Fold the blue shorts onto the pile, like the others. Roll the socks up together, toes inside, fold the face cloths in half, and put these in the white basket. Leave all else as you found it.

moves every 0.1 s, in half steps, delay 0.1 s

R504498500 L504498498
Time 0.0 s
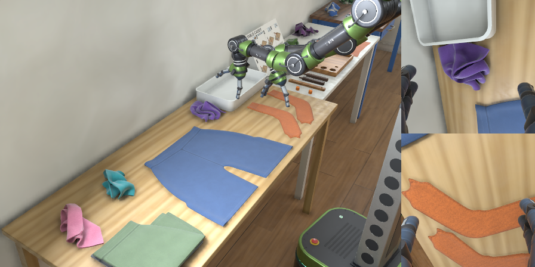C534 R600753713500600500430500572126t500425646i512574647m488574647e669675704 L543741726467588534561548437126t500575645i512426647m488426647e611679656

L500496488498500502500
L495492468496500502500
L487486440492500506500
L480482410490498508500
L474478390486498510500
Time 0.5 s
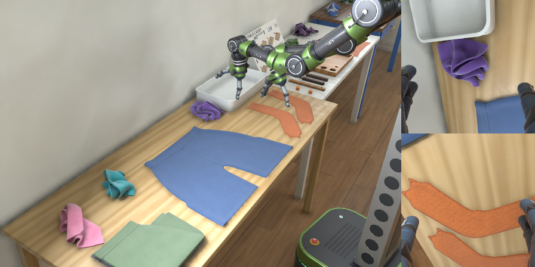C534 R600753713500600500430500572126t500425646i512574647m488574647e669675704 L542741722466588533561547436126t500575645i512426647m488426647e612680654

L470476375486498510500
L470476373484498510500
L468476371484498510500
L470480381484498510500
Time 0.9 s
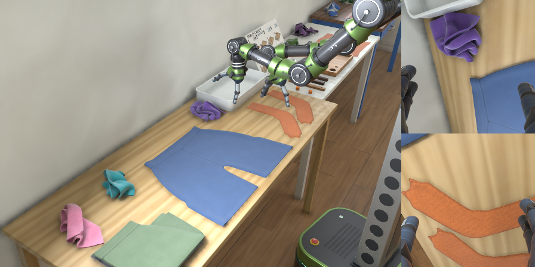C534 R600753713500600500430500572126t500425646i512574647m488574647e669675704 L537738704461588526559546433126t500575645i512426647m488426647e614686645

L478486416
hold
L496496482
L502498494498500502500
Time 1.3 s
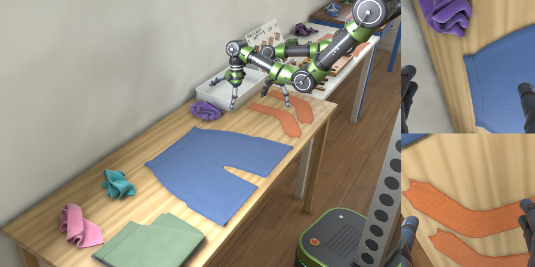C534 R600753713500600500430500572126t500425646i512574647m488574647e669675704 L532735689458588520558544431126t500575645i512426647m488426647e616689639

hold
hold
hold
hold
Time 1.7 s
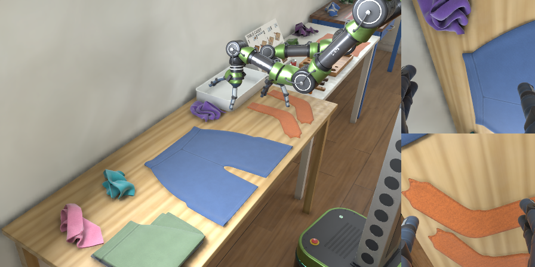C534 R600753713500600500430500572126t500425646i512574647m488574647e669675704 L532735689457588520557544431126t500575645i512426647m488426647e616690639

hold
L504498500
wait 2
L500496488498500506500
L493496472496502514500
L481496448492504524500
L471494429487506532500
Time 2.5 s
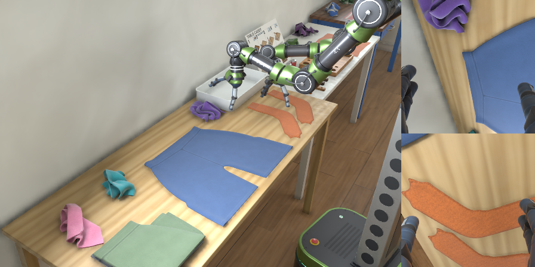C534 R600753713500600500430500572126t500425646i512574647m488574647e669675704 L532735687455587519556544430126t500575645i512426647m488426647e617690638

L466494411483504532500
L464492401483504530500
L462490391484500520500
L462486383484498512500
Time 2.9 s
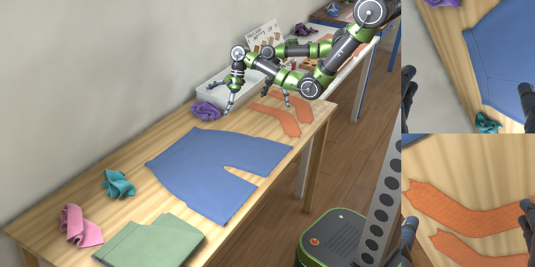C534 R600753713500600500430500572126t500425646i512574647m488574647e669675704 L526734675442580514547547425126t500575645i512426647m488426647e622694633

L462480379484494506500
L466480377484494502500
L470476377484494500500
L472472375486494500500
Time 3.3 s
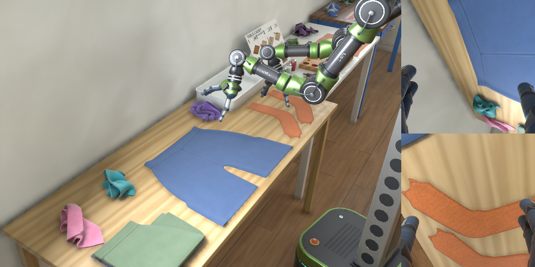C534 R600753713500600500430500572126t500425646i512574647m488574647e669675704 L520732657438578507546543422126t500575645i512426647m488426647e623696627

L476470376486494500500
L478468376486494500500
L480466376486494500500
L482464376486494500500
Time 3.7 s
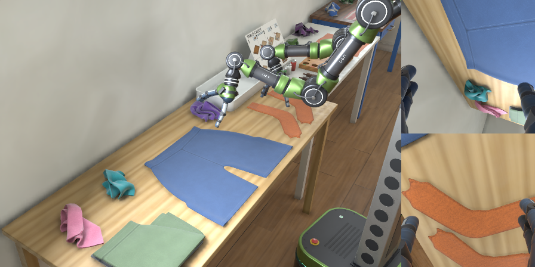C534 R600753713500600500430500572126t500425646i512574647m488574647e669675704 L516728637439579500548537421126t500575645i512426647m488426647e621696623

L484464382488494500500
L488468392488494500500
L492472412
L495478432492496500500
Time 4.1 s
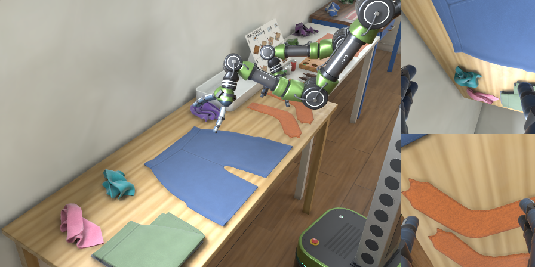C534 R600753713500600500430500572126t500425646i512574647m488574647e669675704 L512723618439579493551531420126t500575645i512426647m488426647e619696618

L499484458
hold
hold
hold
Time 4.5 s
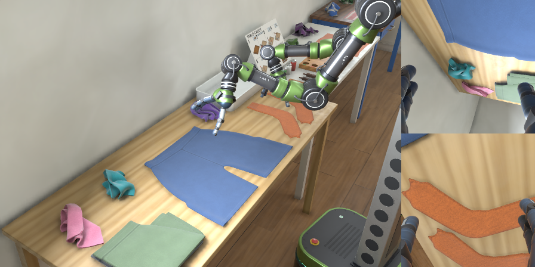C534 R600753713500600500430500572126t500425646i512574647m488574647e669675704 L512721609440579489552529420126t500575645i512426647m488426647e618695616

hold
B501501502
B504506506
B508513513
B513520521
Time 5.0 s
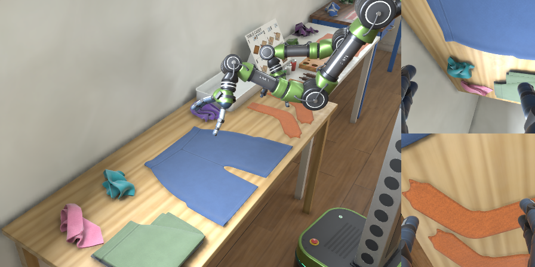C534 R599753712500600500430500571126t500425646i512574647m488574647e668675704 L511720608440579488553529420126t500575645i512426647m488426647e617695615

B518526529
B522532535
L498502496 B525539541
B528544547
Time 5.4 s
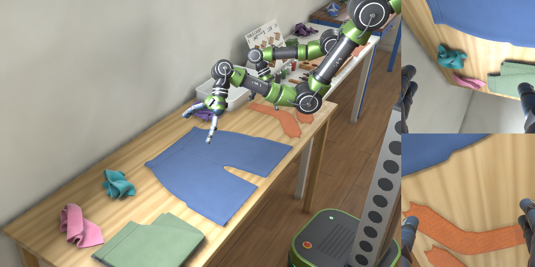C534 R581753701500600500424500566126t500425646i512574647m488574647e650674698 L502720590441579484559528424126t500575645i512426647m488426647e607695606

B530549552
B532553557
B535557561
B537560564
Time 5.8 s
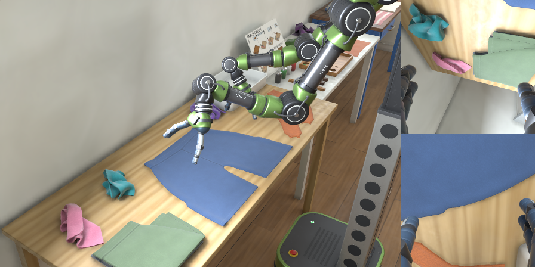C534 R550753676500600500416500554126t500425646i512574647m488574647e619674683 L488720555444579475569528434126t500575645i512426647m488426647e590695586

B538562565
B538563567
B539563568
B538563567
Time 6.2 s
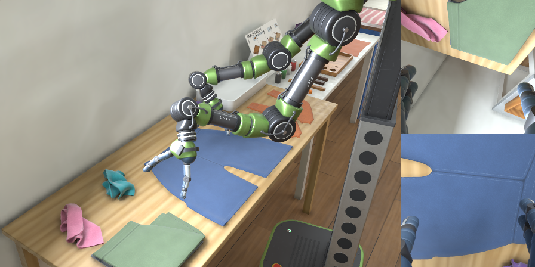C534 R516753637500600500407500537126t500425646i512574647m488574647e582674657 L477721506450579465581528448126t500575645i512426647m488426647e572695556

B538562566
B537561564
B536558561
B533554557
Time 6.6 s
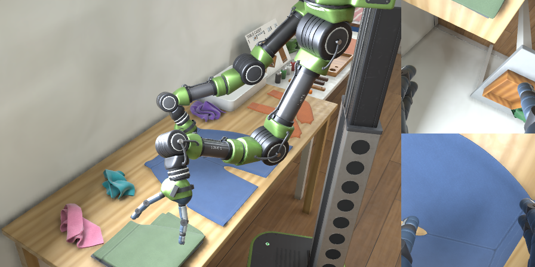C534 R490753592500600500402500518126t500425646i512574647m488574647e551675625 L477721456457579456589529465126t500575645i512426647m488426647e560696524

B531549554
B528545549
B525540543
B521534536
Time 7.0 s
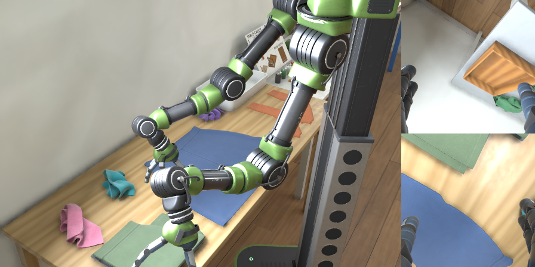C534 R475753552500600500400500503126t500425646i512574647m488574647e531675594 L484721416465579450594528479126t500575645i512426647m488426647e556696496

B518527530
B514521523
B510514515
B505507508
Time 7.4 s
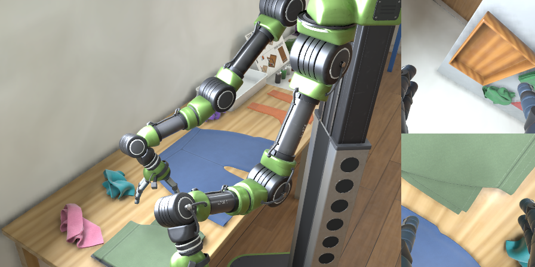C534 R469753528500600501400500493126t500425646i512574647m488574647e521675575 L491721393469579447595529488126t500575645i512426647m488426647e555696479

hold
hold
hold
hold
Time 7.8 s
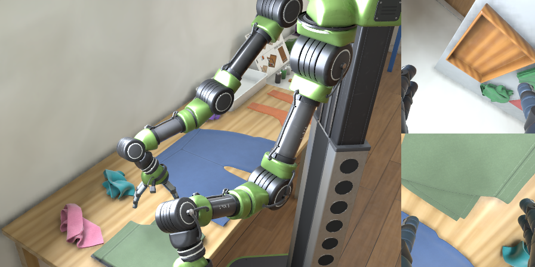C534 R469753524500600500400500492126t500425646i512574647m488574647e520675572 L492720390470579446595529489126t500575645i512426647m488426647e555696477

hold
hold
hold
hold
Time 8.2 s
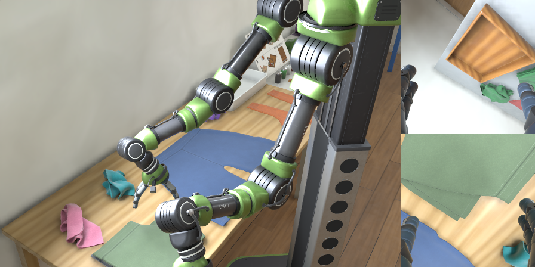C534 R469753524500600500400500492126t500425646i512574647m488574647e519674572 L492721390470579447595529489126t500575645i512426647m488426647e555695477

hold
hold
hold
hold
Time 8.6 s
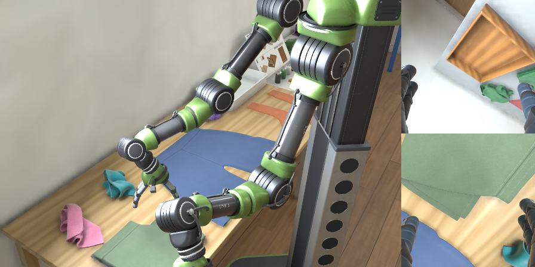C534 R469753524500600500400500492126t500425646i512574647m488574647e519675572 L492720390470579446595529489126t500575645i512426647m488426647e555695477

R494500512500506502500t500505500i500495500m500495500 L490506518502500504500t500495500i500505500m500505500
R486500526500514504500t500512500i500488500m500488500 L475514536504500510500t500488500i500512500m500512500
R473502544502526506500t500511500i500489500m500489500 L457524565506498518500t500488500i500512500m500512500
R463504559502536508500t500511499i500490499m500490499 L442532587508498524500t500489500i500511500m500511500
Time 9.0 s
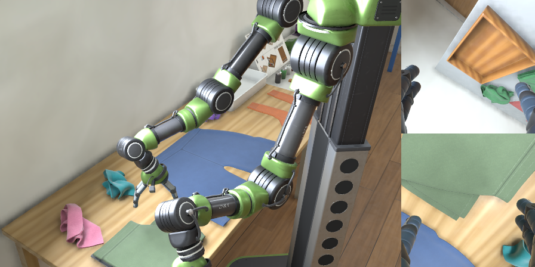C534 R468753525499600500400499494120t500431646i512567647m488567647e519675573 L491722392469579447595530489120t500569646i512432647m488432647e555696478

R457504569502542510500t500511499i500490499m500490499 L436540605511496528500t500489500i500511500m500511500
R457504575502544510500t500511500i500489500m500489500 L436544613513496530500t500489500i500511500m500511500
R459504575504546510500t500512500i500488500m500488500 L440544617515494530500t500489500i500511500m500511500
R461504577504546508500t500513500i500487500m500487500 L448544619517494528500t500489500i500511500m500511500
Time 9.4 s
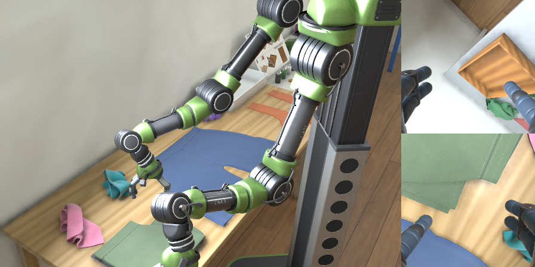C534 R461754535495600502401495515091t500445645i512554646m488554646e520679580 L481727406459576450590543493091t500555646i512447647m488447647e557698483

R465504577504546508500t500512500i500488500m500488500 L456542621520494526500t500489500i500511500m500511500
R465502579502546508500t500512500i500488500m500488500 L462542623520494524500t500489500i500511500m500511500
R471504581502546508500t500504500i500497500m500497500 L470540625522492522500t500497500i500501500m500501500
R473504582502548506500t500514498i500489499m500489499 L476540628524490520500t500491498i500507499m500507499
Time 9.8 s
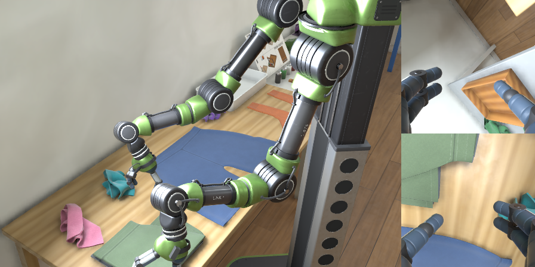C534 R455754546492600505408491538062t500460646i512539647m488539647e521682587 L472734424450574455583556501064t500541646i512460647m488460647e561700490

R477504582502548506500t500501500i500499500m500499500 L484540628526490518500t500497500i500504500m500504500
R477504580500548506500t500513498i500490499m500490499 L490538626526488518500t500496500i500505500m500505500
R481504580500546506500t500498501i500500501m500500501 L496538624526488514500t500492499i500506499m500506499
R485506580500546504500 L504538624528486513500t500480495i500514497m500514497
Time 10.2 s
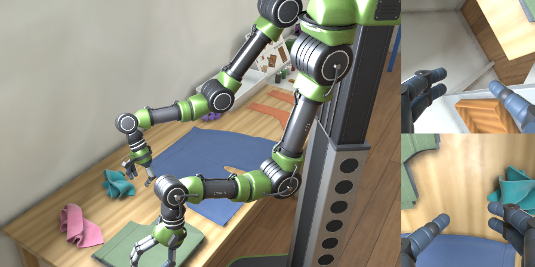C534 R450755559491599508421487560047t500469645i512533646m488533646e523686594 L468741444445574461576564513054t500536645i512465647m488465647e566701495

R489506580500546504500t500494501i500503500m500503500 L510538622528486509500t500501500i500501500m500501500
R489506578500548504500 L518538622530486507500
R493508578500548504500 L524534620528486505500
R495508576500548502500 L530534619530486503500t500504501
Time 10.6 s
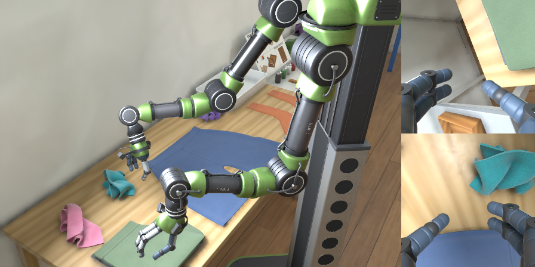C534 R448756571491599511439486578050t500466646i512533646m488533646e526689600 L469747463443576468571565528043t500530645i512470646m488470646e572703499

R497508576498548502500 L536534617530486501500
R501510574498548502500 L542534617530484497500i500499500m500499500
R501510574496546502500 L548534615528484495500
R505512574496546502500 L554532611528484493500
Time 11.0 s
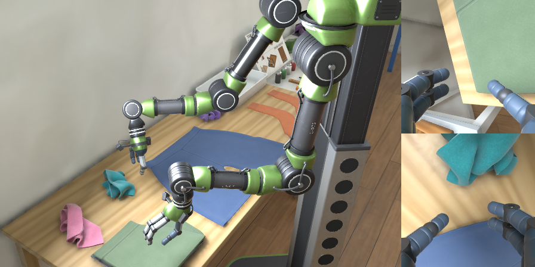C534 R446758583493599512462486591050t500466646i512533646m488533646e529691605 L474753482445580475567560543049t500534646i512468646m488468646e578703501

R505510572496546502500 L560530609528484491500
R509510570496548502500 L564528605528484487500
R509512568496548502500 L572528601528484485500
R511512568496548500500 L578526597528484483500
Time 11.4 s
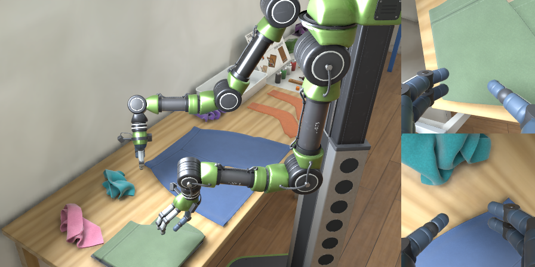C534 R447760594495599511486488598050t500466646i512533646m488533646e533694610 L482758499451585482565550558050t500534646i512467646m488467646e585703502

R513514566494546500500 L586524594526484480500
R513512564494546500500 L590522592524484478500
R517512562492546502500 L592520590524484476500
R517512562492546502500 L594518588524484474500
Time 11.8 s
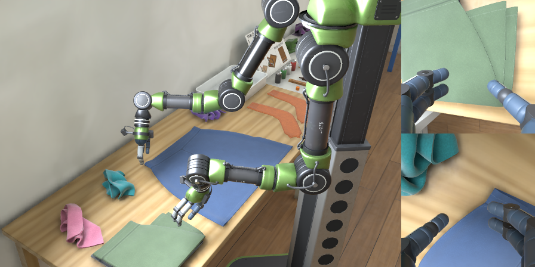C534 R448762604498600509511491599050t500466646i512533646m488533646e538696613 L495762514461591490563535569050t500534646i512467646m488467646e592703501

R519512560492546502500 L598514584523484472500
R519512558492546500500 L601510580521484468500
R519510554492544500500 L601508570517486468500
R519510550492540500500 L597506560515488470500
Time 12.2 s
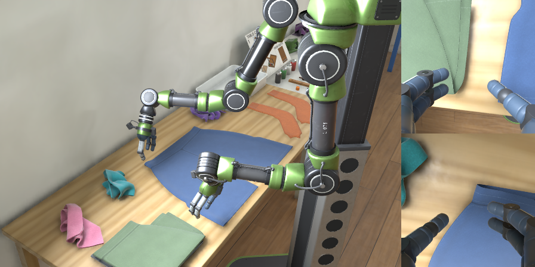C534 R451764614500600505535496593050t500466646i512533646m488533646e543698616 L510765528475597498560517578050t500534646i512467646m488467646e598702499

R517508542494534502500 L583504546512490476500
R515506530496526502500 L567502535510492480500
R512502520 L544500521
R506500508498508500500
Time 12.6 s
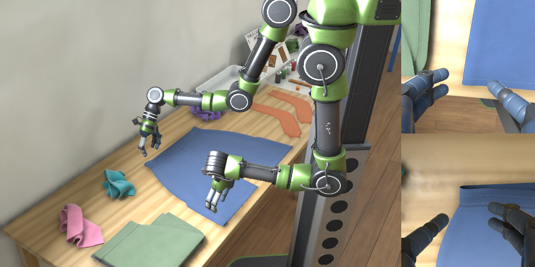C534 R453766621500600501553499585050t500466646i512533646m488533646e547699618 L524766537488599504557503582050t500534646i512467646m488467646e603701496

hold
R502500500
hold
hold
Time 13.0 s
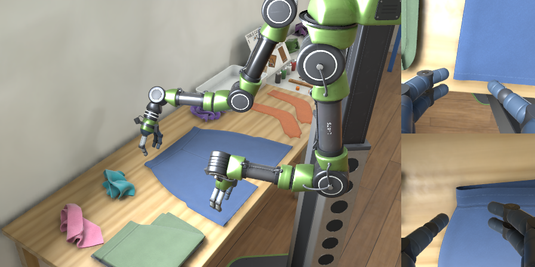C534 R454766622500600500556500583050t500466646i512533646m488533646e547699618 L526766538491599505556500583050t500534646i512467646m488467646e604701495

hold
hold
R504496500 L502500498
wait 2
L502500498
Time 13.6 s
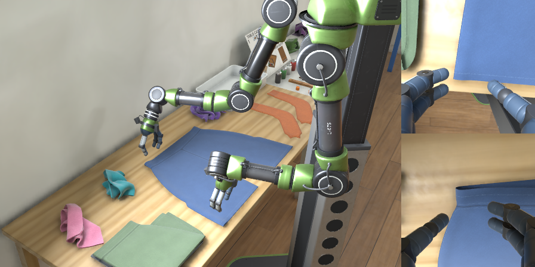C534 R454766622500600500556500583050t500466646i512533646m488533646e548699618 L526766538491599505556500583050t500534646i512467646m488467646e604701495

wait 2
R502508498 L502508500
R502518498 L500518500500500498500
R502534498 L500534498498500496500
R502546496 L498544498496500494500
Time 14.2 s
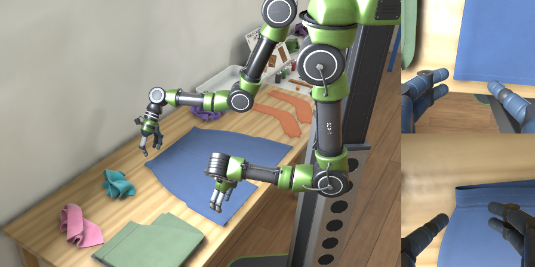C534 R454767622500600500556500583050t500466646i512533646m488533646e548699618 L526768538492600505556500583050t500534646i512467646m488467646e603701495

R502554496 L498554498496500494500
R502556496 L498556500496500494500
R502554496 L500556498496500494500
R504550496 L500550498496500494500
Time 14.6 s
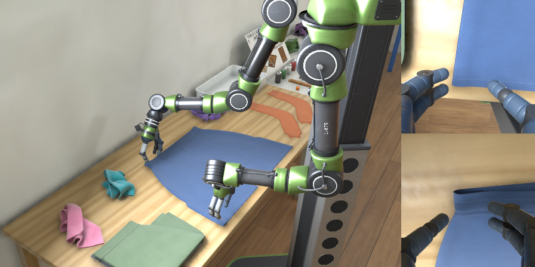C534 R454776622500600500556500583050t500466646i512533646m488533646e546699618 L526776538496600503556500583050t500534646i512467646m488467646e600702496

R504542498 L500542498
R504532498 L500532498498500496500
hold
R502508500
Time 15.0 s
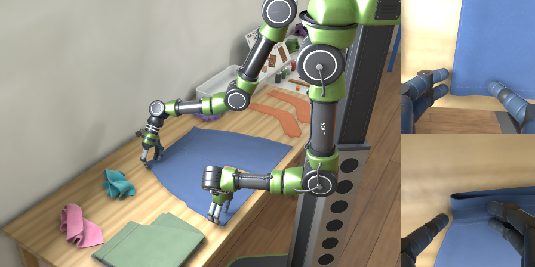C534 R455782621500600500556500583050t500466646i512533646m488533646e544698618 L526782538498600502556499583050t500534646i512467646m488467646e596702497

L502502500
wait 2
L502500500
R500502498
R500504498 L502502500
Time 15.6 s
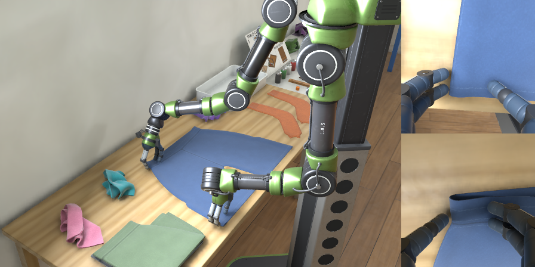C534 R455783621500600500556500583050t500466646i512533646m488533646e544698618 L526783538499600502556499583050t500534646i512467646m488467646e596702498

R502506498
R502506500
R502506500
R502508500 L502502498
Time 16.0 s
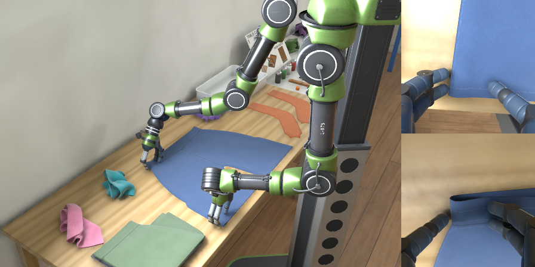C534 R454784621500600500556500583050t500466646i512533646m488533646e544698618 L526783538499600502556499583050t500534646i512467646m488467646e596702498

hold
Ri500500501m500500501
hold
hold
L500500502
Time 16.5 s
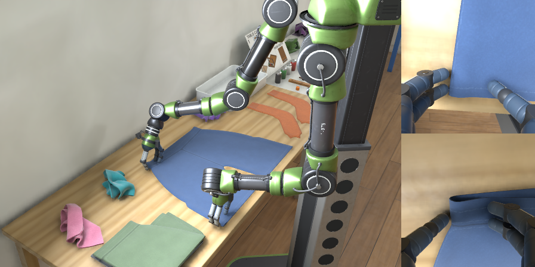C534 R454784621500600500556500583050t500466646i512533646m488533646e543698619 L526784537499600502556499583050t500534646i512467646m488467646e596702498

Rm500499501 L500502502
Ri500499501
L502502500
L502502500
R502504500
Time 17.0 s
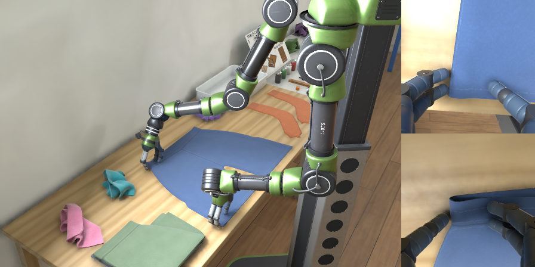C534 R454784621501600501556499583050t500466646i512533647m488533647e543698619 L526784538499600502556499583050t500534646i512467646m488467646e595702498

L500502500
L500502500
hold
Rm500499500
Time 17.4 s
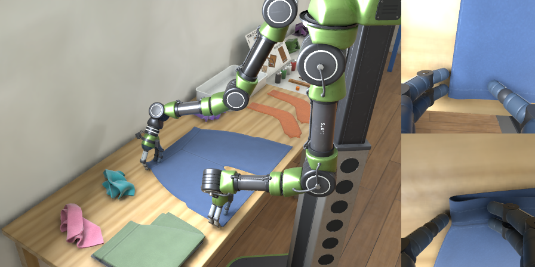C534 R454784621501600500556499583050t500466646i512533647m488533647e543698619 L526785537499600502556499583050t500534646i512467646m488467646e595702498

L502502500
Ri500499500
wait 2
R504506500t500505500i500494500m500494500 Lt500495500i500505500m500505500
R504506502 L502504502
R506504504t500505500 L504504504t500495500i500505500
R506504504t500505500i500494500m500494500 L506504506t500495500i500505500m500505500
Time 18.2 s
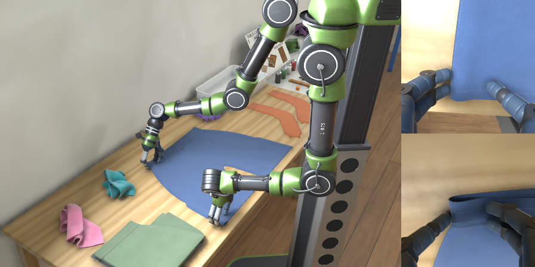C534 R455784622500600501556499583044t500470646i512530647m488530647e543698619 L526785538499600502556499583043t500532646i512471646m488471646e595702498

R508506504t500505500 L506504506t500495500i500505500m500505500
R508506504t500505500i500494500m500494500 L506502506t500495500i500505500m500505500
R508506506t500505500 Lt500495500i500505500m500505500
Rt500505500i500495500m500495500 L506504504t500495500i500505500m500505500
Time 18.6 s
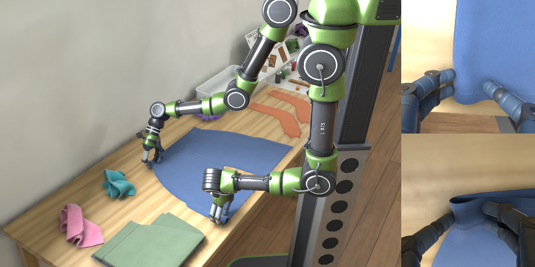C534 R455784623500600500556499583034t500475646i512526647m488526647e544698619 L527785539499600502556499583033t500527645i512476646m488476646e595702498

R508504506t500505500i500495500m500495500 L506504506t500495500i500505500m500505500
Rt500506500i500495500m500495500 L506504506t500495500i500505500m500505500
R508506506t500506500i500495500m500495500 L506502506t500495500i500505500m500505500
R506506504500500500500t500506500i500495500m500495500 L506502504t500495500i500505500m500505500
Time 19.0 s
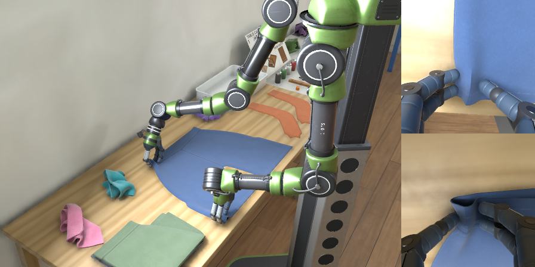C534 R456784624500600500556500583024t500481646i512522647m488521647e544698619 L527785540499600502556499583024t500522645i512482647m488481647e595702497

R508506506t500506500i500495500m500495500 L506504504t500495500i500505500m500505500
Rt500506499i500495500m500495500 L506504504t500495500i500505500m500505500
R508504506t500506499i500495500m500495500 L506504506t500495500i500505500m500505500
R508504506t500506499i500495500m500495500 L508504506t500495500i500505500m500506500
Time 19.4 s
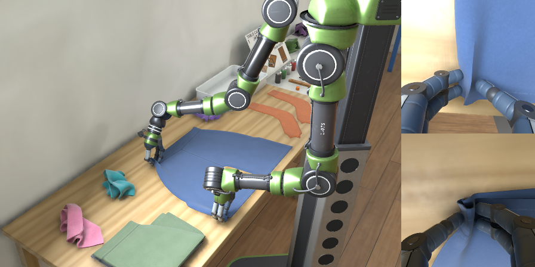C534 R457784625500600501556499583013t500487646i512517646m488517646e545698619 L528785541499600502556499583014t500518645i512487647m488486647e596702497

R508506506t500505500i500495500 L508504506t500495500i500505500m500506500
R506506506t500505500i500495500m500496500 L508504504t500495500i500506500m500506500
R506506504t500505500m500496500 L506504504t500495500i500506499m500506499
Rt500506499i500495500m500496500 Lt500499500i500507499m500507499
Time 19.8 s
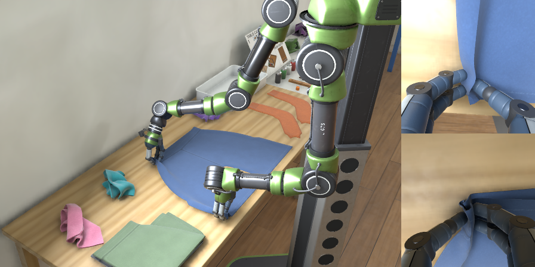C534 R457784626500600501556499583005t500491646i512513647m488513646e545698619 L528784542499600502556499583005t500513646i512491648m488492647e596702497

Rt500501499i500495500m500495500 Li500507499m500507499
Rt500501499i500499500 L504504500t500501500i500505499m500507499
Rm500494500 Lt500487495i500511495m500510495
R504506500t500510496i500494498m500495498 Lt500475488i500519490m500518490
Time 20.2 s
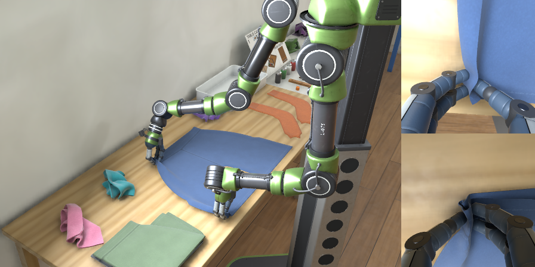C534 R457784626500600501556499583004t500490647i512512647m488511647e545698619 L528784542498600502556499583003t500514646i512493648m488496648e596702497

Rt500521489i500485494m500486493 Lt500468481i500525485m500523485
Rt500530481i500478489m500479488
Rt500532479i500476487m500477487 Li500522487
Ri500476488m500477488
hold
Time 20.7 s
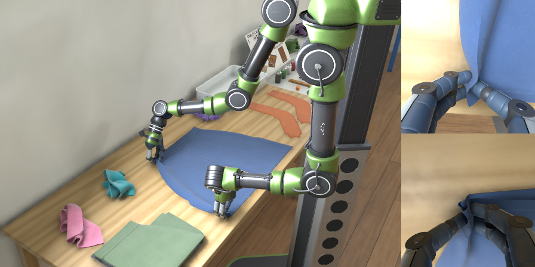C534 R457784626500600500556500583001t500492645i512510646m488510646e545698619 L529784542498600502556499583000t500510644i512497646m488496646e596702497

hold
R504498500 L504492500500500502500
R504492500 L506478500
R504484502 L510456506502500504500
R504476502 L512438510504500506500
R504470504500500502500 L516426516504500508500
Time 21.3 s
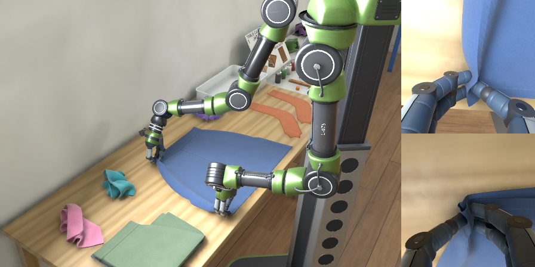C534 R458783626500600500556500583001t500492645i512510646m488510646e546699619 L529781543497600502556500583000t500510644i512497646m488496646e598702496

R504470504 L518422518504500508500
R504470504498500502500 L518422522502500508500
R504474504496500502500 L520424526500500508500
R504476504494500504500 L521426530498500508500
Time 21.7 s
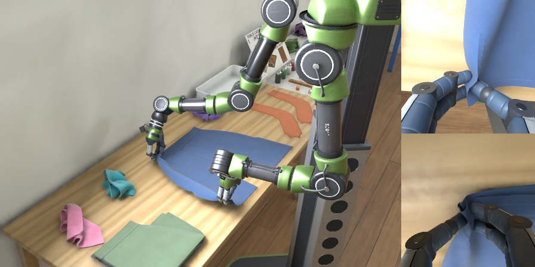C534 R458779627499600500556500583000t500492645i512510646m488510646e548699619 L531769546493600504556501583000t500510644i512497646m488496646e602701493

R506478504494500504500 L523428534498500508500
R506478506494500506500 L527432539498500510500t500472483
R506478506494500506500 L529434543498500510500
R506478506492500506500 L533440549496500510500
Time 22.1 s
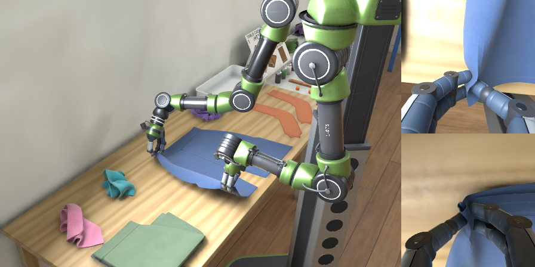C534 R459775627497600497556504583000t500492645i512510646m488510646e550700619 L534758551488599502556505583000t500510644i512497646m488496646e604700489

R506480506492500506500 L535446553494500508500
R506480508490500506500 L539452557492500508500
R508482510490500508500 L541458561492500508500
R508482508490500508500 L541464561492500508500
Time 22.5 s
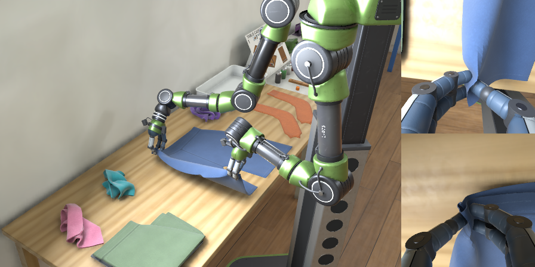C534 R459772628494599492556510582000t500492645i512510646m488510646e552700619 L539749560483599498555511583000t500510644i512497646m488496646e600700485

R508484508490500508500 L539472557492500506500
R506488506492500506500 L533480547494500504500
R506492504494500504500i500478489 L527486537496500504500
R504494504 L518492522
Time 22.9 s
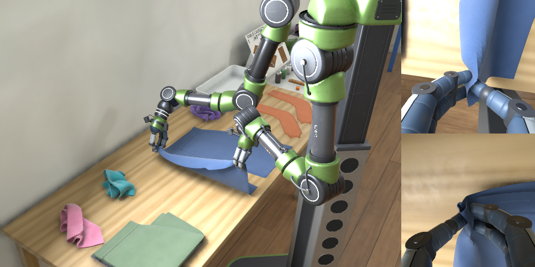C534 R460770630490599487555516582000t500492645i512509646m488510646e554701620 L545745568480598494555516582000t500510644i512497646m488496646e594701486

hold
L504498504500500500500
hold
hold
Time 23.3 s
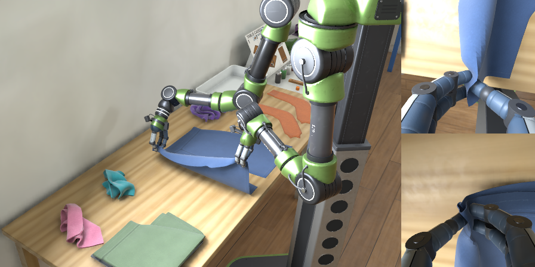C534 R460770630490598486555517582000t500492645i512509646m488510646e554701620 L546744570479598493555518582000t500510644i512497646m488496646e592702487

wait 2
R502498498 B499499500
B495494502
B488485505
L506498502 B480476508
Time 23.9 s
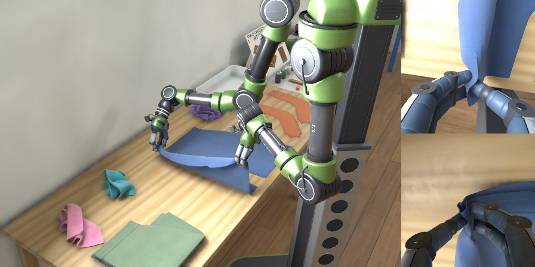C534 R461770630490599486555517582000t500492645i512509646m488510646e555701621 L546745571479598493555517582000t500510644i512497646m488496646e593702488

B473468510
B467461512
Rt500530480 B463455514
B459451515
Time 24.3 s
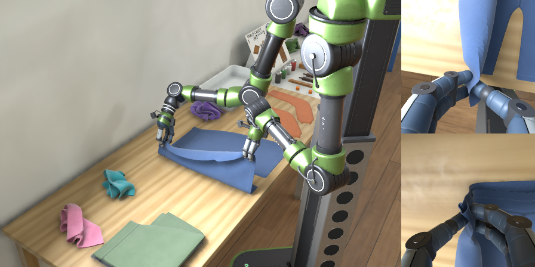C534 R468770640490599486553517583000t500493645i512509646m488510646e563701633 L556744583479598493552517583000t500510644i512497646m488496646e604702500

B457448516
B456446517
B457447517
B458449516
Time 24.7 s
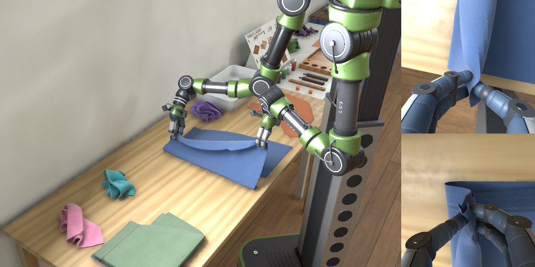C534 R480770657491598485549517585000t500493645i512509646m488510646e575701654 L570744604480598492548517586000t500510644i512497646m488496646e622702524

B460452515
B464456514
B469463512
B476471509
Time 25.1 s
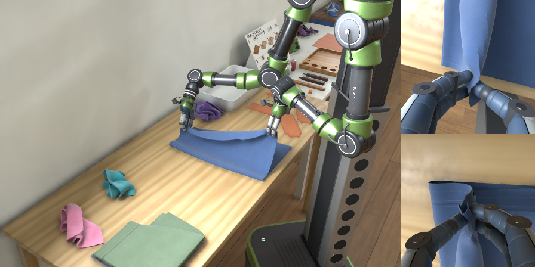C534 R491770673491598485545518588000t500493645i512509646m488510646e585701674 L583744625480598491545518588000t500510644i512497646m488496646e639702547

B482479506
B490488504
hold
hold
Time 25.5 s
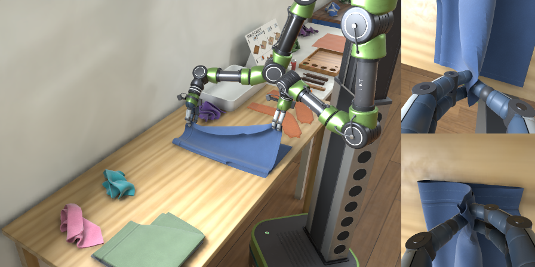C534 R496770681492598484543518588000t500493645i512509646m488510646e590701684 L590744635480597490543518589000t500510644i512497646m488496646e646702557

hold
hold
hold
hold
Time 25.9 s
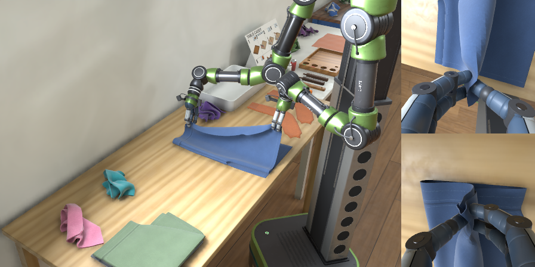C534 R495770680492599485543517589000t500493645i512509646m488510646e590701684 L589745633480598491543517589000t500510644i512497646m488496646e646702557

hold
hold
hold
hold
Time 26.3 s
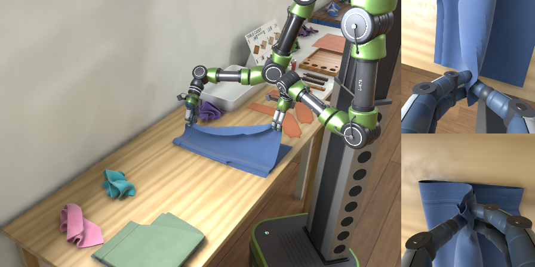C534 R496770681492598484543518588000t500493645i512509646m488510646e590701684 L589744634480598490543517589000t500510644i512497646m488496646e646702557

hold
hold
R504500502498502502500 L508508506498502504500
R506504504496504504500 L514520512496504506500
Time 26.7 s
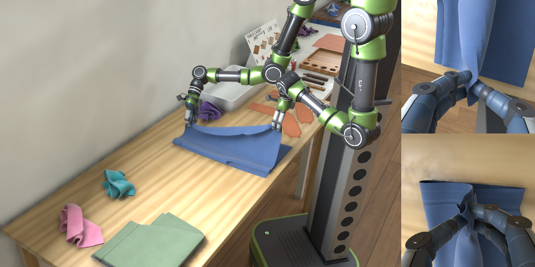C534 R495770681492598485543517588000t500493645i512509646m488510646e590701684 L589744634480598490543517589000t500510644i512497646m488496646e646702557

R508510508492506506500 L520538520492508510500
R508514510488508508500 L525550528490510514500
R510516512486508510500 L531558533488512518500
R510518512484510512500 L533562537486512520500
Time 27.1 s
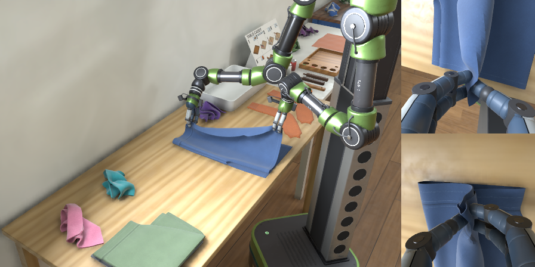C534 R496771682489598481545521587000t500493645i512509646m488510646e591701684 L591749637476596488545522587000t500510644i512497646m488496646e644702557

R508518512484508512500 L533564537482510520500
R508518512484508512500 L533564539478510520500
R508518510484506510500 L533560539474508518500
R508518510482506510500 L531558537472506517500
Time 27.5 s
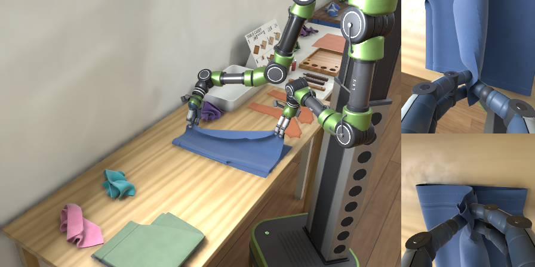C534 R497774683483595474547531582000t500493645i512509646m488510646e593701685 L595759642465592480546535581000t500510644i512497646m488496646e640702559

R506516508482506510500 L531554537470504515500
R506514508482506510500 L529550533470504515500
R506514506484506510500 L527548531470502515500
R506514508486506510500 L526544526470502515500
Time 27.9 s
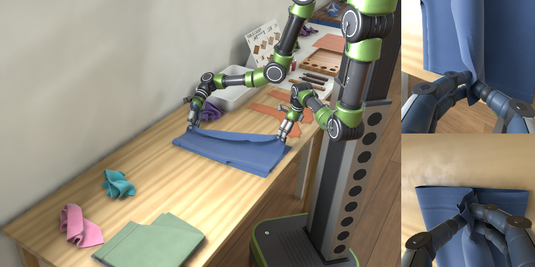C534 R498777685477591465548542577000t500493645i512509646m488510646e593701686 L600768648456584467545552573000t500510644i512497646m488496646e635703570

R506514506488504508500 L524542524468500513500
R504512506488502508500 L522540524468498511500
R504512506490502506500 L518536520470496511500
R504512504490502506500 L516530518472496509500
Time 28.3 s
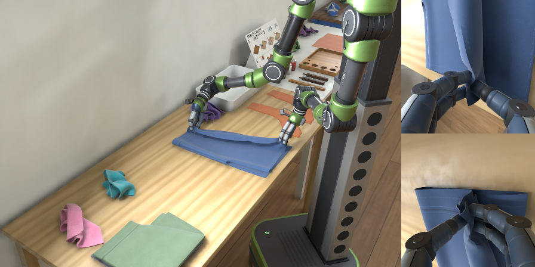C534 R498779686472587459548549573000t500493645i512509645m488510646e592701688 L603775652450573453540567562000t500510644i512497646m488496646e634702583

R504508504 L512524512478496510500
R502506502494502504500 L510518508482496506500
L508510502490498504500
hold
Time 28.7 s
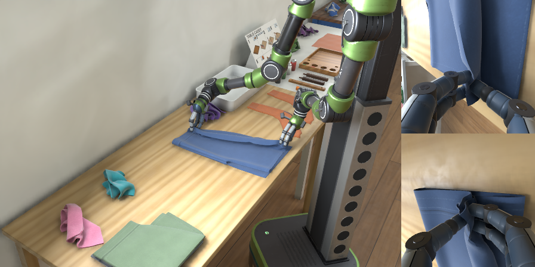C534 R499781687470584455547554570000t500493645i512509645m488510646e591700689 L604779654448563443535577553000t500510644i512497646m488496646e633700596

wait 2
L502500498
hold
Rt500530481m500477489 Li500521488m500523487
Rt500519488i500488494m500486494 Lt500483490i500511493m500512492
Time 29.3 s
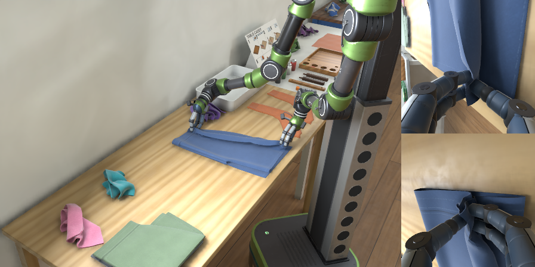C534 R499781687469584455547555569000t500493645i512509645m488510646e590700690 L605779654447561441534579551000t500510644i512497646m488496646e633699598

Rt500497497i500505499m500504499 Lt500503498i500491499m500492498
Rt500481500i500518501m500516501 Lt500518501i500477500m500478500
Rt500478501i500520502m500518501 Lt500521502i500475501m500477501
Rt500480501m500516501 Lt500517502
Rt500492500i500507500m500507500 Lt500507501i500492501m500493501
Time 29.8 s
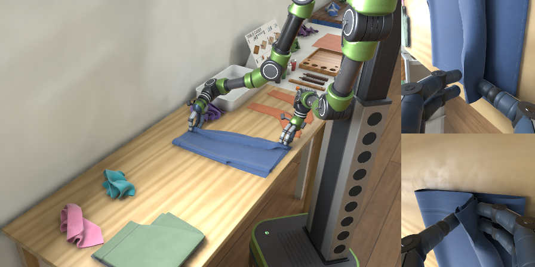C534 R498781687469584455547555569027t500478645i512522646m488522646e590700690 L605780654447561441535579551027t500523644i512479646m488479646e633699598

R504500498t500499500i500504500 Lt500501500i500499500m500498500
hold
R504500498504500496500m500503501 L502500500504500496500t500500501
R502500498510500494500i500504501 L502500500508498492500
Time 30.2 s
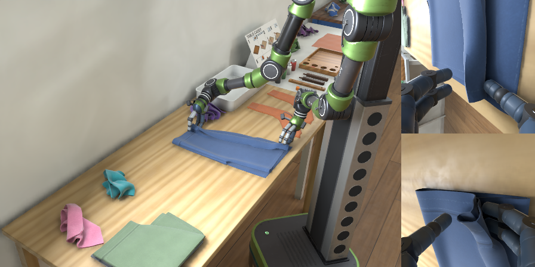C534 R498781687469584455547555569039t500470645i512527646m488527646e590700690 L605779654447562441535579551040t500529645i512472646m488472647e633699598

R502498498516500488500m500504501 L502500498516498488500
R502498498522500486500m500504501 L502500498520498482500
R502498500524500482500i500504501m500504501 L502500498524496480500
R502498500526500482500 L502500500526496478500
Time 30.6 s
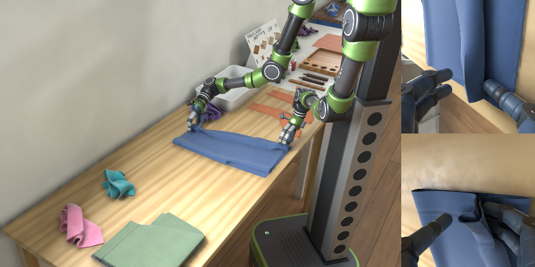C534 R498781687473588461550548573040t500471645i512527646m488528646e591701688 L605780654452568445538573556040t500529646i512472646m488472646e633700594

R502498500524500482500 L502500502526496478500t500501499
R504498502522500484500 L504502504526498478500
R506498506520500486500 L504502506528498479500
R510498508520500488500m500501500 L506502506528500479500
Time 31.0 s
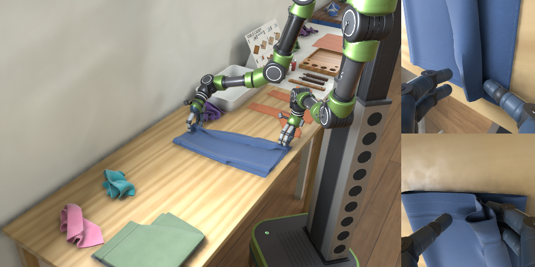C534 R499782687482595473553533578042t500471645i512529647m488530647e592701686 L605780655461580454545560567040t500529645i512472646m488472646e632702587

R512500510520498488500i500499500m500499500 L508502508528498479500
R514498514518500488500m500498500 L510502510528500479500
R514498516518500488500 L512502512528498479500
R516498518518500488500 L512502514528498479500
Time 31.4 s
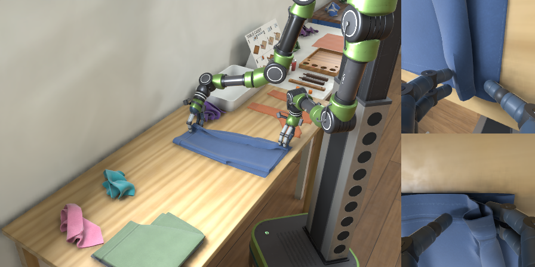C534 R500782689488598483555521581042t500471645i512529647m488529647e593701685 L606781657472590467551543575041t500530645i512472646m488472646e633703580

R518498518518500488500 L514502516528498479500t500498500i500501500m500502500
R520500520518500488500 L516502516528500479500t500495499i500504499m500504499
R522498524518500488500 L518502522528500479500t500501500i500499500m500500501
R525500528516500488500 L520500526526500478500t500501501i500499501m500499501
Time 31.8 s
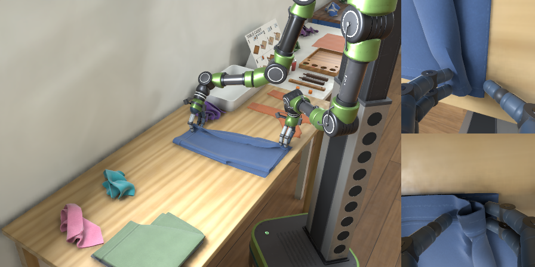C534 R503782693495600492556509582041t500471645i512529647m488528647e593701685 L608782659483597481554525580037t500528645i512473646m488473646e634703576

R527498531516500488500 L521502528524500480500t500502501i500498501m500498500
R525500530514500490500 L522502526522500482500
R522498524512500492500 L520502522518500486500
R518500518508500494500 L516500518514500488500
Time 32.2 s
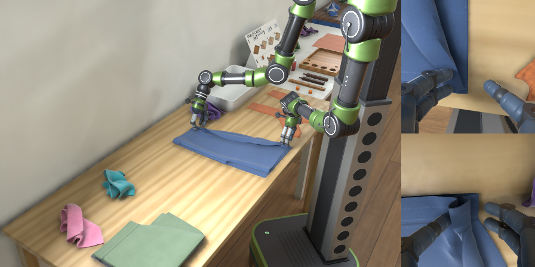C534 R506782697501600501556499583041t500471645i512529647m488528647e594702684 L611782664494600494556508582040t500529645i512472647m488472647e634703574

R512498512
hold
Ri500499500
hold
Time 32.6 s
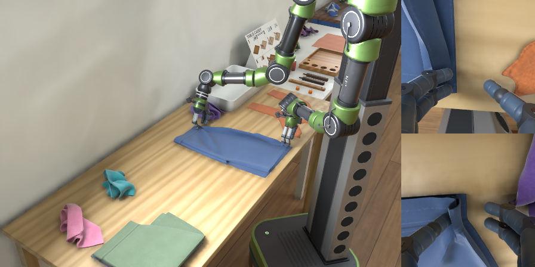C534 R508782700503600504556495583041t500470645i512529647m488528647e595702684 L613782667499600500556501583040t500529645i512472647m488472646e634703574

hold
hold
Rt500501501
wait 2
R502496498t500501500 L502496500
R502484498t500501499e500486500 L502484500e500486498
R502466498e500468500 L502468500e500468498
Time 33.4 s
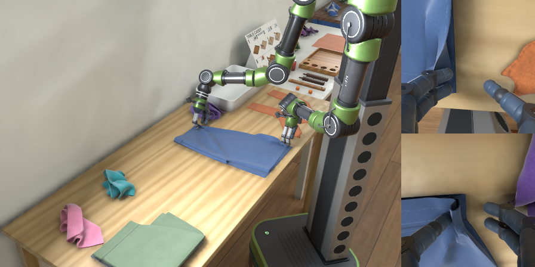C534 R508782700503600504556495583041t500471646i512528647m488528647e595702684 L613782667499600501556500583040t500529645i512472647m488472646e634703574

R502446500t500501499e502452500 L504448500e500452498
R504434500e502444498 L504436498e502444496
R504430500t500499500e502442498 L502432498e502442496
R504436498e500442500 L502438498e500442498
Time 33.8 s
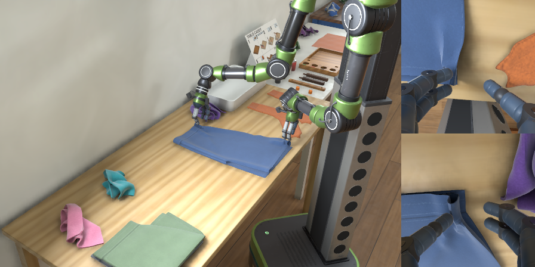C534 R508774700503600504556495583039t500472645i512528647m488528647e595696684 L613774667499600501556500583040t500529645i512472647m488472646e634698574

R502452498e496442502 L502452498e500442502
hold
hold
hold
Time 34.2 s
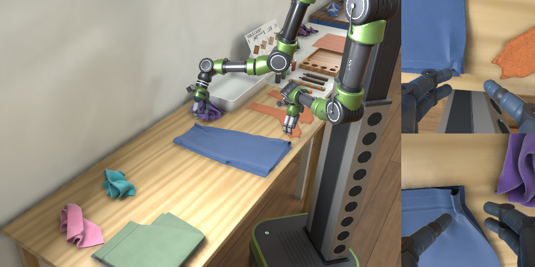C534 R508767700503600504556494583040t500471645i512528647m488528647e595687684 L613767667499600501556500583040t500529645i512472647m488472646e634689574

hold
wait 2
R498496492t500506500i500493499m500493499
R492498486500500502500t500512500i500487499m500487499
R486502476498500502500t500512500i500487500m500487500
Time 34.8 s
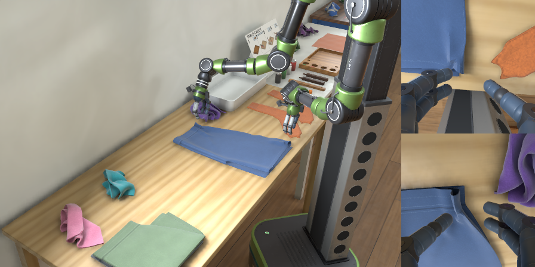C534 R508767700503600504556494583038t500472645i512527647m488527647e595687684 L613767667499600501556500583040t500529645i512472647m488472646e634688574

R481508468496500504500t500512500i500489500m500488500
R479514464494500504500t500503499i500498499m500498499
R479520464494500506500t500502500i500497500m500497500
R481526470t500502499i500498499m500498499
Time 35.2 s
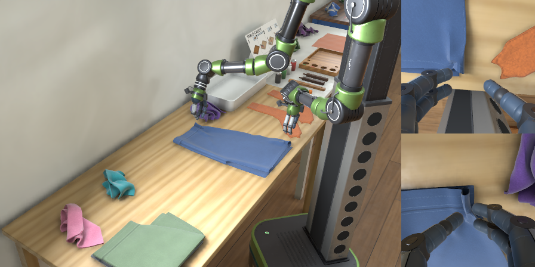C534 R505768696502600503556497583011t500486645i512514646m488513646e593686684 L613767667499600501556500583040t500529645i512472647m488472646e634688574

R482532474496500504500t500507498i500494499m500494499
R486540480t500500501i500499500m500499500
R494542488t500502499i500498499m500498499
R504536502t500499501i500501501m500501501
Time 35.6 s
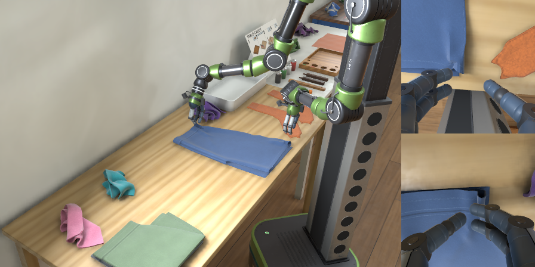C534 R502773692500600501556499583004t500489644i512510646m488510646e589685685 L613767667499600501556500583040t500529645i512472647m488472646e634688574

R514528518t500502499i500499500m500499500
R521520530t500505498i500496499m500496499
R525518536t500498501i500501501m500501501
R525518532t500501500i500499500m500499500
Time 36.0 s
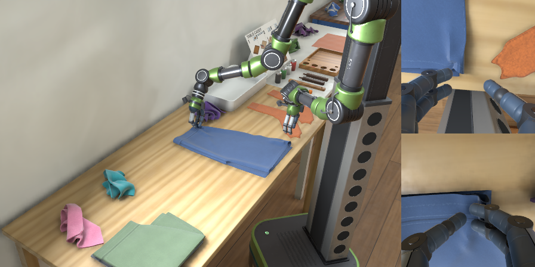C534 R503779693500600500556500583002t500490644i512510646m488509646e588685686 L613767667499600501556500583040t500529645i512472647m488472646e634688574

R523520528t500497502i500502501m500502501
R518520520
R512516516
R508512508
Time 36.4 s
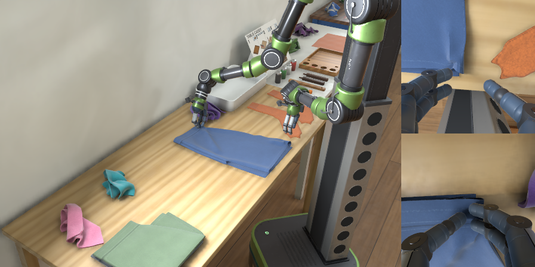C534 R506782698500600500556500583004t500489645i512510646m488510646e588685687 L613767667499600501556500583040t500529645i512472647m488472646e634688574

hold
hold
R504500500
hold
Rm500502501
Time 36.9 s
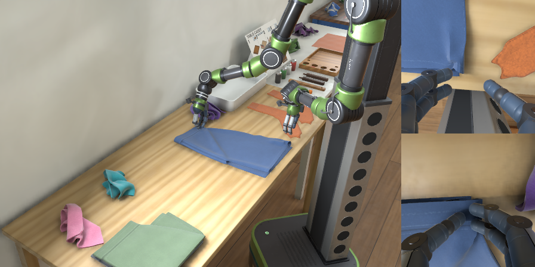C534 R507783699500600500556500583005t500488646i512510646m488510646e587685688 L613767667499600501556500583040t500529645i512472647m488472646e634688574

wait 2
R502482500t500491500i500509500m500510500 L482500494500502504500t500509500i500492500m500492500
R502462500t500480499i500518500m500521499 L460500485500506508500t500517500i500483500m500483500
R502440500t500469498i500524500m500529498 L428502473498510514500t500516500i500484500m500484500
R502430496502498500500t500471499i500527501m500527500 L407504462496516520500m500489500
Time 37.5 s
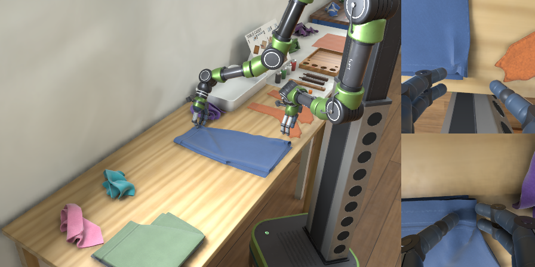C534 R507780700500600500556500583031t500475645i512521646m488524646e588685687 L610767666497600500558502582062t500540646i512461647m488461647e634688574

R502442488504486502500t500483500i500521500 L403504458496516520500
R502464478508472502500 L411502458494516518500
R503484466510462502500t500499501 L423502461494514516500
R503494456512458504500i500502500 L433500463494514514500
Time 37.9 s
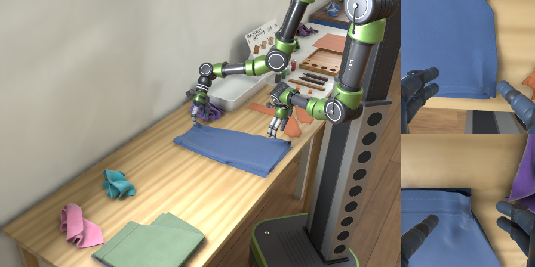C534 R507772698499600503549498587076t500452645i512545647m488545647e593686685 L595768660487599499564509577075t500547646i512455647m488454647e633688575

R505496452512456504500 L437500463494512514500
R505496450510456504500 L441500461494512512500
R507498450510456502500 L441500459494512512500
R507496452510456502500 L441500459494512510500
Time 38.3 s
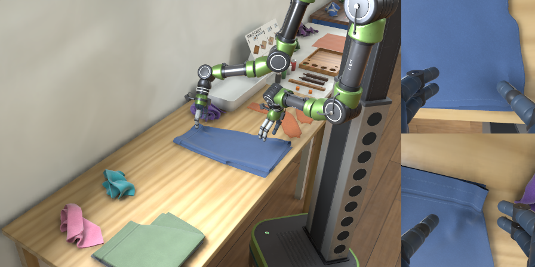C534 R507772691496600508528493596076t500453646i512546647m488546647e594686683 L584768654480598497568516572075t500547646i512455647m488454647e632688575

R505496452510456504500 L441498457494512510500
R505496454510454504500 L443498455494514510500
R507496454510454504500 L445498453494514510500
R509496454508454502500 L449498451494514508500
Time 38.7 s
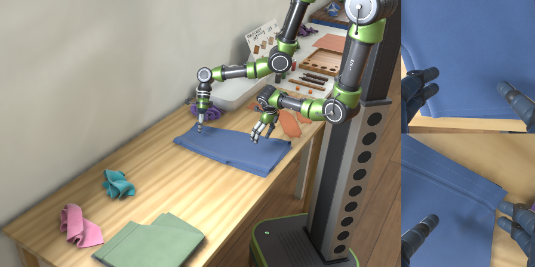C534 R508772684491599512504488599076t500453646i512546647m488546647e594687682 L575768647475597496572521566075t500547646i512455647m488454647e631688575

R509494452508456502500 L449498451492512506500
R509494452508456502500 L451498449492512506500
R511494452508456502500 L451498449492512506500
R511494452508454502500 L453498449492514506500
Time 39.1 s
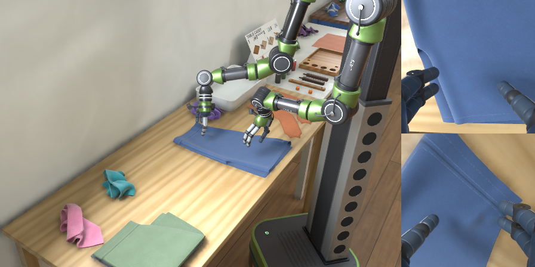C534 R509771677487598514480483597076t500453646i512546647m488546647e595687680 L566768640472596494576526560075t500547646i512455647m488454647e630688575

R513494452506454502500 L455498449494514504500
R515496452506454502500 L459498447494514504500
R517496452506454502500 L461498443494512502500
R517494452506454502500 L463498443494512502500
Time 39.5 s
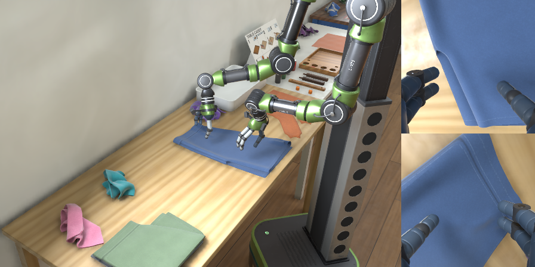C534 R510771669482597514457479588076t500453646i512546647m488546647e595687679 L559768631469595493579530553075t500547646i512455647m488454647e629688576

R517494452506454502500 L465496441494512502500
R517492452506456502500 L465496441494512502500
R519494452504456500500 L467496441494512500500
R521494452504454500500 L469498439494512500500
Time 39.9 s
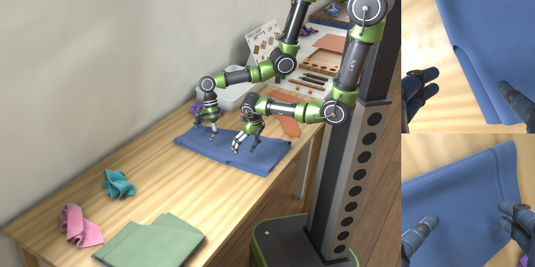C534 R512770662477597512437476574076t500453646i512546647m488546647e597687677 L553767622468594493582531547075t500547646i512455647m488454647e629688575

R523494452504454500500 L473498440494512498500
R525492452504454500500 L475498440494512498500
R527492452504454498500 L477496440494512496500
R529492453504454498500 L479496438494512496500
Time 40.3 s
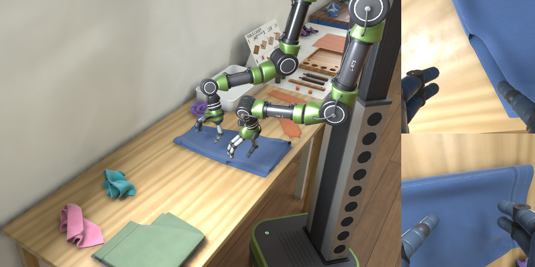C534 R516769655475596509421474556076t500453646i512546647m488546647e598687676 L549767613469595492586532540075t500547646i512455647m488454647e627688575

R529494455504454498500 L483496438496512496500
R531494455504454498500 L485496436496512496500
R533492457504454498500 L489496436498512494500
R535492457504454496500 L491496436498512494500
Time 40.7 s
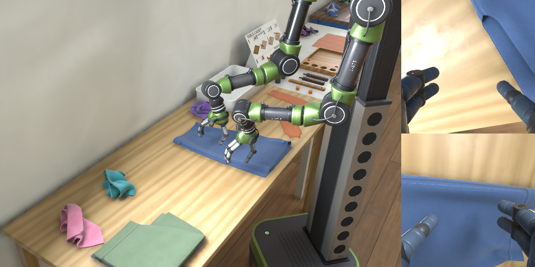C534 R520768647474596504410474534076t500453646i512546647m488546647e598687675 L546767603471595492589530534075t500547646i512455647m488454647e626688574

R537492457504454496500 L493496436498512492500
R537492459504454496500 L495496436498512492500
R539492459504456496500 L497496436498510492500
R539492461502456494500 L501496436498510492500
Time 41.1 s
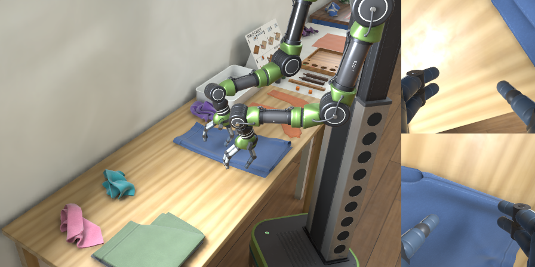C534 R525767641475597500404475510076t500453646i512546647m488546647e600687674 L544766593474596494592527528075t500547646i512455647m488454647e625688574

R539492463502458494500 L503496440500510492500
R537492469502460494500 L505494446500508492500
R532492475502468496500 L505496456500506492500
R526494480502474496500 L505496466500506494500
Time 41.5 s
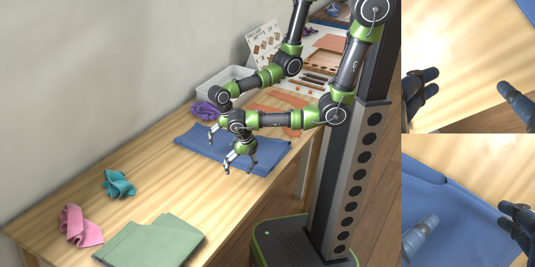C534 R531766635478598496403478488076t500453646i512546647m488546647e601687674 L545766584478597495595522523075t500547646i512455647m488454647e624687573

R516496488
L502498490
L502498496
hold
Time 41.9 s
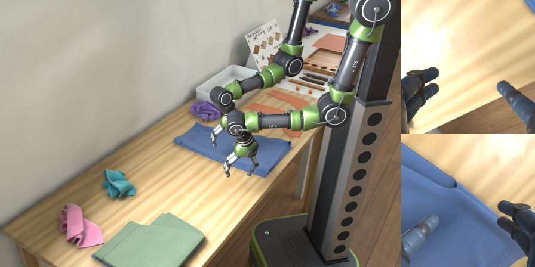C534 R534765633480598495404479479076t500453646i512546647m488546647e601687673 L545765581480598496596520521075t500547646i512455647m488454647e623687572

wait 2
B500501497
B500503490
B500506478
B500510466
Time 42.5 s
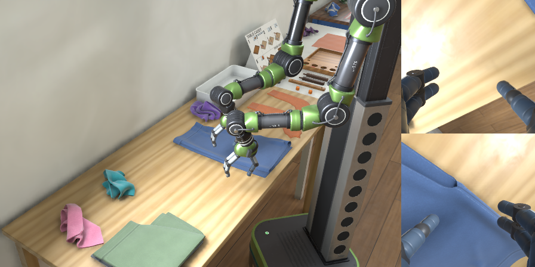C534 R534765634480598496404480480076t500453646i512546647m488546647e602687673 L545765581480598496596520520075t500547646i512455647m488454647e623687572

B499514456
B499517446
B500519437
B500521430
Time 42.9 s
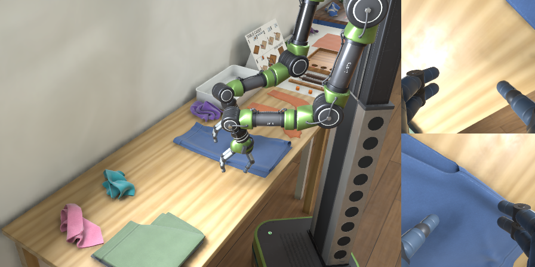C534 R536765642480598498402480492076t500453646i512546647m488546647e609687673 L541765588480598498598520508075t500547646i512455647m488454647e617687569

B500523425
B500524420
B501525418
B501525418
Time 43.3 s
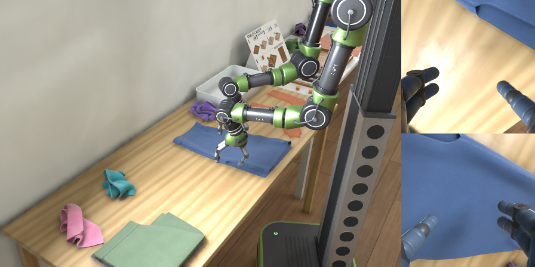C534 R543765655480598502403480513076t500453646i512546647m488546647e620687670 L536765602480598503597520487075t500547646i512455647m488454647e607687567

B500524420
B500523423
B500522428
B500520434
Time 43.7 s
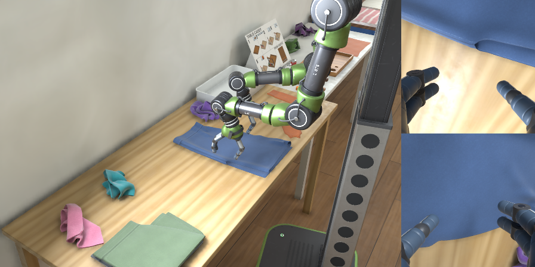C534 R553765667481598507409480535076t500453646i512546647m488546647e632687664 L534765617481598507591520465075t500547646i512455647m488454647e595687567

B500517442
B500514452
B500511463
B499508474
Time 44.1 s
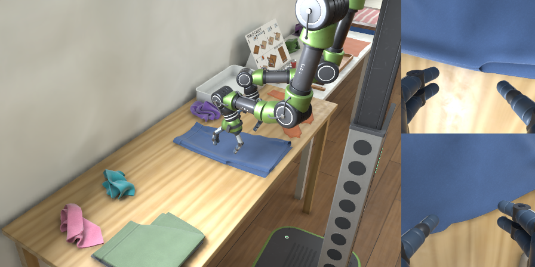C534 R562765675482598510416480550076t500453646i512546647m488546647e639687658 L535765629483598511584520450075t500547646i512455647m488454647e586687569

B500505486
hold
hold
hold
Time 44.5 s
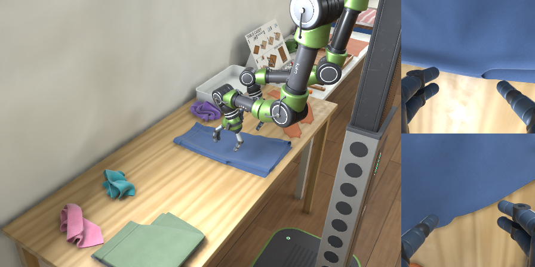C534 R565765676483598511419479554076t500453646i512546647m488546647e641687656 L536765632483598512581520446075t500547646i512455647m488454647e584687570

hold
R502508498498500498500 L502508500498500498500
R500518498496500494500 L504518502496500494500
R498534498494500490500 L504536506494500490500
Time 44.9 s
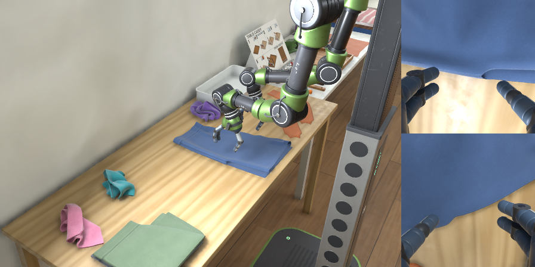C534 R565766676483598511419480554076t500453646i512546647m488546647e641687656 L536765632483598511582520446075t500547646i512455647m488454647e584687570

R496548498492500488500 L504548508492500486500
R496558498490500484500 L504558510490500486500
R498560498488500484500 L506560510488500484500
R498556498488500484500 L506556510488500484500
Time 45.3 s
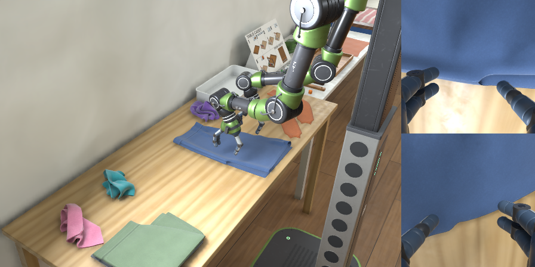C534 R565772676489599507418487555076t500453646i512546647m488546647e635686658 L536772633490599508583513445075t500547646i512455647m488454647e579686575

R498550498490498486500 L506552508490500486500
R498542498492498488500 L506542506492500488500
R500532498494500492500 L506532504494500490500
R502520498496500494500 L504518502
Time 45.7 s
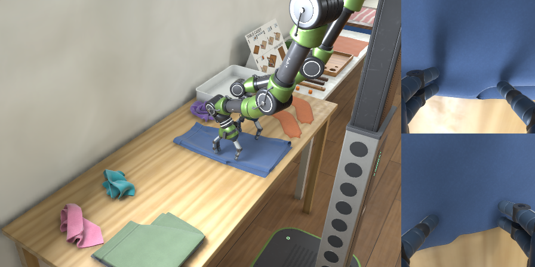C534 R564781676497600502417497555076t500453646i512546647m488546647e624683662 L537781634497600502583503445075t500547646i512455647m488454647e572683584

R502508498
L502502500
hold
hold
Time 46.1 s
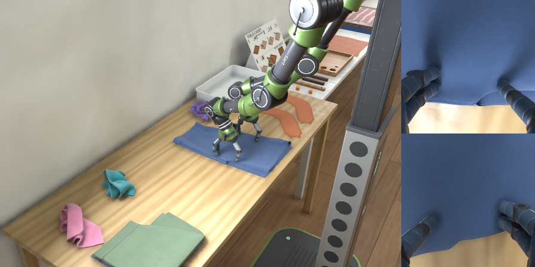C534 R564784676500600500417500555076t500453646i512546647m488546647e620682663 L537783635500600500583500445075t500547646i512455647m488454647e569681588

hold
Ri500499500
Li500499500
R502502498 L502502498
hold
R502504498 L502504498
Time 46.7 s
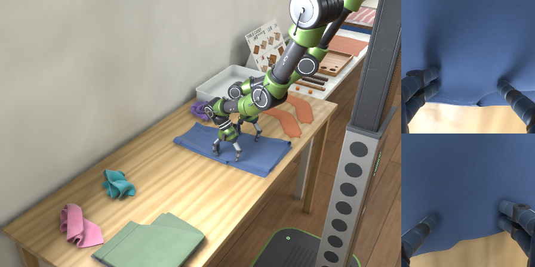C534 R564784676500600500417500555076t500453646i512546647m488546647e620682663 L537784635500600500583500445075t500547646i512454647m488454647e569681588

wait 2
Lt500501500
R502504500 L502504498
hold
Li500499499
Ri500499500
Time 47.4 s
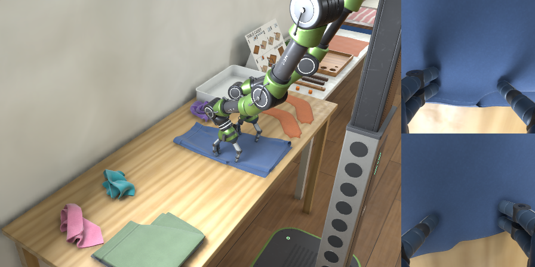C534 R564784676500600500417500555076t500453646i512546647m488546646e619682663 L537784635500600501583500445075t500547645i512454647m488454646e569681588

Li500499500
Lt500501500
Rt500501499
Lm500500501
Rt500505500i500494500m500495500 Lt500495500i500505500m500505500
R504504498t500506500
Rt500506500m500495500 L502504498t500495500i500506500m500505500
Rt500505500i500495500m500495500 Lt500495500i500505500m500505500
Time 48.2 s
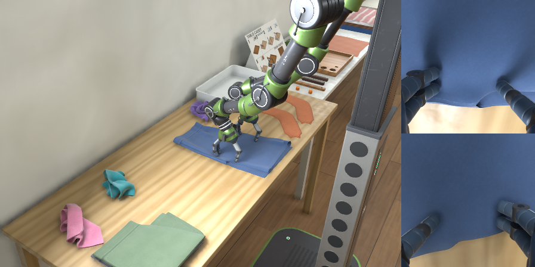C534 R564784676499600500417499555071t500456645i512544646m488543646e619682663 L537784635500600501583501445072t500545645i512456646m488455646e568681588

Rt500505500i500495500m500495500 Lt500495500i500505500m500505500
Rt500505500i500495500m500495500 Lt500495500i500505500m500505500
R504504498t500505500i500495500m500495500 Lt500495500i500505500m500505500
R504506498t500505500i500495500m500495500 Lt500495500i500505500m500505500
Rt500505501i500495501 Lt500495500i500505500m500505500
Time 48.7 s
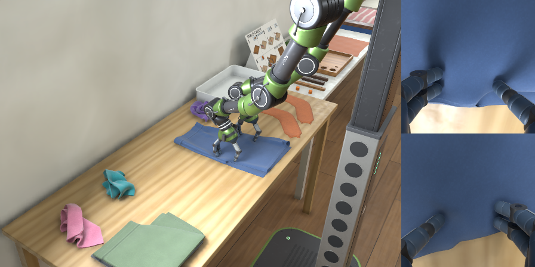C534 R564784676499600500417499555062t500461645i512541646m488540646e619682663 L537784635500600501583500445064t500540645i512460646m488459646e568681588

Ri500500501m500495501 L504506498t500495500m500505501
R506504498t500505500 Lt500495500i500500501
Rt500505500m500495500 L504504498t500495500m500500501
Rt500505500m500499500 Lt500495500
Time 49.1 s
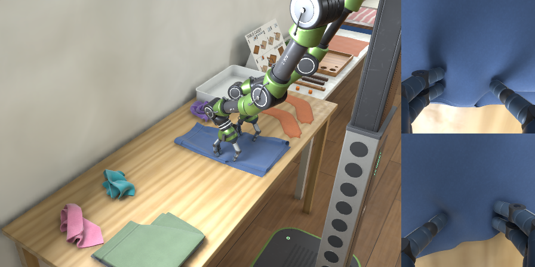C534 R564784676499600500417499555057t500465646i512540646m488538647e619681663 L537784635500600500583500445058t500536645i512461646m488461647e568681589

Rt500505500 Lt500495500
R504504498t500506500 Lt500495500
Lt500495500
Rt500506500 L502504498t500495500
Rt500506500 Lt500495500
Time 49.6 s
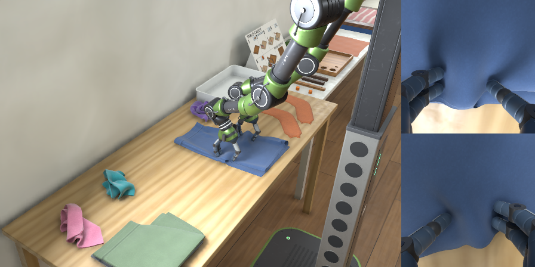C534 R564784676499600500417499555052t500470646i512541647m488538647e619682663 L537784635500600501583501445054t500532646i512461647m488460647e568681588

R504506498t500506500 Lt500495500
Rt500506500 Lt500495500
R504504498t500506500 Lt500494500
Rt500506499 Lt500494500
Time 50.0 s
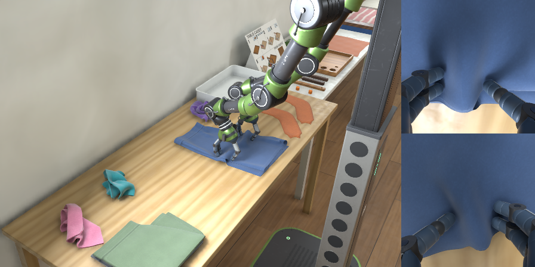C534 R564784676500600500417500555047t500475646i512541647m488538647e619682663 L537784635500600500583500445050t500528646i512461647m488460647e568681588

Rt500507499 Lt500494500
Rt500506500 Lt500494500
Rt500505500 Lt500494500
R504506498t500505500 Lt500494500
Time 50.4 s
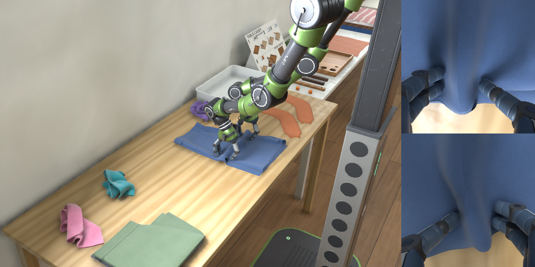C534 R564784676499600500417499555041t500482646i512541647m488538647e619682663 L537784635500600500583500445044t500522646i512461647m488460647e568681588

Rt500506500 Lt500494500
Rt500506500 Lt500494500
R504504498t500506500 Lt500494500
Rt500506500 Lt500494500
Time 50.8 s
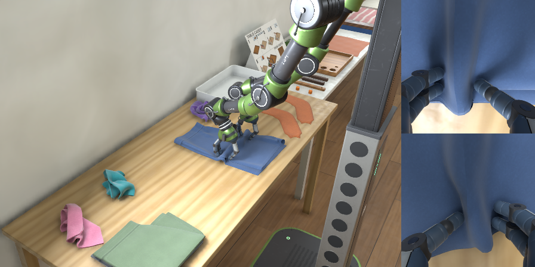C534 R564784676499600500417499555035t500487646i512541647m488538647e619682663 L537784635500600500583500445038t500516646i512461647m488460647e568681588

Rt500506500 L502504498t500494500
Rt500506500m500499500 Lt500494500
Rt500506500 Lt500494500
Rt500503499i500498500m500498500 Lt500494500
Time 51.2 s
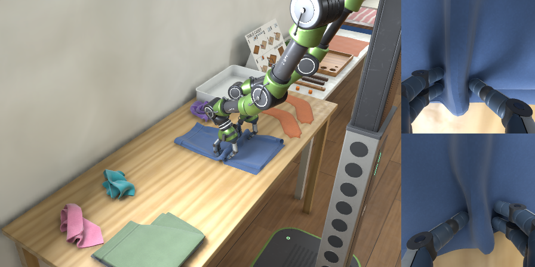C534 R564784676500600500417499555029t500493646i512541647m488538647e619682663 L537784635500600500583500445032t500509646i512461647m488460647e568681588

Rt500508495i500492499m500492499 Lt500494500
Rt500513492i500487498m500487498 Lt500494497i500505499m500505499
Rt500514492i500486498m500486497 Lt500490494i500511499m500511499
R504504498t500510495i500489499m500488498 Lt500486491i500516498m500515498
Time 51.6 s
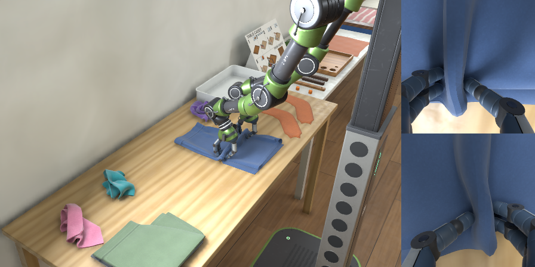C534 R564784676499600500417499555016t500502642i512536646m488533646e619682663 L537784635500600501583500445024t500502645i512462647m488460647e568681588

Rt500507497i500491499 L504504496m500513498
R506506498m500491499 Lt500492496i500510498m500511498
Ri500491499m500490498 Li500509499
R506504498t500506497 L504504496i500509498
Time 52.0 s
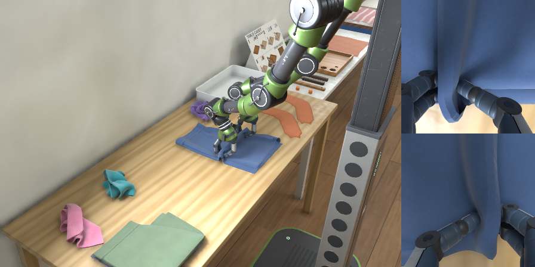C534 R564784676499600500417499555006t500507640i512531645m488530645e619682663 L537784635500600501583501445006t500493640i512470646m488470645e568681588

Lt500493497i500510498m500509499
R506506498
L504506496
hold
L504504496i500511498m500510498
R506504498
hold
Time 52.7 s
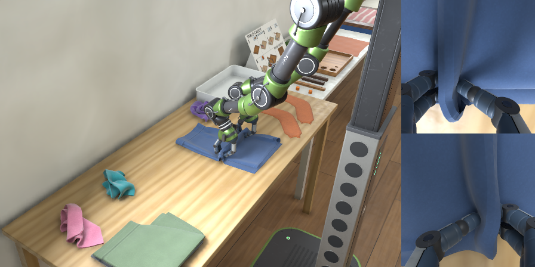C534 R564784676499600500417499555006t500507640i512531645m488530645e619682663 L537784635499600501583501445006t500493641i512470646m488470646e568681589

R506506498
hold
hold
R506504498 L504506496
hold
L504504496
R506506498
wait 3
R506504498
hold
R506506498 L504506496
hold
L504504496
hold
R506504498
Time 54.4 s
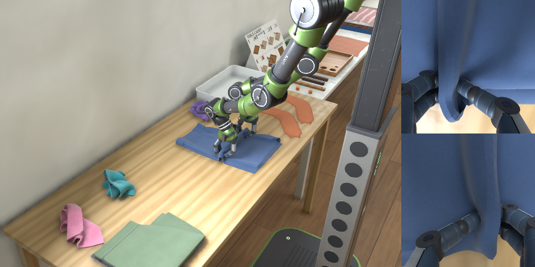C534 R564784676499600500416499555006t500507640i512531645m488530645e619682663 L537784635500600501583501445005t500493641i512470646m488470646e568681588

hold
R506506498
hold
hold
R506504498
hold
R506506498 L504506496
hold
L504504496
hold
R506504498
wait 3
R506490498502500502500 L504490496502500504500
R508474498506500508500 L506472494504500508500
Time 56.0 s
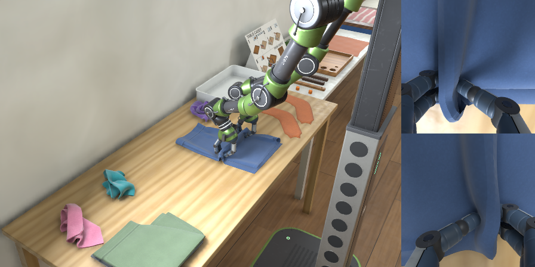C534 R564784676499600500416499555006t500507640i512531645m488530645e619682663 L537784635500600501583501445005t500493641i512470646m488470646e568681588

R510448498512500514500 L506446492510500516500
R512424496516500522500i500492499m500490499 L506422492514500522500
R512410496520500526500 L508410490518500526500
R510406496519502528500m500490498 L508406490519500530500
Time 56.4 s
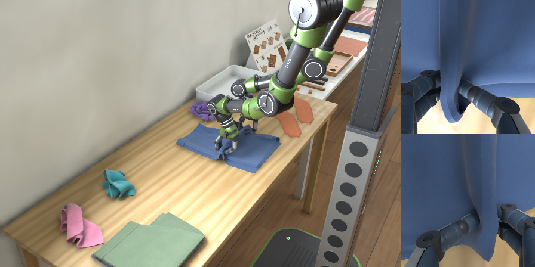C534 R564778676493600505417492555005t500507641i512529646m488528646e629685660 L537778635493600505583508445004t500493641i512472646m488472646e576685580

R508410498519502530500i500492498 L506410492519498530500
R506414498519502530500i500491498 L504414496519498530500
R504418498521500530500 L502418496519500530500
R504420500521500530500 L502420496519500530500
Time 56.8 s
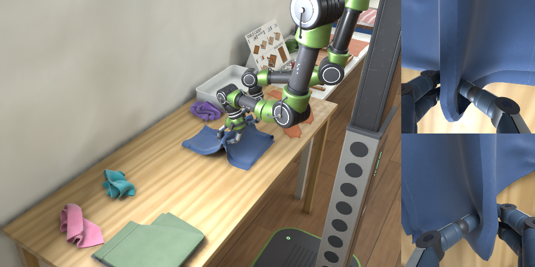C534 R565764675478596515420473553005t500507641i512529646m488527646e645688655 L538764634477596515580527447004t500493641i512472646m488472646e586688567

R506420498521500530500 L504418496521500530500
R506418498521500530500 L504418496521500530500
R506416498521500530500 L504416496521498532500
R504412498519500530500 L504414496519500530500
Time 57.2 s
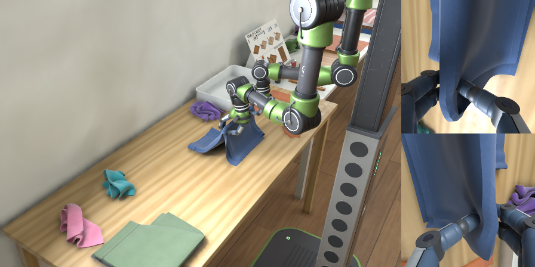C534 R565752676463589525425455549004t500507641i512529646m488527646e657688652 L538752634463589525574545451004t500493641i512472646m488472646e593688557

R504408498519500530500 L502410496519500530500
R504406500517500528500 L502404496518500526500
R504404500518500526500 L502402496518498526500
R504402500516502524500 L502400496516498524500
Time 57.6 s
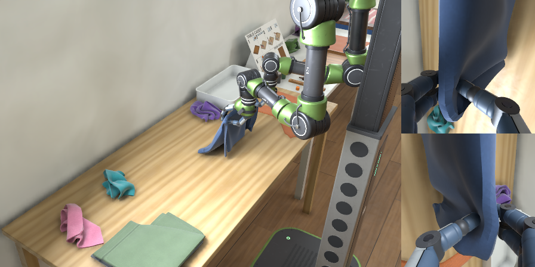C534 R565738675449579534434439544004t500507641i512529646m488527646e667687650 L538738634449580533566561456004t500493641i512472646m488472646e598687549

R504400498516502524500 L502402496516500524500
R504400498516502522500 L502402496516500522500i500510498m500509498
R504406500514500520500 L502408498516500520500
R502414500514500518500 L502414498514498518500
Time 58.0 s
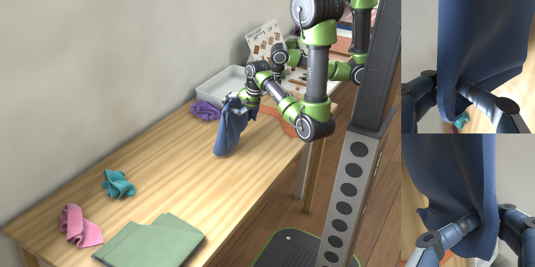C534 R565722675440569540442428538004t500507641i512529646m488527646e673686650 L538722634440570540558572461004t500493641i512472646m488472646e600686543

R502430500512500516500 L502430498510498516500
R502446500510500512500 L500444498508500514500
R502466500 L500466498
L500482498
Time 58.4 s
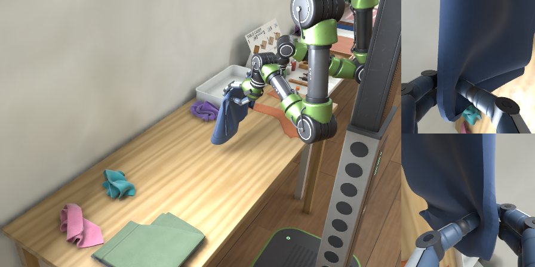C534 R566710675434561544449421534004t500507641i512529646m488527646e676685651 L538710634434561543551579466004t500493641i512472646m488472646e600685540

hold
R502498500500502502500
hold
hold
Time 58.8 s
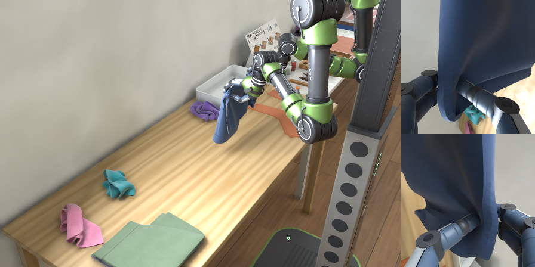C534 R566708675433560545450420533004t500507641i512529646m488527646e677685651 L538708634433559544549580467004t500493641i512472646m488472646e600685540

hold
hold
hold
B500503500
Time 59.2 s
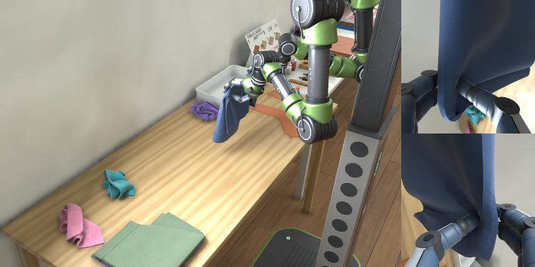C534 R566708675433559545451420533004t500507641i512529646m488527646e677685651 L538708634433559544549580467004t500493641i512472646m488472646e600685540

B499508500
B497515500
B496522500
B495529500
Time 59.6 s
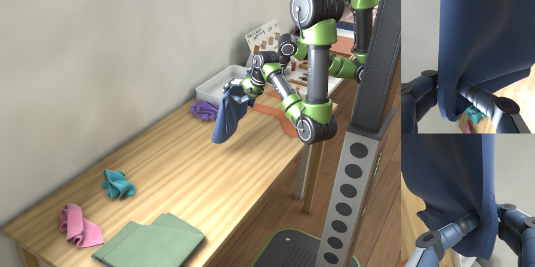C534 R565708674433560545451420533004t500507641i512529646m488527646e676685648 L537708632433559544549580467004t500493641i512472646m488472646e599685537

B494536500
B492542500
B492547499
B491552499
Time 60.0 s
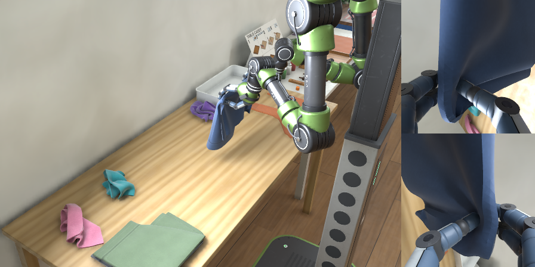C534 R559708660433560545451420533004t500507641i512529646m488527646e670685635 L531708618433559544549580467004t500493641i512472646m488472646e594685523

L500500496 B490557500
B489561500
B489564500
B489567500
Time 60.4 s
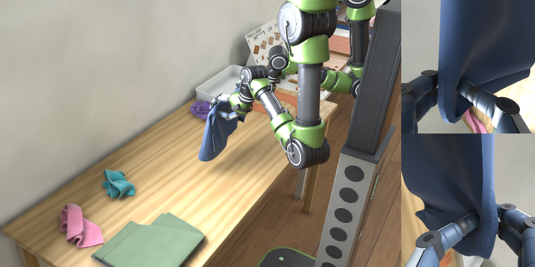C534 R550708638433560545451420533004t500507641i512529646m488527646e661685613 L522708597433559544549580467004t500493641i512472646m488472646e584685502

B488569500
B488571500
R500500500 B487571500
B487571500
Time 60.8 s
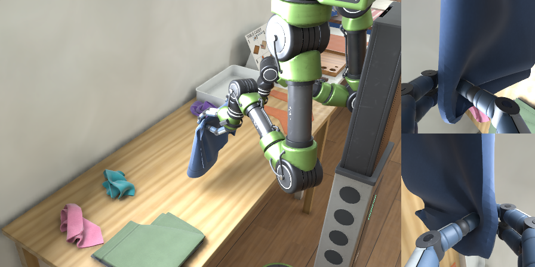C534 R538708611433560545451420533004t500507641i512529646m488527646e649685587 L510708570433559544549580467004t500493641i512472646m488472646e572685475

B488571500
B488570500
B488567500
B489564500
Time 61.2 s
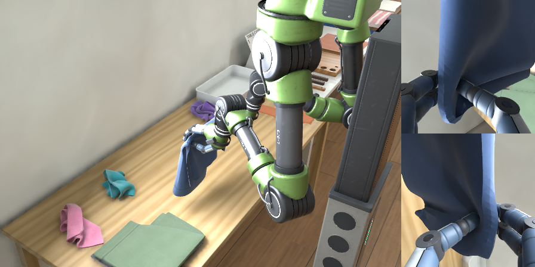C534 R526708584433559545451420533004t500507641i512529646m488527646e637685559 L498708542433559545549580467004t500493641i512472646m488472646e560685448

B490560499
B490556499
B491551500
B492547500
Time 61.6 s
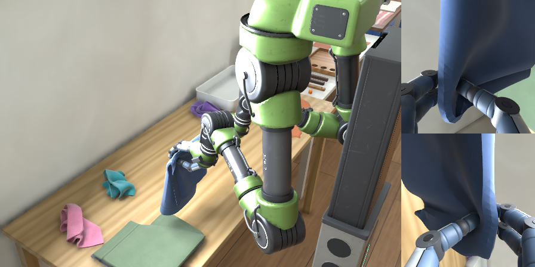C534 R515708560433559545451420533004t500507641i512529646m488527646e627685536 L488708518433559545549580467004t500493641i512472646m488472646e550685424

B493541500
B494535500
B495528500
B496522500
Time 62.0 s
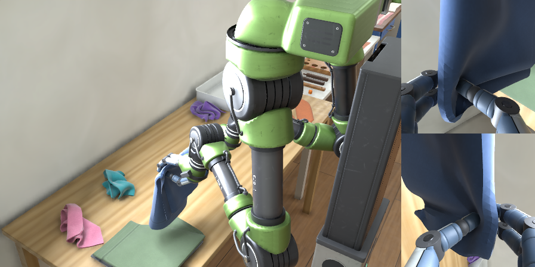C534 R508708543433559545451420533004t500507641i512529646m488527646e619685519 L480708502433559545549580467004t500493641i512472646m488472646e543685408

B497515500
B499507500
hold
hold
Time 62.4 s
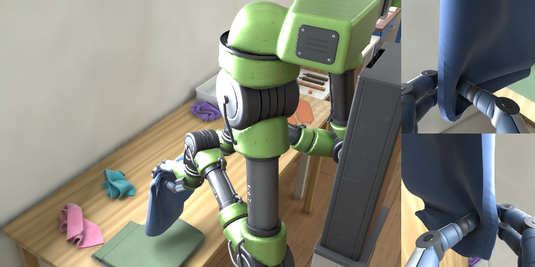C534 R505708537433559545451420533004t500507641i512529646m488527646e617685513 L478708495433559545549580467004t500493641i512472646m488472646e540685402

hold
hold
hold
R500498496 L500498496
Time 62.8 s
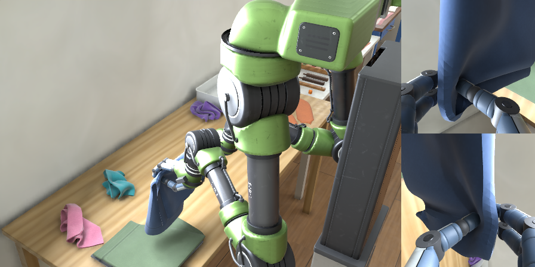C534 R506708538433560545451420533004t500507641i512529646m488527646e617685513 L478708497433559545549580467004t500493641i512472646m488472646e540685402

hold
hold
R490500500 L490500498
R474500498 L474500498
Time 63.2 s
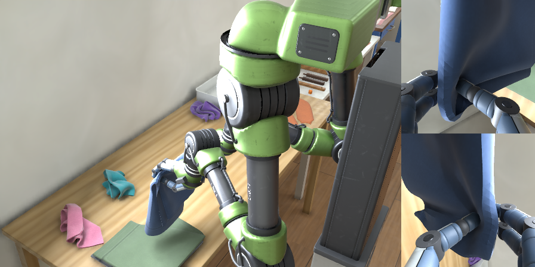C534 R506708537433559545451420533004t500507641i512529646m488527646e617685513 L478707496433559545549580467004t500493641i512472646m488472646e540685402

R452500495 L452502493
R434500493 L434502493
R422502495 L424502493
R418502495 L418500495502500502500
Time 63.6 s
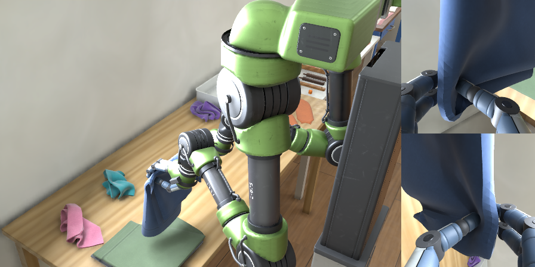C534 R500708537433559545451420533004t500507641i512529646m488527646e610686514 L472708496433560544549580467004t500493641i512472646m488472646e541686405

R416500498500498502500 L418500497
R416500498 L418500499
R416500500 L418500499
R416500502 L418502501
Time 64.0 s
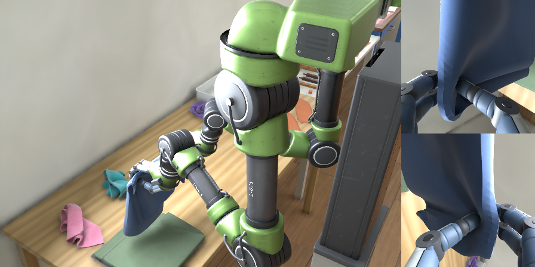C534 R487708536433559545451419533004t500507641i512529646m488527646e598688514 L459708495433559545549581467004t500493641i512472646m488472646e539687412

R418502503 L418502503
R418502505 L420504505
R418506507 L420506507
R418508511 L420508509
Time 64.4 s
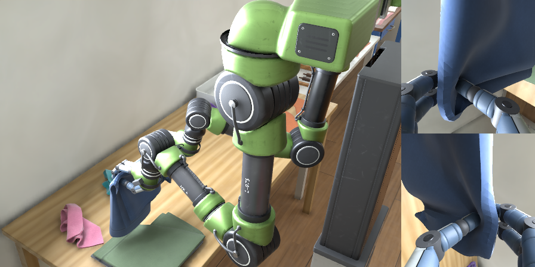C534 R474709537433559545451419533004t500507641i512529646m488527646e585688515 L446709496433559545549581467004t500493641i512472646m488472646e534688419

R420512513 L422510511
R422514513 L424512513
R428514513 L428514513
R436514513 L434514513
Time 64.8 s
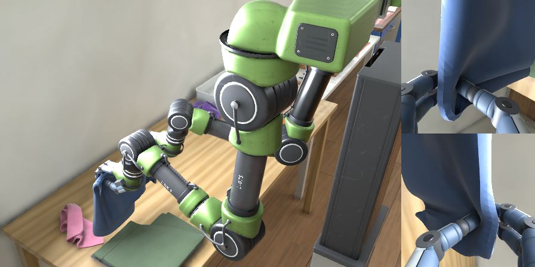C534 R460711539433559545451419533004t500507641i512528646m488527646e573686515 L433711497433559545549581467004t500493641i512472646m488472646e527688426

R448512511 L446512511
R460510509 L460508509
R476504506 L476504506
hold
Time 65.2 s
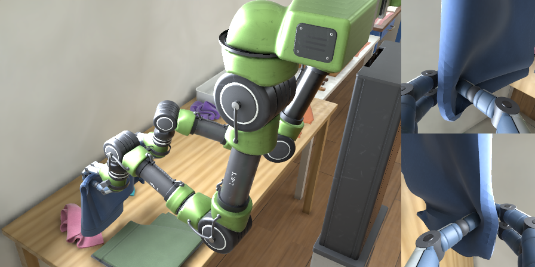C534 R451713540433559545451419533004t500507641i512528646m488527646e564684516 L424713499433559545549581467004t500493641i512472646m488472646e520687430

hold
hold
hold
hold
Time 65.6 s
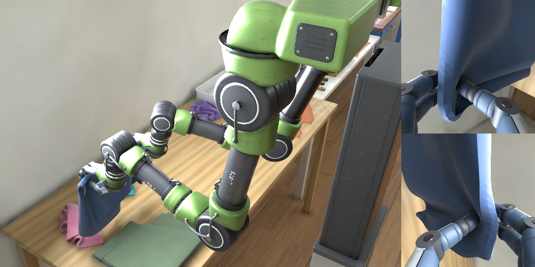C534 R449713541433559545451419533004t500507641i512528646m488527646e563684516 L422714500433559545549581467004t500493641i512472646m488472646e519687431

hold
R504498502502500500500 L504498502
R504498502
hold
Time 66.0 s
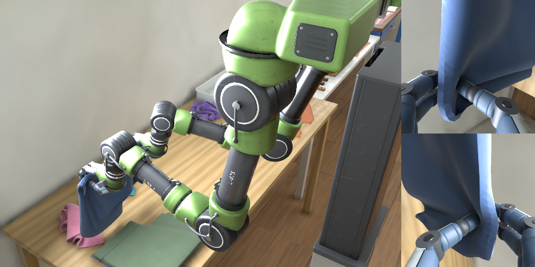C534 R449713541433559545451419533004t500507641i512528646m488527646e563684516 L422714500433559545549581467004t500493641i512472646m488472646e519687431

hold
hold
hold
hold
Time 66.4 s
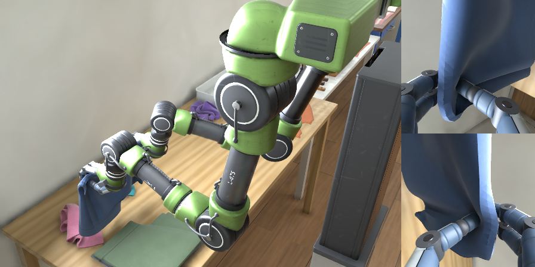C534 R449713541433559545451419532004t500507641i512528646m488527646e563684516 L422714500433559545549581467004t500493641i512472646m488472646e519687431

hold
hold
R504500500
R510504496 L510502494
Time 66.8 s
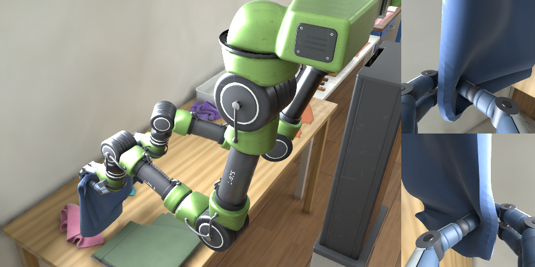C534 R449714541433559545451419532004t500507641i512528646m488527646e563684516 L422714500433559545549581467004t500493641i512472646m488472646e519687431

R520512490 L518508490502498500500
R530522483 L530520483
R540532477 L538530479
R542542477 L542542477
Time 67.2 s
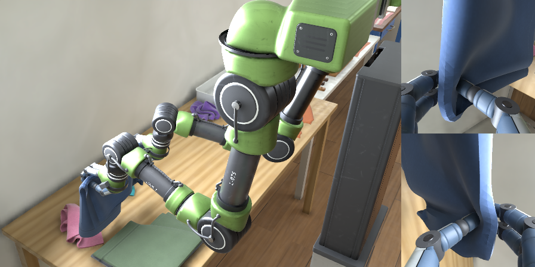C534 R451715540433559545451419532004t500507641i512528646m488527646e565684516 L424715499433559545549581468004t500493641i512472646m488472646e521687430

R540550479498500502500 L538548477
R532556481 L534556481
R528562483 L528562483
R524564484500500500500 L524564484
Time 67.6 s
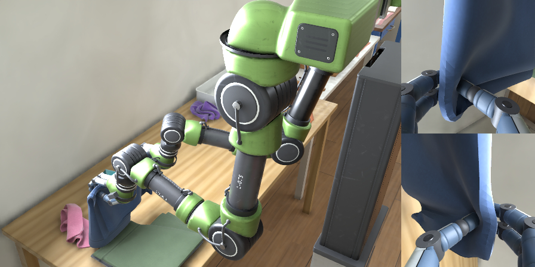C534 R457722537433559545451419533004t500507641i512528646m488527646e572686515 L430722496432559545549581468004t500493641i512472646m488472646e527688425

R524564486 L522564484
R526562484 L526562482
R532558481 L532558481
R538550477 L538550475
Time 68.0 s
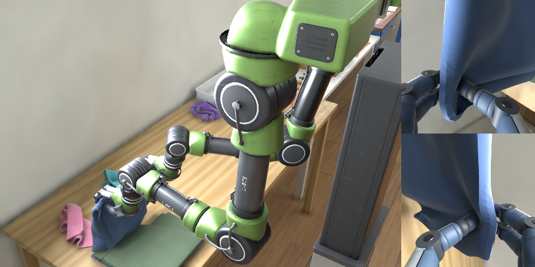C534 R460733534433559545451419533004t500507641i512528646m488527646e576687515 L433732493432559545549581468004t500493641i512472646m488472646e531688422

R547544471 L545544471
R551536467 L551538467
R555534467 L553534465
R553534467 L553534465
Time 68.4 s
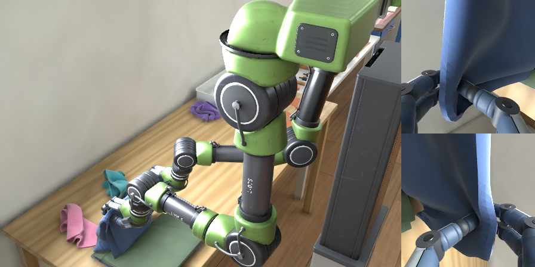C534 R466740530433559545451419533004t500507641i512528646m488527646e582688514 L439740489432559545549581468004t500493641i512472646m488472646e537688418

R551538469 L551536467
R547538471 L547538471
R541538473 L541536473
R534532479 L532532479
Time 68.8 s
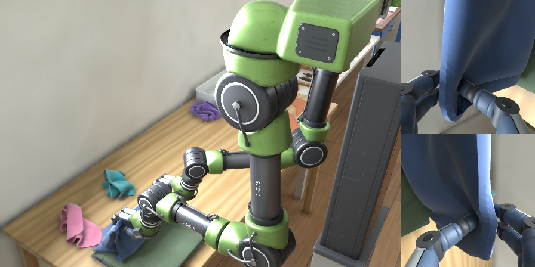C534 R474746525433559545451419533004t500507641i512528646m488527646e588688514 L447746484432559545549581468004t500493641i512472646m488472646e544687413

R526526482 L526526482
hold
R510508494
hold
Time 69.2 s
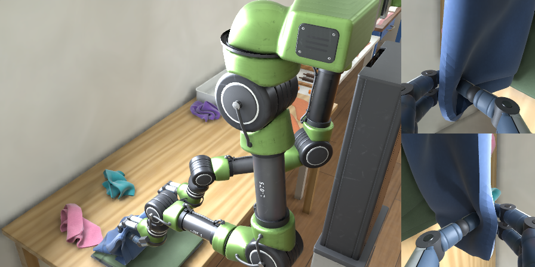C534 R478751522433559545451419533004t500507641i512528646m488527646e592688514 L451750481432559545549581468004t500493641i512472646m488472646e547686410

hold
L502498498
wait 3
R508504496 L508504496
R516512490 L514512490
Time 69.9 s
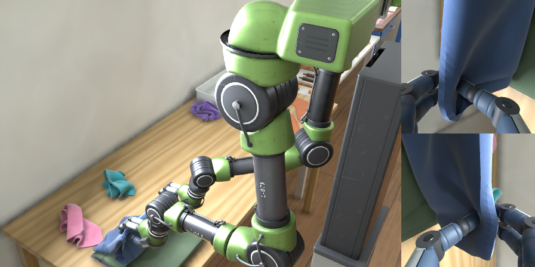C534 R479751522433559545451419533004t500507641i512528646m488527646e592688515 L452751481432559545549581468004t500493641i512472646m488472646e547686410

R526522484 L526524484
R532530479 L532532479
R538534477 L538538475
R541538473 L541540473
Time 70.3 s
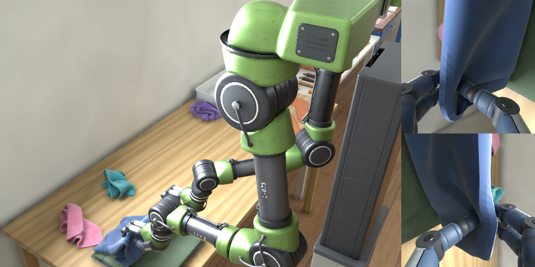C534 R482754520433559545451419533004t500507641i512528646m488527646e594688515 L454754479432559545549581468004t500493641i512472646m488472646e549685408

R543540473 L543540473
R541540473 L543540473
R542540475 L543540473
R543538473500500502500 L541540473500500502500
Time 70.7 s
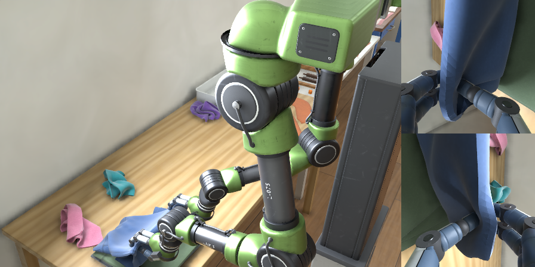C534 R488760516433559545451419533004t500507641i512528646m488527646e597688516 L460760475432559545549581468004t500493641i512472646m488472646e553684405

R543540473 L543540473
R543540473502500502500 L543540473
R543540473502498502500 L543538471502500502500
R543540473502498502500 L543538471502500504500
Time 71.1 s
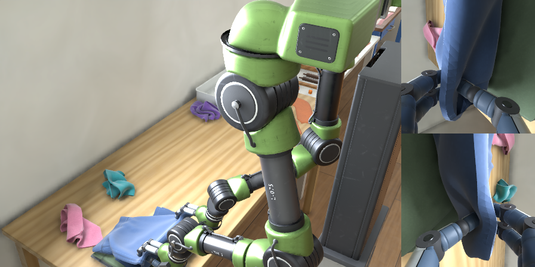C534 R494766512432558545452419532004t500507641i512528646m488527646e599688517 L467766471432558545548581468004t500493641i512472646m488472646e555682402

R538536475502500504500 L539536473
R536534477 L536534475
R530526481 L530528481502500502500
R524522484500500502500 L524522484
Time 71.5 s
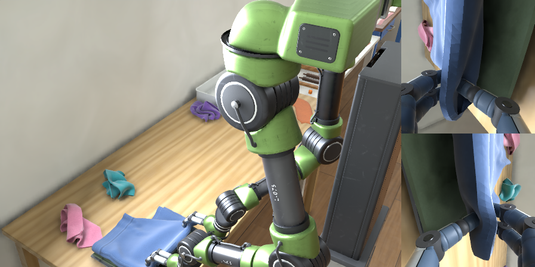C534 R500772508431556546453417531004t500507641i512528646m488527646e601688518 L473772467431556545547583469004t500493641i512472646m488472646e558681399

L516512490
hold
R504502498 L504502498
hold
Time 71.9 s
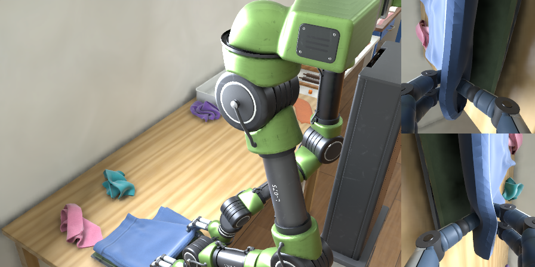C534 R503775506431556546454417531004t500507641i512528646m488527646e601688519 L475775465431556546547583469004t500493641i512472646m488472646e558680397

hold
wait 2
R508500496502500502500 L508502494500500502500
R514502492 L514502490502502504500
R514504490 L514504490
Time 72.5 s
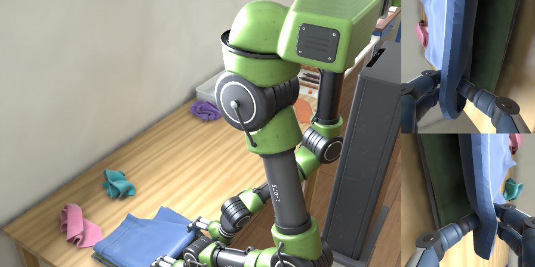C534 R503775506431556546454417531004t500507641i512528646m488527646e601688519 L476775465431556546547583469004t500493641i512472646m488472646e558680397

R510502494502500502500
hold
hold
hold
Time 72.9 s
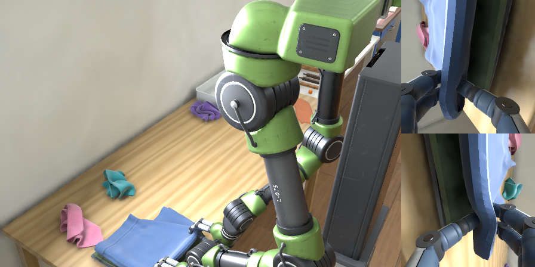C534 R504776505430554546455416530004t500507641i512528646m488527646e601687520 L477776464430554547545584470004t500493641i512472646m488472646e559680396

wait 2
R502498500t500506497 L502496498t500494496
R502496500500500498500t500496501i500494499m500494499 Lt500504500i500507498m500506499
R502494498t500476505i500499500m500499500 L502494498t500524504i500501499m500501500
R502494498t500466505i500503501m500504501 L502492500498498498500t500531504i500497500m500497500
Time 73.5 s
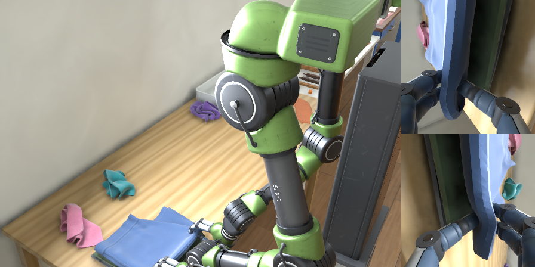C534 R505776505430554546455416530005t500505641i512528646m488527646e601687520 L477776464430554547545584470005t500494641i512473646m488472646e560680396

R502494498t500470502 L502492500t500533503i500495501m500495501
R502494500498500500500t500481500 L502492500t500521501m500496501
R504496500t500486500m500502500 L504496498t500516501
R504496500498500498500t500488501 L504498498t500514501
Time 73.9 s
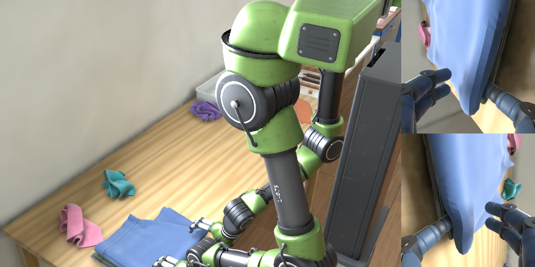C534 R505774505430555546454416530037t500476645i512530647m488530647e602687520 L477774464430555546546584469037t500524644i512470646m488469647e560679395

R502496500t500489501 L502496498500500498500t500512501
R506494498t500489501 L504492498t500503500
R528486483498500496500 L528482481498500496500t500497500
R553474467496500494500t500490501 L553472465496500494500t500495500
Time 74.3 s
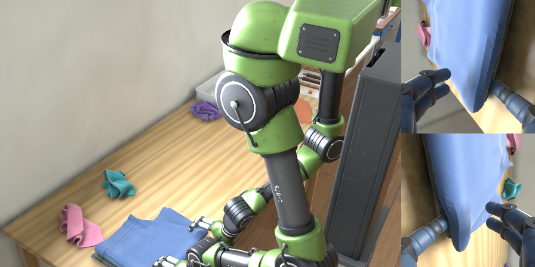C534 R505773505431556546454417531044t500470645i512531647m488531647e603687520 L478774464431556546546583469051t500537645i512470646m488469647e560679395

R559450461494500492500t500499501 L559448461494500492500
R549426469492500490500t500505500 L549426469492500490500
R528410483490500486500t500506500 L526408482490500486500
R510402494488500480500 L510400494486500482500
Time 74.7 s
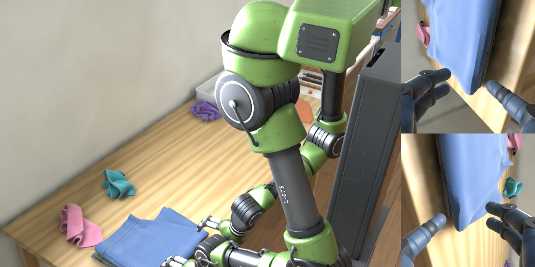C534 R513767500433559544450420533050t500464646i512531647m488531647e607686525 L485767458433560544550580467046t500533645i512470646m488469647e565674387

R496398504486500478500t500502500 L496398504484500478500
R486398510484500476500 L488398510484500476500
R480404514484500478500 L482406514486500478500
R476414516486500480500 L478414516486500480500
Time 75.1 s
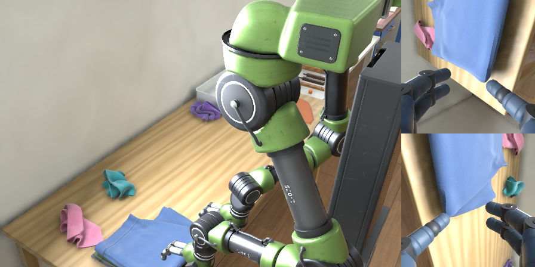C534 R514752499440570540442428538046t500467646i512531647m488531647e611686525 L486752458440570539558572461046t500532645i512470646m488469647e568672386

R478430514490500484500 L478430516488500484500
R480448514492500488500 L480448514492500488500
R486468510 L486468510494500492500
hold
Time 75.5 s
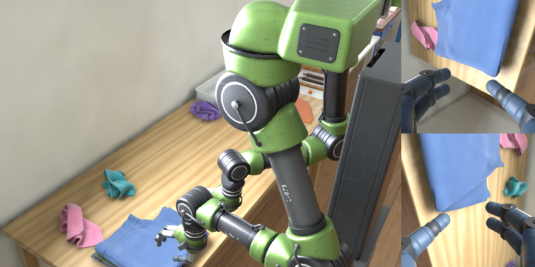C534 R510741501447578534435437543046t500468646i512531647m488531647e608686521 L483740460447578535565563457046t500532645i512469646m488469647e566676392

hold
hold
hold
hold
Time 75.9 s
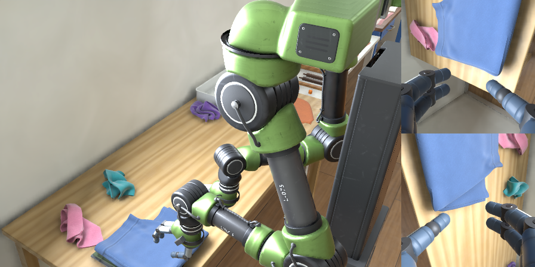C534 R509739502448579534434438543046t500468646i512531647m488531647e607687520 L482738461449579533566561456046t500532645i512469646m488469647e564677394

hold
hold
L498500500
R500500498
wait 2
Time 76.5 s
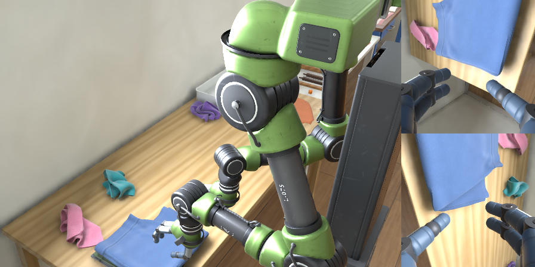C534 R509739502448579534434438543046t500468646i512531647m488531647e607687520 L482738461449579533566561456046t500532645i512469646m488469647e564677394

R500500500
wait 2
B500499500
B500496501
L502500502 B499491503
B498486504
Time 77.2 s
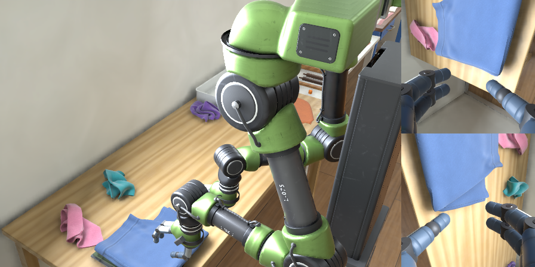C534 R509739502448579534434438543046t500468646i512531647m488531647e607687521 L482739461449579533566561456046t500532645i512469646m488469647e565677394

B498480505
B497476506
B497471508
B496467509
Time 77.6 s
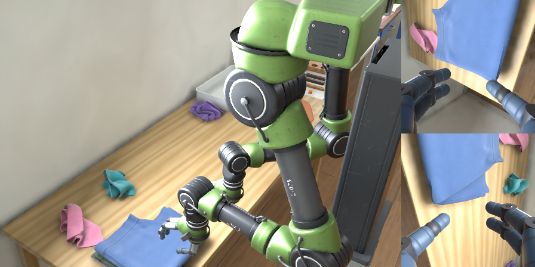C534 R513739507448579533434438542046t500468646i512531647m488531647e611687527 L487739466448579533567561457046t500532645i512469646m488469647e570677400

B496462510
B496458511
B496454513
B495451514
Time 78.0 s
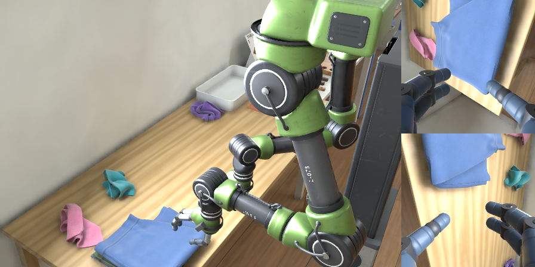C534 R522739517447579532432438540046t500468646i512531647m488531647e619687540 L496739475447579531568561459046t500532645i512469646m488469647e582677412

B494447514
B494443515
B494440516
B494437517
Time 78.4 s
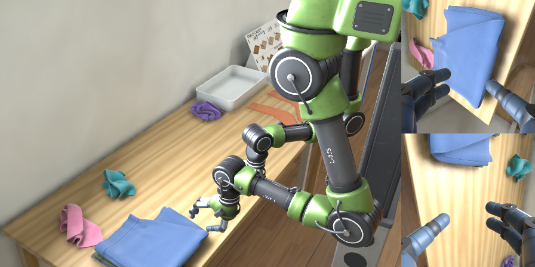C534 R533739532446579530431438537046t500468646i512531647m488531647e630687559 L510739488446579529569561462046t500532645i512469646m488469647e597677429

B494434518
B494432519
B493430519
B493429519
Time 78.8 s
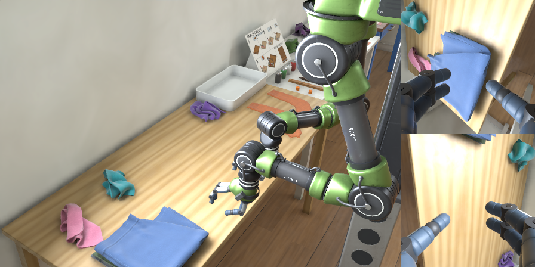C534 R546739551444579527429438534046t500468646i512531647m488531647e641687582 L525739506445579526571561466046t500532645i512469646m488469647e616677451

B493427520
B493426520
B493425520
B493424521
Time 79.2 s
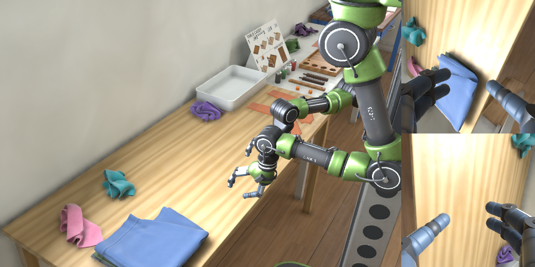C534 R560739573443579523427438530046t500468646i512531647m488531647e653687610 L541739527443579523573561470046t500532645i512469646m488469647e635677477

B493424521
B492425521
B493425520
B493426520
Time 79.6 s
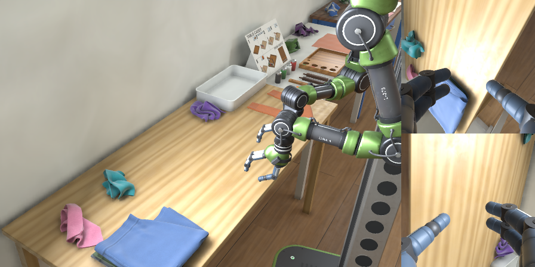C534 R573739596442579520426438525046t500468646i512531647m488531647e663687639 L557738550442579519575561474046t500532645i512469646m488469647e653677506

B493427520
B493429519
B493430519
B494433518
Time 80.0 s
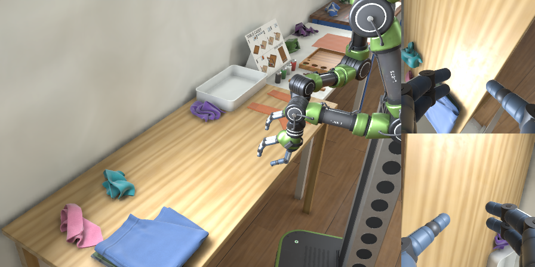C534 R584739620440579516424438521046t500468646i512531647m488531647e672687668 L571738573441579516576561479046t500532645i512469646m488469647e670677534

B494435518
L500500498 B494438517
B494440516
B494444515
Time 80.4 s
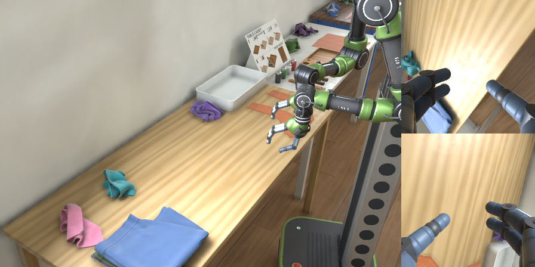C534 R592739639440579514423438517046t500468646i512531647m488531647e678687694 L581738591440579513577561482046t500532645i512469646m488469647e683677560

B494447514
B495451513
B496455512
B496459512
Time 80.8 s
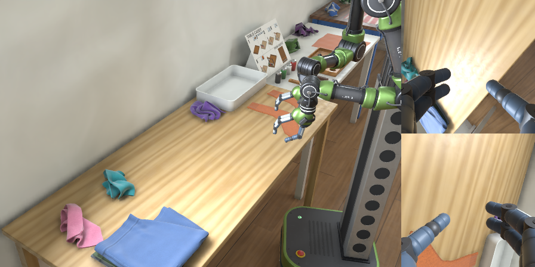C534 R599739660439579511423438514046t500468646i512531647m488531647e682687715 L591738612440579510578561486046t500532645i512469646m488469647e692677582

B496463510
B496468509
B497473507
B498477506
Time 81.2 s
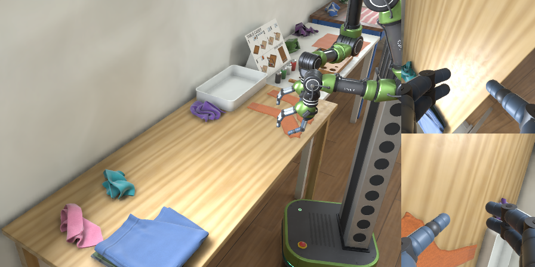C534 R603739673439579509422438512046t500468646i512531647m488531647e684687731 L596738624439579508578561488046t500532645i512469646m488469647e699677598

B498482505
B498487504
B499492502
hold
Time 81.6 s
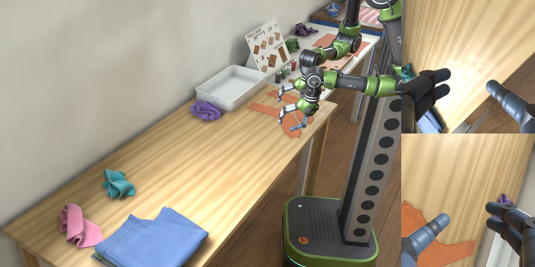C534 R605739679439579508422438510046t500468646i512531647m488531647e685687738 L598738631439579507578561489046t500532645i512469646m488469647e702677606

hold
hold
R488506512502502498500t500502500i500499500m500499500 L492504506502494502500t500495500i500504500m500505500
R473512532502506498500t500506499i500496499m500496499 L484508520504486504500
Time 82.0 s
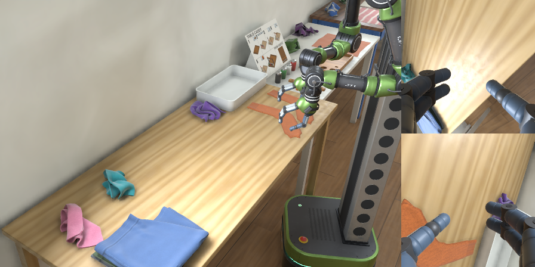C534 R605739680439579508422438510046t500468646i512531647m488531647e685687739 L599739631439579508578561489046t500532645i512469646m488469647e702677607

R455520559504510496500t500504500i500496500m500496500 L469514535508476508500t500498500i500502500m500502500
R441526579506512494500t500504499i500497499m500496499 L461520547512468512500t500493498i500506499m500506499
R434532595506514492500t500510498i500492499m500492499 L459524553514462512500t500497500i500502500m500502500
R436534603506514490500t500503500i500498500m500498500 L461526559518460510500t500493499i500505499m500506499
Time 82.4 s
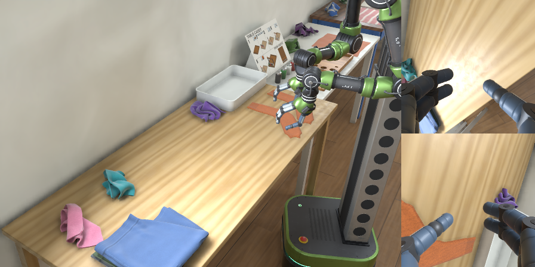C534 R599741686441580512421440512038t500472645i512527646m488527646e685687737 L595740635436577504577564499037t500527645i512473646m488473647e698679604

R444534609506516490500t500506498i500495499m500495499 L469526563520460508500t500502501i500499500m500499500
R450532613506516490500t500495501i500503501m500503501 L477528570520460506500
R458532615504516490500 L489528572522460504500i500498501
R466532619504516488500i500503501m500503501 L495528576524460500500t500502500
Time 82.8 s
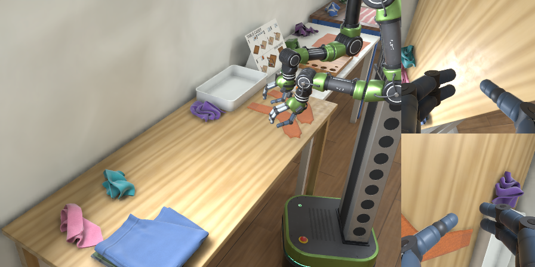C534 R590747703446582518419444517028t500478644i512523646m488523646e684687732 L589745644432573496571567522032t500525645i512475646m488476646e689682601

R474532620502516488500 L505528578524460498500
R480530620500514488500 L509530578524460496500
R488530618500514490500 L519532580524462494500
R496528618498514490500 L525532582526462492500
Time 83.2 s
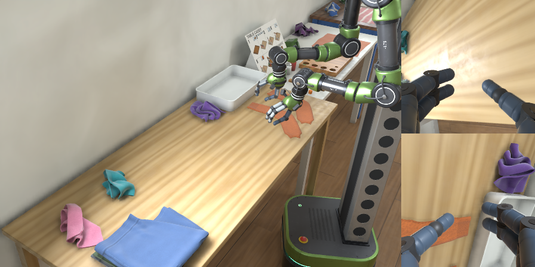C534 R585752721453585523417449523036t500473645i512526647m488526647e680688729 L588749656433574490563563544035t500527645i512474647m488475646e681684600

R504528616498516490500 L532532585526462488500
R510528614496516488500 L538532585526464486500
R516528612496516488500 L546530585526464484500
R522526610496514490500 L552530585526466482500
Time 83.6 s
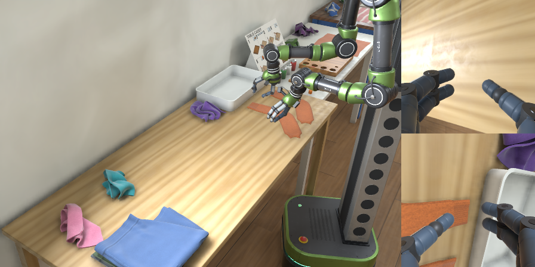C534 R584757740460588525416454530036t500473645i512526647m488526647e677688727 L592754669439578486555553565035t500527645i512474647m488475646e674686602

R528526609494514490500 L558530585524466480500
R534524607494514492500 L564530583524466478500
R538522603492514492500 L570528583522466476500
R544522599492514492500 L576528583522468474500
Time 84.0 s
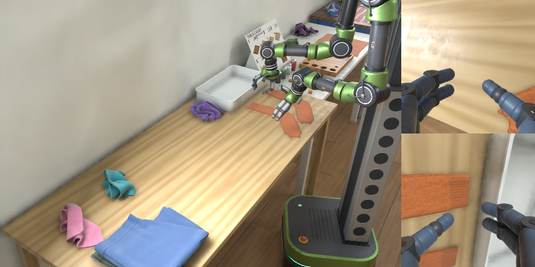C534 R588761757467591524417460538036t500473645i512526647m488526647e673688727 L601759682450585487545539580035t500527645i512474647m488475646e668687605

R548522595492514492500 L582526584523468472500
R552520591490514492500 L589524582521470472500
R558520587490514492500 L593522580521470470500
R562520583490514494500 L597520578519470468500
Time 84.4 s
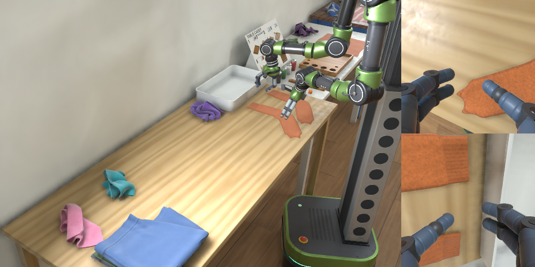C534 R594765772473594522418466546036t500473645i512526647m488526647e670688729 L613764695464593489534524591035t500527645i512474647m488475646e663688609

R565518579490514496500 L601516578519472466500
R569518573490514496500 L605514576517472466500
R567516567490514496500 L605510570515476466500
R563514559490512496500 L599508562513478468500
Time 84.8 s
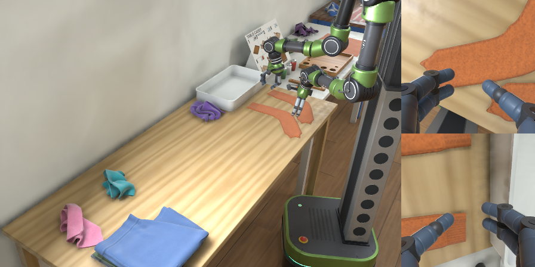C534 R604768785477596518421471554036t500473645i512526647m488526647e668688732 L628767708481598494522510597035t500527645i512474647m488475646e660688614

R553510549492510498500 L583504550510482474500
R541506535494508498500 L565502535508486480500
R528502521 L542500521506490486500
L524500508
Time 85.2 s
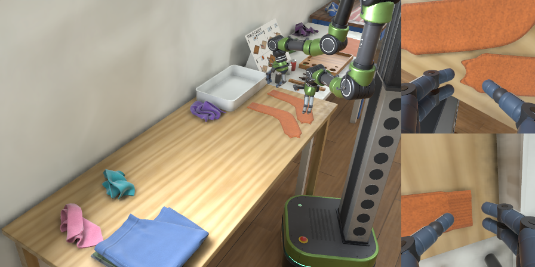C534 R613770793479597514424475560036t500473645i512526647m488526647e667688735 L642768717496600498512502599035t500527645i512474647m488475646e659688619

R506498502
hold
hold
hold
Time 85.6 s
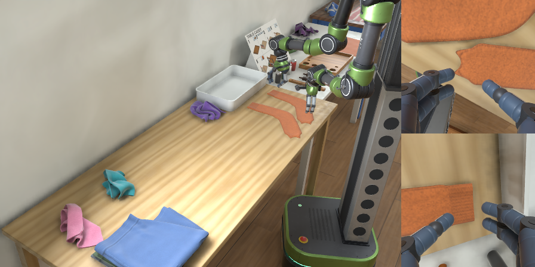C534 R614770795480597514424476561036t500473645i512526647m488526647e667688735 L645768718500600500510500600035t500527645i512474647m488475646e659688619

hold
hold
R502496498 L502498496
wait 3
R500518502494502492500 L500522496
R496538506486502484500 L500546496
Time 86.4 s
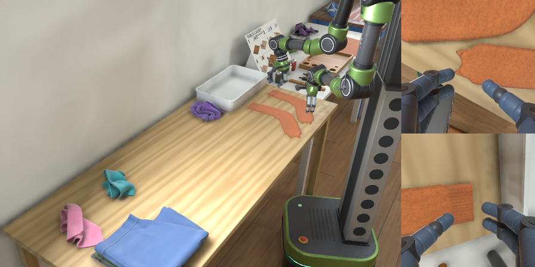C534 R614770795480597514424476561036t500473645i512526647m488526647e667688735 L645768718500600500510500600035t500527645i512474647m488475646e659688619

R494556510482502476500 L498566496
R494560510480502474500 L498570498
R494556510482502476500 L498564500
R496544508484502478500 L500554498
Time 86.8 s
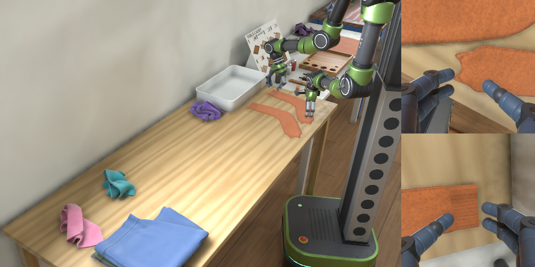C534 R614778796490599506423488563036t500473645i512526647m488526647e658685745 L645776718500600500510500600035t500527645i512474647m488475646e659688622

R498528504490502486500 L500536496
hold
hold
R502498496
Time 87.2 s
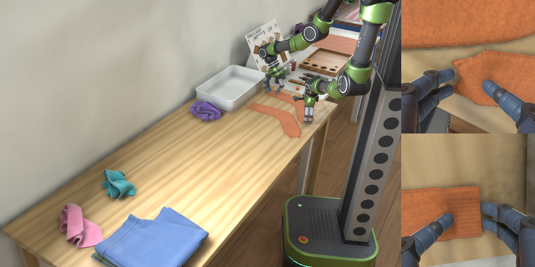C534 R613784797500600500423500564036t500473645i512526647m488526647e649680755 L645784718500600500510500600035t500527645i512474647m488475646e658688625

L502500498
hold
hold
R502500498
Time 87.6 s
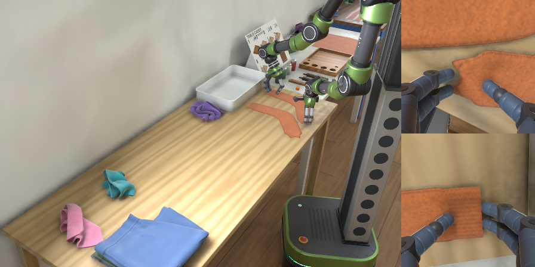C534 R613784797500600500423500564036t500473645i512526647m488526647e649680755 L645784718500600500510500600035t500527645i512474647m488475646e658688625

R502502498 L502502498
R502504498
R502506498
R502506498
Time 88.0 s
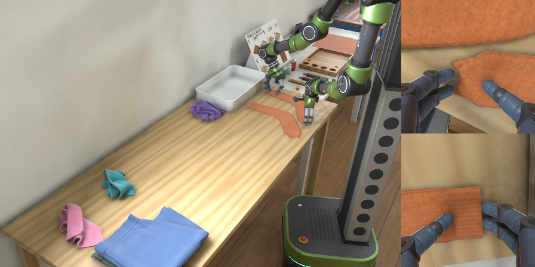C534 R613784797500600500423500564036t500473645i512526647m488526647e648680755 L645784718500600500510500600035t500527645i512474647m488475646e658688625

R502506498 L500502498
hold
hold
hold
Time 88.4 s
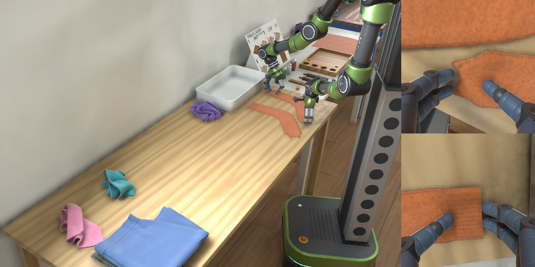C534 R613785797500600499423501564036t500473645i512526647m488526647e647680756 L645784717500600500510500600036t500527645i512474647m488475646e658688625

Rt500500501
hold
Rm500501500
R502506498t500503501i500496500m500496500 Lt500496500i500505500m500504500
Rt500504500i500495500m500495500 L502500502
R504504496t500504500i500495500m500495500 L502500504t500496500i500505500m500504500
R506504494t500499500i500495500m500495500 L502500506t500496500i500505500m500504500
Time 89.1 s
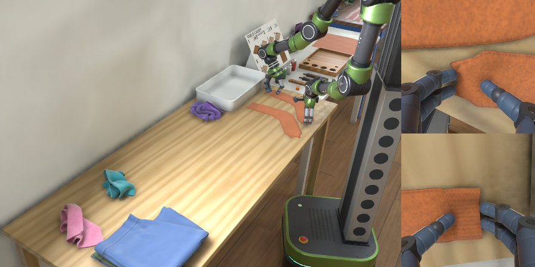C534 R614785797501600499423501564031t500475645i512522647m488522647e647679756 L645784718500600500510500600029t500524645i512478647m488478646e658688625

R508502494i500495500m500495500 L502500508t500496500i500505500m500504500
R508502492i500495500m500495500 L502500508t500496500i500505500m500504500
R510504492i500495500m500495500 L502502508t500496500i500506500m500504500
R510504490i500495500m500495500 L504502506t500496501i500505500m500504501
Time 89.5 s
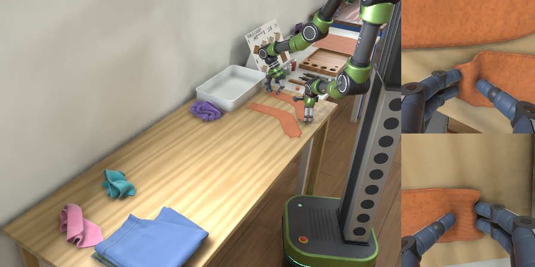C534 R614785796500600499423501564024t500476645i512517647m488517647e649680755 L645785719500600500510500600019t500519645i512484647m488482646e658688627

R510504490i500495500m500495500 L504502506t500496501i500506500m500504501
R510504490i500495500m500495500 L504502506t500496501i500506500m500505500
R510504490i500495500m500495500 L502504506t500495500i500506500m500506500
R510504490i500495500m500495500 L502504506t500495500i500506500m500506500
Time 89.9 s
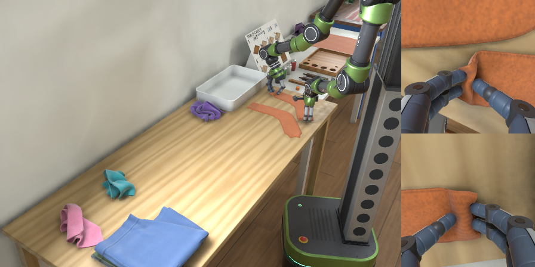C534 R615785795500600500423500564018t500476644i512511647m488511647e650681754 L645784720500600500510500600007t500513646i512490647m488487647e657688628

R510504490i500495500m500495500 L502502504t500495500i500506500m500506500
Ri500494500m500495500 L502502502t500495500i500506499m500506499
Ri500494500m500494500 Lt500495500i500506499m500506499
Ri500494500m500494500 Lt500499500m500506500
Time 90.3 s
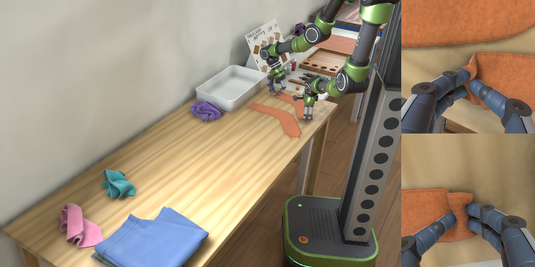C534 R616785795500600500423500564013t500476644i512505647m488506647e651682753 L645784722500600500510500600000t500509646i512494648m488493647e657687629

Rt500502500i500497498m500497498 Li500503499m500506500
Rt500512497i500491495m500491495 Lt500494498i500507497m500504498
Rt500520493i500486492m500486492 Lt500485493i500514493m500510494
Rt500520492i500486492m500486492 Lt500477488i500520490m500516491
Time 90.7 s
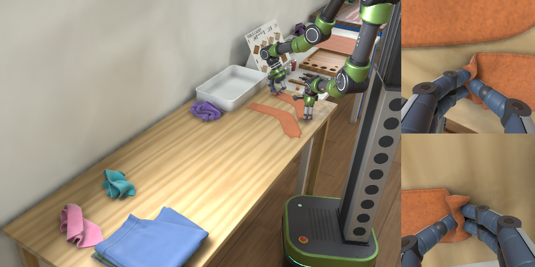C534 R616785794500600499423501564000t500482643i512498644m488498644e651682752 L645784722500600500510500600000t500509646i512495648m488495648e657687629

Ri500487493 Lt500475486i500522489m500519490
R502500498m500488494 Lt500476486i500521489
hold
Rm500489494
Rm500489494
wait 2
R502490498502500504500 L502492496
R502478498506500508500 L502480494
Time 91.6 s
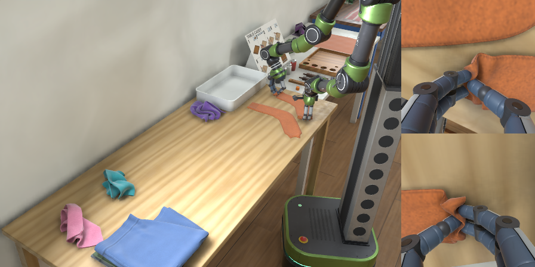C534 R616785794500600500423500564000t500484642i512497644m488496643e651682752 L645784722500600500510500600000t500508645i512496648m488495647e657687629

R500460496510500514500 L500462494
R500444492514500518500 L498446494
R496434488516500522500 L496438490498500500500
R492432482518498524500 L494436488
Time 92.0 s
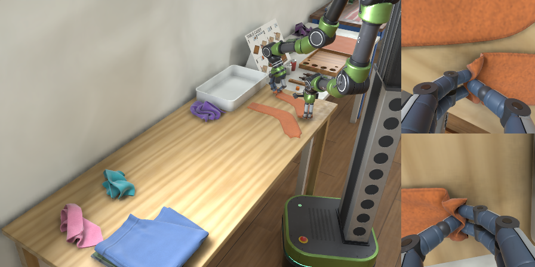C534 R616781794494600503423493564000t500484642i512497644m488496643e657685746 L645780721500600500510500600000t500508645i512496648m488495647e658688627

R484436476518498522500 L488438482
R479442468516496518500 L482444474500498502500
R471450461514494516500 L479452468500496502500
R465458453512494514500 L477460462
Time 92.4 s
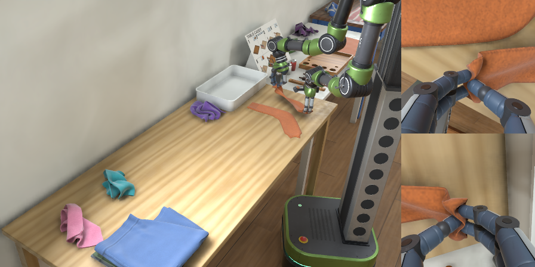C534 R614771792483598512424479562000t500484642i512497644m488496643e667688735 L643771719500600500510500600000t500508645i512496648m488495647e659688621

R463470449510494512500 L475470458500496500500
R459478447508494510500 L473480453500496500500
R457490445506494506500 L471490451500494500500
R457498445502492502500 L471500451500494500500
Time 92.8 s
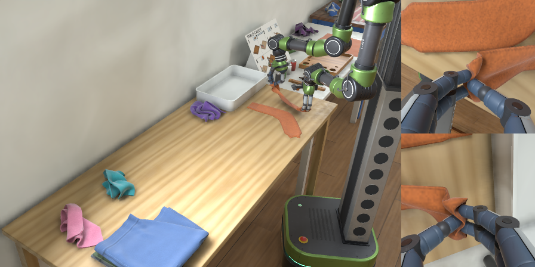C534 R608765785476595517424470558000t500484642i512497644m488496643e671688729 L639765713500600500507500600000t500508645i512496648m488495647e660688615

R457506445500492498500 L471506453500492500500
R455512447498492496500 L473514451498492500500
R457516447496494494500 L473518453498492500500
R457520447496494492500 L473522453
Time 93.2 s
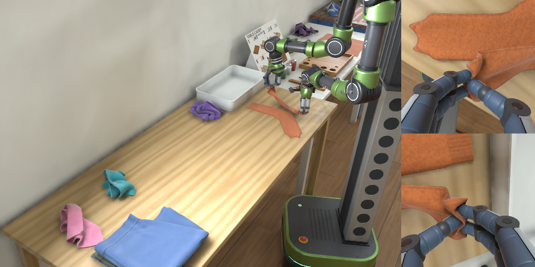C534 R601765776475595517422470555000t500484642i512497644m488496643e671688729 L634766706500600500504500600000t500507645i512496648m488495647e662688610

R459522447494494492500 L473524453500494502500
R459526449494494490500 L473526455500494502500
R461530449492494488500 L475530456
R463534451490494486500 L477536458500496500500
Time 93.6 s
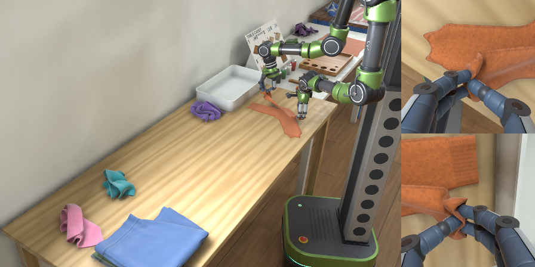C534 R594769768479597514419475553000t500484642i512497644m488496643e665688732 L630769699500600499500501600000t500507645i512496648m488495647e664687607

R465538455490496486500 L479540460500496500500
R467542457490496486500 L479544462
R471542461490498486500 L481544466500496502500
R475540466490498486500 L485544470
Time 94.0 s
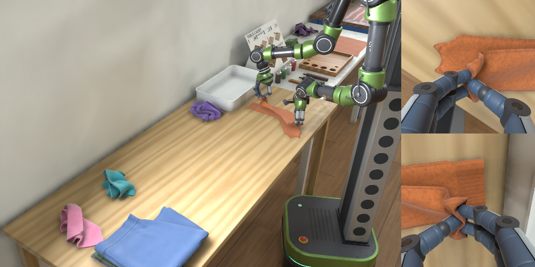C534 R588775761487599509416484552000t500484642i512497644m488496643e656686735 L626775693500600499498501600000t500507645i512496648m488495647e666687606

R480534474492498490500 L488536476
R484528480494498492500 L492528482500498500500
L494518488
R496508492
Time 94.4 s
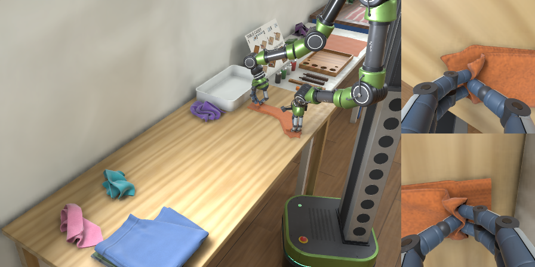C534 R585781756493600505415491551000t500484642i512497644m488496643e645683737 L624781689500600499497501600000t500507645i512496648m488495647e667687606

hold
hold
hold
hold
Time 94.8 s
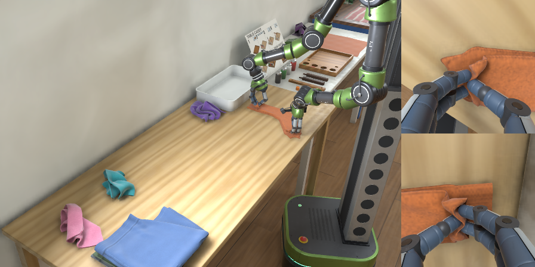C534 R584782755494600504414493551000t500484642i512497644m488496643e643682738 L623783688500600499496501600000t500507645i512496648m488495647e667687607

hold
Rt500515494i500489494m500491495 L502498496t500479488i500519490m500516491
Rt500508498i500501499m500502499 L502498494t500493494i500504495m500503496
Rt500499501i500516502m500517502 L502498490t500514500i500484499m500484500
R504498498t500493503i500523503m500524503 L502500490t500524500i500475499m500477500
Rt500491503i500523502m500523502 L502500490t500526502i500474501m500475501
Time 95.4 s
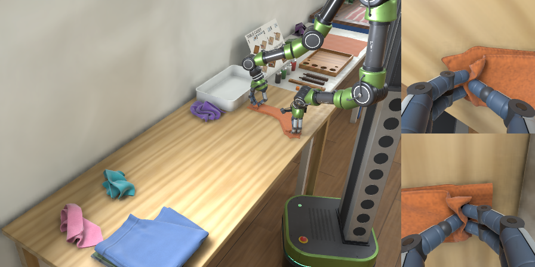C534 R584783755494600504414493551003t500485643i512505645m488505644e643682738 L623783687500600499496501600008t500513644i512489646m488488646e667687606

Rt500494502i500513501m500513501 L502500490t500514500i500484500m500485500
Ri500505500m500504501 L502498490t500505500i500494500
R504498498 L502498490m500498500
Ri500499500 L502498490
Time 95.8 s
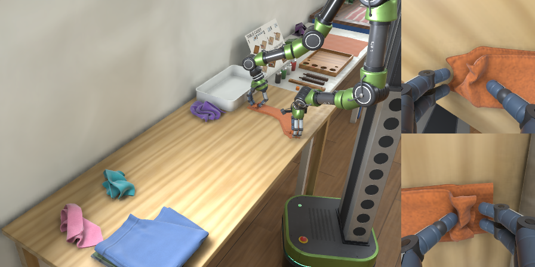C534 R584782755494600504414493551027t500478645i512522647m488521647e643682738 L623783685500600499496501600046t500533645i512469647m488469646e668687606

L502500488t500499500
L502500488
R502500498 L502500488
L502498490
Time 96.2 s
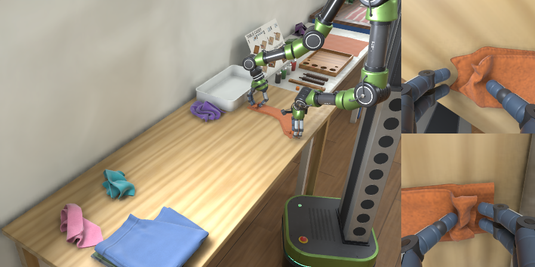C534 R584782755494600504414493551026t500478645i512521646m488521647e644683737 L623783684500600499496501600046t500532645i512469647m488469647e669687605

R504500498 L502498490
L502498490
R504498498 L502498490
hold
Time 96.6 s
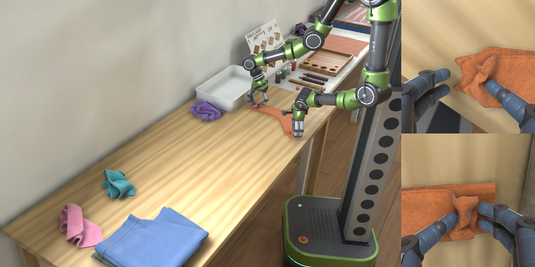C534 R585783755494600504414493551026t500478645i512521646m488521647e644683737 L623782682500600499496501600046t500532645i512469647m488469647e670687604

hold
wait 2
R502492498502498502500 L502502498
R504482498504494504500
R508470494506490508500 L502504498
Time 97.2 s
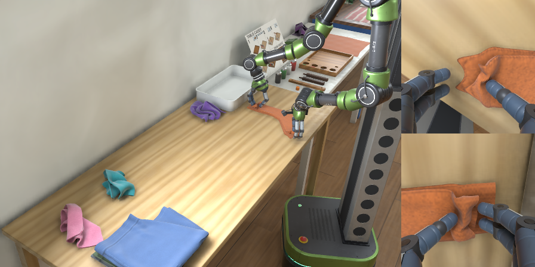C534 R585782755494600505414492551026t500478645i512521646m488521647e644683737 L623782682500600499496501600046t500532645i512469647m488469647e670686603

R510460494508488510500 L502506500502500500500
R512454492510486512500 L500506500
R512452492512484512500 L500508500
R512454492512484512500
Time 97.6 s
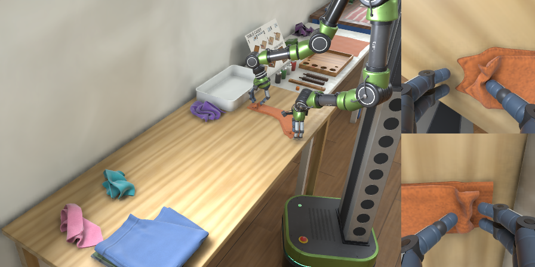C534 R586777754489599508412487546026t500478645i512521646m488521647e652685734 L624783682500600500496500600046t500532645i512469647m488469647e670686604

R510456494510486510500 L502508498
R508464494508490508500 L502506498500498500500
R508472496506492508500
R506482496
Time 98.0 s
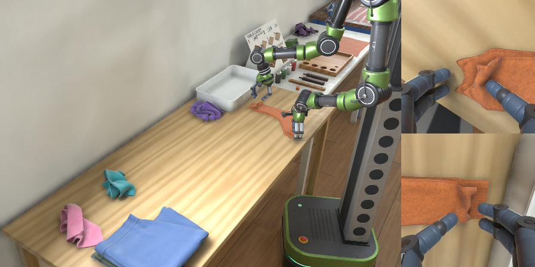C534 R587770753482598512410479538026t500478645i512521646m488521647e660687731 L623784682500600500496500600046t500532645i512469647m488469647e670687604

R504490498 L502504498500500500500t500501501
hold
hold
hold
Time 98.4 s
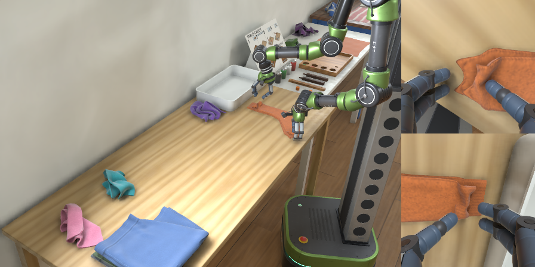C534 R587768753480597513410476535026t500478645i512521646m488521647e663687730 L623784682500600501496499600045t500531645i512469647m488469647e670687604

hold
Lt500502500
hold
L502504500t500496500i500505500m500505500
L502502502
L502502504t500496500i500505500m500505500
L502502504t500496500i500505500m500505500
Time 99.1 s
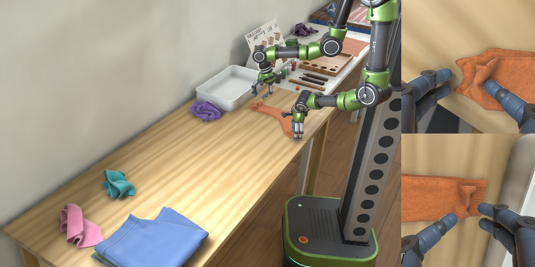C534 R587768753480597513410476535026t500478645i512521646m488521647e663687730 L623784682500600501496499600040t500529645i512472647m488472647e670687604

L502504504t500496500i500505500m500505500
L502504504t500496500i500505500m500505500
L502504506t500496500i500505500m500505500
L502502506t500496500i500505500m500505500
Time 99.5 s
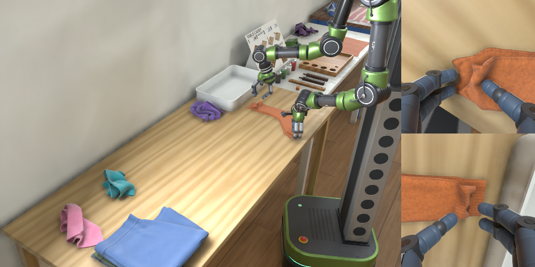C534 R587768753480597513410476535026t500478645i512521646m488521647e663687730 L623784683500600501496499600032t500526645i512477647m488477647e669687605

L502502506t500496500i500505500m500505500
L502504506t500496500i500505500m500505500
L502504506t500496501i500505500m500505500
L502504506i500505500m500505500
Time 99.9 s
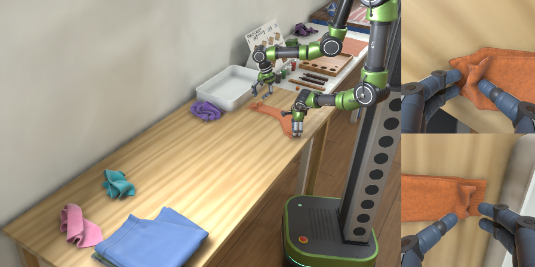C534 R587768753480597513410476535026t500478645i512521646m488521647e663687730 L623784685500600501496499600021t500521645i512484647m488483647e668687605

L502504504t500496501i500505500m500505500
L502504504t500496500i500505500m500505500
L502504504t500496500i500505500m500505500
L502504504t500496500i500505500m500505500
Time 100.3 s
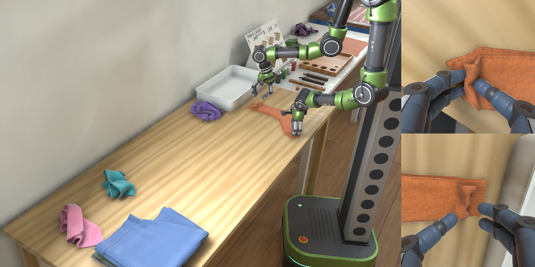C534 R587768753480597513410476535026t500478645i512521646m488521647e663687730 L623784686500600501496499600010t500516645i512489647m488489647e668687606

L502504504t500496501i500505500m500505500
Lt500496501i500506500m500506500
Lt500496501i500506500m500506500
Lt500497500i500506499m500506499
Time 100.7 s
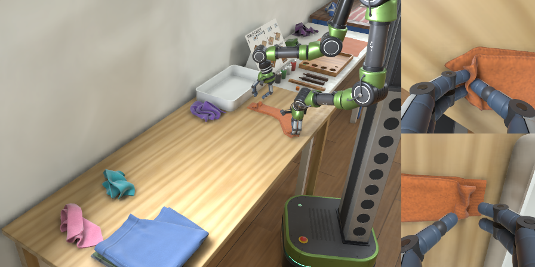C534 R587768753480597513410476535026t500478645i512521646m488521647e663687730 L623784687500600501496499600000t500512646i512494647m488494647e667687607

Lt500492497i500507497m500507497
Lt500484493i500513494m500513494
Lt500479489i500517491m500517491
Li500517491
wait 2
L504502494
L504500494500500500500t500487493i500509494m500509494
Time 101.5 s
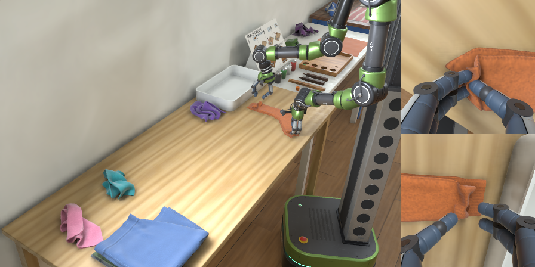C534 R587768753480597513410476535026t500478645i512521646m488521647e663687730 L623784687500600501496499600000t500510645i512497647m488497647e667687607

L504498492502500500500t500503498i500492498m500492498
L502496490504500500500t500517500i500479499m500478499
L502496488t500521501i500475500m500475500
L502496488504500500500t500521501
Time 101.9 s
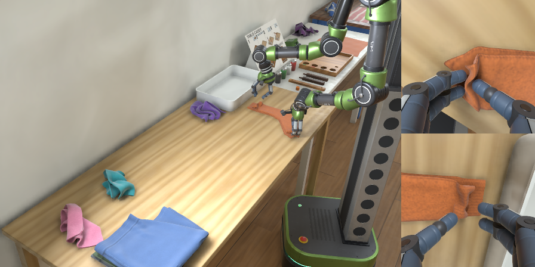C534 R587768753480597513410476535026t500478645i512521646m488521647e663687730 L623784686500600502496498600017t500519645i512485646m488484646e668687606

L502496488504500500500t500512500i500490500m500491500
L502498488504500502500t500503500i500497500
L502498488504500500500t500498500
L502500488504500500500
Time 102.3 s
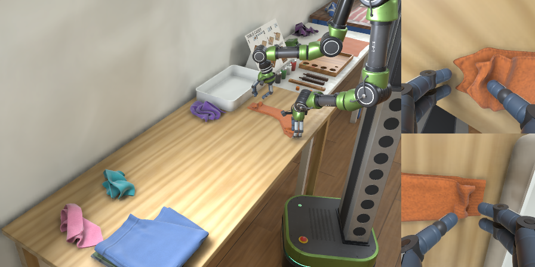C534 R587768753480597513410476535026t500478645i512521646m488521647e663687730 L623784684500600504496496600045t500533645i512471646m488471646e669687604

L502502488504500500500t500498500
L502502490504500500500
L502506494
L502506496
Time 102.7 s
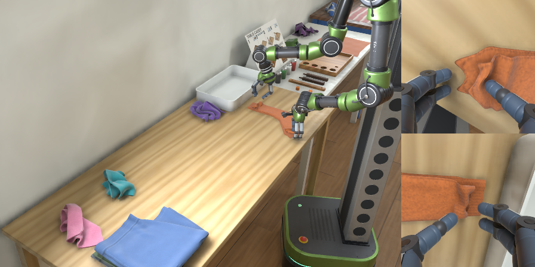C534 R587768753480597513410476535026t500478645i512521646m488521647e663687730 L623784683500600506496494600043t500531645i512471646m488471646e671686603

L502508498
hold
hold
Li500500501m500500501
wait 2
Lt500499501
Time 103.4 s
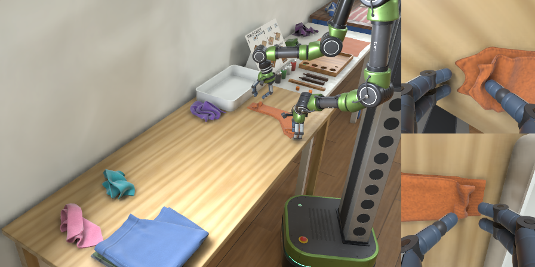C534 R587768753480597513410476535026t500478645i512521646m488521647e663687730 L623784682500600506496494600043t500531645i512471646m488471646e671686603

hold
Lm500500501
Lt500499500
L502506498
Lm500501500
L502504498
Lt500499499
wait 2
L502504500t500496500i500504500m500505500
L502504502i500505500
L502504506504500502500t500496500m500505500
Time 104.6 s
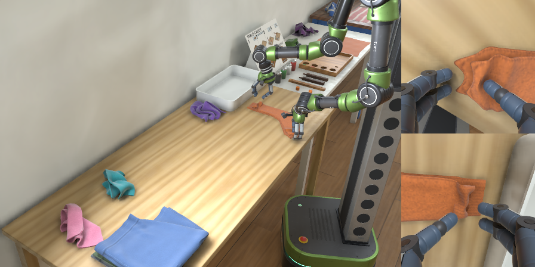C534 R587768753480597513410476535026t500478645i512521646m488521647e663687730 L623784682500600506496494600038t500528645i512472647m488473647e671686603

L502504508t500495500i500505500m500505500
L502504508i500505500m500505500
L502504508504500500500t500495500i500505500m500505500
L502504508t500495500i500505500m500505500
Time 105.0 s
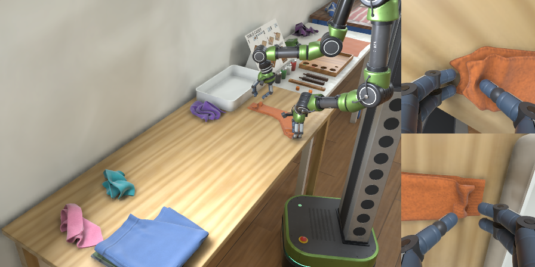C534 R587768753480597513410476535026t500478645i512521646m488521647e663687730 L623785683499600507496493600028t500523645i512477646m488478646e671686603

L502504508t500496500i500504500m500504500
L502504508502502500500t500495500i500504500m500504500
L502502508502502500500t500496500i500504500m500504500
L502502508504500500500t500496500i500504500m500504500
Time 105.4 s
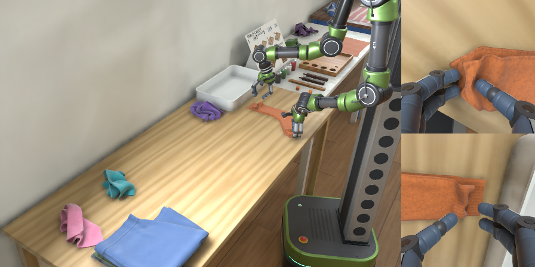C534 R587768753480597513410476535026t500478645i512521646m488521647e663687730 L623785685499600509496491600018t500518645i512482646m488483646e670686604

L502504508t500496500i500504500m500504500
L502504508t500496500i500504500m500504500
L502504508502500500500t500496500i500504500m500504500
L502504508i500504500m500504500
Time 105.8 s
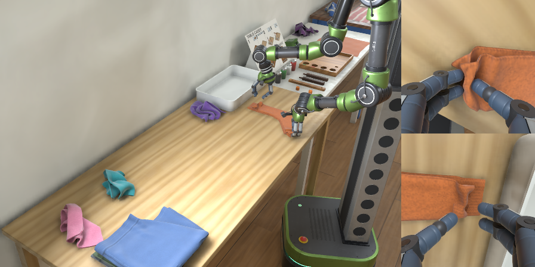C534 R587768753480597513410476535026t500478645i512521646m488521647e663687730 L623785686499599510496490599008t500512645i512486646m488488646e670687604

Lt500497501i500504501m500504501
L502506502t500497501i500504500m500504500
Lt500497501i500505500m500505500
L502506500t500496501i500506500m500506500
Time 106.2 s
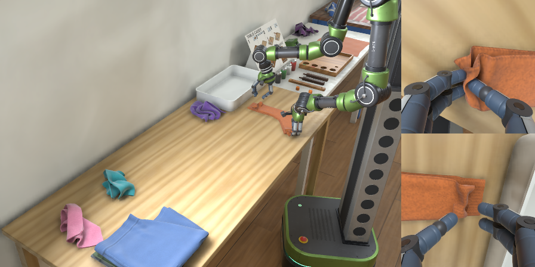C534 R587768753480597513410476535026t500478645i512521646m488521647e663687730 L623785687499599511496489599001t500508645i512489647m488491647e669687605

Lt500501500m500506499
Li500507499m500507499
Li500508499m500503499
Li500508499
Lt500491496i500508496m500508496
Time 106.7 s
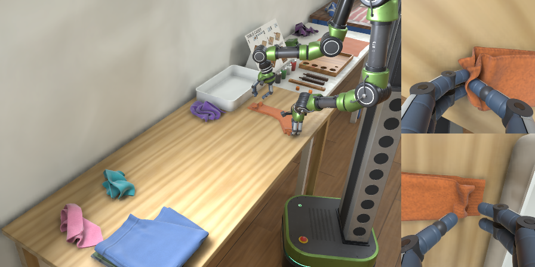C534 R587768753480597513410476535026t500478645i512521646m488521647e663687730 L623784687499599511496489599000t500510646i512494648m488493648e669687605

Lt500482491i500513492m500515492
Lt500476486i500518489m500520489
Lt500477487
R502498498502498500500 Lm500519490
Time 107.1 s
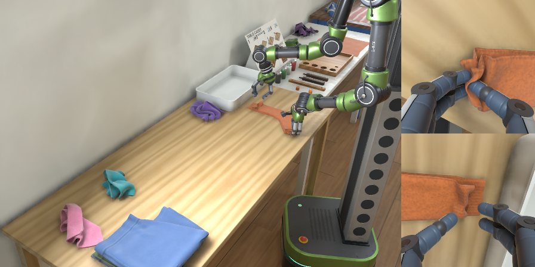C534 R587768753480597513410476535026t500478645i512521646m488521647e663687730 L623785687499599511496489599000t500509644i512496646m488494647e669687605

R502498494502494500500 L502502496500502500500t500478489i500517491
R504498488502486500500 L502498494502502500500
R506498480502478502500 L500494490
R510496474502470504500 L500490488504502500500
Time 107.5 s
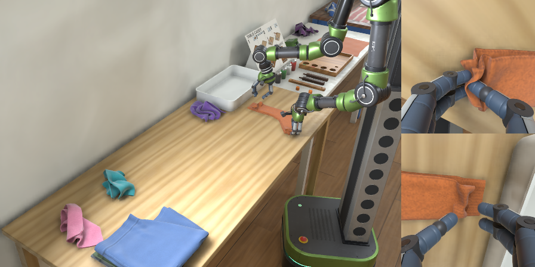C534 R587768753479597513409476533026t500478645i512521646m488521647e663688730 L623785687499599511497489599000t500508644i512496646m488494647e669687605

R513494472504466504500 L498488486t500478488
R515494470504464504500 L494488486504504500500
R515494470504462502500 L490492484504506502500
R515496470502462502500 L486494484504508500500
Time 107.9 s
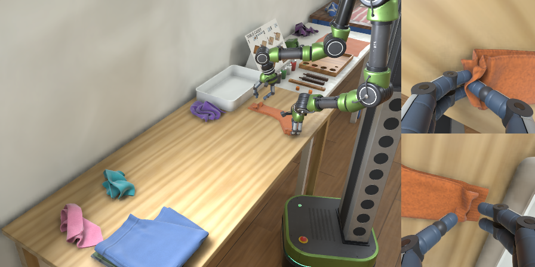C534 R589768749476596511405474517026t500478645i512521646m488521647e667688729 L622783685500599513498487599000t500508644i512496646m488494647e671686604

R515494472504462502500 L482496480504510500500
R517494472504464502500 L480496480506512500500
R519494472504464502500 L478498478506512500500
R518494474504464500500 L476498476504512500500
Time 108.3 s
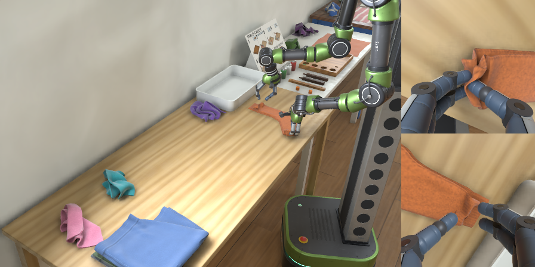C534 R591767744473596507404473497026t500478645i512521646m488521647e672688727 L620782683500599516503484599000t500508644i512496646m488494647e673686605

R520494474504462500500 L476498476502512500500
R520494476504462500500 L476498476500514500500
R520494476504462500500 L476498476500514500500
R522494476504464498500 L474500476500514500500
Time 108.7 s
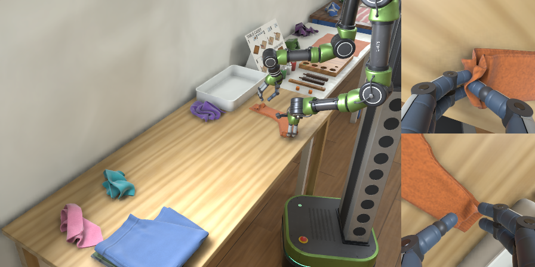C534 R593766740472596504406473477026t500478645i512521646m488521647e677688727 L616782679502598517509482598000t500508644i512496646m488494647e673687607

R522494476504464498500 L474500474500514500500
R522492476504464498500 L472500473500514500500
R524494478504464498500 L472500473500514502500
R524494480504464498500 L471500471498514502500
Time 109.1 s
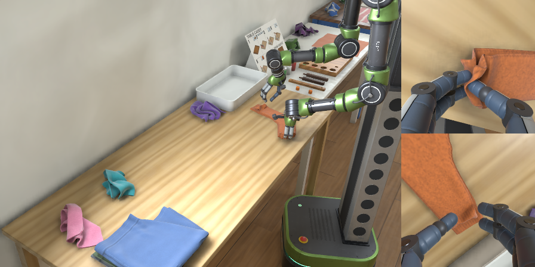C534 R597765736472596500413475458026t500478645i512521646m488521647e681688727 L612782675503598518517482597000t500508644i512496646m488494647e672687611

R526494482504462498500 L471500471498514500500
R526494482504462496500 L471498471498514500500
R526494482506462496500 L471498471500514500500
R526494484506464496500 L473500471500514500500
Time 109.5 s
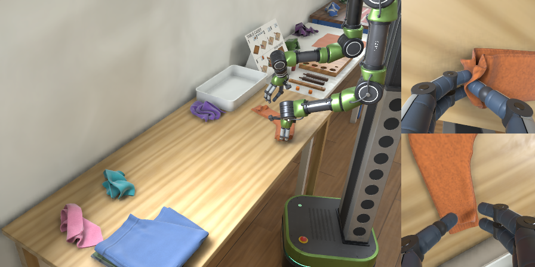C534 R600764733474596497422477441026t500478645i512521646m488521647e685687728 L607782671504598517524483595000t500508644i512496646m488494647e669688613

R526494484506464496500 L471500471500514500500
R526494486506464496500 L471498471500514500500
R528494489506464494500 L471500471498514500500
R528494491506464494500 L470498473498514500500
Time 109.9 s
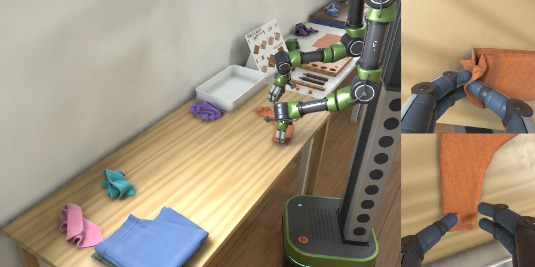C534 R604764731477597495435481426026t500478645i512521646m488521647e690687729 L603782666505598517531482593000t500508644i512496646m488494647e665688616

R528494491508464494500 L470498473498514500500
R530494493508464494500 L473498471500514500500
R528494493508464494500 L473500471500512500500
R530494495508464494500 L473500471500512500500
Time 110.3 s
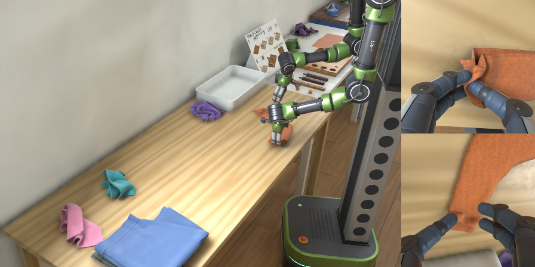C534 R608763730481598495450486414026t500478645i512521646m488521647e693686730 L598782662507598516538483591000t500508644i512496646m488494647e660688618

R530494497508464494500 L471500471500512500500
R528494497508464494500 L471498471500512500500
R528494499510466492500 L471498471500512500500
R528492499510466492500 L473498469498512500500
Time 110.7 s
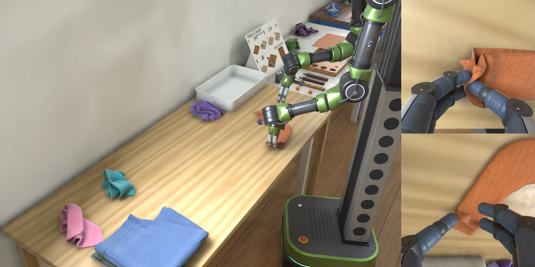C534 R613762729485599496467491406026t500478645i512521646m488521647e697685732 L593782658508598516544482588000t500508644i512496646m488494647e655688619

R528492501510466492500 L471500469498512500500
R528492503510466492500 L471500469498512500500
R528492503510466492500 L471500469500512500500
R528492505510466492500 L471498469500510500500
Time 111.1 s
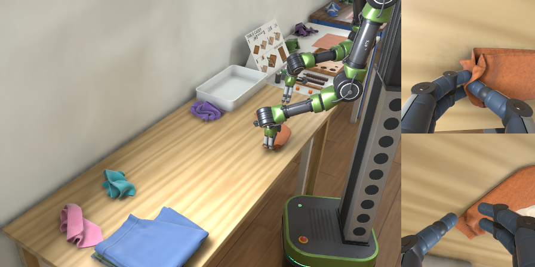C534 R617761729490599499485497401026t500478645i512521646m488521647e701684735 L588782653509598515550483585000t500508644i512496646m488494647e649688619

R528492505512466490500 L471498469500510500500
R526490506512466490500 L471500469500510500500
R524490506510468492500 L471500469
R524490506510472492500 L475502472500508500500
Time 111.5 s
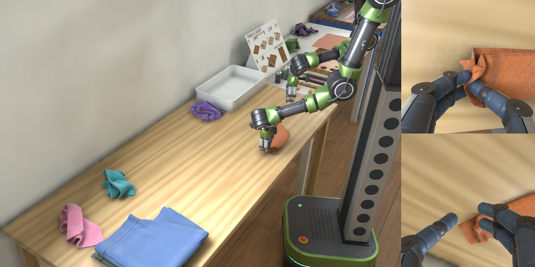C534 R621760730495600504503504400026t500478645i512521646m488521647e703683738 L584782648510598515554482582000t500508644i512496646m488494647e643687619

R520492506508476494500 L480500478
R514494504506482496500 L484500484498506500500
hold
hold
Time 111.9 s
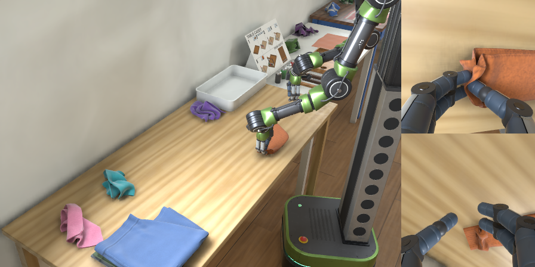C534 R624758731498600508518508402026t500478645i512521646m488521647e706682740 L580783645510598515557482580000t500508644i512496646m488494647e638686619

R504498500
hold
hold
L502500500502500502500
hold
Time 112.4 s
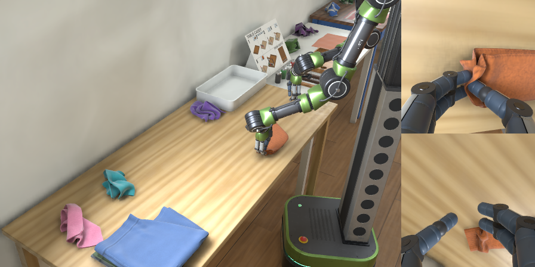C534 R625758731498600508520509402026t500478645i512521646m488521647e706681741 L579783644511598514558483580000t500508644i512496646m488494647e637685619

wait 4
R502500500 L502498500
R504500500
hold
hold
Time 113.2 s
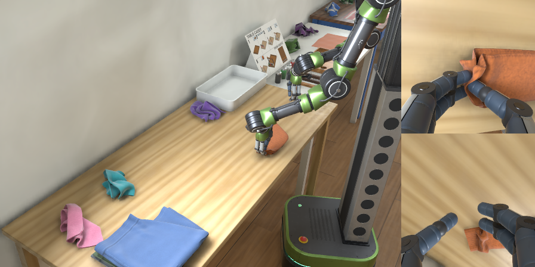C534 R625758731498600508520509402026t500478645i512521646m488521647e706681740 L579783644510598515558483580000t500508644i512496646m488494647e637685619

R502500500
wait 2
L504496502496500502500
L506492502490498506500
L510488504484498512500
L512484506478496516500
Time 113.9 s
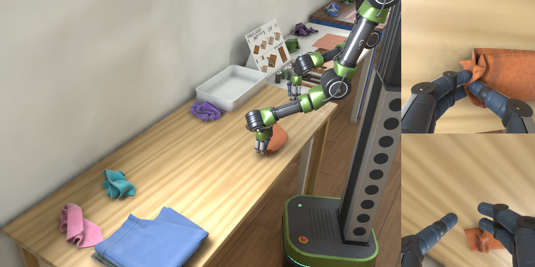C534 R625759731498600508520509402026t500478645i512521646m488521647e706681740 L579782644509599513558484580000t500508644i512496646m488494647e638686619

L512482508474496518500
L512482510474496520500
L512486510472498519500
L512488510472498519500
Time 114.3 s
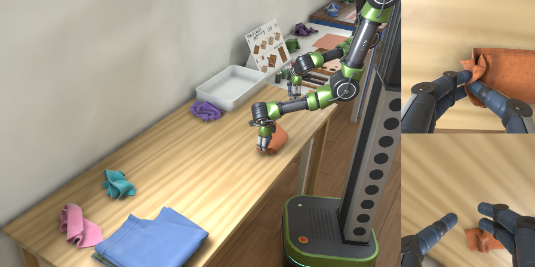C534 R625758731498600508520509402026t500478645i512521646m488521647e707681741 L581780645500600500557500582000t500508644i512496646m488494647e648687619

L512490512472500519500
L512492514474500520500
L514494516474500522500
L512494516474500522500
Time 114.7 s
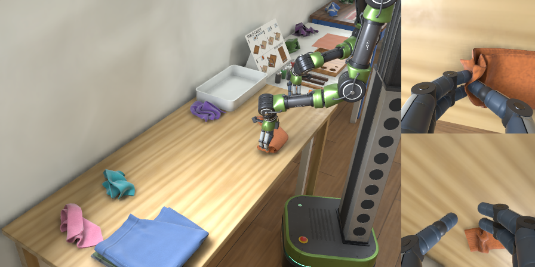C534 R625759731498600508520509402026t500478645i512521646m488521647e706681740 L582779647490598485556518581000t500508644i512496646m488494647e655688619

L514496516472500521500
L512498516472500519500
L512500516472500519500
L512504516474500520500
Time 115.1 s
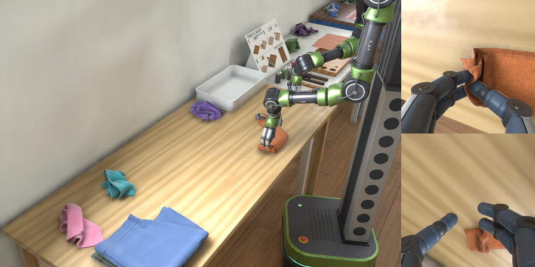C534 R625758731498600508520509402026t500478645i512521646m488521647e706681740 L583778649480593470553536577000t500508644i512496646m488494647e658688618

L514506516474500520500
L514506516474500520500
L514508516472500521500
L514510516472500519500
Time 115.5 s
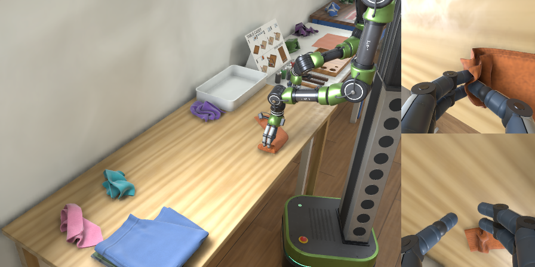C534 R625759731498600508520509402026t500478645i512521646m488521647e706681740 L585779651471585457548552570000t500507644i512496646m488494647e659688618

L514512516474500520500
L512512516478500518500
L510510512482500514500
L508508508486500512500
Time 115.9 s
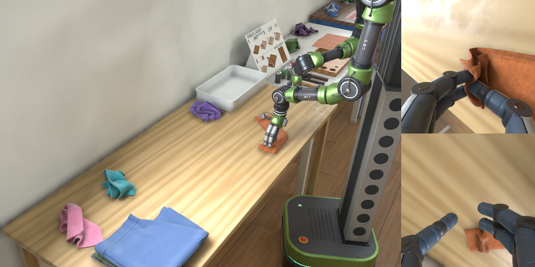C534 R625758731498600508520509402026t500478645i512521646m488521647e706681740 L587780653462574445542567561000t500507644i512496646m488494647e656688620

L506506504
hold
hold
L502500500498500500500
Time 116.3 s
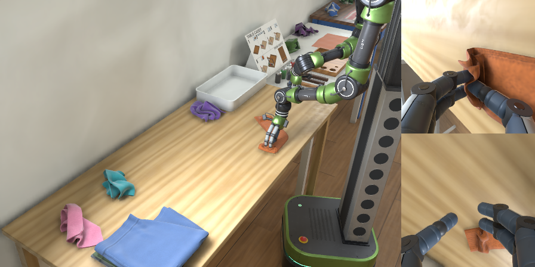C534 R625759731498600508520509402026t500478645i512521646m488521647e706681740 L587781654459569440539573557000t500507644i512496646m488494647e655688622

hold
hold
hold
L502498500504500496500t500480489m500519491
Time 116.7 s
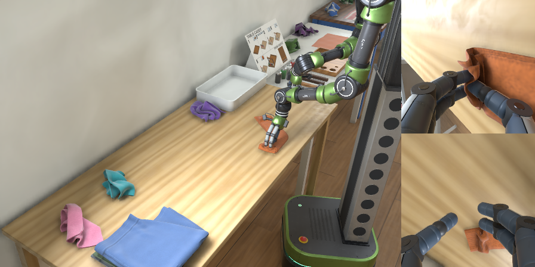C534 R625759731498600508520509402026t500478645i512521646m488521647e706681740 L587781655459568440539573556000t500507644i512496646m488494647e655688623

L502496500510502494500t500487493i500510494m500512494
L502496502518502488500t500501499i500496499m500498498
L504496502522502484500t500511501i500487500m500488499
L506498506526500480500t500514502i500485501m500487500
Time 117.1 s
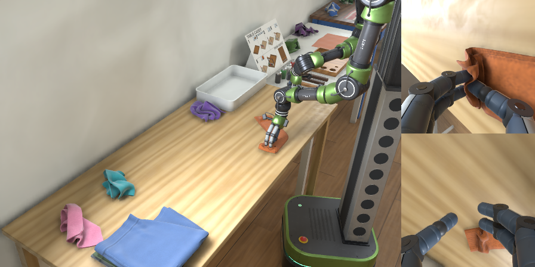C534 R625759731498600508520509402026t500478645i512521646m488521647e706681740 L588781655461573444542568560000t500508643i512493646m488492646e656688622

L508498508528500481500t500512502i500488501m500489501
L508500510530500481500t500505501i500495501m500495501
L508500512530500481500t500501500i500499500m500499500
L508500512530500481500
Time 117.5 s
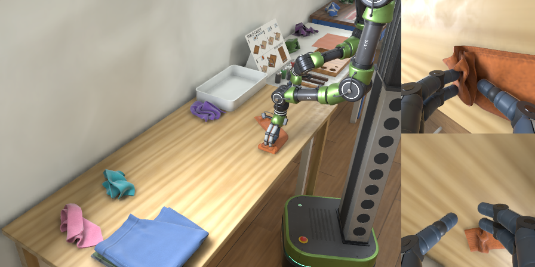C534 R625759731498600508520509402026t500478645i512521646m488521647e706681740 L589781656469584456548554569023t500521645i512480647m488481647e658688619

L508500510528500479500
L508502508528500479500
L508502508528500481500
L508502508528500481500
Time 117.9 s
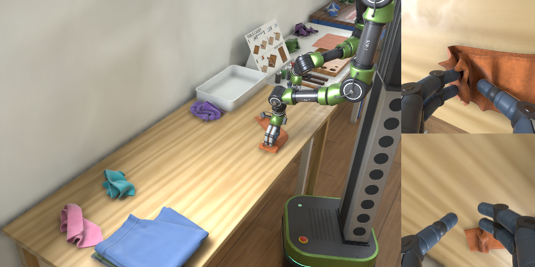C534 R625758731498600508520509402026t500478645i512521646m488521647e706681740 L590782658479593470553537576022t500520645i512481647m488481647e658688619

L508502508526500482500
L506504506522500486500
L504502504516500490500
L502502502510500494500
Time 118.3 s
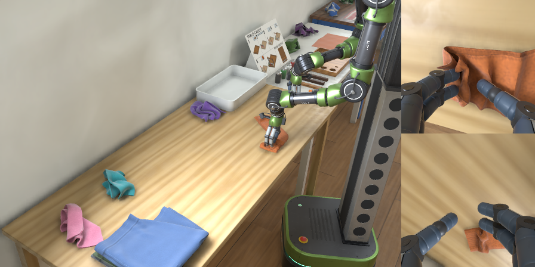C534 R625758731498600508520509402026t500478645i512521646m488521647e706681740 L591782660488598483556521580022t500520645i512481647m488481647e658688619

hold
L502500500502500498500
hold
hold
hold
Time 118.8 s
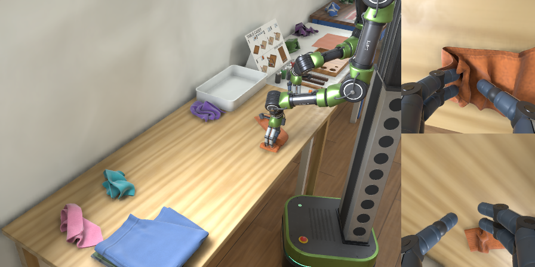C534 R625759731498600508520509402026t500478645i512521646m488521647e706681740 L591782660490598486556517581022t500520645i512481647m488481646e657688619

L500494500502500498500t500509500i500491499m500490500
L500488500506498496500t500515500i500482499m500482500
L500480498510496492500i500481499m500485500
L498474496514496488500i500491500m500493500
L496470492518498486500i500499500
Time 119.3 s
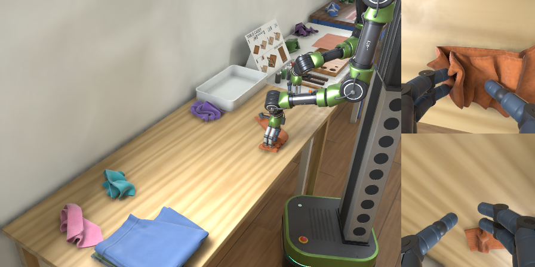C534 R625759731498600508520509402026t500478645i512521646m488521647e706681740 L591781660492599488556514582049t500532645i512466646m488467647e657688619

L492472488522498486500
L488478482524500484500i500502501
L484488476524500484500
L484500474524500484500
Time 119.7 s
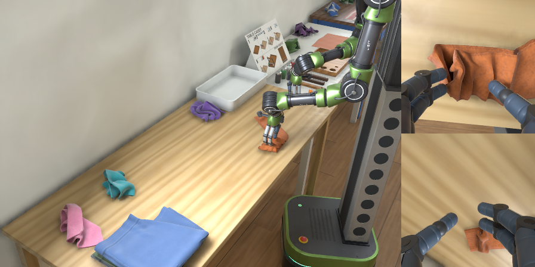C534 R625758731498600508520509402026t500478645i512521646m488521647e706681740 L591777659500600499555501583053t500535645i512465646m488466647e656688619

L486510476522500484500
L488518482516500488500
L494524490510500492500
L498526494506500496500
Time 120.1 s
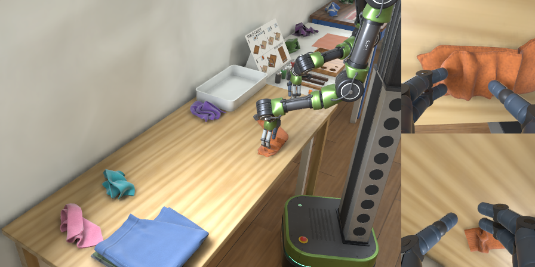C534 R625758731498600508520509402026t500478645i512521646m488521647e706681741 L588778656508599511555486582052t500535645i512466647m488466647e651688620

L502526498
L500522498502500498500
L500518498
hold
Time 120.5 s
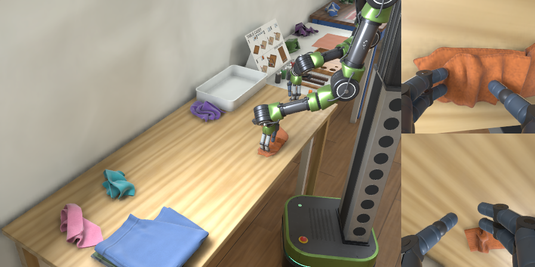C534 R625759731498600508520509402026t500478645i512521646m488521647e706681740 L588782655510599514555483582052t500535645i512466647m488466647e647687620

hold
Li500499500
L502504500
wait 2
R490502490496498498500t500505500i500495500m500494500
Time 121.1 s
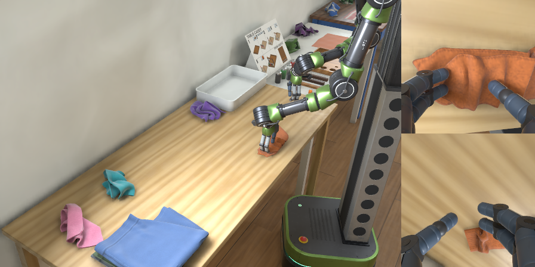C534 R625759731498600508520509402026t500478645i512521646m488521647e706681740 L588783655510599514555483582051t500535645i512467646m488467646e646687620

R478506476492498498500 L502504500502500500500i500498500
R461512457486496496500t500505500i500495500m500494499 Li500497501m500498501
R449520443480494496500t500505500i500495500m500494499
R439526433476492494500t500505500i500495500m500494500
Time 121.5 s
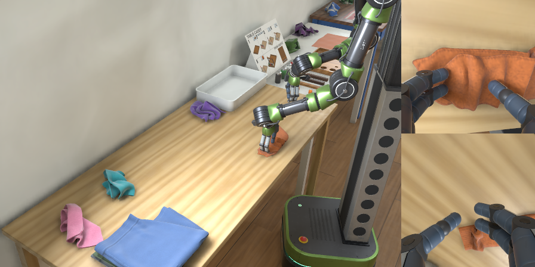C534 R621760727499600504521504402015t500483645i512516647m488515647e704682739 L588783655510599514555483582051t500535645i512467646m488467646e646687620

R435530429472492493500t500505500i500495500
R435534429470492491500t500505500i500495500m500495500
R437538433468492491500t500505500i500495500m500495500 Li500497501
R441540437468492491500t500505500i500495500m500495500 Lm500497501
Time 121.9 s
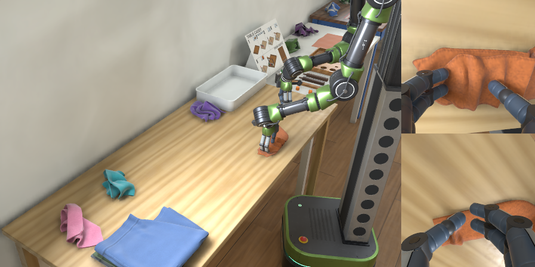C534 R611765716503599490525489404003t500489645i512510647m488509647e694686735 L588783655510599514555483582051t500535645i512467646m488467646e646687620

R445542443468492491500t500505500i500495500m500496500
R451544447466492491500t500505498i500496498m500495498 Li500496501
R457546455468494491500t500513493i500490495m500489495
R467550465470496493500t500519489i500484492m500484492
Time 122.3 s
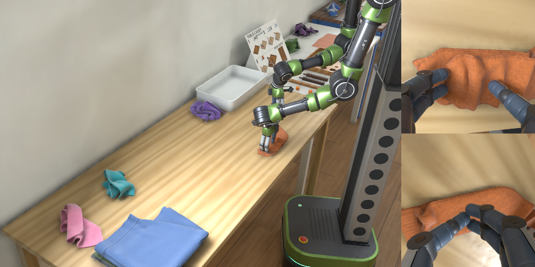C534 R603772707510596473528471408000t500495645i512505646m488504646e683688730 L588783655510599514555483582051t500535645i512467646m488467647e646687620

R478556478474498494500t500513494i500489496m500489495
R488554488480498496500t500505498i500496499m500495498
R496548494t500499501i500501501m500500501 Li500495501m500496501
R498532498t500499500i500501500
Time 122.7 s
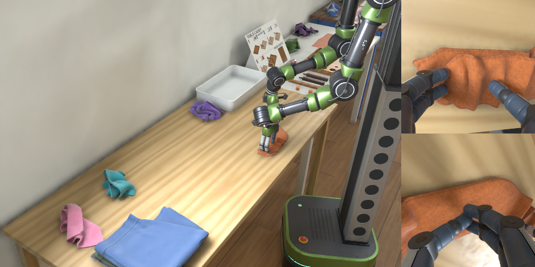C534 R599780703514591460528458414000t500497644i512503646m488502646e675688727 L588783655510599514555483582051t500535645i512467646m488467647e646687620

R500516500498500500500
Rm500499499
R502500500t500505498i500497499m500496498
Rt500513493i500490495m500490494 Li500495501
Rt500520489i500484492m500483491 L502504500
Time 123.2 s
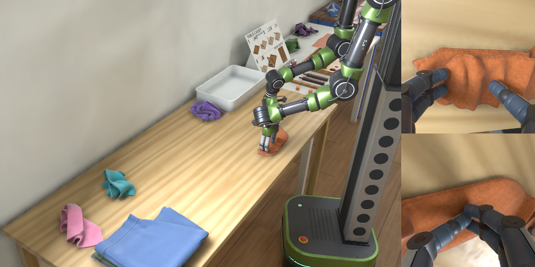C534 R599783702514590459528456414000t500496644i512503646m488503646e673688727 L588783655510599514555483582051t500535645i512467646m488466647e646687620

Rt500519489
R504498492500504500500
R506494482500506500500m500485492 Lm500496500
R513492468500512500500t500516490m500486492 Li500495501
R517490458500516500500t500510494i500491496m500490495
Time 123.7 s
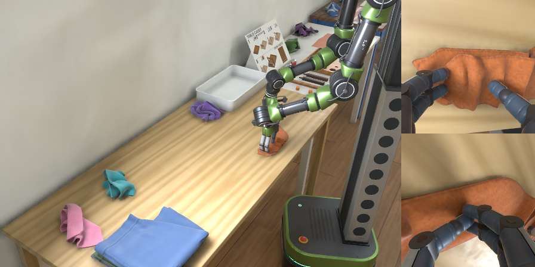C534 R600783702513590459527457414000t500499643i512502645m488501645e673688727 L588783655510599514555483582052t500535645i512466646m488466647e646687620

R521492450500518500500t500504497i500496498m500495497 Li500494501m500496501
R521494448498518500500t500498500i500501500m500501500
R521498446498518500500t500497501i500502501m500502501
R519502446498516500500i500502501
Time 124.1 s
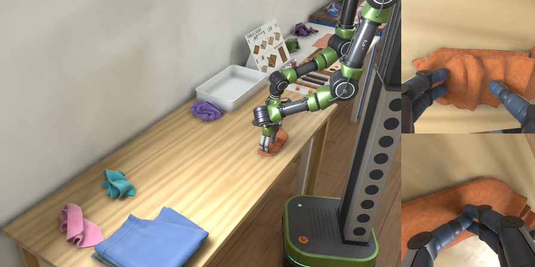C534 R602782695510590458520457412000t500497643i512503645m488502646e675688728 L588783655510599514555483582052t500535645i512466646m488466646e646687620

R519506450500516500500m500501500
R517512458500514500500i500501500
R513516470 Lm500497501
R508518482
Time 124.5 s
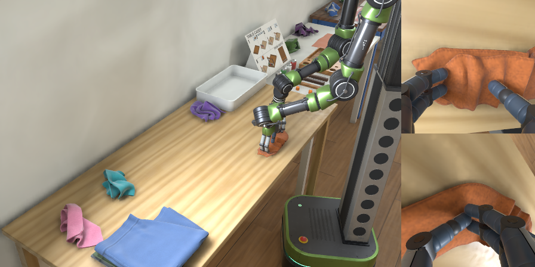C534 R605782687506590457512457411000t500496643i512504646m488503646e675688728 L588783655510599514555483582052t500535645i512466646m488465646e646687620

Rt500503499i500498499m500497499
R502508498t500511494i500491495m500490495
Rt500518489i500485492m500484491
hold
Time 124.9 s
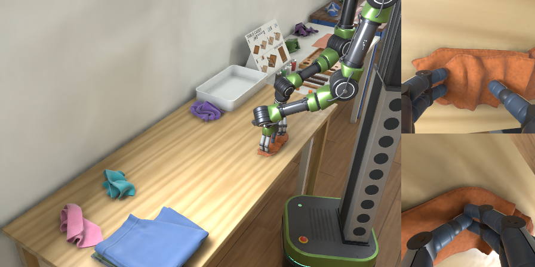C534 R606784685505590457510456411000t500497643i512503645m488503646e674688727 L588783655510599514555483582052t500535645i512466646m488466647e646687620

Rt500516491i500486493
Rm500485493 Li500495502m500497501
Rt500515492i500486493
L502504498
Rm500485492 L498504492i500495501
L494506488
L492506484
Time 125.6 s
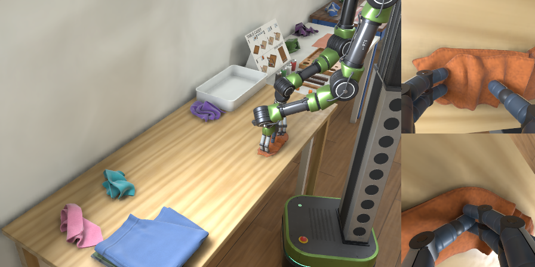C534 R606785685505590456510456411000t500500642i512502645m488501645e674688727 L588783655509599514555483582052t500535645i512466647m488466647e646687620

L490506482m500497501
L490506482
L490506482i500494501
L492504482
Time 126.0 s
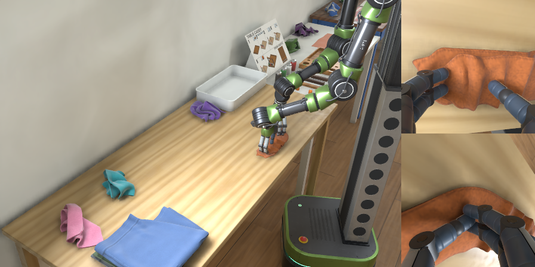C534 R606785685505590456510456411000t500500642i512502645m488501645e674688727 L586783653509599514555483582051t500535645i512467647m488467647e644687620

L492504482i500493500
L492506482
L490506482m500495500
L490504482
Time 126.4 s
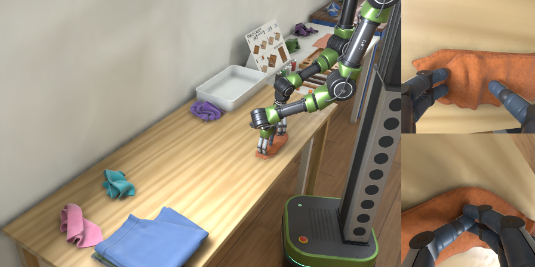C534 R605785685505590456510456411000t500500642i512502645m488501645e674688727 L584783650510598514555483582051t500535645i512466646m488467647e643687620

L490504482i500493501
L490504480m500494501
L490504480m500494501
L490504480m500493501
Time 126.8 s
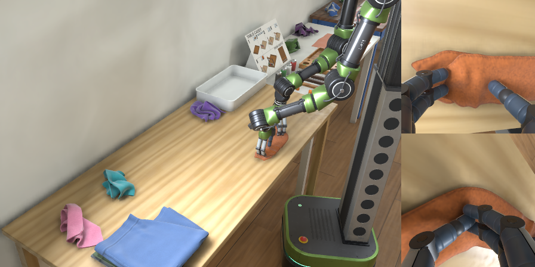C534 R605785685505590456510456411000t500500642i512502645m488501645e674688727 L583783648510598515555482582051t500535645i512467646m488467646e641686619

L492504484
L494504488
Li500492502
Lm500492501
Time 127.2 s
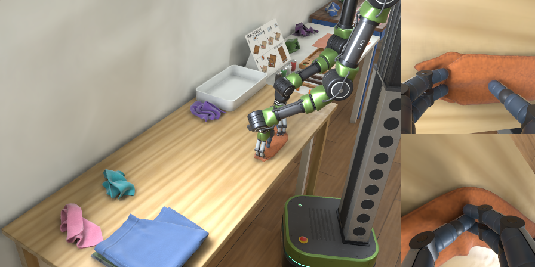C534 R605785685505590456510456411000t500500642i512502645m488501645e674688727 L581783645510598515555482582051t500535645i512467646m488467646e639686619

Li500491502
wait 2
Li500490501m500492501
Li500489501
R504498500t500514492m500486493 L502504498t500495500i500499501m500501501
R504480500504500500500t500500498i500499498m500499498 L504500498t500496500i500502500m500502500
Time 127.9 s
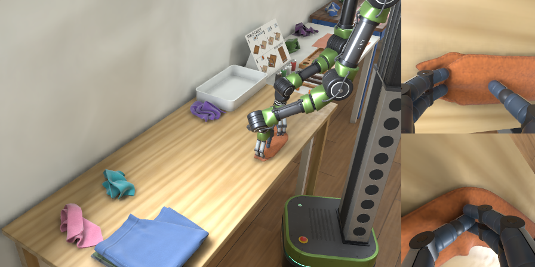C534 R605785685505590456510456411000t500500642i512502645m488501645e674688727 L581783645510598514555483582051t500535645i512467647m488466646e639686619

R506460504510500500500t500477504i500519502m500521502 L504496498498500502500t500489498i500509499m500509499
R508434516518500502500t500468504i500533502m500528502 L506490498496500502500t500497500i500503500m500503500
R515420534526498502500t500466503m500532501 L502486494494500504500t500490498i500508499m500509499
R525422560530496505500i500521500m500521500 L496484488494500504500t500503501i500498501m500499501
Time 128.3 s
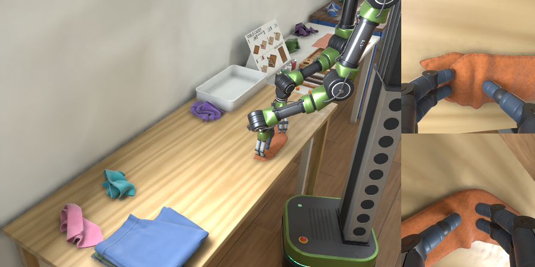C534 R606778686504592462510462408030t500476646i512524647m488522647e676688728 L581782645509599513555484582037t500527645i512473646m488472646e641686619

R535432581532496505500t500490500 L492488482494500504500
R542444595532494503500t500496500 L486492478494500506500
R544452601532494503500m500502500 L484496478494500504500i500498500m500498500
R546456603530494503500 L484498478494500504500
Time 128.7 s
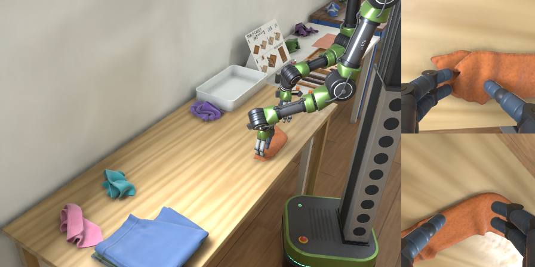C534 R611768698503597478513477404059t500461646i512538647m488537647e684687733 L580781642507599510555488583040t500529645i512472647m488472647e642687619

R548460601528494505500 L486500480494500504500
R550466595526494504500 L490502482
R548472587524494504500 L492504486496500504500
R541480571520494502500 L494504490
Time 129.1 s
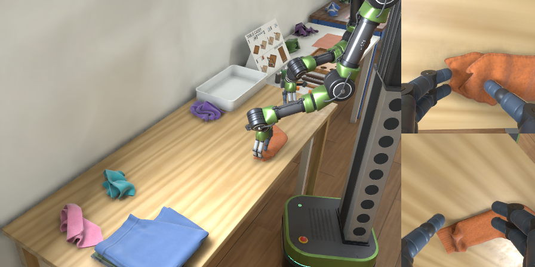C534 R618762714501600492517492402060t500461646i512538647m488538647e694685737 L577781639505600507555491583041t500530645i512471647m488471647e641686618

R531486555514496502500 L496504492
R519492534
L500502496498500500500
hold
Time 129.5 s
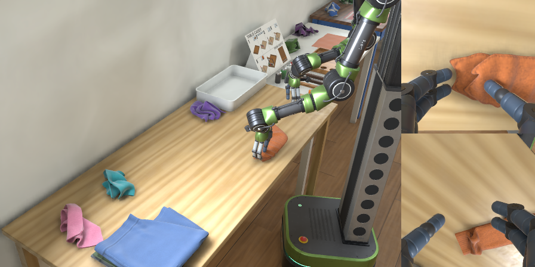C534 R622760723500600499519499402060t500461646i512538647m488538647e702683740 L576782637504600506555492583041t500530645i512471647m488471647e640686618

L502500500
hold
hold
L504506502t500501500i500499500m500499500
L506514502500498502500
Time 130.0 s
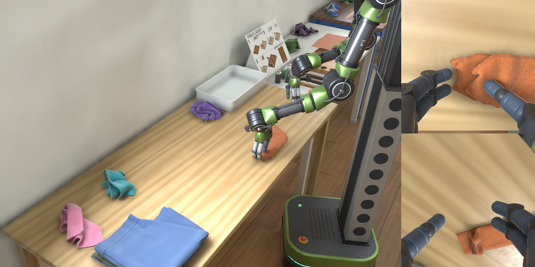C534 R623760723500600500519500402060t500461646i512538647m488538647e702683740 L576782637504600505555493583041t500530645i512471647m488471647e640686618

L506518504t500501500
L504516504
hold
hold
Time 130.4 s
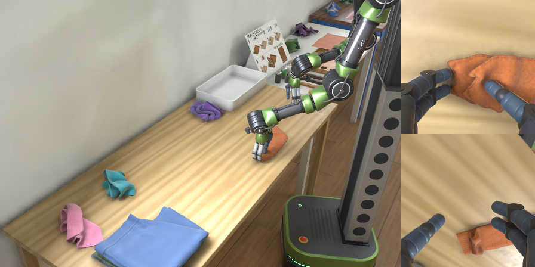C534 R623760723500600500519500402060t500461646i512538647m488538647e702683740 L577784638504600505555493583043t500531645i512471647m488470647e640686618

hold
L502502500502500500500t500501500i500499500
hold
hold
hold
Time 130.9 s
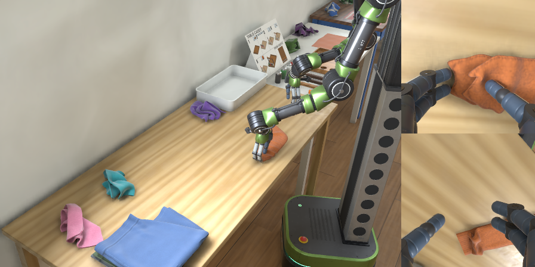C534 R623760723500600500519500402060t500461646i512538647m488538647e702683740 L577784638503600506555493583044t500531645i512471646m488470646e640686618

L504502502t500495500i500505500m500505500
L504502504
L506502506t500495500
L508502506502502498500t500495500i500505500m500505500
L508502508t500495500i500505500
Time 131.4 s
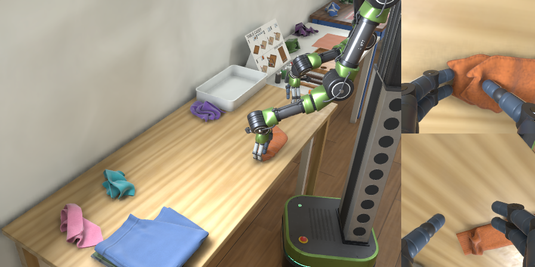C534 R623760723500600500519500402060t500461646i512538647m488538647e702683740 L577784638503600506555493583036t500527645i512475646m488473646e640686618

L508502508t500495500i500505500m500504500
L508500508502500498500t500495500i500505500m500504500
L508500506t500495500i500504500m500504500
L508500506502500498500t500495500i500504500m500504500
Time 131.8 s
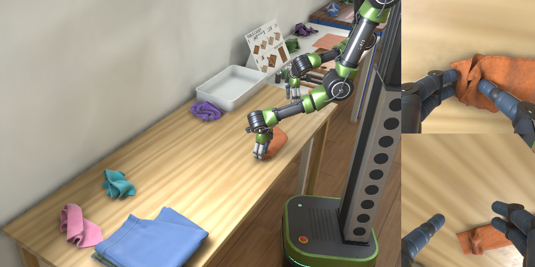C534 R623760723500600500519500402060t500461646i512538647m488538647e702683740 L578785639504600507555492583025t500521645i512480646m488478646e640686618

L508500506t500495500i500505500m500504500
L508500508502500500500t500495500m500504500
L508500508502500500500t500495500i500505500m500504500
L508502506t500495500i500505500m500504500
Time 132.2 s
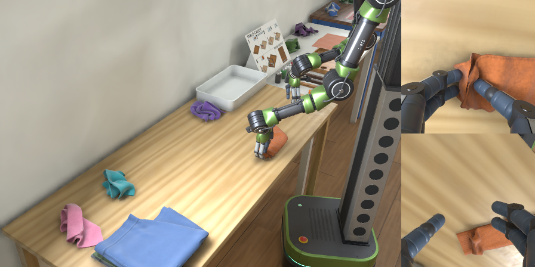C534 R623760723500600500519500402060t500461646i512538647m488538647e702683740 L579785641505600508555491583015t500516645i512485646m488482646e640686619

L508502506502500498500t500495500i500505500m500504500
L506502506t500495500i500505500m500504500
Lt500495500i500505500m500504500
L504502502t500495500i500506500m500504500
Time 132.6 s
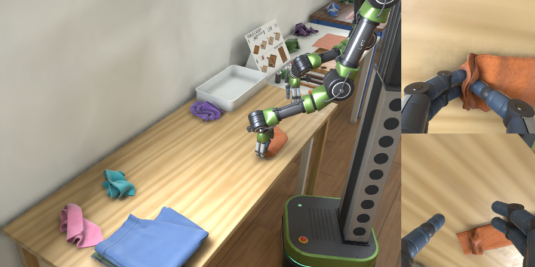C534 R623760723500600500519500402060t500461646i512538647m488538647e702683740 L579784642506599509555490583005t500510645i512490647m488487646e640686619

Lt500500499i500507499m500504500
Lt500500499i500505499m500505500
Li500502499m500505500
Lt500499500m500506500
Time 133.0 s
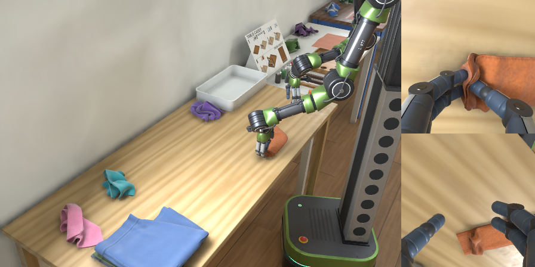C534 R623760723500600500519500402060t500461646i512538647m488538647e702683740 L579784642506599509555489583002t500510646i512492648m488490647e640686619

Lt500499500m500506500
Li500502499m500507499
Lt500498499i500503498m500503498
Lt500492497i500508497m500507497
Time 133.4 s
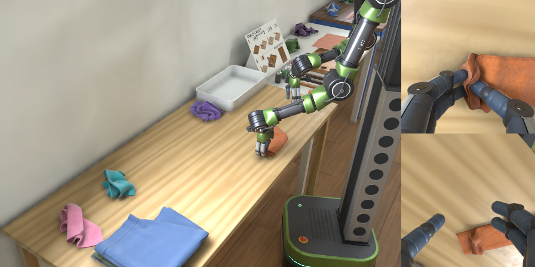C534 R623760723500600500519500402060t500461646i512538647m488538647e702683740 L579784642506599509555489583001t500511646i512491647m488494648e640686619

Lt500485494i500513495m500512494
L504496502498500502500t500480490i500517492m500517492
L506488502494500506500
L510478508486500510500
L514466512478500514500
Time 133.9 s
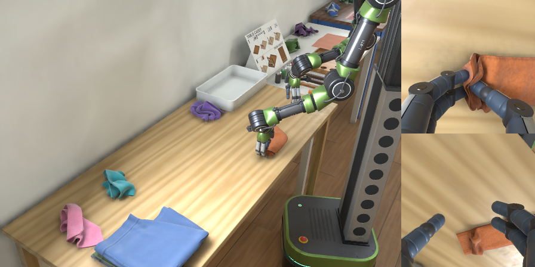C534 R623760723500600500519500402060t500461646i512538647m488538647e702683740 L580784642505600508555490583000t500510645i512493647m488495647e641686619

L516462516474500518500
L518464520472500519500
L518470522472500521500
L518474524472500521500
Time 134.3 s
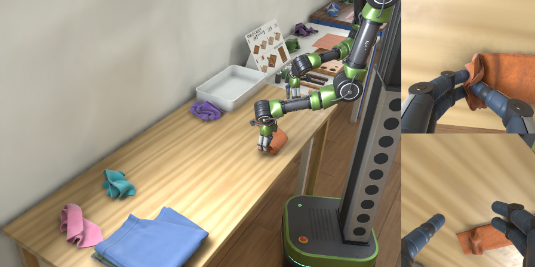C534 R623760723500600500519500402060t500461646i512538647m488538647e702683740 L581779644497600495555505583000t500510645i512493647m488494647e651688619

L518482524472500521500
L518488524470500521500
L518496526470500521500
L520498526470500521500
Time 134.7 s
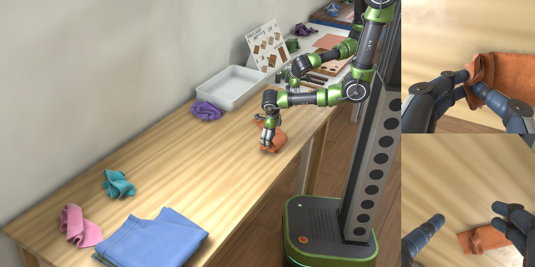C534 R623760723500600500519500402060t500461646i512538647m488538647e702683740 L584776648486597479554525581000t500509645i512493647m488494647e658688618

L519502528472500521500
L519502528472500521500
L519504528472500519500
L521504528472500519500
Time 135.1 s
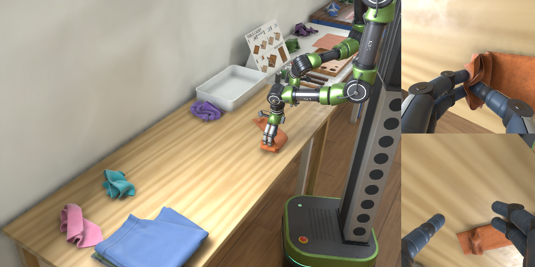C534 R623760723500600500519500402060t500461646i512538647m488538647e702683740 L586776651476590464550544575000t500509645i512493647m488494647e660688617

L521508528472500519500
L519514528472500521500
L520518526472500519500
L518522524474500518500
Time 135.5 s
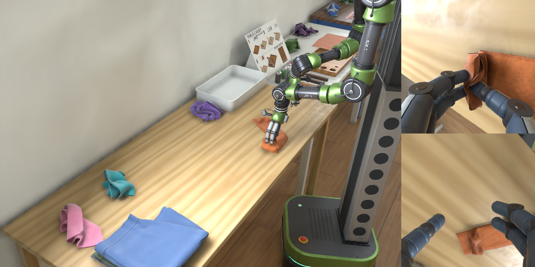C534 R623760723500600500519500402060t500461646i512538647m488538647e702683740 L589777656467580450544560567000t500509645i512493647m488494647e659688618

L516520520478500516500
L514518516484502512500
L510512510490502508500
hold
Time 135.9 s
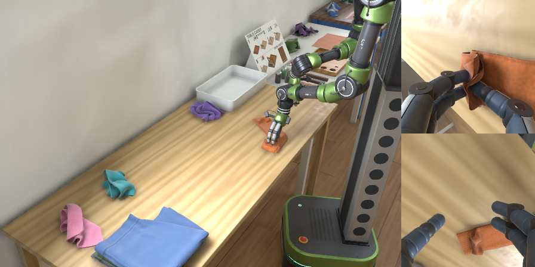C534 R623760723500600500519500402060t500461646i512538647m488538647e702683740 L591780659460569440539572558000t500509644i512493647m488494647e655688623

L504502502498500502500
L502500500
hold
hold
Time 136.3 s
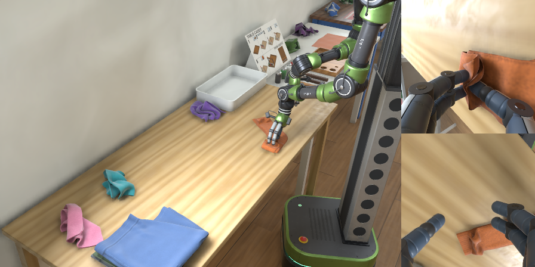C534 R623760723500600500519500402060t500461646i512538647m488538647e702683740 L592781660458567439537574556000t500509644i512493647m488494647e654688624

hold
L500496498
L498492496502498498500t500490495i500508496m500508495
L498490496504498496500t500511500i500488500m500488499
L498492496506498494500t500528501i500476500m500473499
L500492498510500492500t500531501i500473500m500474500
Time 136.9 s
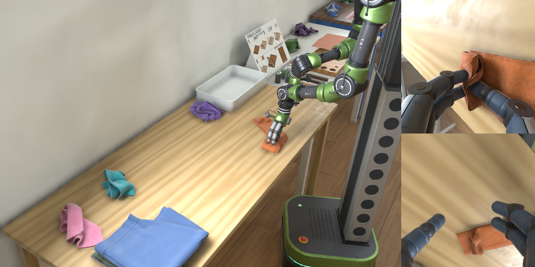C534 R623760723500600500519500402060t500461646i512538647m488538647e702683740 L591780659459568439538573557001t500510644i512491647m488492647e654688624

L500492498514500490500i500477500m500476500
L502492500518500488500t500511500m500487500
L504492500522500484500t500510501i500494500
L504494502526500482500t500509501m500498500
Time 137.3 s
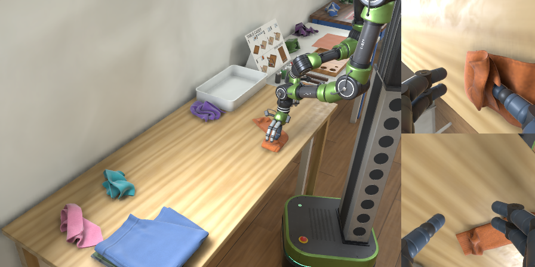C534 R623760723500600500519500402060t500461646i512538647m488538647e702683740 L591779659463574444541568561056t500536645i512463647m488463647e656688622

L502494500528500483500
L502496498528500483500t500506500
L498496496526500482500t500504500
L498496496526500482500t500502500
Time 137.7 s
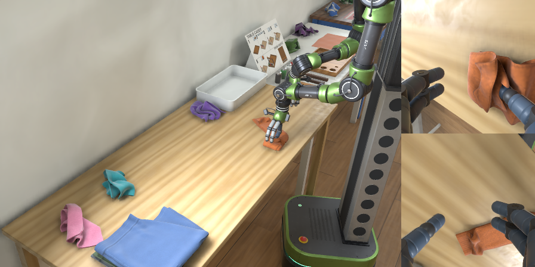C534 R623760723500600500519500402060t500461646i512538647m488538647e702683740 L591778660470584455547554570065t500543646i512461647m488461647e658688619

L496496494526500482500t500498500
L496498492526500482500t500496500
L496500492526500482500t500496500
L494500490526500482500
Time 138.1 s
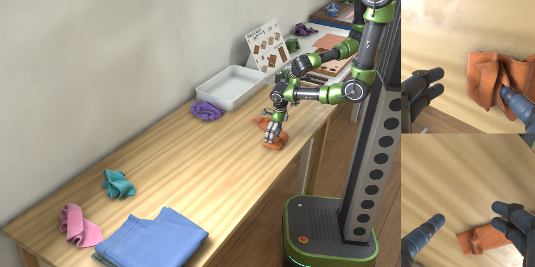C534 R623760723500600500519500402060t500461646i512538647m488538647e702683740 L591778659479592467551539577065t500543646i512461647m488461647e660688618

L494500490526500482500
L494502490524500484500
L494502490522500484500
L494502490520500486500
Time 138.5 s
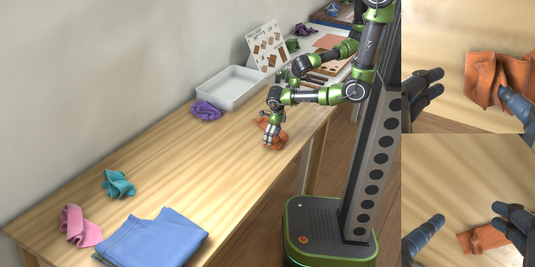C534 R623760723500600500519500402060t500461646i512538647m488538647e702683740 L590778658488597481554523581062t500541646i512461647m488461647e659688618

L494502488520500486500
L496502490518500488500
L496502492516500490500
L498500496512500494500
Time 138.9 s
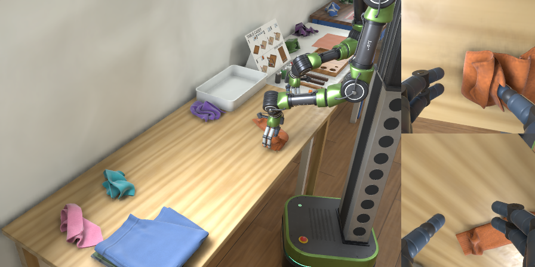C534 R623760723500600500519500402060t500461646i512538647m488538647e702683740 L590779657495600492555509583062t500541646i512461647m488461647e657688619

hold
hold
hold
hold
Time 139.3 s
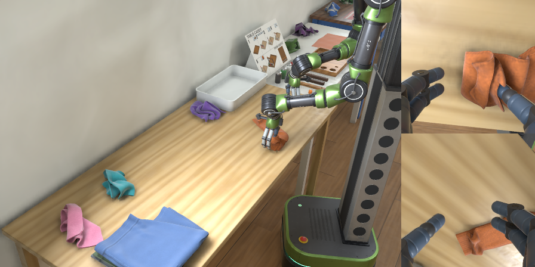C534 R623760723500600500519500402060t500461646i512538647m488538647e702683740 L589779656498600497555504583062t500541646i512461647m488461647e656688619

L508498508500500498500t500492500i500508500m500508500
L514496516502500496500t500488500i500512500m500512500
L516492520t500488500i500512500m500512500
L514490516504500496500t500488500i500513500m500512500
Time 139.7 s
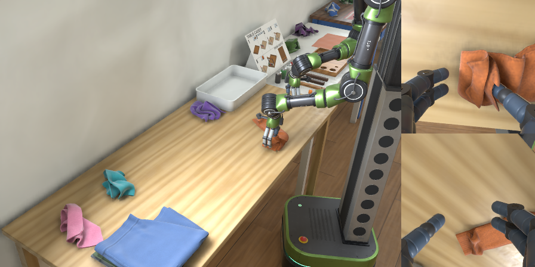C534 R623760723500600500519500402060t500461646i512538647m488538647e702683740 L590779658499600498556503583046t500532646i512469647m488469647e656688619

L512488512506500496500t500496499i500503499m500503499
L508486506508500496500t500490497i500508498m500508498
L502482502510500494500t500498500i500502500m500501500
L498480496510500494500t500492498i500507498m500506499
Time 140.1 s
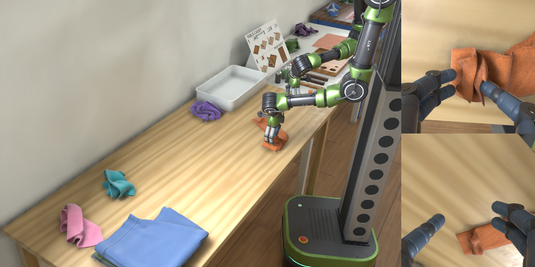C534 R623760723500600500519500402060t500461646i512538647m488538647e702683740 L592777660501600501556499583026t500522644i512478646m488478646e657688619

L496480494510500494500t500500502i500501501m500501501
L496484492510500494500t500496499i500504499m500504499
L494492488510500492500t500502501i500498501m500499501
L490498484510500492500m500499501
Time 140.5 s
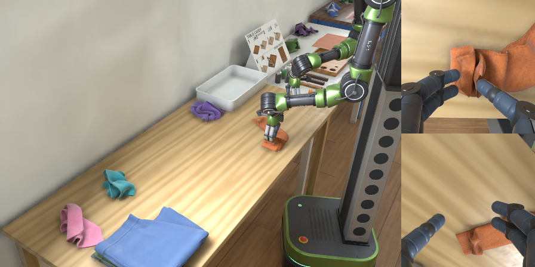C534 R623760723500600500519500402060t500461646i512538647m488538647e702683740 L591774659504600506555493583020t500519645i512482646m488481646e656688619

L488504480510500492500i500498501m500499501
L486506478510500494500
L488508480510500494500
L492512484508500494500
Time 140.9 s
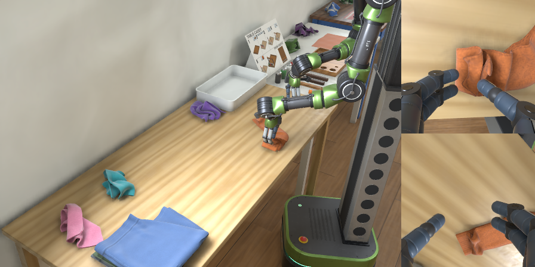C534 R623760723500600500519500402060t500461646i512538647m488538647e702683740 L589775656508599512555486582024t500521645i512480647m488480647e653688619

L496516488
L498520494504500496500
L498524496504500498500
L500528498504500498500
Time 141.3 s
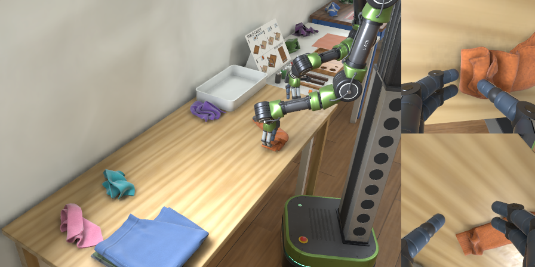C534 R623760723500600500519500402060t500461646i512538647m488538647e702683740 L588777655511598515554481582024t500521645i512480647m488480647e649688619

L500534498
L500536498
L502528498
hold
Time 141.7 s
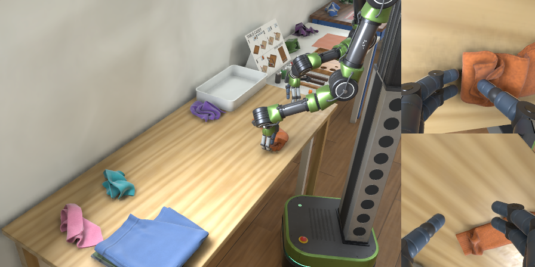C534 R623760723500600500519500402060t500461646i512538647m488538647e702683740 L588783655512598517554480581024t500521645i512480647m488480647e645687620

hold
L502502500500500500500
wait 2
L504502502t500497501i500505500m500505500
L506500504t500496501
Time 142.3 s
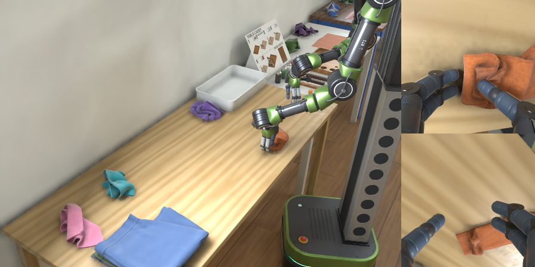C534 R623760723500600500519500402060t500461646i512538647m488538647e702683740 L588784655512598517554479581024t500521645i512480647m488480647e644687620

L508500506t500495500i500506500m500506500
L510500508500500502500t500494500i500506500m500506500
L510500508494500506500t500494500i500506500m500506500
L510500510486500512500t500494500i500506500m500506500
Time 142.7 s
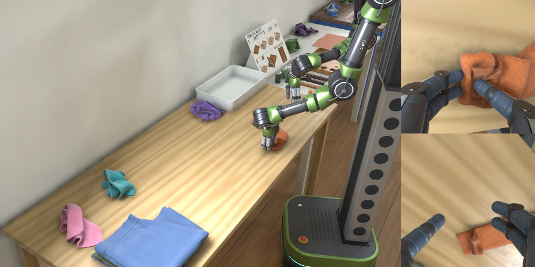C534 R623760723500600500519500402060t500461646i512538647m488538647e702683740 L589783656512598517554479581012t500516646i512487647m488487647e645687620

L510498510476500516500t500494500i500506500m500506500
L510498510472500519500t500497500i500506500m500506500
L508498508470500521500t500500499i500506499m500507499
L508500506472500521500t500501500i500507499m500507499
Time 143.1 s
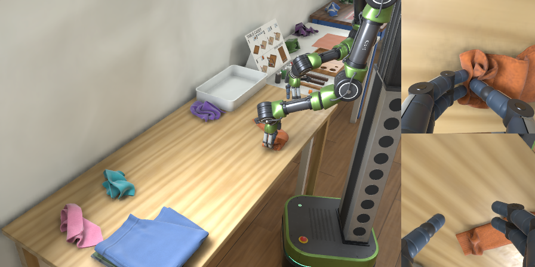C534 R623760723500600500519500402060t500461646i512538647m488538647e702683740 L590783657504600506556493583001t500511646i512493647m488493648e650688620

L506500504474500520500t500497499i500503498m500504498
L506500504476500518500t500491497i500506497m500507496
Lt500486494i500510495m500511494
Lt500485493i500512494m500513494
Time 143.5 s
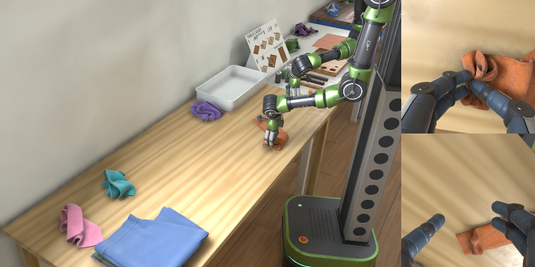C534 R623760723500600500519500402060t500461646i512538647m488538647e702683740 L590782658494600492556510583000t500510645i512495647m488494647e655688619

hold
hold
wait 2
L500498494
L498496490502498498500
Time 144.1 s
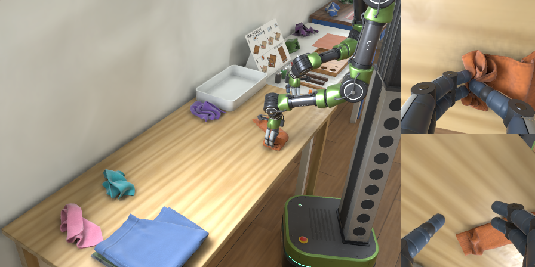C534 R623760723500600500519500402060t500461646i512538647m488538647e702683740 L590782658492599489555513582000t500510644i512496646m488494647e656688619

L492492484506498494500
L488490480510498492500
L484492476510500492500i500511495
L483494472510500492500
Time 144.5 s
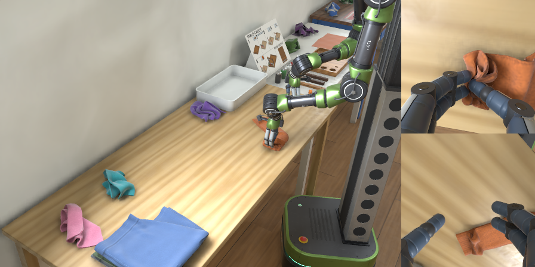C534 R623760723500600500519500402060t500461646i512538647m488538647e702683740 L589781656495600492555510583000t500510645i512496646m488495647e656688619

L485496472508500494500
L484496474508500496500
L488498480506500496500
L490500484
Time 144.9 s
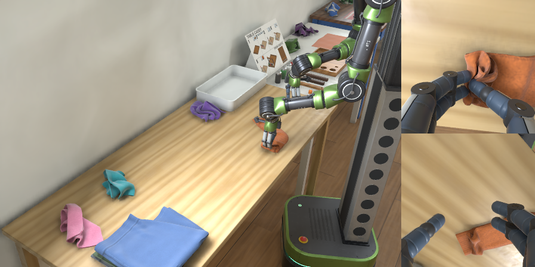C534 R623760723500600500519500402060t500461646i512538647m488538647e702683740 L587781652498600497555503583000t500510645i512496646m488495647e653688619

L494500490502500498500
hold
hold
hold
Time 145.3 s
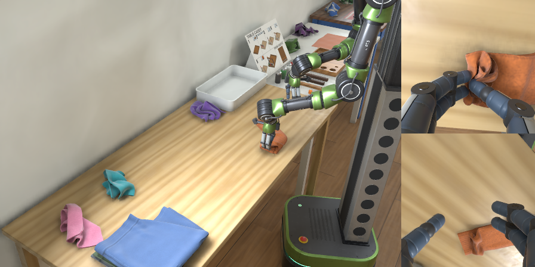C534 R623760723500600500519500402060t500461646i512538647m488538647e702683740 L585781650500600499555501583000t500510645i512496646m488495647e652688619

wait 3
L504492502496500502500
L506486504492500506500
L510478510484500512500
L514472514478500516500
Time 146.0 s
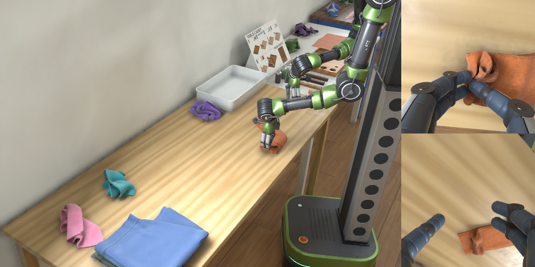C534 R623760723500600500519500402060t500461646i512538647m488538647e702683740 L585780650499600497555503583000t500510645i512496646m488495647e653688619

L518470518474500518500
L518472520474500520500
L520476522474500520500
L518482524474500520500
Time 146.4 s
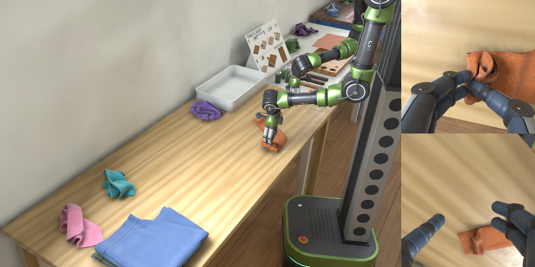C534 R623760723500600500519500402060t500461646i512538647m488538647e702683740 L587776652490598485554518582000t500510645i512496646m488495647e659688618

L520486526472500519500
L520492526472500519500
L520498526472500519500
L520502526474500520500
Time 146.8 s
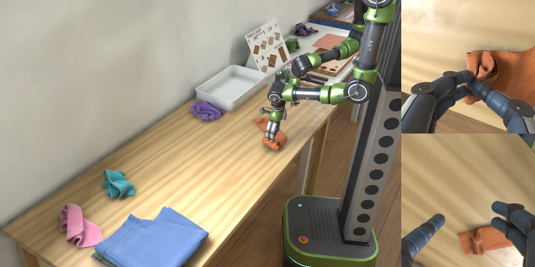C534 R623760723500600500519500402060t500461646i512538647m488538647e702683740 L589773656480593470552536578000t500510644i512496646m488495647e661688617

L520504526474500520500
L519506528474500520500
L520508526472500519500
L520510526472500519500
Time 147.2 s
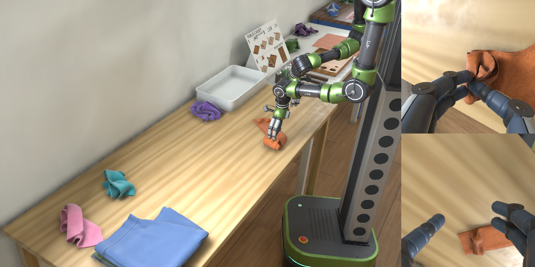C534 R623760723500600500519500402060t500461646i512538647m488538647e702683740 L592774660471585456547552571000t500509644i512496646m488495647e660688617

L518514524472500519500
L518518524472500519500
L516520522474500518500
L516520520478500516500
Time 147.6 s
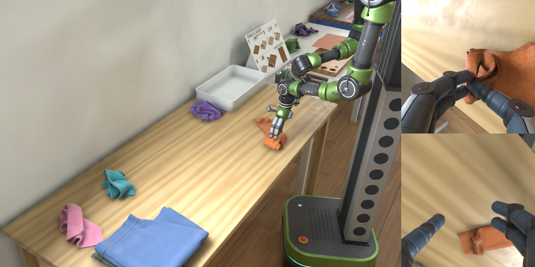C534 R623760723500600500519500402060t500461646i512538647m488538647e702683740 L594776664463574444541567562000t500509644i512496646m488495647e656688622

L512518514482502514500
L510514510486502510500
L506510506
L504504504496500504500
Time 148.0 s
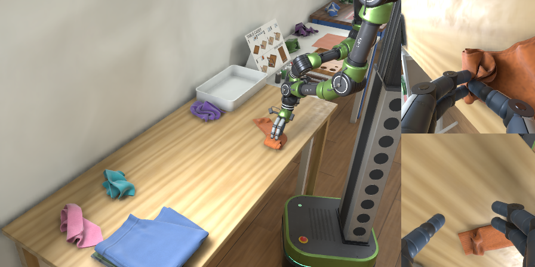C534 R623760724500600500519500402060t500461646i512538647m488538647e702683740 L596779666457564436535577553000t500509644i512496646m488494647e653687628

hold
hold
hold
hold
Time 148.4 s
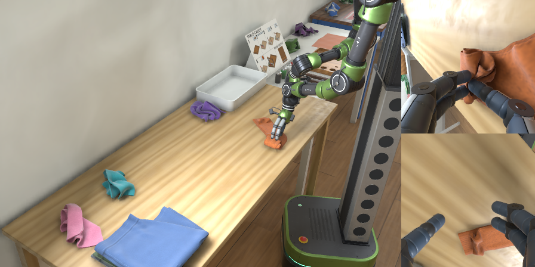C534 R623760723500600500519500402060t500461646i512538647m488538647e702683740 L596779667456562435534579551000t500509644i512496646m488494647e652687630

R506498510 L502500498498500500500
R510498524502498500500
R517498542 L502502498
R521498556 L502502500498498500500
R523498566 L502504502496498502500
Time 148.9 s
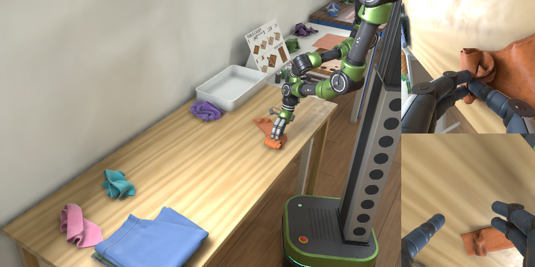C534 R624760727501600500520500402060t500461646i512538647m488538647e705682739 L596779667456561434534579551000t500509644i512496646m488494647e652687630

R525498572 L502504502
R523498574 L504504504494500504500
R523500574 L506504504494500504500
R521500568502500502500 L508504508492500506500
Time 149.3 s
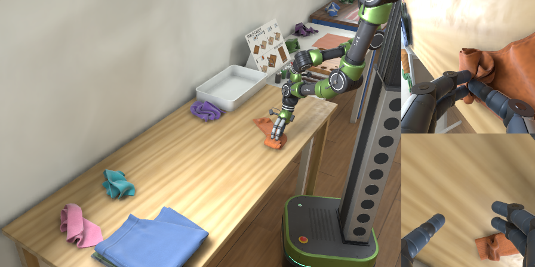C534 R627760737501600500520500402060t500461646i512538647m488538647e712680734 L597780667456559433533580549000t500509644i512496646m488494647e651687632

R521502562 L508502508
R517502552 L508502508494500504500
R513502540 L506502506
R510502526 L504502504496500502500
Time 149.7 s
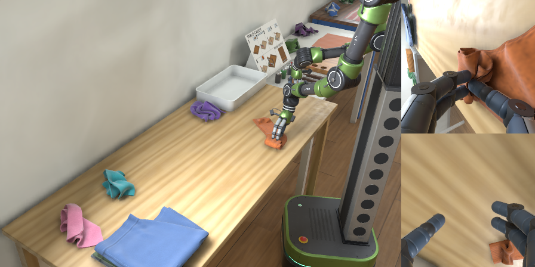C534 R630760748500600500520500402060t500461646i512538647m488538647e715678724 L598780668454556431531583546000t500509644i512496647m488494647e650686635

hold
L502500500
hold
hold
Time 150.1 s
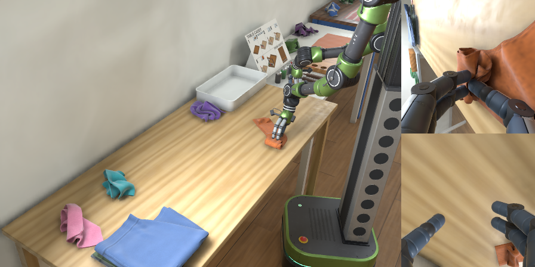C534 R631760751500600500520500402060t500461646i512538647m488538647e715678721 L598781669454554430530584545000t500509644i512496647m488494647e650686637

hold
L500496498504502500500t500490496i500508496m500509495
L500492498506502498500t500502499i500495499m500496498
R500498498 L500490496510502496500t500517501i500480500m500481499
L500488496512500494500t500522501i500476500m500477500
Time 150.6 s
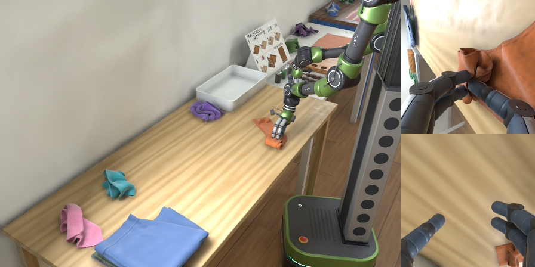C534 R631760751500600501520501402060t500461646i512538647m488538647e716678721 L598780669454556431531583546000t500510644i512493646m488492646e650686636

L500488496514500492500t500519502i500479501m500480501
L500488496516500488500t500509500i500489500m500490500
L500488498522500484500t500504500i500496500
L500488500526500482500t500503500
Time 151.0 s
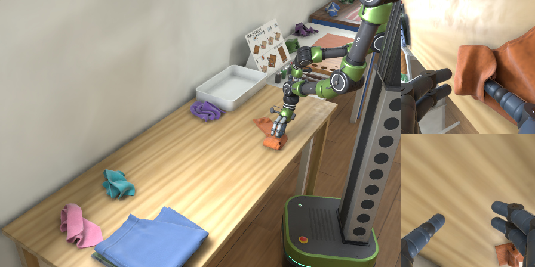C534 R631760751500600501520501402060t500461646i512538647m488538647e715678721 L598778669457563435535578552042t500530645i512470647m488471647e652687631

L500486498530500481500
L498486496532500479500t500500501
L496486492532500479500t500499500
L494486490534500479500
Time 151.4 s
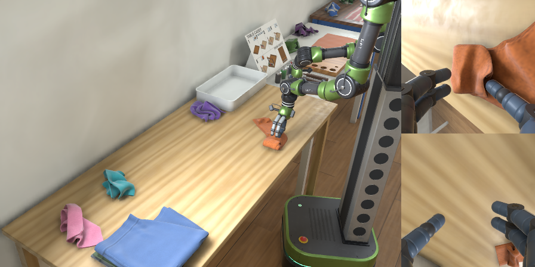C534 R631760751500600501520501402060t500461646i512538647m488538647e715678721 L598777669464577447543564564045t500532646i512470647m488470646e655688624

L492488488534500477500
L492488486536500477500
L490488486536500477500
L492490486536500477500
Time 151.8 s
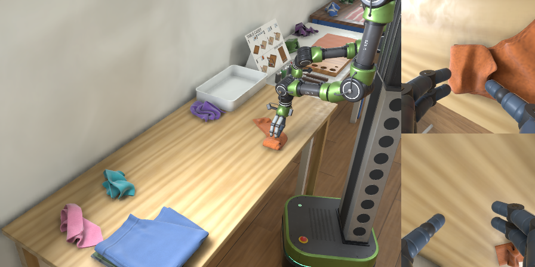C534 R631760751500600501520501402060t500461646i512538647m488538647e715678721 L597775667475589462549545574044t500531645i512470647m488470646e659688618

L492492486534500477500
L492494488534500477500
L492496486534500479500
L488498484532500479500
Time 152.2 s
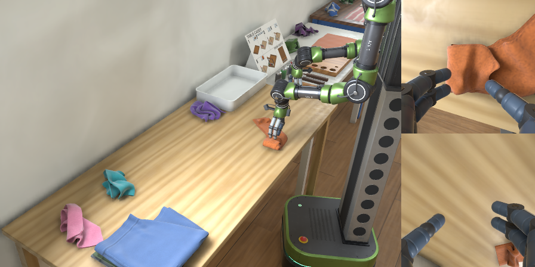C534 R631760751500600501520501402060t500461646i512538647m488538647e715678721 L596774666487597480554524581044t500531645i512470647m488470646e661688617

L486500480532500481500
L486500480528500481500
L490500484520500486500
L494498492512500492500
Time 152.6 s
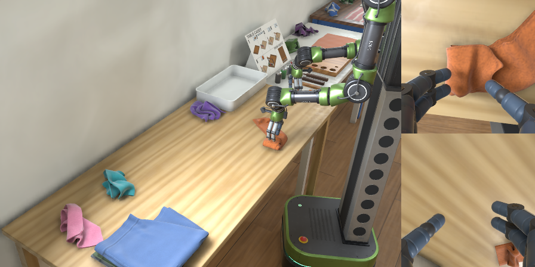C534 R631760751500600501520501402060t500461646i512538647m488538647e715678721 L594775663498600497555504583044t500531645i512470647m488470646e660688617

hold
hold
hold
hold
L502502500502500498500t500509500i500492500m500491500
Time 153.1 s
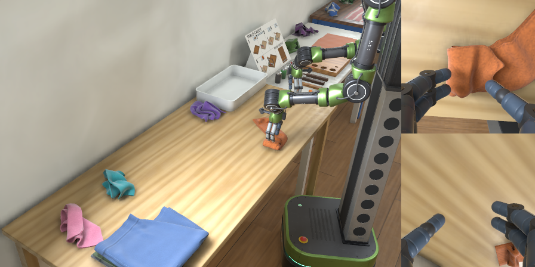C534 R631760751500600501520501402060t500461646i512538647m488538647e715678721 L594774663500600501555499583044t500531645i512470647m488470646e659688618

L504504500504500496500t500512500i500488500m500488500
L504504500508500494500
L504504500510500492500
L502504500508500492500
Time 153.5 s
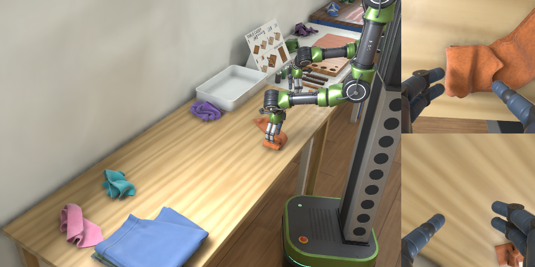C534 R631760751500600501520501402060t500461646i512538647m488538647e715678721 L594775663502600503555497583063t500541645i512460647m488460646e658688618

L500504500508500494500
L500504498506500496500
L500504498
L500504498
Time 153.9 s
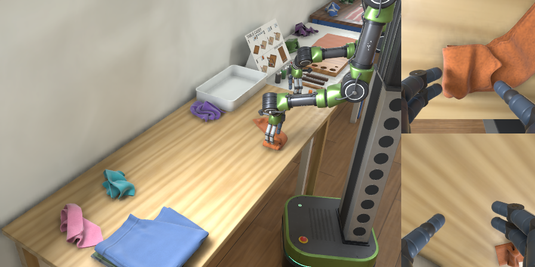C534 R631760751500600501520501402060t500461646i512538647m488538647e715678721 L594776663505600507555491583067t500543645i512458647m488459646e657688619

L500506500
L502512500
L502516500
L502520500
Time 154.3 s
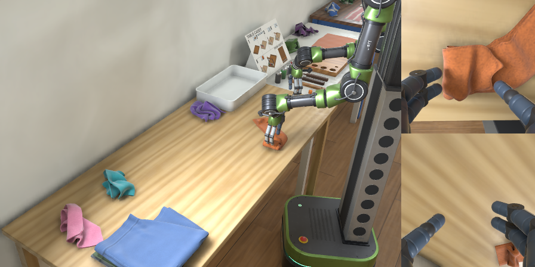C534 R631760751500600501520501402060t500461646i512538647m488538647e715678721 L594777663506600508555490583067t500543645i512458647m488459646e656688619

L500522498498500502500
L498528496494500504500
L496528492492500506500
L496522494
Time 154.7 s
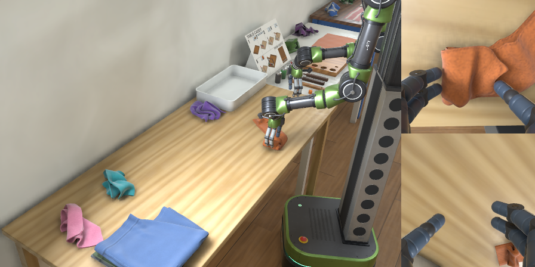C534 R631760751500600501520501402060t500461646i512538647m488538647e715678721 L594780663505600507555491583067t500543645i512458647m488459646e655688619

L498512496
L500506498
hold
hold
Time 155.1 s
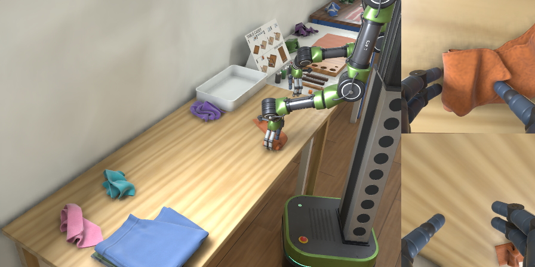C534 R631760751500600501520501402060t500461646i512538647m488538647e715678721 L593783662503600504555495583067t500543645i512458647m488459646e654688620

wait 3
L500498498t500493500i500507500m500507500
L498498496t500488500i500512500m500512500
L496498494t500488500i500512500m500512500
L496498492t500488500i500512500m500512500
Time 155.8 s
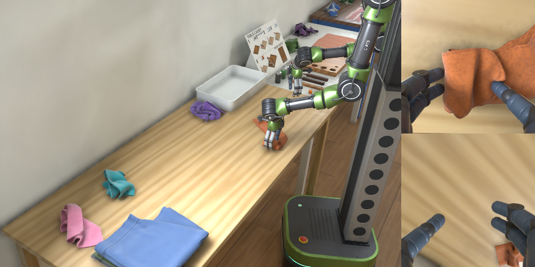C534 R631760751500600501520501402060t500461646i512538647m488538647e715678721 L593783662503600504555495583056t500537645i512464647m488464646e654688620

L496500492t500495500i500504500m500504500
L496500492502500500500t500494499i500505499m500505499
L496500492t500488497i500510498m500509498
L496500492502500498500t500485495i500513497m500512497
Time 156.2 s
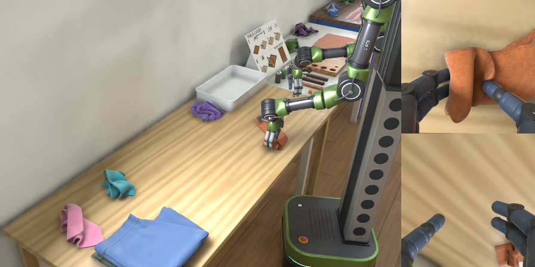C534 R631760751500600501520501402060t500461646i512538647m488538647e715678721 L592783661503600504555495583036t500527645i512473647m488474646e653688620

L496500492502500498500t500487496i500511497m500511498
L494500490502500498500t500491497i500508498m500509498
L494500488504500498500t500495499m500505499
L494500488504500498500t500499501i500502501m500502501
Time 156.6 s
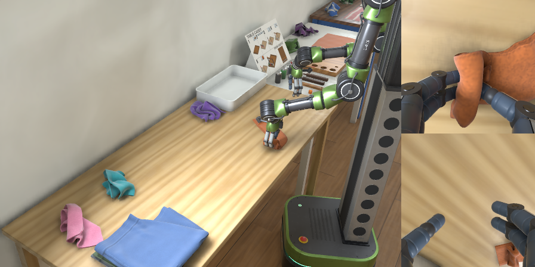C534 R631760751500600501520501402060t500461646i512538647m488538647e715678721 L591783659504600506555493583010t500513641i512486644m488485644e652688620

L494498488504500498500t500501502i500500501m500500501
Lt500502502i500499501m500499501
L498498494502500498500i500499501
L500500498t500501501i500499501
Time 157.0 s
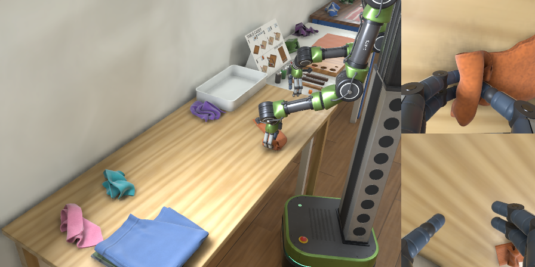C534 R631760751500600501520501402060t500461646i512538647m488538647e715678721 L590783658505600508555491583012t500515643i512486645m488485645e651688620

Lt500501501i500499501m500499501
Lt500501501
hold
hold
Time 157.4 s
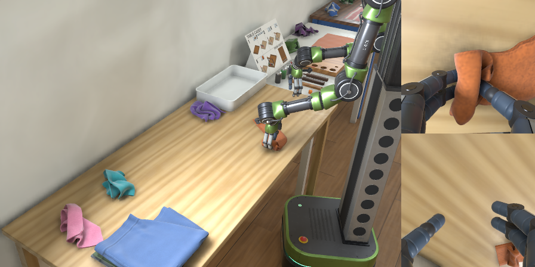C534 R631760751500600501520501402060t500461646i512538647m488538647e715678721 L590783657506599508555490583016t500517645i512484646m488483646e651688620

L502496500496500504500t500497499i500502499m500503499
L502490500492500506500t500494498i500505499m500506499
L502486500484500512500t500493497i500506498m500506498
L502484500478500516500t500494498m500505499
L502486500474500520500i500504499m500504499
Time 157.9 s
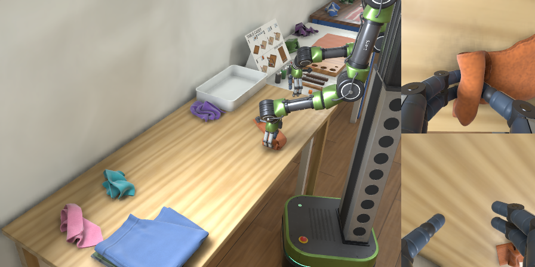C534 R631760751500600501520501402060t500461646i512538647m488538647e715678721 L590782657502600503555496583009t500513644i512487645m488487645e653688620

L502486502472500519500m500504499
L502484502470500521500t500495499
L504484504470500519500i500504499m500504499
L504484504470500521500
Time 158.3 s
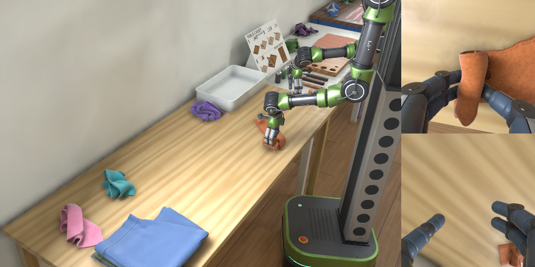C534 R631760751500600501520501402060t500461646i512538647m488538647e715678721 L590780657493599490555512583008t500512644i512488645m488487646e657688619

L506486506470500521500t500495498m500505499
L506488506470500521500i500505499
L506490506470500521500
L504492506472500521500t500495498m500506498
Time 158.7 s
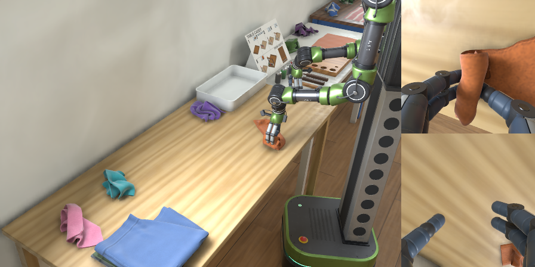C534 R631760751500600501520501402060t500461646i512538647m488538647e715678721 L591778658482595473553532579007t500512644i512488646m488487646e660688617

L506496506472500519500
L506498508472500519500t500494498
L508500508470500519500
L508500510470500521500
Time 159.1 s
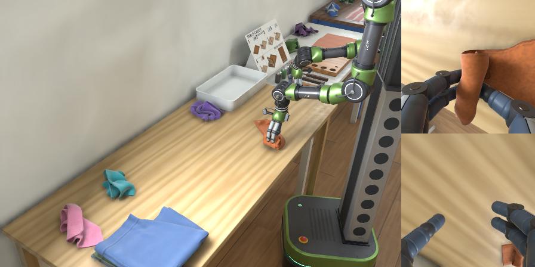C534 R631760751500600501520501402060t500461646i512538647m488538647e715678721 L591777658471586457548551571007t500511644i512488646m488487646e660688617

L508500512470500521500
L510502512470500521500
L510502514470500521500
L512504514470500519500
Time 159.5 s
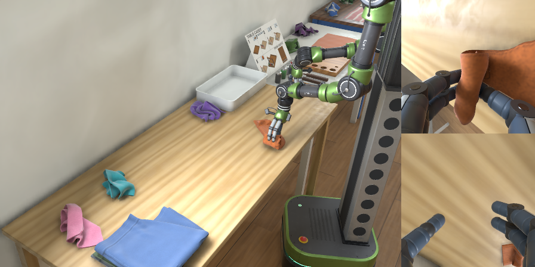C534 R631760751500600501520501402060t500461646i512538647m488538647e715678721 L592777660462574444541568561006t500511644i512488646m488487646e657688620

L514506516472500519500
L514508520472500519500
L516510520476500518500
L514510518480500514500i500506498
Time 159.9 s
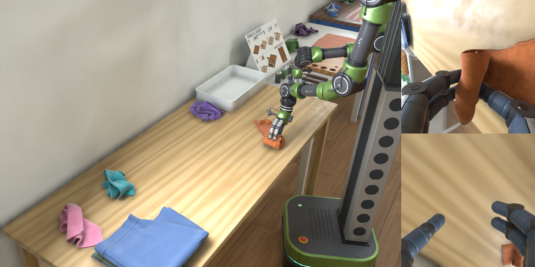C534 R631760751500600501520501402060t500461646i512538647m488538647e715678721 L594778662455559433533581549006t500511644i512488646m488487646e653688627

L512510514484500510500
L508506510490500508500
hold
hold
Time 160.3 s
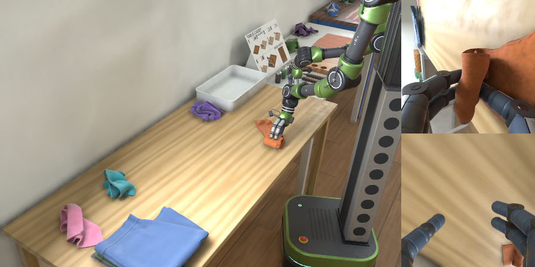C534 R631760751500600501520501402060t500461646i512538647m488538647e715678721 L595779665452551428528586542006t500511644i512488647m488487646e650686634

L502500498500500500500
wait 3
L504502504
L506504508498500502500
L508506512
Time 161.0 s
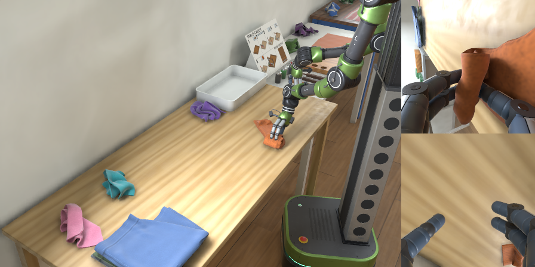C534 R631760751500600501520501402060t500461646i512538647m488538647e715678721 L595779665452550428528586542006t500511644i512488647m488487646e650686635

L510506514
L510506512498500500500
L508506510
L506504506
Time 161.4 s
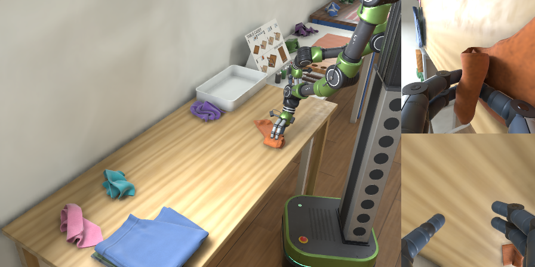C534 R631760751500600501520501402060t500461646i512538647m488538647e715678721 L596780667451549428527587541006t500511644i512488647m488487646e649685638

hold
hold
hold
L500496498506500498500
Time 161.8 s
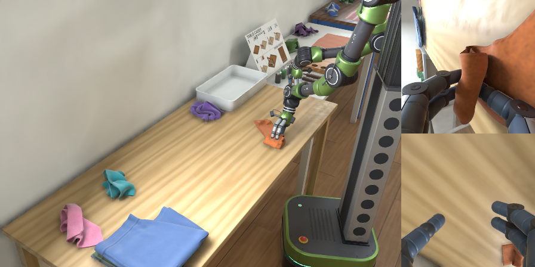C534 R631760751500600501520501402060t500461646i512538647m488538647e715678721 L597781668452549427527587541006t500510644i512488647m488487646e649685640

L500492496514500492500t500499499i500502498m500503498
L500490496522500486500t500506501i500496499m500497499
L500490496528500483500t500511502i500492500m500493500
L500492496534500479500t500510502i500492501m500492501
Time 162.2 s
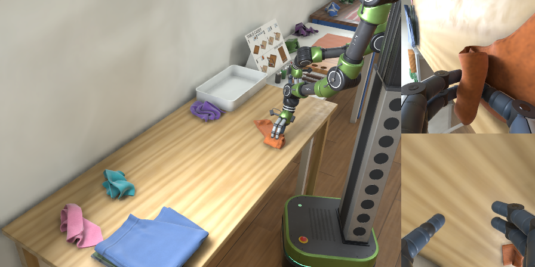C534 R631760751500600500520501402060t500461646i512538647m488538647e715678721 L597780668454556431531583547012t500514644i512485646m488485646e650686635

L502492498538500475500t500507501
L502496502541500473500t500503500
L504498504543500471500i500499500m500499500
L504500504543500471500
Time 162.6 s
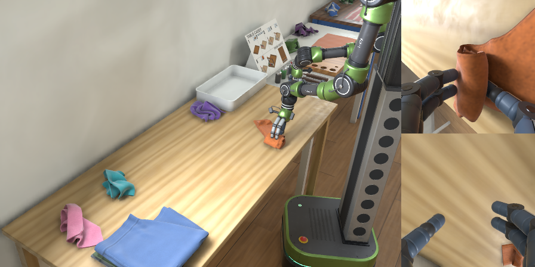C534 R631760751500600501520501402060t500461646i512538647m488538647e715678721 L597780668463575445541566562027t500523645i512479647m488479647e654688625

L504502504543500473500t500499500
L502504502543500473500
L502504502541500473500
L502504502538500475500
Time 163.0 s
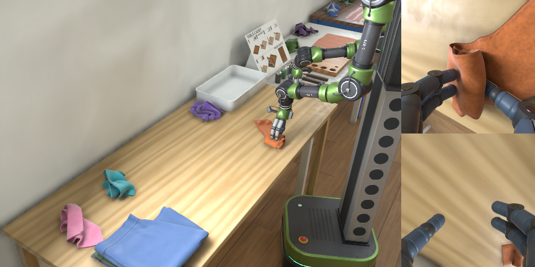C534 R631760751500600501520501402060t500461646i512538647m488538647e715678721 L598780669476590463550544575026t500522645i512479647m488479647e658688620

L502504502536500477500
L502504500534500479500
L500504500530500481500i500501500
L500502500522500486500
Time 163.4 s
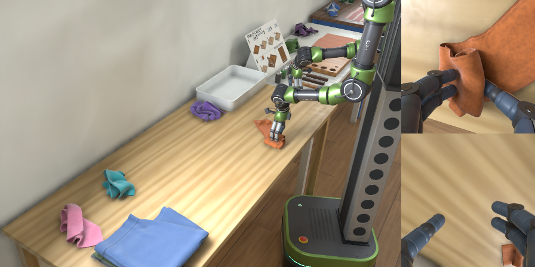C534 R631760751500600501520501402060t500461646i512538647m488538647e715678721 L599781670487597480554524581026t500522645i512478647m488478647e659688618

Lm500501500
hold
hold
hold
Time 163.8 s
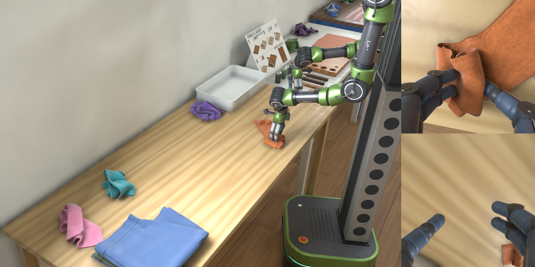C534 R631760751500600501520501402060t500461646i512538647m488538647e715678721 L599781670493599489555513583026t500522645i512479647m488479647e659688618

L502500502504496498500t500504500i500497499m500497500
L504498506508494496500i500496499m500496500
L506496514514488492500m500496500
L506494520518486488500i500497500m500497500
L506494522520482486500
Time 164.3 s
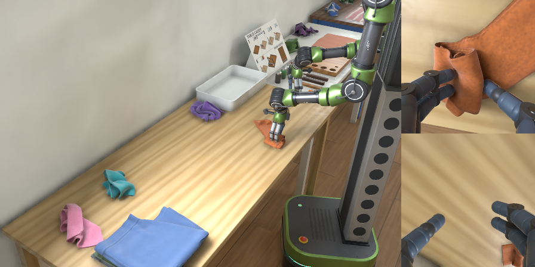C534 R631760751500600501520501402060t500461646i512538647m488538647e715678721 L599781671495600494552508585034t500526645i512475646m488475647e659688618

L506494522522482486500
L504494522524480488500
L502494522524480488500i500501501
L502494520524480490500m500501499
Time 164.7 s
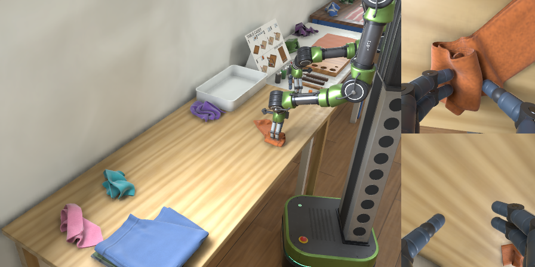C534 R631760751500600501520501402060t500461646i512538647m488538647e715678721 L600780675502600505543494590035t500526645i512473646m488473647e659688618

L500494520524480490500
L500494518526480492500i500501500
L500496518526480492500i500501500m500501500
L498496518526480492500i500501500
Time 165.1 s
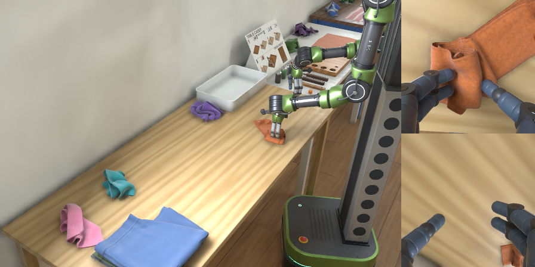C534 R631760751500600501520501402060t500461646i512538647m488538647e715678721 L600779679506598519533480592034t500526645i512474647m488474646e659688618

L498496518526480492500
L496496516524482492500i500501500
L496496514522482494500
L496496512518486494500m500501501
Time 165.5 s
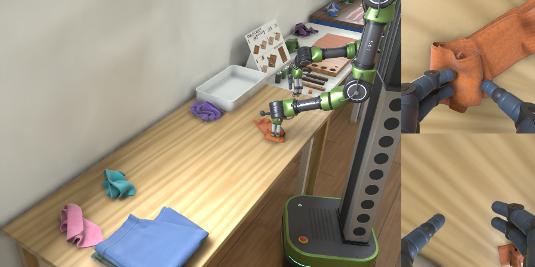C534 R631760751500600501520501402060t500461646i512538647m488538647e715678721 L600779681507595531523468592034t500526645i512475647m488475646e660688618

L498496510514488496500
L498498506
hold
hold
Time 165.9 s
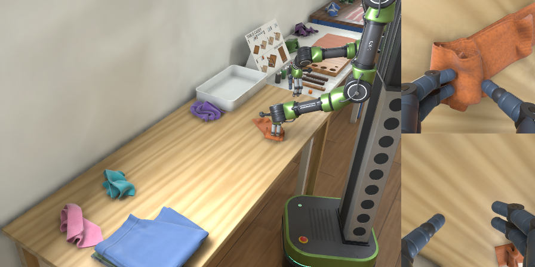C534 R631760751500600501520501402060t500461646i512538647m488538647e715678721 L599778683507592539516460590033t500526645i512476647m488475647e660688618

L500500500502500500500i500499500
hold
hold
hold
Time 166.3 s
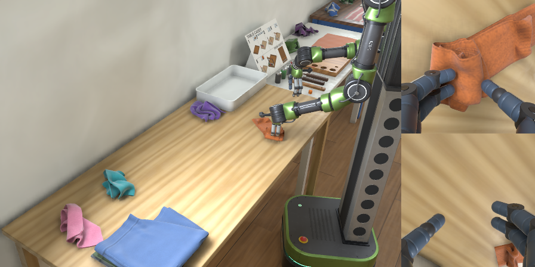C534 R631760751500600501520501402060t500461646i512538647m488538647e715678721 L599778683507591540515459590033t500526645i512475647m488475647e659688618

hold
Lm500500499
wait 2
Li500499500m500499500
L500500498
L500500494496504502500
L498502486492508502500
L498502480486514504500
L497504472482518504500
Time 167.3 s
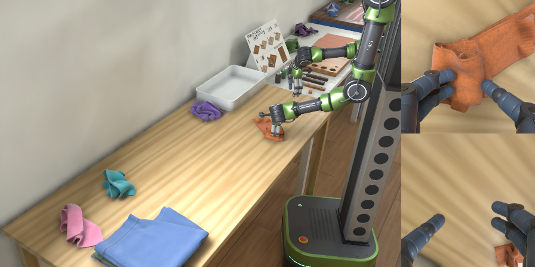C534 R631760751500600501520501402060t500461646i512538647m488538647e715678721 L598778682507592538518461591033t500526645i512475646m488475646e659688618

L495504468480520506500
L493504466478522506500
L493504466478522508500
L493504466480522508500
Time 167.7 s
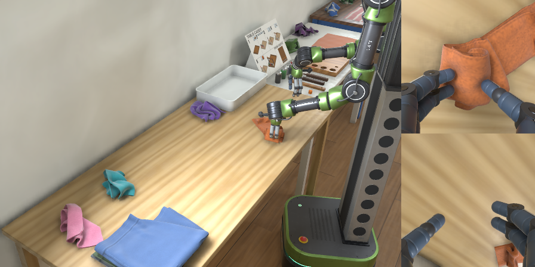C534 R631760751500600501520501402060t500461646i512538647m488538647e715678721 L598779677508596527528472592034t500526645i512475646m488475646e658688618

L493502468482520508500
L493502472482518508500
L494502476486514506500
L496502482488512504500
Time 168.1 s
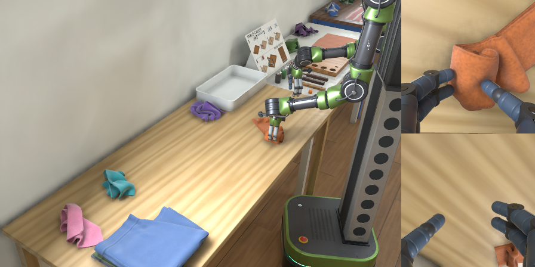C534 R631760751500600501520501402060t500461646i512538647m488538647e715678721 L596780672507598517539482590034t500526645i512475646m488475646e657688619

hold
hold
hold
hold
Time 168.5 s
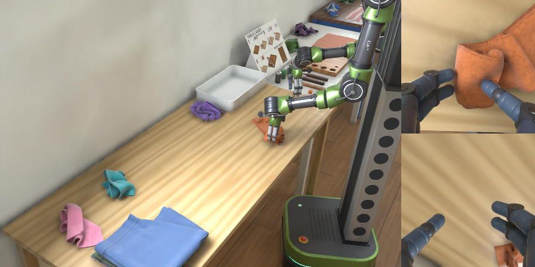C534 R631760751500600501520501402060t500461646i512538647m488538647e715678721 L596780670506599513543486589034t500526645i512475646m488475646e656688619

L502494498506496498500t500502500i500498500m500498500
L502488496512492494500t500511500i500490500m500490500
L502484496516492492500t500519500i500482500m500482500
L500484498516494492500t500517500i500483500m500483500
L502488500514498494500
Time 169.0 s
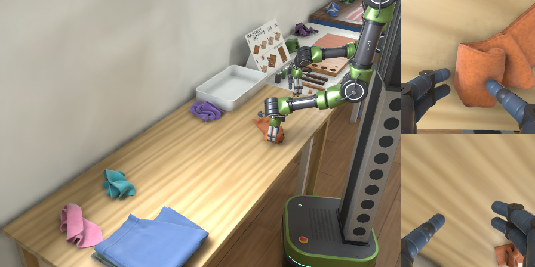C534 R631760751500600501520501402060t500461646i512538647m488538647e715678721 L596779670508598517540481590052t500536646i512466647m488466646e657688619

L502494502m500495500
L504498506
L506502510
L508502514
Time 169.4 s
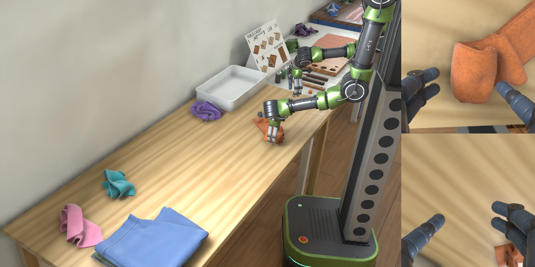C534 R631760751500600501520501402060t500461646i512538647m488538647e715678721 L596777670510597523539475589073t500546646i512455647m488456646e657688619

L510504516
L508504516
L508506512
L504506508
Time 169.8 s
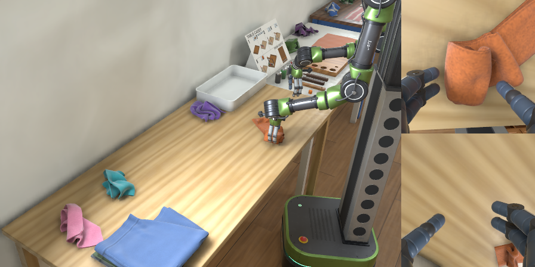C534 R631760751500600501520501402060t500461646i512538647m488538647e715678721 L597778673510597523539475589073t500546646i512455647m488456646e656688619

L504508504498500500500
L502510504496500502500
L504514502492500504500
L504516502490500506500
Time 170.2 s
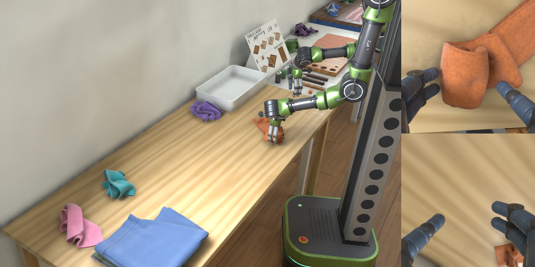C534 R631760751500600501520501402060t500461646i512538647m488538647e715678721 L598779674510597522539475589073t500546646i512455647m488456646e656688619

L502518502488500506500
hold
L500506502494500504500
L502502500
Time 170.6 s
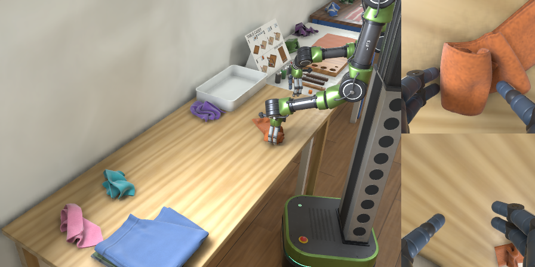C534 R631760751500600501520501402060t500461646i512538647m488538647e715678721 L598782674508598517539481590073t500546646i512455647m488456646e656688619

hold
hold
hold
L500500498498500500500t500495500i500505500m500505500
L498502496494500502500
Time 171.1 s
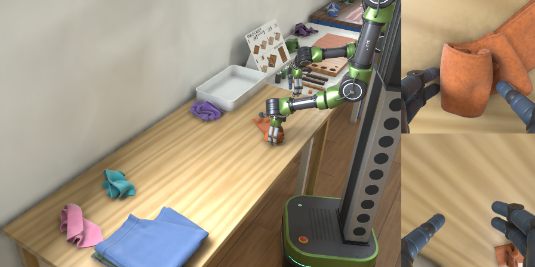C534 R631760751500600501520501402060t500461646i512538647m488538647e715678721 L598782674507599516540483590073t500546646i512455647m488456646e656688619

L498502494492500502500t500495500i500505500m500505500
L498502492490500504500t500495500i500505500m500505500
L498502492t500495500i500505500m500505500
L498502490494500502500t500495500i500505500m500505500
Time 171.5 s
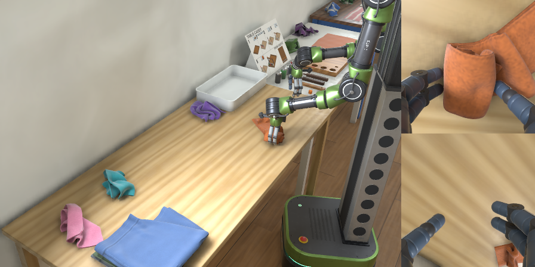C534 R631760751500600501520501402060t500461646i512538647m488538647e715678721 L597783674506599512540487591062t500540646i512461647m488461646e656688619

L498502490t500495500i500505500m500505500
L496502490t500495500i500505500m500505500
L496500490502500500500t500495500i500505500m500505500
L496500490t500495500i500505500m500505500
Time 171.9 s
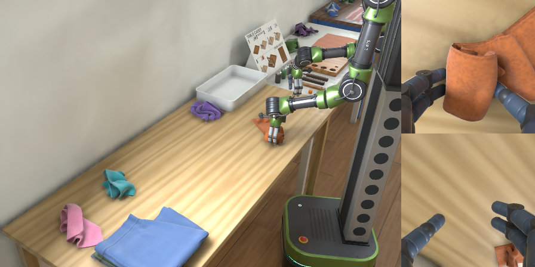C534 R631760751500600501520501402060t500461646i512538647m488538647e715678721 L597783672505599510540489591050t500534646i512467647m488467647e656688619

L496500490t500495500i500505500m500505500
L498500490502500500500t500495500i500505500m500505500
L498500490504500498500t500495500i500505500m500505500
L496500490t500495500i500505500m500505500
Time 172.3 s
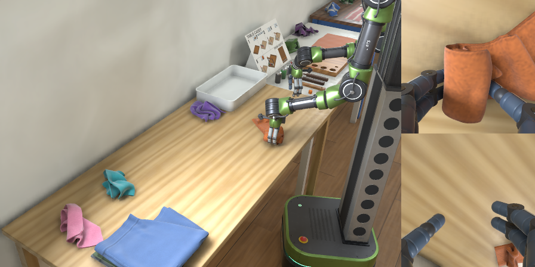C534 R631760751500600501520501402060t500461646i512538647m488538647e715678721 L596783671505599511540488591039t500528646i512472647m488473647e656688619

L496500490504500498500t500495500i500505500m500505500
L496498490504500498500t500495500i500505500m500505500
L496498488506500498500t500495500i500505500m500505500
L496500488508500498500t500495500i500505500m500505500
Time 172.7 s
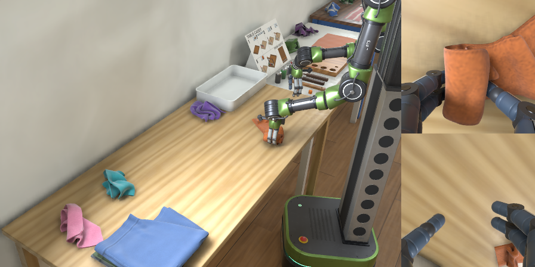C534 R631760751500600501520501402060t500461646i512538647m488538647e715678721 L596783669506599513540486591027t500522646i512478647m488478647e655688619

L496500488508500496500t500494500i500505500m500505500
L496500490508500496500t500494500i500505500m500505500
L496498492t500494500i500505500m500505500
L498498496504500498500t500495500i500505500m500505500
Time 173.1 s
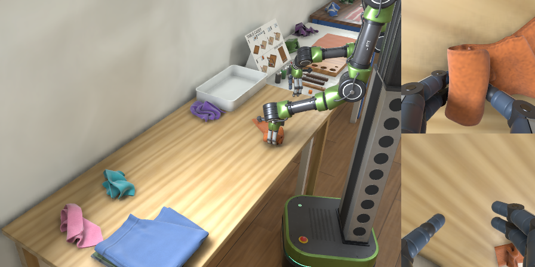C534 R631760751500600501520501402060t500461646i512538647m488538647e715678721 L595783668508598517539481590015t500516646i512484647m488484647e654688619

Lt500498499i500501499m500501499
Lt500494498i500504499m500504499
Lt500491496i500507498m500507498
Lt500490496i500508498m500508498
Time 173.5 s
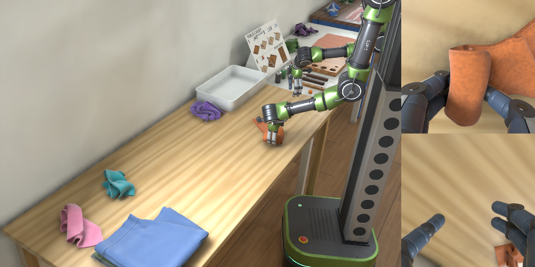C534 R631760751500600501520501402060t500461646i512538647m488538647e715678721 L594783667509598519539479590009t500513646i512487646m488487646e654688619

hold
hold
L500496494
L496494486
L490492476
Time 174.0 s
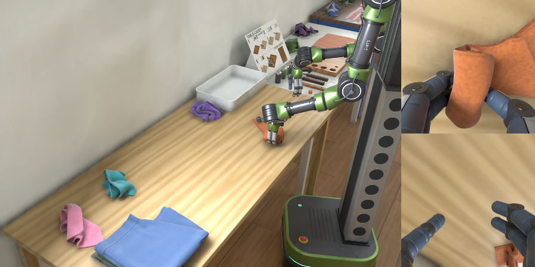C534 R631760751500600501520501402060t500461646i512538647m488538647e715678721 L594783667509598519539479590005t500511645i512489646m488488646e654688619

L485492466502500502500
L481494460
L479496458
L477496458
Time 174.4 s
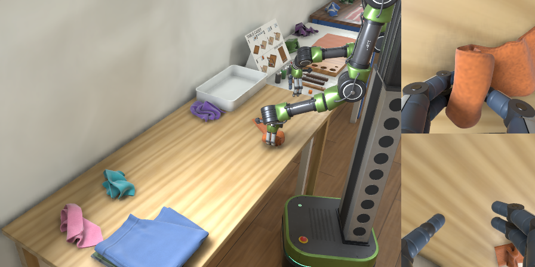C534 R631760751500600501520501402060t500461646i512538647m488538647e715678721 L592782662508598520539479589005t500511645i512489646m488489646e654688619

L477498458
L479498460
L481500464
L483498470
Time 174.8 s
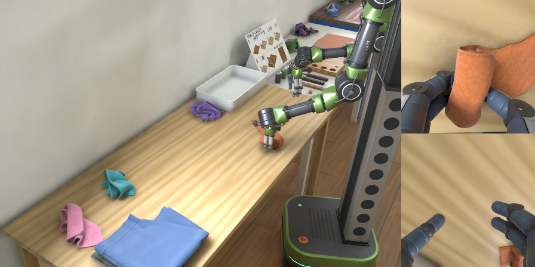C534 R631760751500600501520501402060t500461646i512538647m488538647e715678721 L588782655508598520539478589005t500511645i512489646m488489646e651688619

L486498478498500500500
L492500486
L498500492
hold
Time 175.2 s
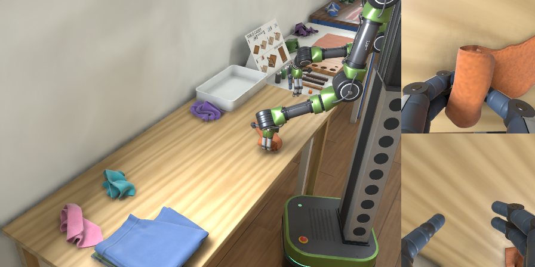C534 R631760751500600501520501402060t500461646i512538647m488538647e715678721 L586782652508598519539479590005t500511645i512489646m488489646e649688619

hold
hold
L502498500494500502500
L502494502490500504500
L502492502482500508500
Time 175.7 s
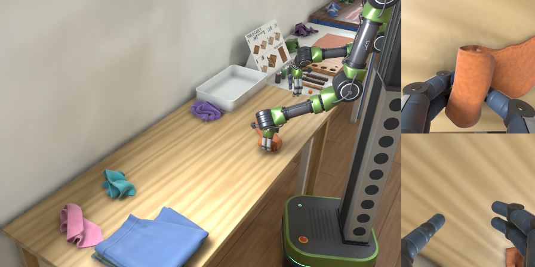C534 R631760751500600501520501402060t500461646i512538647m488538647e715678721 L586782652508598519539480590005t500511645i512489646m488489646e649688619

L502490504474500512500
L502488504470500513500
L504488504468500515500
L504488504468500515500
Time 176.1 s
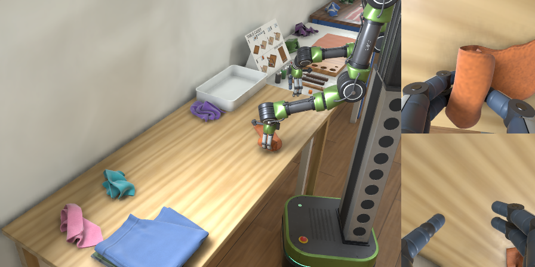C534 R631760751500600501520501402060t500461646i512538647m488538647e715678721 L586780652503600505540495591005t500511645i512489646m488488646e653688619

L502488504468498515500
L504488504468498515500
L504488504468498515500
L504488506466496515500
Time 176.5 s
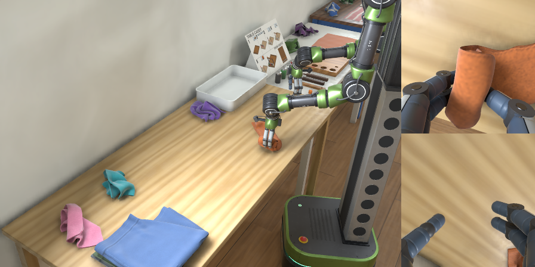C534 R631760751500600501520501402060t500461646i512538647m488538647e715678721 L586779652494599487539514591005t500510645i512488647m488488647e658688618

L504488506466496515500
L504490508466496513500
L504492508468498513500
L504494508468498513500
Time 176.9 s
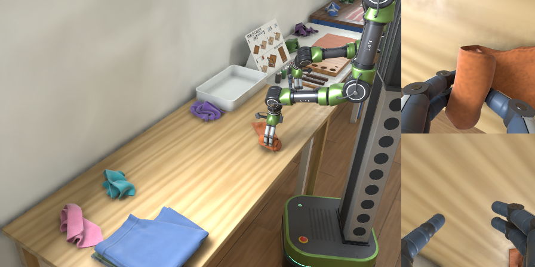C534 R631760751500600501520501402060t500461646i512538647m488538647e715678721 L587777653488594469536534587005t500510645i512488647m488488647e659688618

L504496508468498513500
L506498510466496513500
L506500512466496515500
L506500514466496515500
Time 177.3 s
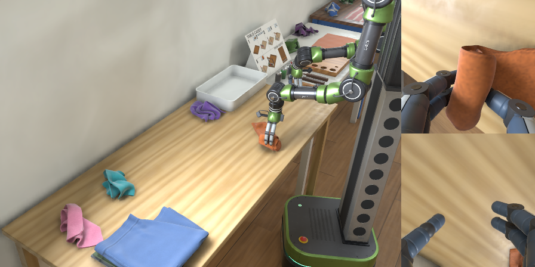C534 R631760751500600501520501402060t500461646i512538647m488538647e715678721 L587776654482586452532551580005t500510644i512488647m488488647e657688619

L508502514466496513500
L508502516466496513500
L508502518468496513500
L510506518468496511500
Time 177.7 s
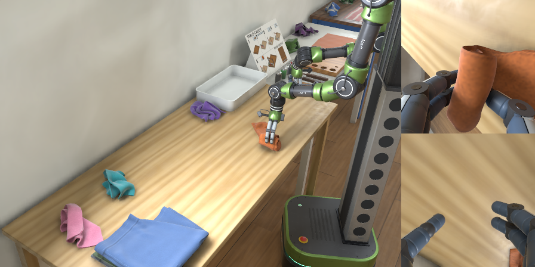C534 R631760751500600501520501402060t500461646i512538647m488538647e715678721 L588777655477574437526567569005t500510644i512488647m488488647e653688623

L512508520468494511500
L512512526466494511500
L513516530468494511500
L513516534474494510500
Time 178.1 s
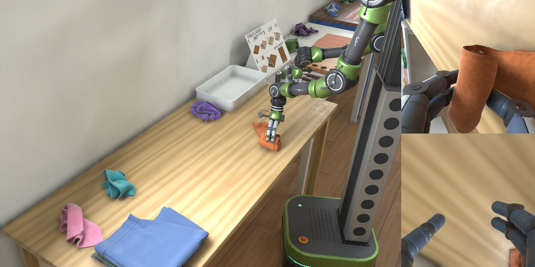C534 R631760751500600501520501402060t500461646i512538647m488538647e715678721 L589778659475560424519580556005t500509644i512488647m488488647e647686632

L515516532480494508500
L513512528
L512508520492498502500
L510504512
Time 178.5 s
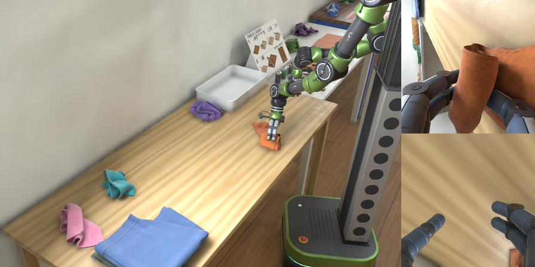C534 R631760751500600501520501402060t500461646i512538647m488538647e715678721 L591780663475550417515587547004t500509644i512488647m488488647e640682646

L506502506
hold
hold
hold
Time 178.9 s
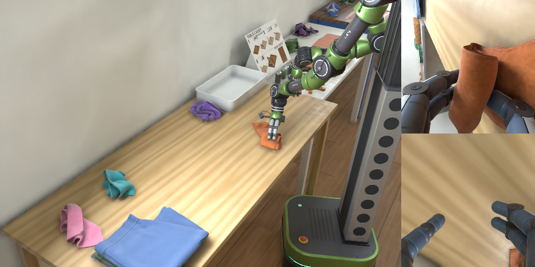C534 R631760751500600501520501402060t500461646i512538647m488538647e715678721 L592780665475549416515587546004t500509644i512488647m488488647e638680650

hold
L500498496506498500500t500496499i500504498m500505498
L500494494512498498500t500507500i500494499m500495499
L500492494520498496500t500520502i500483500m500484500
L500492494526500494500t500523501i500481500m500480500
L502492498532500491500t500518500i500485500
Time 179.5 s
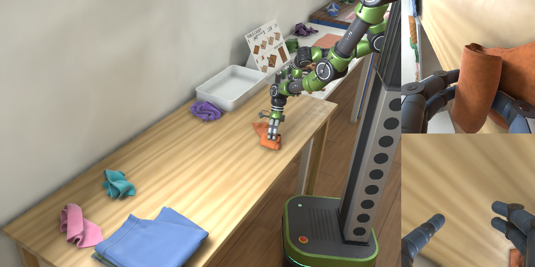C534 R631760751500600500520500402060t500461646i512538647m488538647e715678721 L592780665476553419515585551018t500517645i512482646m488482647e641682645

L502492500536500489500t500513500
L504494504542500487500t500512500
L504496504546500487500t500511501
L504498506548500487500
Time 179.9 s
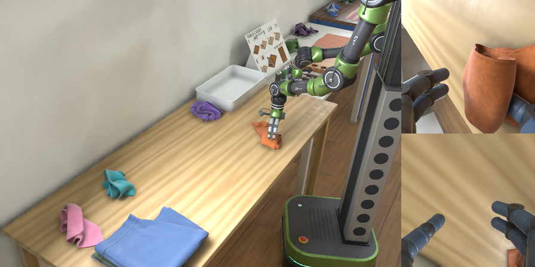C534 R631760751500600501520501402060t500461646i512538647m488538647e715678721 L592779665480568430519573566047t500532645i512467647m488467647e647686634

L504500506548500487500
L502502506548500485500
L502502506546500485500
L502504504546500487500t500503500
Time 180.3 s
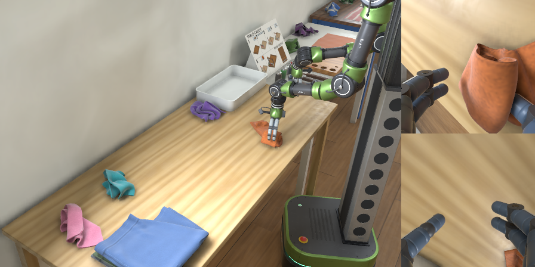C534 R631760751500600501520501402060t500461646i512538647m488538647e715678721 L592779666485585450524552582053t500537645i512467647m488467647e652688625

L502504504546500487500t500501500
L502504502544500487500
L500502502544500487500t500498500
L502500500542500489500t500496500
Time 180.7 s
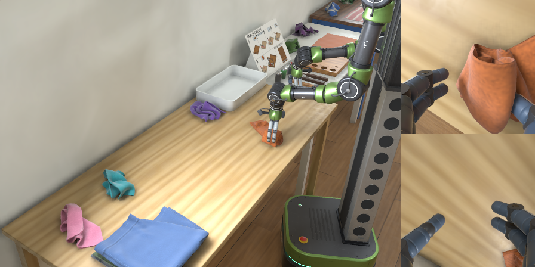C534 R631760751500600501520501402060t500461646i512538647m488538647e715678721 L593780668492596472527529592055t500539646i512467647m488467647e656688620

L502498500540500489500t500495500
L500498500530500493500
hold
hold
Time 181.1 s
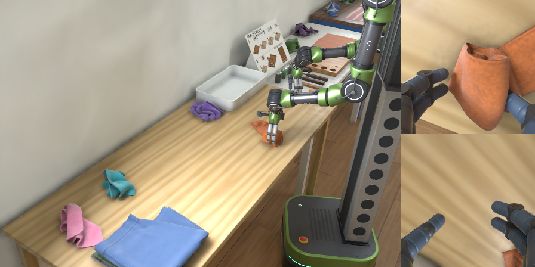C534 R631760751500600501520501402060t500461646i512538647m488538647e715678721 L593780668498600491528509596051t500535646i512467647m488467647e658688618

hold
hold
hold
hold
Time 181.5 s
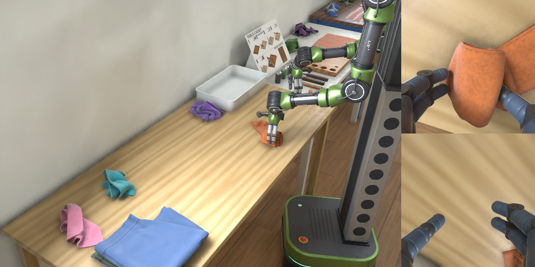C534 R631760751500600501520501402060t500461646i512538647m488538647e715678721 L593781668499600497528504596050t500534646i512467647m488467647e658688618

hold
hold
L502498502504500498500t500504500i500496500m500496500
L502498502510500498500t500507500i500493500m500493500
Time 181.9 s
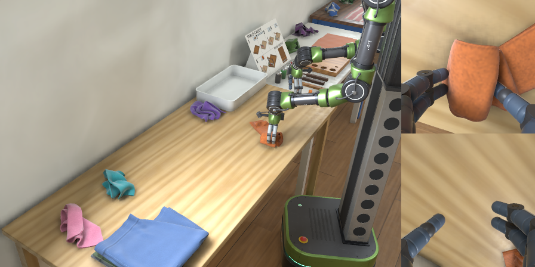C534 R631760751500600501520501402060t500461646i512538647m488538647e715678721 L593781668499600496528504596050t500534646i512467647m488467647e658688618

L500498502518500494500
L500498500524502492500
L500498500530502493500
L500498498532500493500
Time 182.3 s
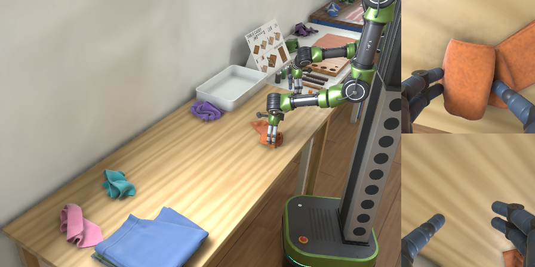C534 R631760751500600501520501402060t500461646i512538647m488538647e715678721 L593780669502600504528496596063t500541646i512461647m488460647e658688618

L500500496532500491500
L498500494530500491500
L498502492530500491500
L496502492528500493500
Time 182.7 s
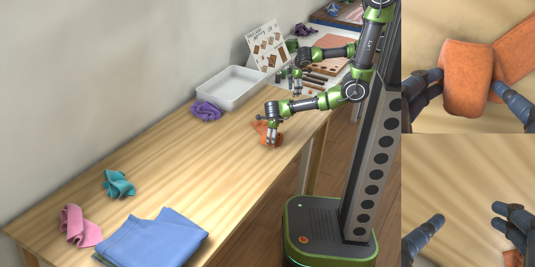C534 R631760751500600501520501402060t500461646i512538647m488538647e715678721 L593780669506598521528478594064t500541646i512460646m488460647e657688619

L498502492522500494500
L498502494518500494500
L500500496
hold
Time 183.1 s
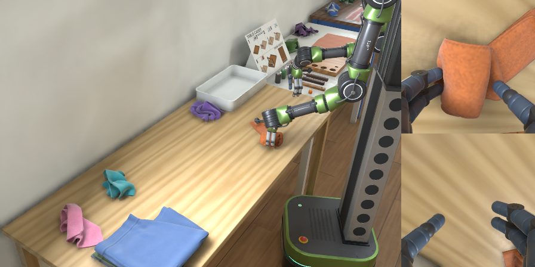C534 R631760751500600501520501402060t500461646i512538647m488538647e715678721 L593781668510594533527465590064t500541646i512460646m488460647e653688619

Lm500499500
hold
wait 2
Lt500495500i500505500m500505500
Lt500488500i500512500m500512500
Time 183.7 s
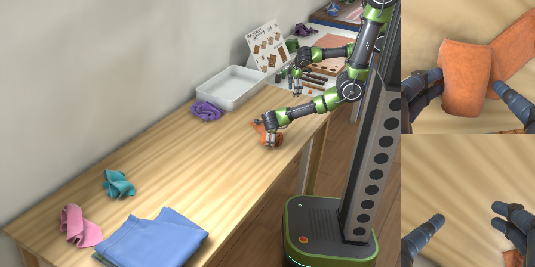C534 R631760751500600501520501402060t500461646i512538647m488538647e715678721 L592781668511593536527463589063t500541646i512460646m488461647e652688619

Lt500488500i500512500m500512500
Lt500488500i500512500m500512500
Lt500498500i500501500m500501500
Lt500494498i500504499m500504499
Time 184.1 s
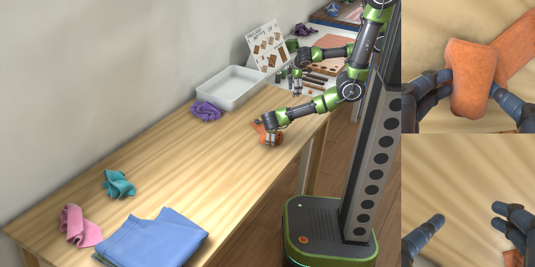C534 R631760751500600501520501402060t500461646i512538647m488538647e715678721 L593781668511593536527463589036t500527646i512474647m488474647e652688619

Lt500493498i500506499m500506499
hold
hold
Lt500496500i500503500m500503500
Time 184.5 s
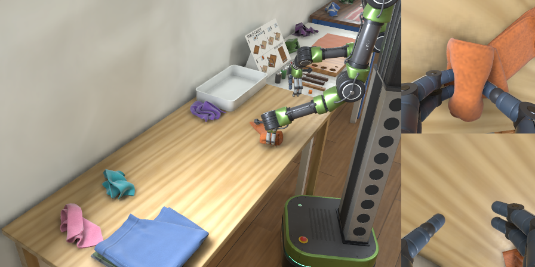C534 R631760751500600501520501402060t500461646i512538647m488538647e715678721 L593781668511593536527463589025t500521644i512478646m488479646e652688619

Li500503500m500503500
Lt500497500i500503500m500503500
Lt500497499i500503499m500503499
Lt500499500i500502500m500502500
Li500501500m500501500
Lt500502501
Li500499500m500499500
hold
Lt500501501i500499501m500499501
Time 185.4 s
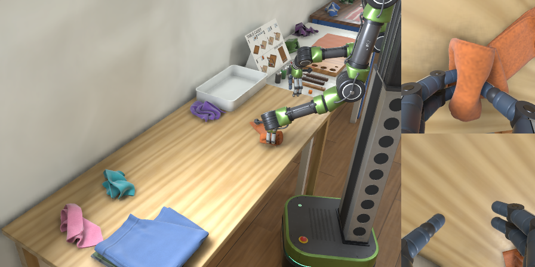C534 R631760751500600501520501402060t500461646i512538647m488538647e715678721 L593781668511593536527463589019t500518644i512481646m488482646e652688619

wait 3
L500498498
L496496494494500502500t500497499i500503499m500503499
L492492488488500504500t500496499
L486490480480500508500i500503499m500503499
L480486474474500510500
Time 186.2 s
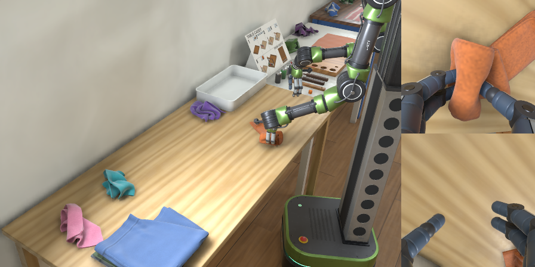C534 R631760751500600501520501402060t500461646i512538647m488538647e715678721 L592780667510594533527466590016t500517645i512483646m488484646e653688619

L479488472470500511500t500498500i500502500m500502500
L478488474466500511500
L480492476466500511500i500502500
L482492478464500511500t500498500i500502500m500502500
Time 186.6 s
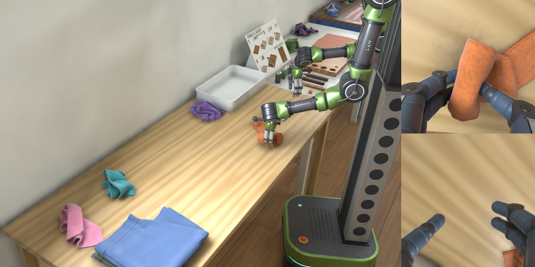C534 R631760751500600501520501402060t500461646i512538647m488538647e715678721 L588779662505598517529482594013t500515645i512484646m488485646e655688619

L484494478466500511500i500502500
L484494480466500511500t500498499i500502499
L486494482466500511500t500498499i500503499m500503499
L486496484464498511500
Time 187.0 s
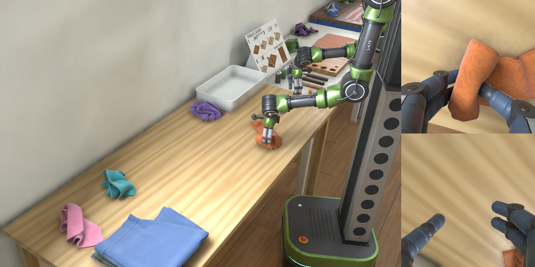C534 R631760751500600501520501402060t500461646i512538647m488538647e715678721 L585778658499600498529502596010t500513644i512486646m488486646e657688619

L488496486464500511500
L488498488466500511500
L490498488466500511500
L492498490466500511500
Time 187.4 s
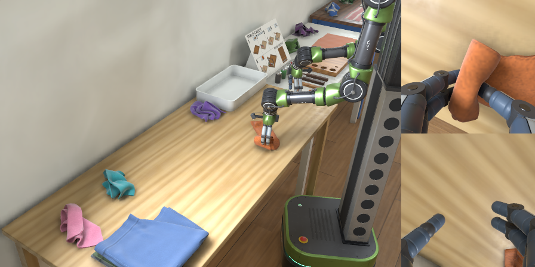C534 R631760751500600501520501402060t500461646i512538647m488538647e715678721 L583777656493598479528522593009t500513644i512486646m488487646e656688619

L494500492466500511500
L496500492466500509500
L496500494466500509500
L494500494466500511500
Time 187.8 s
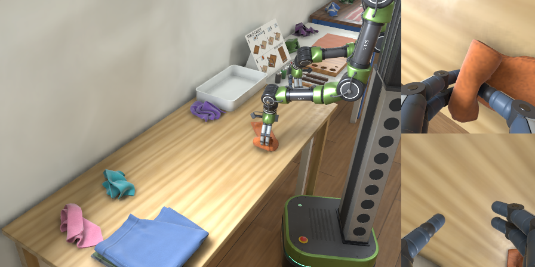C534 R631760751500600501520501402060t500461646i512538647m488538647e715678721 L582778654488592462527540588009t500513644i512486646m488487646e655688620

L494500494466500511500
L496500494466500511500
L496500496466500511500
L498502496466500511500
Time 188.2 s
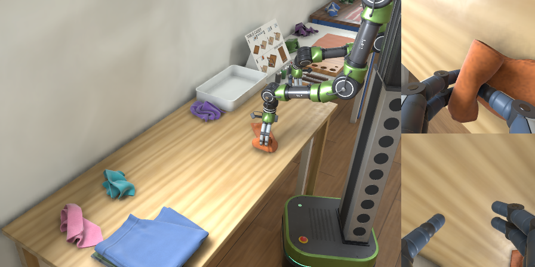C534 R631760751500600501520501402060t500461646i512538647m488538647e715678721 L581777653483582446524557579009t500513644i512486646m488487646e652688623

L498502496464500511500
L498502498466500511500
L500500498468500509500
L500500500470500509500
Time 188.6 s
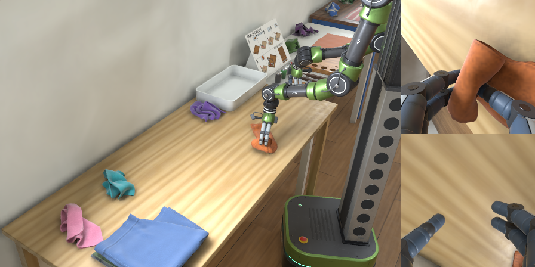C534 R631760751500600501520501402060t500461646i512538647m488538647e715678721 L580778652479569431520572566009t500513644i512486646m488487646e647687628

L500500500476500508500
L502500500482500506500
L500500500488500504500
hold
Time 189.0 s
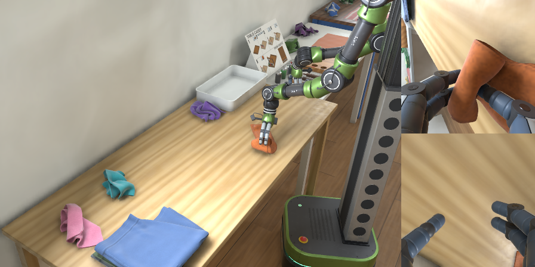C534 R631760751500600501520501402060t500461646i512538647m488538647e715678721 L580778652476559423517581556009t500513644i512486646m488487646e643686633

hold
hold
hold
L504502506498492502500
L506506512494486502500
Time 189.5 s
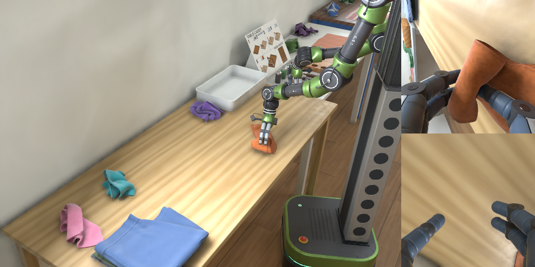C534 R631760751500600501520501402060t500461646i512538647m488538647e715678721 L580778652476557421517582555009t500513644i512487646m488487646e642685635

L508508518490480502500
L508508520488478502500
L506506518490480502500m500501500
L506504516492482502500
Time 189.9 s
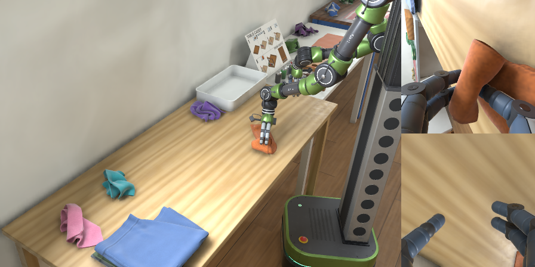C534 R631760751500600501520501402060t500461646i512538647m488538647e715678721 L581779654482553417511585552009t500513644i512487646m488487646e637682641

hold
hold
L502500500
hold
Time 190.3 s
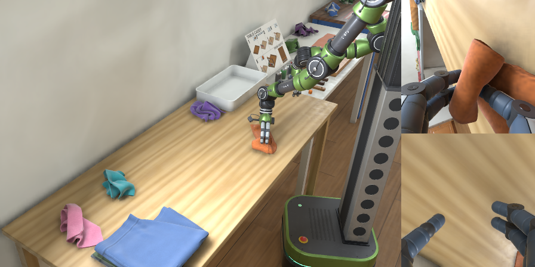C534 R630760751500600501520501402060t500461646i512538647m488538647e715678721 L581779656488550414507587550009t500513644i512487646m488487646e631679648

hold
hold
L500494498502496500500t500499500i500501500
L500490496506494500500t500506501i500495501m500495501
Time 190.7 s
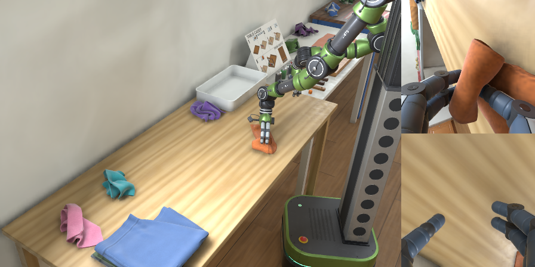C534 R631760751500600501520501402060t500461646i512538647m488538647e715678721 L581779656489550414507586550009t500513644i512487646m488487646e631678648

L500488494510494500500t500518502i500483501m500482501
L502490492514496498500t500526501i500475500m500475500
L502490494516498498500t500521500i500479500m500479500
L502490496518500498500
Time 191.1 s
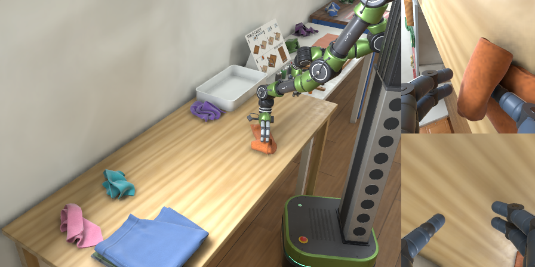C534 R631760751500600501520501402060t500461646i512538647m488538647e715678721 L581778655491555417506584555047t500533646i512468647m488468647e634681644

L502490498520500498500t500507500
L502492500524500498500t500506500
L502492504528500497500t500506500
L504492506532500497500
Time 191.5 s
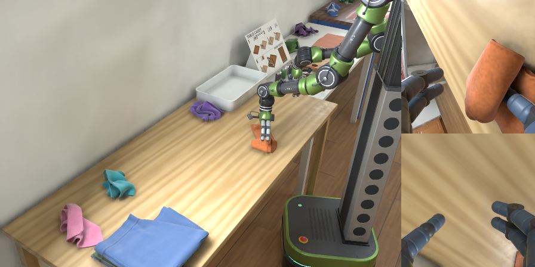C534 R631760751500600501520501402060t500461646i512538647m488538647e715678721 L581777655492564424506577564063t500541645i512460647m488461647e639684637

L504492506536500497500
L502492504538500497500
L502492504538500497500t500499500
L500492504538500497500t500497500
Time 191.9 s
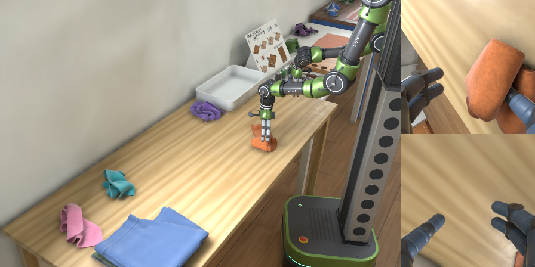C534 R631760751500600501520501402060t500461646i512538647m488538647e715678721 L582776657494578437508563577067t500544645i512460647m488460647e645686630

L502492502538500497500
L502492500540500497500
L502492498542500497500
L500494494542500497500
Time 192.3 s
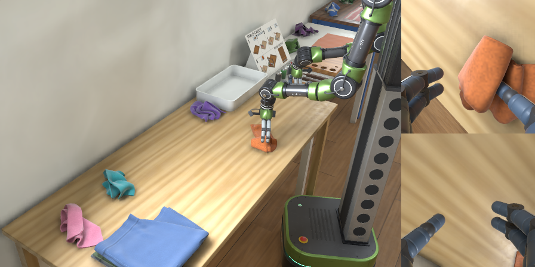C534 R631760751500600501520501402060t500461646i512538647m488538647e715678721 L582775658495589455509546589064t500541645i512460647m488460647e650687624

L500494492542500495500
L500494490540500495500
L500496490540500495500
L500496490540500497500
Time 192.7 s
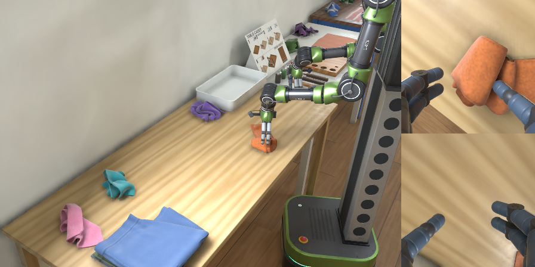C534 R631760751500600501520501402060t500461646i512538647m488538647e715678721 L582775657498597476510524596064t500541645i512460647m488460647e655688620

L500496490540500497500
L500494490538500497500
L498494492528500499500
hold
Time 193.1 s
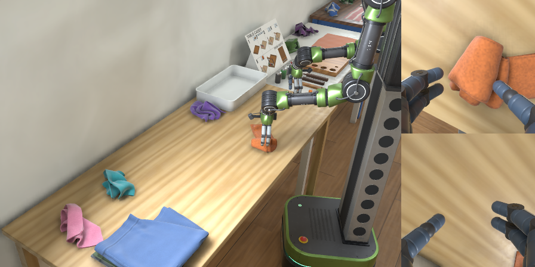C534 R631760751500600501520501402060t500461646i512538647m488538647e715678721 L582774656500600497510503599064t500541645i512460647m488460647e658688618

L502500498508500500500
L502500500
hold
hold
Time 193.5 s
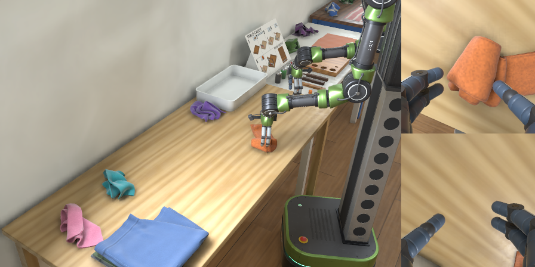C534 R631760751500600501520501402060t500461646i512538647m488538647e715678721 L582774656500600502510498599064t500541645i512460647m488460647e658688618

L500498498504502500500
L500498498510504498500
L500496496520506496500
L500496496526508496500
L498496494530510495500
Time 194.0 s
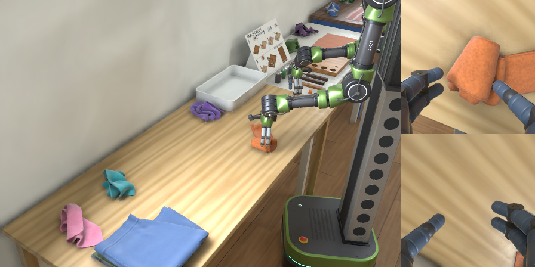C534 R631760751500600501520501402060t500461646i512538647m488538647e715678721 L582774656501600506512494599064t500541645i512460647m488460647e658688618

L498498496532512495500
L500498496534512495500
L500502496534512495500
L500506496534512493500
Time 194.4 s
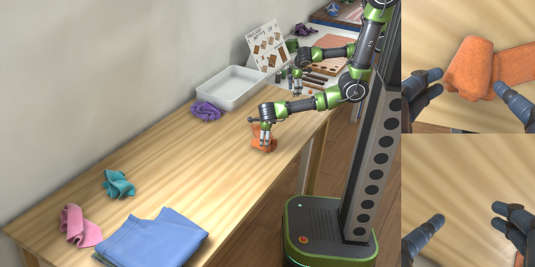C534 R631760751500600501520501402060t500461646i512538647m488538647e715678721 L581774656504597523517477596064t500541645i512460647m488460647e654688618

L500510496534512493500
L504512496532510493500
L504512500532508493500
L504506510526500494500
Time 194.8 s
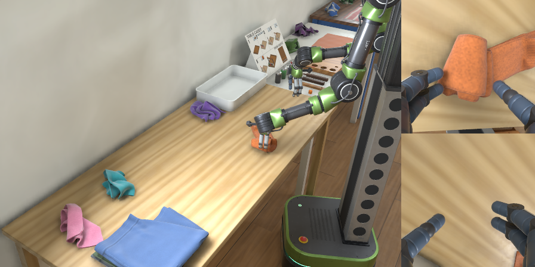C534 R631760751500600501520501402060t500461646i512538647m488538647e715678721 L582775655510591540521459589064t500541645i512460647m488460647e647687618

L504498520520492496500
L505490530512490498500
L507484532506492498500
L509480534
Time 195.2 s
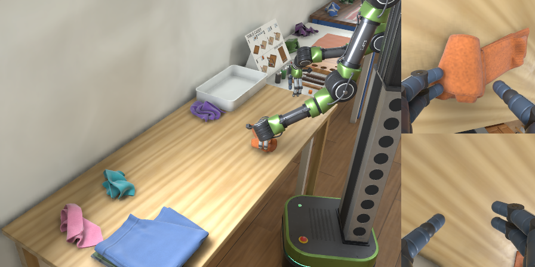C534 R630760751500600501520501402060t500461646i512538647m488538647e715678721 L582775658511585551519448583064t500541645i512460647m488460647e643687617

L509478534
L509480534
L509480534
L509484534
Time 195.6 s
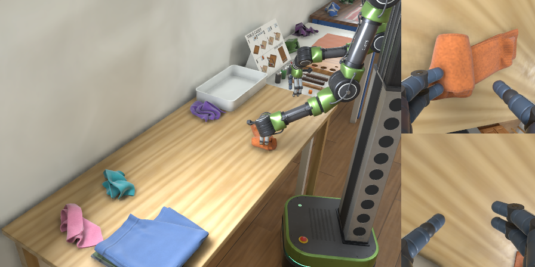C534 R631760751500600501520501402060t500461646i512538647m488538647e715678721 L583772663511585552517447583064t500541645i512460647m488460647e646687618

L509486536
L509488538
L509490538
L509492536
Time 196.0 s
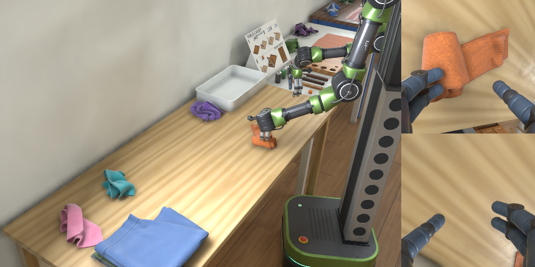C534 R631760751500600501520501402060t500461646i512538647m488538647e715678721 L584770669511585552517447583064t500541645i512460647m488460647e649688619

L509494532
L507496528
L508498522
hold
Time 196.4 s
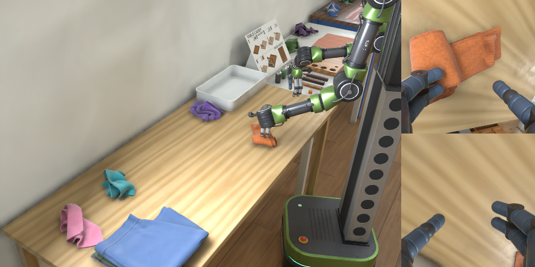C534 R631760751500600501520501402060t500461646i512538647m488538647e715678721 L585769674511585552517447583064t500541645i512460647m488460647e650688619

hold
hold
hold
hold
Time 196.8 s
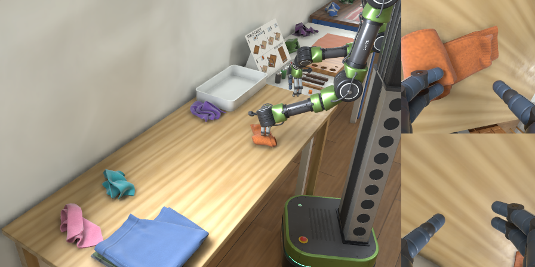C534 R631760751500600501520501402060t500461646i512538647m488538647e715678721 L586769676511585552517447583064t500541645i512460647m488460647e650688619

hold
L500500502504498500500
L498500506510494498500
L498500510518490498500
L496498514524488496500
L496498516528486497500
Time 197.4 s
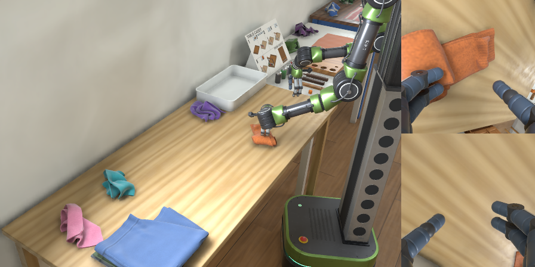C534 R631760751500600501520501402060t500461646i512538647m488538647e715678721 L585769677510582557514442580064t500541645i512460647m488460647e649688619

L496498516530486497500
L496498516530484497500
L498498516530484497500
L498498518528484499500
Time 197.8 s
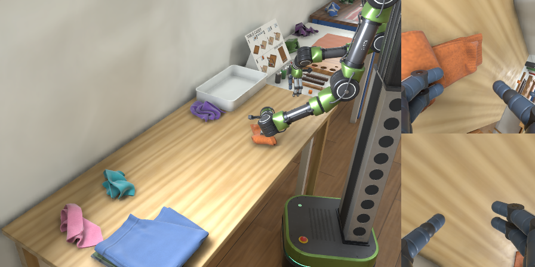C534 R631760751500600501520501402060t500461646i512538647m488538647e715678721 L584769680507571570507430571064t500541645i512460647m488460647e647687620

L498498520528484499500
L498496526524486500500
L499498528520488500500
L499500532
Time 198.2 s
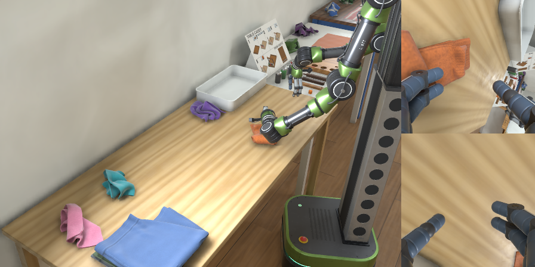C534 R631760751500600501520501402060t500461646i512538647m488538647e715678721 L584768684501561579501421561064t500541645i512460647m488460647e643687620

L499502534
L501502534
L501504530500500500500
L502502524
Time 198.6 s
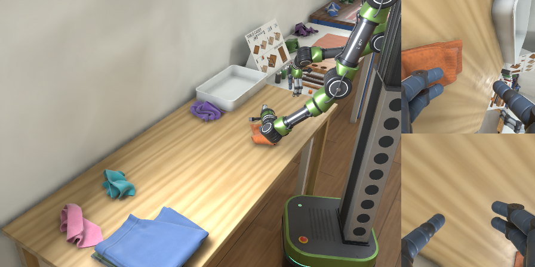C534 R631760751500600501520501402060t500461646i512538647m488538647e715678721 L584769689499558582500418558064t500541645i512460647m488460647e640686621

L500502518498500500500
hold
hold
L502500502
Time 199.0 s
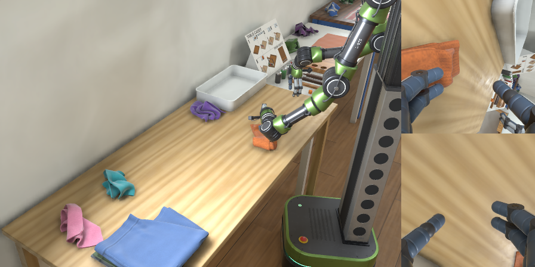C534 R631760751500600501520501402060t500461646i512538647m488538647e715678721 L583769692499558581500419558064t500541645i512460647m488460647e639686623

L502500500
hold
hold
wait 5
L500490492496500500500
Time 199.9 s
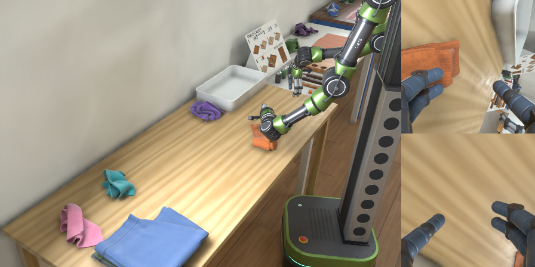C534 R631760751500600501520501402060t500461646i512538647m488538647e715678721 L583769692499558581500419558064t500541645i512460647m488460647e639686623

L500478484490502500500
L501470468480502500500
L499466454474502500500
L499470438468500499500
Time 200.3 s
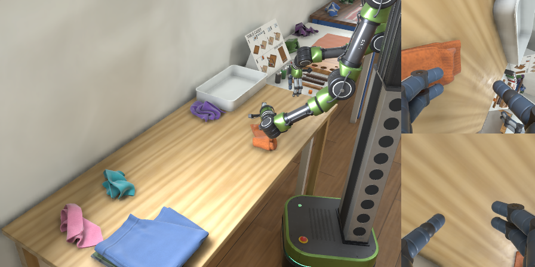C534 R631760751500600501520501402060t500461646i512538647m488538647e715678721 L583766689500563577500423563064t500541645i512460647m488460647e644687621

L499476430466498499500
L501484424466498499500
L501492422466500499500
L501504422470500499500
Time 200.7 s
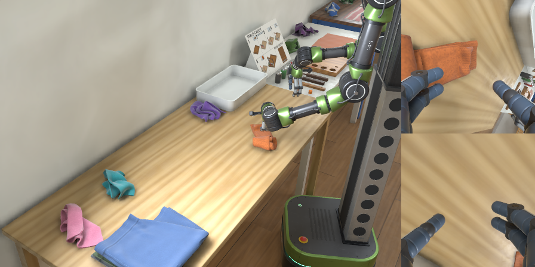C534 R631760751500600501520501402060t500461646i512538647m488538647e715678721 L583763678500576565499435576064t500541645i512460647m488460647e655688618

L501518426472500501500
L501532438478500502500
L503542452482500500500
L501542468488500500500
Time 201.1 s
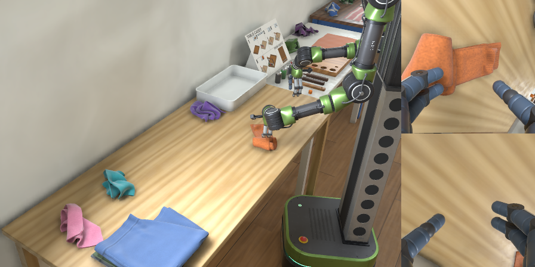C534 R631760751500600501520501402060t500461646i512538647m488538647e715678721 L583766667500584554500446584064t500541645i512460647m488460647e659688618

L500538482
hold
L502514496
hold
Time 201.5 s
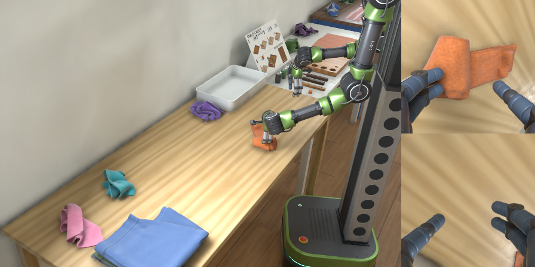C534 R631760751500600501520501402060t500461646i512538647m488538647e715678721 L583772664500586550499450586064t500541645i512460647m488460647e657688618

hold
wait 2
L500504500
L498508500
L498512504
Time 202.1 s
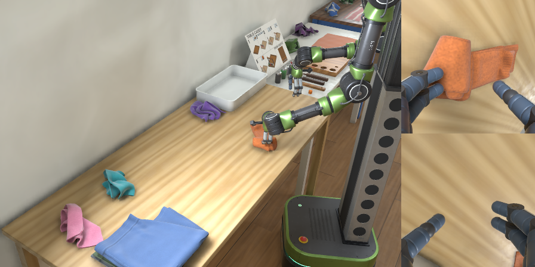C534 R631760751500600501520501402060t500461646i512538647m488538647e715678721 L583772664500586550499450586064t500541645i512460647m488460647e657688618

L496512510502500500500
L500508518506500500500
L500500524508500500500
L502492526510500500500
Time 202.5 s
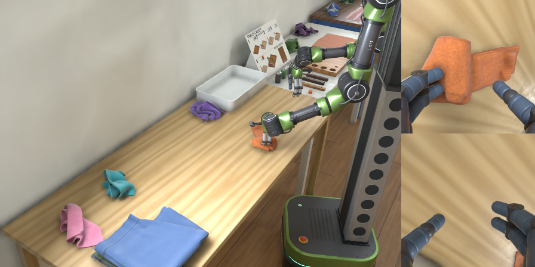C534 R631760751500600501520501402060t500461646i512538647m488538647e715678721 L582774665500586551500449586064t500541645i512460647m488460647e655688618

L501486528510500500500
L501484528510500500500
L501484530508500500500
L499486530508500500500
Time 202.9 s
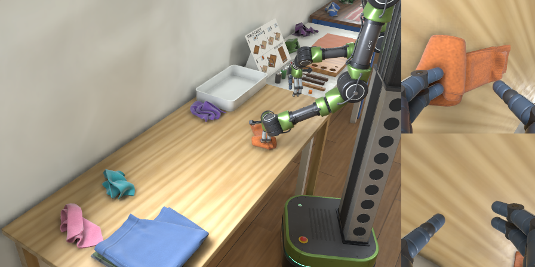C534 R631760751500600501520501402060t500461646i512538647m488538647e715678721 L582773669500583555500445583064t500541645i512460647m488460647e654688618

L501488530508500500500
L501490532508500500500
L501490532510500500500
L499492532512498502500
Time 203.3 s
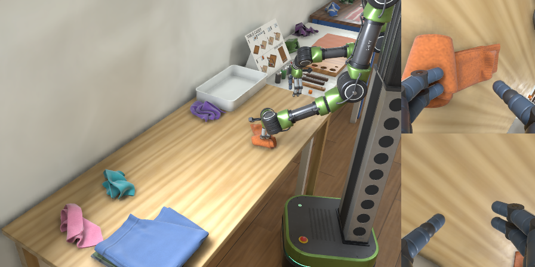C534 R631760751500600501520501402060t500461646i512538647m488538647e715678721 L582771674500581559499441581064t500541645i512460647m488460647e654688618

L499494532516496502500
L499496530522494500500
L499498530528494501500
L499500530530496501500
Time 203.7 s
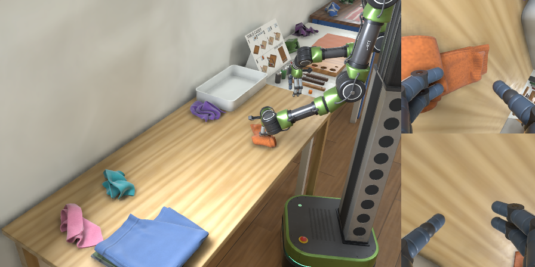C534 R631760751500600501520501402060t500461646i512538647m488538647e715678721 L582770679499576565499435576064t500541645i512460647m488460647e652688619

L497500532530498503500
L499500532528498501500
L499500532524498500500
L499500530518500500500
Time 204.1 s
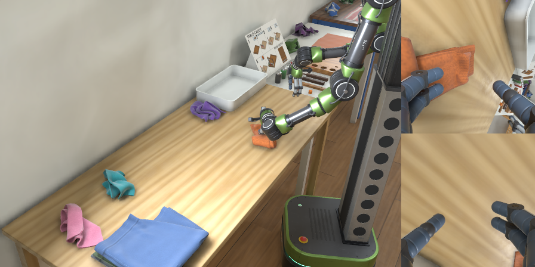C534 R631760751500600501520501402060t500461646i512538647m488538647e715678721 L582770684497565576498424565064t500541645i512460647m488460647e645687620

L500500526512500500500
L500498522508500500500
L502498518
hold
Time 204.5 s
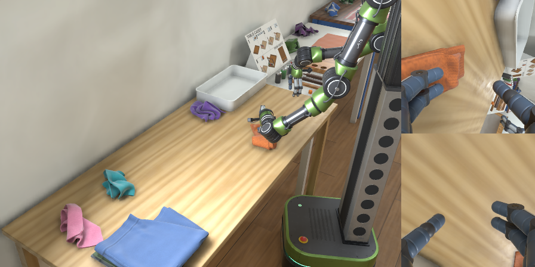C534 R631760751500600501520501402060t500461646i512538647m488538647e715678721 L581770689497559581498419559064t500541645i512460647m488460647e638686622

L502500506502500500500
hold
hold
hold
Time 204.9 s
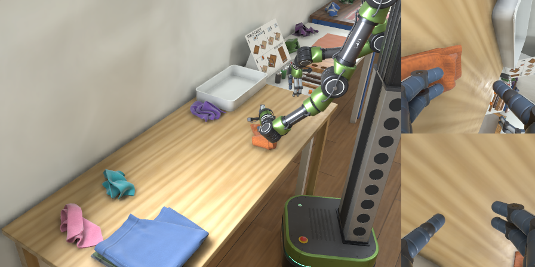C534 R631760751500600501520501402060t500461646i512538647m488538647e715678721 L581770690497558582497418558064t500541645i512460647m488460647e637685623

hold
L504498498494500500500t500496500i500504500m500504500
L506498496488500500500t500492500i500507500m500507500
L510500494480500500500t500492499m500507499
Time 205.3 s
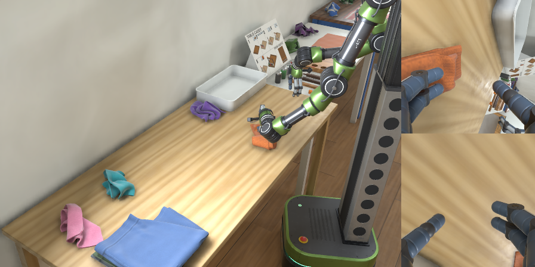C534 R631760751500600501520501402060t500461646i512538647m488538647e715678721 L581770691497558582497418558062t500540645i512461647m488461647e637685623

L510498492472500499500t500498500i500503500m500503500
L510498490468498499500t500495500i500505500m500505500
L508498490466498499500t500495499i500505499m500504499
L508500490464498499500t500482496i500514497m500514497
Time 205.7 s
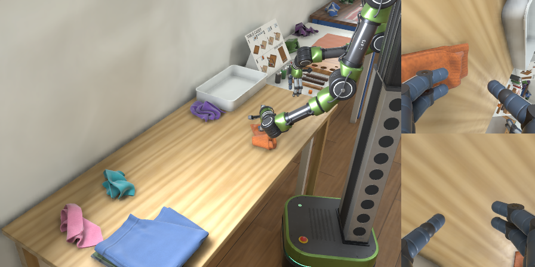C534 R631760751500600501520501402060t500461646i512538647m488538647e715678721 L582770689497568573497427568049t500534645i512467647m488467647e646687621

L508500492464498499500t500497500i500503500m500503500
L506502492464498499500t500490498i500509499m500509499
L506502492464498499500t500508503i500496502m500495502
L502502492464498499500t500507502m500495501
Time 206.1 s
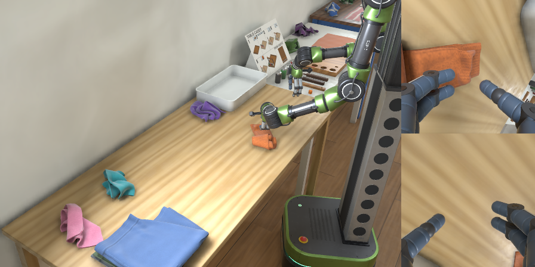C534 R631760751500600501520501402060t500461646i512538647m488538647e715678721 L584771688497581559496441581030t500523644i512475646m488476645e654688619

L502502492464500499500i500494501
L502504492464500499500
L500504494464500499500
L500506494464500499500
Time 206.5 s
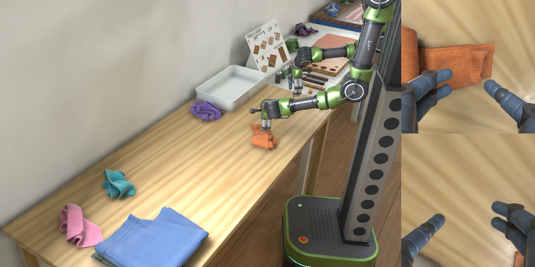C534 R631760751500600501520501402060t500461646i512538647m488538647e715678721 L584772686498591542495458591041t500530645i512471647m488471646e657688619

L500506494464500499500
L500508492464500499500
L500512490464500497500
L500518488464500497500
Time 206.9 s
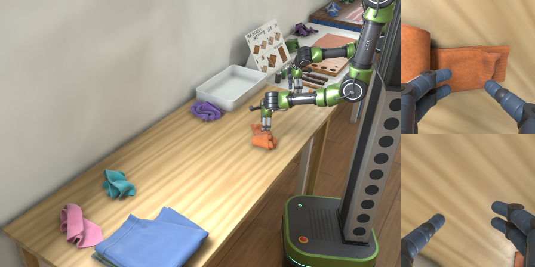C534 R631760751500600501520501402060t500461646i512538647m488538647e715678721 L584773685498597524495476597042t500530645i512471647m488471646e656688619

L500526486466500497500
L500534488472500499500
L500540490478500500500
L504540492
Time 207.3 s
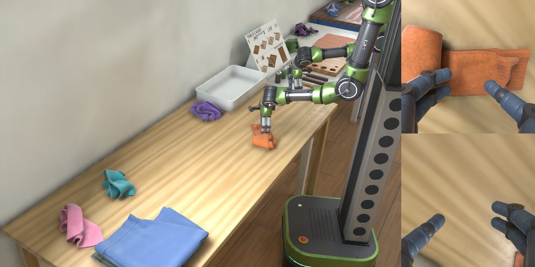C534 R631760751500600501520501402060t500461646i512538647m488538647e715678721 L584777683500600506495494600042t500530645i512471647m488471646e653688621

L502534494
hold
hold
hold
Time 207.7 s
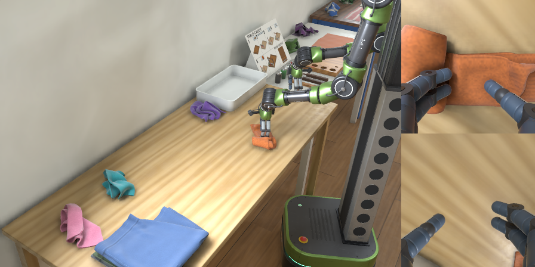C534 R631760751500600501520501402060t500461646i512538647m488538647e715678721 L584782682500600500495500600042t500530645i512471647m488471646e650688623

hold
hold
L502502498
L502504498
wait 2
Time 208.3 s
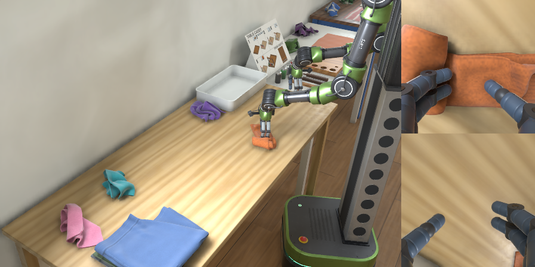C534 R631760751500600501520501402060t500461646i512538647m488538647e715678721 L584783681500600500495500600041t500530645i512471647m488471646e650688623

Lm500499501
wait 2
L500500500t500508500i500491500m500490500
L500500502i500489500m500488500
L500500504i500489500m500488500
L502500506i500492500m500491500
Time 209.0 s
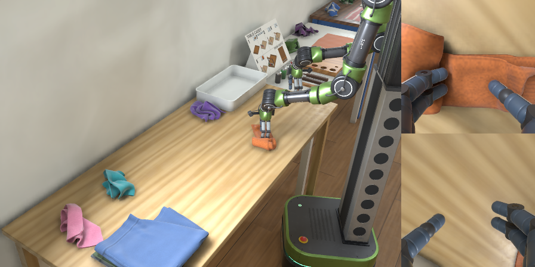C534 R631760751500600501520501402060t500461646i512538647m488538647e715678721 L584783682500600500495500600055t500536646i512464646m488464647e650687624

L502500508
L502500508
Lt500497500i500501500m500501500
Lt500492499i500507500m500507500
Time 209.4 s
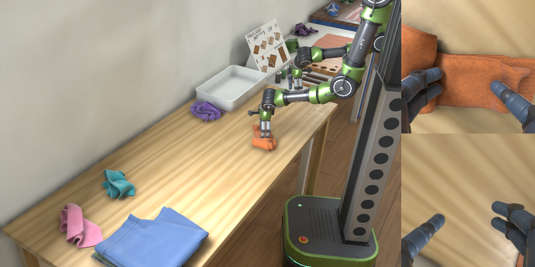C534 R631760751500600501520501402060t500461646i512538647m488538647e715678721 L584783683500600500495500600062t500537645i512459646m488458647e649687624

Lt500487498i500512499m500512499
Lt500488498i500512499m500512499
Li500509499m500509499
Lt500510502i500497501m500498501
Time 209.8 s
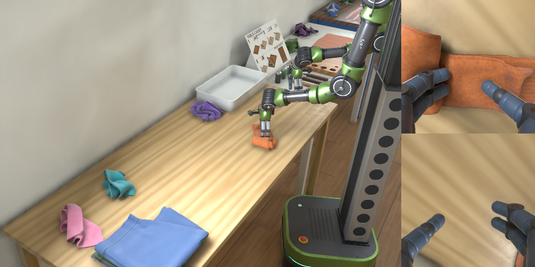C534 R631760751500600501520501402060t500461646i512538647m488538647e715678721 L584783683500600500495500600038t500525644i512470646m488469646e649687624

Lt500514502i500491501m500492501
Li500490501m500490501
Li500492500m500492500
Li500494500
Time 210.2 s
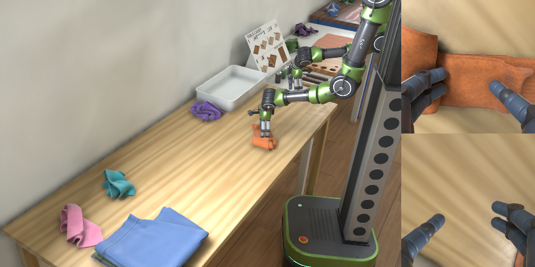C534 R631760751500600501520501402060t500461646i512538647m488538647e715678721 L584783683500600500495500600057t500537646i512463647m488463647e649687624

Lt500501500m500497500
hold
Li500500501
L500496500502500500500m500501500
L500484502506502500500i500501500
L498470502514504500500i500502500m500502500
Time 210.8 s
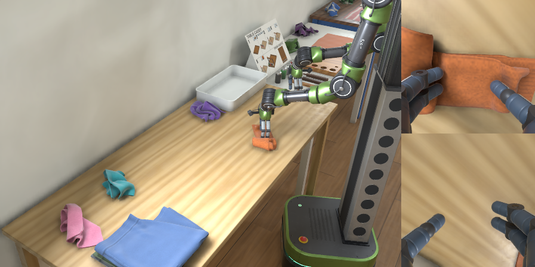C534 R631760751500600501520501402060t500461646i512538647m488538647e715678721 L584783683500600500495500600061t500538645i512460647m488460647e649687624

L498452502522506500500m500503500
L498440498528506501500i500502500
L500438488532506501500i500502500
L500442478536504501500
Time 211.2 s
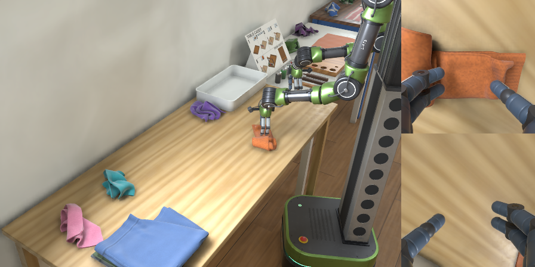C534 R631760751500600501520501402060t500461646i512538647m488538647e715678721 L583776684500599511498489599059t500538645i512462647m488462647e652688622

L503452468536502501500
L501462460536500501500
L501474454536500501500
L501482448536500501500
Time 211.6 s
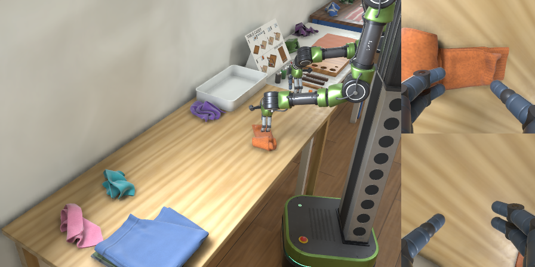C534 R631760751500600501520501402060t500461646i512538647m488538647e715678721 L583768679500595530499470595058t500538645i512463647m488463647e658688618

L501488444536500501500
L501494440536500501500
L501504434532500501500
L501516436528500501500
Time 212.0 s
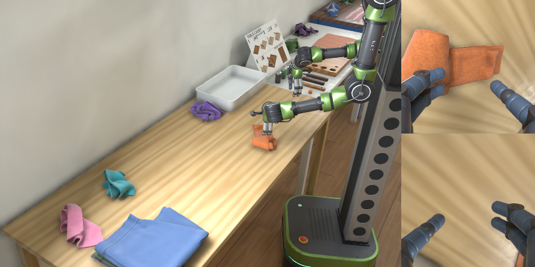C534 R631760751500600501520501402060t500461646i512538647m488538647e715678721 L584766671500588548500452588058t500538645i512463647m488463647e661688618

L501532448522500500500
L501542464514500500500
L500542482508500500500
L500534492
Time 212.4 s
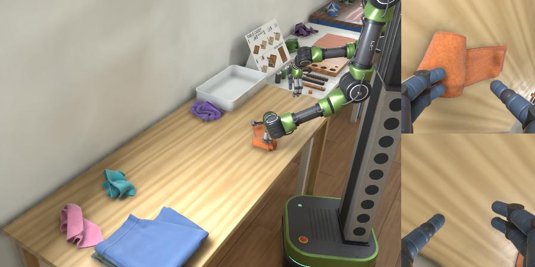C534 R631760751500600501520501402060t500461646i512538647m488538647e715678721 L584771663500581558500442581058t500538645i512463647m488463647e656688618

hold
L502510498
hold
hold
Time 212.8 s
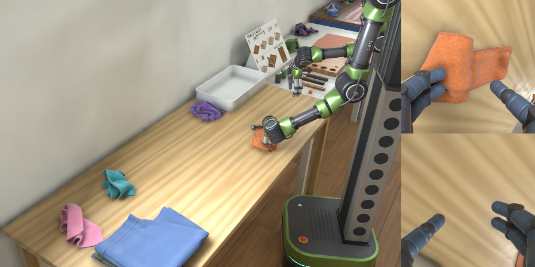C534 R631760751500600501520501402060t500461646i512538647m488538647e715678721 L583775663499581559500441581058t500538645i512463647m488463647e653688618

L502500500
hold
L500500502
L500498506
L498498512502500500500
L498496520
L496494526504500498500
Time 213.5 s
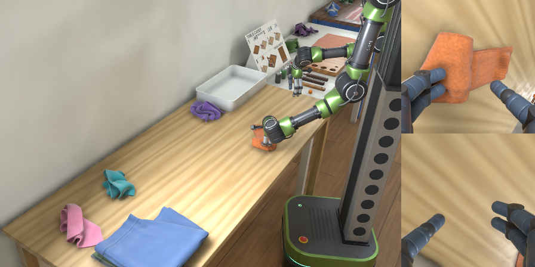C534 R631760751500600501520501402060t500461646i512538647m488538647e715678721 L583775663500581559500441581058t500538645i512463647m488463647e653688618

L495494528504500498500
L495492530506500500500
L495492530
L497492530506500500500
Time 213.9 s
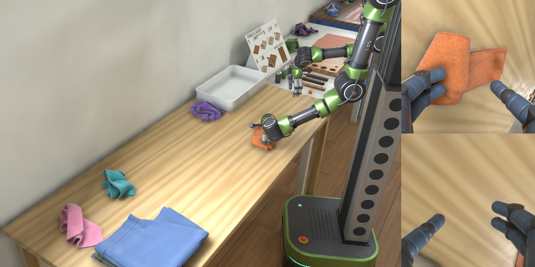C534 R631760751500600501520501402060t500461646i512538647m488538647e715678721 L583774668500580560499440580058t500538645i512463647m488463647e651688618

L497492530506500500500
L497494530506500500500
L499494530506500500500
L501496530506500500500
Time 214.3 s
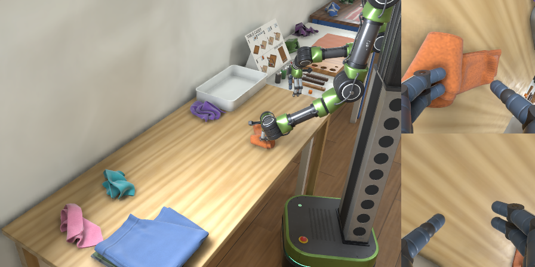C534 R631760751500600501520501402060t500461646i512538647m488538647e715678721 L582773672500578563499437578058t500538645i512463647m488463647e650688618

L501496530508500500500
L501496530508500500500
L499496528510498500500
L500496526510500500500
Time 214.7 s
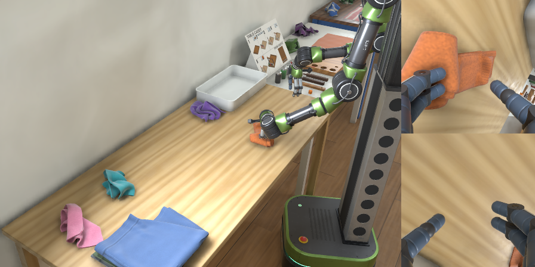C534 R631760751500600501520501402060t500461646i512538647m488538647e715678721 L582772677500576566499434576058t500538645i512463647m488463647e648687619

L500498520
L502498514506500500500
hold
hold
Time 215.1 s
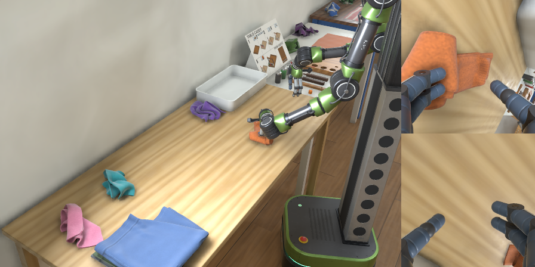C534 R631760751500600501520501402060t500461646i512538647m488538647e715678721 L581772681500573569499431573058t500538645i512463647m488463647e646687620

L502498502
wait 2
L502500500
L502498500t500496500i500504500m500504500
L502490498496502502500t500489500i500511500m500511500
L502482496490506502500t500492499i500507499m500506499
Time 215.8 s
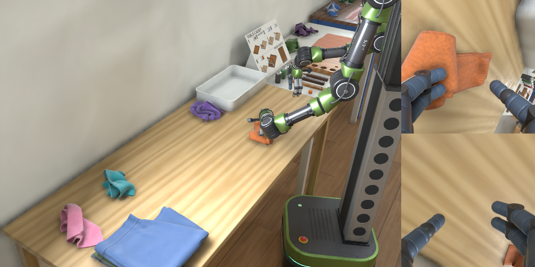C534 R631760751500600501520501402060t500461646i512538647m488538647e715678721 L582772681500572569499431572054t500536646i512465647m488464647e646687620

L504480498480508502500t500498500i500503500m500502500
L506484504472506501500t500498500i500502500m500502500
L508488518468504501500t500487497i500511498m500511498
L509492532466502501500t500497500i500503500m500503500
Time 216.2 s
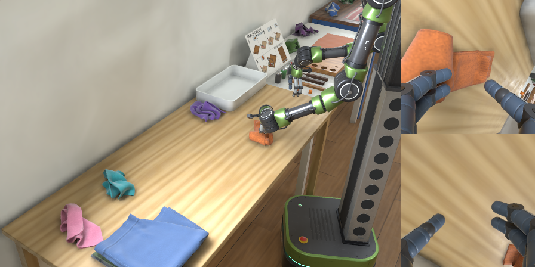C534 R631760751500600501520501402060t500461646i512538647m488538647e715678721 L582769681502579561502439579041t500529645i512471647m488470646e650688619

L509494548464500501500t500494499i500506499m500505499
L513496558464500501500t500505502i500497501m500498501
L513496564464500501500m500499501
L513496564464500501500t500504501
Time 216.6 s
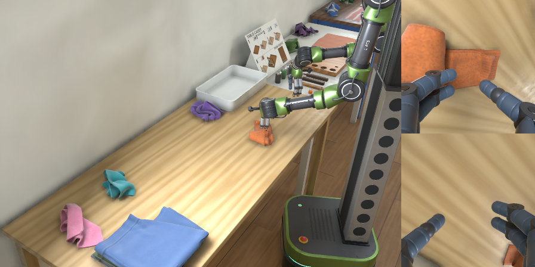C534 R631760751500600501520501402060t500461646i512538647m488538647e715678721 L584769688502589545503455589032t500525645i512476646m488475646e654688620

L513498562464500503500
L513500560464500503500
L511506560464500503500
L509510560464500501500
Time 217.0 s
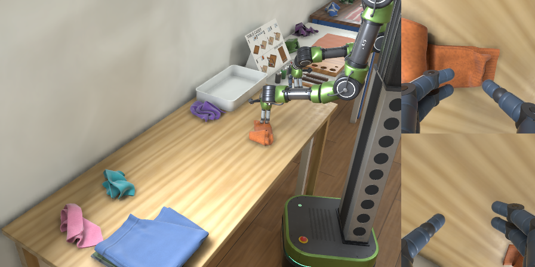C534 R631760751500600501520501402060t500461646i512538647m488538647e715678721 L585769697501597526503474597036t500527646i512474647m488474647e652688622

L511518560464500501500
L511524558464500501500
L511530554468500501500
L509534548470498501500
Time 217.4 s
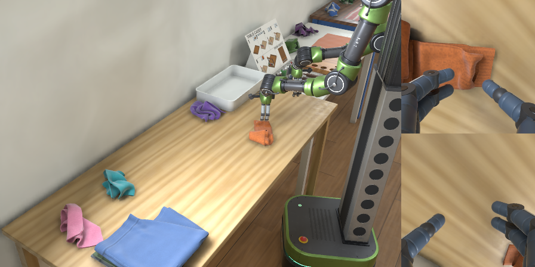C534 R631760751500600501520501402060t500461646i512538647m488538647e715678721 L587773706500600506504494600036t500527646i512474647m488474647e646686630

L507534538478500502500
L506532526484500502500
L504522514
hold
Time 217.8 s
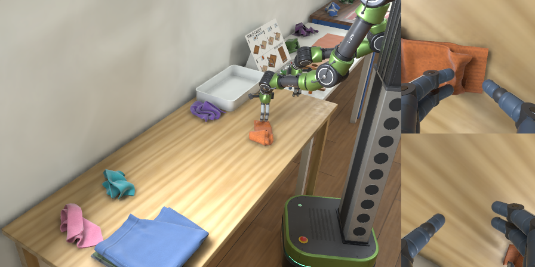C534 R631760751500600501520501402060t500461646i512538647m488538647e715678721 L587778712500600494503506600036t500527646i512474647m488474647e639683639

hold
hold
hold
L500506498t500502500i500497500m500497500
L500514496
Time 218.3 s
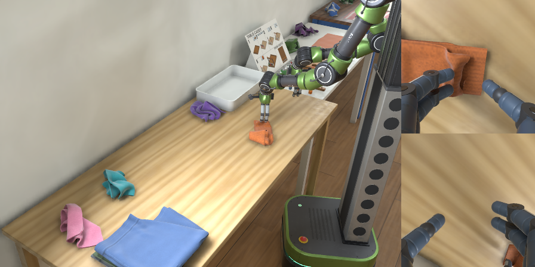C534 R631760751500600501520501402060t500461646i512538647m488538647e715678721 L588779712500600493503507600036t500527646i512474647m488474647e638683641

L498518496500498500500t500502500i500498500m500498500
L498520496
L500520494
L500516496
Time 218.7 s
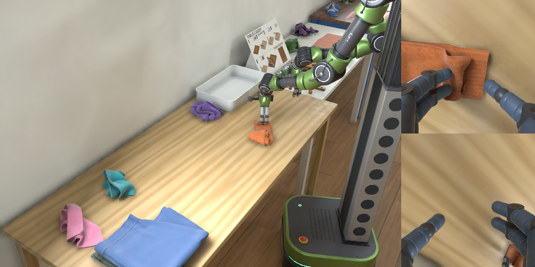C534 R631760751500600501520501402060t500461646i512538647m488538647e715678721 L587782712500600493503507600041t500529646i512472647m488472647e637682642

L502510496
hold
hold
hold
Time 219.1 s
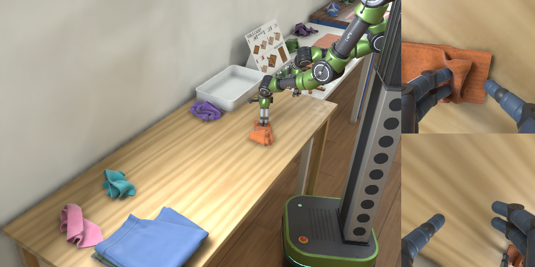C534 R631760751500600501520501402060t500461646i512538647m488538647e715678721 L587784712500600493503507600041t500529646i512472647m488472647e636682643

hold
L502500498
L502502498
L502504498
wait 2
L502502498
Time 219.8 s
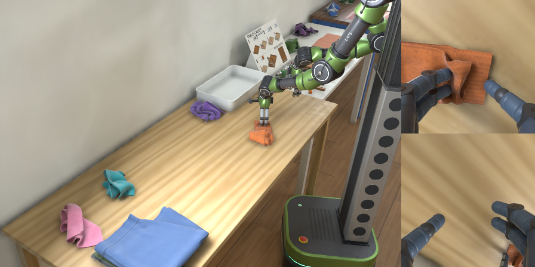C534 R631760751500600501520501402060t500461646i512538647m488538647e715678721 L587784712500600493503507600041t500529646i512472647m488472647e636681644

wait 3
Lt500498500i500502500m500502500
Lt500495500i500505500m500505500
Lt500495500i500505500m500505500
Lt500495500i500505500m500505500
L502502498t500495500i500505500m500505500
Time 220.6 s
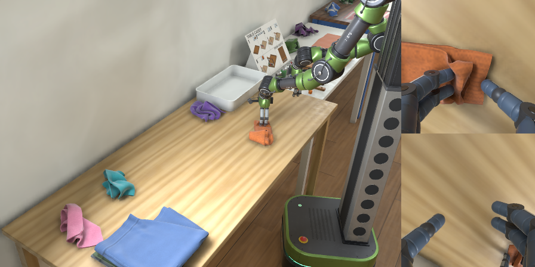C534 R631760751500600501520501402060t500461646i512538647m488538647e715678721 L587784712500600493503507600032t500525646i512475647m488475647e636681644

Lt500495500i500505500m500505500
Lt500495500i500505500m500505500
L502502498t500495500i500505500m500505500
Lt500495500i500505500m500505500
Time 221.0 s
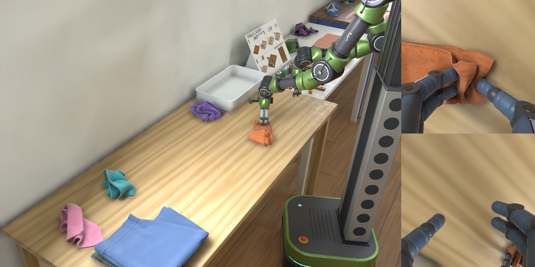C534 R631760751500600501520501402060t500461646i512538647m488538647e715678721 L587784712500600493503507600022t500519646i512480647m488480647e636681644

Lt500495500i500505500m500505500
Lt500495500i500505500m500505500
Lt500495500i500505500m500505500
Lt500495500i500506500m500505500
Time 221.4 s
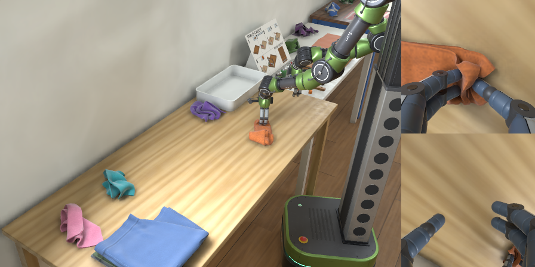C534 R631760751500600501520501402060t500461646i512538647m488538647e715678721 L587784712500600493503507600012t500513646i512485647m488485647e636681644

Lt500494500i500506500m500506500
Lt500494500i500506500m500506500
Lt500493499i500507499m500506499
Lt500496498i500503499m500503499
Lt500491496i500507497m500507497
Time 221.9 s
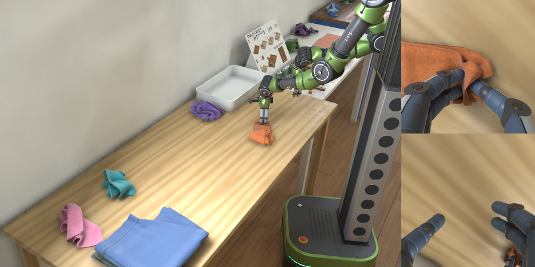C534 R631760751500600501520501402060t500461646i512538647m488538647e715678721 L587784712500600493503507600004t500510647i512488647m488488647e636681644

Lt500487494i500510496m500510496
Lt500486494i500512496m500511496
Lt500486494
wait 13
L502496494
L502486490
L502474482
L502462476502500500500
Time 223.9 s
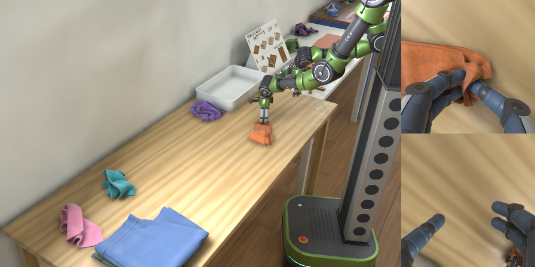C534 R631760751500600501520501402060t500461646i512538647m488538647e715678721 L587783711500600493503507600002t500508646i512489648m488489647e636682643

L503454472504500500500
L501450470506500500500
L501450470508500500500
L499452468508500500500
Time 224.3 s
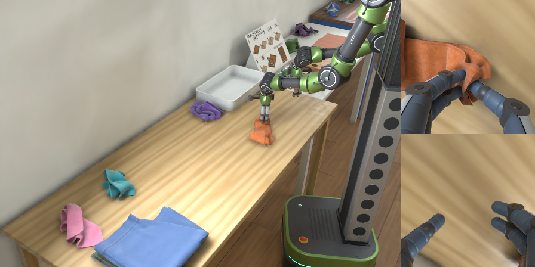C534 R631760751500600501520501402060t500461646i512538647m488538647e715678721 L587776707500600495503505600001t500508646i512490648m488490647e641684637

L499454466508500500500
L497456466508500500500
L497458462510500498500
L497462460510502498500
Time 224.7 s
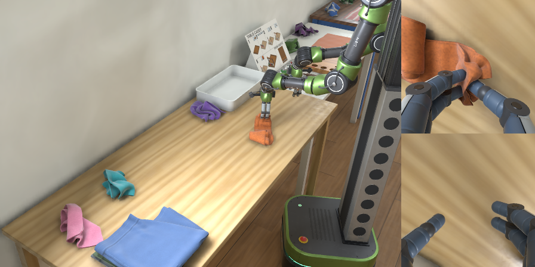C534 R631760751500600501520501402060t500461646i512538647m488538647e715678721 L586769702500600500503500600001t500507646i512490648m488490647e646686630

L497466458510500500500
L499470460508500500500
L499476466508500500500
L499482472
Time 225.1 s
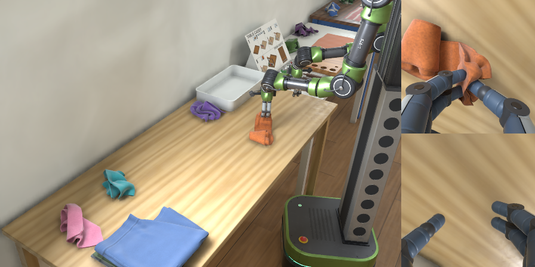C534 R631760751500600501520501402060t500461646i512538647m488538647e715678721 L586764696500600505503495600001t500507646i512490647m488490647e651687625

hold
hold
hold
hold
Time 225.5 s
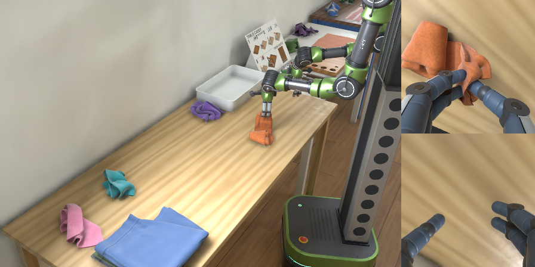C534 R631760751500600501520501402060t500461646i512538647m488538647e715678721 L586763694500600507503493600000t500507646i512490647m488490647e653688623

L500496492502500500500
L500492484506500500500
L499486470512500500500
L499484460516500500500
L497484454518500500500
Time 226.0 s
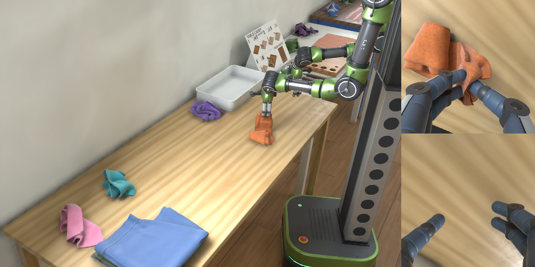C534 R631760751500600501520501402060t500461646i512538647m488538647e715678721 L585761691500599510503490599000t500507646i512490647m488490647e654688621

L495486450520500500500
L495492448522500498500
L495498448524500498500
L495506448528500499500
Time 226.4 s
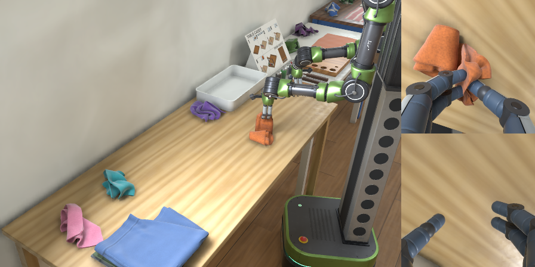C534 R631760751500600501520501402060t500461646i512538647m488538647e715678721 L585759684501598521503479598000t500507646i512490647m488490647e659688618

L495510448528500499500
L495514450530500499500
L497518450530500501500
L497522452532500501500
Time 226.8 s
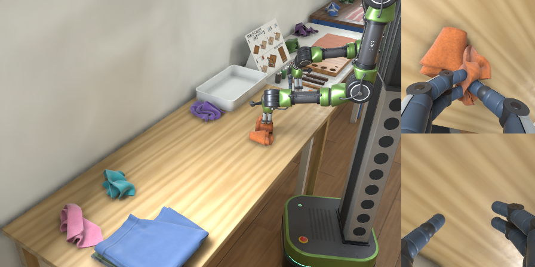C534 R631760751500600501520501402060t500461646i512538647m488538647e715678721 L584761676502593536503464593000t500507646i512491647m488490647e661688617

L497526452532500501500
L497528456534500499500
L497532458534500499500
L495534462532500499500
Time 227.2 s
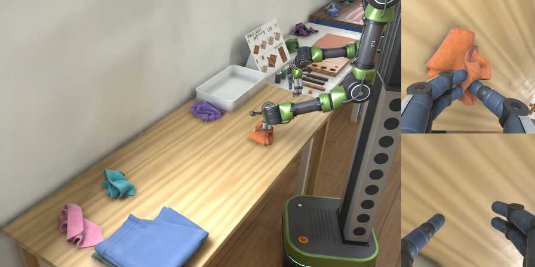C534 R631760751500600501520501402060t500461646i512538647m488538647e715678721 L583765669502585552503448585000t500507646i512491647m488490647e659688618

L497538464530500499500
L497540466528500501500
L499542468526500500500
L499540472522500500500i500509496
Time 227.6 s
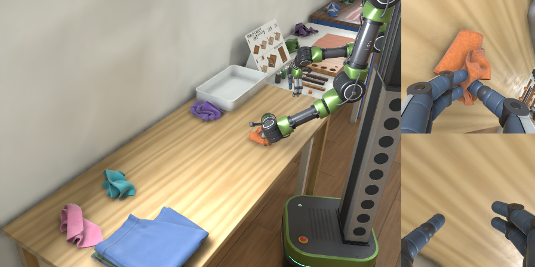C534 R631760751500600501520501402060t500461646i512538647m488538647e715678721 L583771664502575566503434575000t500507646i512491647m488490647e651688617

L498538476518500498500
L498530482514500498500
L498522486510500498500
L500514492
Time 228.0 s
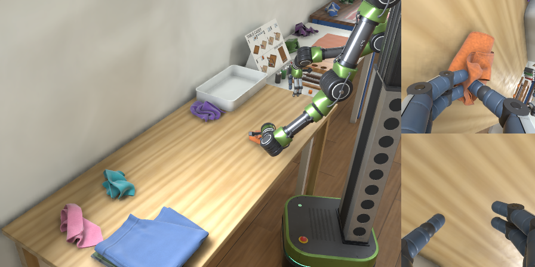C534 R631760751500600501520501402060t500461646i512538647m488538647e715678721 L582776661502568573502427568000t500507646i512491647m488491647e637685615

L502506496502500500500
L502502498
hold
hold
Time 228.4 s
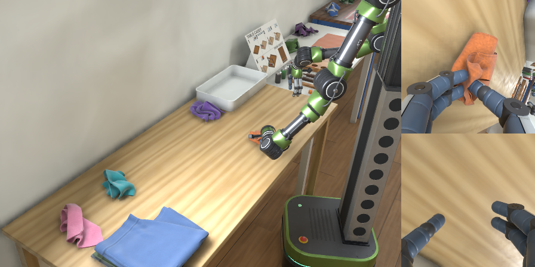C534 R631760751500600501520501402060t500461646i512538647m488538647e715678721 L582778660502567574502426567000t500507646i512491647m488491647e630683614

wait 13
L502500500
L502506496494500500500
L500512490486500500500
L500516488480500502500
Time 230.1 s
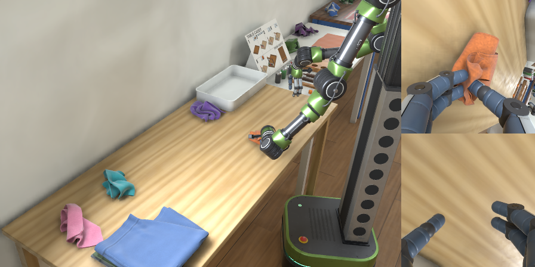C534 R631760751500600501520501402060t500461646i512538647m488538647e715678721 L582778660502568573502427568000t500507646i512491647m488491647e630683614

L498518488476500502500
L500518490478500502500
L498516492480500502500
hold
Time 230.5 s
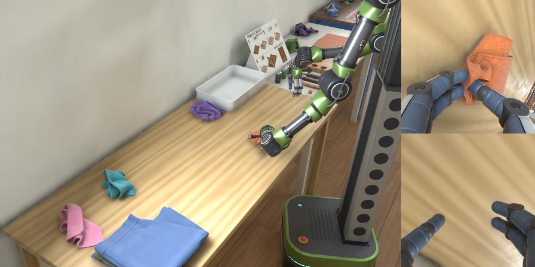C534 R631760751500600501520501402060t500461646i512538647m488538647e715678721 L582781658502576565502435576000t500507646i512491647m488491647e636685615

hold
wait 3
Lt500491495i500507497m500507497
L502498500t500502498i500497499m500498499
Lt500516500i500486500m500486500
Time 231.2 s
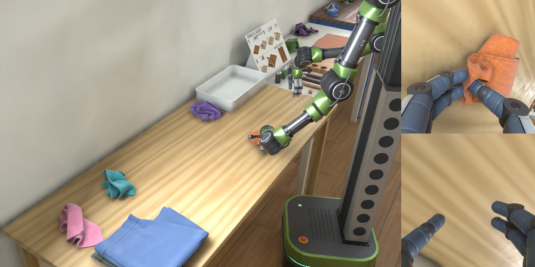C534 R631760751500600501520501402060t500461646i512538647m488538647e715678721 L581782657502579562503438579000t500507646i512491647m488490647e637686615

L502496500498500500500t500522500i500481500m500482500
L502492494496500500500t500520500i500484500m500484500
L502488486494500500500t500510500i500491500m500492500
L502480474492500500500t500503500m500496500
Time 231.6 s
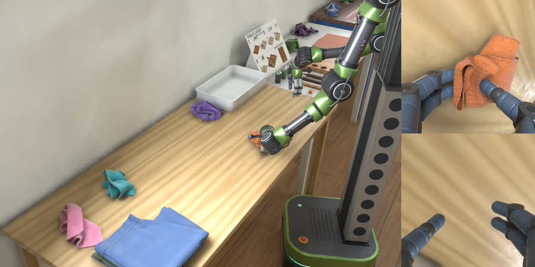C534 R631760751500600501520501402060t500461646i512538647m488538647e715678721 L581782657502579561503439579034t500526645i512476647m488475646e639686615

L501472466488500500500
L503462462484500500500
L501454464480500502500
L503450472476500502500
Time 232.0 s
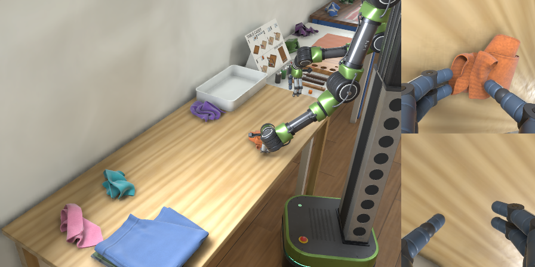C534 R631760751500600501520501402060t500461646i512538647m488538647e715678721 L581778652502582557502443582040t500529645i512472647m488472646e645687616

L502446482472500501500
L502446494470500501500
L502448500468500501500
L502452506470500501500
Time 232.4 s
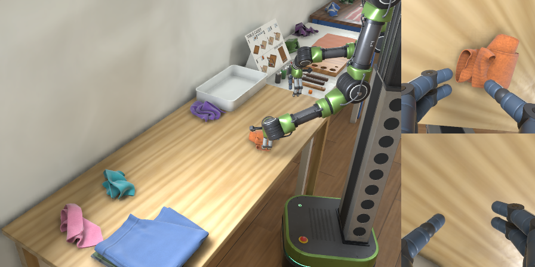C534 R631760751500600501520501402060t500461646i512538647m488538647e715678721 L581771648502590544503455589041t500529645i512472647m488472646e656688617

L500458508472500501500
L502466508478498502500
L500474508482498502500
L502484506
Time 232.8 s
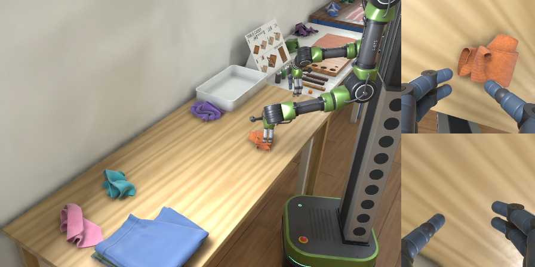C534 R631760751500600501520501402060t500461646i512538647m488538647e715678721 L581764649501595530503470595041t500529645i512472647m488472646e662688618

hold
hold
hold
hold
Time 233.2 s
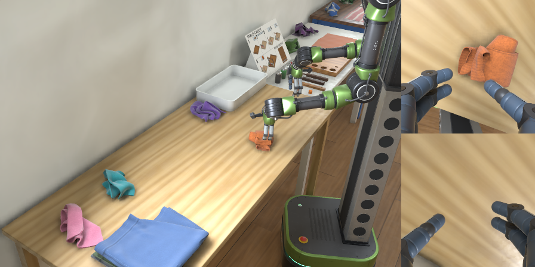C534 R631760751500600501520501402060t500461646i512538647m488538647e715678721 L581762650500597525502475597041t500529645i512472647m488472646e663688618

L502500510t500492500i500509500m500508500
L504500522t500499500i500501500m500501500
L505502540500502498500t500495499i500504499m500504499
L505504554t500495500i500505500m500505500
L505508562498502500500t500496500i500505500m500504500
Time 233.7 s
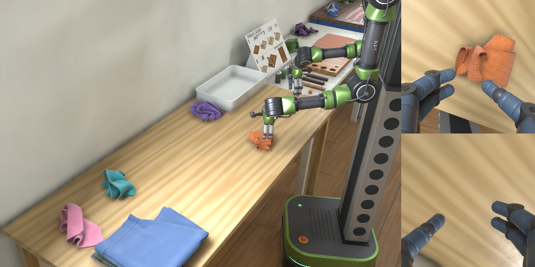C534 R631760751500600501520501402060t500461646i512538647m488538647e715678721 L582762652501597525502475597033t500526645i512476647m488475646e663688618

L505512566t500497501i500504501m500504501
L505518566t500496500i500504500m500504500
L505522564500500500500t500499500i500502500m500501500
L505532556t500494498i500505498m500504499
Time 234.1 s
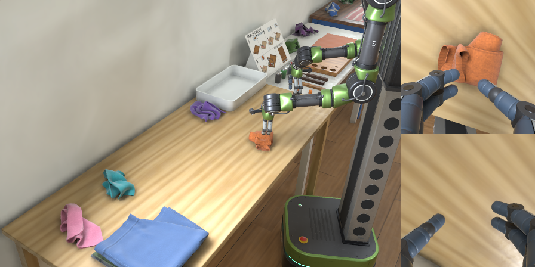C534 R631760751500600501520501402060t500461646i512538647m488538647e715678721 L582764662501597524503476597023t500520645i512481647m488480647e662688617

L505542548502500500500t500498500i500502500m500501500
L503550534504500500500t500495499i500504499m500504499
L502550522t500501501i500499501m500501501
L502546508
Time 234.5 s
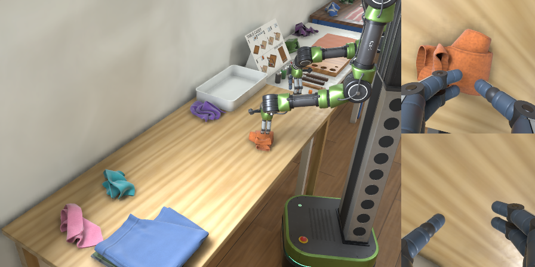C534 R631760751500600501520501402060t500461646i512538647m488538647e715678721 L583770670501597524503476597016t500516645i512485646m488483646e658688618

L502536504
L502522500i500499500
hold
hold
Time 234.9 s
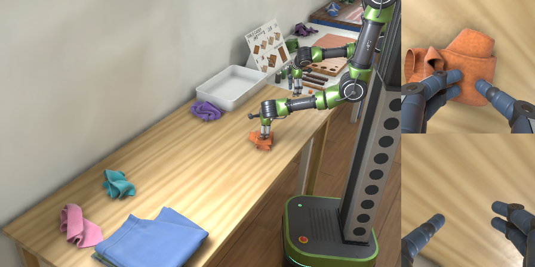C534 R631760751500600501520501402060t500461646i512538647m488538647e715678721 L583776672501597525503475597017t500518645i512484647m488483647e655688619

hold
L500502498t500504500i500496500m500496500
L500502496502498502500t500513500i500487500m500488500
L500502492t500520500i500480500m500480500
L502502490t500525500i500475500m500475500
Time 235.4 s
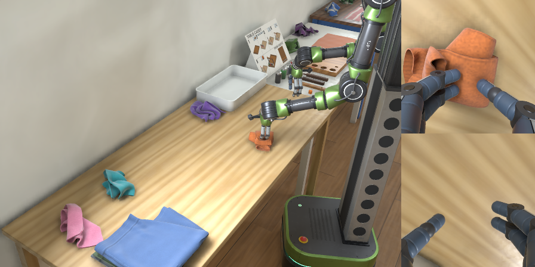C534 R631760751500600501520501402060t500461646i512538647m488538647e715678721 L583777671501597526503474597026t500522645i512480647m488479647e655688619

L502502490502500500500t500522500i500477500m500477499
L502502490m500485499
L500504490504500500500
L500504492
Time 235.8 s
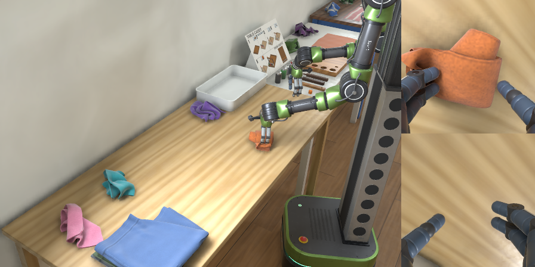C534 R631760751500600501520501402060t500461646i512538647m488538647e715678721 L583778670501596527503473596079t500549646i512453647m488453647e655688619

L500504492504500500500
L500502492
L500502490504500500500
L500502490
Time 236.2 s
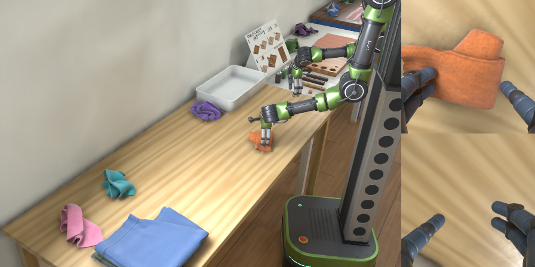C534 R631760751500600501520501402060t500461646i512538647m488538647e715678721 L582778669501596529503471596083t500551646i512451647m488451646e655688619

L502502490
L502502490502500500500
L502502490
L502502490
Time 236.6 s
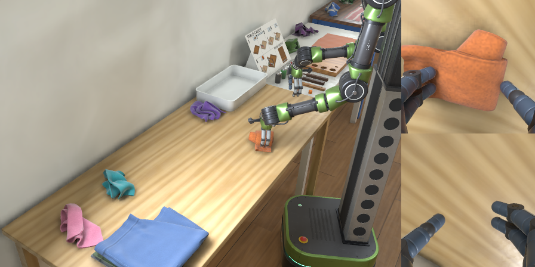C534 R631760751500600501520501402060t500461646i512538647m488538647e715678721 L582779668501595530503470595083t500551646i512451647m488451646e655688619

L500502492
L500502492
L500502492
L500502492498500500500
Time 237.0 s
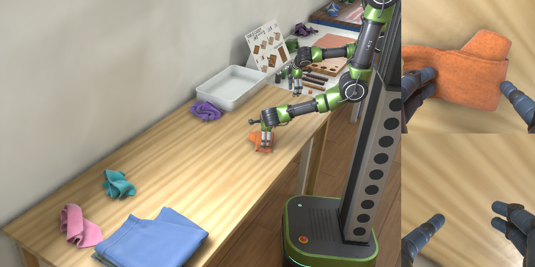C534 R631760751500600501520501402060t500461646i512538647m488538647e715678721 L582779666501595530503470595083t500551646i512451647m488451646e655688619

L502502490
L502502490
L502502490498500500500
hold
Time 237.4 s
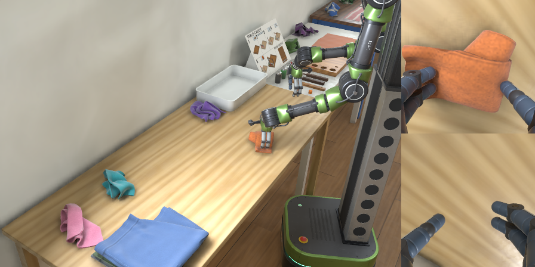C534 R631760751500600501520501402060t500461646i512538647m488538647e715678721 L582779665501595530503470595083t500551646i512451647m488451646e655688619

L500500496
hold
hold
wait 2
L502488502498500500500t500494500i500506500m500505500
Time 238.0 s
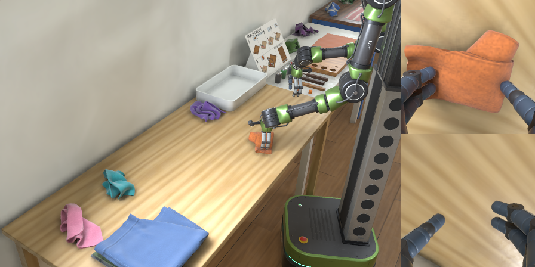C534 R631760751500600501520501402060t500461646i512538647m488538647e715678721 L582780664501596529503471596083t500551646i512451647m488451646e655688619

L502476504494500500500t500489500i500510500
L500462514488500500500i500505500m500505500
L500456522482500502500t500495500i500505500m500505500
L499460534476500502500t500498500i500503500m500505500
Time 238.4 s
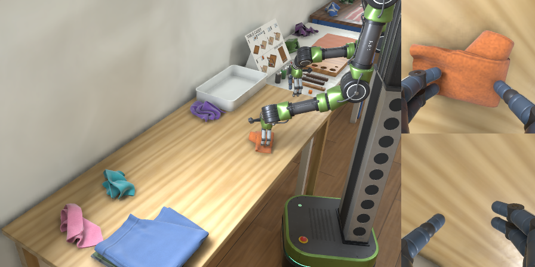C534 R631760751500600501520501402060t500461646i512538647m488538647e715678721 L582776665501597525503475597068t500541646i512458647m488455646e657688618

L499470542470500501500i500501500m500501500
L501482546466500501500t500494499i500504500m500503500
L501488544466500501500t500499500i500501500
L501496536466500501500t500501500i500501500
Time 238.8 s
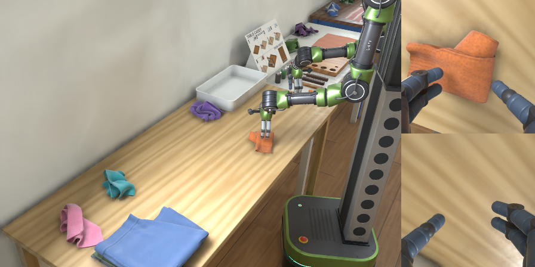C534 R631760751500600501520501402060t500461646i512538647m488538647e715678721 L582772671500600509503491600061t500538645i512461647m488459646e657688619

L501504528466500501500
L502516520464500501500
L502526516464500501500
L502534510466500501500
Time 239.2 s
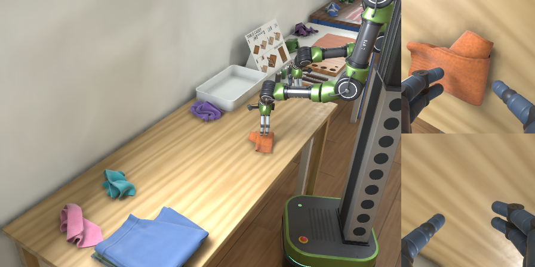C534 R631760751500600501520501402060t500461646i512538647m488538647e715678721 L582773675500600490503510599062t500540645i512461647m488460646e653688621

L502540506470500501500
L500540500478500502500
L502534498484500502500
L502522498
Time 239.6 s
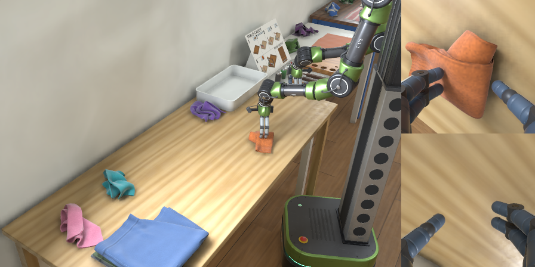C534 R631760751500600501520501402060t500461646i512538647m488538647e715678721 L582779675500597475503525597062t500540645i512461647m488460646e647687626

hold
hold
hold
hold
Lt500492500i500508500m500508500
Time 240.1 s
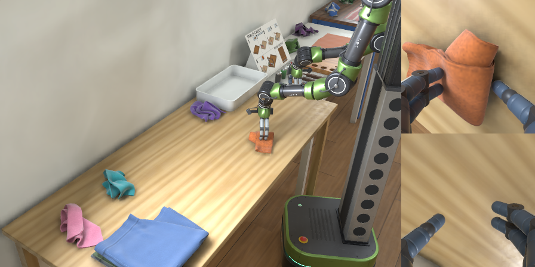C534 R631760751500600501520501402060t500461646i512538647m488538647e715678721 L582781675499596472503528596062t500540645i512461647m488460646e646687628

Lt500488500i500512500m500512500
Lt500488500i500512500m500512500
Lt500488500i500512500m500512500
Lt500489500i500512500m500512500
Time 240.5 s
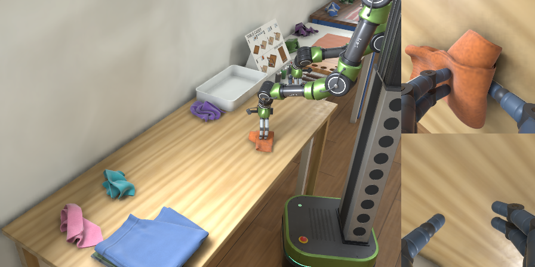C534 R631760751500600501520501402060t500461646i512538647m488538647e715678721 L582781675499596472503528596040t500528646i512472647m488472647e646687628

Lt500497499i500503499m500502499
Lt500493498i500506498m500505499
Lt500490497i500508498m500507498
hold
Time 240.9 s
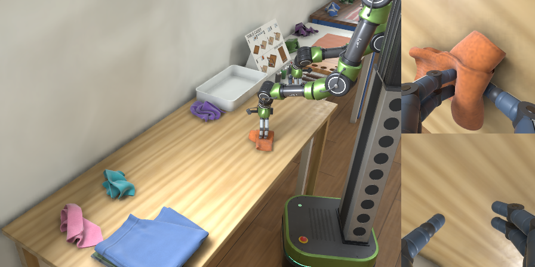C534 R631760751500600501520501402060t500461646i512538647m488538647e715678721 L582781675499596472503528596027t500522645i512478646m488478646e646687628

hold
Lt500495499i500506499m500505499
Li500506498
Lm500505499
hold
Lt500496499i500505499m500504499
Lt500497499i500504499m500503499
hold
Lt500498500i500503499m500502500
hold
Lt500498500m500501500
Lt500498500
Lt500499500i500502500
Lm500501500
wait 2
L502484496502504500500t500496499i500505499m500503499
L504468496504510500500t500493497i500507498m500506498
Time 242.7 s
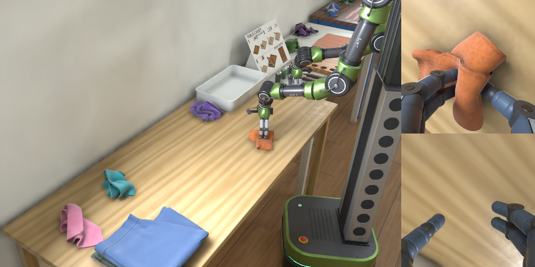C534 R631760751500600501520501402060t500461646i512538647m488538647e715678721 L582781675499596472503528596019t500518646i512481647m488481647e646687628

L510458492506518498500t500491497i500508498m500507498
L514460490508526498500
L516468486506532498500
L518476484506536498500t500494498
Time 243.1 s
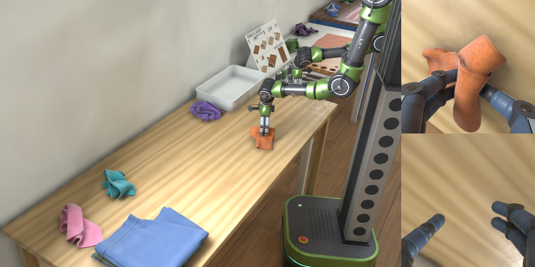C534 R631760751500600501520501402060t500461646i512538647m488538647e715678721 L583776675497597475510525596015t500515645i512483647m488483646e649687625

L518482484504536498500t500495498
L520486482504538498500i500506498m500504499
L520488480502538498500t500496499i500505498
L522490480502538498500
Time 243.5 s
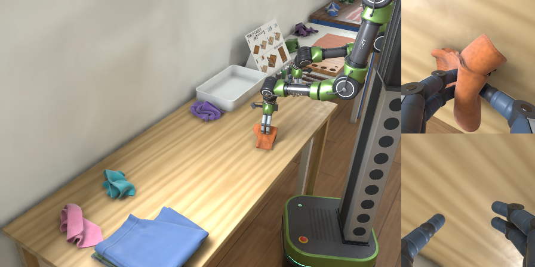C534 R631760751500600501520501402060t500461646i512538647m488538647e715678721 L586773672494597479529522593015t500515645i512483647m488483646e652688622

L522492480502536498500
L524494478504536498500t500496499m500503499
L522494478504536498500
L522494478504538498500t500496499i500504499
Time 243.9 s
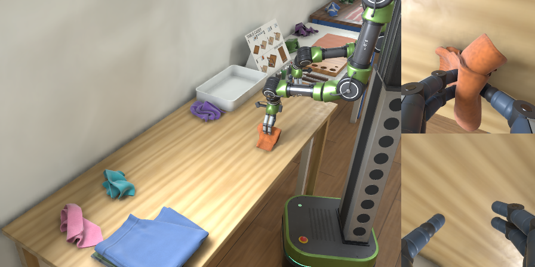C534 R631760751500600501520501402060t500461646i512538647m488538647e715678721 L589772669491598482547521586015t500516645i512483647m488484646e655688620

L524496478502538498500
L524496478502538498500t500496499
L524498478502538498500
L524498478502536498500t500497499i500504499m500502500
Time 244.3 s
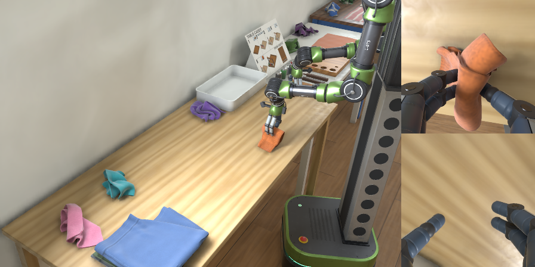C534 R631760751500600501520501402060t500461646i512538647m488538647e715678721 L592771666488598486564519575016t500516645i512483647m488484646e658688618

L524498478502536498500
L524500478500536498500i500503499
L524500478500538498500t500498499m500502499
L524500480500538498500
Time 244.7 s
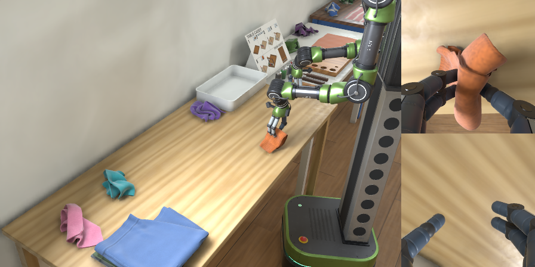C534 R631760751500600501520501402060t500461646i512538647m488538647e715678721 L596771663487599489577517561016t500516645i512483647m488483647e661688617

L524500480500538496500
L524500480500536496500t500497499
L524500480500536498500t500495499i500505499m500503499
L526500480500536498500i500505498m500504499
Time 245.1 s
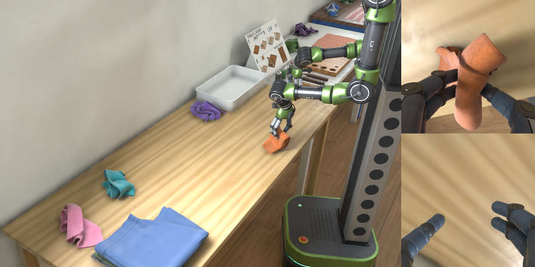C534 R631760751500600501520501402060t500461646i512538647m488538647e715678721 L599771660486599492588516544017t500517645i512483647m488483646e663688616

L526500480500538498500t500495498
L526500480500538498500m500503499
L528500481500538498500t500497499i500503499
L530500479500538498500
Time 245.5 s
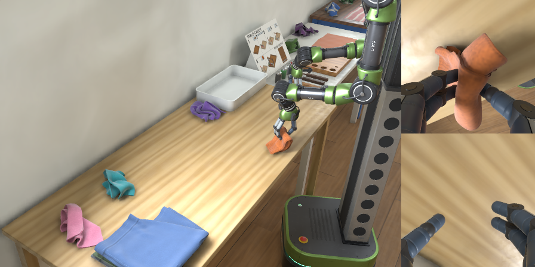C534 R631760751500600501520501402060t500461646i512538647m488538647e715678721 L603771657486599495595515526015t500516645i512483647m488484646e666688614

L530500479500538498500t500496499i500504499
L530500479500538498500
L532500477500536498500t500496499
L534500475500536498500
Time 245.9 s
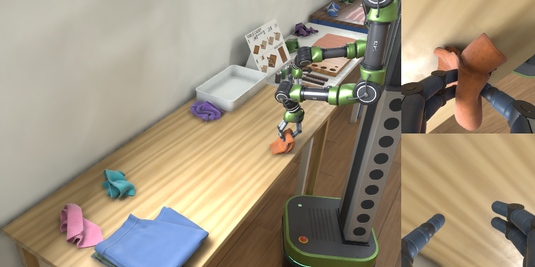C534 R631760751500600501520501402060t500461646i512538647m488538647e715678721 L608771654486599499599514506016t500516645i512483647m488484646e669687612

L537500473500536498500t500497499
L539500473500538498500i500504499
L543502471500538496500m500502499
L545500469498538496500t500498499i500503499
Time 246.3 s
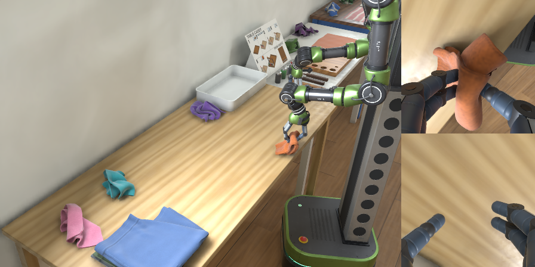C534 R631760751500600501520501402060t500461646i512538647m488538647e715678721 L613771650487599501598513486016t500516645i512483647m488484646e673687610

L553502463498536496500m500502500
L559502459498536494500t500497499
L567504455498536494500t500495499i500505499m500503500
L569506453496536494500m500504499
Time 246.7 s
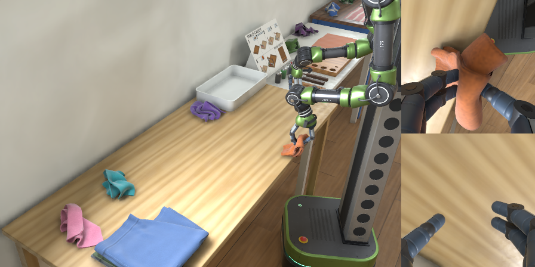C534 R631760751500600501520501402060t500461646i512538647m488538647e715678721 L621772645490599503594511467017t500517645i512483647m488483647e679685606

L565512455496532494500m500503499
L559520461494526492500t500497499i500504499
L547528469494516490500m500502499
L532530479494508490500t500498499i500503499
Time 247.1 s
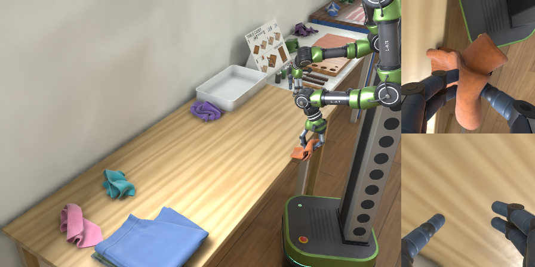C534 R631760751500600501520501402060t500461646i512538647m488538647e715678721 L631773638494600503587507451015t500516645i512483647m488484647e685683601

L518522486m500501499
Lt500498500m500501500
Li500502499
L502502500
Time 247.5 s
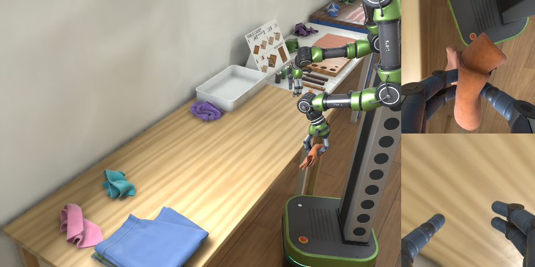C534 R631760751500600501520501402060t500461646i512538647m488538647e715678721 L635777635498600501585502448017t500517646i512483647m488483647e685683600

Lt500498499
hold
hold
hold
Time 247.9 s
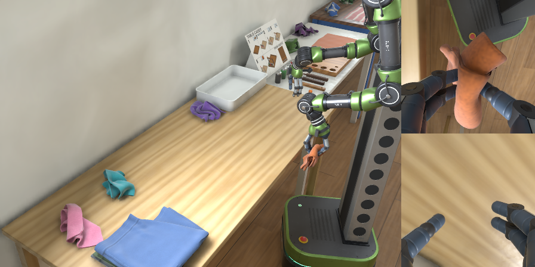C534 R631760751500600501520501402060t500461646i512538647m488538647e715678721 L635777635499600501585502448017t500517646i512483647m488483647e685683600

hold
L498500500
hold
hold
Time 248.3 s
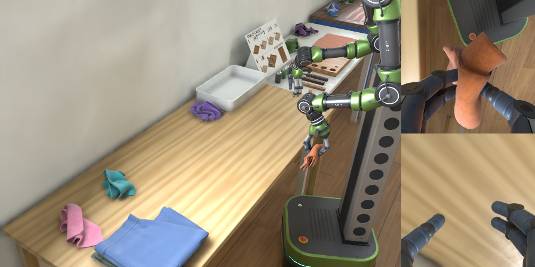C534 R631760751500600501520501402060t500461646i512538647m488538647e715678721 L635777635499600501585502448017t500517646i512483647m488483647e685683600

hold
hold
hold
hold
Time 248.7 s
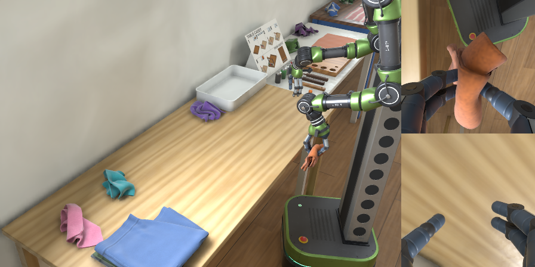C534 R631760751500600501520501402060t500461646i512538647m488538647e715678721 L635777635499600501585501448017t500517646i512483647m488483647e684683601

hold
hold
hold
hold
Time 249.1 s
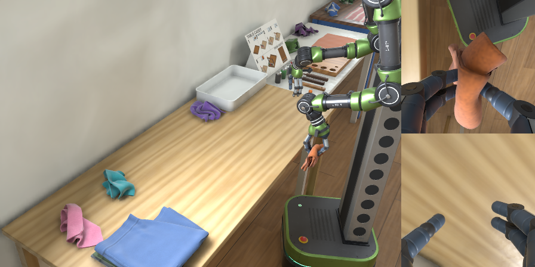C534 R631760751500600501520501402060t500461646i512538647m488538647e715678721 L635777635499600501585502448017t500517646i512483647m488483647e684683601

L498504502
L492510506t500495499i500505499m500504499
L484516512500500498500t500492497i500507498m500506498
L478518518
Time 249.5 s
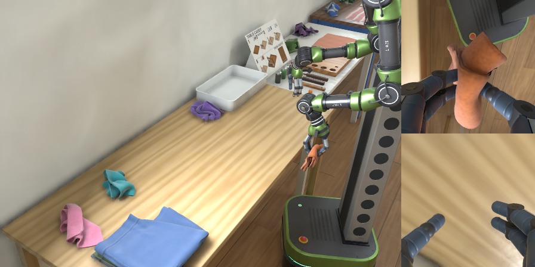C534 R631760751500600501520501402060t500461646i512538647m488538647e715678721 L635778635499600501585501448017t500517646i512483647m488483647e684683601

L472516521
L468512523498502498500
L466506525
L464502525498500498500
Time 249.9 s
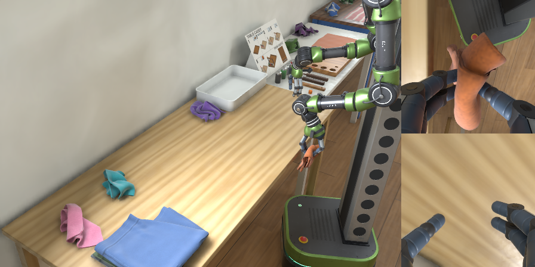C534 R631760751500600501520501402060t500461646i512538647m488538647e715678721 L631781638500600500585501448014t500515645i512484647m488484647e679685604

L464500525
L464500525500500498500
L464498525
L464498523
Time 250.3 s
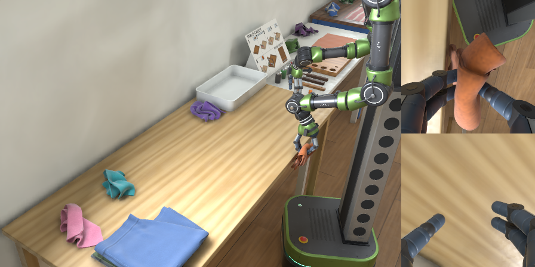C534 R631760751500600501520501402060t500461646i512538647m488538647e715678721 L625781642501600500585499447014t500515645i512484647m488484646e673687608

L464494523
L464492523
L464492525
L464492525
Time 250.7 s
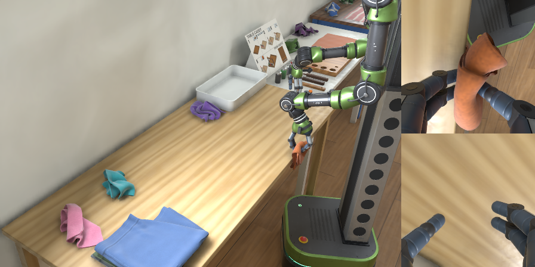C534 R631760751500600501520501402060t500461646i512538647m488538647e715678721 L619780646501600500585499447014t500515645i512484647m488484647e668688612

L464494525
L464496525
L464498525500500500500
L466498523
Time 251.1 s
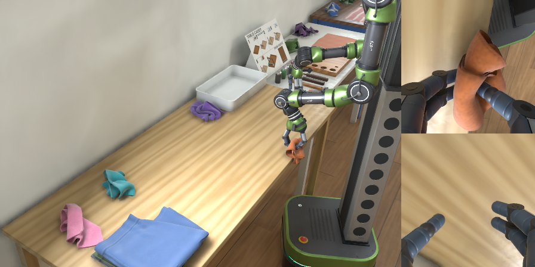C534 R631760751500600501520501402060t500461646i512538647m488538647e715678721 L614779650501600500585499447014t500515645i512484647m488484647e663688615

L466498523
L470498519
L474498518
L482500512
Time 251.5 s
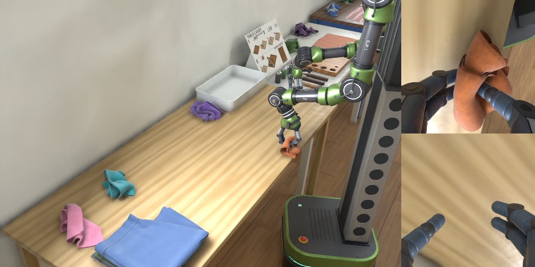C534 R631760751500600501520501402060t500461646i512538647m488538647e715678721 L608779654501600500585499447014t500515645i512484647m488484647e657688619

L488500508
hold
L498500502500500500500
hold
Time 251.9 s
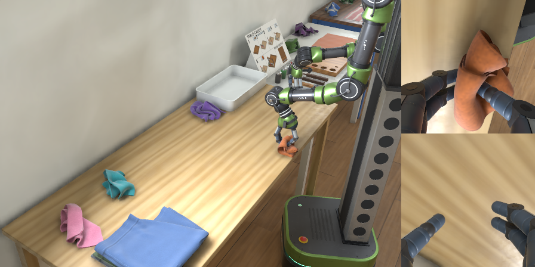C534 R631760751500600501520501402060t500461646i512538647m488538647e715678721 L606779655501600499585499447014t500515645i512484647m488484647e655688621

hold
hold
L496498504
L490496510500500502500
L480496518502500504500
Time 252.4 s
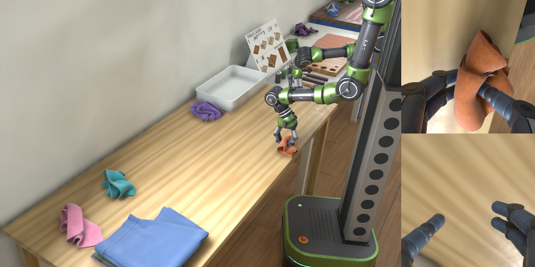C534 R631760751500600501520501402060t500461646i512538647m488538647e715678721 L605779655502600499585498447014t500515645i512484647m488484647e654688621

L474494524504500506500
L469496529504500508500
L467496531506500510500
L467498533508500512500
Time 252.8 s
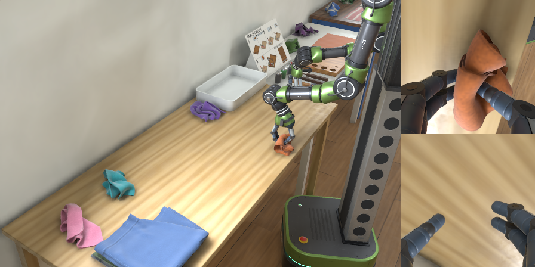C534 R631760751500600501520501402060t500461646i512538647m488538647e715678721 L602779659499600501585501447014t500515645i512484647m488484647e652688623

L469498531510500514500
L478498526512500520500
L486500518516500524500
L496504506518500526500
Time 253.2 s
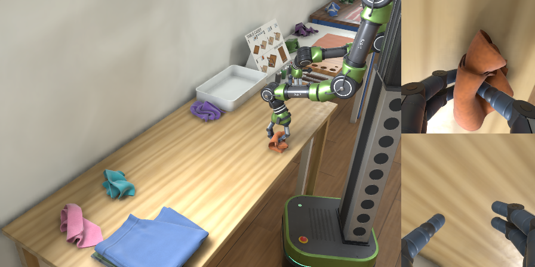C534 R631760751500600501520501402060t500461646i512538647m488538647e715678721 L596779664492600505585509448014t500515645i512484647m488484647e651688624

L504506498518500526500
L508506494514500522500
L510504494510500518500
L508504496506500512500
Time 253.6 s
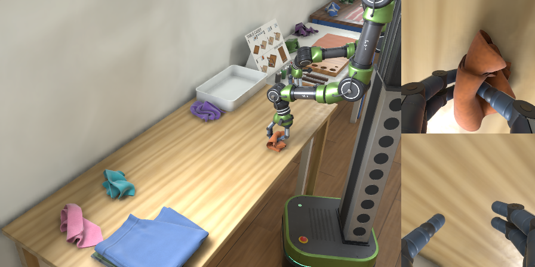C534 R631760751500600501520501402060t500461646i512538647m488538647e715678721 L596779665479597513582525449014t500515644i512484647m488484647e658688619

L504502498504500506500
hold
L502500498
L502500498
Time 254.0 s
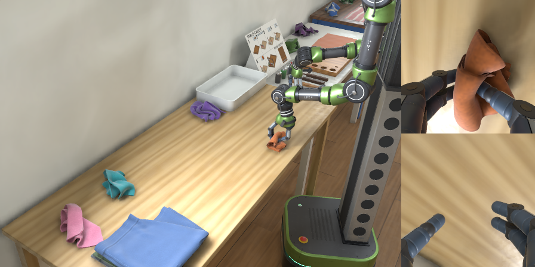C534 R631760751500600501520501402060t500461646i512538647m488538647e715678721 L596780664474595516581530450014t500514644i512484647m488484647e661688617

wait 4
L502502498
hold
hold
hold
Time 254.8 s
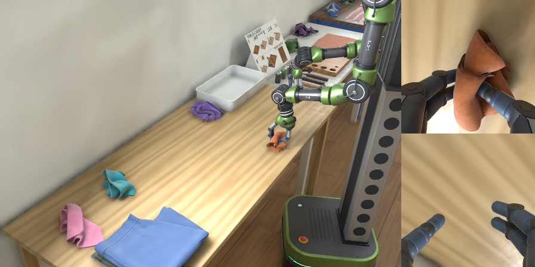C534 R631760751500600501520501402060t500461646i512538647m488538647e715678721 L597780664474595516581530450014t500514644i512484647m488484647e661688617

hold
Lt500498500i500503499m500502499
L502498498502500502500t500511502i500491500m500490501
L502496498t500525502i500478500m500477501
L504496496t500528500i500475499m500475499
L506494496t500525499i500481499m500481499
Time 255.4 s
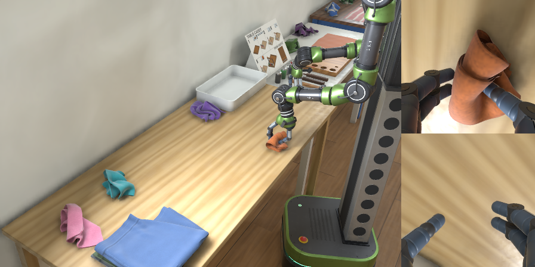C534 R631760751500600501520501402060t500461646i512538647m488538647e715678721 L597780664473595516581531450043t500530646i512470648m488470648e661688616

L508496496t500519498
L508496496t500514499m500496500
L508496496t500509499i500499500m500499500
L506494496
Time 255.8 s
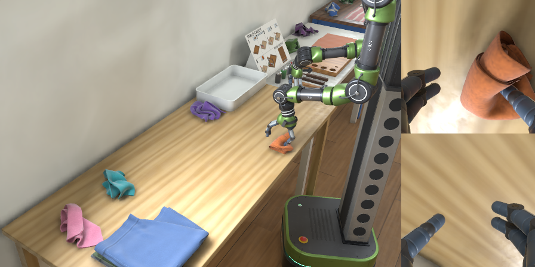C534 R631760751500600501520501402060t500461646i512538647m488538647e715678721 L598779663473595517581531450077t500550645i512456647m488456647e662688615

L506494496t500502500
L504494496t500500501
L504494496t500498501
L504494496t500497501
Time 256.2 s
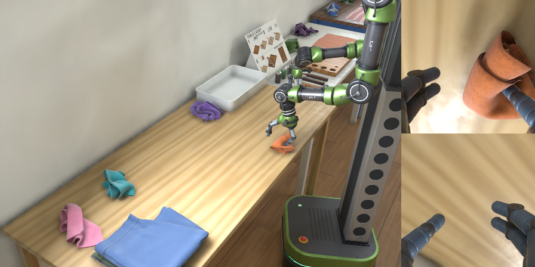C534 R631760751500600501520501402060t500461646i512538647m488538647e715678721 L598778663473595517581531450078t500551645i512456647m488456647e663688615

L504494498t500497501
L504492498t500497500
L502488498t500497500
L504480498t500497500
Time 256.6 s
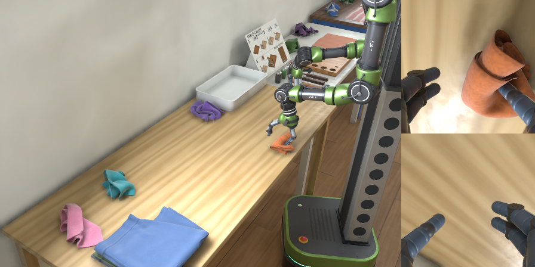C534 R631760751500600501520501402060t500461646i512538647m488538647e715678721 L599777663473595517581531450074t500547645i512456647m488456647e664688614

L504472496
L508460494
L512448492
L514436490
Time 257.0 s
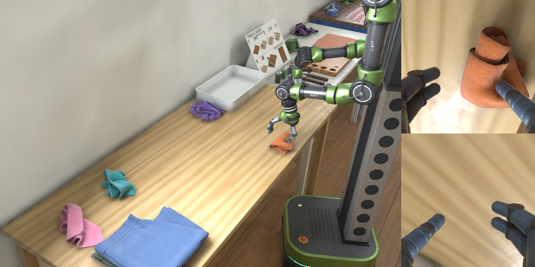C534 R631760751500600501520501402060t500461646i512538647m488538647e715678721 L599772662473595517581532450072t500545646i512456647m488456647e666688613

L516428490
L514426490
L514432492
L510444494
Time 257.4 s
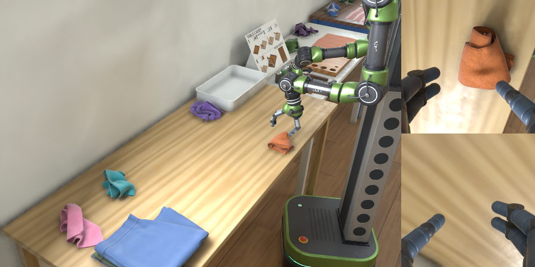C534 R631760751500600501520501402060t500461646i512538647m488538647e715678721 L602761661473595517581532450072t500545646i512456647m488456647e670687610

L508460494
L504476496
L502488498
hold
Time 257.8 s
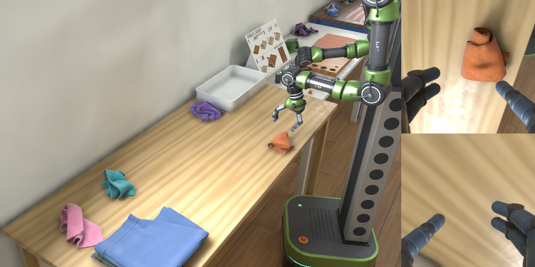C534 R631760751500600501520501402060t500461646i512538647m488538647e715678721 L603755660473595517581532450072t500545646i512456647m488456647e672687608

hold
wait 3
B501501499
B503507495
B506516489
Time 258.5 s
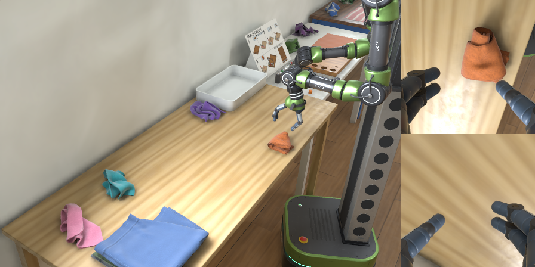C534 R631760751500600501520501402060t500461646i512538647m488538647e715678721 L603755660473595517581532450072t500545646i512456647m488456647e672687608

B510525483
B514534477
B518542472
B522549467
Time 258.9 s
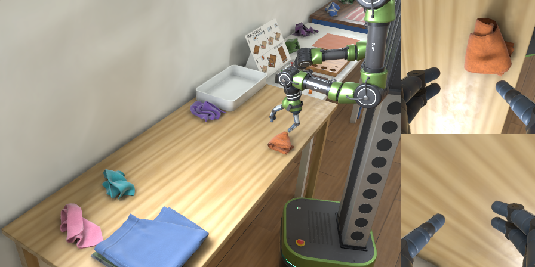C534 R630760745500600500515500401060t500461646i512538647m488538647e713678711 L598755655474595518578532447072t500545646i512456647m488456647e664687600

B524554463
L498500500 B526558459
B528562457
R500500500 B529564455
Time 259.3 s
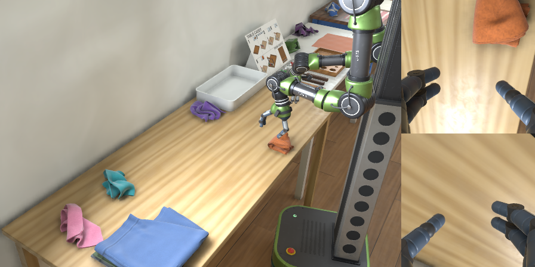C534 R625760730500600501505501400060t500461646i512538647m488538647e704678687 L583755644476595520572532439072t500545646i512456647m488456647e644687582

B529565454
B529565454
B529564456
B528561458
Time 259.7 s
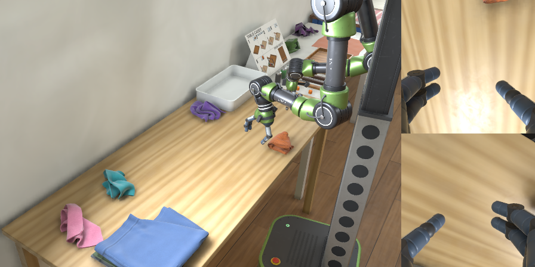C534 R618760715500600501493501400060t500461646i512538647m488538647e690678660 L567755634478595523565532431072t500545646i512456647m488456647e617687564

B526557461
B523552464
B519546468
B516538473
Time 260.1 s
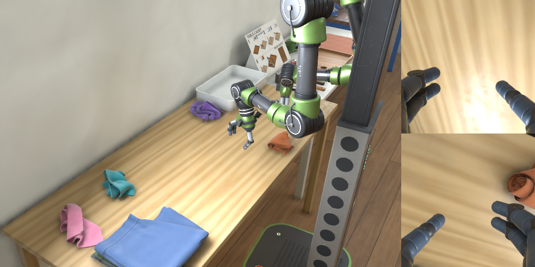C534 R607760698500600501480501402060t500461646i512538647m488538647e674678638 L546755625482595526555532423072t500545646i512456647m488456647e591687551

B513530479
B509522485
B505513492
hold
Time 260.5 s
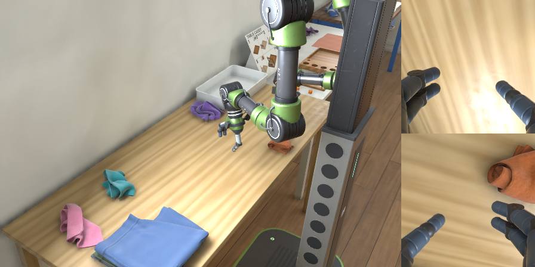C534 R602760691500600501474501403060t500461646i512538647m488538647e664678626 L536755621484595527550532419072t500545646i512456647m488456647e575687545

hold
hold
hold
hold
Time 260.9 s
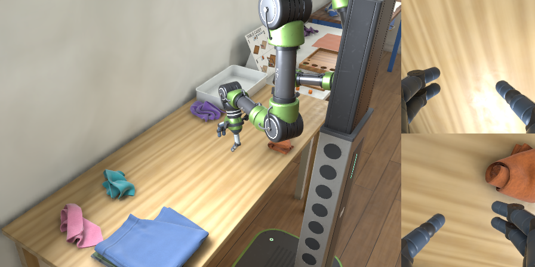C534 R602760690500600501473501404060t500461646i512538647m488538647e664678625 L536755622484595527550532419072t500545646i512456647m488456647e574687544

hold
hold
hold
hold
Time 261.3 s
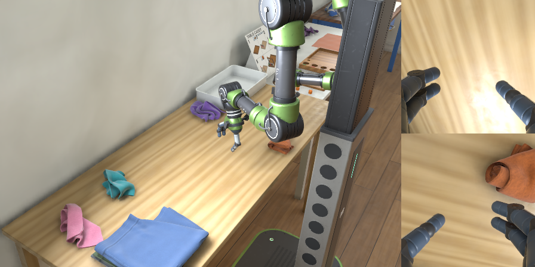C534 R602760690500600501474501404060t500461646i512538647m488538647e664678625 L536755621484595527550532419072t500545646i512456647m488456647e574687544

hold
R492502500500506506500t500507500i500493500m500493500
R478504502498510510500t500512500i500488500m500488500
R460506503498520520500t500501500i500499500m500499500
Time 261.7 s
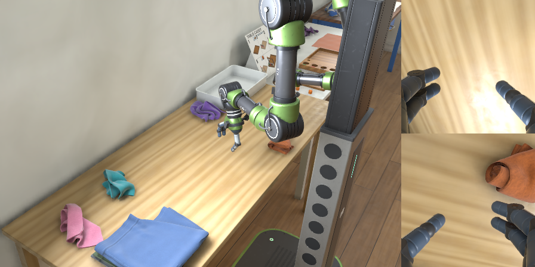C534 R602760690500600501473500404058t500462646i512537647m488536647e664678625 L536755622484595527550532419072t500545646i512456647m488456647e574687544

R448508505496526526500t500507499i500494499m500494499
R440508507495532530500t500504500i500496500m500496500
R436508511495534532500m500495500
R436508511493534532500t500503500i500498500m500497500
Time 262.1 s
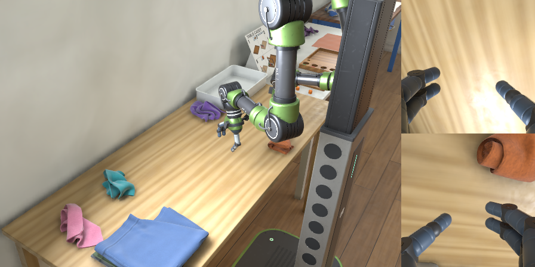C534 R594761691488599500462495408041t500471645i512529646m488528647e661680627 L536755621484595527550532419072t500545646i512456647m488456647e574687544

R436506513493534532500t500512497i500491498m500491498
R438504515493536532500t500501500i500498500m500499500
R438502517493536532500t500497501
R440502517493536530500i500503501m500504501
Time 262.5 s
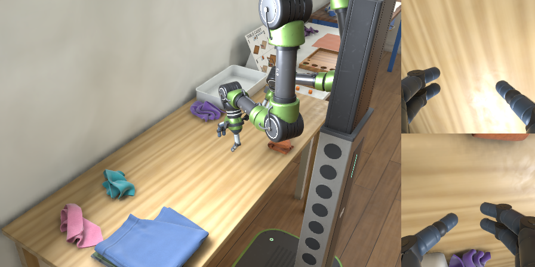C534 R584763693471596500447484417027t500479644i512523646m488522646e657682629 L536755622484595527550532419072t500545646i512456647m488456647e574687544

R442502519493536530500
R444502521491538528500t500499500
R446502523491538528500
R448502523491538528500
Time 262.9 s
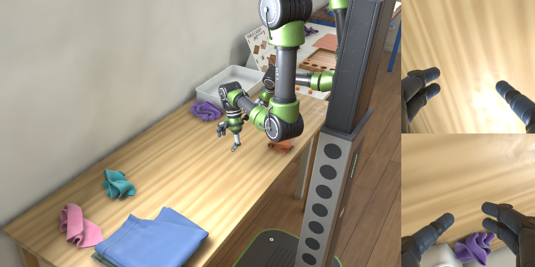C534 R574763696457590504435472429036t500473646i512526647m488526647e653683632 L536755622484595527550532419072t500545646i512456647m488456647e574687544

R450504523491538528500
R451502527492540526500
R453504527490540526500
R455504529490540526500
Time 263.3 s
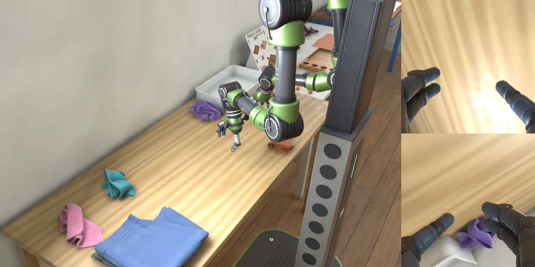C534 R566764700445583510427459445036t500473646i512526647m488526647e649685635 L536755622484595527550532419072t500545646i512456647m488456647e574687544

R457506531490540524500
R459506531490540524500
R459508533492540524500
R463510531490540522500
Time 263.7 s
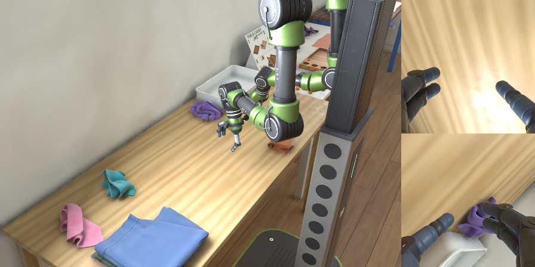C534 R558764705438576518424446464036t500473646i512526647m488526647e644686638 L536755622484595527550532419072t500545646i512456647m488456647e574687544

R465510533490540522500
R467512533490542522500
R469512533490542522500
R471514533490542520500
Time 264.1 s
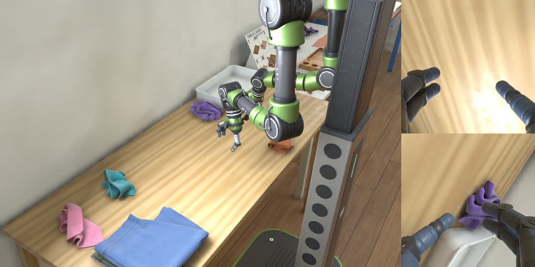C534 R552766711434570528425436484036t500473646i512526647m488526647e640687641 L536755622484595527550532419072t500545646i512456647m488456647e574687544

R473514534488542520500
R477518534488542520500
R479518534488542520500
R481520534488542518500
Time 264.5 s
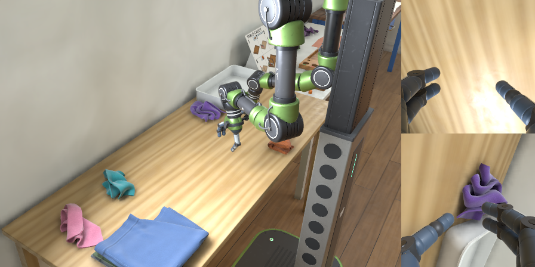C534 R548768716434564540432427505036t500473646i512526647m488526647e635688645 L536755622484595527550532419072t500545646i512456647m488456647e574687544

R481520534488542518500
R483522534486542518500
R487522534486542516500
R489522532488540516500
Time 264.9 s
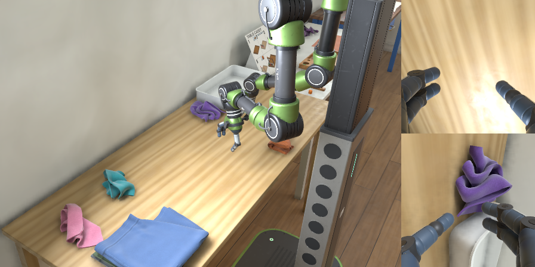C534 R545772722439561550442422525036t500473646i512526647m488526647e630688649 L536755622484595527550531419072t500545646i512456647m488456647e574687544

R491520528488536514500
R494516522490530512500
R498512516492524508500
hold
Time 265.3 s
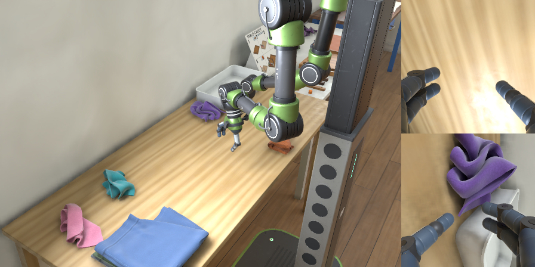C534 R543775727445560558455420541036t500473646i512526647m488526647e625688653 L536755622484595527550531419072t500545646i512456647m488456647e574687544

R500504504
hold
hold
hold
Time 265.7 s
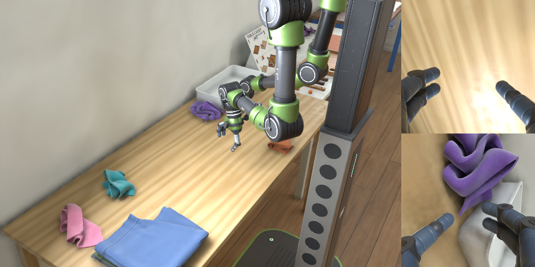C534 R543776728447560560460420545036t500473646i512526647m488526647e624688654 L536755622484595527550532419072t500545646i512456647m488456647e574687544

hold
hold
hold
R500498498500500502500
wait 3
R498502502
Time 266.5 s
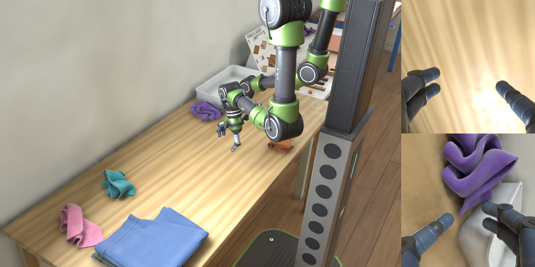C534 R542776728447560560460420545036t500473646i512526647m488526647e624688654 L536755622484595527550531419072t500545646i512456647m488456647e574687544

R494506504
R488512510
R484514516
R480514520
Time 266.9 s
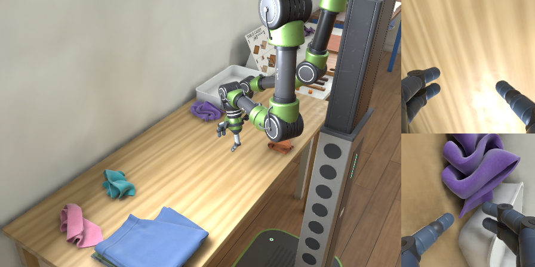C534 R541777729447560560460420545036t500473646i512526647m488526647e623688655 L536755622484595527550532419072t500545646i512456647m488456647e574687544

R478512522
R476508522
R476504524
R480502524
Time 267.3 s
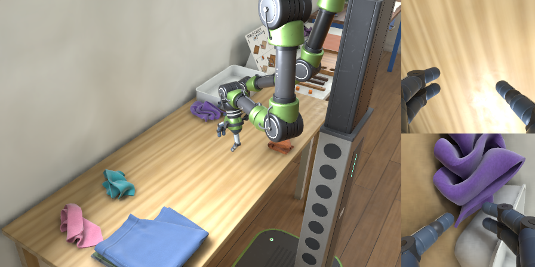C534 R538779733447560560460420545036t500473646i512526647m488526647e618687660 L536755622484595527550531419072t500545646i512456647m488456647e574687544

R482500524
R488500520
R490496516
R496498510
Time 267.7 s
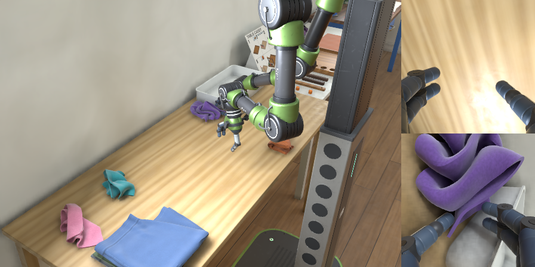C534 R535780736447560560460420545036t500473646i512526647m488526647e613686664 L536755622484595527550531419072t500545646i512456647m488456647e574687544

hold
hold
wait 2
Rt500505500i500495500m500495500
R502500498
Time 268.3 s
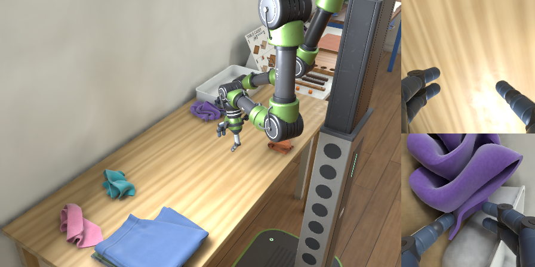C534 R534780738447560560460420545036t500473646i512526647m488526647e612685665 L536755622484595527550532419072t500545646i512456647m488456647e574687544

Rt500505500i500495500m500495500
Rt500505500i500495500m500495500
Rt500505500i500495500m500495500
Rt500505500i500495500m500495500
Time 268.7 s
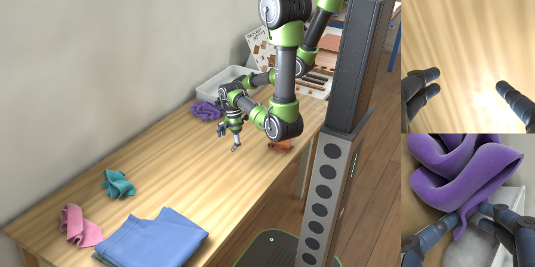C534 R534780737447560560460420545024t500479646i512520647m488520647e612685665 L536755622484595527550531419072t500545646i512456647m488456647e574687544

Rt500505500i500495500m500495500
Rt500505500i500495500m500495500
Rt500505500i500495500m500495500
Rt500505500i500495500m500494500
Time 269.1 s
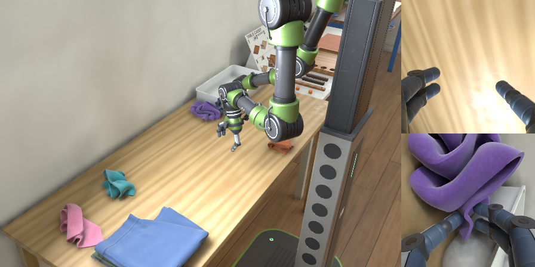C534 R534780737447560560460420545012t500485646i512514647m488514647e612685665 L536755622484595527550531419072t500545646i512456647m488456647e574687544

Rt500505500i500495500m500494500
Rt500505500i500495500m500494500
Rt500505500i500495500m500494500
Rt500506500i500494500m500494500
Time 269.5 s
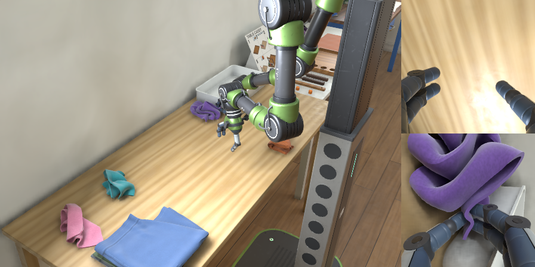C534 R534780737447560560460420545001t500491646i512509647m488508647e612685665 L536755622484595527550531419072t500545646i512456647m488456647e574687544

Rt500507499i500494499m500493499
Rt500502499i500492499
Rt500510496i500492497m500491496
Rt500517492i500488494m500486493
Rt500522489i500485492m500483492
Rm500483492
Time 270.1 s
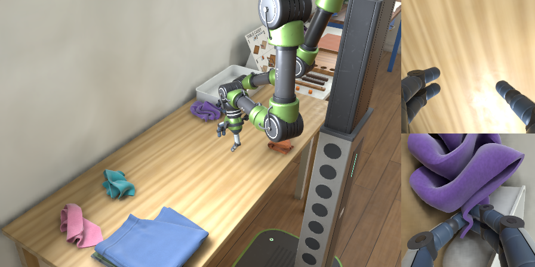C534 R534780737447560560460420545000t500492647i512505648m488506648e612685665 L536755622484595527550531419072t500545646i512456647m488456647e574687544

hold
hold
R502500498
hold
hold
R502500498
hold
R502502498
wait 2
R502500498
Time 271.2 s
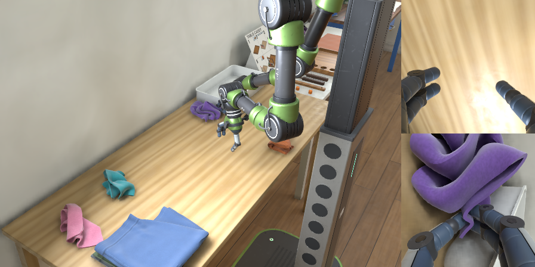C534 R534781737447560560460420545000t500492647i512505648m488506648e612685665 L536755622484595527550531419072t500545646i512456647m488456647e574687544

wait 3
R500496498 L506504494502498496500t500492500i500508500m500508500
R500490496 L512508488504494490500t500498500i500501500m500501500
R498482492500498500500 L518516478508490482500t500495500i500504500m500504500
R496474488500496500500 L525520472510488476500t500495500i500505500m500505500
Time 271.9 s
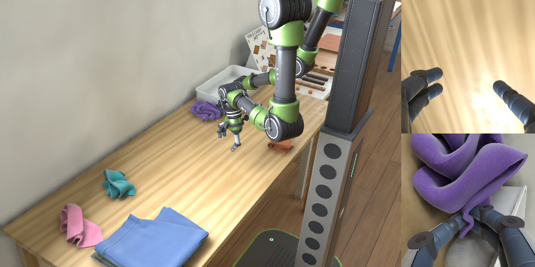C534 R534780737447560560460420545000t500492647i512505648m488506648e612685665 L536755621485595527551531420064t500541646i512460647m488460647e575687544

R494466484 L529522469513486472500i500505500m500505500
R492462482500496500500 L531522471513486470500t500495500i500505500m500505500
R492456478500496500500 L529518473513484470500t500498500i500502500m500502500
R490452476500494500500 L526514478515484470500t500494499i500504499m500505499
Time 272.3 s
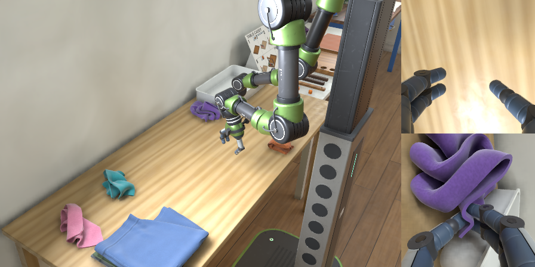C534 R534776735446560559459420545000t500492647i512505648m488506648e615686662 L540759617496595532561528425055t500536646i512464647m488464647e579686541

R491448472502494500500 L524508480515482472500t500498500i500502500m500502500
R489444470502492500500 L524506484517482472500t500495499i500504499m500504499
R487436462502490502500 L524502486518482474500t500502500i500501500m500500501
R485428456502488504500 L524498490520482476500m500499500
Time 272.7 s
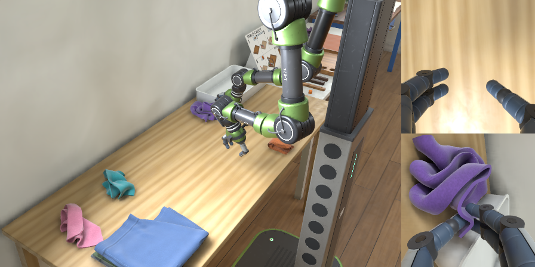C534 R532769731444560557458420543000t500492647i512505648m488506648e618687658 L544761614507592540571523434048t500532645i512467646m488467646e583685540

R483420448504488504500 L524496492520480478500m500499500
R483414442504488504500 L524496494520480478500
R483412438504488504500 L522496496520480478500i500499500
R485412438504488504500 L522496498520480478500
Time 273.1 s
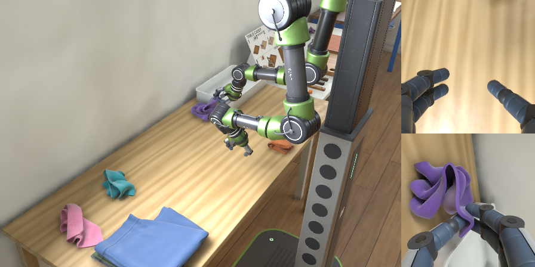C534 R529757724440559554456419539000t500492647i512505648m488506648e624688653 L548760613514585550580520444050t500534645i512468646m488467647e588684540

R487412438504488504500 L518494498520480480500
R491412438504488504500 L514492500522478480500
R493412436504488506500 L510490502522478482500
R497412434504488506500 L508490504524476484500
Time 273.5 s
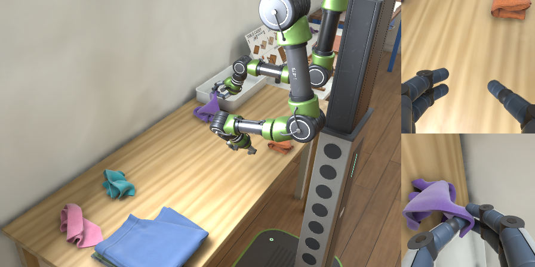C534 R527743714436556552456417535000t500492647i512505648m488506648e630688649 L551759613517578561588516455050t500534645i512467646m488467647e592683541

R501414432504488508500 L506488506522476486500
R503414430504488508500 L504484506522476488500
R507416428504488508500 L504480506522476488500
R509416430504490508500 L504480506524476488500
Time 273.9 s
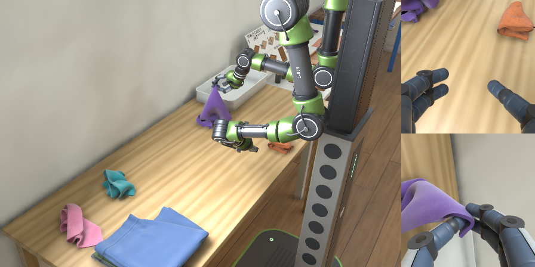C534 R526730704431553549456415530000t500492647i512505648m488506648e636688647 L552757615514568572594514468050t500534645i512467646m488467646e597682543

R511418432504490508500 L502478506524476488500
R513418436506488508500 L498478506524476488500
R515424442506488508500 L498478506524476488500
R515428448506490508500 L496480504522476490500
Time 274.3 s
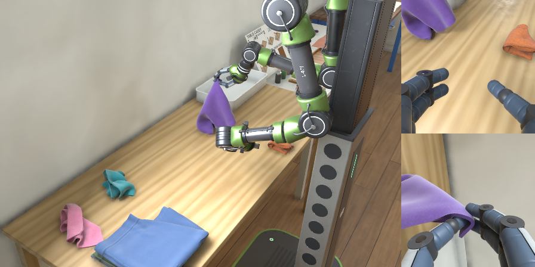C534 R528717693426549546458413526000t500493647i512505648m488506648e642687645 L552754616508558581598511482050t500534645i512467646m488467646e601681545

R515432454504490508500 L498484504516482494500
R513438460504492506500
R511456472502494504500 L500496500
R506474484
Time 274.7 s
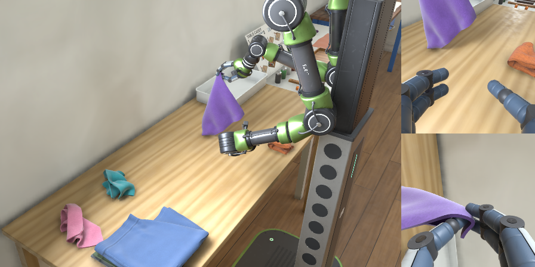C534 R530706685422545543460411521000t500493647i512505647m488506648e648686645 L551751617502549587599508494050t500534645i512467646m488467646e604680547

hold
hold
hold
hold
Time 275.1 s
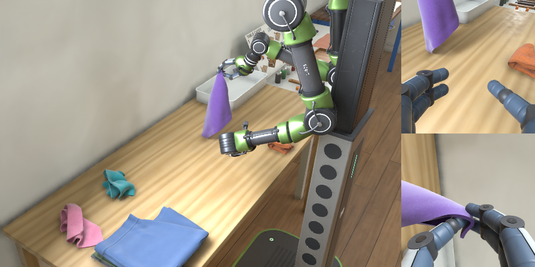C534 R530703683421544542461410520000t500493647i512505647m488506648e649686645 L551751617501549587600508494050t500534645i512467646m488467646e605680547

hold
hold
hold
hold
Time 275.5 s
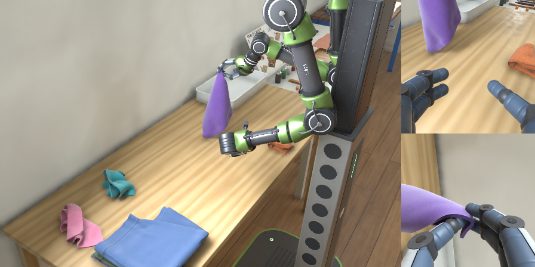C534 R530703683421544542461410520000t500493647i512505647m488506648e649686645 L551751617501549587600508494050t500534645i512467646m488467646e605680547

hold
hold
hold
hold
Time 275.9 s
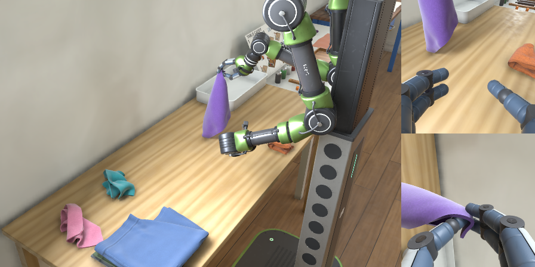C534 R530703683421544542461410520000t500493647i512505647m488506648e649686645 L551751617501549587600508494050t500534645i512467646m488467646e605680547

hold
hold
hold
hold
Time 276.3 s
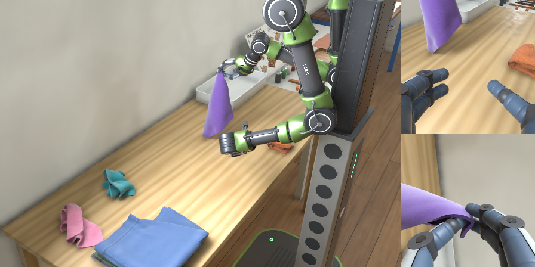C534 R530703683421544542461410520000t500493647i512505647m488506648e649686645 L551751617501549587600508494050t500534645i512467646m488467646e605680547

hold
hold
hold
hold
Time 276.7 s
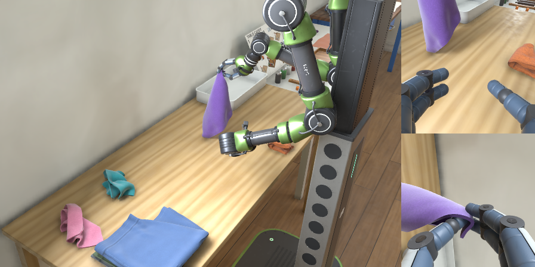C534 R530703683421544542461410520000t500493647i512505647m488506648e649686645 L551751617501549587600508494050t500534645i512467646m488467646e604680547

hold
hold
hold
hold
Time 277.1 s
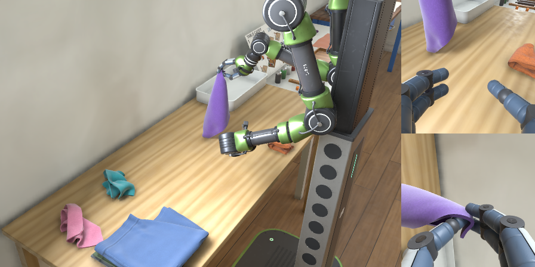C534 R530703683421544542461410520000t500493647i512505647m488506648e649686645 L551751617501549587600508494050t500534645i512467646m488467646e604680547

hold
hold
hold
hold
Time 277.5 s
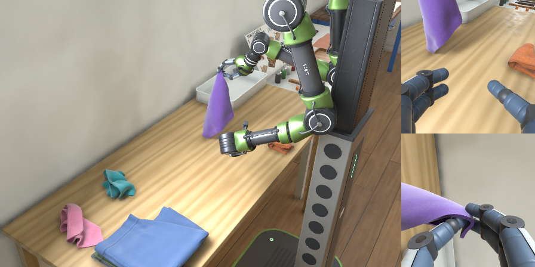C534 R530703683421544542461410520000t500493647i512505647m488506648e649686645 L551751617501549587600508494050t500534645i512467646m488467646e605680547

hold
hold
hold
hold
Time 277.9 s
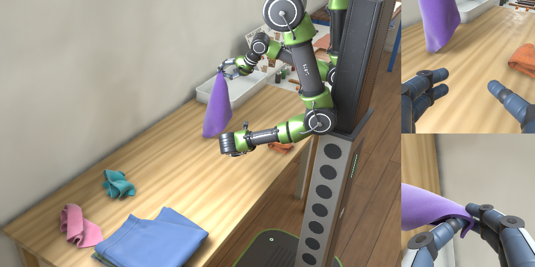C534 R530703683421544542461410520000t500493647i512505647m488506648e649686645 L551751617501549587600508494050t500534645i512467646m488467646e605680547

hold
hold
hold
hold
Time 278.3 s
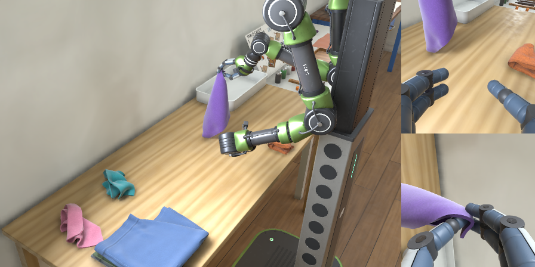C534 R530703683421544542461410520000t500493647i512505647m488506648e649686645 L551751617501549587600508494050t500534645i512467646m488467646e605680547

hold
hold
hold
hold
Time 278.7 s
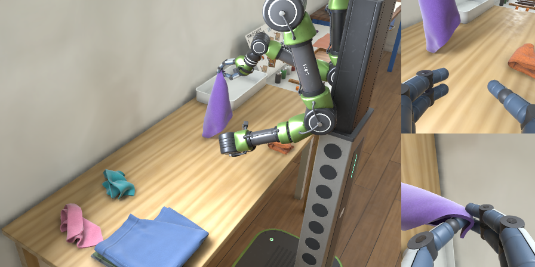C534 R530703683421544542461410520000t500493647i512505647m488506648e649686645 L551751617501549587600508494050t500534645i512467646m488467646e605680547

hold
hold
R500498500 L500494510504498502500
R498496500 L500486520510496504500
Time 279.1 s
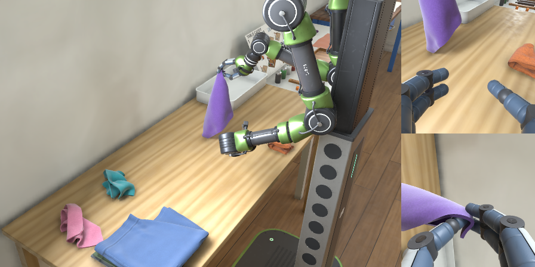C534 R530703683421544542461410520000t500493647i512505647m488506648e649686645 L551751617501549587600508494050t500534645i512467646m488467646e604680547

R496492500 L497478534518494506500
R494490500498502498500 L495470546526492508500
R492490498 L495464552530492509500
R492488500498502498500 L495460554532490511500
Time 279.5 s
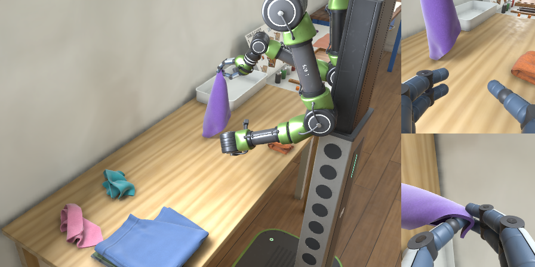C534 R530702683421544542461410521000t500493647i512505647m488506648e648686646 L550748621498542591599511497050t500534645i512467646m488467646e604679545

R492488500498502498500 L493460552532490511500
R492488500 L493458550532488509500
R492488500498504498500 L493456550532486507500
R492488500 L493454548532484505500
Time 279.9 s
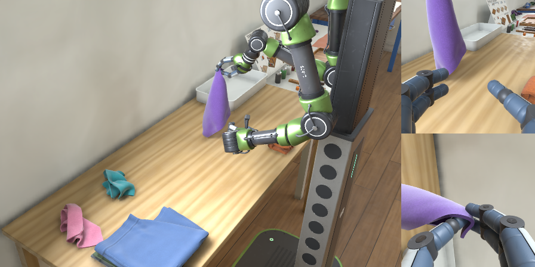C534 R529700683422546543460411522000t500493647i512505647m488506648e645687646 L549742630491526596599516505050t500534645i512467646m488467646e602680540

R490486500498504496500 L495456546530482503500
R490486500498504496500 L493458542528480501500
R488484500498504496500 L491464538526478498500
R488484500498504496500 L489470536524476496500
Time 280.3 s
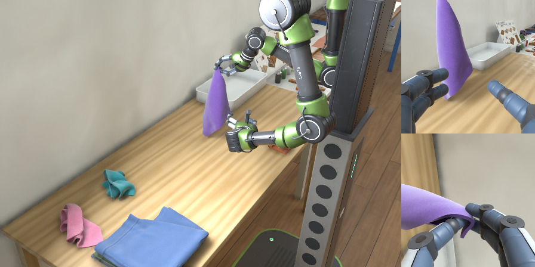C534 R527699684423547544459412524000t500493647i512505647m488506648e641687647 L548735636483512598597517515050t500534645i512467646m488467646e597680534

R488482500498504496500 L489478532520474492500
R488482500498504496500 L489486528516472490500
R488480500498504496500 L492494522510470486500
R488482500498506496500 L496504516502472484500
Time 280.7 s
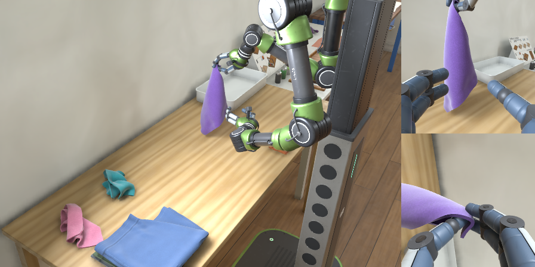C534 R525696684426550545458413526000t500493647i512505647m488506648e637688648 L546730643469500595594511531050t500534645i512467646m488467646e591680529

R488482500496506496500 L500518510496474484500
R490484500 L502530506494476484500
R492486500498504498500 L502534502494480486500
R494490500498502498500 L502530502494484490500
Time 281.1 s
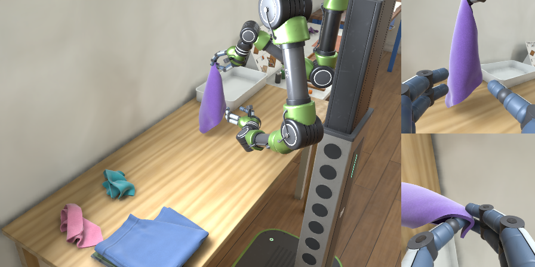C534 R523694684428552546457414528000t500493647i512505647m488506648e631688649 L544732645455502589589503545050t500534645i512467646m488467646e583680524

R496492500 L502522500
hold
L502504500498498498500
hold
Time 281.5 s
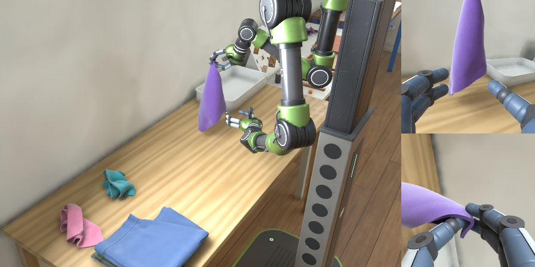C534 R522692684429553546456415529000t500493647i512505647m488506648e629688650 L544736645449507586586500551050t500534645i512467646m488467646e579680523

hold
hold
hold
hold
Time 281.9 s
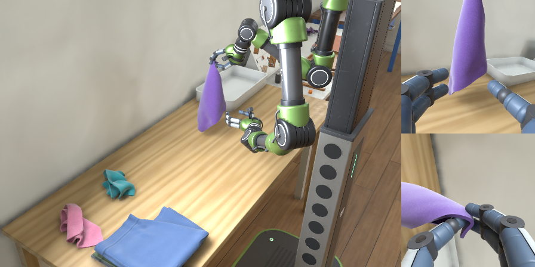C534 R522692684429553546456415529000t500493647i512505647m488506648e629688650 L544736645449507586586500551050t500534645i512467646m488467646e579680523

hold
L502498500
hold
hold
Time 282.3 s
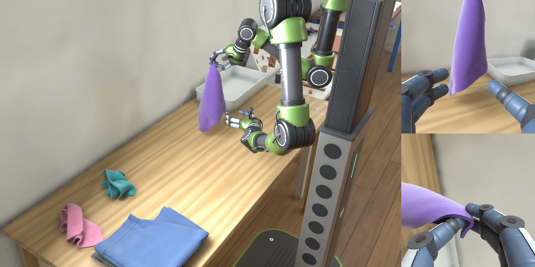C534 R522692684429553546456415529000t500493647i512505647m488506648e629688650 L544736645449507586586500551050t500534645i512467646m488467646e579680523

hold
hold
hold
hold
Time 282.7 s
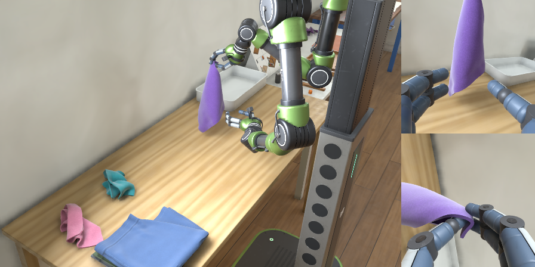C534 R522692684429553546456415529000t500493647i512505647m488506648e629688650 L544736645449507586586500551050t500534645i512467646m488467646e579680523

hold
hold
hold
hold
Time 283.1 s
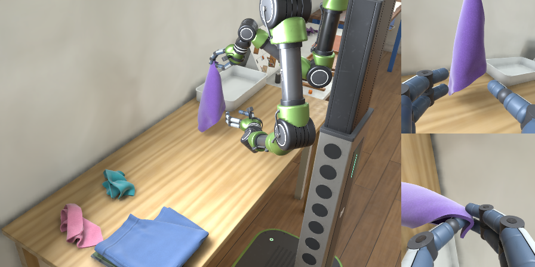C534 R522692684429553546456415529000t500493647i512505647m488506648e629688650 L544736645449507586586500551050t500534645i512467646m488467646e579680523

hold
hold
hold
R504492496502500502500 L492502500500502500500t500503500i500497500m500497500
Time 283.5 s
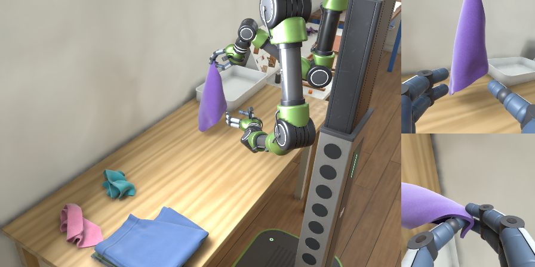C534 R522692684429553546456415529000t500493647i512505647m488506648e629688650 L544736645449507586586500551050t500534645i512467646m488467646e579680523

R506486490 L482508500498506500500
R508474482504500506500 L468518497494510498500
R510466474506500506500 L458526497492514498500
R513460470506500508500 L452532497490514496500
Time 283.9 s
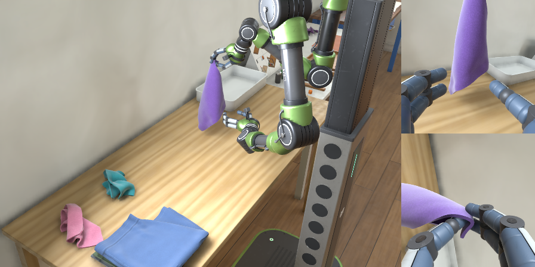C534 R522690682428551547457414528000t500493647i512505647m488506648e629688650 L541738645452508587588500548055t500537645i512464646m488465646e582681525

R513458470506502510500 L448536497488516496500
R513458470506500510500 L444536497488516496500
R513456470506500510500 L444536495488516494500
R513456468506500510500 L442534495488516494500
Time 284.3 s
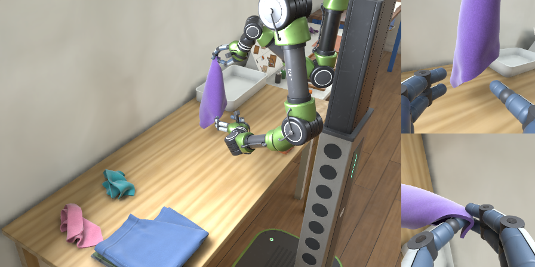C534 R524684678426546549462411525000t500493647i512505647m488506648e631688650 L533743645460514590591501541055t500537645i512464646m488465646e587683536

R513458468506500510500 L444532497488516494500
R513460470506500508500 L446532497490514496500
R513464472506500508500 L452530497490514496500
R510468476506500506500 L460524497492510498500
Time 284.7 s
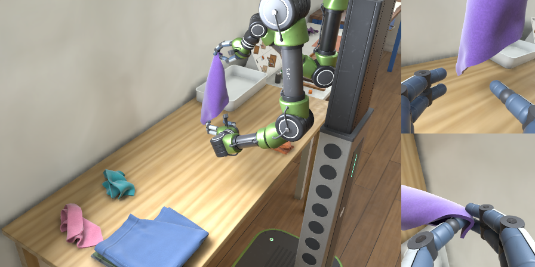C534 R526677673424541550466409523000t500493647i512505647m488506648e633688650 L525748644468520593595500533055t500537645i512464646m488465646e584686546

R508476482 L470516497494508498500
R506484488502500504500 L482510498
R504490494
L498502498498502500500
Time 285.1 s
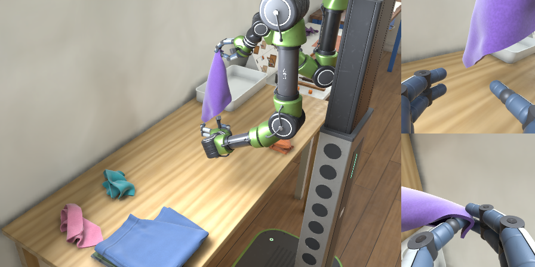C534 R527673671423538551468407521000t500493647i512505647m488506648e633688650 L520751644472523593596500529055t500537645i512464646m488465646e579687552

hold
hold
L502498500
hold
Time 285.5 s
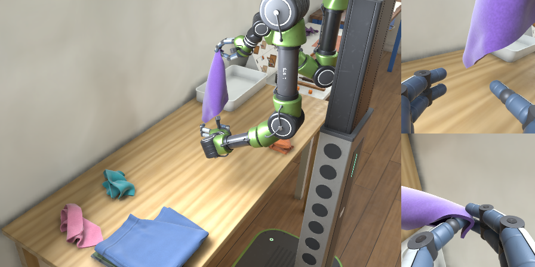C534 R527673670423538551469407521000t500493647i512505647m488506648e633688650 L520752644473524593596500528055t500537645i512464646m488465646e578687552

hold
hold
hold
hold
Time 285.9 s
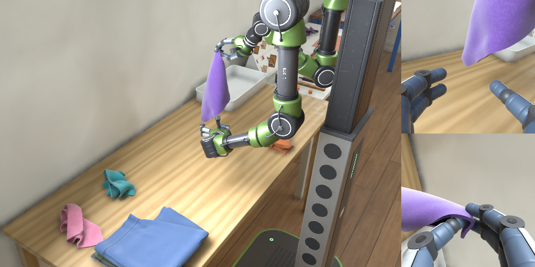C534 R527673670423538551469407521000t500493647i512505647m488506648e633688650 L520752644473524593596500528055t500537645i512464646m488465646e578687552

hold
hold
hold
hold
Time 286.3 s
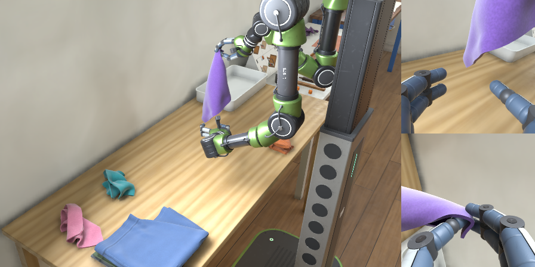C534 R527673670423538551469407521000t500493647i512505647m488506648e633688650 L520752644473524593596500528055t500537645i512464646m488465646e578687552

hold
hold
hold
hold
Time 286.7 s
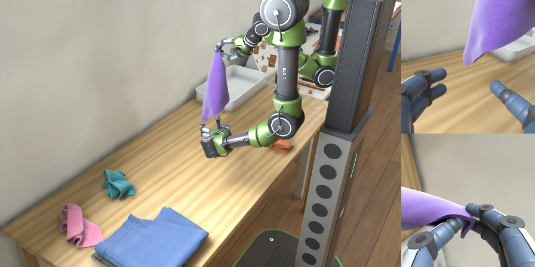C534 R527673670423538551469407521000t500493647i512505647m488506648e633688650 L520752644473524593596500528055t500537645i512464646m488465646e578687552

hold
hold
hold
hold
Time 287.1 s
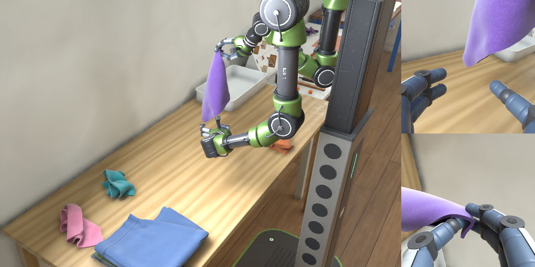C534 R527673670423538551469407521000t500493647i512505647m488506648e633688650 L520752644473524593596500528055t500537645i512464646m488465646e578687552

hold
hold
hold
hold
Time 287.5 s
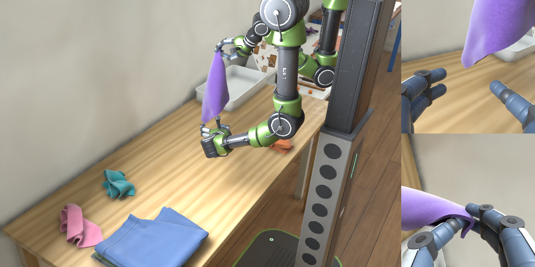C534 R527673670423538551469407521000t500493647i512505647m488506648e633688650 L520752644473524593596500528055t500537645i512464646m488465646e578687552

hold
hold
hold
hold
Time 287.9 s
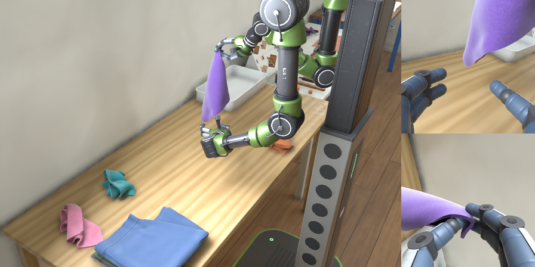C534 R527673670423538551469407521000t500493647i512505647m488506648e633688650 L520752644473524593596500528055t500537645i512464646m488465646e578687552

hold
hold
hold
hold
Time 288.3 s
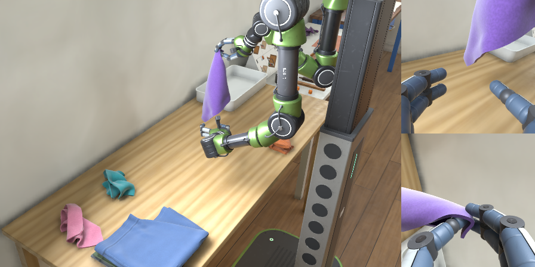C534 R527673670423538551469407521000t500493647i512505647m488506648e633688650 L520752644473524593596500528055t500537645i512464646m488465646e578687552

hold
hold
hold
hold
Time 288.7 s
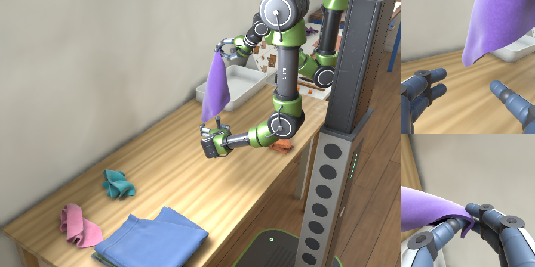C534 R527673670423538551469407521000t500493647i512505647m488506648e633688650 L520752644473524593596500528055t500537645i512464646m488465646e578687552

hold
hold
hold
hold
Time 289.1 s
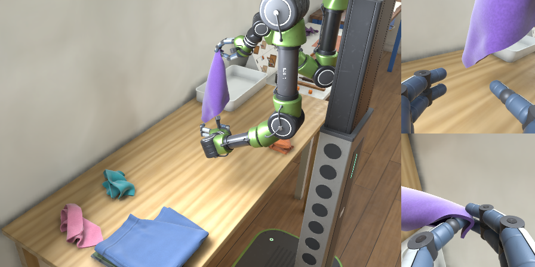C534 R527673670423538551469407521000t500493647i512505647m488506648e633688650 L520752644473524593596500528055t500537645i512464646m488465646e578687552

hold
hold
hold
L500500508500498500500
L500500520502494500500
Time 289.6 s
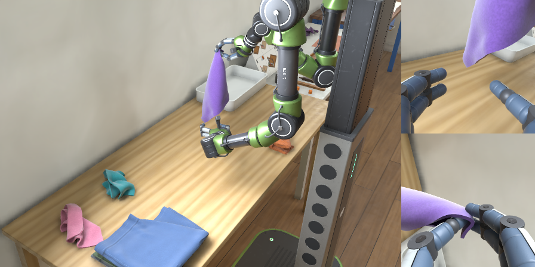C534 R527673670423538551469407521000t500493647i512505647m488506648e633688650 L520752644473524593596500528055t500537645i512464646m488465646e578687552

L497502534504492500500
L495502546504488502500
L491502552504486502500
L489502556504486502500
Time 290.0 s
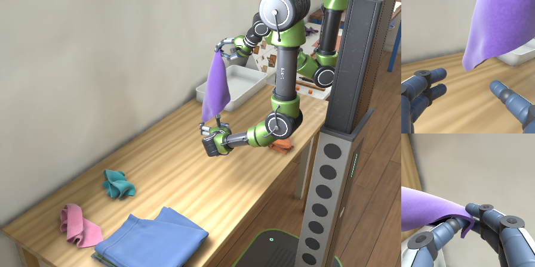C534 R527673670423538551469407521000t500493647i512505647m488506648e633688650 L519752649469522592595500532055t500537645i512464646m488465646e576687552

L489504556506486502500
L487504556506486502500
L487504552506488502500
L485504548506488502500
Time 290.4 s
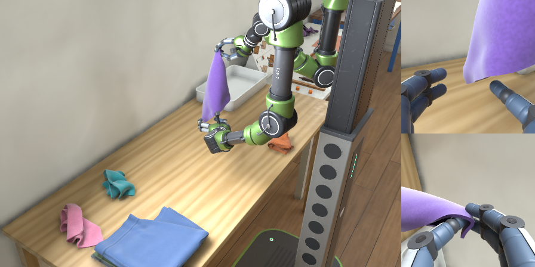C534 R527673670423538551469407521000t500493647i512505647m488506648e633688650 L516753658461519590592500540055t500537645i512464646m488465646e572688554

L485502538506490502500
L489502530504492502500
L494500518
hold
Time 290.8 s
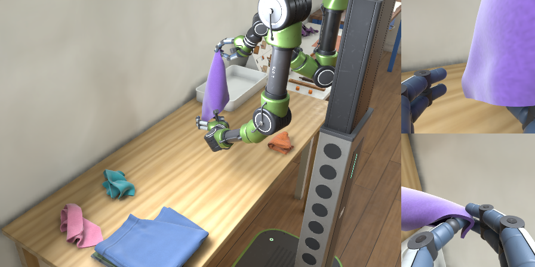C534 R527673671423538551469407521000t500493647i512505647m488506648e633688650 L514753664456516588590499544055t500537645i512464646m488465646e567688558

hold
hold
hold
hold
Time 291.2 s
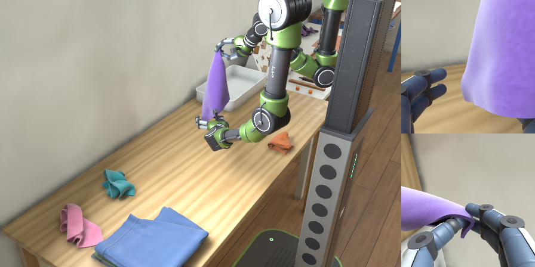C534 R527673670423537551469407521000t500493647i512505647m488506648e633688650 L514753665456516588589500545055t500537645i512464646m488465646e567688559

hold
hold
L502496498t500495500i500505500m500505500
L502492496
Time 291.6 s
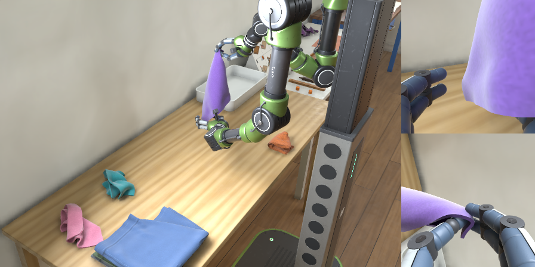C534 R527673670423538551469407521000t500493647i512505647m488506648e633688650 L513753665456516588589500545055t500537645i512464646m488465646e567688559

L502490496t500495500m500505500
L502488496t500495500i500504500m500505500
L502490496t500495500i500504500m500505500
L502490496t500495500i500504500m500505500
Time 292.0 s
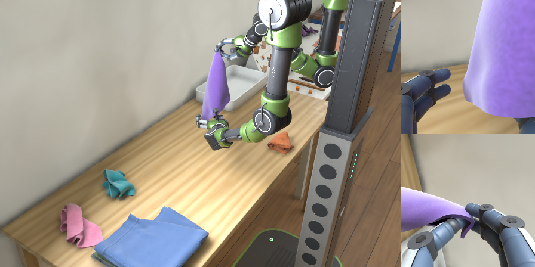C534 R527673670423538551469407521000t500493647i512505647m488506648e633688650 L514752665456516588589500545043t500530645i512470646m488471647e567688558

L502492498502500502500t500495500i500504500m500505500
Lt500496500i500504500m500505500
Lt500496500i500504500m500505500
L502498498500500500500t500496500i500504500m500505500
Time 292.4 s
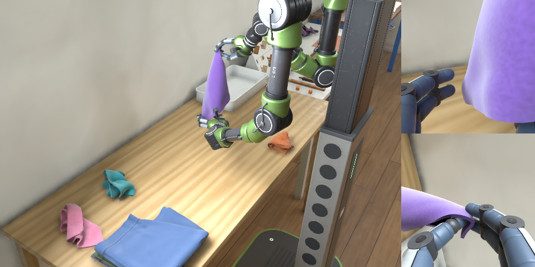C534 R527673671423538551469407521000t500493647i512505647m488506648e633688650 L514751664456516588589500545032t500525645i512475646m488477646e568688557

Lt500496500i500504500m500505500
Lt500496500i500504500m500505500
Lt500496500i500504500m500505500
Lt500496500i500504500m500505500
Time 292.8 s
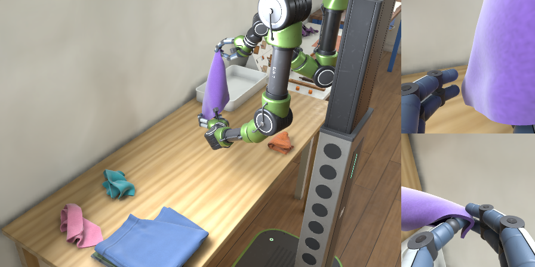C534 R527673670423538551469407521000t500493647i512505647m488506648e633688650 L514751664456516588589500545022t500520645i512479646m488483647e568688557

Lt500496500i500504500m500505500
Lt500496500i500504500m500505500
Lt500496500i500504500m500505500
Lt500496500i500504500m500505500
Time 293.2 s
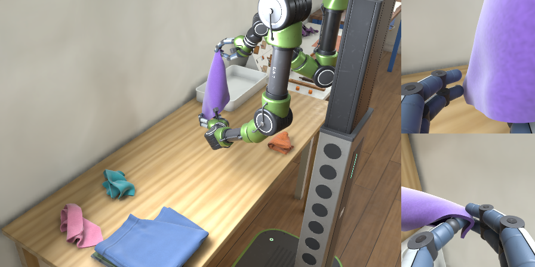C534 R527673671423538551469407521000t500493647i512505647m488506648e633688650 L514751664456516588589500545012t500515645i512484646m488488647e568688557

Lt500496500i500504500m500505500
Lt500496500i500504500m500505500
Lt500496500i500504500m500505500
Lt500495500i500504500m500505500
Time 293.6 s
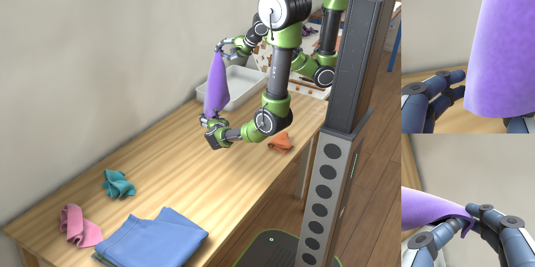C534 R527673670423538551469407521000t500493647i512505647m488506648e633688650 L514751664456516588589500545002t500510645i512488646m488494647e568688557

Lt500495500i500504500m500506499
Lt500494500i500504500m500506499
Lt500498499i500504500m500503498
Li500505500
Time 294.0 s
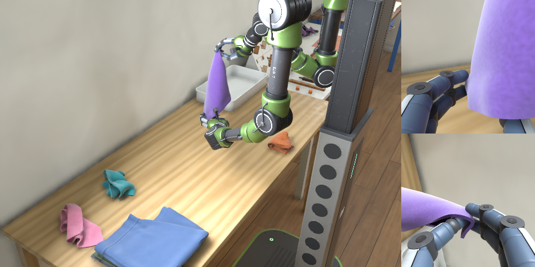C534 R527673671423538551469407521000t500493647i512505647m488506648e633688650 L514751664456516588589500545000t500508647i512492647m488494649e568688557

Li500505500
Li500506500m500503499
Lt500496499i500502499m500504499
Lt500489495i500506496m500508496
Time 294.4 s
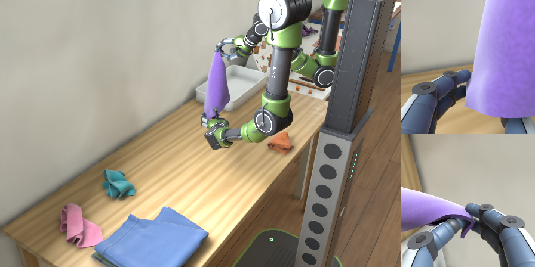C534 R527673670423538551469407521000t500493647i512505647m488506648e633688650 L514751664456516588589500545000t500510646i512495648m488495648e568688557

Lt500483492i500511494m500513494
Lt500481490i500513493m500515492
Lt500482491m500515493
Lm500514493
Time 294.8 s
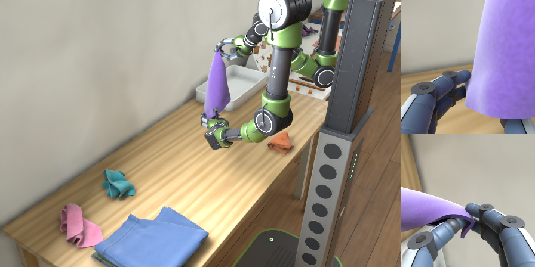C534 R527673670423538551469407521000t500493647i512505647m488506648e633688650 L514751664456516588589500545000t500508646i512495647m488496647e568688557

hold
hold
hold
hold
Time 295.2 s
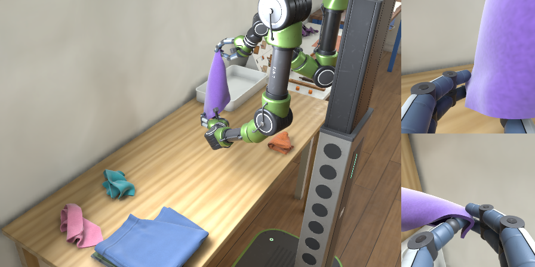C534 R527673670423538551469407521000t500493647i512505647m488506648e633688650 L514751664456516588589500545000t500508646i512495647m488496647e568688557

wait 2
R506502500500498500500 L498498494496500504500
R510508500500496498500 L496498486492502508500
R518514502500492498500 L490498474486504514500
R524520504500490496500 L489496464480506518500
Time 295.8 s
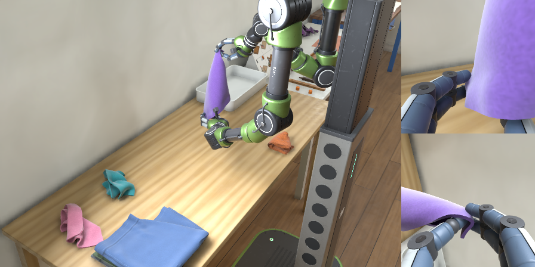C534 R527674671422538551468407521000t500493647i512505647m488506648e634688650 L513751664456516588589502545000t500508646i512495647m488496647e569688557

R530526505500488496500 L485496460476506522500
R530528507500488496500 L485494458474506524500
R530532507498488496500 L483494456474506524500
R530534507498488496500 L483494456474506524500
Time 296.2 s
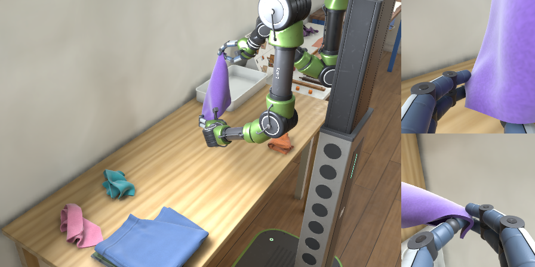C534 R531677671420539546465408519000t500493647i512505647m488506648e641687650 L511750658457522587590516541000t500508646i512495647m488496647e573688553

R530536507498488496500 L483494454474506524500
R530536507498486496500 L483492454474506524500
R532538509500486496500 L483488454474506524500
R532540509500486498500 L481484454474506524500
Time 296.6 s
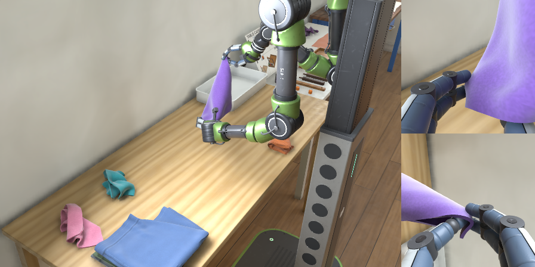C534 R535683673418542540462409517000t500493647i512505647m488506648e649686649 L508750651457529585588532534000t500508646i512495647m488496647e577687551

R532544511500486498500 L481482454474506524500
R532546511498488496500 L483480454474506526500
R530548509498488496500 L483480454474504524500
R528548509498488496500 L485478454474504524500
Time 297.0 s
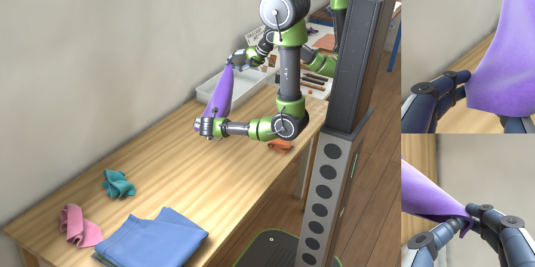C534 R539690674416543534459410515000t500493647i512505647m488506648e657684645 L505747644456535583584548525000t500508646i512495647m488496647e581687549

R528550507498486496500 L485476456474506524500
R526550504500486496500 L485476458474506524500
R526552504500486496500 L487474460474506524500
R524552502500488496500 L487474460474506524500
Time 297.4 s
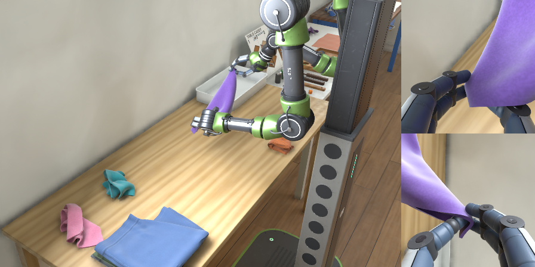C534 R543698675415545527456411512000t500493647i512505647m488505648e663682641 L503744637454541579578561515000t500508645i512495647m488496647e585686547

R524554504498488496500 L491472460474506524500
R522556502498488496500 L491472462474506524500
R520556500498486496500 L493470464474506524500
R518554498498486496500 L493472464474506526500
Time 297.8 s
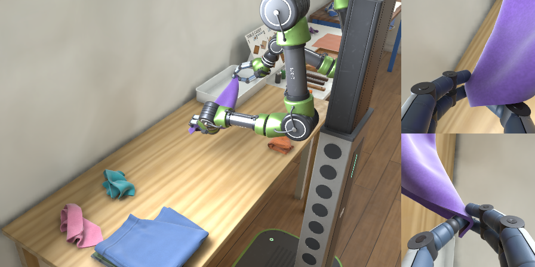C534 R547706676414547521454412510000t500493647i512505647m488505648e666680636 L501740631451546574570571503000t500508645i512495647m488496647e589685546

R516554496498486496500 L497472466474506524500
R512552494500488496500 L497474468474506524500
R512552492500488496500 L497474470474506524500
R510550492500488496500 L499476470474506524500
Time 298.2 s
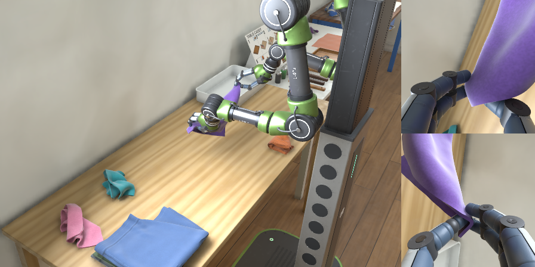C534 R549715675414549514451413507000t500493647i512505647m488505648e667679632 L500736625447549569560579489000t500507645i512495647m488496647e591684544

R510550490498486496500 L499478472474506526500
R510550490498486496500 L500478474474506524500
R510546490498488496500 L502480476476506524500
R508540492500490496500 L502482480478504520500
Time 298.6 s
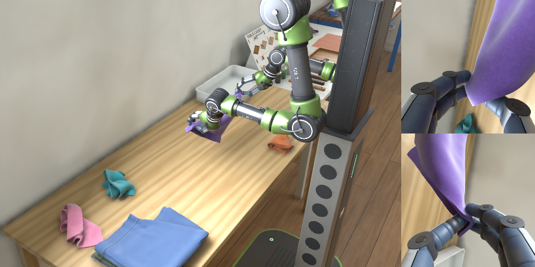C534 R551723674414551508449414504000t500493647i512505647m488505648e667678631 L500733621443552564549584476000t500507645i512495647m488496647e593683540

R508534492500490496500 L502486482482504518500
R506526494 L502488488486502514500
L502492492
hold
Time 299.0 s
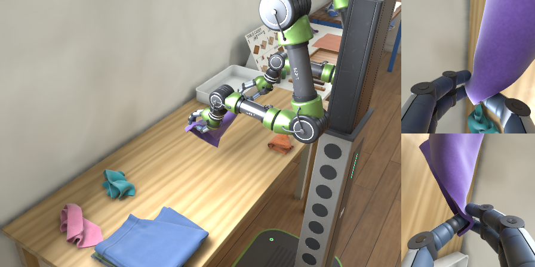C534 R552729672415552504448415501000t500493647i512505647m488505648e666679630 L500730618440553560540585465000t500507645i512495647m488496647e594682537

L500498498498500502500
hold
hold
hold
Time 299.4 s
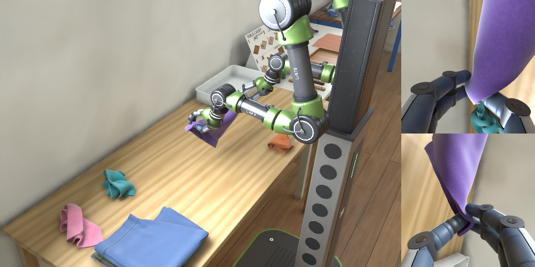C534 R552730672415553503447415501000t500493647i512505647m488505648e666679630 L500730617439553559538585464000t500507645i512495647m488496647e594681537

hold
hold
hold
R506506494 L506504492
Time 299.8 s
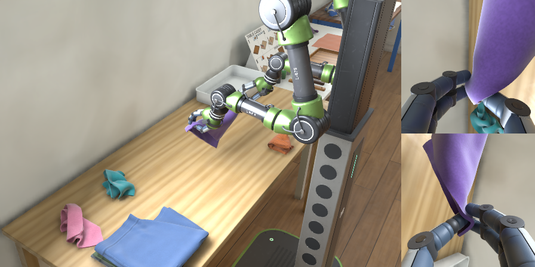C534 R552730672415553503447415501000t500493647i512505647m488505648e666679630 L500730617439553559538585464000t500507645i512495647m488496647e594681537

R514512488498498500500 L514512486
R522526478 L522524476
R528534475 L527534472
R520544482 L518544478498500500500
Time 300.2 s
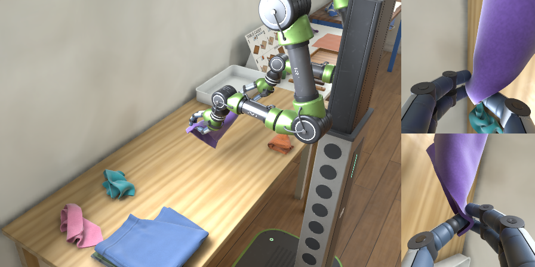C534 R554731671415553502447415501000t500493647i512505647m488505648e667678629 L501731616439553559538585464000t500507645i512495647m488496647e596681535

R504546496500500498500 L502546492
R486542514 L484542512498500498500
R467534529 L467534529498500498500
R457530539500500498500 L457530539
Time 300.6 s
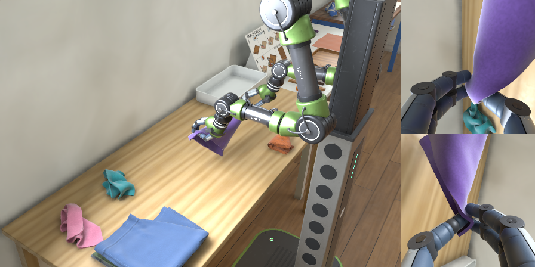C534 R555738669415553502447415501000t500493647i512505647m488505648e668677630 L503738614439553558538585463000t500507645i512495647m488496647e597680535

R455528543498500496500 L455528543498500498500
R455530543 L455530543
R457530541 L457530541498500498500
R459532541500500498500 L459532541
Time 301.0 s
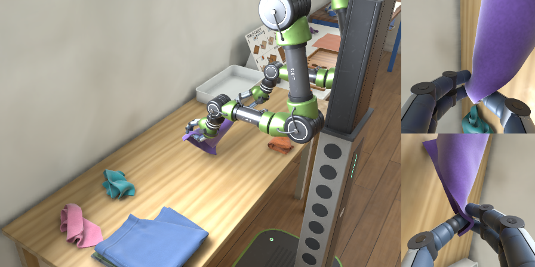C534 R549743676416554502446416502000t500493647i512505647m488505648e659682632 L496743620439554558539584462000t500507645i512495647m488496647e589684541

R459532541 L459532539498500498500
R459534539502500496500 L459534539
R459536539 L459536539498500498500
R461538539 L459538537
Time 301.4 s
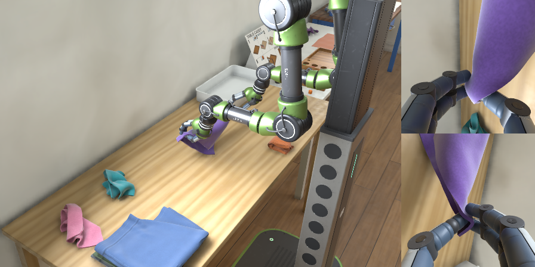C534 R542748682417555502445416502000t500493647i512505647m488505648e650685637 L489748626440555557540583462000t500507645i512495647m488496647e581686547

R461538537500500498500 L461538537498500498500
R463540535 L463540535
R463540535500500498500 L465540535
R465542535500500498500 L465542533498500498500
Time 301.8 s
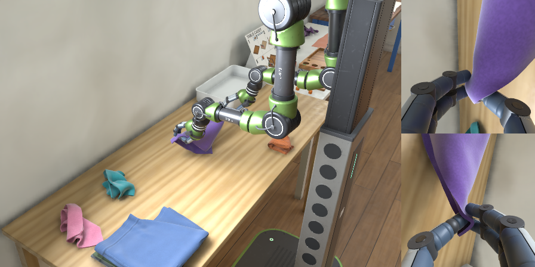C534 R536754688417556502444417502000t500493647i512505647m488505648e642687641 L483754632440556557541583461000t500507645i512495647m488496647e573688553

R465544533 L465542533
R467544533500500496500 L465544533
R465544533 L465544533
R465544533 L465546533498500498500
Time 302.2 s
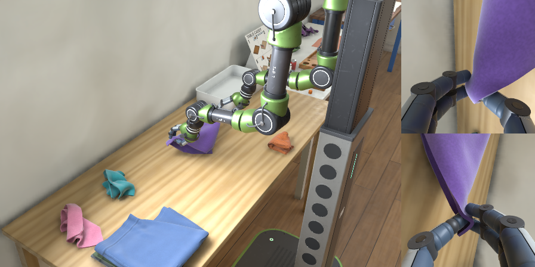C534 R530761693418557502443418502000t500493647i512505647m488505648e634688647 L477761638441557557541582461000t500507645i512495647m488496647e566688560

R465544533500500498500 L465546533
R467546533 L465544533
R467544533500500498500 L467544531
R469542529 L469542529498500498500
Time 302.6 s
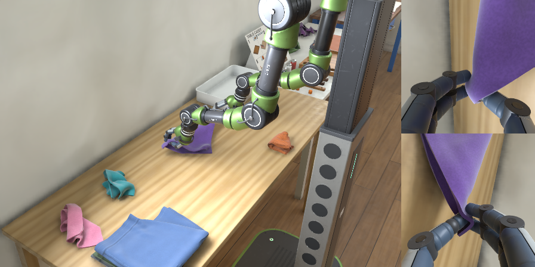C534 R524769699418558501442418502000t500493647i512505647m488505648e625688653 L472769643441558556542582460000t500507645i512495647m488496647e557687567

R471540527 L473538528
R478532522500500498500 L478532522
R484524518 L484524516
R492514510 L490514510
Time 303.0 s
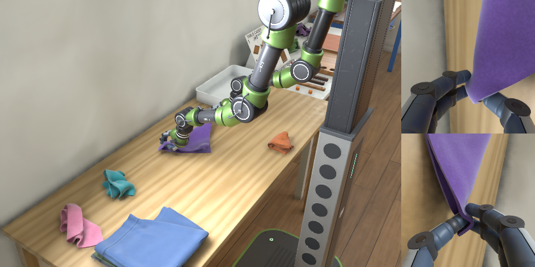C534 R519775703419558501442419502000t500493647i512505647m488505648e616687659 L467775648441559556543581460000t500507645i512495647m488496647e549685574

hold
R500502500
hold
hold
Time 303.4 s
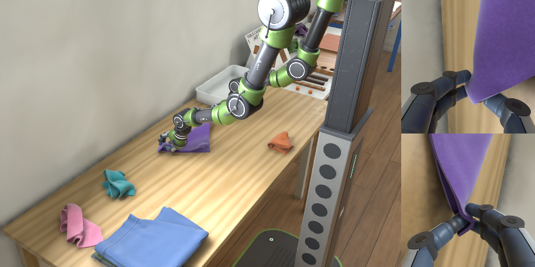C534 R518777705419559501441419502000t500493647i512505647m488505648e614686661 L465777649441559556543581459000t500507645i512495647m488496647e546684577

hold
hold
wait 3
L500498500t500486493i500510495m500511495
L498498502t500498497i500500498m500500498
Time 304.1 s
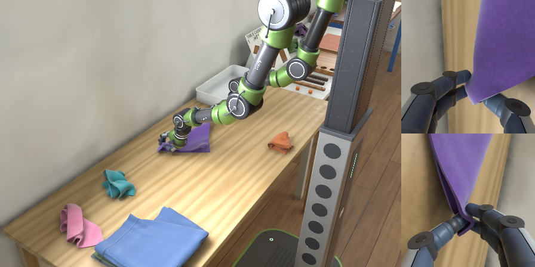C534 R518777705419559501441419502000t500493647i512505647m488505648e613686661 L465777649441559556543581459000t500507645i512495647m488496647e546684577

L500498504500502500500t500511500i500487500m500487500
L502500504500504500500t500515500i500483500m500483500
L508502504500508500500t500516501i500484501m500483500
L516504504500510500500t500508500i500492500m500491500
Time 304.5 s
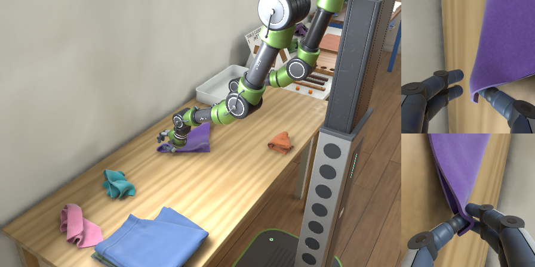C534 R518777705419559501441419502000t500493647i512505647m488505648e613686661 L465777650442559556542581459018t500519645i512483646m488484646e545684578

L528504507500514500500
L540502509500518500500
L552500511500518500500t500499500
L560498509500520500500
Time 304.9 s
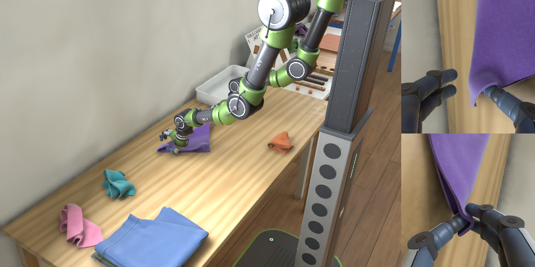C534 R518777705419559501441419502000t500493647i512505647m488505648e613686661 L469778651447559560539581456029t500524645i512478646m488478646e546684577

L568498509500520500500
L572498507500520502500
L576502507500518500500
L574502505500514500500
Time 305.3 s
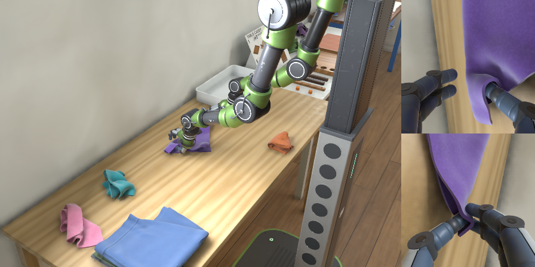C534 R518777705419559501441419502000t500493647i512505647m488505648e613686661 L480778653453559565534581452028t500523645i512478646m488478646e552686574

L570502505502510500500
L564500503
L552498503
L540498501
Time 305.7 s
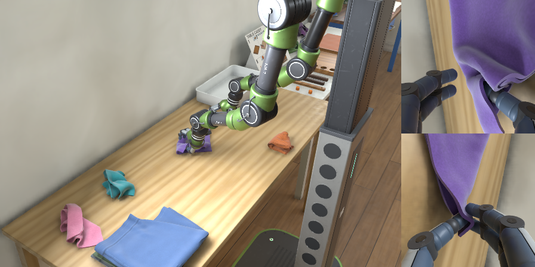C534 R518777705419559501441419502000t500493647i512505647m488505648e613686661 L490778654456559568531581450028t500523645i512478646m488478646e557687569

L526498500
hold
hold
hold
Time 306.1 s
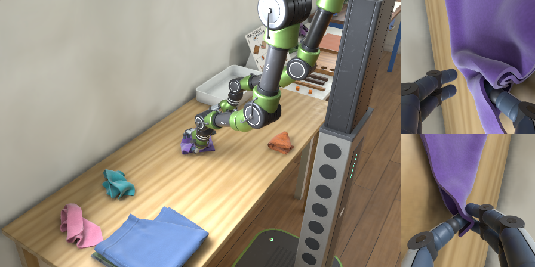C534 R518777705419559501441419502000t500493647i512505647m488505648e613686661 L494778654457559568531581450028t500523645i512478646m488478646e560687567

hold
L496498490494502498500t500506500i500496500m500496500
L492498478490502494500
L489498464482504490500t500506500
L491498456476504486500t500501500
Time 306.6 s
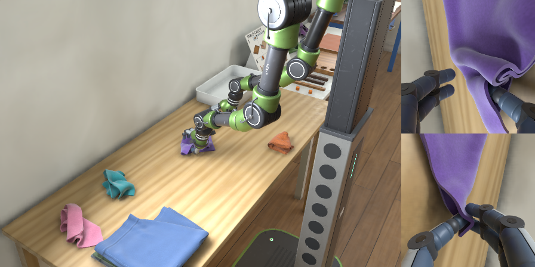C534 R518777705419559501441419502000t500493647i512505647m488505648e613686661 L494778653458561567532579448036t500527645i512475646m488475646e560687567

L493494452472502483500
L497490454470500481500
L503486456468498481500
L511482458470496481500
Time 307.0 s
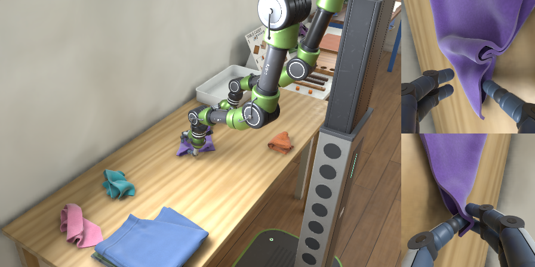C534 R518777705419559501441419502000t500493647i512505647m488505648e613686661 L493778645465574558538567437037t500528645i512474646m488474646e559687567

L523476460476490486500
L535472465482484490500
L549468473492478496500
L560464481500476500500
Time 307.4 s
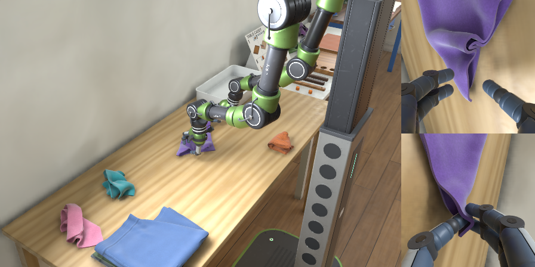C534 R518777705419559501441419502000t500493647i512505647m488505648e613686661 L496775639468583546547556431037t500528645i512474646m488474646e560687567

L570466489504474502500
L576468497508474506500
L578480505510472508500
L580492513512472512500
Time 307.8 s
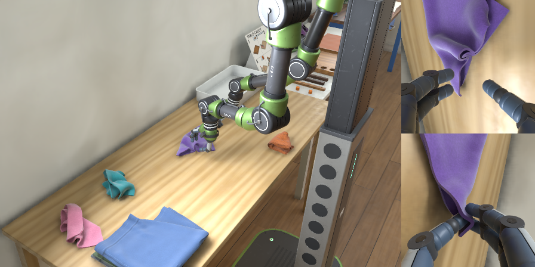C534 R518777705419559501441419502000t500493647i512505647m488505648e613686661 L506769638461582542555558439037t500528645i512474646m488474646e566688559

L580504521512472512500
L578512527514474514500
L569518529512478512500
L561522529512480510500
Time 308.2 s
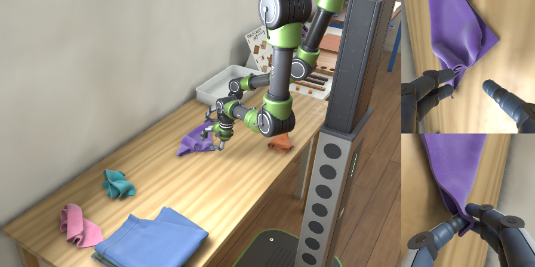C534 R518777705419559501441419502000t500493647i512505647m488505648e613686661 L518770641449576540558565452037t500528645i512474646m488474646e570688553

L550520527510484508500
L538516521508488506500
L524510512
hold
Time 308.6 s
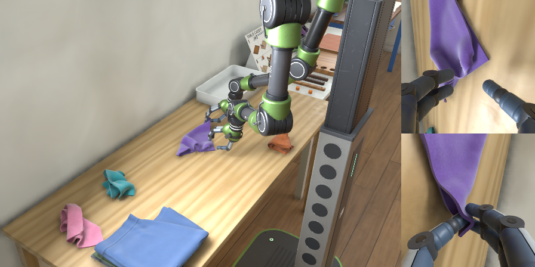C534 R518777705419559501441419502000t500493647i512505647m488505648e613686661 L525773646441571539559570460037t500528645i512474646m488474646e568688554

hold
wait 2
L504500504t500497500i500504500m500504500
L506502512500498500500t500496500
L512504522t500496500i500504500m500504500
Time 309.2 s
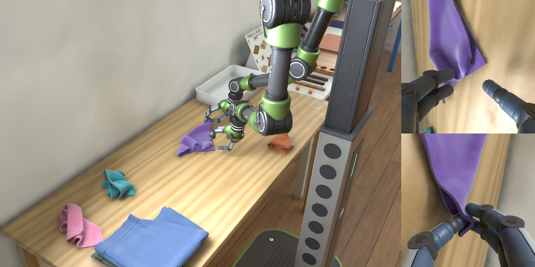C534 R518777705419559501441419502000t500493647i512505647m488505648e613686661 L526773646441571539559571461035t500527645i512475646m488475646e568688554

L513504530498496498500t500496500i500504500m500504500
L515504534498496498500i500502500
L515506536498494496500i500502500
L511508538498494496500t500496499i500503499m500503499
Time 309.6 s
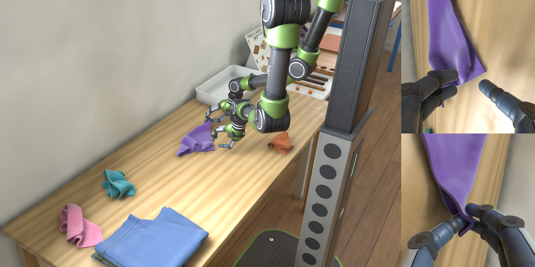C534 R518777705419559501441419502000t500493647i512505647m488505648e613686661 L528774650441571537560570461026t500522645i512479646m488479646e567688558

L507510538498492496500t500501500i500499500m500499500
L503512538498492496500t500496499i500503499m500503499
L497514536498492496500t500501501i500499501m500499501
L489516532498492496500
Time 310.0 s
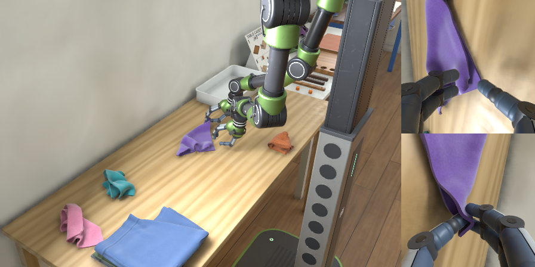C534 R518777705419559501441419502000t500493647i512505647m488505648e613686661 L529776656441573534563569463023t500520645i512481646m488481646e566688566

L481518528498492498500
L474518518
L470516509
L464510503
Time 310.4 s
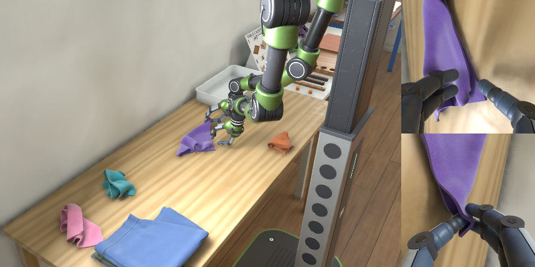C534 R518777705419559501441419502000t500493647i512505647m488505648e613686661 L527779661440574531565567465024t500521646i512480647m488480647e564687574

L462506501
L462502501
L466500501
L472498501
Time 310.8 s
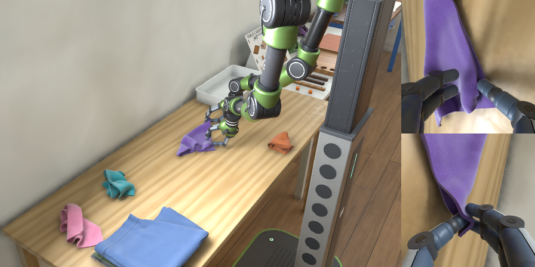C534 R518777705419559501441419502000t500493647i512505647m488505648e613686661 L521780662440574531566567465024t500521646i512480647m488480647e562686577

L478498502
L486498500
hold
hold
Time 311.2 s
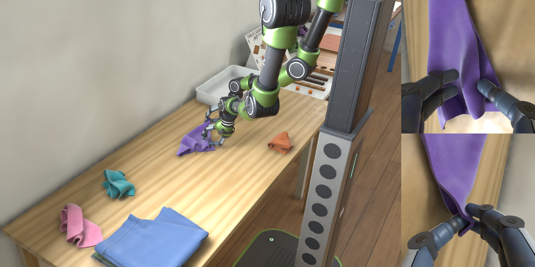C534 R518777705419559501441419502000t500493647i512505647m488505648e613686661 L517780662440574531566567465024t500521646i512480647m488480647e561686578

hold
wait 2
L506498496500502500500
L512498496502506500500
L520496500502510502500
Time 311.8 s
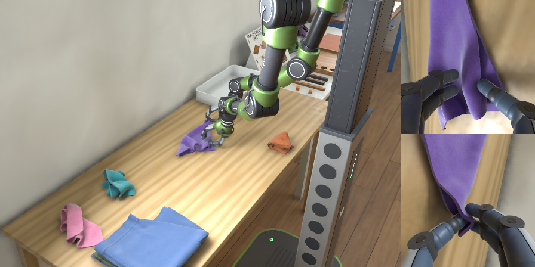C534 R518777705419559501441419502000t500493647i512505647m488505648e613686661 L517780662440574531565567465024t500521646i512480647m488480647e561686578

L524496508504514502500
L522496518504518504500
L516498522502518504500
L500498522502516502500
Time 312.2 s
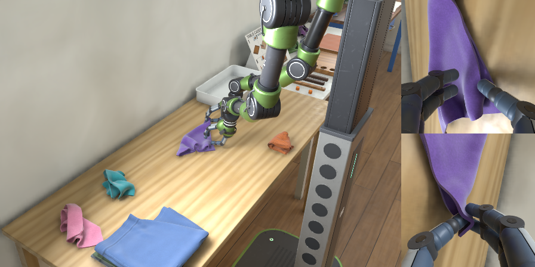C534 R518777705419559501441419502000t500493647i512505647m488505648e613686661 L520780664442573537562569461024t500521646i512480647m488480647e562686577

L486498522500514500500
L478498518
L476500514
L478500508
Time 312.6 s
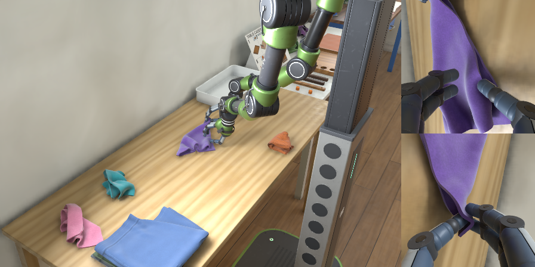C534 R518777705419559501441419502000t500493647i512505647m488505648e613686661 L518780667445573541559569457024t500521646i512480647m488480647e561686579

L482498506
hold
hold
hold
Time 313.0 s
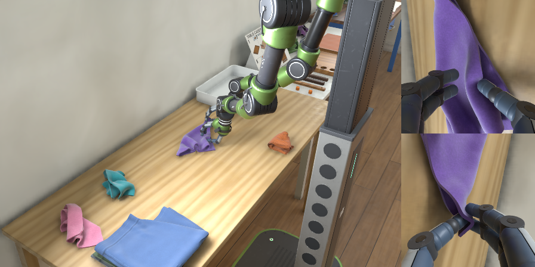C534 R518777705419559501441419502000t500493647i512505647m488505648e613686661 L515780669445573541559569457024t500521646i512480647m488480647e560685581

hold
R502498500502490500500 L500498500498500498500
R502498500502482500500 L498498502494500494500
R500498502502472500500 L498498502490500488500
R500500502500468500500 L496500502488500484500
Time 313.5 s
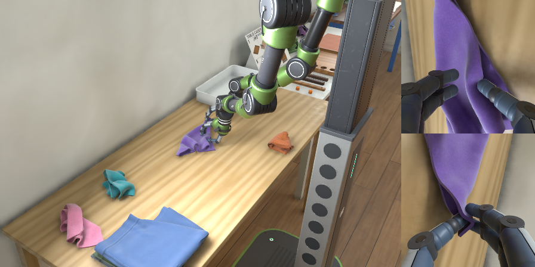C534 R518777705419559497441419498000t500493647i512505647m488505648e613686662 L515780669446574540560567456024t500521646i512480647m488480647e559685582

R500500502500466500500 L496500502486500480500
R502498502500468500500 L496500502486500480500
R502498500500476500500
L500498498494500492500
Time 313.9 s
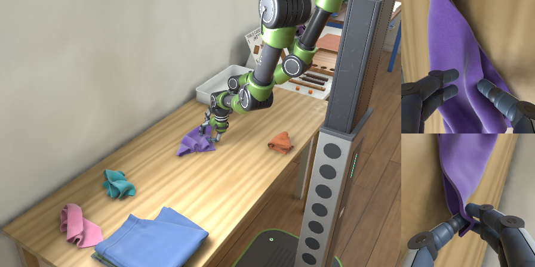C534 R518777705421559483443419488000t500493647i512505647m488505648e610685666 L515780669454582534566558451024t500521646i512480647m488480647e556683587

hold
R502498496 L502498496498500498500
hold
L500498498
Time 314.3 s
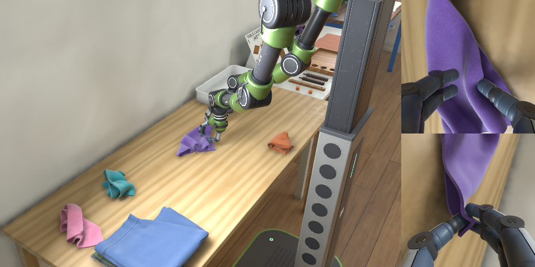C534 R518777705421559480443419486000t500493647i512505647m488505648e608684667 L515780669456584533567555450024t500521646i512480647m488480647e555682589

hold
hold
hold
L502500498500500498500t500495500i500505500m500506500
L504500496498500496500
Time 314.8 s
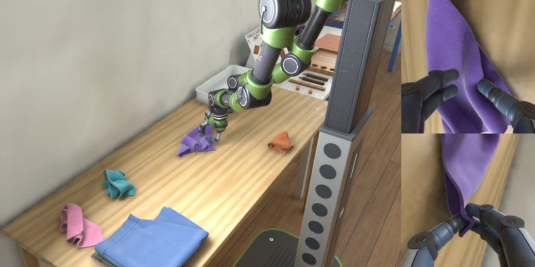C534 R518777705421559480443419486000t500493647i512505647m488505648e608684667 L514780669456584532567555450024t500521646i512480647m488480647e555682589

L506502496t500495500i500506500m500506500
L506502494t500495500i500506500m500506500
L506502494t500495500i500506500m500506500
L506502494t500495500i500506500m500506500
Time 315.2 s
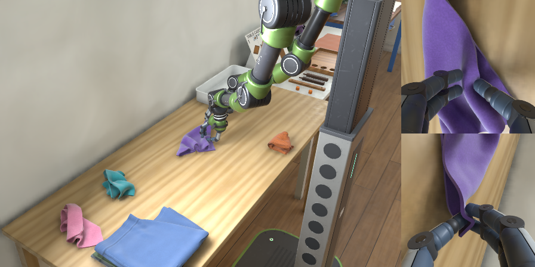C534 R518777705421559480443419486000t500493647i512505647m488505648e608684667 L515781669458585532568553450012t500515646i512486647m488487647e555682590

L506502494t500495500i500506500m500506500
L506502494t500495500i500506500m500506500
L506502494t500494500i500506500m500507500
Lt500494499i500506499m500507499
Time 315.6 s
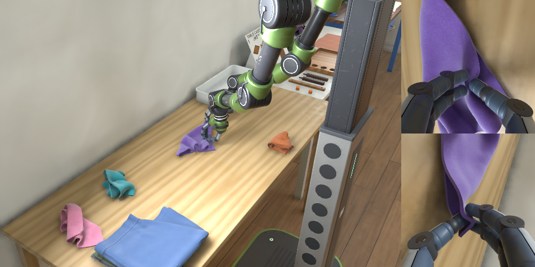C534 R518777705421559480443419486000t500493647i512505647m488505648e608684667 L516781668458585532568553450000t500510646i512493647m488493648e555682589

L504500496t500497499i500504499m500505498
Lt500491496i500507497m500509496
Lt500486493i500510495m500512494
Lt500483492i500513494m500515493
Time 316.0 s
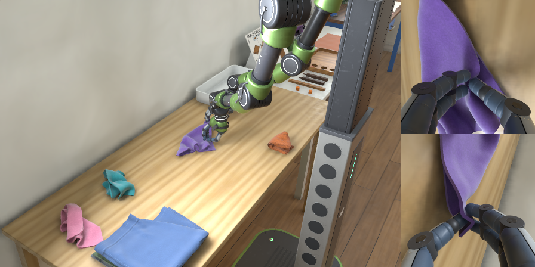C534 R518777705421559480443419486000t500493647i512505647m488505648e608684667 L516782668458585532568553450000t500509647i512495648m488494648e555682589

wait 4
L500498496
hold
hold
hold
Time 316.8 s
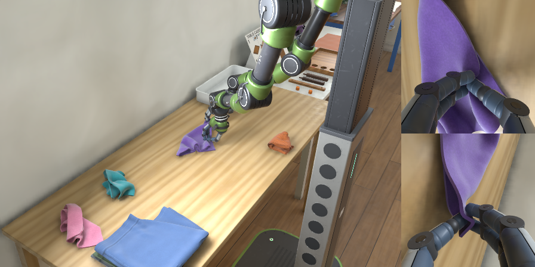C534 R518777705421559480443419486000t500493647i512505647m488505648e608684667 L516781668458585532568553450000t500507646i512500646m488494648e556683588

hold
L500490496502498502500
L500482494502496504500
L502466490504494508500
L502456488506492510500
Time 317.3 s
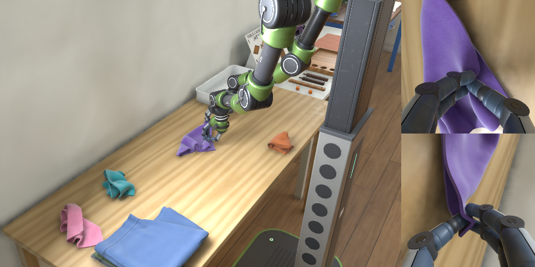C534 R518777705421559480443419486000t500493647i512505647m488505648e608684667 L516780667456584532568554451000t500507646i512500646m488494648e556683587

L504450482508490512500
L504446482510488514500
L504450480510488516500
L506454480510488514500
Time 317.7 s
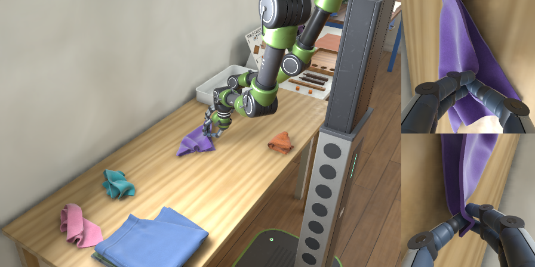C534 R518777705421559480443419486000t500493647i512505647m488505648e608684667 L517772665449580532567560457000t500507646i512500646m488494648e559685580

L504464482508490512500
L504472484506492510500
L504482490
L502490492502498504500
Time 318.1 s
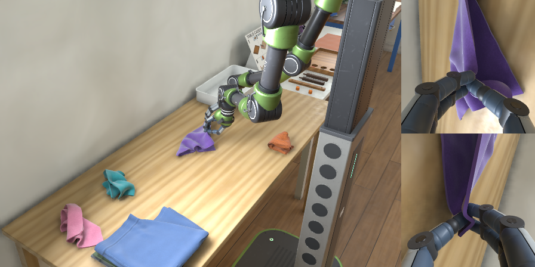C534 R518777705421559480443419486000t500493647i512505647m488505648e608684667 L517767663443575533565566463000t500506646i512500646m488494648e562687573

hold
hold
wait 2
R500486496500502498500 L496492494502502502500
R498472494502504498500 L490486490502504504500
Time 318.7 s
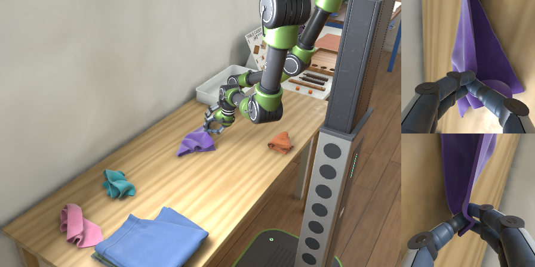C534 R518777705421559480443419486000t500493647i512505647m488505648e608684667 L517766663442574533565567463000t500506646i512500646m488494648e563687572

R496454488502508498500 L480476484504508506500
R494438484502512498500 L470466479504512506500
R492426480500514498500 L464458477506514508500
R490422478500514498500 L460452479506516508500
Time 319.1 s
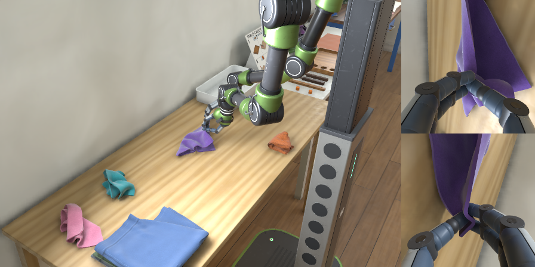C534 R517772704422560483442420487000t500493647i512505647m488505648e612685663 L515763661441572536562569462000t500506646i512500646m488494648e564688569

R490420478500516498500 L460448479506514508500
R488420476500518500500 L458444481506514508500
R490420476500522500500 L458442481506514508500
R490422474500522500500 L456440483506514508500
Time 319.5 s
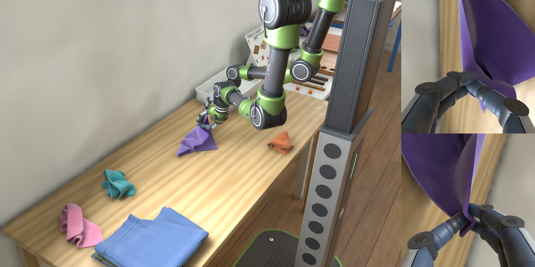C534 R516760701421561490440421492000t500493647i512505647m488505648e617687658 L508755658442569543556572460000t500506646i512500646m488494648e565688563

R490422474500522500500 L456436483506512508500
R490422474500522500500 L456434485506512508500
R490422476500522502500 L456432485504512508500
R492422478500522502500 L458432487504514506500
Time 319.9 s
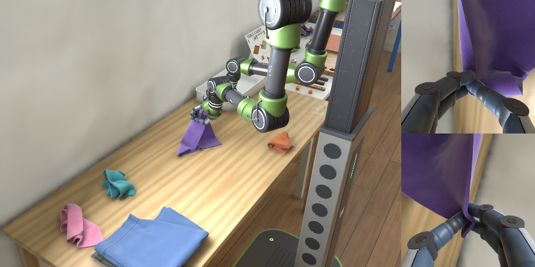C534 R514748697421561500439421499000t500493647i512505647m488505648e621688654 L501746656443565550550576458000t500506646i512500646m488494648e566688560

R492422480500520502500 L460430489504514506500
R494420482500520502500 L464430491504514506500
R496422482500520502500 L466428493504514506500
R498422482500520502500 L466428493504514506500
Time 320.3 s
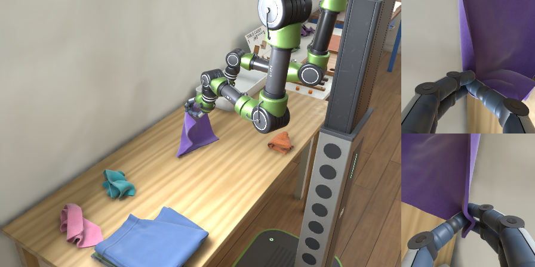C534 R512736694421560509440420506000t500493647i512505647m488505648e624688652 L495735655445562555544578456000t500506646i512500646m488494648e566688560

R498426484500520502500 L470430495504514504500
R498432486500518502500 L472434497504512504500
R500444490500514502500 L478444498504510502500
R500456492500512502500 L484458498502508502500
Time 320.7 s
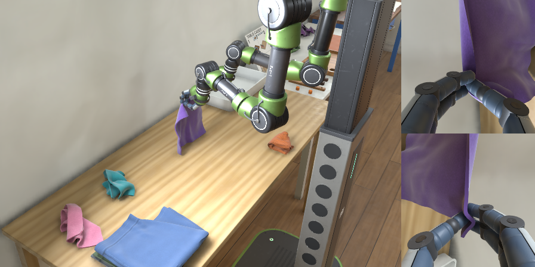C534 R512725692422560518442420513000t500493647i512505647m488505648e625688652 L490725654448560561539580454000t500506646i512500646m488494648e565688561

R502472494 L492472498502504502500
hold
hold
hold
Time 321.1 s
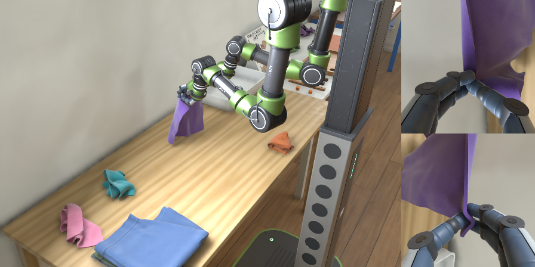C534 R512719691422559522443419516000t500493647i512505647m488505648e624688652 L488719654450559563537581454000t500506646i512500646m488494648e564688562

hold
hold
hold
hold
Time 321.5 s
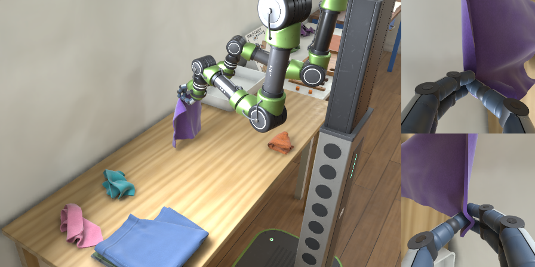C534 R512719691422559522443419516000t500493647i512505647m488505648e624688652 L488719654449559563536581454000t500506646i512500646m488494648e564688562

hold
hold
hold
hold
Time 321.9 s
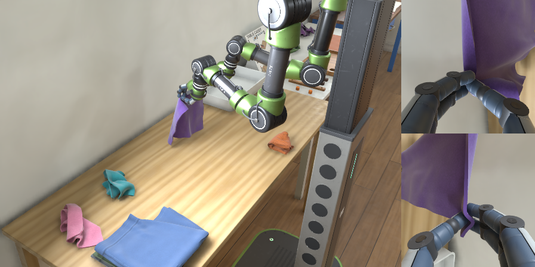C534 R512719691422559522443419516000t500493647i512505647m488505648e624688652 L488719654449559563536581454000t500506646i512500646m488494648e564688562

hold
hold
hold
hold
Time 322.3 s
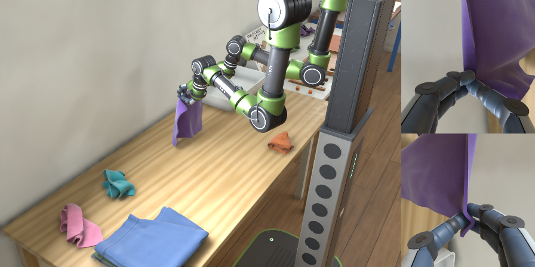C534 R512719691422559522443419516000t500493647i512505647m488505648e625688651 L488719654449559563536581454000t500506646i512500646m488494648e564688562

hold
hold
hold
hold
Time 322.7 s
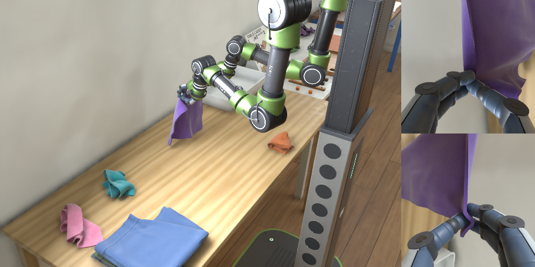C534 R512719691422559522443419516000t500493647i512505647m488505648e625688651 L488719654449559563536581454000t500506646i512500646m488494648e564688562

hold
hold
hold
hold
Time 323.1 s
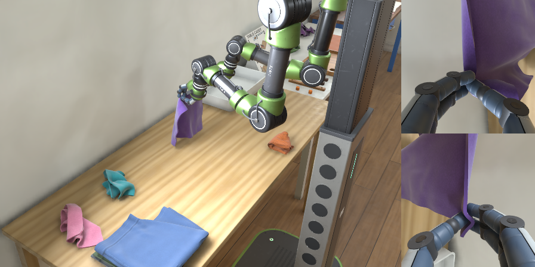C534 R512719691422559522443419516000t500493647i512505647m488505648e625688651 L488719654449559563536581454000t500506646i512500646m488494648e564688562

hold
hold
hold
hold
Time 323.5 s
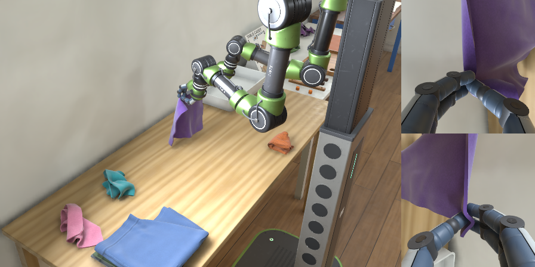C534 R512719691422559522443419516000t500493647i512505647m488505648e625688651 L488719654449559563536581454000t500506646i512500646m488494648e564688562

hold
hold
hold
hold
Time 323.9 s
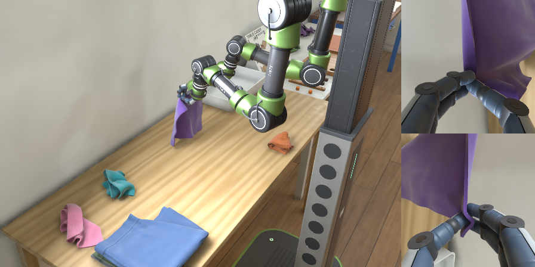C534 R512719691422559522443419516000t500493647i512505647m488505648e625688651 L488719654449559563536581454000t500506646i512500646m488494648e564688562

hold
hold
hold
hold
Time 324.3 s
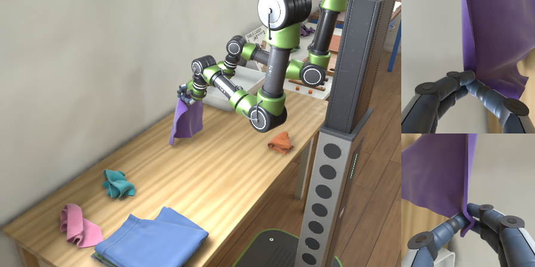C534 R512719691422559522443419516000t500493647i512505647m488505648e625688651 L488719654449559563536581454000t500506646i512500646m488494648e564688562

hold
R516506488 L516506488
R532514475 L534514477
R559528455 L561530459500500500500
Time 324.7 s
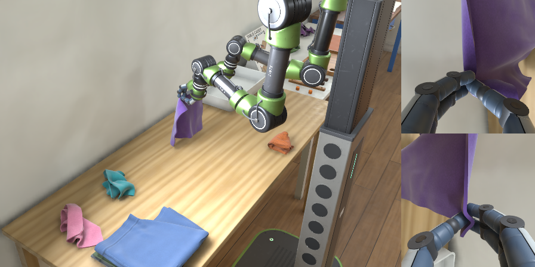C534 R512719691422559522443419516000t500493647i512505647m488505648e625688651 L488719654449559563536581454000t500506646i512500646m488494648e564688562

R579542441 L583544446
R591558436 L593558438
R593570436 L595570438
R589580440 L589580440
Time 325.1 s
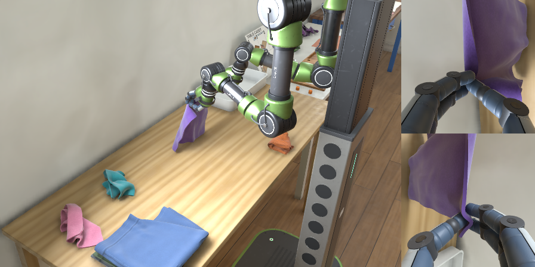C534 R522725683423559522443419516000t500493647i512505647m488505648e637688647 L498725648449559563537581454000t500506646i512500646m488494648e572688552

R585588444 L585588444
R581594447 L579594445
R579596447 L577596447
R577600449 L575600447
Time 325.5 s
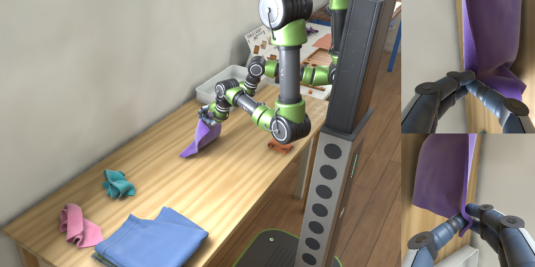C534 R535738674422559522443419516000t500493647i512505647m488505648e652685644 L512738639449559563536581454000t500506646i512500646m488494648e580685539

R575602451 L573602449
R573604453 L571604449
R571604453 L571604451
R571606453 L569606453
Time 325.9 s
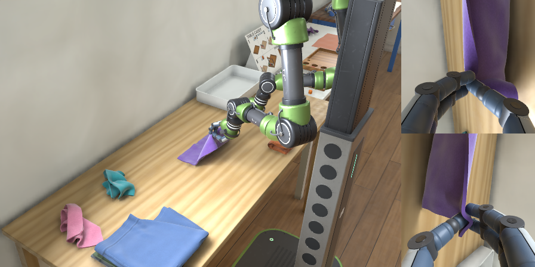C534 R547754667422559522443419516000t500493647i512505647m488505648e662682645 L523754631449558563536581454000t500506646i512500646m488494648e581682529

R569604455 L569604453
R569596455 L567598453
R567584457 L565586455
R559566463 L557566461
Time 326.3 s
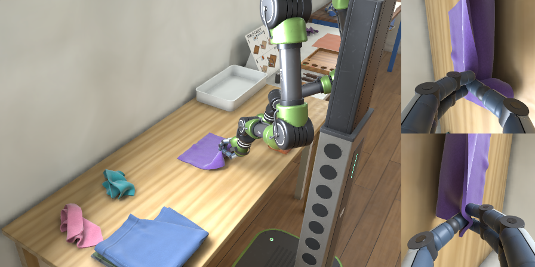C534 R557770659422559522443419516000t500493647i512505647m488505648e666681649 L534770624449558563536581454000t500506646i512500646m488494648e577681524

R549548469500498500500 L547548469
R532528481 L530528479
hold
R508506496500500500500
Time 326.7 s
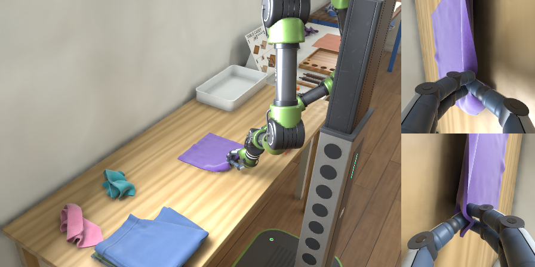C534 R565779654422559522443419515000t500493647i512505647m488505648e667680656 L542779619449558563536581454000t500506646i512500646m488494648e571681522

hold
hold
hold
hold
hold
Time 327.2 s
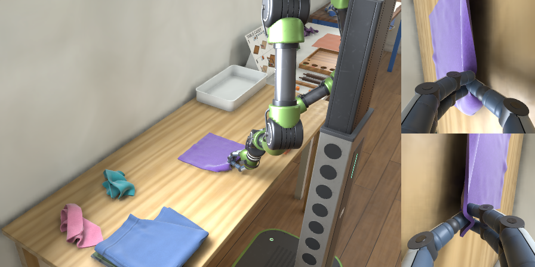C534 R566780654422559522443419515000t500493647i512505647m488505648e667680656 L543780618450559563536581454000t500506646i512500646m488494648e570681522

L500500500
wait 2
R496500502t500515492i500490495m500488494 L500494502496500498500
R494500502t500497498i500507499m500506499 L498486502492500494500
R494502502498502498500t500476499i500526500m500526499 L496474506486500490500
R498504502498506496500t500470500i500531500m500532499 L494466506480500486500
R502506500498508496500t500473499i500526499m500527499 L492460508478500482500
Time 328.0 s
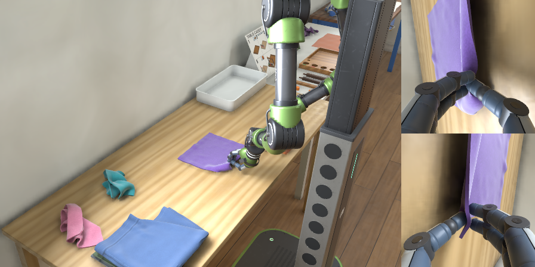C534 R565780654422559522443419515009t500487646i512513647m488512647e666680656 L542778618451562561538579452000t500506646i512500646m488494648e571681522

R508508498498510494500t500487499i500514499m500514499 L492458508476500480500
R518508494498510492500t500489500i500505500m500505500 L492460508476500480500
R528508493496510488500t500488501m500501500 L492462510476500480500
R534504491494510486500t500485501 L490464510476500482500
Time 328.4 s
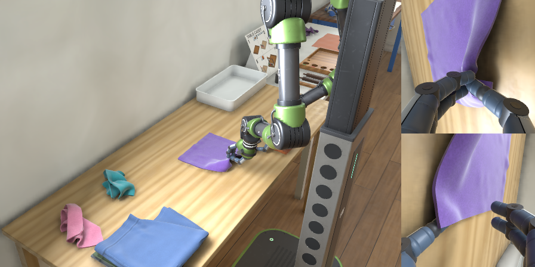C534 R566780654425561525442421519051t500470644i512538647m488538647e665681657 L541772619458573553546568443000t500506646i512500646m488494648e576681525

R538500491494510482500t500484502 L490466508476500482500
R536492493492510478500t500482502 L488466510474500482500
R530482495490510474500t500482501 L488468510474500482500
R520470500487510470500t500483500 L488470510476500482500
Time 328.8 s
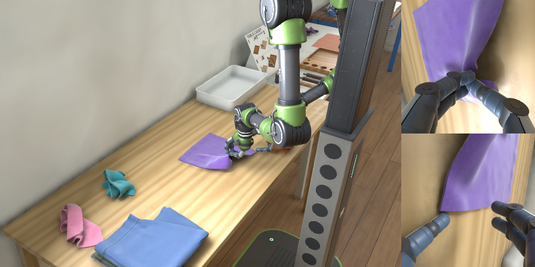C534 R570779652431568527437426524055t500466645i512538647m488538647e667680659 L540767620466584543552555435000t500506646i512500646m488494648e577683531

R508458506485510468500t500486500 L488476508478500484500
R494446512485510466500t500492500 L490480506482500486500
R484442516485508466500t500506500 L492484506486500490500
R484454514488506474500t500511500
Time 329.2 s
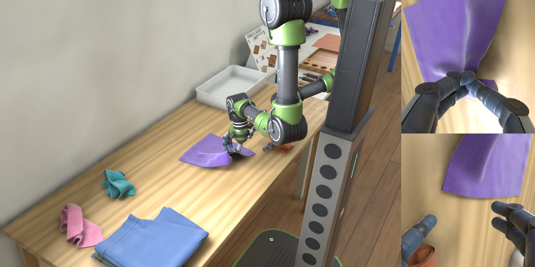C534 R573774653445580525427440533072t500449646i512538647m488538647e667680654 L538763622474591533556542429000t500506646i512500646m488494648e576686539

Rt500510500
L500498500498500498500
hold
hold
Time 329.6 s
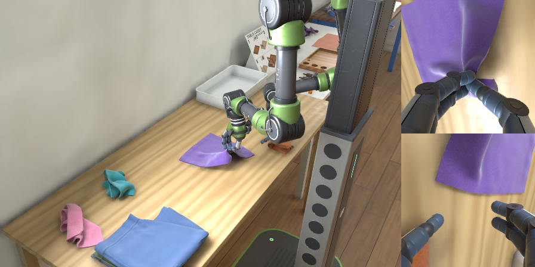C534 R571769655455587522422450538061t500460646i512538647m488538647e663682650 L537762622477593530558538427000t500506646i512500646m488494648e575686541

hold
L500508500496498498500
L498518502492498494500
L498530506488496490500
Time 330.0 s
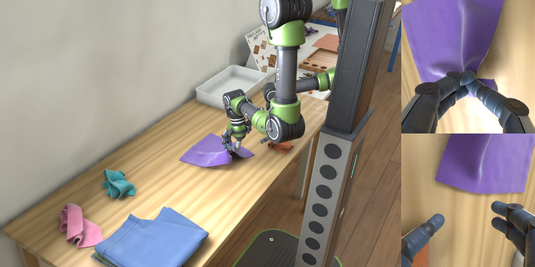C534 R571769655455587522422450538061t500460646i512538647m488538647e663682650 L538762622477593529558537427000t500506646i512500646m488494648e575686542

L496540508482496486500
L498546508480494484500
L496550508478494482500
L496552506476494482500
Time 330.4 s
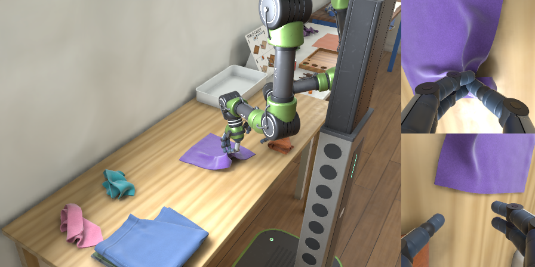C534 R571769655455587522422450538061t500460646i512538647m488538647e663682650 L537768623483596521562527426000t500506646i512500646m488494648e572687549

L496552504476494482500
L498550500478494482500
L502546492480494482500
L510538482482496484500
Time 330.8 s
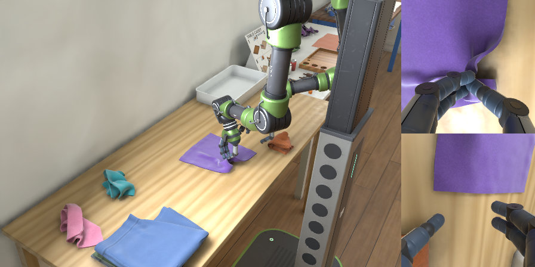C534 R571769655455587522422450538061t500460646i512538647m488538647e663682650 L537776623492599509566512426000t500506646i512500646m488494648e566688560

L517530472486498488500
L521520466
L523512462
L523506466
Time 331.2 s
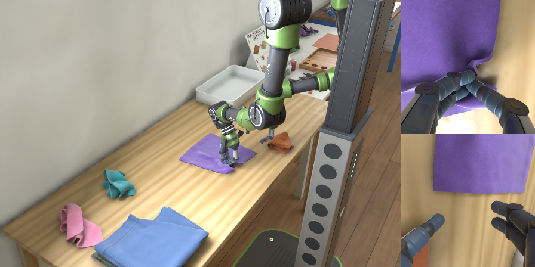C534 R571769655455587522422450538061t500460646i512538647m488538647e663682650 L539782620499600500568501426000t500506646i512500646m488494648e564688565

L518502474
L512500484
L506500490
hold
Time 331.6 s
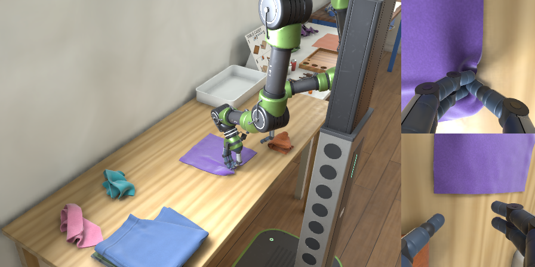C534 R571769655455587522422450538061t500460646i512538647m488538647e663682650 L542783616500600500568500426000t500506646i512500646m488494648e566688561

hold
R494498502498502500500 L500494498t500487493i500506496m500514493
R486498506498502498500 L500486498t500498497i500496500m500503497
R474498512496504494500 L500474498504498502500t500518500i500482501m500483499
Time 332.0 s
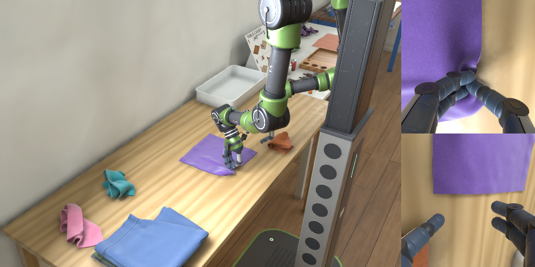C534 R571769655455587522422450538061t500460646i512538647m488538647e663682650 L542782615500600500568500426000t500506645i512499645m488494648e566688560

R464496513494504490500 L498462498508496506500t500531501i500470502m500471499
R456496515492506486500 L494456498510492508500t500531501m500474500
R454494513492506484500 L488454498510490510500t500518500i500477500m500480500
R456494513492506484500 L480460498510490510500
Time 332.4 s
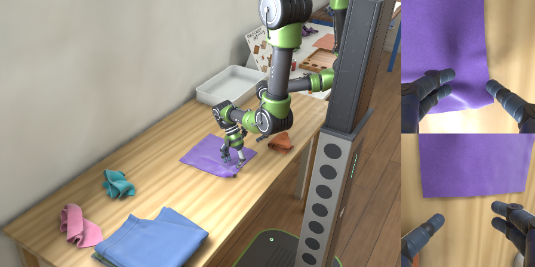C534 R565769657460590520421456542061t500460646i512538647m488538647e657684648 L541777615497600503569505428048t500536646i512472647m488469647e568688556

R460496509492504486500 L470466499508490510500
R464496507494504488500 L462472499508492508500
R466498505494504488500 L456476503506492508500
R468498505494504488500 L454480503506492506500
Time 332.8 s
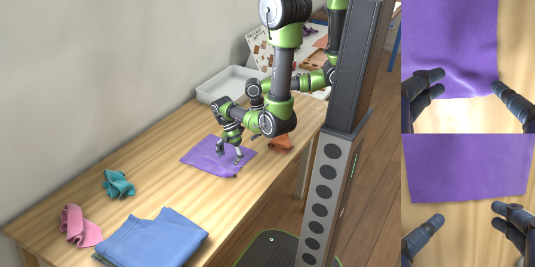C534 R559768659468593517419464545061t500460646i512538647m488538647e646687648 L536772615492599508573511432060t500539646i512462647m488462647e571688553

R468498505494504488500 L454484505506490506500
R466498505494504490500 L452490505506490506500
R464498507492506490500 L450494505504490506500
R462500507492506488500 L450496505502488504500
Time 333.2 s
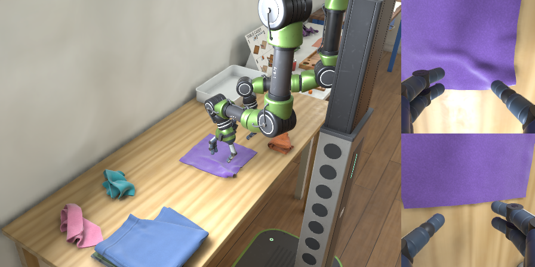C534 R554768660474595515417470548061t500460646i512538647m488538647e638688649 L529769616488599510576516436060t500539646i512462647m488462647e570688554

R458504509492508488500 L452500507502486502500
R460508509492508488500 L454502507502486502500
R462510509494506488500 L458506507500488502500
R470508507494504490500 L466506505500490502500
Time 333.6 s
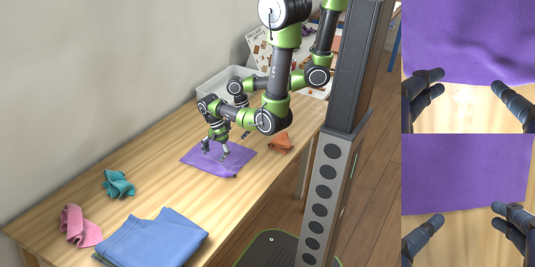C534 R547769661481597512418478553061t500460646i512538647m488538647e627688650 L521769617486599510580517442060t500539646i512462647m488462647e568688557

R478506506496504494500 L476504506500492500500
R488504504 L486504502500494500500
R494502502498502498500
hold
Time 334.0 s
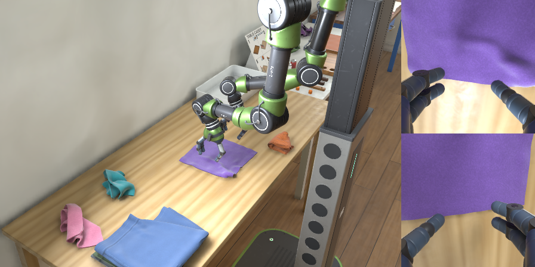C534 R544770662485598510418482555061t500460646i512538647m488538647e620688651 L517770618486599510582517445060t500539646i512462647m488462647e566688560

hold
hold
hold
R500506498500500498500t500505500i500495500m500495500 L500504502498500498500t500495500i500505500m500505500
R498512498498498496500 L498512502496500496500
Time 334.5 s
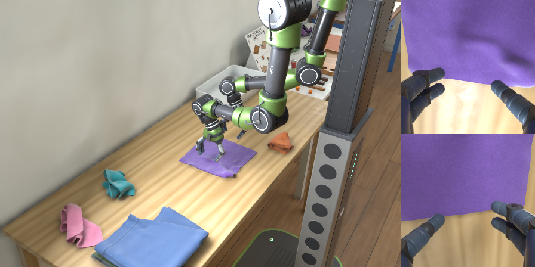C534 R544770662485598509418483555061t500460646i512538647m488538647e619687652 L516771618486599510582517446060t500539646i512462647m488462647e565688561

R494524498494498492500t500505500i500495500m500495500 L494524504494498492500t500495500i500505500m500505500
R490534498492498490500t500502500i500498500m500499500 L492534506492498490500t500498500i500501500m500502500
R492542498492498486500t500507499i500494499m500495499 L492540506492498488500t500494499i500505499m500505499
R492544498492498486500t500503499i500497499m500497499 L494542504492498486500t500497499i500502499m500503499
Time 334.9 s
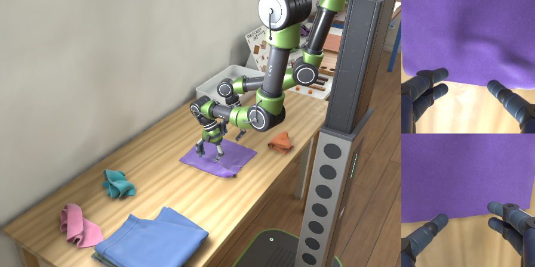C534 R543773662489599507417487554051t500466646i512533647m488533647e614687652 L516774619489599507583513446050t500534646i512467647m488467647e562688564

R496542498492498488500t500509498i500493498m500493499 L496542502492498488500t500493498i500506499m500506498
R498538498492498490500t500499500i500501500m500500501 L498538500492498488500t500501500i500500501m500499500
R500530498494498492500t500497501 L502532500m500499501
R502524500496500492500 L502522500496500492500m500498501
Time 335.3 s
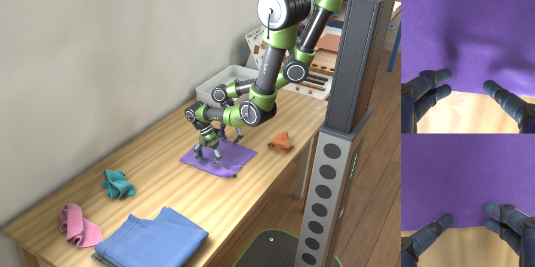C534 R542780662496600503416495554039t500472644i512528646m488528646e605685654 L515780619496600502584505446040t500528644i512471646m488471646e556687570

L502514500498500496500
R502506500498500498500
hold
hold
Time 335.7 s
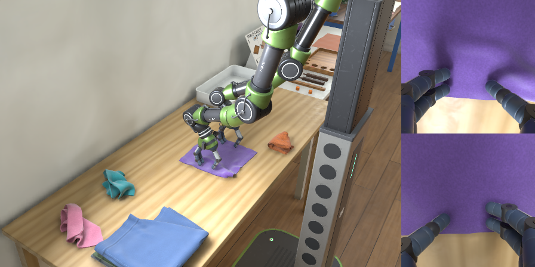C534 R542784662499600501416499554046t500468645i512531646m488530647e600683656 L515784619499600501584501446045t500531645i512469647m488469647e553686573

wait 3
R502500500
R502502500 L502500500
R502504500 L502502500
R502504498 L502504500
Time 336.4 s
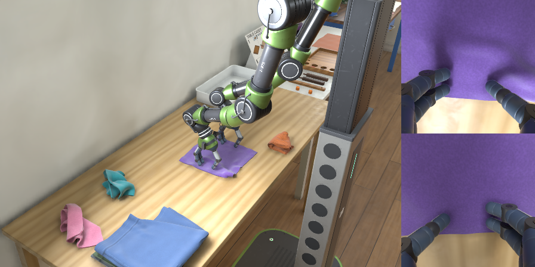C534 R542784662499600501416499554046t500468645i512531646m488530647e600683656 L515784619499600501584501446045t500531645i512469647m488469647e553686573

R502504498 L502504498
R502504498 L502506498
R502504500
Lt500501501
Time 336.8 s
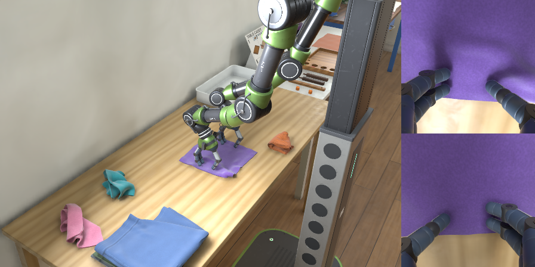C534 R542784662499600501416499554046t500468645i512531646m488531647e600683656 L515784619499600501584501446045t500531645i512469647m488469647e553686574

Rm500501499 Li500500499
hold
Rm500501500
Lt500501500
Ri500501501
Rt500505500i500496500m500496500 Lt500495500i500504501m500505500
Ri500495500
Ri500495500m500496500 Li500504500
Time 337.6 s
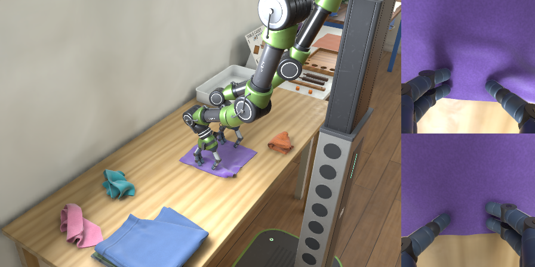C534 R542784662499600500416499554043t500469645i512529647m488529646e599683656 L515784619499600501584501446042t500530646i512470647m488471647e552686574

Rt500505500i500495500m500496500 Lt500495500i500505500m500505500
Rt500505500i500495500m500496500 Lt500495500i500505500m500505500
Rt500505500i500495500m500496500 Lt500495500i500505500m500505500
Rt500505500i500495500m500496500 Lt500495500i500505500m500505500
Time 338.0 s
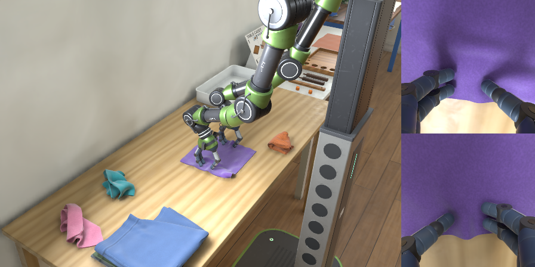C534 R542784662499600500416499554034t500474645i512524647m488525646e599683656 L515784619499600501584501446032t500525645i512475647m488476646e552686574

Rt500505500i500495500m500496500 Lt500495500i500505500m500505500
Ri500495500m500496500 L502502498t500495500i500505500m500505500
Rt500504500i500495500 Lt500495500i500505500m500505500
Rt500504500i500495500m500496500 L502504498t500495500i500505500m500505500
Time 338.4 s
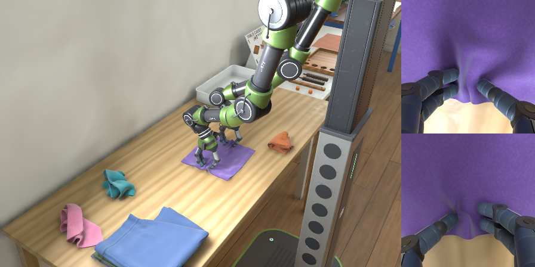C534 R542784662499600501416499554025t500479645i512519647m488521646e600683656 L515784619499600501584501446022t500520645i512480647m488481646e552686574

Rt500504500i500495500m500496501 Lt500495500i500505500m500505500
Rt500504500i500495500 Lt500495500i500505500m500505500
Rt500504500i500495500m500496500 Lt500495500i500505500m500505500
Rt500504500i500495500m500495500 L502502498t500495500i500505500m500505500
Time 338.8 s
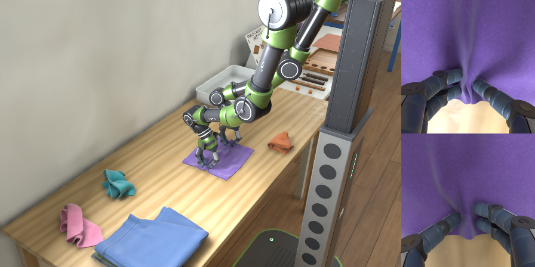C534 R542784662499600501416499554016t500483645i512515647m488518647e600683656 L515784619499600501584501446012t500514645i512485647m488486646e552686574

Rt500504500i500495500m500495500 Lt500495500i500505500m500505500
Rt500504500i500495500m500495500 L504504498t500495500i500506500m500505500
R504502498t500504500i500495500m500495500 Lt500495500i500506500m500506500
Rt500504500i500494500m500495500 L504504498t500500499i500507499m500507499
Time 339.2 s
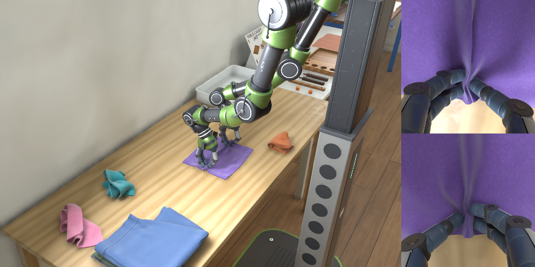C534 R542784662499600501416499554007t500487645i512510647m488512647e600683656 L515784619499600501584501446005t500510646i512488648m488488647e552686574

Rt500505500i500494500m500495500 Lt500498499i500504499m500503499
Rt500501500i500493499m500494500 Lt500489495i500509496m500509496
Ri500498499m500494500 Lt500481491i500514493m500514493
Rm500493499 Lt500477488i500518491m500518491
Rm500492499 L504502496
Rt500510496i500491496m500492496
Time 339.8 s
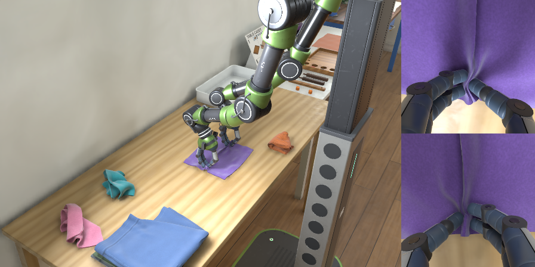C534 R541784662499600501416499554005t500486646i512508648m488508648e600683656 L515784619499600501584501446001t500509645i512491647m488491647e552686574

Rt500517492i500485494m500487493
Rt500524488i500480491m500482490 L502504498
Rt500523488
hold
hold
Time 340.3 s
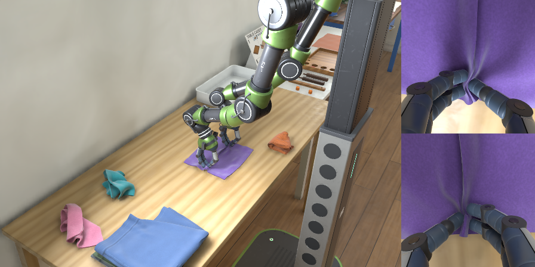C534 R542784662499600501416499554002t500488645i512507647m488507647e600683656 L515784619499600501584501446001t500509645i512492647m488491647e552686574

L502502498
hold
L502504498
hold
hold
hold
L502502498
R502504500
hold
L502504498
R504504498
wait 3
R504492498502500502500 L502492498500502502500
R504478498504502506500 L504478498504502506500
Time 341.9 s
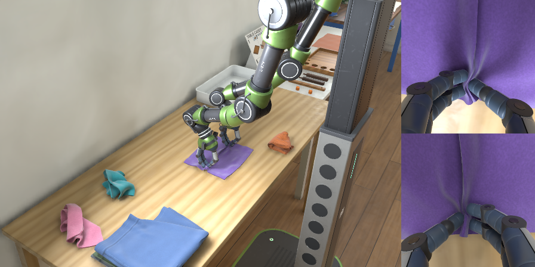C534 R542784662499600501416499554002t500488645i512506647m488507647e600683656 L515784619499600501584501446001t500509645i512492647m488491647e552686574

R504458498508502510500 L504456498508502512500
R504438498510504516500 L504438498510504516500
R504426498514502520500 L502426498514502520500
R502422500516502522500t500522489 L500422498514502524500
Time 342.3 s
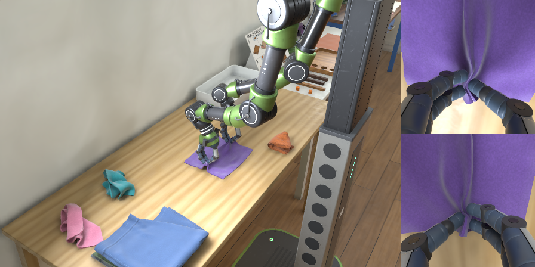C534 R542778662493600505417492555002t500488645i512507647m488507647e607685654 L515778619493600504583508445001t500509645i512492647m488491647e557687569

R498422502516500524500 L496420502516500524500
R494422504516500524500 L492422506516500524500
R492424506518500524500 L490422508518500524500
R490424506518500524500 L488424510518500524500
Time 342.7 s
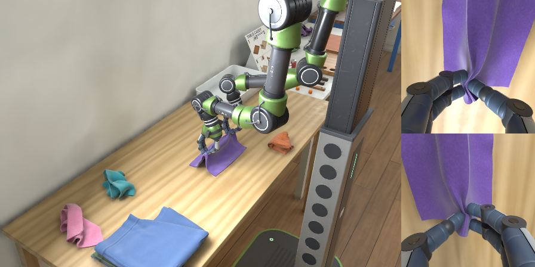C534 R541766662481597513419477554002t500488645i512507647m488507647e619688651 L514766620481597512581523446000t500508645i512492647m488490647e565688560

R490424506516500524500 L488422508516500524500
R490422506516500522500 L488422508516500524500
R488422508514500522500 L488424510514500522500
R488424510514500522500 L486424510514500522500
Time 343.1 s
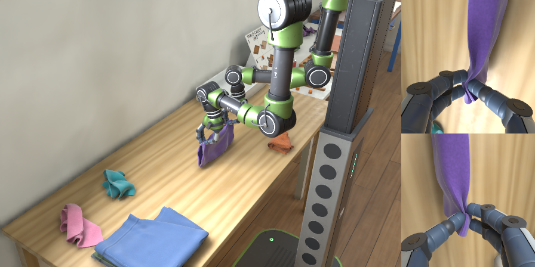C534 R539754663469593521423462551002t500488645i512507648m488507647e627688650 L511754622468593521577538449000t500508645i512491647m488490647e571688554

R486426512514500520500i500481490m500482491 L484424512514500520500
R484426512514500520500 L484426512514500520500
R482430512514500518500 L484430512514500520500
R484436510512500518500 L484436510512500518500
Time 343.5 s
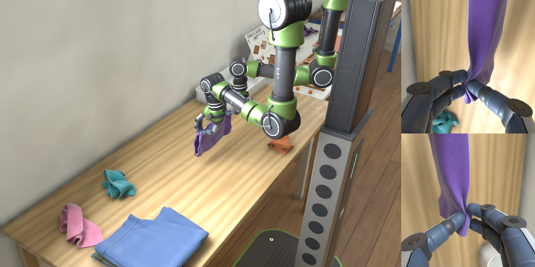C534 R536742665459587527428450548002t500488645i512507648m488507647e632688649 L508742624459587527572550452000t500508644i512491647m488490647e573688551

R488448510510500514500 L488448508510500514500
R490458508508500512500 L490460506508500512500
L494474504
R498486502504500504500
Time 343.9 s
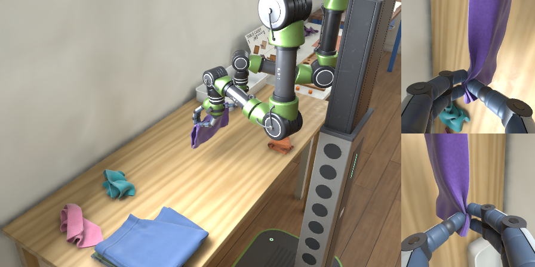C534 R533734667452582531432443545002t500489645i512507648m488507647e633688649 L506734625452582532568557455000t500508644i512491647m488490647e575687549

hold
hold
hold
hold
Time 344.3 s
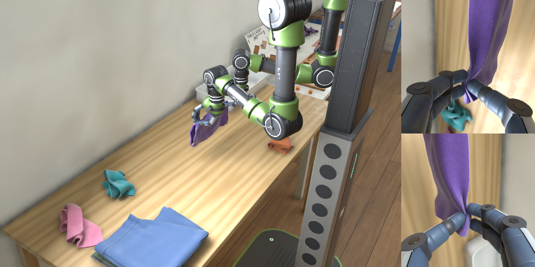C534 R533733667451581532432442545002t500489645i512507648m488507647e634688649 L505733626451581532568559455000t500507644i512491647m488490647e575687549

hold
hold
L504498498
hold
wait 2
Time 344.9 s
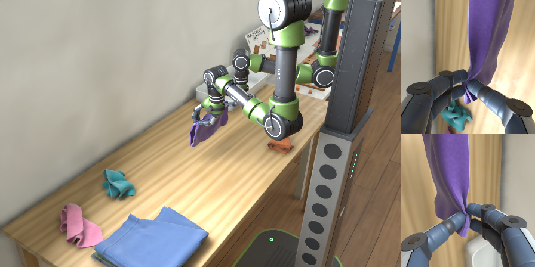C534 R533733667451581532432442545002t500489645i512507648m488507647e634688649 L505733626451581532568559455000t500507644i512491647m488490647e575687549

hold
hold
B500495500
B500486500
B501475501
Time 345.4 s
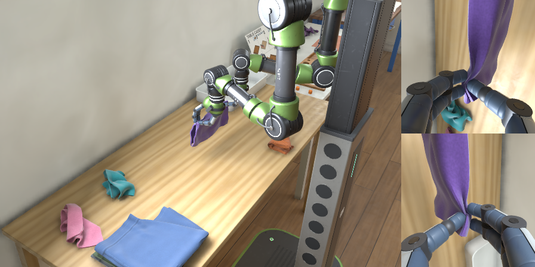C534 R533733668451581533432442544002t500489645i512507648m488507647e634688650 L506733626451581532568559455000t500507644i512491647m488490647e575687549

B501465501
B501455501
B501446501
B501440502
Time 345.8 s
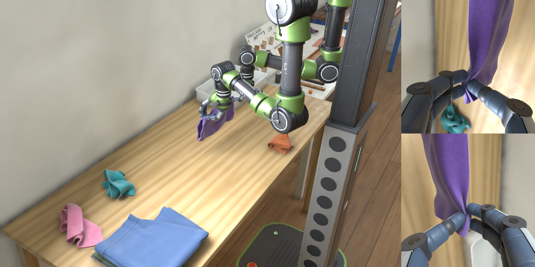C534 R542733681451581532432442544002t500489645i512507648m488507647e641688661 L515733639451581532568559455000t500507644i512491647m488490647e583687560

B501437502
B501435502
B501434501
B501434501
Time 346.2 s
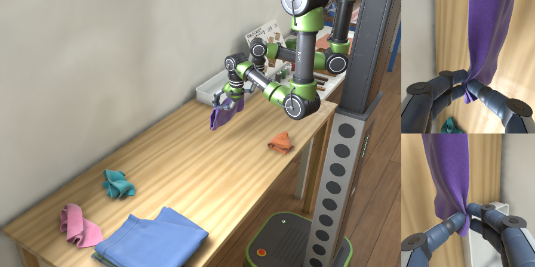C534 R556733703451581532432442544002t500489645i512507648m488507647e655688683 L529733661451581532568559456000t500507644i512491647m488490647e597687582

B501438502
B501443502
B501450501
B501459501
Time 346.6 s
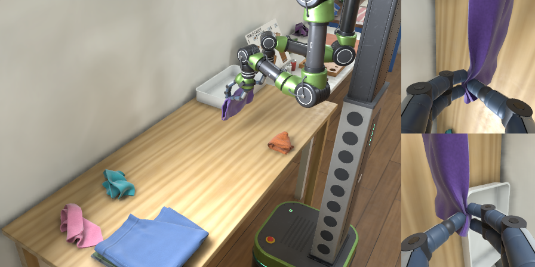C534 R569733722451581532432442544002t500489645i512507648m488507647e669688705 L542733680450581531568559456000t500507644i512491647m488490647e612687604

B501469501
B500479501
B500490500
hold
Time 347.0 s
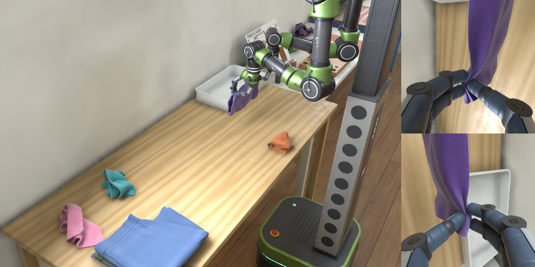C534 R576733734451581531432442544002t500489645i512507648m488507647e676688717 L549733692450581531568559456000t500507644i512491647m488490647e619687615

B500499500
hold
B500497500
B500496500
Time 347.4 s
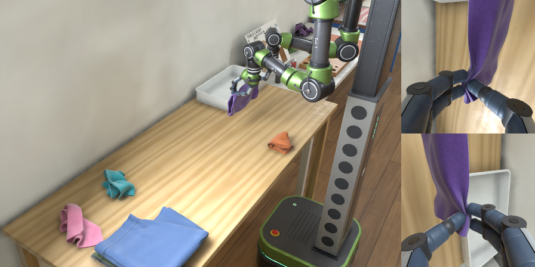C534 R576733733451581532431442543002t500489645i512507648m488507647e677688718 L549733691451581531568559456000t500507644i512491647m488490647e620687616

B500494500
B500494500
B500493500
B500492500
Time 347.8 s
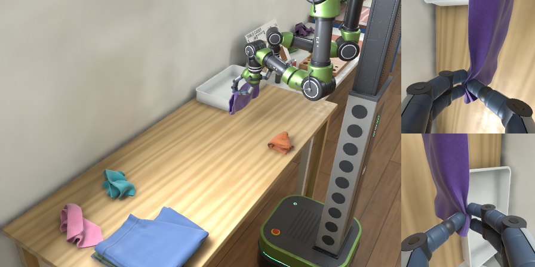C534 R578733736451581532432442544002t500489645i512507648m488507647e678688719 L551733694450581531568559456000t500507644i512491647m488490647e621687618

B500492500
B501492500
B501491501
B500490501
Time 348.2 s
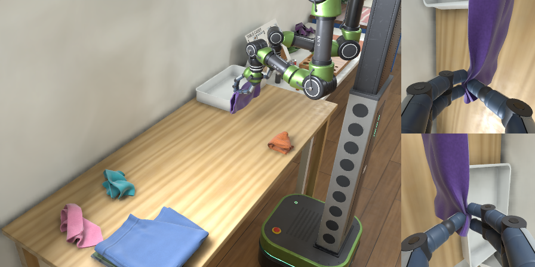C534 R579733739451581532432441544002t500489645i512507648m488507647e680688722 L552733697450581531568559456000t500507644i512491647m488490647e623687621

B500489500
B500489500
B500489500
B500489500
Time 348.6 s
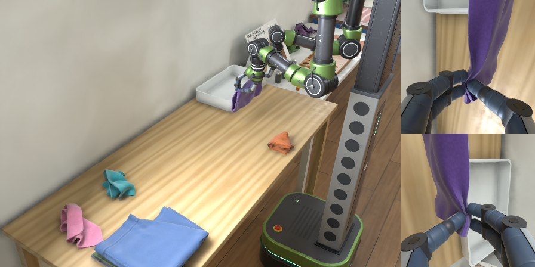C534 R582733743451581532432442543002t500489645i512507648m488507647e682688726 L555733700450581531568559456000t500507644i512491647m488490647e625687624

B500489500
B500489501
B500489501
B501489500
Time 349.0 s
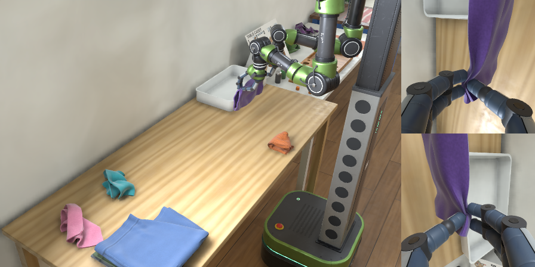C534 R584733746451581532431442543002t500489645i512507648m488507647e685688730 L557733704450581531568559456000t500507644i512491647m488490647e628687628

B501489500
B500489500
B500490500
B500491500
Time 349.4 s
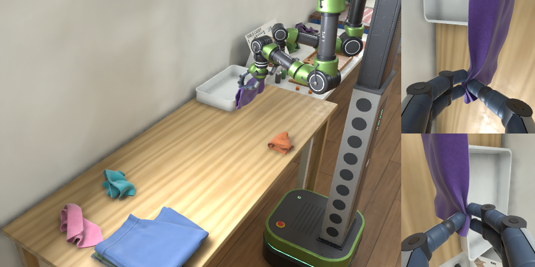C534 R586733750451581532431442543002t500489645i512507648m488507647e687688734 L560733708450581531568558456000t500507644i512491647m488490647e630687632

B500491501
B500491501
B500492500
B500493500
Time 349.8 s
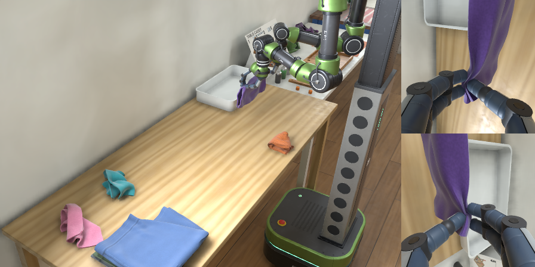C534 R588733753451581531431441543002t500489645i512507648m488507647e689688737 L562733711450581531568559456000t500507644i512491647m488490647e632687635

B500494500
B500495500
B500496500
B500497500
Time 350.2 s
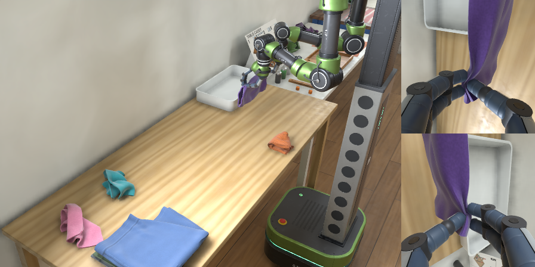C534 R590733755451581531431442543002t500489645i512507648m488507647e690688739 L563733713450581531568559456000t500507644i512491647m488490647e634687637

B500498500
B500498500
hold
hold
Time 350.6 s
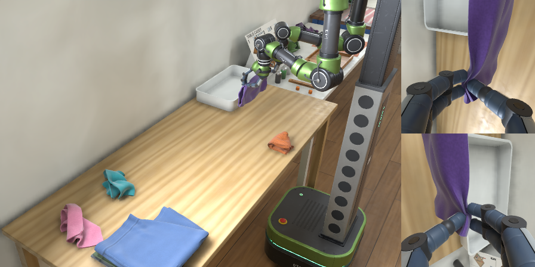C534 R590733756451581531431442543002t500489645i512507648m488507647e691688740 L564733714450581531568559456000t500507644i512491647m488490647e634687638

hold
hold
hold
hold
hold
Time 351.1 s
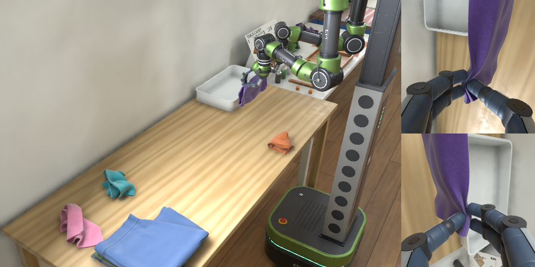C534 R590733756451581531431442543002t500489645i512507648m488507647e691688740 L564733714450581531568559456000t500507644i512491647m488490647e634687638

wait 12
R496496510 L496496510
R490494524 L488494524
R479492544 L477492546
R471490557500502500500 L469490561500502500500
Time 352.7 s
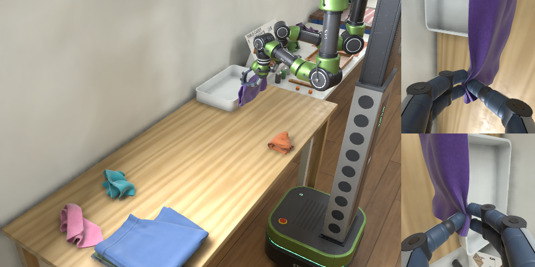C534 R589732758451581531431441543002t500489645i512507648m488507647e690688740 L562732716450581531568559457000t500507644i512491647m488490647e633687639

R465490569 L463488571
R461488573 L459488575
R461488573 L457490575500502500500
R461488573502502500500 L457490575
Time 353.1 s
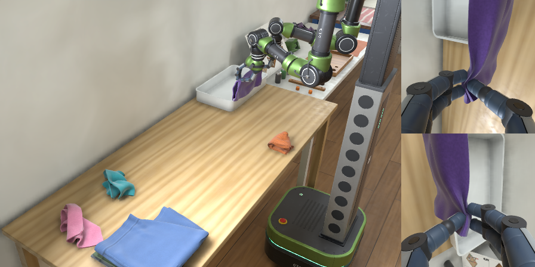C534 R583731768451581532432442544002t500489645i512507648m488507647e683688741 L556731726451581531568558456000t500507644i512491647m488490647e626688648

R459490571 L457490575502502500500
R457492573 L455492575
R457494573500502502500 L453494573502502500500
R455496573500502500500 L453496573
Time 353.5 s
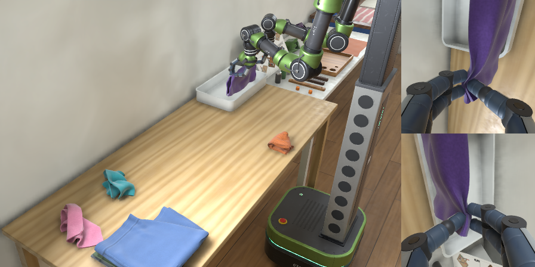C534 R576730780451581532432442544002t500489645i512507648m488507647e675687744 L549730738451581532568559456000t500507644i512491647m488490647e618687659

R453496571498502498500 L451496573500502498500
R451496571 L451496573498502498500
R451496571498502496500 L449496573496502496500
R449498571496500496500 L449498571496500494500
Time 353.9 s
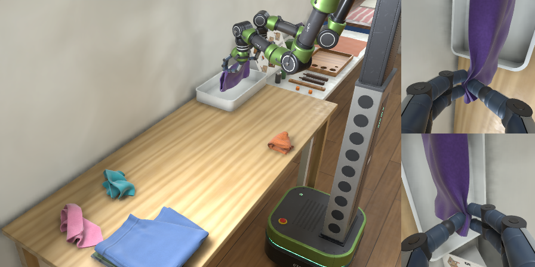C534 R569730791452582532432443545002t500489645i512507648m488507647e665685749 L541730750452582532568558455000t500507644i512491647m488490647e609684670

R449498571496500494500 L449498571496500494500
R449500569496500494500 L449498569496500494500
R449500569496500494500 L449500569496500494500
R447500569496500494500 L447500567
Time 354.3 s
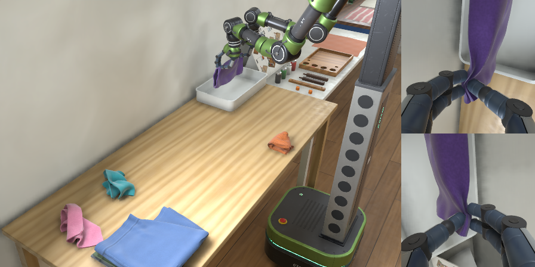C534 R560730802455584530430446547002t500489645i512507648m488507647e653680756 L533730761455584530570554453000t500508644i512491647m488490647e600677682

R451500565 L449502563498500494500
R453502559498500496500 L453502557498500496500
R463502547498500496500 L461500547498500496500
R471500535 L471500533
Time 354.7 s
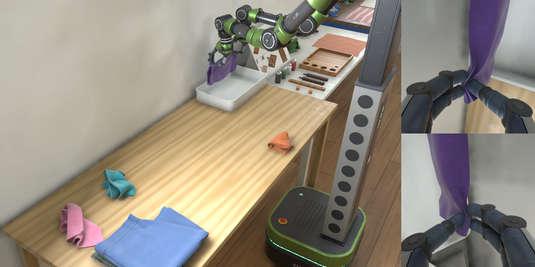C534 R552731813457586528429449548002t500489645i512507648m488507647e642673764 L525731771457586528572551453000t500508644i512491647m488490647e590668694

R484498520 L484498520
R492498508
hold
hold
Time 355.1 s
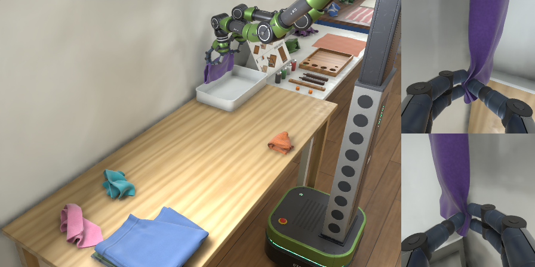C534 R549731816458587528428450548002t500489645i512507648m488507647e636669767 L521731775458586528572550452000t500508644i512491647m488490647e586661700

hold
hold
hold
hold
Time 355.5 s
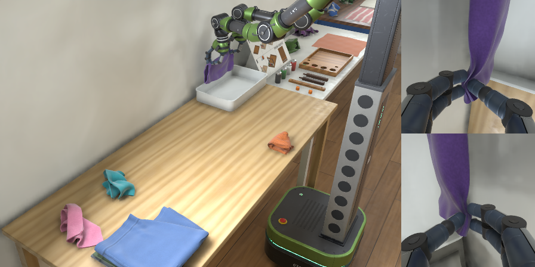C534 R549731816458586528428450548002t500489645i512507648m488507647e636668768 L522731775458586528572551452000t500508644i512491647m488490647e585661700

hold
R502498498
R502506498e494504504 L502508496e494500506
R502522498e494518504 L502522496e494516506
R502540498e494534504 L502542498e494530506
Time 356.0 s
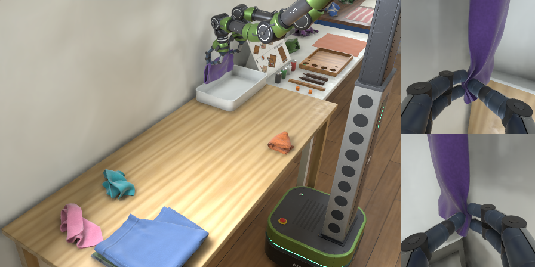C534 R549732816458586528428450548002t500489645i512507648m488507647e636669768 L522732775458586528572551452000t500508644i512491647m488490647e585661700

R502558498e494544504 L502558498e492540508
R502560498e494548504 L502560498e494544508
R502558498e494548504 L502558498e494546506
R502552498e494548504 L502552498e494546506
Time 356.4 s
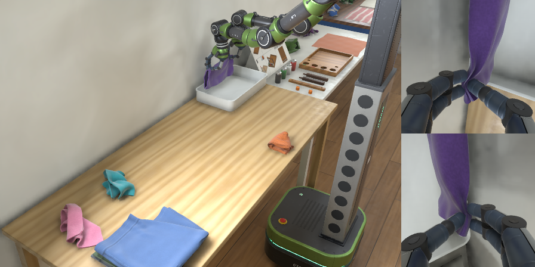C534 R549740816458587528428450548002t500489645i512507648m488507647e636675768 L521740775458586528572550452000t500508644i512491647m488490647e585667700

R502550498e494548504 L502550496e494546506
R502548498e494548504 L502548496e494546506
R502548498e494548504 L502548496e494546506
R502548498e494548504 L502548498e494546506
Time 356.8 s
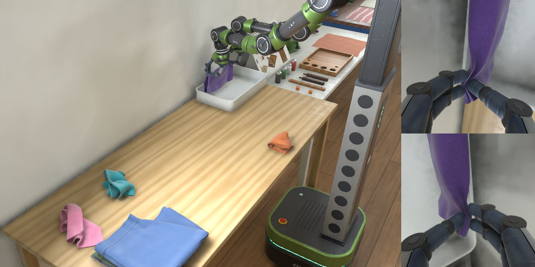C534 R549748816458586528428450548002t500489645i512507648m488507647e636683768 L521749775458586528572550452000t500508644i512491647m488490647e585675700

R502548498e494548504 L502546498e494546506
R502540498e494548504 L502538498e496548504
Re494536504 L502524498e496536504
Le496520504
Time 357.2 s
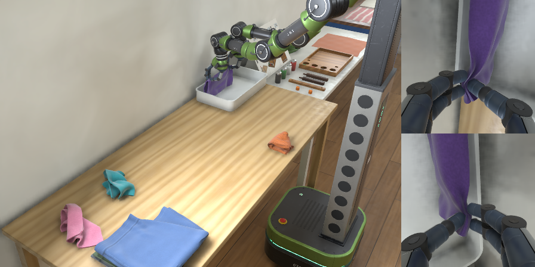C534 R549756816458586528428450548002t500489645i512507648m488507647e636691768 L521756775458586528572551452000t500508644i512491647m488490647e585683700

hold
hold
hold
hold
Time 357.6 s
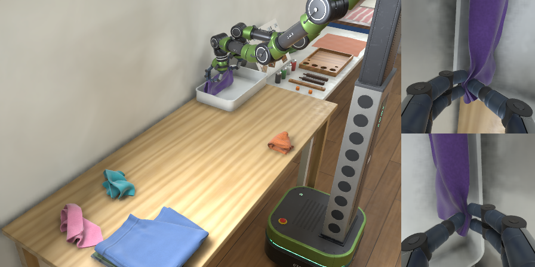C534 R549757816458586528428450548002t500489645i512507648m488507647e636694768 L522757775458586528572550452000t500508644i512491647m488490647e585686700

hold
hold
R506502494498500498500 L508500494498500498500
R512506490496500496500 L514504490496502496500
R522512486496500492500 L522512484494502492500
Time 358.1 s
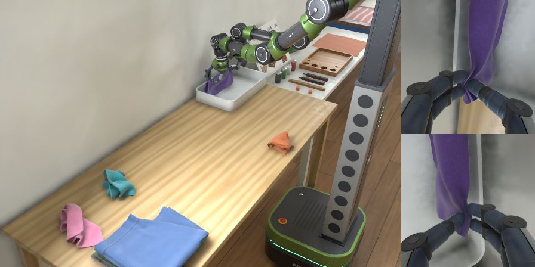C534 R549757816459587528428450548002t500489645i512507648m488507647e636694768 L522757775458587528572550452000t500508644i512491647m488490647e585686700

R528518483494500490500 L528518481494502490500
R532522481494500490500 L532524479494500490500
R532526481494500492500 L534526479494500490500
R532530481494500492500 L532530481494500492500
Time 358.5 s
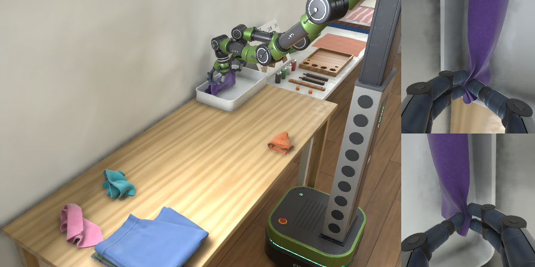C534 R553760814463589525426455550002t500488645i512507648m488507647e637695767 L526760773463589525574545450000t500508644i512491647m488490647e586687700

R530532481494500492500 L532532481494500492500
R530534481494500492500 L530534481494500492500
R528534481494500492500 L530534481494500492500
R528534481494500492500 L528534481494500492500
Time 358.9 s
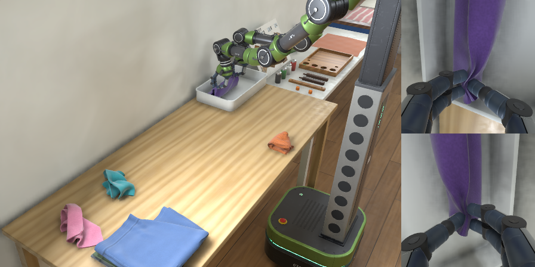C534 R558765811467592522424460551002t500488645i512507647m488507647e639696766 L531765770467592522576540449000t500508644i512491647m488490647e587689699

R528534483494500492500 L528532483494500492500
R530534483494500492500 L528534483494500492500
R530534483494500492500 L528534483494500492500
R530534483494500492500 L528534483496500492500
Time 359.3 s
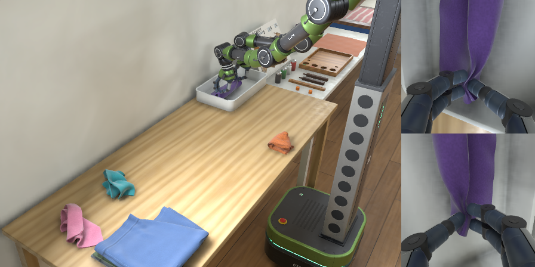C534 R562771809471594519422465552002t500488645i512507647m488507647e640697766 L535771767471594519578535448000t500508644i512491647m488490647e588689699

R528534483494500492500 L528534483496500492500
R526536484496500492500 L528536483496500492500
R526536484496500492500 L526536482494500492500
R524534486496500492500 L524534484494500492500
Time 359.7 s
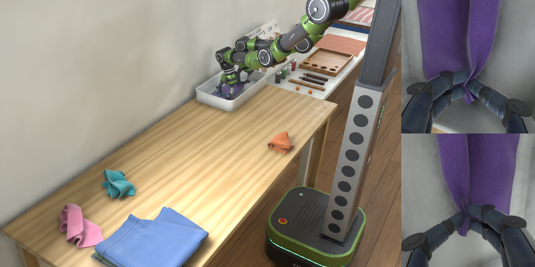C534 R567777806475595517421470553002t500488645i512507647m488507647e641698765 L539777765475595517579530447000t500508645i512491647m488490647e588689699

R522532488496500494500 L522532486
R518526490496500496500 L518526490498500496500
R514520492498500496500 L514520490498500496500
R510512494 L510512494
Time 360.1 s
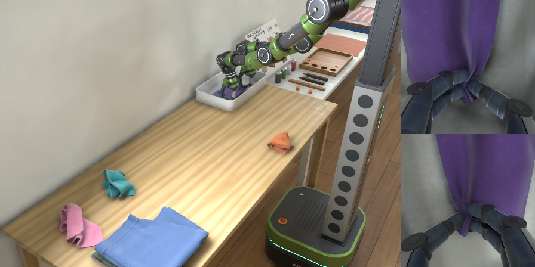C534 R570782805478596515420473554002t500488645i512507647m488507647e641698766 L542782763478596515580527446000t500508645i512491647m488490647e587687701

R506506496 L506506494
hold
hold
hold
R504502496i500482491m500483491 L504500494m500518492
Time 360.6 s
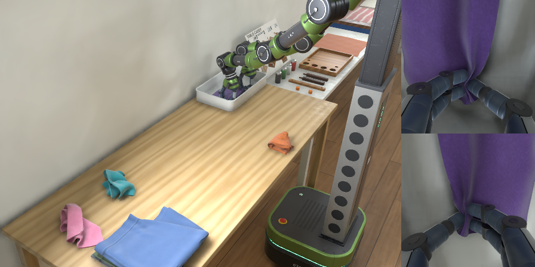C534 R570783804479597515420474554002t500488645i512507647m488507647e640697766 L543783763479597514580526446000t500508645i512491647m488490647e587686702

R506500496498500500500t500515493i500489494m500489494 L506498492t500487494i500511495m500512495
R506496494t500502498i500502498m500502498 L508496492t500501498i500499498m500500498
R506494496t500493500i500511499m500511499 L508492492t500511501i500491500m500492500
R504488496t500491501i500511500m500511500 L506488494t500512501i500490500m500491500
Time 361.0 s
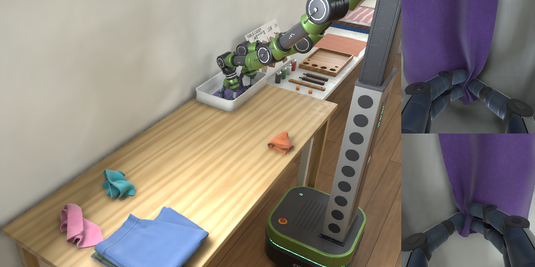C534 R571782804479597514420475554005t500488644i512510647m488510646e641698765 L543782763479597514580525446003t500510644i512490646m488489646e587687701

R504484498t500490501i500511500m500510500 L504484496t500512502i500490501m500491501
R502478498502500502500t500496501i500505501m500504501 L500478498502500502500t500505500i500496500m500496500
R502472498502500504500i500501500 L500472500502500504500t500501500m500499500
R500466500504500504500t500501500 L500464498502500506500t500499500m500501500
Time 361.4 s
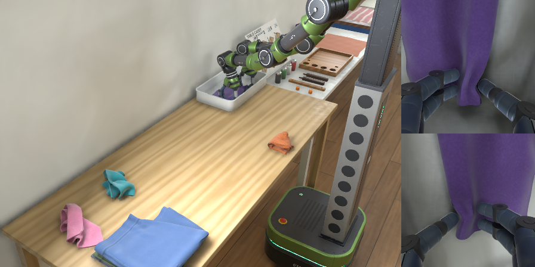C534 R571781804479597514420474554024t500479645i512520647m488520646e642699765 L544781763479597514580526446024t500521646i512480647m488480647e589690699

R498460500504500506500 L498458500504500506500
R496456502i500499500 L498456500504500506500t500496499i500503499m500503499
R496460500504500506500 L498460500504500506500t500499500i500501500m500501500
R498470500 L498472500
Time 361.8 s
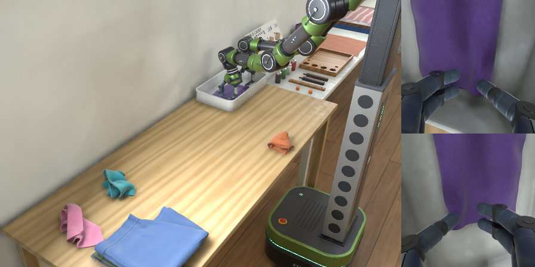C534 R571774804476596516420471553023t500480645i512519647m488519647e645701763 L543774763476596516579529447020t500519645i512482646m488482646e592693695

Lm500499500
L500492500t500501500i500499500m500499500
hold
hold
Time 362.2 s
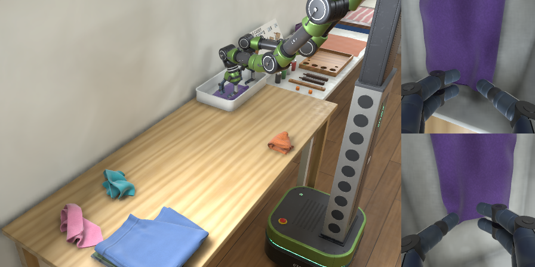C534 R570772804474595517421469553023t500480645i512519647m488519647e646701763 L543772763474595517579531447022t500520645i512481646m488481646e593695694

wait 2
R502490498e494490504 L502490498e496488504
R502476498e494474504 L502476498e496474504
R502456498e494456504 L502458498e496456504
R502440498e496444502 L502440498e496444502
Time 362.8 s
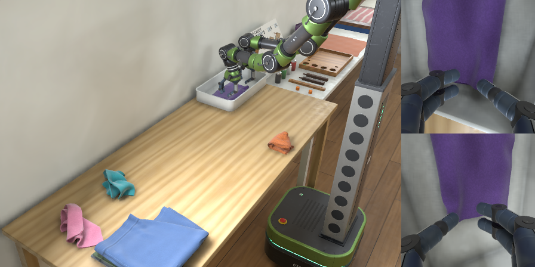C534 R570770804474595517421469553023t500480645i512519647m488519647e646701763 L543770763474595517579531447022t500520645i512481646m488481646e593694694

R502428498e496438502 L502428496e498440502
R502428498e496438502 L502428496e498438502
R502432498e496438502 L502432496e496438502
R500438498e494438504 L500438498e496436504
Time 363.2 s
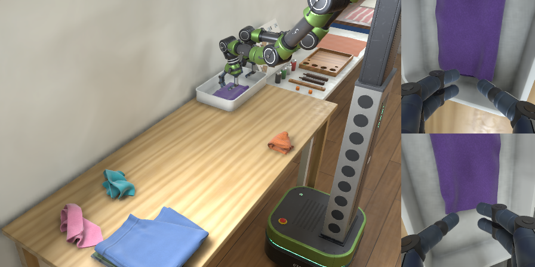C534 R570759804474595517421469553023t500480645i512519647m488519647e646692763 L543759763474595517579531447022t500520645i512481646m488481646e593685694

R500438498e494438504 L500438498e496436504
R500440498e494438504 L500440498e496436504
R502444498e494438504 L502444498e496436506
R502456498e494440504 L502456498e494438506
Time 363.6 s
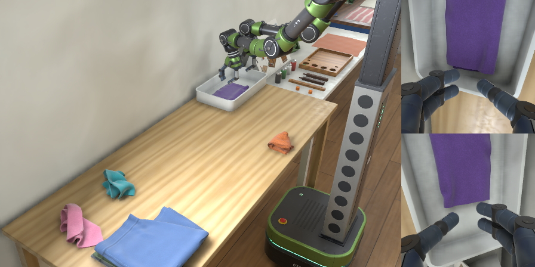C534 R570750804474595517421469553023t500480645i512519647m488519647e646683763 L543750763474595517579531447022t500520645i512481646m488481646e593676694

hold
hold
hold
hold
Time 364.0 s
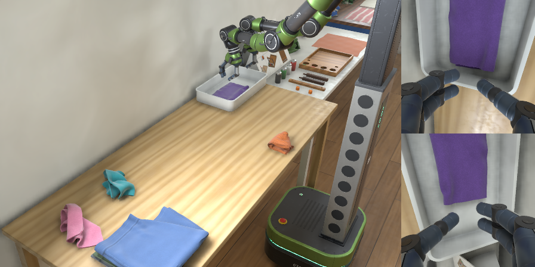C534 R570746804474595517421469553023t500480645i512519647m488519647e646676763 L543746763474595517579531447022t500520645i512481646m488481646e593669694

hold
hold
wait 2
B500504500
B500509500
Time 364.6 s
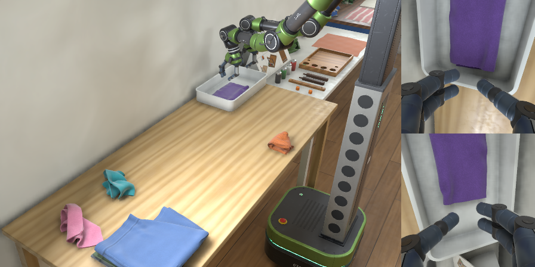C534 R570746804474595517421469553023t500480645i512519647m488519647e646676763 L543746763474595517579531447022t500520645i512481646m488481646e593669694

B500516500
B500523500
B500530500
B500535499
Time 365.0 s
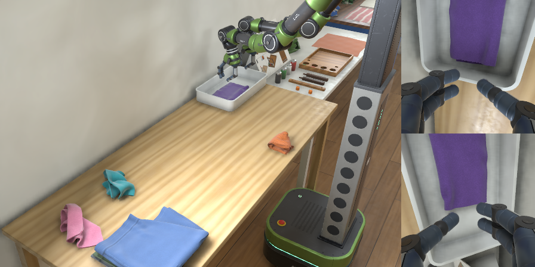C534 R567746800474595516421469553023t500480645i512519647m488519647e643676758 L540746759474595517579531447022t500520645i512481646m488481646e590669689

B500541499
B500546499
B499551500
B499556500
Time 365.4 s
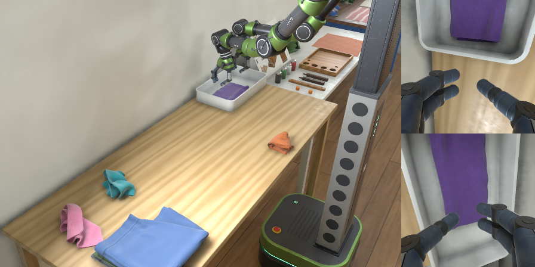C534 R558746786474595517421469553023t500480645i512519647m488519647e634676744 L531746745474595517579531447022t500520645i512481646m488481646e581669675

B500560499
B500564499
B500567499
B500570500
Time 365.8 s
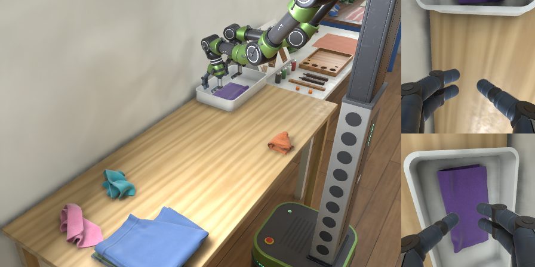C534 R545746765474595517421469553023t500480645i512519647m488519647e621676723 L517746724474595517579531447022t500520645i512481646m488481646e567669655

B500571499
B499573499
B500574499
B500575500
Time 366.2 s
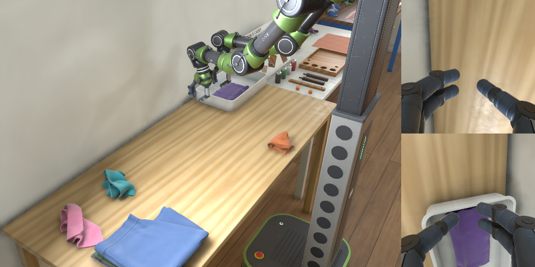C534 R529746741474595517421469553023t500480645i512519647m488519647e605676699 L501746700474595517579531446022t500520645i512481646m488481646e551669630

B500574499
B499573499
B500571499
B500570500
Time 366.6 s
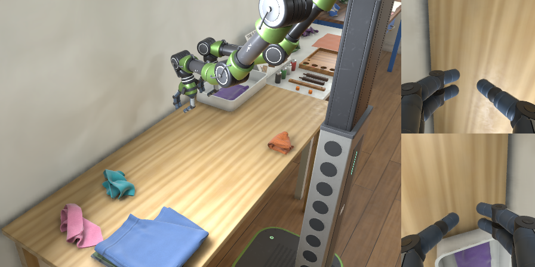C534 R512746715475595517421469554023t500480645i512519647m488519647e588676673 L484746674475595517578531446022t500520645i512481646m488481646e534669605

B500567499
B499564499
B499560499
B500556500
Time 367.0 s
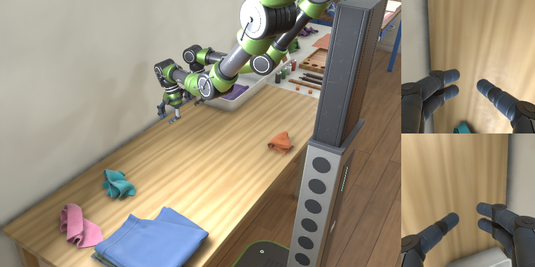C534 R497746692475595517421469554023t500480645i512519647m488519647e572676649 L469746651475595517578531446022t500520645i512481646m488481646e518669581

B500551500
B500546500
B500541499
B500535499
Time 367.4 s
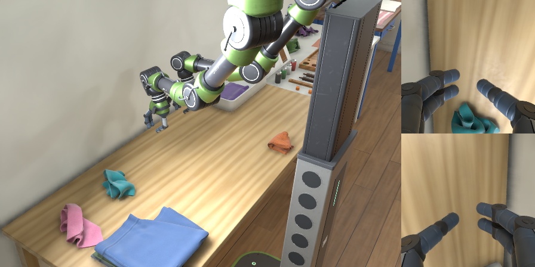C534 R485746673475595517421469554023t500480645i512519647m488519647e560676631 L456746632475595517578531446022t500520645i512481646m488481646e506669563

B500529500
B500523500
B500516500
B500509500
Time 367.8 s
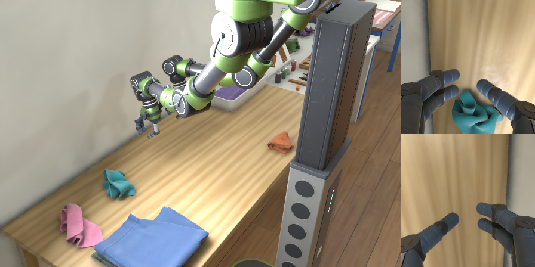C534 R477746663475595517421469554023t500480645i512519647m488519647e553676621 L449746622475595517578531446022t500520645i512481646m488481646e499669553

hold
hold
hold
hold
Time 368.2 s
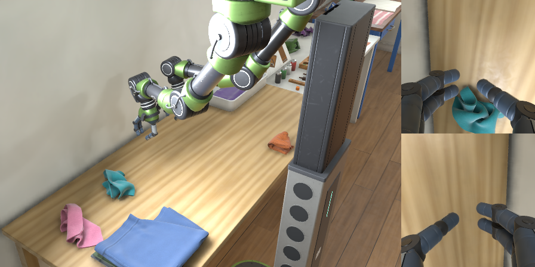C534 R476746661475595517422469554023t500480645i512519647m488519647e552676619 L448746620475595517578531446022t500520645i512481646m488481646e498669551

hold
hold
B500502500
B500511500
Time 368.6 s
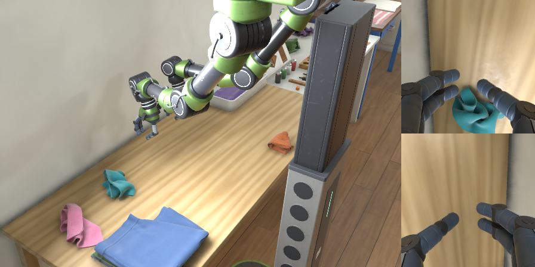C534 R477746662474595517422469554023t500480645i512519647m488519647e552676619 L448746621474595517578531446022t500520645i512481646m488481646e498669551

B500525499
B500540498
B500551498
B500557499
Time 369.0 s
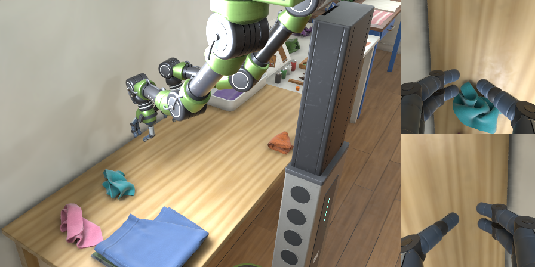C534 R473746656474595516422469554023t500480645i512519647m488519647e547676611 L444746615474595517578531445022t500520645i512481646m488481646e493669543

B499557499
B499552499
B500541499
B500527499
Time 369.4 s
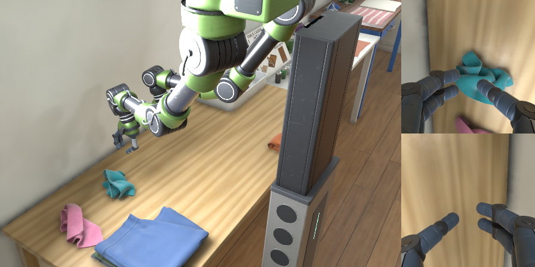C534 R458746634475595518422469554023t500480645i512519647m488519647e534676592 L430746593475595518578531446022t500520645i512481646m488481646e480669524

B500512499
hold
hold
hold
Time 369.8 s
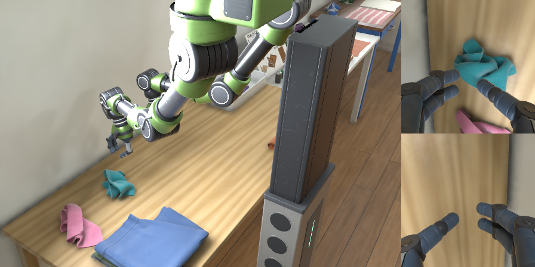C534 R455746629475595517422469555023t500480645i512519647m488519647e531676586 L427746589475595518578531445022t500520645i512481646m488481646e476669519

hold
hold
R496500480t500496500i500504500m500504500 L496502482t500505500i500495500m500495500
R497506470t500488500i500513500m500512500 L495506470t500513500i500487500m500487500
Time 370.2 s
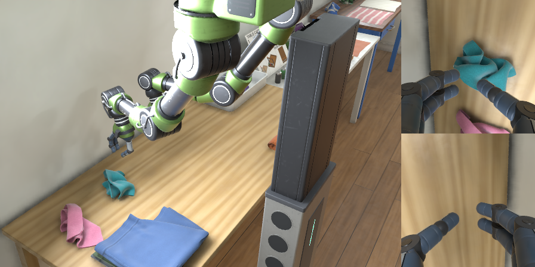C534 R456746630475595517422469555023t500480645i512519647m488519647e531676586 L427746590475595517578531445022t500520645i512481646m488481646e476669519

R495512452500500498500t500484500i500516500m500516500 L491512454500500498500t500516500i500484500m500484500
R493516436498500498500 L487516436498500498500
R491518422 L483518426
R490520416498498498500 L481520418498498498500
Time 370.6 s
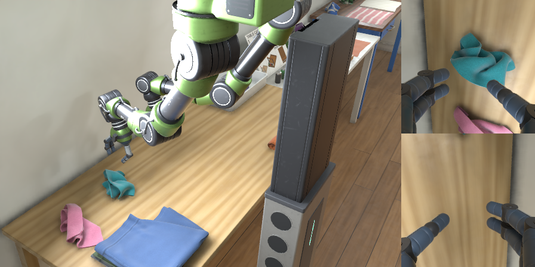C534 R455748624475595517422470555051t500465646i512533647m488533647e531677584 L426747583475595517578530445051t500535645i512466646m488467647e476672515

R488520414498498498500 L479520418
R488522414498498496500 L479522418498498496500
R490522414 L481522418
R490522416 L481522420
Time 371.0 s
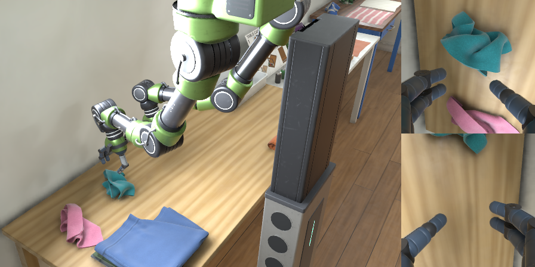C534 R453751611477596516421472554056t500463645i512535647m488536647e531678579 L423751571476596516579529446055t500537645i512464646m488464647e478676507

R490520416498500498500 L483522420498500498500
R490520416498500498500 L481522420498500498500
R490520416 L481520418498498498500
R490520416498498498500 L481522418498498498500
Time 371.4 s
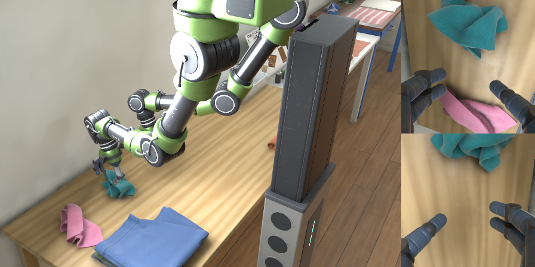C534 R451754598478596516421473554056t500463645i512536647m488536647e531678575 L420754559478596516579527445056t500537645i512464646m488464646e479679500

R489520420498498498500 L483520424498498498500
R489516428498498498500 L485518430498500498500
R493514440498500498500 L487514444498500498500
R495510454 L491510456
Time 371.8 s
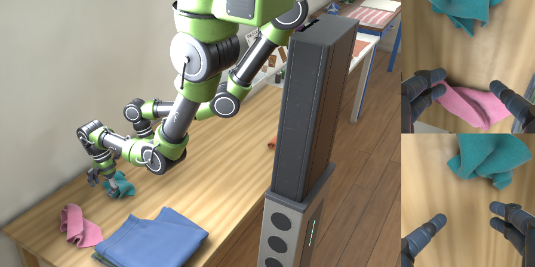C534 R449758585479597515420475554056t500463645i512536647m488536647e529678571 L417758546479597515580525446056t500537645i512464646m488464646e480681495

R499506470 L497506472
R500502486498500500500
R502500494
hold
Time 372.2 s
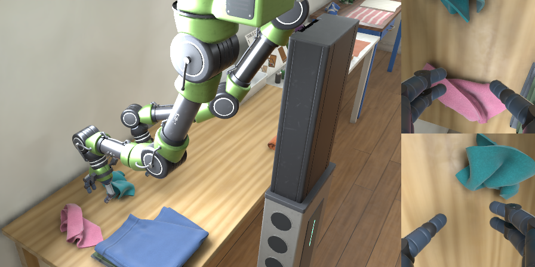C534 R448759579480597514420475554056t500463645i512536647m488536647e528678569 L415759541480597514580525446056t500537645i512464646m488464646e480682492

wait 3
R504498500
R506498502 L502498502
hold
hold
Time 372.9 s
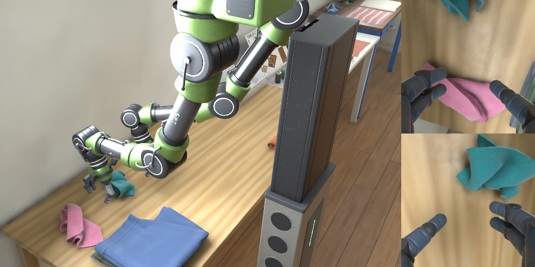C534 R448759579480597514420476554056t500463645i512536647m488536647e528678569 L415759541480597514580524446056t500537645i512464646m488464647e481682492

hold
hold
R500498504500496504500t500504500i500496500m500495500
R498498510500492508500t500512500i500488500m500488500
R494496518498484514500t500512500i500488500m500488500
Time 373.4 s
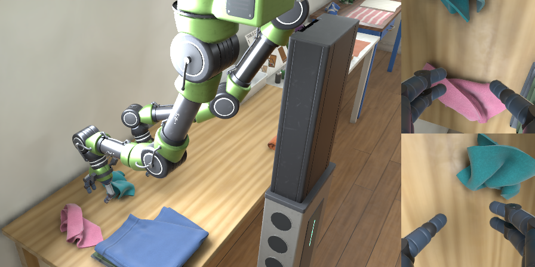C534 R448759580480597514420476554054t500464645i512535647m488535647e528678569 L415759541480597514580524446056t500537645i512464646m488464647e480682493

R490494524498480520500t500511500i500489500m500489500
R487494528498476524500t500506499i500495499m500495499
R487494530498476526500t500503500i500497500m500496500
R487494532498474526500t500506499i500495499m500495499
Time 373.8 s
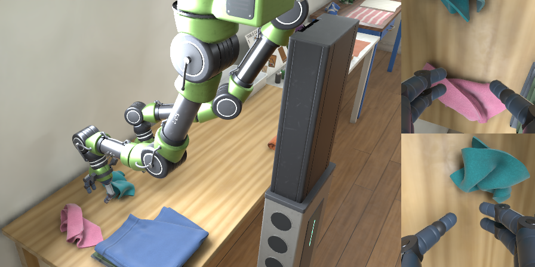C534 R446759583470595510417469547028t500477645i512522647m488522647e531679570 L415759541480597514580524446056t500537645i512464646m488464647e480682493

R487494532498474526500t500512496i500490497m500490497
R487494532498474526500t500502499i500498499m500497499
R487494532498474526500t500496501i500503501m500503501
R485494532498474526500
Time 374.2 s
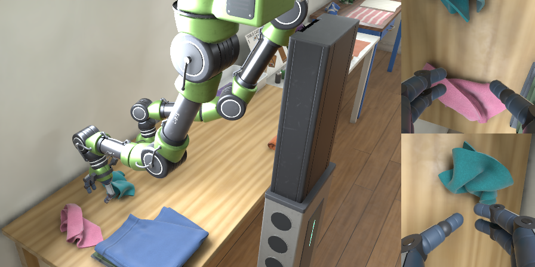C534 R444758587456590503416458536013t500486643i512515645m488515645e535681572 L415759541480597514580524446056t500537645i512464646m488464646e480682493

R485494530498474526500
R485494530498474526500
R487494530498476526500
R487494532498476526500
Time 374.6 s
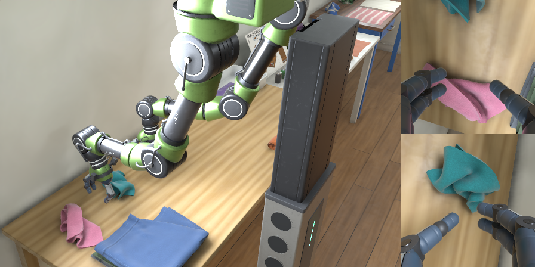C534 R441757592445583495419447525023t500480645i512520646m488520647e538682574 L415759541480597514580524446056t500537645i512464646m488464647e480682493

R487496532498476526500
R487494530498476524500
R487494528498478522500
R490496522498482518500
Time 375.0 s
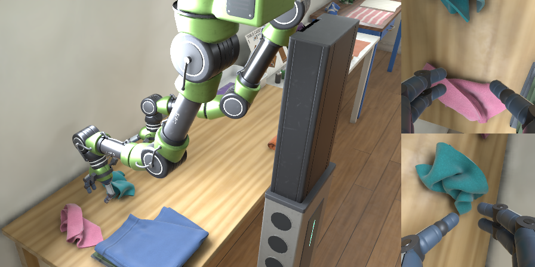C534 R438756597435575485424437516023t500479645i512520646m488520647e539682576 L415759541480597514580525446056t500537645i512464646m488464646e480682493

R492496518498486514500
hold
R500498506500496506500
R502498502
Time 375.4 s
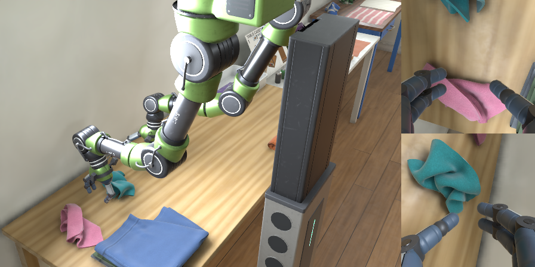C534 R436756600431569479428431510023t500479645i512520646m488520647e538681578 L415759541480597514580524446056t500537645i512464646m488464647e480682493

hold
hold
hold
R502508498e496508502 L502508500e496508504
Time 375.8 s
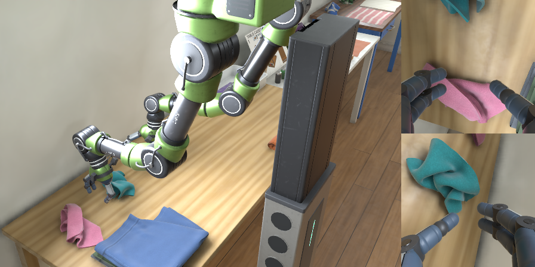C534 R436756600430568478429430510023t500479645i512520646m488520647e538681578 L415759541480597514580525446056t500537645i512464646m488464646e480682493

R502524498e496524502 L502524500e496524504
R502544498e494540504 L502546500e494540504
R500560500e492548504 L502560498e494550504
R500564500e492552504 L502564498e494554504
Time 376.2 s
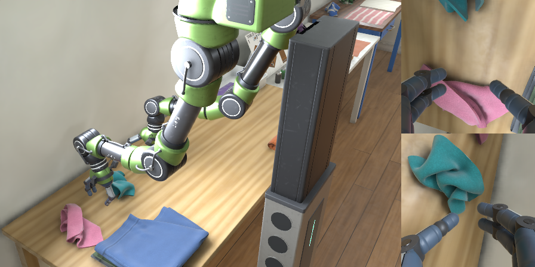C534 R436760600430568478429430510023t500479645i512520646m488520647e538684578 L415764541480597514580524446056t500537645i512464646m488464646e480684493

R502562500e492554504 L502562498e494554504
R502554498e496554502 L502554500e496554504
R502540498e500556500 L502540500e498554502
hold
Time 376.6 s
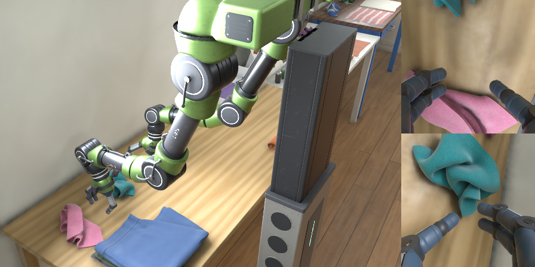C534 R436770600430568478429430510023t500479645i512520646m488520647e538692579 L415774541480597514580524446056t500537645i512464646m488464646e480693493

hold
hold
hold
R500504502t500501500i500498500m500498500
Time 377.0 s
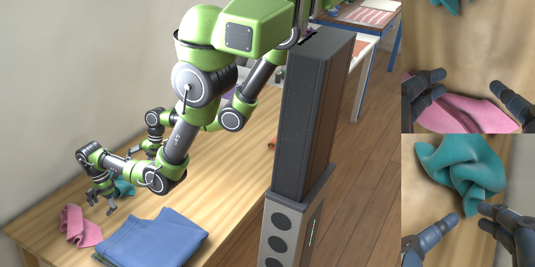C534 R436772600430568478429430510023t500479645i512520646m488520647e538697578 L415775541480597514580524446056t500537645i512464646m488464646e480698493

R498510504t500502500
R492518508t500507498i500494498m500493498
R488524508t500502500i500498500m500498500
R484526506500498500500t500499501i500500501m500501501
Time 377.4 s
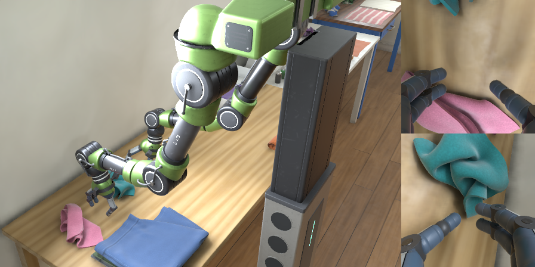C534 R435774601430568478429430510016t500483644i512516645m488516646e537697579 L415775541480597514580525446056t500537645i512464646m488464647e480698493

R484528504i500502501m500503501
R482526500
R482526496
R480522490
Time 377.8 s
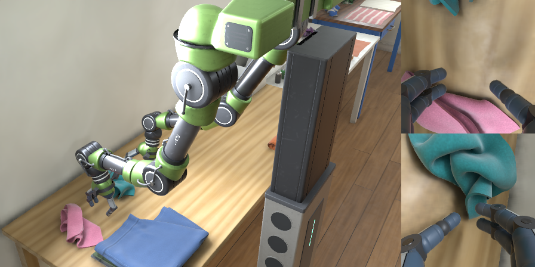C534 R432778601430568478429430509019t500481645i512518646m488518647e532694581 L415776541480597514580524446056t500537645i512464646m488464646e480698493

R478520486
R480514482
R480508480
R484504480
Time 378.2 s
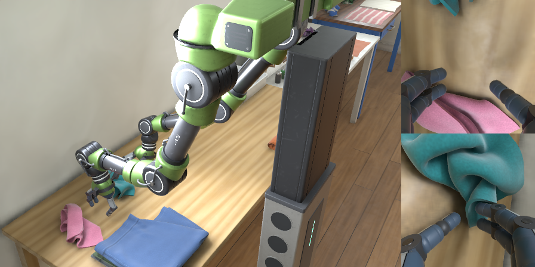C534 R429781599430568478429430509020t500481645i512518646m488518647e526691583 L415776541480597514580524446056t500537645i512464646m488464646e480698493

R488500484
hold
hold
hold
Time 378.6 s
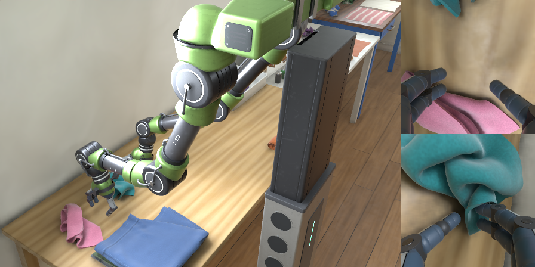C534 R427782597430568478429430509020t500481645i512518646m488518647e523689582 L415776541480597514580524446056t500537645i512464646m488464647e480698493

hold
R500498498t500504500i500496500m500495500
R498498496t500505500i500495500
R496498496t500505500m500495500
R496500496t500505500i500495500m500494500
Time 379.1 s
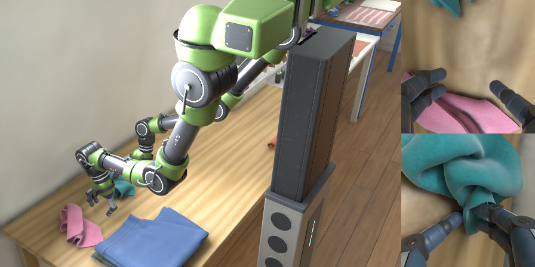C534 R426782597430568478429430509012t500485645i512514647m488514647e523689582 L415776541480597514580524446056t500537645i512464646m488464647e480698493

Rt500505500i500495500m500494500
R498500498t500505500i500495500m500494500
Rt500505500i500495500m500494500
Rt500505500i500495500m500494500
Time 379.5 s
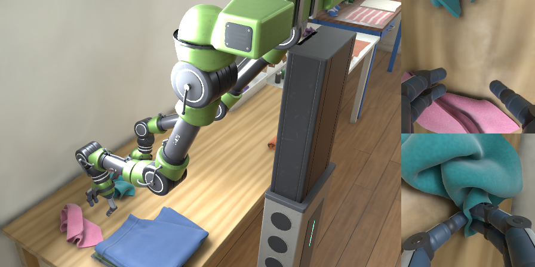C534 R425782596430568478429430509001t500491646i512509647m488508647e522688583 L415776541480597514580524446056t500537645i512464646m488464646e480698493

Rt500506500i500494500m500493499
Rt500507499i500493499m500493499
Rt500502499i500492499
Rt500509496i500493497m500492496
Rt500517492i500488494m500486493
Rt500524488i500483491m500482491
Rt500524487i500482491m500481491
Rm500481490
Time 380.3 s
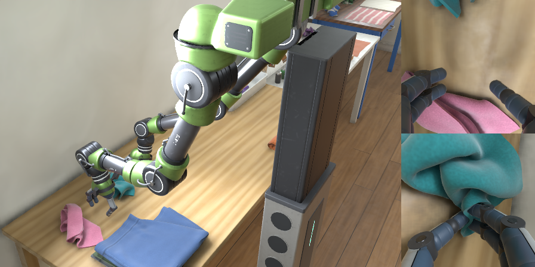C534 R425782596430568478429430509000t500493647i512506648m488505648e521688583 L415776541480597514580524446056t500537645i512464646m488464646e480698493

hold
R504496500500502498500
R506494500498508496500
R508488500496514494500
R512482502492520492500
R514478504490526490500
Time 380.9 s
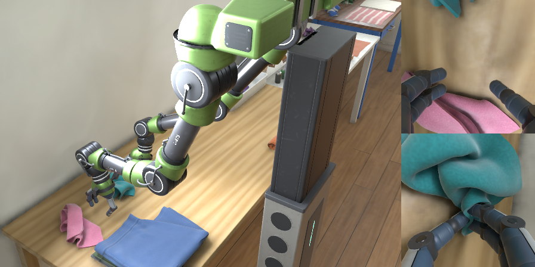C534 R426782597431569480428432513000t500493647i512506648m488505648e522688582 L415776541480597514580524446056t500537645i512464646m488464647e480698493

R516476504490528488500
R516476504490530486500
R516476504490530486500
R518476506488530488500
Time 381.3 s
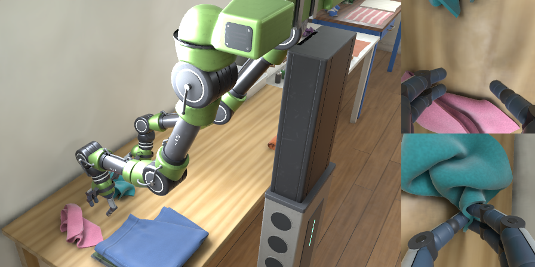C534 R428778598433573487427438527000t500493647i512506648m488505648e526691581 L415776541480597514580524446056t500537645i512464646m488464646e480698493

R518476506488530488500
R520476506490530488500
R520478506490530486500
R522478506490530486500
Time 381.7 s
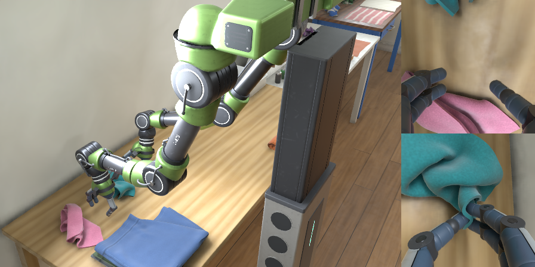C534 R431775599436577493428445543000t500493647i512506648m488505648e529693580 L415776541480597514580524446056t500537645i512464646m488464646e480698493

R520478508490530488500
R522478506490530488500
R522480506488530488500
R522480506488530488500
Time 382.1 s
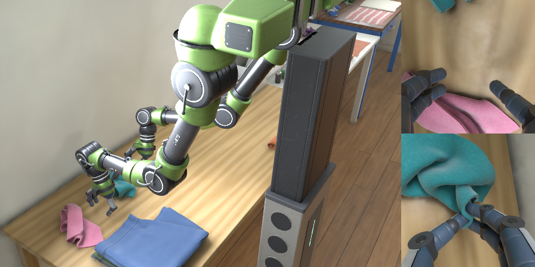C534 R434772600441581499433452557000t500493647i512506647m488505648e531694579 L415776541480597514580524446056t500537645i512464646m488464646e480698493

R522478508488530488500
R524480508490530486500
R526480510490530486500
R526482508490530488500
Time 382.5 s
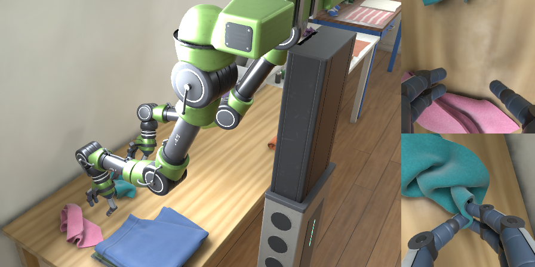C534 R437769602448585503440461570000t500493647i512506647m488505648e533695579 L415776541480597514580524446056t500537645i512464646m488464646e480698493

R524482508490528488500
R520484506492524490500
R518486506492520492500
hold
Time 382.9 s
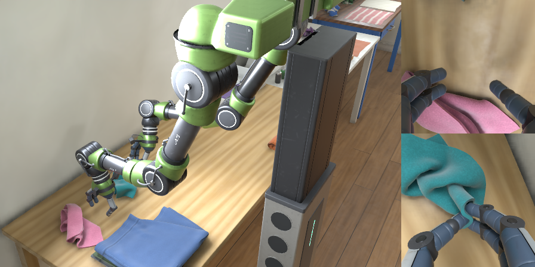C534 R441767603454589506449468580000t500493647i512505647m488505648e535696579 L415776541480597514580524446056t500537645i512464646m488464647e480698493

R508494502498508496500
hold
hold
hold
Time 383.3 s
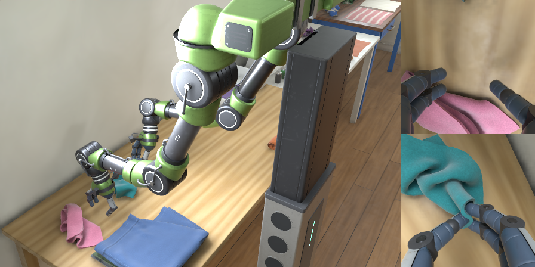C534 R442766604456590507452470582000t500493647i512505647m488505648e536696579 L415776541480597514580524446056t500537645i512464646m488464646e480698493

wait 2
R508494500500500502500 L508492500502500498500t500495500i500505500m500505500
R514490502502500504500 L516484502506498498500
R522484504502502506500 L526472506512498498500t500495500m500505500
R530480507504502506500 L534464511518498496500t500496500i500505500m500505500
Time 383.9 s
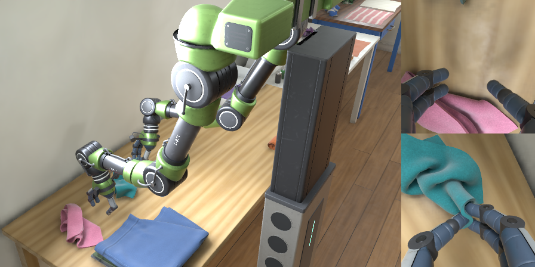C534 R443765604455589507452469582000t500493647i512505647m488505648e537696579 L416774541481597516581525446048t500533645i512468646m488468647e481698492

R534476509504502508500 L542460513522500496500t500495499m500504499
R538476509506502508500 L544460517524500494500t500498500m500502500
R538476511506502510500 L548462519526500494500t500494499i500504499m500504499
R540476511506502510500 L548466521526498494500t500488497i500509498m500509498
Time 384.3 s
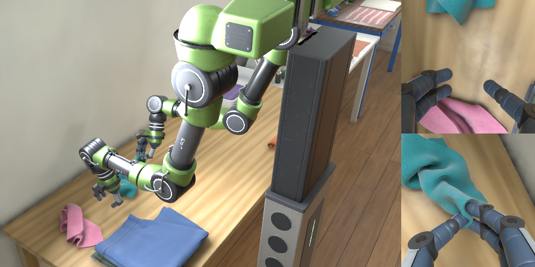C534 R447762605452587510454466582000t500493647i512505647m488505648e543699577 L422769544482595526581529450040t500529645i512472646m488472646e487700488

R542478511506502508500 L550472523528498493500t500501500i500500501m500500501
R544478513506502508500 L554478525528498491500i500497501m500497501
R546480513 L554484527528498489500t500507502
R548482513504502504500 L553486529526498486500
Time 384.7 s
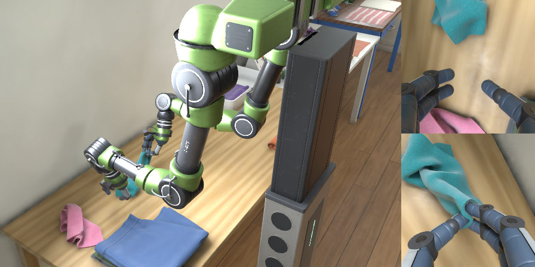C534 R454758607448584513457461581000t500493647i512505647m488505648e550701574 L430764548486591540583533455037t500527645i512473646m488474646e493702483

R546482513504502504500 L553490529526500486500
R546484513 L551490531526500486500
R544488513502500504500 L551494529526500486500
R540488511502500504500 L546494527524498486500
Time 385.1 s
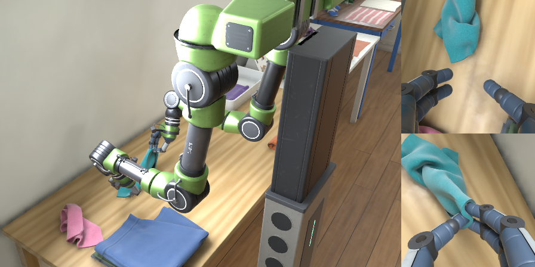C534 R460756610446583515458459581000t500493647i512505647m488505648e557703571 L438763553492585552586533460039t500529645i512472646m488472646e497703480

R534492509 L538496521520498488500
R526494506502502502500 L530498517514500492500
R518496504 L518498510510500496500
hold
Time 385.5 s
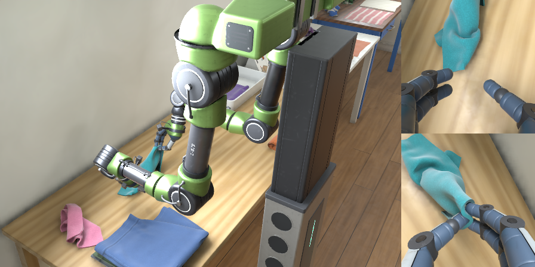C534 R465755611445582515459458581000t500493647i512505647m488505648e561703570 L444762557496580560588531464040t500529645i512472646m488472646e500704478

hold
hold
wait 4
R510502500 L506500504
R520506502498502500500 L510502508
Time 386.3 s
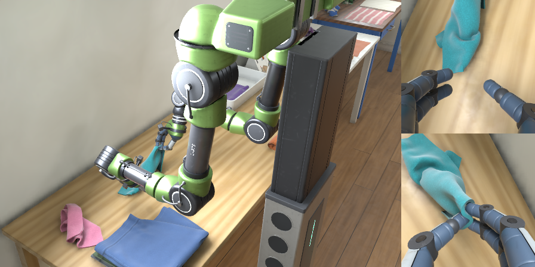C534 R466755611445582516460457581000t500493647i512505647m488505648e562704569 L444762557496579562588532465040t500529645i512472646m488472646e500704478

R538512507494504498500 L516502516
R550516509492506498500 L518502522500500502500
R558518509492508498500 L522502526
R562520509492508498500 L521502528500498504500
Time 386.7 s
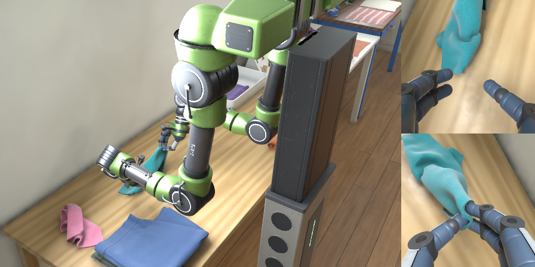C534 R470756612446583515461459583000t500493647i512505647m488505648e564704568 L446763559496579561588532465040t500529645i512472646m488472646e500704478

R562520509492510498500 L523502528
R564522509490510496500 L523502528498498504500
R562522511490510496500 L521502528
R562522511490508496500 L521502528
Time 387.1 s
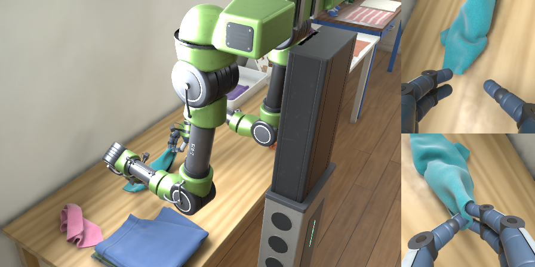C534 R480759614448584514464464586000t500493647i512505647m488505648e568704565 L449763564494579561588533465040t500529645i512472646m488472646e501704479

R562522511492508496500 L521500528500500502500
R562522511492508496500 L522500526500500502500
R562522509492508498500 L522500526500500504500
R562522509492510498500 L522500526500498504500
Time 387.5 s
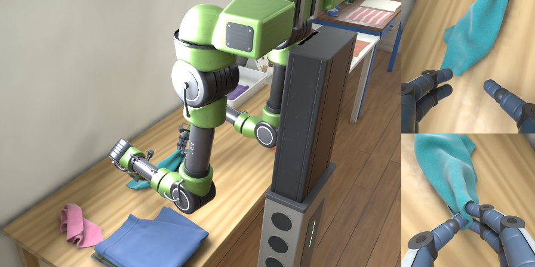C534 R489763616450586512467469589000t500493647i512505647m488505648e571704563 L452763569493579560587534465040t500529645i512472646m488472646e501704480

R562522509492510498500 L522498526
R562524509492508498500 L522498526
R562524511492508498500 L522498526500500502500
R562524511492508498500 L522498526500500502500
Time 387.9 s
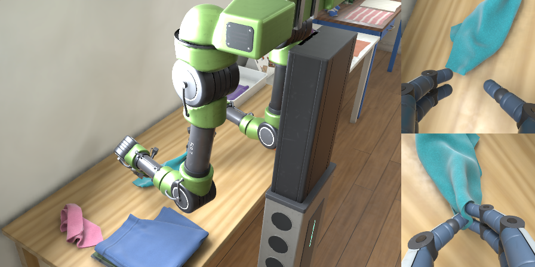C534 R499767618451587510471473592000t500493647i512505647m488505648e573704560 L455763573491579560587535466040t500529645i512472646m488472646e501704480

R560522511490508498500 L522498526500498504500
R562524509490508498500m500482491 L522498524
R562524509492508498500 L522498524
R562524509492508498500 L522498524500500502500
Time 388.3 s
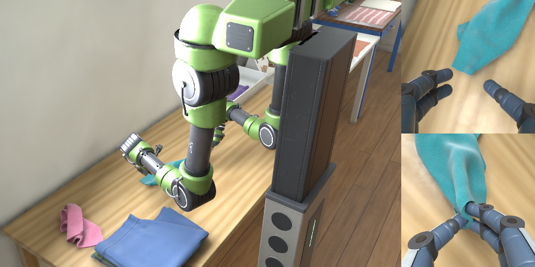C534 R508771620452588507475478594000t500493647i512505647m488505648e573704559 L458763577490579560587537466040t500529645i512472646m488472646e501704481

R558522509492508498500 L520500522500500502500
R552520509492508498500 L520500520
R544518507 L516500516500500502500
R534512505496506498500 L512498512
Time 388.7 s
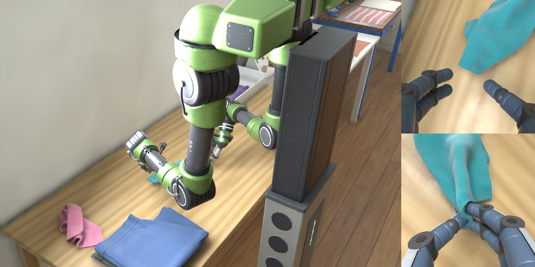C534 R517774621453588505479483596000t500493647i512505647m488505648e573704558 L461764581489579560586537466040t500529645i512472646m488472646e501703483

R522508502 L508498506
hold
hold
R502500500500500500500
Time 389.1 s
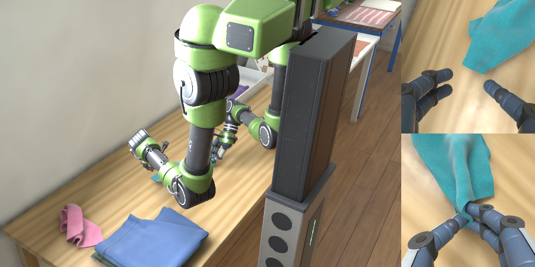C534 R521776622454589505481485597000t500493647i512505647m488505648e573704558 L463763583488579560586538466040t500529645i512472646m488472646e501703483

hold
R500498498
R500498498
hold
hold
R500498496 L500500496
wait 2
R500498498
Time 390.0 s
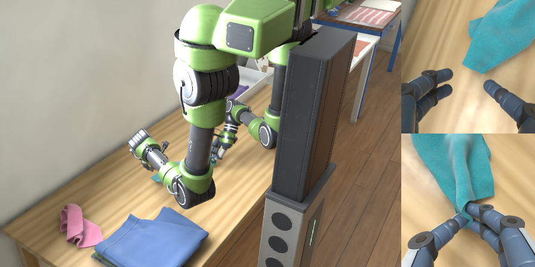C534 R521776622454589505481485597000t500493647i512505647m488505648e573704558 L463764583488579560586538466040t500529645i512472646m488472646e501703483

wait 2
L500498498 B500499500
R498498496 L498498496
R498500494 L498498494 B500497500
R496500492 L496498492 B500496500
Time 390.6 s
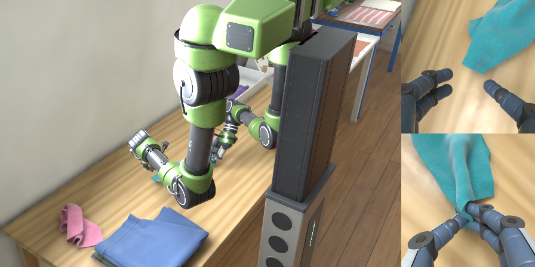C534 R521776622454589505481485597000t500493647i512505647m488505648e573704558 L463764583488579560586538466040t500529645i512472646m488472646e501703483

R494500490 L494500490 B500495500
R492498488 L492500488 B500494500
R490498484 L490500484 B500492500
R488498480 L488498482 B500491500
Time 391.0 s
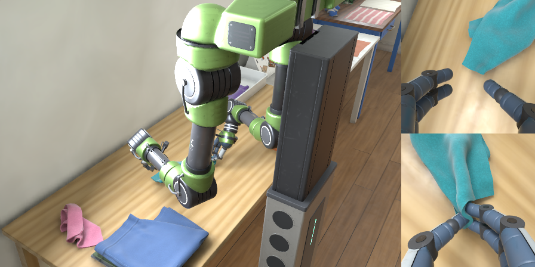C534 R521776623454589505481485597000t500493647i512505647m488505648e574704559 L463764583488579560586538466040t500529645i512472646m488472646e502703485

R488500480 L488498480 B499490500
R486500478 L486498478 B499489500
R484498474 L484498474 B500488500
R483498472500500502500 L483498472 B500488500
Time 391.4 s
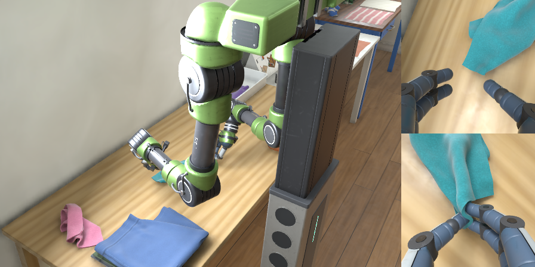C534 R522776623454589505481485597000t500493647i512505647m488505648e578704560 L464764584488579560586538466040t500529645i512472646m488472646e505704486

R481498472 L479500472 B500487500
R479500470 L479500470 B499485501
R479500468 L479500468 B499484501
R479500466 L479498466 B499484500
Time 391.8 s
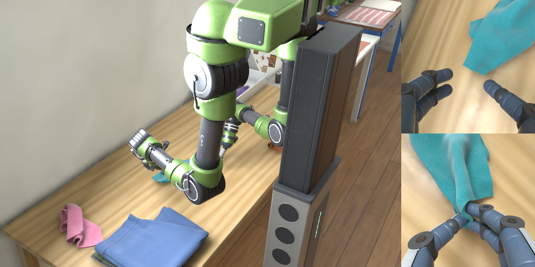C534 R522776623454589505481485597000t500493647i512505647m488505648e583704563 L463764584488579560586538466040t500529645i512472646m488472646e509704490

R479498464 L479498466 B500484500
R475498464 L475498464 B500483500
R473498463 L475500464 B500483500
R475500462 L473500463 B499483500
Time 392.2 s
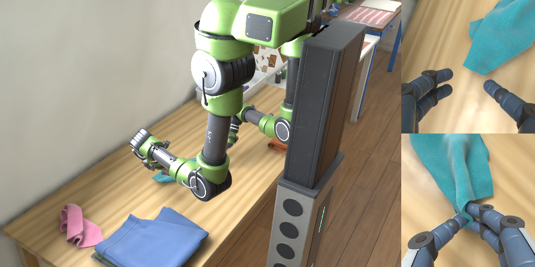C534 R522776623454588505481485597000t500493647i512505647m488505648e589703567 L464763584488579560586538466040t500529645i512472646m488472646e513704493

R475498462 L475498464 B499482500
R477498460 L475498462 B499482500
R475498462 L475498462 B500482501
R475498462 L473500461 B500483501
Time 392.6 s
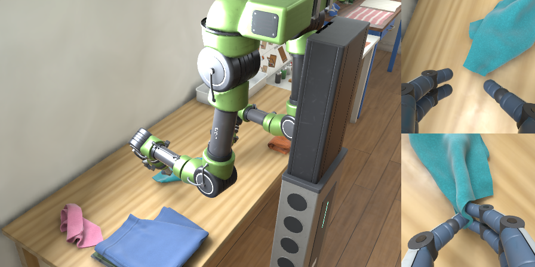C534 R522776623454589505481485597000t500493647i512505647m488505648e596703571 L464763584488579560586538466040t500529645i512472646m488472646e518704498

R473500461 L473500461 B500483500
R475500464 L475500462 B499483500
R477500464 L477498464 B499483500
R479498464 L477498464 B500484500
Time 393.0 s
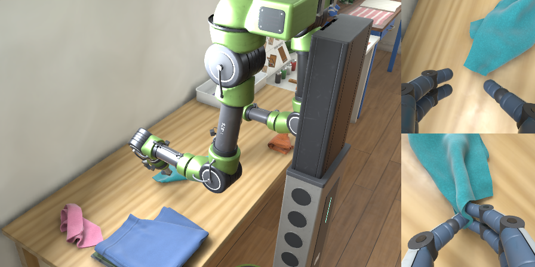C534 R522776624454588505481485597000t500493647i512505647m488505648e602703577 L464764584488579560586538467040t500529645i512472646m488472646e522704503

R479498464 L479498466 B500484500
R477498468 L477500468 B499485500
R479498470 L479500470 B499486500
R481498470 L481498470 B500487500
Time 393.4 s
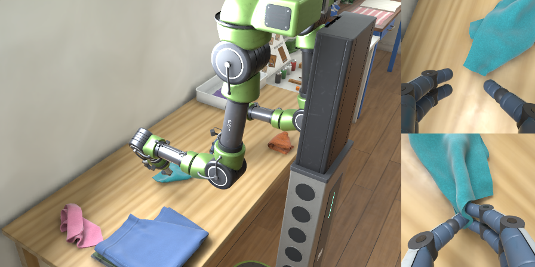C534 R522776624454588505481485597000t500493647i512505647m488505648e608702583 L464764584488579560586538467040t500529645i512472646m488472646e526704508

R483498470 L483498472 B500487501
R482500474 L482498474 B500488501
R484500476 L484500478 B500490500
R486498478 L484500478 B500491500
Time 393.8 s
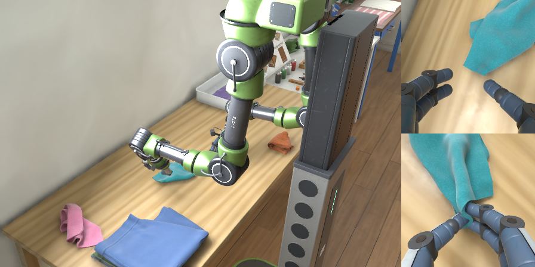C534 R522776623454588505481485597000t500493647i512505647m488505648e612702589 L464763584488579560586538467040t500529645i512472646m488472646e529704512

R486498480 L486500480 B499492500
R488498482 L488498482 B499493500
R492498486 L492498486 B500494500
R494498488 L494498488 B500495500
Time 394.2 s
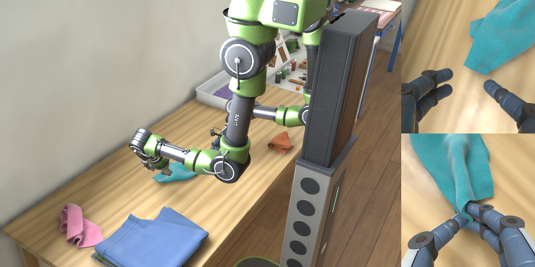C534 R522776623453588505481485597000t500493647i512505647m488505648e615702592 L464764584488579560586538467040t500529645i512472646m488472646e530704515

R494500492 L496500492
B500498500
L498498494
hold
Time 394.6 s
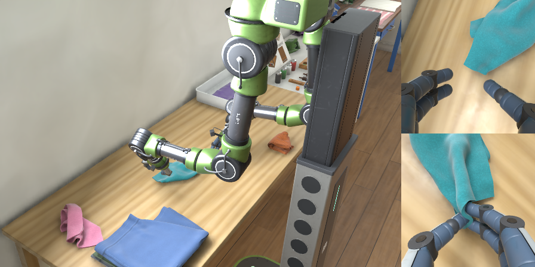C534 R522776623453588504481485597000t500493647i512505647m488505648e616702594 L464764584488579560586538467040t500529645i512472646m488472646e531704516

L500498498
hold
hold
R506496500t500521488i500485492m500483491 Lt500495500i500505500m500505500
R508492498t500510493i500494495m500493495 L502498500498500500500
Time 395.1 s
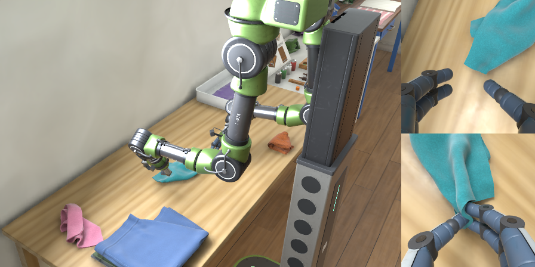C534 R522776623453588504481485597000t500493647i512505647m488505648e616702594 L463764584488579560586538467039t500529645i512472646m488472646e531704516

R508492498t500494498i500509499m500508498 Lt500495500i500505500m500505500
R508494500t500485499i500516500m500517499 L502500500498502502500t500495498i500504499m500504499
R514496502t500483500i500517500m500518500 L502502504492504504500t500499500i500501500m500501500
R522496504t500488501i500511501m500512501 L502504510486506504500
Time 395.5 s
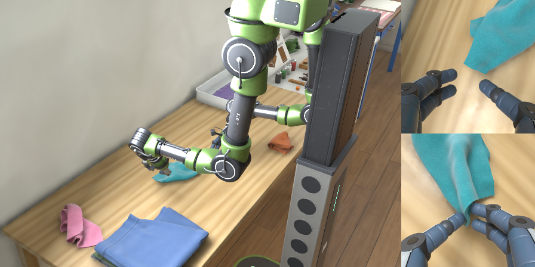C534 R523775623453588504481485597014t500484645i512515646m488515646e617702594 L463764584488580559586538466027t500522645i512478646m488478646e531704516

R524490508502498494500t500496500i500504500m500505500 L502508518478508506500
R520484514504496488500m500501500 L504512524474510508500
R510478518506496484500 L506516526472512507500
R502474522506496482500 L503518528474512508500
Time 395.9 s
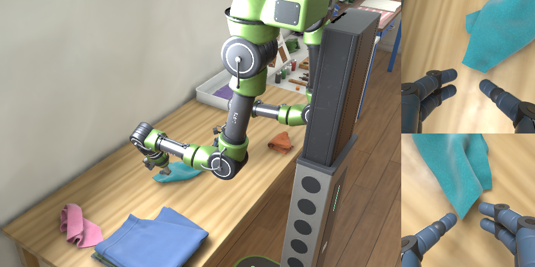C534 R526774624456590505479484597028t500477645i512522646m488523646e617702593 L463765586488586550583536458028t500523645i512478646m488478646e528704519

R496478522506494482500 L503520530474510506500
R490480522506494480500 L501520530474510506500
R482488518504492478500 L501522530470510505500
R476494514502492476500 L501520530470512503500
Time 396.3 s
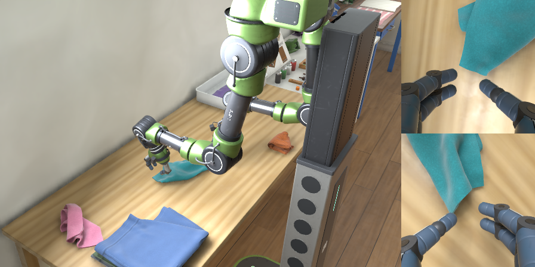C534 R525771628465593507475483595028t500477645i512522646m488523646e614703595 L464769591488592538579532448028t500523645i512478646m488478646e524703524

R470500509500490476500 L501520528470512503500
R466504507500492476500 L502518526474512502500
R464506503500492478500 L500518522476510502500
R464506499500492480500 L500516520478508502500
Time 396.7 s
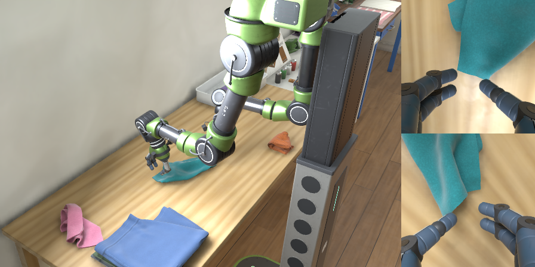C534 R521771630477597506468487594028t500477645i512522646m488523646e605704601 L464772595488596524575524439028t500523645i512478646m488478646e518700531

R464508497500494484500 L502514516480508502500
R464508495500494486500 L502512514482506502500
R466510495500496488500 L502510512484506500500
R470508495500496488500 L500508512486504500500
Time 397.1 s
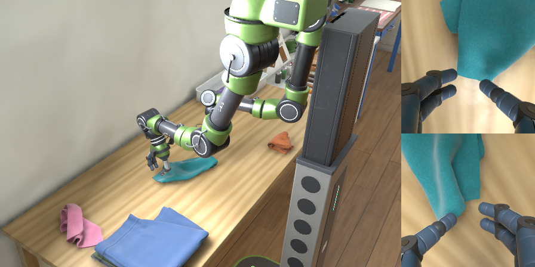C534 R515773630486599506464489593028t500477645i512522646m488523646e595704606 L463775597488598514573518434028t500523645i512478646m488478646e514698538

R476508496500496490500 L500506508490504500500
R482506498 L500504506
R488504498 L502502502496502502500
hold
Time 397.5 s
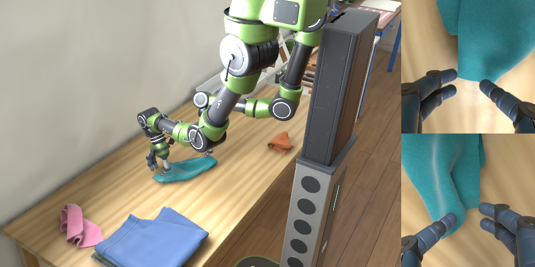C534 R511774629491599506462491592028t500477645i512522646m488523646e589703609 L463776599489599509571514431028t500523645i512478646m488478646e512695543

hold
hold
hold
R500500498500506500500 L500500500
R498500500498512498500t500503499i500498499m500498499 L500500500500500498500
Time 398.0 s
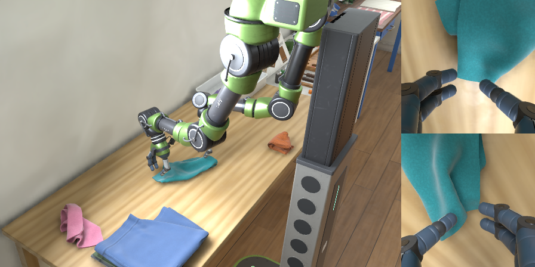C534 R511774629491599506461491592028t500477645i512522646m488523646e588703609 L463776599488599508571514431028t500523645i512478646m488478646e512695543

R496500500496520498500t500499500i500501500m500501500 L502500500
R494500500496528500500t500503500i500498500m500498500 L504500500498498498500
R494500500494532500500t500506498i500495499m500495499 L504500500498498498500
R494502500494534500500t500510497i500492498m500492498 L504500502498498498500
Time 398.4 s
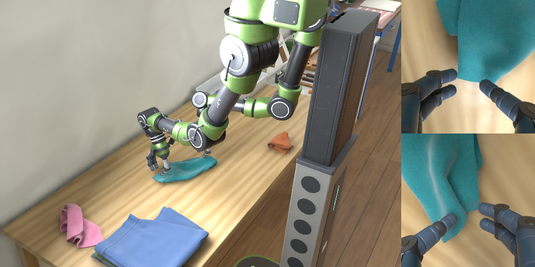C534 R510774629492600505469493595027t500478645i512521646m488522646e587703609 L463776599489599508571513431028t500523645i512478646m488478646e511695544

R494502500492536500500t500497501i500502501m500501501
R492504500494536500500 L502502502500498498500
R492504500494536500500 L502502500498498496500
R494506500494536500500 L504504500
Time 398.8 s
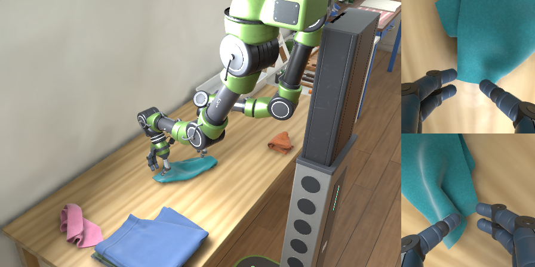C534 R509775629493600503488496599023t500480645i512519646m488520646e588703609 L464777599490599507572512432028t500523645i512478646m488478646e511694545

R494506500494536500500 L504502500
R494506500492536500500 L504504502498498498500
R494506500492536500500 L504504502
R494508500492536500500 L504504502498498498500
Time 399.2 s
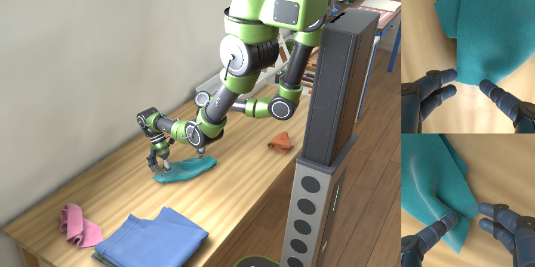C534 R507776629494600501507500600027t500477645i512521647m488521647e588703609 L464777600492599506573510432028t500523645i512478646m488478646e510693546

R494508502494536498500 L504504502498498496500
R494510502494536498500 L504504502
R494510502494536498500 L504506502498500494500
R492512500494534498500 L504508500498500494500
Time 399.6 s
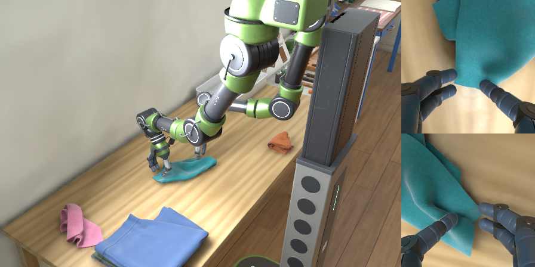C534 R506777630495600498526503596027t500477645i512521647m488521647e589703609 L464778600493600504574508433028t500523645i512478646m488478646e508692547

R494514500494532498500 L504510500496500494500
R496518500494530496500 L504514500496500494500
R498522500496522498500 L502518502494500494500
R500524500 L504522500494500492500
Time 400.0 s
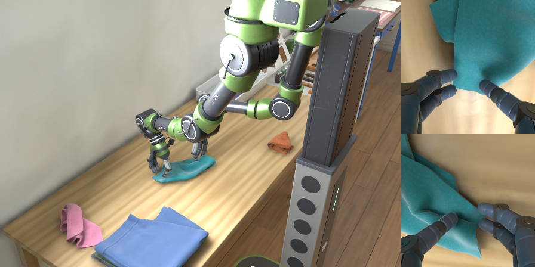C534 R505780630496600495543506590027t500477645i512521647m488521647e589703609 L465780601496600503574505433028t500523645i512478646m488478646e506690550

R500518498 L502516500
hold
R502504498
hold
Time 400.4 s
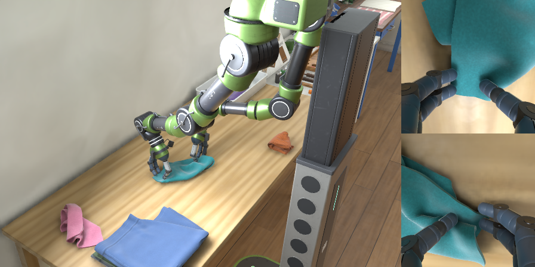C534 R505783630496600494548507587026t500478645i512521647m488521647e589703610 L465783601500600500574500433028t500523645i512478646m488478646e502686554

L502500498
Rt500499501
hold
hold
R506496496
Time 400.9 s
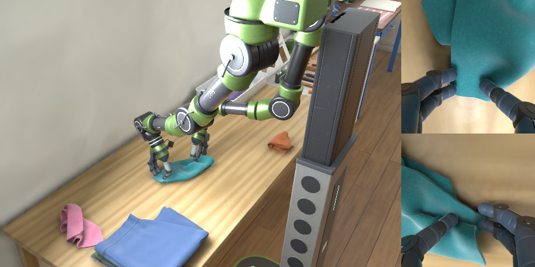C534 R505783630496600494548507587026t500478645i512521647m488521647e589703610 L465783601500600500574500433028t500523645i512478646m488478646e502686555

R508490494500502500500
R508486494500510498500
R506482496500520498500
R502484498502528498500t500499500
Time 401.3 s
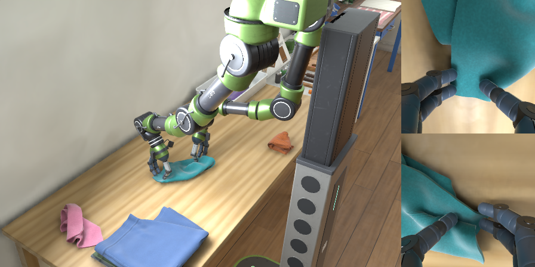C534 R506782629496600494551507586027t500477646i512521647m488521647e590704609 L465783601500600500574500433028t500523645i512478646m488478646e502686555

R498490502502532498500
R496496504502532498500
R494498506500528498500t500501500
R492500506500524498500
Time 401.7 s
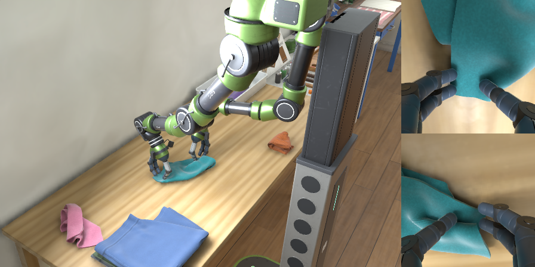C534 R505780630497600495564505577028t500476646i512521647m488521647e593704608 L465783601500600500574500433028t500523645i512478646m488478646e502686555

R494500506500518498500
R496500504
R498498502500506500500
R500498500
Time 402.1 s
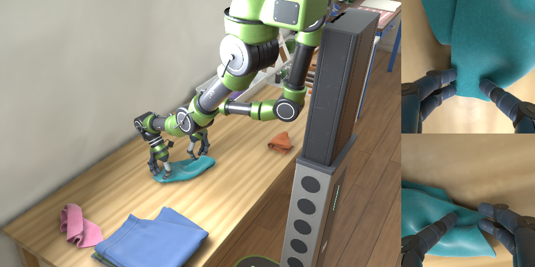C534 R504780631498600495571505570027t500478646i512521647m488521647e593704607 L465783601500600500574500433028t500523645i512478646m488478646e502686555

hold
hold
R500506498t500499500m500501500
R500512498
R498516498
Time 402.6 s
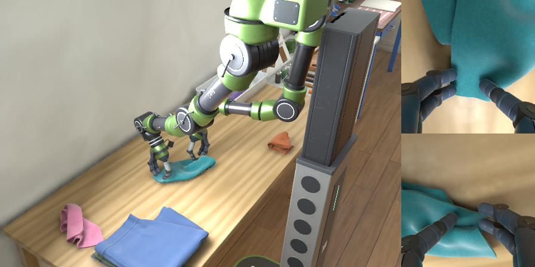C534 R504780631497600495572505570027t500477646i512521647m488521647e593704607 L465783601500600500574500433028t500523645i512478646m488478646e502686555

R498516498502502500500
hold
hold
hold
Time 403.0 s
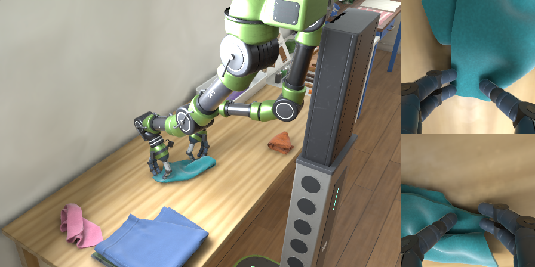C534 R504783631497600496572505569028t500477646i512521647m488522647e592704608 L465783601500600500574500433028t500523645i512478646m488478646e502686555

R502502500
hold
Lt500500501
hold
L502500498
R502502498t500499500 L502502498
R502504498 L502504498
L500506500
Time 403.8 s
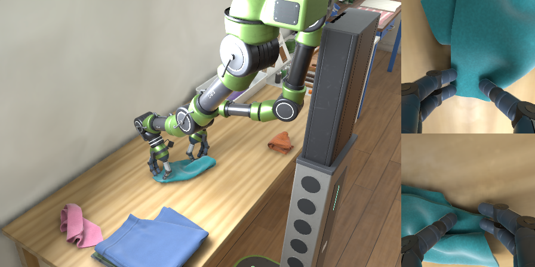C534 R504783631497600496572505569028t500477645i512521647m488522647e592704608 L465783601500600500574500433028t500523646i512478646m488478646e502686555

Lt500501499
hold
R502504500 L502502498
hold
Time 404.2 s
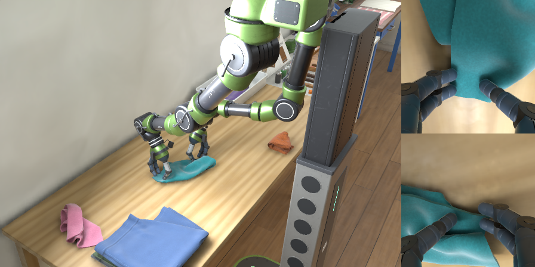C534 R504783631497600496572505569028t500477645i512521647m488522647e592704608 L465784601500600500574500433028t500523645i512478646m488478646e501685556

hold
R502504498500500500500 Lt500497499i500503499m500503499
Lt500494499i500505499m500505499
Lt500493498i500506498m500506498
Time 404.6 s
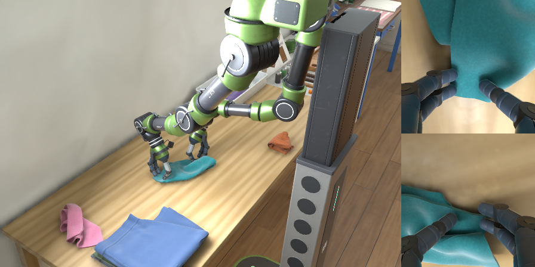C534 R504783631497600496572505569028t500477645i512521647m488522647e592704608 L465784601500600500574500433026t500522644i512479646m488479646e501685555

Li500504499m500504499
R502502500 Lt500498500i500502500m500502500
Lt500501501i500500501m500500501
Li500499501m500499501
Rt500499501 Lt500502501
hold
Rt500504501i500495500m500495500 Lt500497500i500503500m500503500
R502504498t500505500 L500502498t500490497i500508498m500508498
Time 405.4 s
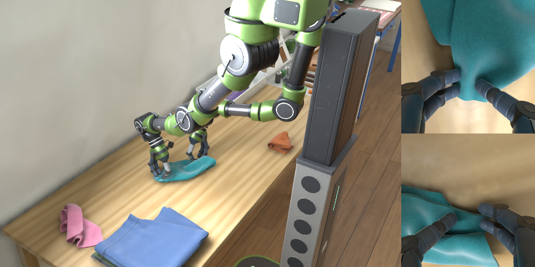C534 R504783631497600496572505569028t500477645i512521647m488522647e592704608 L465784601500600500574500433017t500517644i512483646m488483646e501685555

Rt500506500i500494500m500495500 L500504498t500483493i500514495m500514495
Rt500506500i500494500m500494500 Lt500484493i500514495m500514495
Rt500506500i500494500m500494500 Lt500489495i500511496m500510496
R504504500t500500499i500494500m500494500 L502500500t500490496m500509497
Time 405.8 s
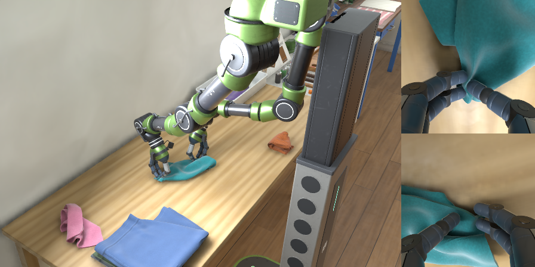C534 R503783631496600496572506569017t500481646i512515647m488516647e592704608 L465785601500600500574500433000t500507640i512491643m488491643e501685556

Ri500494500m500494500 Lm500509497
Rt500499500i500494500m500494500 L502502500
Ri500494500m500494500 Lt500489495i500510496m500510496
Rt500499500i500494499m500494499
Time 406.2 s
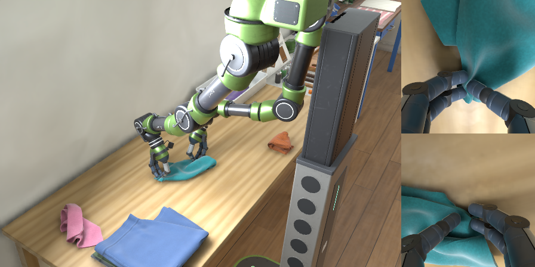C534 R503783631497600496572505569010t500482645i512508647m488509647e592704608 L465785601500600500574500433000t500507641i512491644m488492644e501685556

Rt500499500i500494499m500494499 L502502498
R502506498m500494499 L502504498
R502504498t500507498i500495498m500495498
Rt500515494i500490494m500490494 L502502498
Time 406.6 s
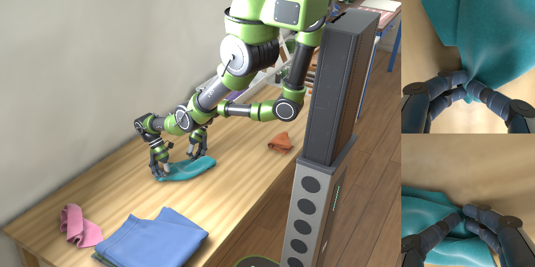C534 R504783631497600496572505569004t500481645i512502646m488503647e592704608 L465785601500600500574500433000t500507641i512492644m488492644e500685556

Rt500521491i500487492m500486492
hold
R502504500i500492496 L502504498
hold
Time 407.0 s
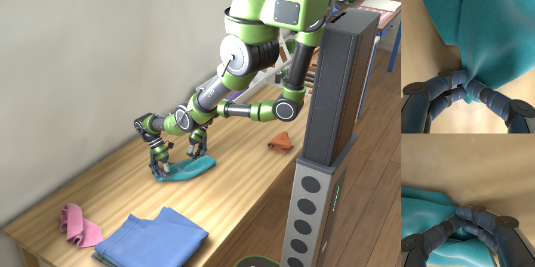C534 R504784631497600496572505569000t500488643i512495642m488501645e592704608 L465785601500600500574500433000t500507641i512492644m488492644e500685556

L502502498
hold
hold
R502504498 L502504498
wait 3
R502504500 L502502498
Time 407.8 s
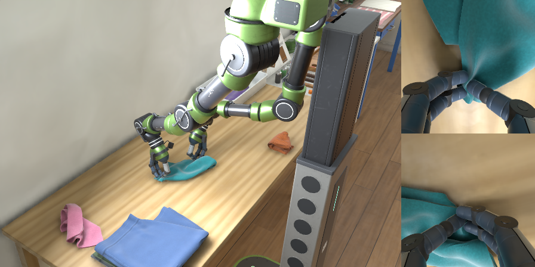C534 R504784631497600496572505569000t500488643i512494643m488501645e592704608 L465785601500600500574500433000t500507641i512492644m488492644e500684556

hold
hold
R502504498 L502504498
hold
hold
hold
R502506500 L502502498
hold
R502504500 L502504498
hold
hold
hold
R502504498 L502502498
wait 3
R502498498 L502496498
R502492498 L502490498
R502486498 L502484498
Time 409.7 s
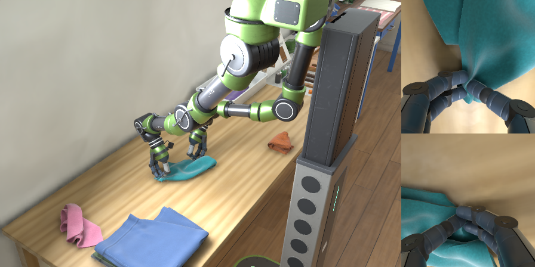C534 R504784631497600496572505569000t500488643i512494643m488501645e592704608 L465785601500600500574500433000t500507641i512492644m488492644e500685556

R502480498 L502478498
R502476498 L504476498
R502476498 L504476496i500511496
R502476500 L502476498t500488495
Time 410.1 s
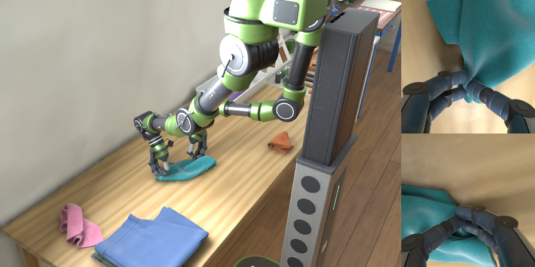C534 R504782631497600496572505569000t500488643i512494643m488501645e593704608 L465782601500600500574500433000t500507641i512492644m488492644e502687554

R502478500 L502478498m500510496
R500482500 L502482498m500511496
Lt500488494
Lt500487494i500512495m500512495
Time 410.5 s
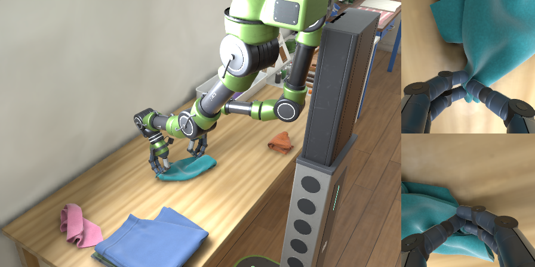C534 R504778631497600496572505569000t500489643i512494643m488501645e594704607 L465779601500600500574500433000t500507642i512492645m488492644e504688552

hold
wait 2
R502494498 L500494498
R502482498e498482502 L500482498e494478506
R502464498e498464502 L500464498e494458506
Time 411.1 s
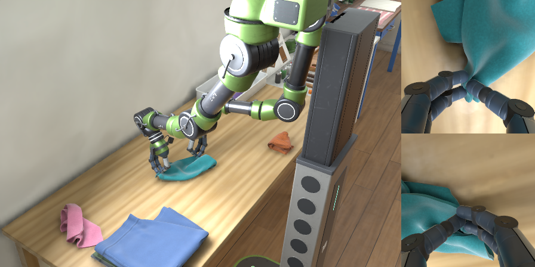C534 R504778631497600496572505569000t500489643i512494643m488501645e594704607 L465778601500600500574500433000t500507642i512492645m488492645e504689552

R502446498e498448502 L502444498e496444504
R502434498e498442502 L502432498e498440500
R502430498e498440500 L502428498e500440500
R502434500e498440502 L502434498e498438502
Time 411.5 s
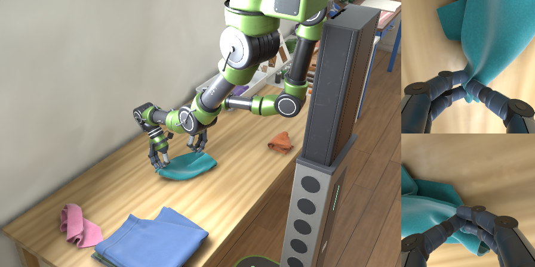C534 R504771631497600496572505569000t500489643i512494643m488501645e594698607 L465771601500600500574500433000t500507642i512492645m488492645e504682552

R502450500e494440504 L502448498e492434508
R500470500
R500486498
hold
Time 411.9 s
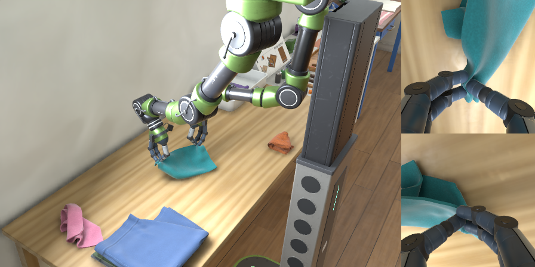C534 R504762631497600496572505569000t500489643i512494643m488501645e594688607 L465763601500600500574500433000t500507642i512492645m488492645e504673552

hold
hold
hold
hold
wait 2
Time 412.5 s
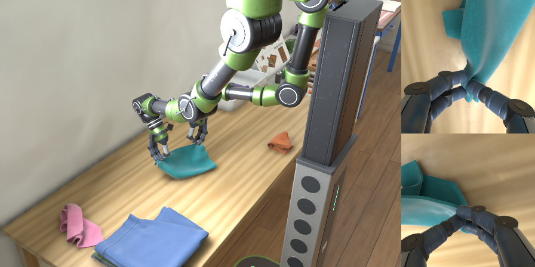C534 R504762631497600496572505569000t500489643i512494643m488501645e594688607 L465762601500600500574500433000t500507642i512492645m488492645e504672552

R502498500
R502494500502498504500 L502496498504500504500
R502490498504498508500 L504492498508498508500
R504484496508496516500 L506484494514498514500
R506478494512496520500 L510476490518496520500
R508470494514494524500 L514470486520496524500
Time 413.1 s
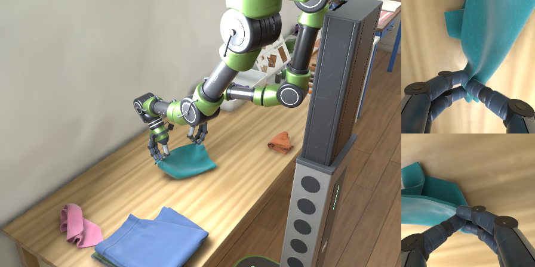C534 R504761631494600497571506570000t500489643i512494643m488501645e595688606 L465761601497600503574505433000t500507642i512492645m488492645e507675549

R508464492514494526500 L516464484522496526500
R508460492514494526500 L518462482523496528500i500513494
R508458494514494526500 L518458480523496528500
R510456492516494526500 L520456478524496526500
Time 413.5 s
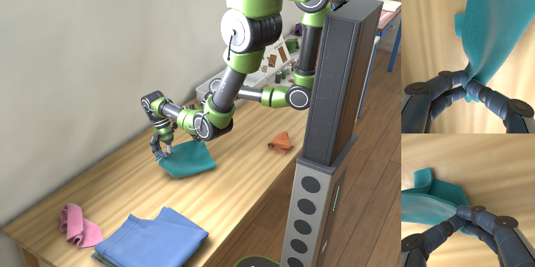C534 R504756630480598504568511572000t500489643i512494643m488501645e603688602 L467756599483598514574522436000t500506642i512492645m488492645e518682537

R510454492515494528500 L522454478522496526500
R512452488515494528500 L524450476522496522500
R514448486516494526500 L529448473522496518500
R518448484516496524500 L531446471520496516500m500513494
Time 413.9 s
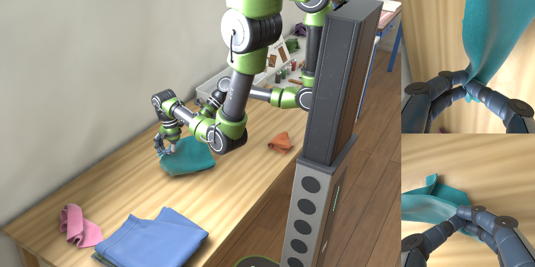C534 R505749630466593511564514576000t500489642i512494643m488501645e612687598 L470750596469592525571539442000t500506642i512492645m488492645e528687525

R520448482516496524500 L533448469520496512500
R522450480514496522500 L533448469518494512500
R522450480514496520500 L533450467516494510500
R522450480512496520500 L535450467516496510500
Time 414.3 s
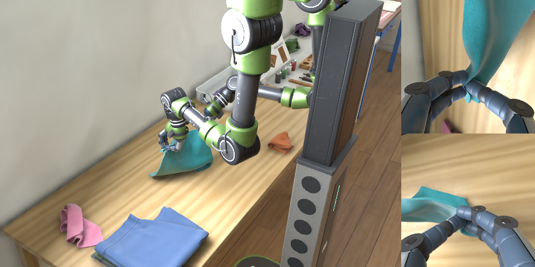C534 R508741627454587517560516578000t500489642i512494643m488501645e621685594 L474741592462586533569551448000t500506642i512492645m488492645e536688514

R522450478512496520500 L535450467516496510500
R522450478512496520500 L537450467516496510500
R524452478514496518500 L537450467514496510500
R526452478512496516500 L537452467514496508500
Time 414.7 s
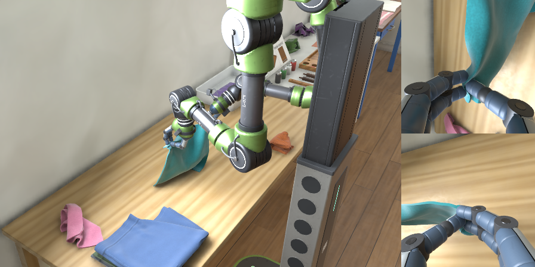C534 R511733624445581521556517581000t500489642i512494643m488501645e629682590 L479734587456581539567559454000t500506642i512492645m488492645e544688505

R526452476512496514500 L537452467512494508500
R528452477512496514500 L539454467512494506500
R528454477512498512500 L539454469512496506500
R530456477512498512500 L541456467510496506500
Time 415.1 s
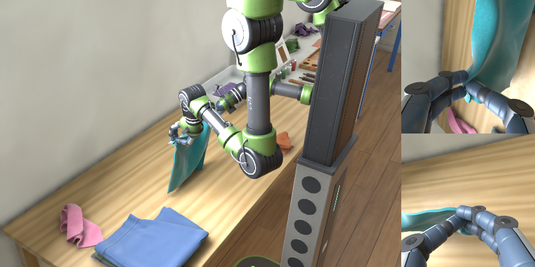C534 R514725621438574525553516583000t500489642i512494643m488501645e637679588 L485726582451576543565564460000t500506642i512492645m488492645e550686496

R530456477510498512500 L541456469510496506500
R530458477510498512500 L539458471510496506500
R528462479510498512500 L535462473510496504500
R524470480 L528468477508496504500
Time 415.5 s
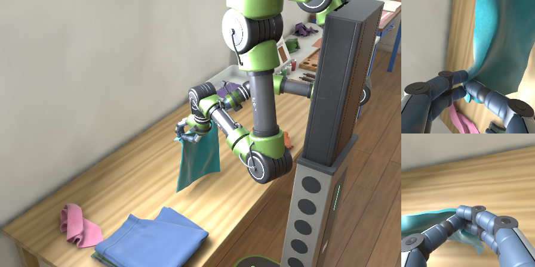C534 R519718618433568529551515584000t500489642i512494643m488501645e646674587 L491719578448572546564569465000t500506642i512492645m488492645e555683487

R518476486506498506500 L522476482506498502500
R510486492 L514486488
R504492496
hold
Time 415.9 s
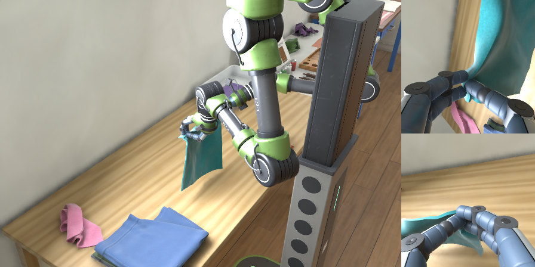C534 R522714615430565530550514585000t500489642i512494643m488501645e652671587 L495715575446569548563571469000t500506642i512492645m488492645e557680481

hold
hold
hold
hold
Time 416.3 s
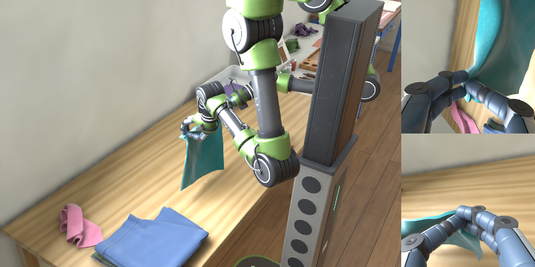C534 R522714615430564531550514586000t500489642i512494643m488501645e652671588 L495715574446569548564571469000t500506642i512492645m488492645e557680480

R500502500
hold
R500502500
L498500502
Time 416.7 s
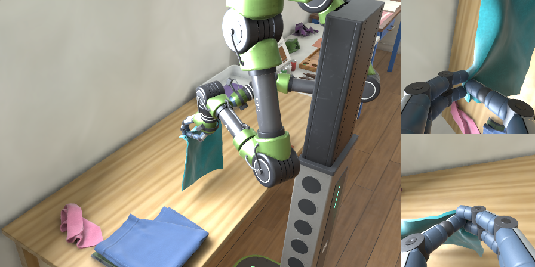C534 R522714615430564531550514586000t500489642i512494643m488501645e652671588 L495714574446569548563571469000t500506642i512492645m488492645e557680480

hold
hold
hold
hold
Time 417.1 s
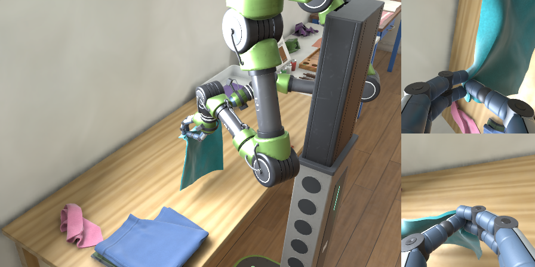C534 R522714615430564531550514586000t500489642i512494643m488501645e652671588 L495715575446569548563571469000t500506642i512492645m488492645e557680481

hold
hold
hold
B500496500
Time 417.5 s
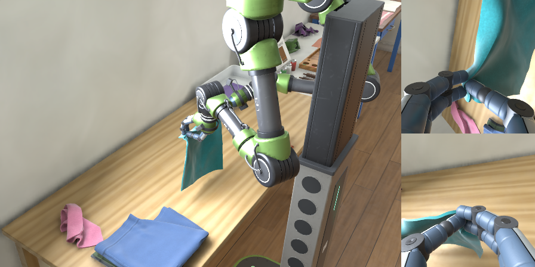C534 R522714615430564531550514586000t500489642i512494643m488501645e652671588 L495715575446569548563571469000t500506642i512492645m488492645e557680481

B501486500
B501472500
B502459501
B502449501
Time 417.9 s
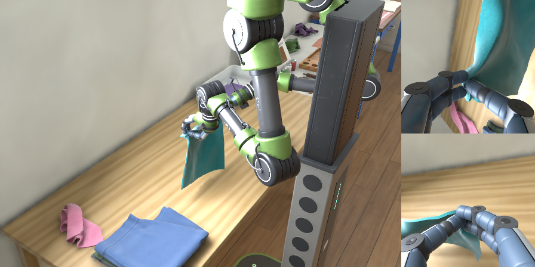C534 R524714618430564531550513586000t500489642i512494643m488501645e655671592 L497715578447569549564571470000t500506642i512492645m488492645e560680485

L508498510 B503443501
B503441500
B503442501
B502448501
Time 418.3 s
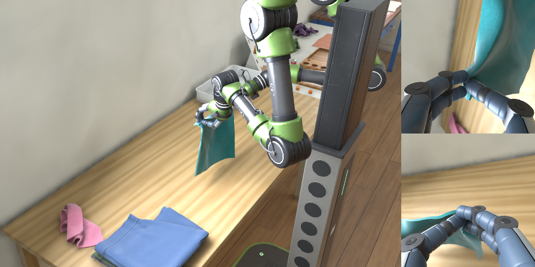C534 R537714639430564530550514586000t500489642i512494643m488501645e667671611 L510714599446569548563571469000t500506642i512492645m488492645e572680505

B502457501
B501468500
B501481500
hold
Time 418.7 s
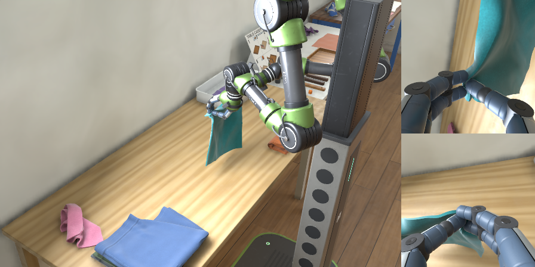C534 R547714656430564530549514586000t500489642i512494643m488501645e676671628 L520714615446569548564571469000t500506642i512492645m488492645e582680520

hold
hold
hold
hold
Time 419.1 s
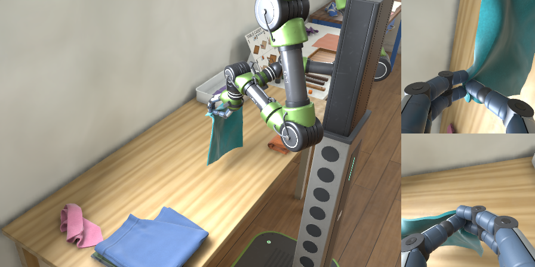C534 R547714656430564530549514586000t500489642i512494643m488501645e677671630 L520715615446569548564571470000t500506642i512492645m488492645e583680522

hold
hold
hold
hold
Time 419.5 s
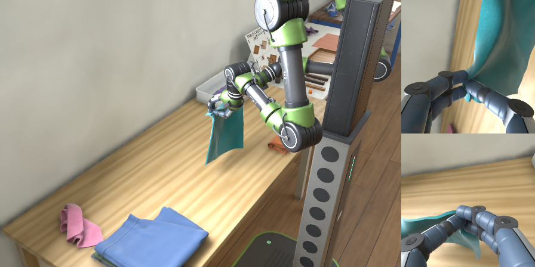C534 R548714656430564530550514586000t500489642i512494643m488501645e677671629 L520714616446569548564571469000t500506642i512492645m488492645e583680522

hold
hold
hold
hold
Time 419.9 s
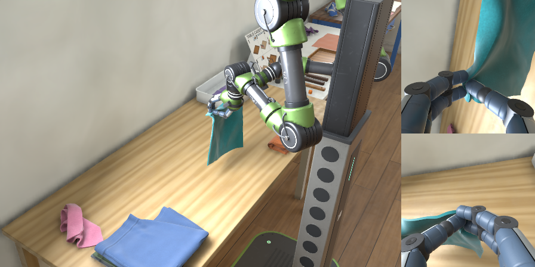C534 R547714656430564530550514586000t500489642i512494643m488501645e677671629 L520715615446569548564571469000t500506642i512492645m488492645e583680522

hold
hold
hold
hold
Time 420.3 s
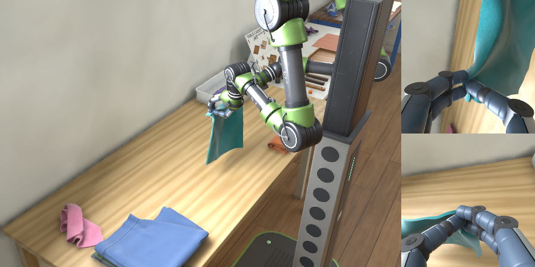C534 R547714656430564530550514586000t500489642i512494643m488501645e677671629 L520715616446569548564571469000t500506642i512492645m488492645e583680522

hold
hold
hold
hold
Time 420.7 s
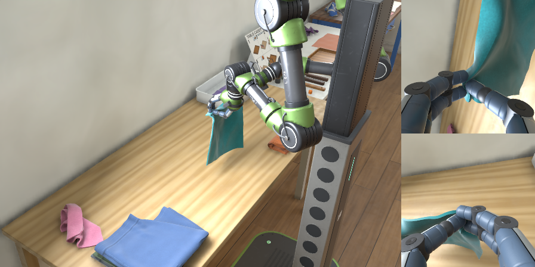C534 R547714656430564530550514586000t500489642i512494643m488501645e677671629 L520715615446569548564571469000t500506642i512492645m488492645e583680522

R502500500 L502500500
R508504494 L508504494
R516510488498500498500 L516510488500500498500
R526524482496500496500 L526522480498500498500
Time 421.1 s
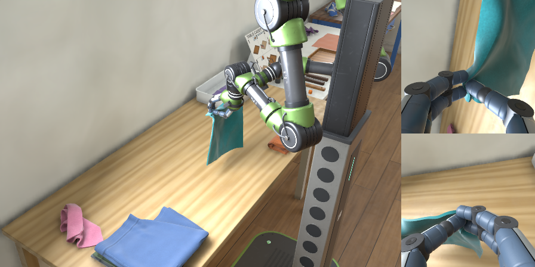C534 R548714656430564530550514586000t500489642i512494643m488501645e677671629 L520715615446569548564571469000t500506642i512492645m488492645e583680522

R530538481494500492500 L532534479496502496500
R518550488496500490500 L520548484494502494500
R500556498496498488500 L502556498492502494500
R482560512498498486500 L484560512492502492500
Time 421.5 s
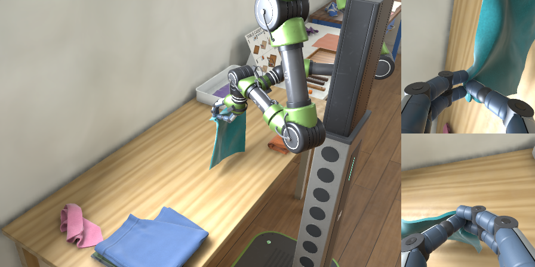C534 R552719653432567529550514585000t500489642i512494643m488501645e680669630 L524719613448571547565569468000t500506642i512492645m488492645e584678517

R468558521496498486500 L470560521490502492500
R461556527496498486500 L461556527490502490500
R457552529496498488500 L457552529490502490500
R455548529496498488500 L455548529490500490500
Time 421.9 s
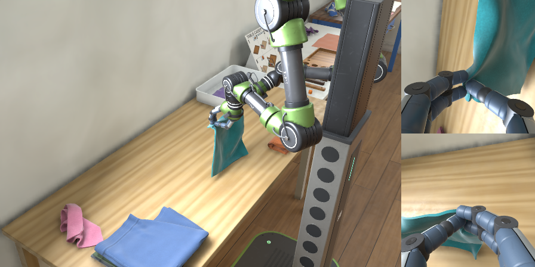C534 R548728656436572527550512586000t500489642i512494643m488501645e673674630 L521729615451575544567565464000t500506642i512492645m488492645e582681524

R455548529496498488500 L455548529490500492500
R455546531494498488500 L455548529492500492500
R455548531494498488500 L455548529492502492500
R455548531494498488500 L455548529492502490500
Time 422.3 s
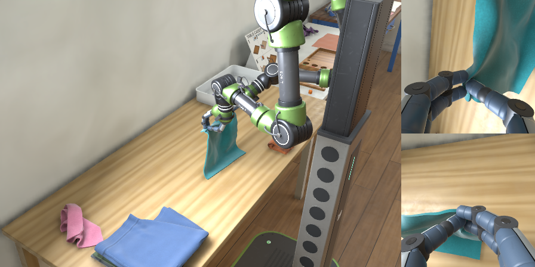C534 R541736660441577525550511586000t500489642i512494643m488501645e662679631 L514736619455580541570560461000t500506642i512492645m488492645e578685534

R455548529496498488500 L457548529492502490500
R457548529496498488500 L457548529492500490500
R457548529496498488500 L457548529492500492500
R457550529494498488500 L457548529492500492500
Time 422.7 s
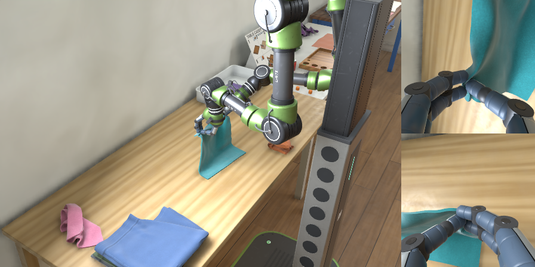C534 R534744665446581522550510586000t500489642i512494643m488501645e651684634 L507744624460583538573554458000t500506642i512492645m488492645e572687544

R457548529494498488500 L457548529492502492500
R457548529494498490500 L457548529492502492500
R457548529496498490500 L457550529492502492500
R457550527496498490500 L457550529492500492500
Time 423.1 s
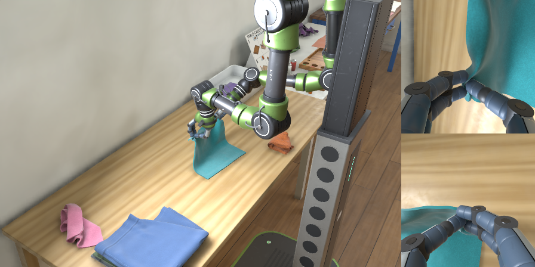C534 R527752670451585519549509587000t500489642i512494643m488501645e640687638 L501752629464587534575549455000t500506642i512492645m488492645e564688553

R459550527496498490500 L457550527492500492500
R459550527496500490500 L459548527492500492500
R459548529498500490500 L459548527492502494500
R459548529498500490500 L459548527494502494500
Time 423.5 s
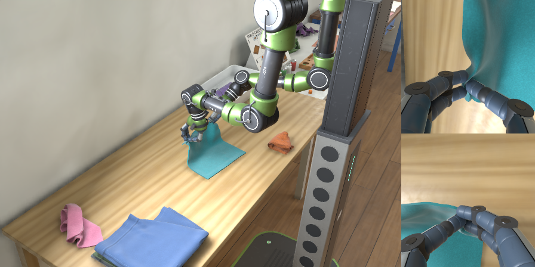C534 R521760674455588517549508587000t500489642i512494643m488501645e629688644 L494760633468590531577543453000t500506642i512492645m488492645e556687562

R459548529498498492500 L457550527494500494500t500487493
R457548527498498492500 L457548529494500494500
R457548527 L457548529
R457548527500500496500 L457546529498500500500
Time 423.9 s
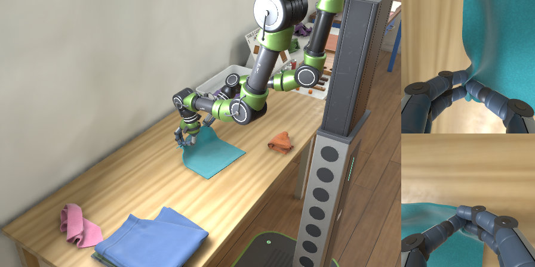C534 R514768679459590516549507587000t500489642i512494643m488501645e618688649 L487768638471592528578539451000t500506642i512492645m488492645e547685571

R457546529504500500500 L459546529
R459544527 L461544527500500504500
R464538525506500502500 L464540525500500506500
R470532519 L470532519
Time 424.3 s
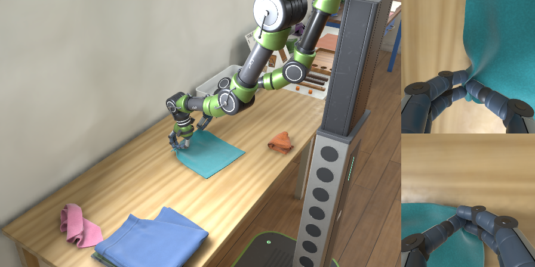C534 R507776683460590516549505587000t500489642i512494643m488501645e606686655 L480776642471592527578539451000t500506642i512492645m488492645e537680580

R478524516 L476522516
L486512508
R494506504
R500500500502502500500
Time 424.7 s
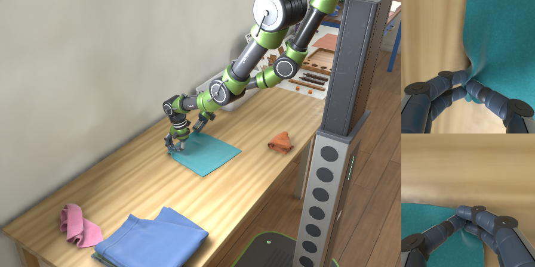C534 R503781686460590518549504587000t500489642i512494643m488501645e598683659 L476781646470591527577540451000t500506642i512492645m488492645e530675587

hold
hold
R502498500500500500500
hold
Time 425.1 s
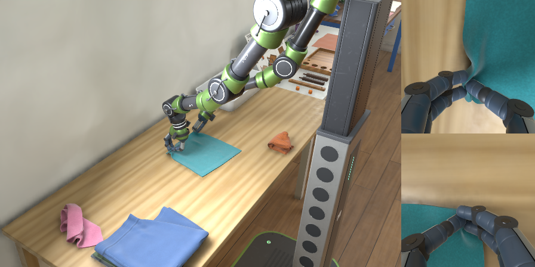C534 R503781686460590519549504587000t500489642i512494643m488501645e598683659 L476781645469591527577540451000t500506642i512492645m488492645e530675588

hold
hold
L504498498
hold
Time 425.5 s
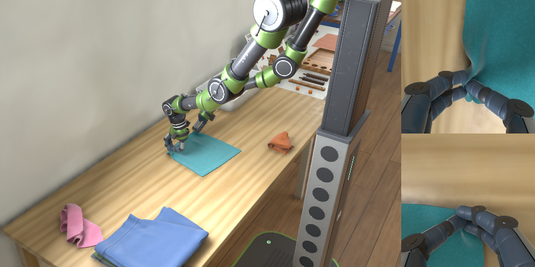C534 R503781686460590519549504587000t500489642i512494643m488501645e598683659 L475781646469591527577540451000t500506642i512492645m488492645e530675588

hold
R500498498 L502496498
hold
hold
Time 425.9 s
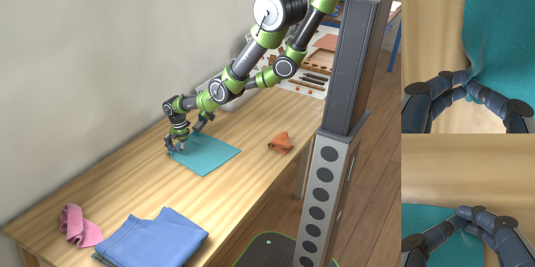C534 R503781686460590519549504587000t500489642i512494643m488501645e598683659 L476781645469591527577540451000t500506642i512492645m488492645e530675588

hold
R502500500t500511495i500496497m500491495 L500500500t500490495i500510496m500510496
R500502504t500499500i500512502m500506500 L500502500t500504500i500497499m500497499
R500500506t500484503i500524504m500523502 L498500502t500520503i500483501m500482501
R500498508t500479503i500528503m500527501 L498498502t500525504i500478502m500478502
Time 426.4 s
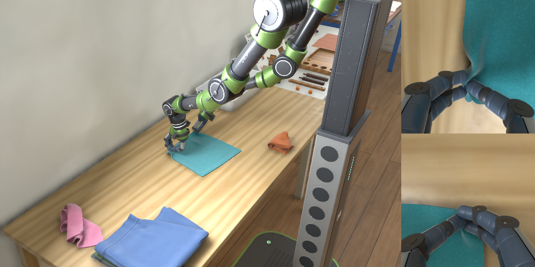C534 R502781687460590519549504587000t500489642i512497643m488502645e597683659 L475781646469591527577540451000t500507642i512491645m488492645e530675588

R502494504t500481502i500526502m500525501 L498494500t500521503i500481502m500481502
R502492504t500491501i500517501m500513500 L500490500
R504488502 L500488498t500504500i500496500m500496500
R504486500500498500500 L502486498t500501500
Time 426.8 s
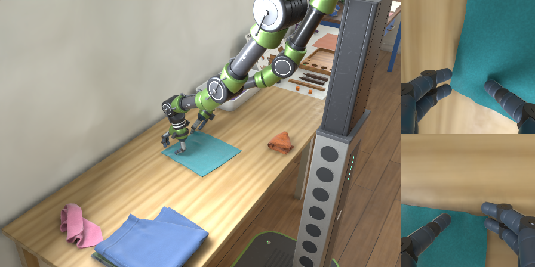C534 R502781688460590519549504587043t500468645i512527647m488530647e597682660 L475781646469591527577540451044t500531646i512470647m488470647e529674589

R506474498502490496500 L504474496496502500500
R508462496506480492500 L506462496494504500500
R514458492508472490500 L508456492490506500500
R520460488510468488500 L512460490490506500500
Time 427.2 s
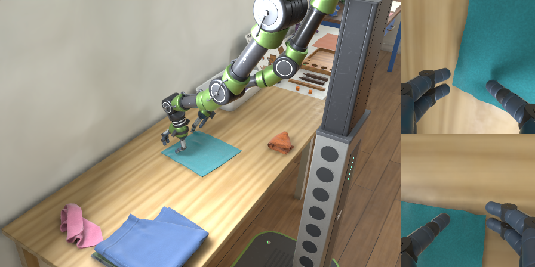C534 R503778688461590518545502589046t500468646i512531647m488531647e599683659 L475778646470592526577539449046t500532646i512469647m488469647e531676587

R522466484510468488500 L512466488488506500500
R520472482510468486500 L512470486490504500500
R520478482508468486500 L512476486490504498500
R520482482508468488500 L512480486492504496500
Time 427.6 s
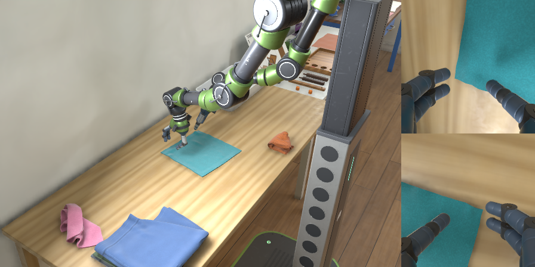C534 R506772686463592516530495595046t500468646i512531647m488531647e602684657 L477772644471593521575536445046t500532646i512469647m488469647e534678585

R520482482508468488500 L512482488494504496500
R520482482508466490500 L512484488496504496500
R518484484508466490500 L514484486496504496500
R518484484508466490500 L512486486496504496500
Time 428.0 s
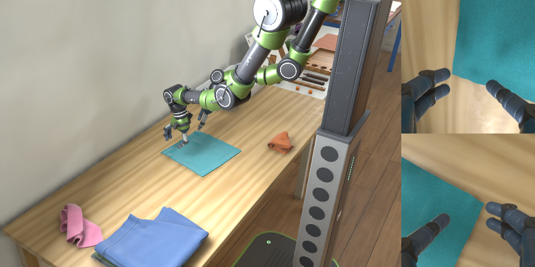C534 R509770683466593514512489599046t500468646i512531647m488531647e602684657 L478769642473595518575533442046t500532646i512469647m488469647e535679584

R518486484506468488500 L512486486496502496500
R518486482506468488500 L512486486496502496500
R518486482506468488500 L512486486496502496500
R520486482508466490500 L512486486496504496500
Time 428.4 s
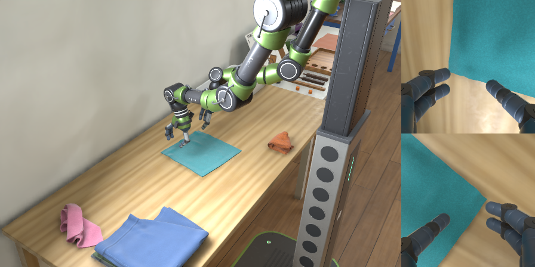C534 R511767681469594512494485599046t500468646i512531647m488531647e602684656 L480767640475595517574530440046t500532646i512469647m488469647e537680582

R520488482508466490500 L514488486496504496500
R522488482508466490500 L514488486496504496500
R520490482508468488500 L514490484496504496500
R520490480508468488500 L514490486496504496500
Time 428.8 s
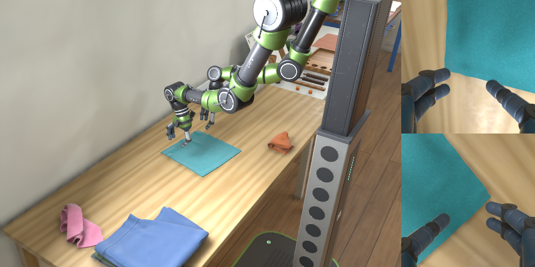C534 R514766678472595511475482595046t500468646i512531647m488531647e602684656 L482766638478596515574527438046t500532646i512469647m488469647e538680581

R518490480508468490500 L512490484496504496500
R520490482508468490500 L514492484496502496500
R520492480506468490500 L514492484496502496500
R520494480506466488500 L514494484496502496500
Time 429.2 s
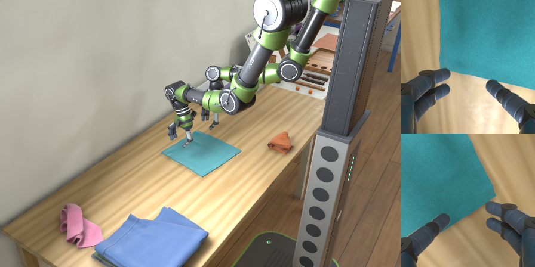C534 R517764675476596511458480588046t500468646i512531647m488531647e602685654 L484764636480597514573524436046t500532646i512469647m488469647e539681579

R520494480508466488500 L514494484496504496500
R520494480508466490500 L514494484496504496500
R520496480508470490500 L514496486496504496500
R518496482506472490500 L514496486496504496500
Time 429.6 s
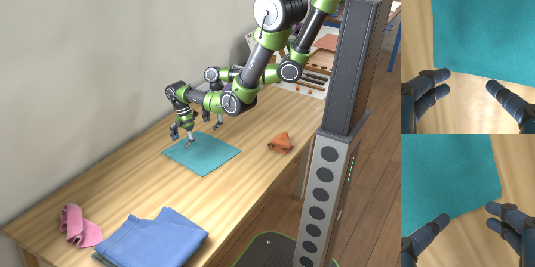C534 R520764673479597510441479578046t500468646i512531647m488531647e601685653 L486763634483598512573521435046t500532646i512469647m488469647e540682578

R516498484506478492500 L512498488
R512498488504482494500 L510498490498502498500
hold
hold
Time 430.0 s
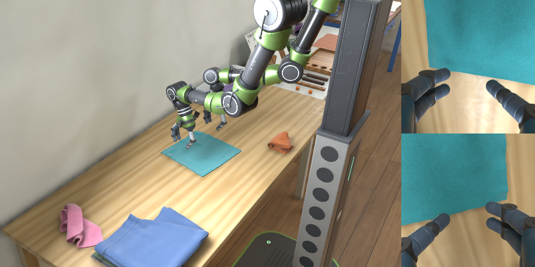C534 R523763670482598511431479569046t500468646i512531647m488531647e601685652 L488763632485598511572518433046t500532646i512469647m488469647e541682577

hold
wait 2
R502498498
R502504498 L502504498
R502516498e498518500 L502516498e496516504
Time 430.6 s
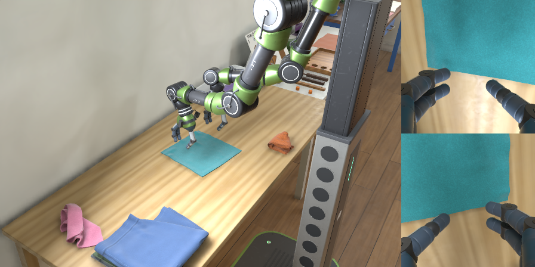C534 R523763670483598511429480567046t500468646i512531647m488531647e601685652 L488763632485598510572518433046t500532646i512469647m488469647e541682577

R502536498e496534500 L502534498e496534504
R502550498e496550502 L500550498e496548504
R502556500e496554502 L500556500e496554504
R500550500e498556500 L500550500e498554504
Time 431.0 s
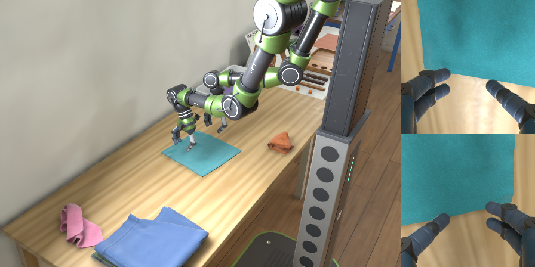C534 R523768670483598511429480567046t500468646i512531647m488531647e601688652 L488768632485598510572518433046t500532646i512469647m488469647e541686577

R500534500e498542500 L502536500e498540502
hold
hold
R504502498 L502500498
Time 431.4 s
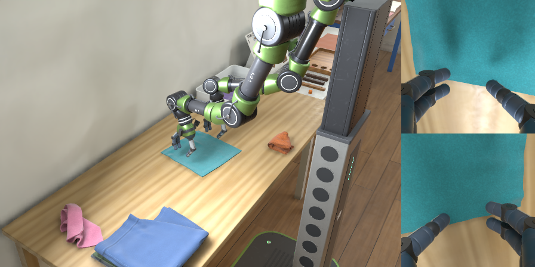C534 R523774670483598511429480567046t500468646i512531647m488531647e601696652 L488774632485598510572518433046t500532646i512469647m488469647e541693577

hold
hold
hold
R500502498498498496500 L504502498496500496500
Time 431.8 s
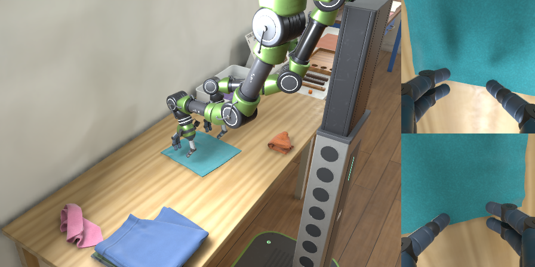C534 R523775670483598511429480567046t500468646i512531647m488531647e601696652 L488774632485598510572518433046t500532646i512469647m488469647e541694577

R500506496494498490500 L506506498494500492500
R498516494490498482500 L506516500490498486500
R498528494486498478500 L504528500488498482500
R498536496486498478500 L502536500488498482500
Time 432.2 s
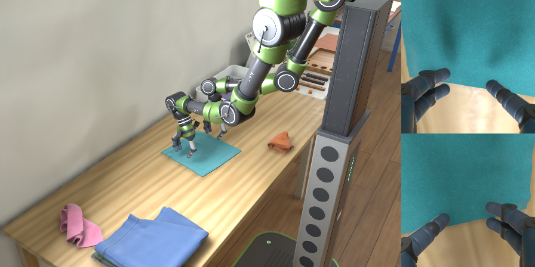C534 R523776669488599508427486567046t500468646i512531647m488531647e598695653 L489776631490599507573512433046t500532646i512469647m488469647e539693579

R500536498488500482500 L502538500490500484500
R500530498492500488500 L502532500492500488500
R502524498494500492500 L502524498494500492500
R504514498 L504514498
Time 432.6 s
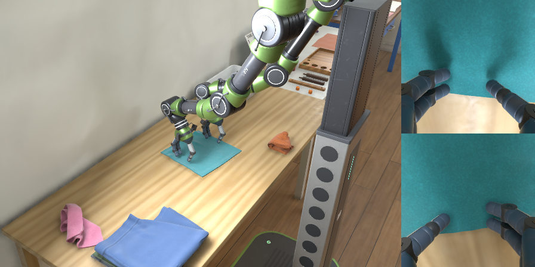C534 R523782669498600502426497567046t500468646i512531647m488531647e588691656 L489782632498600502574502432046t500532646i512469647m488469647e532688586

hold
hold
hold
hold
hold
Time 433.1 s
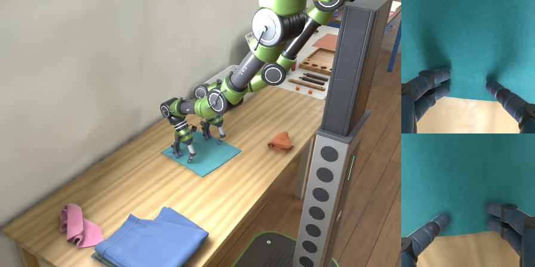C534 R523783669499600501426499567046t500468646i512531647m488531647e585690657 L489783631500600500574501433046t500532646i512469647m488469647e529686589

R502500500 L500500498
R502502500 L502502498
R502504500 L502504498
R502506498 L502506498
R502506498 L502506500
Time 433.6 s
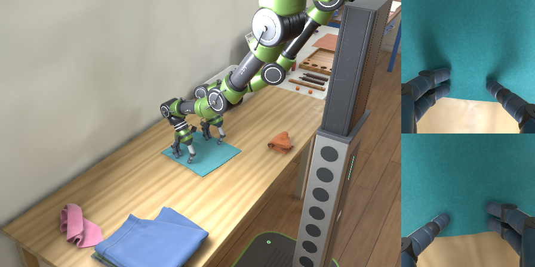C534 R523784669499600501426499567046t500468646i512531647m488531646e585689657 L489784631500600500574501433046t500532646i512469647m488469647e529685589

R502506498 L502506498
hold
hold
hold
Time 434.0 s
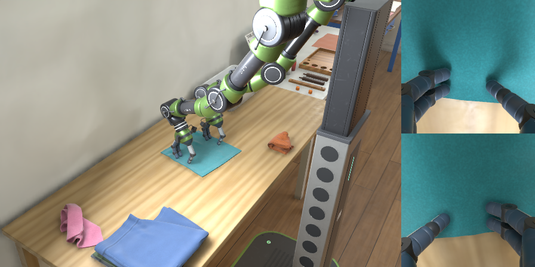C534 R523784669499600501426499567046t500468646i512531647m488531646e584689658 L489784631499600500574501432046t500532646i512469647m488469647e528685590

Rt500505500i500496500m500496501 Lt500496500i500504500m500504500
Ri500495500m500495500 Lt500495500i500505500m500505500
Rt500505500i500495500
Rt500506500i500495500m500495500 L502504498t500495500i500505500m500505500
Rt500506500i500495500m500495500 Lt500495500i500505500m500505500
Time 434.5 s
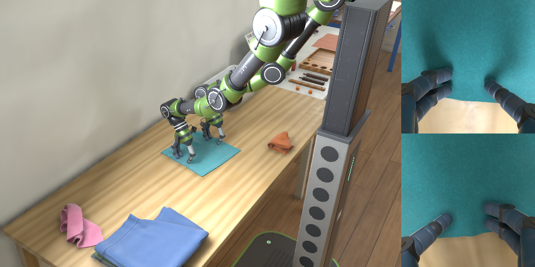C534 R523784669499600501426499567039t500471646i512528647m488528647e584689658 L489784631500600500574501432040t500529646i512472647m488472646e528685590

Rt500506500i500495500m500495500 L502502498t500495500i500505500m500505500
Rt500506500i500495500m500495500 Lt500495500i500505500m500505500
Rt500506500i500495500m500495500 Lt500495500i500505500m500505500
Rt500506500i500495500m500495500 Lt500495500i500505500m500505500
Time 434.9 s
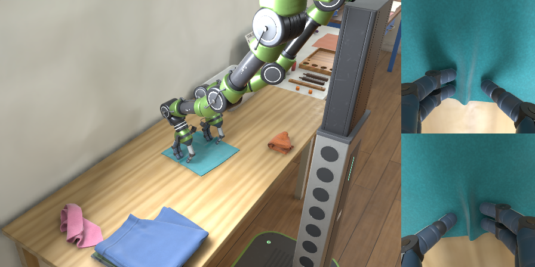C534 R523784669499600501426499567028t500478646i512523646m488523646e584689658 L489784631500600500574501433030t500525645i512477646m488477646e528685590

Rt500506500i500495500m500495500 L502504498t500495500i500505500m500505500
Rt500506500i500495500m500495500 Lt500495500i500505500m500504500
Rt500506500i500495500m500495500 Lt500495500i500505500m500504500
Rt500506500i500495500m500495500 L502502498t500495500i500505500m500504500
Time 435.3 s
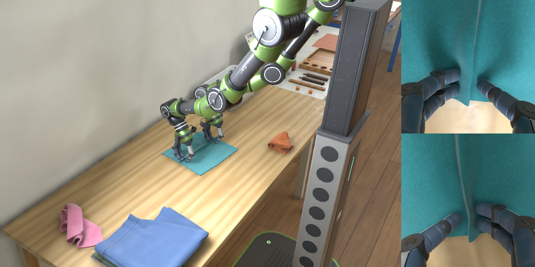C534 R523784669499600501426499567016t500485646i512518646m488517646e584689658 L489784631500600500574501433020t500519645i512482646m488482646e528685590

Rt500506499i500495500m500495500 Lt500495500i500505500m500504500
Rt500506499i500495500m500495500 Lt500495500i500505500m500504500
Rt500506500i500495500m500495500 Lt500495500i500505500m500504500
Rt500505500i500495500m500495500 L502504498t500495500i500505500m500504500
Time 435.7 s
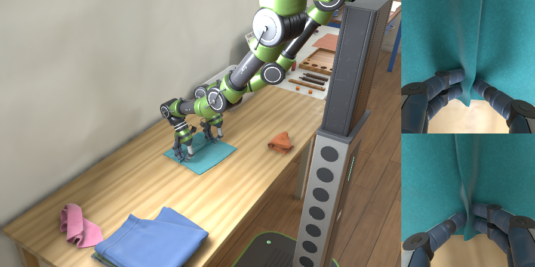C534 R523784669499600501426499567005t500490646i512513646m488513646e584689658 L489784631500600500574501433010t500514646i512488646m488486646e528685590

Rt500501500i500495500m500495500 Lt500495500i500505500m500504500
R504504498i500495500m500494500 Lt500499500i500505500m500505500
Ri500494500m500498499 L502504498i500506499m500505500
Ri500494499 L502502498i500507499m500505500
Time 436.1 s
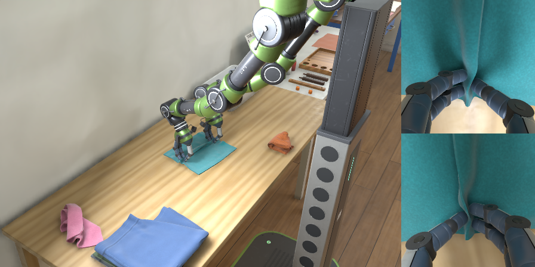C534 R523784669499600501426498567002t500491647i512509647m488510648e584689658 L489784631500600500574501433004t500512646i512491647m488490647e528685590

Ri500493499 Lm500505500
R506504498t500510496i500493497m500492498 Li500506500m500506500
Rt500518491i500487494m500486495 L504504498i500501499m500506499
Rt500523487i500483491m500482492 Lt500494498i500504498m500504498
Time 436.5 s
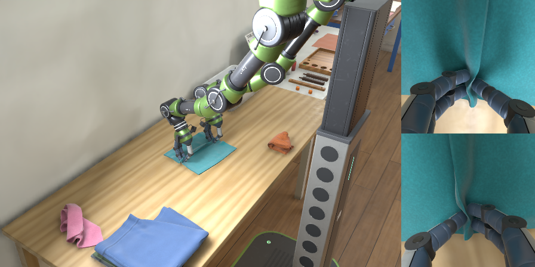C534 R523784669499600501426499567001t500490646i512507648m488510647e584689658 L489784632499600501574501433002t500513646i512494648m488494648e529685589

Lt500485494i500511495m500510495
Lt500478489i500517492m500516492
Lt500476488i500518491m500518491
R504504498 L502502498t500477488
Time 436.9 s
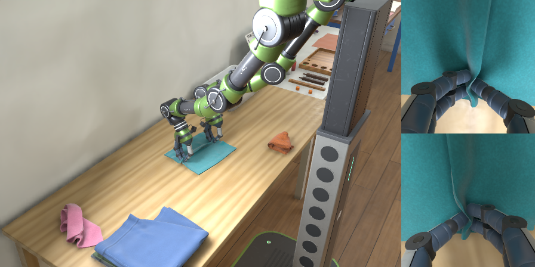C534 R523784669499600501426499567000t500492645i512506647m488508646e584689658 L489784632499600500574501433000t500512646i512496647m488495647e528685590

hold
hold
hold
hold
L504504498
hold
hold
R504506498
L502502498
R504504498
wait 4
L504504498
hold
hold
R504496498502500502500 L504494498504500504500
R504484498506500508500 L504484496508500508500
R504468496514500514500 L506466496514500514500
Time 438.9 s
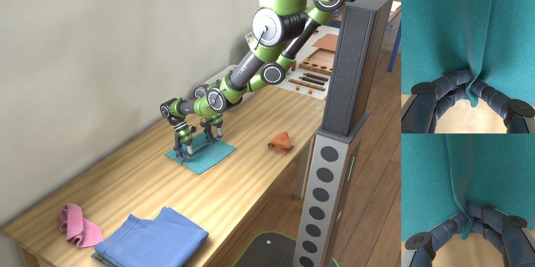C534 R523784669499600501426498567000t500492645i512506647m488508646e585689658 L489784632499600501574501433000t500512646i512496646m488495647e529685589

R506450496518500520500 L506448496518500520500
R504436496522500524500 L508434496522500524500
R504428498524498524500 L506428496524498526500
R500424502524496524500 L504424500524496526500
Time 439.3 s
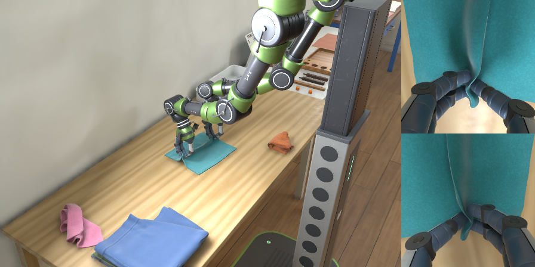C534 R523778669490599509427487567000t500492645i512506647m488507646e595694653 L489778632490599509573513433000t500512645i512496647m488495647e539692579

R496424508522496524500 L500424504524496526500
R492424512522496524500 L498424506522496524500
R490424516522496524500 L496424508522496524500
R490426518520496524500 L496424510520496522500
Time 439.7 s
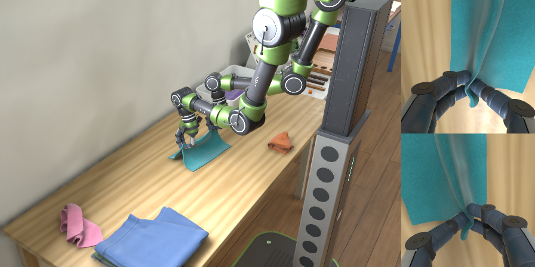C534 R522766670477595520428469563000t500493645i512507647m488508646e606697650 L489766632476595521571531437000t500511645i512496647m488494647e549697570

R488426522518496522500 L496426514518494522500
R483430528516494518500 L494430520516494518500
R481434536512494514500 L489434528512494514500
R479438542510494510500 L487438536510496512500
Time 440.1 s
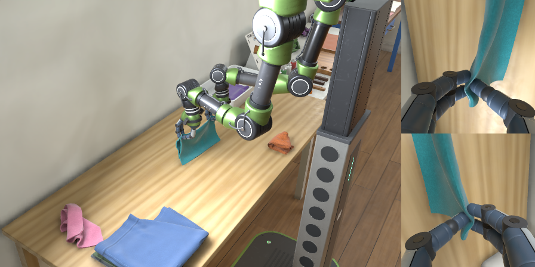C534 R520755673465589528432455557000t500493645i512507647m488508646e611698648 L488755635465589529568546443000t500511645i512495647m488494647e553698565

R479442548508496510500 L485442544508496510500
R479446552508496508500 L485446548508496510500
R479450554508496508500 L483448550508496508500
R477452556508496508500 L483450552508496508500
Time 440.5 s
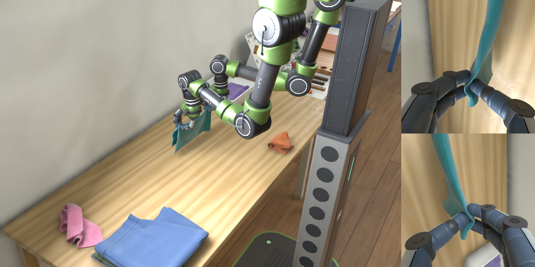C534 R516745680459586531433448553000t500493645i512507647m488508646e610698649 L485745641459585532567552447000t500511645i512495647m488494647e552698567

R475454558508496510500 L481454552508496508500
R473458560508496510500 L479460554508496510500
R471462561508496508500 L477464556508496508500
R467466561506496506500 L475466558506496506500
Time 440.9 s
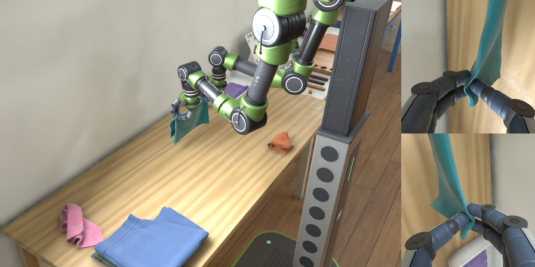C534 R512738689454582534434443549000t500493645i512507647m488508646e606697652 L482738649454582534566557451000t500511645i512495647m488494647e549696572

R467470563 L471468559502496504500
R465470563 L469470559
R463474563500498500500 L467472559500498500500
R463474563 L467474559
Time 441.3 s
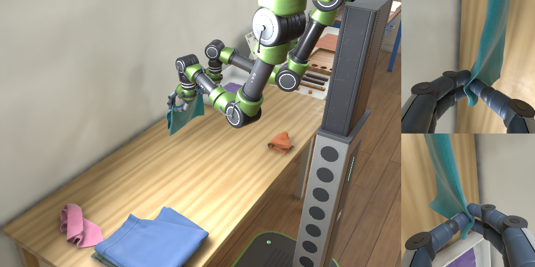C534 R506734699452580535435441547000t500493645i512507647m488508646e600695656 L477733658451580535565560453000t500511645i512495647m488494647e544694579

R461476563 L465476559500498498500
R461476563500498500500 L463478561
R459478563 L463480561500498500500
R459482563500498498500 L461482561500498500500
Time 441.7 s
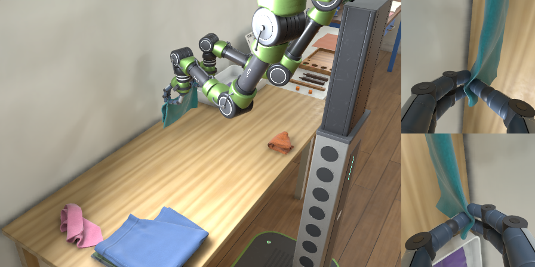C534 R500730709451581534434441547000t500493645i512507647m488508646e592692661 L471730668452581534566559454000t500511645i512495647m488494647e538689588

R459486563500498498500 L461484561
R461488559 L461486557500498500500
R465490553500498500500 L465490553500498500500
R471492543 L471492543
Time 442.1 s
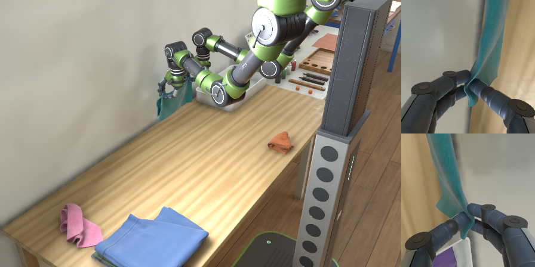C534 R493728719452581533433442546000t500493645i512507647m488508646e583686668 L465728678451581533566559454000t500511645i512495647m488494647e531682598

R477494532 L477494532
R488496520 L488496518
R494496510 L494496508
hold
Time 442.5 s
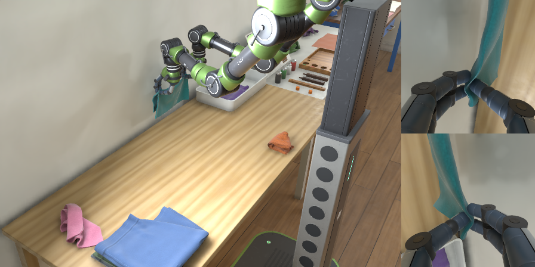C534 R489727726452581533433442546000t500493645i512507647m488508646e579682672 L461727684451581533567559455000t500511645i512495647m488494647e527676603

hold
hold
hold
hold
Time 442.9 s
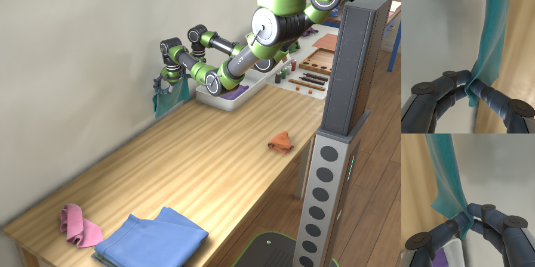C534 R488727726452581533433441546000t500493645i512507647m488508646e578682672 L460727684451581533567559455000t500511645i512495647m488494647e527676604

hold
R502496496
hold
hold
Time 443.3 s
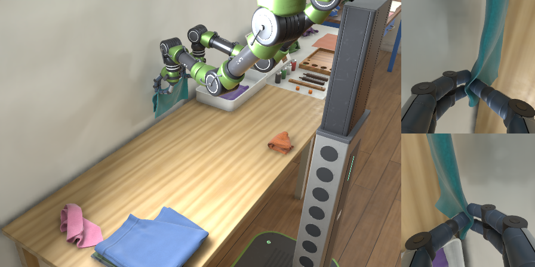C534 R488727726451581533433441546000t500493645i512507647m488508646e578682672 L460727685451581533567559455000t500511645i512495647m488494647e527676604

hold
hold
hold
hold
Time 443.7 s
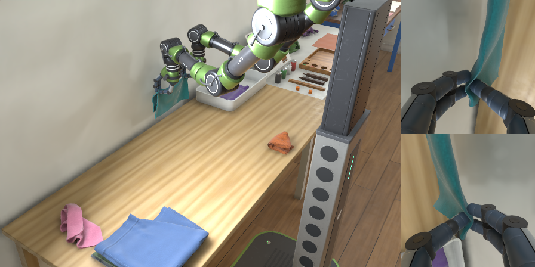C534 R488727726451581533433441546000t500493645i512507647m488508646e578682672 L460727685451581533567559455000t500511645i512495647m488494647e527676604

hold
hold
hold
hold
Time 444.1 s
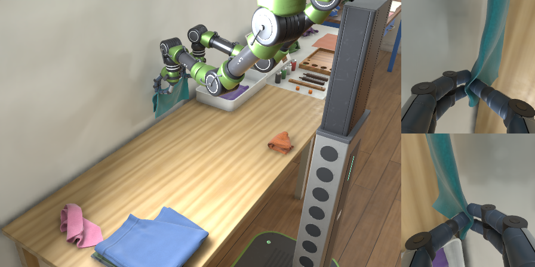C534 R488727726452581533433441546000t500493645i512507647m488508646e578682672 L460727685451581533567559455000t500511645i512495647m488494647e527676604

hold
hold
hold
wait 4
B500499500
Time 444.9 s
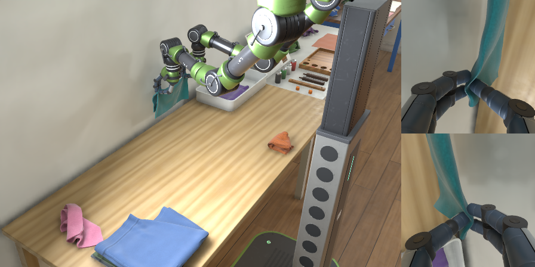C534 R488727726451581533433441546000t500493645i512507647m488508646e578682672 L460727685451581533567559455000t500511645i512495647m488494647e527676604

B500495500
B500487500
B501478500
R506500504 B501469500
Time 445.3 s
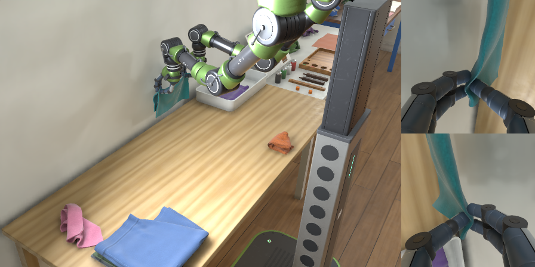C534 R490727728452581533433441545000t500493645i512507647m488508646e580682674 L461727686451581533567559455000t500511645i512495647m488494647e528676606

B501462500
B501455500
B501449500
B501443500
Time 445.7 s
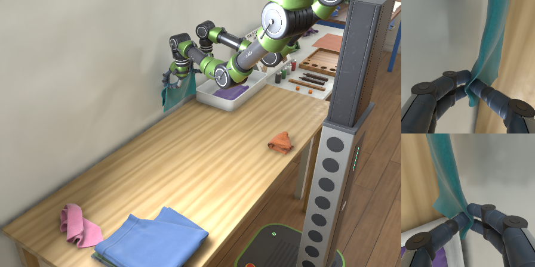C534 R499727743452581533433441546000t500493645i512507647m488508646e588682687 L471727701451581533567559455000t500511645i512495647m488494647e536676619

B501439500
B501436500
B501434500
B501432500
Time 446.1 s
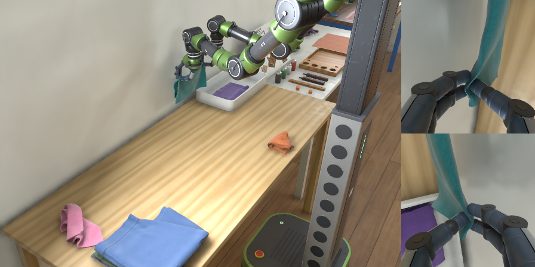C534 R513727764452581533433441546000t500493645i512507647m488508646e601682708 L485727723451581533567559455000t500511645i512495647m488494647e550676639

B502432500
B502433500
B501436500
B501439500
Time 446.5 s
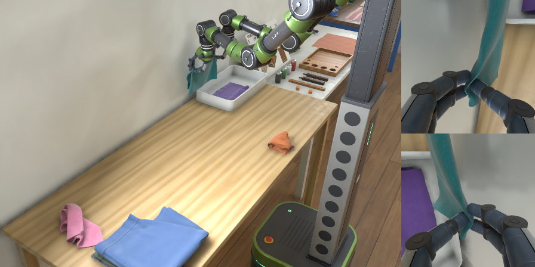C534 R528727788451581533433441546000t500493645i512507647m488508646e616682732 L500727747451581533567559455000t500511645i512495647m488494647e565676663

B501444500
L500498494 B501449500
B501455500
B501462500
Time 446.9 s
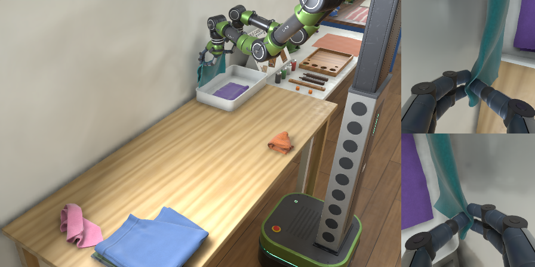C534 R541727808451581533433441546000t500493645i512507647m488508646e629682752 L513727766451581533567559454000t500511645i512495647m488494647e578676683

B501470500
B500478500
B500486500
hold
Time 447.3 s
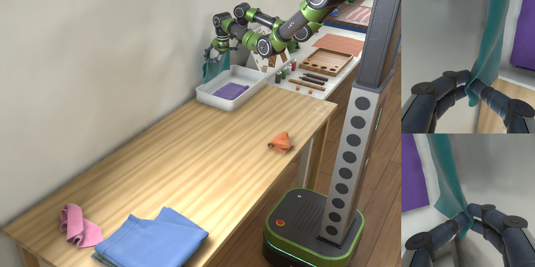C534 R547727818451581533433442546000t500493645i512507647m488508646e637682763 L519727776451581533567559454000t500511645i512495647m488494647e585676694

hold
hold
hold
hold
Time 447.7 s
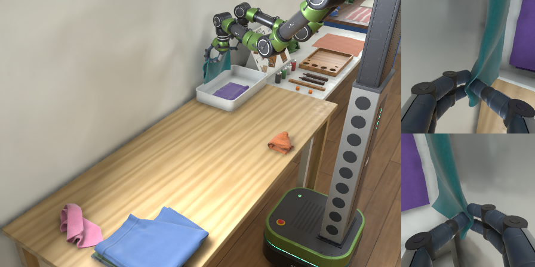C534 R547727817452581533433441545000t500493645i512507647m488508646e637682764 L519727776451581533567559455000t500511645i512495647m488494647e586676695

hold
hold
hold
hold
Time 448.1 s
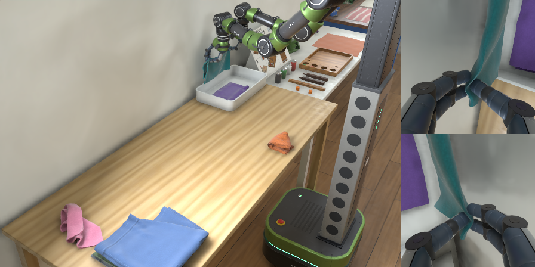C534 R548727818451581533433441546000t500493645i512507647m488508646e637682764 L519727776451581533567559455000t500511645i512495647m488494647e586676696

hold
hold
hold
hold
R502508498e496506502 L502508498e496506504
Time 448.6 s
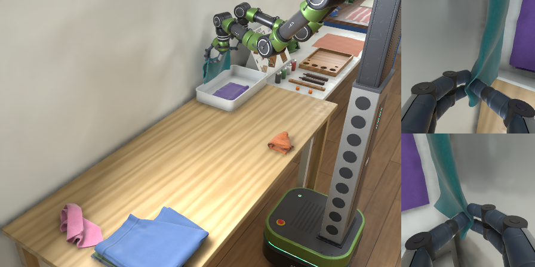C534 R547727817452581533433441546000t500493645i512507647m488508646e637682764 L519727776451581533567559455000t500511645i512495647m488494647e586676696

R502524498e496524502 L502524498e496522504
R502544498e496540502 L502544498e496540504
R502560498e496552502 L502560498e496550504
R500566498e496554502 L500566498e498554502
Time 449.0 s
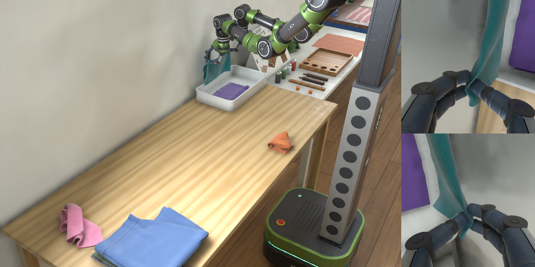C534 R548730817451581533433441546000t500493645i512507647m488508646e638685764 L519730776451581533567559455000t500511645i512495647m488494647e586679696

R502562498e496554502 L500562498e498554502
R502548498e496554502 L502548498e496554502
R502528498e496540504 L502528498e496540504
hold
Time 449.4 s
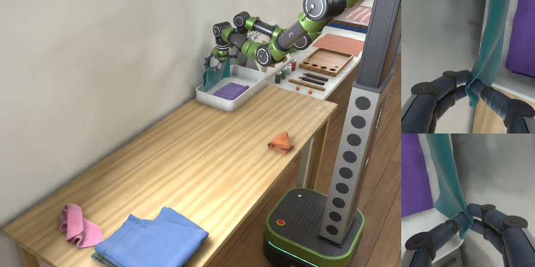C534 R547740818452581533433442546000t500493645i512507647m488508646e638694764 L519740776451581533567559455000t500511645i512495647m488494647e586688696

hold
hold
hold
hold
R500506500500500498500 L502506498500500498500
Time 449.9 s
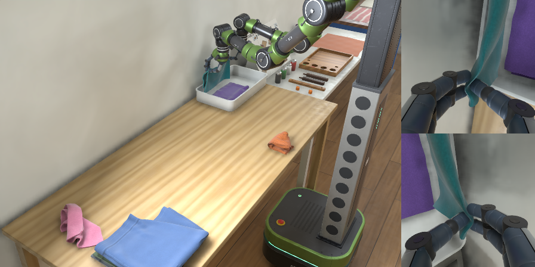C534 R548742818451581533433441546000t500493645i512507647m488508646e637697764 L519742776451581533567559455000t500511645i512495647m488494647e586691696

R500514502498500496500 L502514500498500496500
R500526506496498494500 L502526504496498494500
R502534506494498492500 L504534504494498492500
R508540502492498490500 L510540502492498488500
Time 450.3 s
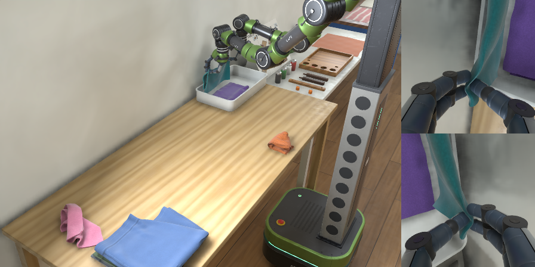C534 R547744818453582532432443546000t500493645i512507647m488508646e636696765 L519744777452582532568558454000t500511645i512495647m488494647e585690696

R516540496492500488500 L516540496492500488500
R524534488492500488500 L526534488492500488500
R532526483492500488500 L532526481492500488500
R538520477494500490500 L538518477494500490500
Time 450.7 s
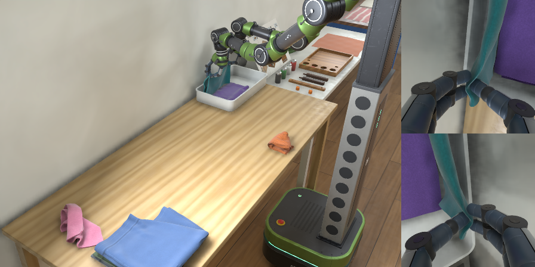C534 R549750818458586528429449548000t500493645i512507647m488508646e635695766 L521750777457586528571551452000t500511645i512495647m488494647e584687699

R540518475494500492500 L538516475494500490500
R538520475496500492500 L538520475494500492500
R534526477496500494500 L534526475
R530530479496500494500 L530532479496500496500
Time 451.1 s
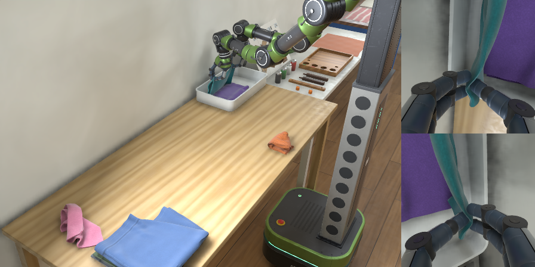C534 R555754815462589525426454549000t500493645i512507647m488508646e638697765 L527754773462589525574546451000t500511645i512495647m488494647e586690697

R528534479 L528536479498500496500
R528534481496500494500 L528536481496500494500
R526536480496500494500 L528536481496500494500
R526536480496500492500 L528536481494500492500
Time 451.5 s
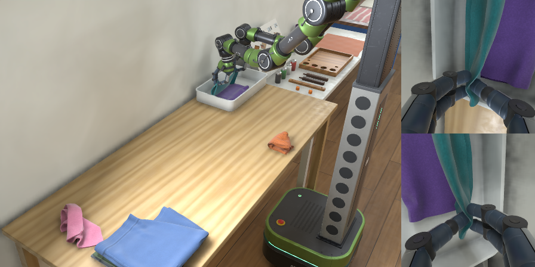C534 R559759812464590524425457550000t500493645i512507647m488508646e641699763 L532759770464590524575543450000t500511645i512495647m488494647e588692695

R526538480494500492500 L526536480494500492500
R524538482494500492500 L524536482494500490500
R524538482494500492500 L524538482494500490500
R524538482494500490500 L522538482494500490500
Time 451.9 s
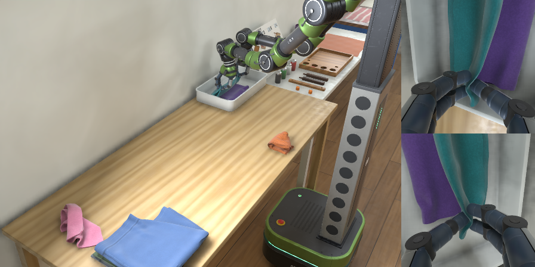C534 R563765809468592521423462551000t500493645i512507647m488508646e642700762 L536765768468592521577538449000t500511645i512496647m488495647e589693694

R524540482494500490500 L522540482494500490500
R522540484492500490500 L522540484494500490500
R522540484492500490500 L522540484494500490500
R520536486492500490500 L520538486494500490500
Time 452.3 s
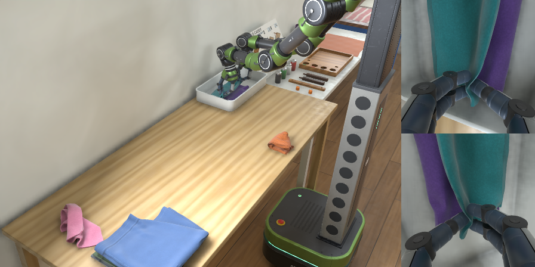C534 R567772807473595518421468553000t500493645i512507647m488507646e642701762 L539771765473595518579532448000t500511645i512496647m488495647e588693695

R518534486494500490500 L518536486494500490500
R514528488494500492500 L514528488494500492500
R512522490496500494500 L512520490496500494500
R508514494 L508512492
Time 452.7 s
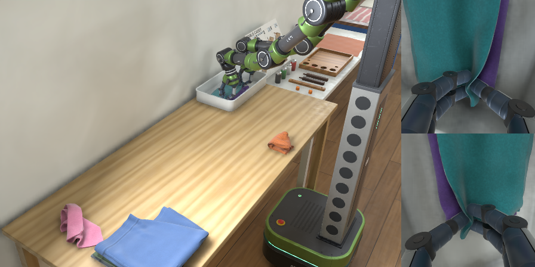C534 R570777805478597515420474554000t500493645i512507647m488507646e641699763 L542777763478596515580526447000t500511645i512496647m488495647e587690697

hold
hold
hold
hold
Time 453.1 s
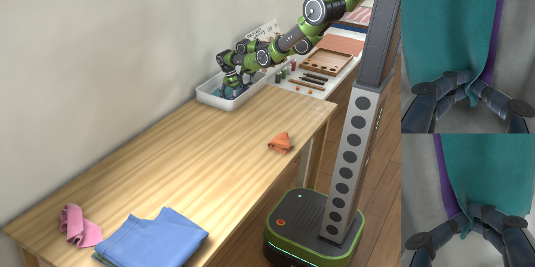C534 R571779804480597514419476554000t500493645i512507647m488507646e640699763 L543779763480597514581525446000t500511645i512496647m488495647e586689698

R502498496t500518491i500486493m500487494 L504498496t500481491i500514493m500515493
R504498496t500506496i500497497m500497497 Lt500492496i500502497m500503497
R506496494t500491500i500509500m500508500 L506496494498500498500t500505499i500489499m500490499
R506494494t500486500i500513500m500512500 L508494494t500510500i500485500m500486500
R506490494t500485501i500513500m500512501 L506490494500500500500t500512501i500485500m500486500
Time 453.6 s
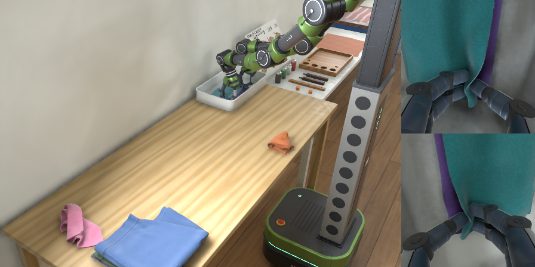C534 R571779804480597514419476554005t500489644i512511646m488511646e640699763 L543779763480597513581524446005t500513644i512490646m488490646e586690698

R504486496502498504500t500492501i500507500 L504486496502500504500t500507501i500492501m500492501
R502478498504498506500t500498500m500503500 L502480496504500506500
R502472500506500508500 L502472498506500508500
R498466500508500510500t500501500m500499500 L500466498508500510500i500501500
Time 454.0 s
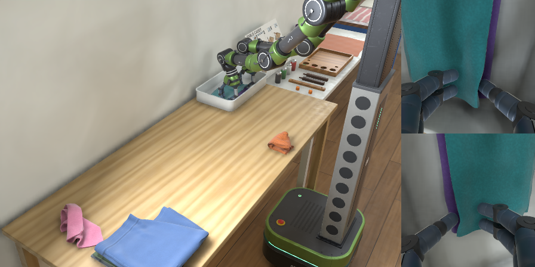C534 R571777804478596514420474553025t500478645i512520646m488521646e642701762 L544777762478597514580526446025t500521645i512479647m488479647e588692696

R498464500508500510500 L498464500508500512500m500501500
R496464502508500510500 L496464500508500512500
R498468502508500510500 L496468502508500510500
R498478502 L498478500
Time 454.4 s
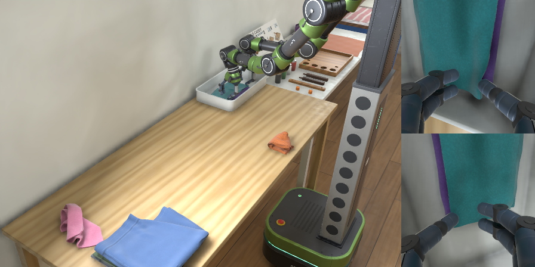C534 R571772804473595518421467552024t500479645i512520646m488520646e646703760 L543772763473595518579533448024t500522645i512480647m488480647e592696692

hold
R500494498 L500494498
L500498498500500502500
hold
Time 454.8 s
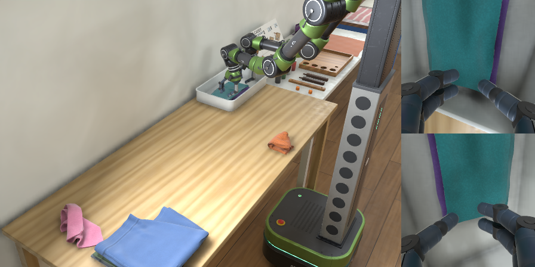C534 R570770805470593520422464551024t500479645i512520646m488520646e648704759 L543770763471594520578535448024t500522645i512480646m488480647e593698690

hold
L502496498
R502490498e498488502 L502490498e498488502
R502476498e498474502 L502476498e498474504
R502456498e498458502 L502458498e496456502
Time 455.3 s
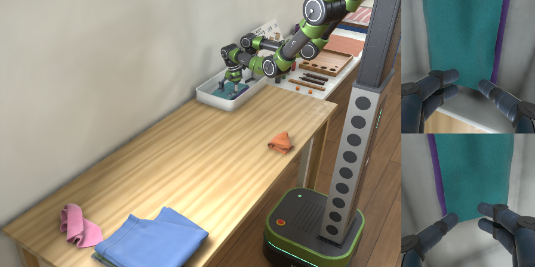C534 R570770805470593520422464551024t500479645i512520646m488520646e648704759 L543770763470593520578536448024t500522645i512480646m488480647e593698690

R502440498e498446502 L502440498e498446502
R502430498e498442502 L502430496e498440502
R502430498e496440502 L502430496e498440502
R500436498e496440502 L500436498e496438504
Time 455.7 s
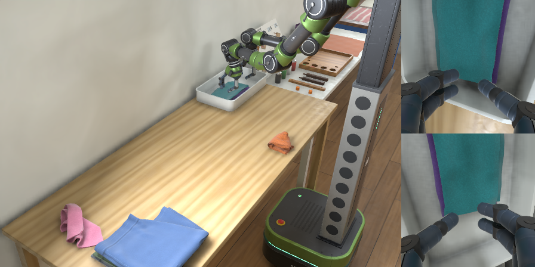C534 R570762805470593520422464551024t500479645i512520646m488520646e648697758 L543762763470593520578536448024t500522645i512480646m488480647e593691690

R500440498e496440502 L500438498e496438504
R500442498e496440502 L500440498e496438504
R500442498e496440502 L502442498e496438504
R502442498e496440502 L502444498e496438504
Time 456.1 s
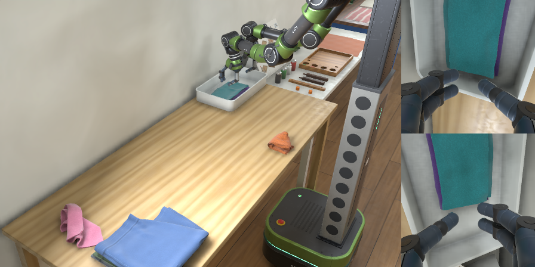C534 R570752804470593520422464551024t500479645i512520646m488520646e648688758 L542752763470593520578536448024t500522645i512480646m488480647e593682690

R502450498e496440504 L502450498e496438506
R502464498e496450504 L502464498e496448506
hold
hold
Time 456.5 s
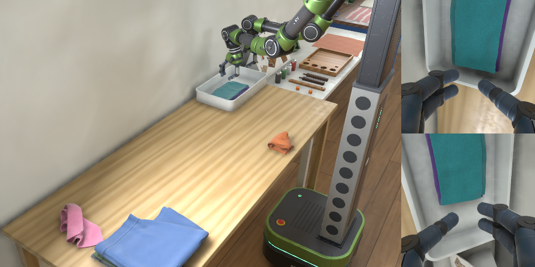C534 R570744804470593520422464551024t500479645i512520646m488520646e648679758 L543744763470593520578536448024t500522645i512480646m488480647e593673690

hold
hold
hold
B500503500
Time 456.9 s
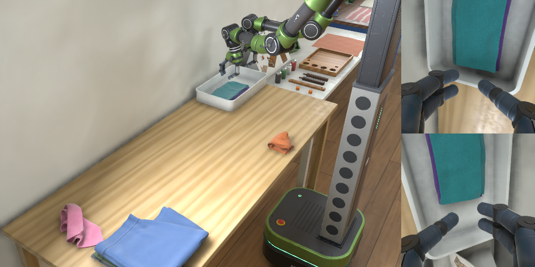C534 R570744805470593520422464551024t500479645i512520646m488520646e648678758 L543744763470593520578536448024t500522645i512480646m488480647e593671690

B500507500
B500513500
B500518500
B499523500
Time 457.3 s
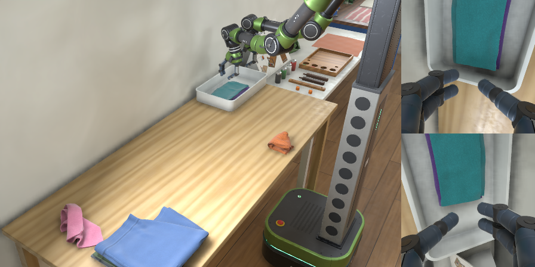C534 R569744803470593520422464552024t500479645i512520646m488520646e646678756 L542744761470593519578536448024t500522645i512480646m488480647e592671688

B499528500
B500533500
B500537500
R500498498 B499541501
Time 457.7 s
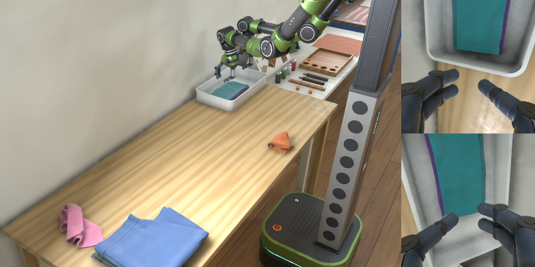C534 R563744793470593520422464551024t500479645i512520646m488520646e640678747 L535744751470593519578536448024t500522645i512480646m488480647e586672678

B499546501
B499550500
B499554500
B499557501
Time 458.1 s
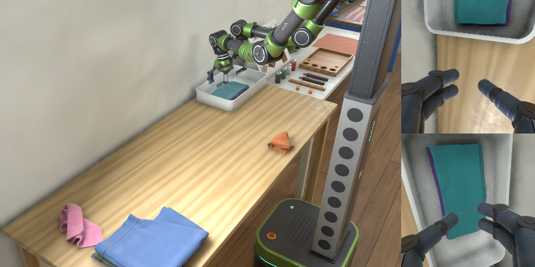C534 R553744777470593520422464551024t500479645i512520646m488520646e630678731 L525744736470593519578536448024t500522645i512480646m488480647e575671662

B500561501
B499564500
B499567500
B499569500
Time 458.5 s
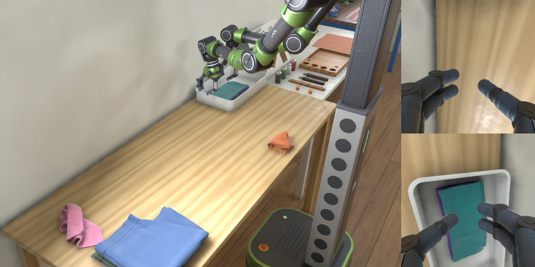C534 R539744756470593520422464551024t500479645i512520646m488520646e616678710 L511744714470593519578536448024t500522645i512480646m488480647e562671641

B499571501
B499572501
B499574501
B499575500
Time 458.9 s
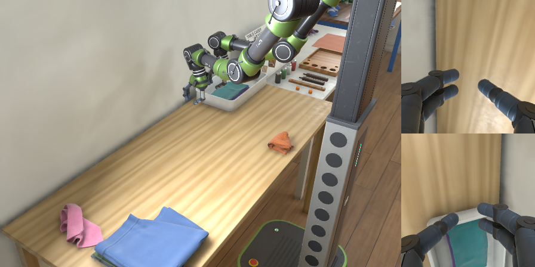C534 R522744731470593520422464551024t500479645i512520646m488520646e600678685 L495744689470593519578536448024t500522645i512480646m488480647e546671616

B499576500
B499576501
B499576501
B499576501
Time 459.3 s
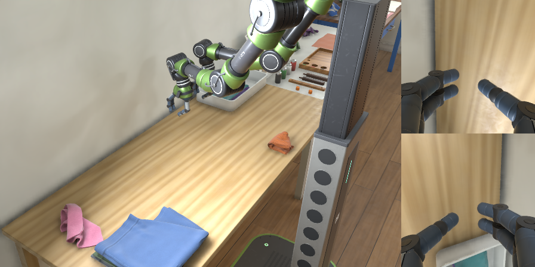C534 R505744705470593520422464551024t500479645i512520646m488520646e583678659 L477744663470593519578536449024t500522645i512480646m488480647e528671590

B499575500
B499574500
B499572500
B499571501
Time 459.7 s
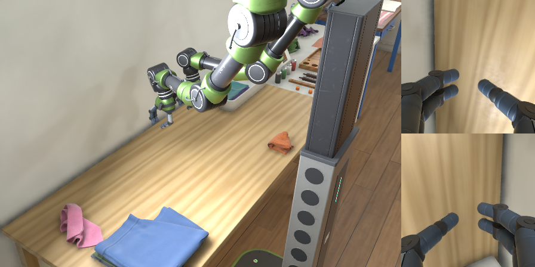C534 R488743678470593520422464551024t500479645i512520646m488520646e565678632 L460744636470593519578536449024t500522645i512480646m488480647e511671563

B499569501
B499566501
B499563500
B499561500
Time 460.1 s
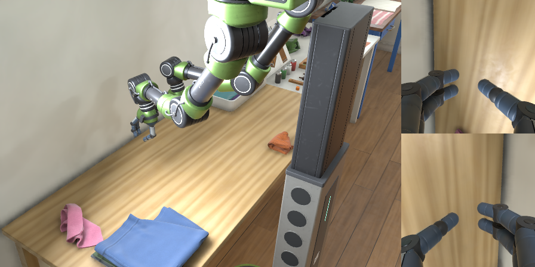C534 R472743653470593520422464551024t500479645i512520646m488520646e550678608 L444744611470593519578536449024t500522645i512480646m488480647e496671539

B499558500
B499554501
B499550501
B499546500
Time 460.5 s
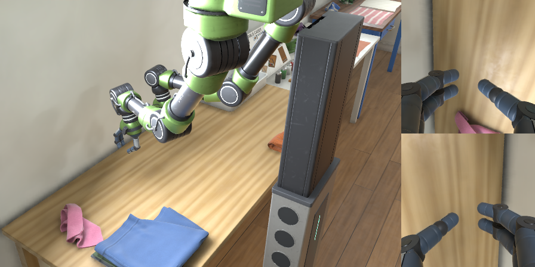C534 R459743633470593520421464551024t500479645i512520646m488520646e537678588 L431744591470593519578536449024t500522645i512480646m488480647e483671518

B499541500
B500537500
B500533500
B500528500
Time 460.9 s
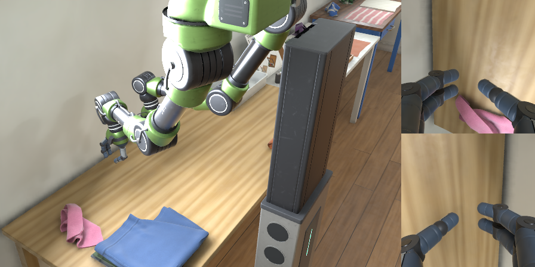C534 R449743617470593520421464551024t500479645i512520646m488520646e527678573 L422743575470593519578536449024t500522645i512480646m488480647e473671503

B499523501
B500518501
B500513500
B500507500
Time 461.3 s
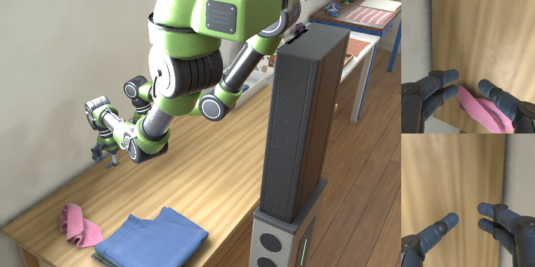C534 R443743609470593520421464550024t500479645i512520646m488520646e521678564 L416744567470593519578536449024t500522645i512480646m488480647e468671494

hold
hold
L498500486t500502500i500498500m500498500
L491502468t500510500i500490500m500489500
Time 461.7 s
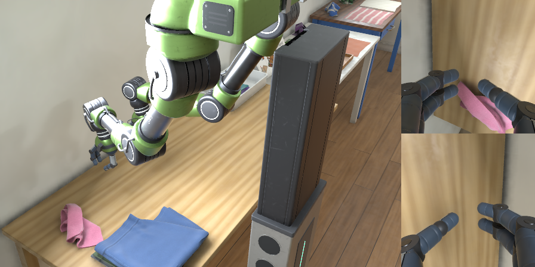C534 R442743607470593520421464550024t500479645i512520646m488520646e520678562 L415744565470593519578536449024t500522645i512480646m488480647e467671493

L481506442500500498500t500517500i500482500m500482500
L473508424
L470512409498502498500
L468512405498502498500
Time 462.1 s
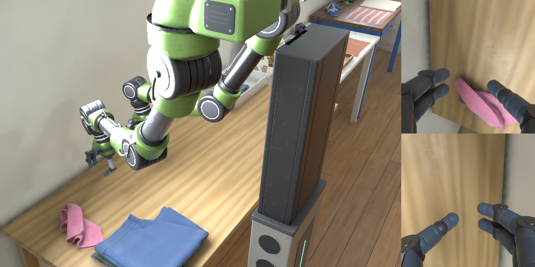C534 R442744608470593519421464551024t500479645i512520646m488520646e520678562 L413744559471594519579535449053t500536645i512466647m488466647e467674488

L468512405
L468512405498500498500
L468512405496500498500
L468512405
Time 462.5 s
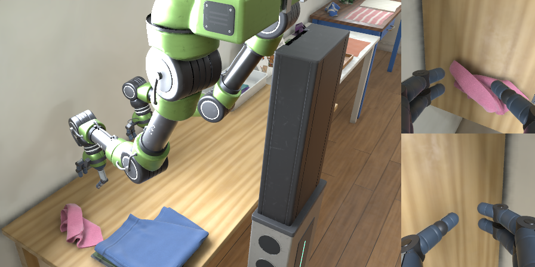C534 R442743607470593520421464551024t500479645i512520646m488520646e520678562 L408746545472594519579534448059t500539645i512462646m488462647e468678480

L470512409496500498500
L471510417498500498500
L477508432
L483506448
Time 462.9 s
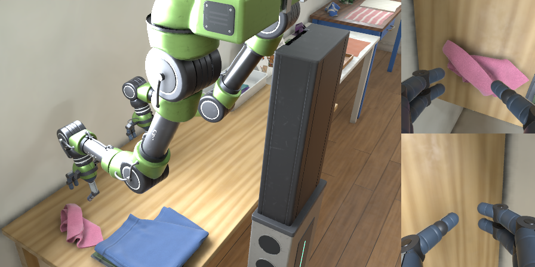C534 R442743607470593520421464551024t500479645i512520646m488520646e520678562 L403749531473595517579532447059t500539645i512462646m488462647e469680473

L491504466
hold
hold
hold
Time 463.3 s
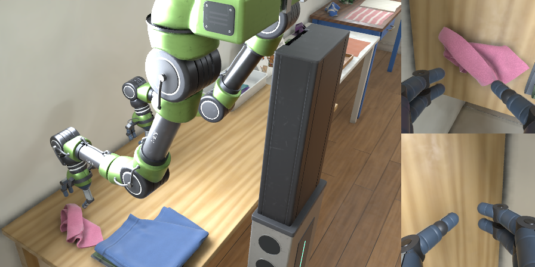C534 R442743607470593520421464551024t500479645i512520646m488520646e520678562 L400750524474595517579531447059t500539645i512462646m488462647e469681471

hold
R496498490500496504500i500501500 L504496498500498502500t500496500i500504500m500504500
R488498480502490508500t500503499i500498500m500498500 L506494496500496506500t500488500i500512500m500512500
R477498466502482512500t500501500i500499500m500499500 L510494494502492512500t500488500i500512500m500512500
R467498455502476516500t500504499i500498499m500497499 L514492490502490516500t500488500i500512500m500512500
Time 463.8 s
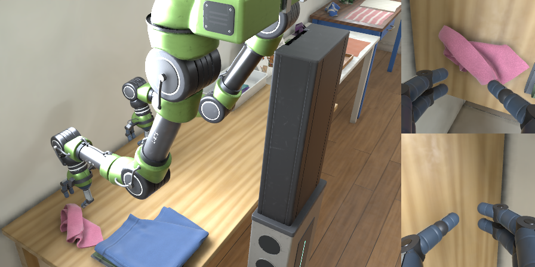C534 R441743606468593519421463548022t500480645i512520646m488519646e521678562 L400749523472595517579533448046t500532645i512469647m488469647e470681470

R461498447502470520500t500499500i500499500m500500501 L518492490504488520500t500495500i500505500m500504500
R459500443502468522500m500501501 L518492488504486522500t500494499i500505499m500505499
R457500441502468522500t500498501i500500501 L518492488504486522500t500497500i500503500m500504500
R455498443502468522500 L518492490504486522500t500496500i500505500m500505500
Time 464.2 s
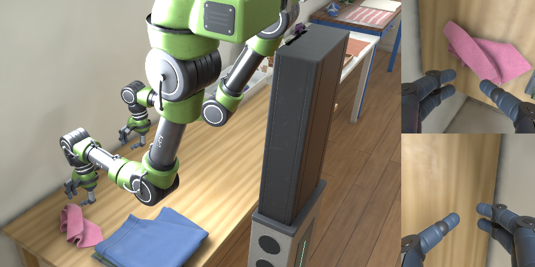C534 R435743598456589514419454536022t500480645i512519646m488519647e522679559 L402748522461591516578542454028t500523645i512477646m488477647e476684466

R455498443502468522500 L518492490504486522500m500504500
R457500443502468522500 L518492490504486522500t500493498i500505499m500506498
R457500443504468522500 L516492488504486522500t500499500i500502500m500501500
R457500443504470522500 L516490490504486522500t500495499i500504499m500505499
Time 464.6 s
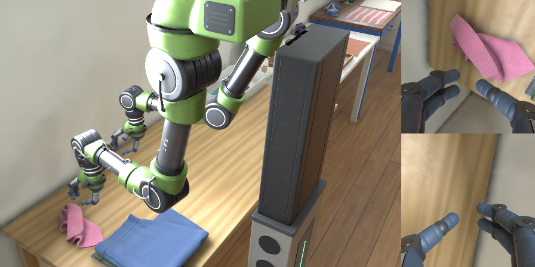C534 R427743589445583506419445521023t500480646i512519647m488519647e524680556 L405747521450585514576551461018t500517644i512482646m488483646e483686462

R457498443504468522500 L518492488504486522500t500502501i500500501m500499501
R457500443502468522500 L518492490504486522500
R457500443502468522500 L518492490504486522500
R457500443502468522500 L516492490504486522500i500499500
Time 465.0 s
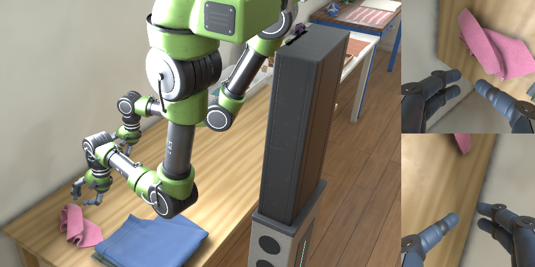C534 R420743580435576497424435507022t500480646i512519647m488519647e524681554 L407746519439579511572561467018t500518645i512483647m488483646e488687458

R457498445502470522500 L516492490504486522500
R455498445502468522500 L516492490504486522500
R455500445502468522500 L518492490504486522500
R455500445502468522500 L518492490504486522500
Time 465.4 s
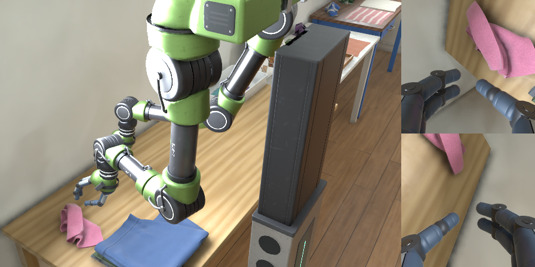C534 R413743571428568486432427494022t500480646i512519647m488519647e523681552 L409744518430571507567569474019t500519645i512482647m488483647e493688453

R459500447502470520500 L516492490504486520500
R463498451502474518500 L516494490504488518500
R471498459502478516500 L512494492502490516500
R477498470502484512500 L510496494502492512500
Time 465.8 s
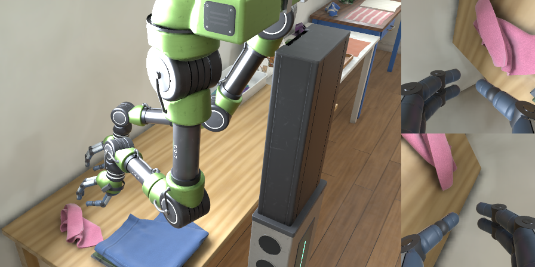C534 R406743563424560475442420483022t500480646i512519647m488519647e520680552 L411743516422563503561577480019t500519645i512482647m488483647e496688450

R486498482502490508500
hold
L502498500500500502500
R500498498
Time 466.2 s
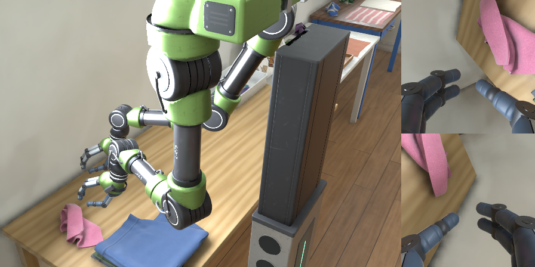C534 R403743560423557471446418479022t500480646i512519647m488519647e519679551 L412743516420560501558579482019t500519645i512482647m488483647e497688448

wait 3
R502506500e498506502 L502506498e500508502
R502520500e498520502 L502520500e500522502
R502540500e496538502 L502538500e500538502
R502556500e496548502 L502556500e498550502
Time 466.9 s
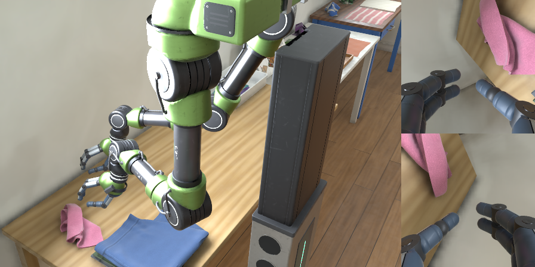C534 R403744560423557471447418479022t500480646i512519647m488519647e519680551 L412744516419559501558579481019t500519645i512482647m488483647e497689448

R502564498e496554502 L502564500e498556502
R502566498e496556502 L502566498e498558502
R504562498e496556502 L502562498e500558502
R504556500e498556502 L502556498e500558502
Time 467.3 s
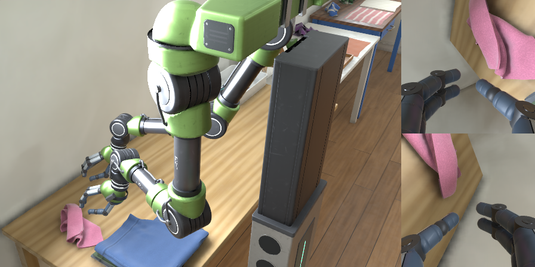C534 R403754560423557471447418479022t500480646i512519647m488519647e518688551 L412753516419559501558579481019t500519645i512482647m488483647e497697449

R502554500e498556502 L502556500e500558502
R502554500e498556502 L502554500e500558502
R502556500e496556502 L502556500e498558502
R502554498e498556502 L502554500e500558502
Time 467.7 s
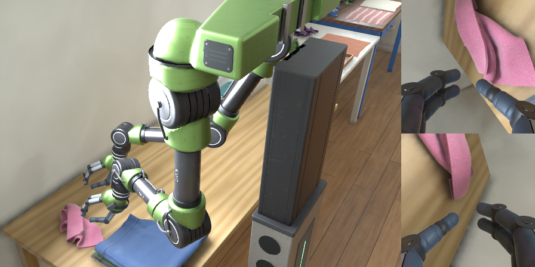C534 R403763560423557471447418479022t500480646i512519647m488519647e518697551 L412762516419559501558579481019t500519645i512482647m488483647e497706449

R502546498e500558500 L502546500e500558500
R502530498e500546500 L502530500e500546500
hold
R502504500
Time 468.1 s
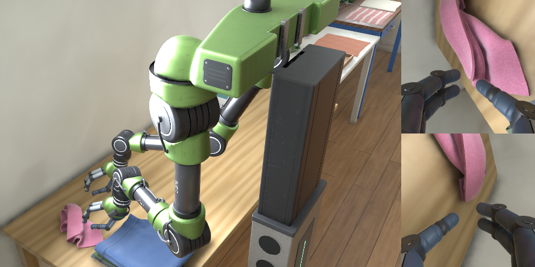C534 R403771560423557471447418479022t500480646i512519647m488519647e518706551 L412770516419559502558579481019t500519645i512482647m488483647e497715448

hold
hold
L498504500
L492506500
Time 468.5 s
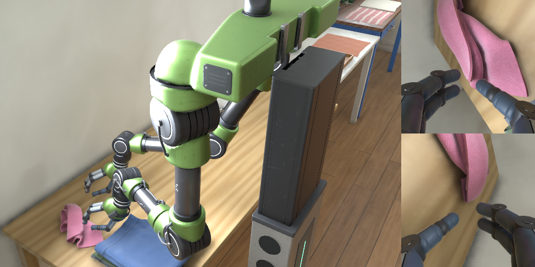C534 R403771560423557471447418479022t500480646i512519647m488519647e519707551 L412771516420559501558579481019t500519645i512482647m488483647e497716448

L486512498
L480516498
L478518498500500502500
L476520500
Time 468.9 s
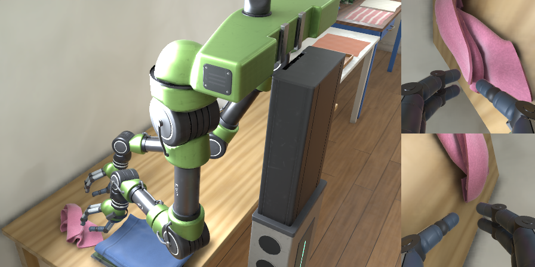C534 R403771560423557471447418479022t500480646i512519647m488519647e519707551 L409773516419559501558579481019t500519645i512482647m488483647e496716449

L476520500
L476520500
L476518500
L480516500500498500500
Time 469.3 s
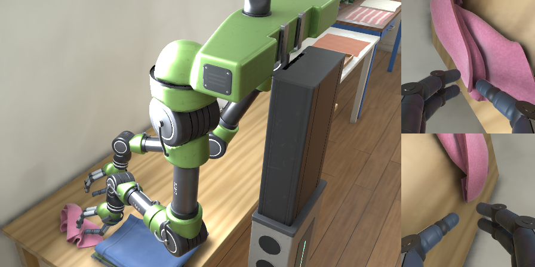C534 R403771560423557471447418479022t500480646i512519647m488519647e519707551 L405776516419559501557580482019t500519645i512482647m488483647e495716452

L484514500
L488510500
L492506500
hold
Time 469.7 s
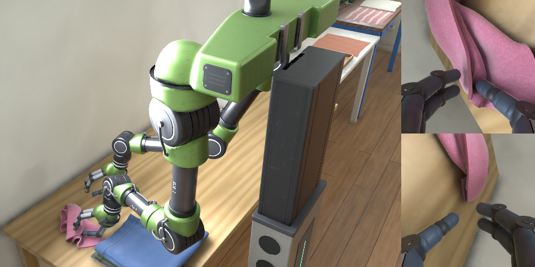C534 R403771560423557471447418479022t500480646i512519647m488519647e519707551 L402778516419559501558580482019t500519645i512482647m488483647e493716454

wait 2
Lt500496500i500504500m500504500
Li500505500m500505500
Lt500496500i500505500m500505500
Lt500496500i500505500m500505500
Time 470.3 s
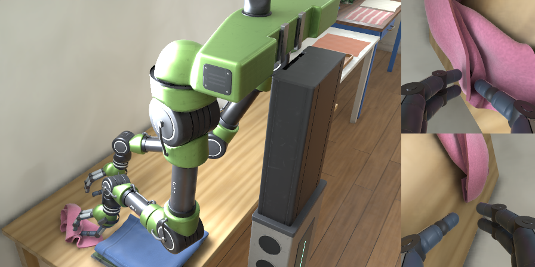C534 R403771560423557471447418479022t500480646i512519647m488519647e519707551 L402779516419559501558580482014t500516645i512485647m488485647e492716454

Lt500496500i500505500m500505500
Lt500496500i500505500m500505500
Lt500496500i500506500m500506500
Lt500496500i500506500m500506500
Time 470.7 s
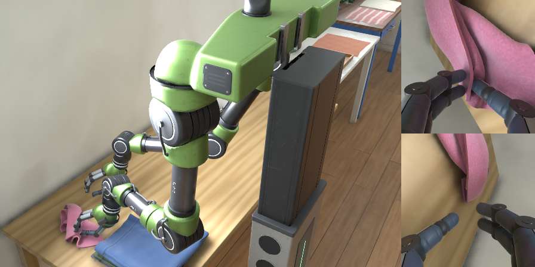C534 R403771560423557471447418479022t500480646i512519647m488519647e519707551 L402779516419559501558580482004t500512645i512490647m488491647e492716454

Lt500495500i500506499m500506499
Lt500494500i500507499m500507499
Lt500495498i500504498m500505498
Lt500487494i500511495m500512495
Lt500480489i500517492m500518491
Lt500478488i500518491m500519490
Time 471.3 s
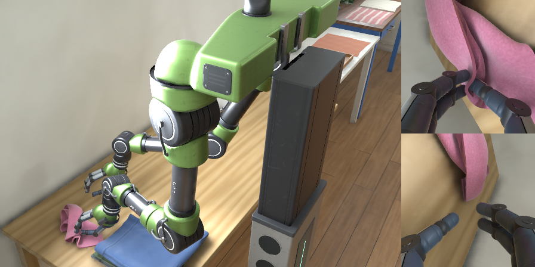C534 R403771560423557471447418479022t500480646i512519647m488519647e519707551 L402779516419559501558580482000t500510646i512494647m488494648e493716454

hold
Lm500519491
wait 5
L500492498502500502500
L500482498504498500500
L498468498508494500500
L496458500512492500500
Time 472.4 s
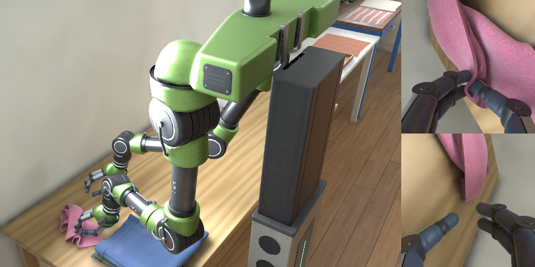C534 R403771560423557471447418479022t500480646i512519647m488519647e519707551 L402778516419558501557580483000t500509646i512496647m488495648e493716454

L494452502512490500500
L492448506514490500500
L492448508514490500500
L492448508514490500500
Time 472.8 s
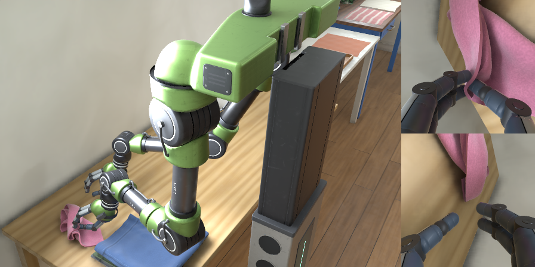C534 R403771560423557471447418479022t500480646i512519647m488519647e519707551 L401771516419559501558581490000t500509646i512496647m488495648e493716453

L490450510514490500500
L488450512514490500500
L488452516514490500500
L486452518514490500500
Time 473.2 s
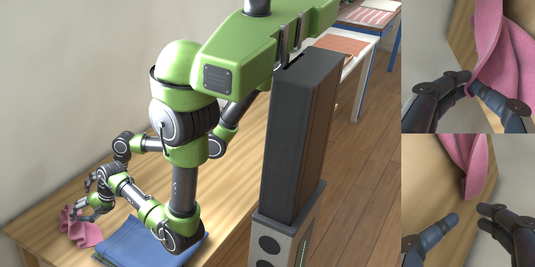C534 R403771560423557471447418479022t500480646i512519647m488519647e519707551 L399764517419559501559581499000t500509646i512496647m488495648e493716453

L486456518514490500500
L486460518512490500500
L488468516510492500500
L490474512508494502500
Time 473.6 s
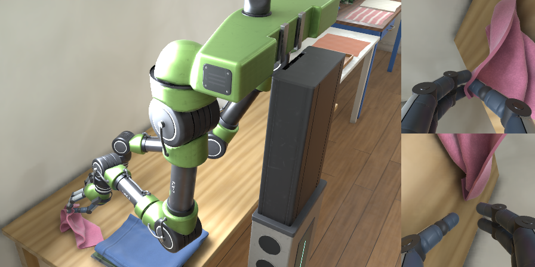C534 R403771560423557471447418479022t500480646i512519647m488519647e519707551 L397757520419559501559581509000t500509646i512496647m488495648e491716455

L496484506
hold
L502496502502500500500
hold
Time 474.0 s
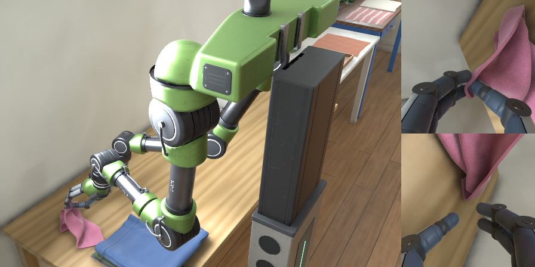C534 R403771560423557471447418479022t500480646i512519647m488519647e519707551 L395754522419558501558581513000t500509646i512496647m488495648e490715456

L502498500
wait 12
L500492502502500500500
L500486504504500500500
L496474508508500500500
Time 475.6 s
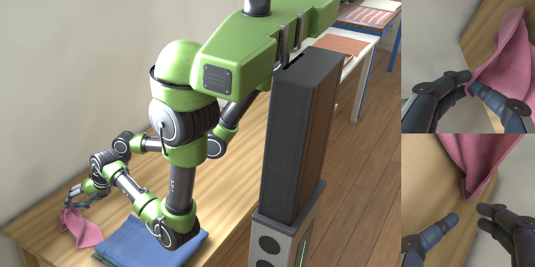C534 R403771560423557471447418479022t500480646i512519647m488519647e519707551 L395753522419558501558580513000t500509646i512496647m488495648e490715456

L496466510510500500500
L494460514512500498500
L494458514512500498500
L494458514512500498500
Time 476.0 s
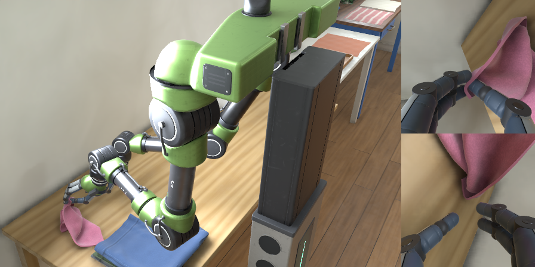C534 R403771560423557471447418479022t500480646i512519647m488519647e519707551 L394749523419558504558580517000t500509646i512496647m488495648e489715457

L494458516512500500500
L494458516514500500500
L494458514514498500500
L496460512512500498500
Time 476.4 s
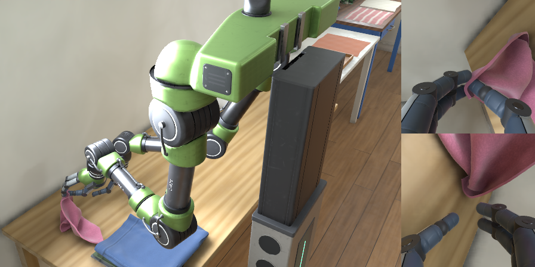C534 R403771560423557471447418479022t500480646i512519647m488519647e519707551 L393743526419559508559578522000t500509646i512496647m488495648e488715458

L496464512510500498500
L496468510510500500500
L498474508
hold
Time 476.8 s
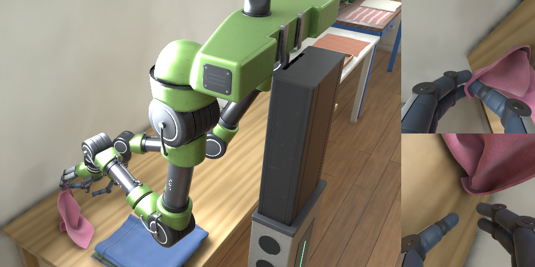C534 R403771560423557471447418479022t500480646i512519647m488519647e519707551 L392737528420559511559576527000t500509646i512496647m488495648e486715459

L500490502502500500500
L502496502
hold
hold
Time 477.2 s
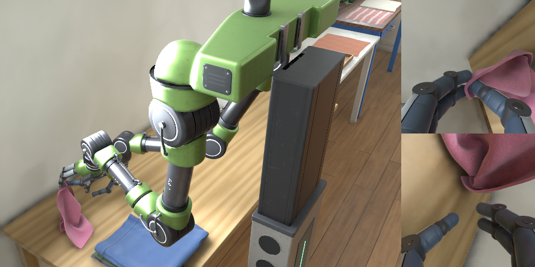C534 R403771560423557471447418479022t500480646i512519647m488519647e519707551 L392735529420558512559576529000t500509646i512496647m488495648e486715459

hold
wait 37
R504498500496502500500 L502496498
R508498500490506500500 L502494498
R512498500482512498500 L502490498
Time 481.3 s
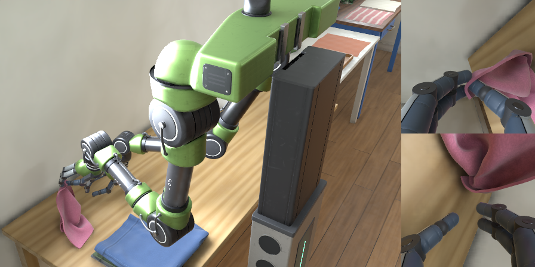C534 R403771560423557471447418480022t500480646i512519647m488519647e519707551 L392736529420558512559575529000t500509646i512496647m488495648e486715460

R514498502478518498500 L504488500
R516498502474520496500 L504488500
R518498502472522495500 L506488500
R518498500472522495500 L506488500
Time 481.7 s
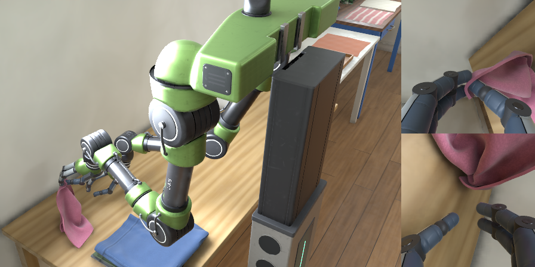C534 R405771560422555471444417492022t500480646i512519647m488519647e520708552 L392734529420558512559575529000t500509646i512496647m488495648e486715460

R518498500472522495500 L506488502
R518498500472522497500 L506488502
R516498500472522497500 L506488502
R516498500470522497500 L508488500
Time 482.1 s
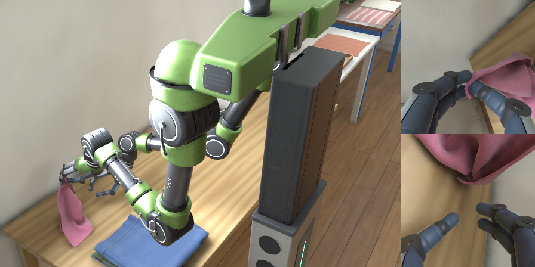C534 R407771560420553472442419512022t500480646i512519647m488519647e523709552 L392733529420558512559575529000t500509646i512496647m488495648e486715460

R518498500470522495500 L508488500
R518498500470522495500 L508488502
R518498500472522495500 L508490502
R518498500472522497500 L508490502
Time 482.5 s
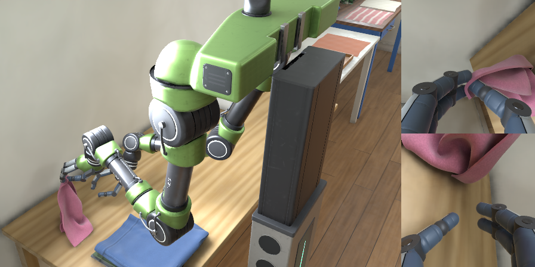C534 R410771561418551474443424531022t500480646i512519647m488519647e525710553 L393731529420558512559575529000t500509646i512496647m488495648e486715460

R518498500472522497500 L510490502
R518498500472522497500 L510490502
R518496498472522495500 L510490502
R516496498472522495500 L510490502
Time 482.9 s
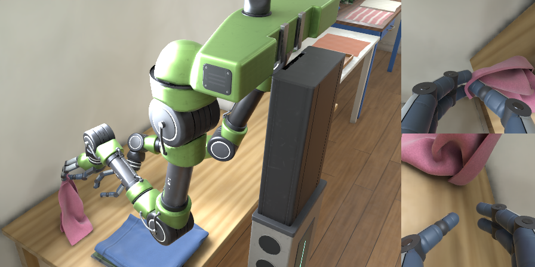C534 R412771561416548477447431549022t500480646i512519647m488519647e528711552 L394730530420558512559575529000t500509646i512496647m488495648e486715460

R518498498470522495500 L510490502500502500500
R518498498470522497500 L510490502
R518498498472522497500 L510490504500504500500
R518496498472522497500 L510492504
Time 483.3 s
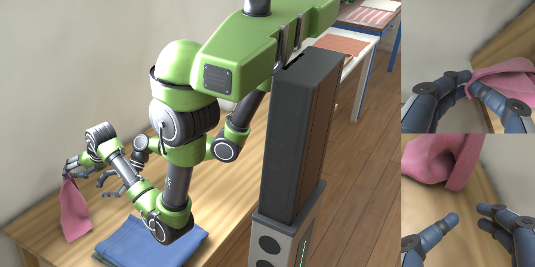C534 R414771561414547480452441565022t500480646i512519647m488519647e531712552 L396728530420558513559575528000t500509646i512496647m488495648e486715461

R518498496472522497500 L512492504500504500500
R518498496472522495500 L512492504
R518498496472522495500 L514492504500504500500
R518498496472522495500 L514492506
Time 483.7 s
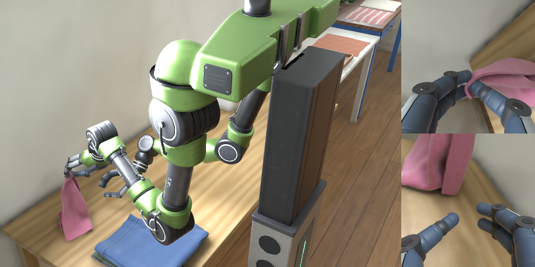C534 R417770561413546483460453578022t500480646i512519647m488519647e535713551 L397727531420558514560575527000t500509646i512496647m488495648e486715461

R518498496470522497500 L516492506502504500500
R516496498470522497500 L516492506502504500500
R518496498472522497500 L516494506
R518498496472522495500 L516494506500504500500
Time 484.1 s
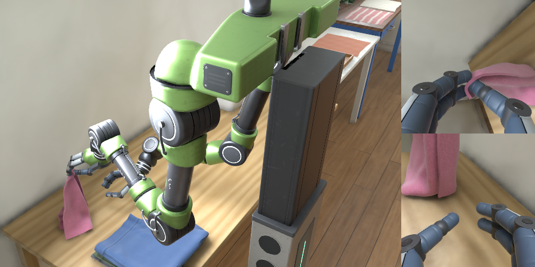C534 R419770560412546486469467589022t500480646i512519647m488519647e538714550 L399726532420558516560575526000t500509646i512496647m488495648e486715460

R518498494472522495500 L516494508
R518498494472522497500 L518492508500504500500
R518496494472522497500 L518492508500504500500
R518496496474520498500 L518494508
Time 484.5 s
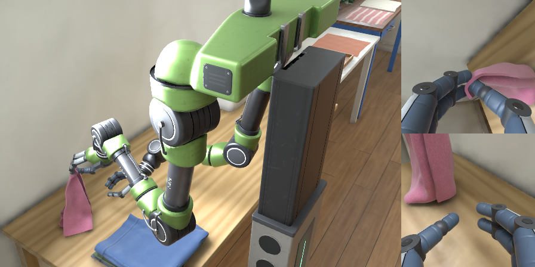C534 R422770560412546490479482596022t500480646i512519647m488519647e542714548 L401725534421558517561575525000t500509646i512496647m488495648e487715460

R516498496476518498500 L516494506500504500500
R514498496480516498500 L514496506
R510498496484512498500 L512496504
R508498496490508500500
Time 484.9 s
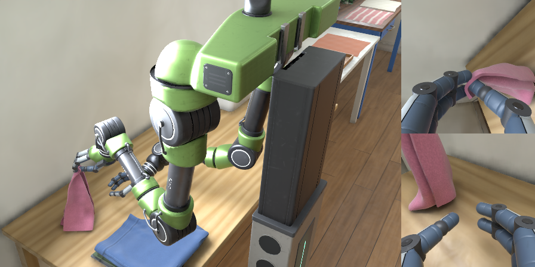C534 R424770560412546493489495599022t500480646i512519647m488519647e546715547 L404725535421558519561575524000t500509646i512496647m488495648e487715460

R504498498494504500500
hold
hold
hold
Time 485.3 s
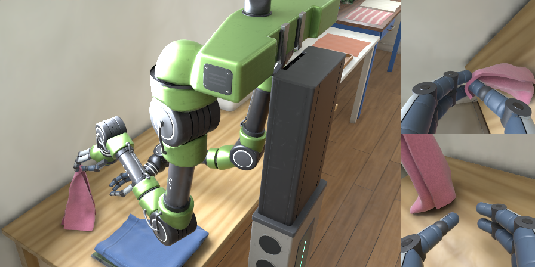C534 R425770559412547494493500600022t500480646i512519647m488519647e547715546 L405725536421559519561575524000t500509646i512496647m488495648e488715460

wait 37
R502500490500504500500t500501500i500499500m500499500
R502502478500508500500
R501504464500514500500
R497506452500518500500
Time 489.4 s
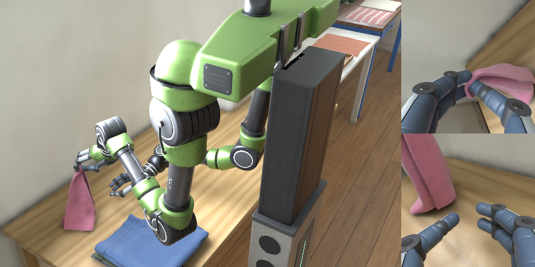C534 R425770558412547495494500600021t500480646i512518647m488519647e548715546 L404725536421559519562575524000t500509646i512496647m488495648e488715460

R491508446500520500500
R485510446500522500500
R479514448500520500500
R475516450500518500500
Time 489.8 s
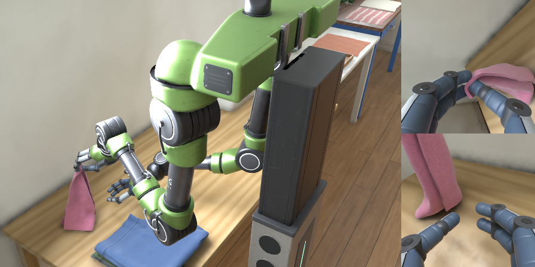C534 R423771551412547504505500600021t500480646i512518647m488518647e551716543 L405725536421559519561575524000t500509646i512496647m488495648e488715460

R473514453500516500500
R473512459500512500500
R477510468500510500500
R480508476
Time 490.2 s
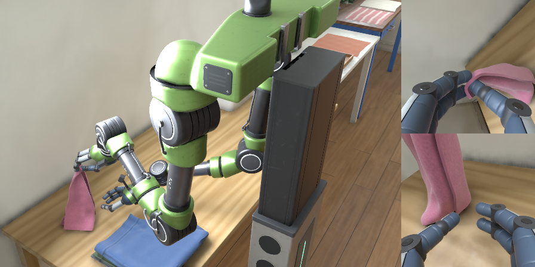C534 R420773545413547512513500599021t500480646i512518647m488518647e550716542 L404725536421559519562575524000t500509646i512496647m488495648e488715460

R488504486500504502500
hold
hold
hold
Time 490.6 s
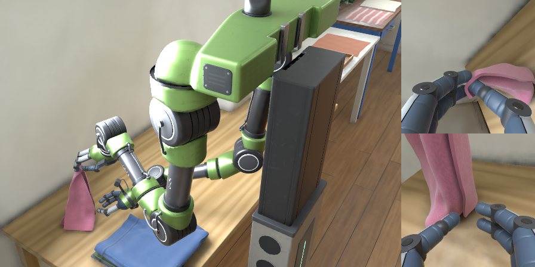C534 R417775541413547515517500599021t500480646i512518647m488518647e548715542 L404725536421559519562575524000t500509646i512496647m488495648e488715460

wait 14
R498500498
R494502498
R486502498
R482504498
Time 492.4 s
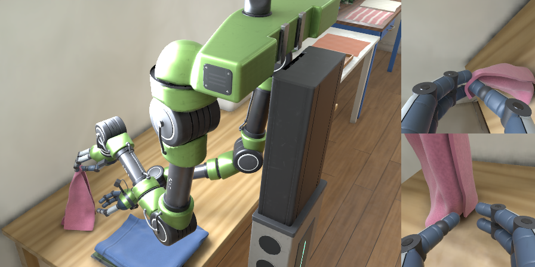C534 R416775541413547515517500599021t500480646i512518647m488518647e547715542 L404725536421559519562575524000t500509646i512496647m488495648e488715460

R478502498
R478504498
R480504498500502498500
R480502498
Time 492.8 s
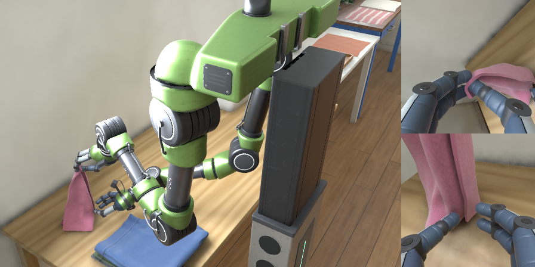C534 R413776541413547515517500599021t500480646i512518647m488518647e544715543 L404725536421559519562575524000t500509646i512496647m488495648e488715460

R484500498
R488500498500500500500
hold
hold
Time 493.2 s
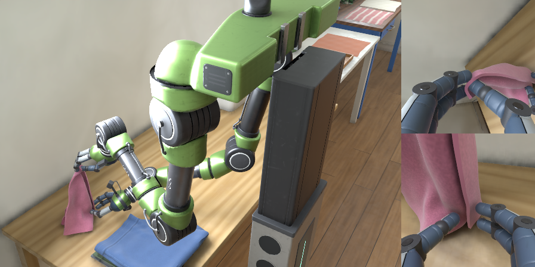C534 R410776541413547516518500598021t500480646i512518647m488518647e540714543 L404725536421559519562575524000t500509646i512496647m488495648e488715460

hold
hold
hold
hold
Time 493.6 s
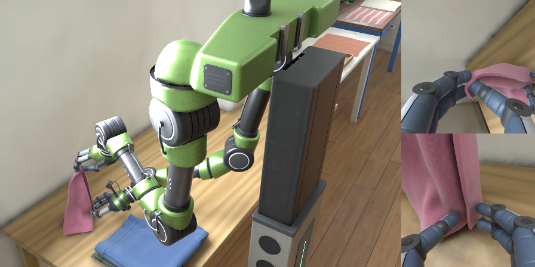C534 R409776541413547515517500598021t500480646i512518647m488518647e540714543 L404725536421559519562575524000t500509646i512496647m488495648e488715460

hold
hold
hold
hold
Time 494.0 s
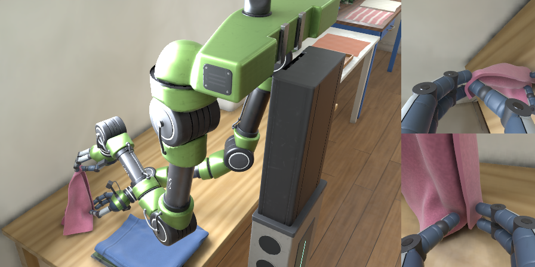C534 R409776541413547515517500598021t500480646i512518647m488518647e540714543 L404725536421559519562575524000t500509646i512496647m488495648e488715460

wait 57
R500498502
R500498506
R498498510
R498498510
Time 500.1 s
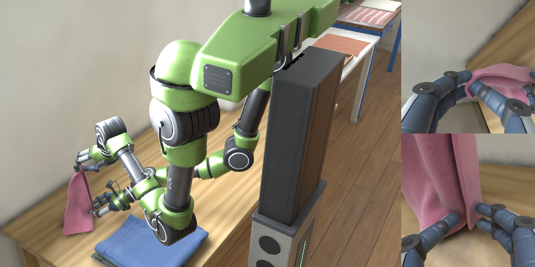C534 R409776541413547515517500598021t500480646i512518647m488518647e539714543 L404725536421559519562575524000t500509646i512496647m488495648e488715460

R498498510
R498498508
hold
hold
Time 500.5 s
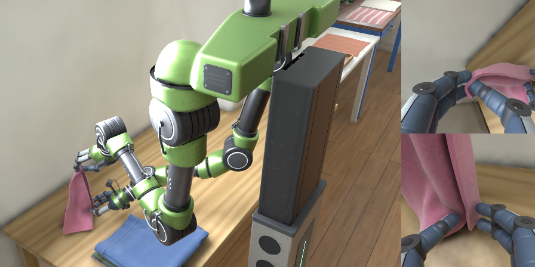C534 R409776543413547515517500598021t500480646i512518647m488518647e539714543 L404725536421559519562575524000t500509646i512496647m488495648e488715460

R502498500
hold
hold
hold
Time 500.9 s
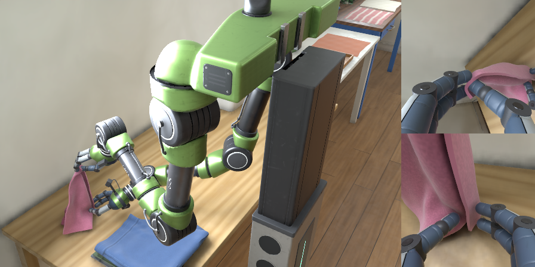C534 R409776543413547515517500598021t500480646i512518647m488518647e539714543 L404725536421559519562575524000t500509646i512496647m488495648e488715460

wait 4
Rt500503500i500497500m500496500
Rt500505500i500495500m500494500
Rt500505500i500495500m500494500
Rt500505500i500495500m500494500
Rt500505500i500495500m500494500
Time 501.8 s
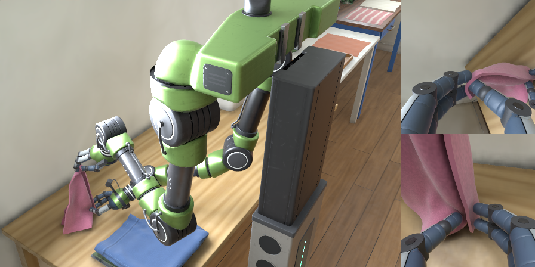C534 R409776543413547515517500598012t500485646i512514647m488514647e539714543 L404725536421559519562575524000t500509646i512496647m488495648e488715460

Rt500505500i500495500m500494500
Rt500506500i500494500m500493500
Rt500506499i500494499m500493499
Rt500505499i500492499m500492499
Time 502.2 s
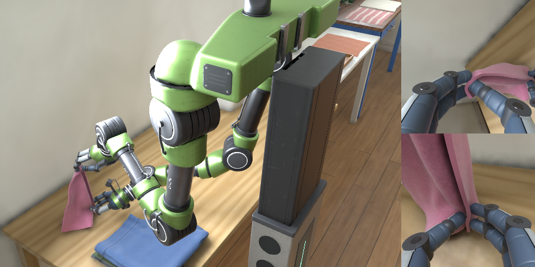C534 R409776543413547515517500598004t500489646i512511648m488508648e539714543 L404725536421559519562575524000t500509646i512496647m488495648e488715460

Rt500502499i500492499
Ri500491499m500495498
Rt500508497i500494497m500493497
Rt500516493i500489494m500488494
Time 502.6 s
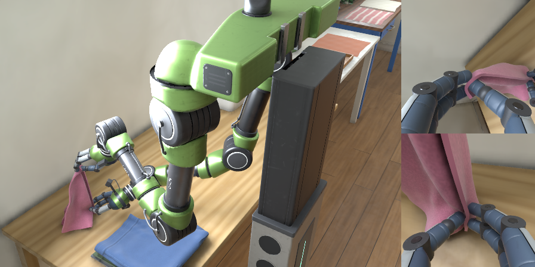C534 R409776543413547515517500598003t500487647i512507649m488506649e539714543 L404725536421559519562575524000t500509646i512496647m488495648e488715460

Rt500522489i500484491m500483491
Rt500524488i500482491m500481490
Ri500482491
hold
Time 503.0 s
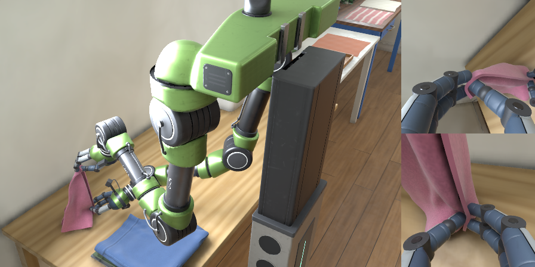C534 R409776543413547515517500598000t500490646i512507648m488504648e539714543 L404725536421559519562575524000t500509646i512496647m488495648e488715460

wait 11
R502494500 L502494500
R502482500e498482502 L502482500e500482500
R502464500e496464502 L502464500e500464500
R502444500e498448500 L502444498e500448500
R502430500e502442500 L502432498e498442504
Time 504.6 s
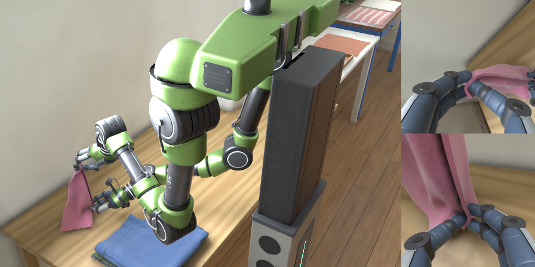C534 R409774543413547515517500598000t500491646i512507648m488504648e539712543 L404722536421559519562575524000t500509646i512496647m488495648e487713460

R502428498e502442500 L502428498e496440504
R502432498e500442500 L502432500e498440504
R502438498e498440500 L502436500e498440502
R502440500e498440502 L502440500e500440500
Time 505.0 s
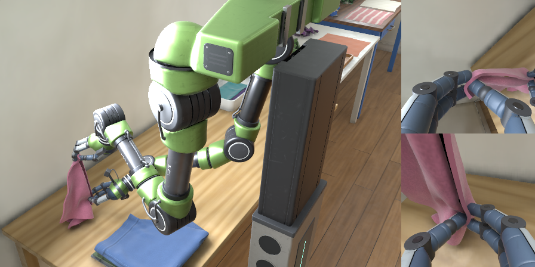C534 R409763543413547515517500598000t500491646i512507648m488504648e539703543 L404712536421558519561575524000t500509646i512497647m488495648e487704461

R502440500e498440502 L502440498e500440500
R502440500e498440502 L502440498e500440500
R502444500e496440502 L502444498e500442498
R502454500e490440502 L502454500e502444496
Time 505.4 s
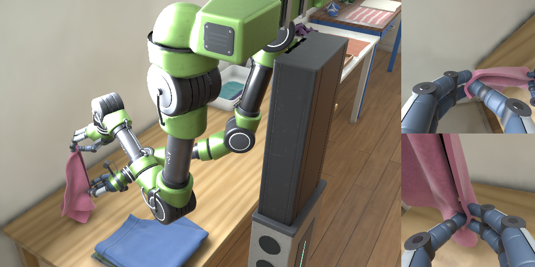C534 R409754543413547515517500598000t500491646i512507648m488504648e539694543 L404703536421559519562575524000t500509646i512497647m488495648e487695461

R502470500 L502470500
hold
hold
hold
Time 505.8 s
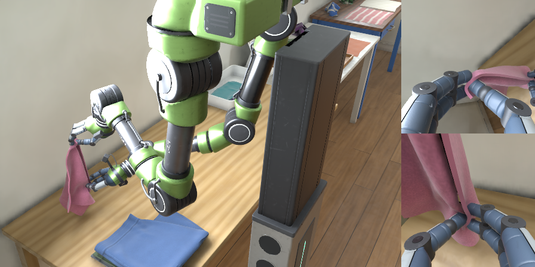C534 R409749543413547515517500598000t500491646i512507648m488504648e539687543 L404697536421559519562575524000t500509646i512497647m488495648e488687460

hold
hold
hold
R502498498
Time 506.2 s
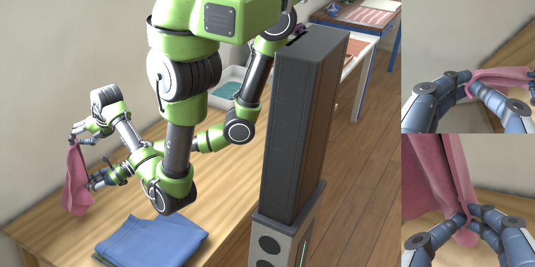C534 R409749543413547515517500598000t500491646i512507648m488504648e539687543 L404697536421559519562575524000t500509646i512497647m488495648e487687460

hold
R504496502502498498500 L502498498500502502500
R508492508508496496500 L502498498498506502500
R516486516514494490500 L504498496498510502500
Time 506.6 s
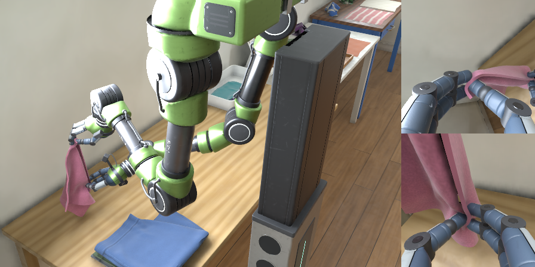C534 R409749543413547515517500598000t500491646i512507648m488504648e539687543 L404697536421558519561575524000t500509646i512497647m488495648e488687460

R522480524522494486500 L504498496496514502500
R525476530526494482500 L504500494496516502500
R525472534528492481500 L502500494496518504500
R527472537530492479500t500521489 L500500494496518504500
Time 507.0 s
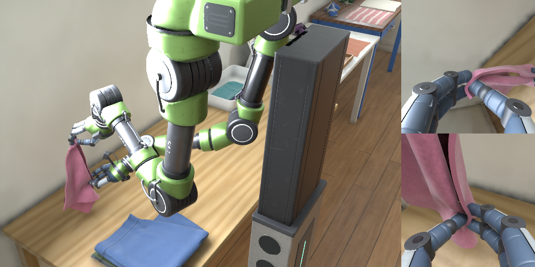C534 R411746546416551517513489599000t500491646i512507648m488504648e542687543 L405697535422558523562576518000t500509646i512497647m488496648e488688459

R527472537530492479500 L500500494496518504500
R527470537530494479500 L500502494496518502500
R527468537530494481500 L502502492496518502500
R529466537530494481500 L502504492496518502500
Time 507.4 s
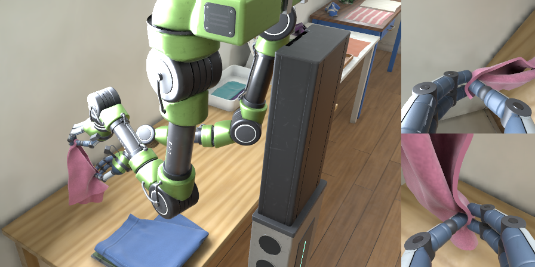C534 R415742552421557522507473596000t500491646i512507648m488504648e544688543 L404697535423557529562578511000t500509646i512497647m488496648e489688458

R529466537530492481500 L502506492496518504500
R529464537530492479500 L500510492496518504500
R529464537530492479500 L500510492496518504500
R529462535530494479500 L500512494494518504500
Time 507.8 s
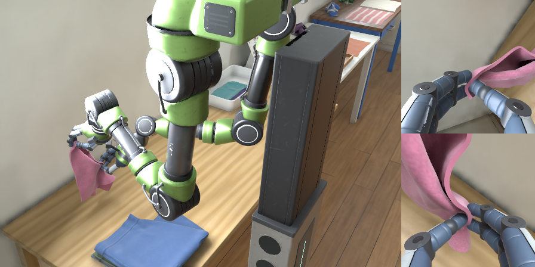C534 R420737558426561528499457590000t500491646i512507648m488504648e546688543 L404698534426557536562579503000t500509646i512497647m488496648e490688456

R527462535530494479500 L500512494494518504500
R527460533530492479500 L502514496494518502500
R525460532530492481500 L502514496496516502500
R525458530530492481500 L504514496496516502500
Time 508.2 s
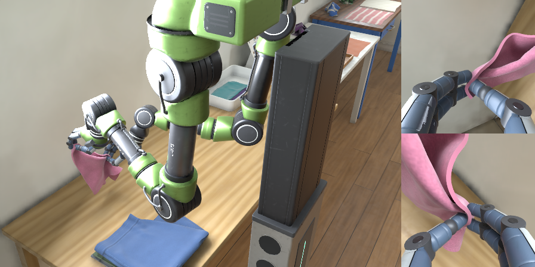C534 R424732563431564535490444582000t500491646i512507648m488504647e546688543 L404701533429557541560580494000t500509646i512497647m488496648e490688455

R525460530530492481500 L504514498496518504500
R525458528530492479500 L504514498496518504500
R525458528530494479500 L504516500496518504500
R523458528530494479500 L504516500496518502500
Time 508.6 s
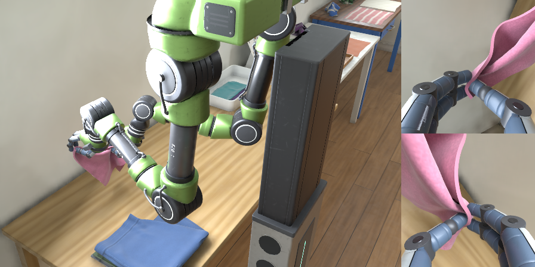C534 R428726568436564542480433571000t500491646i512507648m488504647e545688543 L404703533432557546558580487000t500509646i512497647m488496648e491688454

R522458526530492481500 L504516500496518502500
R522458526530492481500 L506516500496518502500
R522460524530492481500 L506514502496518504500
R522462522530492479500 L508514504494518504500
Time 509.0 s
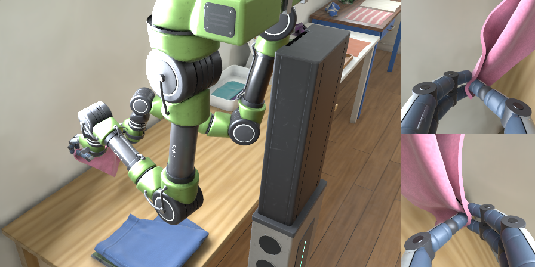C534 R431720573441563550469425558000t500492645i512507648m488504647e543687543 L405706533436557551556581480000t500509646i512497647m488496648e492688454

R522462522530492479500 L508512506494518504500
R520464520530494481500 L510512506496518504500
R518466518528494483500 L510510506496516502500
R514472514522494484500 L508508506498514502500
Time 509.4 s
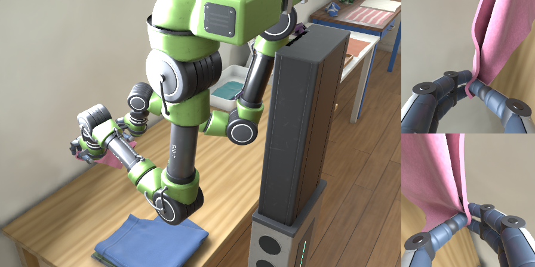C534 R434714577445561558458421544000t500492645i512507648m488504647e541687543 L406708534440557556552581472000t500509646i512497647m488496648e492688453

R512476512518496488500 L508506504498510502500
R508484508512498492500
L504502502
R504496500
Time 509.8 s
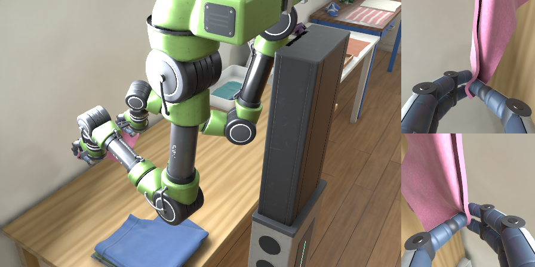C534 R436710579448558563452420534000t500492645i512506648m488504647e539687543 L407709535443557559549581468000t500509646i512497647m488496648e492688453

hold
hold
hold
hold
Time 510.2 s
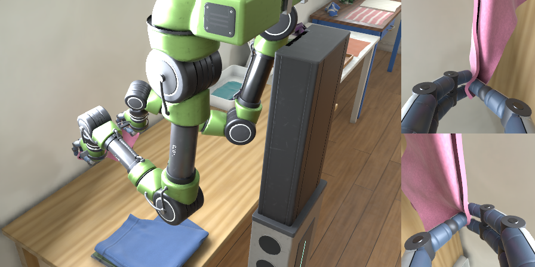C534 R436710579449558564451419533000t500492645i512506648m488504647e539687543 L407710535443557559549581468000t500509646i512497647m488496648e492688453

hold
hold
hold
hold
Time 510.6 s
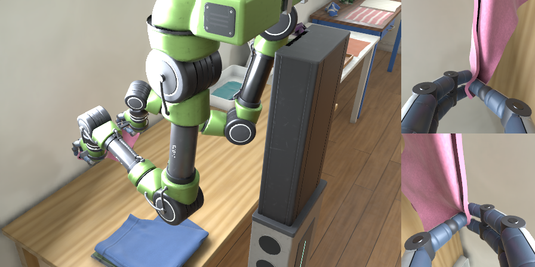C534 R436710579449558564451419533000t500492645i512506648m488504647e539687543 L407710535443557559549581468000t500509646i512497647m488496648e492688453

B500498500
B500493500
B500485500
B500476500
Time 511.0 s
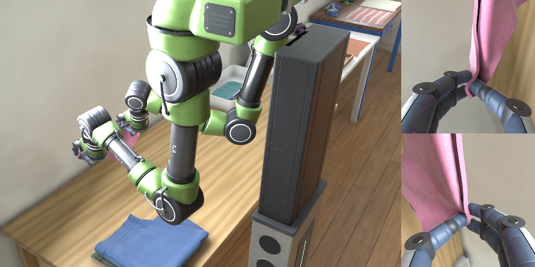C534 R436710580449558564451419533000t500492645i512506648m488504647e540687544 L407710536443557559549581468000t500509646i512497647m488496648e492688454

B500468500
B500461499
B499455499
B499449499
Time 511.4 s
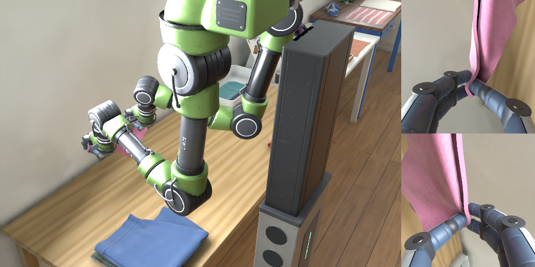C534 R443710590449558564451419533000t500492645i512506648m488504647e547687554 L414710547443557559549581468000t500509646i512497647m488496648e499688465

B500444500
B500439500
B500435500
L504498502 B499431499
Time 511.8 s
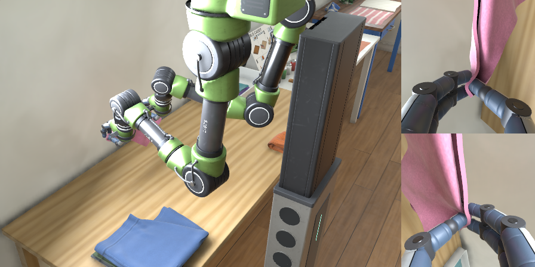C534 R456709609449557564451419533000t500492645i512506648m488504647e559687573 L427710566443557559549581468000t500509646i512497647m488496648e512688484

B500429499
B499428499
B500429499
B499429499
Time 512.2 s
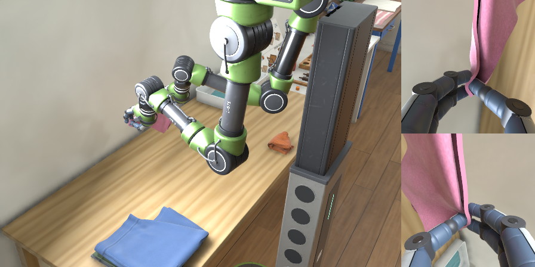C534 R473710634449558564451419534000t500492645i512506648m488504647e576687597 L443710591443557559549581468000t500509646i512497647m488496648e528688508

B500431499
B499433499
B500436499
B500440500
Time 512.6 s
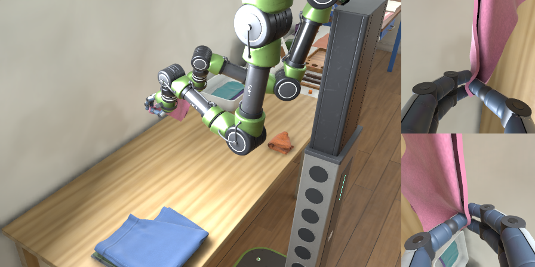C534 R487710656449558564451419534000t500492645i512506648m488504647e592687621 L458710612444557559549581468000t500509646i512497647m488496648e544688532

L502498498500502500500 B500446500
B499451500
B499457499
L498500492500500500500 B500464499
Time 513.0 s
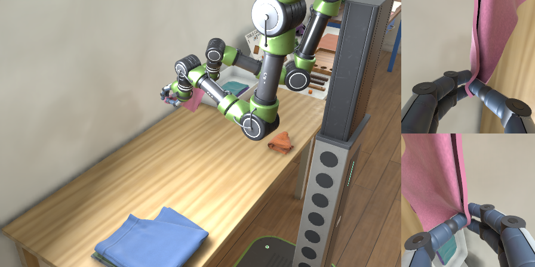C534 R503710679449558564451419534000t500492645i512506648m488504647e605687641 L473710635444558560548581467000t500509646i512497647m488496648e557688552

B500472500
L498500494 B500480500
B500488500
hold
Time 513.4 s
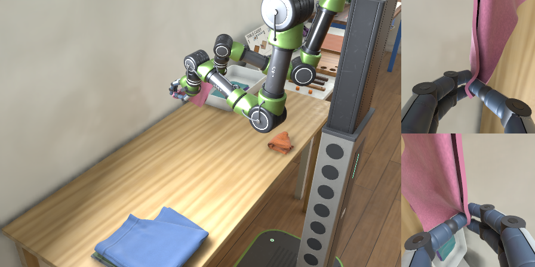C534 R510710689449558564451419534000t500492645i512506648m488504647e612687651 L480710645444558559548581467000t500509646i512497647m488496648e564688562

hold
hold
hold
hold
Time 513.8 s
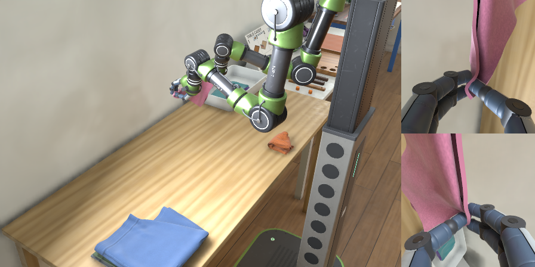C534 R510710689449558564451419534000t500492645i512506648m488504647e613687652 L480710646444558560548581467000t500509646i512497647m488496648e565688563

hold
hold
hold
hold
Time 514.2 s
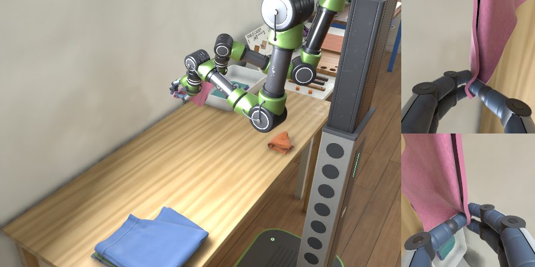C534 R510710690449558564451419534000t500492645i512506648m488504647e613687652 L481710646444558560548581467000t500509646i512497647m488496648e565688563

Rt500519491i500499498m500497498
Ri500506499m500500498
Ri500506499
Ri500506499m500495497
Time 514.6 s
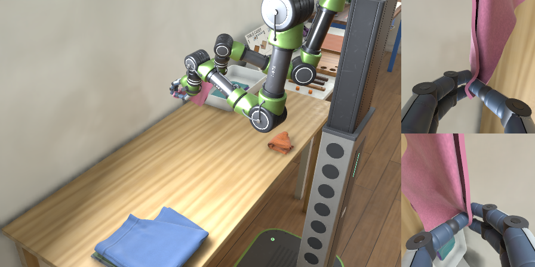C534 R510710689449558564451419534000t500495645i512511648m488508648e613687652 L480710646444558560548581467000t500509646i512497647m488496648e565688563

Ri500506499m500492496
Ri500506499
Ri500506499
Rm500489496
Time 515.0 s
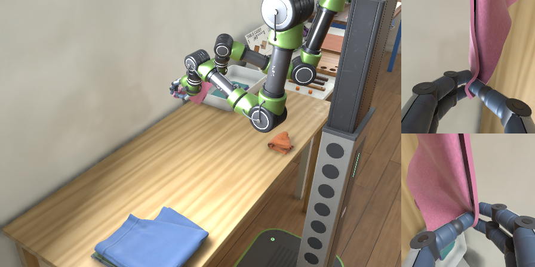C534 R510710689449558564451419534000t500500643i512520647m488512647e613687652 L481710646444558560548581467000t500509646i512497647m488496648e565688563

Rm500489495
hold
hold
Rm500488495
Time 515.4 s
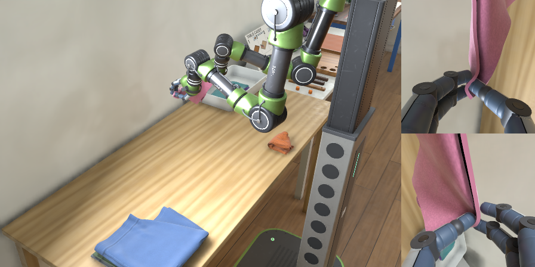C534 R510710689449558564451419534000t500501642i512524646m488512647e613687652 L480710646444558560548581467000t500509646i512497647m488496648e565688563

hold
Rm500487495
hold
hold
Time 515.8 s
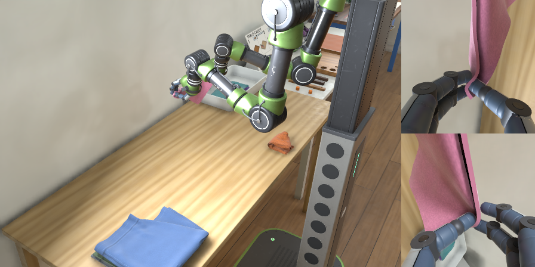C534 R510710689449558564451419534000t500501642i512524646m488513647e613687652 L481710646444558560548581467000t500509646i512497647m488496648e565688563

hold
hold
hold
hold
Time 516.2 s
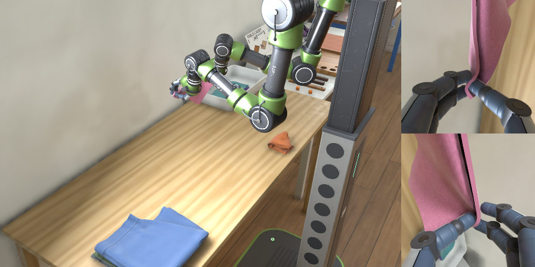C534 R510710689449558564451419534000t500501642i512524646m488513647e613687652 L481710646444558560548581467000t500509646i512497647m488496648e565688563

hold
hold
hold
hold
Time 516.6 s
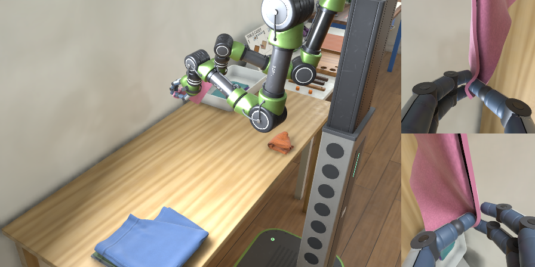C534 R510710689449558564451419534000t500501642i512524646m488513647e613687652 L481710646444558560548581467000t500509646i512497647m488496648e565688563

hold
Ri500493501
Ri500487496
Ri500487496
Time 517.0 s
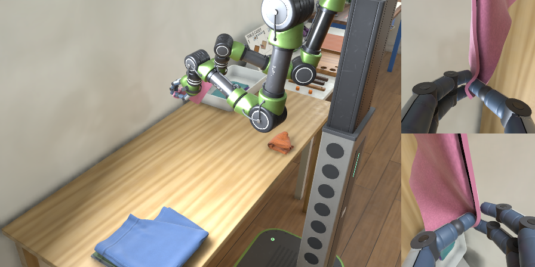C534 R510710689449558564451419534000t500501642i512523647m488513647e613687652 L481710646444558560548581467000t500509646i512497647m488496648e565688563

Ri500487495
Ri500487495
hold
Ri500487495
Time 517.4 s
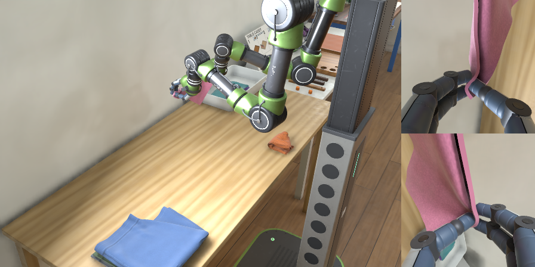C534 R510710689449558564451419534000t500501642i512517645m488513647e613687652 L481710646444558560548581467000t500509646i512497647m488496648e565688563

hold
hold
hold
hold
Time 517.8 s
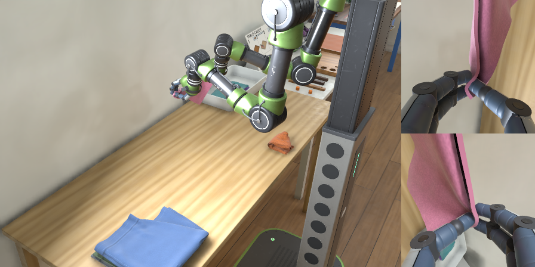C534 R510710689449558564451419534000t500501642i512516645m488512647e613687652 L481710646444558560548581467000t500509646i512497647m488496648e565688563

hold
hold
hold
hold
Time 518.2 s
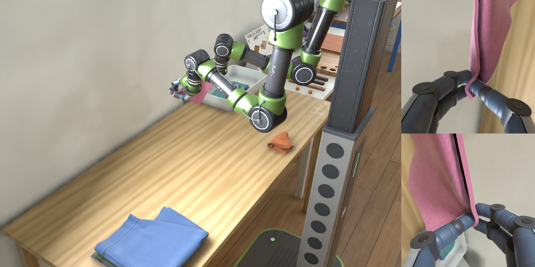C534 R510710689449558564451419534000t500501642i512516645m488512647e613687652 L481710646444558560548581467000t500509646i512497647m488496648e565688563

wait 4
Ri500489496m500506499
Ri500487495
Rm500507499
Rm500508500
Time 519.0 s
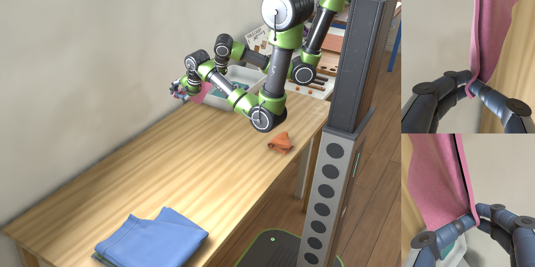C534 R510710689449558564451419534000t500502642i512516645m488518646e613687652 L481710646444558560548581467000t500509646i512497647m488496648e565688563

Rm500507501
hold
Rm500503500
hold
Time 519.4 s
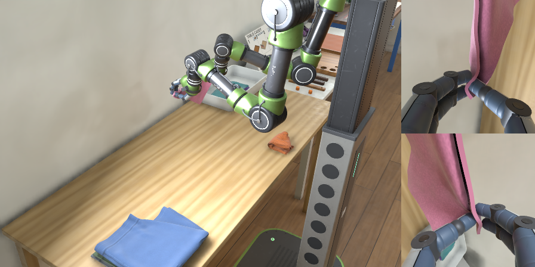C534 R510710689449558564451419534002t500502641i512516645m488525647e613687652 L481710646444558560548581467000t500509646i512497647m488496648e565688563

hold
hold
hold
hold
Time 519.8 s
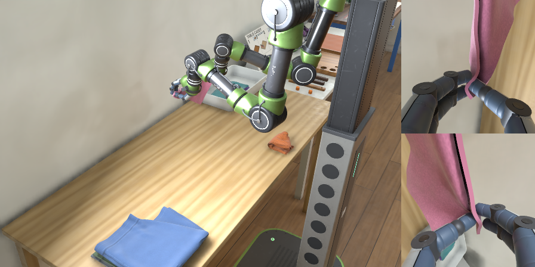C534 R510710689449558564451419534002t500502641i512516645m488526647e613687652 L481710646444558560548581467000t500509646i512497647m488496648e565688563

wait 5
Rm500494502
Rm500487496
Rm500487496
Rm500487496
Rm500487495
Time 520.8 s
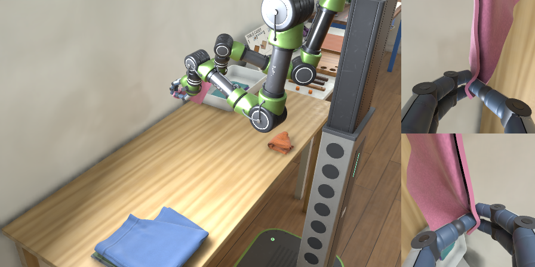C534 R510710689449558564451419534000t500502642i512516645m488516645e613687652 L481710646444558560548581467000t500509646i512497647m488496648e565688563

hold
Rm500487495
hold
hold
hold
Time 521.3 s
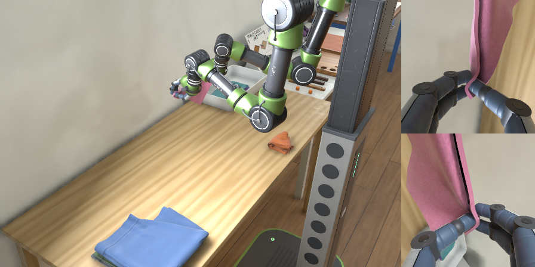C534 R510710689449558564451419534000t500502642i512516645m488514645e613687652 L481710646444558560548581467000t500509646i512497647m488496648e565688563

hold
Rm500487495
Ri500510501m500489496
Rm500487495
Ri500510502
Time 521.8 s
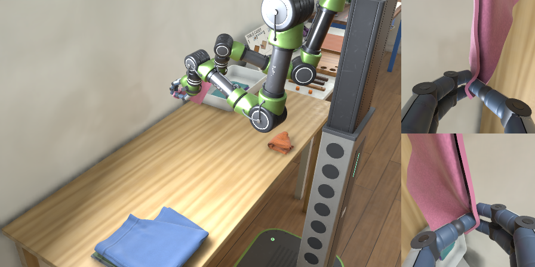C534 R510710689449558564451419534000t500502641i512520646m488514645e613687652 L481710646444558560548581467000t500509646i512497647m488496648e565688563

Ri500507501
hold
hold
hold
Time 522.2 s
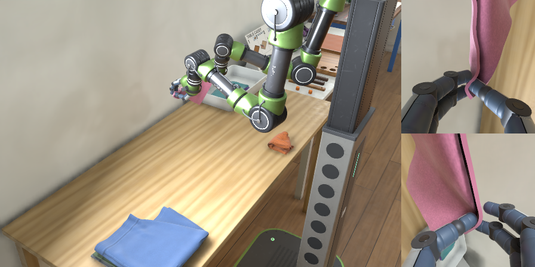C534 R510710689449558564451419534002t500502641i512528647m488514645e613687652 L481710646444558560548581467000t500509646i512497647m488496648e565688563

hold
hold
hold
hold
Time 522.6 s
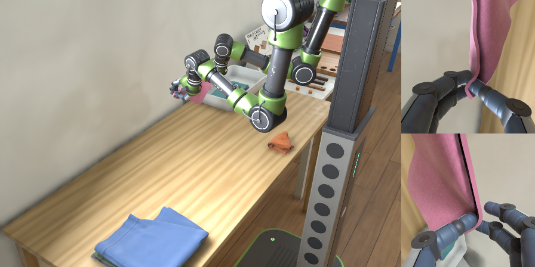C534 R510710689449558564451419534002t500502641i512529647m488514645e613687652 L481710646444558560548581467000t500509646i512497647m488496648e565688563

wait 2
R502508500498498498500 L502508498498500498500
R504520500494496496500 L504520498494498494500
R508536498488494492500 L504536496490496490500
R510550498486494490500 L508550494486496488500
R514558496484492488500 L510558492484496486500
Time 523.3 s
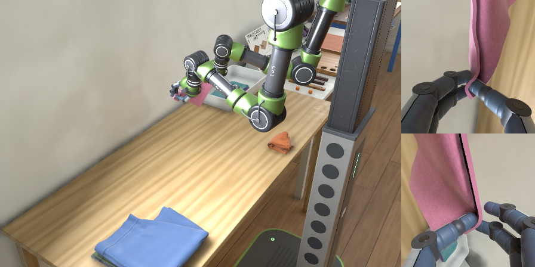C534 R510713689449561561449422535002t500502641i512529647m488514645e613687652 L481713645445561557551578465000t500509646i512497647m488496648e564688564

R518562494484492486500 L514562488484496484500
R522560490484494486500 L518558484486496484500
R528558487486498484500 L524556480488498484500
R532554483488500484500 L530554479488500484500
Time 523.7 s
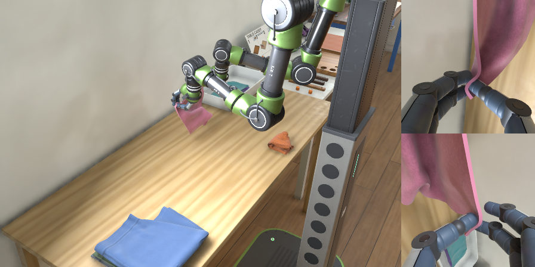C534 R513723688452569554442429540001t500503641i512529647m488514645e614687653 L483723644450570551558571460000t500509646i512497646m488496648e563688565

R534552479488500486500 L534552477488500484500
R536550477490500486500 L536550475490500486500
R538550475490500486500 L536550475490500486500
R538548475490500486500 L537550473490500486500
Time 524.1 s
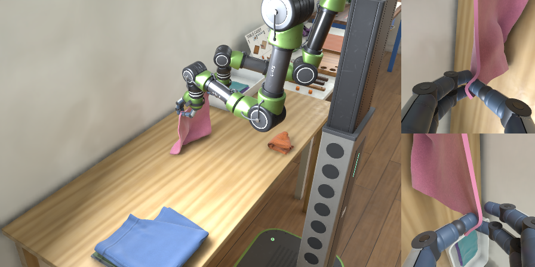C534 R518732685458576550436437544001t500503641i512529647m488514645e615687653 L488731640456577547564563457000t500509646i512497646m488496648e564688564

R540550475490500486500 L537550473490500486500
R540548475490500488500 L539548473490500486500
R540548475490500488500 L539548473490500488500
R540546475492500488500 L541546473492500488500
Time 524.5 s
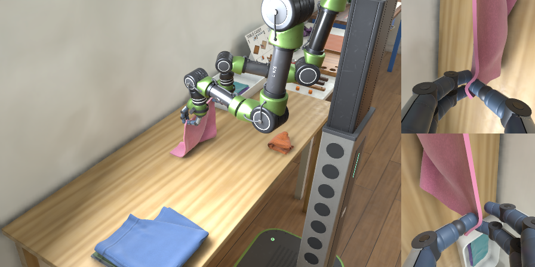C534 R524739681464581546432444547001t500503641i512529647m488514645e617688652 L493739636462582543569556454000t500509646i512497646m488496648e566688562

R541546473492500488500 L541546473492500488500
R540542475492500488500 L541544473492500488500
R538538475492500490500 L536538475492500490500
R530532481494500492500 L530530479494500492500
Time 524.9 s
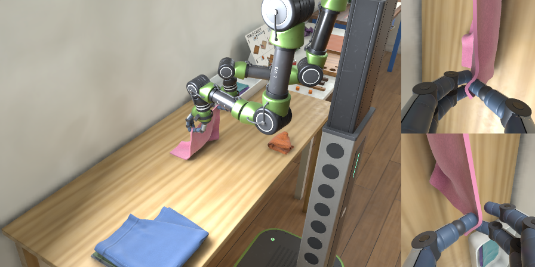C534 R530747677469585542428450549001t500503641i512529647m488514645e620688652 L500747632467586539572550451000t500509646i512497646m488496648e568688560

R524524484494500494500 L524524482494500494500
R516514490 L516514488
hold
L504502498500500498500
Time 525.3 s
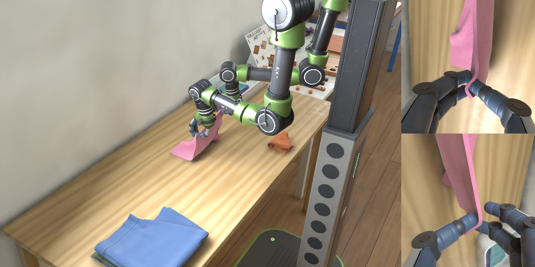C534 R534751675472587540427454550001t500503641i512529647m488514645e622688651 L503751629470588537574546450000t500509646i512497646m488496648e570689559

hold
hold
hold
L502498498
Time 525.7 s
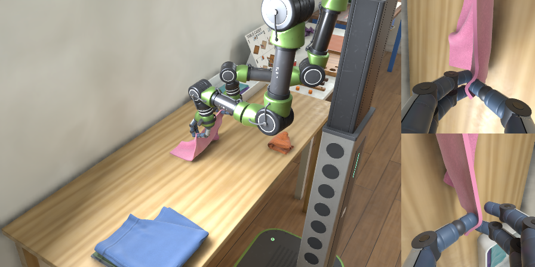C534 R534751675473588539427454550001t500503641i512529647m488514645e622688651 L503751629471588537574545450000t500509646i512497646m488496648e570689559

hold
Ri500492501
Ri500487497
Ri500487497
Ri500487496
Ri500487495
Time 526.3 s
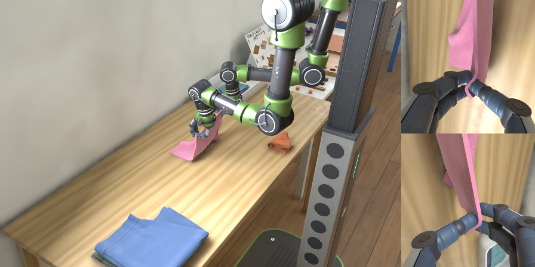C534 R534751675472588539427454550000t500503641i512519645m488514645e622688651 L503751629471588537574545450000t500509646i512497646m488496648e570689559

Ri500487495
Ri500487495
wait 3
R496490504502500502500i500487495 L496490504502500504500
R490480508504500504500 L488478508504500506500
R480464514508500508500 L478462516506500510500
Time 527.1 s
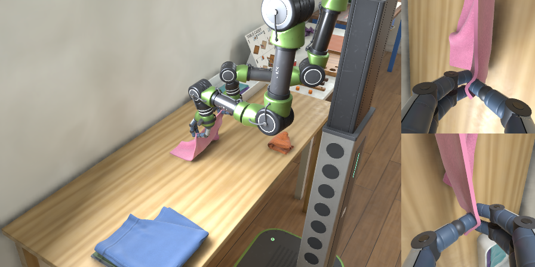C534 R534750675472587540427454550000t500502641i512515645m488513645e622688651 L503750629470588537574546450000t500509646i512497646m488496648e570689559

R472450519510500512500 L470450519508500514500
R466442523510500516500m500487494 L466442523510500516500
R462438525510500516500 L464438525512500516500
R461438527512500516500 L463436527512500516500
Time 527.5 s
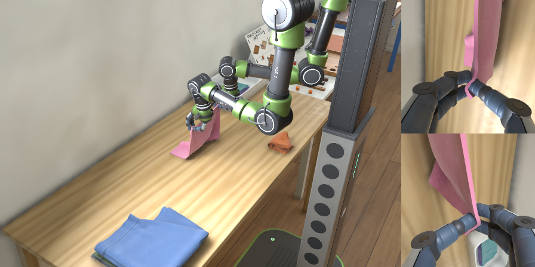C534 R529743678467584544430447548000t500502641i512515645m488513645e621688652 L498743633464584541570553452000t500509646i512497646m488496648e569689559

R461436527512498516500 L461436527512500516500
R461436527512500516500 L461436527512500518500
R461436527512500518500 L461436527512500518500
R462438525512500518500 L461436527512500518500
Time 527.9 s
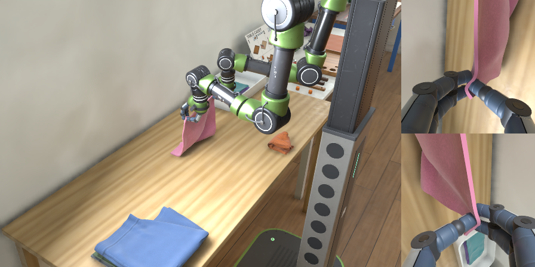C534 R522733682460578548435439544000t500502641i512515645m488513645e619688652 L492733637457578546565562456000t500509646i512497646m488496648e567688561

R463438527514500516500 L462438525512500516500
R464440525512500516500 L464442523510500516500
R468444523512500514500 L468446523510500516500
R474454520510500512500 L474454520508500512500
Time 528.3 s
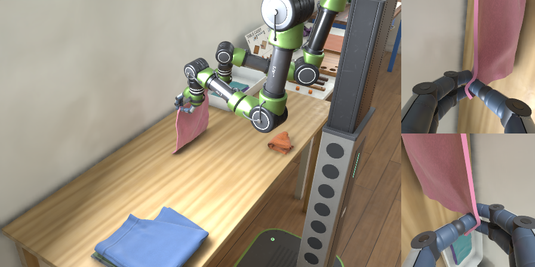C534 R516724687453571553440430540000t500502641i512515645m488513645e616687652 L485724641450571550559570460000t500509646i512497646m488496648e565688563

R480466516508500510500 L480464516508500510500
R488478510 L488476508
hold
hold
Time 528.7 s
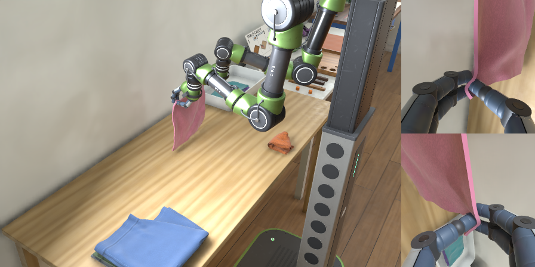C534 R512719689450566555444426537000t500502641i512515645m488513645e615687653 L482718644447566553556574462000t500509646i512497646m488496648e564688564

hold
hold
hold
hold
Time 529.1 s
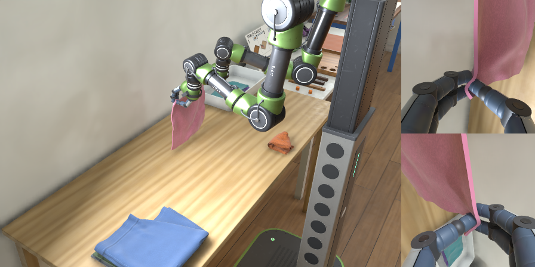C534 R512718689449566556444426537000t500502641i512515645m488513645e614687653 L482718644447566553555574463000t500509646i512497646m488496648e564688564

hold
hold
hold
hold
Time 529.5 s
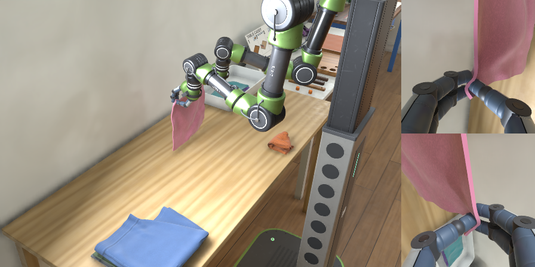C534 R512718689449566556444426537000t500502641i512515645m488513645e614687653 L482718644447566553555574463000t500509646i512497646m488496648e564688564

R506506496498498500500 L506508496498500500500
R510516494496496500500 L510518494496498500500
R518530490492494502500 L518532490494498498500
R524542486490492502500 L524542486494496498500
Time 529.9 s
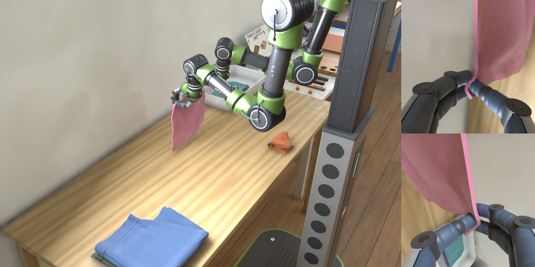C534 R513720689449567554444426538000t500502641i512515645m488513645e615687653 L482720643447567552556574462000t500509646i512497646m488496648e564688564

R530548483490492500500 L530548483494496496500
R534550479490494496500 L534552479494496496500
R536548477492498494500 L536550477494498494500
R538548475494500494500 L539548473494500494500
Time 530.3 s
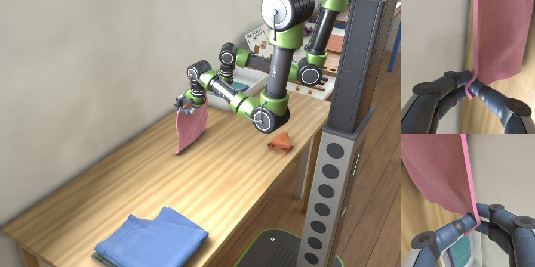C534 R517727686447570549442429539000t500502641i512515645m488513645e620688652 L486727641447570549558571461000t500509646i512497646m488496648e567688562

R541546473494500494500 L539546473494500494500
R543546473494500494500 L541544471494500494500
R543542471494500494500 L543544471496500492500
R543544471496500494500 L543542471496500492500
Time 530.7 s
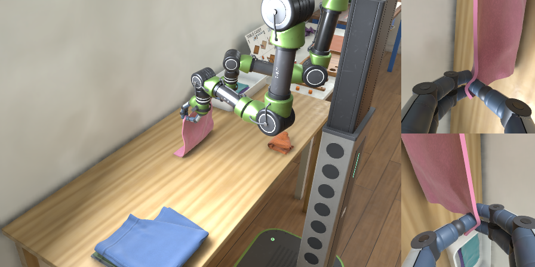C534 R523734682450573547439432541000t500502641i512515645m488513645e625688651 L492735637449573546560568459000t500509646i512497646m488496648e571688558

R543542473496500494500 L543544471496500492500
R543544473496500494500 L541544473496500494500
R541544473496500494500 L541546473496500494500
R541546473496500494500 L541544473496500496500
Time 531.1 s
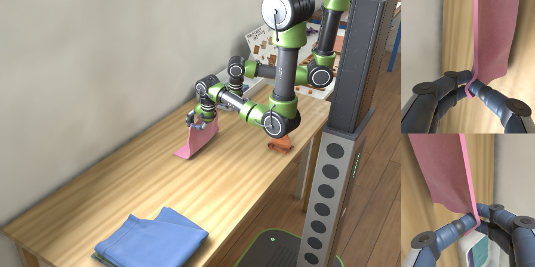C534 R529741678452576545437435543000t500502641i512515645m488513645e630689651 L499742632453576545563565457000t500509646i512497646m488496648e574688554

R541546473 L541544473496500496500
R541546473496500496500 L541546473
R541546473 L541546473498500496500
R541546473496500496500 L541548473498500496500
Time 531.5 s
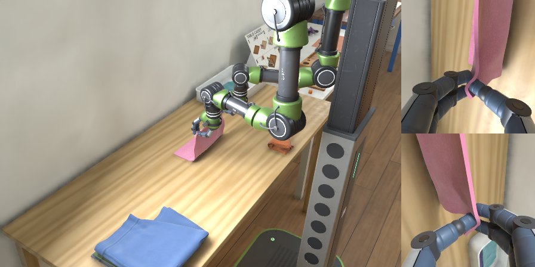C534 R535749673455578544436438544000t500502641i512515645m488513645e635688650 L505749628454578543564563456000t500509646i512497646m488496648e578688550

R541546473 L539546473498500496500
R543546473496498496500 L541546473496500496500
R541546473 L541544473496500496500
R543546473498500496500 L543544471
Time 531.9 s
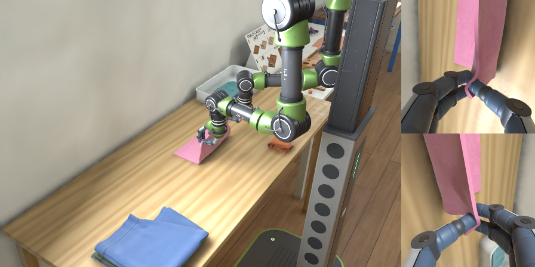C534 R541756669456579542434439545000t500502641i512515645m488513645e639688650 L511756624456579542566561455000t500509646i512497646m488496648e581687546

R543546473498500496500 L541544471
R543544473 L543544471498500498500
R543544473 L543546471
R543544471 L541544473
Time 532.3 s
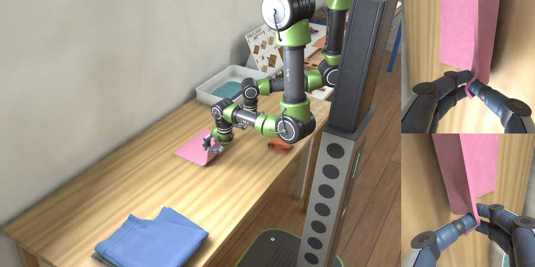C534 R548763665458580542433441545000t500502641i512515645m488513645e643688650 L517764620457580541567559455000t500509646i512497646m488496648e584686543

R543544471 L543544471
R543544471 L543542471
R545542471 L543542471
R545540471 L545542469
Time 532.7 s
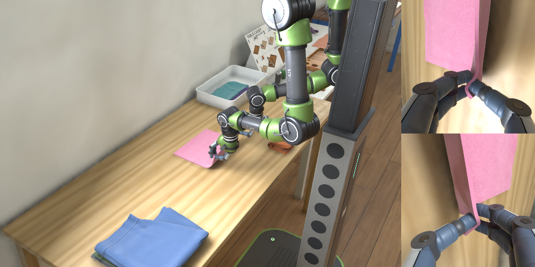C534 R554770661458580542433441545000t500502641i512515645m488513645e647687652 L523770616457581541567559454000t500509646i512497646m488496647e586685539

R547538471 L547538469
R547536469 L549536467
R545532469 L547532469
R543528471 L543526471
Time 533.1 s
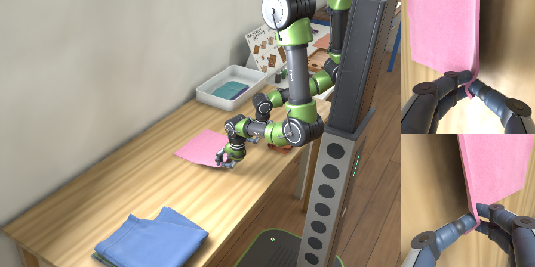C534 R561776656458580542433441545000t500502641i512515645m488513645e650686653 L530777611457580541567559454000t500509646i512497646m488496647e588683534

R536520477 L536520475
R528514481 L528514481
R518508488 L518510488
hold
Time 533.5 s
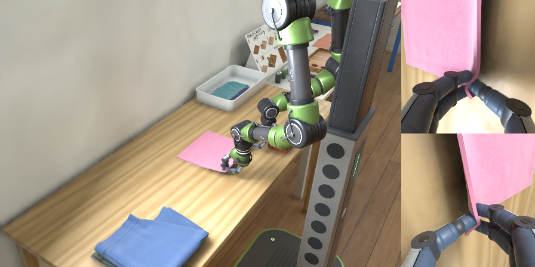C534 R566780652457580542433441545000t500502641i512515645m488513645e653686656 L536780607457580541567559454000t500509646i512497646m488496647e588682530

R504502498
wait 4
R500500500 L498500500
hold
hold
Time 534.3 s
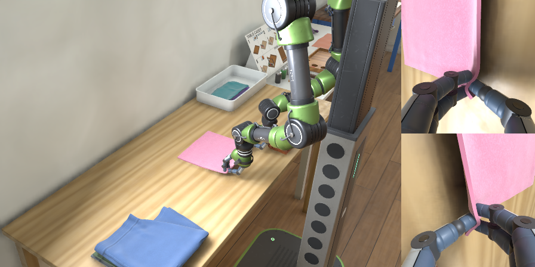C534 R567780652458580542433441545000t500502641i512515645m488513645e653686656 L537780607457581541567559454000t500509646i512497646m488496647e588682529

hold
hold
Rt500473504i500505502m500508502 Lt500483491i500512494m500513493
Rt500462504i500516502m500518502 Lt500497496i500498498m500499497
Rt500457502i500519502m500521502 Lt500514499i500481500m500482499
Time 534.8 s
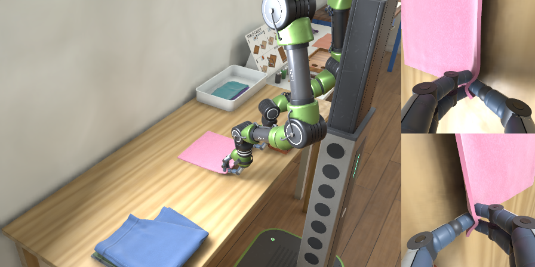C534 R567780652458580542433441545008t500491643i512516645m488515645e653686656 L536781607457581541567559454000t500509646i512497646m488496647e588682529

Rt500484501i500511501m500511501 Lt500520500i500477500m500478499
Rt500501500i500502500m500502500 Lt500520501i500478501m500478500
R502502500t500506501m500498500 Lt500510500i500488500m500488500
Rt500505501i500498500 Lt500503500i500495500m500495500
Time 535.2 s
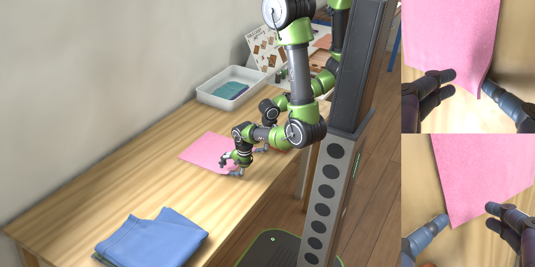C534 R567780652458581541433441545045t500467645i512530647m488530647e653686656 L536781607457581541567559454037t500528645i512474646m488474646e588682529

Li500499500
Rt500501500m500499500
hold
R502500500498500498500 L502500500498500498500
R504500498494498496500 L504498498494500494500
R506498496486496490500 L508496498488498490500
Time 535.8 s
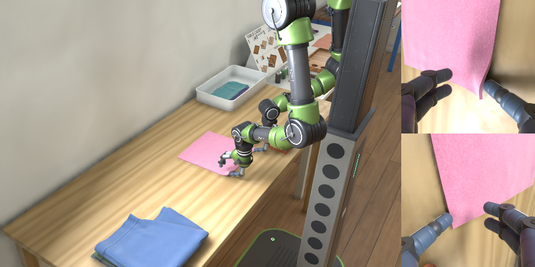C534 R567780652458581541433441545040t500471646i512528647m488528647e653686656 L536781607457581541567559454040t500529645i512472646m488472646e588682529

R508496494480496486500 L510494494482496484500
R512496492474496480500 L514494492476496480500
R516494488472496477500 L518494490472494477500
R516490488472494477500 L520492490472496475500
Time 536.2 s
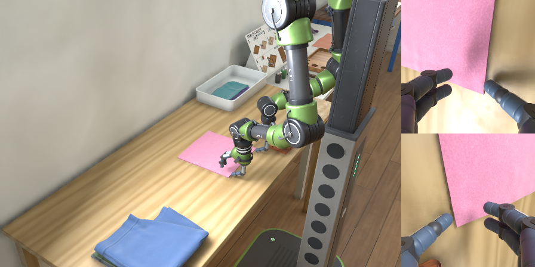C534 R569780651463587533428450549040t500471646i512528647m488528647e653686654 L538780606463586534572550451040t500529645i512472646m488472646e587683531

R516488488472496475500 L520488490472496475500
R512482490474496478500 L516482494474496476500
R508474492478498478500 L510474496478498478500
R504468494484500480500 L506468500482498480500
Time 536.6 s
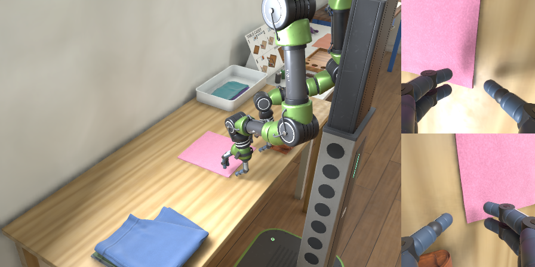C534 R571779649472594521422465553040t500471646i512528647m488528647e651686651 L541779604472594522577535447040t500529645i512472646m488472646e584685536

R502466496488500484500 L504466500488500484500
R500470498492500488500 L502470500490500488500
R500476498494500490500 L502476500492500490500
R500482498 L502482500
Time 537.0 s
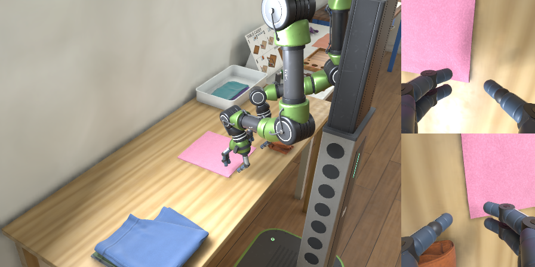C534 R572775648482598512419478555040t500471646i512528647m488528647e649687650 L542775604482598513581522445040t500529645i512472646m488472646e582686540

R500490498498500496500
hold
hold
hold
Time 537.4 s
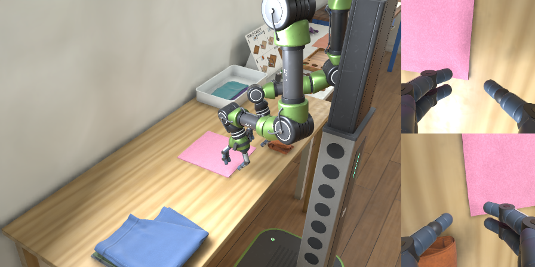C534 R572772648485598510419482555040t500471646i512528647m488528647e647687650 L542772604486598510582517445040t500529645i512472646m488472646e582686541

R494498506t500497500i500503500m500503500 L494500506t500503500i500497500m500497500
R484498512 L486500512
R470500521 L472500521i500498500
R457500529498498498500 L461500529
R451500533 L455500535
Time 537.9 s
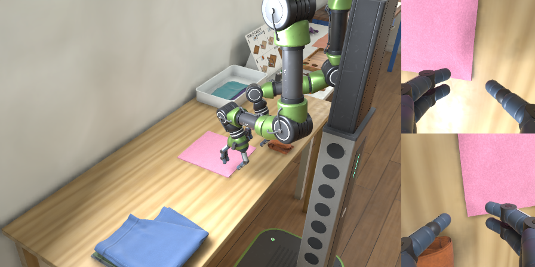C534 R570772649485598510418482555045t500468646i512530647m488530647e645687650 L540772606486598510582517445045t500532645i512469646m488469646e581687543

R447500535 L451500537498498500500
R447500535 L451500537
R447500535 L451500535498498498500
R447500537500498500500 L451502535
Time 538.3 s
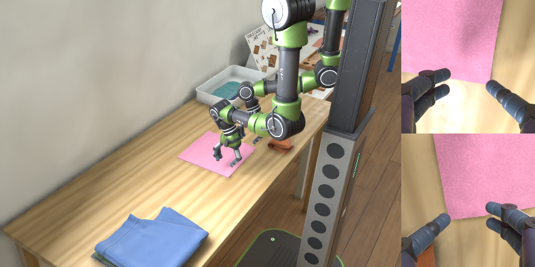C534 R562772655486599509418484555046t500468646i512531647m488531647e637688650 L533772611486599509582517445046t500532645i512469646m488469646e576688550

R447502537 L451502535
R447502537500498498500 L451502537500498500500
R447504535498498496500 L449504537498498498500
R447508535498498494500 L449508535496498496500
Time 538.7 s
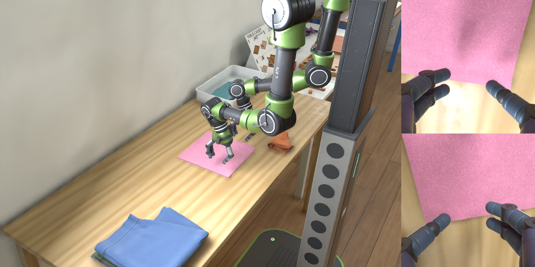C534 R553773660487599508417484554046t500468646i512531647m488531647e627688651 L525773617487599509582516446046t500532645i512469646m488469646e570689558

R449514535496500492500 L449514535496500494500
R451522533494500492500 L453522533494500492500
R455530531494500490500 L455528531494500490500
R466536523492500490500 L464536525492500488500
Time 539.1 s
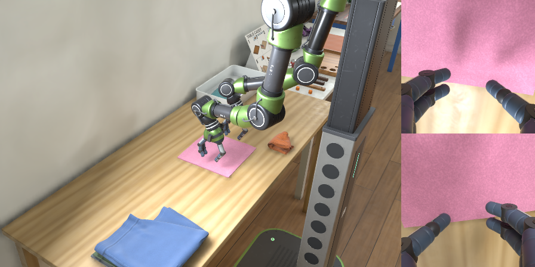C534 R545775666490599506417489554046t500468646i512531647m488531647e615687654 L517775622490599507583512446046t500532645i512469646m488469646e562688567

R474540518492500488500 L474540518492500488500
R486536510492500488500 L486538510492500488500
R494530506494500490500 L494530504494500490500
R500518502 L498518502496500494500
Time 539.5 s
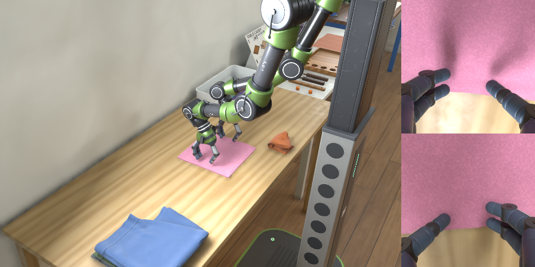C534 R540781669497600502416496554046t500468646i512531647m488531647e601683658 L512781626496600502584504445046t500532645i512469646m488469646e552685577

hold
hold
hold
hold
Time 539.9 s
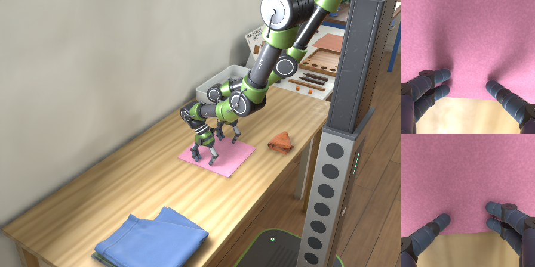C534 R540783669499600500416499554046t500468646i512531647m488531647e596681660 L512783626499600501584501445046t500532645i512469646m488469646e549683581

hold
hold
R500500500 L502500498
R502502498 L502502498
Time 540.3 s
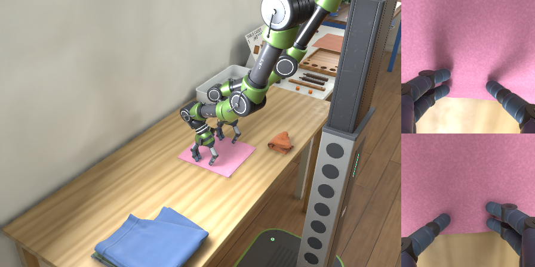C534 R540783669499600500416499554046t500468646i512531647m488531647e596681660 L512783626499600501584501445046t500532645i512469646m488469646e549683581

R502504498 L502504498
R502506498
R502506500 L502504500
R502506500 L502504500
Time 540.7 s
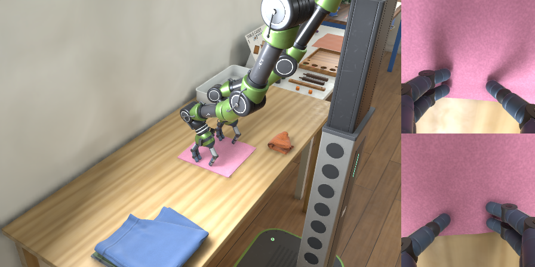C534 R540784669499600500416499554046t500468646i512531647m488531647e596681660 L512784626499600501584501445046t500532645i512469646m488469646e549683581

hold
hold
Lm500500501
Lt500501501
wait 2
Rt500504500i500496500m500496500 Lt500496500i500503500m500505500
Rt500505500i500495500m500495500 Lt500495500i500504500
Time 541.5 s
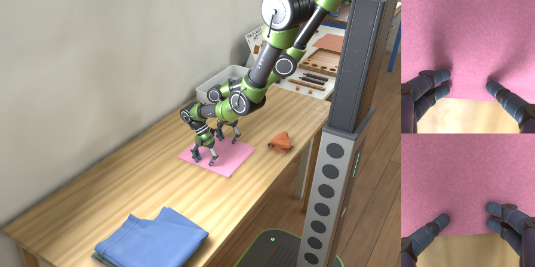C534 R540784669499600500416499554046t500468645i512531647m488531646e595681660 L512784626499600501584501445045t500532646i512469646m488469647e548683582

Lt500495500i500504500m500506500
Rt500505500i500495500m500495500 Lt500495500i500504500m500506500
Rt500505500i500495500m500495500 Lt500495500i500504500m500506500
R502502498t500505500i500495500m500495500 Lt500495500i500504501m500506500
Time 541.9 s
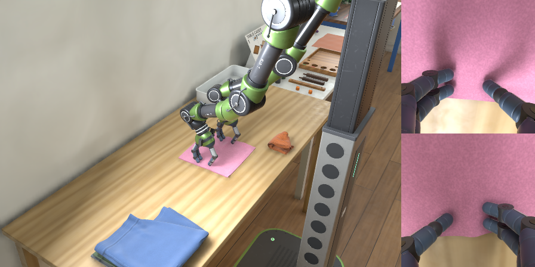C534 R540784669499600500416499554036t500473645i512526646m488526646e595681660 L512784626499600501584501445035t500527646i512474646m488475647e548683582

Rt500505500i500495500m500495500 Lt500495500i500504501m500506500
Rt500505500i500495500m500495500 Lt500495500i500505500m500506500
R502504500t500505500i500495500m500495500 Lt500495500i500506500m500506500
Rt500505500i500495500m500495500 Lt500495500i500506500m500506500
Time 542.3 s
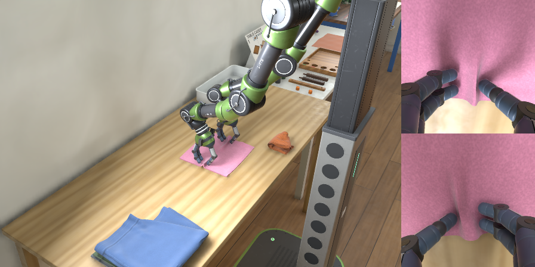C534 R540784669499600500416499554026t500478645i512521646m488520646e595681660 L512784626499600501584501445025t500522646i512479647m488481647e548683582

Rt500505500i500495500m500495500 Lt500495500i500505500m500506500
Rt500505500i500495500m500495500 Lt500495500i500506500m500506500
Rt500505500i500496500m500495500 L502504498t500495500i500506500m500506500
Rt500505500i500496500m500495500 Lt500495500i500506500m500506500
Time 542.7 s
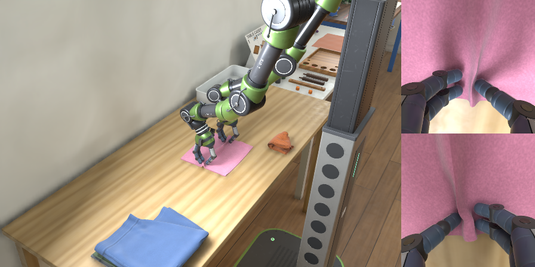C534 R540784669499600500416499554016t500483645i512516646m488516646e595681660 L512784626499600501584501445015t500517646i512484647m488486647e548683582

Rt500505500i500496500m500495500 Lt500495500i500506499m500507499
Rt500505500i500496500m500495500 L502502498t500495500i500507499m500507499
Rt500505500i500495500m500495500 Lt500499500m500507499
R504504498t500499500i500495500m500494500 Li500506500m500507499
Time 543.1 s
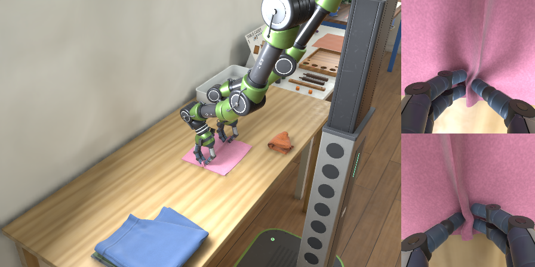C534 R540784669499600500416499554008t500487646i512512647m488512647e595681660 L512784626499600501584501445004t500513646i512491647m488491648e548683582

Rt500499500i500495500m500498500 L502504498i500505500m500508499
R504504498i500494500m500498499 Li500506500m500505499
Ri500493500m500499499 Li500507499m500502498
Ri500493499 L504504496t500490497i500507497m500509496
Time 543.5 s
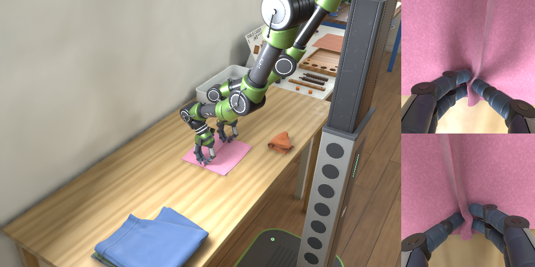C534 R539784670499600501416499554007t500486646i512509648m488511647e595681660 L512784626499600501584501445002t500514646i512495648m488494648e548683582

Rt500506498i500494497m500494498 L504502496t500482492i500512493m500515493
R506504498t500514494i500489494m500488495 Lt500477488i500516490m500520490
Rt500521489i500483491m500483492 Li500516491
Rt500521489i500482491m500484492 Lm500518491
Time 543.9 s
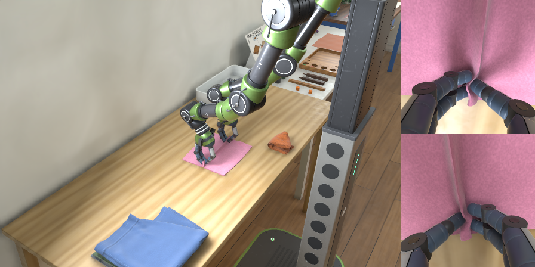C534 R539784669499600500416499554001t500489644i512507647m488507646e595681660 L512784626499600501584501445000t500511645i512497646m488496647e548683581

Rt500518491m500485493
L502504496
R504504498
L502502496
hold
hold
L502504498
hold
hold
L502502498
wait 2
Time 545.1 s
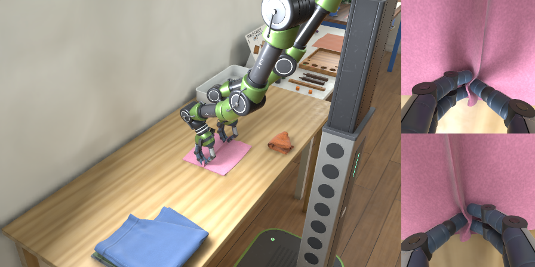C534 R539784669499600500416499554000t500491643i512507647m488507646e595681660 L512784626499600501584501445000t500511645i512497646m488496647e548683581

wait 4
R506492498502500504500 L502490496502500504500
R506476498506500508500 L502474496506498510500
R506452498512500516500 L504452496512498516500
R506430498516500522500 L506430496516498524500
R506416496517500528500 L504416496518500526500
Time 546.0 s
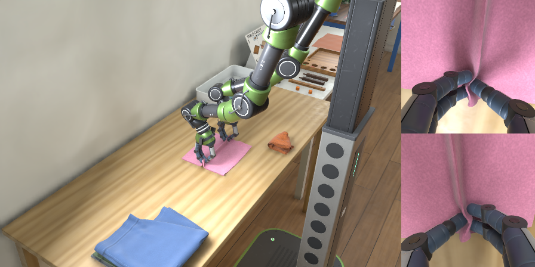C534 R539782670496600503416495554000t500491643i512507647m488507646e601683658 L511781626495600503584506446000t500511645i512497646m488496647e552685577

R502412498517500528500 L502412498517500528500t500480490
R498410500519502528500 L496410502517500528500
R492412504519502528500 L492412506517500530500
R490412508519502528500 L488414510519500530500
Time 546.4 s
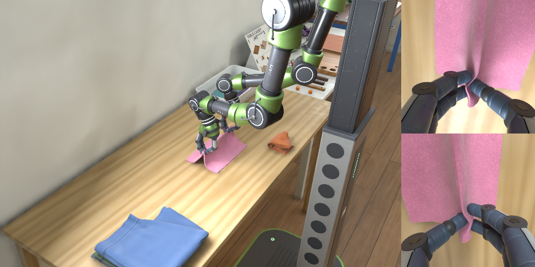C534 R540769669481597512418478553000t500491643i512507647m488507646e617687654 L512768626481597512582523447000t500511645i512497646m488496647e563688566

R488414512517500528500 L486416514519502528500
R486416520516500526500 L484418520518502524500
R482420526514500522500 L481420528514500522500
R477426536512500518500 L475426538512500518500
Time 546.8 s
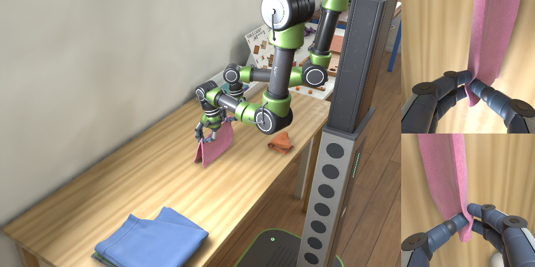C534 R537755671467592521423461550000t500491643i512507647m488507646e626688651 L509755628467592522577540450000t500511645i512497646m488496647e569689559

R471432543512500516500 L471432543510500516500
R469438551512500514500 L467438551510500514500
R465442555512502514500 L467442553510500514500
R465446557510502514500 L465446557510500516500
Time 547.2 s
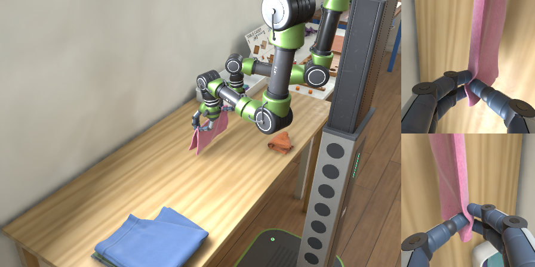C534 R533744678458587527427451548000t500491643i512507647m488507646e627688651 L504744635459587527573549453000t500511645i512497646m488496647e568688560

R463450557510502516500 L463450557510500516500
R461454559508500512500 L459452561508502512500
R459458561506500508500 L457456563506502508500
R455458565 L455458565
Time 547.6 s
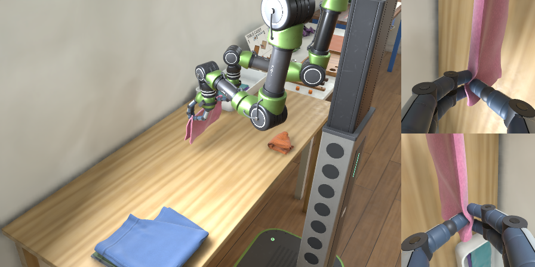C534 R527736687452582531432443545000t500492643i512507647m488507646e624688653 L498736644452582531569557455000t500511645i512497646m488496647e564688566

R455462565 L455462565
R455464565502500502500 L453464565502500502500
R453464565 L453464565
R455466565 L453466565
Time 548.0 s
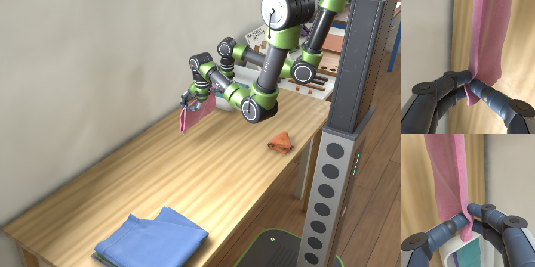C534 R519730697451581532432441545000t500492643i512507647m488507646e615687657 L491730654451581533567559456000t500511645i512497646m488496647e557686575

R453466565502502502500 L453466565502500502500
R453470567 L453470565
R451472567 L451472567
R451476569502500502500 L451476567502500502500
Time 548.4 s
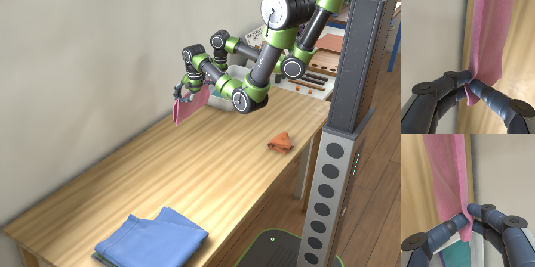C534 R511725707450580533433440545000t500492643i512507647m488507646e605684662 L483725665450580533567560456000t500511645i512497646m488496647e550683585

R451478567 L449478567
R451482567 L449482567
R451484567502500502500 L449484567
R453488565 L451486563
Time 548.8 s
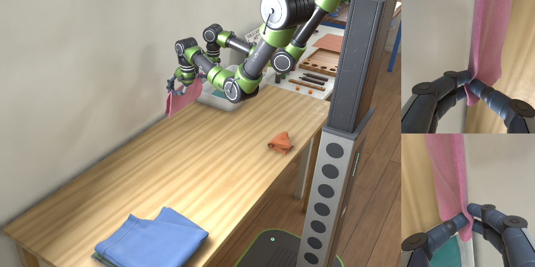C534 R503722718450580533434440544000t500492643i512507647m488507646e596680668 L475722676450580534567561456000t500511645i512497646m488496647e543677595

R457490559 L457488557502500502500
R463492547 L465492547
R473494536 L473494536
R484496522 L484496522
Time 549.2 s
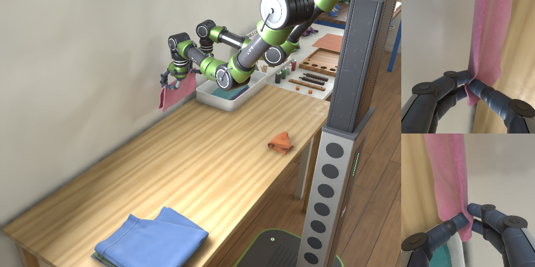C534 R496721728449579534434439544000t500492643i512507647m488507646e588674675 L467721685449579534566561457000t500511645i512497646m488496647e536669604

hold
hold
hold
hold
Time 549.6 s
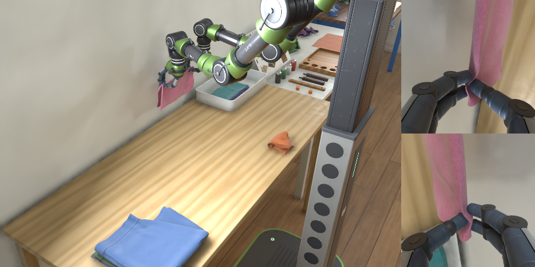C534 R494721731449579534434439544000t500492643i512507647m488507646e585672677 L465720688449579534566561457000t500511645i512497646m488496647e534667607

hold
hold
L502498496
R502496496
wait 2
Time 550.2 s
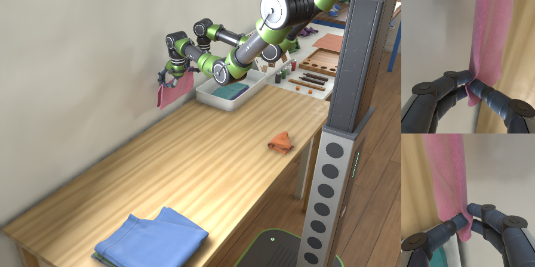C534 R493721731449579534434439544000t500492643i512507647m488507646e585672677 L465720688449579534566561457000t500511645i512497646m488496647e534667607

hold
hold
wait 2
B500496500
B500488500
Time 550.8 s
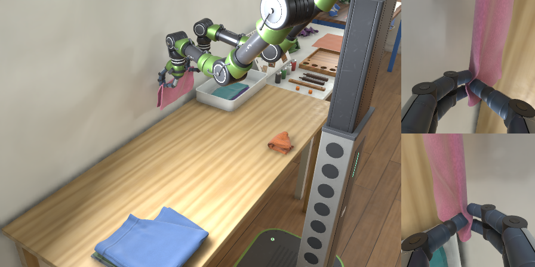C534 R494720731449579534434439544000t500492643i512507647m488507646e585672677 L465720688449579534566561457000t500511645i512497646m488496647e534667607

B501479500
B501471500
B501463500
B501455500
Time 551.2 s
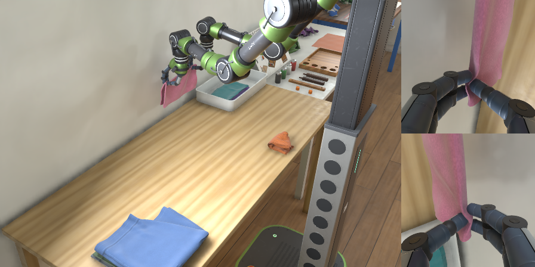C534 R498720738449579534434439544000t500492643i512507647m488507646e589672683 L470720696449579534566561457000t500511645i512497646m488496647e538667613

B501449500
B501444500
L502498498 B501440500
B502437500
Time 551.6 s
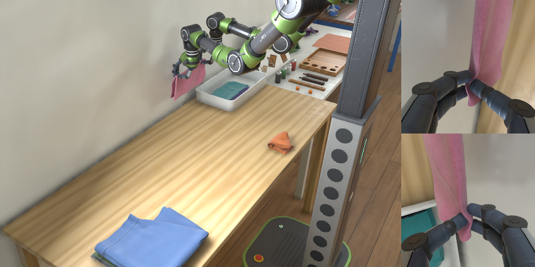C534 R510720757449579534434439544000t500492643i512507647m488507646e601672700 L482720714449579534566561457000t500511645i512497646m488496647e549667631

B502435500
B502433500
B501433501
B501435501
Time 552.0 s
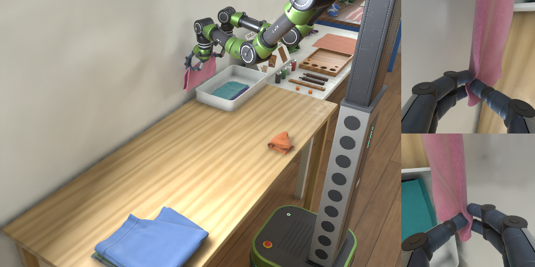C534 R525720780449579534434439544000t500492643i512507647m488507646e615672723 L496720738449579534566561457000t500511645i512497646m488496647e563667653

B501438500
B502442499
B502447500
B501453500
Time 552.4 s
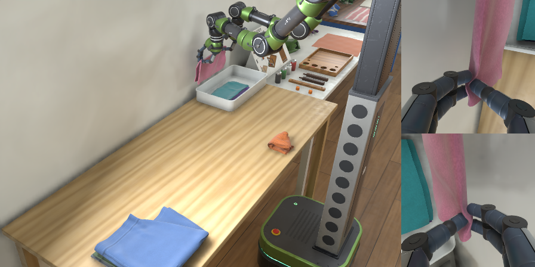C534 R539720802449579534434439544000t500492643i512507647m488507646e629673745 L510720760449579534566562457000t500511645i512497646m488496647e577667675

L498498494500500500500 B501459500
B501467500
B501475500
B500483500
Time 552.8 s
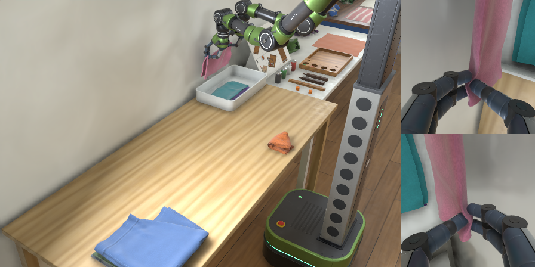C534 R547720816449579533434439544000t500492643i512507647m488507646e638672760 L519720773449579534566561457000t500511645i512497646m488496647e587667690

hold
hold
hold
hold
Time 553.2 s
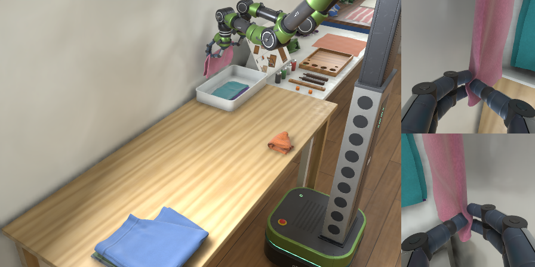C534 R549720818449579534434439544000t500492643i512507647m488507646e641672764 L520720775449579534566561457000t500511645i512497646m488496647e589667694

hold
L504498502
hold
hold
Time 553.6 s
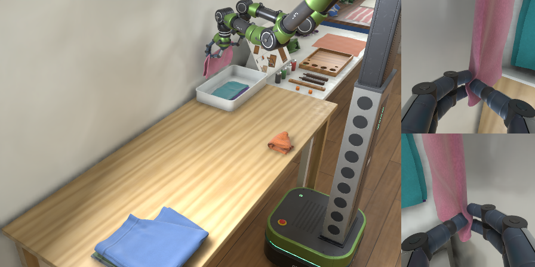C534 R548720818449579534434439544000t500492643i512507647m488507646e641672764 L520720775449579534566561457000t500511645i512497646m488496647e589667694

hold
R500498496
hold
hold
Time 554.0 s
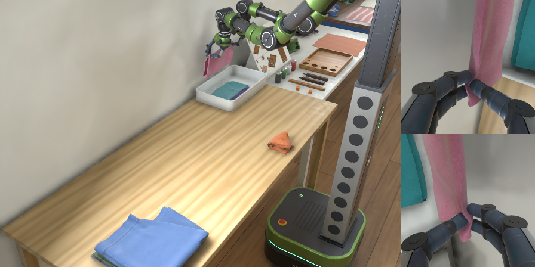C534 R549720818449579534434439544000t500492643i512507647m488507646e641672764 L520720775449579534566561457000t500511645i512497646m488496647e589667694

hold
hold
hold
hold
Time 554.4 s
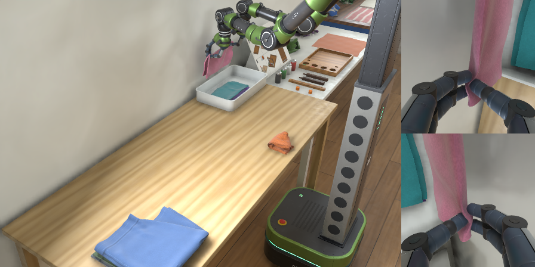C534 R549720818449579534434439544000t500492643i512507647m488507646e641672764 L520720775449579534566561457000t500511645i512497646m488496647e589667694

hold
R502506498e496506502 L502506496e496504504
R502522498e496520502 L502522498e496520504
R502540498e496538502 L502540498e496536504
R502558498e496550502 L502558498e496548504
R500564498e496554502 L500564498e496554504
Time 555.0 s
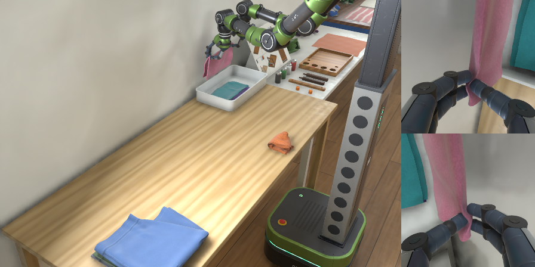C534 R549723818449579534434439544000t500492643i512507647m488507646e641675764 L520723775449579534566561457000t500511645i512497646m488496647e589669694

R500566498e496556502 L500566498e496556502
R502562498e496556502 L500562498e496556504
R502558498e496556502 L502558496e496556504
R502556498e496556502 L502556496e496554504
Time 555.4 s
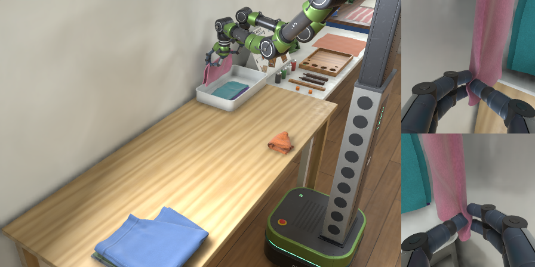C534 R548734818449579534434439544000t500492643i512507647m488507646e641684764 L520733775449579534566561457000t500511645i512497646m488496647e589678694

R502554498e496554502 L502556496e496554504
R502548498e496554502 L502550498e496554504
R502536498e496548504 L502538498e496548504
hold
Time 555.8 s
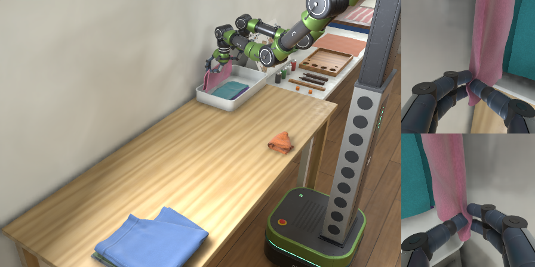C534 R549743818449579534434439544000t500492643i512507647m488507646e641693764 L520742775449579534566561457000t500511645i512497646m488496647e589687694

hold
hold
hold
hold
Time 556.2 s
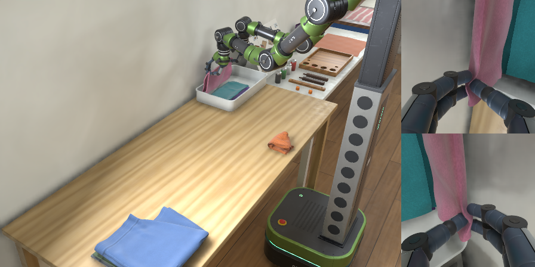C534 R549745818449579534434439544000t500492643i512507647m488507646e641697764 L520745775449579534566561457000t500511645i512497646m488496647e589692694

hold
hold
hold
R502506500498500498500 L502504500498500498500
R504512500498500496500 L504512502496500496500
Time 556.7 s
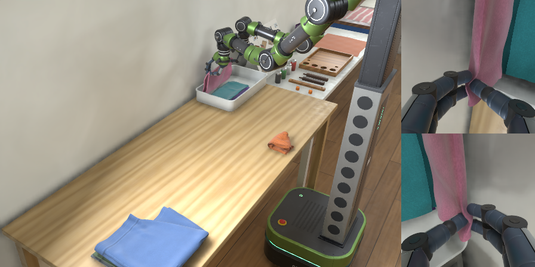C534 R549745818449579534434439544000t500492643i512507647m488507646e641697764 L520745775449579534566561457000t500511645i512497646m488496647e589692694

R508524504494500492500 L508522504494500490500
R510530504492500488500 L512532504492500486500
R516532500490500486500 L518532500490500486500
R522528490490500484500 L524528490490500486500
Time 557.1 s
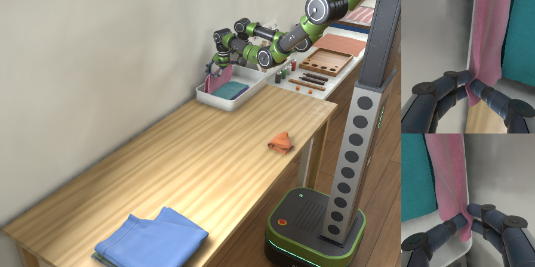C534 R550749818453583531431443546000t500492643i512507647m488507646e639696765 L521749776453583531569556455000t500511645i512497646m488496647e587689696

R530524483492500486500 L530524483490502486500
R534522477492500488500 L532522477492502488500
R534522475494500490500 L534522475494500490500
R532524477494500492500 L532524477496500492500
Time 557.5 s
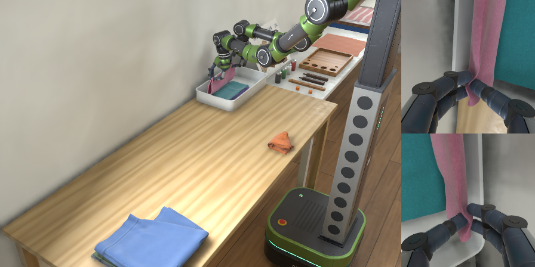C534 R554754816459587527427451548000t500492643i512507647m488507646e639696765 L526753774459587527573549452000t500511645i512497646m488496647e587688697

R530526477496500492500 L532528477496500492500
R530530479496500492500 L530532477494500492500
R528532479494500492500 L528532479494500492500
R528532481494500492500 L528532479494500492500
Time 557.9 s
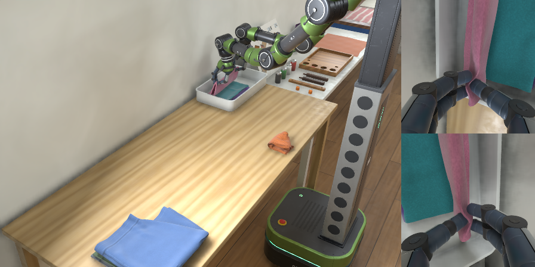C534 R559758813463589525425455549000t500491643i512507647m488507646e641697764 L530758770463589525575545451000t500511645i512497646m488496647e589691695

R528532481494500492500 L528532479494500492500
R528532481494500492500 L528532479494500492500
R528534481494500492500 L526532480494500490500
R526534480494500490500 L526534480494500490500
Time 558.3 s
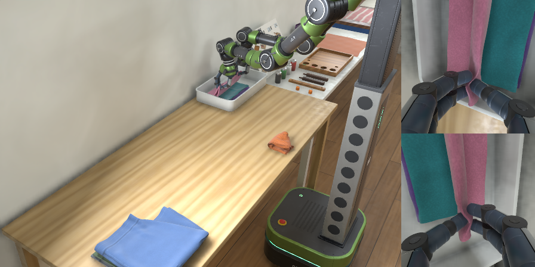C534 R563763810467592522423460550000t500491643i512507647m488507646e643699763 L535763767467592522576540449000t500511645i512497646m488496647e590692694

R526534480494500490500 L526534482494500490500
R524534480494500490500 L526534480494500490500
R526534480492500490500 L524534482494500490500
R526534482492500490500 L524534482494500490500
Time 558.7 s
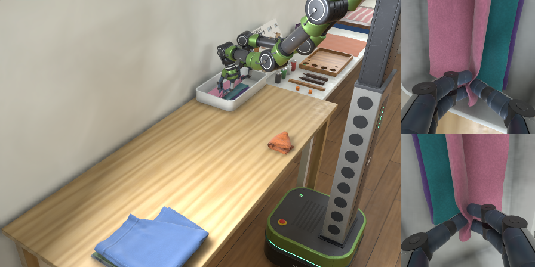C534 R567769807472594519421466552000t500491643i512507647m488507646e643699762 L539769765472594519578534448000t500511645i512497646m488496647e590692694

R524532484494500490500 L522532482494500492500
R520530486494500492500 L520530484494500492500
R516526488496500492500 L518526486494500492500
R512520490496500494500 L514520490
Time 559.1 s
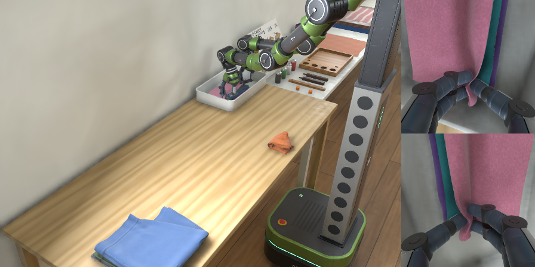C534 R570774805477596516420472553000t500491643i512507647m488507646e643699763 L542774762476596516580529447000t500511645i512497646m488496647e590692695

R510512492 L510512492
hold
hold
hold
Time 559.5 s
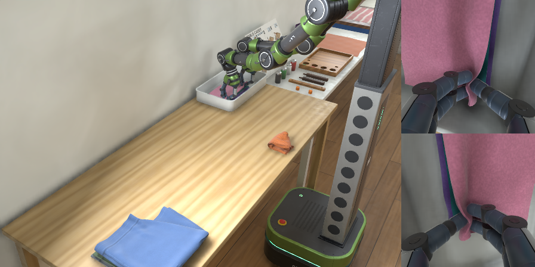C534 R572777804479597514419474553000t500491643i512507647m488507646e643699763 L543777762478597515580526447000t500511645i512497646m488496647e589691696

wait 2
Rt500514493i500485493m500487494 Lt500483491i500512493m500515492
Rt500504498i500496497m500497498 Lt500493496i500501497m500503496
Rt500493501i500508499m500508500 Lt500505500i500488500m500490499
Rt500489502i500512500m500512501 Lt500510501i500485501m500485500
Rt500488503i500511500m500512501 Lt500512502i500485501m500485500
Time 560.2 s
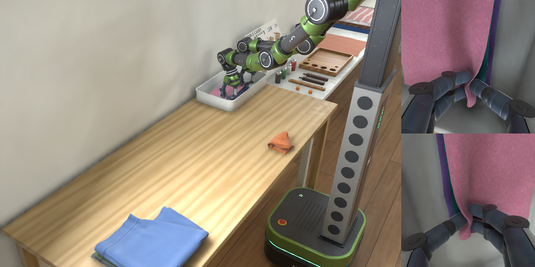C534 R572777804479597514419474553003t500490643i512510647m488509646e643699763 L543777762478597515580526447001t500511644i512493645m488493646e589691696

Rt500492501 Lt500507502i500492501m500491501
Rt500498500i500503500m500503500 Lt500502500i500497500m500497500
hold
Ri500499500m500499500 Lm500501500
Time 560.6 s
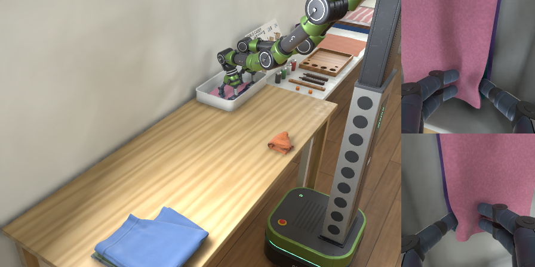C534 R572777804479597514419474553024t500479645i512520647m488520647e643699763 L543777762478597515581526447023t500521645i512480646m488480646e589691696

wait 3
R500496498500500502500 L502496498
R500492498 L502492498500500502500
R500486500502500504500 L500486498502500504500
R500478500504500506500 L500480498504500506500
R500474500506500508500 L500476498506500508500
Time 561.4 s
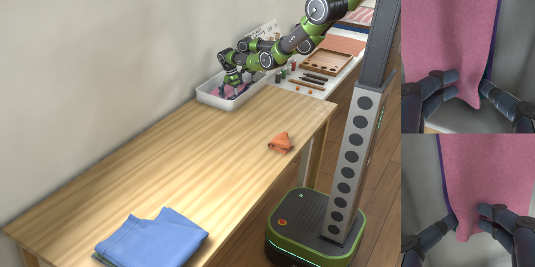C534 R572776804478596514419474553023t500479645i512519647m488519647e643699763 L543776762478596515580527447023t500521645i512480646m488481646e590691695

R500472500506500510500 L500472498506500510500
R498472500508500510500 L500470498506500510500
R498470500508500512500 L498470498506500510500
R498470500508500510500 L498472500508500510500
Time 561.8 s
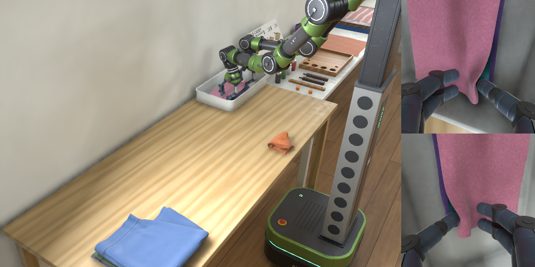C534 R571772805473595517421468552023t500479645i512519647m488519647e646701761 L543772762473595517579532448023t500521645i512480646m488481646e593695692

R498474500508500510500 L498474502508500510500
R498476500506500510500 L498476500506500510500
R498482500506500508500 L498480500506500508500
R500486500
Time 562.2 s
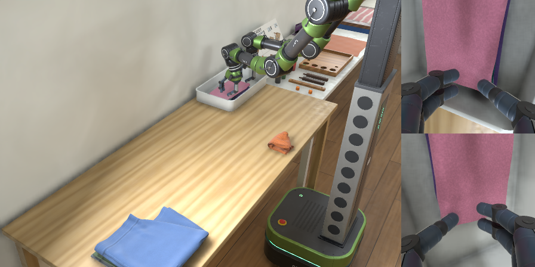C534 R570768805468592521423462551023t500479645i512519647m488519647e650703759 L542768762469593521577538449023t500521645i512480646m488481646e595698689

hold
hold
hold
L502496498
R500490498e496490502 L502488498e498490502
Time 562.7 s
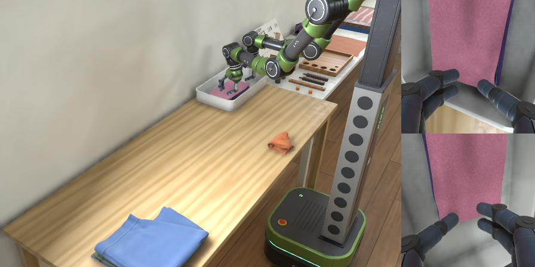C534 R570766805466591522424459550023t500479645i512519647m488519647e651704758 L542767762466591522576540449023t500521645i512480646m488481646e596698688

R500474498e496476502 L502474498e498476504
R500456498e496460502 L502456498e498458504
R502438498e498448502 L502438498e498448502
R502430498e498442502 L502432498e498442502
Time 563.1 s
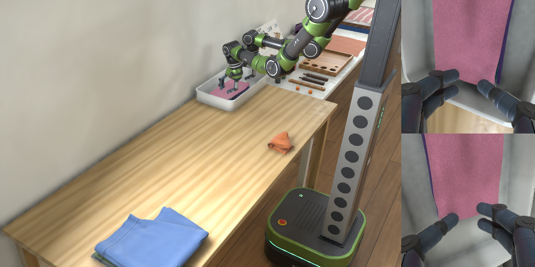C534 R570764805466591522424459550023t500479645i512519647m488519647e651702758 L542764762466591522576540449023t500521645i512480646m488481646e596696688

R502434498e498440502 L502434498e498440504
R502438498e496440502 L500438498e498440504
R502442498e496440502 L500442498e498440504
R500442498e496440502 L500442498e498440504
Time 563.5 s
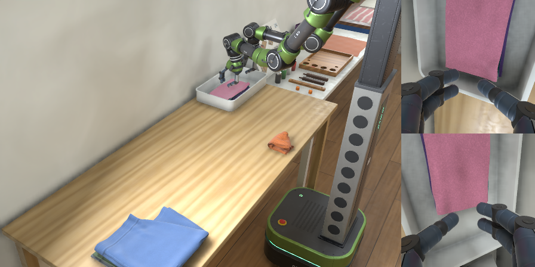C534 R570753805466591522424459550023t500479645i512519647m488519647e651693758 L542753762466591523576540449023t500521645i512480646m488481646e596688687

R500442498e496440502 L500442498e498440504
R502446498e496440502 L502444498e498440504
R502456498e496442502 L502456498e496440504
L502472498
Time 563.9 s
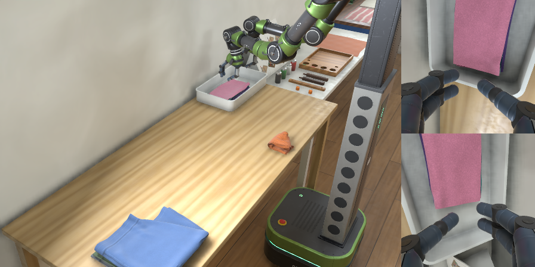C534 R570745805466591522424459550023t500479645i512519647m488519647e651684758 L542745762466591522576540449023t500521645i512480646m488481646e596679687

hold
hold
hold
hold
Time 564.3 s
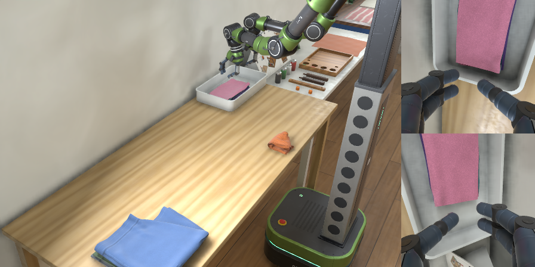C534 R570742805466591522424459550023t500479645i512519647m488519647e651679758 L542742762466591522576540449023t500521645i512480646m488481646e596674688

hold
hold
R508496488500500502500t500495500i500505500m500505500 L492496478500498502500
R512496478t500487500i500514500m500514500 L483494458502496504500
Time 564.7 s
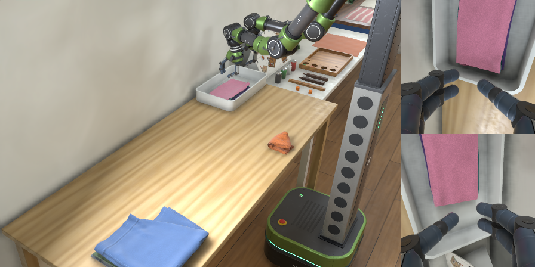C534 R570742805466591522424459550023t500479645i512519647m488519647e651679758 L542741762466591523576540450023t500521645i512480646m488481646e596674688

R523498460502502504500t500479500i500521500m500521500 L467492425502492506500
R527498446t500475500i500525500m500525500 L458488401504490508500
R533498435504502504500t500474500i500527500m500527500 L450486383504488508500
R533498429504500504500t500480500i500521500m500521500 L450486375506488508500
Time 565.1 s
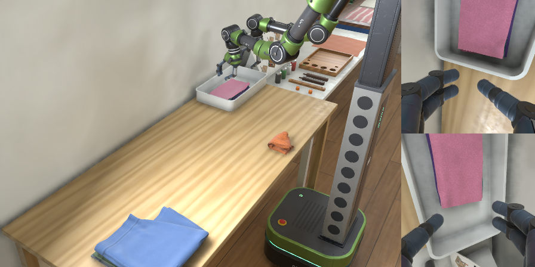C534 R573741800465591523425458551071t500455646i512543647m488543647e655682755 L537740752463590522577543453023t500521645i512480646m488481646e598677681

R533500423504500504500 L450486373504488510500
R533500421502500504500i500505499m500505499 L452486373504486510500
R531500419502502506500 L454486373504486510500
R534500417502500506500 L456488371504486510500
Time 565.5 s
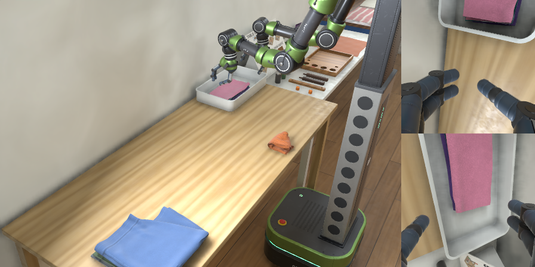C534 R578741788463589525426455550103t500439646i512559647m488559647e664685748 L529738732457588522578548460023t500521645i512480646m488481646e601683669

R534500413504500506500 L458488369504486510500
R534500411 L460488369504486510500
R534502407 L464488369504486510500
R532502405500502500500 L466488367502486508500
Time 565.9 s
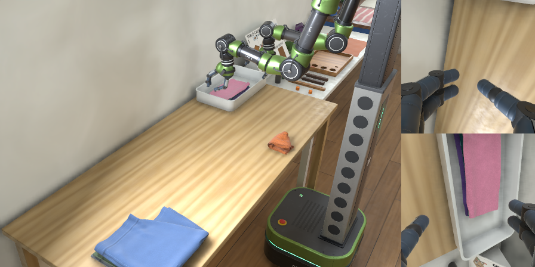C534 R583742775460588527427452549104t500439646i512560647m488560647e673688742 L522736712451585521578553466023t500521645i512480646m488481646e606686659

R532504399498502498500 L470488367502486508500
R530506393496500496500 L470488367502486508500
R528508386496500496500 L474490368502484508500
R526510382496500496500 L478490368500484508500
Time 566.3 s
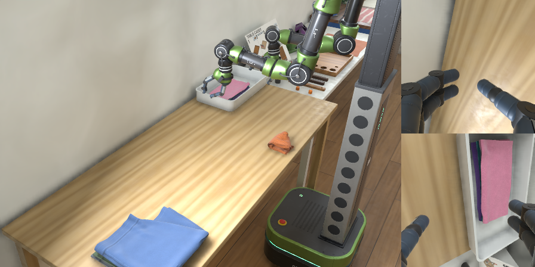C534 R588742759462588527427453550104t500439646i512560647m488560647e681688739 L517735691447583519578556473023t500521645i512480646m488481646e611687652

R524512378496500496500 L480488366500484508500
R524514376494500494500 L484490366500484506500
R524516374 L486490366500486506500
R524516374494498494500 L486490366500486506500
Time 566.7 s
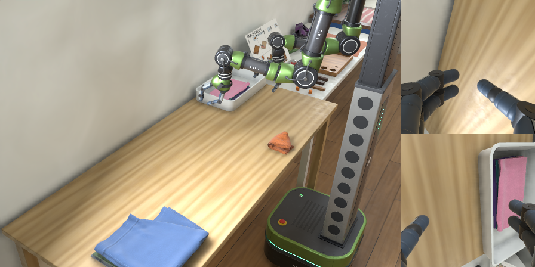C534 R591744740464590525426456551104t500439646i512560647m488560647e685689738 L513733670442580515578559480023t500521645i512480646m488481646e615688648

R522518372 L488490366500486506500
R522520374494498494500 L488490366500484508500
R522520374494500494500 L488490364500484508500
R520520378494500494500 L488490364500484506500
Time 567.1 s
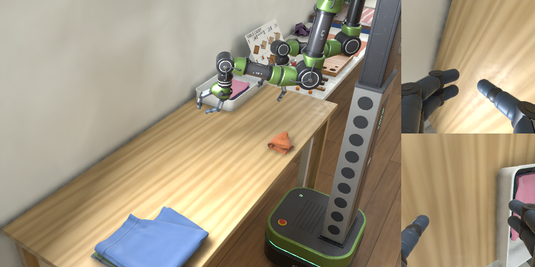C534 R595748720467591524425459551104t500439646i512560647m488560647e684689737 L511732649439578511577562486023t500521645i512480646m488481646e617688646

R522522380492500492500 L488490366500484506500
R522522384490500490500 L488490366500482506500
R520524388488500486500 L488490366500482506500
R520526390486500482500 L488492366500480504500
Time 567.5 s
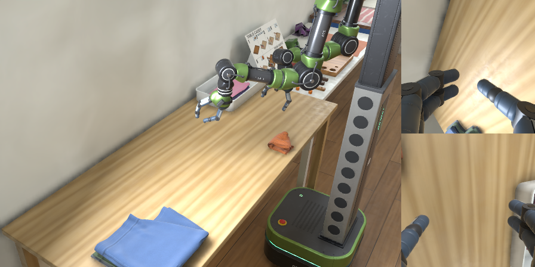C534 R598751701471593521423464553104t500439646i512560647m488560647e680688735 L508731628436576506576565493023t500521645i512480646m488481646e615688644

R520530392486500482500 L488492366500480504500
R520532394484500480500 L490492366498480504500
R520534396484498480500 L492492366498480504500
R520536396484500480500 L492490368498482504500
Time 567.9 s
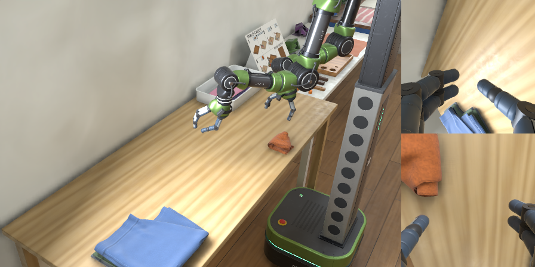C534 R601756684480597514420476555104t500439646i512560647m488560647e673687730 L506730607434575500575566501023t500521645i512480646m488481646e610687640

R518536404486500482500 L492490374498482504500
R518534412486500484500 L494492384500484504500
R513528428488500486500 L498494404500486504500
R511522446490500490500 L499494426500488502500
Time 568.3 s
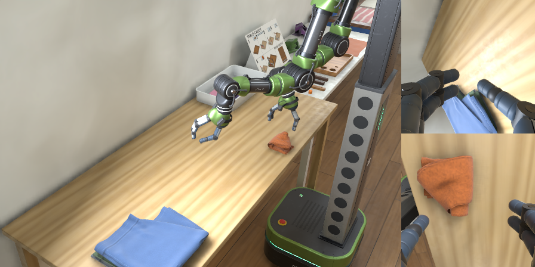C534 R603762669490599508418488556104t500439646i512560647m488560647e665685723 L505729587433574493573568507023t500521645i512480646m488481646e604686634

R509512466494500494500 L501494454
hold
hold
hold
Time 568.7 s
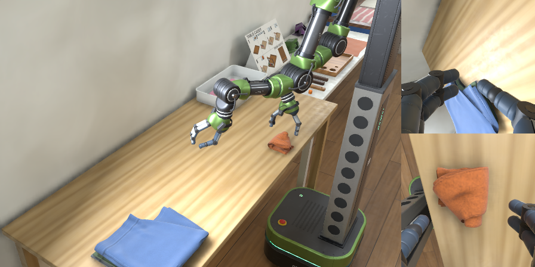C534 R604764664494600505418493556104t500439646i512560647m488560647e661683720 L504728580433573491572568510023t500521645i512480646m488481646e601684630

hold
R502500500
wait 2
L504498502
hold
L506498504
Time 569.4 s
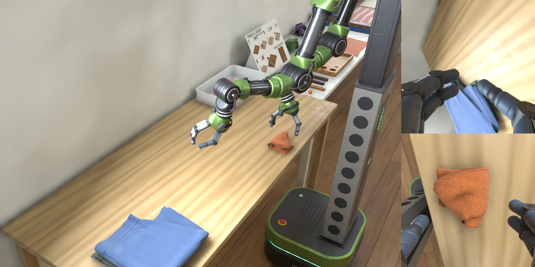C534 R604764663494600504418493556104t500439646i512560647m488560647e661683720 L504728579433573491573568510023t500521645i512480646m488481646e601684630

hold
hold
hold
hold
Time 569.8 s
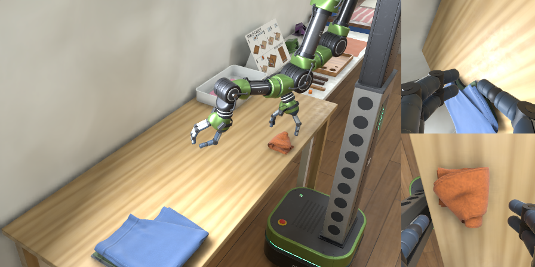C534 R604764664494600504418493556104t500439646i512560647m488560647e661683720 L505728580433573491573568510023t500521645i512480646m488481646e602684630

R502506502500498500500
R504516502498496498500
R504532504498492496500
R506544506496488496500
R504552506496488494500
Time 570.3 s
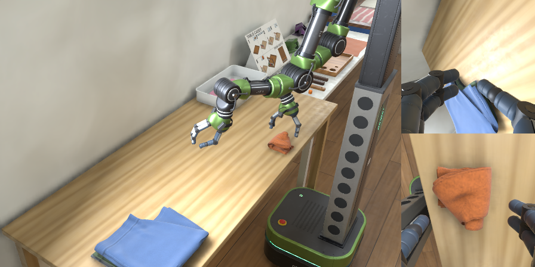C534 R604767664495600503416494554104t500439646i512560647m488560647e660683719 L505728580433573491573568510023t500521645i512480646m488481646e602684630

R504554506496488494500
R502550504496490494500 L502496500
R502548502496492496500
R502538502496494496500
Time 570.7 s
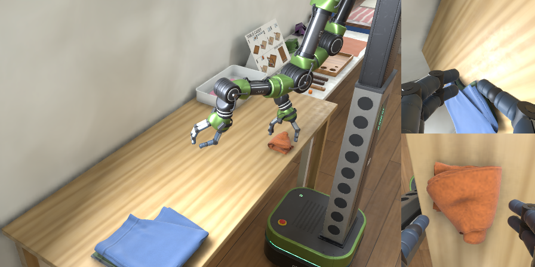C534 R605776665498600501413498549104t500439646i512560647m488560647e655681716 L505728580433573491573568510023t500521645i512480646m488481646e602684630

R502530500
R502518502
hold
hold
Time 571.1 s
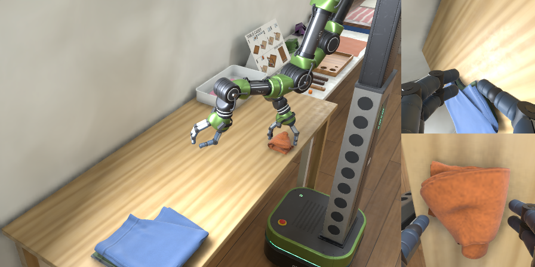C534 R605781665500600500412500547104t500439646i512560647m488560647e650678713 L504728580433573491573568510023t500521645i512480646m488481646e602684630

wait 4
R504498502
hold
hold
R504498502
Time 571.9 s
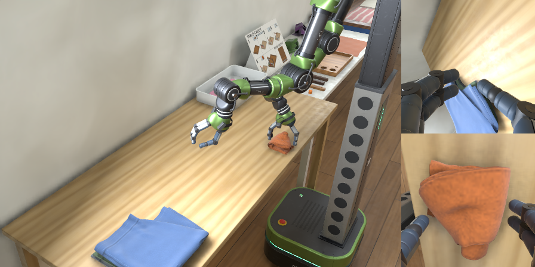C534 R605781665500600500412500547104t500439646i512560647m488560647e650678713 L504728580433573491573568510023t500521645i512480646m488481646e602684630

hold
hold
hold
Rt500502500i500496500m500497500
Rt500511500i500488500m500488500
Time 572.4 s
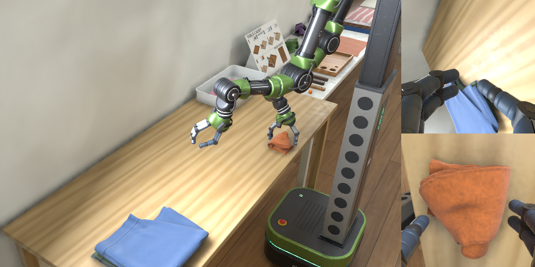C534 R605781665500600500412500547103t500439646i512560647m488560647e650678714 L505728580433573491573568510023t500521645i512480646m488481646e602684630

Ri500488500m500488500
Rt500511500i500488500m500488500
Rt500511500i500488500m500488500
Rt500511500i500488500m500488500
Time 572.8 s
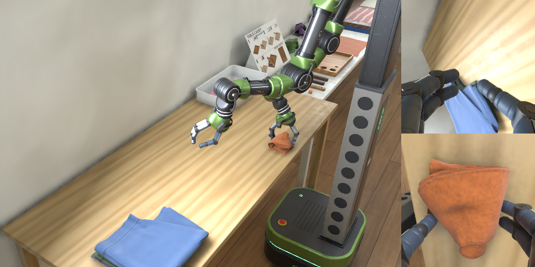C534 R605781665500600500412500547078t500452646i512546647m488546647e650678714 L504728580433573491573568510023t500521645i512480646m488481646e602684630

Rt500511500i500488500m500488500
Rt500511500i500488500m500488500
Rt500512500i500488500m500488500
Rt500502499i500499500m500499500
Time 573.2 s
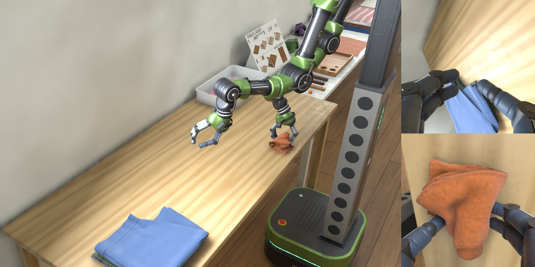C534 R605781665500600500412500547050t500465646i512532647m488532647e650678714 L504728580433573491573568510023t500521645i512480646m488481646e602684630

Rt500506498i500496499m500496499
Rt500507498i500495499m500495499
hold
hold
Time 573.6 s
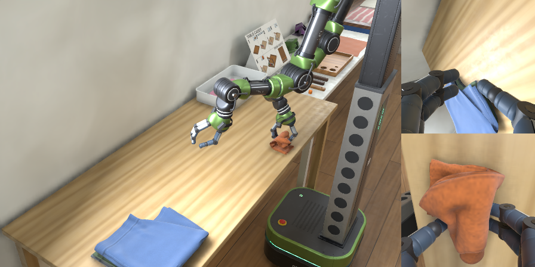C534 R605781665500600500412500547037t500472644i512527646m488526646e650678714 L505728580433573491573568510023t500521645i512480646m488481646e602684630

Rt500503500i500496500m500497500
Rm500497500
Rt500503500i500497500m500497500
Rt500503500i500497500m500496500
Rt500502500m500497500
Rm500498500
hold
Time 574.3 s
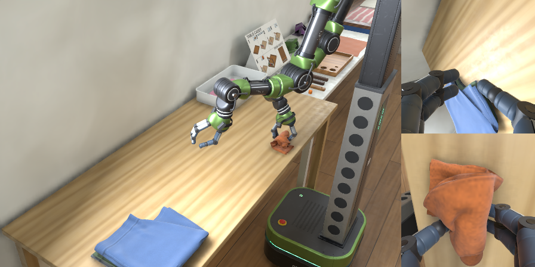C534 R605781665500600500412500547029t500476645i512522646m488522646e650678714 L505728580433573491573568510023t500521645i512480646m488481646e602684630

Rt500500501
Ri500499500
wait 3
Rt500504499i500497500m500497500
Rt500505498i500496499m500496499
Rt500505498i500496499m500496499
Rt500504499i500496499m500496499
hold
hold
Rt500503500i500497500
hold
Rm500497499
Rt500503499i500496499
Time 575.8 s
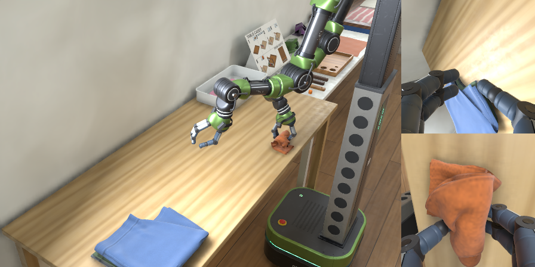C534 R605781665500600500412500547020t500481645i512518646m488518646e650678714 L505728580433573491573568510023t500521645i512480646m488481646e602684630

Ri500497499
Rm500497500
R504492500500498502500t500502500m500498500
R502482502502498504500
R502466502504500506500t500501500i500498500
R500454504504500508500i500499500
R500446508506500510500t500501500m500499500
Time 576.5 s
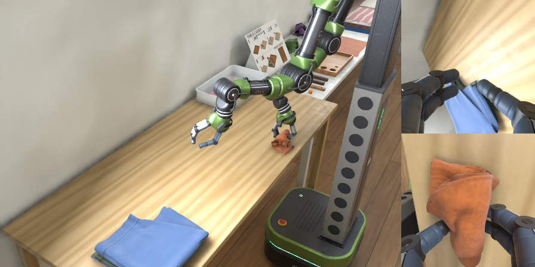C534 R605779665498600501412498547020t500481645i512518646m488518646e652679715 L504728580433573491573568510023t500521645i512480646m488481646e602684630

R498446512508500512500
R498446518508500512500t500500501i500499500
R496448522508500512500m500499500
R493450528508500514500t500501500
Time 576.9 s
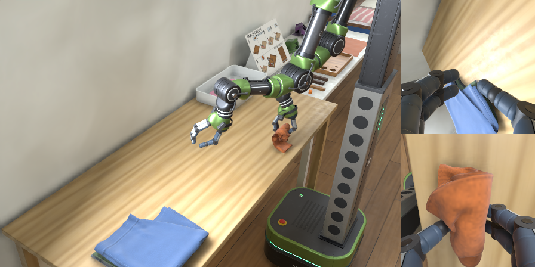C534 R604770667493600504412492547022t500480645i512518647m488518646e659683719 L505728580433573491573568510023t500521645i512480646m488481646e602684630

R493454532508500514500
R493456534508500514500m500498500
R491458536508500514500
R491460538508500512500
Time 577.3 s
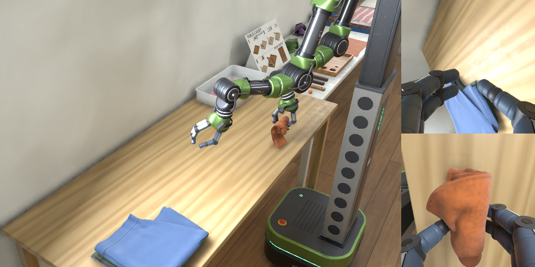C534 R602763671486599508413484546022t500479646i512519647m488518647e665685723 L504728580433573491573568510023t500521645i512480646m488481646e602684630

R491460538508500512500
R491460540506500512500
R491462542506500512500
R491464544506500512500
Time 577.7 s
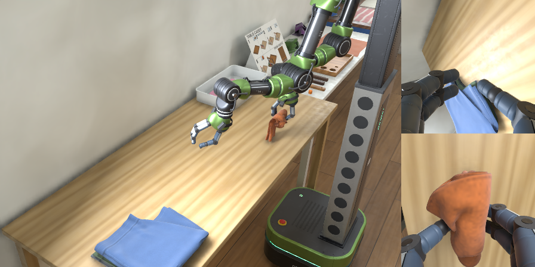C534 R600757677479597511414476545022t500479646i512519647m488518647e669686726 L505728580433573491573568510023t500521645i512480646m488481646e602684630

R491466544508500512500
R493466544508500510500
R491468546508500510500
R491470546506500510500
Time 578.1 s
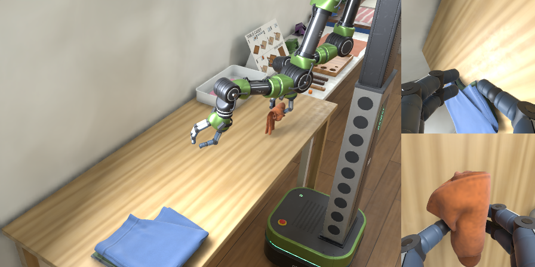C534 R599752684473595514416470544022t500479646i512519647m488518647e672687729 L505728580433573491573568510023t500521645i512480646m488481646e602684630

R491472548506500512500
R493476546506500510500
R493478544506500510500
R495482536504500508500
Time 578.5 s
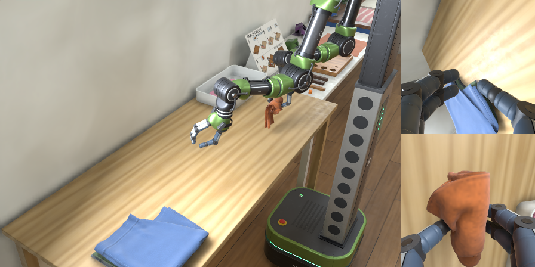C534 R597747691468593517418464543022t500479646i512519647m488518647e676688732 L504728580433573491573568510023t500521645i512480646m488481646e602684630

R497486528504500506500
R498492518
hold
R502498504
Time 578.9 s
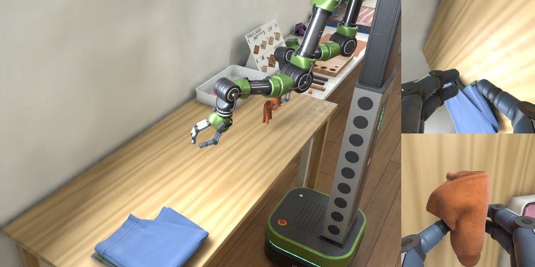C534 R595745696465592519419460543022t500479646i512519647m488518647e678688733 L505728580433573491573568510023t500521645i512480646m488481646e602684630

hold
hold
hold
hold
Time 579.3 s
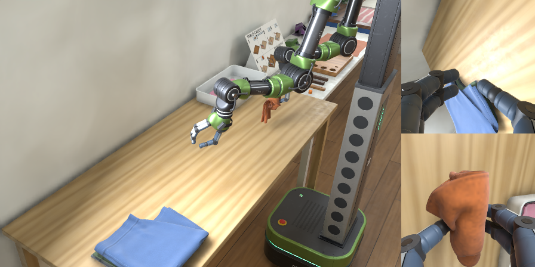C534 R595745696465592519419460543022t500479646i512519647m488518647e678688733 L504728580433573491573568510023t500521645i512480646m488481646e601684630

hold
hold
hold
hold
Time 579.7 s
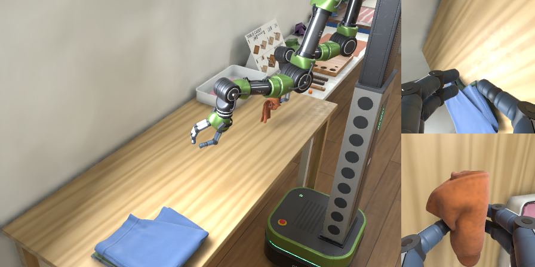C534 R595745696465592519419460542022t500479646i512519647m488518647e678688733 L505728580433573491573568510023t500521645i512480646m488481646e602684630

hold
hold
hold
hold
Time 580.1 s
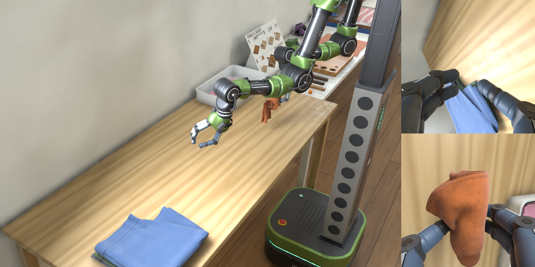C534 R595745696465592519419460542022t500479646i512519647m488518647e678688733 L505728580433573491573568510023t500521645i512480646m488481646e602684630

hold
hold
hold
hold
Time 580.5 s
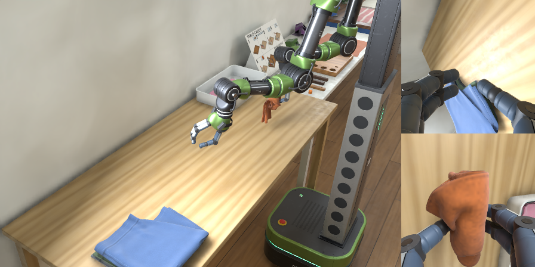C534 R595745696465592519419460542022t500479646i512519647m488518647e678688733 L505728580433573491573568510023t500521645i512480646m488481646e602684630

hold
R502494514500500504500t500503499i500497499m500498499
R501488528502500506500t500506498i500495498m500495498
R501480550504502508500
R501472566506502510500i500495499
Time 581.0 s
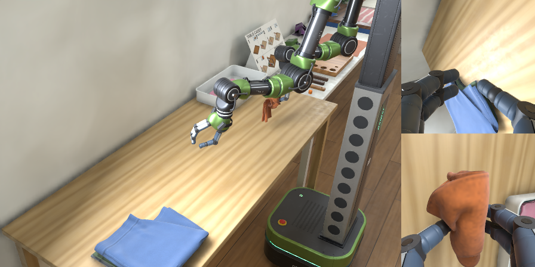C534 R595744699463591519419458542018t500482645i512517646m488517646e679688734 L504728580433573491573568510023t500521645i512480646m488481646e602684630

R501468578506502510500
R503468582506500512500
R500468584508500512500t500504499
R500468586508500512500m500496499
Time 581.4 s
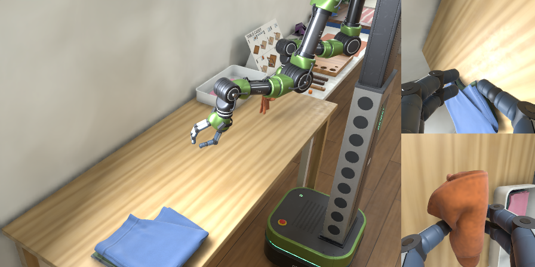C534 R595739710458588522422453542017t500482645i512516646m488516646e684689737 L505728580433573491573568510023t500521645i512480646m488481646e602684630

R500470586508500512500
R502470586508500512500
R502472586508502512500
R502474588508502512500
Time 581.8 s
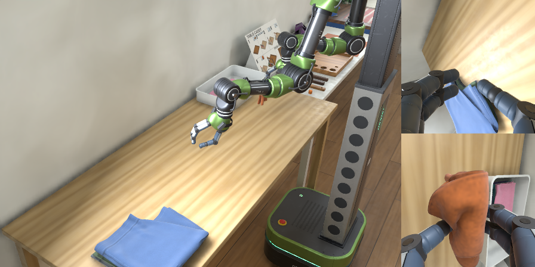C534 R594735724453585525425447540017t500483645i512516647m488516646e690689738 L505728580433573491573568510023t500521645i512480646m488481646e601684630

R502474588506502512500
R504476588506500512500
R504476588504500510500
R504478588504500508500
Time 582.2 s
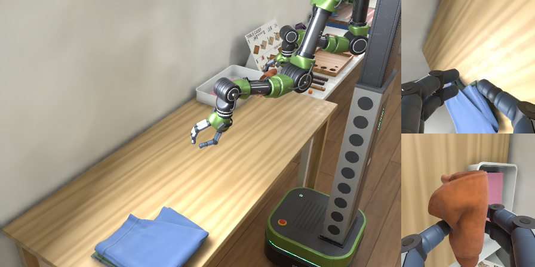C534 R594731737448581527429441539017t500483645i512516647m488516646e695688739 L505728580433573491573568510023t500521645i512480646m488481646e601684630

R502478588504500508500
R504478588
R504480588502502506500
R506480590502502506500
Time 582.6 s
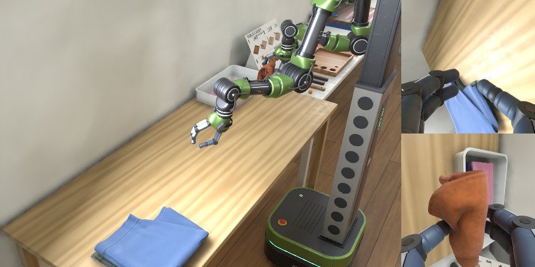C534 R594727751445579528431438538017t500483645i512516647m488516646e697688737 L504728580433573491573568510023t500521645i512480646m488481646e601684630

R506480590502502508500
R506480590
R506482590504500506500
R504482590504500506500
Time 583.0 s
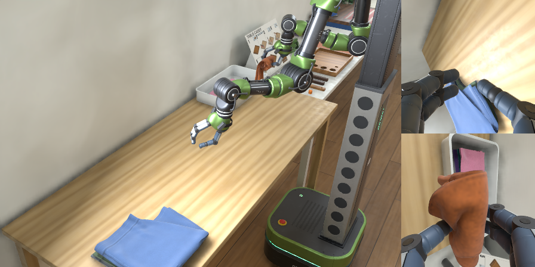C534 R594724765443577528433436538017t500483645i512516647m488516646e697688735 L504728580433573491573568510023t500521645i512480646m488481646e601684630

R504484590504500508500
R504484590
R504486590502502506500
R502488590502502506500
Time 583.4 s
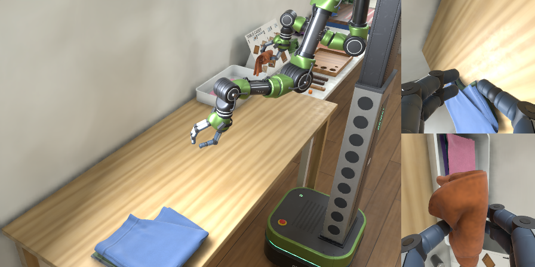C534 R594722779440574529435433537017t500483645i512516647m488516646e694688734 L504728580433573491573568510023t500521645i512480646m488481646e601684630

R500488592
R500490592502502504500
R500490592500500504500
R498490590
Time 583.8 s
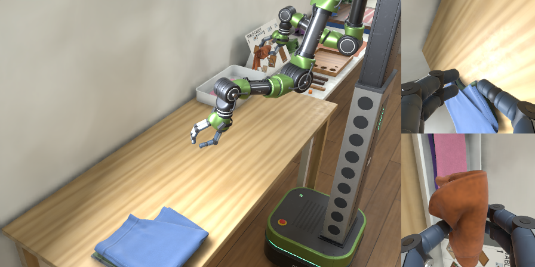C534 R594720793438573530437431537017t500483645i512516647m488516646e688689736 L505728580433573491573568510023t500521645i512480646m488481646e601684630

R498490586500500504500
R499492578
R499494566
R499496550
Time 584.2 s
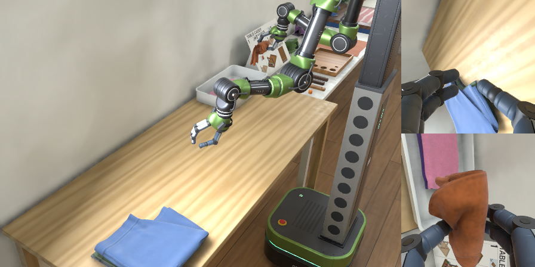C534 R593719805437572529438431537017t500483645i512516647m488516646e682688741 L504728580433573491573568510023t500521645i512480646m488481646e601684630

R501496532
hold
hold
hold
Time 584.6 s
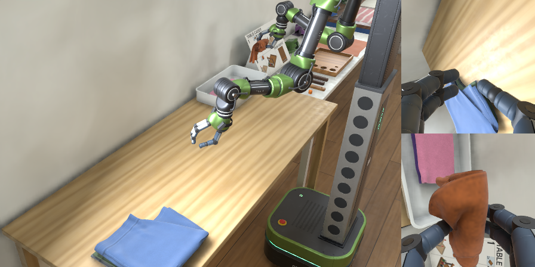C534 R592719811437572529438430537017t500483645i512516647m488516646e679688745 L505728580433573491573568510023t500521645i512480646m488481646e601684630

hold
hold
R502502500 L502500500
R502510500e500510500 L502510500e502510502
R502526500e500526500 L502524500e502526502
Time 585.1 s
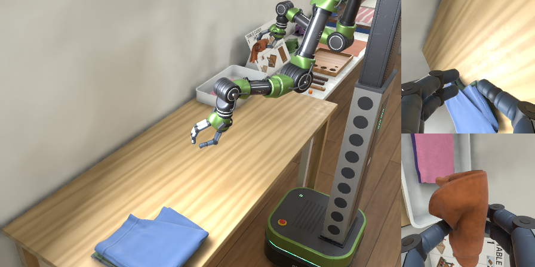C534 R592719811437572530438430537017t500483645i512516647m488516646e679688745 L505728580433573491573568510023t500521645i512480646m488481646e601684630

R502542500e500542500 L504542500e502544502
R502558500e500554500 L504558500e502554502
R502568500e502558498 L502568500e502558502
R504568500e502558498 L502566500e502560502
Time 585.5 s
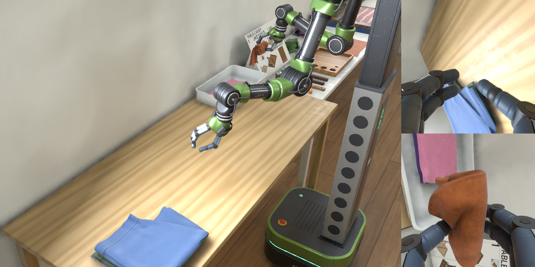C534 R592724811437572530438430537017t500483645i512516647m488516646e679693745 L505734580433573491572568510023t500521645i512480646m488481646e602689630

R504562500e500558500 L502560500e502558502
R504556500e500558500 L502554500e502558502
R504556500e500558500 L504556500e502558502
R502558500e500558500 L504556500e500558502
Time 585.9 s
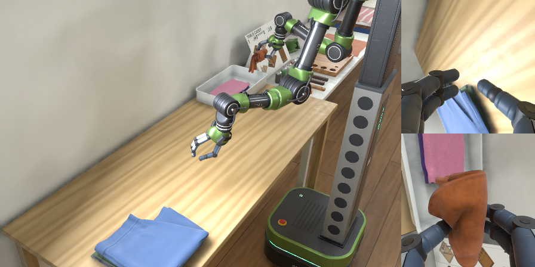C534 R592735811437572530438430537017t500483645i512516647m488516646e679702744 L505744580433573491572568510023t500521645i512480646m488481646e602698630

R502556502e500558502 L502556500e500558502
R502556502e498558502 L502554500e500558502
R502552500e498558502 L502552502e500558500
R502544500e498558502 L502542502e500558500
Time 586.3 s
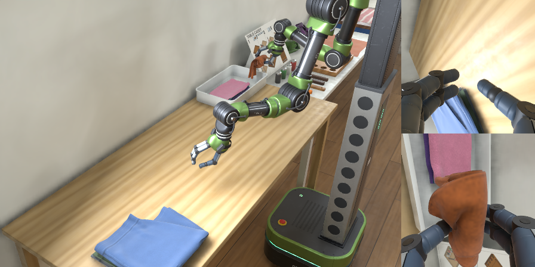C534 R592744811437572530438430537017t500483645i512516647m488516646e679711744 L505753580433573491572568510023t500521645i512480646m488481646e602707630

R502528500e498542502 L502528500e500542500
L502512500
hold
hold
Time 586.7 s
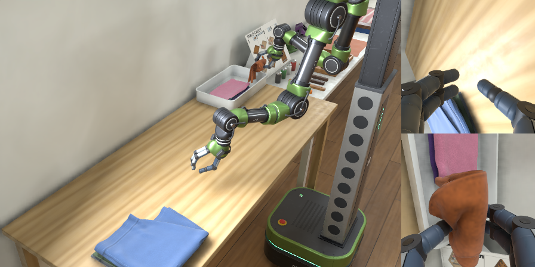C534 R592749811437572530438430537017t500483645i512516647m488516646e678718745 L505759580433573490572568510023t500521645i512480646m488481646e602715630

hold
hold
hold
hold
R504500500
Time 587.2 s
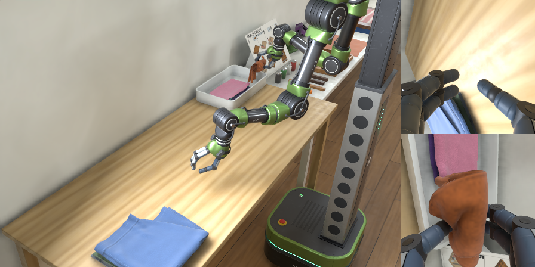C534 R592749811437572530438430537017t500483645i512516647m488516646e678719745 L505759580433573491573568510023t500521645i512480646m488481646e601715630

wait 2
R502504502498500500500
R498508502496500498500
R494518506494500496500
R490526510492500494500
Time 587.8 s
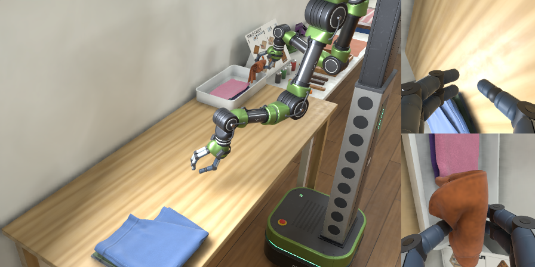C534 R592750812437572529438431538017t500483645i512516647m488516646e678719745 L505759580433573491573568510023t500521645i512480646m488481646e601715630

R486532512490500490500
R482532514490500488500
R478530516488498488500
R478530518488498488500
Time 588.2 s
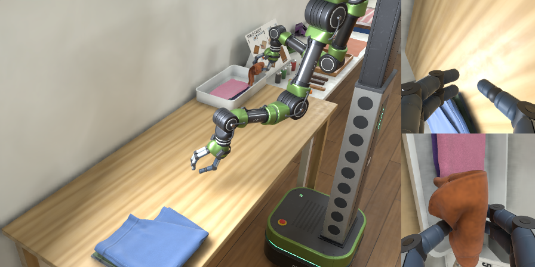C534 R590755813441577525435436541017t500483645i512516647m488516646e674718749 L505759580433573491573568510023t500521645i512480646m488481646e601715630

R476530520488498488500
R476528520490500488500
R476528520492500488500
R476528520492498490500
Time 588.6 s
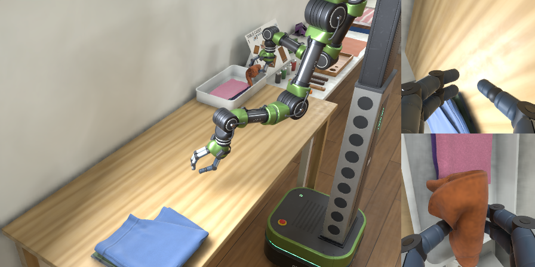C534 R586760816446582520430444544017t500483645i512516647m488516646e668716754 L505759580433573491573568510023t500521645i512480646m488481646e601715630

R476528520490498490500
R476528520490498490500
R476530518490498488500
R478530518490498488500
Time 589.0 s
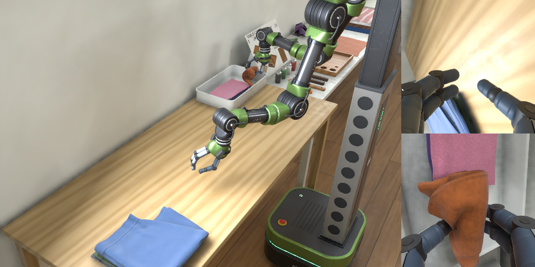C534 R581765819451586515427450546017t500483645i512516647m488516646e661713760 L505759580433573491573568510023t500521645i512480646m488481646e601715630

R478530518490498488500
R478530518490498486500
R476532518488498484500
R476532518486498482500
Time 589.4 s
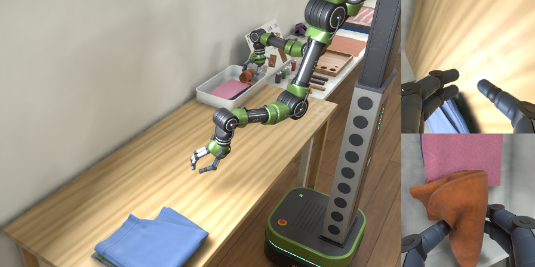C534 R578770822457590510423458547017t500482645i512516646m488516646e654709766 L505759580433573491573568510023t500521645i512480646m488481646e601715630

R478530518486498480500
R480528516486498480500i500496499
R484524512488496482500
R488518508490496484500
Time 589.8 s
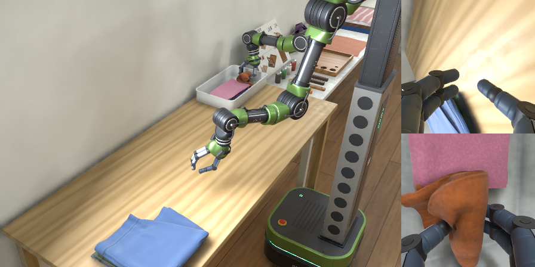C534 R574775824467594503418470549017t500482645i512516646m488516646e643700775 L505759580433573491573568510023t500521645i512480646m488481646e602715630

R494512504492498488500
hold
R502502500498500496500
hold
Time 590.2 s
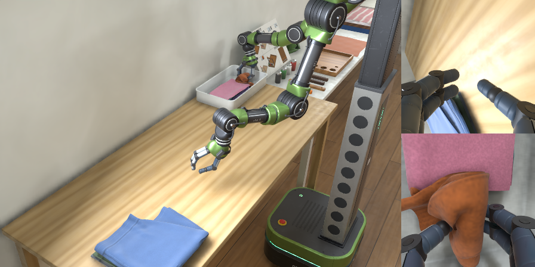C534 R572778825473596499416477549016t500482645i512516646m488516646e635691781 L505759580433573491573568510023t500521645i512480646m488481646e602715630

R504498500
hold
hold
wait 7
R504498498502500506500
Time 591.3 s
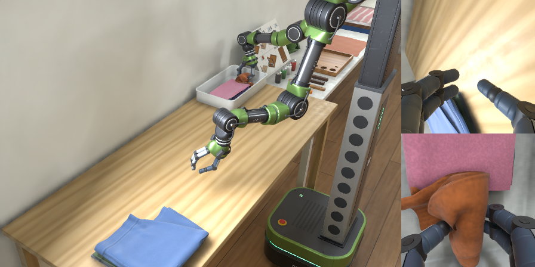C534 R573778825474596499416478549016t500482645i512516646m488516646e635691781 L505759580433573491573568510023t500521645i512480646m488481646e602715630

R508496496506502510500
R514496492510502518500
R518494490514504524500
R520496488515504530500
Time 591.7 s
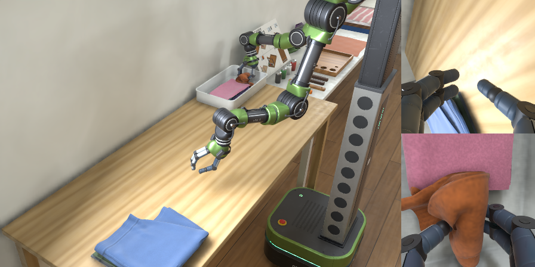C534 R573777824468595502418471549016t500482645i512516646m488516646e639695778 L504759580433573491573568510023t500521645i512480646m488481646e602715630

R520498486517504532500
R520498486517504530500
R518498488515504528500
R516498490514504522500
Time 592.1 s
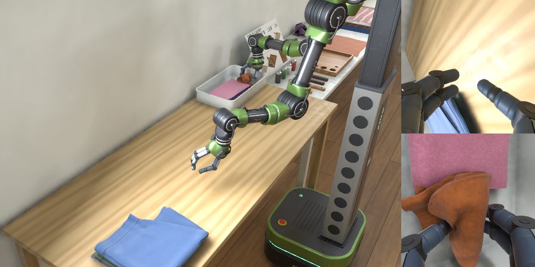C534 R576777823453588511425454547016t500482645i512516647m488516646e651706769 L505759580433573491572568510023t500521645i512480646m488481646e602715630

R514500492510504518500
R510500496506502512500
R506500498
hold
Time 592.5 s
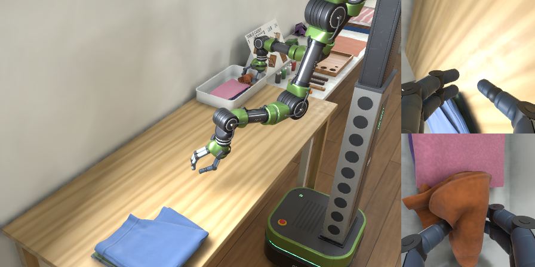C534 R577777822446582516430445546016t500483645i512516647m488516646e658711763 L505759580433573491573568510023t500521645i512480646m488481646e601715630

hold
hold
R502498500498500498500t500499500i500500499m500501500
R500496500498500496500t500485502i500515502m500515502
R500494500496500494500t500470501i500531501m500531501
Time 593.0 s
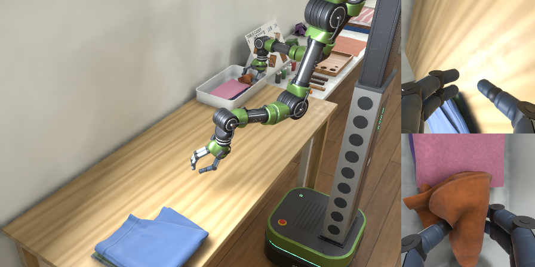C534 R577777822446582516430445546020t500481645i512518647m488517647e659712763 L505759580433573491573568510023t500521645i512480646m488481646e601715630

R500494500496498492500t500468500i500533500m500533500
R500494502496498492500i500523498
R498494502496498492500t500489499
R500496502496498492500m500504499
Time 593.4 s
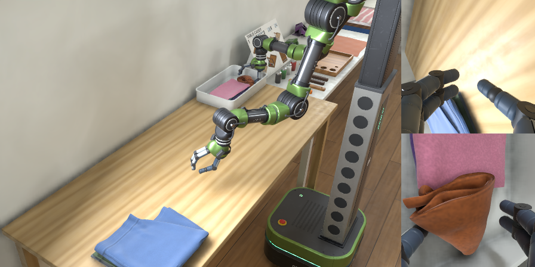C534 R577776822449585514428449547085t500448646i512551647m488550648e657710764 L505759580433573491573568510023t500521645i512480646m488481646e601715630

R500496502496500492500
R500496502496500492500
R500496502498500492500
R500496502498498492500
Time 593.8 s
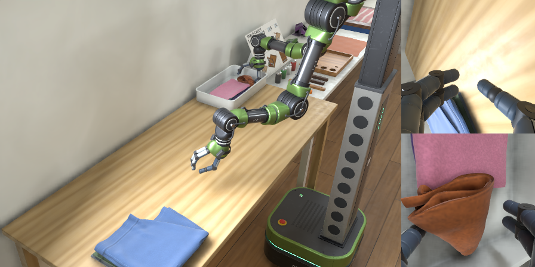C534 R577776822453587512425453547090t500446646i512553647m488553647e654709766 L505759580433573491573568510023t500521645i512480646m488481646e602715630

R500496500498498490500
R500496500496498490500
R500496502496498492500
hold
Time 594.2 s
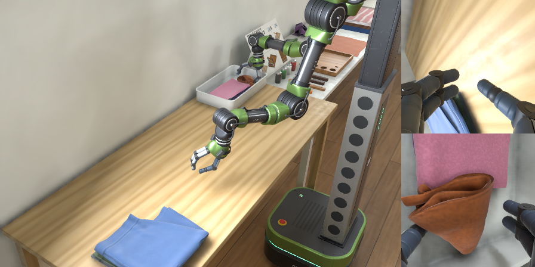C534 R576775822457590511423457547090t500446646i512553647m488553647e652707768 L505759580433573491573568510023t500521645i512480646m488481646e602715630

hold
R502498500
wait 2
R504498502
R508498504500500498500
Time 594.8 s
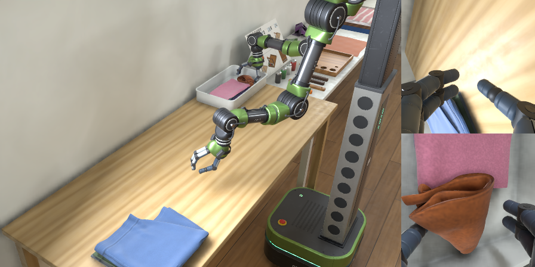C534 R576775822458590509422459547090t500446646i512553647m488553647e651706769 L505759580433573491573568510023t500521645i512480646m488481646e602715630

R514498508502500498500
R518498512
R520500514502500498500
R520498514502502498500
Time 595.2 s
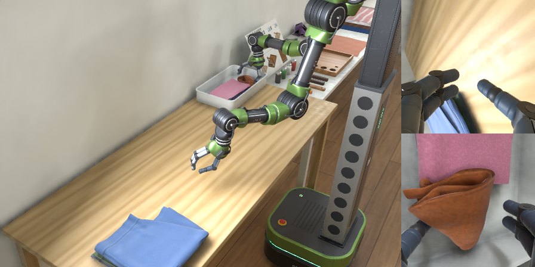C534 R578775823459591510421460547090t500446646i512553647m488553647e651706769 L505759580433573491573568510023t500521645i512480646m488481646e602715630

R520498514504502498500
R518498512
R516500510
R512500506
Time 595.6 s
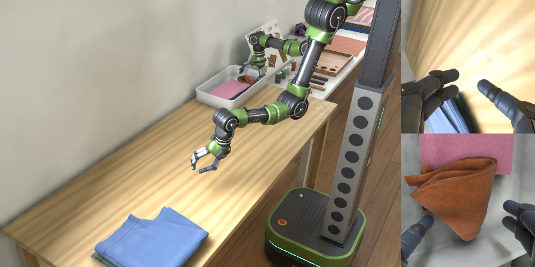C534 R581775826460591512421460547090t500446646i512553647m488553647e652707769 L505759580433573491573568510023t500521645i512480646m488481646e602715630

R508500504
hold
hold
hold
hold
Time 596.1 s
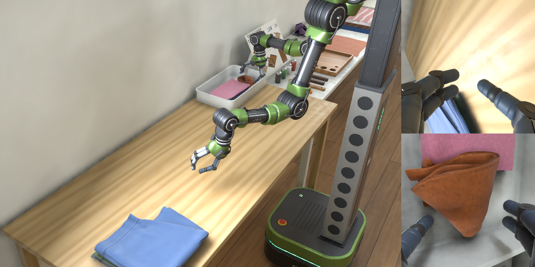C534 R581775826460591512421460547090t500446646i512553647m488553647e653707769 L505759580433573491573568510023t500521645i512480646m488481646e602715630

R502490500e498492502 L502490500e500494502
R502478500e498478502 L502478500e500480502
R502460500e498460502 L502460500e500462502
R504444500e498448502 L504442500e500450500
R504432500e498442500 L504430500e500444500
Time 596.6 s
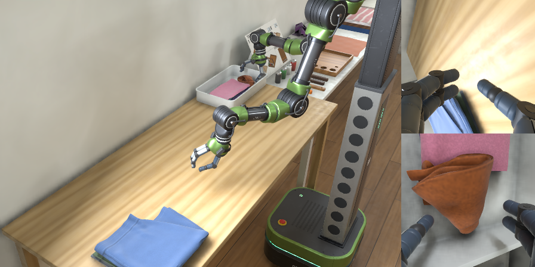C534 R581771826460591512421460547090t500446646i512553647m488553647e653705769 L504755580433573490572568510023t500521645i512480646m488481646e602713630

R504430500e498442500 L504430500e500442500
R502434500e498440502 L502434500e500442500
R502440500e496440502 L502438500e500442500
R502440500e496440502 L502438500e500442500
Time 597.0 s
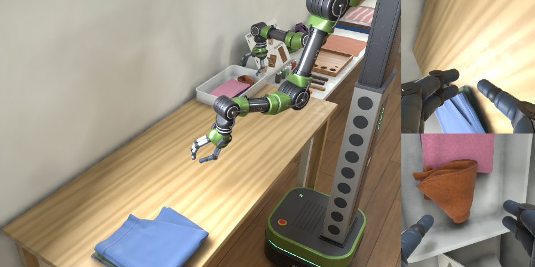C534 R582762826460591512421459547090t500446646i512553647m488553647e653696769 L505746580433573491573568510023t500521645i512480646m488481646e601704630

R502442500e498440502 L502442500e500442500
R502440500e498440502 L502440500e500442500
R504442500e498440502 L502442500e500442500
R504444500e498440502 L502442500e500442500
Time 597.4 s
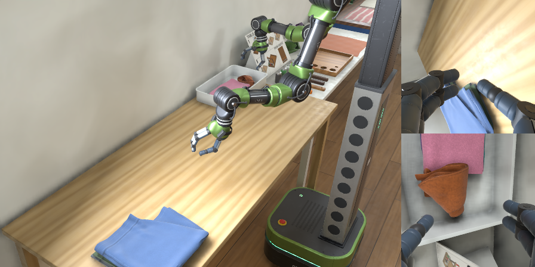C534 R581752826460591512421460547090t500446646i512553647m488553647e653687769 L505736580433573491573568510023t500521645i512480646m488481646e601695630

R504452500e496440502 L502450500e500442502
R502466500e496450502 L502464500e502454502
hold
hold
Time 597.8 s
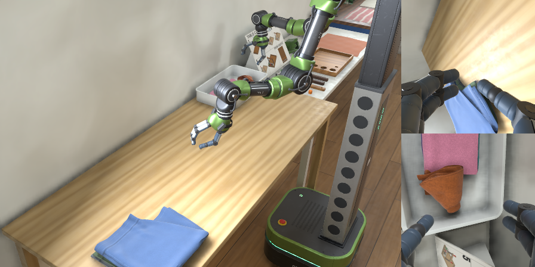C534 R582745826460591512421460547090t500446646i512553647m488553647e653678769 L505729580432573490572568510023t500521645i512480646m488481646e601686630

hold
hold
R506490488504500502500 L510496516500504502500t500505500i500495500m500495500
R512480474508502504500 L517494534500506502500t500513500i500487500m500487500
R519468452514504508500 L529494561500512504500t500521500i500480500m500479500
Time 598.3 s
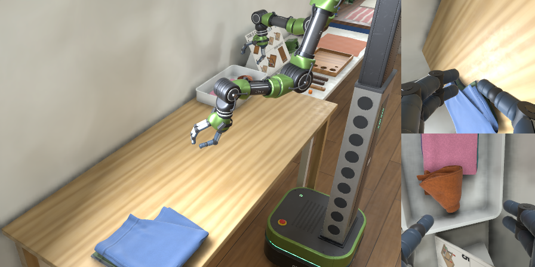C534 R581744826460591512421459547090t500446646i512553647m488553647e653677769 L505728580432573491572568510025t500522645i512479646m488480646e602685630

R525458436518506512500 L539490581500516506500t500525500i500475500m500475500
R531454423520506516500 L546490595500520506500t500521500i500478500m500478500
R534454417520506516500 L550488601500522506500
R534458415520506516500 L552490603500522506500
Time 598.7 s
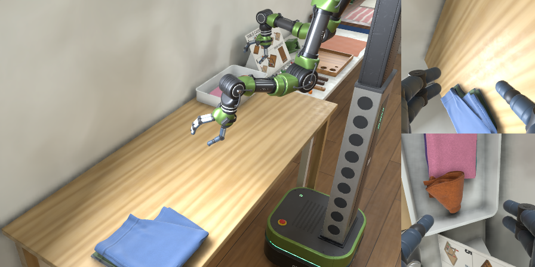C534 R584739818456587521425452545090t500446646i512553647m488553647e662683758 L509728591430572496571570505077t500548646i512454647m488454647e609687636

R534462413518506516500 L552490603500522506500
R536466413516504516500 L554490601500522506500
R538466411512504516500 L556490601500524506500
R540468409510502514500 L558490599502524506500
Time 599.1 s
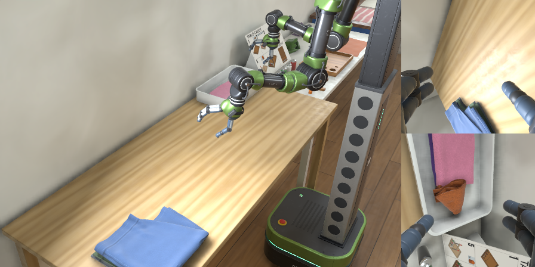C534 R589733805450581531431441542090t500446646i512553647m488553647e675688745 L517726607428570504569572496089t500554645i512447647m488448647e621689644

R540470407508504514500 L560492597502524506500
R540472405508502514500 L560492597502524506500
R542474403508504514500 L562492597502524504500
R542478403508502514500 L562492597502524504500
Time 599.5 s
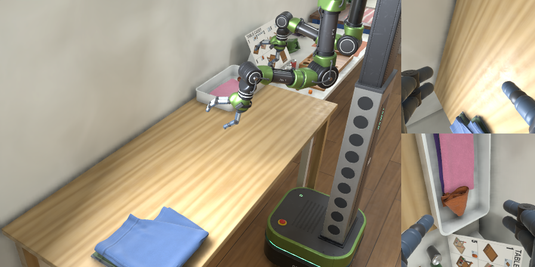C534 R595728791445575536436434540090t500446646i512553647m488553647e689689736 L526725623427567513566574488089t500554645i512447647m488448647e634688649

R544480403508504514500 L562492595502524504500
R542484407508502514500 L560492587502522504500
R540486413508502512500 L557494579502520504500
R533490427506502510500 L549494565502516504500
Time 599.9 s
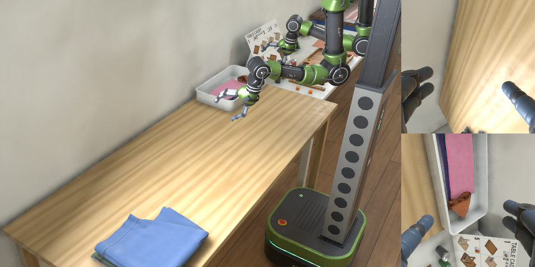C534 R601725776440569541442428538090t500446646i512553647m488553647e705687731 L535724638428566522563575480089t500554645i512447647m488448647e646686652

R527492442504500508500 L539496551502514504500
R517496464502500506500 L523496530
L514500516
L504500506
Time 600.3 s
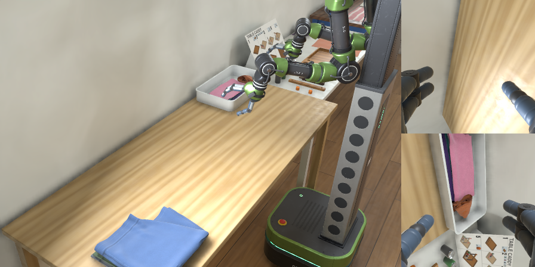C534 R606723766437565543446424536090t500446646i512553647m488553647e715684732 L542723647429564528560577476089t500554645i512447647m488448647e655684651

hold
hold
hold
hold
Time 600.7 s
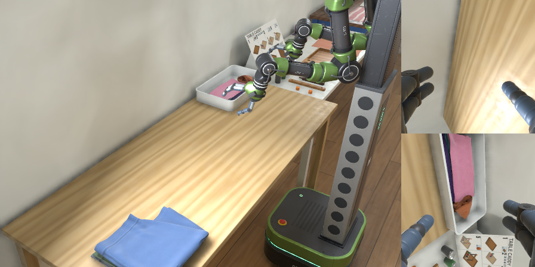C534 R606723765437564543447423536090t500446646i512553647m488553647e716684732 L542723648429564529559577476089t500554645i512447647m488448647e656683651

hold
R500500498
hold
hold
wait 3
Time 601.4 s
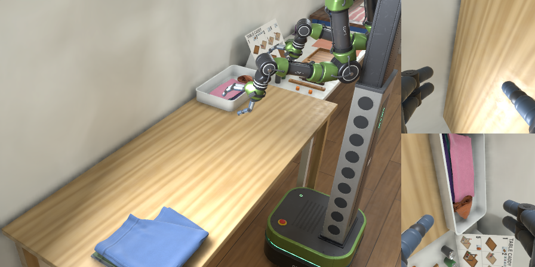C534 R606723765437564543447423536090t500446646i512553647m488553647e716684732 L542723648429564529559577476089t500554645i512447647m488448647e656683651

hold
hold
hold
hold
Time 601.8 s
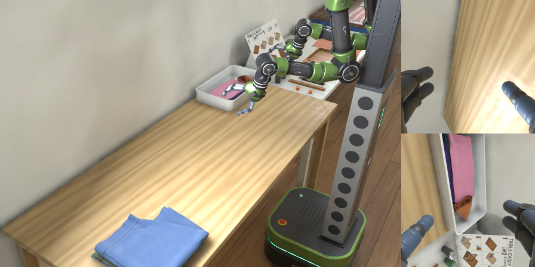C534 R606723765437564543447423536090t500446646i512553647m488553647e716684732 L542723648429564529559577476089t500554645i512447647m488448647e656683651

hold
hold
hold
hold
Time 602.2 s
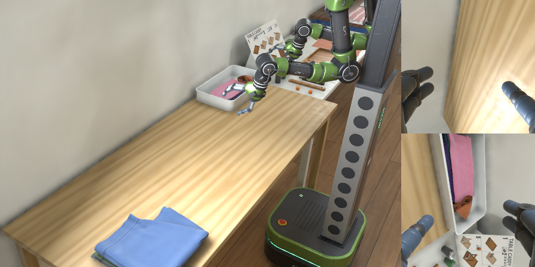C534 R606723765437564543447423536090t500446646i512553647m488553647e716684732 L542723648429564529559577476089t500554645i512447647m488448647e656683651

done
